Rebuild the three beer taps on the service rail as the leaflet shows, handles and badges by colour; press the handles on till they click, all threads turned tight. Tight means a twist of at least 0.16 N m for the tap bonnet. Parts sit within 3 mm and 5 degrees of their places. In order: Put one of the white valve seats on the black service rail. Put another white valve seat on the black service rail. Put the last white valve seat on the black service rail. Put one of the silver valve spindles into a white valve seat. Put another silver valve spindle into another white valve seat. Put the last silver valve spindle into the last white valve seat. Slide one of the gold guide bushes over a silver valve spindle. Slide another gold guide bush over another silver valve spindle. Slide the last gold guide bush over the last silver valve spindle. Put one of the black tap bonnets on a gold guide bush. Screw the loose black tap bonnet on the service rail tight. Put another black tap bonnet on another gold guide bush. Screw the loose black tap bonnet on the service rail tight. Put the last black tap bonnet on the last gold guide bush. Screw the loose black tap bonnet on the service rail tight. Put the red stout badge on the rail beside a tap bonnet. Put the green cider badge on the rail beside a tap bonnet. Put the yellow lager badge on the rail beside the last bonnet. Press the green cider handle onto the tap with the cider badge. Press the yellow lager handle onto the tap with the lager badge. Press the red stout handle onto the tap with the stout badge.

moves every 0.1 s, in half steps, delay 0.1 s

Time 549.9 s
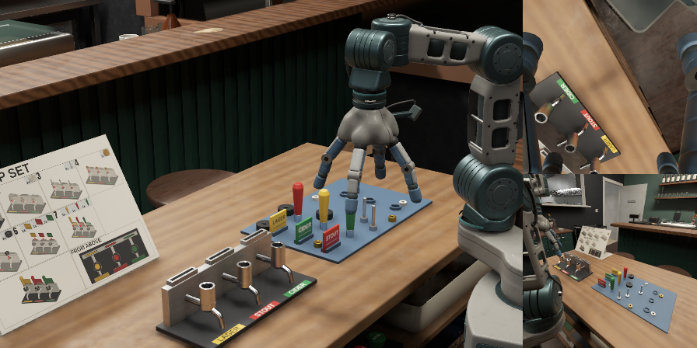C521 R546647619500600500459500409160t500407658i593500658m500593658r407500658e609591645

hold
B502500494
B507500480
B513500462
R498502504 B517499448
B519499441
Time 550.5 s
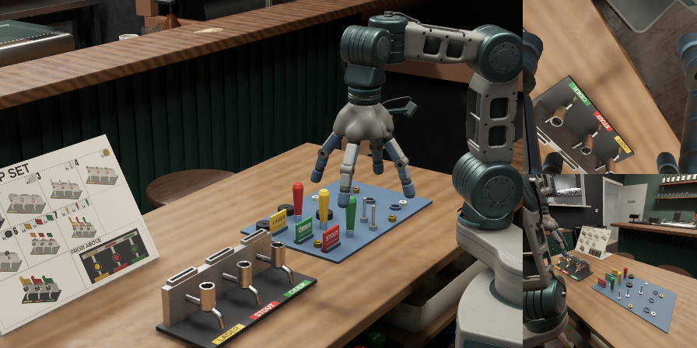C521 R544647628500600500452500412160t500407658i593500658m500593658r407500658e609591649

B518499444
B515499455
B510500471
R501498498
R501498496
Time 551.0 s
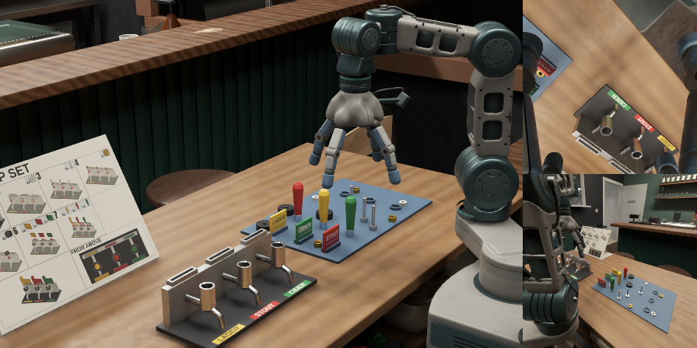C521 R543648649500600500438500422160t500407658i593500658m500593658r407500658e610591658

hold
hold
hold
hold
hold
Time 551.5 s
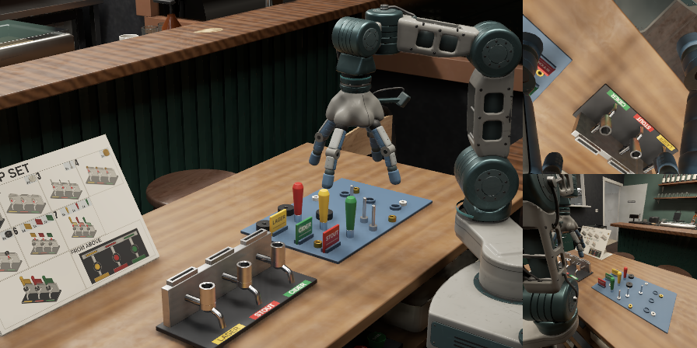C521 R543647648500600500438500421160t500407658i593500658m500593658r407500658e610591658

Ri506500497r494500497
Ri517500491r483500491
Ri519500490r481500490
Ri521500487r479500487
Ri517500488r483500488
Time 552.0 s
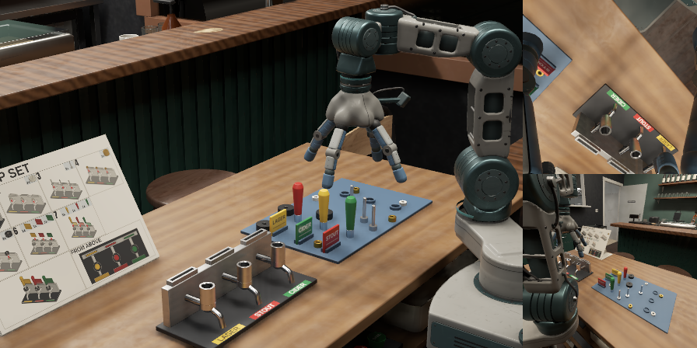C521 R543648648500600500438500421160t500407658i608500650m500593658r392500650e610591658

Ri513500490r487500490
hold
hold
R506502518500502500500t500507500m500493500e517502485
R514506534500506500500t500512500m500488500e530506472
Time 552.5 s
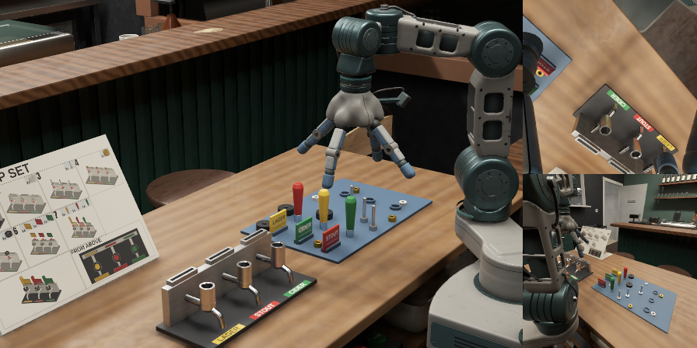C521 R543648648500600500438500421160t500407658i623500639m500593658r377500639e610591658

R517508536500508500500t500511500e528508468
R523506549501510498500t500511499m500489499e523510465
R531510573501512498500t500511500m500489500e521514445
R538514591502516501500t500511500m500489500e508518422
R543512598502518501500t500512500m500488500e483520405
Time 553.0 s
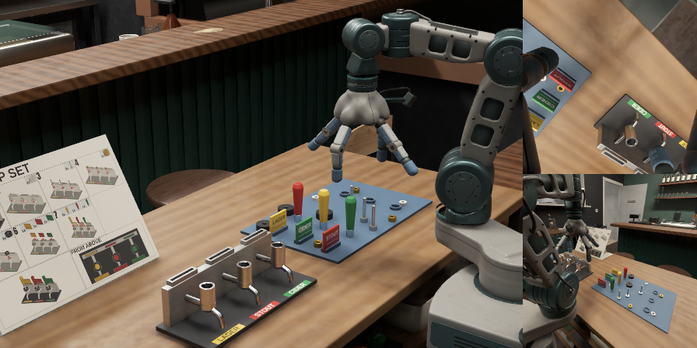C521 R549651663500600499432499427132t500425658i624500638m500576658r376500639e617593649

R545510597503518500500t500511500m500489500e466514417
R547506596502518497500t500511500m500489500e468502460
R550502595503518500500t500512500m500489500
R546510603502520501500t500512500m500489500
R542520605503518500500t500512500m500488500
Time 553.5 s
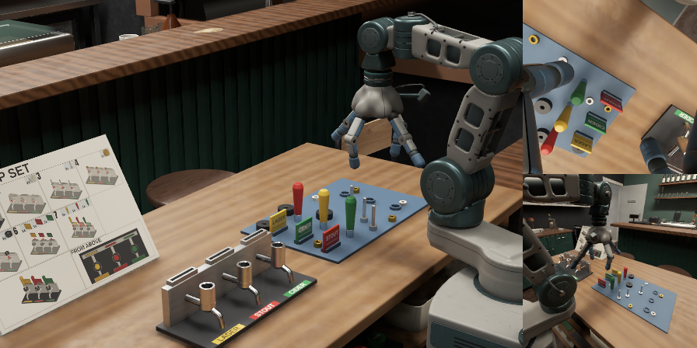C521 R561656689500600499421499439098t500443658i624500638m500560658r376500638e610595636

R540518604503518500500t500512494m500488500
R542518602503518500500t500512484m500488494
R543520603503520500500t500511478m500488484
R543520603503520500500t500512476m500489479
R543518603503518500500t500511484m500488475
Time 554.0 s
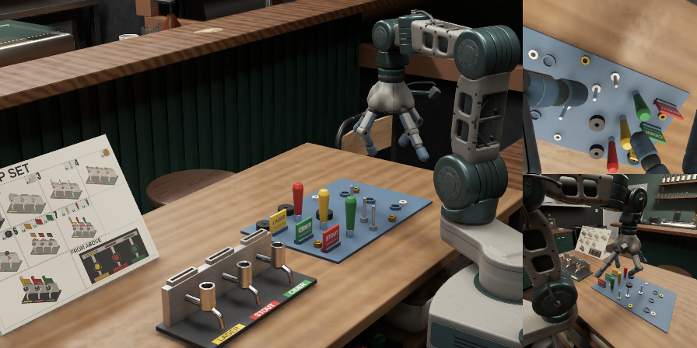C521 R572661716500600499411499454061t500462640i624500638m500542649r376500638e606591651

R542520605503518500500t500511491m500488482
R542520605503518500500t500509497m500489489
R540518598503518500500m500490495
R536516587503516500500t500504498m500497496
R526514567503512500500t500501500m500497499
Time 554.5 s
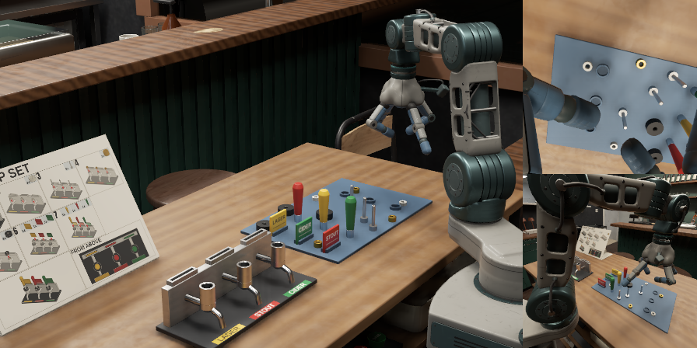C521 R583665743500600499405500468031t500476627i624500638m500526628r376500638e604593672

R515508535t500502499m500497498
R504502511t500503498i496500503m500494497r504500503
Rt500500501i500500499m500500501r500500499
Rt500498502i501500499m500500502r499500499
Rt500497502
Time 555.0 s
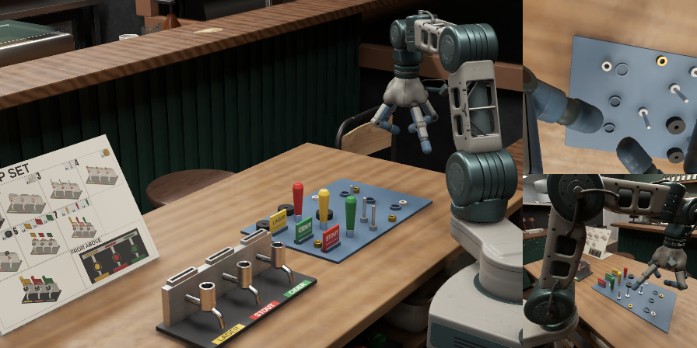C521 R586667749500600500404500472025t500479626i622500640m500522625r378500640e604595680

R500500500500502500500
R500506500500518500500
R502516501500540500500
R502526501500558500500
R503530502500570500500
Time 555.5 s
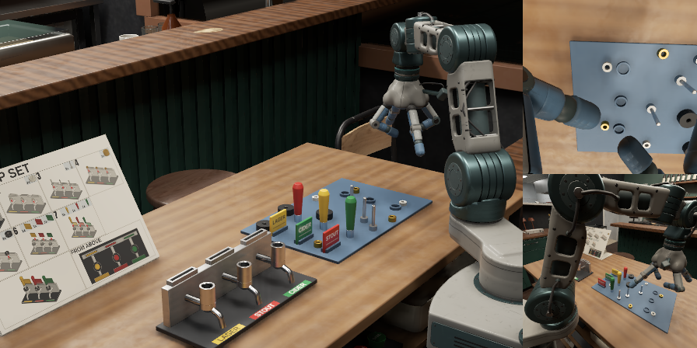C521 R586669749500600500400500491028t500476628i624500638m500523628r376500638e603596680

R503530502500576500500
R503532502500576500500
R503532502500576500500
R503530502500576500500
R502528501500568500500
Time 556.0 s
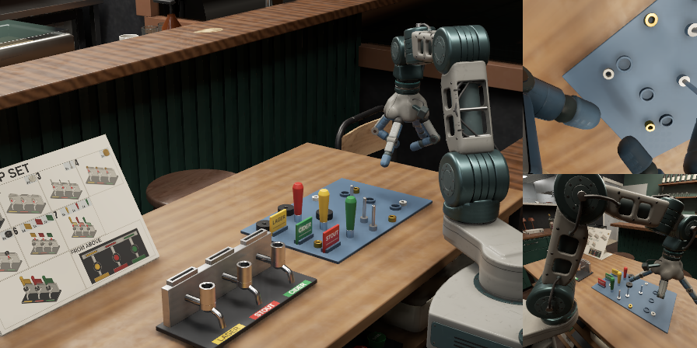C521 R587678750500600500418500558028t500476628i624500638m500523628r376500638e600596681

R503524500500558500500
R502514501500536500500
R502504501500514500500
R500500500
hold
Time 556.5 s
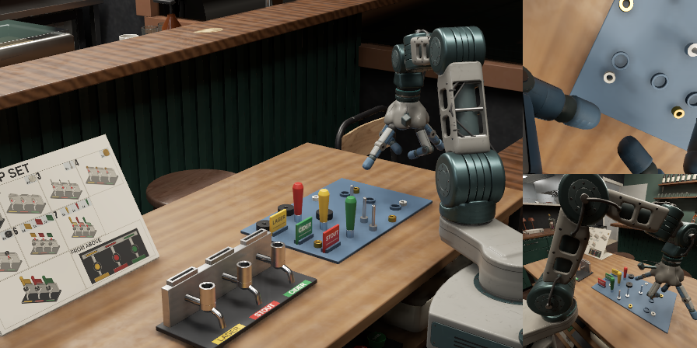C521 R587682750500600499444500583028t500476628i624500638m500523628r376500638e599597682

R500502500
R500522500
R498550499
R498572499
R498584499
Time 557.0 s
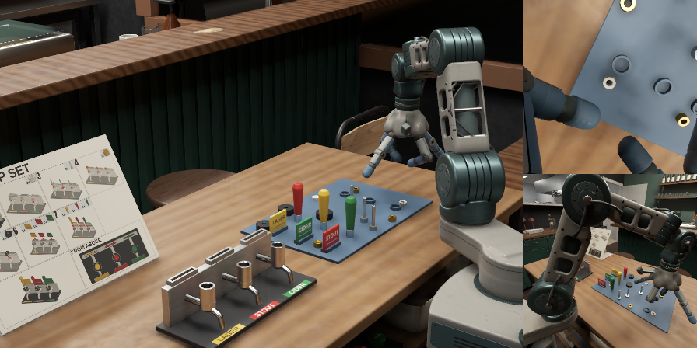C521 R587689750500600499444500583028t500476628i624500638m500523628r376500638e598598684

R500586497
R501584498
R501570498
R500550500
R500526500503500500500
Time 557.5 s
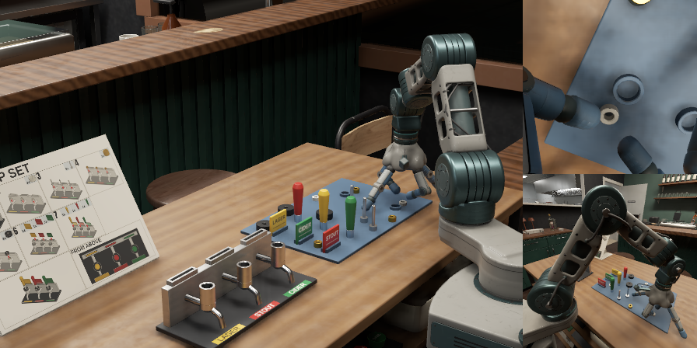C521 R587710750500600499444501583028t500476628i624500638m500523628r376500638e597603692

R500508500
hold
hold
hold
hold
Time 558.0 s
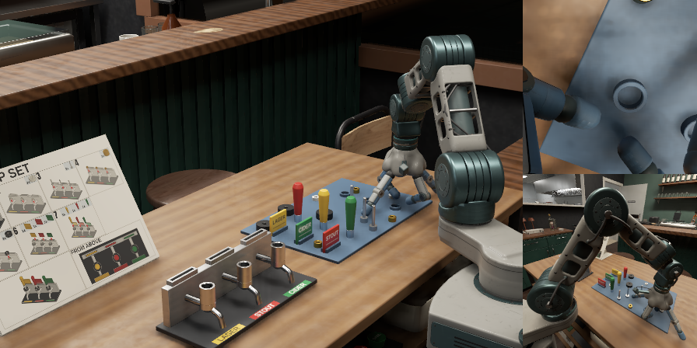C521 R587712750500600500444500583028t500476628i624500638m500523628r376500638e596604693

R500468500
R500432500
R500404500
R500396500
R500402500
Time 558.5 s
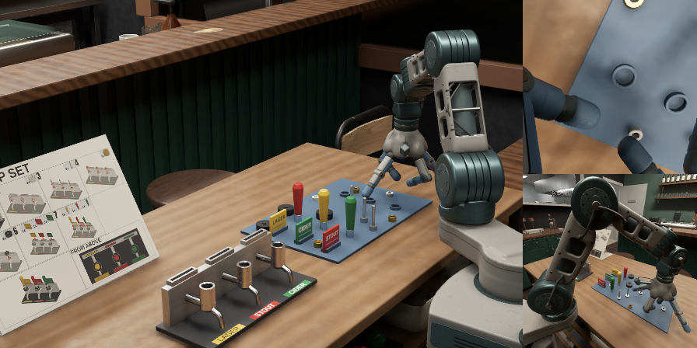C521 R587697750500600501444499583028t500476628i624500638m500523628r376500638e597600687

R500418500
R500452500
hold
hold
hold
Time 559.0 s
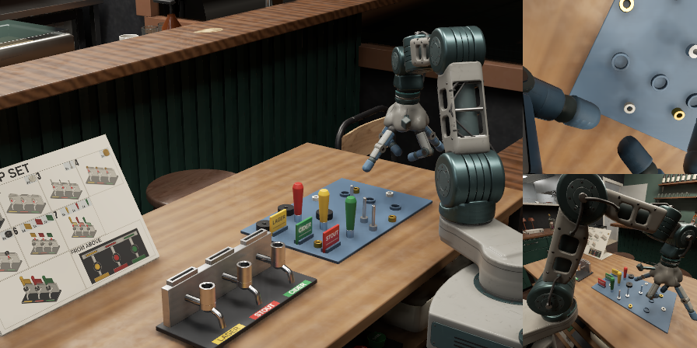C521 R587683750500600500444500583028t500476628i624500638m500523628r376500638e599597681

R494500518500510500500
R485500534500518500500
R479500549500526500500
R478500557500530500500
R479500552500528500500
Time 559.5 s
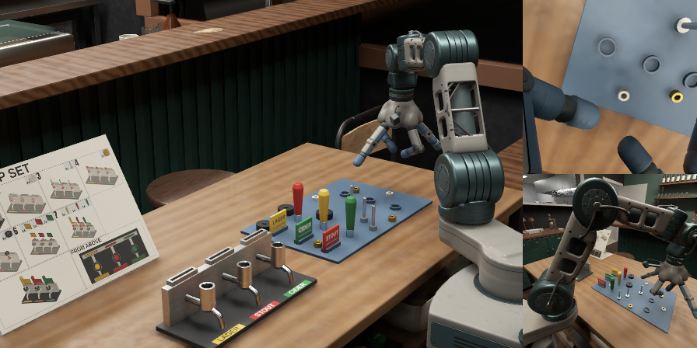C521 R584683758500600500457500590028t500476628i624500638m500523628r376500638e597600687

R484500543500522500500
R491500524502512501500
R497500508
hold
hold
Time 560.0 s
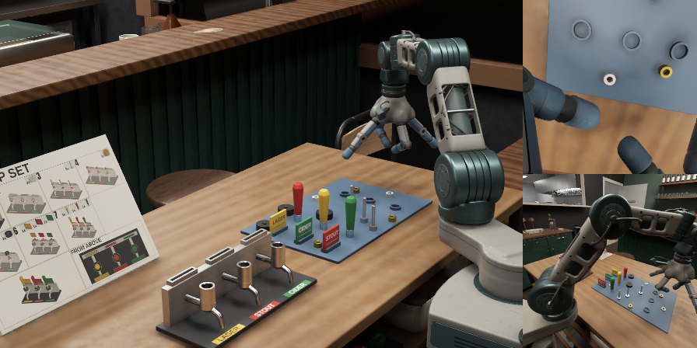C521 R581683765500600500469500595028t500476628i624500638m500523628r376500638e595606696

R502526501
R502556501
R500578503
R499584502
R500586500
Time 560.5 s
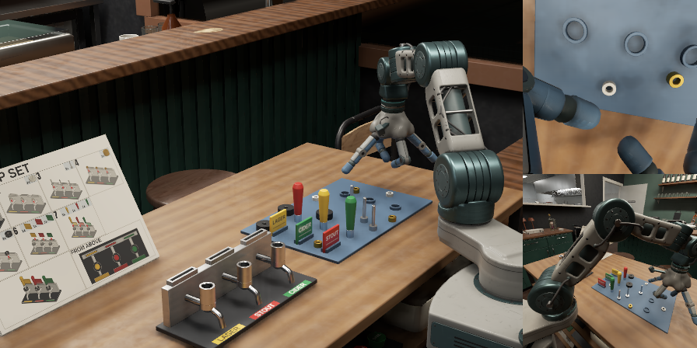C521 R581695766500600500469500595028t500476628i624500638m500523628r376500638e594608698

R501582498
R500564500
R500544500
R500522500
hold
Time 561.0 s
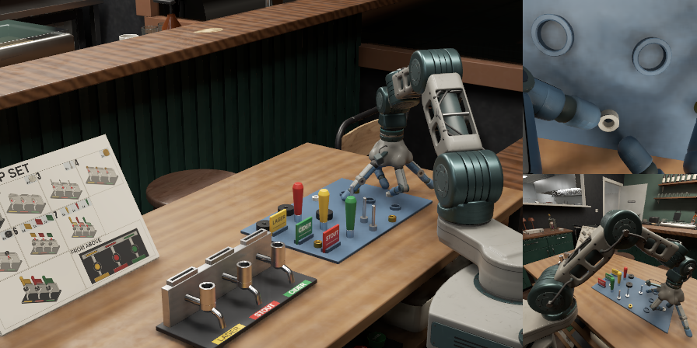C521 R581712766500600500469500595028t500476628i624500638m500523628r376500638e593613703

hold
R500504500
R500506500
R500506500i499500501
hold
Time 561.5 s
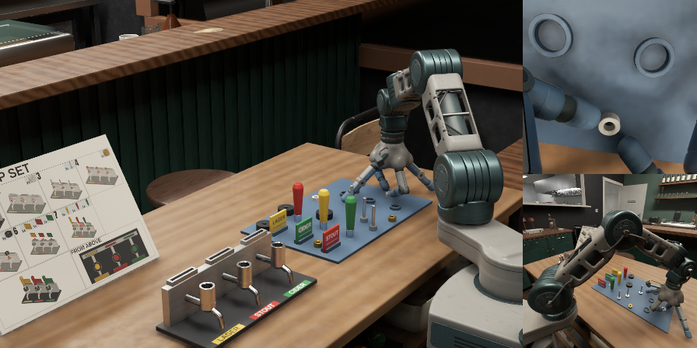C521 R581713766499600500469500595028t500476628i625500637m500523628r376500638e593613703

Ri498500502
hold
Rt500505500m500495500
hold
Rt500505500m500495500
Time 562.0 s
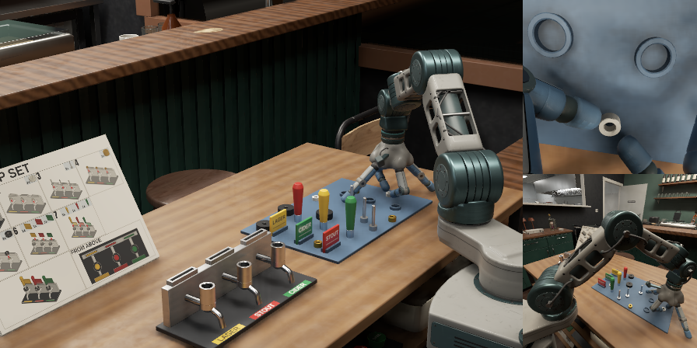C521 R581713766499600500469500595024t500478628i626500637m500521628r376500638e593614704

Rt500505500i499500501m500495500
Rt500505500m500495500
Rt500505500m500495500
Rt500505500m500495500
Rt500501499i498500502m500498498r501500501
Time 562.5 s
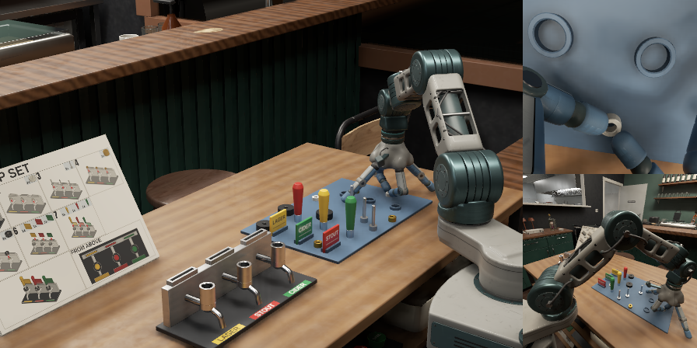C521 R581713766499600500469500595011t500485628i626500637m500515628r376500638e593614704

Rt500501497i495500505m500497496r506500505
Rt500501497i493500507r507500506
R498502499t500503498m500496497r507500506
R500492500i493500507m500497498r507500505
R500482500i492500506r507500505
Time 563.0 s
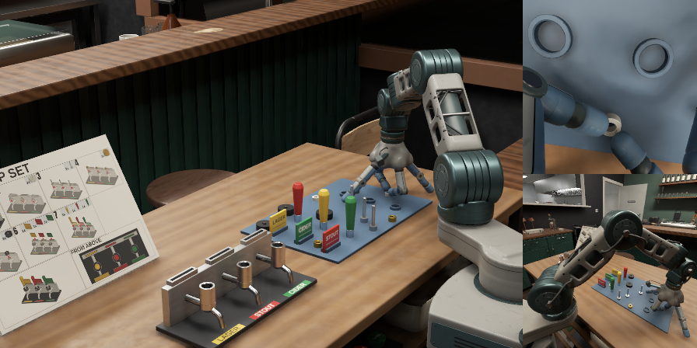C521 R581713766499600500469500595010t500485627i623500639m500515627r381500643e593613703

R500464500i492500506r507500505
R498448499i493500505r507500505
R500428500i493500505r507500505
R497414498i493500505r507500504
R482414484498494499500i493500505m500496497r505500503
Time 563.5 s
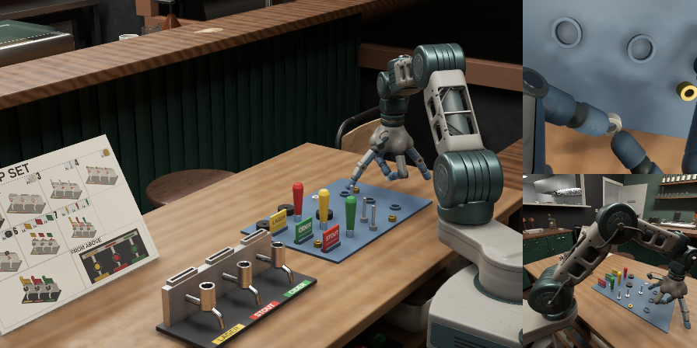C521 R581699766500600501469499595010t500486627i612500648m500515628r392500650e594610700

R462424465498488499500i493500504
R439446444500482500500r503500502
R428466430500478500500
R422478425498476499500i497500501
R420482424498474499500
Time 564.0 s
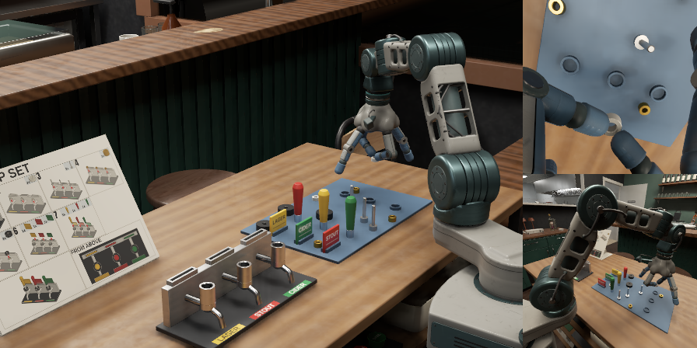C521 R567684753500600501455499589010t500486627i604500653m500515628r397500654e590601687

R420482424497474500500
R420482424499476502500
R420482427500476500500
R420482424498474499500
R422480421498474499500
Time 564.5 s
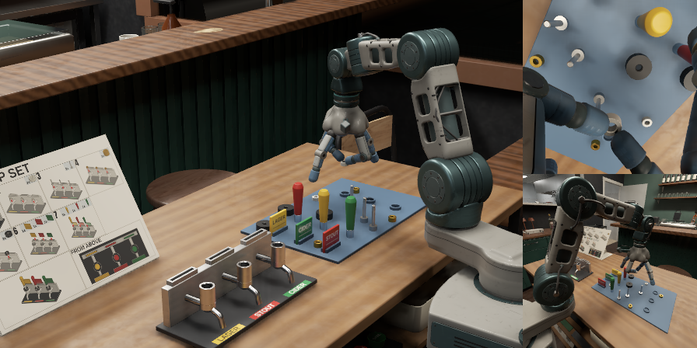C521 R546679733500600501436499577010t500486627i602500653m500515628r398500654e582597673

R427482419499476502500
R436482413499476502500
R445482408500476500500
R454482400498478499500
R459484397498478499500
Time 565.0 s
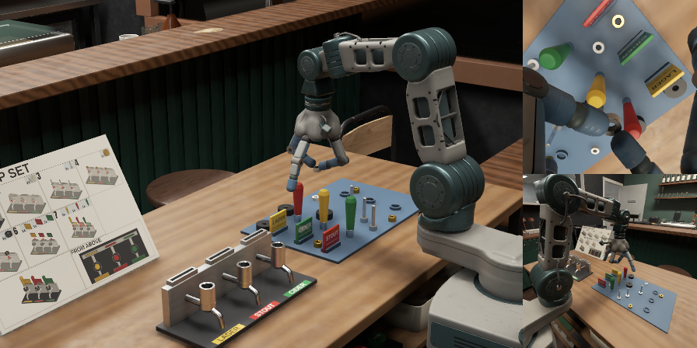C521 R529674709500600501420499560010t500486627i602500653m500515628r398500654e578594660

R462484396499478502500
R462484396499478502500
R462484396498478499500
R462484396498478499500
R464484397498478499500
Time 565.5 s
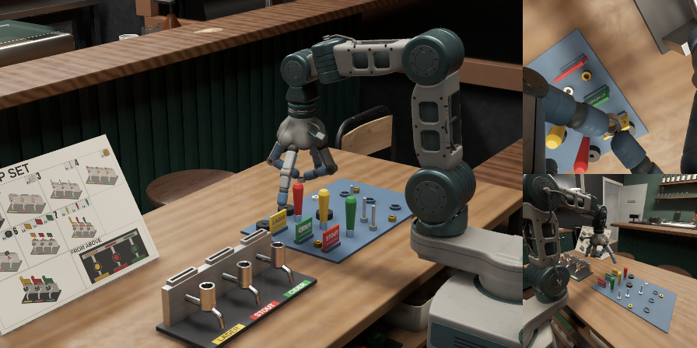C521 R518670681500600501410500543010t500486627i602500653m500515628r398500654e579592645

R464484397500478500500
R462484396498478499500
R463484399497480500500
R467486410499482502500
R474488426500484500500
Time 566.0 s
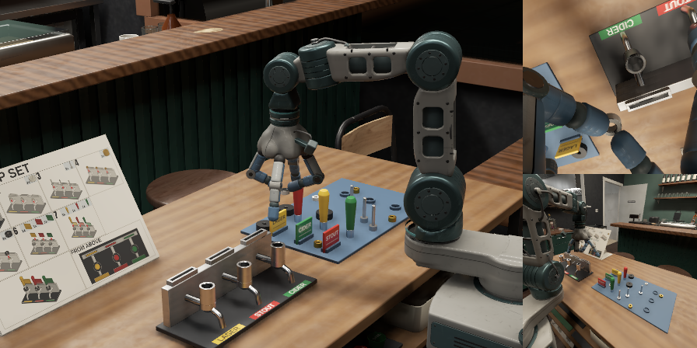C521 R509666654500600500403500525010t500486627i602500653m500515628r398500654e578591636

R485494458498490499500
R494498485
R500500500499500502500
hold
hold
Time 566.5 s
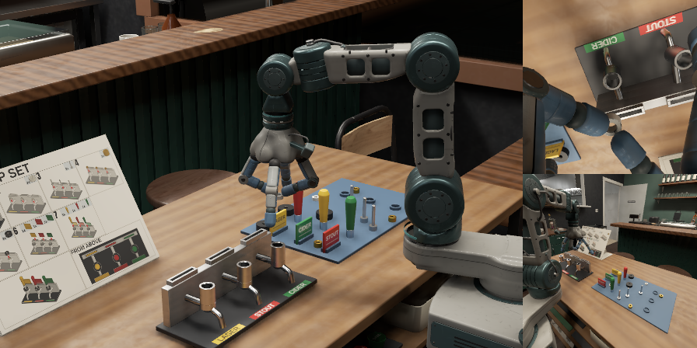C521 R506665646500600500402500519010t500486627i602500653m500515628r398500654e576591633

R499524502
R499552502
R497570500
R496574499
R498568499
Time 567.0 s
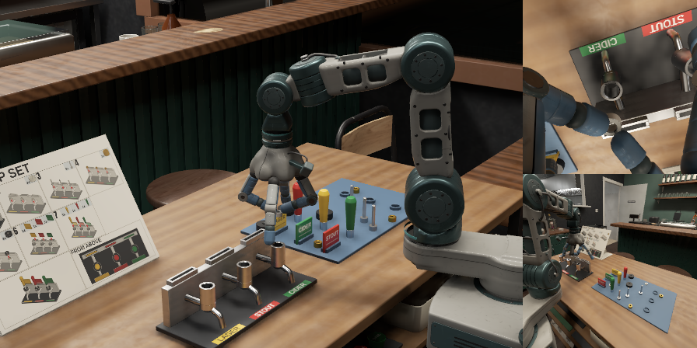C521 R505676646500600500402500519010t500486627i602500653m500515628r398500654e574592633

R500560500
R500546500
R500534500
R500518500
hold
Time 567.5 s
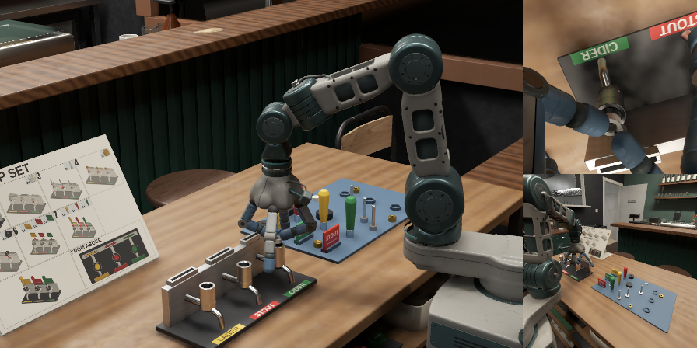C521 R505689646500600500402500519010t500486627i602500653m500515628r398500654e569592634

hold
hold
R501500498
hold
R501500498
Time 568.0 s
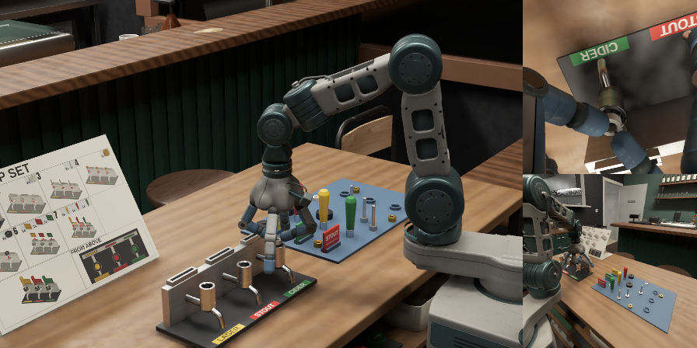C521 R505689646500600500402500519010t500486627i602500653m500515628r398500654e569592634

hold
hold
R500502500
R500506500
R500510500
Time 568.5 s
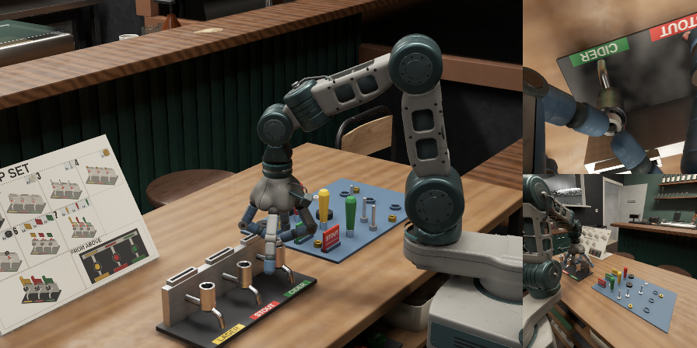C521 R505690646500600500402500519010t500486627i602500653m500515628r398500654e569592634

R500510500
hold
R500502500
hold
hold
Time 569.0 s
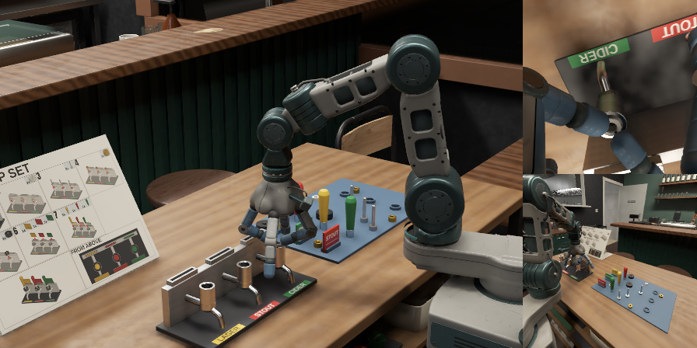C521 R505691646500600500402500519010t500486627i602500653m500515628r398500654e568593634

Rt500501499m500497497
R500498500m500499499
Rt500499500m500501500
Rt500497500m500504500
Rt500494500m500506500
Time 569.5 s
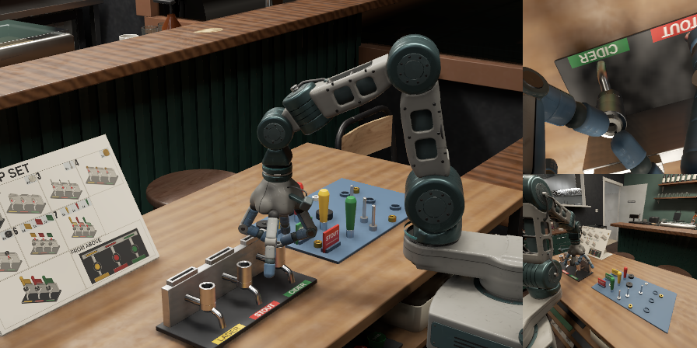C521 R505691646500600500402500519011t500485627i602500653m500515628r398500654e568593634

Rt500492500i510500494m500508500r489500493
Ri513500492r486500491
Rt500496500i518500488r486500490
Ri513500491r488500490
Ri510500492r491500492
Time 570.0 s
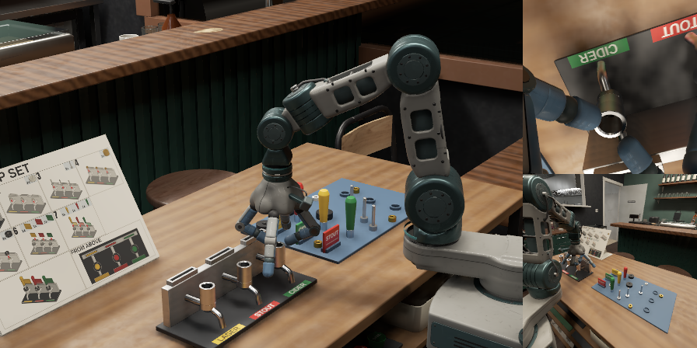C521 R505691646500600500402500519027t500477627i616500645m500523628r385500645e568593634

R500494500r493500494
R500468500i504500497r497500498
R500442500r498500499
R503428500r499500499
R502430501
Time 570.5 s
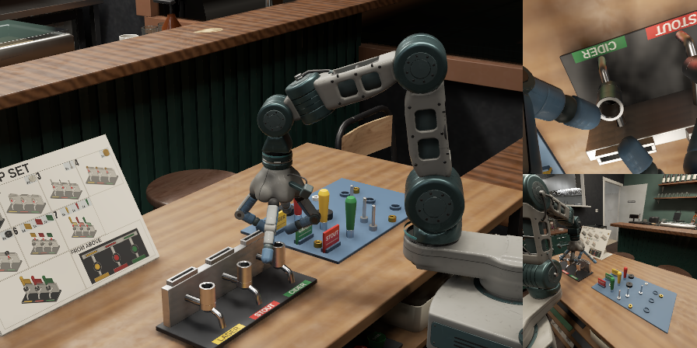C521 R505683646499600500402499519028t500476627i624500638m500524628r377500639e571592634

R500456500
R500484500
hold
hold
R508502529500512500500
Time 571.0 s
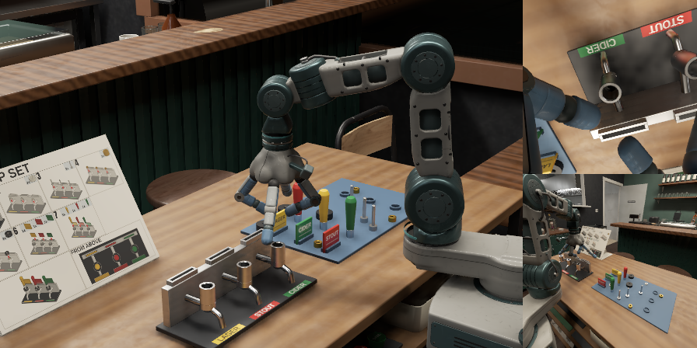C521 R505675646500600500402500519028t500476627i624500638m500524628r376500638e574592633

R514506562500526500500
R522508589500538500500
R524508598500544500500
R523506603500546500500
R525508604500546500500
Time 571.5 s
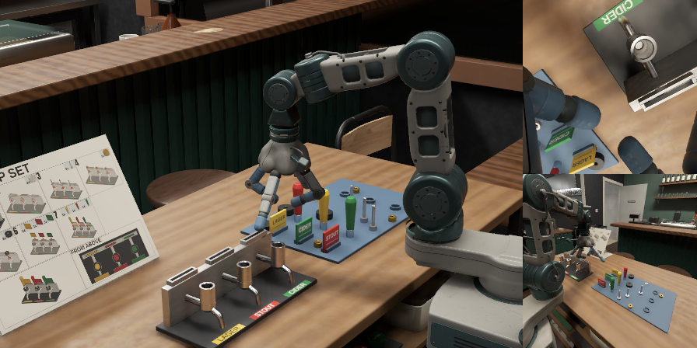C521 R510677665500600500412500547028t500476627i624500638m500524628r376500638e575592638

R526508605500546500500
R526508605500546500500
R525506604500544500500
R525508604503544500500
R525508604503546500500
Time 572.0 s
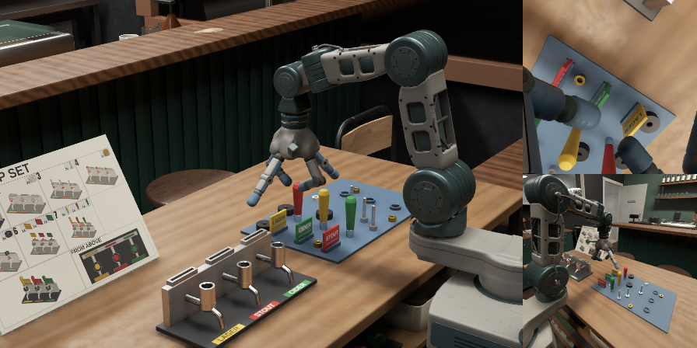C521 R517679693500600499438501579028t500476627i624500638m500524628r376500638e572593650

R526508602502546501500
R525508604502546501500
R525506604502544501500
R526508602500544500500
R528508604500546500500
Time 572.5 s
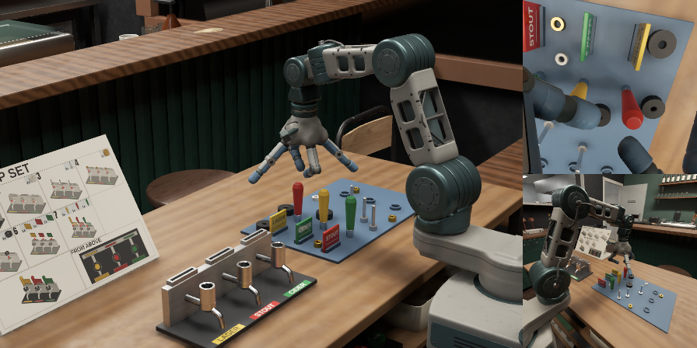C521 R523681721500600499477500597028t500476627i624500638m500524628r376500638e569598665

R525508604503546500500
R523508603503544500500
R525508604502544501500
R526508602502544501500
R522508591502540501500
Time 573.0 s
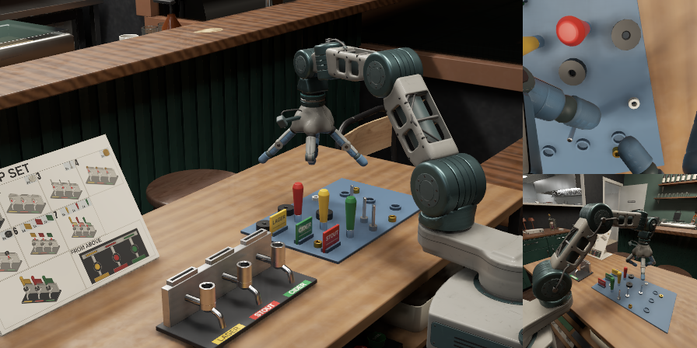C521 R530683748500600499519501598028t500476627i624500638m500524628r376500638e567609685

R516506574502532501500
R509504543502518501500
hold
hold
hold
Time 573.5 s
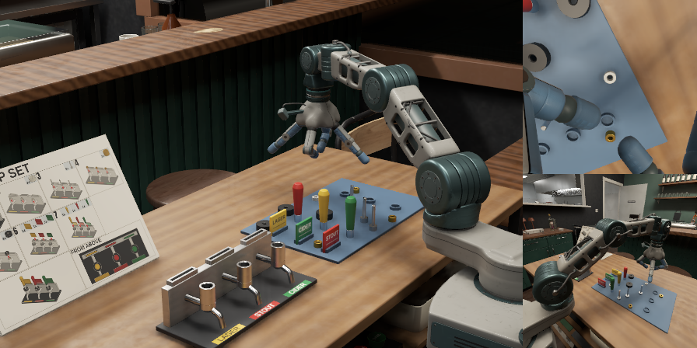C521 R533684761500600500538501593028t500476627i624500638m500524628r376500638e568621698

R497526500
R496554499
R494574498
R498582499
R500586500
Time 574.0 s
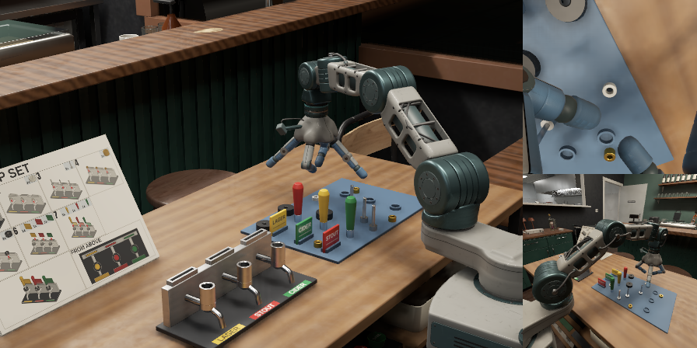C521 R532696761500600499537501593028t500476627i624500638m500524628r376500638e567622698

R500580500
R498564499
R500544500
R500522500
Rr499500499
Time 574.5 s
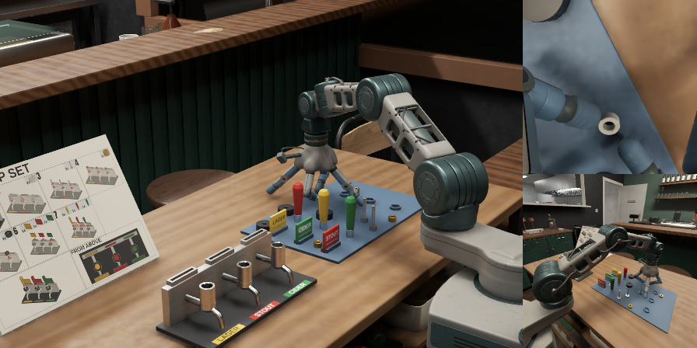C521 R532713761500600500537500593028t500476627i624500638m500524628r375500638e565626700

Rr499500499
hold
Rt500505500m500495500r501500501
hold
Rt500505500m500495500
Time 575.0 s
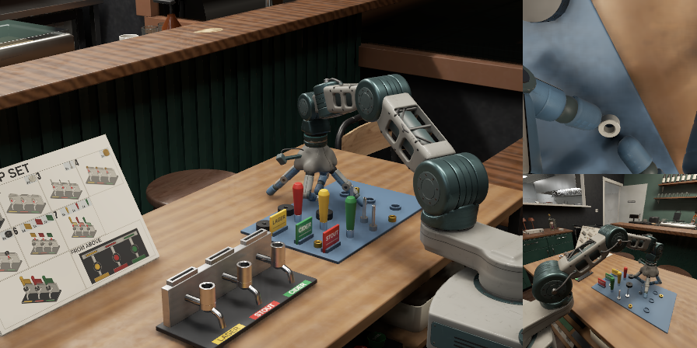C521 R532713761500600500537500593024t500479627i624500638m500522628r374500637e564627700

Rt500505500m500495500
Rt500505500m500495500
Rt500505500m500495500
Rt500505500m500495500
Rt500501500m500499500
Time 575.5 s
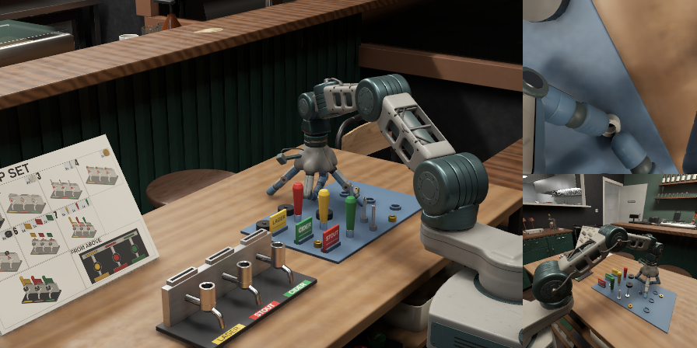C521 R532713761500600500537500593011t500486628i624500638m500515628r375500637e564627700

Rt500501498i499500501m500498497r502500502
Rt500502497i495500504m500496496r506500505
Ri493500506r507500507
R500492500t500503498
R499480502502500501500i493500505
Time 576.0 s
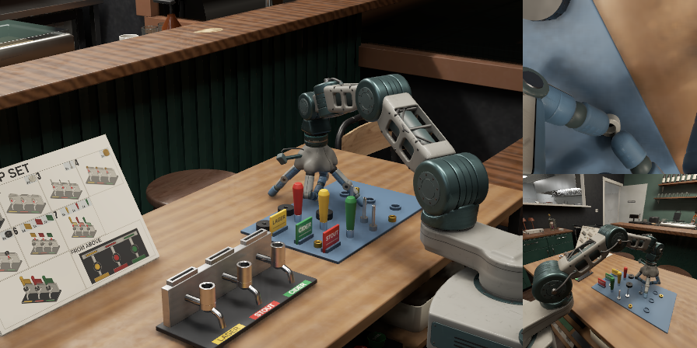C521 R533713761501600499537500593011t500486628i619500642m500515628r376500638e565627700

R499462502i493500505r507500506
R499444502i493500505r507500506
R500426500i493500505
R498412499i493500505r504500503
R496404489500498500500i493500504
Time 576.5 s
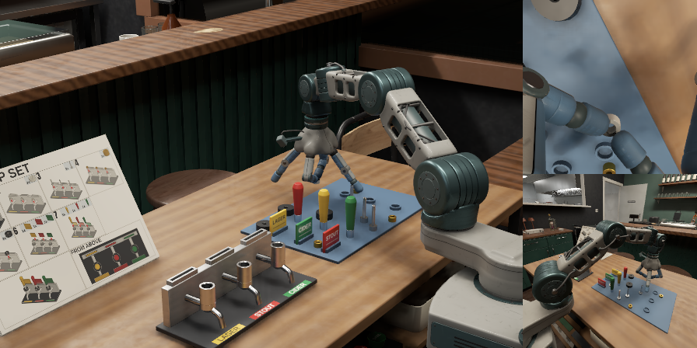C521 R532699761500600500537500593010t500486628i610500649m500515628r386500647e566623698

R491404473498494499500
R482428442498488499500
R471456414500482500500i497500501r501500501
R465478396500480500500
R465488393498480499500
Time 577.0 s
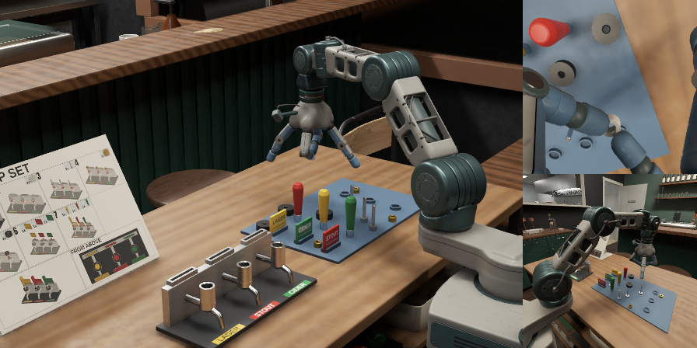C521 R528680747499600501527499596010t500486628i603500653m500515628r388500648e566611687

R465494393498478499500
R465494393498478499500
R466494391498478499500
R465494393498478499500
R465494393498478499500
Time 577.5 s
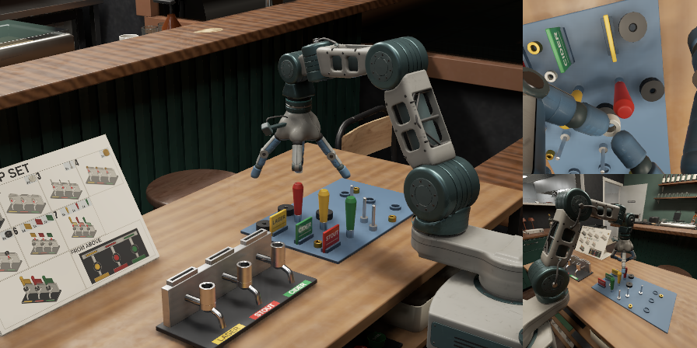C521 R518678718500600501508499600010t500486628i602500653m500515628r389500649e565600666

R465494393498478499500
R466494391497478500500
R465494393497478500500
R465494393498478499500
R463494392500478500500
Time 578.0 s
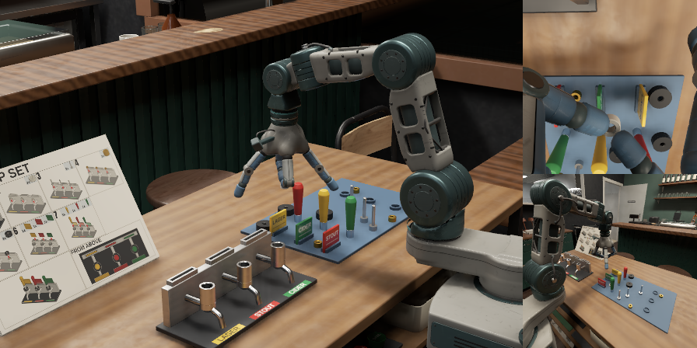C521 R509677689500600500487500599010t500486628i602500653m500515628r389500649e566595650

R465494393500478500500
R465494393498478499500
R465494393498478499500
R465494393500478500500
R466494391499478502500
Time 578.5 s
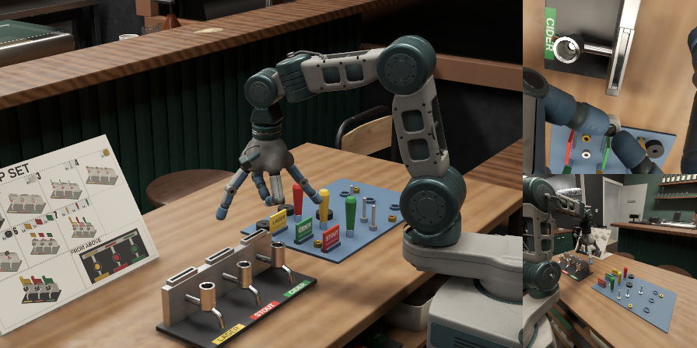C521 R500675661500600501467499595010t500486628i602500653m500515628r389500649e565593636

R465494393497478500500
R465494393498478499500
R466496394500478500500
R470496405500480500500
R476496425499484502500
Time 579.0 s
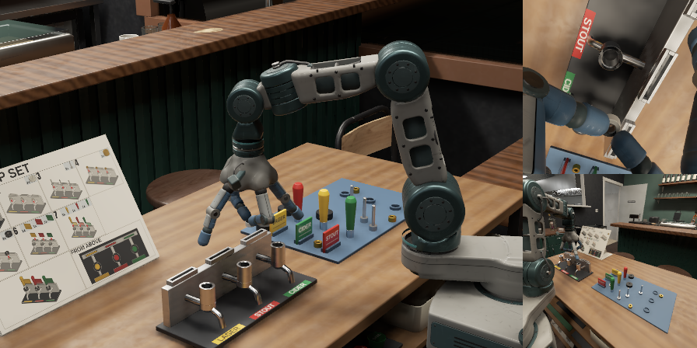C521 R491674632500600501449500586010t500486628i602500653m500515628r389500649e561594626

R485498458
R494498485
R500498500500498500500
R502500501
hold
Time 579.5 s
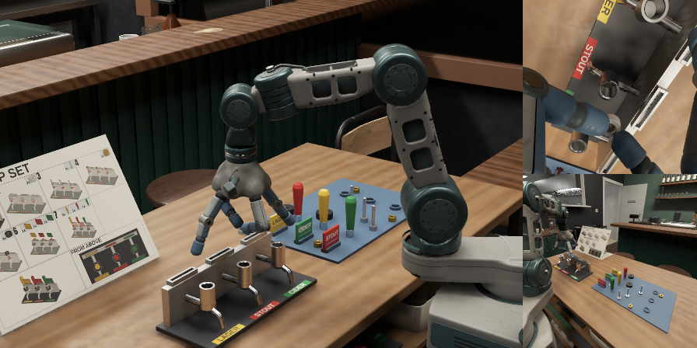C521 R488673624500600501444499583010t500486628i602500653m500515628r389500649e559594622

R500504500
R500524500
R501548498
R501558498
R503556500
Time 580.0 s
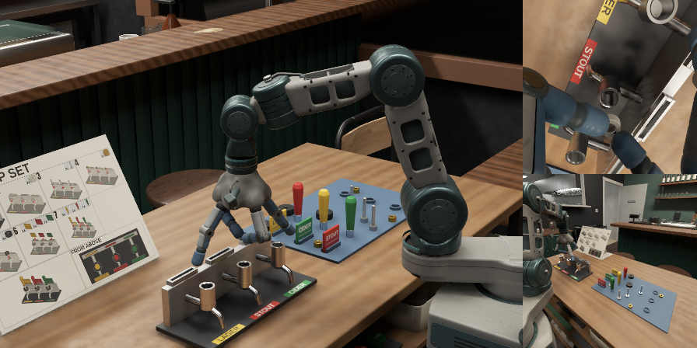C521 R488680624500600500444500583010t500486628i602500653m500515628r389500649e558595622

R502546501
R500534500
R500516500
hold
hold
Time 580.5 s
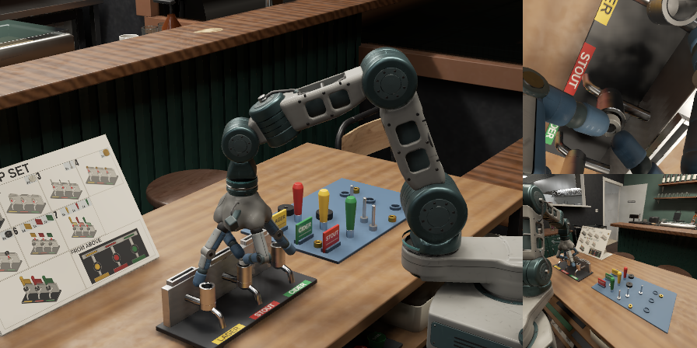C521 R488689624500600500444500583010t500486628i602500653m500515628r389500649e554596622

R500508500
R499514502
R500510500
hold
R500500500
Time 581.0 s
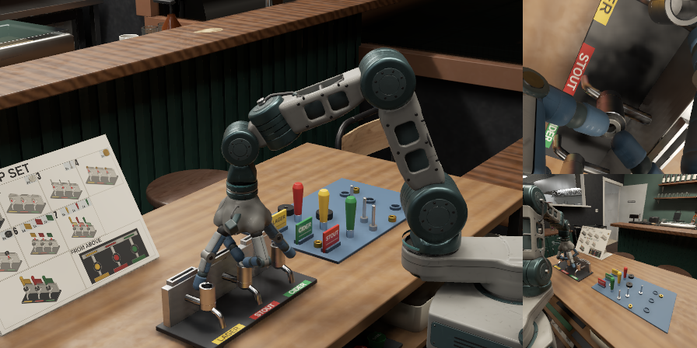C521 R488691624500600500444500583010t500486628i602500653m500515628r389500649e554596622

hold
Rt500502498
Rt500501499m500499499
R500498500t500499500m500501500
Rt500496500m500504500
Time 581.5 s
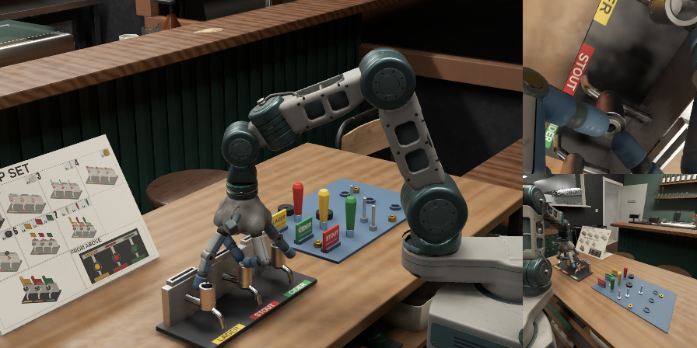C521 R488691624500600500444500583011t500486628i602500653m500515628r389500649e554596622

Rt500494500m500506500
Rt500491500i510500494m500508500r494500495
Rt500494500i513500492r491500493
Ri517500489r490500492
Ri513500491r494500495
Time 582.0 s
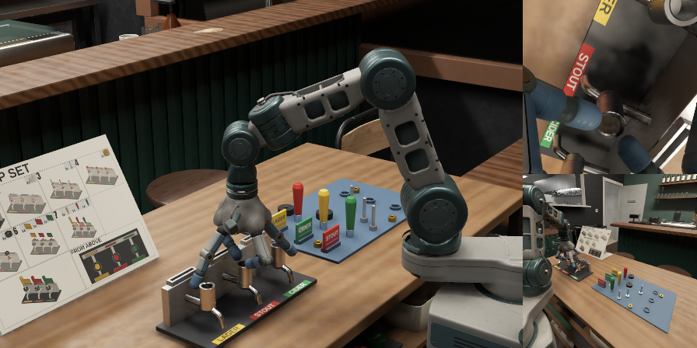C521 R488691624500600500444500583027t500477628i611500648m500523628r383500644e554596622

Ri510500492r495500495
R502494501i506500495
R502470501r497500497
R500442500
R500426500i501500499
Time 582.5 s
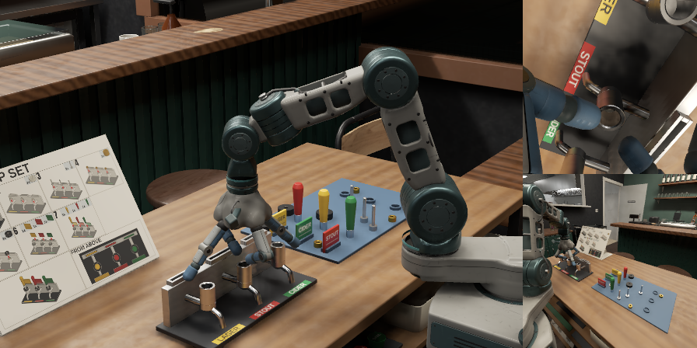C521 R488687624500600500444499583028t500477628i623500639m500524628r377500639e555595622

R500428500
R500456500
hold
R500500500
hold
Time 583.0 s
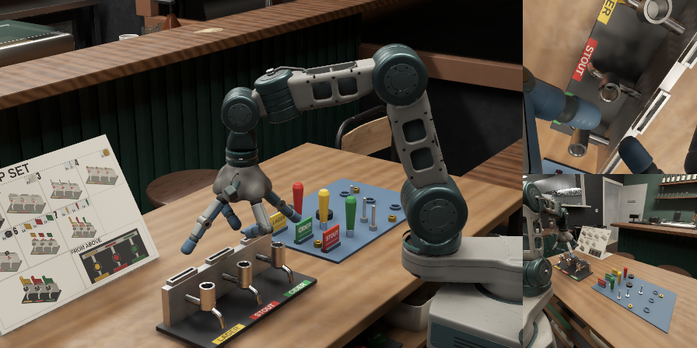C521 R488675624500600500444499583028t500477628i624500638m500524628r376500638e559594622

R502500504498502499500
R514502521498510499500
R528506545500520500500
R540506565500530500500
R547508576500534500500
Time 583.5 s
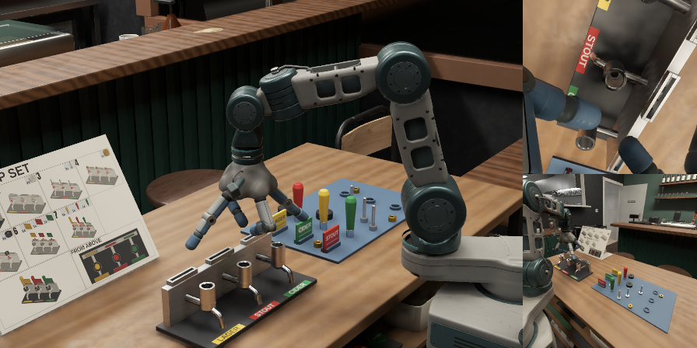C521 R492676630500600500453500588028t500477628i624500638m500524628r376500638e561594623

R548508578500536500500
R550508578500536500500
R550508578500534500500
R549508577501534498500
R548508578501536498500
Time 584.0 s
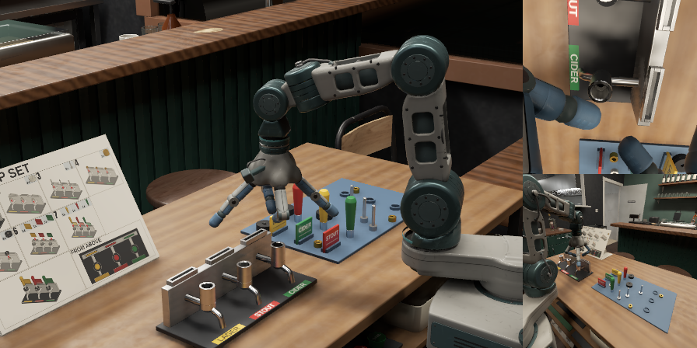C521 R505678651500600500484500599028t500477628i624500638m500524628r376500638e570592629

R548508578500536500500
R549508580500536500500
R550508578501534498500
R549508577501534498500
R549508577500536500500
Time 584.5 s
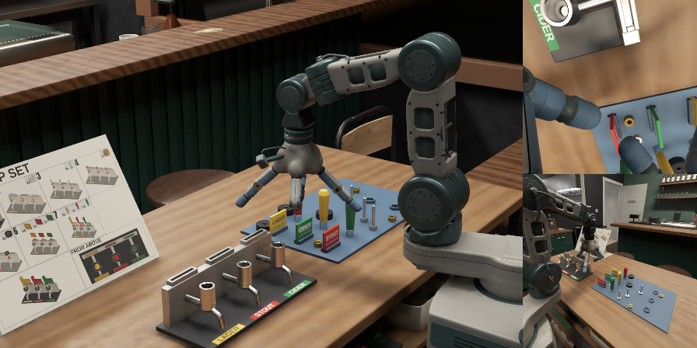C521 R518680672500600500517500599028t500477628i624500638m500524628r376500638e575592635

R549508580500536500500
R549508580501536498500
R549508577501536498500
R547510576500534500500
R542508569502530501500
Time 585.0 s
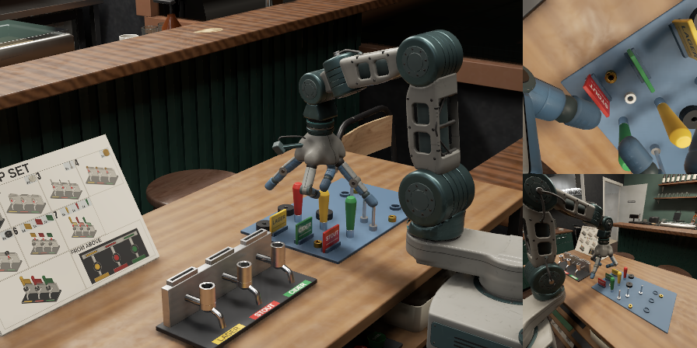C521 R531683693500600499548500588028t500477628i624500638m500524628r376500638e577592643

R535506556503524500500
R519502531501514498500
R507500511
hold
hold
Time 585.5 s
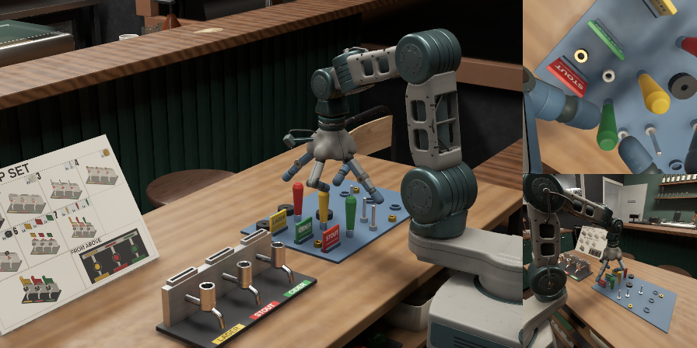C521 R537684703500600500561500580028t500477628i624500638m500524628r376500638e577592649

R485490490497484510500
R470480484493468522500
R461472479492456532500
R455468477495448539500
R450466473498444542500
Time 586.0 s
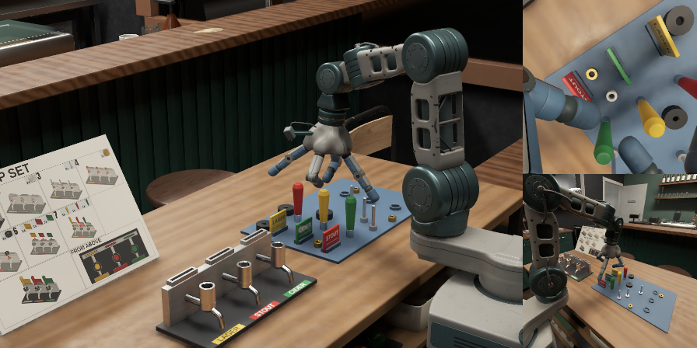C521 R530679699484599494538511592028t500477628i624500638m500524628r376500638e580592649

R450464473498444544500
R450466473501446547500
R450468473506448548500
R451470472510450549500
R453480473511456547500
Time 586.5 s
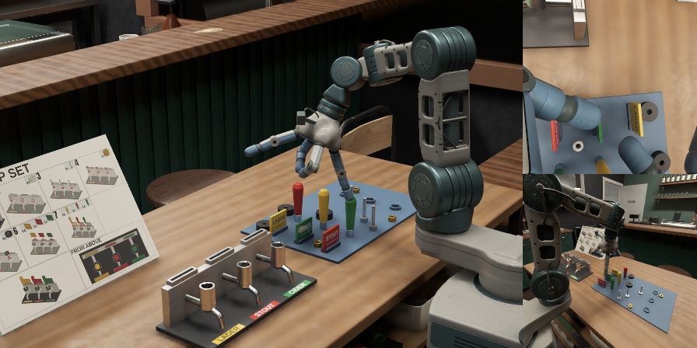C521 R516670691453586482484512598028t500477628i624500638m500524628r376500638e585592653

R464514481508468535500
R479548488505480522500
R489566494
R498562499
R501538498
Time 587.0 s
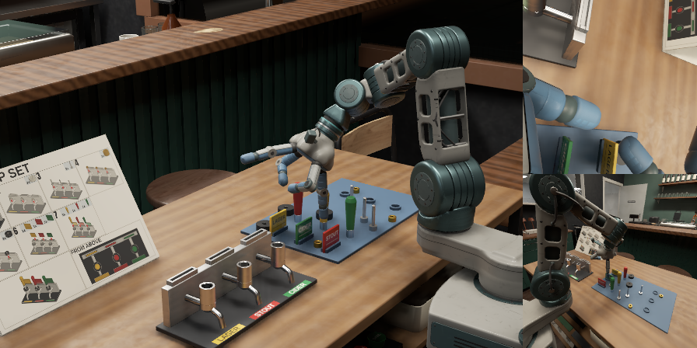C521 R509679687439576475462501593028t500477628i624500638m500524628r376500638e584593660

R501514498
hold
hold
R499518502
R499536502
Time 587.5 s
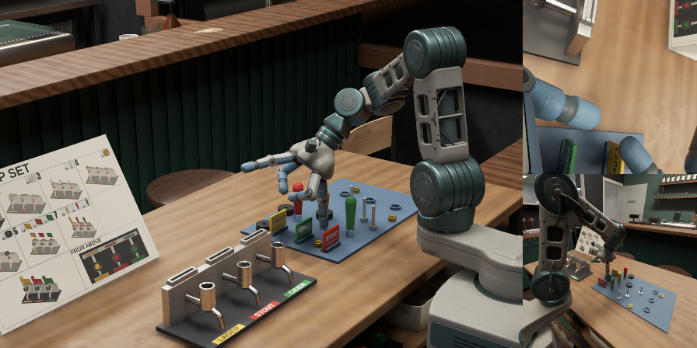C521 R509682687439576475463500593028t500477628i624500638m500524628r376500638e583593661

R500542503
R502536507502500501500
R510522513
R515508520
R518500522
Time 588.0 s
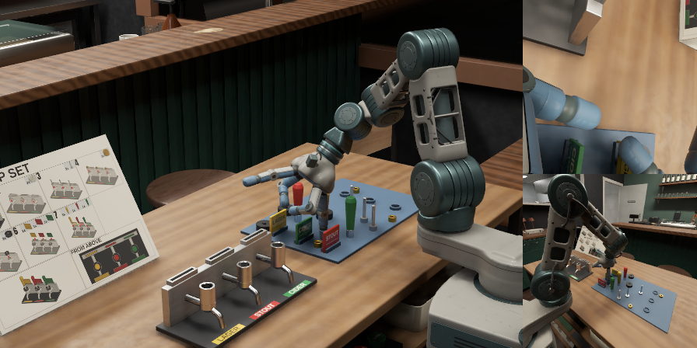C521 R510691690439575476463500593028t500477628i624500638m500524628r376500638e581595667

R515498522
R515498522
R515500522
R518500522
R517500524
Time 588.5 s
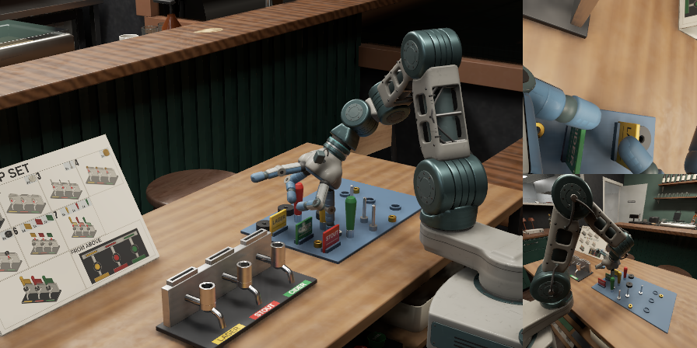C521 R514691695439575476463500593028t500477628i624500638m500524628r376500638e583596671

R515500522r499500499
R515500522r500500499
R515500522
R515498520
R508490512
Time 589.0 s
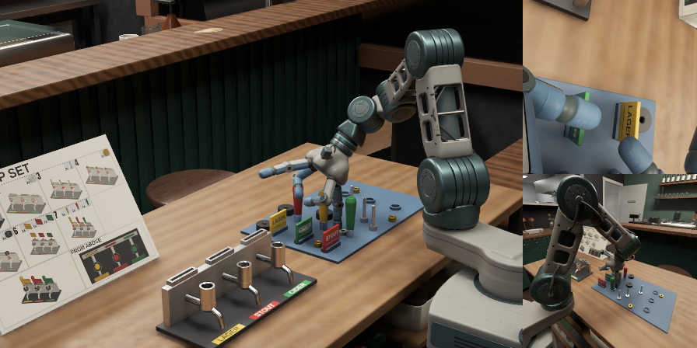C521 R518690702439575476463500593028t500477628i624500638m500524628r376500638e586597675

R502474501r501500501
R497444498r499500500
R498416499
R502402501501498498500
R503406500505494497500
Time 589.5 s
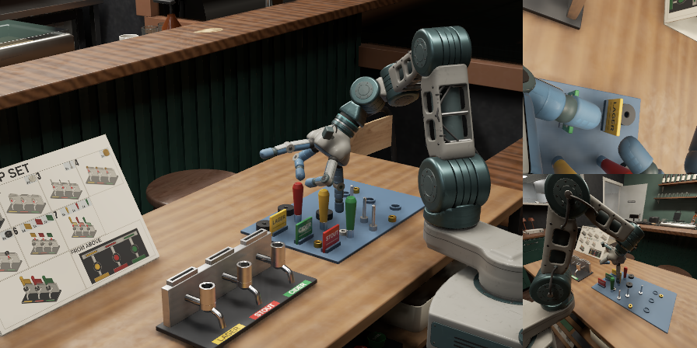C521 R519677702439576476463500593028t500477628i624500638m500524628r376500638e588595670

R508440503519482492500
R515478507531468486500
R523506513539452490500
R529520515542438495500
R534524519541434497500
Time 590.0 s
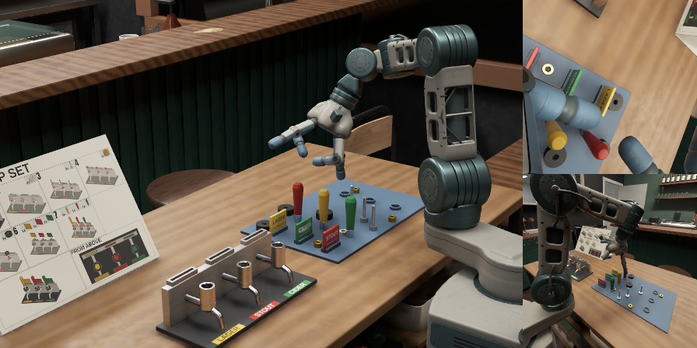C521 R523668704451585481438482576028t500477628i624500638m500524628r376500638e590593664

R533524516539432495500
R532524515539432493500
R532522515537432489500
R530522516535432485500
R530522516534430483500
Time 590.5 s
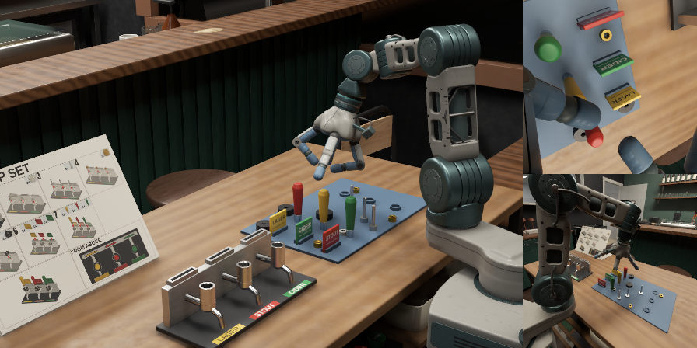C521 R533674709467593486406469515028t500477628i624500638m500524628r376500638e590593664

R532524515529428482500
R532524515525428481500
R530524516523428480500
R530522516522428479500
R528520512516434480500
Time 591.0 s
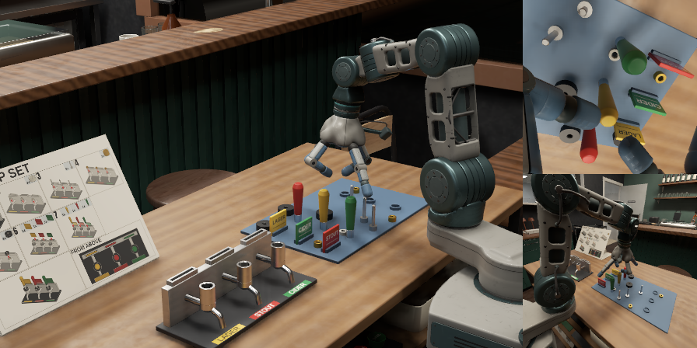C521 R542681714489599495416488447028t500477628i624500638m500524628r376500638e589593663

R523516510512446482500
R512510507507468488500
hold
hold
R500500500
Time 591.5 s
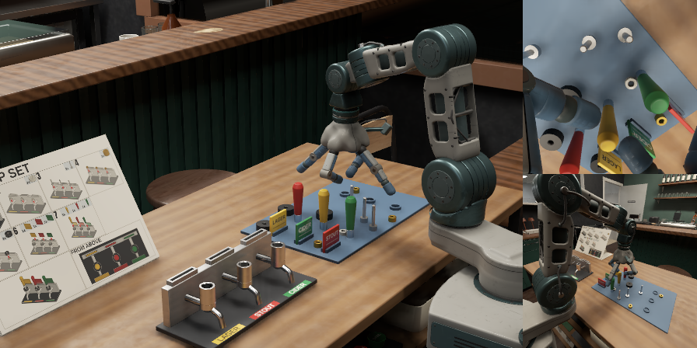C521 R546684716500600500437500422028t500477628i624500638m500524628r376500638e588593663

R500500500500504500500
R501498506503522500500
R501496511506544499500
R502494514507562501500
R503492515507572501500
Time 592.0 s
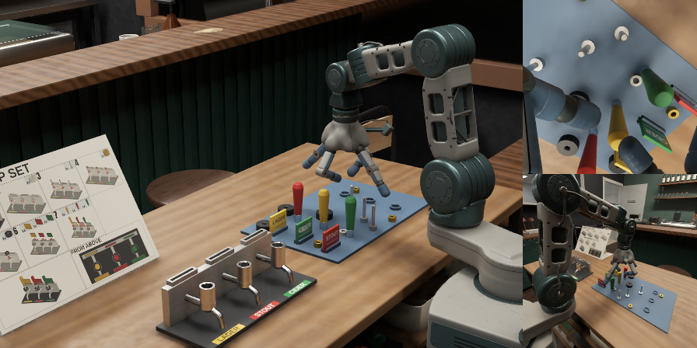C521 R546683717500600502422502438028t500477628i624500638m500524628r376500638e587593663

R504492518509576502500
R502494517508576503500
R502494517509576505500
R504492518509576505500
R502492517508574506500
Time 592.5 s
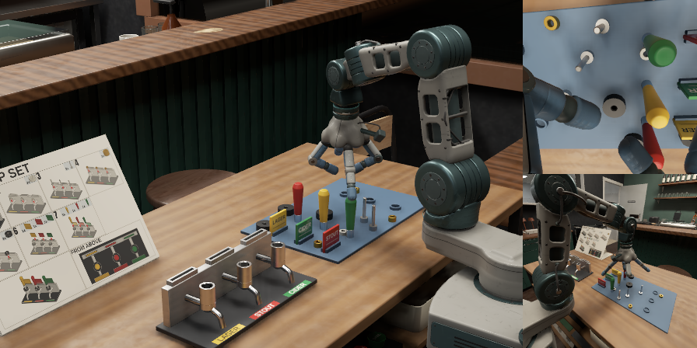C521 R547681722501600509400501504028t500477628i624500638m500524628r376500638e585593660

R502492517509574507500
R504492518509576507500
R505492517510576510500
R502494517510574510500
R502492517510574513500
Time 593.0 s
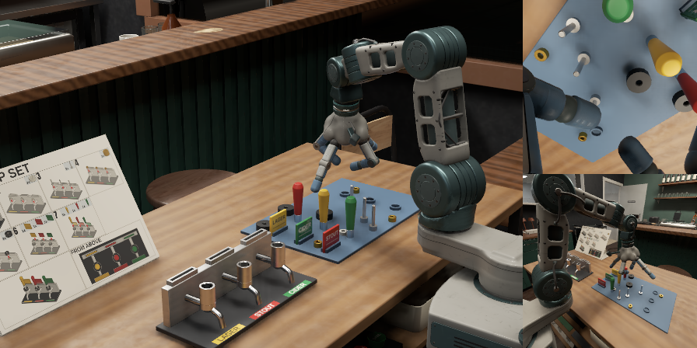C521 R548679727502599516427491568028t500477628i624500638m500524628r376500638e582593658

R502492517510574513500
R505492517510574513500
R504494518510574516500
R504492518510574516500
R502492517510574516500
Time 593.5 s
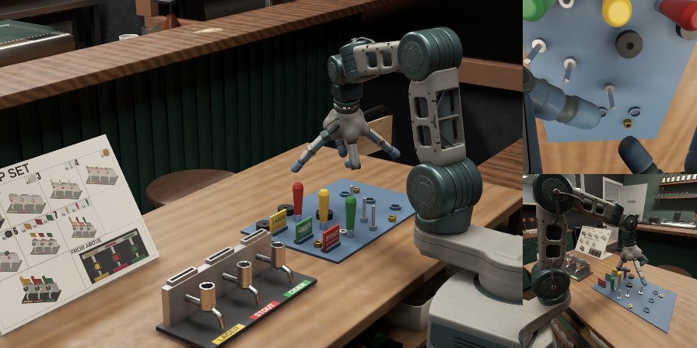C521 R548677732503597523489478597028t500477628i624500638m500524628r376500638e580593657

R502492517512574517500
R502494517512574520500
R504492518511572521500
R504492518511572521500
R505492517511572521500
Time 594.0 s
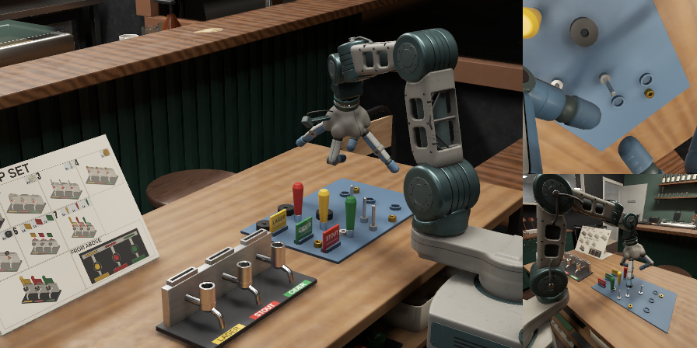C521 R549675737504595530556473578028t500477628i624500638m500524628r376500638e577593656

R503494515513572523500
R502492517511572524500
R502492517511572524500
R502494517513570526500
R502502514513566526500
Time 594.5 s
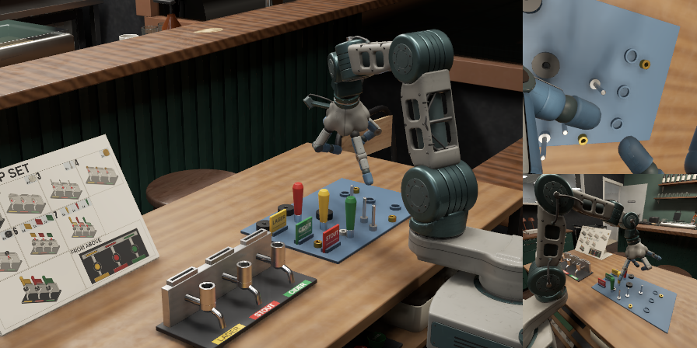C521 R550673741506593536596485522028t500477628i624500638m500524628r376500638e575594656

R501514508511558524500
R501546496508538516500
R496574479504518508500
R495582473
R497572475500502500500
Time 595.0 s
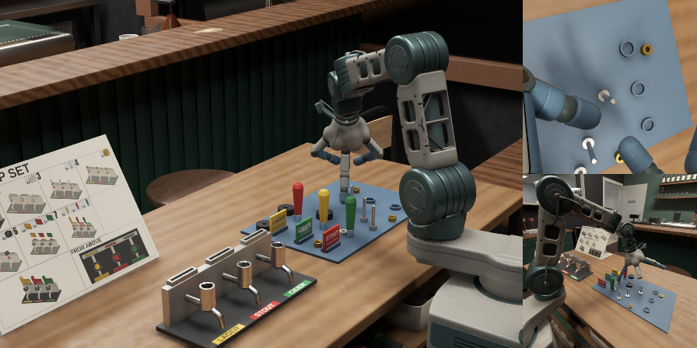C521 R550684741506591540599500484028t500477628i624500638m500524628r376500638e573595655

R500544484
R499516494
hold
hold
R500510497
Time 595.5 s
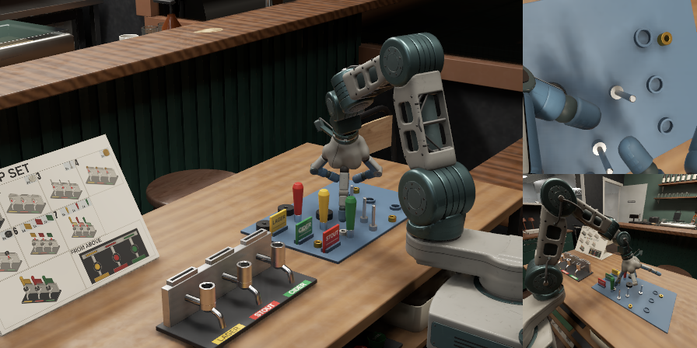C521 R549692738507591540599500484028t500477628i624500638m500524628r376500638e571595656

R502520494
R502526494
R501524493
R499516494
hold
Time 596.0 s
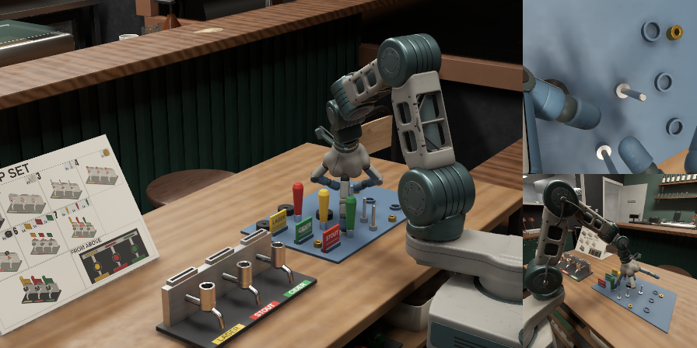C521 R550697736507591540599500484028t500477628i624500638m500524628r376500638e570596657

R500500500r499500499
hold
Rr498500498
R500502503
R501504506r501500501
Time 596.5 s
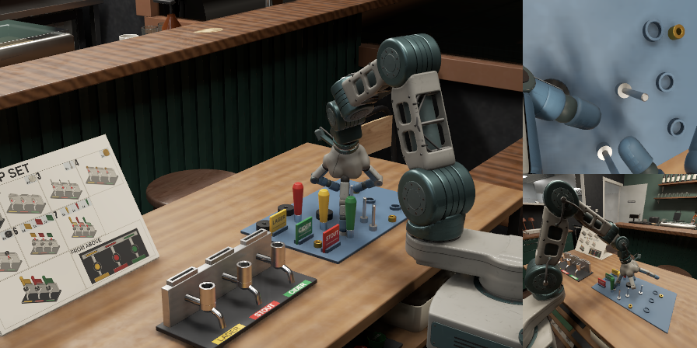C521 R550698736507591540599500484028t500477628i624500638m500524628r375500637e570596658

R501502511r500500499
R502502520r501500501
R501502524
R504500524
R506500525r502500502
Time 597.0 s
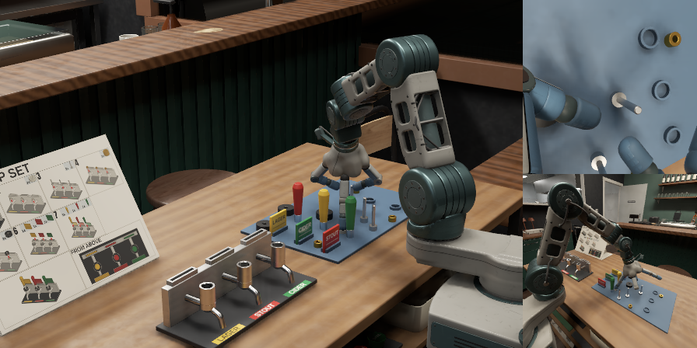C521 R550698741507592539599500484028t500477628i624500638m500524628r373500636e570597661

R506500525r502500502
R507500526r503500502
R510500526r503500502
R512500527r504500503
R513500528r504500504
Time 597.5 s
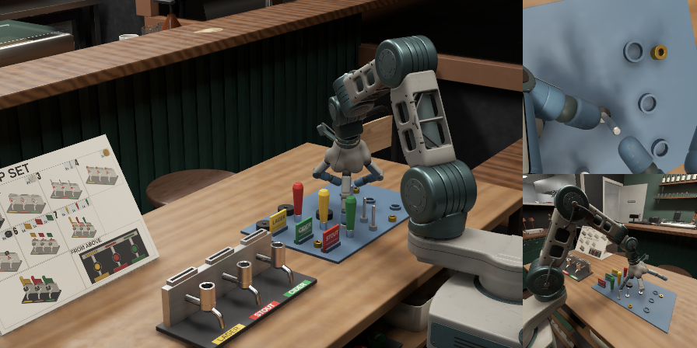C521 R552698747507592539599500484028t500477628i624500638m500524628r375500637e570599666

R516500528r501500501
R517502526r501500501
R516500528r504500504
R516500528
R516500528
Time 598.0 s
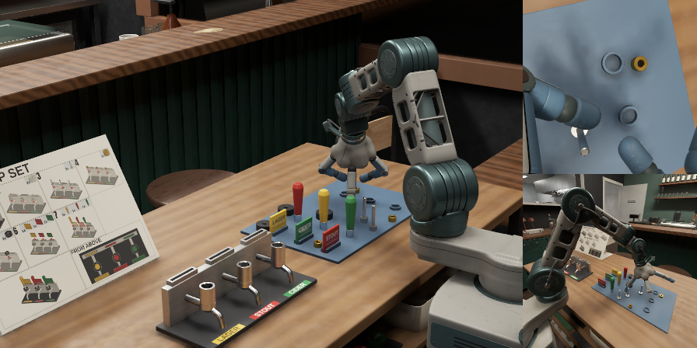C521 R556698755507592539599500484028t500477628i624500638m500524628r376500638e572600671

R517502526
R518502529r502500502
R517500526r502500502
R514494521
R507478513
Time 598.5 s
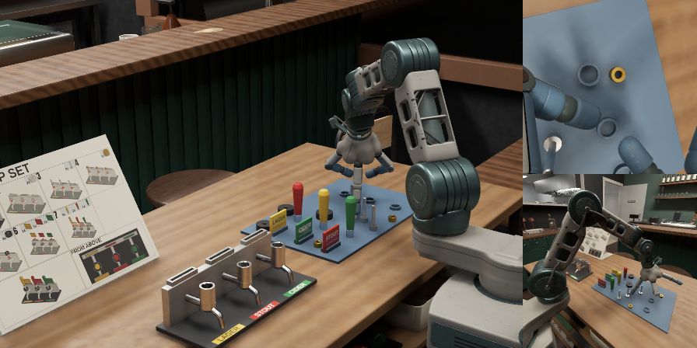C521 R561698762507592539599500484028t500477628i624500638m500524628r377500639e574602676

R504456508r499500499
R502438504
R500420497498496499500
R497412490497492498500r499500499
R495440471486474492500
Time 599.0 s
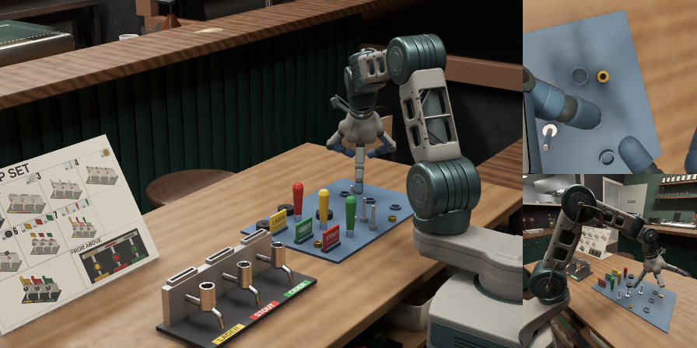C521 R561682763506592540599499486028t500477628i624500638m500524628r376500639e576599673

R491476450476456486500
R487504436470442486500
R486518428467434487500
R488524424465430490500
R487526426465430493500
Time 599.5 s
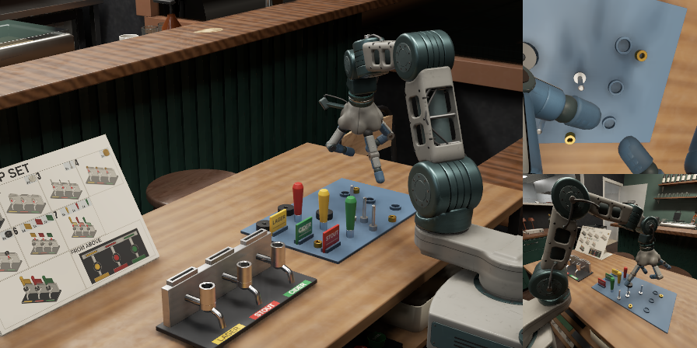C521 R558679747503598520594490534028t500477628i624500638m500524628r376500638e579596668

R488522434470438496500
R491518444476450501500
R493510467485470503500
hold
R500502497497498500500
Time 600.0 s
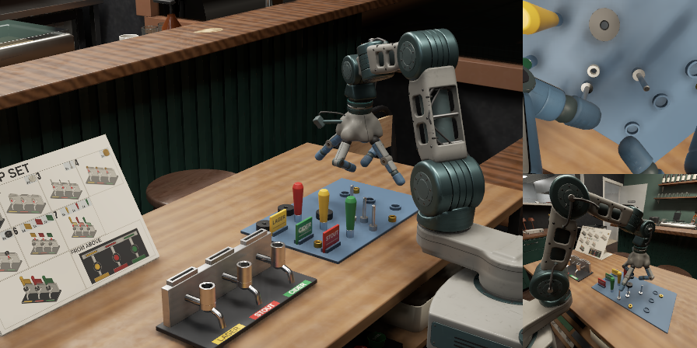C521 R556683733500600501570499571028t500477628i624500638m500524628r376500638e581596669

R501502498
hold
R496498502502500501500
R479484507513500513500
R460468509526500525500
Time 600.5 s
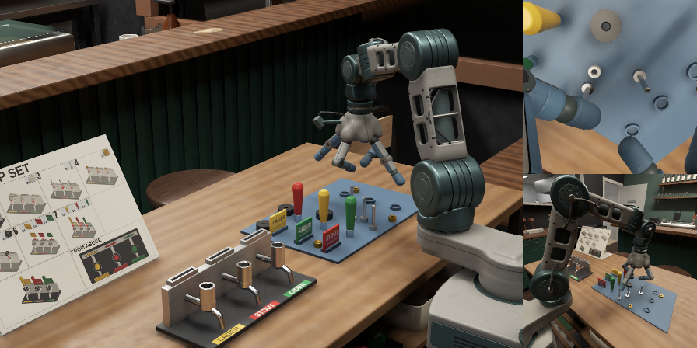C521 R555683733499600502570500571028t500477628i624500638m500524628r376500638e581596669

R443454511536500539500
R430448514542498544500
R426448516544498548500
R430458514542498546500
R450496512534500534500
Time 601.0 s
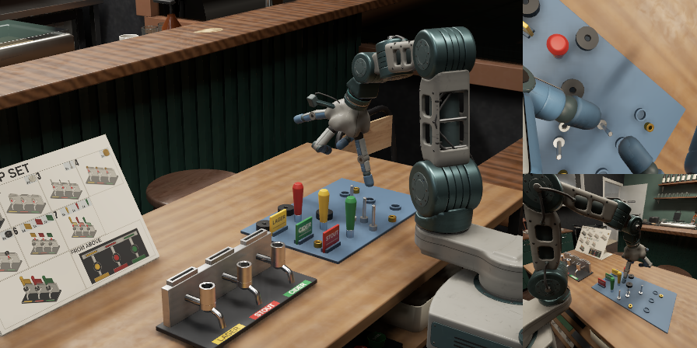C521 R538671738464587535570500572028t500477628i624500638m500524628r376500638e586592654

R468536508521500522500
R485560503510500510500
R496562502
R501542498
hold
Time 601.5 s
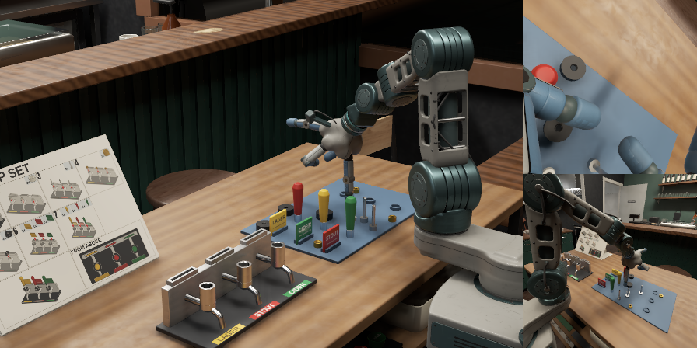C521 R531681740453576545570500572028t500477628i624500638m500524628r376500638e585592654

hold
hold
R499520502
R499536502
R500544503
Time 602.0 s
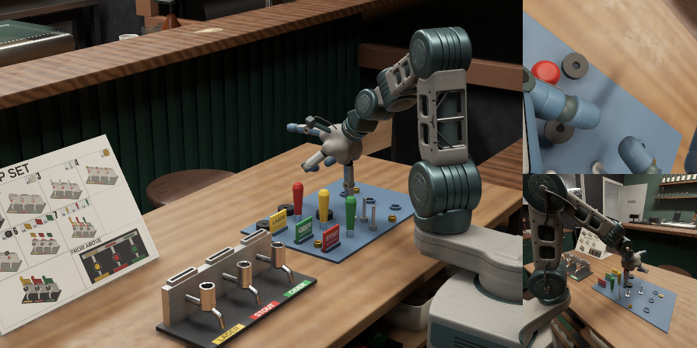C521 R532684740453576545570500572028t500477628i624500638m500524628r376500638e585592656

R503538505
R507522513
R509506520
R507492513
R503480502
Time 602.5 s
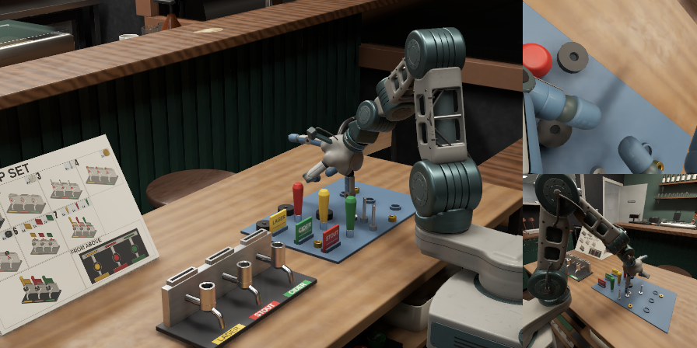C521 R533690743453576545570500572028t500477628i624500638m500524628r376500638e584594663

R500450497
R500424500
R503406500498498499500
R508410496495498493500
R525452484483494476500
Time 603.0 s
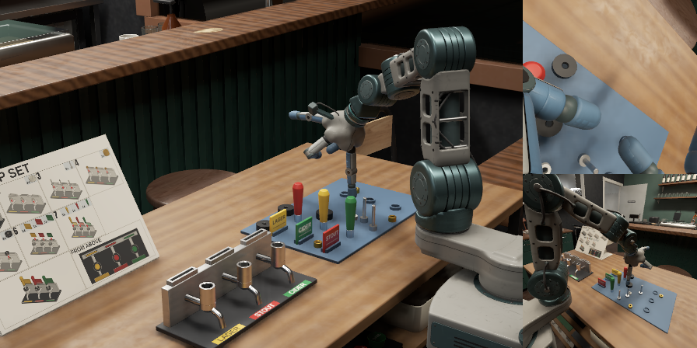C521 R534673743454576545569500572028t500477628i624500638m500524628r376500638e586592655

R545502472471488459500
R560540463460484448500
R565558460455482444500
R561560462457484448500
R550552469462486457500
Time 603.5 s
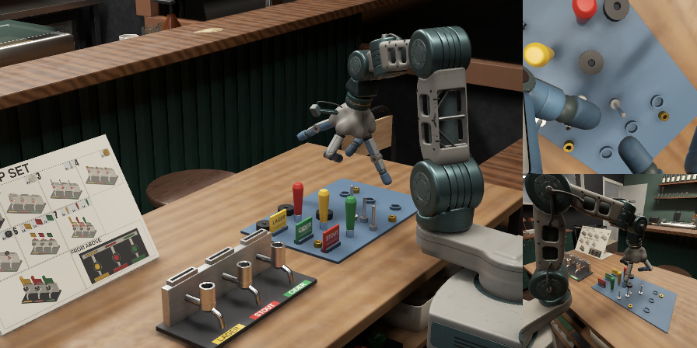C521 R548678733485598514559497581028t500477628i624500638m500524628r376500638e585593659

R529530480477492474500
R509512492490498490500
hold
hold
R501528498
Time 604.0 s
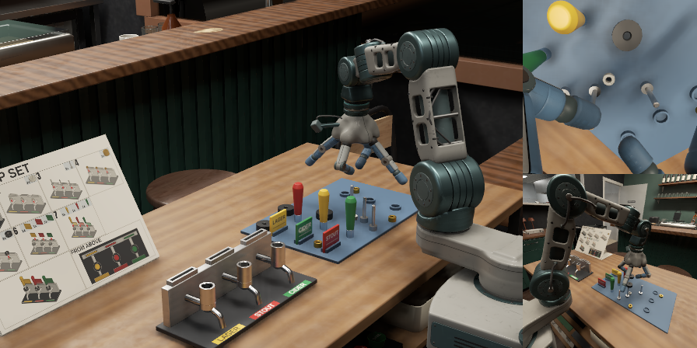C521 R553684730500600500555500584028t500477628i624500638m500524628r376500638e581595667

R501556498
R501576498
R500584500
R500586497
R498580499
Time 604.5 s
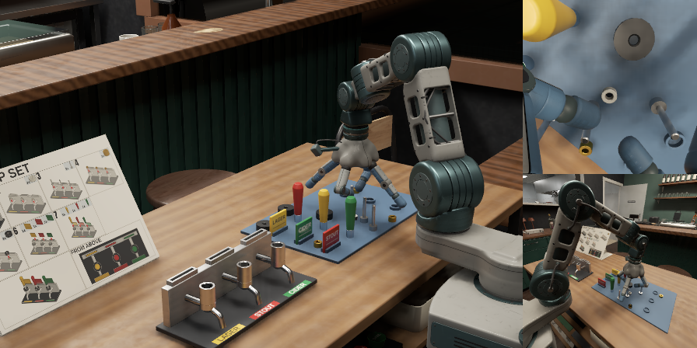C521 R554701729500600499555500584028t500477628i624500638m500524628r376500638e578598672

R500564500
R500544500
R501522498
Ri499500501
hold
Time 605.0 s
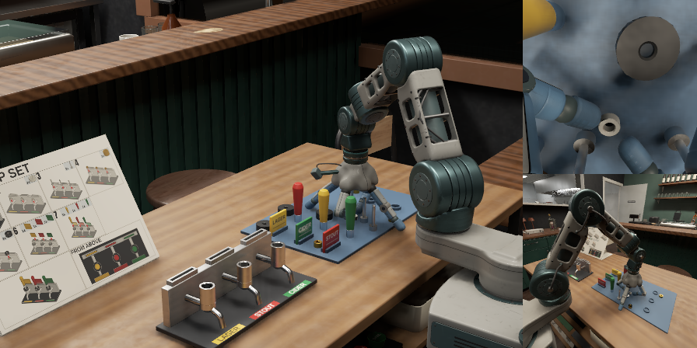C521 R554713729500600500555500583028t500477628i625500637m500524628r376500638e575602678

Ri498500502
Rt500505500m500494500
Ri499500501
Rt500505500
Rt500505499m500494499
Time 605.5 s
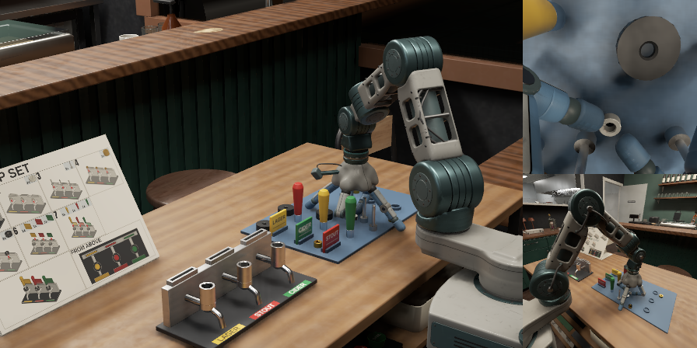C521 R554713729499600500555500583020t500481628i625500637m500520628r376500638e576601678

Rt500505500m500494500
Rt500505500m500495500
Rt500505500m500495500
Rt500501499i498500502m500499498
Rt500501497i495500504m500497496r503500502
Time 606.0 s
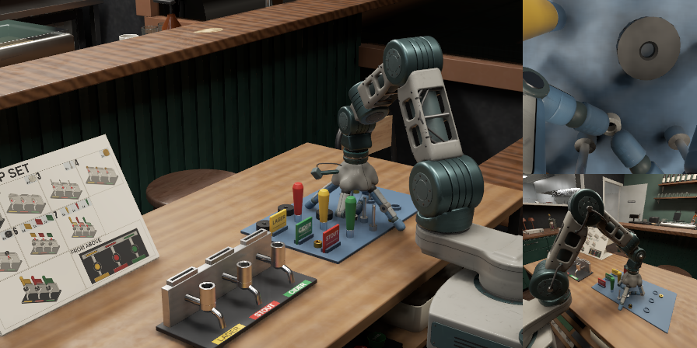C521 R554713729500600500555500583010t500486629i625500637m500515629r376500638e575601678

Rt500502497i493500506m500496496r506500506
R500500500r507500506
R500492500r507500505
R500480500i493500506r507500505
R502462501i493500505r507500505
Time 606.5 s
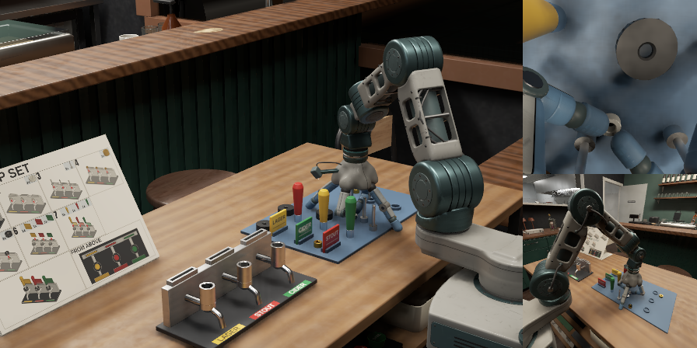C521 R553712729500600500555500584010t500486627i621500641m500515628r384500645e576601677

R500446500i493500505r507500505
R500428500i493500505r507500505
R500412500i494500504r507500505
R498400499i494500504r506500503
R495396493498498499500i494500504r503500502
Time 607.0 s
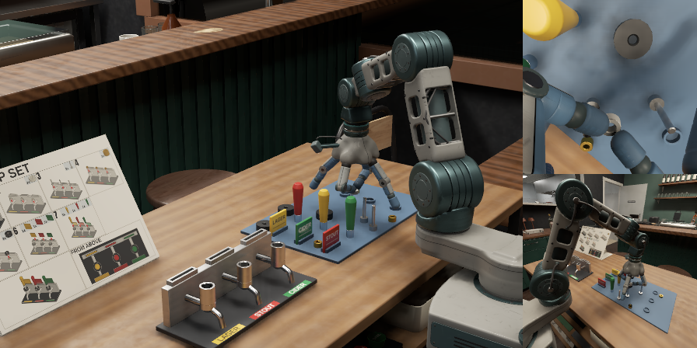C521 R554693729500600500555500584010t500486627i611500648m500515628r393500651e579597670

R480406471498492499500
R464424446500488500500i496500503r502500501
R450454422500482500500i495500503r501500500
R442482408498480499500
R438498405498478499500r501500500
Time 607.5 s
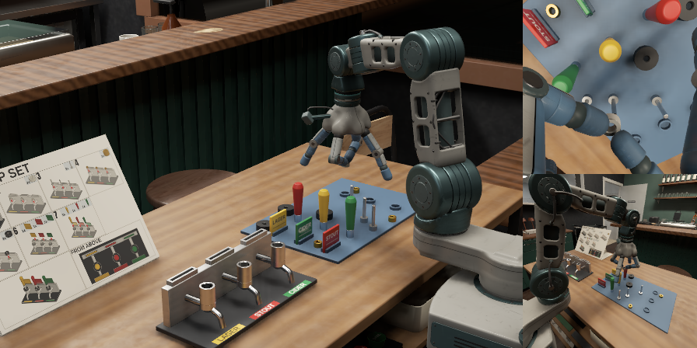C521 R545674716500600501546499589010t500486627i604500652m500515628r397500653e581593656

R436500406498478499500
R438498405498478499500
R438500405499478502500
R438500405499478502500
R438498405500478500500
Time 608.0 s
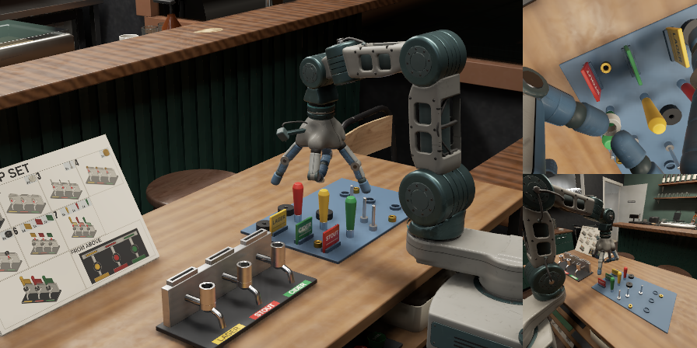C521 R528674691500600501527499596010t500486627i603500653m500515628r398500653e578592642

R438498405498480499500
R438500405497478500500
R439500406499478502500
R439500406499478502500
R438498405500478500500
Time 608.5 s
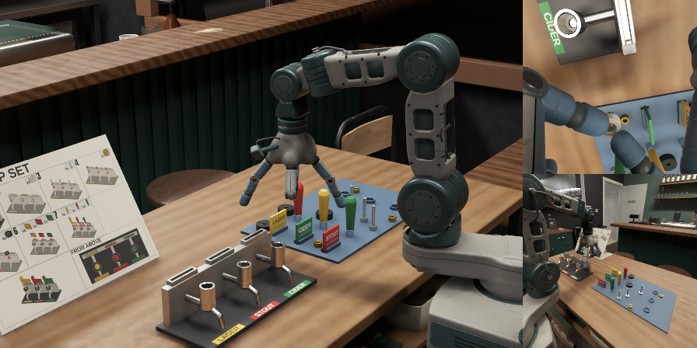C521 R512674665500600500507500600010t500486627i603500653m500515628r398500653e574592633

R438498405500478500500
R438500405499478502500
R439500406499478502500
R439500406499478502500
R438500405500480500500
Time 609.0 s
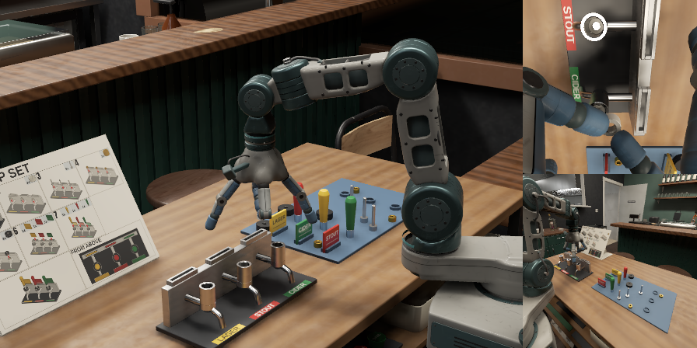C521 R495674640500600500487500599010t500486627i602500653m500515628r398500653e565593625

R438498405500478500500
R438498405499478502500
R439500406499478502500
R441500407499480502500
R446500417499482502500
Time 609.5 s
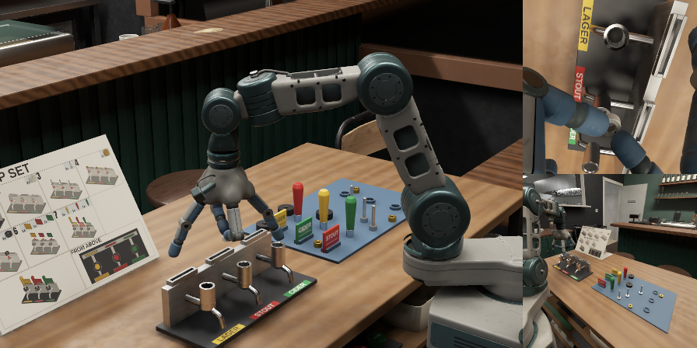C521 R479673614501600500468500595010t500486627i602500653m500515628r398500653e551597616

R455500431499484502500
R474500462500490503500
R490500487
hold
hold
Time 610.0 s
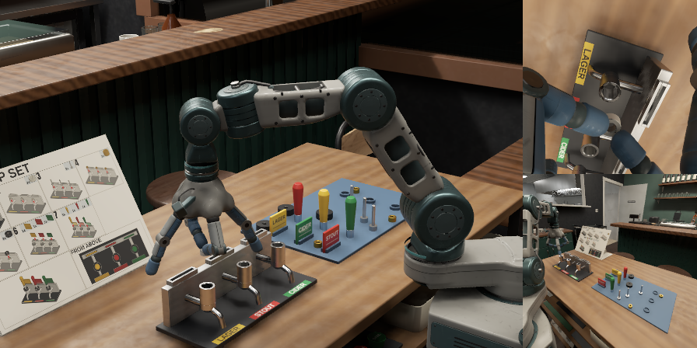C521 R471673602500600501459500591010t500486627i602500653m500515628r398500653e542602610

hold
hold
hold
R500498503
hold
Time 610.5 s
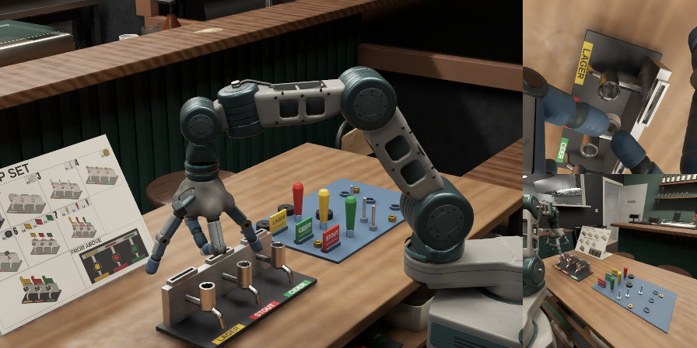C521 R471673602500600500459500591010t500486627i602500653m500515628r398500653e543602610

R502500501
hold
hold
R500524500
R500550500
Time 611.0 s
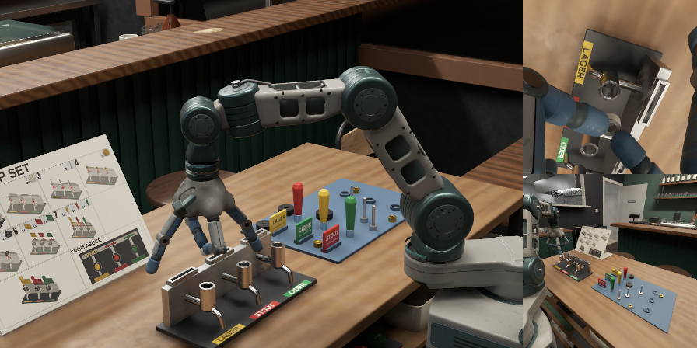C521 R471674602499600500459499591010t500486627i602500653m500515628r398500653e543602610

R500560500
R500554500
R502544501
R500534500
R500518500
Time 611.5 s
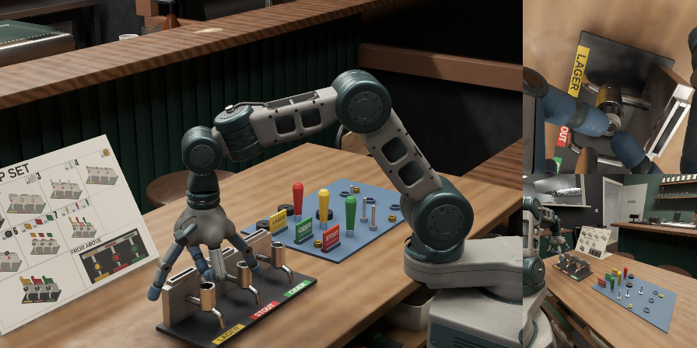C521 R471688602500600500459500591010t500486627i602500653m500515628r398500653e541603610

hold
R502500501
hold
hold
R500502500
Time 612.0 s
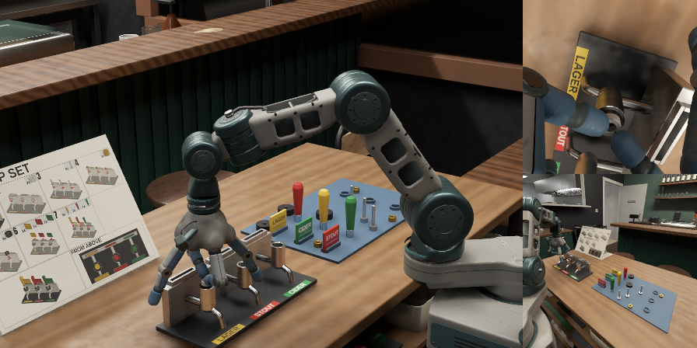C521 R471689602500600500459500591010t500486627i602500653m500515628r398500653e540603610

R501506498
R501510498
R500510500
R502508501
R502502501
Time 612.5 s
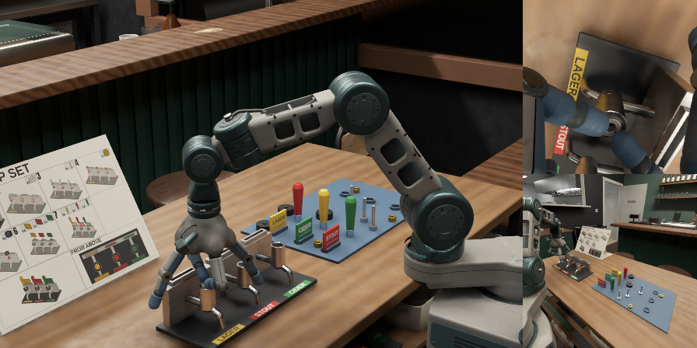C521 R471691602500600500459500591010t500486627i602500653m500515628r398500653e540604610

hold
hold
Rm500497498
Rt500501499m500499499
Rt500499500m500501500
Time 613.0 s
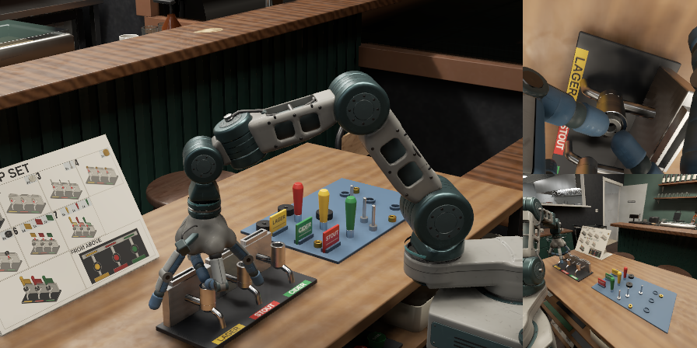C521 R471691602500600500459500591010t500486627i602500653m500515628r398500653e540604610

Rt500496500m500503500
Rt500494500m500506500
Rt500492500i510500494m500508500r489500494
Ri516500490r484500490
Ri517500488r483500489
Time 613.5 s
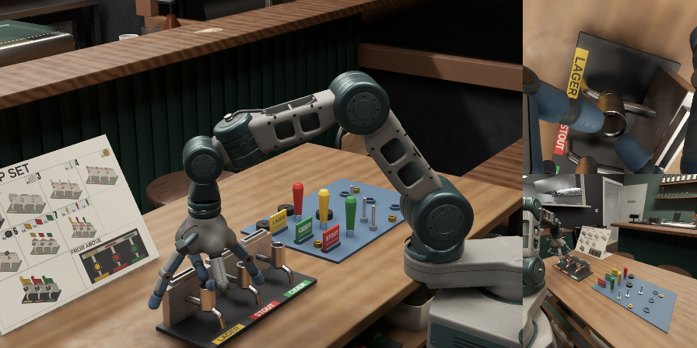C521 R471691602500600500459500591023t500479627i606500651m500521628r393500651e540604610

Ri513500490r488500491
Ri508500493r492500493
R500494500i505500496
R500468500r497500497
R500442500
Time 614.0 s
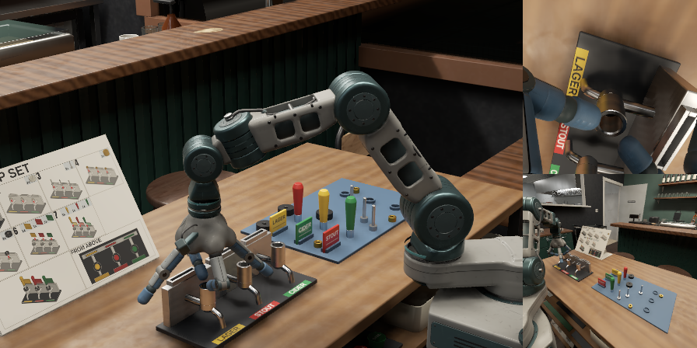C521 R471690602500600500459500591028t500477627i623500639m500523628r377500640e540604610

R500426500
R500428500
R500456500
R502484501
hold
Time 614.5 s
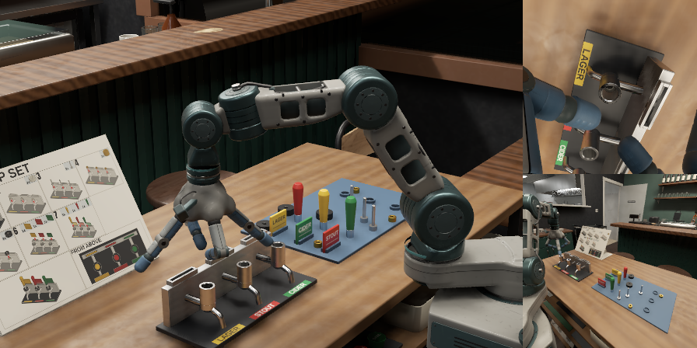C521 R471675602499600500459499591028t500477627i624500638m500523628r376500639e543601610

hold
Rt500498504i499500501m500502504r501500501
Rt500484520i492500507m500516519r508500507
Rt500463530i481500514m500542531r519500514
Rt500441526i474500517m500558527r526500517
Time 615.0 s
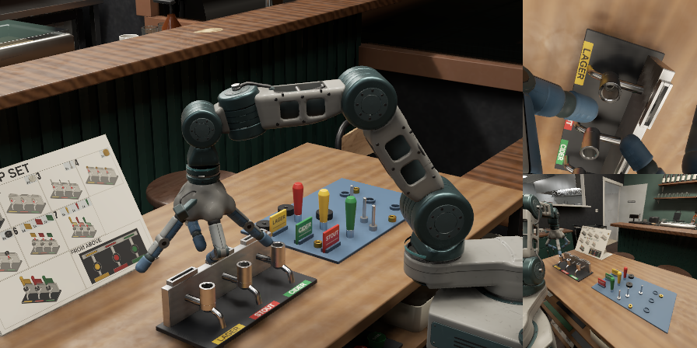C521 R471675602500600500459500591042t500469640i620500641m500530638r380500642e543601610

R500500500t500448512i476500513m500552514r524500513
Rt500468501
Rt500485497m500519497
hold
hold
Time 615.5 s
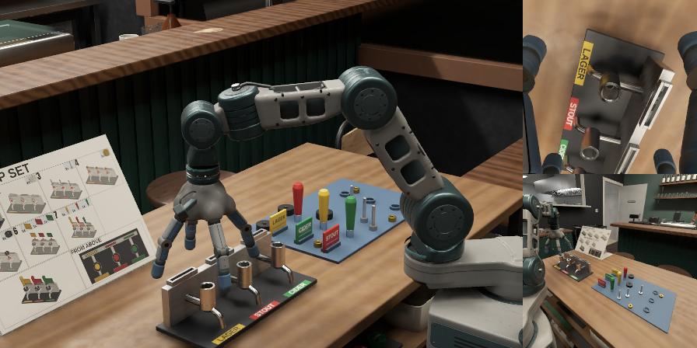C521 R471675602500600500459500591160t500409658i594500657m500590659r406500657e543601610

R519500528500506500500t500512500i487500500m500489499r512500500
R539502557500514500500m500488500r513500500
R556500580498520499500t500512500i488500500m500489500r512500500
R564500587498522499500t500511500i489500500m500489500r511500500
R566500591500524500500t500511500i488500500m500489500r512500500
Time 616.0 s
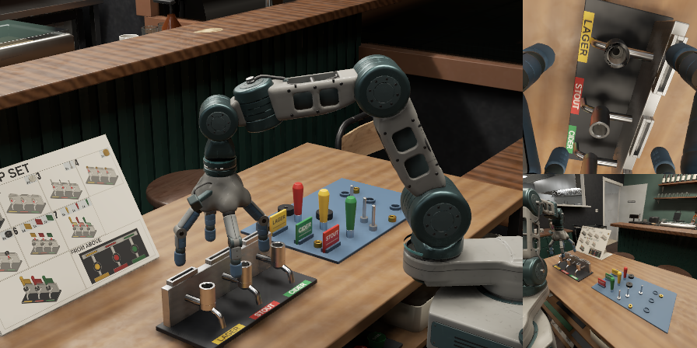C521 R480676615500600500469500595142t500420658i581500657m500581658r419500658e550598615

R568500592501524498500t500511500i488500500m500489500r512500500
R568500592501524498500t500511500i488500500m500489500r511500500
R565502592501524498500t500511500i488500500m500489500r512500500
R566502593500524500500t500511500i488500500m500489500r512500500
R568502592498524499500t500511500i488500500m500489500r512500500
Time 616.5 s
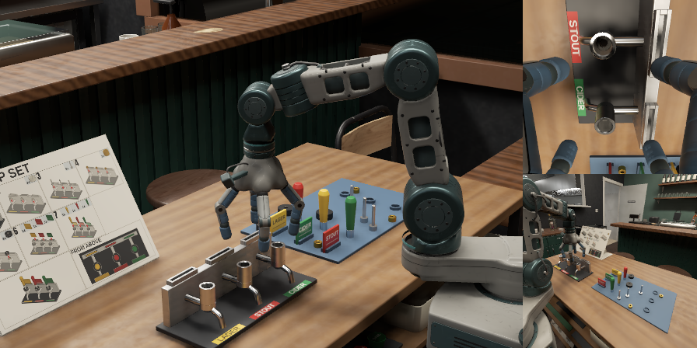C521 R498676639499600500491500600108t500438658i564500658m500565658r436500658e565593624

R568500592500524497500t500512500i488500500m500489500r512500500
R565500592501522498500t500512500i488500500m500489500r512500500
R565502592501522498500t500512500i488500500m500488500r512500500e527498514
R566502591501524498500t500512500i488500500m500488500r512500500
R566502591501524498500t500513500i488500500m500487500r512500500
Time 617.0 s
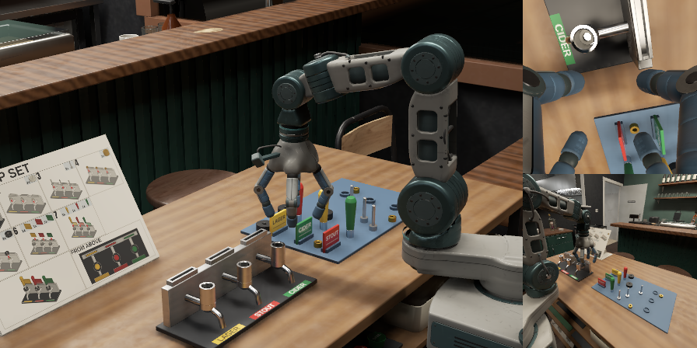C521 R516676664499600500512500599075t500455658i547500658m500549658r453500658e576591630

R566500593501524498500t500513500i488500500m500487500r513500500
R566500593500524500500t500513500i488500500m500487500r513500500
R566502591500524500500t500513500i487500500m500487500r513500500
R566502591501524498500t500506500i487500500m500486500r513500500
R566502591501524498500t500506500i492500500m500488500r506500500
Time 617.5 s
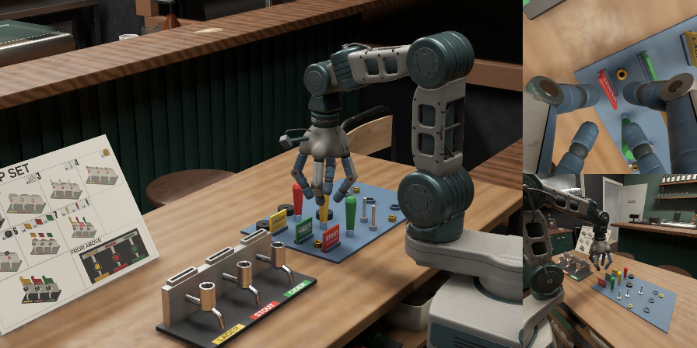C521 R533677689499600500534500594037t500475658i529500658m500531658r471500658e581591637

R566502591500524500500i494500500m500493500r506500500
R566502593500524500500t500504499i497500499m500497499r504500499
R566502593501522498500t500507497i490500496m500491496r511500496
R564502589501522498500t500501500i498500500m500498500r502500500
R559500580500520500500
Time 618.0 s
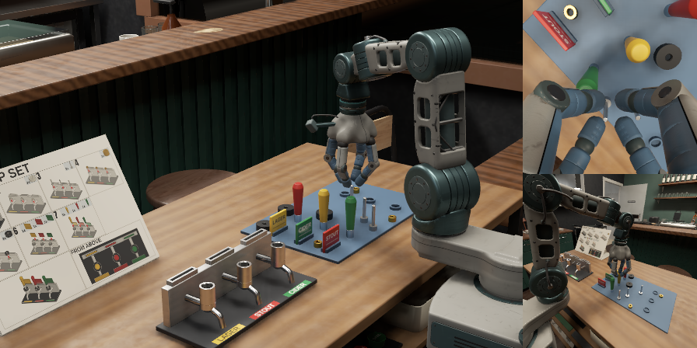C521 R551677713500600500553500585018t500482656i519500656m500519656r482500656e582592650

R549500567502518501500m500503501
R527500540503510500500
Rm500501500r499500500
Ri501500500
hold
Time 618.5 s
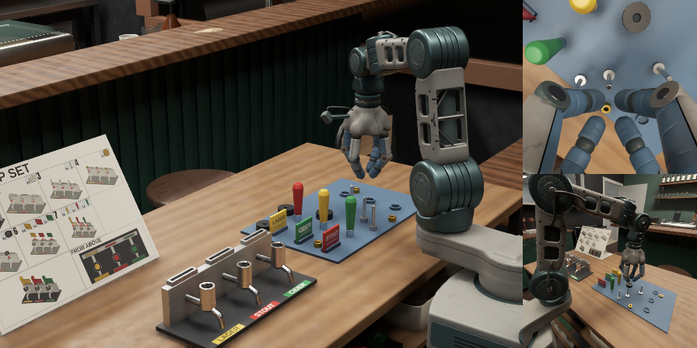C521 R559677725500600500562500579022t500480658i520500658m500521657r480500658e584593660

R500500500
hold
R498500499
hold
hold
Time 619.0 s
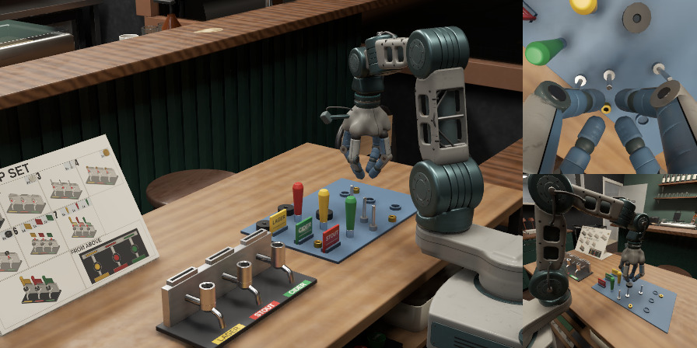C521 R559677725500600500562500579022t500480658i521500657m500521658r480500657e584593659

hold
R501528498
R501556498
R501574498
R502576501
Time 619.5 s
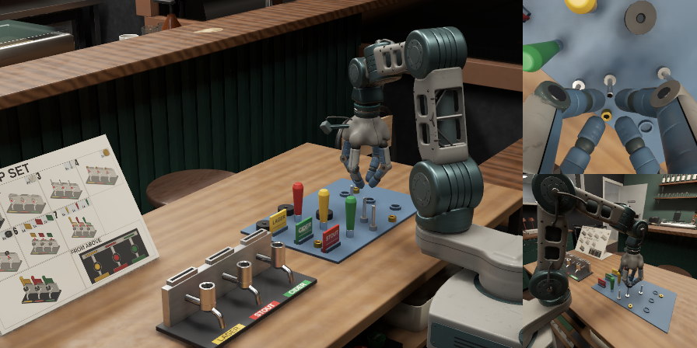C521 R559685724500600500562500579022t500480658i521500657m500521658r480500657e583593661

R502564501
R500544500
R500522500
R501508498
hold
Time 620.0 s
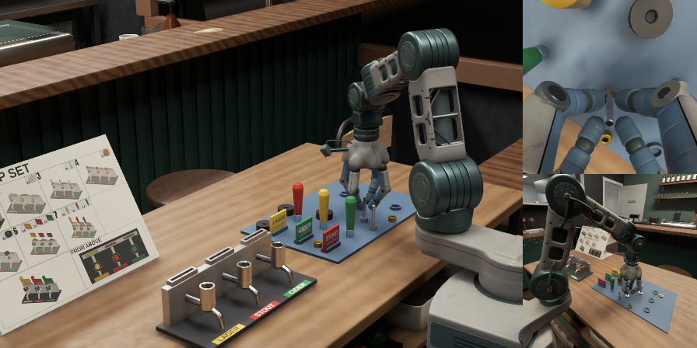C521 R559698725500600500562500579022t500480658i521500657m500521658r480500657e581595666

hold
Rt500506500i495500500m500495500r505500500
hold
Rt500506500i495500500m500495500r505500500
Rt500506500i495500500m500495500r505500500
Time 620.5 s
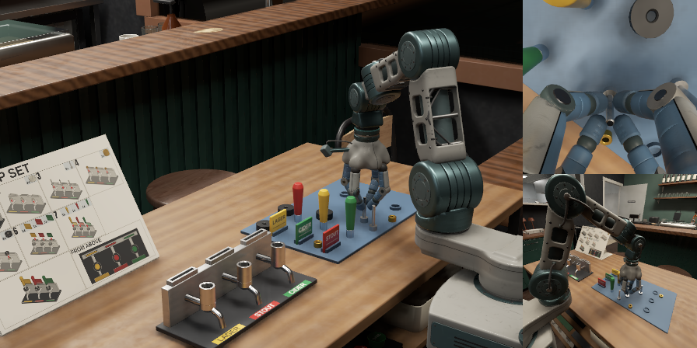C521 R559698724500600500562500579013t500485658i517500658m500517658r483500657e581595666

Rt500506500i495500500m500495500r505500500
Rt500506500i495500500m500495500r505500500
Rt500502499i495500500r505500500
Ri494500500m500499500r506500500
Rt500506497i494500497m500493497r505500497
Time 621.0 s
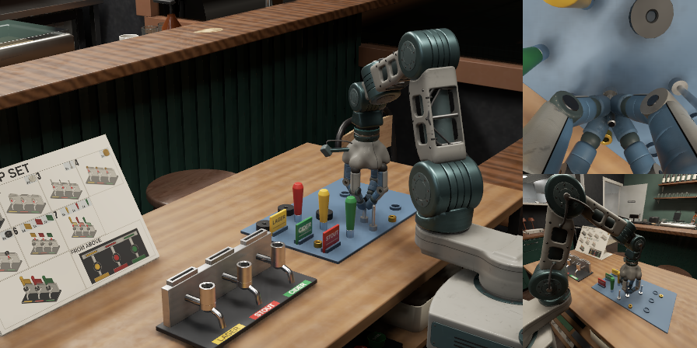C521 R559697724500600500562500579005t500489659i512500659m500514659r488500658e581595666

Rt500512495i487500492m500485492r513500492
Rt500517491i479500486m500477486r521500486
Rt500517490i477500485m500475484r523500485
R500496500
R500476500m500476485
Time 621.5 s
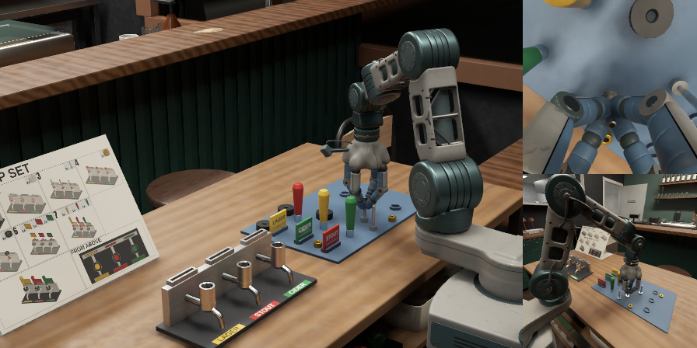C521 R559698724500600500562500579002t500492658i510500658m500513658r490500657e581595666

R500454500t500515491
R500432500
R500416500
R498404499
R493402492498498499500
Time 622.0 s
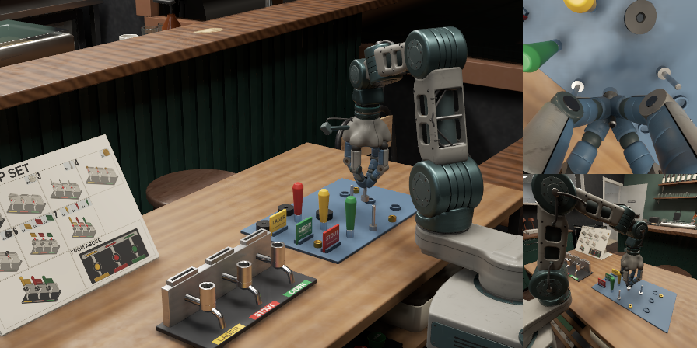C521 R559681724500600501562499579002t500492658i510500658m500513658r490500657e583593661

R478416470498492499500
R462434445498484499500
R449458426498478499500
R442480418499476502500
R439490413499474502500
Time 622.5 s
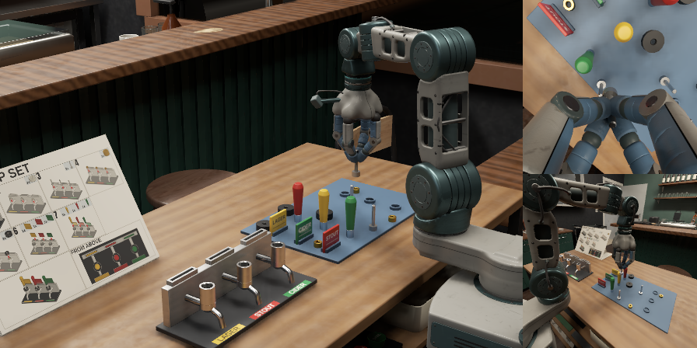C521 R551664712500600501551499586002t500492658i510500657m500513658r490500657e584592650

R440490412498474499500
R440492412498474499500
R439492413500474500500
R440490414499474502500
R440492414497474500500
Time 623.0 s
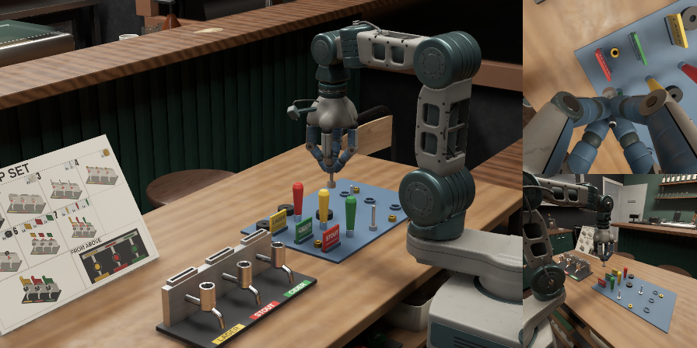C521 R534661689500600501529499596002t500492658i510500657m500513658r490500657e584591636

R440492414498474499500
R440490414500474500500
R441490413499474502500i478501485m500475484r521501486
R440492414499474502500
R440492414500474500500
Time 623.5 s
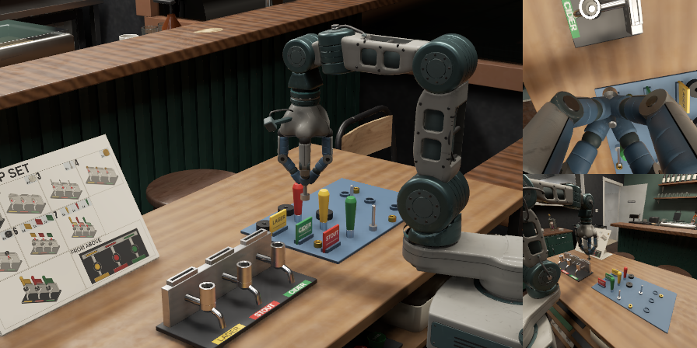C521 R519659665500600500506500600002t500492658i510500657m500513658r490500657e581591629

R440492414500476500500t500514492i478501486r521501486
R447492425499478502500i478501486r521501486
R458494441499482502500i478501486r521501486
R476496466499488502500i478501486r521501487
Ri478501486r521501487
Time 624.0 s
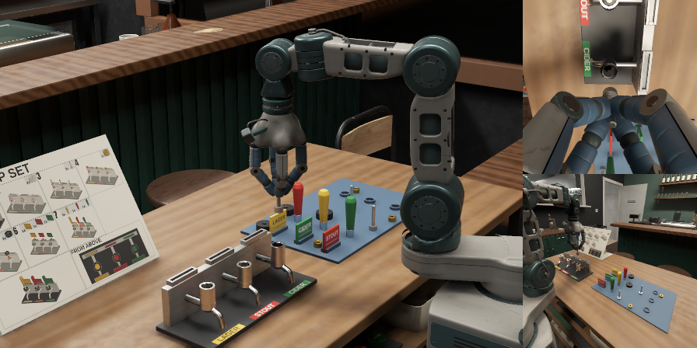C521 R505657646500600500486500599002t500492658i510500657m500513658r490500657e575591625

Ri478501486r521502487
Ri478502486r521502487
Ri478502486r521502486
Ri478502486r521502486
R502514501i478502486r521502487
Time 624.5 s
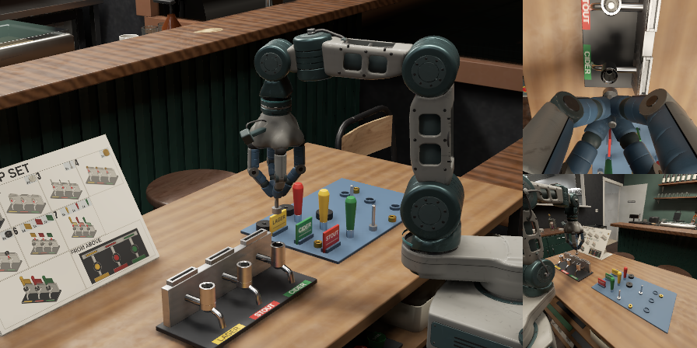C521 R505657645500600500485500599002t500492658i510500657m500513658r490500657e574591625

R503538500i478502486r521502487
R501560498i478502486r521502487
R500570500i478502486r521502487
R500562500i478502486r521502486
R502542501i478502486r521502486
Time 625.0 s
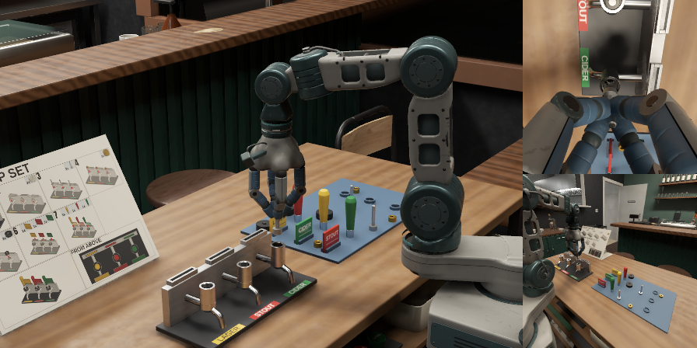C521 R505670645500600500485500599002t500492658i510500657m500513658r490500657e573591625

R503528500i478502486r521502486
R500526500i478502486m500474483r521502486
R500528500i478502486r521502486
R500528500i478502486r521502486
R502522501i478502486r521502486
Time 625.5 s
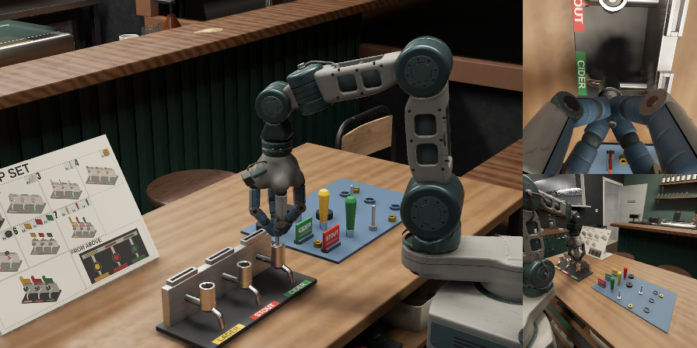C521 R505679645500600500485500599002t500492658i510500657m500512658r490500657e571592626

R500510500i478502486r521502487
R500502500i478502486r521502487
Ri478502486r521502487
Ri478502486r521502487
Ri478502486r521502487
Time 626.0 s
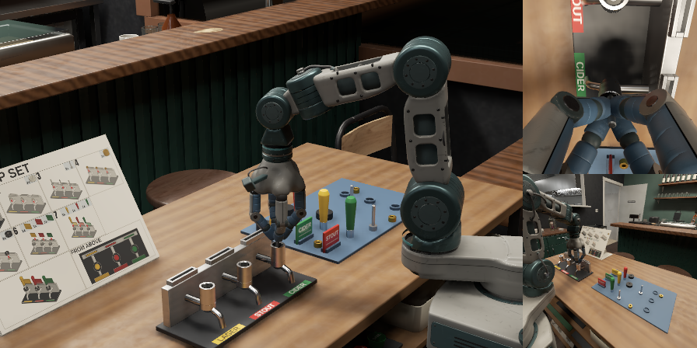C521 R505681645500600500485500599002t500492658i510500657m500512658r490500657e571592626

Rt500507497i489501494m500486493r511501494
Rt500501500i501500500m500499500r500500499
Rt500498500i502500500m500502500r498500500
Rt500496500i504500500m500504500r496500500
Rt500488499i510500499m500510499r490500500
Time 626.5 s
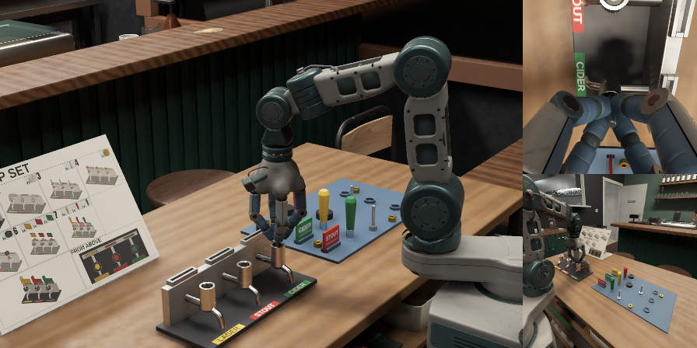C521 R505681645500600500485500599006t500490658i513500658m500515659r488500657e571592626

Rt500487499i510500500m500510499r490500500
Rt500492499i506500500m500505499r494500500
Rt500498500m500500499
R500484500i499500500m500498500
R500458500m500498500
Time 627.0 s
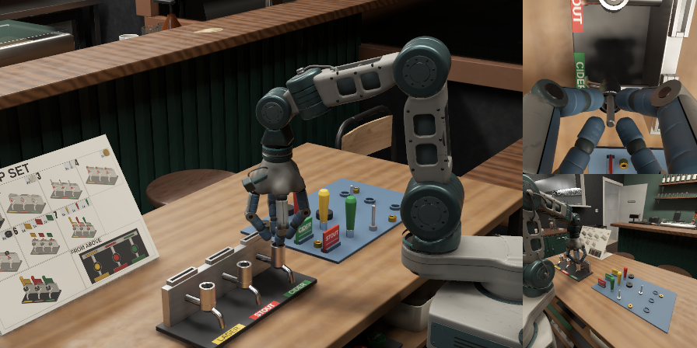C521 R505681645500600500485500599025t500479657i521500657m500522657r479500657e571592626

R507446508500502500500
R518452519500506500500
R535470540500510497500
R553490562500514497500
R566504575500518500500
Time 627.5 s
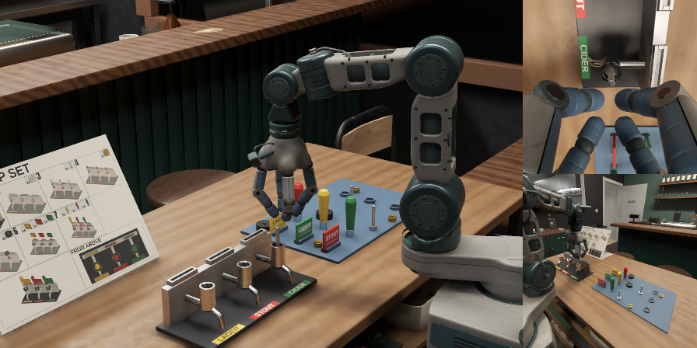C521 R510670651500600500490500600023t500479658i520500657m500521657r479500657e576591626

R569508577500520500500
R569508577500520500500
R566510578501520498500
R568510579501520498500
R569510577500520500500
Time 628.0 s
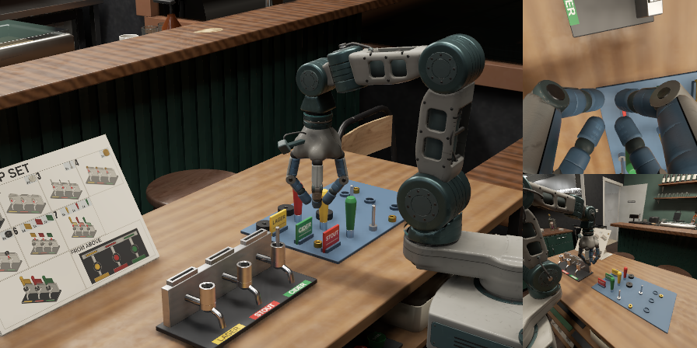C521 R528672672500600500508500600023t500479658i520500657m500521658r479500657e584591629

R568510579500520500500
R568508579501520498500
R566508578501520498500
R567510576501520498500
R569510577500520500500
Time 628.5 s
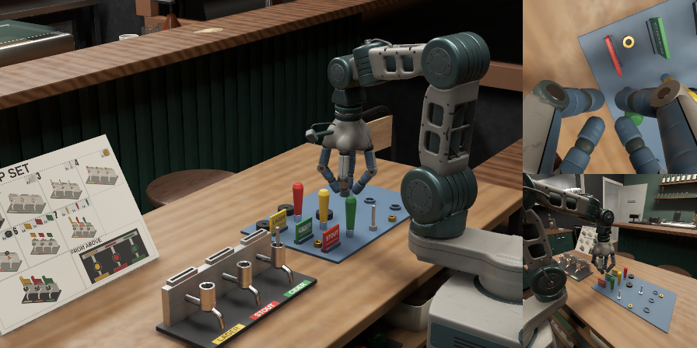C521 R546675693500600500527500596023t500479658i520500657m500521658r479500657e587591636

R569508577500520500500
R563508572501518498500
R554508563501516498500
R538506543501512498500
R518502519
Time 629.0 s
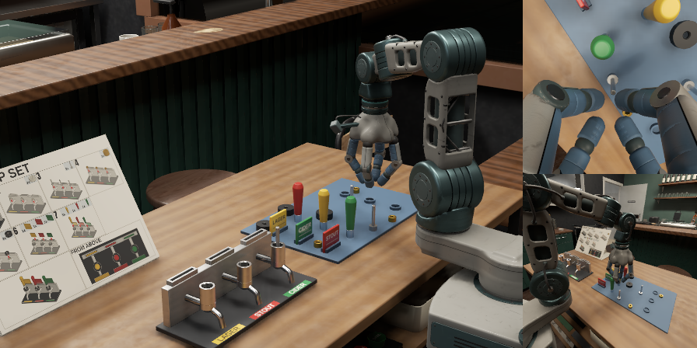C521 R563677712500600500542500591023t500479658i520500657m500521658r479500657e589591647

hold
hold
hold
R497526498
R494554495
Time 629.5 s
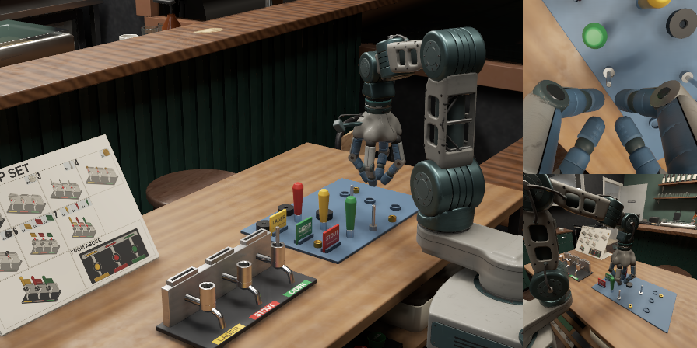C521 R564678713500600500543500590023t500479658i520500657m500521658r479500657e589591649

R495574496
R498578499
R500564500
R500544500
R498522499
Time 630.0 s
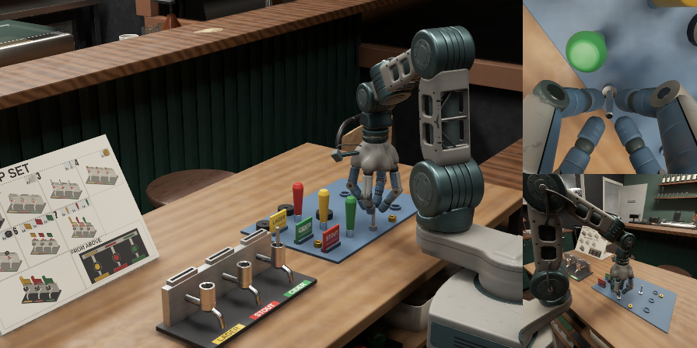C521 R563696712501600500543500590023t500479658i520500657m500521658r479500657e586592655

hold
R501500498
hold
Rt500505500i495500500m500495500r505500500
hold
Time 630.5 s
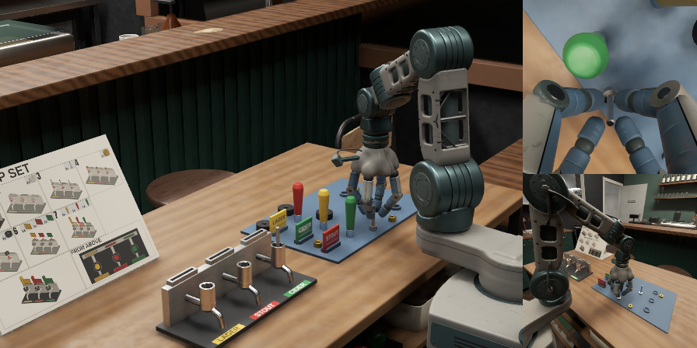C521 R563697712501600500543500590022t500479658i520500657m500521658r479500657e585592656

Rt500505500i495500500m500495500r505500500
Rt500505500i495500500m500495500r505500500
Rt500505500i495500500m500495500r505500500
Rt500505500i495500500m500495500r505500500
Rt500506500i495500500m500495500r505500500
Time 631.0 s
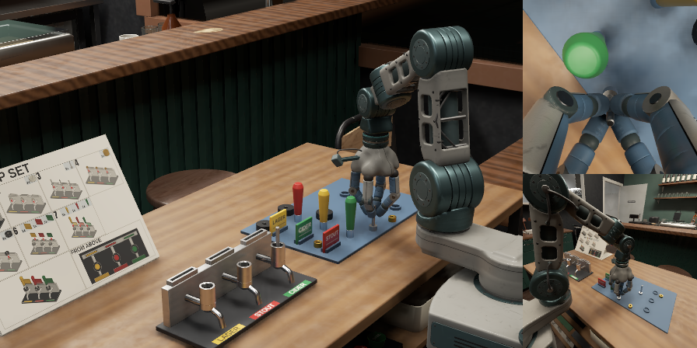C521 R563697712501600500543500590007t500487658i513500658m500513658r487500658e585592656

Rt500501500i499500500m500499500r505500500
Rt500504497i494500496m500493496r506500496
Rt500510494i485500491m500485491r514500491
Rt500515491i477500486m500477486r521500486
Rt500515491i477500486m500477486r522500486
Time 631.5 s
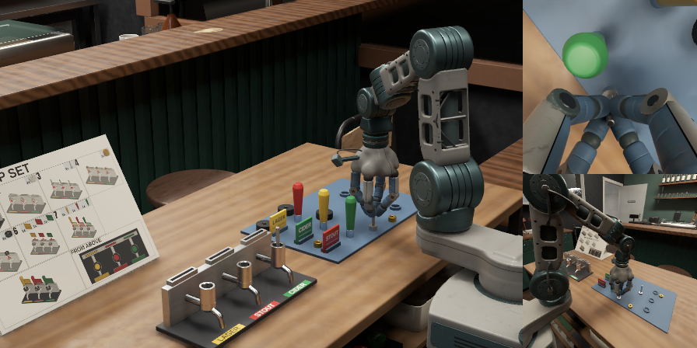C521 R563698712501600500543500590003t500489657i511500657m500511657r489500657e585592656

R500496500i478500486
R499476502m500478486
R500452500
R500434497
R497428490500498500500
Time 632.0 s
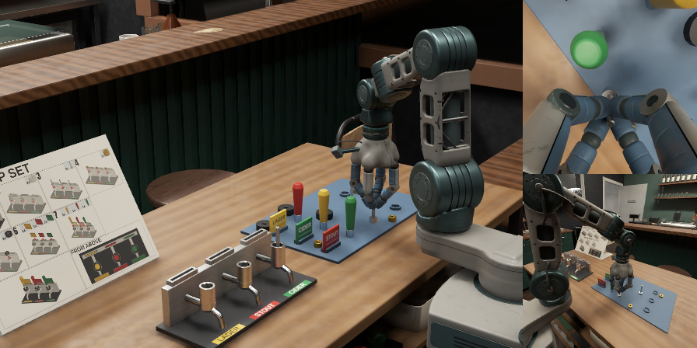C521 R563691712500600500543500590002t500490657i510500657m500511657r489500657e586592654

R488440460499490502500
R479456427499480502500
R472470404498476499500
R469476397498474499500
R468478396498474499500
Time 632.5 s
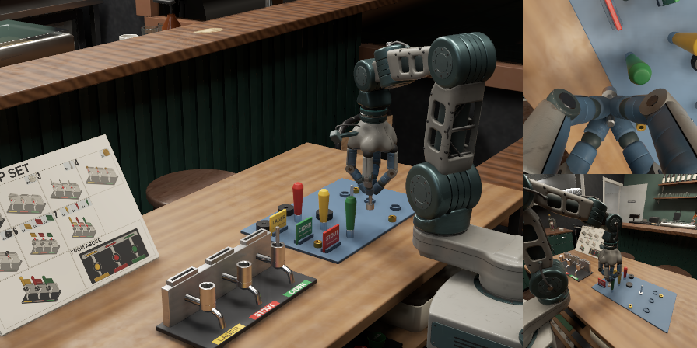C521 R558678696500600500530500595002t500490657i510500657m500511657r489500657e591592637

R469478394498472499500
R469478394498472499500
R469478394498474499500e541518448
R462478396497474500500
R453478402497472500500
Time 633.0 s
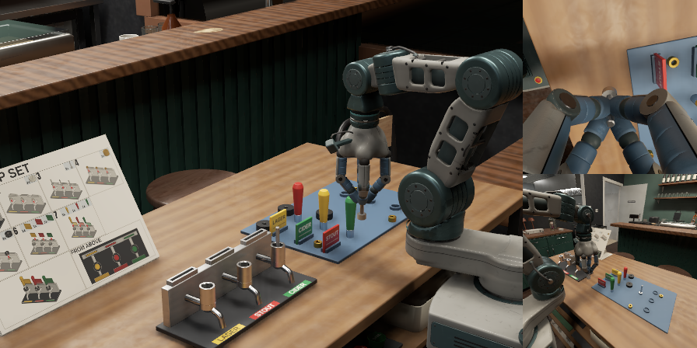C521 R550672668500600501506499600002t500490657i510500657m500511657r489500657e600596618

R436478413498472499500
R422478425498474499500
R410480436497476500500
R404480444499476502500
R404480447499478502500
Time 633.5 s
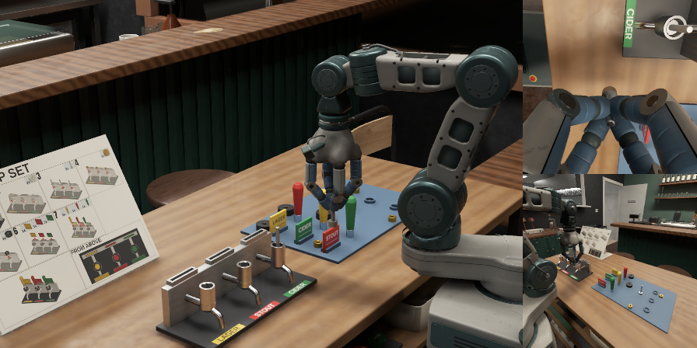C521 R531666647501600500482500598002t500490657i510500657m500511657r489500657e598594617

R403482446499478502500
R401482447499476502500
R401482447499476502500
R403482449499476502500
R404482450500476503500
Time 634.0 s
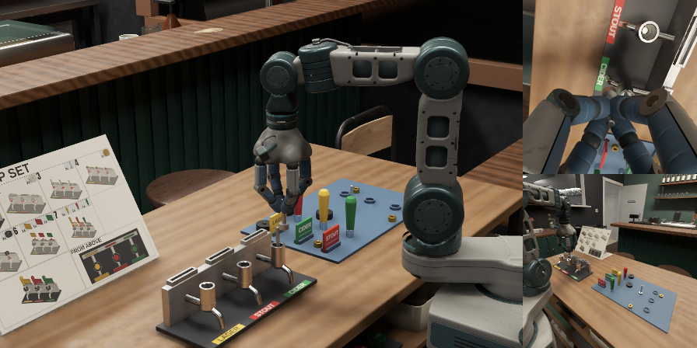C521 R505661633501600500462500592002t500490657i510500657m500511657r489500657e578591620

R414484455500480503500
R429486461500484503500
R459492478499490502500
R485498493
Rt500513492m500477485
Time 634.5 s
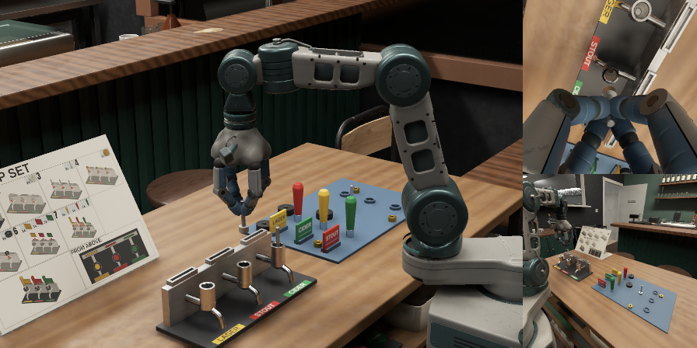C521 R488657623501600500449500586002t500490657i510500657m500511657r489500657e560594619

hold
hold
hold
R500500503
R500500503
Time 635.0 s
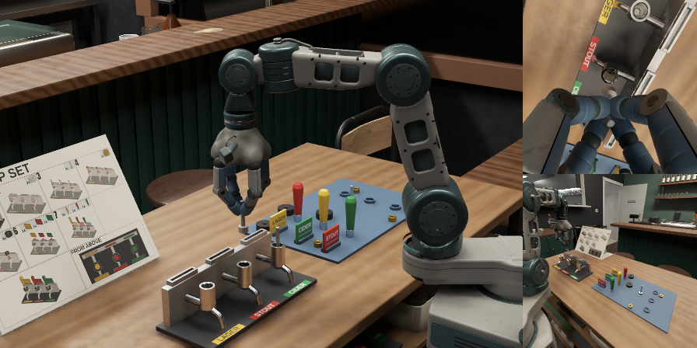C521 R488657624500600500449500586002t500490657i510500657m500511657r489500657e560594619

hold
hold
hold
R502526501
R502552501
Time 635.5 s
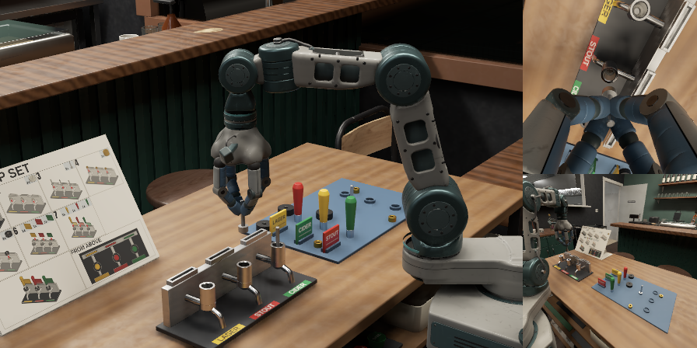C521 R488658624500600500449500586002t500490657i510500657m500511657r489500657e560594619

R499568502
R500568500
R502552501
R502532501
R500524500
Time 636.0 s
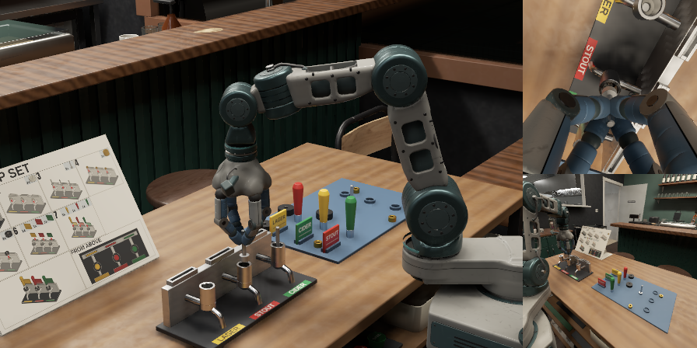C521 R488674624500600500449500586002t500490657i510500657m500511657r489500657e559594619

R500526500
R500528500
R500528500
R500518500
hold
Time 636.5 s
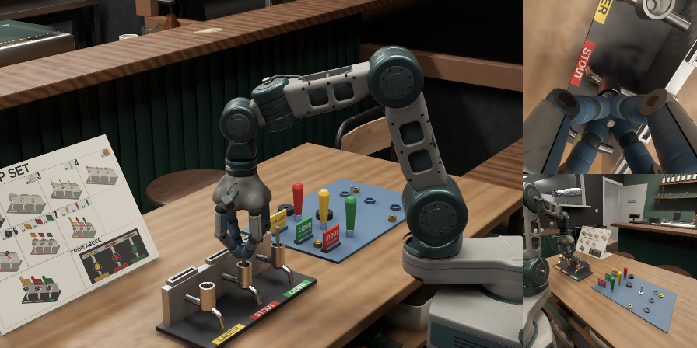C521 R488681624500600500449500586002t500490657i510500657m500511657r489500657e557595619

hold
hold
Rt500510495i484500490m500483489r516500490
Rt500503498i494500497m500494497r506500497
R500498500t500499500i501500500m500501500r499500500
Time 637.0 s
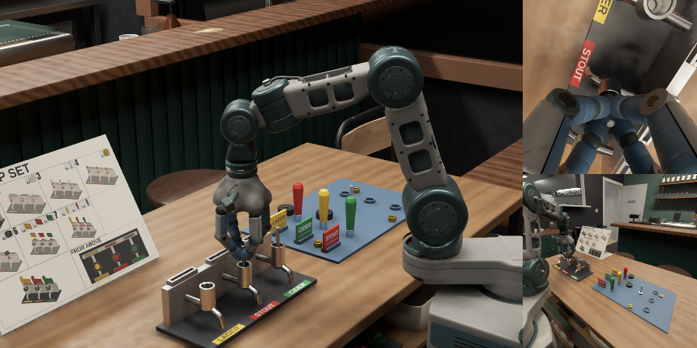C521 R488681624500600500449500586002t500490657i511500657m500511657r489500657e557595619

Rt500497500i503500500m500503500r497500500
Rt500495500i505500500m500505500r495500500
Rt500491500i509500500m500509500r491500500
Rm500507500
Rt500496500i505500500r495500500
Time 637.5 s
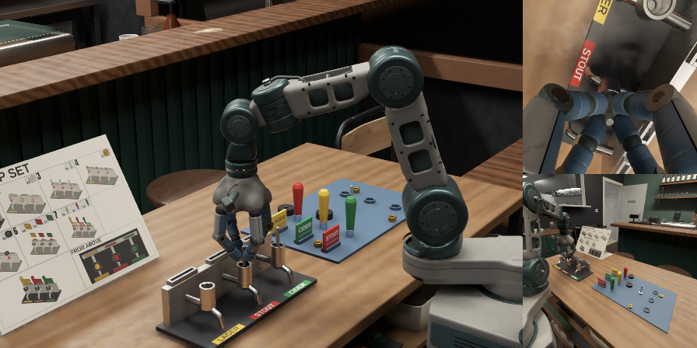C521 R488681624500600500449500586017t500482657i517500657m500518657r483500657e557595619

R502496501
R502472501
R502446504
R509444517500504500500
R521460537500510500500
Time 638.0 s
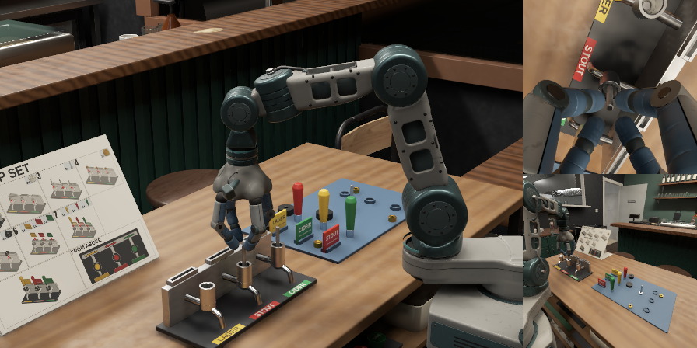C521 R489673625500600500449500586022t500480657i521500657m500521657r479500657e559594619

R535478566500516500500
R547492586500520500500
R552500595501524498500
R552504595501524498500
R551504594500524500500
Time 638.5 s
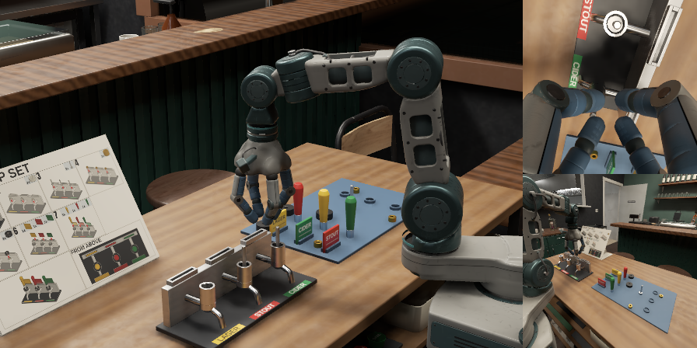C521 R499670645500600500465500593022t500480657i521500657m500521657r479500657e567592625

R552502595500524500500
R552502595501524498500
R551504594500522497500
R551502594500522500500
R552502595500524500500
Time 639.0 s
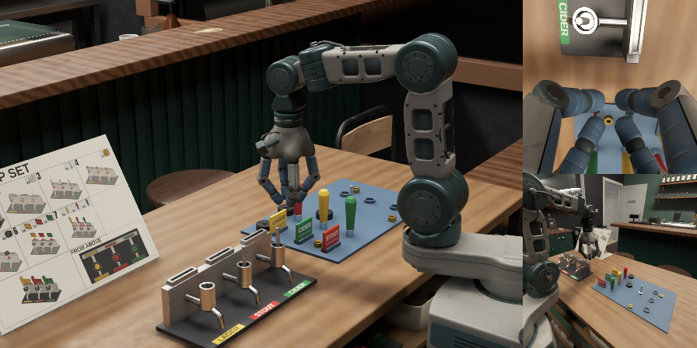C521 R513670670500600500485500599022t500480657i521500657m500521657r479500657e573592633

R552502595501524498500
R551504594501524498500
R552504595500524500500
R552502595500524500500
R552502595501522498500
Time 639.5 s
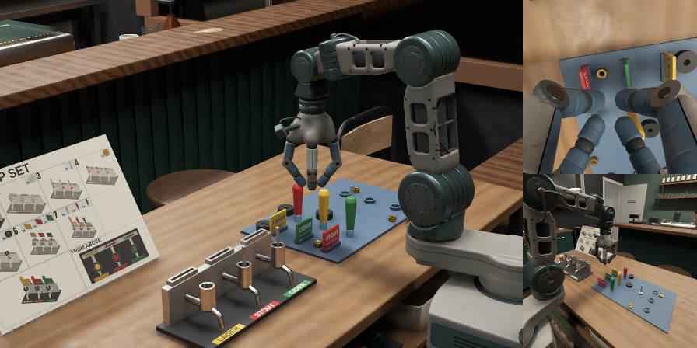C521 R527671695500600499508501600022t500480657i521500657m500521657r479500657e576592643

R551502594503522500500
R551502594502524501500
R552502595500524500500
R551504597500524500500
R551504594503524500500
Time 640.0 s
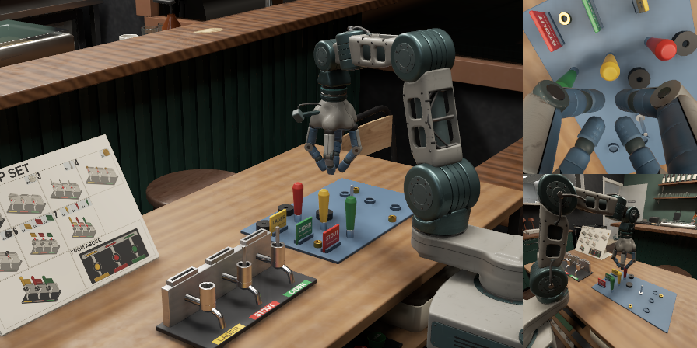C521 R541672721500600499529501596022t500480657i521500657m500521657r479500657e576594658

R551506594503524500500
R549510590502522501500
R540522575500518500500
R529532551500512500500
R513524526503506500500
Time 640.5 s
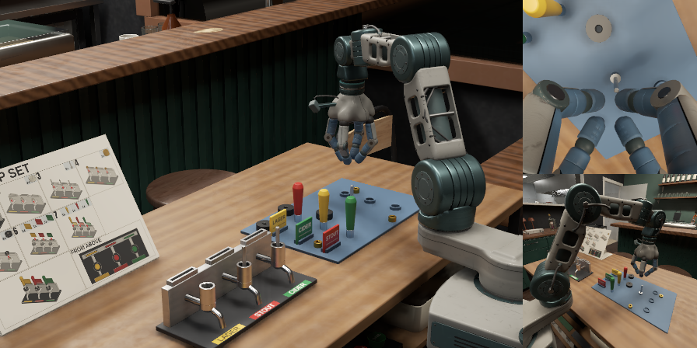C521 R553675743500600499547501588022t500480657i521500657m500521657r479500657e579599676

hold
hold
hold
hold
hold
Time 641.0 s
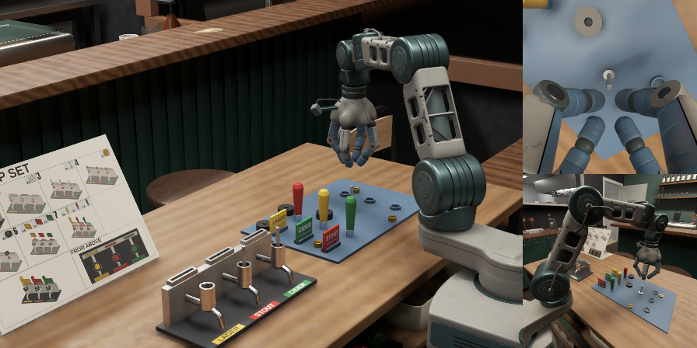C521 R554678745500600500548500588022t500480657i521500657m500521657r479500657e579600678

R500500497
hold
hold
hold
R500526500
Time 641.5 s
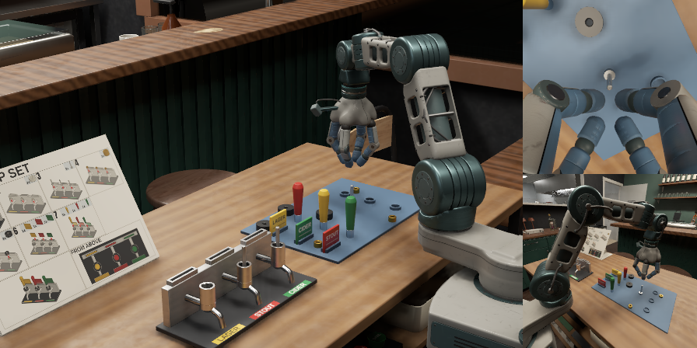C521 R554677745500600500548500588022t500480657i521500657m500521657r479500657e579600678

R500554500
R500574500
R500578500
R501564498
R501544498
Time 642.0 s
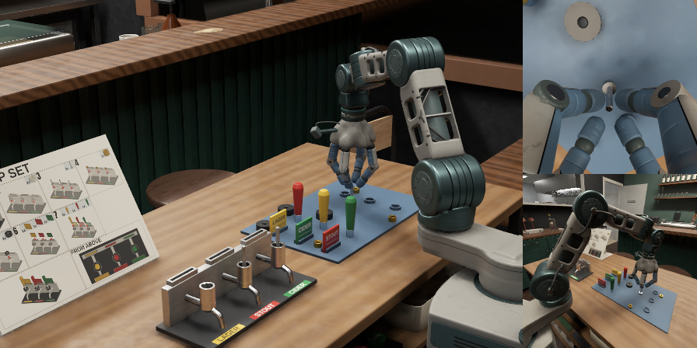C521 R554693745500600500548500588022t500480657i521500657m500521657r479500657e577602681

R500522500
hold
hold
hold
Rt500504500i495500500m500495500r504500500
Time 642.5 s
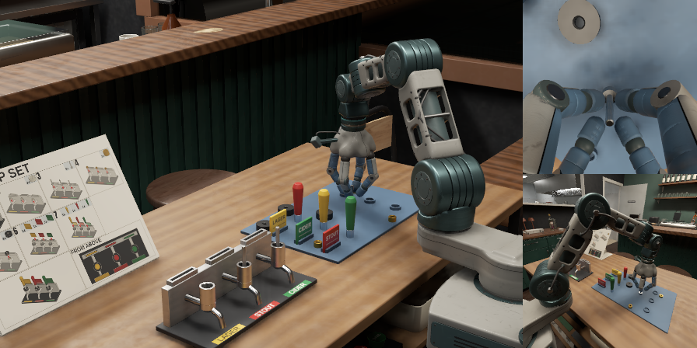C521 R554698745500600500548500588022t500480657i521500657m500521657r479500657e577604683

hold
Rt500504500m500495500r504500500
Rt500504500i495500500m500495500r505500500
Rt500504500i495500500m500495500r505500500
Rt500504500i495500500m500495500
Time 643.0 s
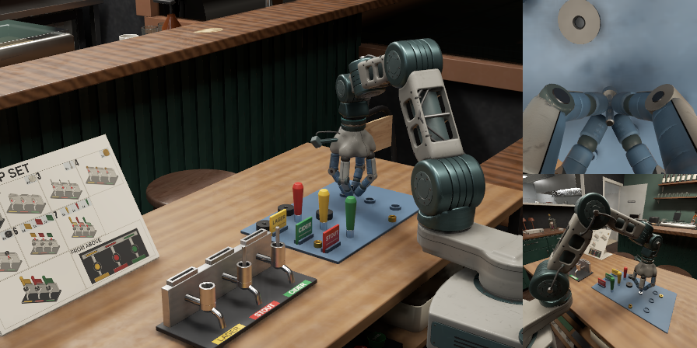C521 R554698745500600500548500588011t500485657i515500657m500515658r484500657e577604683

Rt500504500i495500500m500495500r505500500
Rt500504500i495500500m500494500r505500500
Rt500499500i500500499m500500499r503500500
Rt500505497i491500495m500490495r508500495
Rt500511494i482500489m500482489r516500490
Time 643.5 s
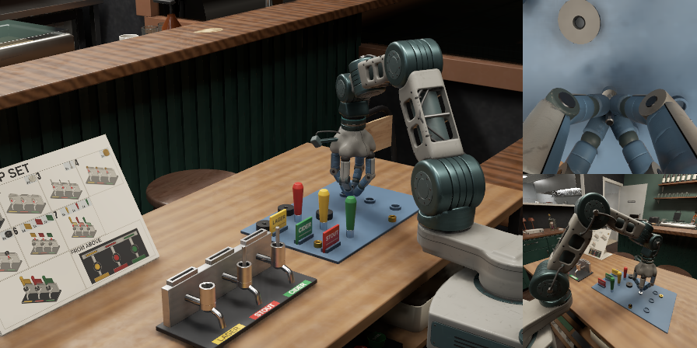C521 R554697745500600500548499588006t500487658i512500658m500512659r488500659e577603683

Rt500511494
R500486500m500484490
R500462500i484500491
R500436500
R500416500
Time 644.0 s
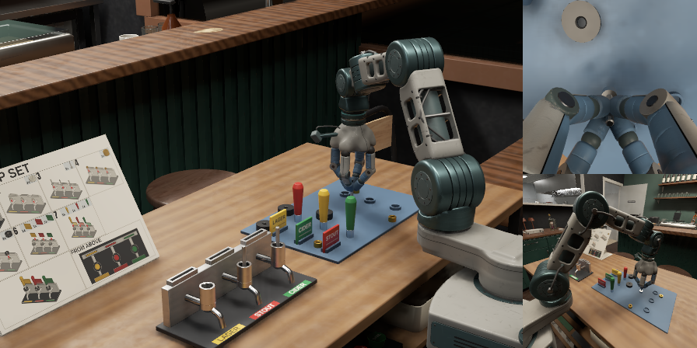C521 R554692745500600500548500588002t500489657i511500657m500510657r489500657e577603682

R493410492500498500500i483500490m500483490r515500490
R481412479497494500500t500511494i481500489m500481489r518500489
R461430459497488500500t500513493i479500487m500479487r520500488
R443458437500484500500t500513492i478500486m500478486r520500487
R428478420500480500500
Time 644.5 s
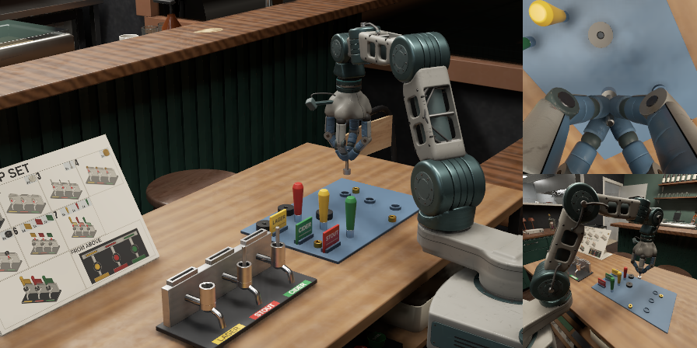C521 R548672739500600500543500590002t500489657i510500657m500510657r489500657e578599675

R423486416498478499500
R425490418498478499500
R425492418500478500500
R426490416500476500500
R426490416500476500500
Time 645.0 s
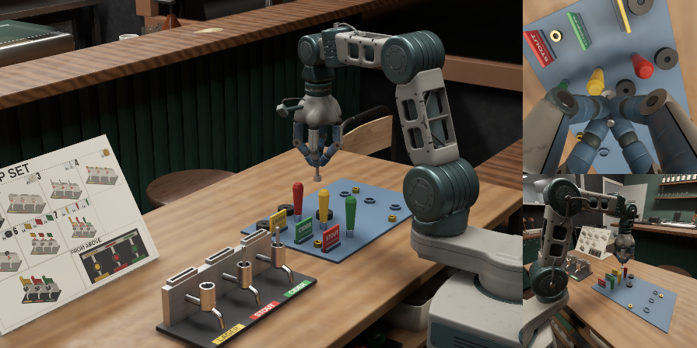C521 R528668717500600501524499597002t500489656i510500657m500510657r489500657e572595660

R427490419500478500500
R425492418497478500500
R425492418497478500500
R427490419500478500500
R430490414500476500500
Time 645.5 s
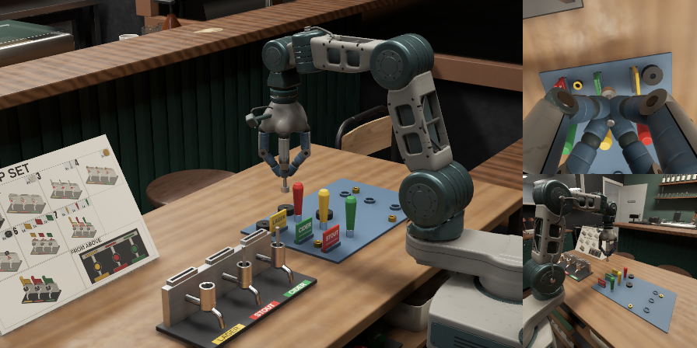C521 R508666695500600500503500600002t500489656i510500657m500510657r489500657e565595650

R434490409499476502500
R444490407499478502500
R453490402500478500500
R459490397500476500500
R464490395500476500500
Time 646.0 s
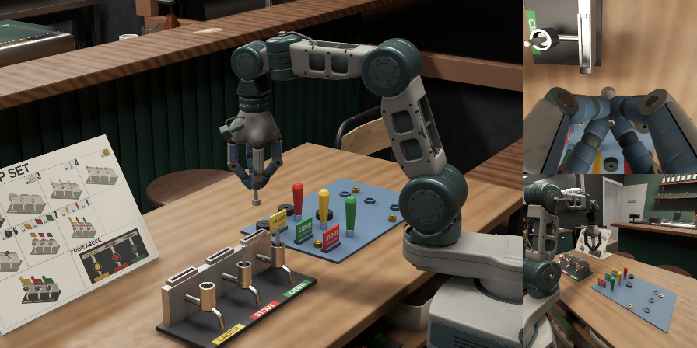C521 R493663669500600500481500598002t500489656i510500657m500510657r489500657e559595641

R466490394499478502500
R466490394499478502500
R466490394500476500500
R466492394500476500500
R465492393498478499500
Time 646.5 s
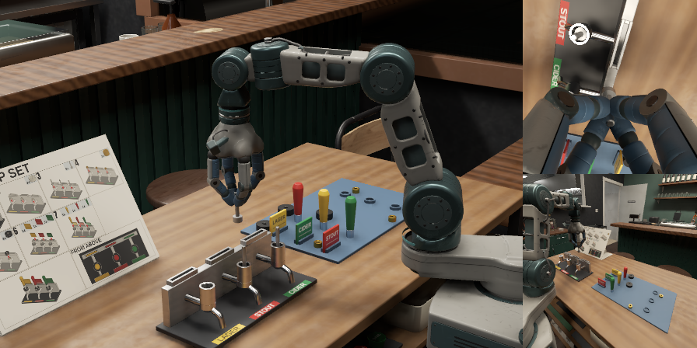C521 R484661641500600500460500592002t500489656i510500657m500510657r489500657e556595629

R465490396498478499500
R465490396500476500500
R465490393499476502500
R469492401499478502500
R472494416499482502500
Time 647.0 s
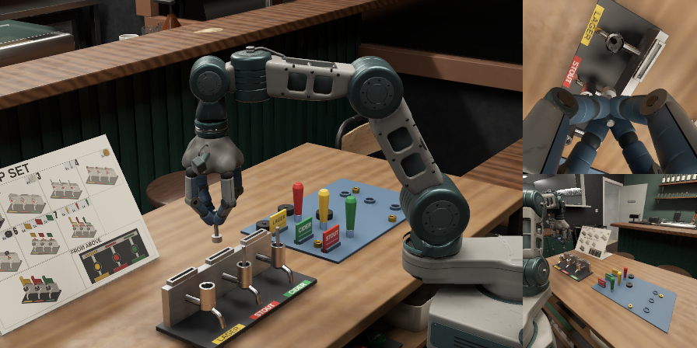C521 R474658612500600500442500581002t500489656i510500657m500510657r489500657e547599618

R480496441499488502500e476516463
R492498471500494500500
hold
hold
hold
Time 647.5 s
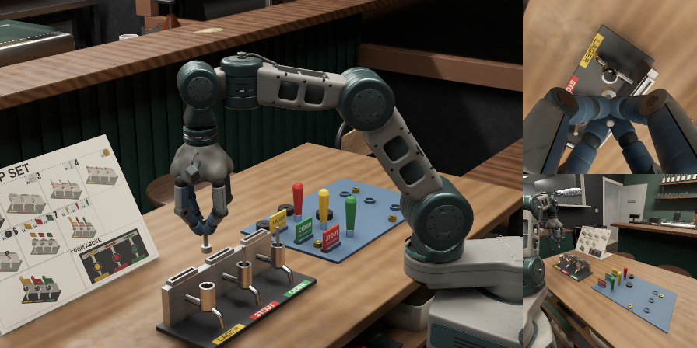C521 R471657602500600500436500577002t500489656i510500657m500510657r489500657e542602610

hold
R497526500
R496552502
R497568500e499498507
R500568500
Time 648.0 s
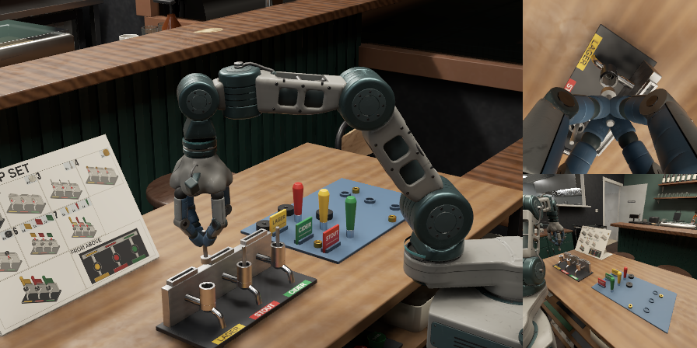C521 R471665602500600500436500577002t500489656i510500657m500510657r489500657e542602611

R502554501
R500536500
R500526500
R502524501
R500528500
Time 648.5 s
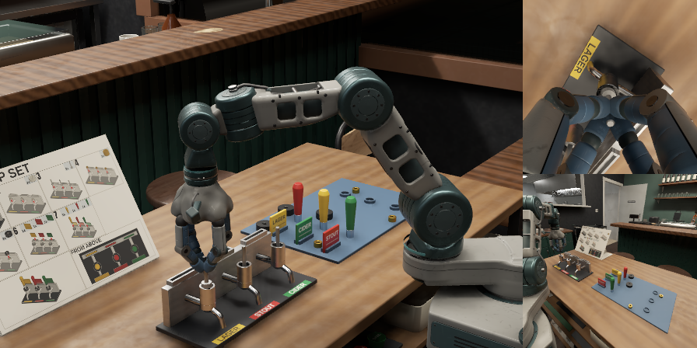C521 R471677602500600500436500577002t500489656i510500657m500510657r489500657e541602612

R500528500
R500518500
hold
hold
hold
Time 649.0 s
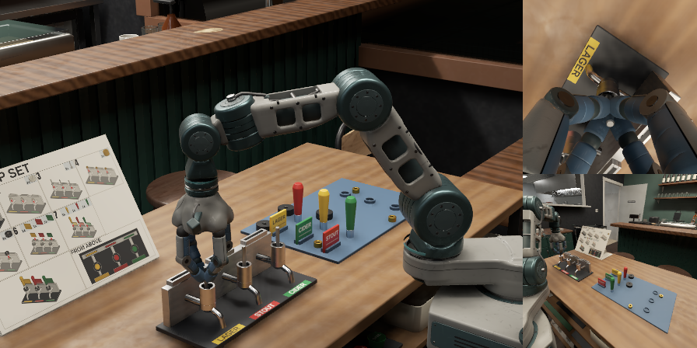C521 R471681602500600500436500577002t500489656i510500657m500510657r489500657e541603612

Rt500506497i488500494m501488494r510500495
R500500500t500499500i501500500m500501500r500500501
Rt500498500i502500500m500502500r498500500
Rt500496500i504500500m500504500r496500500
Rt500490500i511500499m500511499r490500499
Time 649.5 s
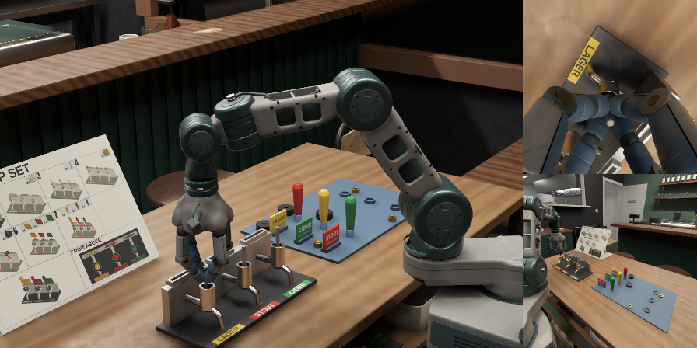C521 R471681602500600500436500577006t500487657i512500658m500512658r487500657e541603612

Rt500488500i512500499m500512499r488500499
Rt500493501i509500500m500509500r492500500
Ri504500501
R500482500m500501501
R500454500
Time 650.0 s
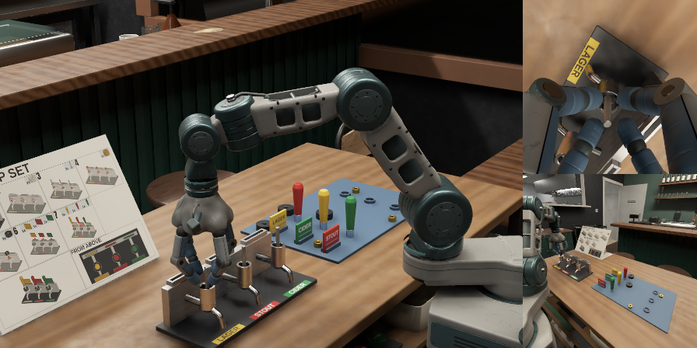C521 R471681602500600500436500577027t500477657i524500657m500523657r477500657e541603612

R503432502
R507428508
R521444525500504500500
R545474553500508500500
R563496575500512500500
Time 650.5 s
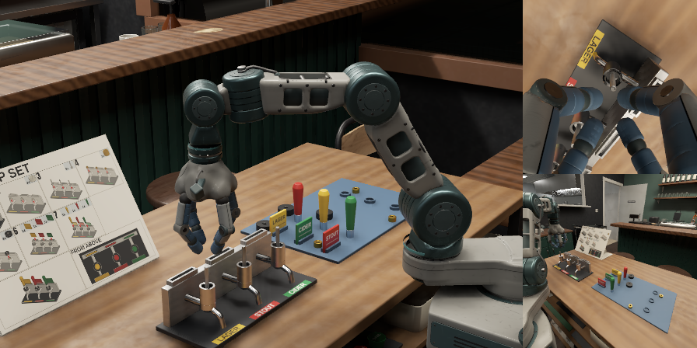C521 R474666606499600500437500578027t500477657i524500658m500524658r477500657e545600613

R571506584501514498500
R572510583500514497500
R572512583498512499500
R572512583500512500500
R572510583501512498500
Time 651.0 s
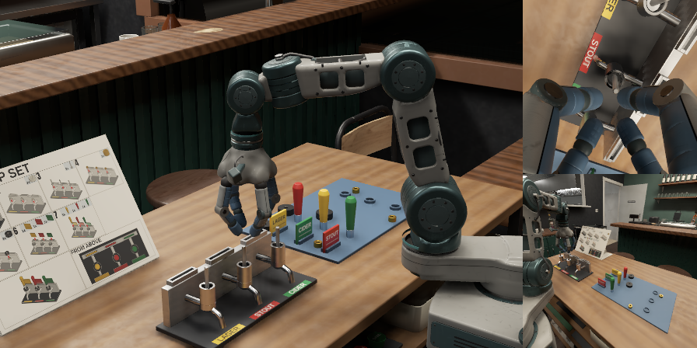C521 R492668628499600500447500585027t500477657i524500658m500524658r477500657e563593623

R572510583501512498500
R571512584500514497500
R572512583500514497500
R572510583501512498500
R572510583501512498500
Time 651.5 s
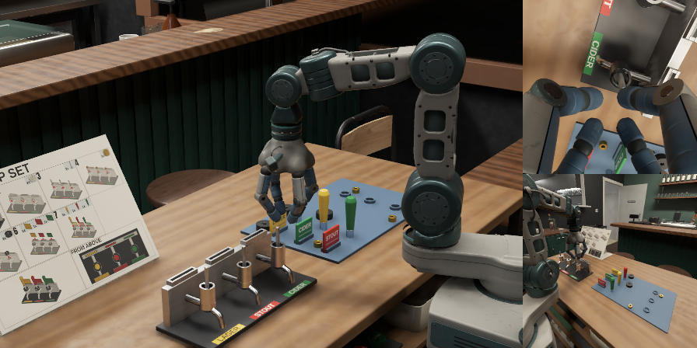C521 R512671650500600500458500591027t500477657i524500658m500524658r477500657e578591629

R572510583501514498500
R572512583500514500500
R572512583500514500500
R571512584501514498500
R571512584501512498500
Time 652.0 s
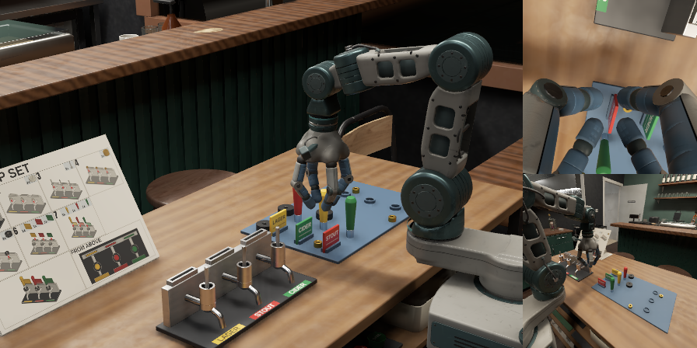C521 R531674672499600500469500595027t500477657i524500658m500524658r477500657e589591633

R572510583501512498500
R572510583501514498500
R572512583500514500500
R572512583500512500500
R572510583501512498500
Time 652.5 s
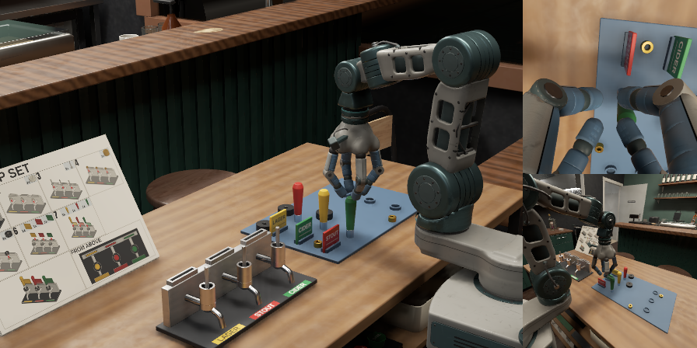C521 R550677694499600500480500598027t500477657i524500658m500524658r477500657e593591639

R571510584501514498500
R569512583501514498500
R572512583500514500500
R567510576500512500500
R559510567503510500500
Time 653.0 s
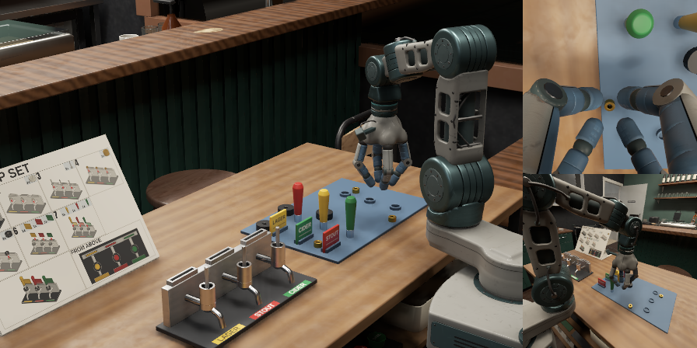C521 R569680717500600499493501600027t500477657i524500658m500524658r477500657e595591653

R541508548503508500500
R518502522
hold
hold
hold
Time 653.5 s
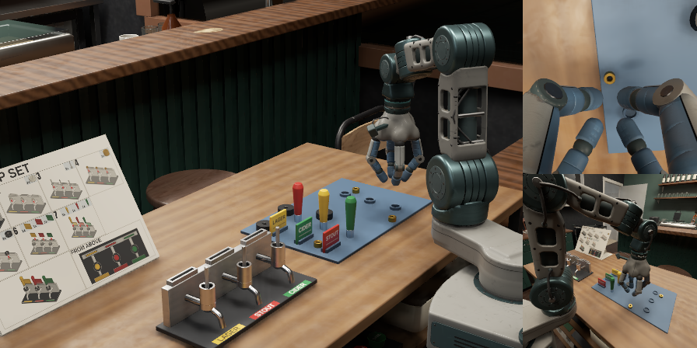C521 R576681725500600500497500600027t500477657i524500658m500524658r477500657e597591660

R500524500
R500548500
R500568500
R500574500
R500574500
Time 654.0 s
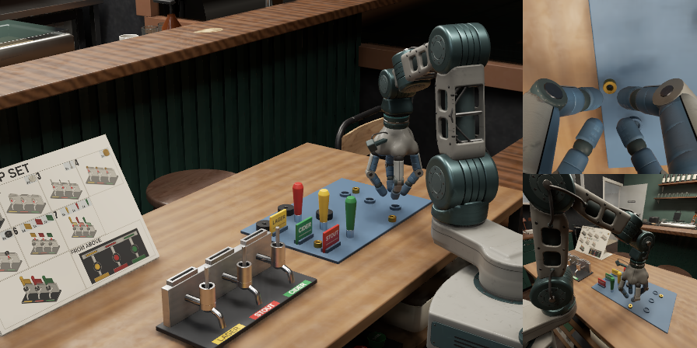C521 R576692725500600500497500600027t500477657i524500658m500523658r477500657e595592664

R500570500
R500554500
R501536498
R498518499
hold
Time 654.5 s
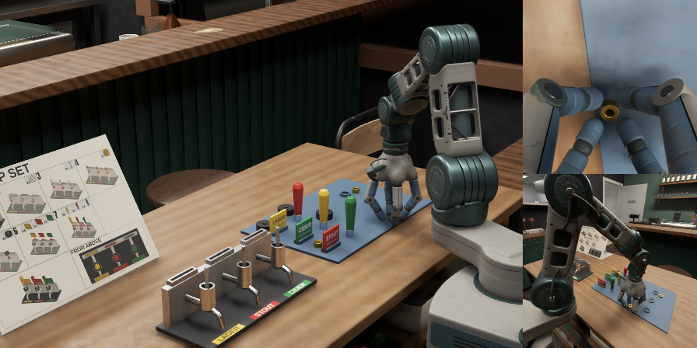C521 R577707725500600500497500600027t500477657i523500658m500523658r477500657e593594672

R500502500
hold
Rt500505500i495500500m500495500r504500501
hold
Rt500505500i494500500m500494500r504500500
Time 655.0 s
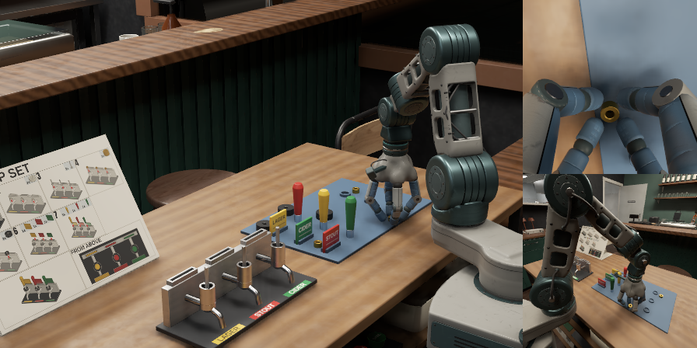C521 R576707725500600500497500600024t500479658i522500658m500522658r478500658e593594673

Rt500505500i493500500m500494500r506500500
Rt500505500i493500499m500494500r506500500
Rt500501500i492500499m500499500r506500500
Ri491500498r500500499
Ri495500499m500500499
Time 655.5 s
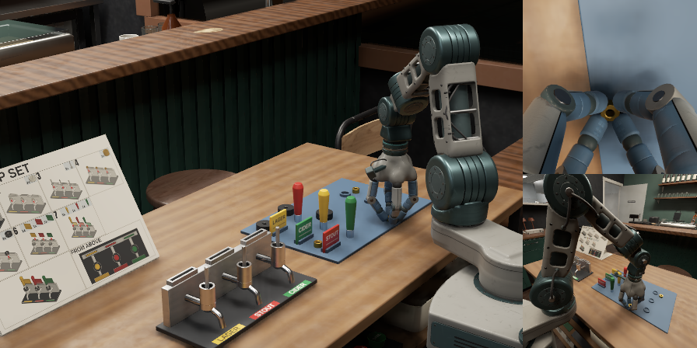C521 R576707725499600500497500600015t500483658i517500659m500517659r483500659e593594672

Rt500506498i494500497m500492497r507500497
Rt500509496i490500494m500487494r513500494
R503500500t500510496i488500494m500485494r515500494
R503480500i488500494
R500452500m500487494
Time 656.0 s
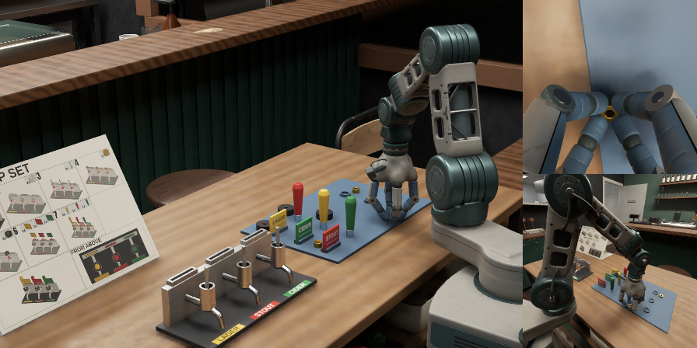C521 R576706725500600500497500600013t500484658i516500658m500516658r484500658e593594672

R500426500
R497414498498498499500
R482418478498492499500
R461432456500486500500
R441448436500478500500
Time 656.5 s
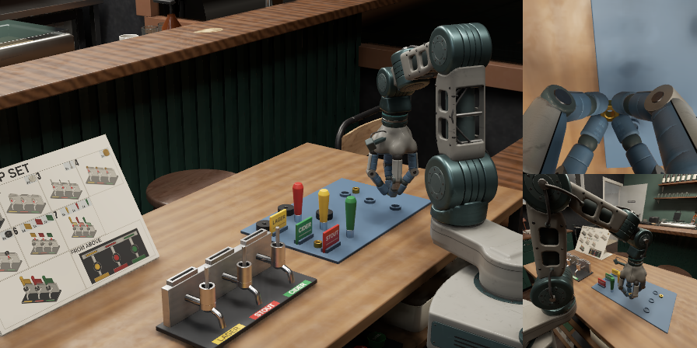C521 R574687722500600501493499600013t500484658i516500658m500516659r484500658e595592661

R431460425498474499500
R430468421498474499500
R428470420498472499500
R428470420497472500500
R427470422499472502500
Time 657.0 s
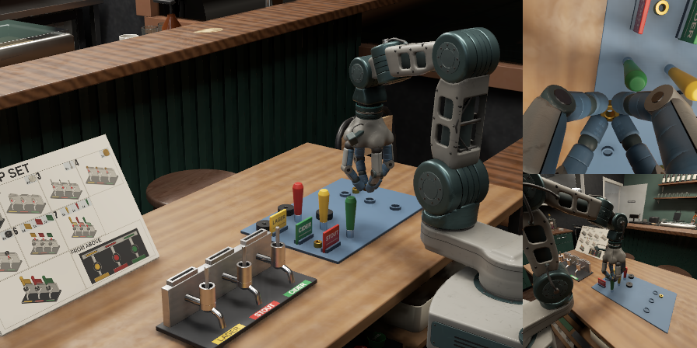C521 R556677702500600501470499595013t500484658i516500658m500516659r484500658e594591645

R427470422499472502500m499486493
R428468420498474499500
R430468421498474499500
R430470421499472502500m499486493
R430470421499472502500m499486493
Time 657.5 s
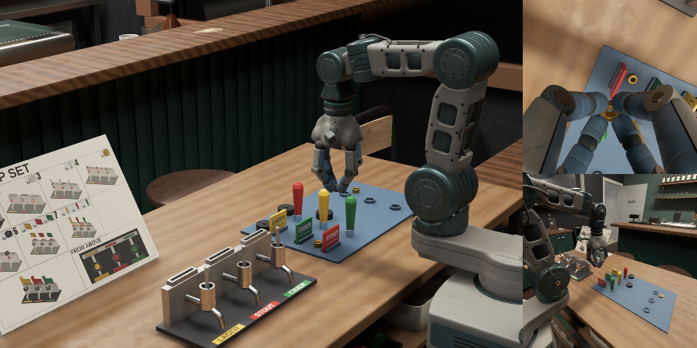C521 R537669681500600501447500585013t500484658i516500658m500516658r484500658e593592637

R430470421500472500500m499486493
R427470422500474500500m499486493
R428470423499474502500m498486493
R430470421497472500500m498486493
R431470423498474499500m498486493
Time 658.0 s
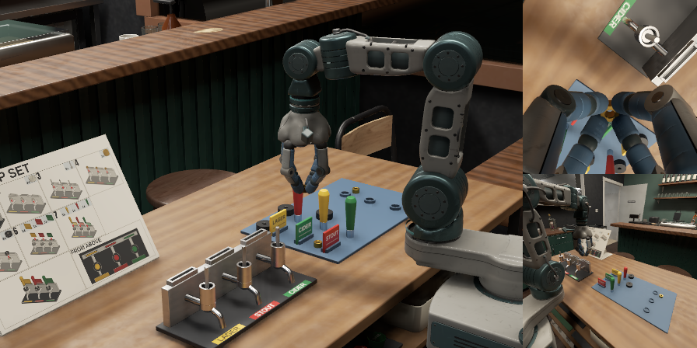C521 R518660660500600500428500569013t500484658i516500658m500516658r484500658e586591633

R438474430500476500500i489500495m498486493
R448480443499480502500m498486493
R471488469499488502500m498486493
Rm498486493
R500498500m498486493
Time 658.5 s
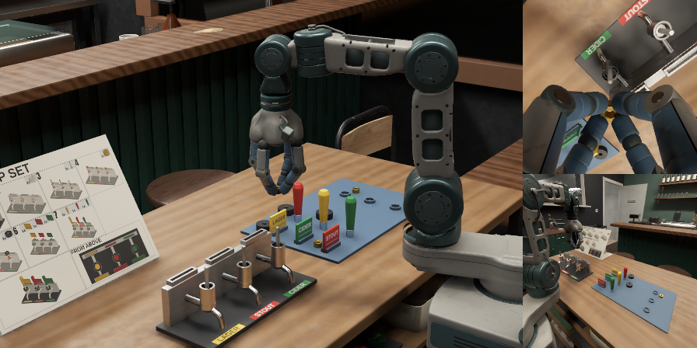C521 R505655645500600500417500556013t500484658i516500658m500516658r484500658e576591631

Rm498486493
R500506500m498486493
R502534501m498486493
R500562503m498486493
R500576503m498486493
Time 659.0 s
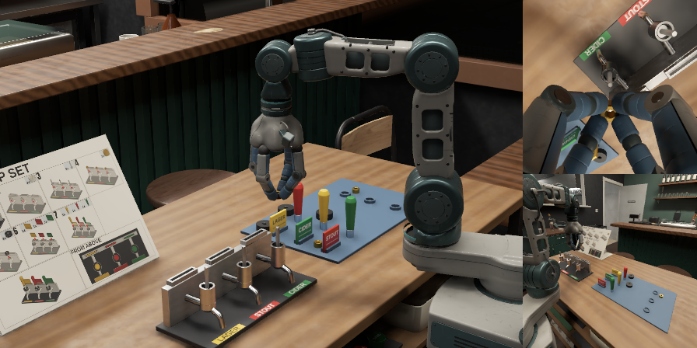C521 R505660645500600500417500556013t500484658i516500658m500516658r484500658e576591631

R500576500m498486493
R500558500m498486493
R500538500m498486493
R502536501i490500495m498486493
R502544501m498486493
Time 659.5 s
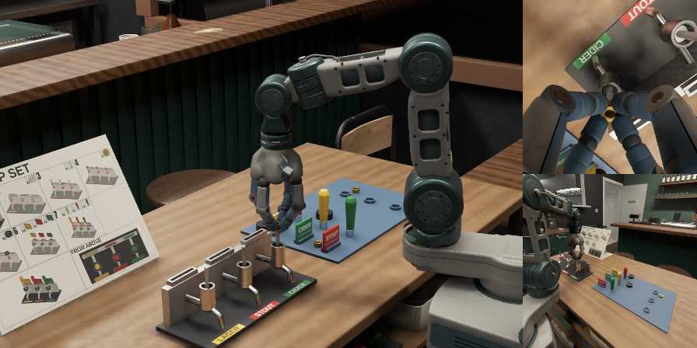C521 R505675646500600500417500556013t500484658i516500658m500516658r484500658e573591632

R500544500m498486493
R500536500m498486493
R500520500m498486493
Rm498486493
Rm498486493
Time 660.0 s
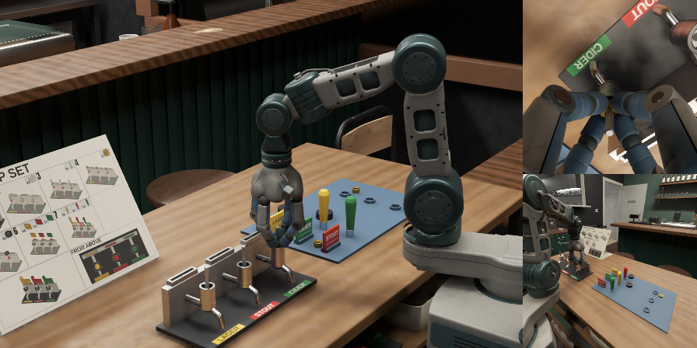C521 R505684646500600500417500556013t500484658i516500658m500516658r484500658e570592632

Rm498486493
Rt500506497i492500496m498489495r510500495
R500500500t500502499i497500499m499496498r503500498
Rt500499500i501500500m500501500r499500500
Rt500497500i503500500m500503500r497500500
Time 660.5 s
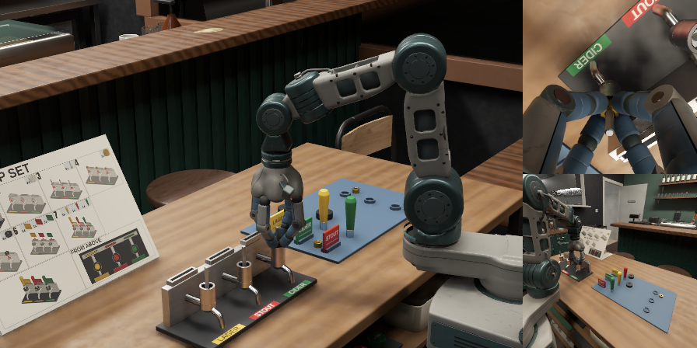C521 R505684646500600500417500556014t500484658i516500658m500517659r483500658e571592632

Rt500495500i505500500m500505500r495500500
Rt500492499i508500499m500508499r492500499
Rt500494499i506500499m500506499r495500499
Rt500497499i503500499m500503499
R500494500
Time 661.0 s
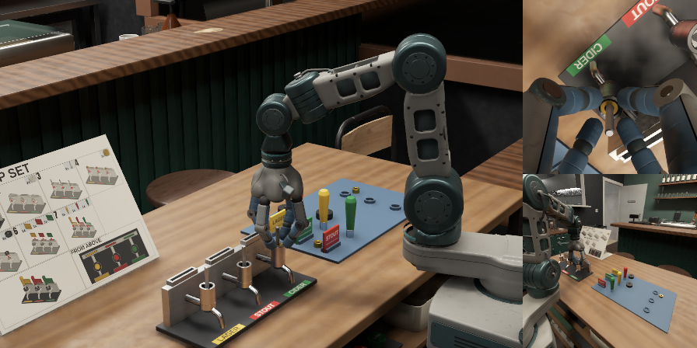C521 R505684646500600500417500556029t500476657i524500657m500524658r476500658e571592632

R500468500t500501500m500499500r501500500
R502442501
R504434508500504500500
R509446520500510500500
R524474547500520500500
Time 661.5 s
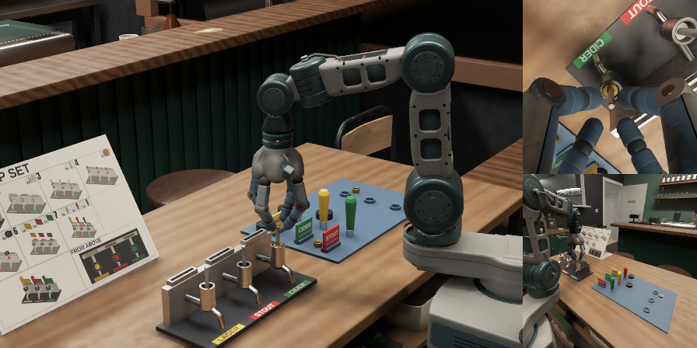C521 R506673647500600500418500557028t500477657i524500657m500524658r477500657e574591632

R538502571500532500500
R545518584500538500500
R547522586500540500500
R545524584501540498500
R545524584501538498500
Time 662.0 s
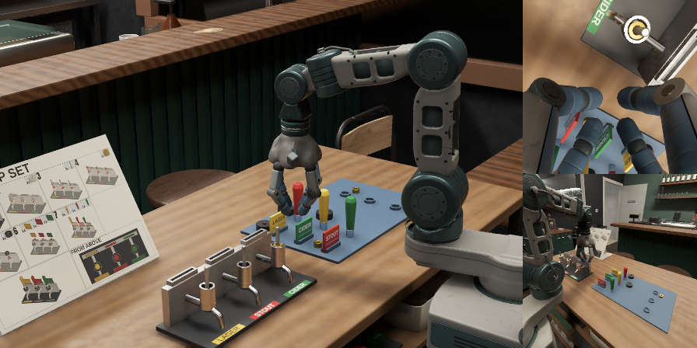C521 R516674666499600500440500580028t500477657i524500657m500524658r477500657e579591636

R547524586500538500500
R545522584500538500500
R542520576500536500500
R533518562500528500500
R518510535501516498500
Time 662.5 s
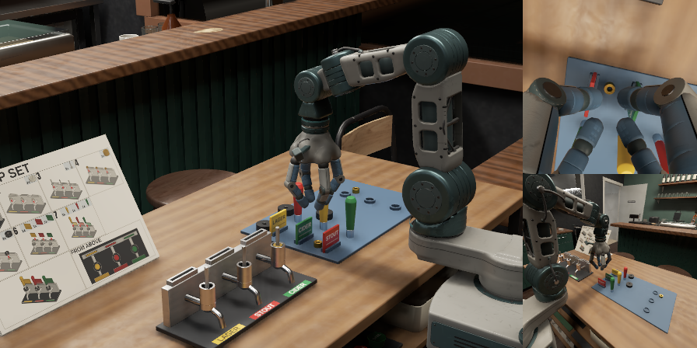C521 R527681688500600499470501595028t500477657i524500657m500524658r477500657e580591644

R506502512
R500500500
R500500500502500501500
R500500500
hold
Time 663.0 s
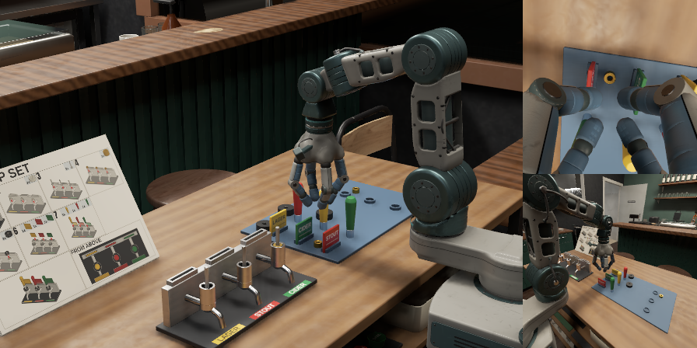C521 R529681691500600500474500597028t500477657i524500657m500524658r477500657e580591646

Rr495500499
Rr493500500
Rr486500504
Rr486500503
Rr486500503
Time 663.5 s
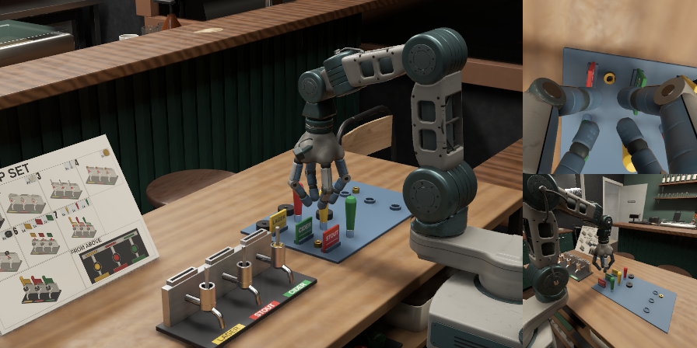C521 R529681691500600500474500597028t500477657i524500657m500524658r468500659e580591645

Rr486500502
Rr486500502
Rr486500501
Rr486500500
Rr486500500
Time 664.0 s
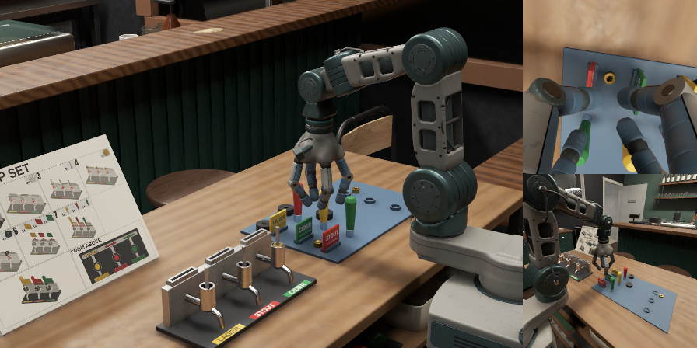C521 R529681691500600500474500597028t500477657i524500657m500524658r448500662e580591645

Rr486500499
Rr486500499
Rr486500498
R496498499499500502500r486500497
R477488494495500516500r486500497
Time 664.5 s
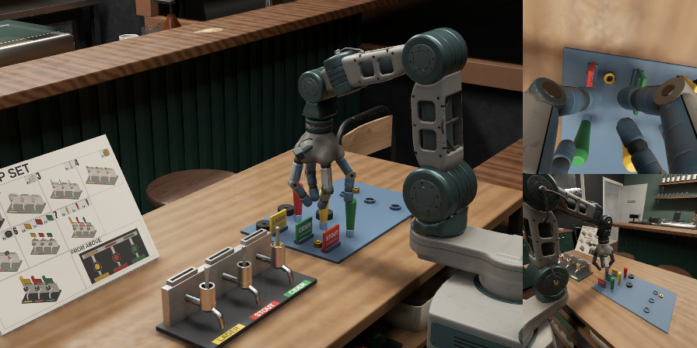C521 R529681691500600500474500597028t500477657i524500657m500524658r428500661e580591645

R453474491491502534500r486500496
R436462488489502550500r486500496
R424458483487502558500r486500495
R419460479484502562500r486500495
R425472482482502558500r486500494
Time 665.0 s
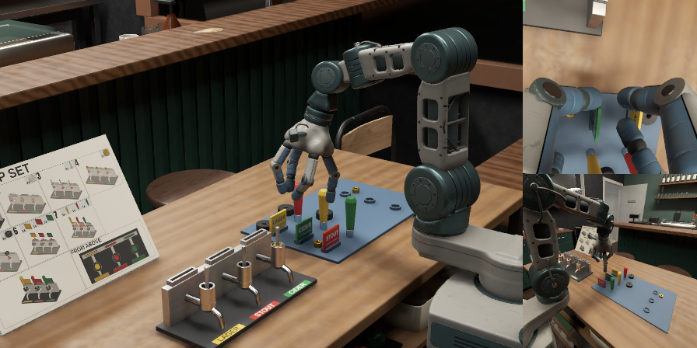C521 R513673687464593492476499597028t500477657i524500657m500524658r408500655e584591646

R449510487486502543500r487500493
R472548493492502527500r487500493
R491568498497500513500r489500494
R502566501
R504540501r494500497
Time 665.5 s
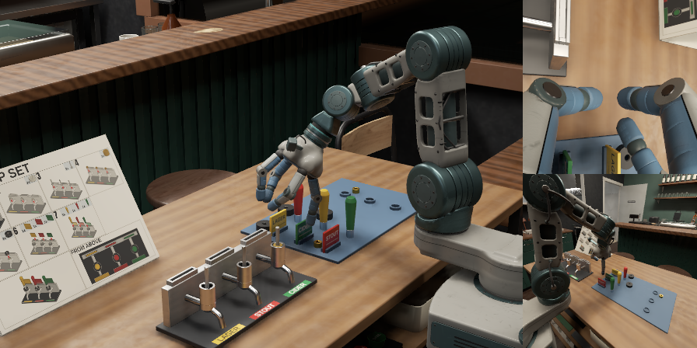C521 R503681684441579486477500597028t500477657i524500657m500523658r390500646e583592652

R503514500r495500497
Rr495500497
Rr495500497
Rr496500497
Rr496500497
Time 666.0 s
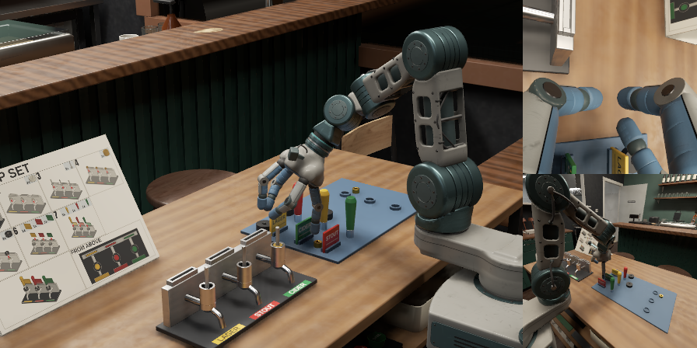C521 R503685685440579486477500597028t500477657i524500657m500523658r382500642e582592655

Rr496500497
Rr497500498
Rr497500498
R500502500r497500498
R502512501
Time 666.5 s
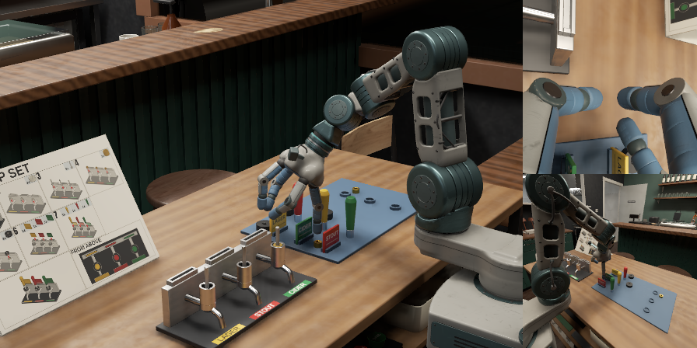C521 R503684684440579486477500597028t500477657i524500657m500523658r378500639e582592655

R504524501r498500499
R504526501
R504520501
R502512501
R502508501r500500499
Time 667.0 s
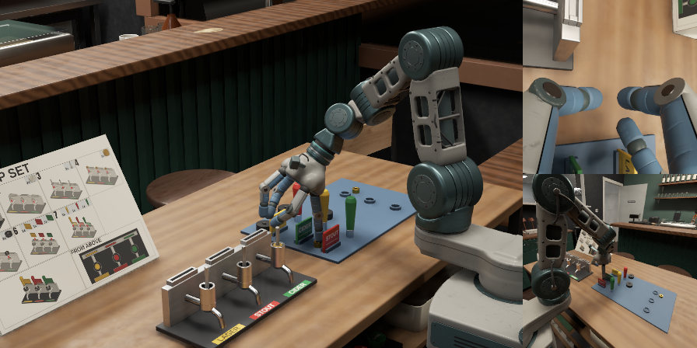C521 R504690685440579486477500597028t500477657i524500657m500523658r376500638e580593657

R502506504r499500498
R505506507r499500499
R510504516r502500501
R516504525r499500500
R518504529r500500499
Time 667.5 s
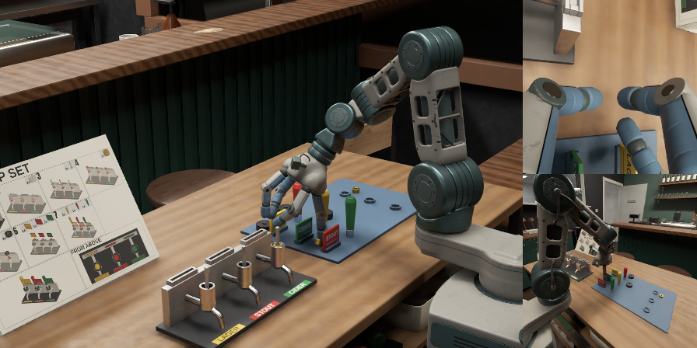C521 R506690687441580486477500597028t500477657i524500657m500523658r377500638e580593658

R518502529r499500499
R517500526
R517500526
R517500526
R517498526
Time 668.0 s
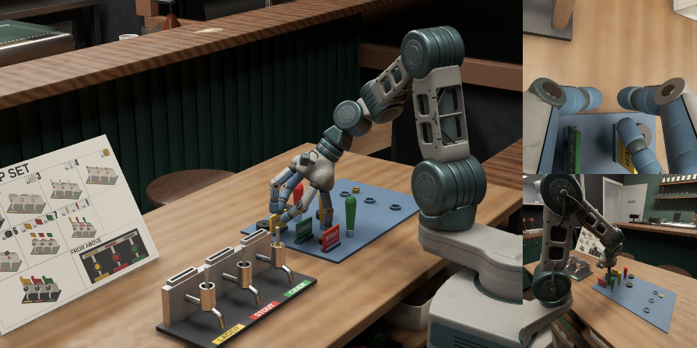C521 R510691694440579486477500597028t500477657i524500657m500523658r376500638e582594664

R510498516
R503500505
hold
hold
R500478500
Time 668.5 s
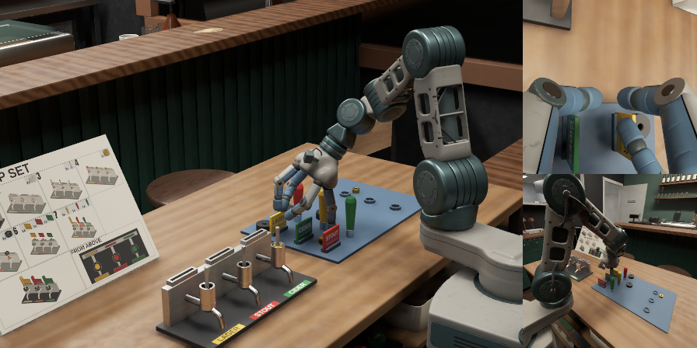C521 R512691697440579486477500597028t500477657i524500657m500523658r376500638e583594666

R497454498
R494430498
R491416498
R493416499
R496428499
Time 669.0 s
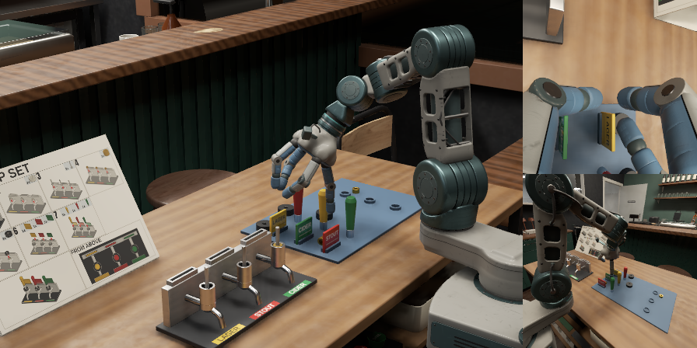C521 R511675697440579486477499597028t500477657i524500657m500523658r376500638e587592659

R498458499
R498486499
R497500500499500502500
hold
hold
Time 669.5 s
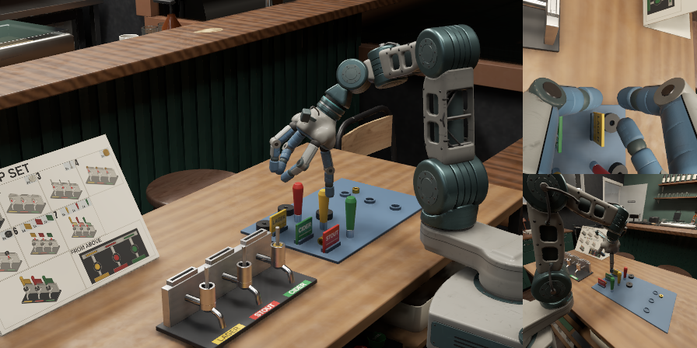C521 R510667696440579486477500597028t500477657i524500657m500523658r376500638e588592656

R520510503512488489500i499500500r530500518
R541520509524474473500r542500520
R556528513530462462500
R564534515533454455500r526500507
R569538516530448452500r516500502
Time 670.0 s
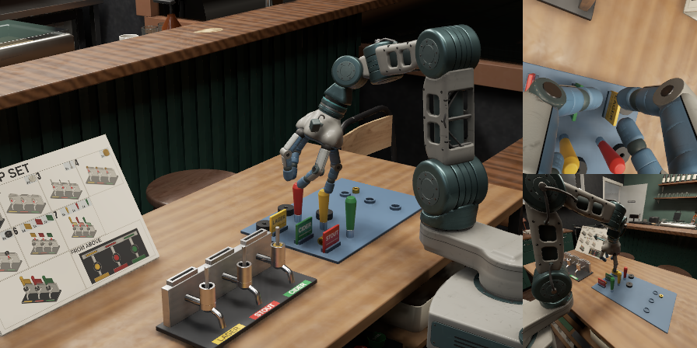C521 R520672699459591490456490590028t500477657i523500657m500523658r413500657e588592655

R567536515526448451500r513500500
R558532513520454455500r512500500
R548526510515462461500r512500500
R529514505509478476500r512500500
R512506502503492490500r512500500
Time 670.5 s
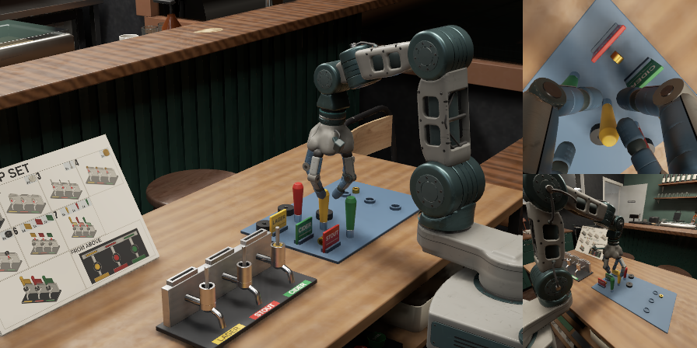C521 R536681703497600499422498563028t500477657i523500657m500523658r432500657e584592653

Rr512500500
R500500500r512500500
R500500500501500498500r512500500
R500500500r512500500
Rr512500500
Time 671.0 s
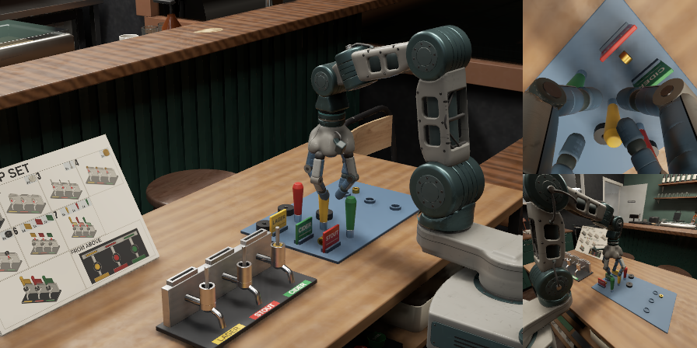C521 R537681703500600500421500562028t500477657i523500657m500523658r449500658e583592653

Rr512500500
Rr512500500
Rr512500500
Rr512500500
Rt500499501i502500501r507500501
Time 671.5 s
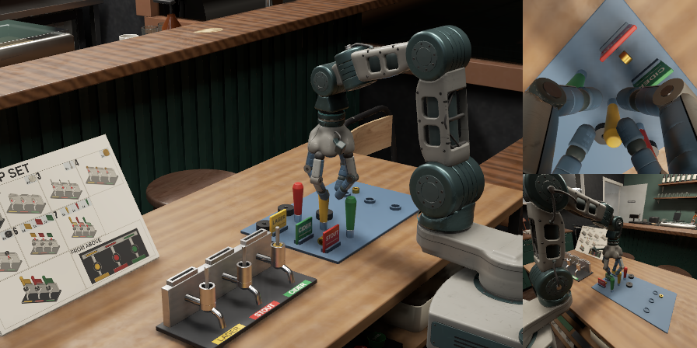C521 R537681703500600500421500562028t500477657i523500657m500523658r466500658e583592653

Rt500488504i518500506m500511503r491500504
Rt500469507i553500505m500531506r459500506
Rt500448504i579500494m500553504r430500496
Rt500446498i583500478m500553500r425500484
Rt500465496m500543495
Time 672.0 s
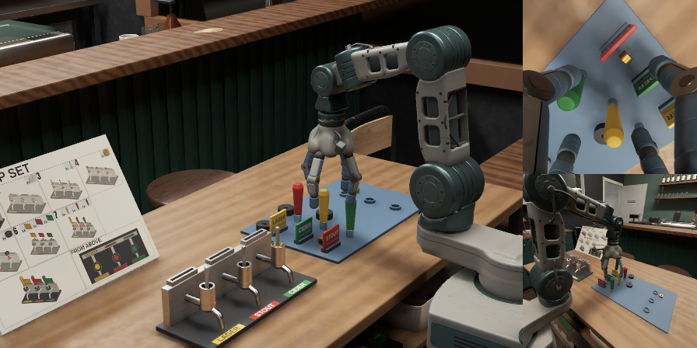C521 R537681703500600500421500562101t500438664i579500662m500558664r425500663e583592653

Rt500478494m500526494r472500485
Ri513500489r486500490
Rr489500491
R496496499500504503500t500505499m500496499r491500492
R483488499502520514500t500511499m500489499
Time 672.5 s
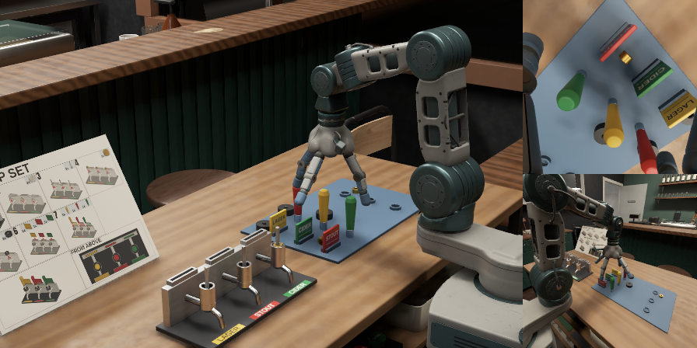C521 R537681703500600500422500562160t500407658i623500639m500592658r381500642e583592653

R470478499501538524500t500511499
R460470499500552536500t500511499m500490499
R451466497495560542500t500512500m500489499
R448464497491562547500t500513500m500488500
R448464497486560547500t500513500m500488500e525500481
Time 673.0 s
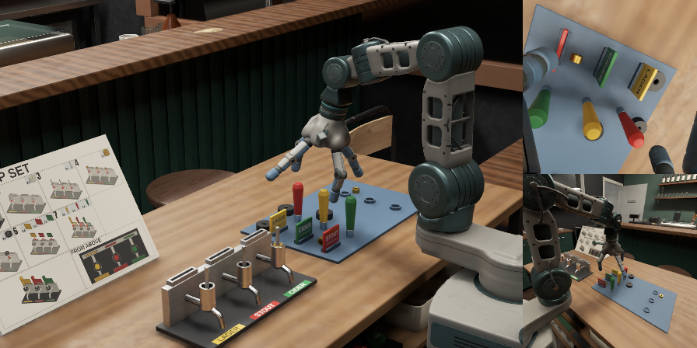C521 R526674703474596505456484588131t500426657i624500638m500576657r376500638e587591648

R447464499483558548500t500513500m500487500e521502486
R447466499478554547500t500513500m500488500
R451472497477548545500t500513500m500488500
R460488499476540540500t500512500m500488500
R477522500485524526500t500512498m500488500
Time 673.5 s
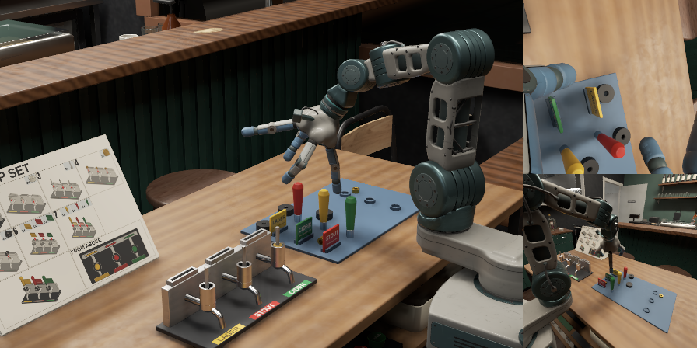C521 R512666702441580511510494599094t500445657i624500638m500559657r376500638e591591643

R492556501493510512500t500512489m500488499
R497572500t500511481m500488490
R502572501t500513474m500488482
R503566500t500511480m500486472
R501558498t500511488m500488477
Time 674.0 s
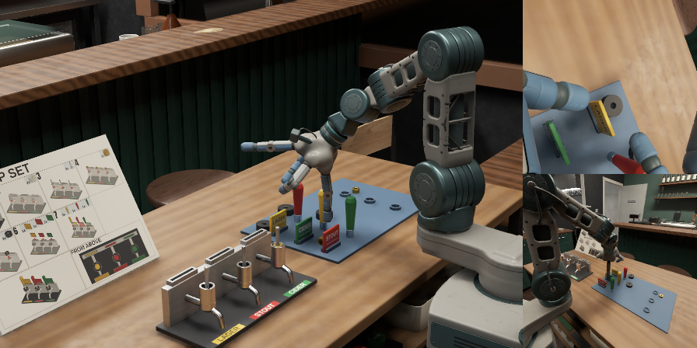C521 R510681702435575511518501598056t500465635i624500638m500540646r376500638e588591649

R500546500t500509496m500489485
R498534499t500506499m500490494
R501518498t500504499m500498497
Rt500506497i497500503m500495495r502500502
Rt500501499i499500500m500498499r500500501
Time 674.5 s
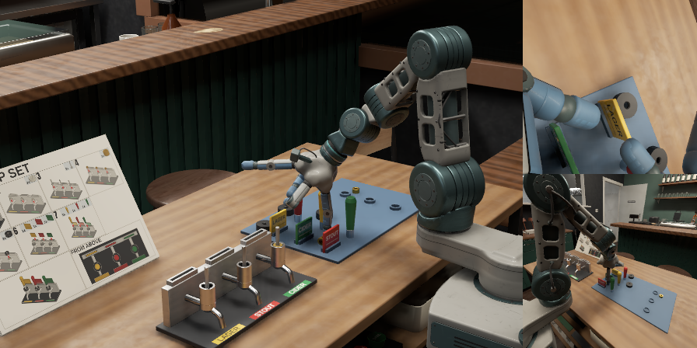C521 R510690702435575511518500598031t500476627i624500638m500527627r376500638e584592656

Rt500503498i497500503m500494497r502500502
R498500499t500499501i501500499m500501501r499500500
R495498496t500501499i499500501m500498499r504500503
R495498493t500497502i502500498m500501503r499500499
R493496492
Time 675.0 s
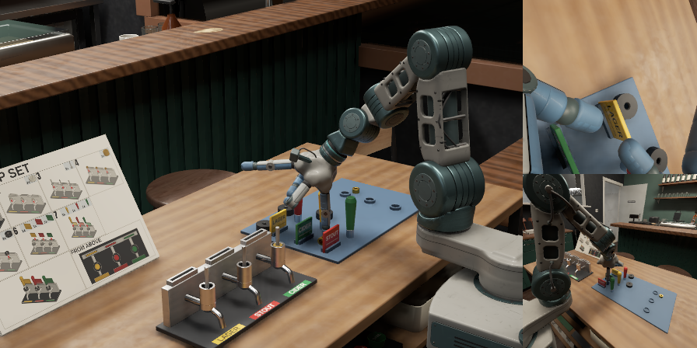C521 R509690702435575511518500598026t500479626i623500640m500524625r378500640e584592656

R493492492t500498502
R493492492m500500501
R495492491r499500499
R495494491
R493494489
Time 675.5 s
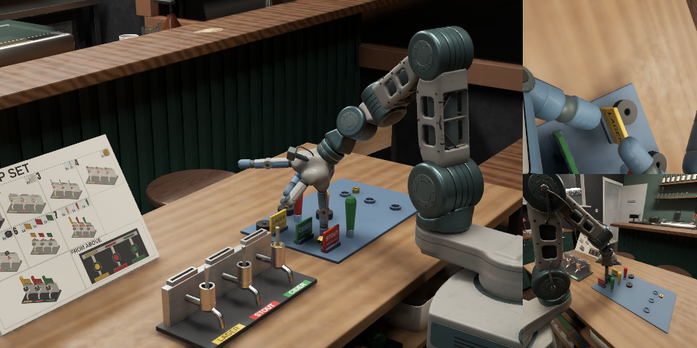C521 R508688699435576511518500598028t500477628i624500638m500524627r376500638e584592653

R492494488
R493496489
R497498495
R500500503
R507500511
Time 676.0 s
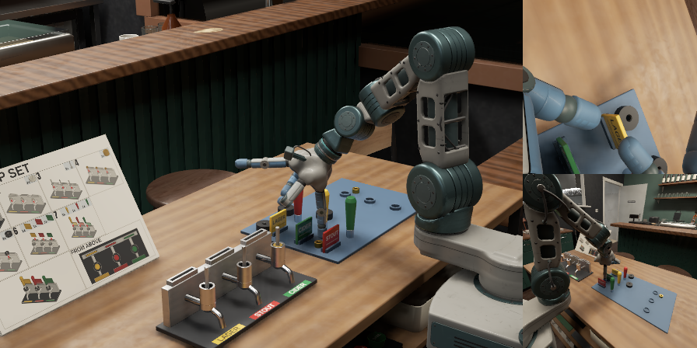C521 R506687697435576511518500598028t500477628i624500638m500524627r376500638e584592651

R512502517
hold
hold
R500500500
hold
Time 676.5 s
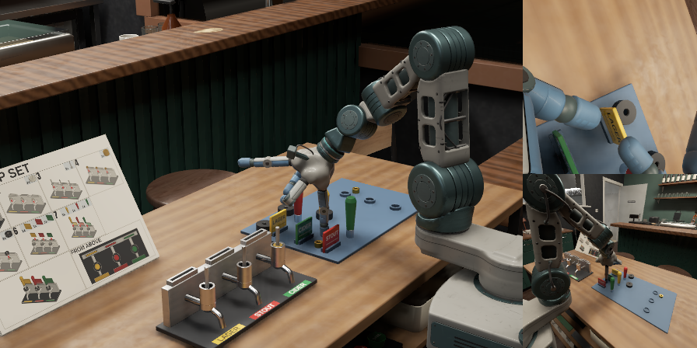C521 R508687700435575511518500598028t500477628i624500638m500524627r376500638e585592653

R502500501
hold
hold
R502500501
hold
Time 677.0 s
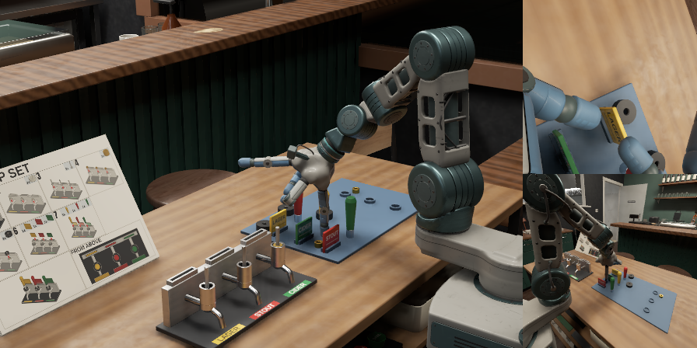C521 R508687700435575511518500598028t500477628i624500638m500524627r376500638e585592653

hold
hold
R498508499
R498514499
R497516498
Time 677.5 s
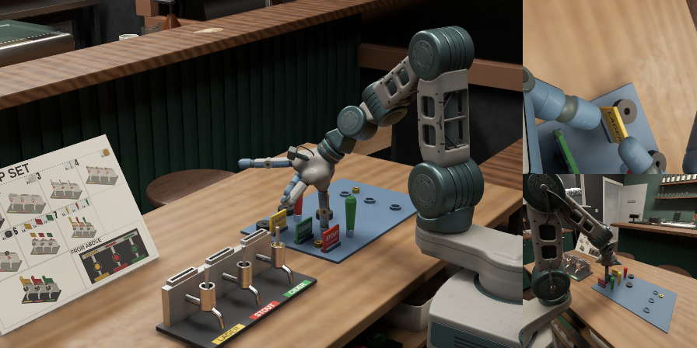C521 R508688700435575511518500598028t500477628i624500638m500524627r376500638e584592653

R494512495
R492506491
R490502487
R490500484
R488500486
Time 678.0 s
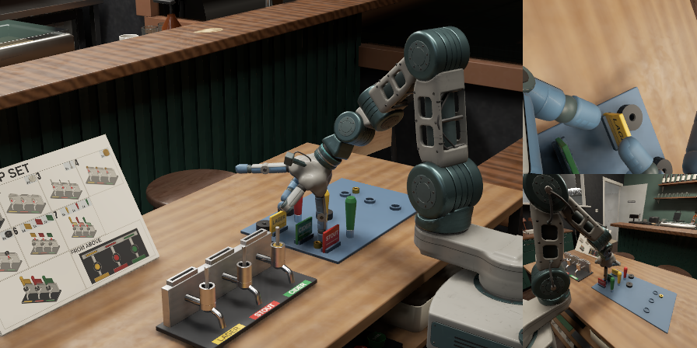C521 R506691698435575511518500598028t500477628i624500638m500524627r376500638e582592654

R492498491
R495492493
R500470497
R503446500
R504424501500500497500
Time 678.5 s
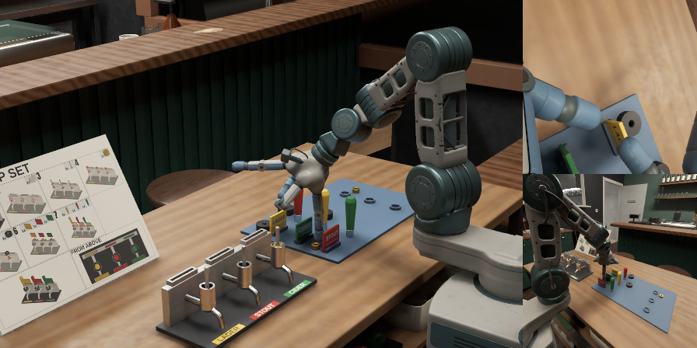C521 R504686696435575511518500598028t500477628i624500638m500524627r376500638e583592650

R510420497496502489500
R528454487490508471500
R549496480483514451500
R561526474480518438500
R565538472479520433500
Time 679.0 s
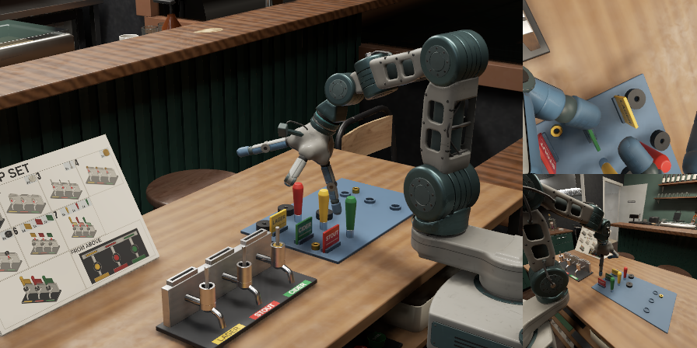C521 R513676693457590508525503597028t500477628i624500638m500524627r376500638e588591640

R561540474484518436500
R550534479488516444500
R531520486493510467500
hold
R503502500
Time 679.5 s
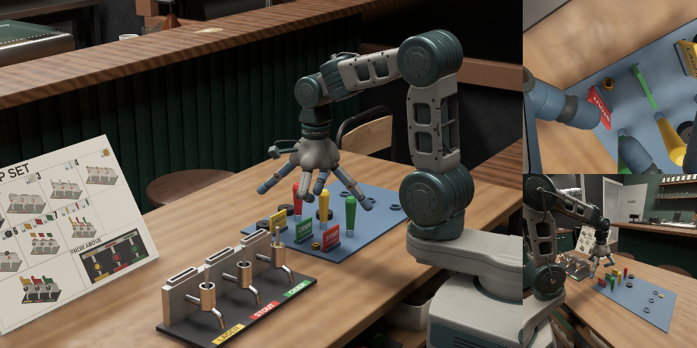C521 R526684688499600500539500592028t500477628i624500638m500524627r376500638e577592643

hold
hold
hold
R503526500
R506554502
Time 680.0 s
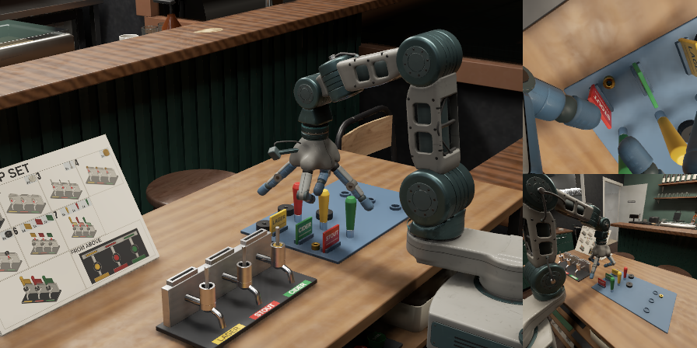C521 R526684687499600500539500592028t500477628i624500638m500524627r376500638e577592643

R506574502
R504582501500500500500
R503584500
R500578500
R500562500
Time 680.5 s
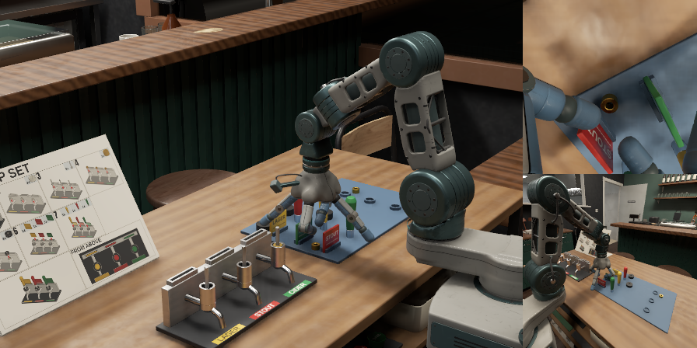C521 R527705688500600500539500592028t500477628i624500638m500524627r376500638e570594649

R501542498
R501520498
R500506500
hold
hold
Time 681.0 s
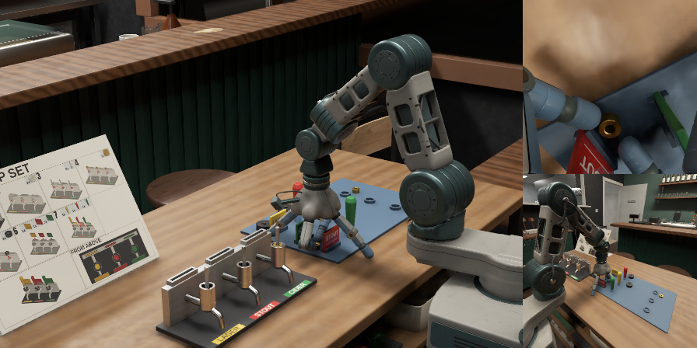C521 R527713688500600500539500592028t500477628i624500638m500524627r376500638e565596654

Rt500505500m500495500
hold
Rt500505500m500495500
Rt500505500m500495500
Rt500505500m500495500
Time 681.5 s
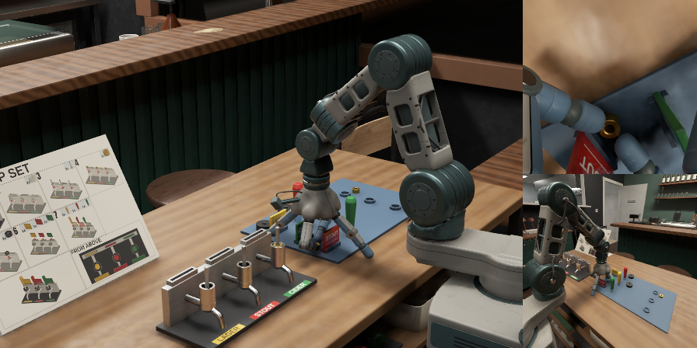C521 R527713688500600500539500592018t500482628i624500638m500519627r376500638e565596654

Rt500505500m500495500
Rt500505500m500495500
Rt500501499i499500501m500499499r501500501
Rt500501497i496500503m500497496r505500504
Ri493500506r507500506
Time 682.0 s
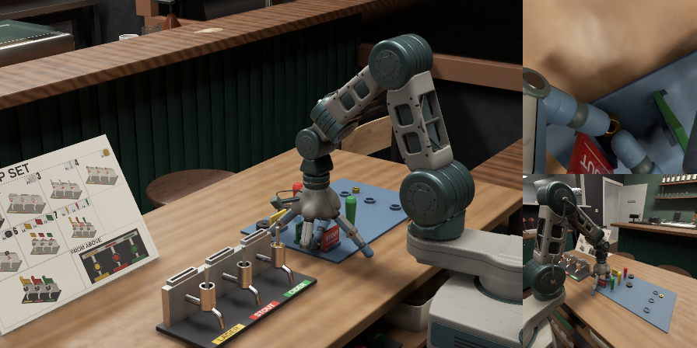C521 R527712688500600500539500592010t500486628i624500638m500515628r376500638e565596653

R500496500t500503498m500496497
R500484500t500503499i493500505m500497499r507500505
R500470500i493500505r507500505
R500456500i493500505r507500505
R500438497i493500505m500496497r506500504
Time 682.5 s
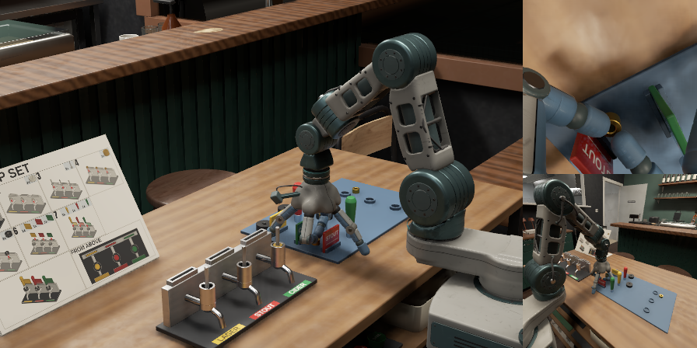C521 R527708688500600500539500592009t500487627i614500646m500515628r386500646e567595652

R498422496i493500505r506500504
R488418480i493500504r506500504
R469428452498502499500i494500504r505500503
R453442427500504497500r505500503
R446454414
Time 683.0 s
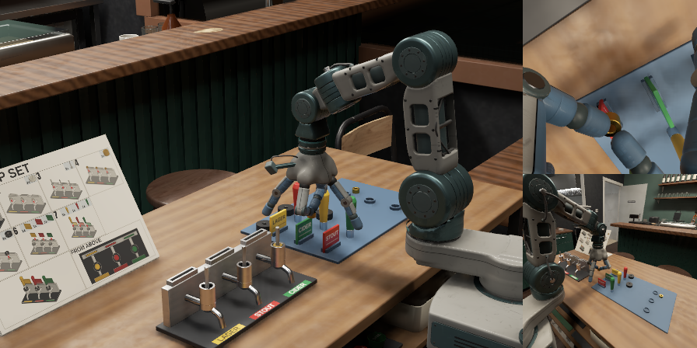C521 R523689681499600500540500592009t500487627i605500652m500515628r394500651e574592642

R446460411500504500500
R444460410
R444460410498504499500i501500499r501500501
R444462410498504499500
R444462410
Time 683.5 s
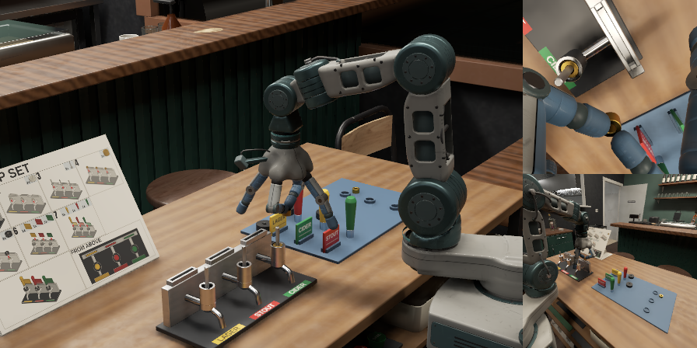C521 R508678657500600501543499590009t500487627i603500653m500515628r397500653e572592630

R446462411499504502500i499500500m500496496
R446462411
R446462411500504500500
R449464416
R454468426500502500500
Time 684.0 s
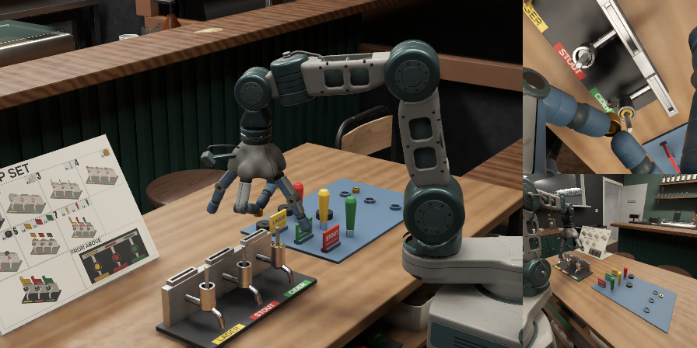C521 R494667633500600501546499589009t500487627i603500653m500515628r397500654e565592622

R467478448
R485490478497502500500
R498498496
hold
hold
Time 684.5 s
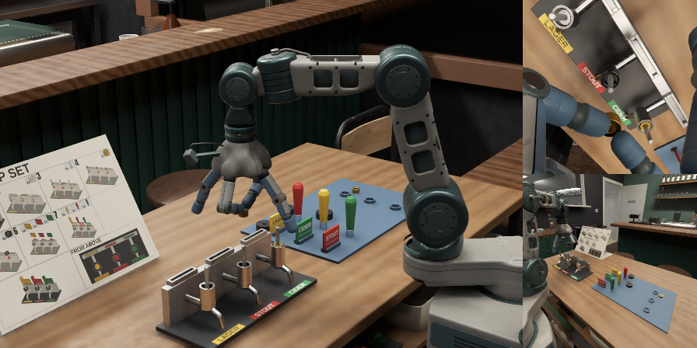C521 R488664624500600500547500588009t500487627i603500653m500515628r397500654e560594618

R499528502
R498554503
R499566502
R500562500
R503546500
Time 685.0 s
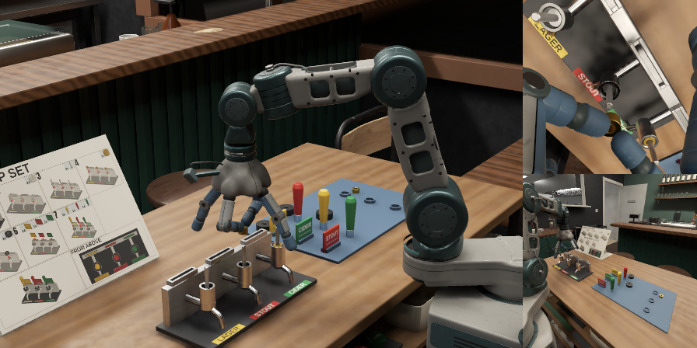C521 R488675624500600500547500588009t500487627i603500653m500515627r397500654e558594618

R502530501
R500528500
R500534500
R500540500
R500540500
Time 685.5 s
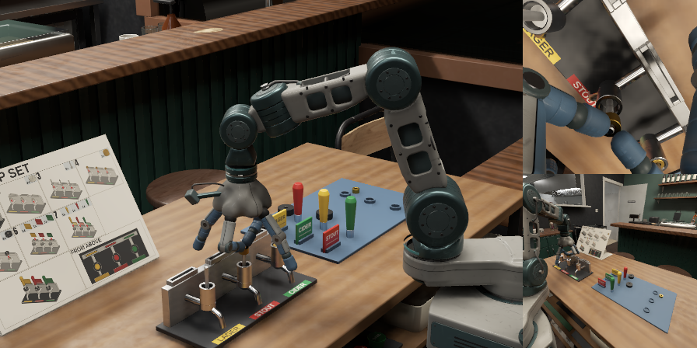C521 R488684624500600500547500588009t500487627i603500653m500515627r397500654e556595618

R500532500
R500522500
hold
R500506503
hold
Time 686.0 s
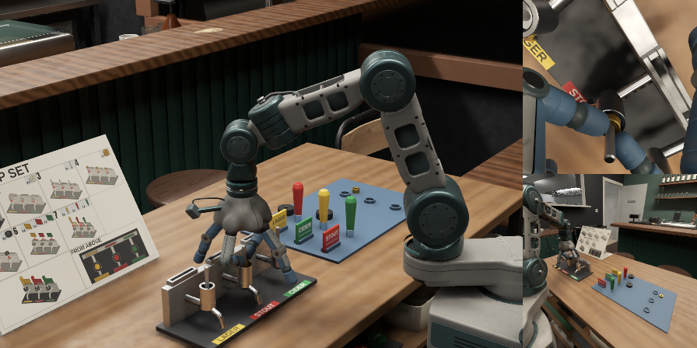C521 R488691624500600500547500588009t500486628i603500653m500514626r397500654e553596618

hold
Rt500502499m500497498
Rt500501500m500499500
R500498500t500499500m500501500
Rt500497500m500504500
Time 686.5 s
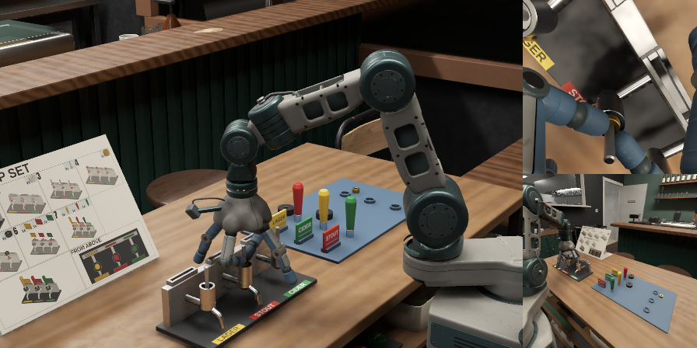C521 R488691624500600500547500588009t500486628i603500653m500514627r397500654e554596618

Rt500494500m500506500
Rt500491500i510500494m500508500r490500493
Ri513500492r486500491
Ri514500491r486500490
Ri512500491m500502501r488500491
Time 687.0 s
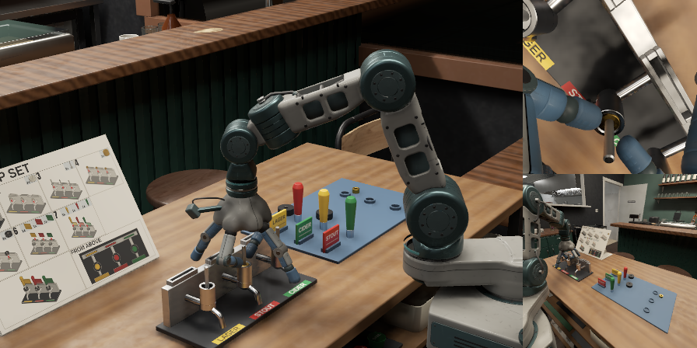C521 R488691624500600500547500588026t500477628i612500648m500522627r388500648e554596618

Ri510500492r491500492
R500494500r493500494
R500470500
R502444501i502500498r498500499
R505434509500502500500r499500499
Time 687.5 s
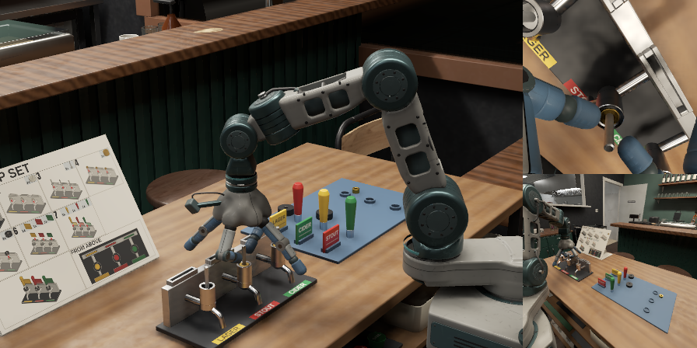C521 R488686624500600500547500588028t500476628i623500639m500523628r377500638e555596618

R510438523500506500500
R525462553501514498500
R541484584501522498500
R549498600500528500500
R549502603500528500500
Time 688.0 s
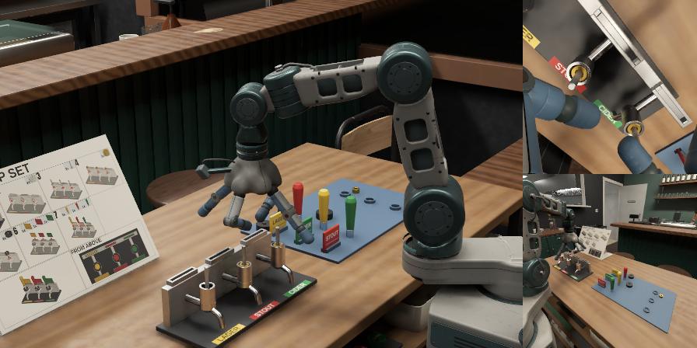C521 R494676637500600500558500582028t500476628i624500638m500523628r376500638e562593621

R549502603500528500500
R549502603501528498500
R552502602501528498500
R550502601500528500500
R549502603500528500500
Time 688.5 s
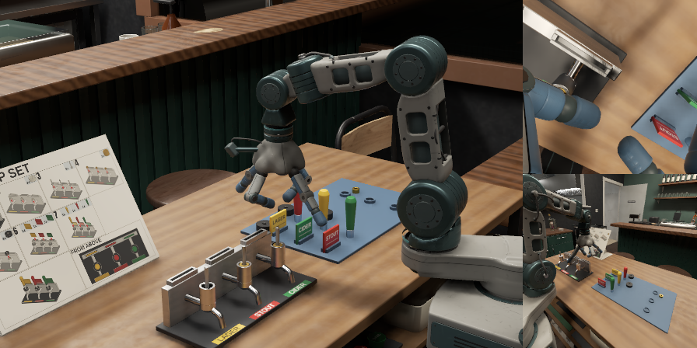C521 R508676665500600500577500564028t500476628i624500638m500523628r376500638e568592630

R549502603501528498500
R549504600501528498500
R549504600500530500500
R549502603500530500500
R549502603500528500500
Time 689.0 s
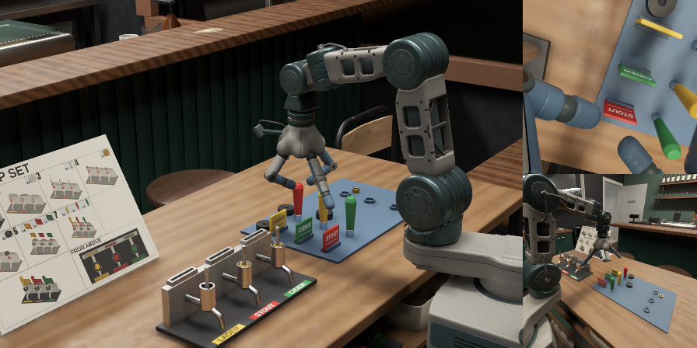C521 R521677692500600500591500541028t500476628i624500638m500523628r376500638e570593642

R550502601501526498500
R550502601503528500500
R550502601502528501500
R550502601502528501500
R549504603500528500500
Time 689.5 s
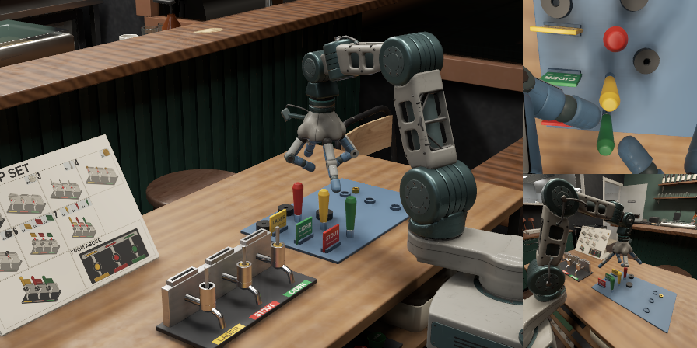C521 R534677719500600500599500517028t500476628i624500638m500523628r376500638e571595658

R549504603500528500500
R549504603503528500500
R550502601503528500500
R549502600502528501500
R549504603502528501500
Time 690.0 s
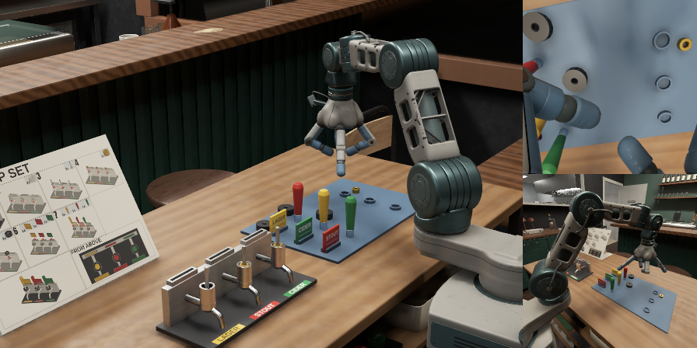C521 R547678746500600499600500490028t500476628i624500638m500523628r376500638e573602678

R550506601503528500500
R547508596501526498500
R536522580500522500500
R527534560502516501500
R514526531
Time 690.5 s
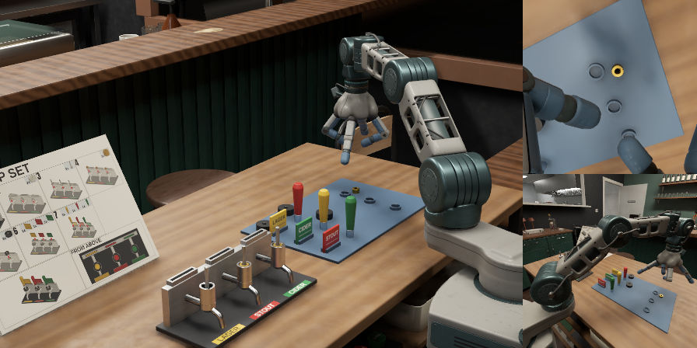C521 R559682770500600499595499467028t500476628i624500638m500523628r376500638e579617700

hold
hold
hold
R500526500500502500500
R498554499
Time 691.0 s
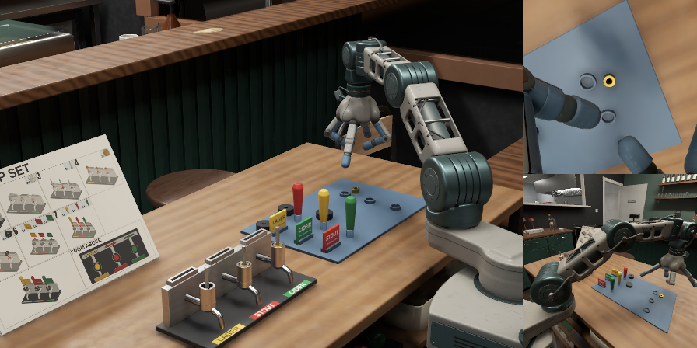C521 R560685773500600500594500466028t500476628i624500638m500523628r376500638e580620703

R498574499500500500500
R500580497
R501584498
R500578500
R500562500
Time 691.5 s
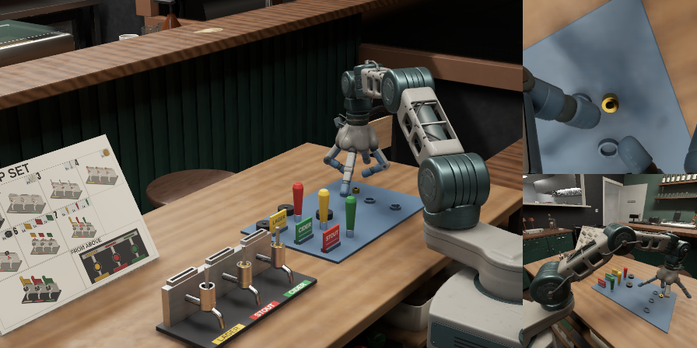C521 R560705772500600499594500466028t500476628i624500638m500523628r376500638e578624704

R500542500
R500522500
hold
Rr499500499
hold
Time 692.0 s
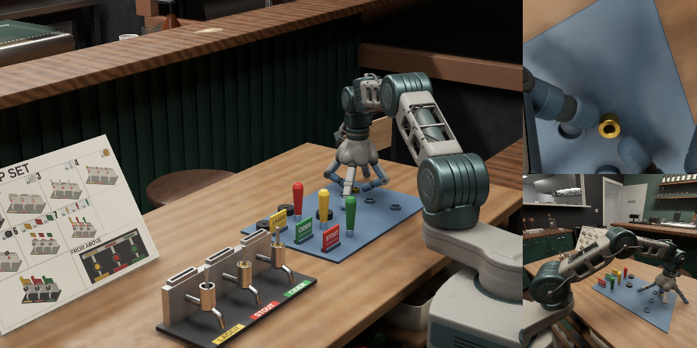C521 R560713773500600500594500465028t500476628i624500638m500523628r375500637e578627706

Rt500505500m500495500r501500501
Rr501500501
Rt500505500m500495500
Rt500505500m500495500
Rt500505500m500495500
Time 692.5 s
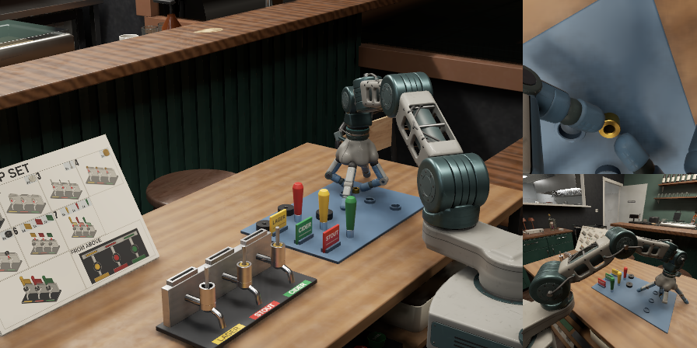C521 R560713773500600500594500465018t500481628i624500638m500519628r375500637e578627706

Rt500505500m500495500
Rt500501499m500499499
Rt500501497i498500502m500498497r502500502
R500500500t500502497i494500505m500497496r506500505
R500490500i493500506m500496497r507500507
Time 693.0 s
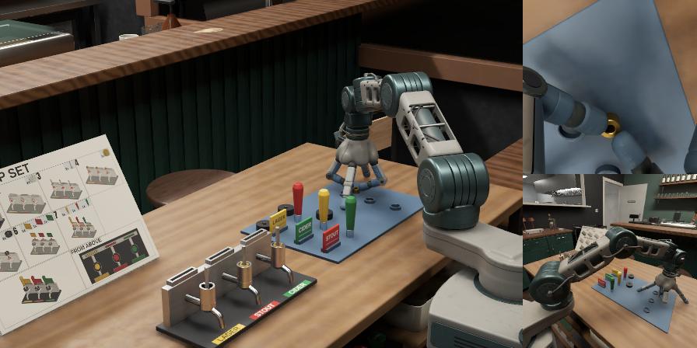C521 R560713773500600500594500466012t500485627i623500639m500516627r375500638e578627706

R500478500i493500505m500498499
R500462500i493500505r507500505
R500446500i493500505r507500505
R500428500i494500504r506500505
R498412499i494500504r507500505
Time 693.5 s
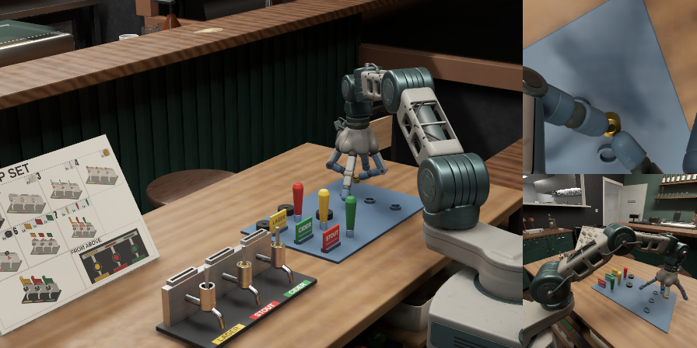C521 R560703772500600500594500466011t500485627i613500647m500515627r386500646e578624704

R495402491500498500500i494500504m500497498r507500505
R489402476500494500500r503500502
R471426446498488499500i495500503r503500502
R456454420498482499500i495500503
R449474403498478499500
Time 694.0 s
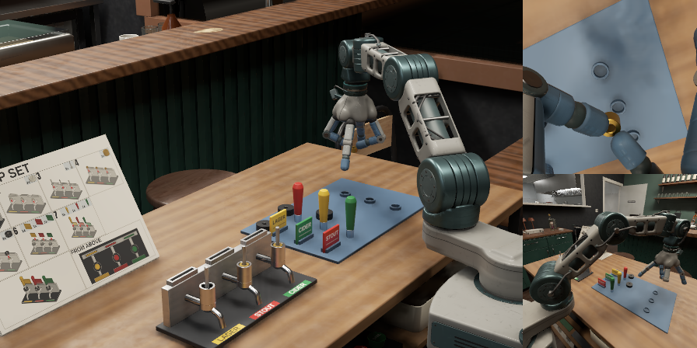C521 R556681765500600500596500471010t500485627i606500651m500515627r392500651e578615698

R450484399500478500500
R450490399498478499500
R447490399498478499500
R447490399497478500500
R447490399497478500500
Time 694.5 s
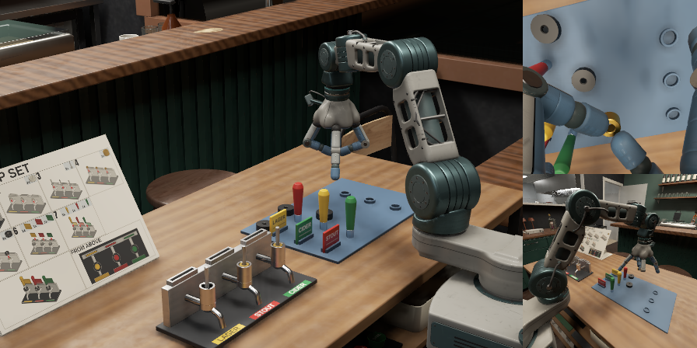C521 R542677738500600501600500492010t500485627i602500653m500515627r393500651e572601675

R449490401498478499500
R447490402500478500500
R447488399498478499500
R447488399498478499500
R447490399498478499500
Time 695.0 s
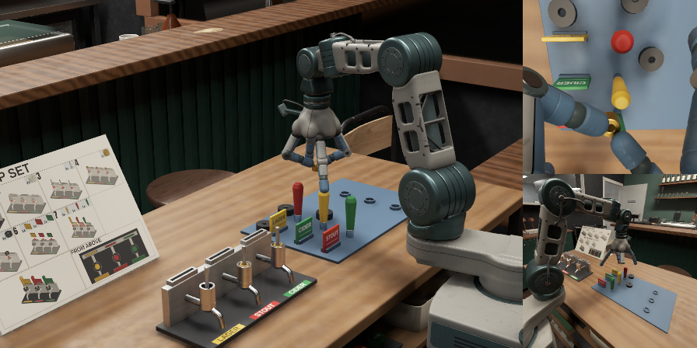C521 R528674711500600501599500512010t500485627i602500653m500515627r393500651e570595655

R449490401497478500500
R449490401497478500500
R449490401500478500500
R449490401500478500500
R449490401500478500500
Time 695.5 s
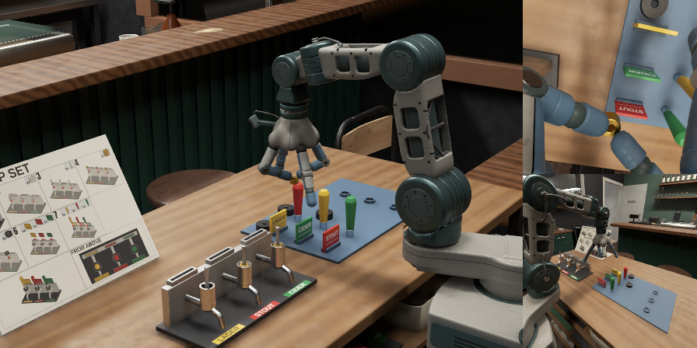C521 R514672684500600501595500532010t500485627i602500653m500515627r393500651e569593640

R449490401498478499500
R447490399497478500500
R447490399499478502500
R449490401500478500500
R449490401500478500500
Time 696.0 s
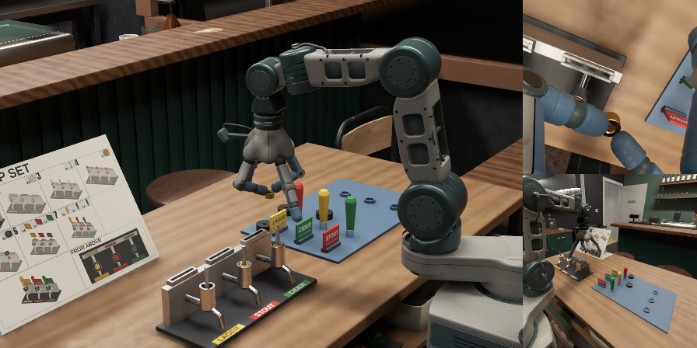C521 R500669658500600501586500551010t500485627i602500653m500515627r393500651e566593629

R447492402499478502500
R449490401499478502500
R449490401500478500500
R447490399500478500500
R449490401498478499500
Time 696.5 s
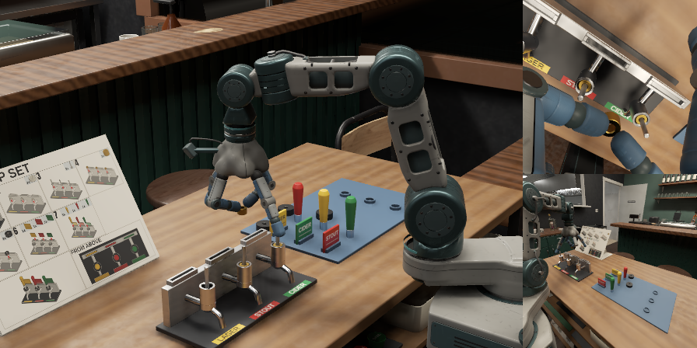C521 R486666631500600501574499567010t500485627i602500653m500515627r393500651e558594620

R447490402499478502500
R449492403499478502500
R454492413499482502500
R462494429499484502500
R478496460
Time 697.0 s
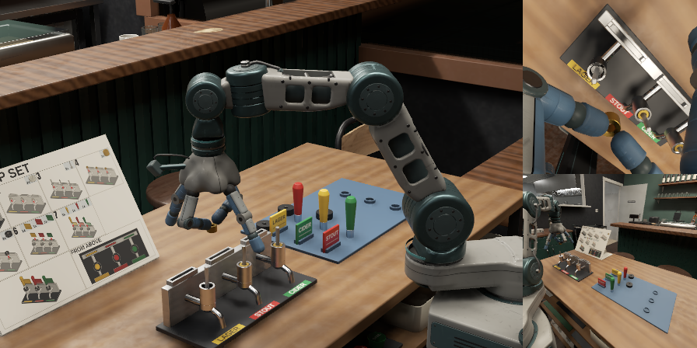C521 R473664606500600500560500580010t500485627i602500653m500515627r393500651e546600610

R493498487
R500500500500500500500
hold
hold
R499524502
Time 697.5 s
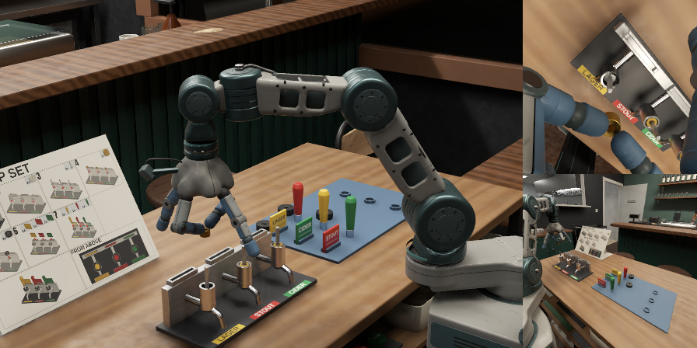C521 R471664602500600500558500581010t500485627i602500653m500515627r393500651e543602608

R499550502
R500564500
R500562500
R502546501
R500530500
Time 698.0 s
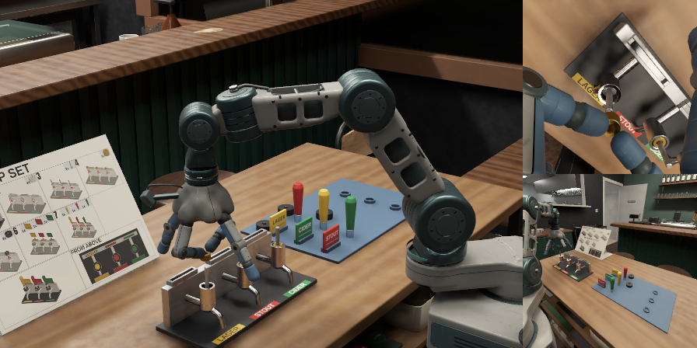C521 R471677602501600500558499581010t500485627i602500653m500515627r393500651e542602608

R500528500
R500534500
R502540501
R502538501
R500532500t500501500m500497497
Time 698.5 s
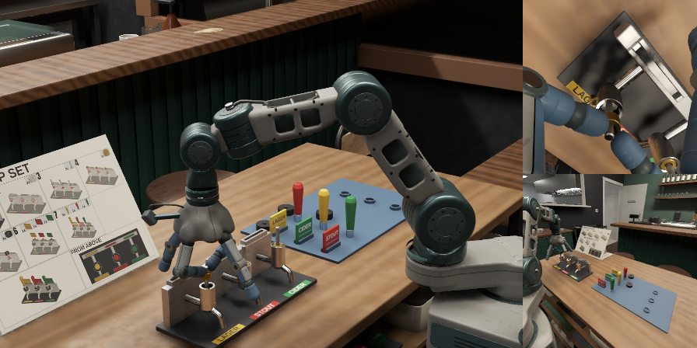C521 R471686602501600500558499581010t500485627i602500653m500515627r393500651e541603608

R500522500
R500512500
hold
hold
hold
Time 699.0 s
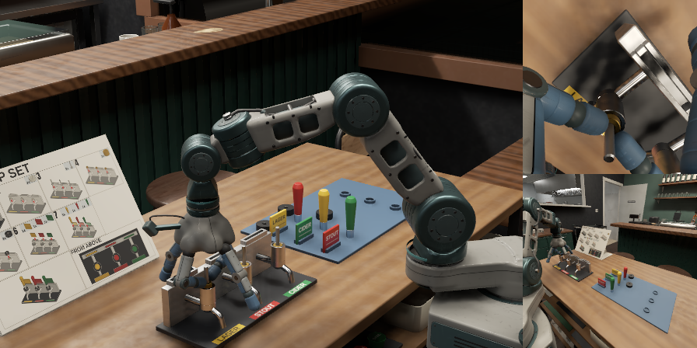C521 R471691602500600500558500581010t500485628i602500653m500514626r393500651e540604608

Rm500499499
Rt500500499m500500501
R500498500t500498500m500502500
Rt500495500m500505500
Rt500492500i506500497m500508500r495500497
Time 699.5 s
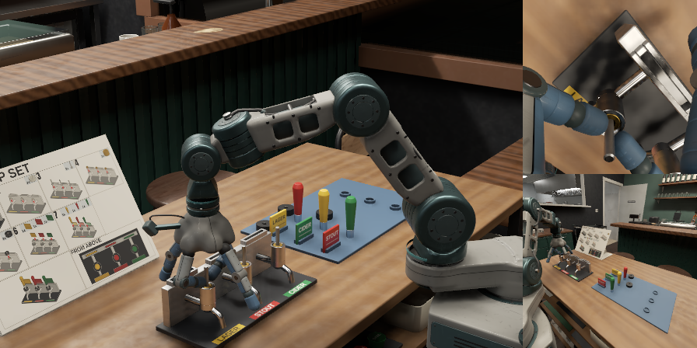C521 R471690602500600500558500581012t500484628i602500653m500515626r393500651e540604608

Ri513500492m500507501r489500492
Ri514500491m500505501r487500490
Ri514500490r489500491
R502488501i511500491r494500495
R502468501r495500496
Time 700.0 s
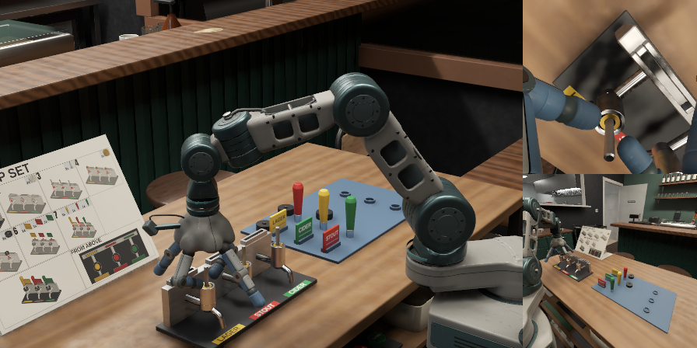C521 R471690602500600500558500581027t500477627i618500644m500523627r380500642e540604608

R500446500
R500430500i502500498r497500497
R500426500
R500434500i501500499
R500454500
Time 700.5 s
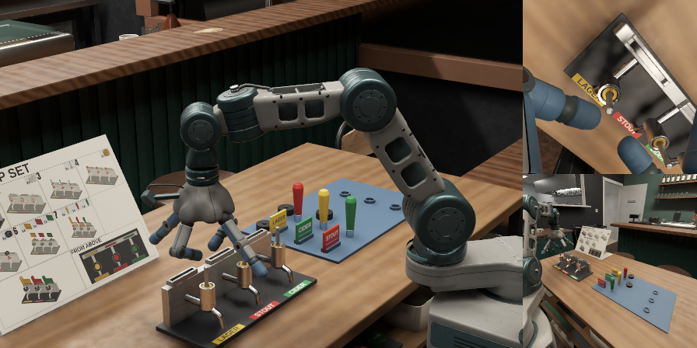C521 R471674602500600500558500581027t500477627i623500639m500523627r376500638e543602608

R500480500
hold
hold
hold
Rt500498504i499500501m500503504r501500501
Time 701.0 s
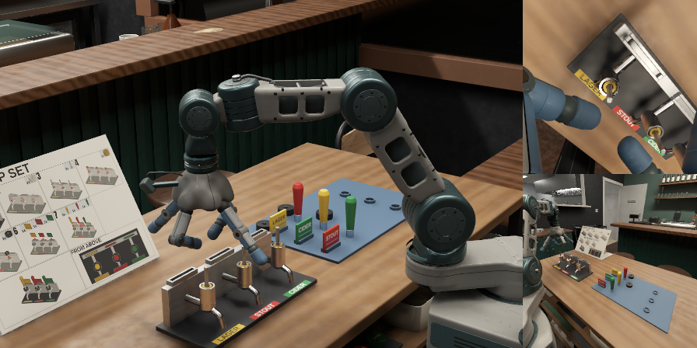C521 R471670602500600500558500581027t500477627i624500639m500523627r376500638e543602608

Rt500485519i492500506m500516519r508500507
Rt500463530i481500513m500542531r519500514
Rt500441526i474500516m500558527r527500517
Rt500448513i477500514m500552515r524500514
Rt500468501i485500508
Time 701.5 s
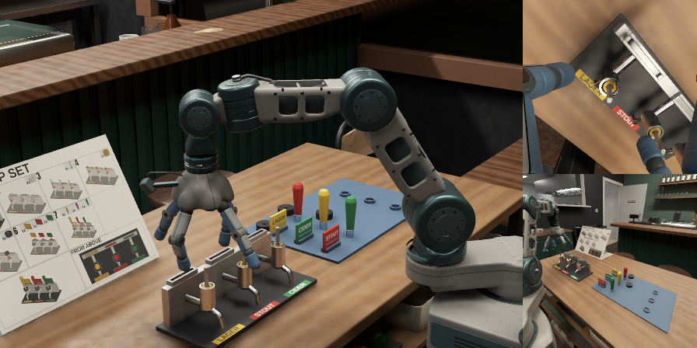C521 R471670602500600500558500581116t500430660i604500652m500566659r395500652e543602608

Rt500485497m500519498
Rr503500501
hold
R509498515500494500500t500512500i488500500m500490499r513500500
R521498542500486500500i488500500r512500500
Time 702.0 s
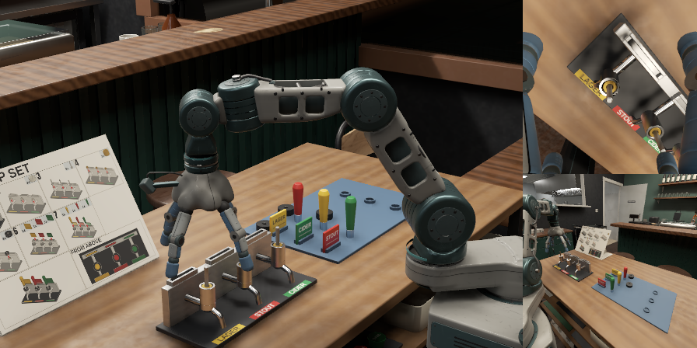C521 R471670602500600500558500582160t500407657i594500657m500593658r407500658e543602608

R534498570500478500500t500512500i488500500r511500500
R544496589500472500500t500510499i489500499m500490499r510500499
R550496595500468500500t500511500i489500500m500489500r511500500
R550496598500468500500t500511500i489500500m500488500r511500500
R548496597500468500500t500512500i488500500m500488500r511500500
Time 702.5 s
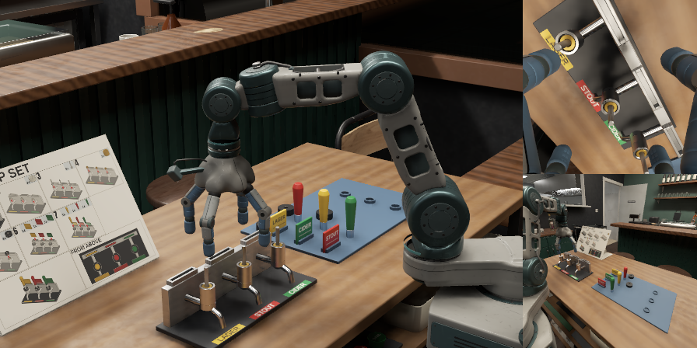C521 R481669623499600500536500593129t500428658i575500658m500575658r425500658e552596617

R548496597500468497500t500512500i488500500m500488500r511500500
R548498597500468497500t500512500i489500500m500488500r511500500
R548498597501468498500t500512500i488500500m500488500r511500500
R548496597500468500500t500512500i488500500m500488500r511500500
R550496595500468500500t500512500i488500500m500488500r511500500
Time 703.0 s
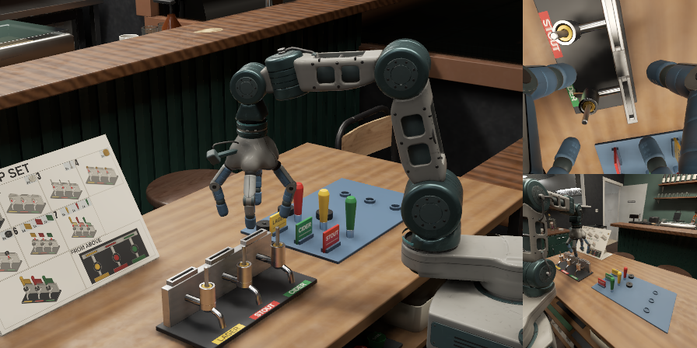C521 R494669649500600500507500600094t500445658i558500658m500558658r440500658e562593629

R550498598501468498500t500512500i488500500m500488500r512500500
R548496597501468498500t500512500i488500500m500488500r512500500
R548498597500468500500t500507500i488500500m500488500r513500500
R548498597500468500500t500506500i488500500m500489500r513500500
R548496597501468498500t500504500i494500500m500494500r506500500
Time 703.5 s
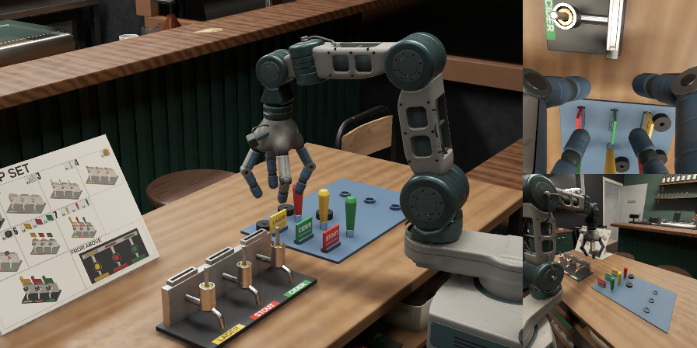C521 R507668675499600500477500597061t500462658i541500658m500541658r457500658e570593640

R547496596501468498500t500501500i499500500m500499500
R550498595500468500500t500505499i494500498m500494498r506500498
R551498597500468500500t500501500i498500500m500498500r503500500
R548496597500468500500
R547496596503468500500
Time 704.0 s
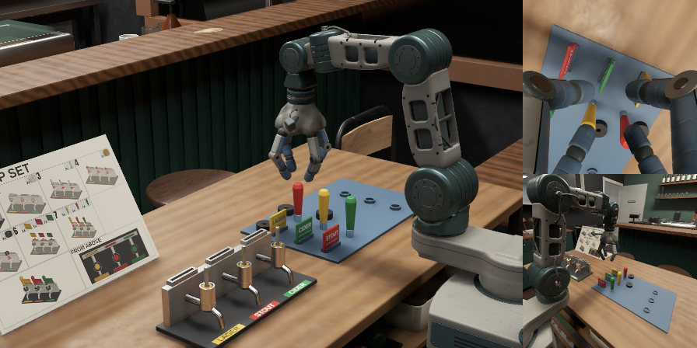C521 R521667701500600499449500586049t500466657i534500657m500534657r465500657e574593653

R548498597503468500500t500499500
R550500595500468500500
R546514590500470500500
R539538582502474501500
R530558559503480500500
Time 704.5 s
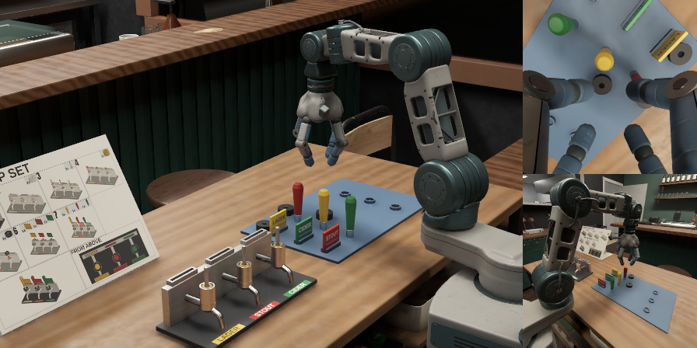C521 R533669726500600499426500568051t500465657i535500658m500535658r465500658e577596668

R516570531
R504556508
R500528500500500500500
hold
R500500500
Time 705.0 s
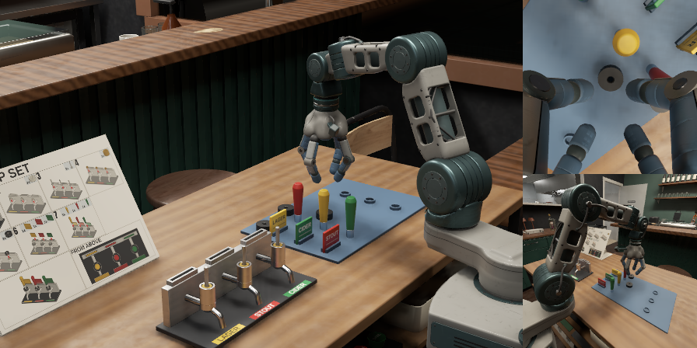C521 R536681732500600499422500562051t500465657i535500658m500535658r465500658e577599675

hold
hold
hold
R498500499
hold
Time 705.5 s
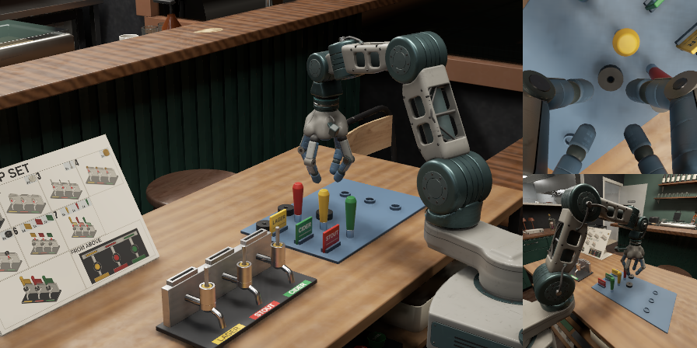C521 R536681732500600500422500563051t500465657i535500658m500535658r465500658e577599675

hold
hold
R499522502
R499546502
R500566500
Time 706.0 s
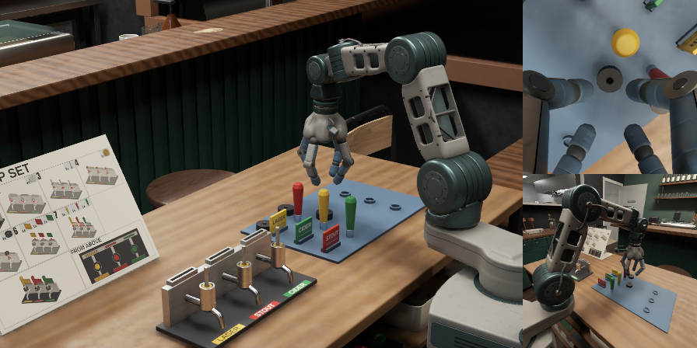C521 R536684732500600500422500563051t500465657i535500658m500535658r465500658e576599675

R498574499
R498574499
R500568500
R502552501
R501536498
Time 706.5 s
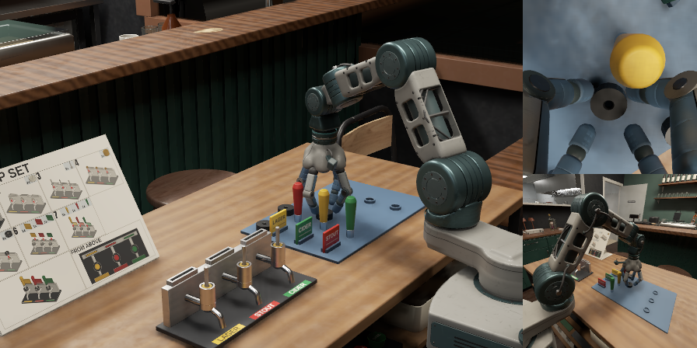C521 R536703732500600499422501563051t500465657i535500658m500535658r465500658e573603680

R501518498
R500506500
hold
hold
hold
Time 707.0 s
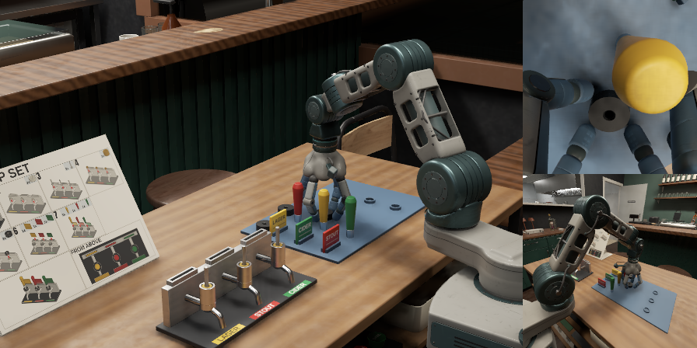C521 R536707732500600500422500563051t500465657i535500658m500535658r465500658e572604682

Rt500505500i494500500m500495500r506500500
hold
Rt500505500m500495500r506500500
Rt500505500i494500500m500495500r506500500
Rt500505500i494500500m500495500r506500500
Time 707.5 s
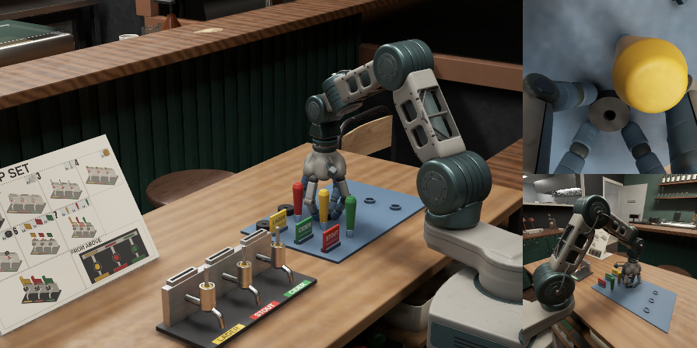C521 R536706732500600500422500563042t500470658i530500658m500530658r470500658e572604682

Rt500500499i499500500m500495500r501500500
Rt500504498i492500497m500493498r508500497
Rt500512495i481500491m500482492r520500491
Rt500520491i471500484m500473485r530500484
Rt500520490i469500483m500471483r532500482
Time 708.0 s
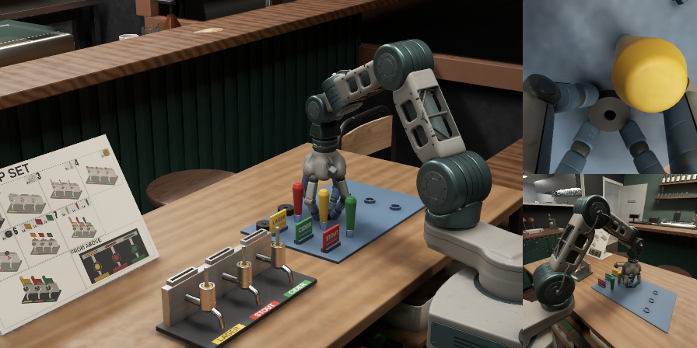C521 R536706732500600500422500563036t500472657i528500658m500527658r473500658e572604682

R500496500t500519491m500472484r531500483
R500476500
R500452500
R500428500
R500414500
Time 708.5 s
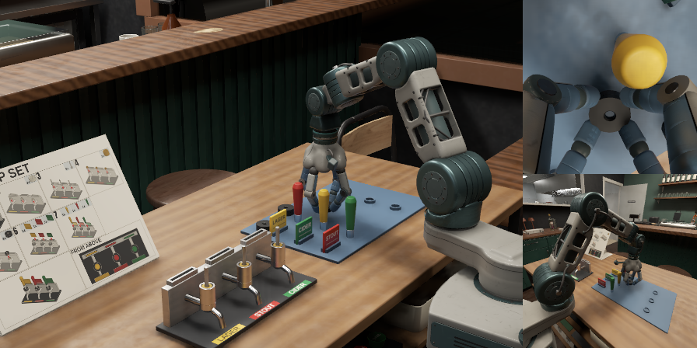C521 R536700732500600500422500563034t500473656i527500657m500527657r473500658e573603680

R500402500
R500396497500496500500
R494398485500484500500
R488406467500470500500
R479432445498450499500
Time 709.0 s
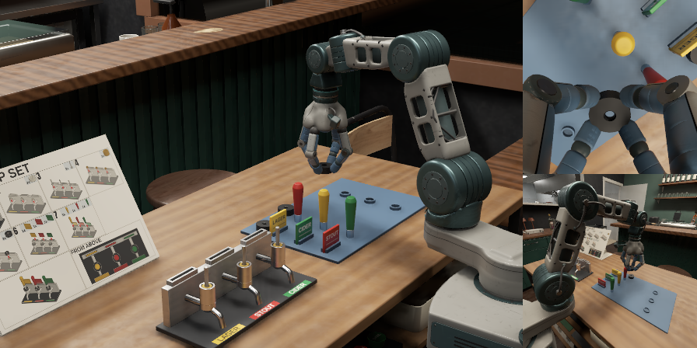C521 R535673730499600500417499556034t500473656i527500657m500526657r473500658e578598673

R475460429498432499500
R471480421498424499500
R471486421500424500500
R472488422500424500500
R472488422498424499500
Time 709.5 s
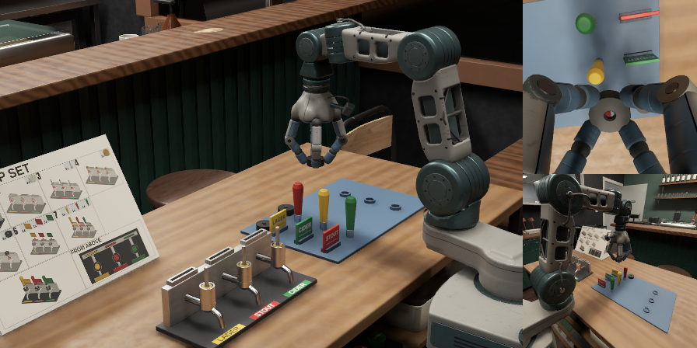C521 R528664711499600501400499496034t500473656i527500657m500526657r473500658e581594662

R471488421498424499500
R471488421500424500500
R472488419500426500500
R472488419498426499500
R471488421498424499500
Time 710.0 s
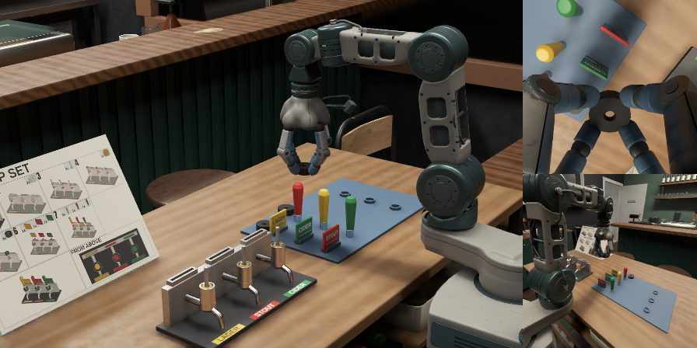C521 R521661689500600501426500433034t500473656i527500657m500526657r473500658e583592654

R471488421500424500500
R472488422500424500500
R472488422498424499500
R471488421497424500500
R471488421499424502500
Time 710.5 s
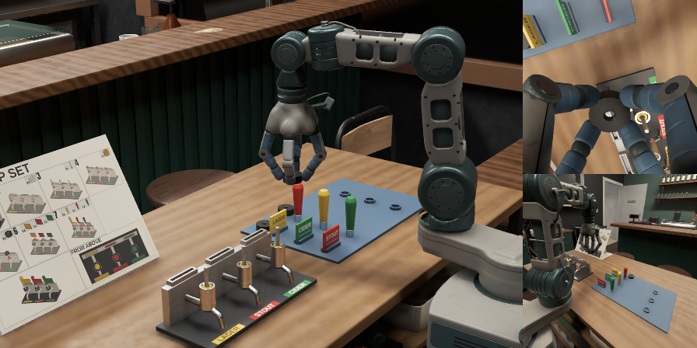C521 R513658668500600500488500401034t500473656i527500657m500526657r473500658e583592649

R472488422500424500500
R472488422500426500500
R475490432500436500500
R481492444498448499500
R489494469498468499500
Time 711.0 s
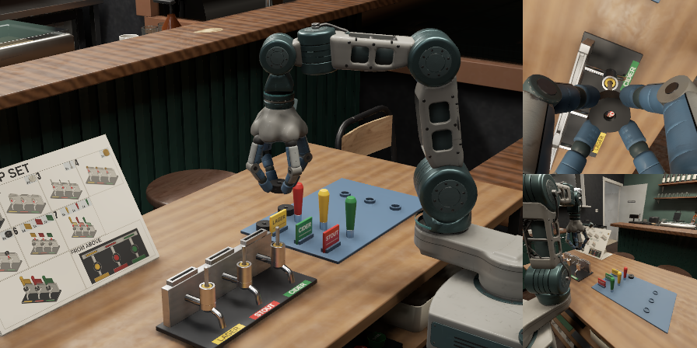C521 R506655648500600501551500414034t500473656i527500657m500526657r473500658e578592645

R496498489
hold
hold
hold
hold
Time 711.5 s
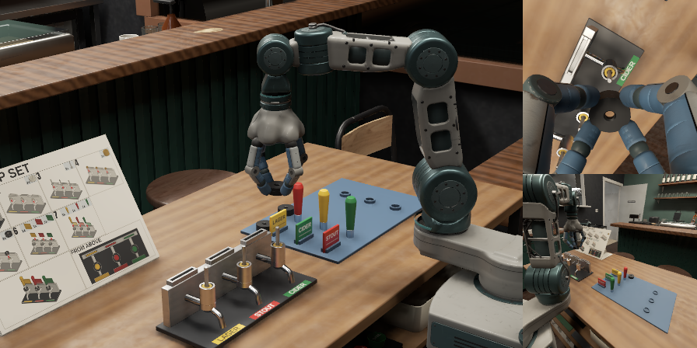C521 R505655645501600500559500419034t500473656i527500657m500526657r473500658e577592644

R500500503
R500500503
Rt500517492i471499484m500472484r531499483
hold
hold
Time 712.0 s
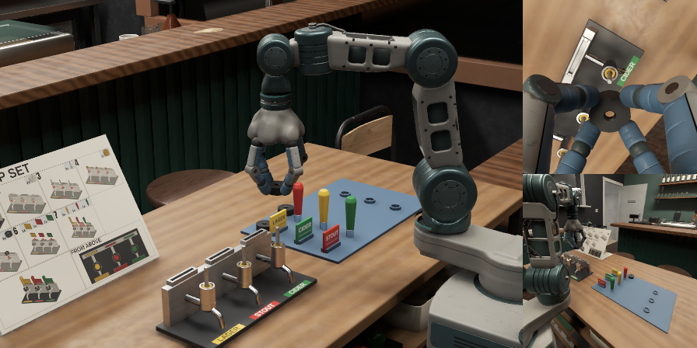C521 R505655646501600500558500419034t500473656i527500657m500526657r473500658e577592644

R500526500
R500554500
R500572500
R500574500
R501560498
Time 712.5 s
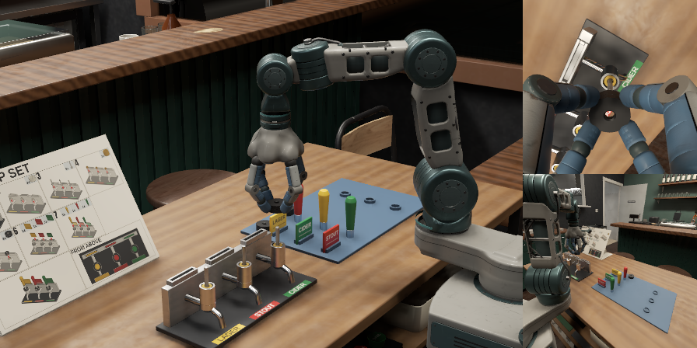C521 R505667646501600500558499419034t500473656i527500657m500526657r473500658e576592645

R503542500
R502532501
R500532500
R500536500i471499484r531499482
R500540500i471499484r531499482
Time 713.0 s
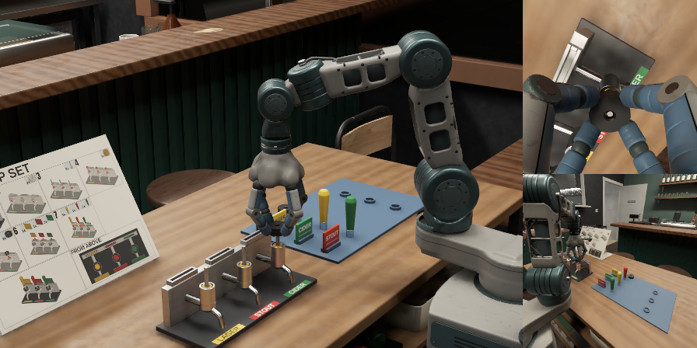C521 R505678646501600500558500419034t500473656i527500657m500526657r473500658e574593645

R500534500i471499484r531499482
R500526500t500517493i471499484r531499483
Ri471499484r531499483
R500504500i471499484m500471484r531499483
Ri471499484r531499483
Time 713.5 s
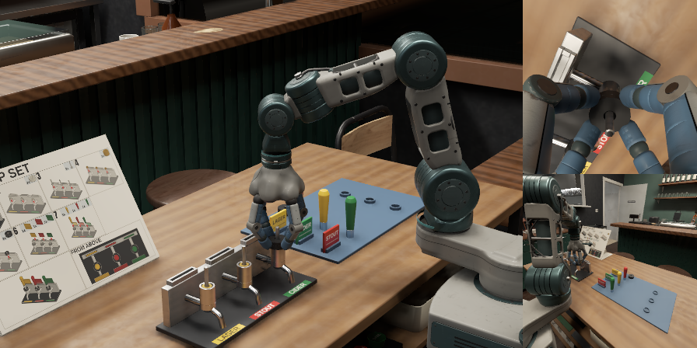C521 R505684646501600500559500419034t500473656i527500657m500526657r473500657e572594646

Ri471499484r531499483
R499502502500508500500i471499484r531499483
R499502502500546500500i471498484r531499483
R499502502500588500500i471498485r531498483
R499502502500608500500i471498485r531498483
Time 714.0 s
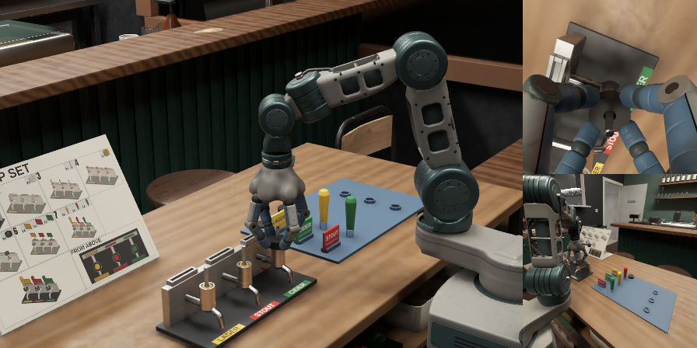C521 R505684646500600500539500408034t500473656i527500657m500526657r474500657e572593645

R499502502500614500500i471498484r531498483
R499502502500614500500i471498484r531498483
R499502502500614500500i471498484r531498483
R499502502501614498500i471498485r531498483
R499502502501614498500i471498485r531498483e495500493
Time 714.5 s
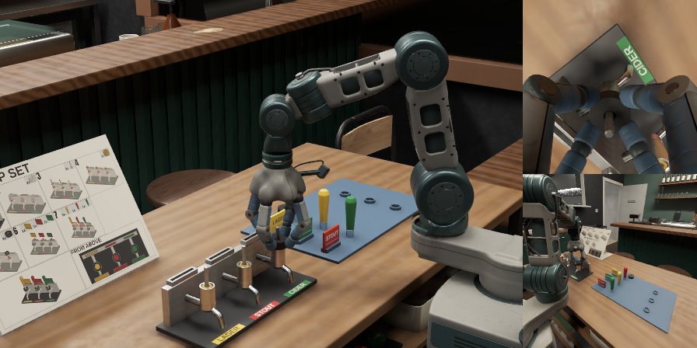C521 R505685646499600500441500419034t500473656i527500657m500526657r474500657e572593642

R499502502500614500500i471498485r531498483
R499502502499614502500i471498484r531498482
R500502500500614500500i471498484r531498483
R500502500500614500500i471498485r531498483
R499502502500614500500i471498485r531498483
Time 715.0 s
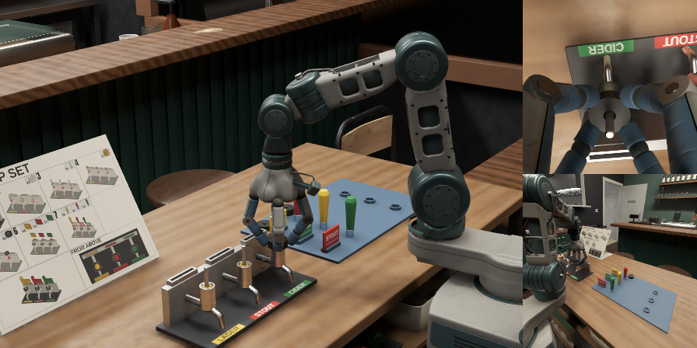C521 R505685646500600500400500509034t500473656i527500657m500526657r473500657e572592639

R499502502500614500500i471498485r531498483
R500502500500614500500i471498485r531498483
R500502500500614500500i471498485r531498483
R500502500500612500500i471498485r531498483
R500502500500612500500i471498485r531498483
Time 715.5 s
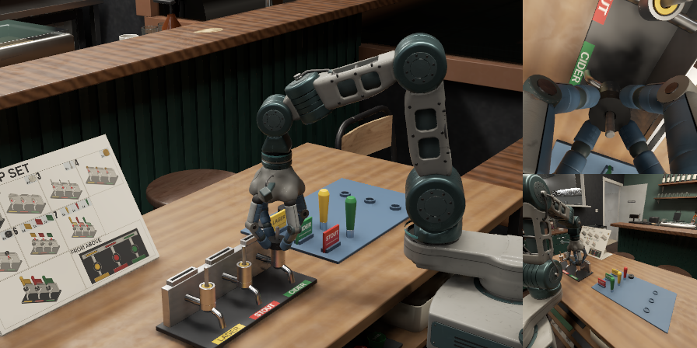C521 R505685646500600500457500590034t500473656i527500657m500526657r473500657e571592635

R500502500500614500500i471498485r531498483
R500502500500614500500i471498485r531498483
R500502500500614500500i471498485r531498483
R500502500500614500500i471498485r531498483
R500502500500614500500i471498485r531498483
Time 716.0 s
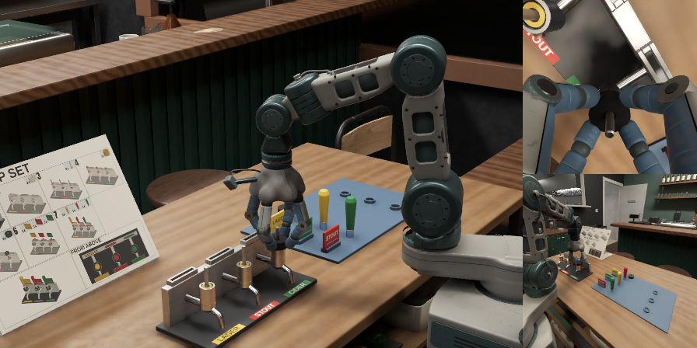C521 R505685646500600500556500583034t500473656i526500657m500526657r473500657e570592629

R500502500500606500500i471498485r531498483
R500502500501568498500i471498485r531498483
Ri471498485r531498483
Ri471498485r531498483
Ri471498485r531498483
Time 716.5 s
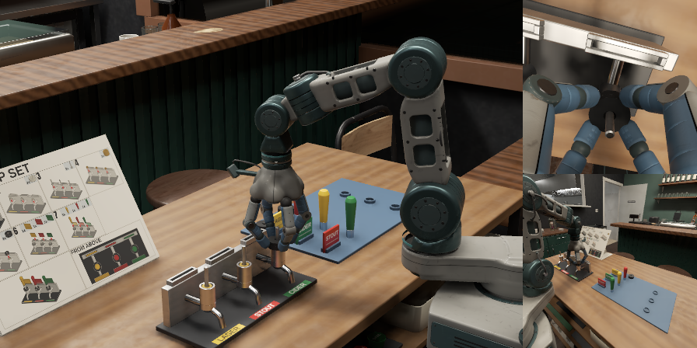C521 R505685646500600500593500536034t500473656i526500657m500526657r473500657e568592625

Rt500513495i478498489m500478489r524498488
Rt500504499i492499497m500492497r509499497
Rt500499500i501500500m500501500r499500500
R500502500500498500500t500497500i503500500m500503500r497500500
R500502500500490500500t500496500i504500500m500503500r497500500
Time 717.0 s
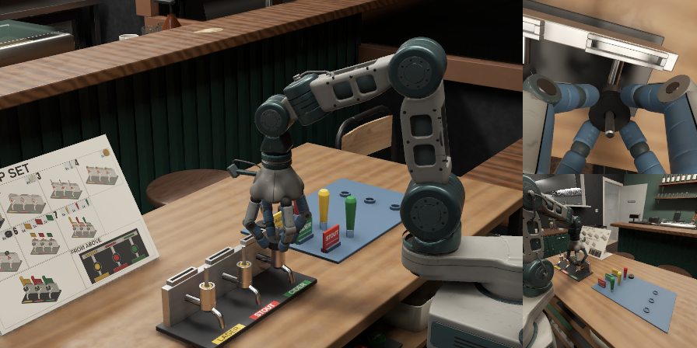C521 R505685646500600500593500536037t500472657i528500657m500528657r472500658e568592625

R500502500500454500500
R500500500500416500500
R499500502500394500500t500501500
R500500500500390500500t500501500i501500500m500501500r498500500
R500500500500388500500t500499500i501500500m500502500
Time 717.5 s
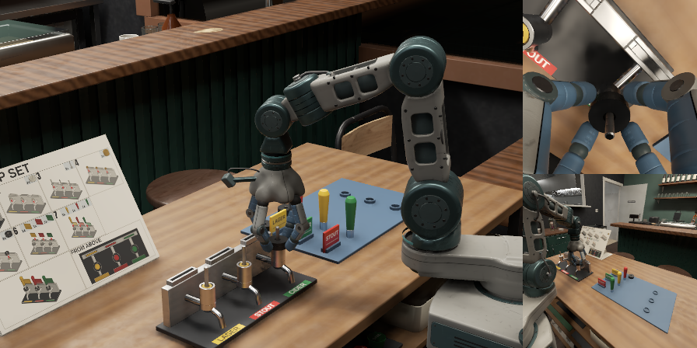C521 R505685646500600500554499584043t500469657i531500657m500531657r469500658e569592628

R500500500499388502500
R502500501500388500500i501500500
R502500501500388500500m500501500
R500500500498388499500
R500500500498388499500
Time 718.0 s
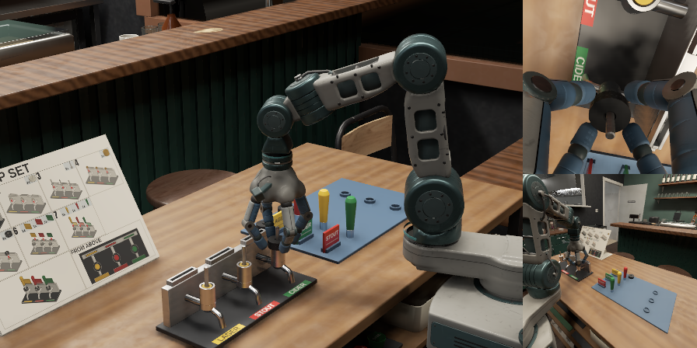C521 R505685646500600500455499589046t500468657i533500657m500533657r468500658e571592633

R499500502500388500500
R500498500500388500500
R500498500500390500500
R500500500500390500500
R500500500500388500500
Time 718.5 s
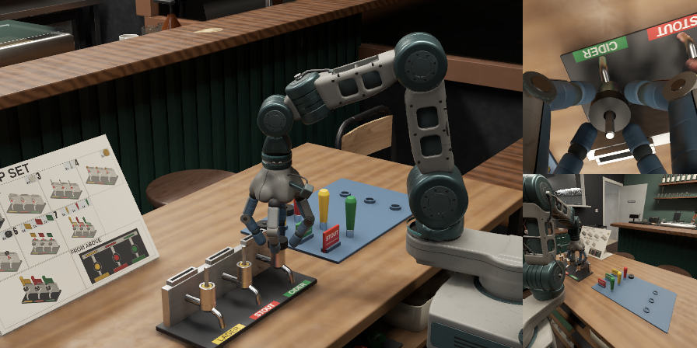C521 R505685646500600500400500507046t500468657i533500657m500533657r467500658e571592638

R500500500500388500500
R500500500500388500500
R500500500500388500500
R500500500500388500500
R500500500500388500500
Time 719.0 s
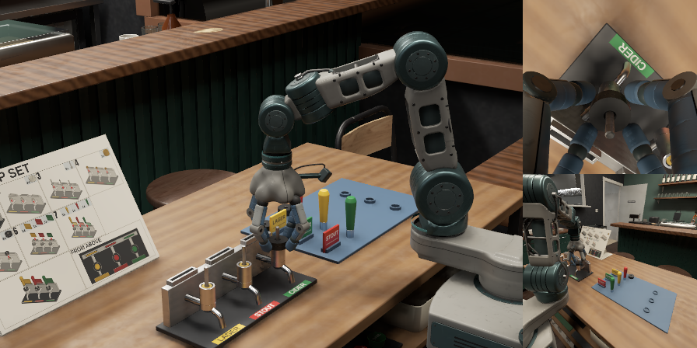C521 R505685646500600500444500417046t500468657i533500657m500533657r467500658e572593642

R500500500500388500500
R502500501500388500500
R502500501500388500500
R500500500500396500500
R500500500500436500500
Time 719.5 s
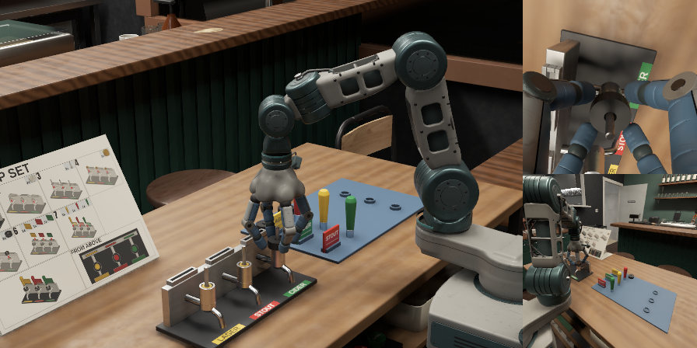C521 R505685646500600500542500409046t500468657i533500657m500533657r467500658e572593645

R500500500500476500500
R500500500
hold
hold
hold
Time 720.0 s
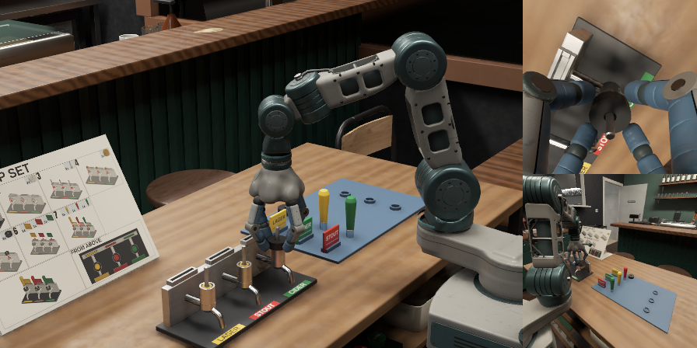C521 R505685646500600500559500419046t500468657i533500657m500533657r467500658e572594646

Rt500504500i495500500m500495500r506500499
R500500500500502500500
R500500500500504500500
R500500500500510500500t500504501i495500500m500495500r502500500
R500500500500546500500t500501501i501500500m500501500r499500500
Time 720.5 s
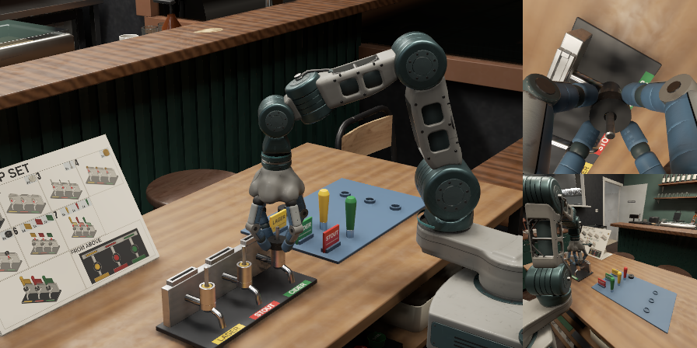C521 R505685646500600500557500418039t500471657i529500658m500529658r471500658e572594646

R500500500500584500500t500504498i491500496m500491496r510500496
R500500500500606500500t500510495i482500492m500482492r519500492
R500500500500610500500t500515493i475500488m500474488r526500488
R500500500500612500500m500476489
R500500500500612500500r523500489
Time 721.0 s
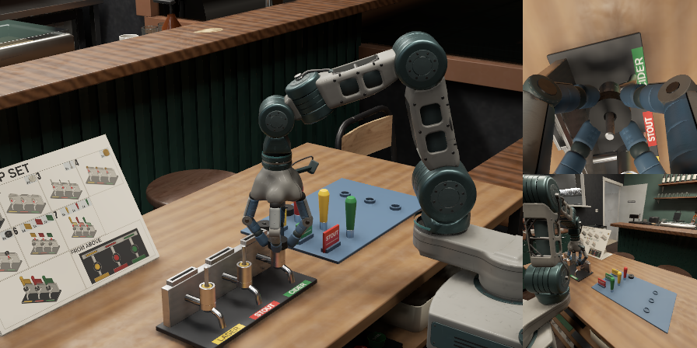C521 R505685646500600500479500402035t500473657i527500657m500527657r473500657e572593644

R500500500500612500500
R500498500500612500500t500513494
R500500500500612500500
R500500500500612500500
R500498500500612500500
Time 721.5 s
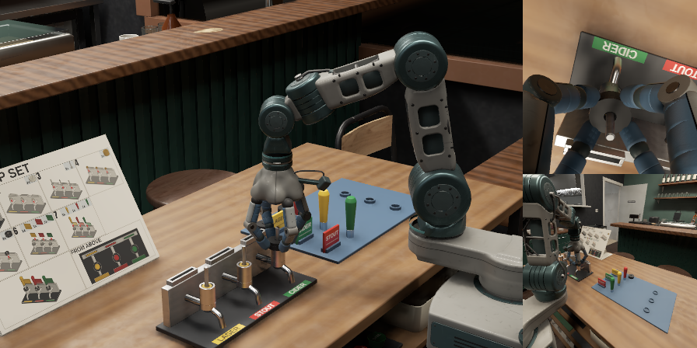C521 R505685646500600500405500469035t500473656i527500657m500527657r473500657e572592641

R499498502500612500500
R499500502500612500500
R499498502500612500500
R499498502500612500500
R499500502500612500500
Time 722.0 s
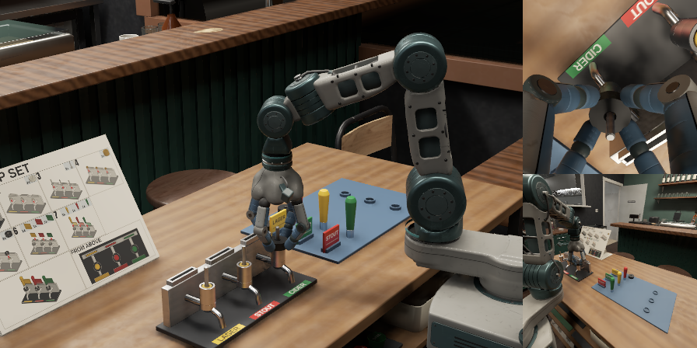C521 R505685646500600500425500566035t500473656i527500657m500527657r473500657e571592636

R500498500500612500500
R499498502500614500500e497500488
R499500502500612500500
R499498502500612500500
R499498502502612501500
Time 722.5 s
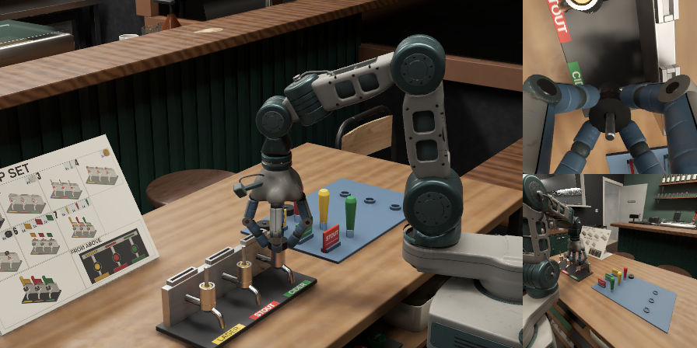C521 R505685646500600500518500598035t500473656i527500657m500527657r473500657e570592632

R499498502502612501500
R499498502500612500500
R499498502500606500500
R499498502500566500500
R499498502502524501500
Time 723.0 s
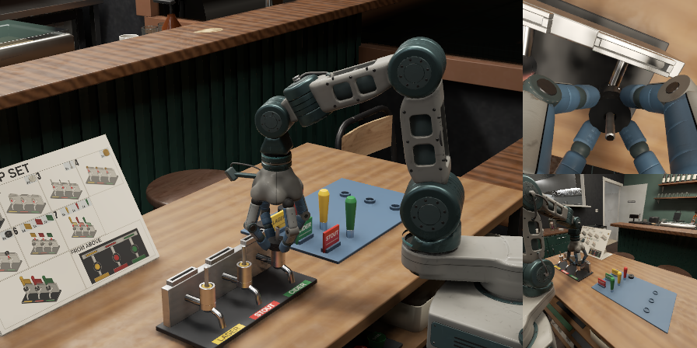C521 R505686646500600500592500540035t500473656i527500657m500527657r473500657e568592626

hold
hold
R499498502500498500500t500510496i483500493m500483493r518500492
Rt500503499i494500498m500494498r506500498
R499498502500496500500t500499500i501500500m500501500r499500500
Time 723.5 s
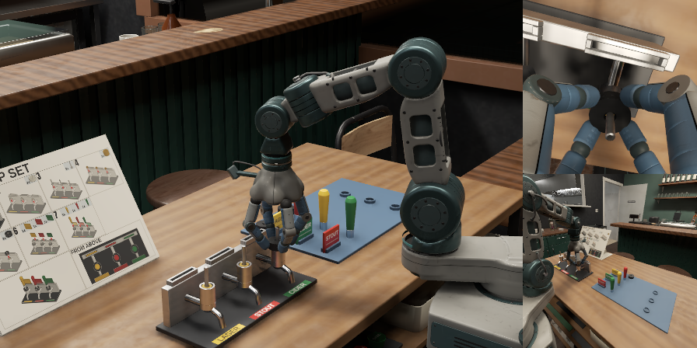C521 R505686646500600500593500535035t500473656i527500657m500527657r473500657e568592625

R499498502500488500500t500497500i503500500m500503500r497500500
R500500500500454500500t500497500i503500500r497500500
R502500501500414500500
R502500501500394500500t500499500
R500500500500388500500t500499500i502500500m500502500r498500500
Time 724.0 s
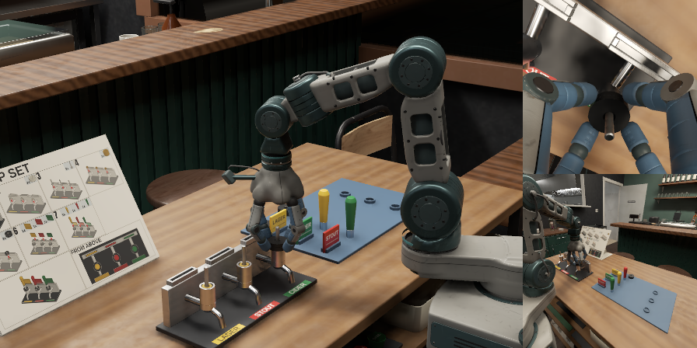C521 R505685646500600501570499571042t500469657i531500657m500530657r469500657e569592627

R501500498498388499500t500499500
R500500500498388499500
R500500500500388500500t500499501i501500500
R500500500500388500500
R500500500498388499500t500499500
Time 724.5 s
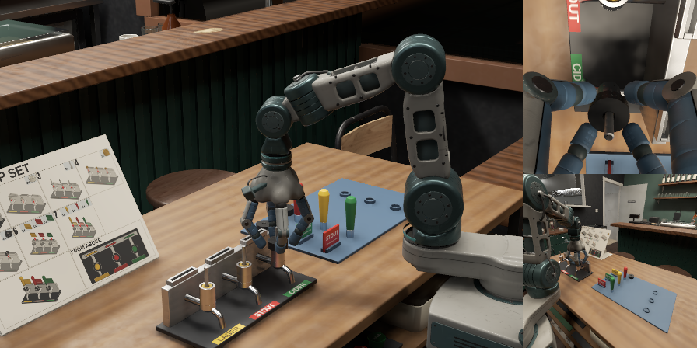C521 R505685646500600501474499597045t500468657i532500657m500532657r467500658e570592632

R502500501498388499500t500499500
R500500500499388502500m500501500
R500500500499388502500
R499500502500388500500
R499500502500390500500
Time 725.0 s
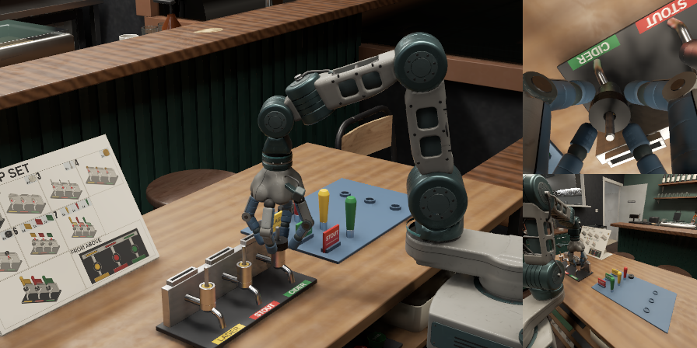C521 R505685646500600500404500527047t500467657i533500657m500533657r467500658e571592637

R500500500500390500500
R503500500500388500500
R500500500500388500500
R500498500500388500500
R500500500500388500500
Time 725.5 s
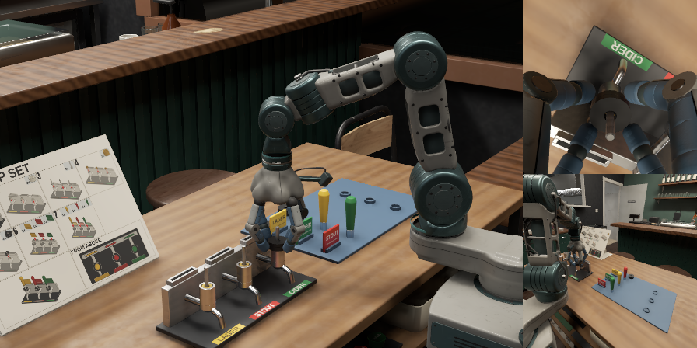C521 R505685646500600500428500431047t500467657i533500657m500533657r467500658e572593642

R500500500500388500500
R500500500500388500500
R500500500500388500500
R500500500500388500500
R500500500500396500500
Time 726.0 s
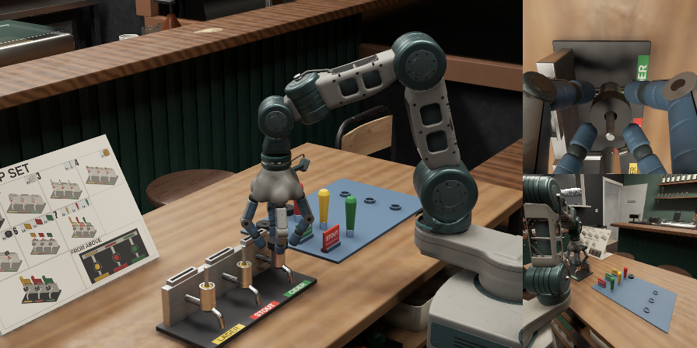C521 R505685646500600500523500403047t500467657i533500657m500533657r467500658e572593645

R502500501500434500500
hold
hold
hold
Rt500505500i495500500m500495500r505500500
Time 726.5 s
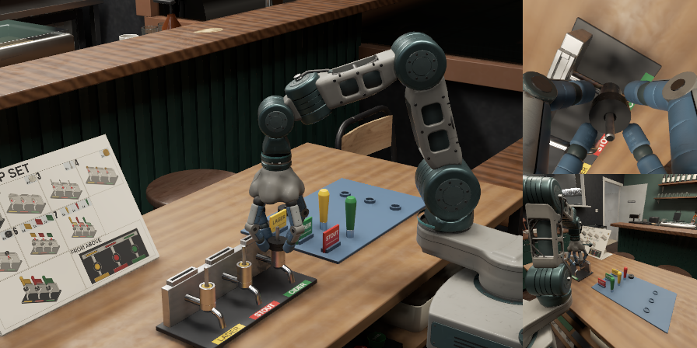C521 R505685646501600500559500419047t500467657i533500657m500533657r467500658e572594646

hold
R500500500500502500500t500505500r505500500
R500500500500510500500t500505500i495500500m500495500r501500500
R500500500500546500500t500501500i499500500m500499500r502500500
R500500500500586500500t500506497i490500496m500490496r511500496
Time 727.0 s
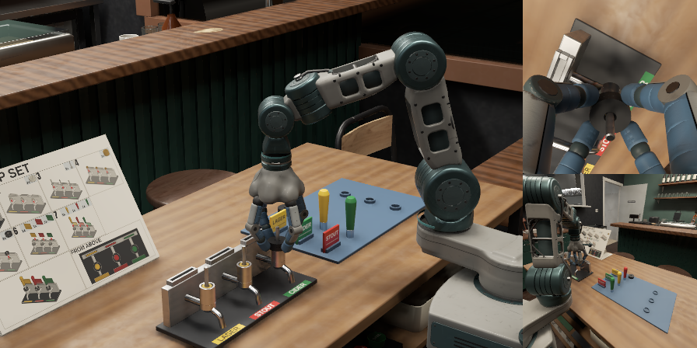C521 R505685646501600500553500415038t500472658i528500658m500529658r471500658e572594646

R500500500500606500500t500512494i482500491m500481491r521500491
R500500500502610501500t500516492i476500487m500475487r526500487
R500500500500612500500i477500488m500476488
R498500499500612500500t500514494r524500488
R498500499500612500500m500477489
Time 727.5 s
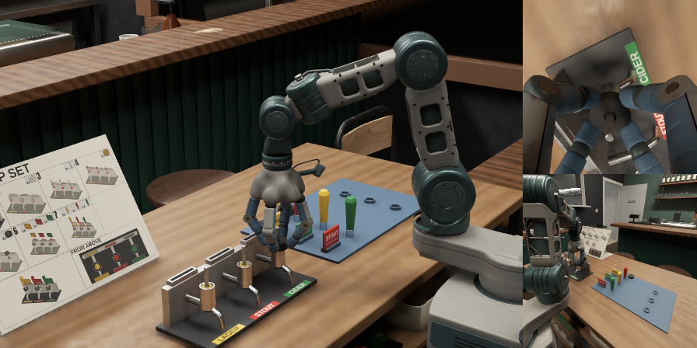C521 R505685646500600500459500409034t500474656i526500657m500527657r473500657e572593644

R498500499500612500500t500513494
R497500500500612500500
R497500500500612500500
R499500502500612500500
R499500502500612500500
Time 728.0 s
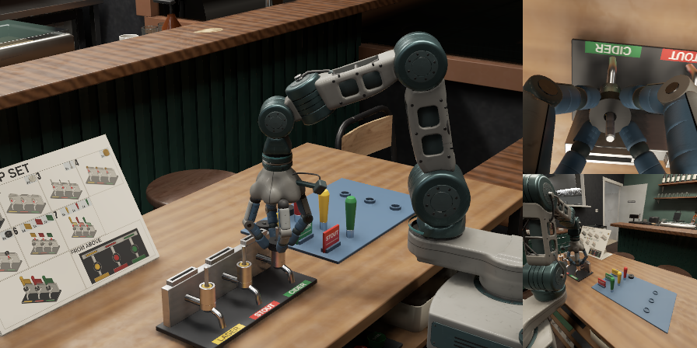C521 R505686646500600500401500489034t500474656i526500657m500527657r473500657e572592640

R499500502500614500500
R499500502500614500500
R499500502500612500500
R499500502500612500500
R499500502500612500500e497500488
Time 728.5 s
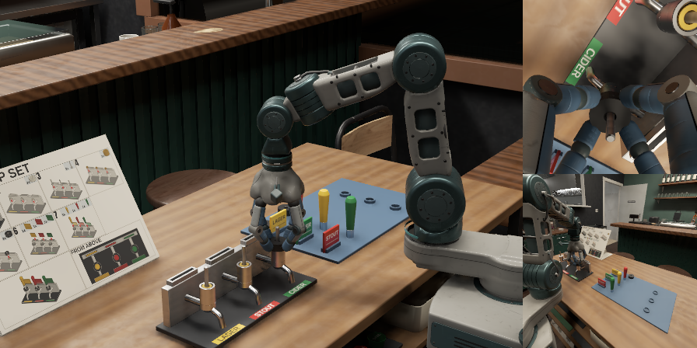C521 R505686645500600500440500580034t500474656i526500657m500527657r473500657e571592635

R499500502500612500500
R499500502500612500500
R499500502502612501500
R499500502502612501500
R500500503500612500500
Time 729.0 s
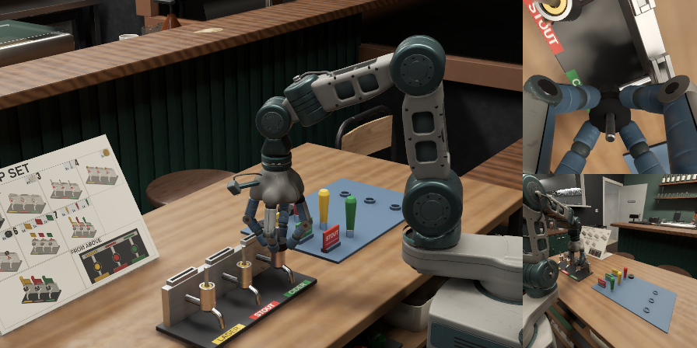C521 R505686645500600500538500592034t500474656i526500656m500527657r473500657e570592630

R500500503500612500500
R502500501500604500500
R500500500500566500500
R500500500500526500500
Rt500511495i481500491m500481491r520500490
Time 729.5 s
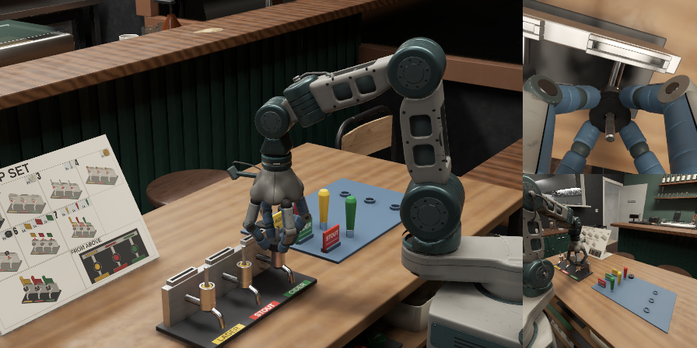C521 R505686646500600499593500536034t500474656i526500656m500527657r473500657e568592626

Rt500508497i485500494m500485494r517500493
Rt500506498i488500496m500488496r513500495
R502498501500498500500t500502499i496500498m500496498r505500498
R502500501500496500500t500499500i501500500m500501500r499500500
Rt500497500i503500500m500503500r497500500
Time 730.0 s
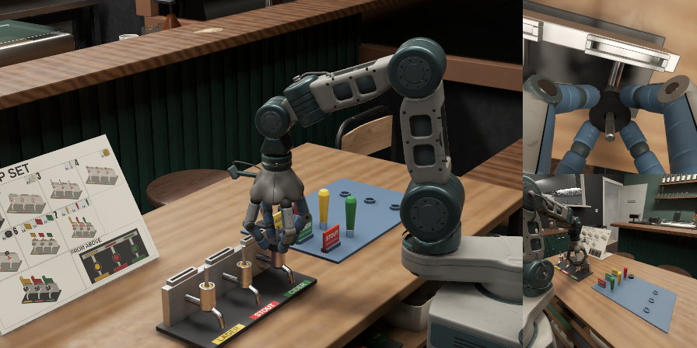C521 R505686646500600500593500536036t500473657i527500657m500528657r472500657e568592626

R500500500500490500500m500503500r497500500
R500500500500454500500
R500500500500416500500t500499500i502500500r498500500
R502500501500396500500t500498500i502500500m500501500r498500500
R500500500500390500500i502500500m500501500
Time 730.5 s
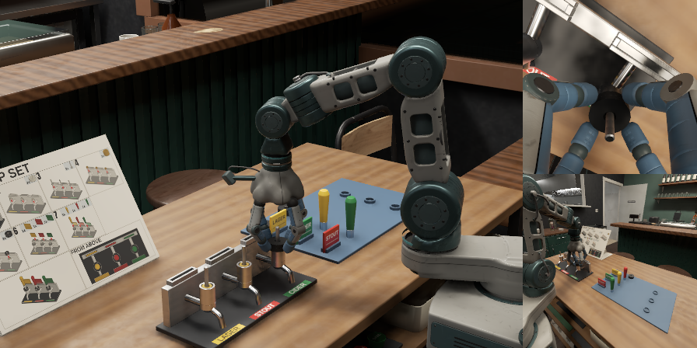C521 R505686646500600500570500571042t500470657i530500657m500531657r469500658e569592627

R500500500500388500500t500498500i502500500m500501500
R500500500500388500500m500501500
R500500500500388500500t500499501
R500498500500388500500
R499498502500388500500m500501500
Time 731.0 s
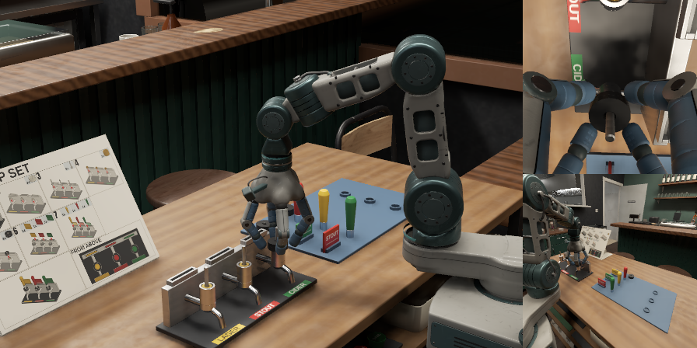C521 R505686646500600500474500597046t500468657i532500657m500532657r467500658e570592632

R500500500500388500500
R500500500498388499500
R500500500498388499500
R499500502500388500500
R502500501500388500500
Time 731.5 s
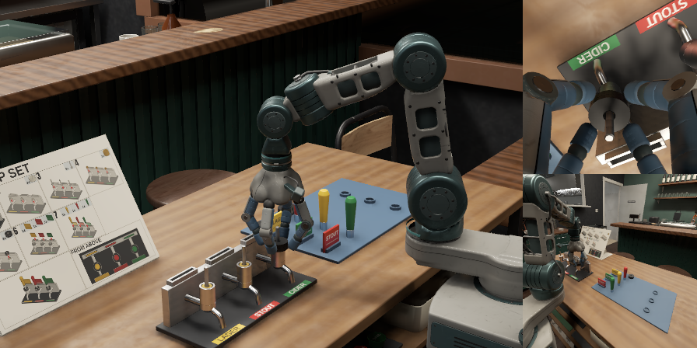C521 R505686646500600500404500527047t500467658i532500657m500533657r467500658e571592637

R500500500500388500500
R500500500500388500500
R500500500500388500500
R500500500500388500500
R500500500500390500500
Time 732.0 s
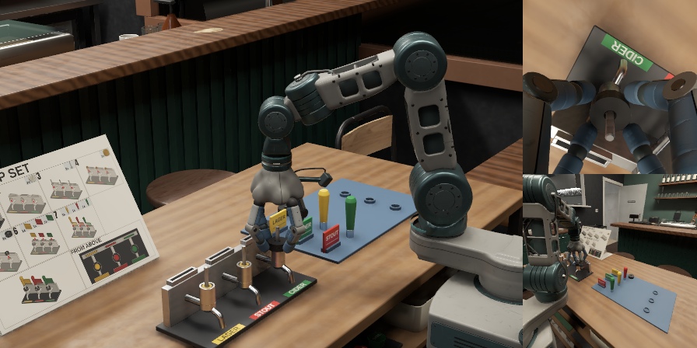C521 R505686646500600500428500431047t500467658i532500657m500533657r467500658e572593641

R500500500500390500500
R500500500500388500500
R502500501500388500500
R502500501500388500500
R500498500500396500500
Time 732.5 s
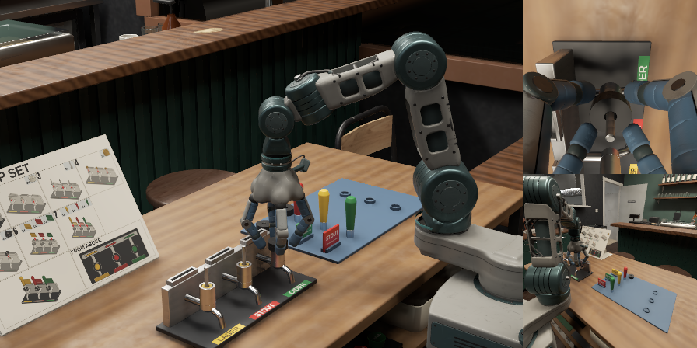C521 R505686646500600500522500403047t500467658i532500657m500533657r467500658e572593645

R500500500500434500500
R500500500500476500500
hold
hold
Rt500506500i496500500m500496500r505500500
R500500500500502500500
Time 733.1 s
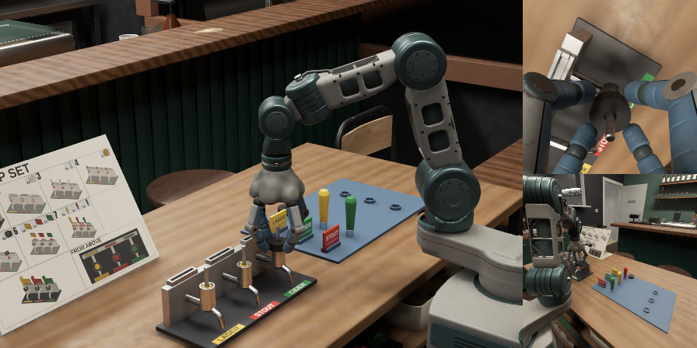C521 R505686646500600500559500419047t500467658i532500657m500533657r467500658e572594646

Rt500506500i496500500m500496500r505500500
R500500500500510500500t500506500i496500500m500496500r505500500
R500500500500546500500t500500499i499500500m500501500r501500499
R501500498500584500500t500507497i492500497m500491497r510500496
R501500498500604500500t500512494i483500492m500482492r518500491
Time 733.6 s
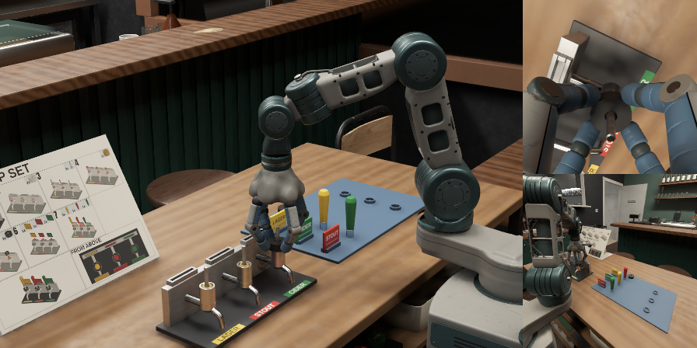C521 R505686646500600500546500411038t500473658i529500658m500530658r472500658e572594646

R500500500500610500500t500517492i476500488m500475488r524500488
R500500500500612500500m500478489
R500500500500612500500
R500500500500610500500r522500490
R498500499500610500500
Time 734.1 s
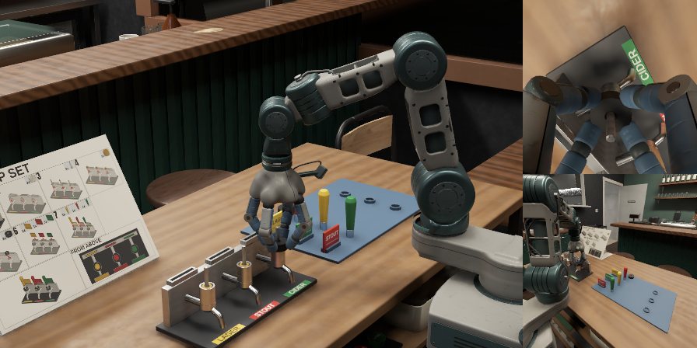C521 R505686646500600500450500413033t500475657i527500656m500527656r474500656e572593643

R498500499500612500500
R498500499500612500500
R498500499500610500500
R498500499500610500500
R497500500500612500500
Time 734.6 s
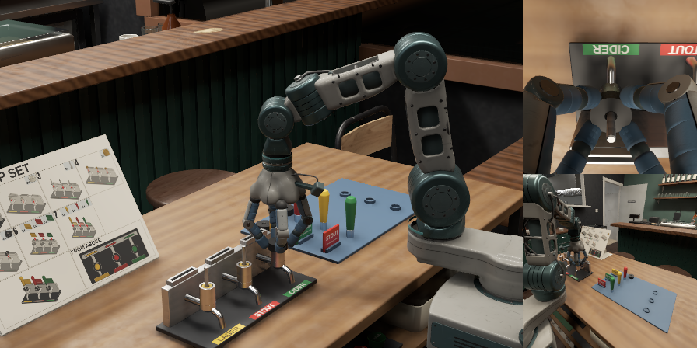C521 R505686646500600500400500497033t500475657i527500656m500527656r474500657e571592639

R497500500499612502500e497498490
R497500500499610502500
R497500500500610500500
R497500500500612500500
R499500502502612501500
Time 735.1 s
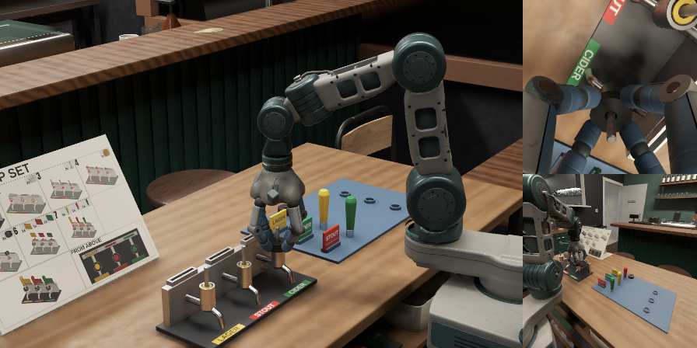C521 R505686645500600500446500584033t500475657i527500656m500527656r474500657e570592635

R499500502502612501500
R498500503500612500500
R498500503499610502500
R499500502502604501500
R499500502502568501500
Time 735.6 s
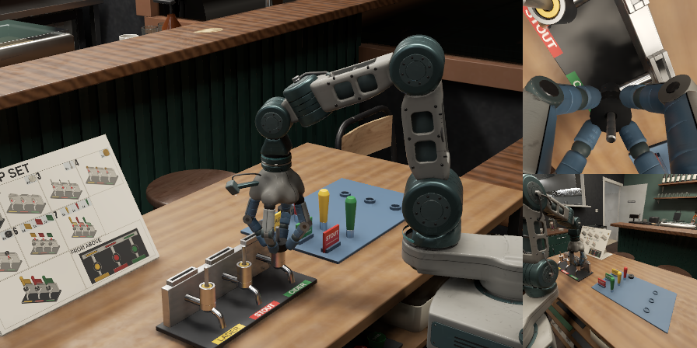C521 R505686645500600499543500590033t500475657i526500656m500527656r474500657e569592630

hold
R500502503500510500500
hold
hold
Rt500511496i483500493m500482493r518500492
Rt500504499i494500498m500494498r506500498
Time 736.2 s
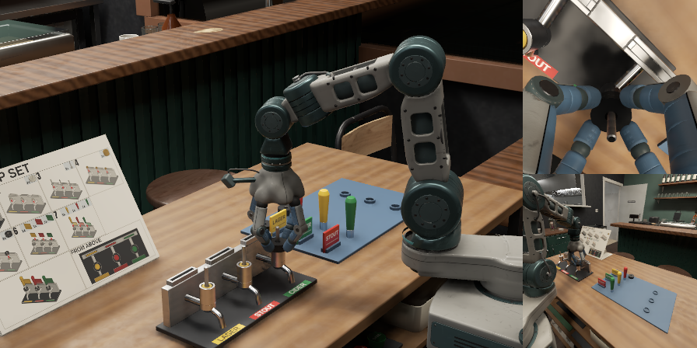C521 R505686645500600500566500576035t500475657i527500656m500528657r473500657e569592628

R500500503t500499500i501500500m500501500r499500500
Rt500497500i503500500m500503500r497500500
Rt500495500i505500500m500505500r495500500
Rt500493500i507500500m500507500r493500499
Rt500492499m500504500
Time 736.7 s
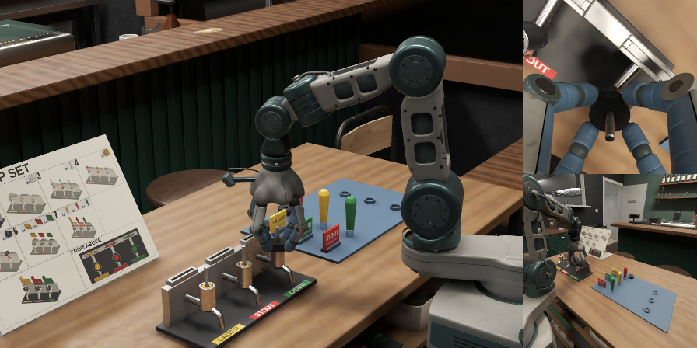C521 R505686646500600500568500573043t500470657i531500657m500532657r469500658e569592628

Rt500495500i503500500m500501500r497500499
R500496500t500499500
R500472500i500500501r501500501
R502446501
R503434502
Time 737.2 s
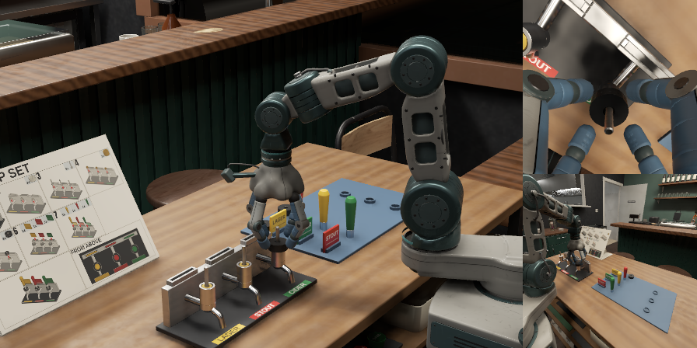C521 R505682646500600500568500573051t500465657i535500657m500535657r465500657e570592628

R501436511500498500500
R502458542500492500500
R505482578500488500500
R509498599500486497500
R509504604501484498500
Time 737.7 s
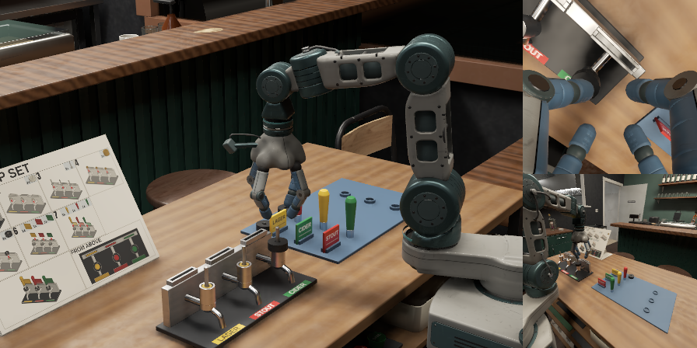C521 R506670657500600500564500577051t500465657i535500658m500535657r465500658e573592630

R509508604500484500500
R508508606500484500500
R508508606500484500500
R509506604502484501500
R509506604502484501500
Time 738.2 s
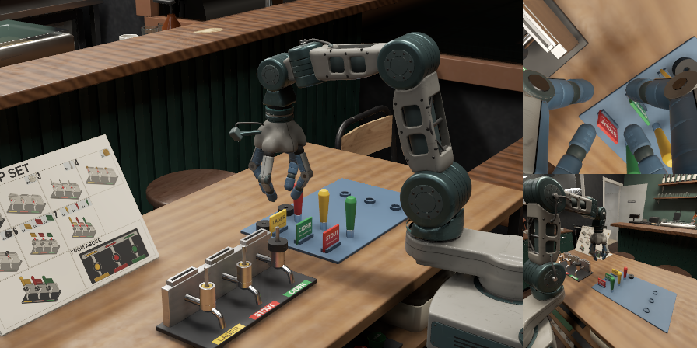C521 R508672685501600499551500586051t500465657i535500658m500535657r465500658e568593645

R508508606502484501500
R508508606502484501500
R509506604500484500500
R509506604500484500500
R508510603502484501500
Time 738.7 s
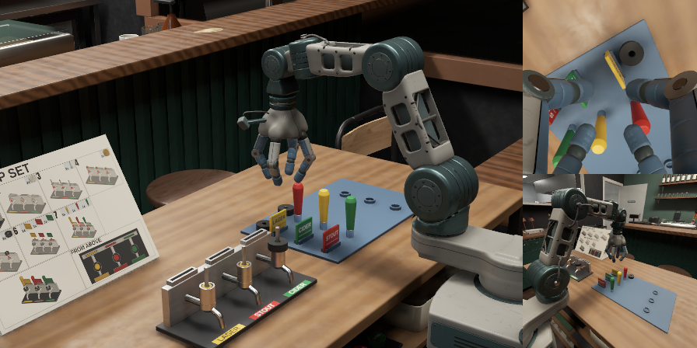C521 R510674713501600499537501593051t500465657i535500658m500535657r465500658e563599663

R508512603502484501500
R507514600502484501500
R507526582502488501500
R505534555502492501500
R502524527
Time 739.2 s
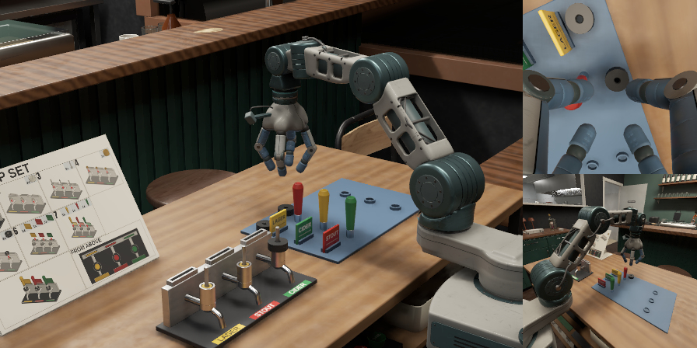C521 R513679738500600499525501597051t500465657i535500658m500535657r465500658e559611682

R499508507502498501500
R500500500
hold
hold
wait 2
R498500499
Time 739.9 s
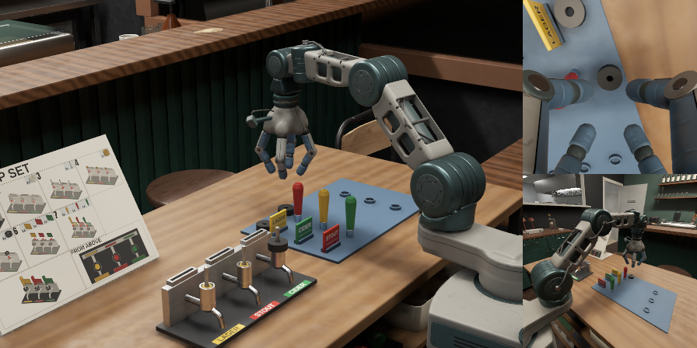C521 R513681740500600500523500597051t500465657i535500658m500535657r465500658e559613685

hold
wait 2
R501522498
R500548500
R502566501
R502574501
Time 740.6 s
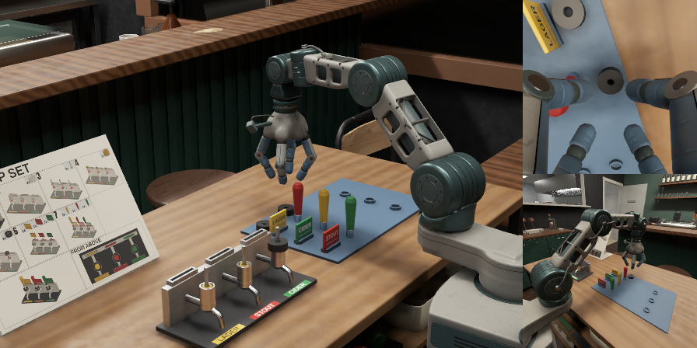C521 R512686740500600500523500597051t500465657i535500658m500535657r465500658e559613685

R500574500
R498570499
R500554500
R500536500
R500516500
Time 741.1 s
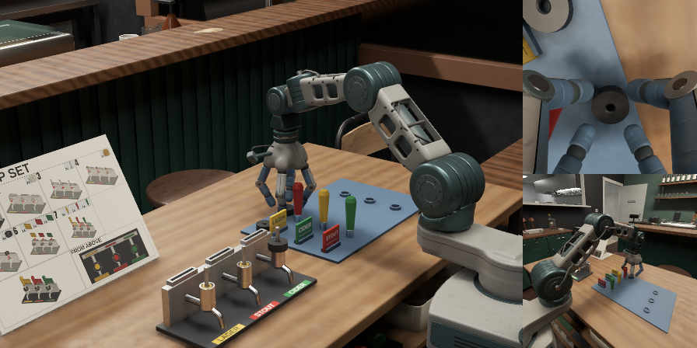C521 R513704740500600500523500597051t500465657i535500658m500535657r465500658e557617687

hold
R500500500
hold
Rt500504501i494500500m500496501r506500500
hold
Rt500504500r506500499
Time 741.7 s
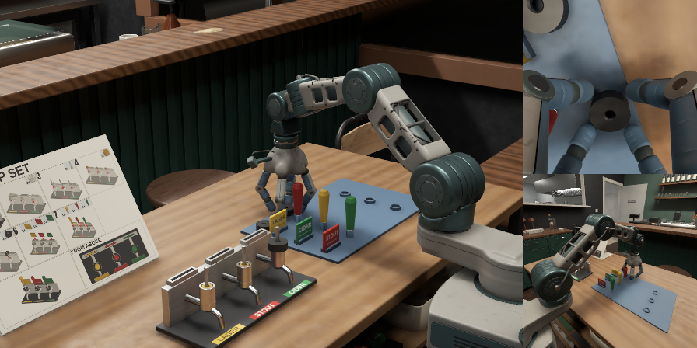C521 R512706740500600500523500597049t500466657i534500658m500534657r466500658e556618687

Rt500506500i494500500m500495500r506500500
Rt500506500i494500500m500494500r506500500
Rt500505500i497500500m500494500r501500500
Rt500502499i497500499m500499499r503500499
Rt500509496i486500494m500488495r514500494
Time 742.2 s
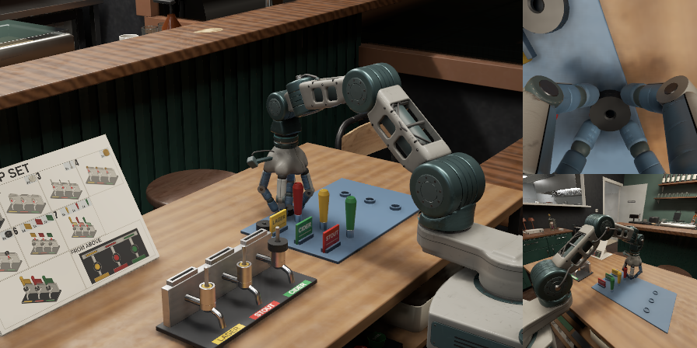C521 R512706740500600500523500597037t500472658i528500659m500528659r472500659e556618687

Rt500516493i475500488m500477489r525500488
Rt500521489i468500482m500469483r533500482
R500496500t500520490r531500483
R500476500m500471484
R500450500
R501424498
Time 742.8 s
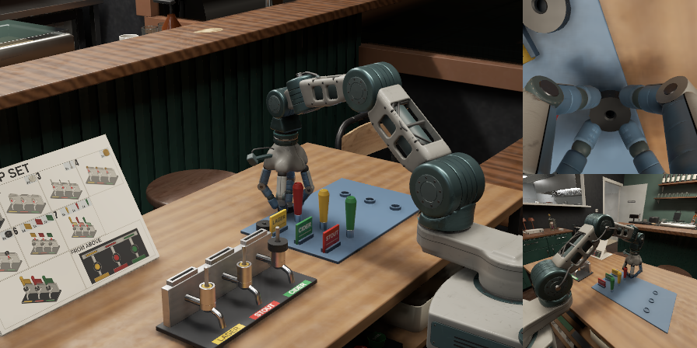C521 R513703740500600500523500597033t500474657i526500657m500527657r474500658e557617687

R500408500
R500398500
R500394497498496499500
R496396482498480499500
R491408463500462500500
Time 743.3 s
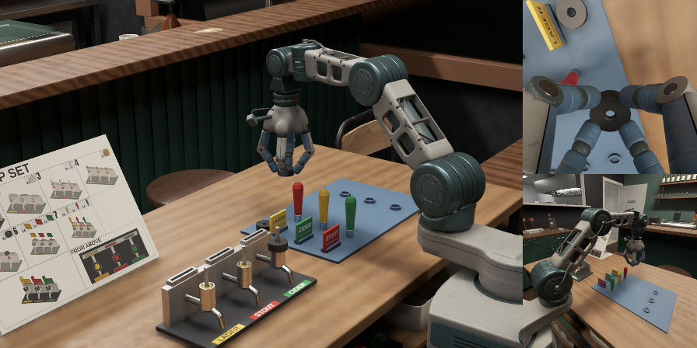C521 R512677739500600500521500598033t500474657i526500657m500527657r474500658e559613684

R488440442500442500500
R486470428500428497500
R484488424500422497500
R484492424500420500500
R486492425500420500500
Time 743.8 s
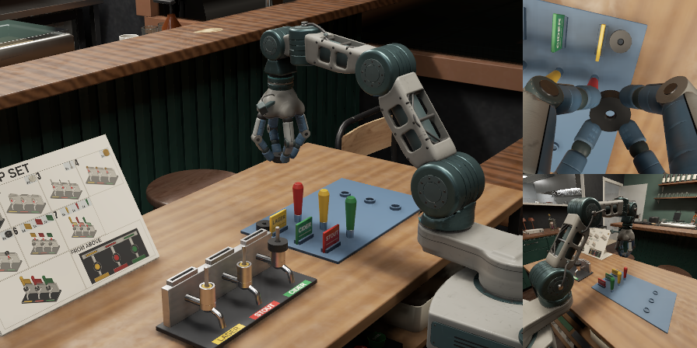C521 R509666722500600500462500592033t500474657i526500657m500527657r474500658e562605674

R486492425498422499500
R484492424498422499500
R483490425500420500500
R486490425500420500500
R484490424498422499500
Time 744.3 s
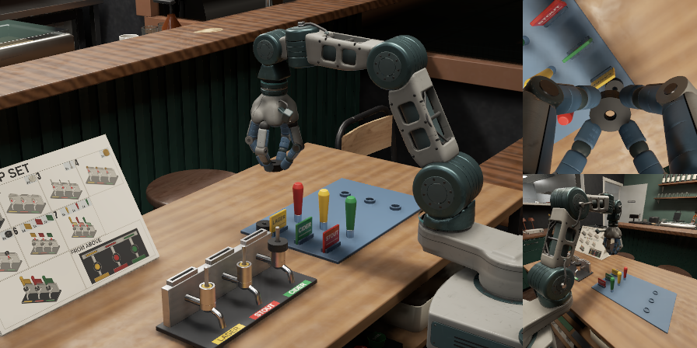C521 R505663702499600501410499543033t500474657i526500657m500527657r474500658e565599664

R484492424498422499500
R483492425500422500500
R486492425500422500500
R484492424498422499500e505498484
R483490425498420499500
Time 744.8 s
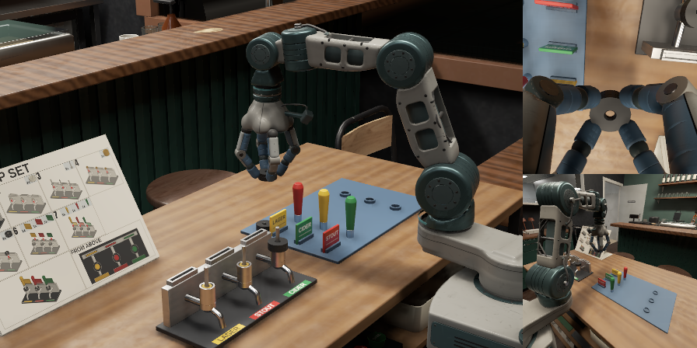C521 R500661682500600500404500472033t500474657i526500657m500527657r474500658e568596656

R484490426500422500500
R484492424500422500500
R484492424500422500500
R484492426498422499500
R486492425498422499500
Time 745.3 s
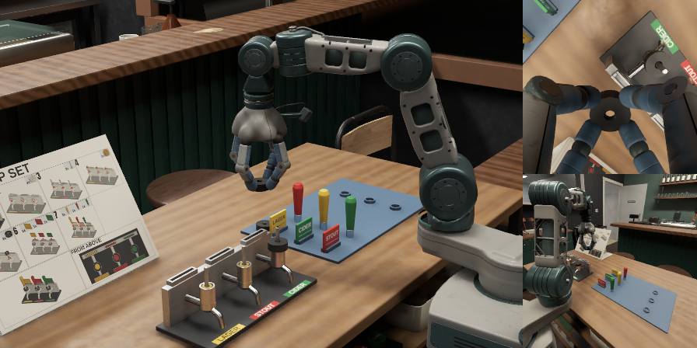C521 R496659662500600500448500415033t500474657i526500657m500527657r474500658e568595651

R484492424500420500500
R483490425499420502500
R483490425499422502500t500518491m500470483
R486492425500422500500
R486494425500422500500
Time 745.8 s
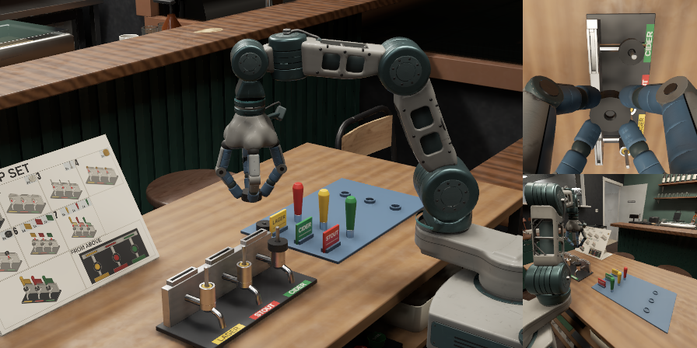C521 R492656641500600500518500402033t500474657i526500657m500527657r474500658e564596645

R484492426500424500500
R487494433500432500500
R489496446500444500500
R494500469500466500500
R497502490
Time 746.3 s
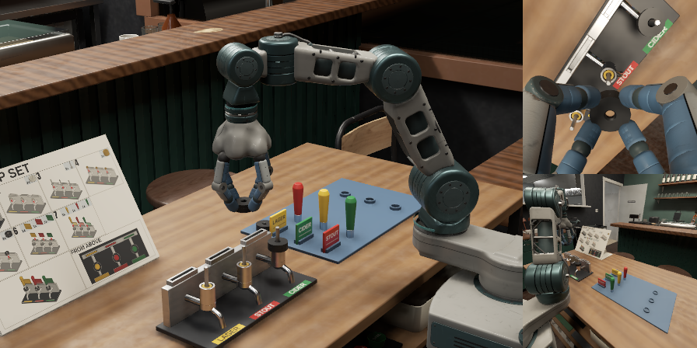C521 R488654624500600500572500430033t500474657i526500657m500527657r474500658e558598639

hold
hold
R500528500
R499554502
R501572506
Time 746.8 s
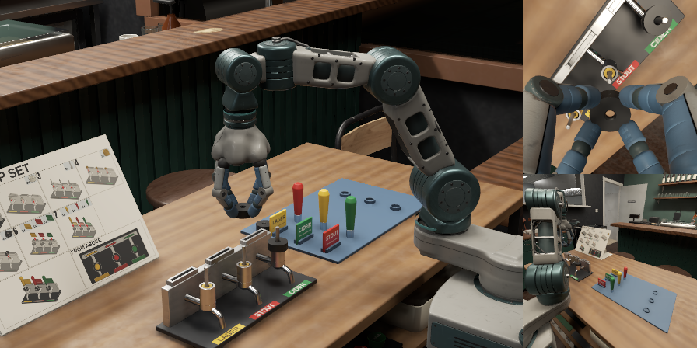C521 R488659624501600500573499432033t500474657i526500657m500526657r474500658e558599639

R502572501
R500560500
R500542500
R502532501
R500532500
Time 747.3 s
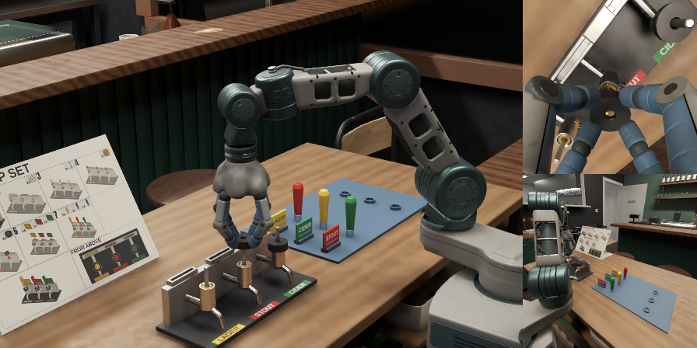C521 R488674624501600500573500432033t500474657i526500657m500526657r474500658e558601640

R500536500
R500540500
R500534500
R500526500
R502514501
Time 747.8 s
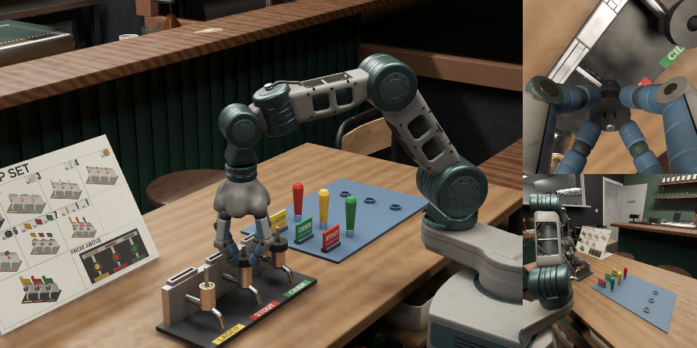C521 R488683624501600500573500432033t500474657i526500657m500526657r474500658e556603640

hold
R502504501
hold
R502504501500508500500
R500504500500546500500
R500504500500588500500
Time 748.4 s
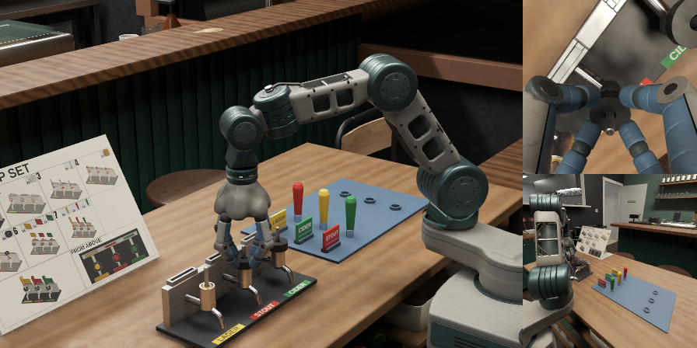C521 R488684624500600500572500430033t500474657i526500657m500526657r474500657e557603640

R500504500500608500500
R500504500501612498500
R500504500500614497500
R500504500500614500500
R500504500500614500500
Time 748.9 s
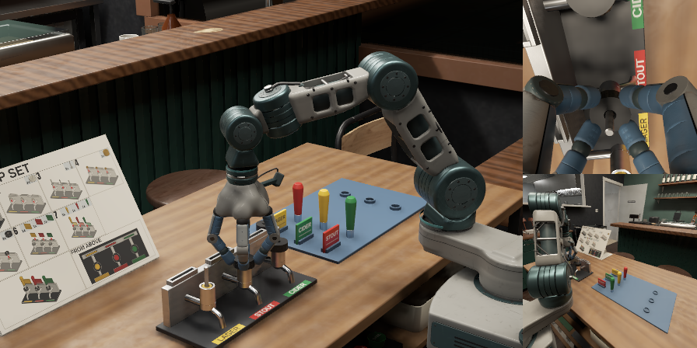C521 R488684624500600500488500401033t500474657i526500657m500526657r474500657e556601640

R500504500500614500500
R500504500498614499500
R500504500498614499500
R500504500500614497500
R500504500501614498500
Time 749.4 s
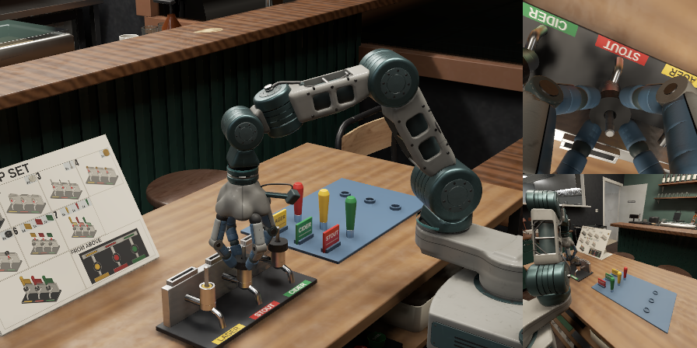C521 R488684624499600499408499460033t500474657i526500657m500526657r474500657e557600638

R500504500500614500500
R499504502500614500500
R499504502498612499500
R499504502498614499500
R500504500500614500500
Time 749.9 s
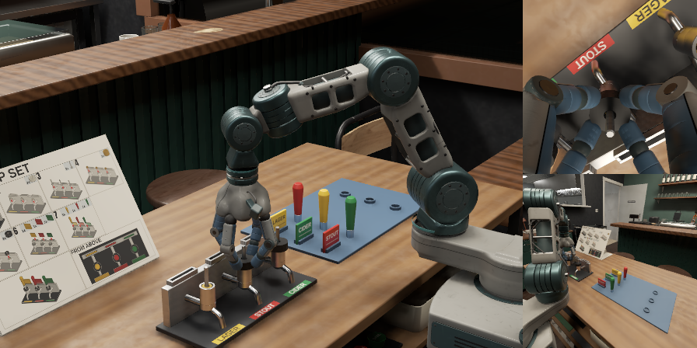C521 R488684624500600500419500558033t500474657i526500657m500526657r474500657e556599636

R500504500500614500500
R499504502500614500500
R499504502500614500500
R499504502500614500500e500498497
R500504503500614500500
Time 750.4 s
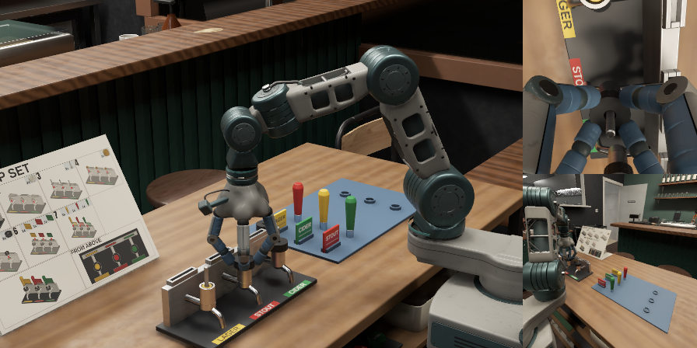C521 R488684624500600500509500600033t500474657i526500657m500526657r474500657e556597634

R500504503500614500500t500517492m499470483
R500504500500606500500
R502504501500568500500
hold
hold
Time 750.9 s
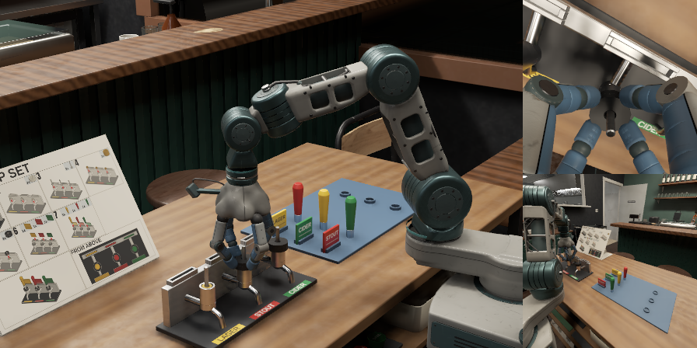C521 R488684624500600500584500555033t500474657i526500657m500526657r474500657e556597632

hold
Rt500509497i484500493m500484493r516500493
R502504501500498500500t500501500i499500500m500501500r501500500
Rt500498500i502500500m500502500r498500500
R500504503500492500500t500496500i504500500m500504500r496500500
R500504503501456498500t500496500i504500500m500504500r496500500
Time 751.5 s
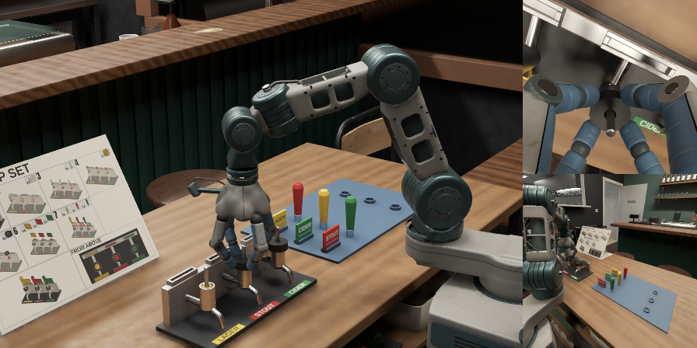C521 R488684624500600500584500555037t500472657i528500658m500528657r472500658e556596632

R500504500501416498500t500497500
R500500500500394500500i502500500r498500500
R500498500500388500500i502500500r498500500
R502500501500388500500t500499500m500501500
R500500500500388500500
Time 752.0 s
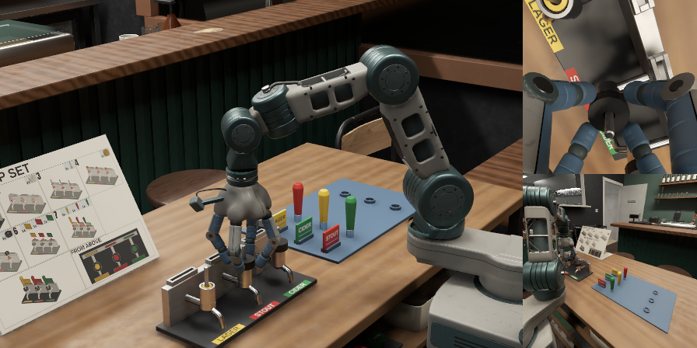C521 R488685624500600501517499599044t500469657i532500658m500532657r468500658e556597634

R500500500498388499500t500499500
R500500500498388499500t500499500
R500500500500388500500
R500500500500388500500
R500500500500388500500e500508513
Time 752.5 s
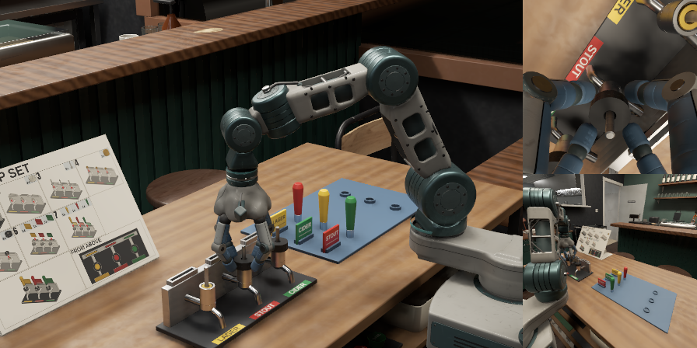C521 R488685624500600500424500565046t500467657i533500658m500533657r467500658e556598636

R500500500500388500500
R502500501500388500500
R500500500500388500500
R500500500500388500500
R500500500500388500500
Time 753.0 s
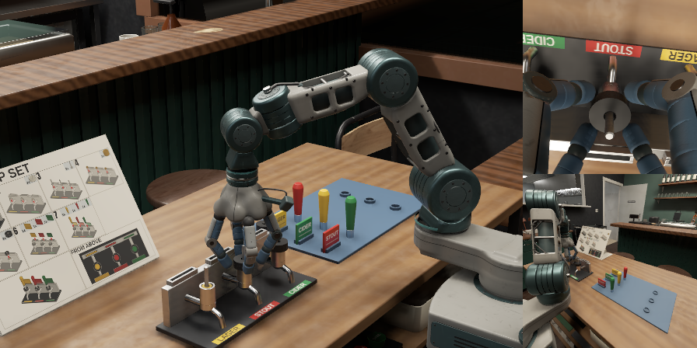C521 R488685624500600500406500467046t500467657i533500658m500533657r467500658e556600638

R500500500500388500500
R500500500500388500500
R500500500500390500500
R500500500500388500500
R500500500500388500500
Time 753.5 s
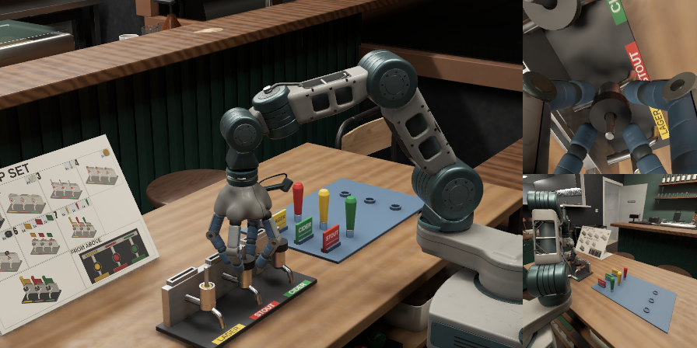C521 R488685624500600500480500402046t500467657i533500658m500533657r467500658e556601639

R500500500500388500500
R501500498500388500500
R500500500500396500500
R502498501502434501500
hold
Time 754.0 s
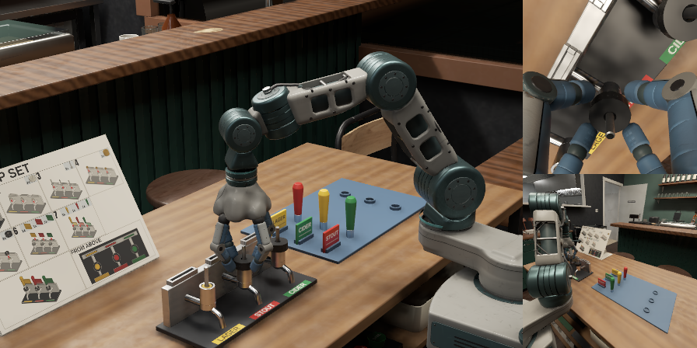C521 R488685624501600500570499429046t500467657i533500658m500533657r467500658e556602640

hold
hold
Rt500505500i494500499m500495500r506500499
R500500500
R500500500500502500500i494500500r506500500
R500500500498510499500t500501500i495500500m500498500r500500499
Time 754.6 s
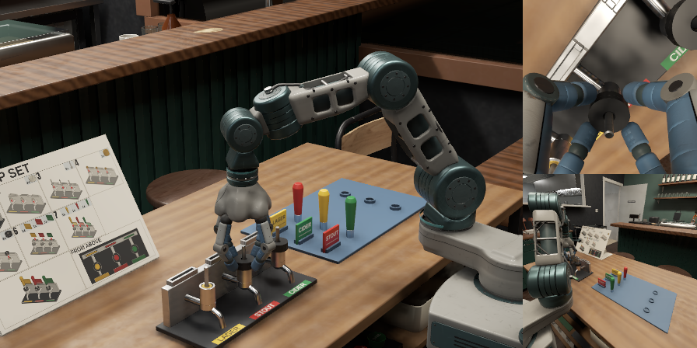C521 R488685624500600500573500432041t500470657i530500657m500530657r470500658e556601639

R500500500500546500500t500504499i495500498m500494498r506500498
R500502500500586500500t500510496i486500494m500485494r516500494e497504500
R498500499500606500500t500515493i479500489m500477489r524500489
R499500502500610500500t500516493i477500488m500476488r525500488
R499500502500612500500
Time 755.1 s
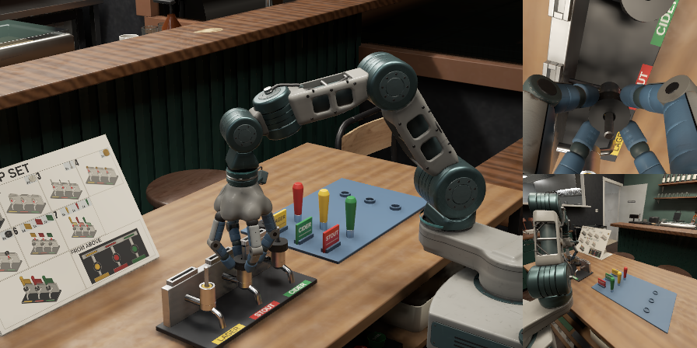C521 R488685624500600500528500404036t500473657i527500657m500528657r472500657e556602639

R499498502500612500500t500514494
R499500502500612500500
R499500502500614500500
R499498502500614500500
R499498502500612500500
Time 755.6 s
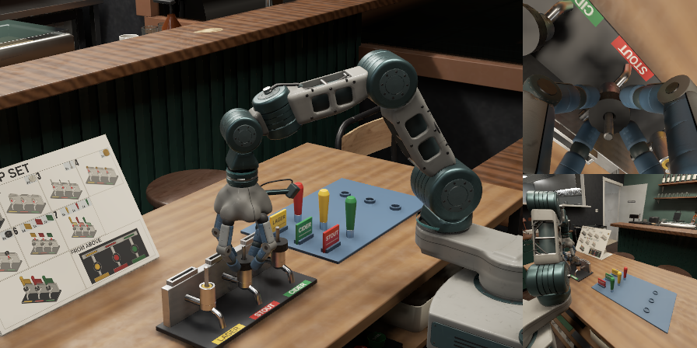C521 R488685624500600500432500427035t500473657i527500657m500527657r472500657e556600638

R499498502500612500500
R500498503500612500500
R500498503500612500500e500500500
R500498503500612500500
R500498503500612500500
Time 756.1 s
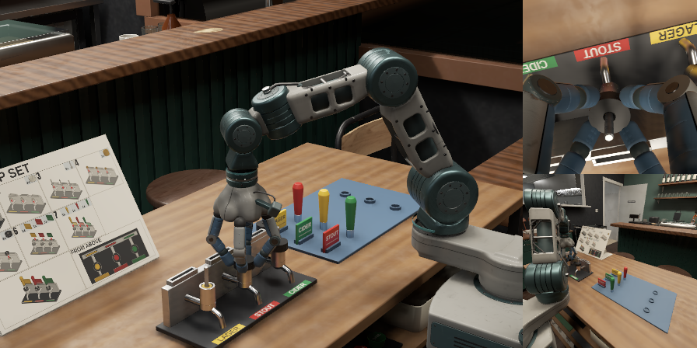C521 R488685624500600500402500521035t500473657i527500657m500527657r472500657e556599637

R502498501500614500500
R502498501500614500500
R502498501500612500500
R502498501500612500500
R502498501500612500500
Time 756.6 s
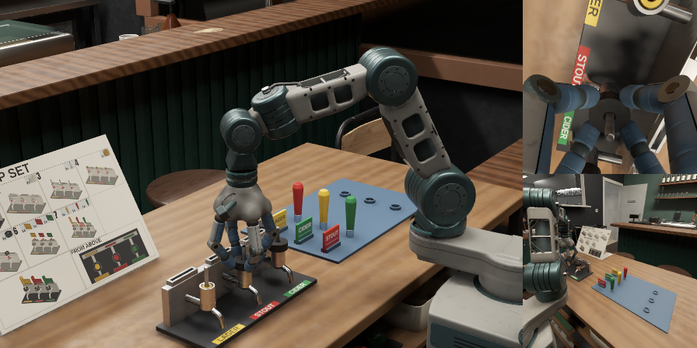C521 R488685624500600500469500595035t500473657i527500657m500527657r472500657e556598635

R502498501500612500500
R502498501500612500500
R502498501500612500500e501498496
R502498501500604500500
R502498501500566500500
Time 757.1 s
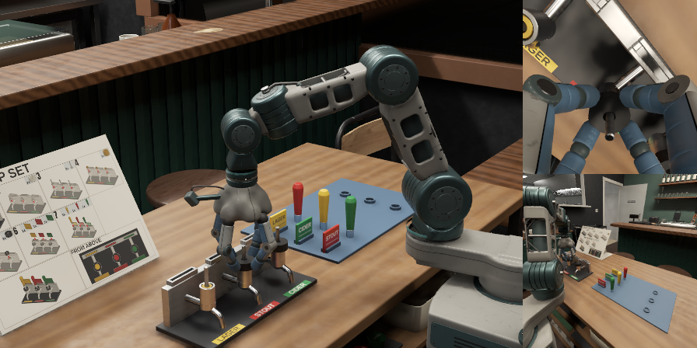C521 R488685624500600500566500575035t500473657i527500657m500527657r472500657e556597633

hold
R500498500500504500500
hold
hold
hold
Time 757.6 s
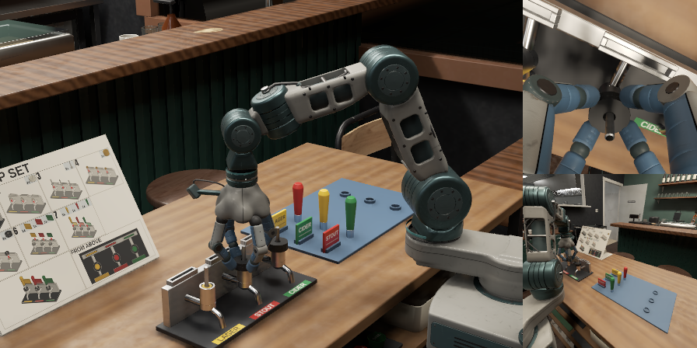C521 R488685624500600500585500553035t500473657i526500657m500527657r472500657e556597632

hold
hold
R502496501
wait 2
Rt500507497i489500495m500488495r512500495
R500496500500498500500t500501500i499500500m500501500r501500500
Rt500498500i502500500m500502500r498500500
R503498500500490500500t500497500i503500500m500503500r497500500
R503498500500454500500
R500498500500416500500
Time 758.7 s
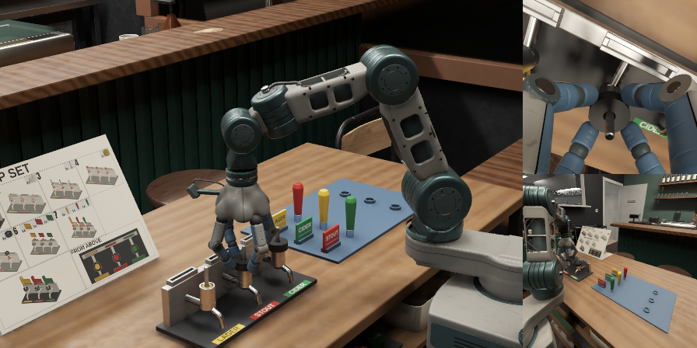C521 R488685624500600500583500556041t500470657i529500657m500530657r469500658e556597633

R500500500500394500500
R500502500500390500500t500499500i502500500m500501500r499500500
R500500500500388500500t500498500
R500500500500388500500i502500500m500502500r499500500
R500500500500388500500
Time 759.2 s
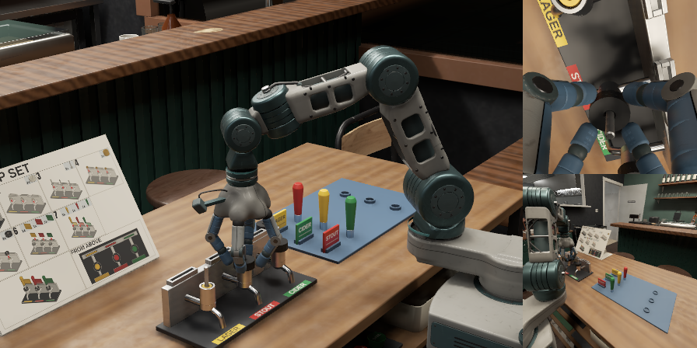C521 R488685624500600500507500600044t500469657i531500657m500531657r468500657e556598634

R502500501500388500500
R500500500500388500500
R500500500500388500500
R500500500500388500500
R500500500500388500500
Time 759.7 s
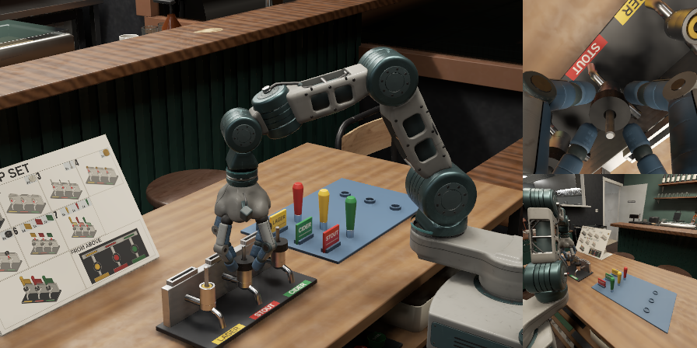C521 R488685624500600500417500556047t500467657i532500657m500533657r467500657e556599636

R500500500500388500500
R500500500500388500500
R500500500500388500500e501508511
R502500501500388500500i501500500
R502500501500388500500
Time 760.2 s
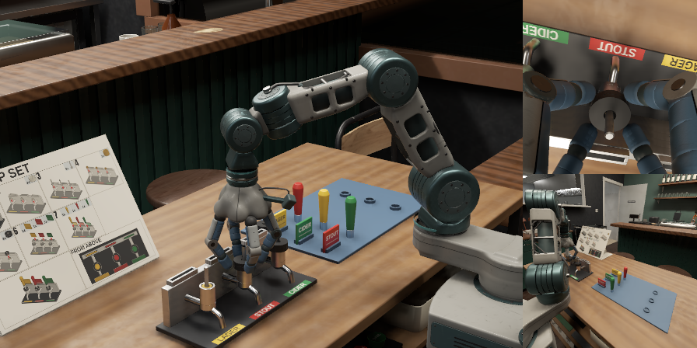C521 R488685624500600500410500457047t500467657i532500657m500533657r467500657e556600638

R500500500500388500500
R500500497500388500500
R500498500500390500500
R500498500500390500500
R500500500500388500500
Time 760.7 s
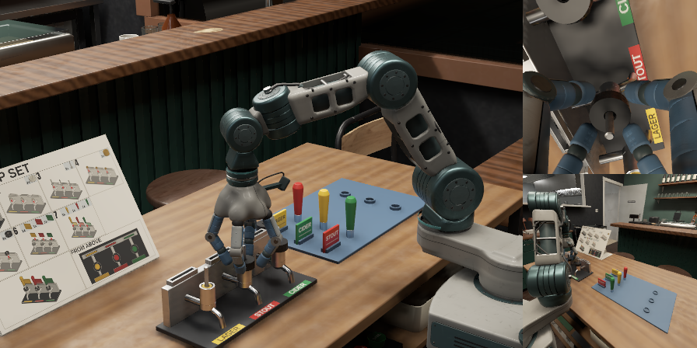C521 R488685624500600500490500400047t500467657i533500657m500533657r467500657e556601639

R500500500500388500500
R502500501500396500500
R500500500502434501500
R500500500502474501500
R500500500500496500500
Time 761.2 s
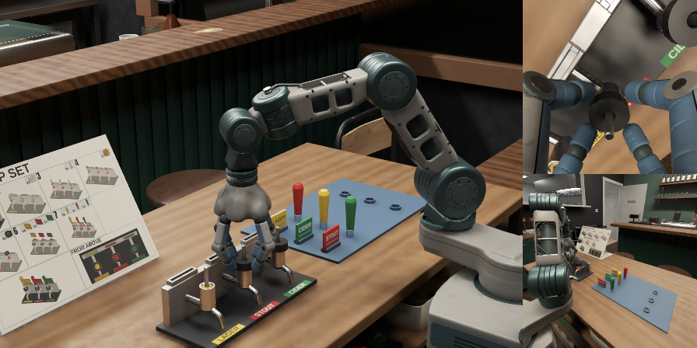C521 R488685624500600500572500431047t500467657i533500657m500533657r467500657e556602640

hold
hold
hold
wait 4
Rt500503500i496500500m500496500r505500500
R500502500500502500500
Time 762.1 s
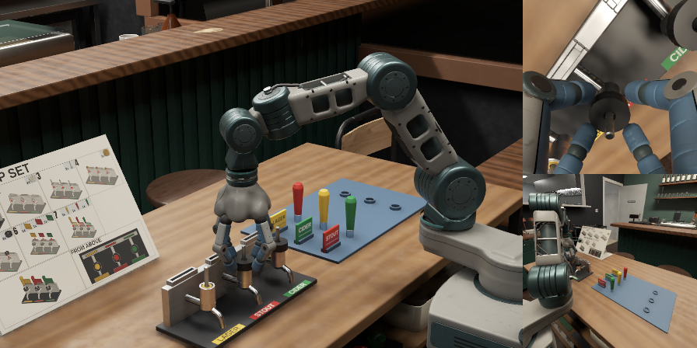C521 R488685624500600500573500432047t500467657i533500657m500533657r467500657e556602640

hold
R500500500500510500500t500503500i496500500m500496500r502500500
R502500501500546500500t500503501i496500501m500496501r499500500
R502500501500586500500t500503501m500499501
R500500500500606500500t500501499i496500498m500495498r506500498
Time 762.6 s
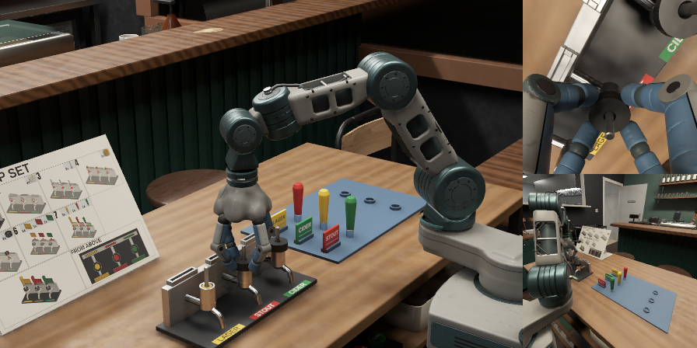C521 R488685624500600500555500417038t500471657i528500658m500529658r470500658e556602639

R500502500500610500500t500507496i488500494m500486493r517500493
R500502500500612500500t500513493i479500489m500477488r524500489e500500500
R499500502500612500500t500514494i477500489m500476488r524500489
R499500502500612500500m500477489
R499500502500612500500i478500489
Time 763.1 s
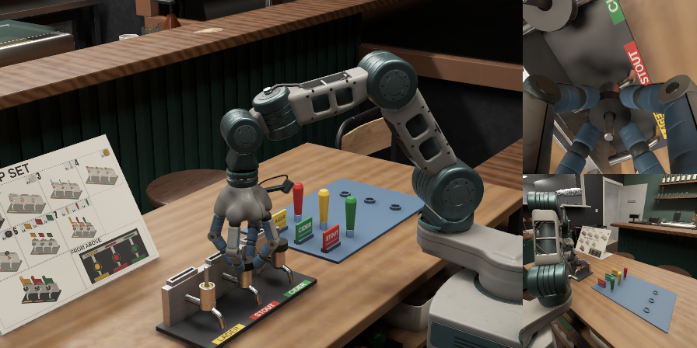C521 R488685624500600500458500409035t500473656i527500657m500527657r473500657e556601639

R502498501500612500500
R502498501500612500500r522500490
R499500502500614500500
R500500503500614500500
R500498503500612500500
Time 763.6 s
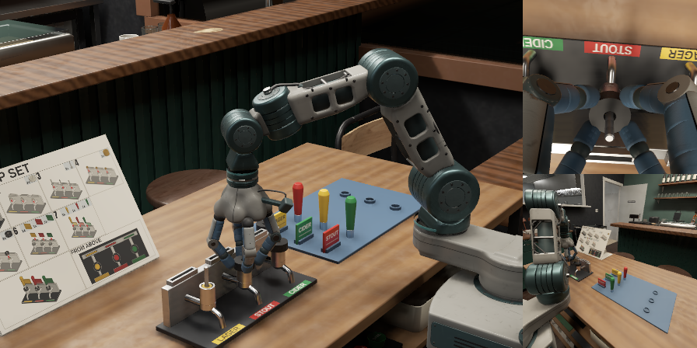C521 R488686624500600500400500491035t500473656i527500657m500527657r473500657e556599637

R500498503500612500500e500500500
R502498501500612500500
R500498503500612500500
R500500503500612500500
R502498501500612500500
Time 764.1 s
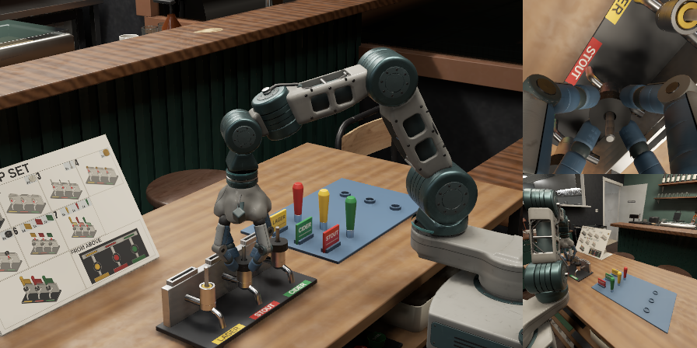C521 R488686624500600501441500581035t500473656i527500657m500527657r473500657e556599636

R502498501499612502500
R502500501500612500500
R502498501500612500500
R500498503500612500500
R502498501500612500500m501478489
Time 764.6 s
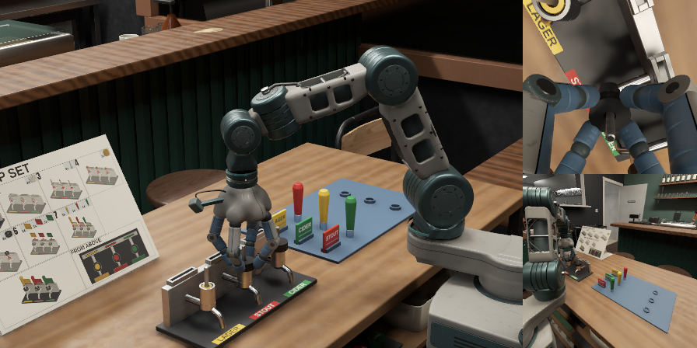C521 R488686624500600500539500592035t500473656i527500657m500527657r473500657e556598634

R502498501500606500500m501478489
R502498501500568500500m501478489
Rm502478489
Rm502478489
Rm502478489
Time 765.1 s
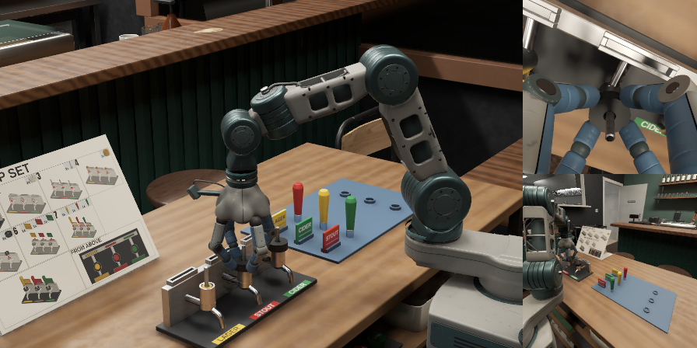C521 R488686624500600500585500553035t500473656i527500657m500527657r473500657e556597632

Rt500510496i483500492m501483492r517500493
Rt500503499i494500498m500494498r506500498
Rt500499500i501500500m500501500r499500500
R502498501500496500500t500497500i503500500m500503500r497500500
R500500500500488500500
R500500500500452500500
R500500500500414500500i501500500m500501500e502504514
R500500500500394500500
R502500501500390500500t500499500i502500500m500502500r498500500
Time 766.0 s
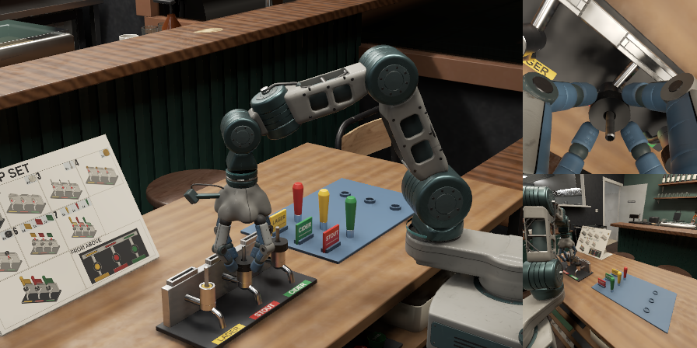C521 R488686624500600500563500578041t500470656i530500657m500530657r470500657e556597633

R500500500500388500500
R500500500500388500500t500499500m500502500
R500500500500388500500t500499501i502500500r499500500
R500500500500388500500t500499501m500501500r499500500
R500498500500388500500t500499501i501500501
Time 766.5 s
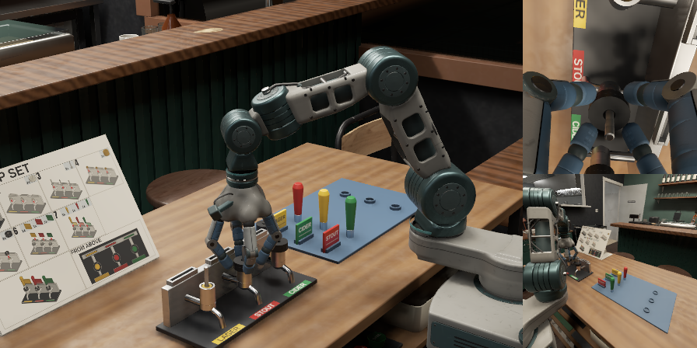C521 R488686624500600501466499594045t500468657i532500657m500532657r468500657e556598635

R500498500498388499500
R500500500498388499500
R500500500500388500500
R502500501500388500500
R500500500500388500500
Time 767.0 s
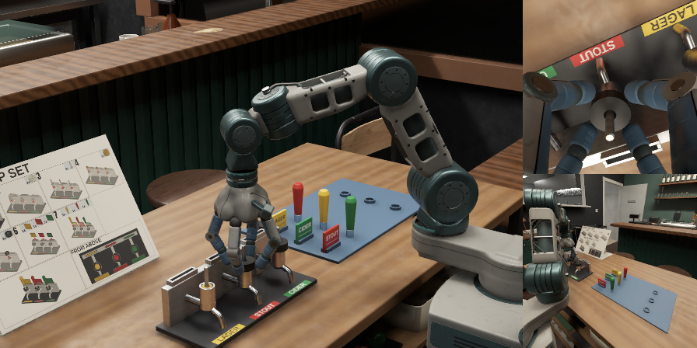C521 R488685624500600500402500518046t500467658i533500658m500532657r467500657e556599637

R500500500500388500500
R500500500500388500500
R500500500500388500500e501510508
R500500500500388500500
R500500500500388500500
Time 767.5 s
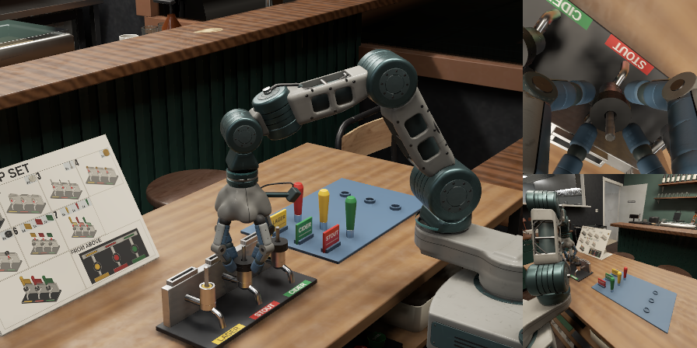C521 R488686624500600500434500424046t500467658i533500658m500532657r467500657e556601639

R500500500500390500500
R500500500500388500500
R500500500500388500500
R500500500500388500500
R500500500500396500500
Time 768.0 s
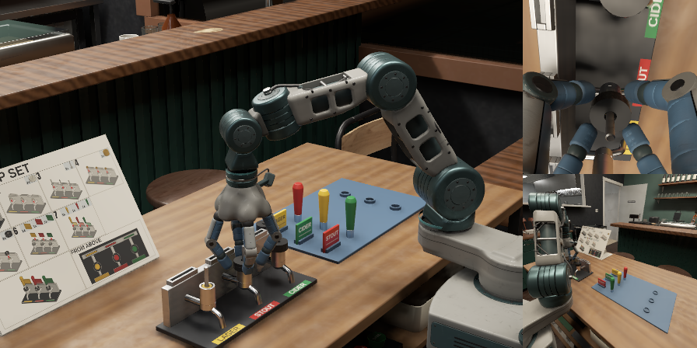C521 R488686624500600500531500405046t500467658i533500658m500532657r467500657e556602639

R500500500500434500500
hold
hold
hold
Rt500505500i494500500m500496500r505500500
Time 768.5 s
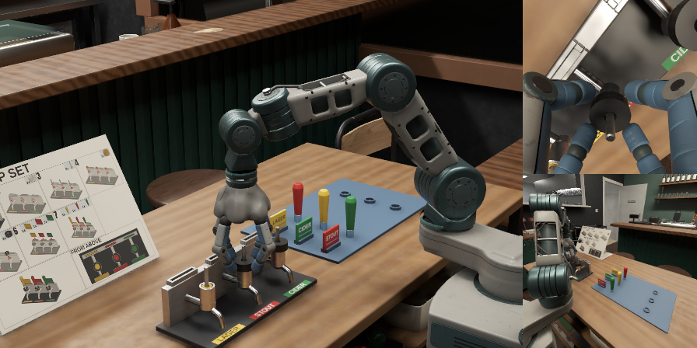C521 R488686624501600500573500432046t500467658i533500658m500532657r467500657e556602640

hold
R502498501500502500500t500505500i494500500
R502498501500510500500t500505500i494500500m500496501r505500500
R500500500500546500500t500501500i499500499m500496500r499500500
R500500500500584500500t500502499i497500499m500499500r502500499
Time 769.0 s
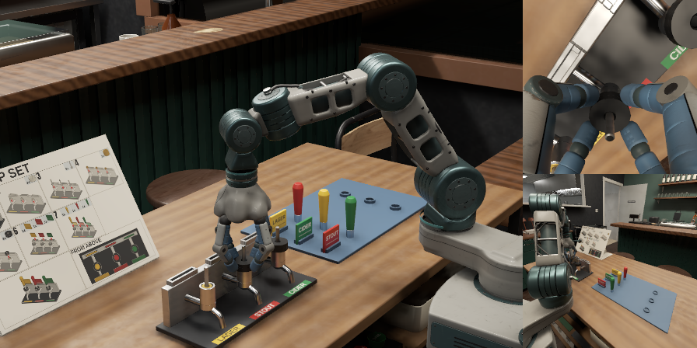C521 R488685624500600500568500427037t500473658i527500658m500529658r471500658e556602640

R501502498500604500500t500507497i488500495m500490496r511500496
R500500500500610500500t500513494i479500490m500482491r521500491
R500500500500612500500t500517492i474500487m500476488r525500488
R500500500500612500500e500500500
R500500500500610500500
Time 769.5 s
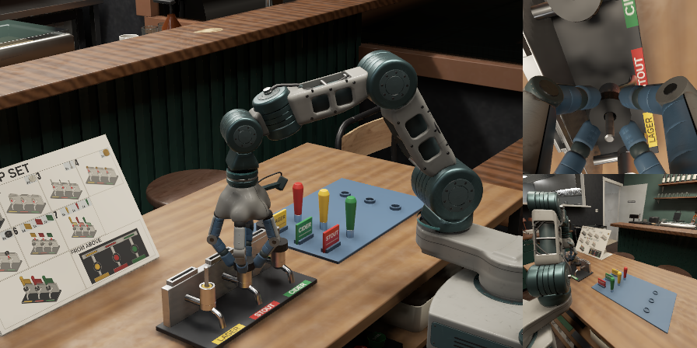C521 R488686624500600500478500403033t500475657i526500657m500527657r473500657e556601639

R499500502500610500500t500514494
R499500502500612500500
R499500502500612500500
R499500502500612500500
R499500502500612500500
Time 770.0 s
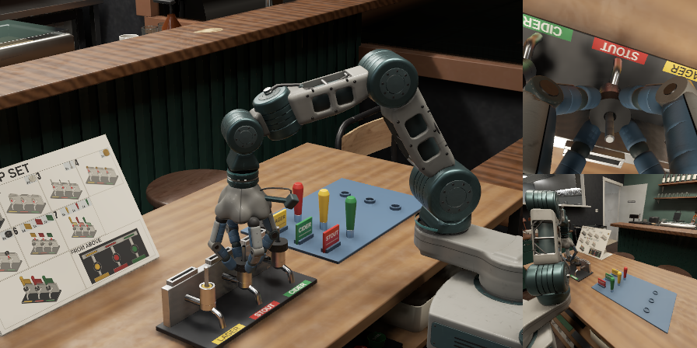C521 R488686624500600500405500468033t500475657i526500657m500527657r473500657e556600638

R499500502500612500500
R499500502500612500500
R499500502500612500500e499500502
R500500503500610500500
R500500503500610500500
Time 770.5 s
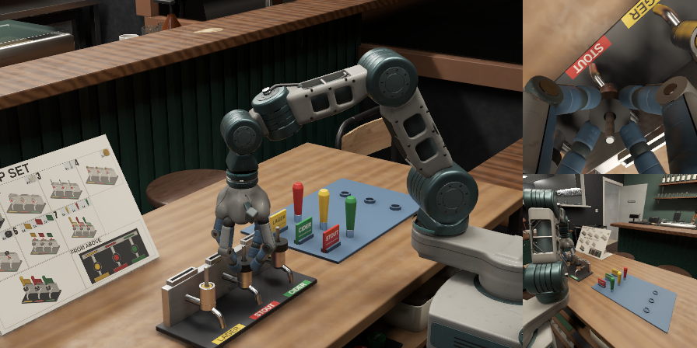C521 R488686624500600500424500565033t500475657i526500657m500527657r473500657e556599637

R500500503500612500500
R500500503500612500500
R500500503500612500500
R500500503500612500500
R502500504500604500500
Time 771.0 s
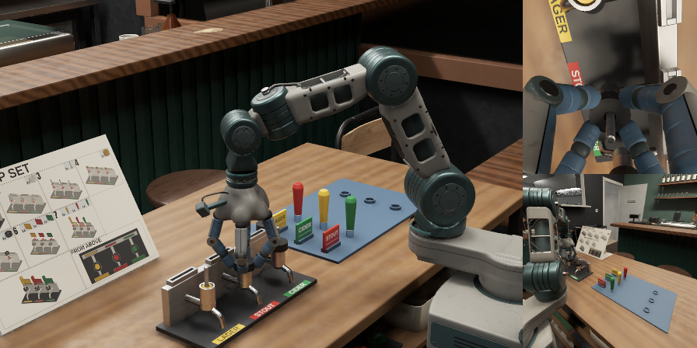C521 R488686624500600500516500599033t500475657i525500657m500527657r473500657e556598635

R503500502500568500500
R502502501500530500500
hold
hold
R504502501501504498500t500512495i482500492m500482492r520500492
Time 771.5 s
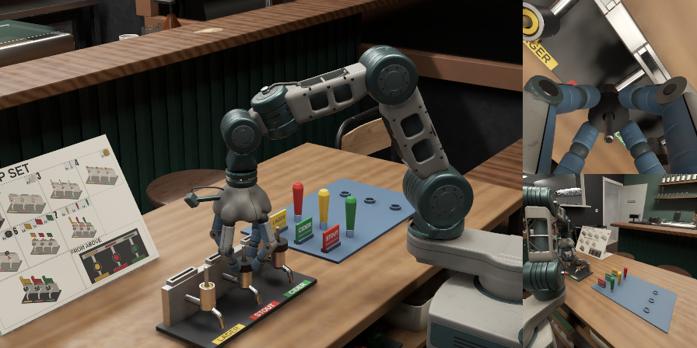C521 R488686624499600500551501586035t500474657i525500657m500528657r470500657e556597634

R504500501t500504499i494500498m500494498r507500498
Rt500499500i501500500m500501500r499500500
Rt500497500i503500500m500504500r497500500
Rt500496500i505500500m500505500r495500500
Rt500494499i509500499m500507500r494500499
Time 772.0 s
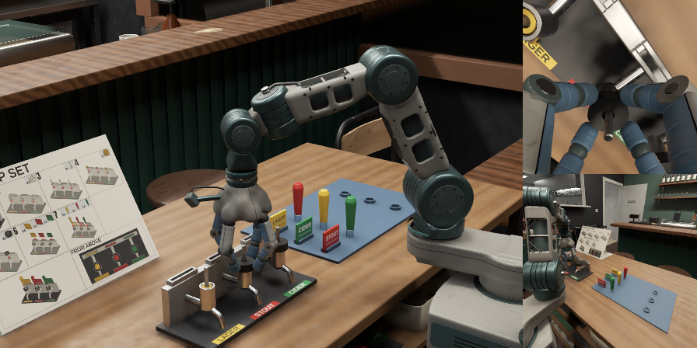C521 R488686624500600500553500585041t500470658i528500658m500530657r468500658e556597634

Rt500493499m500504500r497500499
Rt500496500i505500500
R501494498i501500500r501500500
R500470500
R500444500t500501500
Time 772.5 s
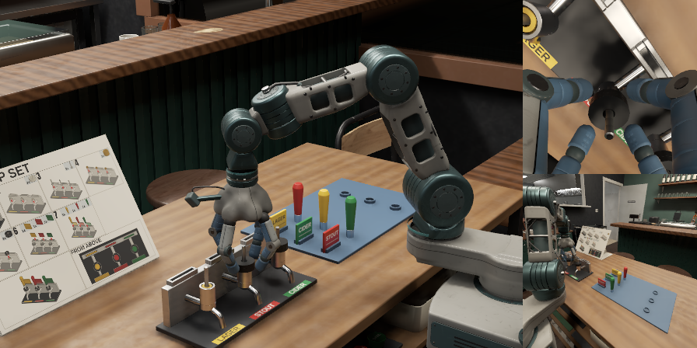C521 R488685624500600500553500585052t500464657i535500657m500535657r464500657e556597634

R501432506500498500500
R504436518500496500500
R506462553500490500500
R510490587500482500500
R512506607498478499500
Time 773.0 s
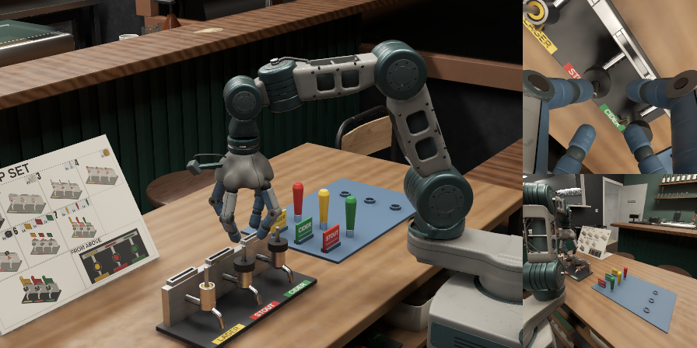C521 R489671632499600500548500588051t500465657i535500657m500535657r465500657e560595636

R514512611500476500500
R514514611500476500500
R514514611501476498500
R513514612501476498500
R514514611500476500500
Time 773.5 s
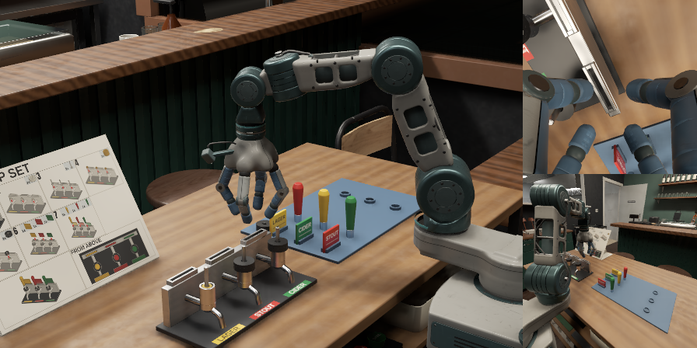C521 R493674661500600500527500596051t500465657i535500657m500535657r465500657e563596648

R514514611502476501500e503514554
R514514611502476501500
R514514611500476500500
R514514611500478500500
R514514611502478501500
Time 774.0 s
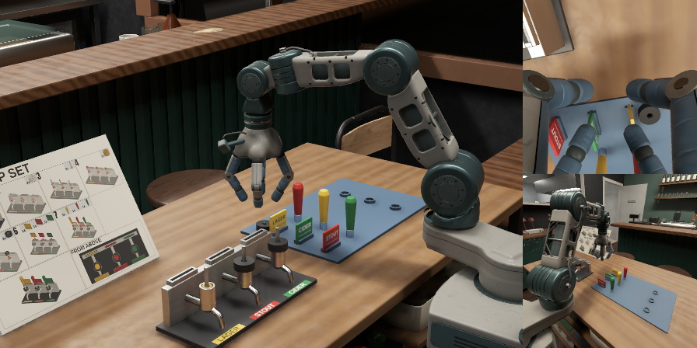C521 R496678691500600500505500600051t500465657i535500657m500535657r465500657e562600662

R514514608502476501500
R513512597500478500500
R509510579500484500500
R507506546502492501500
R503502515
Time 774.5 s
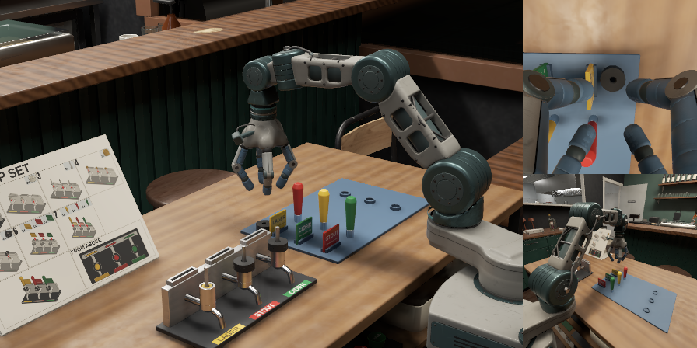C521 R500681716500600499487501599051t500465657i535500657m500535657r465500657e559608676

hold
hold
hold
hold
Rr488500501
Rr486500502
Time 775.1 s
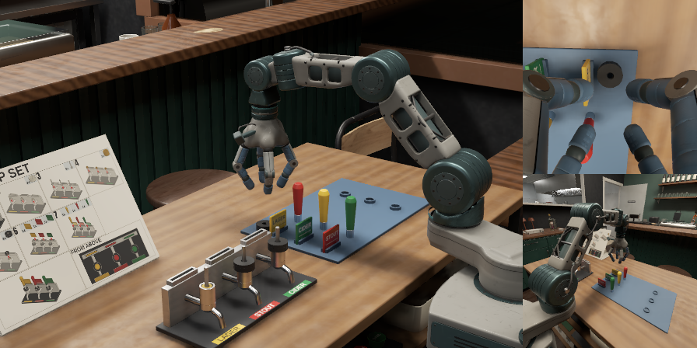C521 R500681717500600500487500599051t500465657i535500657m500535657r465500657e559608676

Rr486500502
Rr486500501
Rr486500500
Rr486500500
Rr486500499
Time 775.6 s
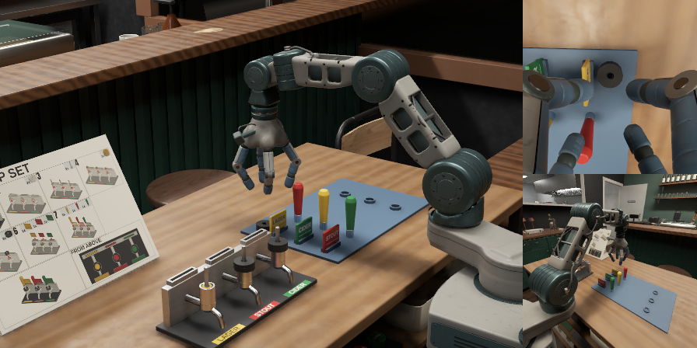C521 R500681717500600500487500599051t500465657i535500657m500535657r444500659e559608676

Rr486500499
Rr486500498
Rr486500498
Rr486500497
Rr486500496
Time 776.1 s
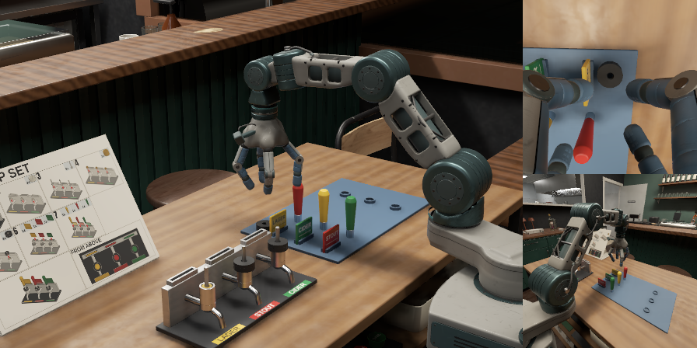C521 R500681717500600500487500599051t500465657i535500657m500535657r424500657e559608676

R496498499500498503500r486500496
R479492494498500512500r486500495
R460482486498502522500r486500495
R445476479498502532500r488500495
R436472475496502538500r491500496
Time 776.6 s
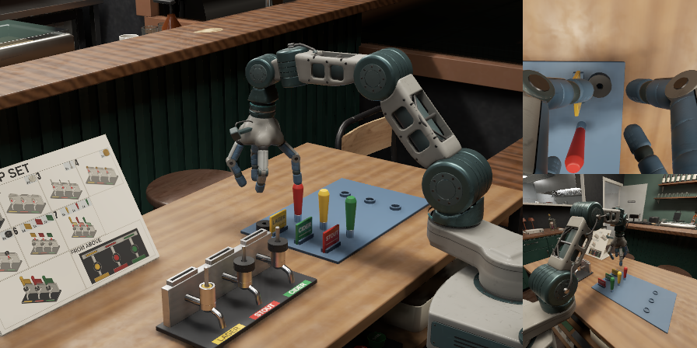C521 R494679715489599500487499599051t500465657i535500657m500535657r404500651e561608677

R433472472493502541500r493500497
R431472474493502541500
R431472474493502541500r496500499
R433478475493500541500r496500499
R445508479495500535500
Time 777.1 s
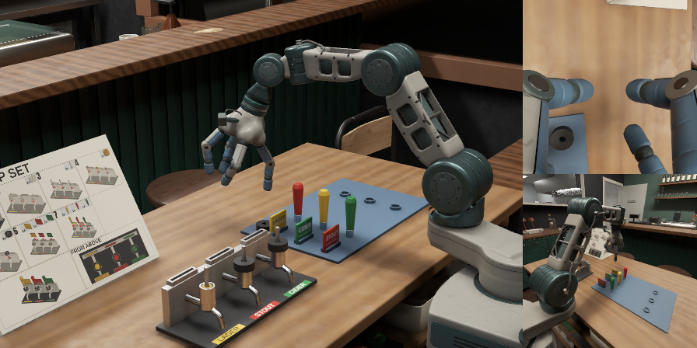C521 R475671708456590496490499599051t500465657i535500657m500535657r395500648e564605676

R461540485497500526500r496500498
R478564493r496500498
R493570499r496500498
R498546499
Rr497500498
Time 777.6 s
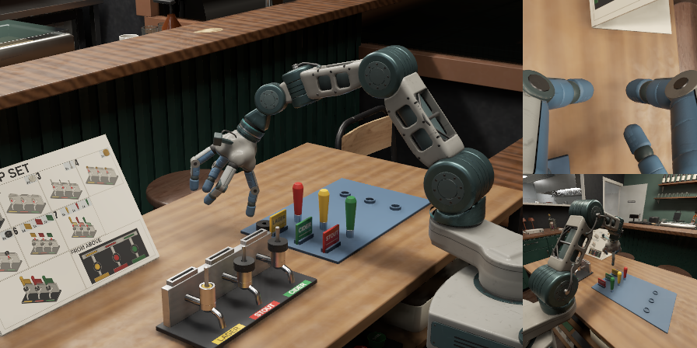C521 R467684705444582494490500599051t500465657i535500657m500535657r391500646e563606677

Rr497500498
R500500500
hold
Rr497500498
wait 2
Rr497500498
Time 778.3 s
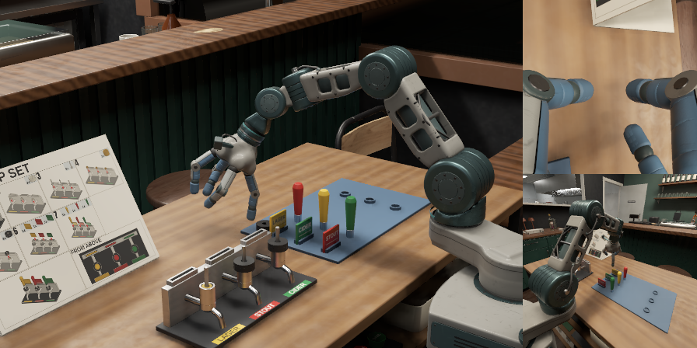C521 R467684705443582494490500599051t500465657i535500657m500535657r388500645e563607677

hold
hold
Rr497500498
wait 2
Rr497500498
hold
Rr497500498
Rr497500498
hold
Rr497500498
R504512501r497500498
R507530501499500502500r497500498
R509540502r497500498e504510511
R510542500r497500498e501510511
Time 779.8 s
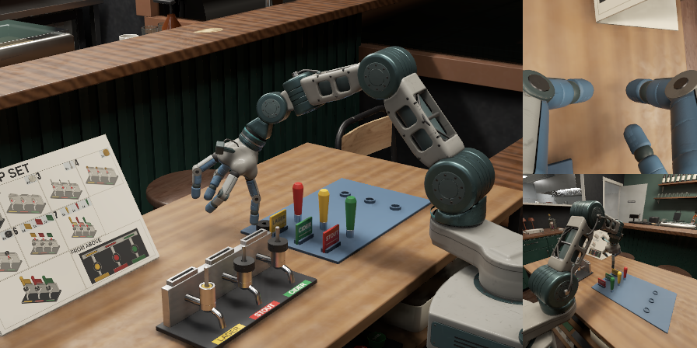C521 R468688705443582494490500599051t500465657i535500657m500535657r385500643e563607677

R512530507r497500498e503508510
R512514514r497500498e505504509
R514504521r497500498
R514500524r497500498
R513500523
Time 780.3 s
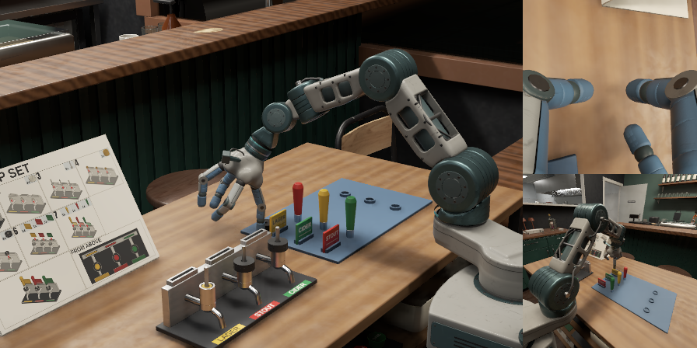C521 R471694708443582494490500599051t500465657i535500657m500535657r382500642e564609680

R514500521r497500498
R514500524r497500498
R514500524r497500498
R513500523r497500498
R512500520r497500498
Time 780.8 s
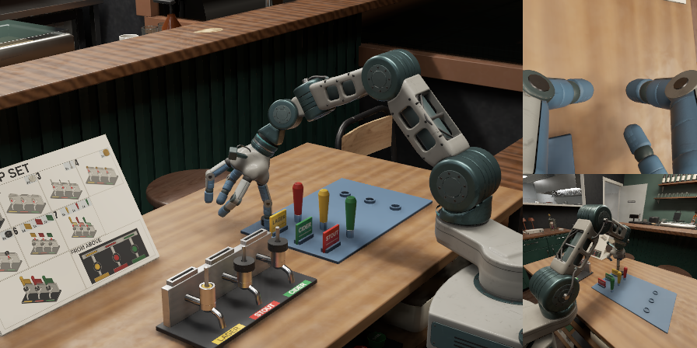C521 R475694714443582494490500599051t500465657i535500657m500535657r378500639e566610684

R511498519
R509494515
R504478508
R500456500
R498430496
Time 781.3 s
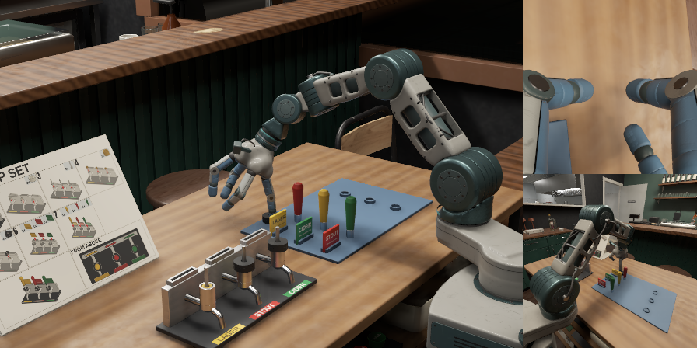C521 R477690718443582494490500599051t500465657i535500657m500535657r375500637e567610686

R498410499
R500406500
R500418500
R498448499
R500480500
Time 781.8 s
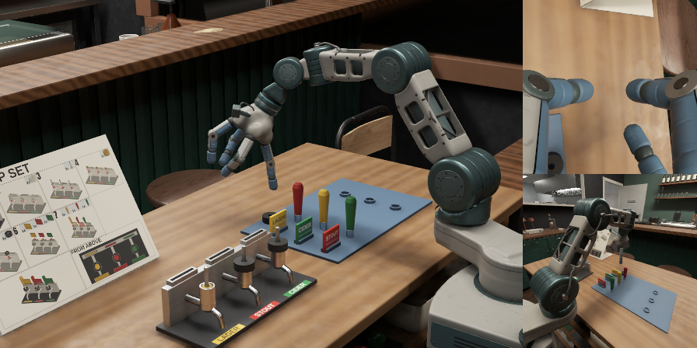C521 R477669718443582494490500599051t500465657i535500657m500535657r375500637e571606682

R500496500500500500500
hold
Rr512500509
R513508506507488491500r543500520
R536518513517474478500
R556526519526458467500r533500512
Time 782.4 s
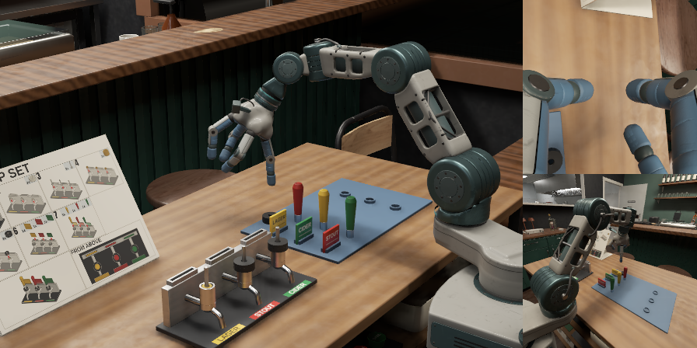C521 R478668718445583494487498599051t500465657i535500657m500535657r387500646e570606683

R568532523529448460500r520500503
R574536526526442454500r515500501
R574536526523440452500r513500500
R568534523518442455500r513500500e481524505
R559528519511450460500r512500500e479526501
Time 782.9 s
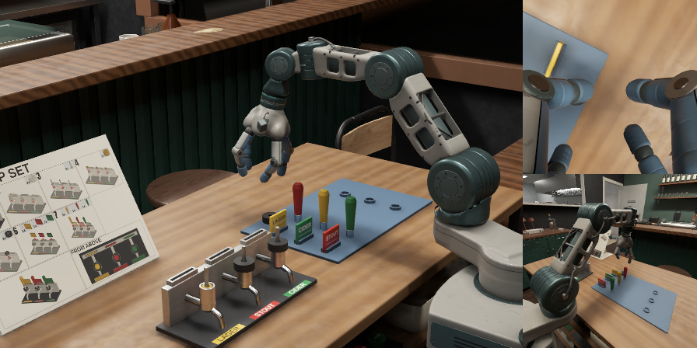C521 R496677724480598498441489580051t500465657i535500657m500535657r427500657e567609684

R541518512504468472500r512500500
R516508502503486487500r512500500
Rr512500500
R500500500501500498500r512500500
R500500500r512500500
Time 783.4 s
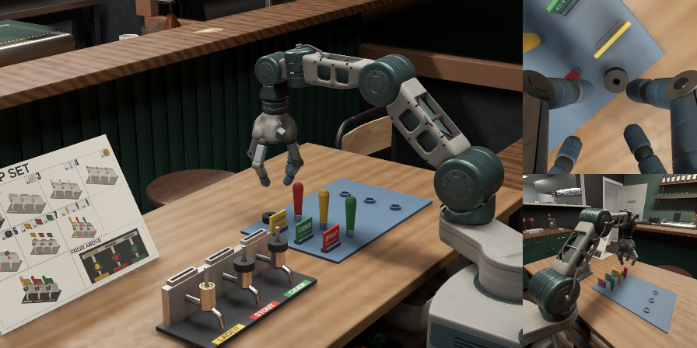C521 R506681727499600500421500562051t500465657i535500657m500535657r444500657e564613684

Rr512500500
Rr512500500
Ri499500500r504500500
Ri500500501
Rr505500500
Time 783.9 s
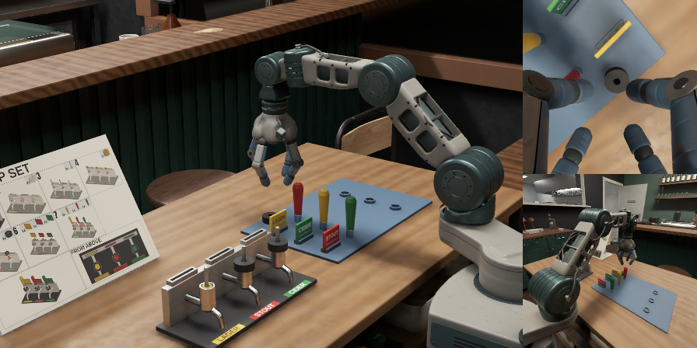C521 R506681727500600500421500562051t500465657i535500657m500535657r460500657e564613684

R494516501500496500500t500503499i495500499m500495499r507500499
R485536503500490500500t500500501i500500499m500500501r501500500
R482558504500490500500t500500501r502500500
R488572503500492500500i502500500r501500500
R496576502m500502500
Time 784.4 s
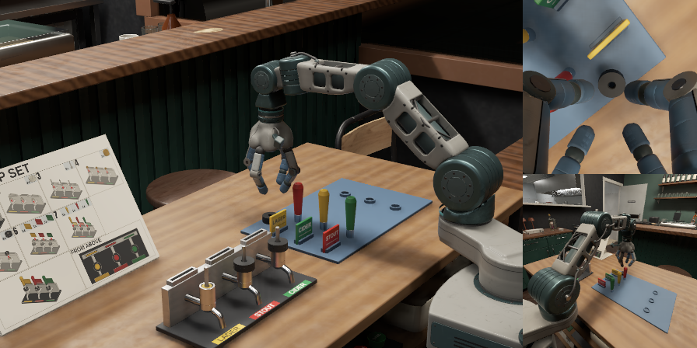C521 R503688727500600500418500557049t500465658i534500657m500533657r463500657e561616685

R500572500
R501560498t500500499
R500542500
R500524500
hold
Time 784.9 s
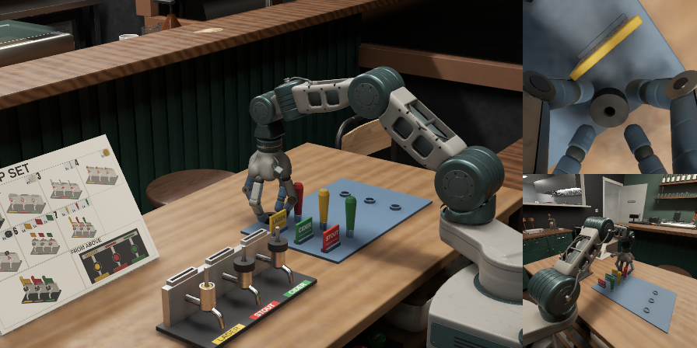C521 R503705728500600500417500556051t500465657i535500657m500535658r464500657e559620687

hold
hold
Rt500501500i499500500m500497500r502500500
Rt500504500i496500500m500495500r504500500
Rm500495500r504500500
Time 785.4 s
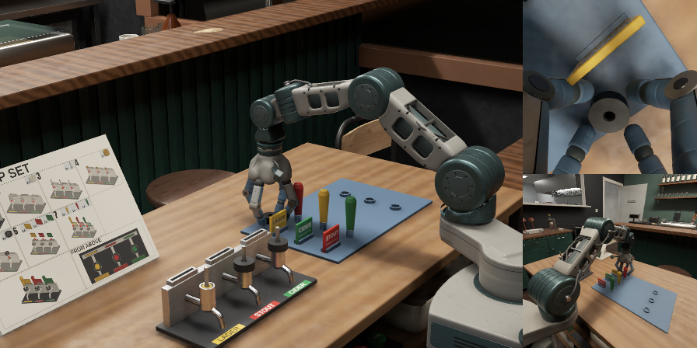C521 R503706728500600500417500556050t500466657i534500657m500534658r465500657e559620687

Rt500504500i496500500m500495500r504500500
Rt500504500i496500500m500495500r504500500
Rt500504500i496500500m500495500r504500500
Rt500504500i496500500m500495500r504500500
Rt500499500i496500500m500500499r501500500
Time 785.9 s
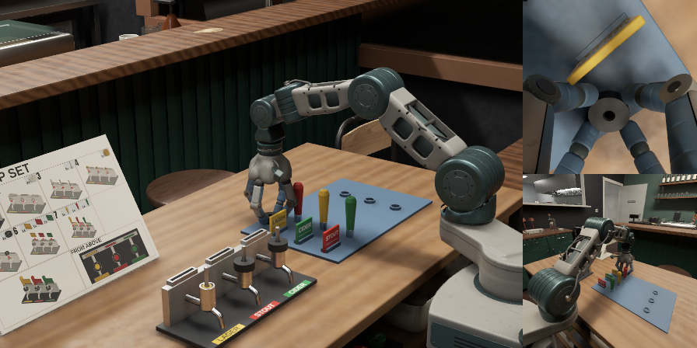C521 R503706728500600500417500556038t500471657i528500657m500528658r470500657e559620687

Ri496500500m500500499r499500500
Rt500505498i494500497m500491496r508500497
Rt500513495i483500492m500479491r519500492
Rt500515494i480500490m500476490r523500490
Rt500514494
R500484500i480500490m500478490
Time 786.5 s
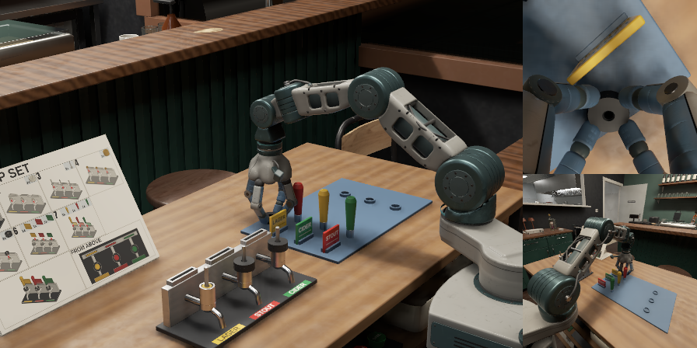C521 R503706728500600500417500556033t500473657i525500656m500526657r472500657e559620687

R500460500t500514494m500477489r522500490
R500438500i479500490r523500489
R500428497500498500500t500515494m500476488
R493434474500480500500t500516493i477500488m500474487r525500488
R486448440500458500500t500517492i475500487m500472485r527500486
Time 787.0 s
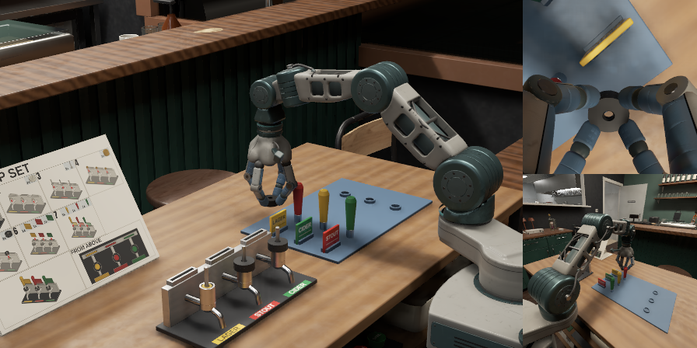C521 R502693727499600500416499554033t500474656i525500656m500526657r473500657e560617686

R479460414501440498500t500518492i473500486m500470484r529500485e507476459
R474466403501430498500
R475472399498428499500i474500486
R474472398498428499500
R474472398498426499500
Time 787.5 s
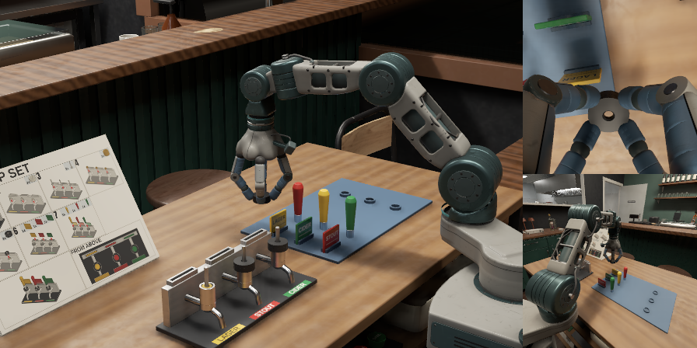C521 R497683703500600500400500499033t500474656i525500656m500525657r473500657e562610675

R475470399498426499500
R474470398500428500500
R474472398500428500500
R475472399498428499500
R474472400498428499500
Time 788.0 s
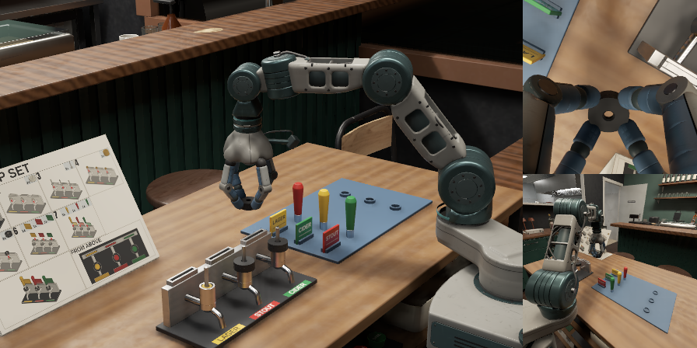C521 R490676676500600500423500436033t500474656i525500656m500525657r473500657e561606663

R475472399500426500500
R474470398500426500500
R474470398500428500500
R473472399500428500500e472510458
R475472399498428499500e467516464
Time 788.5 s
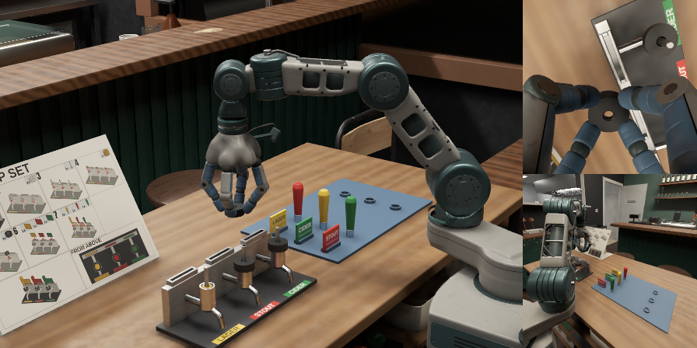C521 R483668649500600500481500402033t500474656i525500656m500525657r473500657e556605651

R477472400498428499500e467504458
R474474400500428500500m501470483e466490443
R474474398500428500500e467476426
R474472398500428500500e471472408
R475472399500428500500e477482397
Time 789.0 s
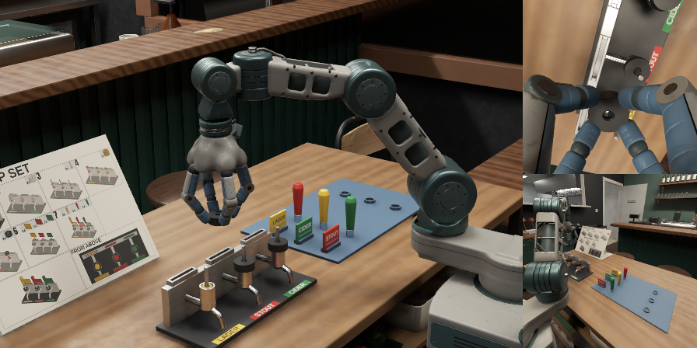C521 R476660622500600500546500411033t500474656i525500656m500525657r473500657e547604637

R479472404500434500500e477500410
R479472417500442500500
R484482449499462502500
hold
R500498497
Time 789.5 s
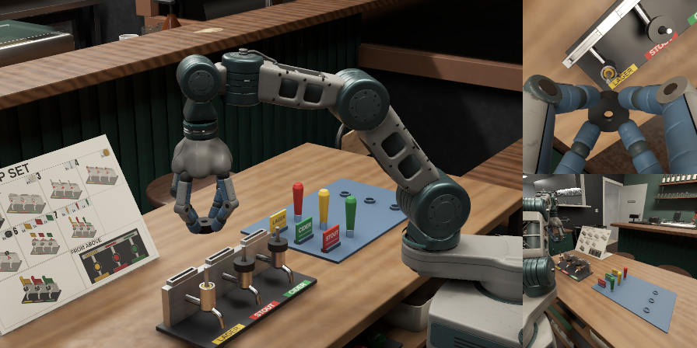C521 R471655602500600500583500444033t500474656i525500656m500525657r473500657e540604618

hold
hold
R499520502
R500546503
R498566503m501470483
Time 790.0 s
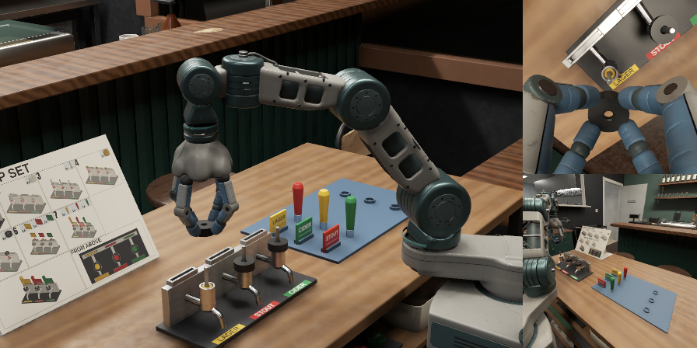C521 R471658602500600500583500444033t500474656i525500656m500525657r473500657e541604618

R499574502m501470483
R500564500i475500487m501469483
R502546501m501469483
R502534501m501469483
R500530500m501469483
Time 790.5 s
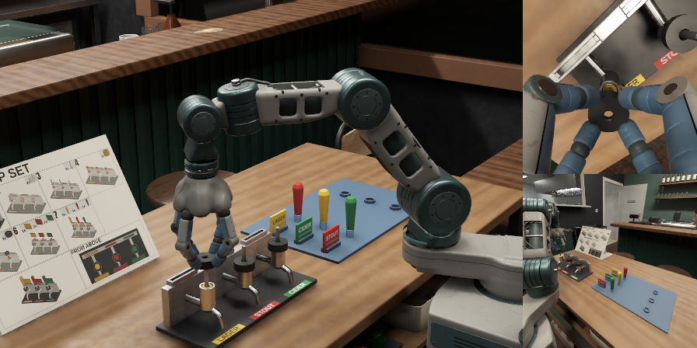C521 R471674603500600500582500443033t500474656i525500656m500525657r473500657e541605620

R500534500m501469483
R500540500m501469483
R500538500m501469483
R500530500m501469483
R500516500m501469482
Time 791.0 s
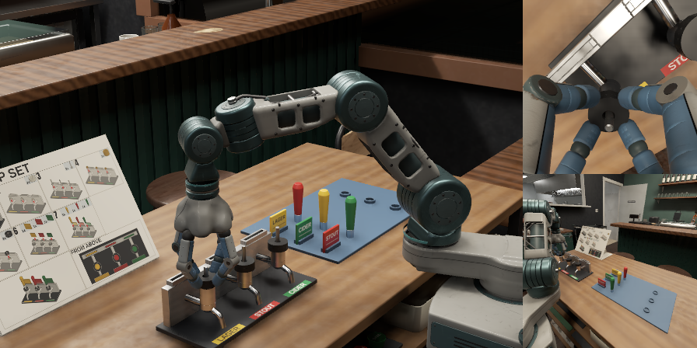C521 R471683602500600500582500443033t500474656i525500656m500525657r473500657e540606620

R502508501m502469483
Rm502469482
R497504500m502469482
Rm502469482
R497504500500532500500m502469482
R497504500500578500500m502469482
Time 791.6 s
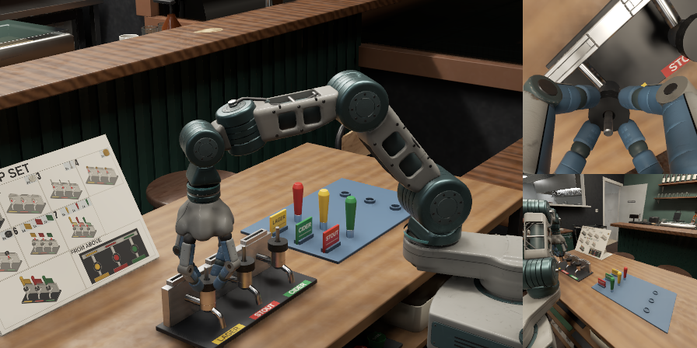C521 R471684602500600500581500441032t500474656i525500657m500525657r473500657e540606620

R497504500500606500500m502469482
R497504500500612500500m502469482
R497504500500614500500m502469482
R496504502500614500500m502469482
R496504502500614500500m502469482
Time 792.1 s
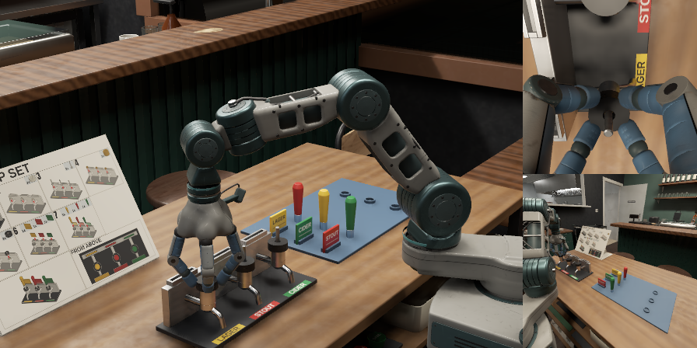C521 R471684602500600500499500400032t500474656i525500657m500525657r473500657e540605618

R498504503500614500500m502469482
R498504503500614500500m502469482
R498504503500614500500m502469482
R498504503500616500500m502469482
R498504503500616500500m503469482
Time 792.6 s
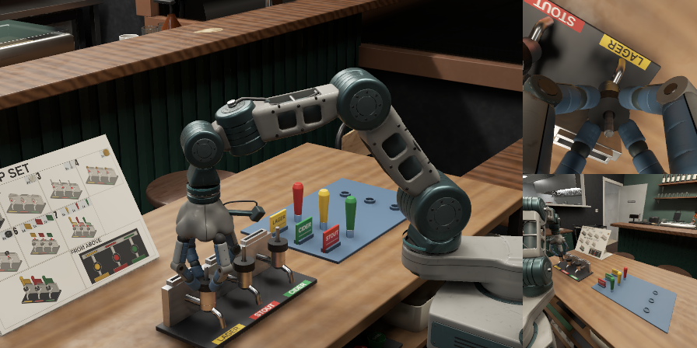C521 R471684602500600500414500449032t500474656i525500657m500525657r473500657e541604615

R498504503500614500500m503469482r528500485
R500504503500614500500m503469482
R500504503500614500500m503469482
R500504503500614500500m503469482
R500504503500614500500m503469481
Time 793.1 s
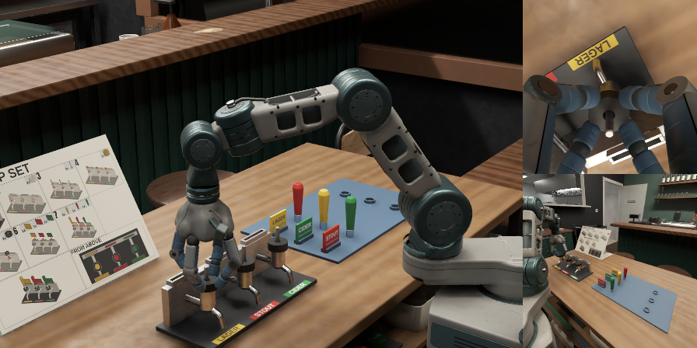C521 R471684602500600500413500549032t500474656i525500657m500525657r473500657e541603612

R500504503500614500500m503469481
R500504503500614500500m503469481
R502504501500614500500m503469482
R502504501500614500500m503469482
R502504501500614500500m503469482
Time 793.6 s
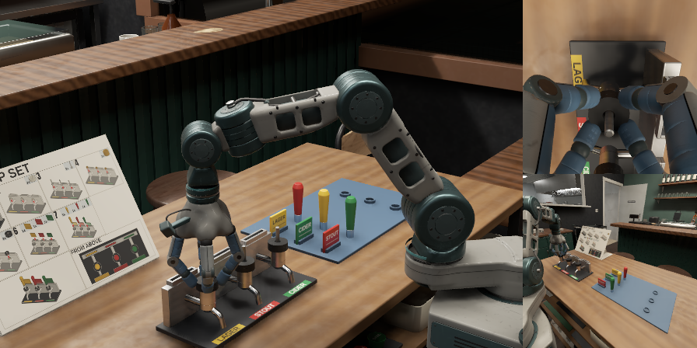C521 R471684602500600500498500600032t500474656i525500657m500525657r473500657e541603609

R500504500500614500500m503469482
R500504500500612500500m503469482
R500504500500580500500m503469481
R500504500501536498500m503469481
Rm503469481
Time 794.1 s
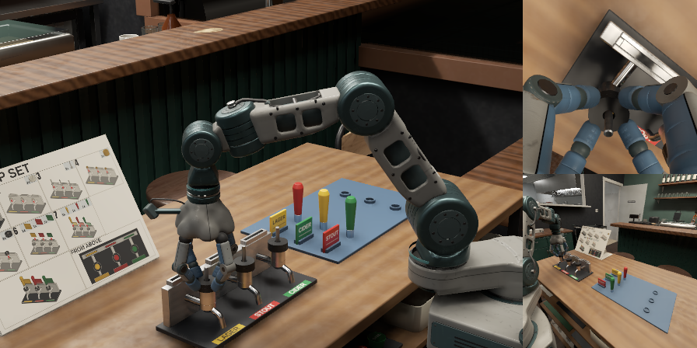C521 R471684603500600500575500566032t500474656i525500657m500525657r473500657e541603606

R500504500500502500500m503469482
Rm503469481
Rm503469482
Rt501516493i477500488m503471484r525500487
Rt500507497i489500496m502486494r512500495
R498504499501498498500t500499500i501500500m500501500r499500500
Rt500497500i503500500m500503500r497500500
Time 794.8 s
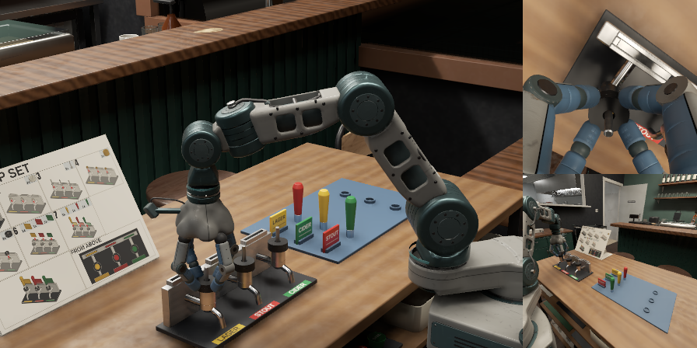C521 R471684603500600500576500565033t500473656i525500657m500526657r473500657e541603606

R500504500500496500500t500496500i504500500m500504500r496500500
R500504500500466500500
R500502500500424500500
R500500500500398500500
R502498501500390500500i502500500m500502500
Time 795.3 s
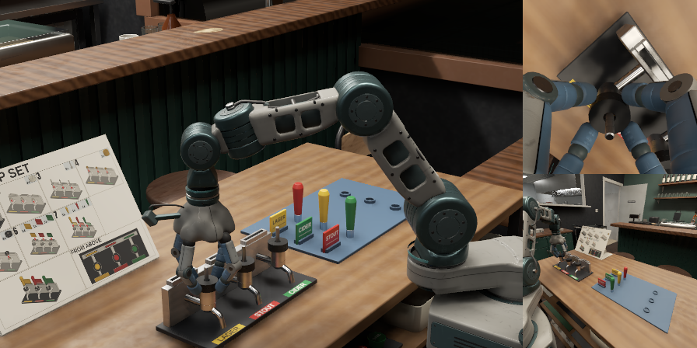C521 R471685602500600500547500589042t500469656i529500657m500530657r469500657e541603606

R500498500500388500500i502500500
R500500500498388499500t500499501i502500500m500502500r499500500
R500500500498388499500t500498501i502500500
R499500502500388500500m500501500
R499500502500390500500
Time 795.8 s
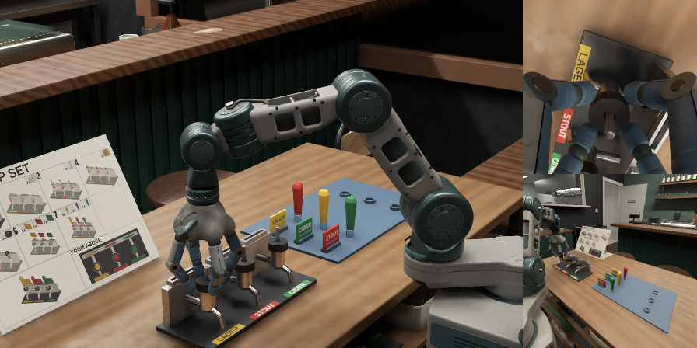C521 R471685602500600500448500585045t500468657i532500657m500532657r468500657e541603610

R500500500500390500500
R500500500500388500500
R502498501500388500500
R502500501498388499500
R500500500498388499500
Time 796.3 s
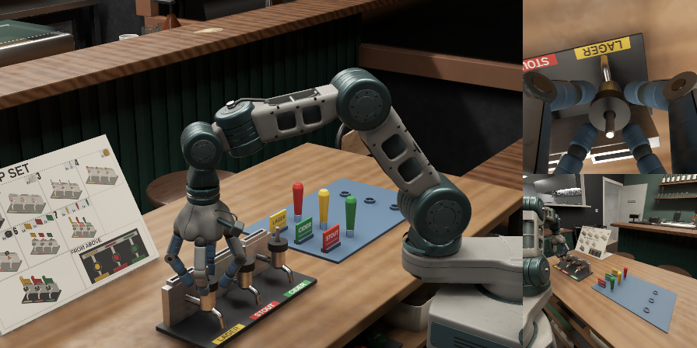C521 R471685602500600500400500499046t500467657i532500657m500533657r468500657e541603614

R500500500500388500500
R500500500500388500500
R500500500500388500500
R500500500500388500500
R500500500500388500500
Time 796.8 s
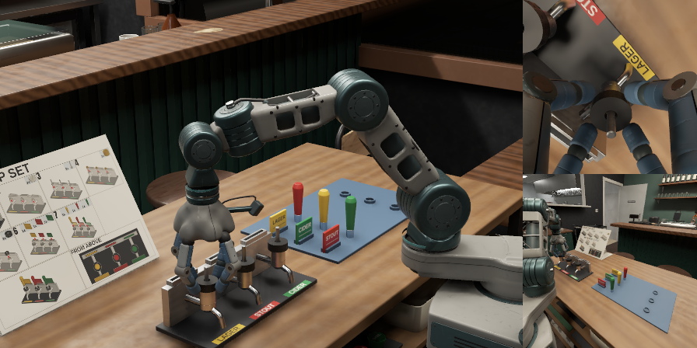C521 R471685603500600500450500413046t500467657i532500657m500533657r468500657e540604617

R500500500500388500500
R500500500500388500500
R500500500500388500500
R503500500500390500500
R502500501499390502500
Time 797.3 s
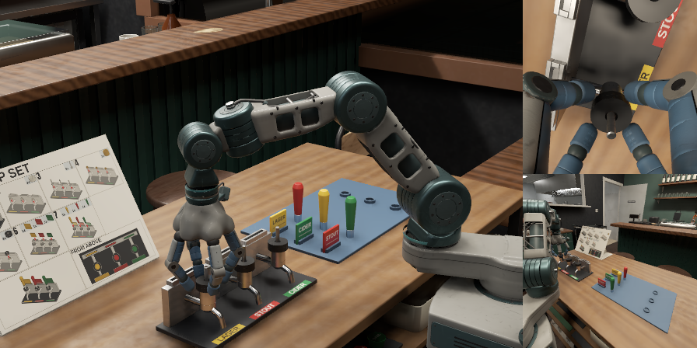C521 R471685602501600500549500413046t500467657i532500657m500533657r468500657e539606619

R500500500499422502500
R500500500500466500500
hold
hold
Rt500502500i499500500m500498500r501500500
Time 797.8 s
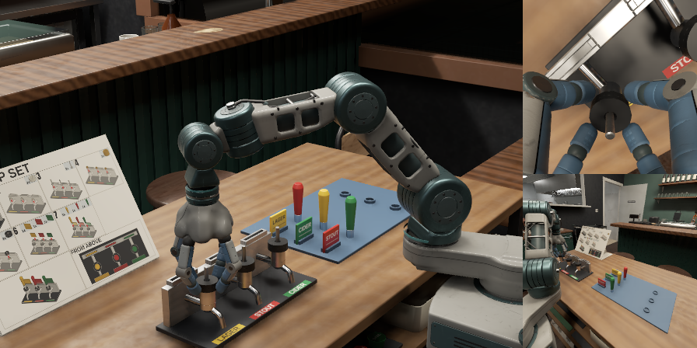C521 R471685602500600500583500444046t500467657i532500657m500533657r468500657e539607621

Rt500505500i496500500m500495500r504500500
R500500500500502500500
R500500500500510500500t500505500i496500500m500495500r504500500
R500500500500546500500t500505500i496500500m500501500r504500500
R500500500500586500500t500500499i496500500m500501500r504500500
R500500500500606500500t500503499i496500499m500494498r504500499
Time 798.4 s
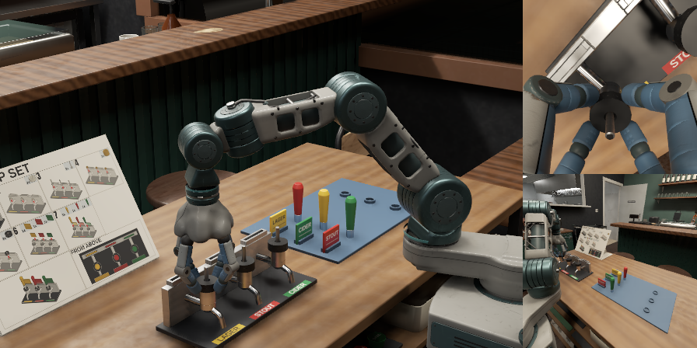C521 R471685602500600500574500432038t500472658i529500657m500529658r471500657e539606620

R500500500500610500500t500509496i487500495m500483494r512500495
R500500500500612500500t500515493i478500489m500476489r521500489
R500500500500612500500t500516493i476500488m500476489r523500489
R500500500500612500500
R500500500500612500500m500477489r521500490
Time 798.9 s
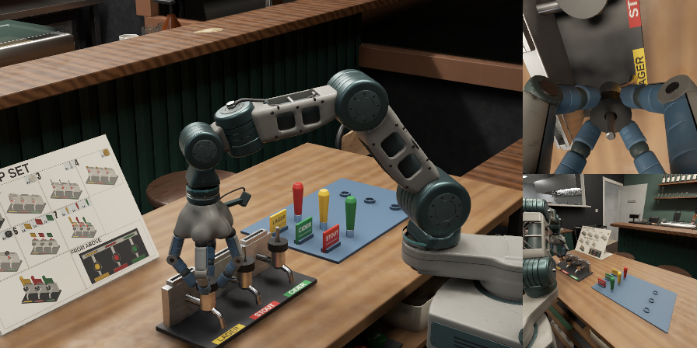C521 R471685602500600500482500402034t500474657i527500657m500527657r474500656e540605618

R500500500500612500500
R498500499500612500500
R498500499501612498500
R497500500500612500500
R497500500500612500500
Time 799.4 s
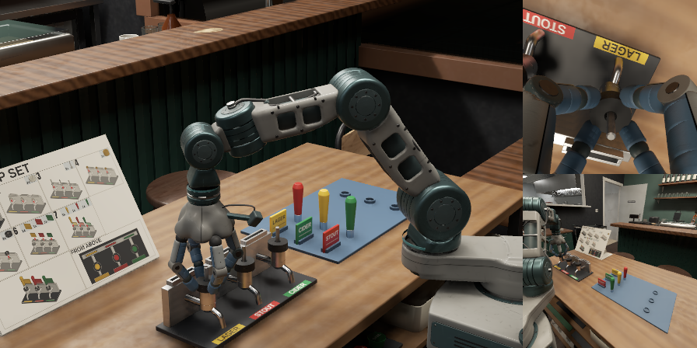C521 R471685602500600500406500465034t500474657i527500657m500527657r474500656e540604615

R497500500500612500500
R497500500500614500500
R497500500500614500500
R497500500500612500500
R499500502500612500500
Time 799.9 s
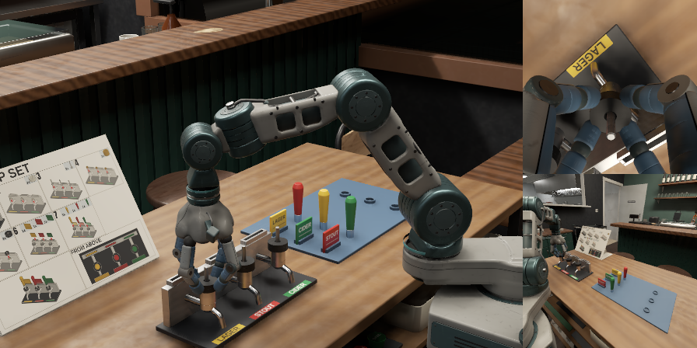C521 R471685602500600500423500563034t500474657i527500657m500527657r474500656e540603612

R499500502502612501500
R499500502502612501500
R499500502500612500500
R499500502500612500500
R499500502500612500500
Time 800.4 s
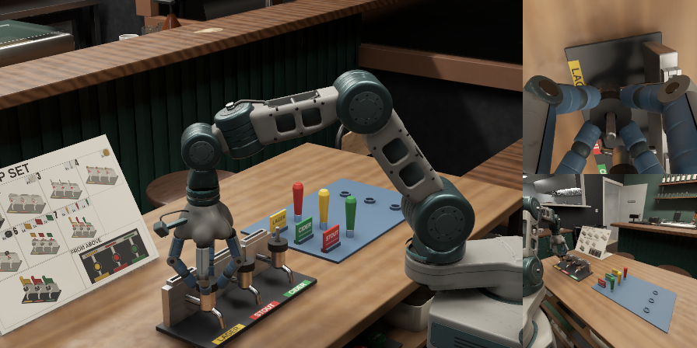C521 R471685602500600500515500599034t500474657i527500657m500527657r474500657e541603608

R499500502502606501500
R499500502502568501500
hold
Rt500514494i477499489m501477489r521499490
Ri477499489m501477489r521499490
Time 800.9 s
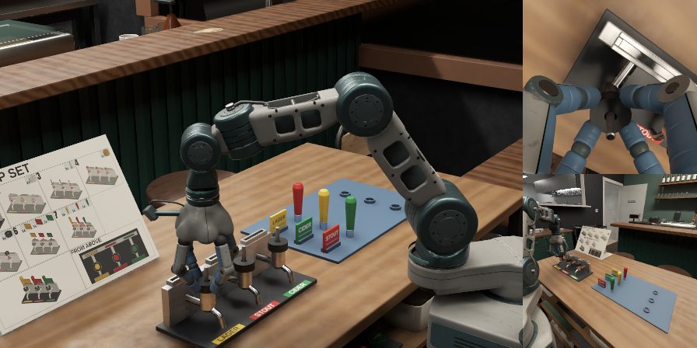C521 R471685602500600500576500565034t500474657i527500657m500527657r474500657e541603606

Rt500511496i483499492m501482492r516499493
Rt500504499i494500498m500494498r506500498
Rt500499500i501500500m500501500r499500500
R500500503500496500500t500497500i503500500m500503500r497500500
R500500503500488500500t500496500i504500500m500504500r496500500
R499500502500452500500
R500500500500414500500i502500500
R500500500500394500500
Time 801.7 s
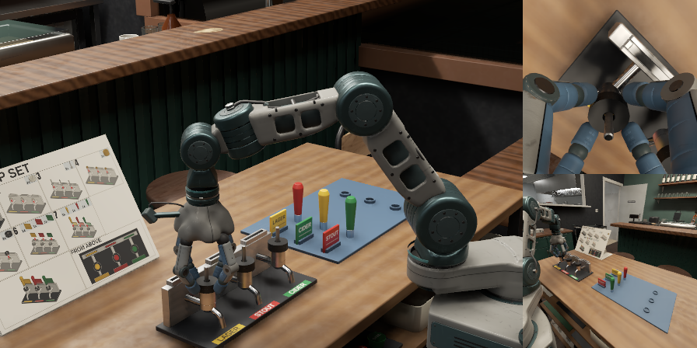C521 R471685603500600501558500581043t500470657i531500657m500531657r469500657e541603607

R500500500498390499500r500500499
R500500500498388499500t500499500i501500500
R500500500500388500500t500498500m500501500r499500500
R502498501500388500500
R502498501500388500500
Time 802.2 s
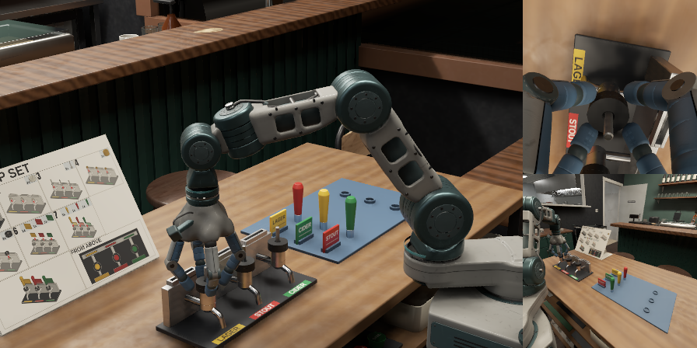C521 R471685602500600501461499592045t500468657i532500657m500532657r468500657e541603610

R500500500500388500500i501500500
R500500500498388499500
R500500500498388499500
R500500500500388500500
R500500500500388500500r499500500
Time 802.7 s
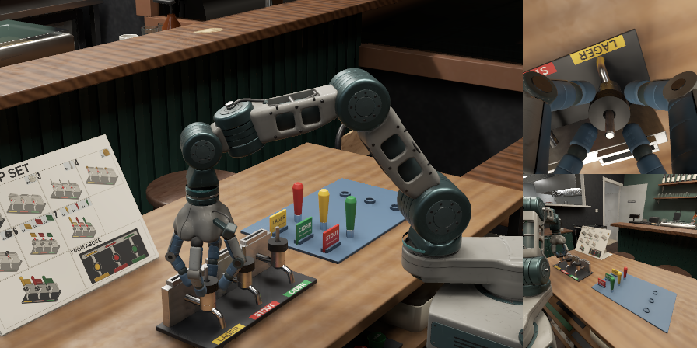C521 R471685603500600500401500513046t500467657i533500657m500533658r468500657e540603614

R500500500500388500500
R502500501500388500500
R502500501500388500500
R500500500500388500500
R500500500500390500500
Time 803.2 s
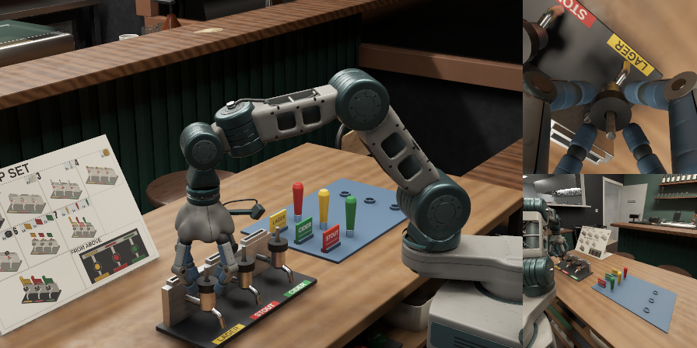C521 R471685603500600500438500421046t500467657i533500657m500533658r467500657e540604617

R500500500500388500500
R501500498500388500500
R500500500500388500500
R500500500500388500500
R500500500500388500500
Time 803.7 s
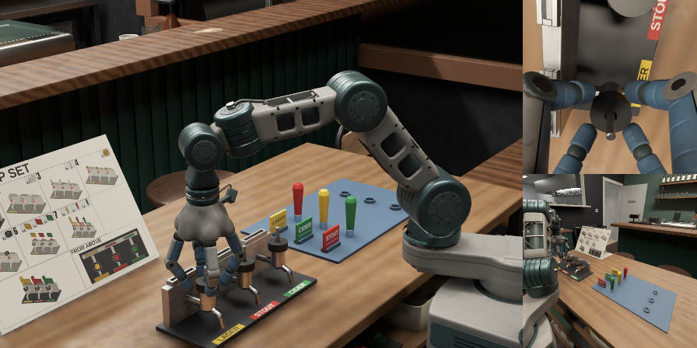C521 R471685602500600500536500407046t500467657i533500657m500533658r467500657e540606619

R500500500500396500500
R500498500500434500500
hold
R500500500
hold
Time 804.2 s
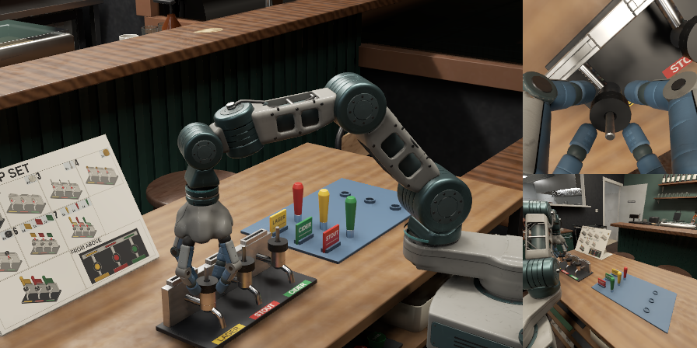C521 R471685602501600500583500444046t500467657i533500657m500533658r467500657e539607621

Rt500504500i496500500m500495500r504500500
hold
Rt500504500i496500500m500495500
R500500500500502500500t500504500i496500500m500500499r504500500
R500500500500510500500t500499500i501500500m500500499r504500500
R500500500500546500500t500501500i499500500m500497499r501500500
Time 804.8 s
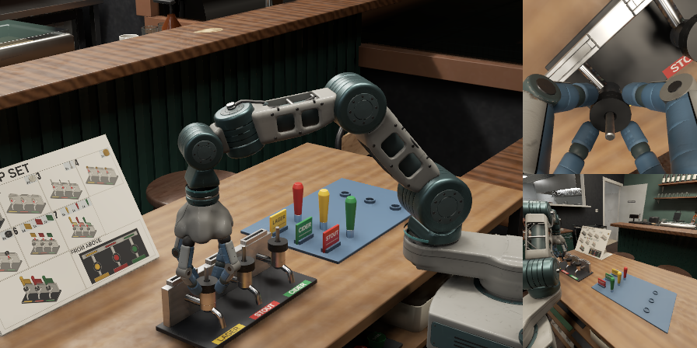C521 R471685602500600500582500443040t500471657i530500657m500530658r470500657e539607621

R500500500500584500500t500506497i490500496m500487496r509500496
R502500501500606500500t500513495i480500492m500479492r517500492
R500500503500612500500t500516493i476500489m500475489r522500489
R500500500500612500500t500514494
R500500500500612500500m500477489
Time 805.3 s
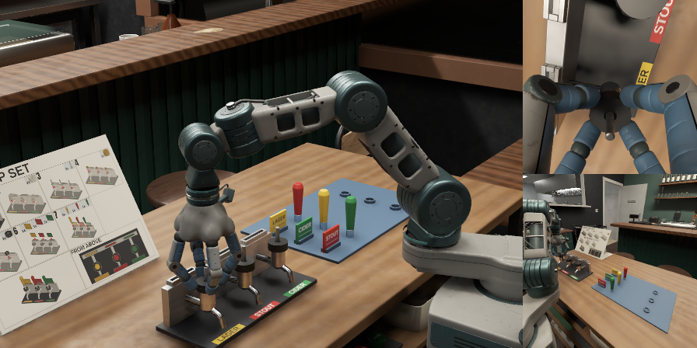C521 R471685602500600500523500403034t500474656i527500657m500527657r474500656e540606619

R500500500500612500500
R500500500500612500500
R500500500500612500500
R499500502501612498500
R499500502501612498500
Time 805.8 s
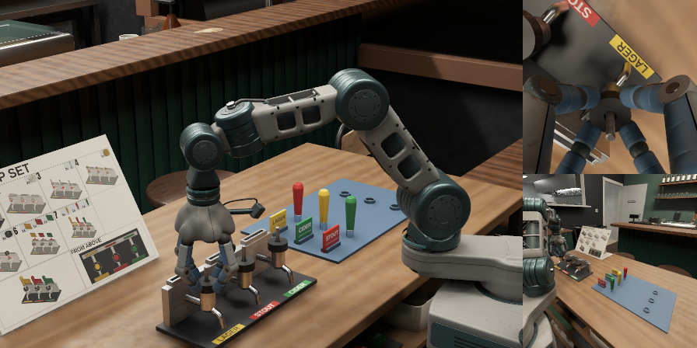C521 R471685602500600499428499431033t500474656i527500657m500526657r474500656e540604617

R499500502500612500500
R499500502502612501500
R499500502500612500500
R499500502500614500500
R499500502500614500500
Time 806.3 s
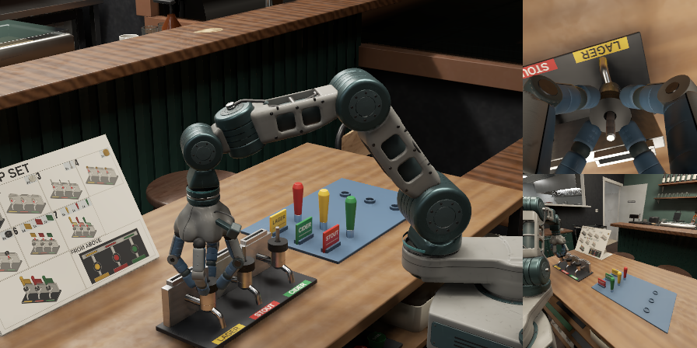C521 R471685602500600500403500526033t500474656i527500657m500526657r474500656e540603614

R499500502500612500500
R499500502500612500500
R499500502500612500500
R499500502500612500500
R499500502500612500500
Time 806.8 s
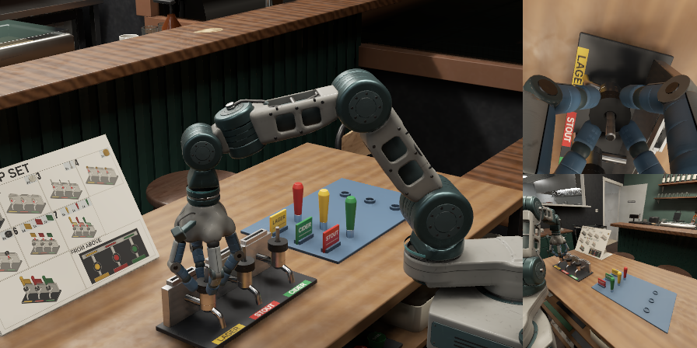C521 R471686602500600500474500596033t500474656i526500657m500526657r474500656e541603610

R499500502500612500500
R499500502500612500500
R499500502500604500500
R499500502500566500500
R499498502500526500500
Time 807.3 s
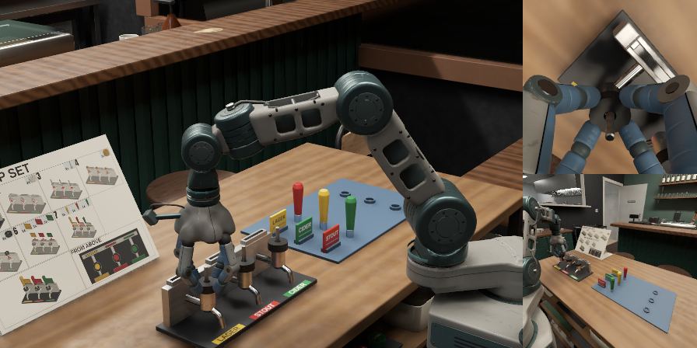C521 R471686602500600500568500573033t500474656i526500657m500526657r474500656e541603607

hold
Rr520500491
Rt500510496i484500493m499482492r515500494
R499500502500498500500t500503499i494500498m500494498r505500498
Rt500499500i501500500m500501500r499500500
R499500502500496500500t500497500i503500500m500503500r497500500
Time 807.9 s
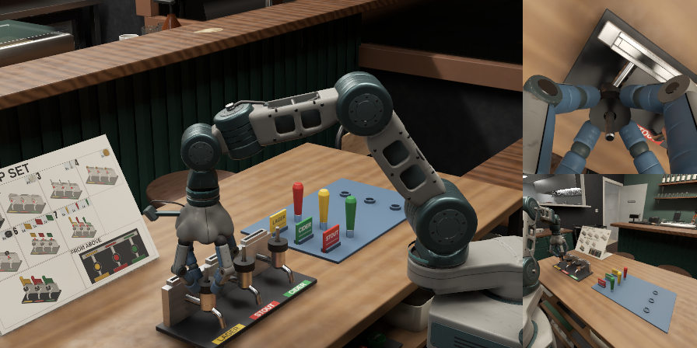C521 R471686602500600500576500565035t500473657i527500657m500527657r473500657e541603607

R499500502500490500500t500497500i503500500m500503500r497500500
R499500502500454500500
R500500500500414500500i502500500
R503500500500394500500r500500499
R502500501500390500500
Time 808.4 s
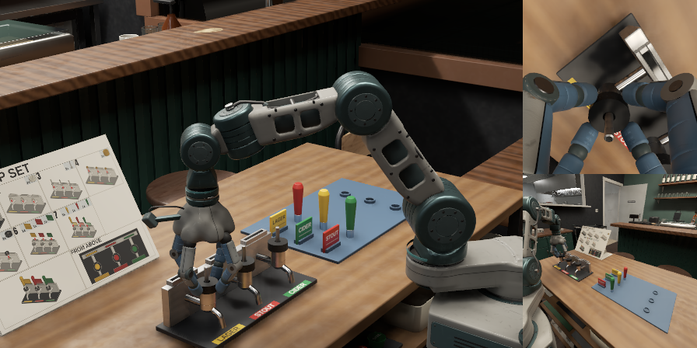C521 R471686602500600500541500591041t500470657i530500657m500530657r469500657e541603608

R500500500500388500500m500501500
R500500500500388500500t500499500i501500500
R500500500500388500500r500500501
R500498500498388499500t500499500
R500500500498388499500
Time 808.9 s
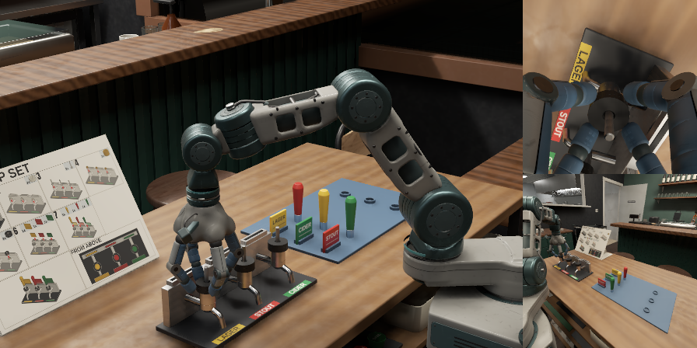C521 R471686602500600500443499582043t500469657i531500657m500531657r469500656e541603611

R500500500500388500500t500499500m500501500r499500500
R500500500500388500500i501500500r498500500
R500500500500388500500
R502500501500388500500t500499500m500501500
R502500501500388500500
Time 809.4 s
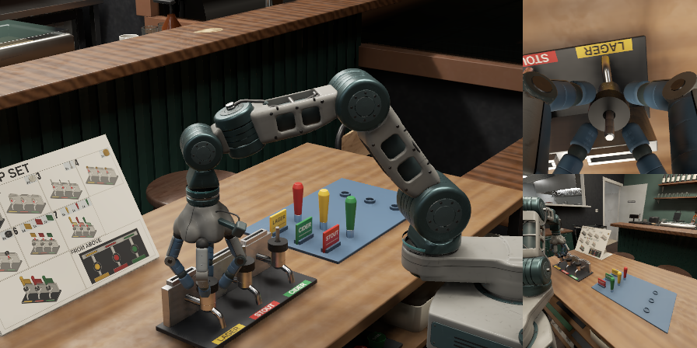C521 R471686602500600500400500493045t500468657i532500657m500532657r468500657e540604615

R500500500500388500500
R500500500500388500500
R500498500500388500500
R502498501500388500500
R500500500500388500500
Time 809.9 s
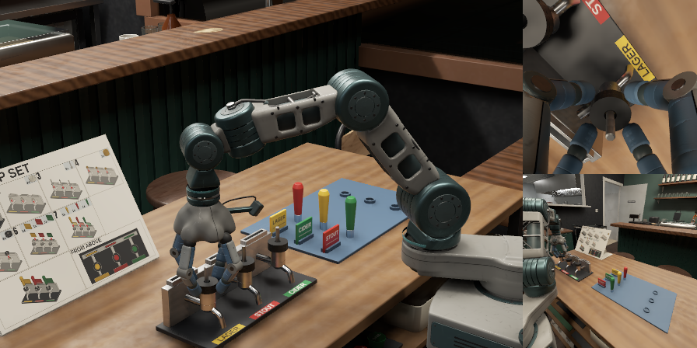C521 R471685602500600500456500410046t500467657i532500657m500533657r467500657e540605618

R500502500500388500500
R500500500500388500500
R500498500500390500500
R500500500500388500500
R500502500500396500500
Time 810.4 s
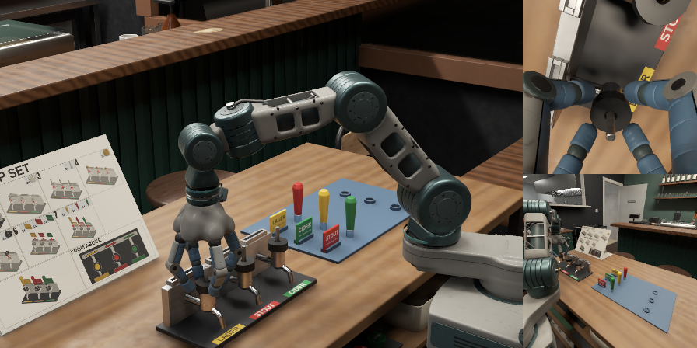C521 R471685602500600500554500416047t500467657i532500657m500533657r467500657e539606620

R500500500500434500500
hold
hold
hold
Rt500504500i496500500m500495500r504500500
hold
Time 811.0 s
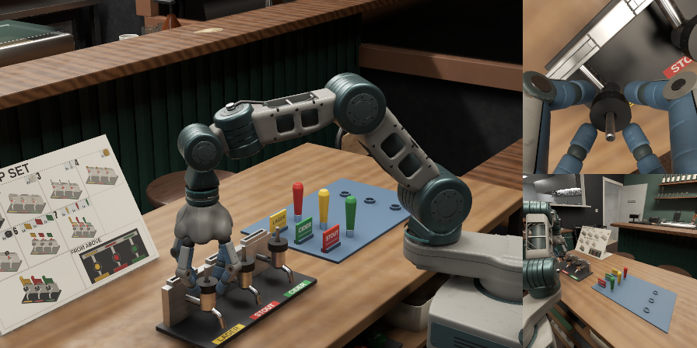C521 R471686602501600500583499444047t500467657i532500657m500533657r467500657e539607621

R500500500500502500500
R502500501500510500500t500504500i496500500m500501500r504500500
R500500500500546500500i501500501m500501500
R500500500502584501500t500501499i497500499m500495498r503500499
R500500500502604501500t500506497i488500495m500485495r511500495
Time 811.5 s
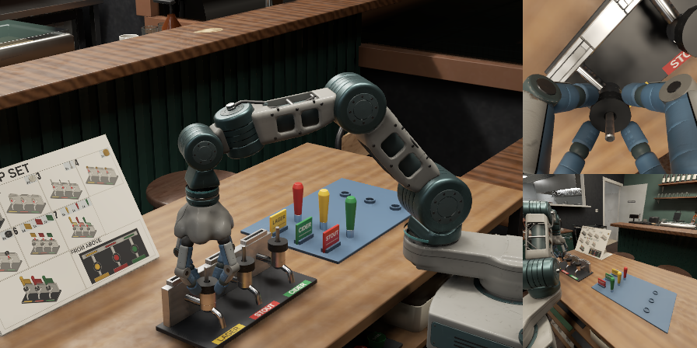C521 R471686602500600500574499432039t500472657i529500658m500530658r471500657e539607621

R502500501500610500500t500511495i478500490m500477490r519500491
R502500501500612500500t500514494i476500488m500477489r522500489
R499498502500612500500r521500490
R500498500500612500500i478500489
R500500500500610500500
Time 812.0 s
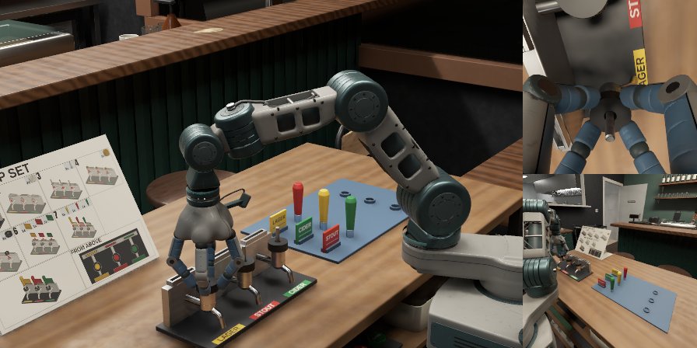C521 R471686602500600500483500401034t500474656i527500656m500527657r474500656e540605618

R500500500500610500500
R500498500500612500500
R500498500500612500500
R500500500500610500500
R499500502500610500500
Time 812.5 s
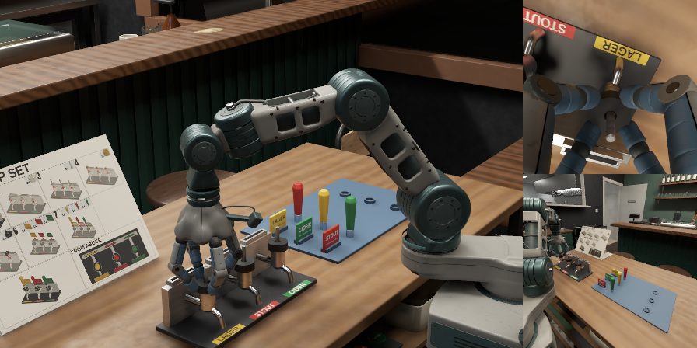C521 R471686602500600500407500464034t500474656i527500656m500527656r474500656e540604616

R499498502500612500500
R499498502500612500500
R497500500500612500500
R497498500500612500500
R499498502500610500500
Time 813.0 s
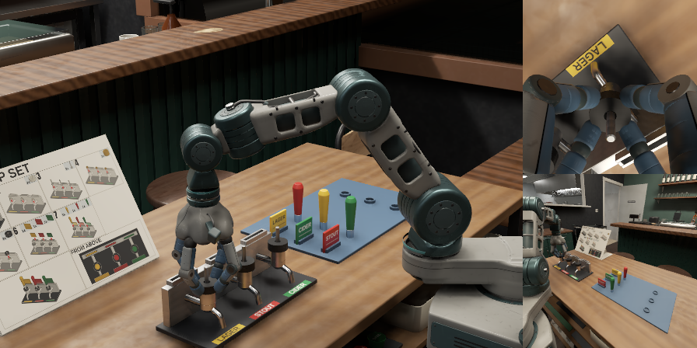C521 R471686602500600500421500561033t500474656i527500656m500526656r474500656e540603613

R499498502502610501500
R499498502502612501500i478499489r520499490
R499498502500612500500i478499489r520499490
R499498502500604500500t500512495i478498489r520498490
R499498502500566500500i478498489r520498490
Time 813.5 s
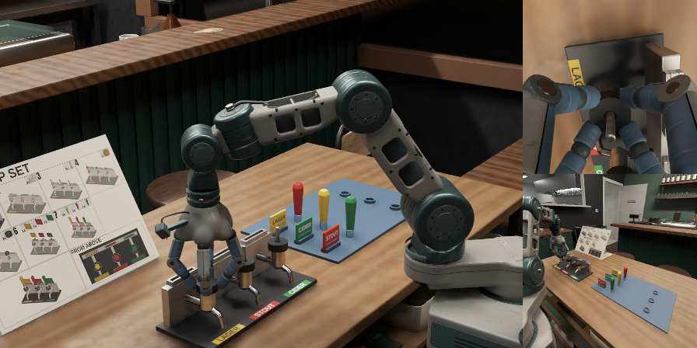C521 R471686602500600500511500599033t500474656i527500656m500527656r474500656e541603609

Ri478498489m501479490r520498490
Ri478498489m501479490r520498490
Ri478498489m501479490r520498490
R499498502502508501500i478498489m501479490r520498490
R499498502502546501500i478498489m501479490r520498490
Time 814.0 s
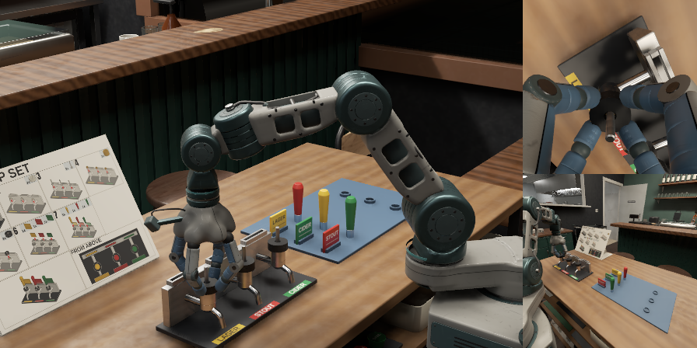C521 R471686602501600500539500592033t500474656i527500656m500527656r474500656e541603608

R499498502500580500500i478498489m501479490r520498490
R499498502500562500500i478498489m501479490r520498490
R499500502500526500500i478498489m501479490r520498490
Ri479498490m501479490r521498490
Ri479498490r521498490
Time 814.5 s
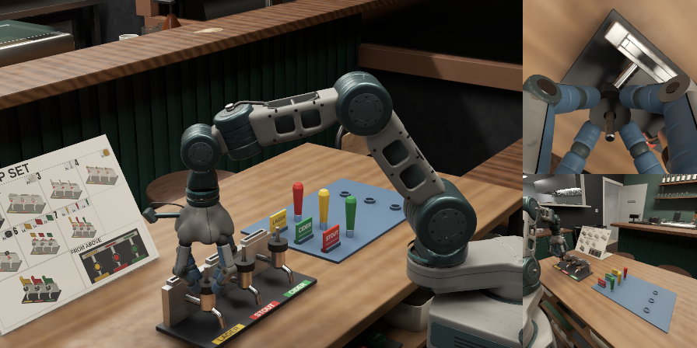C521 R471686602500600500570500571034t500474656i526500656m500527657r473500656e541603607

Rt500509496i484498493m501484493r516498493
Rt500503499i494499498m500494498r506499498
Rt500499500i501500500m500501500r499500500
Rt500497500i503500500m500503500r497500500
Rt500496500i505500500m500505500r496500500
R500500500
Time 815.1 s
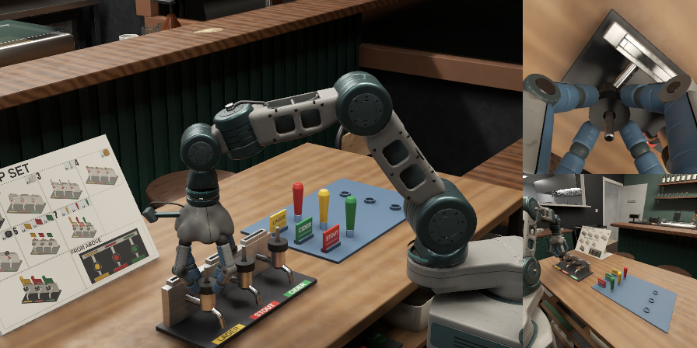C521 R471686602500600500571500570038t500471656i528500657m500529657r471500657e541603607

Rt500498500
Rm500502500r499500500
R500494500t500498500i502500500m500502500r498500500
R500472500t500497501i502500501
R502446501i503500501r498500501
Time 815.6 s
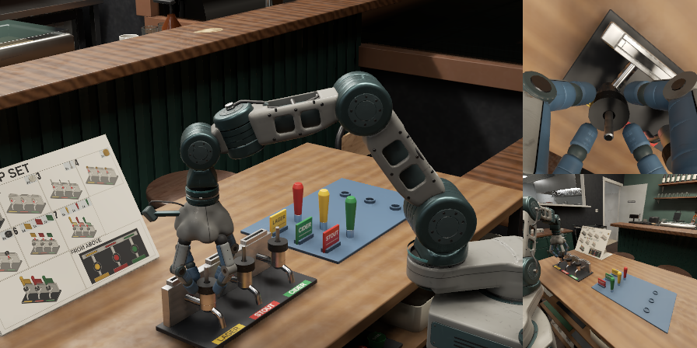C521 R471685603500600500572500569047t500468656i532500657m500533657r467500657e541603607

R503432502m500501501r498500501
R508434509500498500500
R528454535500490500500t500499500r499500500
R547476563500480500500
R561490581500476500500
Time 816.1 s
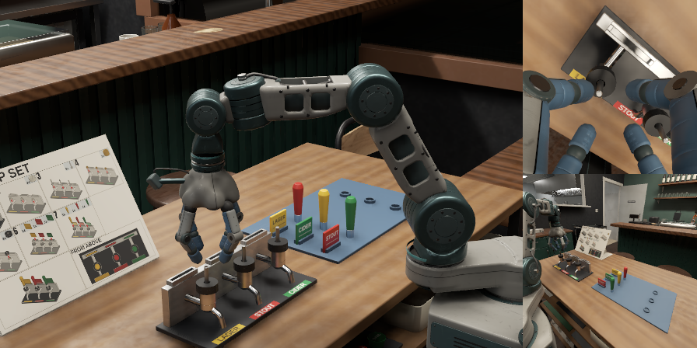C521 R475670607500600500568500573050t500465657i535500658m500535658r465500658e546600609

R564496584500474497500
R564498584500474497500
R565498585500474500500
R565498585500476500500
R565498585501476498500
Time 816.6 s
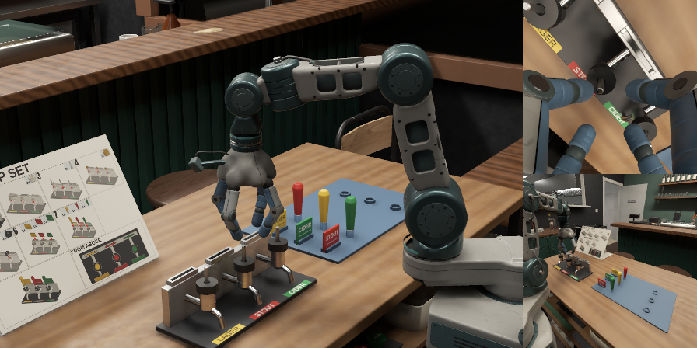C521 R492669630499600500549501587051t500465657i535500658m500535658r465500657e562593619

R564500584500474497500
R564500584500474497500
R565498585501474498500e539496518
R564498584501474498500
R564498584501474498500
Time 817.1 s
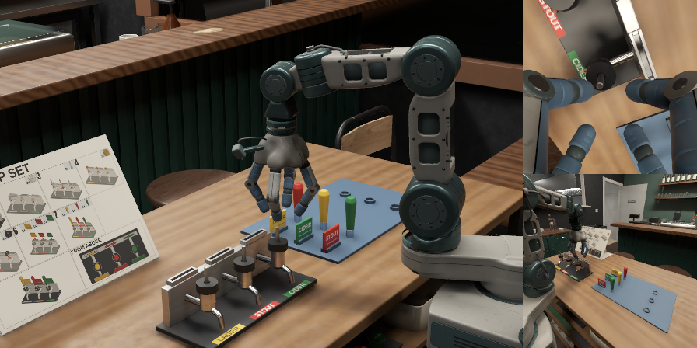C521 R509669652499600500527500596051t500465657i535500658m500535658r465500657e574591626

R564498587500476500500
R565498585500476500500
R564498584501474498500
R564502584501474498500
R561506581501476498500
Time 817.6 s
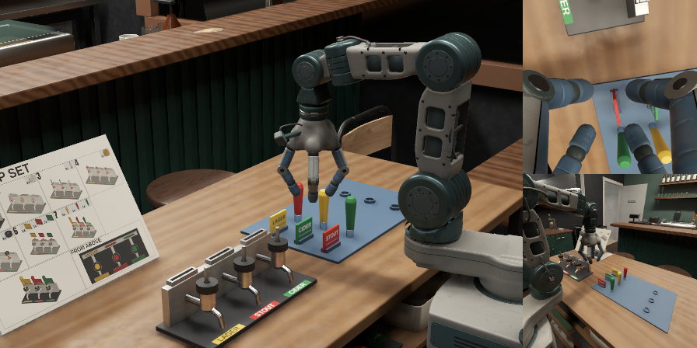C521 R526669675499600500503500600051t500465657i535500658m500535658r465500657e583591632

R550520565501480498500
R535530546501486498500
R518522522
R505508507500498500500
hold
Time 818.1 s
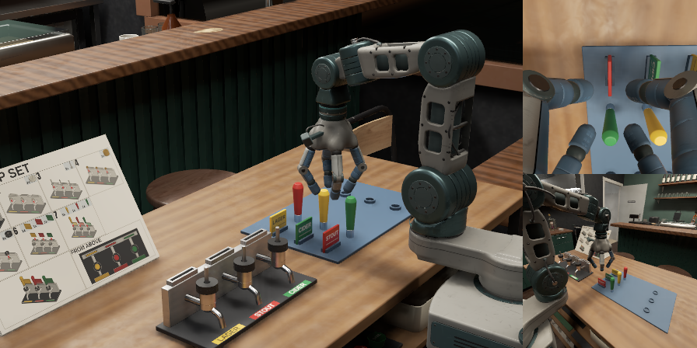C521 R536673688500600500490500599051t500465657i535500658m500535658r465500657e586591638

hold
R499526502t500505500i495500500m500494500r506500500
R500552500t500511500r510500500
R500572500t500510500i495500500m500494500r507500500
R500580500t500505500i495500500m500494500r505500500
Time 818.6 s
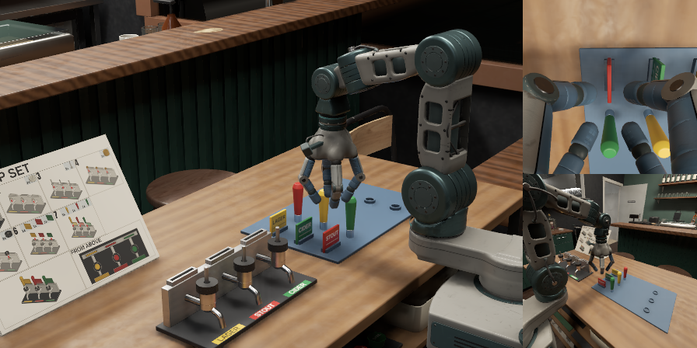C521 R536681688500600500490500599040t500472657i531500658m500530658r471500658e585591640

R500580500t500502500i495500500r503500500
R500576500i499500500m500498499r501500500
R501560498t500504499i495500498m500494498r506500498
R501540498t500501500i499500500m500499500r501500500
R500520500i498500500
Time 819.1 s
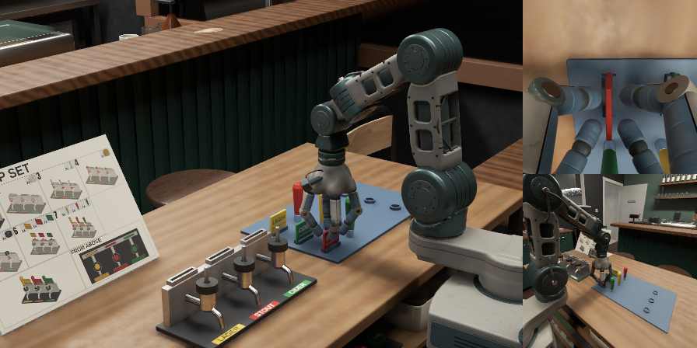C521 R536700688500600500490500599028t500477657i526500657m500524657r476500657e578592647

Rt500498501
R500500500
Rt500499500
Rt500505500i495500500m500494500r505500500
hold
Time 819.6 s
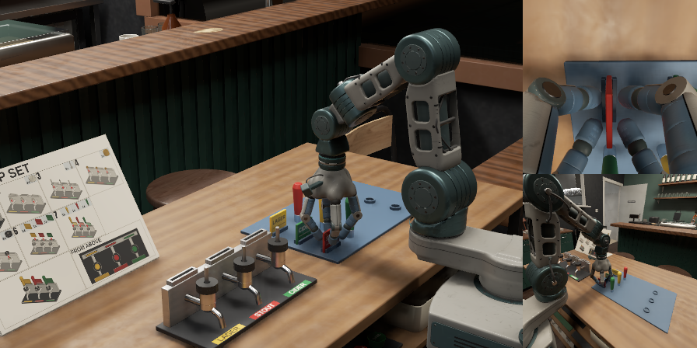C521 R536701688500600500490500599030t500475658i525500657m500525658r476500657e577592648

Rt500505500
Rt500506500i495500500m500494500r505500500
Rt500505500i495500500m500494500r505500500
Rt500505500i495500500m500494500r505500500
Ri495500500m500494500r505500500
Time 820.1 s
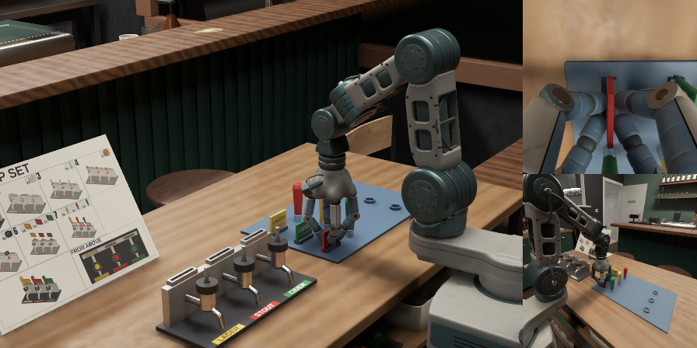C521 R536701688500600500490500599013t500484658i518500657m500516658r483500657e577592648

Rt500500499i495500500m500499499r500500499
Rt500506497i494500497m500492496r507500497
Rt500513493i484500490m500481488r518500490
Rt500520489i475500483m500471481r528500483
Rt500520489i473500482m500470480r528500482
R500496500i474500483
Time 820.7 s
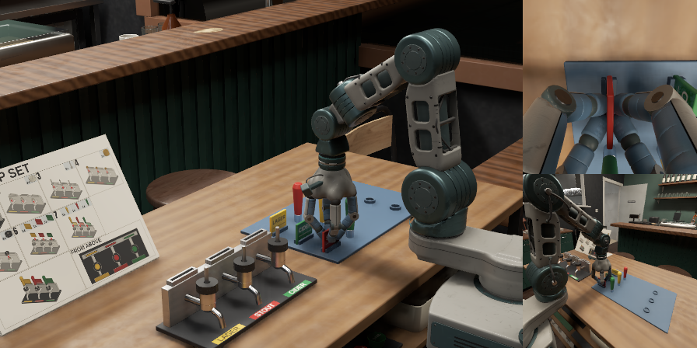C521 R536701688500600500490500599008t500486657i514500656m500513657r486500657e577592648

R500478500t500518489
R500454500
R500436500
R495430496
R476438479
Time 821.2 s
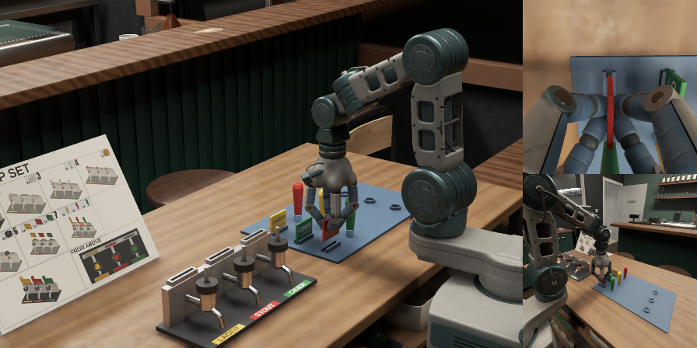C521 R536693688499600500490500599007t500487656i513500656m500513657r486500657e581591644

R452452457
R433464442
R427472434498498499500
R425474433
R424474432
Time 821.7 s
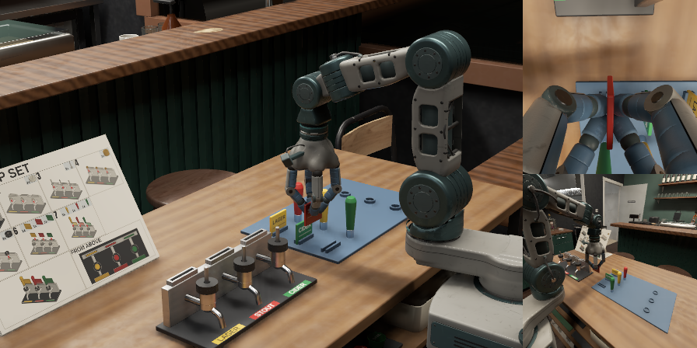C521 R523680676500600500489500599007t500487656i513500656m500513657r486500657e579591637

R424472432
R424472432
R425472433
R425474433502498501500
R425474433
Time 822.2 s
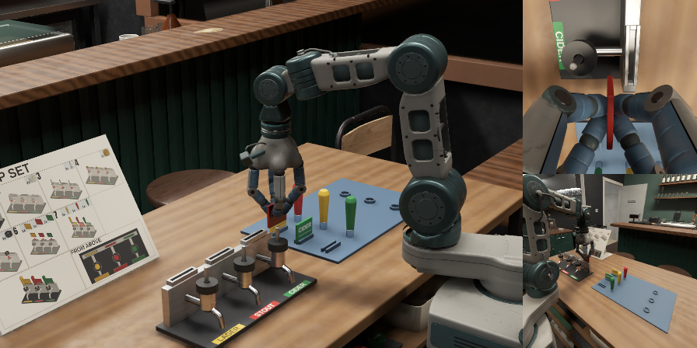C521 R503673658500600500489500599007t500487656i513500656m500513657r486500657e568592632

R425474430
R424472432
R427474434
R435478441
R448482453
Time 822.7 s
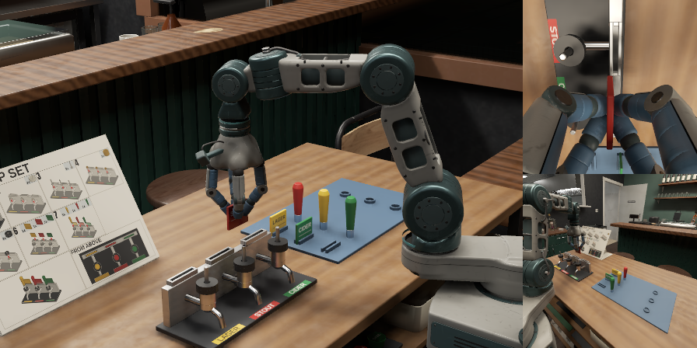C521 R483666640500600501488499599007t500487656i513500656m500513657r486500657e554596627

R470488474
hold
hold
hold
hold
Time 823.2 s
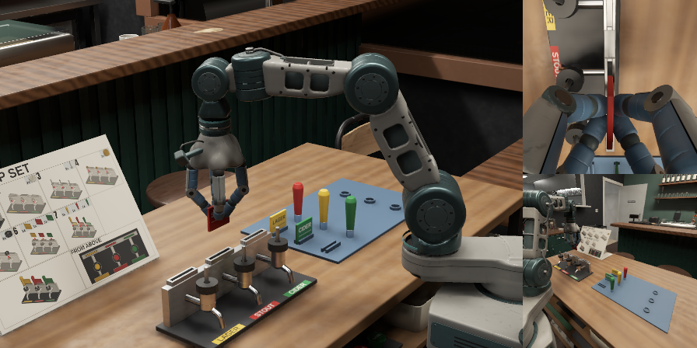C521 R476663633500600501488499599007t500487656i513500656m500513657r486500657e547599624

hold
R503528500500498510500
R506558499499498520500
R508564499501498518500
R504556501500498513500
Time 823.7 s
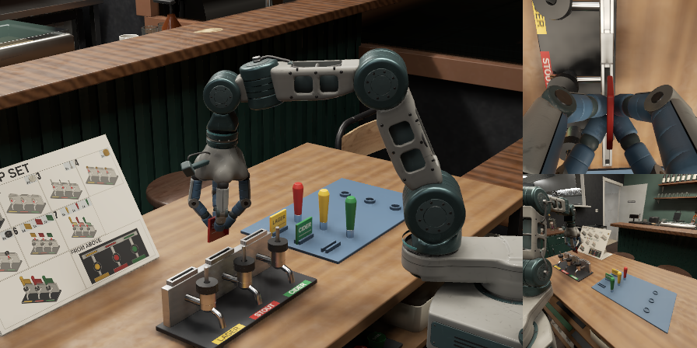C521 R476671633491600500487498599007t500487656i513500656m500513657r486500657e552597624

R500538500501500506500
R502516501
R504504498
hold
R504504498t500517490m499472482r527500482
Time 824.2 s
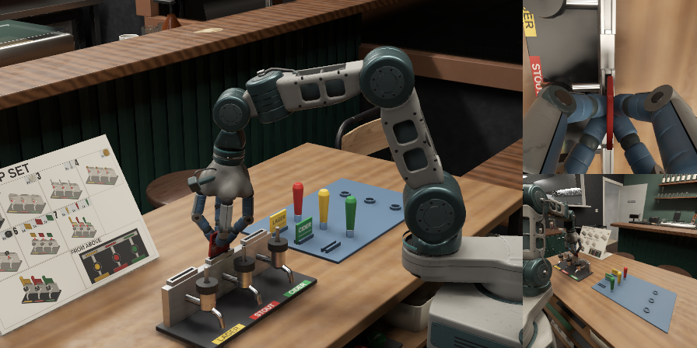C521 R477677633488599501487497599007t500487656i513500656m500513657r487500656e554596624

hold
R502504501495500496500
R498502506492500491500
R495504506497500485500
R493506502501500483500m499472481
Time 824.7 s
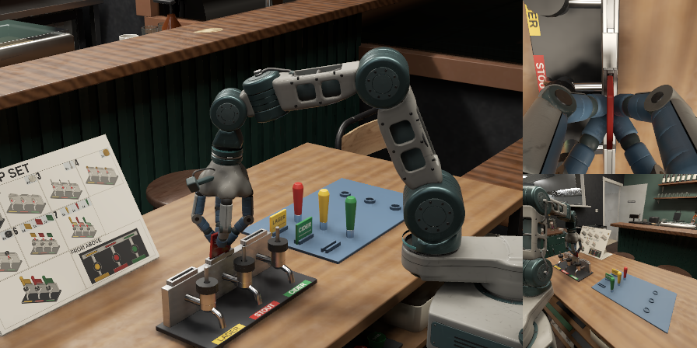C521 R477678634492600498487501599007t500487657i513500656m500513657r487500657e553596625

R494510498503500487500
R496514499502500494500
hold
hold
R500502500
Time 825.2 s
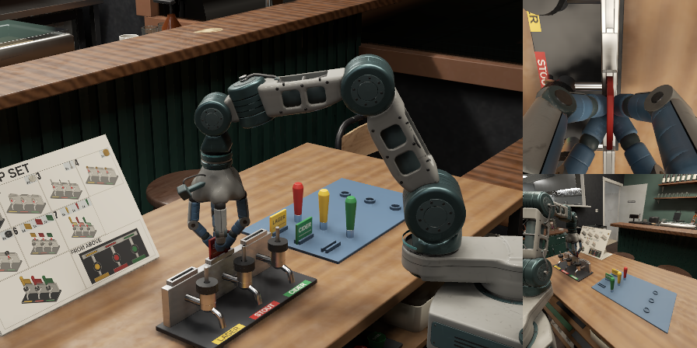C521 R476680634500600500487500599007t500487657i513500656m500513657r487500656e546600625

hold
Rt500513493i480500488m499478487r521500487
Rt500504498i493500496m500492496r507500496
Rt500499500i501500500m500501500r499500500
Rt500497500i503500500m500503500r497500500
Rt500495500i505500500m500505500r495500500
Rt500490500i510500500m500511500r490500500
R500500500t500489500i511500500m500512499r489500500
Rt500494501i507500501m500507500r493500501
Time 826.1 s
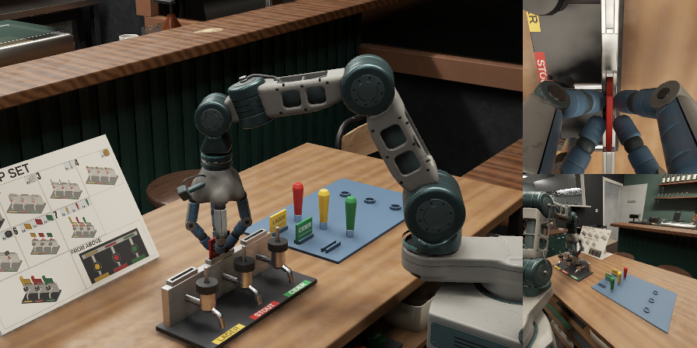C521 R476680634500600500487500599023t500479657i521500657m500521657r479500657e546600625

R500494500i502500501m500502500r498500501
R500472500
R502448504t500501500
R510446516
R522460533
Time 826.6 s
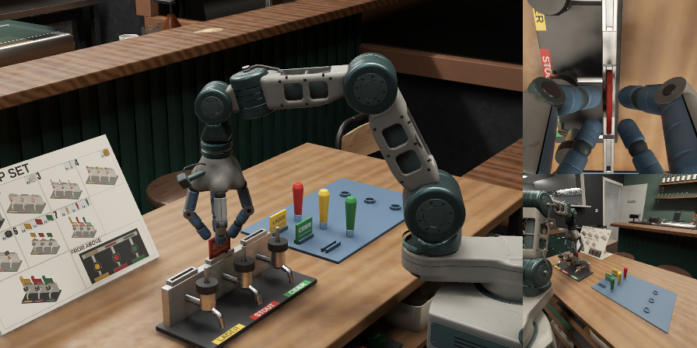C521 R476673634499600500487500599031t500475658i525500658m500525657r475500658e547599625

R539480557
R554496576
R561504587
R560506588
R560506586501502498500
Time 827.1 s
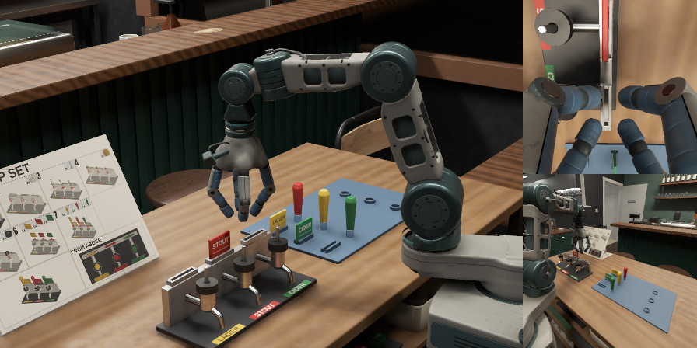C521 R489670652499600500487500599031t500475658i525500658m500525657r475500658e557595631

R560506586
R561506587
R560506588
R559508587
R560508586
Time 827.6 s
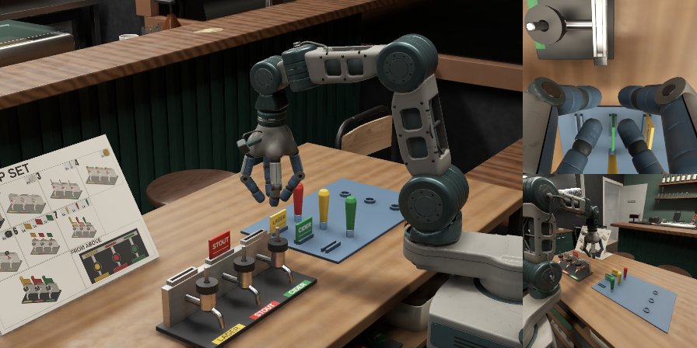C521 R504672675499600500488500599031t500475658i525500658m500525657r475500658e566593640

R560506586
R558506584500502500500
R553506575
R544506560
R524502534
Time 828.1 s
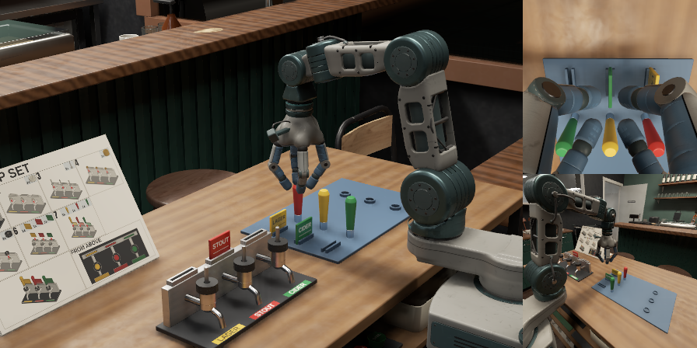C521 R520673697499600500489500599031t500475658i525500658m500525657r475500658e572593649

hold
R500500500
hold
R500504500
R498526499
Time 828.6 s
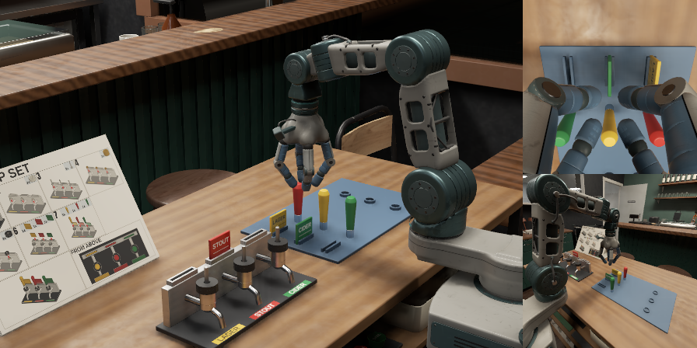C521 R522674700499600500489500599031t500475658i525500658m500525657r475500658e573593651

R498550499
R500570500
R500580500
R500580500
R500574500
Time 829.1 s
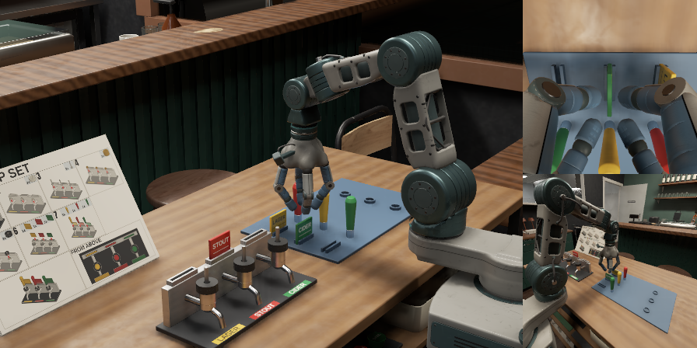C521 R521690699500600500489500599031t500475658i525500658m500525657r475500658e569594654

R503560500
R501542498
R500520500
hold
hold
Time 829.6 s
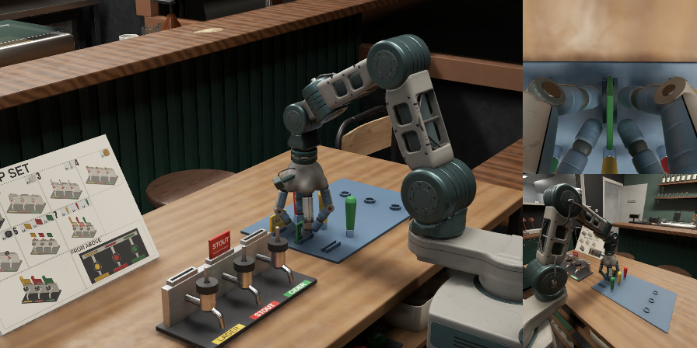C521 R521702699500600500489500599031t500475658i525500658m500525657r475500658e565597658

hold
Rt500506500i495500500m500495500r506500500
hold
Rt500506500i495500500r506500500
Rt500506500i494500500m500495500r506500500
Rt500506500i495500500m500495500r506500500
Rt500506500i494500500r506500500
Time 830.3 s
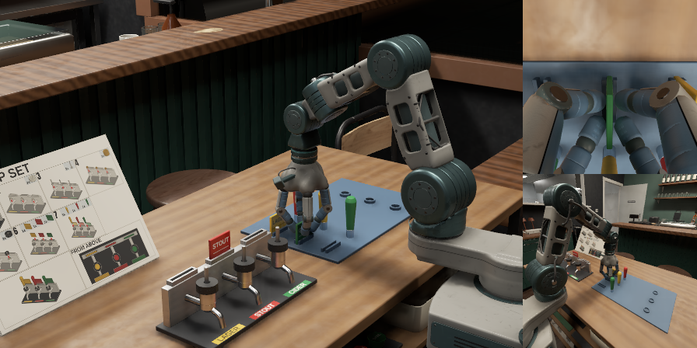C521 R521702699500600500489500599019t500482658i519500658m500520657r481500658e565597658

Rt500502500i497500500m500495500r506500500
Rt500504498i494500497m500495498r506500497
Rt500512493i483500490m500484491r517500490
Rt500519488i473500482m500474483r526500482
R500496500t500519488i471500481m500472481r528500480
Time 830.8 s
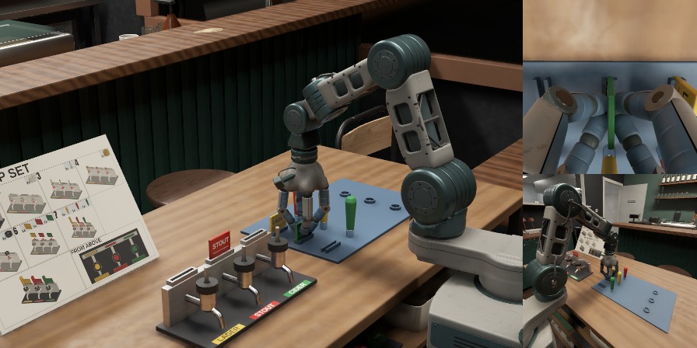C521 R521702699500600500489500599010t500486658i516500658m500516657r486500658e565597658

R500476500m500474483r527500482
R498454499
R491440485r525500483
R481438469
R465442447
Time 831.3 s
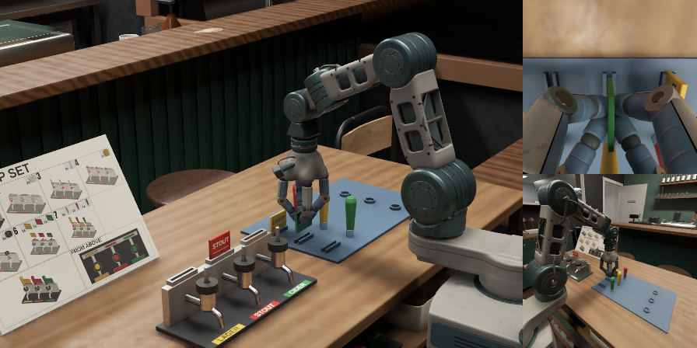C521 R521693698499600500489500599006t500488656i514500657m500513656r489500656e568595654

R455446428
R448448421
R446450419m501477485r524500484
R446452419
R448452418498498499500
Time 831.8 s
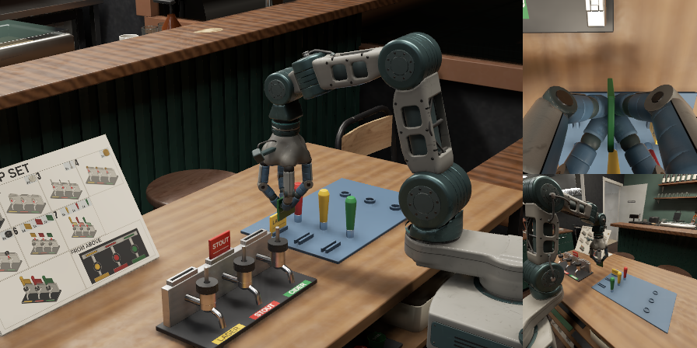C521 R509679680499600500489500599005t500488656i514500657m500512655r490500656e568593643

R448452418i473499482m501479486r523499485
R450452422
R453458430
R462466442
R478480467i473499482m501479486r523499485
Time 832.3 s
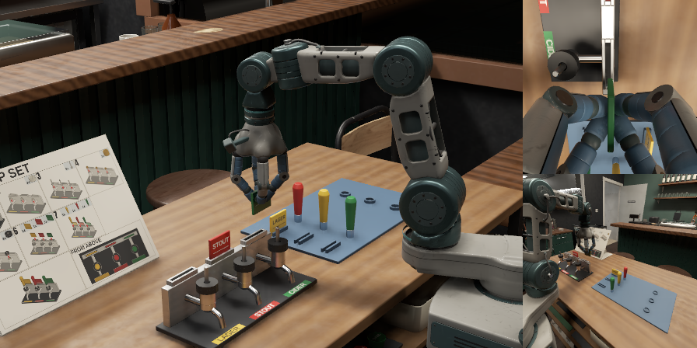C521 R496666659500600500488500599005t500488656i514500656m500512655r490500656e563594634

Ri473499482m501478486r523499485
Ri473499482m502478486r523499484
Ri473499482m502477486r524499484
R500504500500500503500i473499482m502477485r524499484
R503530500501500511500i473498482m502477485r525498484
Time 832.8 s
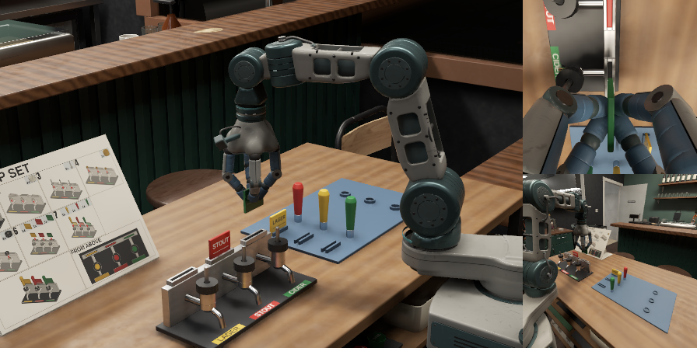C521 R493663655500600500488500599006t500488656i514500656m500513656r489500656e561594633

R507556498501500518500i473498481m502476484r525498483
R507562498502500517500i473498482m502476484r525498483
R504556498501500511500i473498482m502476484r525498483
R501536498501500506500i473498482m502476484r525498483
R500516500i473498482m502476484r525498483
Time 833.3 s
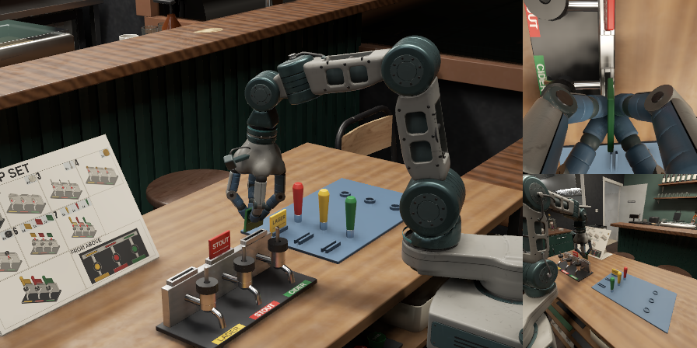C521 R493676655489599501488498599006t500488656i514500656m500513656r488500656e566593631

R502504501i473498482m502476484r525498483
R503504500i473498482m502476484r525498483
R504504498i473498482m502476484r525498483
R504504498i473498482m502476485r525498484
R503504502495500496500i473498482m502476485r525498484
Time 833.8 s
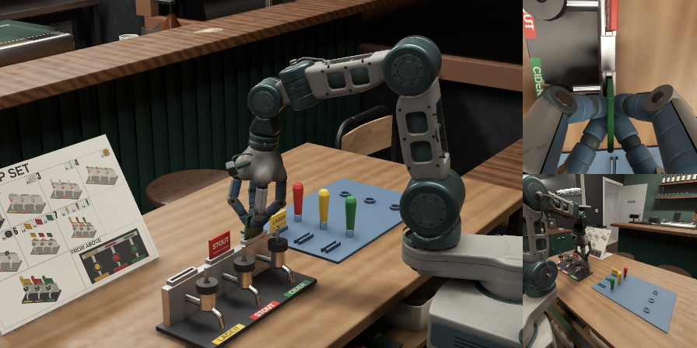C521 R494678655488599501488497599006t500488656i514500656m500513656r488500656e567592631

R498502506492500491500i473498482m502476485r525498484
R495504506496500486500i473498482m502476484r525498483
R493506502501500483500t501517490i473498482m502476484r525498483
R494512501503500487500t501517490i473498482m502476484r525498483
R497514500503500492500t501517490i473498482m502476484r525498483
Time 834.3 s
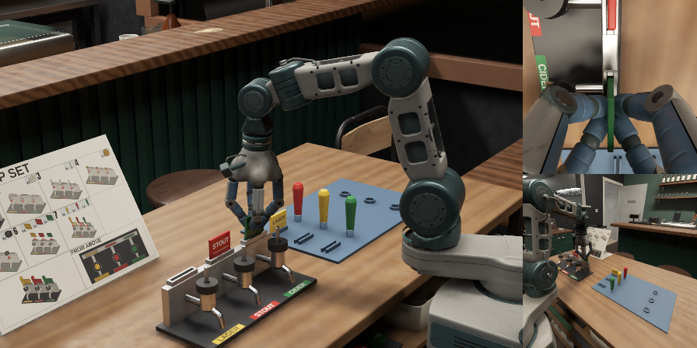C521 R493679655497600499488501599006t500488656i514500656m500514656r488500656e561594633

Rt501517490i473498482m502476484r525498483
Rt501517490i473498482m502476485r525498484
R502504501t501517490i473498482m502476485r525498484
Rt501517490i473498482m502476485r525498484
Rt500513493i479498487m502481489r519498488
R502502501t500504498i492499497m501493497r507499497
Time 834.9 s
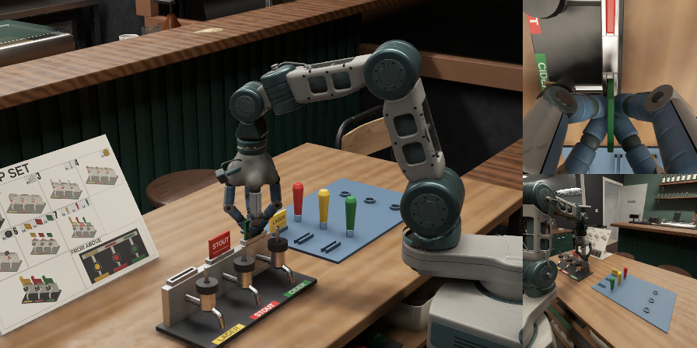C521 R493680655500600500488500599007t500488656i514500656m500514656r488500656e559595633

Rt500499500i501500500m500501500r499500500
Rt500497500i503500500m500503500r497500500
Rt500495500i505500500m500505500r495500500
Rt500489500i510500500m500510500r489500500
Rt500488500i511500500m500512500r488500500
Rt500492500i507500500m500508501r491500500
R498494499t500498501i502500501m500502501r497500501
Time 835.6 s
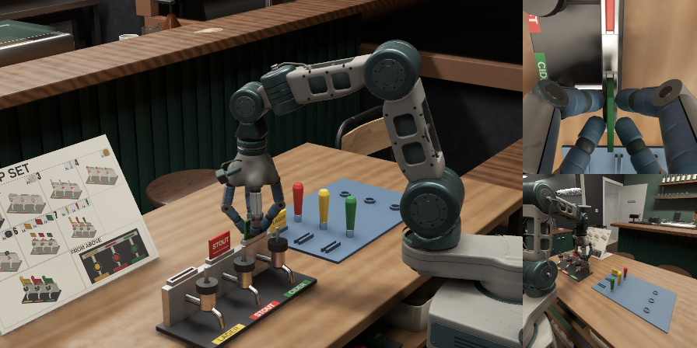C521 R493681655500600500488500599027t500477657i523500657m500523656r478500657e559595633

R498470499m500498501
R500446503
R507444521t500501500i499500500r501500500
R512458546
R517478575
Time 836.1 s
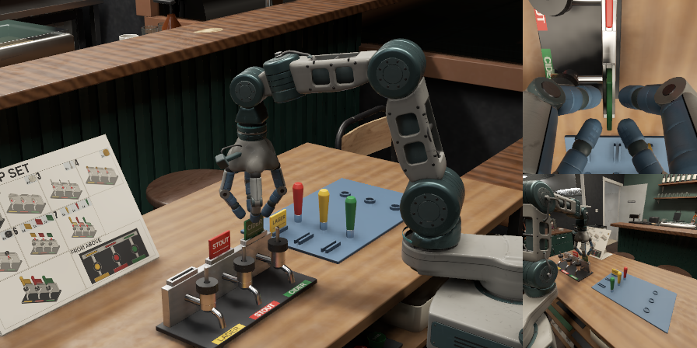C521 R493672656500600500488500599031t500475658i525500658m500525657r475500658e561594633

R523492597
R528498606
R528500606500502500500
R526500605
R525502607
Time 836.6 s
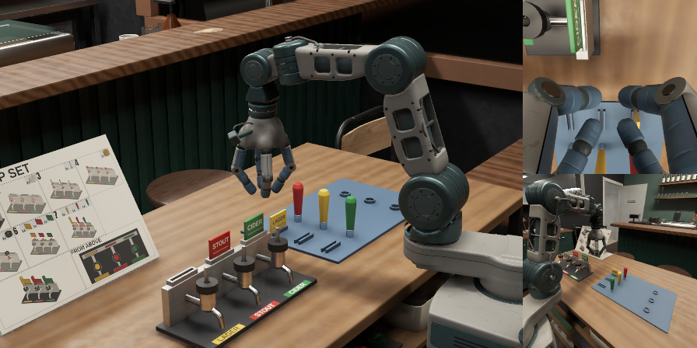C521 R499669681500600500488500599030t500475658i525500658m500524657r475500658e561595645

R527504608
R526506602
R521520583
R515532558
R508524529
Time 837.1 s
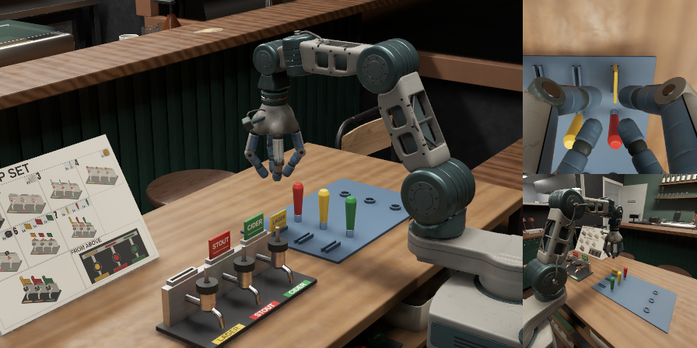C521 R506671707500600499489501599030t500475658i525500658m500524657r475500658e560600660

hold
hold
hold
R499526502
R499552502
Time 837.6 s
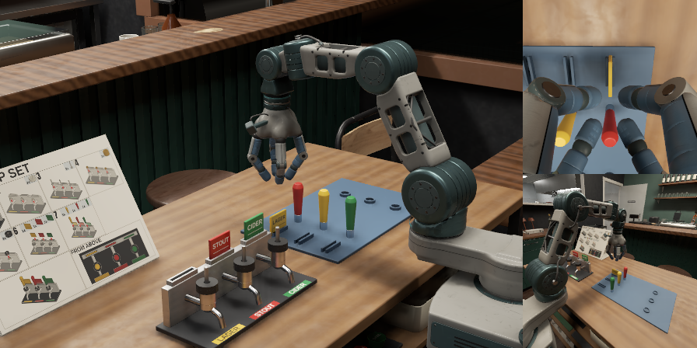C521 R507674711500600500488500599030t500475658i525500658m500524657r475500658e560600663

R500572500
R500580500
R500580500
R500576500
R501560498
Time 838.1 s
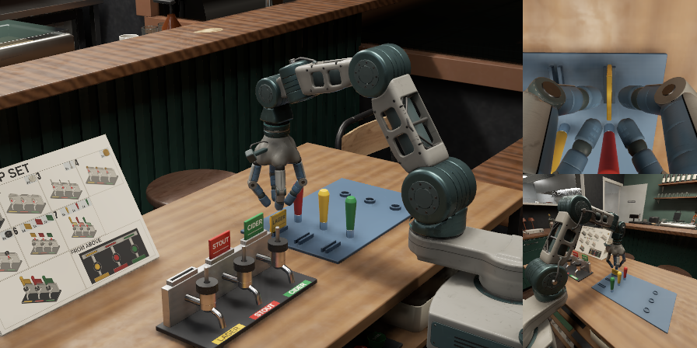C521 R507692711500600500489500599030t500475658i525500658m500524657r475500658e556603665

R501540498
R500520500
R500506500
hold
hold
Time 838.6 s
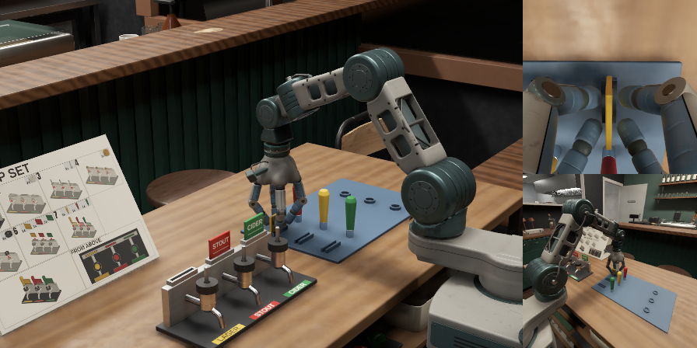C521 R507702711500600500489500599030t500475658i525500658m500524657r475500658e554605667

hold
Rt500505500i495500500m500495500r506500500
hold
Rt500505500i495500500m500495500
Rt500505500i494500500m500495500r506500500
Rt500505500i494500500m500495500r506500500
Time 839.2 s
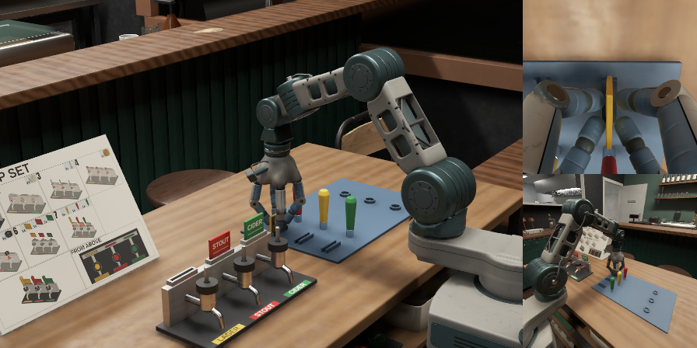C521 R507702711500600500489500599021t500480658i521500658m500520657r480500658e554605667

Rt500505500i494500500m500495500r506500500
Rt500505500i494500500m500495500r506500500
Rt500504498i494500497m500494497r506500497
Rt500510494i483500490m500484491r517500490
Rt500517489i473500482m500474483r527500482
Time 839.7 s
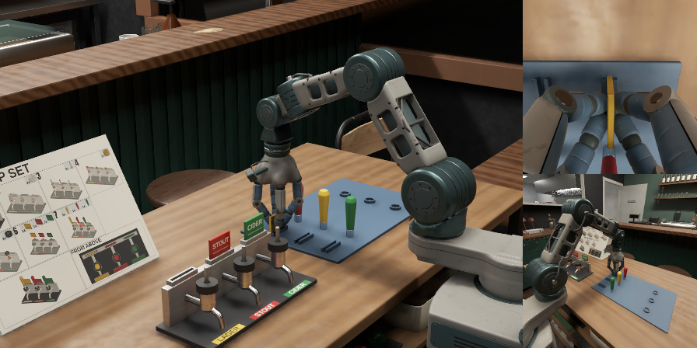C521 R507701711500600500489500599011t500485658i516500658m500516658r485500658e554605667

R500496500t500518488i471500480m500472481r529500480
R500476500i473500481r527500481
R497454498t500516490i473500482m500474483r526500482
R488444486m500475484
R472446470t500516491r525500483
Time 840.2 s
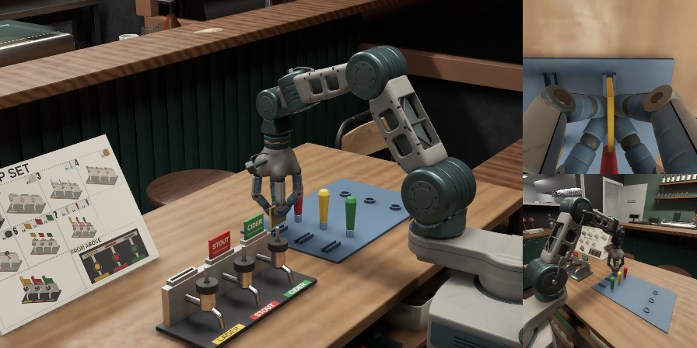C521 R506695711500600500489500599006t500487656i513500656m500512656r488500656e556604666

R453458450
R438468433
R428474423
R427476422
R430476421m500478485r524500484
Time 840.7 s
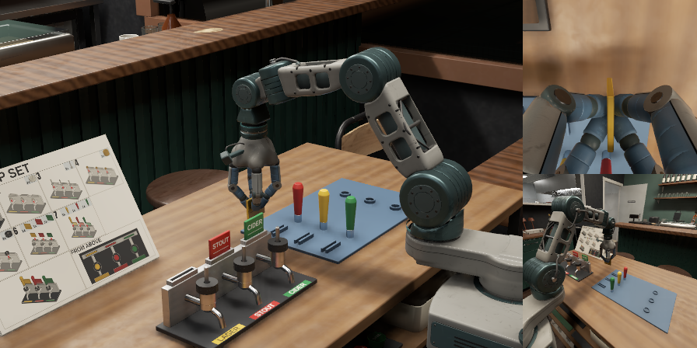C521 R492685695500600500489500599005t500487656i513500656m500511655r489500655e551603657

R430478421
R427476422r523499485
R428476420500498500500
R436476416
R446476411
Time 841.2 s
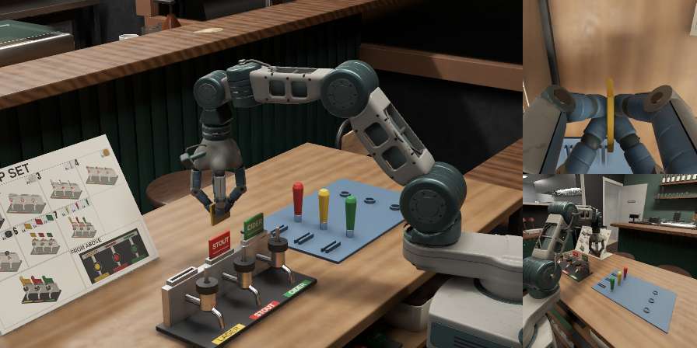C521 R473679674500600500488500599005t500487656i513500656m500511655r489500655e540607648

R458474405
R470474400
R479474397i473499481m501477485r524499484
R485474396i473499482m501477485r524499484
R486474395i473499482m501477485r524499484
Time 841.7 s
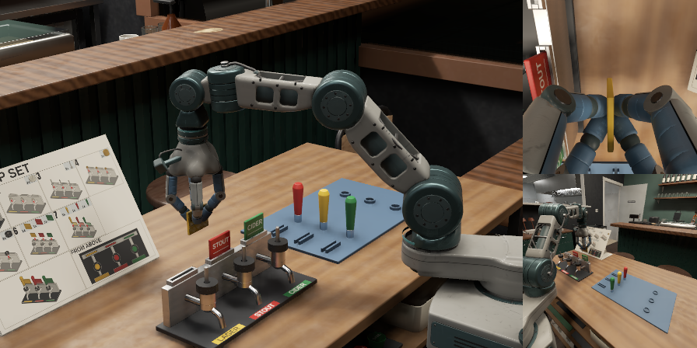C521 R464672647500600500488500599006t500487656i513500656m500512656r488500656e534609635

R486474395i473499482m501476485r525499484
R486474395500498500500i473499481m501476484r525499483
R487476398i473499482m501476484r526499483
R488478409i473499482m501475484r526499483
R490480426i473499482m501475484r526499483
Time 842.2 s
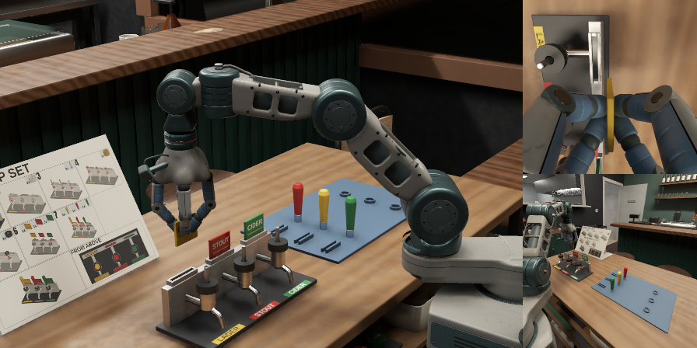C521 R460665620500600500487500599007t500487656i513500656m500513656r488500656e532610620

R494488459i473499482m501475484r526499483
R497496488i473499482m501475484r526499483
Ri473499482m501475484r526498483
Ri473499482m501475484r526498483
R500506497499500502500i473498482m501475484r526498483
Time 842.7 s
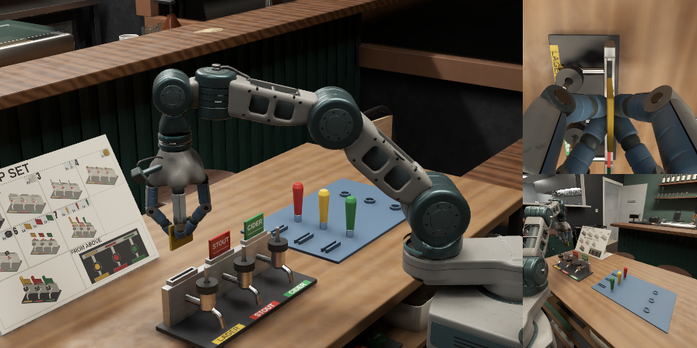C521 R459663612500600500487500599006t500487656i513500656m500513656r488500656e530612615

R501530498500502510500i473498482m501475484r526498483
R504554498501502518500i473498482m501475484r526498483
R507562498502500520500i473498482m501475484r526498483
R506556499502500514500i473498481m501475484r526498483
R503538500i473498481m501475484r526498483
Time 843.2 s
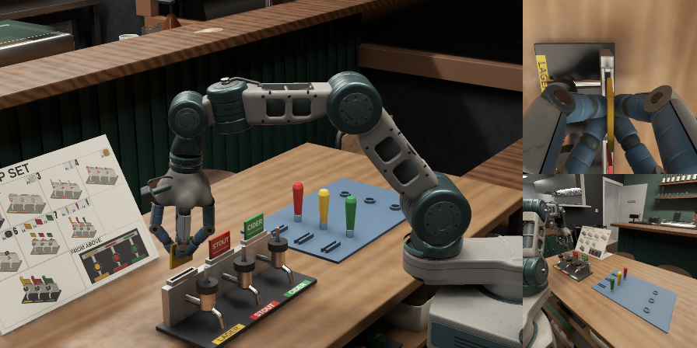C521 R459674611489599501488498599006t500487656i513500656m500513656r488500656e537605615

R500516500i473498481m501475484r526498483
R501504498i473498482m501475484r526498483
Ri473498481m501475484r526498483
R504504498i473498481m501475484r526498483
R504504498498500499500i473498481m501475484r526498483
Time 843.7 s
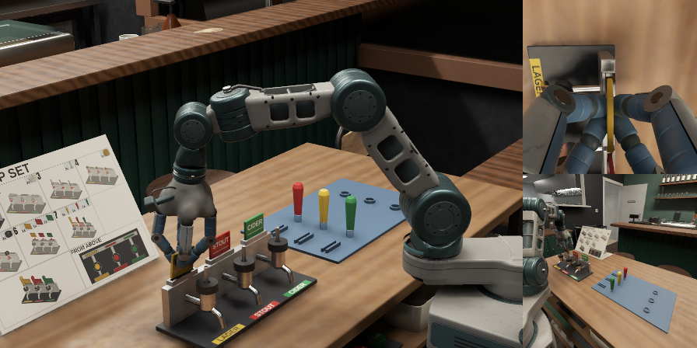C521 R459678611487599501488497599007t500487656i513500656m500513656r488500656e539604615

R502504501495500496500i473498482m501475484r526498483
R499502507493500489500i473498482m501475484r526498483
R497504508495500483500i473498482m501475484r526498483
R495508503499500482500i473498482m501475484r526498483
R496512499503500487500i473498481m501475484r526498483
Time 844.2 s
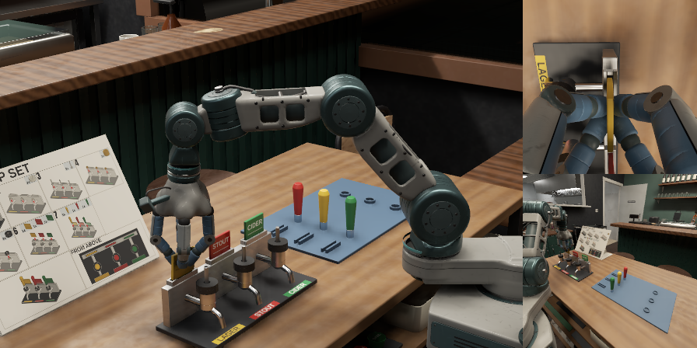C521 R459679612496600498488501599007t500487656i513500656m500513656r488500656e535607616

R498514499i473498481m501475484r526498483
R498508499501500498500i473498481m501475484r526498483
Ri473498481m501475484r526498483
Ri473498481m501475484r526498483
Ri473498482m501475484r526498483
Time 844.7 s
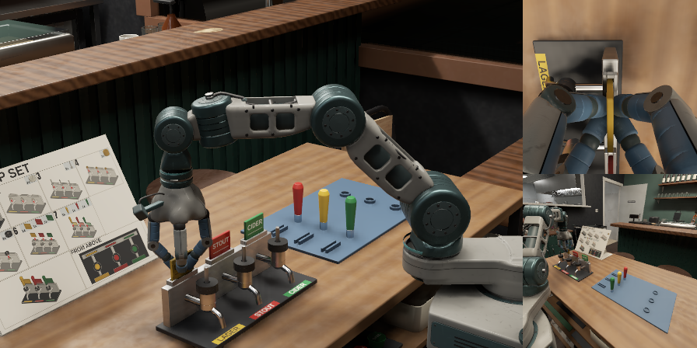C521 R459680612500600500488500599007t500487656i513500656m500513656r488500656e531611615

Rt500512494i479499487m501481489r520498488
Rt500504498i493499496m500493496r507499496
R500502500t500499500i501500500m500501500r499500500
Rt500497500i503500500m500503500r497500500
Rt500495500i505500500m500505500r495500500
Rt500486500i514500500m500514500r485500500
Rt500484500i516500500m500516500r484500500
Rt500489501i511500501m500511501r487500501
Rt500497501i504500501m500504501r496500501
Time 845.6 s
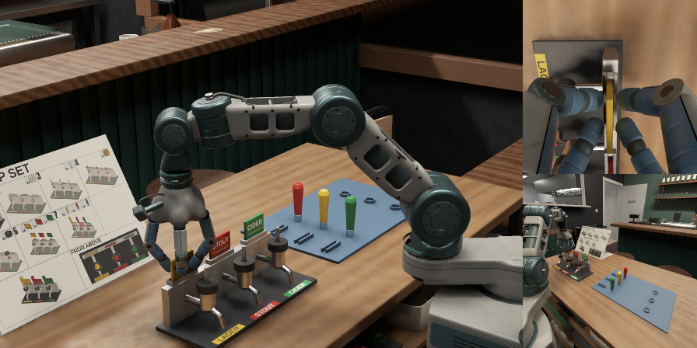C521 R459681612500600500488500599032t500474656i525500657m500525656r475500657e531611615

hold
Ri499500500r502500500
Ri499500500m500499500
R500494500
R500470500
R503446502
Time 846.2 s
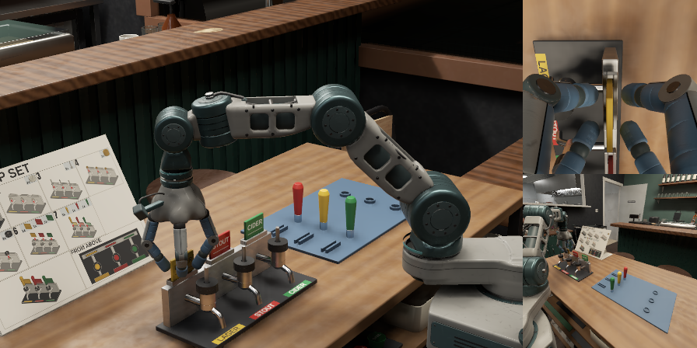C521 R459680612500600500488500599039t500471657i529500658m500529657r471500657e531611615

R516444515500506500500
R532458533500514500500
R552476557500524500500
R570490573500530500500
R578498579501532498500
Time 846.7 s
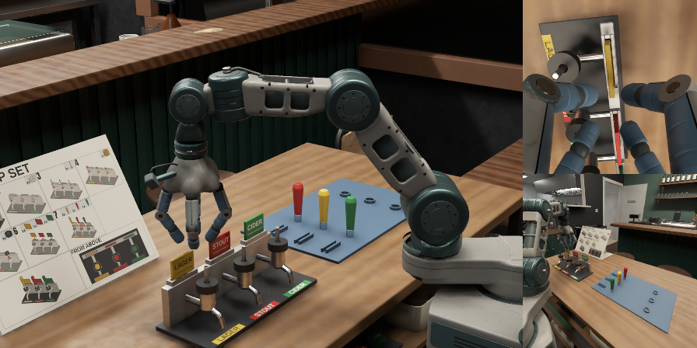C521 R467669620499600500501500600038t500471657i529500658m500529657r471500657e538605619

R579498578501532498500
R577498576500534497500
R576500578498534499500
R576500578500532500500
R576500578501532498500
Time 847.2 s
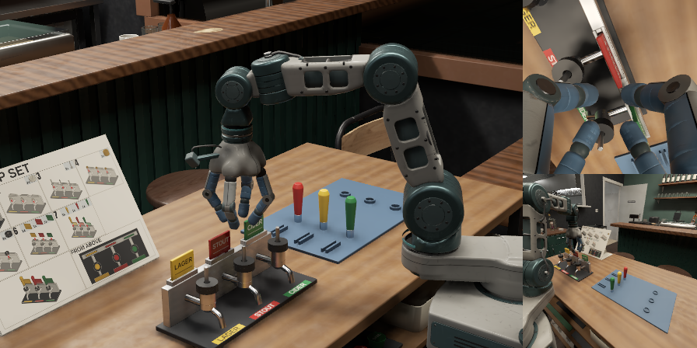C521 R488669641499600500531501595038t500471657i529500658m500529657r471500657e557595626

R576498578501532498500
R576500578500532497500
R578500579500534497500
R578500579501534498500
R576500578501532498500
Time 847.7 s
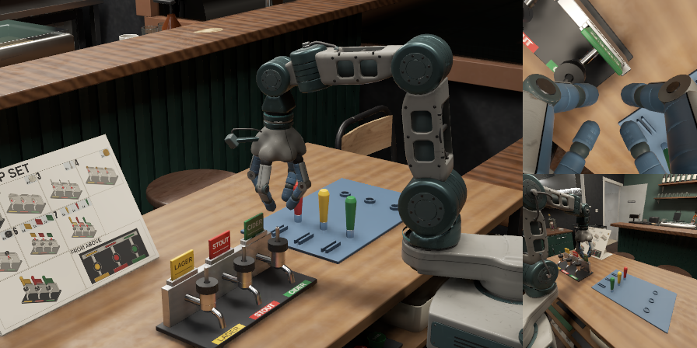C521 R508669662500600500558500581038t500471657i529500658m500529657r471500657e571592631

R576498578500532500500
R576500578500532500500
R577500576500532497500
R576500578500532497500
R576500578501534498500
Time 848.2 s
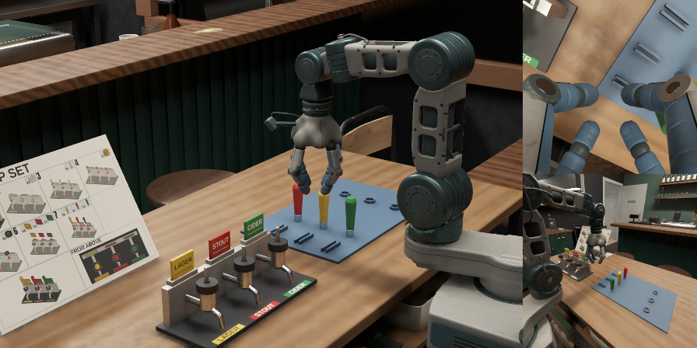C521 R529669683500600500580500561038t500471657i529500658m500529657r471500657e581591634

R578502579501534498500
R574506574500532500500
R558520562500526500500
R542530544501518498500
R522524520501508498500
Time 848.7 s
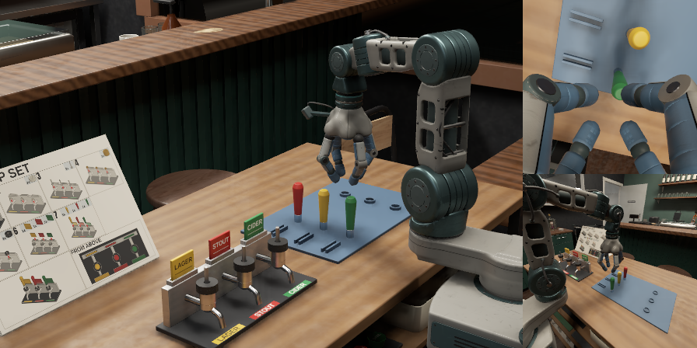C521 R547672702500600499593501537038t500471657i529500658m500529657r471500657e584591641

R508510506
hold
hold
R497530500
R496564502
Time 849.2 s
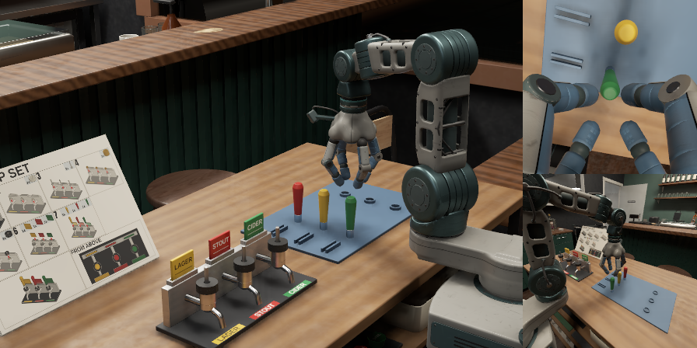C521 R549674703500600500594500535038t500471657i529500658m500529657r471500657e584591643

R499588502
R500590500
R501574498
R500552500
R500526500
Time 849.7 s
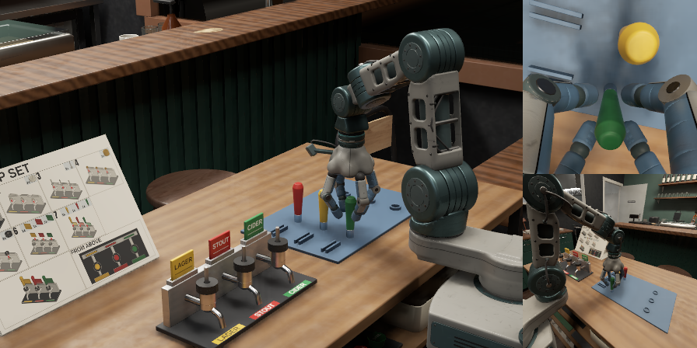C521 R548695703500600500594500535038t500471657i529500658m500529657r471500657e579592650

hold
R500500500
hold
Rt500504500i495500500m500495500r505500500
hold
Rt500504500i495500500r505500500
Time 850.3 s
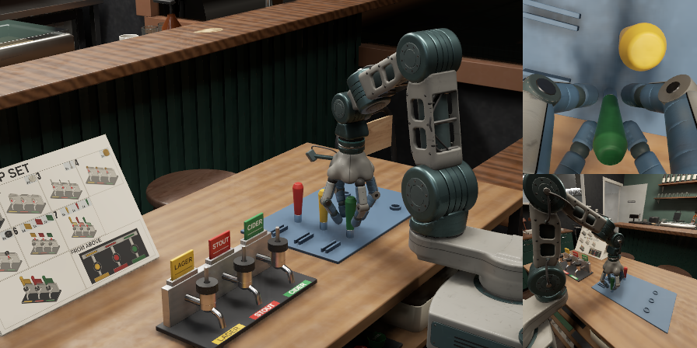C521 R548698703500600500594500535037t500472657i528500658m500528657r472500657e578592651

Rt500504500i495500500m500495500r505500500
Rt500504500i495500500m500495500r505500500
Rt500504500i495500500r505500500
Rt500504500i495500500m500495500r505500500
Rt500504500i495500500m500495500r505500500
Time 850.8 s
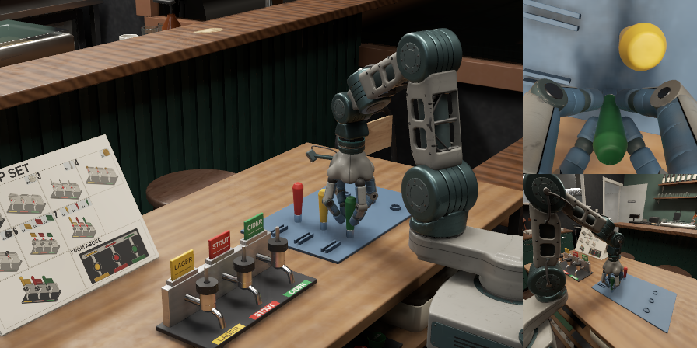C521 R548697703500600500594500535023t500478657i520500658m500521657r480500658e578592651

Rt500505500i499500500m500499500r501500500
Rt500502500r500500499
Rt500507496i486500493m500486493r514500493
Rt500515491i473500484m500473484r527500484
R500496500t500521487i465500477m500465477r535500477
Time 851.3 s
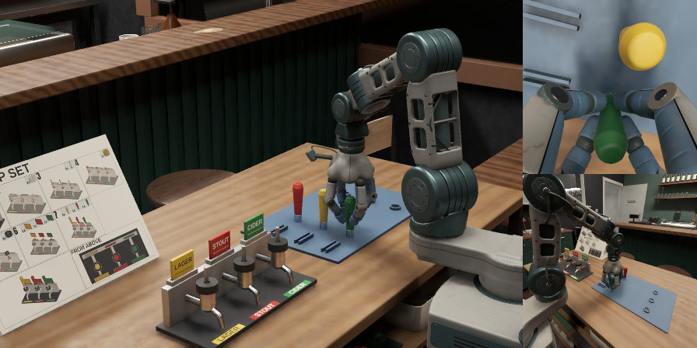C521 R548697703500600500594500535018t500482657i518500658m500519658r481500658e578592651

R500476500t500520488
R500456497i467500478m500467478r533500478
R492444488500496500500
R480440474500492500500t500519489
R463442453500486500500
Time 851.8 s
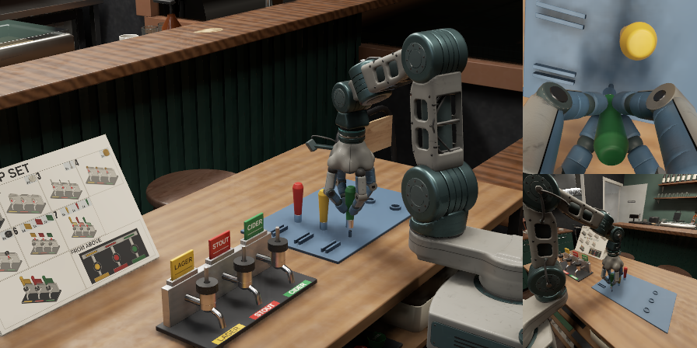C521 R548690702500600500593500536015t500484656i517500657m500517657r483500657e580592647

R451448433498480499500
R444454425498476499500
R443456424500476500500
R443454424500476500500
R441454423498476499500
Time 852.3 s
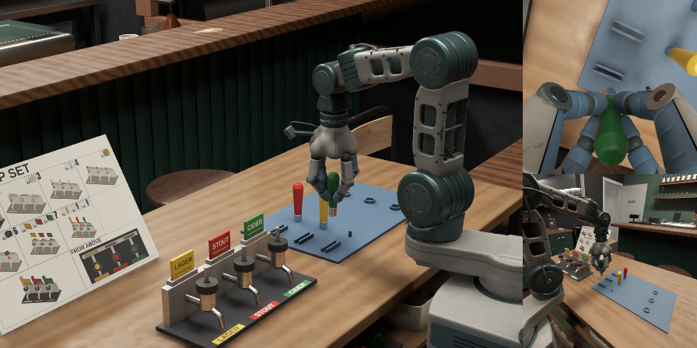C521 R535676686500600501586500552015t500484656i517500657m500517657r483500657e582591634

R441456423497476500500
R443456424497476500500
R443456424500474500500
R443456424500474500500
R443456424500476500500
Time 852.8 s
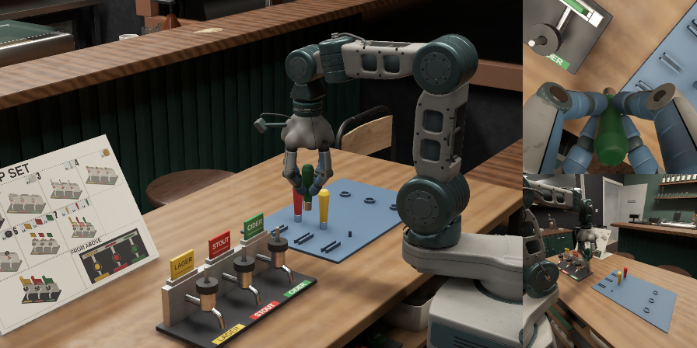C521 R520664665500600501572499570015t500484656i517500657m500517657r483500657e581591627

R443456427497478500500
R448460433497478500500
R460468448500482500500
R478482470500490500500
hold
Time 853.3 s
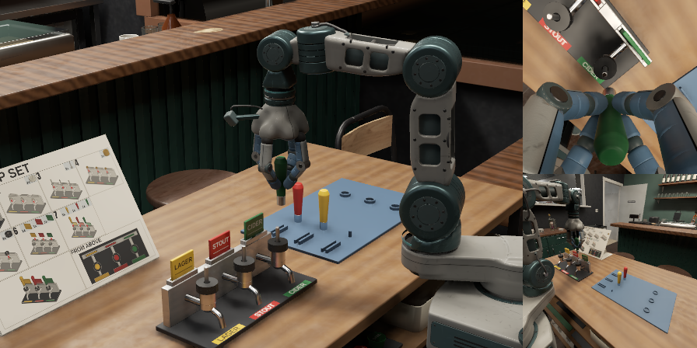C521 R506653647500600500556500583015t500484656i517500657m500517657r483500657e574591624

hold
R502500501
R500504500i467501478r533501478
R500526503i467501478r533501478
R500550503i467501477r533501478
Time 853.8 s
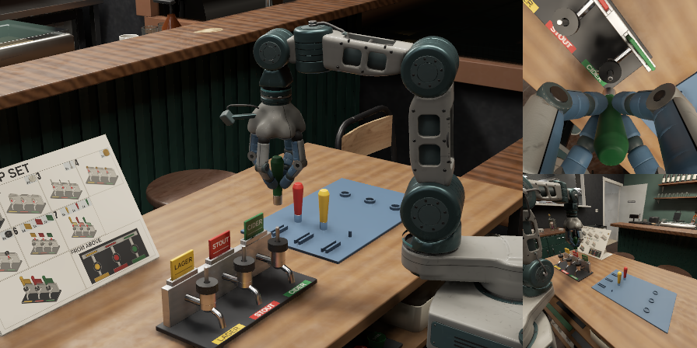C521 R505652645500600500555500584015t500484656i517500657m500517657r483500657e574591624

R499558502i467501477r533501478
R500552500i467501477r533501478
R502538501t500518489i467501477r533501478
R502524501i467501477r533502478
R500512500i467502477r533502478
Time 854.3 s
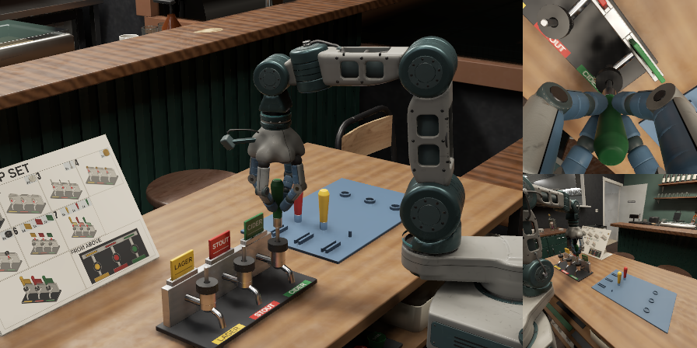C521 R505665646501600500555500584015t500484656i516500657m500517657r483500657e573591624

Ri467502477r533502478
Ri467502477r533502478
Ri467502477r533502478
Ri467502477r533502478
R500510500i467502477r533502478
R500520500i467502477r533502478
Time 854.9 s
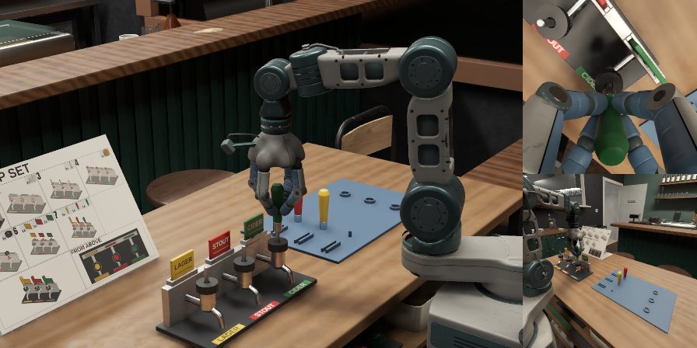C521 R505667646500600500555500584015t500484656i516500657m500517657r483500657e573591624

R500522500i467502477m500467477r533502478
R502518501i467502477r533502478
R502518501i468502478r532502479
R500524500t500518490i468502478m500467478r532502479
Rt500519489m500468479r533500478
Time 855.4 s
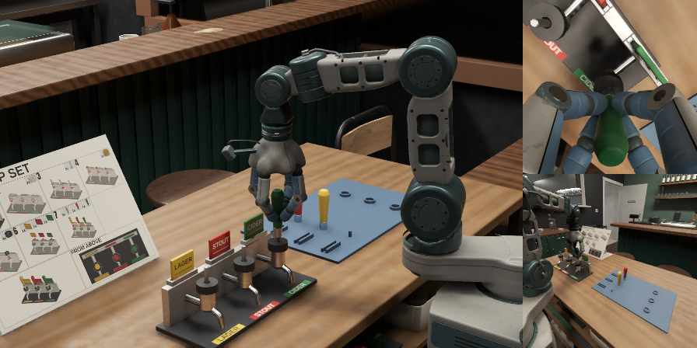C521 R505670646499600500555500584014t500484656i516500657m500517657r483500657e572591624

hold
R500514500
R500506500
R500498500
R500492500
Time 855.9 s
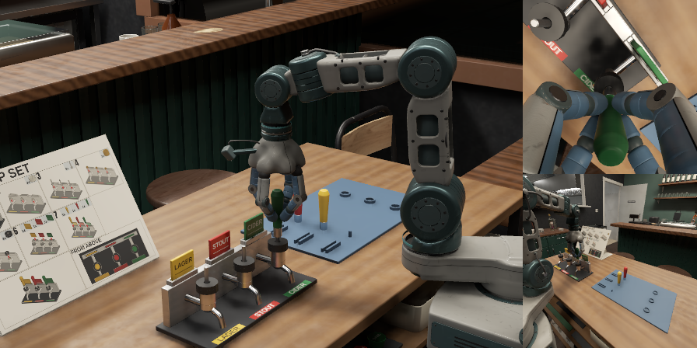C521 R505670646500600500555500584015t500484656i516500657m500517657r483500657e572592624

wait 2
Rt500515492i475500485m500475485r526500485
R502494501t500505498i491500496m500491496r509500496
Rt500499500i501500500m500501500r499500500
R500494500t500497500i503500500m500503500r497500500
Rt500495499i505500499m500505499r495500499
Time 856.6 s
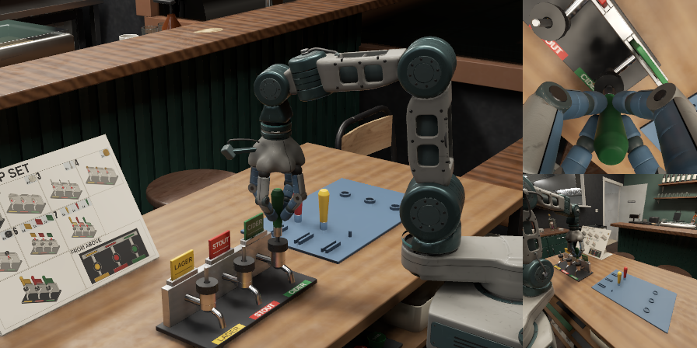C521 R505670646500600500555500584017t500482656i518500658m500519658r482500658e572591624

Rt500489500i512500499m500511499r489500499
Rt500489501
Rt500493501i507500500m500507500r493500500
R502496501t500498501m500502501
R502472501
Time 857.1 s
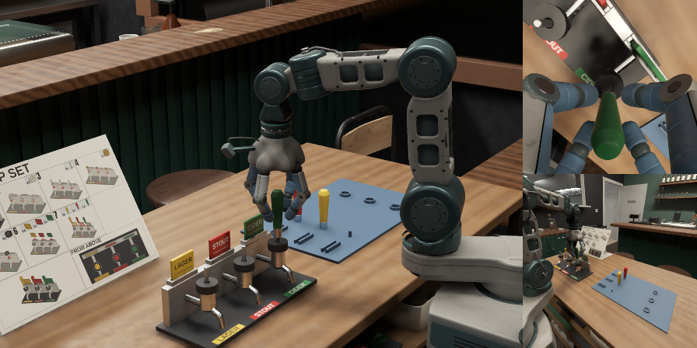C521 R505669646500600500555500584040t500470657i529500657m500530657r471500657e572591624

R500444500
R500422500
R502414501
R504424508500502500500
R509444520500506500500
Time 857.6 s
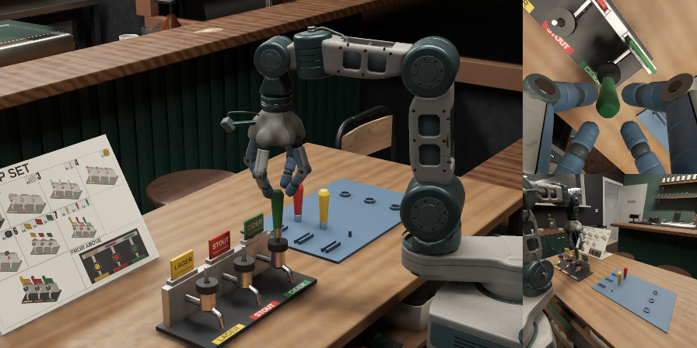C521 R505654646500600500555500584040t500470657i529500657m500530658r470500657e574591624

R520482549498514499500
R532516579498522499500
R538536594500526500500
R541540594500526500500
R539540592500526500500
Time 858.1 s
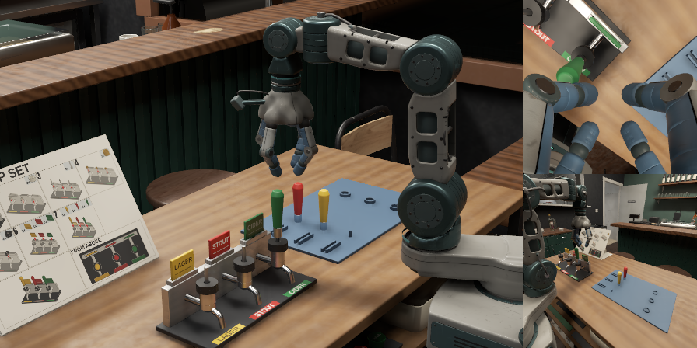C521 R511651661500600500567500575040t500470657i529500657m500530658r470500657e575591628

R538540594500526500500
R540540595500526500500
R541538593501526498500
R541540593503526500500
R539540592502526501500
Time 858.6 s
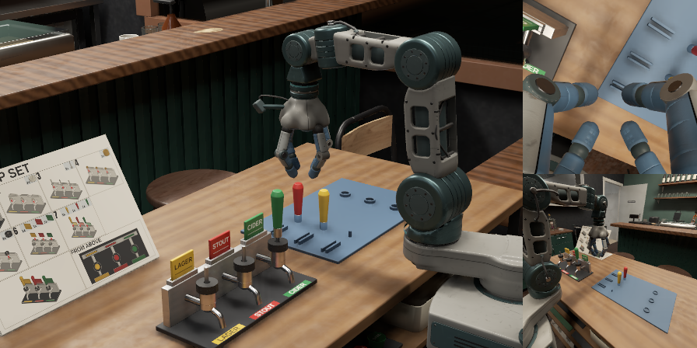C521 R522661686500600499582500557040t500470657i529500657m500530658r470500657e575592638

R539540592502528501500
R539538592502526501500
R535534581501522498500
R528528568501518498500
R516516538502512501500
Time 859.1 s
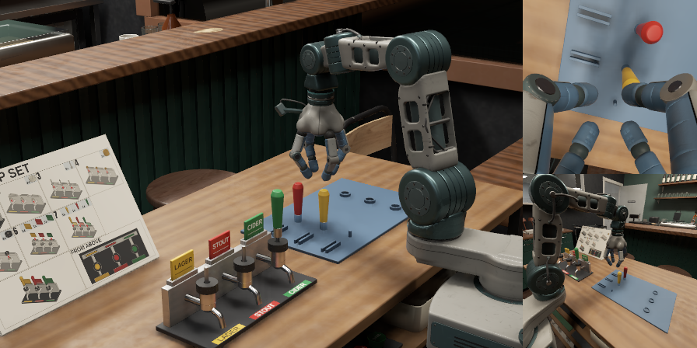C521 R532672710500600499593500536040t500470657i529500657m500530658r470500657e573594652

hold
hold
R498500499
R499506502
R499532502
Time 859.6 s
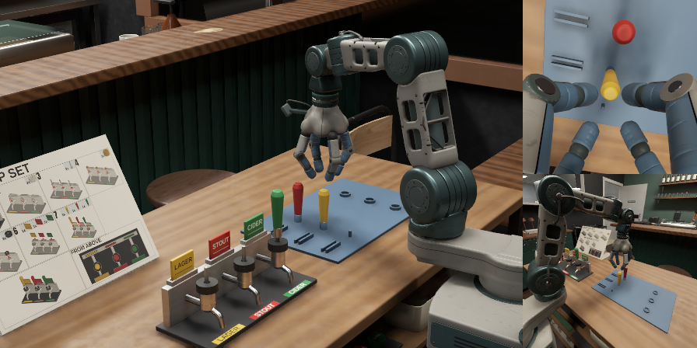C521 R534674715500600500595500531040t500471657i529500657m500530658r470500657e573594656

R497562500
R498586499
R500590500
R500576500
R500554500
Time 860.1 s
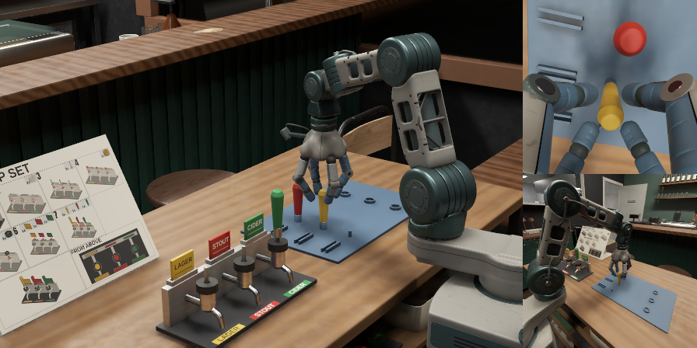C521 R534690715500600500595500531040t500470657i529500657m500530658r470500657e570596660

R501528498
hold
hold
hold
Rt500505500i496500500m500494499r504500500
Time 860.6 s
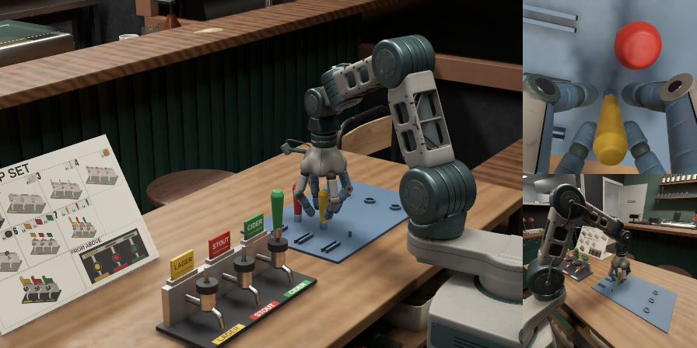C521 R534698715500600500595500531040t500470657i529500657m500530658r470500657e568598662

hold
Rt500505500m500494500
Rt500505500i496500500m500496500r504500500
Rt500505500i496500500m500496500r504500500
Rt500505500m500495500
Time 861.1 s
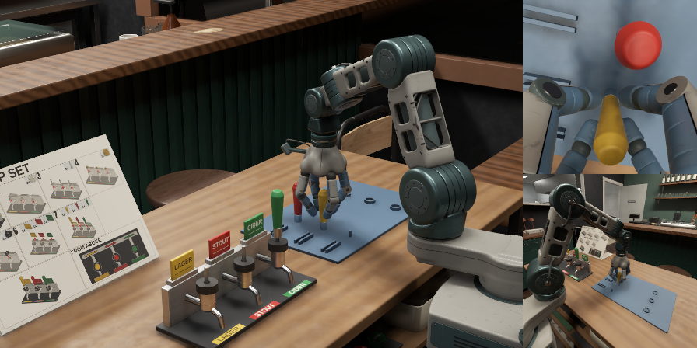C521 R534698715500600500595500531027t500477657i525500657m500523657r475500657e568598662

Rt500505500i496500500m500495500r504500500
Rt500505500i496500500m500495500r504500500
Rt500503500m500501500r504500500
Rt500499500i496500501m500500499r504500501
Ri496500500m500500499r504500500
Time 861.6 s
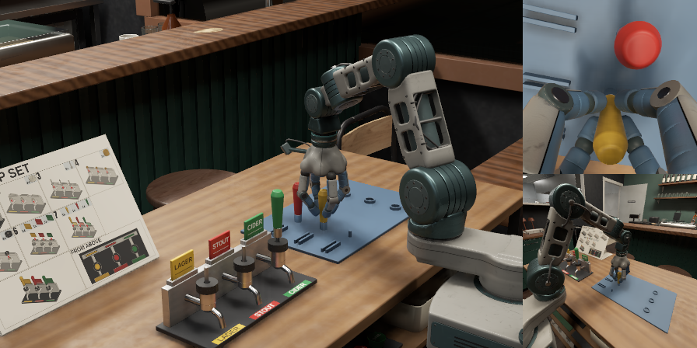C521 R534698715500600500595500531019t500482658i520500657m500521658r480500657e568598662

Ri496500500r499500500
Rt500507497i494500496m500492496r507500496
Rt500515493i481500489m500479489r520500489
Rt500521489i473500482m500470483r530500482
Rt500515492i478500487m500476487r524500487
R500496500
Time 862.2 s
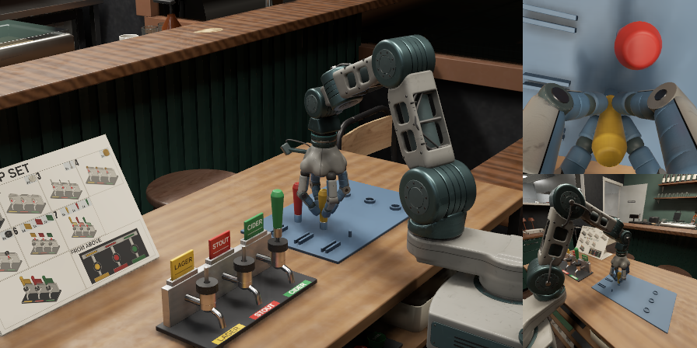C521 R534698715500600500595500531015t500484657i516500656m500519657r482500657e568598662

R500476500
R500450500
R500426500
R497414498500498500500t500516491i478500486m500475485r525500485
R481422479498494499500t500518490i475500484m500472483r528500483
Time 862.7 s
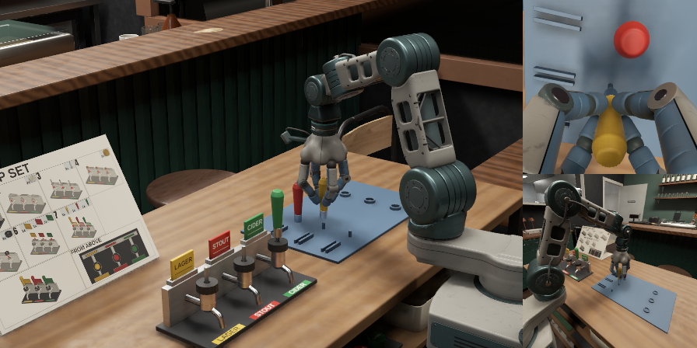C521 R534688715500600500595500531015t500484657i516500656m500519657r482500657e570596659

R458438456498488499500t500520488i472500481m500469480r531500480
R438458436498484499500t500521488i471500481m500468479r532500479
R427472424500480500500t500518489i474500483m500471481r529500481
R424480422500478500500t500514493i480500489m500476487r523500487
R425482420500478500500
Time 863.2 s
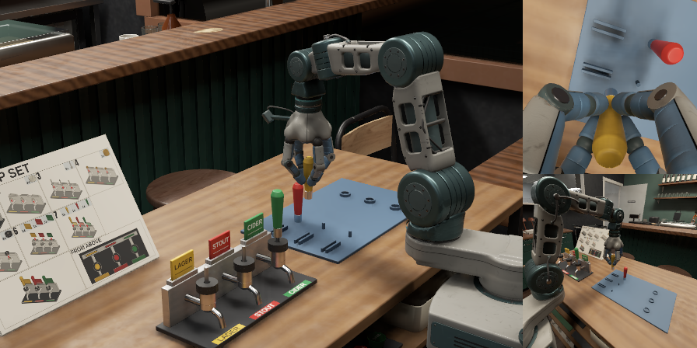C521 R522673703500600500591500542015t500485656i516500656m500518657r482500657e569594650

R425482420500478500500
R425482420500478500500i479501488
R424480422500478500500
R425480420500478500500
R429482419499478502500
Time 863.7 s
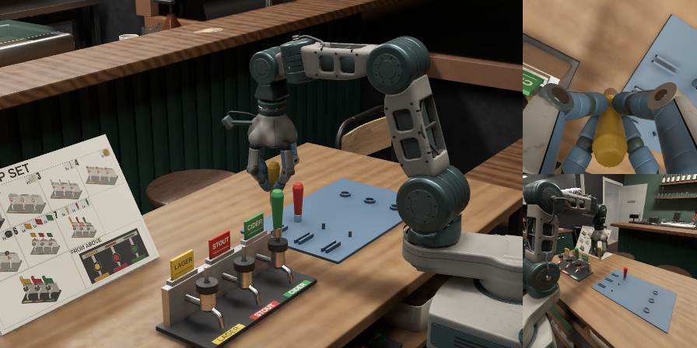C521 R502668681500600501580499559015t500484657i516500656m500519657r482500657e561595641

R432482415499478502500
R441480410500478500500t500516491i478501487m500475485r525501485
R450480405500478500500t500515492i480501488m500476486r523501486
R463478399500478500500i480501488r523501486
R469478397499476502500i480501488r523501486
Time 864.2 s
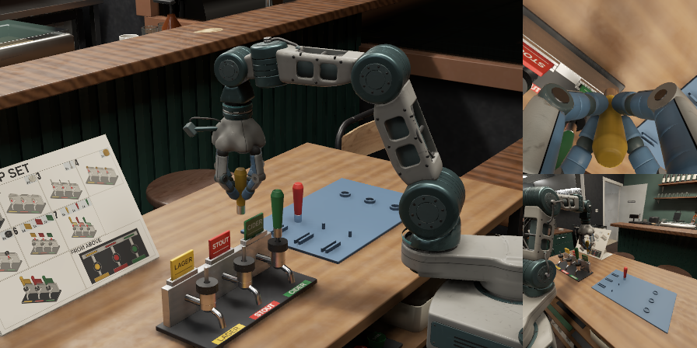C521 R485663658500600501567499574015t500484657i516500656m500519657r482500657e553597633

R474480395499476502500
R476480395498476499500
R476480395498478499500i480501488r523501486
R474480395500476500500i480501489r523501487
R474478395500476500500i480501489r523501487
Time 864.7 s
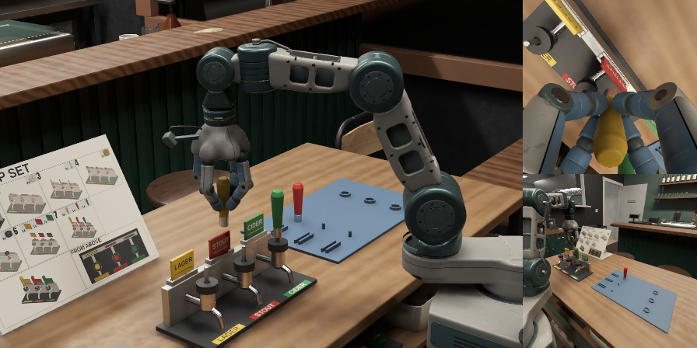C521 R478658630500600500549500587015t500484657i516500656m500519657r482500657e549598622

R475480396500478500500i480501489r523501487
R479484407500480500500i480501489r523501487
R484486424500484500500i480501489m501476486r523501487
R491492457500490500500i480502489m501476486r523502487
R496496486i480502488r523502486
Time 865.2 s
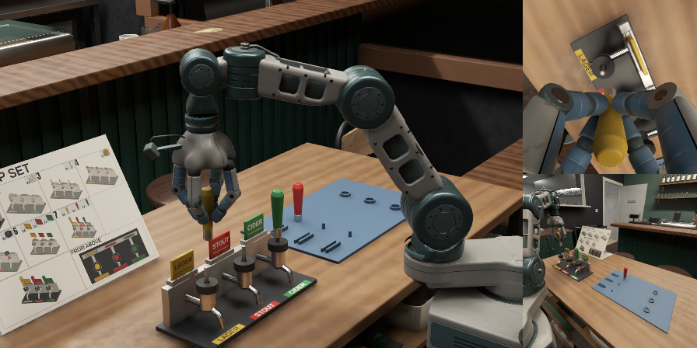C521 R472653604500600500532499595015t500484657i516500656m500519657r482500657e542602611

Ri480502488r523502486
R500500500499500502500i480502489m501475486r523502487
Ri480502489r523502486
Ri480502489m501475485r523502486
R500504503i480502489m501475485r523502486
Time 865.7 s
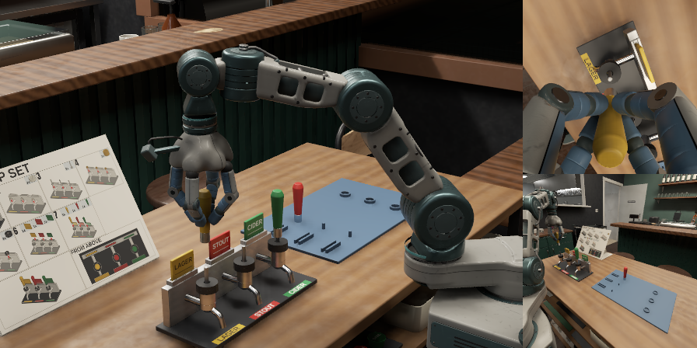C521 R471652602500600500530500595015t500484657i516500656m500519657r482500657e541602610

R500526500i480502489m501475485r523502486
R498548499i480502489m501475485r523502486
R500556500i479502488m501474484r525502485
R500550500t500518490i476502486m501471482r528502483
R503536500t500520488i473502483m501468479r531502480
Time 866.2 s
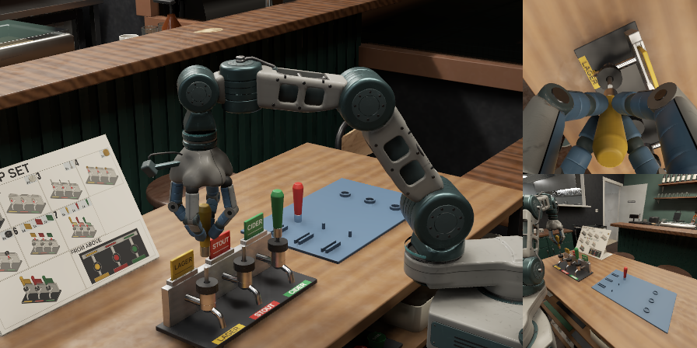C521 R471661602500600500530500595015t500484657i516500656m500519657r482500657e542602610

R501524498t500521488i472502482m501467478r532502479
R500512500i472502482m501467478r532502479
Rt500515492i479502488m501473484r525502485
Rt500514492i481502489m501475485r523502486
Ri481502489m501475485r523502486
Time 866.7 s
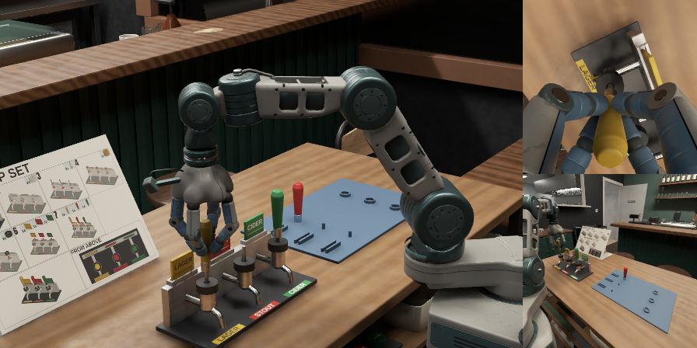C521 R471667602500600500530500595015t500484656i516500656m500519657r482500657e543601610

R502500501i481502489m501475485r523502486
R500510500i481502489m501475485r523502486
R500520500i481503489m501475485r523502486
R500522500i481503489m501475485r523502486
R500518500i481503489m501475485r523503486
R500518500t500515492i479503488m501474484r525503485
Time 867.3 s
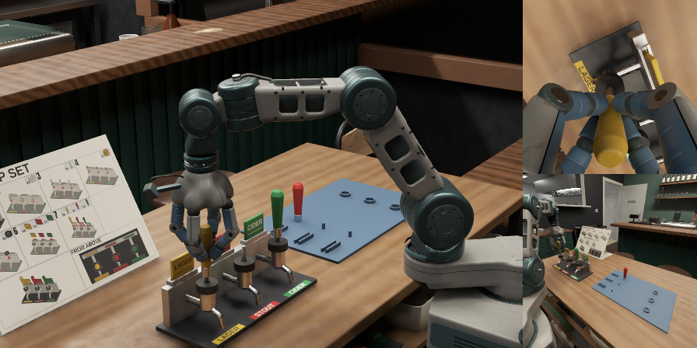C521 R471670602500600500530500595015t500484656i516500656m500519657r482500657e543601610

R500524500t500517490i476503486m501471481r528503483
Rt500519489i474503484m501468479r531502480
Rt500521488i470500480
R499514502
R500504500
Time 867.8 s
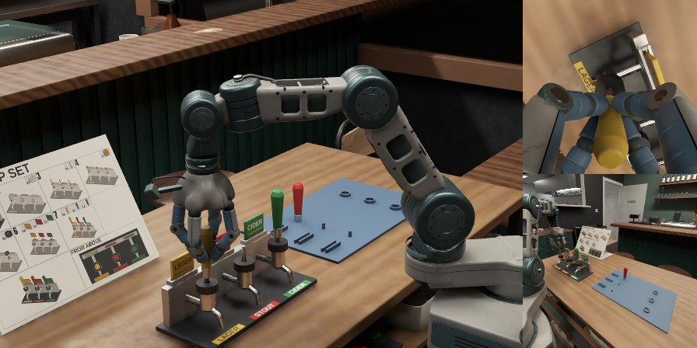C521 R471670602499600500530500595014t500485656i516500656m500518656r482500656e543601610

R500498500
R500492500
R500492500t500518490i474500483m500471482r529500482
Rt500514493i479500488m500477487r523500487
Rt500517491i476500485m500474485r526500485
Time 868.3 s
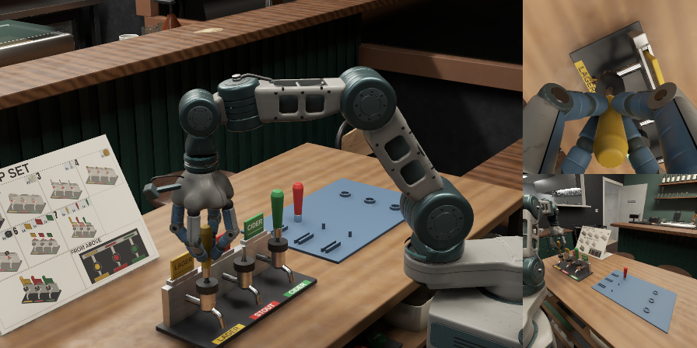C521 R471670602500600500530500595015t500484656i516500656m500519657r482500657e543602610

Rt500519489i473500483m500471482r529500482
Rt500515491i478500486m500476486r524500486
R502494501t500505497i492500496m500492496r508500496
R502492501t500499500i501500500m500501500r499500500
Rt500497500i503500500m500503500r497500500
R500494500t500495500i505500500m500505500r495500500
Rt500487500i511500500m500511500r489500500
Rt500489501
Rm500505500r494500500
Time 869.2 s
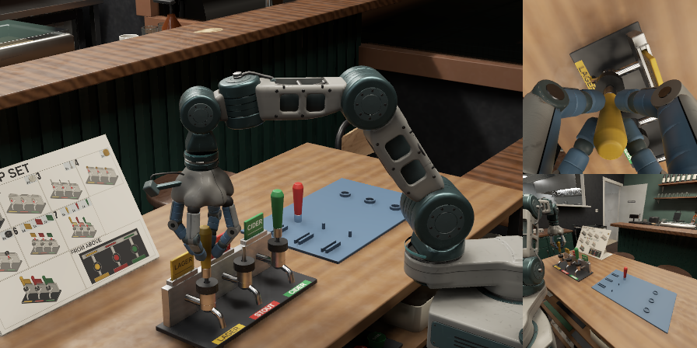C521 R471669602500600500530500595027t500478657i522500657m500524657r476500657e543601610

hold
Rm500499500
R500496500
R502472501
R502444501
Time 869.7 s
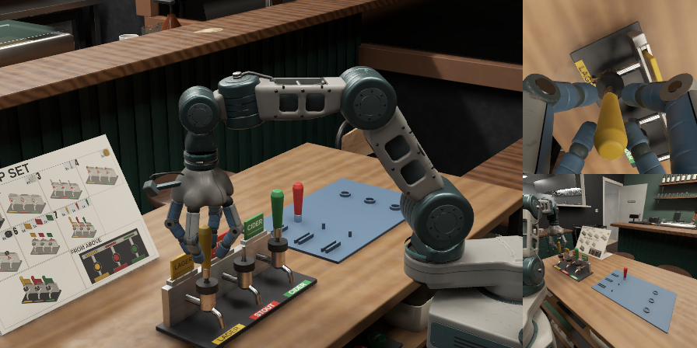C521 R471668602500600500530500595040t500470657i529500657m500530657r470500657e543601610

R500424500
R499422504
R502444527501506498500
R508470555501512498500
R510494584498516499500
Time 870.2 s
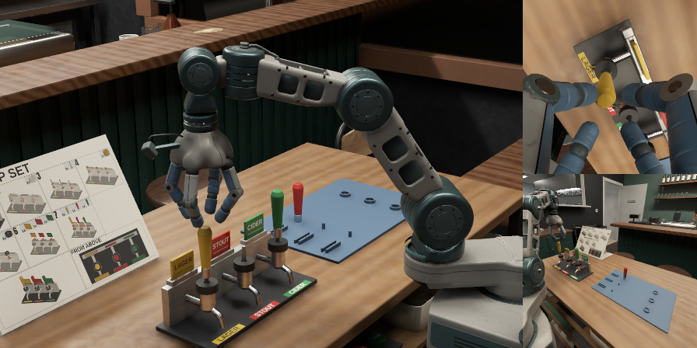C521 R471651606500600501532500595040t500470657i529500657m500530657r470500657e542602611

R512508601498518499500
R512514607500520500500
R512514607500522500500
R514514605500522500500
R512516607500520500500
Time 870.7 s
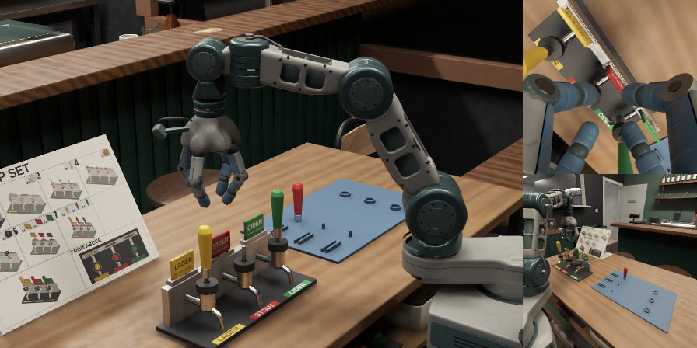C521 R474653632500600500549500587040t500470657i529500657m500530657r470500657e545600622

R512516607500520500500
R514516608500520500500
R515516606500522500500
R519516605500522500500e508506565
R527516601500520500500e519500566
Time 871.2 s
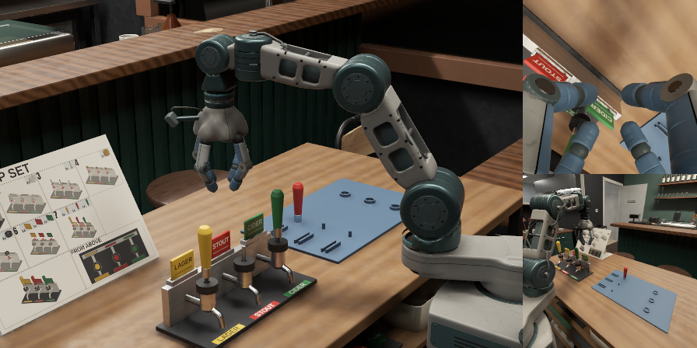C521 R478657661501600500565500576040t500470657i529500657m500530657r470500657e545601635

R539516599502520501500e525496553
R549514593502520501500
R556514587500522500500
R562514590500522500500
R563514588500520500500
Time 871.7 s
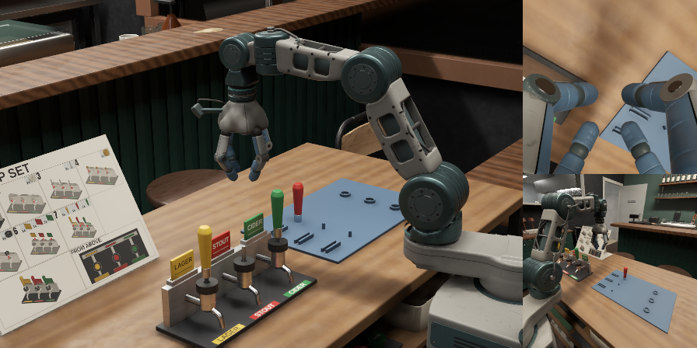C521 R490662686500600500578500562040t500470657i529500657m500530657r470500657e551601649

R563514585500520500500
R563516585500520500500
R564516587500522500500
R563514588502520501500
R561516587500520500500
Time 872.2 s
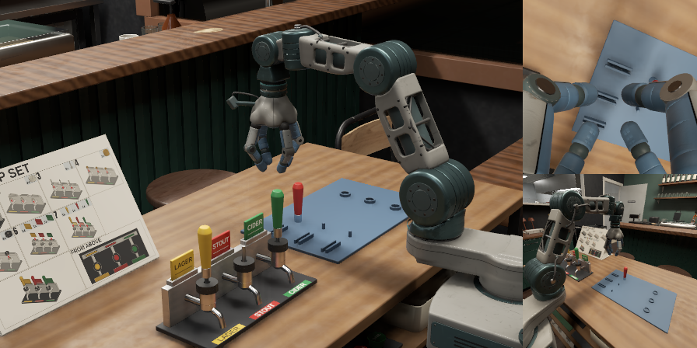C521 R507666709500600500589500546040t500470657i529500657m500530657r470500657e559600659

R559522583500520500500
R547532566500516500500
R534538544501512498500
R515526522
R505510507
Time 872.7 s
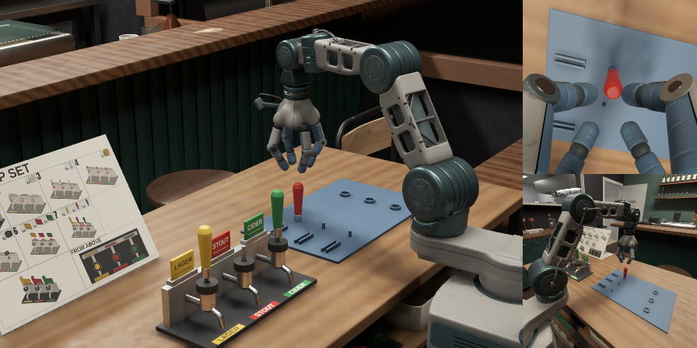C521 R519673727500600499594500533040t500470657i529500657m500530657r470500657e563602670

R503500500502500501500
hold
hold
R497532500
R497566500
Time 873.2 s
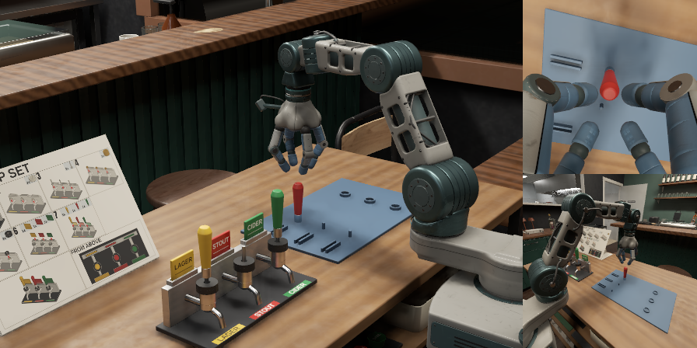C521 R519674727500600500595500533040t500470657i529500657m500530657r470500657e563602670

R499588502
R500590500
R501576498
R500554500
R500526500
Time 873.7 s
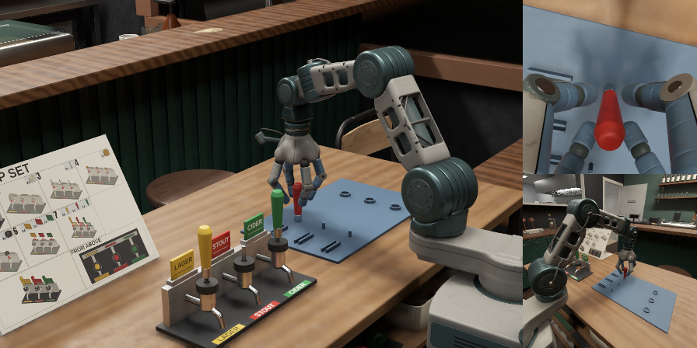C521 R519696727500600500594500533040t500470657i529500657m500530657r470500657e560605673

hold
hold
Rt500505500i496500500m500495500r504500500
hold
Rt500505500r504500500
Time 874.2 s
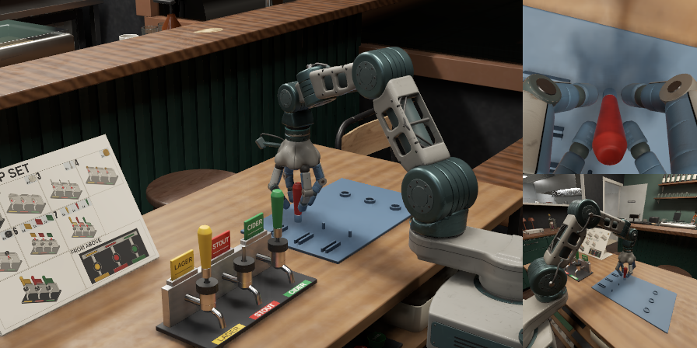C521 R519698727500600500595500533036t500472658i528500657m500528657r472500657e560606673

Rt500505500i496500500m500495500r504500500
Rt500505500m500495500r504500500
Rt500505500i496500501r504500500
Rt500505500i496500501m500495500r504500500
Rt500505500i496500500m500495500r504500500
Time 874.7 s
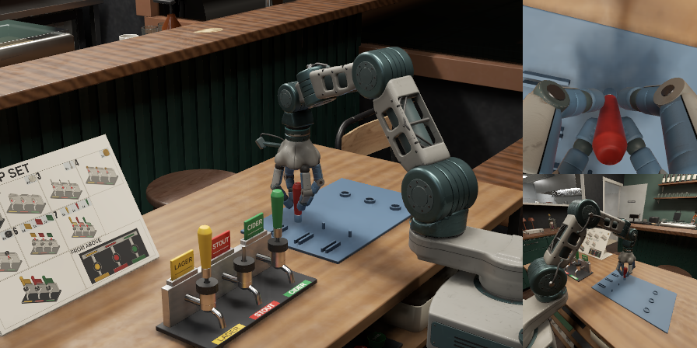C521 R519697727500600500595500533022t500480658i523500657m500521657r477500657e560606673

Rt500505500i495500500m500495500r504500500
Rt500500499i494500500m500501500r505500500
Rt500500499m500501499r499500500
R500502500t500502499i499500500m500497499r501500500
Rt500511496i488500494m500484493r513500494
Rt500518491i477500486m500473486r526500486
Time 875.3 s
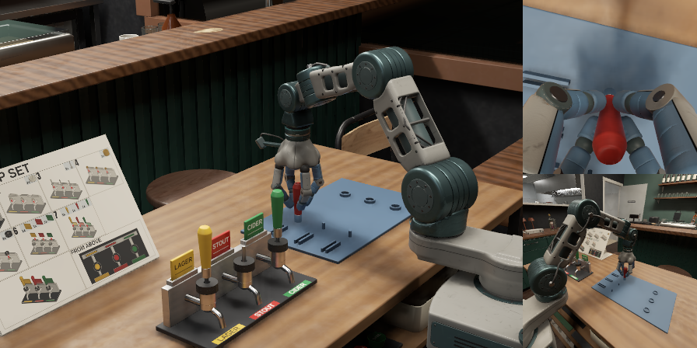C521 R519697727500600500595500533020t500482658i517500658m500521658r479500658e560606673

R500496500i476500485m500474485r525500485
R500476500r524500486
R498454499i478500487
R490440484500496500500
R478440467500492500500
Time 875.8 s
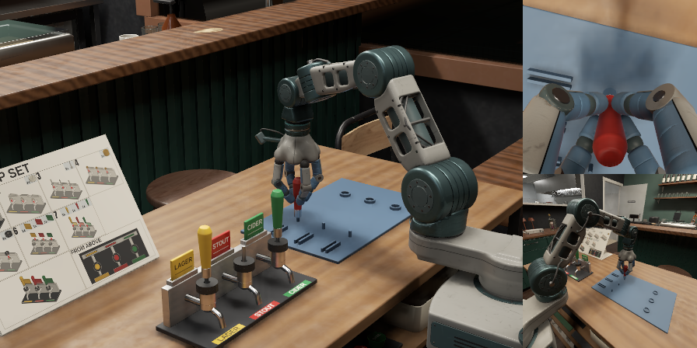C521 R519693727500600500595500533015t500484657i516500657m500518658r481500657e561605672

R459448442500486500500t500517491i477500485m500473484r525500485
R447456425498480499500
R439460416498478499500t500516492i478500487m500475486r524500486
R439460416500478500500
R439462416500478500500
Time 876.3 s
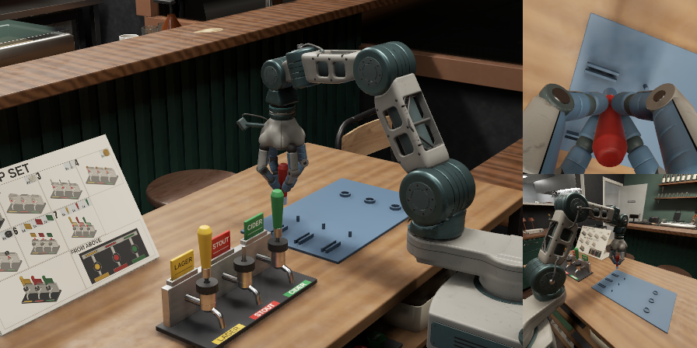C521 R508679711500600500589500546015t500484657i516500657m500518658r481500657e559601661

R439462416500478500500
R441464413498478499500
R446462411498478499500
R456462407500478500500
R470462402500478500500
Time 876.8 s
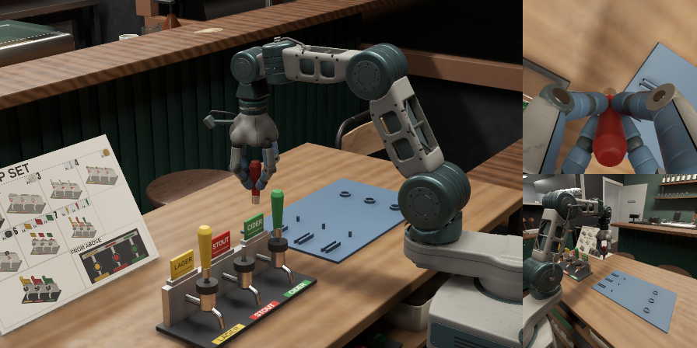C521 R492669688500600500578500563015t500484657i516500657m500518658r481500657e553600650

R484462398500480500500
R494464395500480500500
R499466395498480499500
R499464395498480499500
R501464396498480499500t500518490i475500484m499472483r527500483e518490461
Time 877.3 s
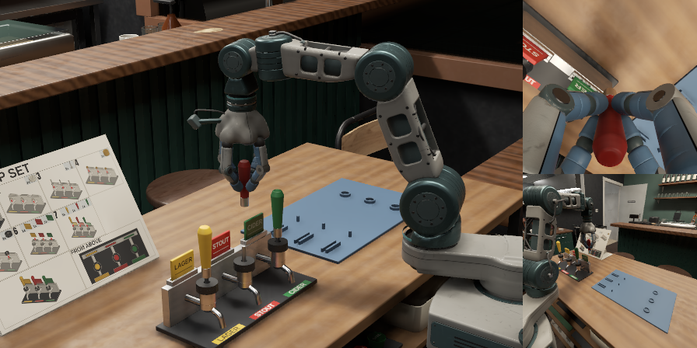C521 R488659661500600501564500577015t500484657i516500657m500518658r481500657e556596636

R501466396500480500500t500517491i477500485m499473484r526500484e516492464
R501466396500480500500m499473484
R499470398500480500500t500515492i478500487m499475486r524500486
R498490412500484500500m499475486
R500508436500488500500m499475486
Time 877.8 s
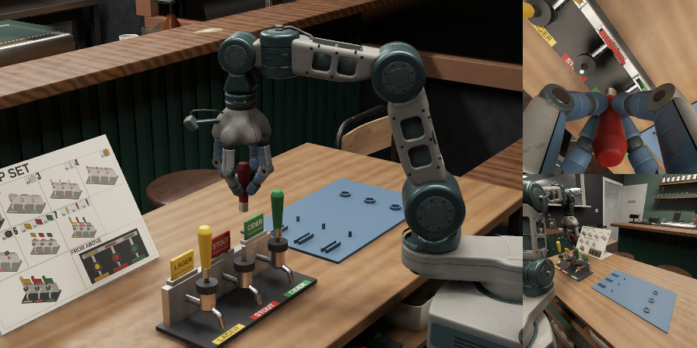C521 R488651633500600500549500587015t500484657i516500657m500518658r481500657e560594625

R499510466m499475486
R502504488498498499500m499475486
Rm499475486
R500498503m499475486
R499498502i478501487m499475486
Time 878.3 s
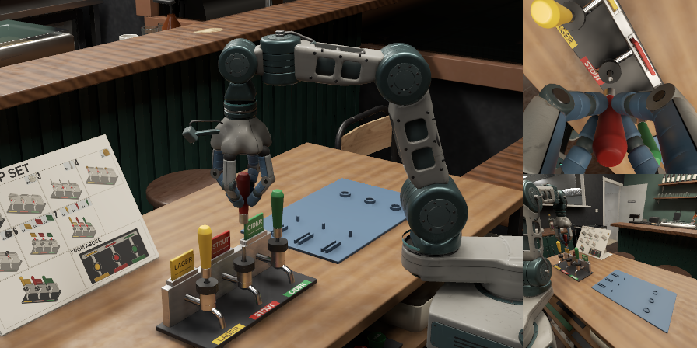C521 R488652624500600500544500590015t500484657i516500657m500518658r481500657e560594621

Ri478501487m499475486
Rm498475485
R500504500m498475485r525501485
R500526500i478501487m498475486r525501485
R499550502i478501487m498475486r525501485
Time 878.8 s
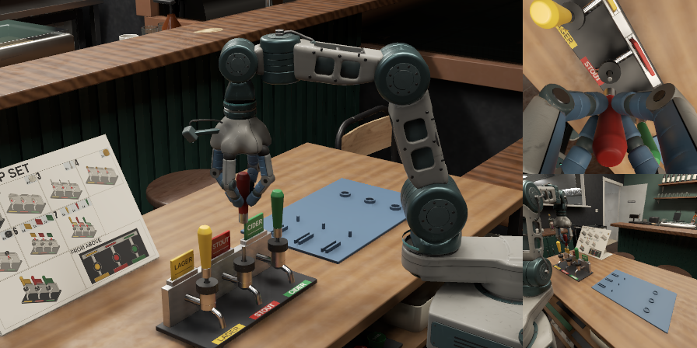C521 R488653624500600500544500590015t500484657i516500657m500518657r481500657e560594622

R499558502t500516491i477501485m498473484r526501484
R500550500t500518490i474501483m498470482r529501482
R501536498t500520488i471501480m498467479r532501478
R500524500t500521488i469501479m498466478r533501477
R500512500i470501479m498466478r533501477
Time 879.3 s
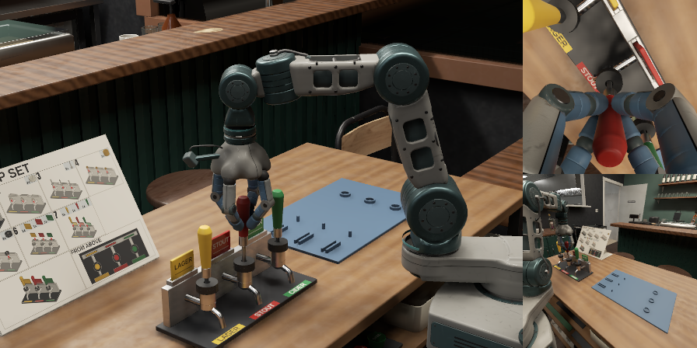C521 R488665624500600500544500590015t500484657i516500657m500518657r482500657e560594622

Rt500516492i476501485m498473484r526501484
Rt500515493i478501487m498475486r524501486
Ri478501487m498475486
R500500500i478501487m498475486r525501485
R502510501i478501487m498475486r525501485
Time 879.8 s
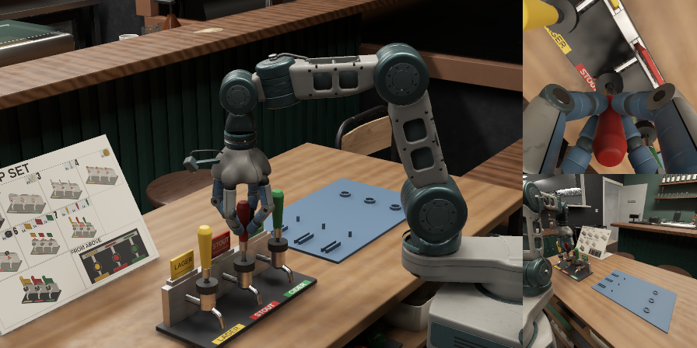C521 R488667624500600500544500590015t500484657i516500657m500518658r482500657e560594622

R502520501i478501487m498475486r525501485
R500522500i478501487m498475486r525501485
R500518500i478501487m498475486r525501485
R500520500t499516491i476501485m498473484r526501484
R500524500t499518490i474501483m498470482r529501481
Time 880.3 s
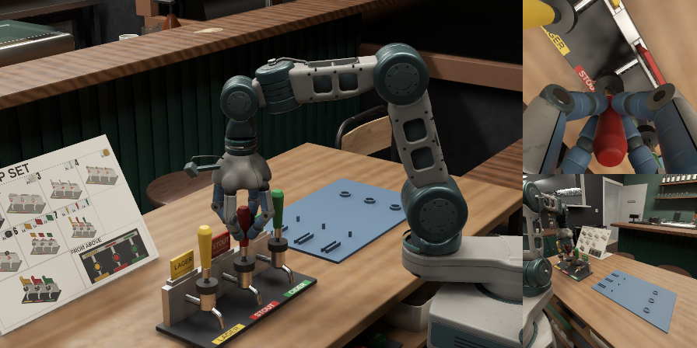C521 R488670624500600500544500590015t500484657i516500657m500518657r482500657e559594622

R500524500t500521487i471500480m500467479r531500480
R500522500t500522487i469500479m500466478r532500479
R500514500
R500506500t500522487i470500479
R500498500
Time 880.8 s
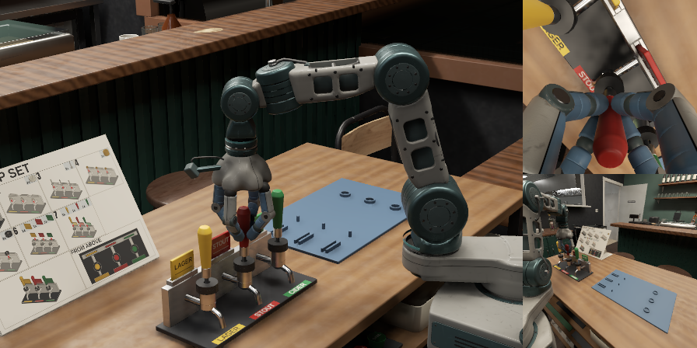C521 R488670624500600500544500590014t500485657i515500656m500518657r482500657e559594622

R500494500
R500492500
Rt500517491i476500486m500473484r525500485
Rt500518490i475500484m500472483r526500484
Rt500520488i472500481m500469480r530500481
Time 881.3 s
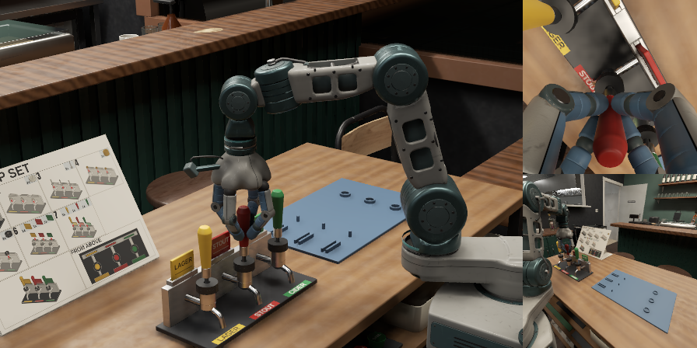C521 R488670624500600500544500590015t500485657i516500657m500518657r482500657e559594622

Rt500516491i477500486m500474485r524500486
Rt500506497i492500496m500491496r509500496
R502494501t500499500i501500500m500501500r499500500
Rt500497500i503500500m500503500r497500500
Rt500495500i505500500m500505500r495500500
Rt500487499i513500499m500511499r488500499
R500500500t500488500i511500500
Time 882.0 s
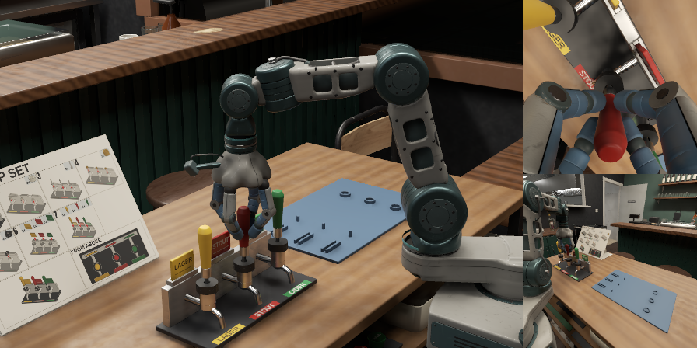C521 R488669624500600500544500590023t500480657i520500657m500523658r477500657e559594622

Rt500492500m500506499r495500500
Rm500501500
hold
R500496500
R500472500
R500444500
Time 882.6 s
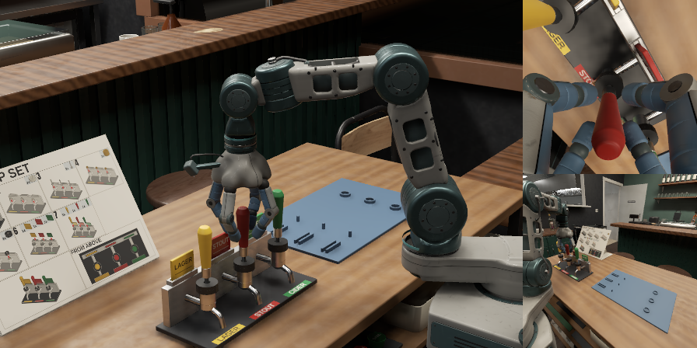C521 R488669624500600500544500590040t500470657i530500657m500530657r470500657e559594622

R502422501
R504416501
R526428500
R551444497
R578454495
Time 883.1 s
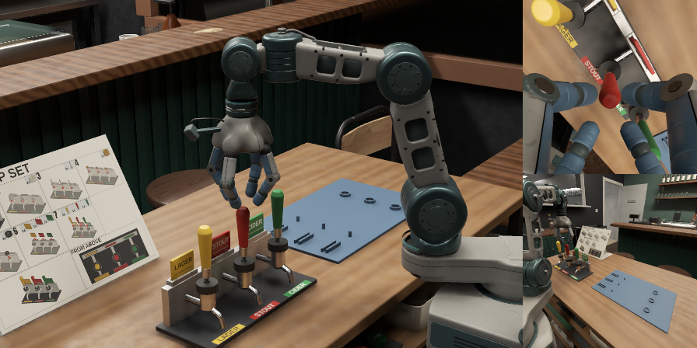C521 R490650624500600500544500590040t500470657i530500657m500529657r471500657e562593622

R592458496
R589464497
R574472497
R542484498
hold
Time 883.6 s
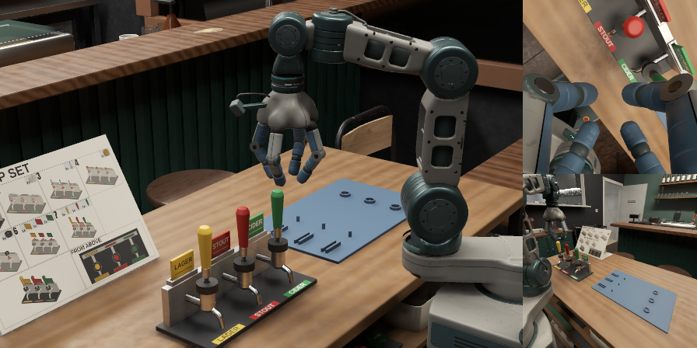C521 R511640623499600500544501590040t500470657i530500657m500529657r471500657e582591621

hold
hold
R501500498
hold
hold
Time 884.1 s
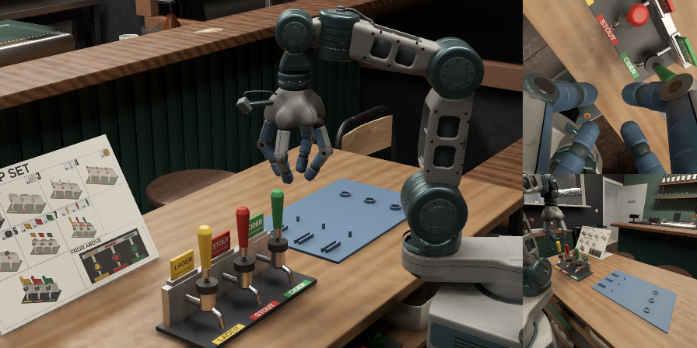C521 R513639623500600500544500590040t500470657i530500657m500529657r471500657e583591621

hold
hold
hold
hold
hold
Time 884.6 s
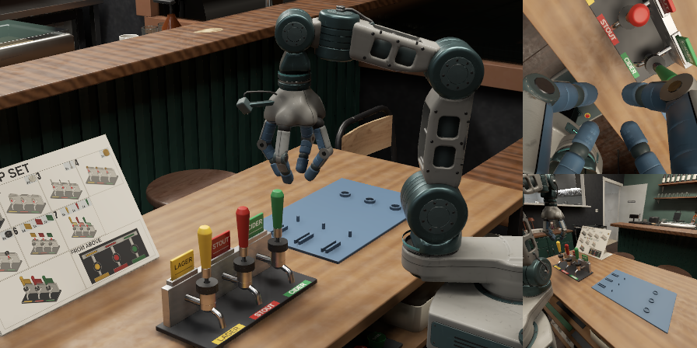C521 R513639623500600500544500590040t500470657i530500657m500529657r471500657e583591621

hold
hold
hold
hold
hold
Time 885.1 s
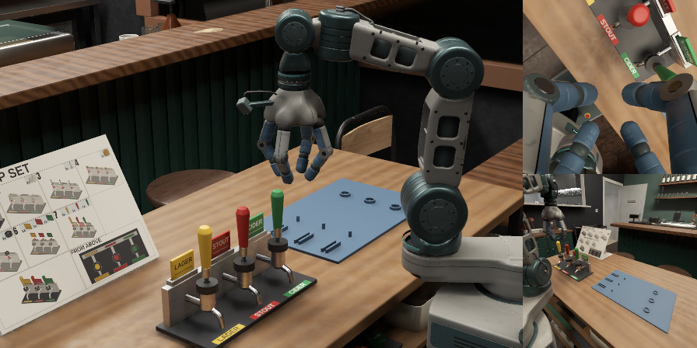C521 R513639623500600500544500590040t500470657i530500657m500529657r471500657e583591621

done
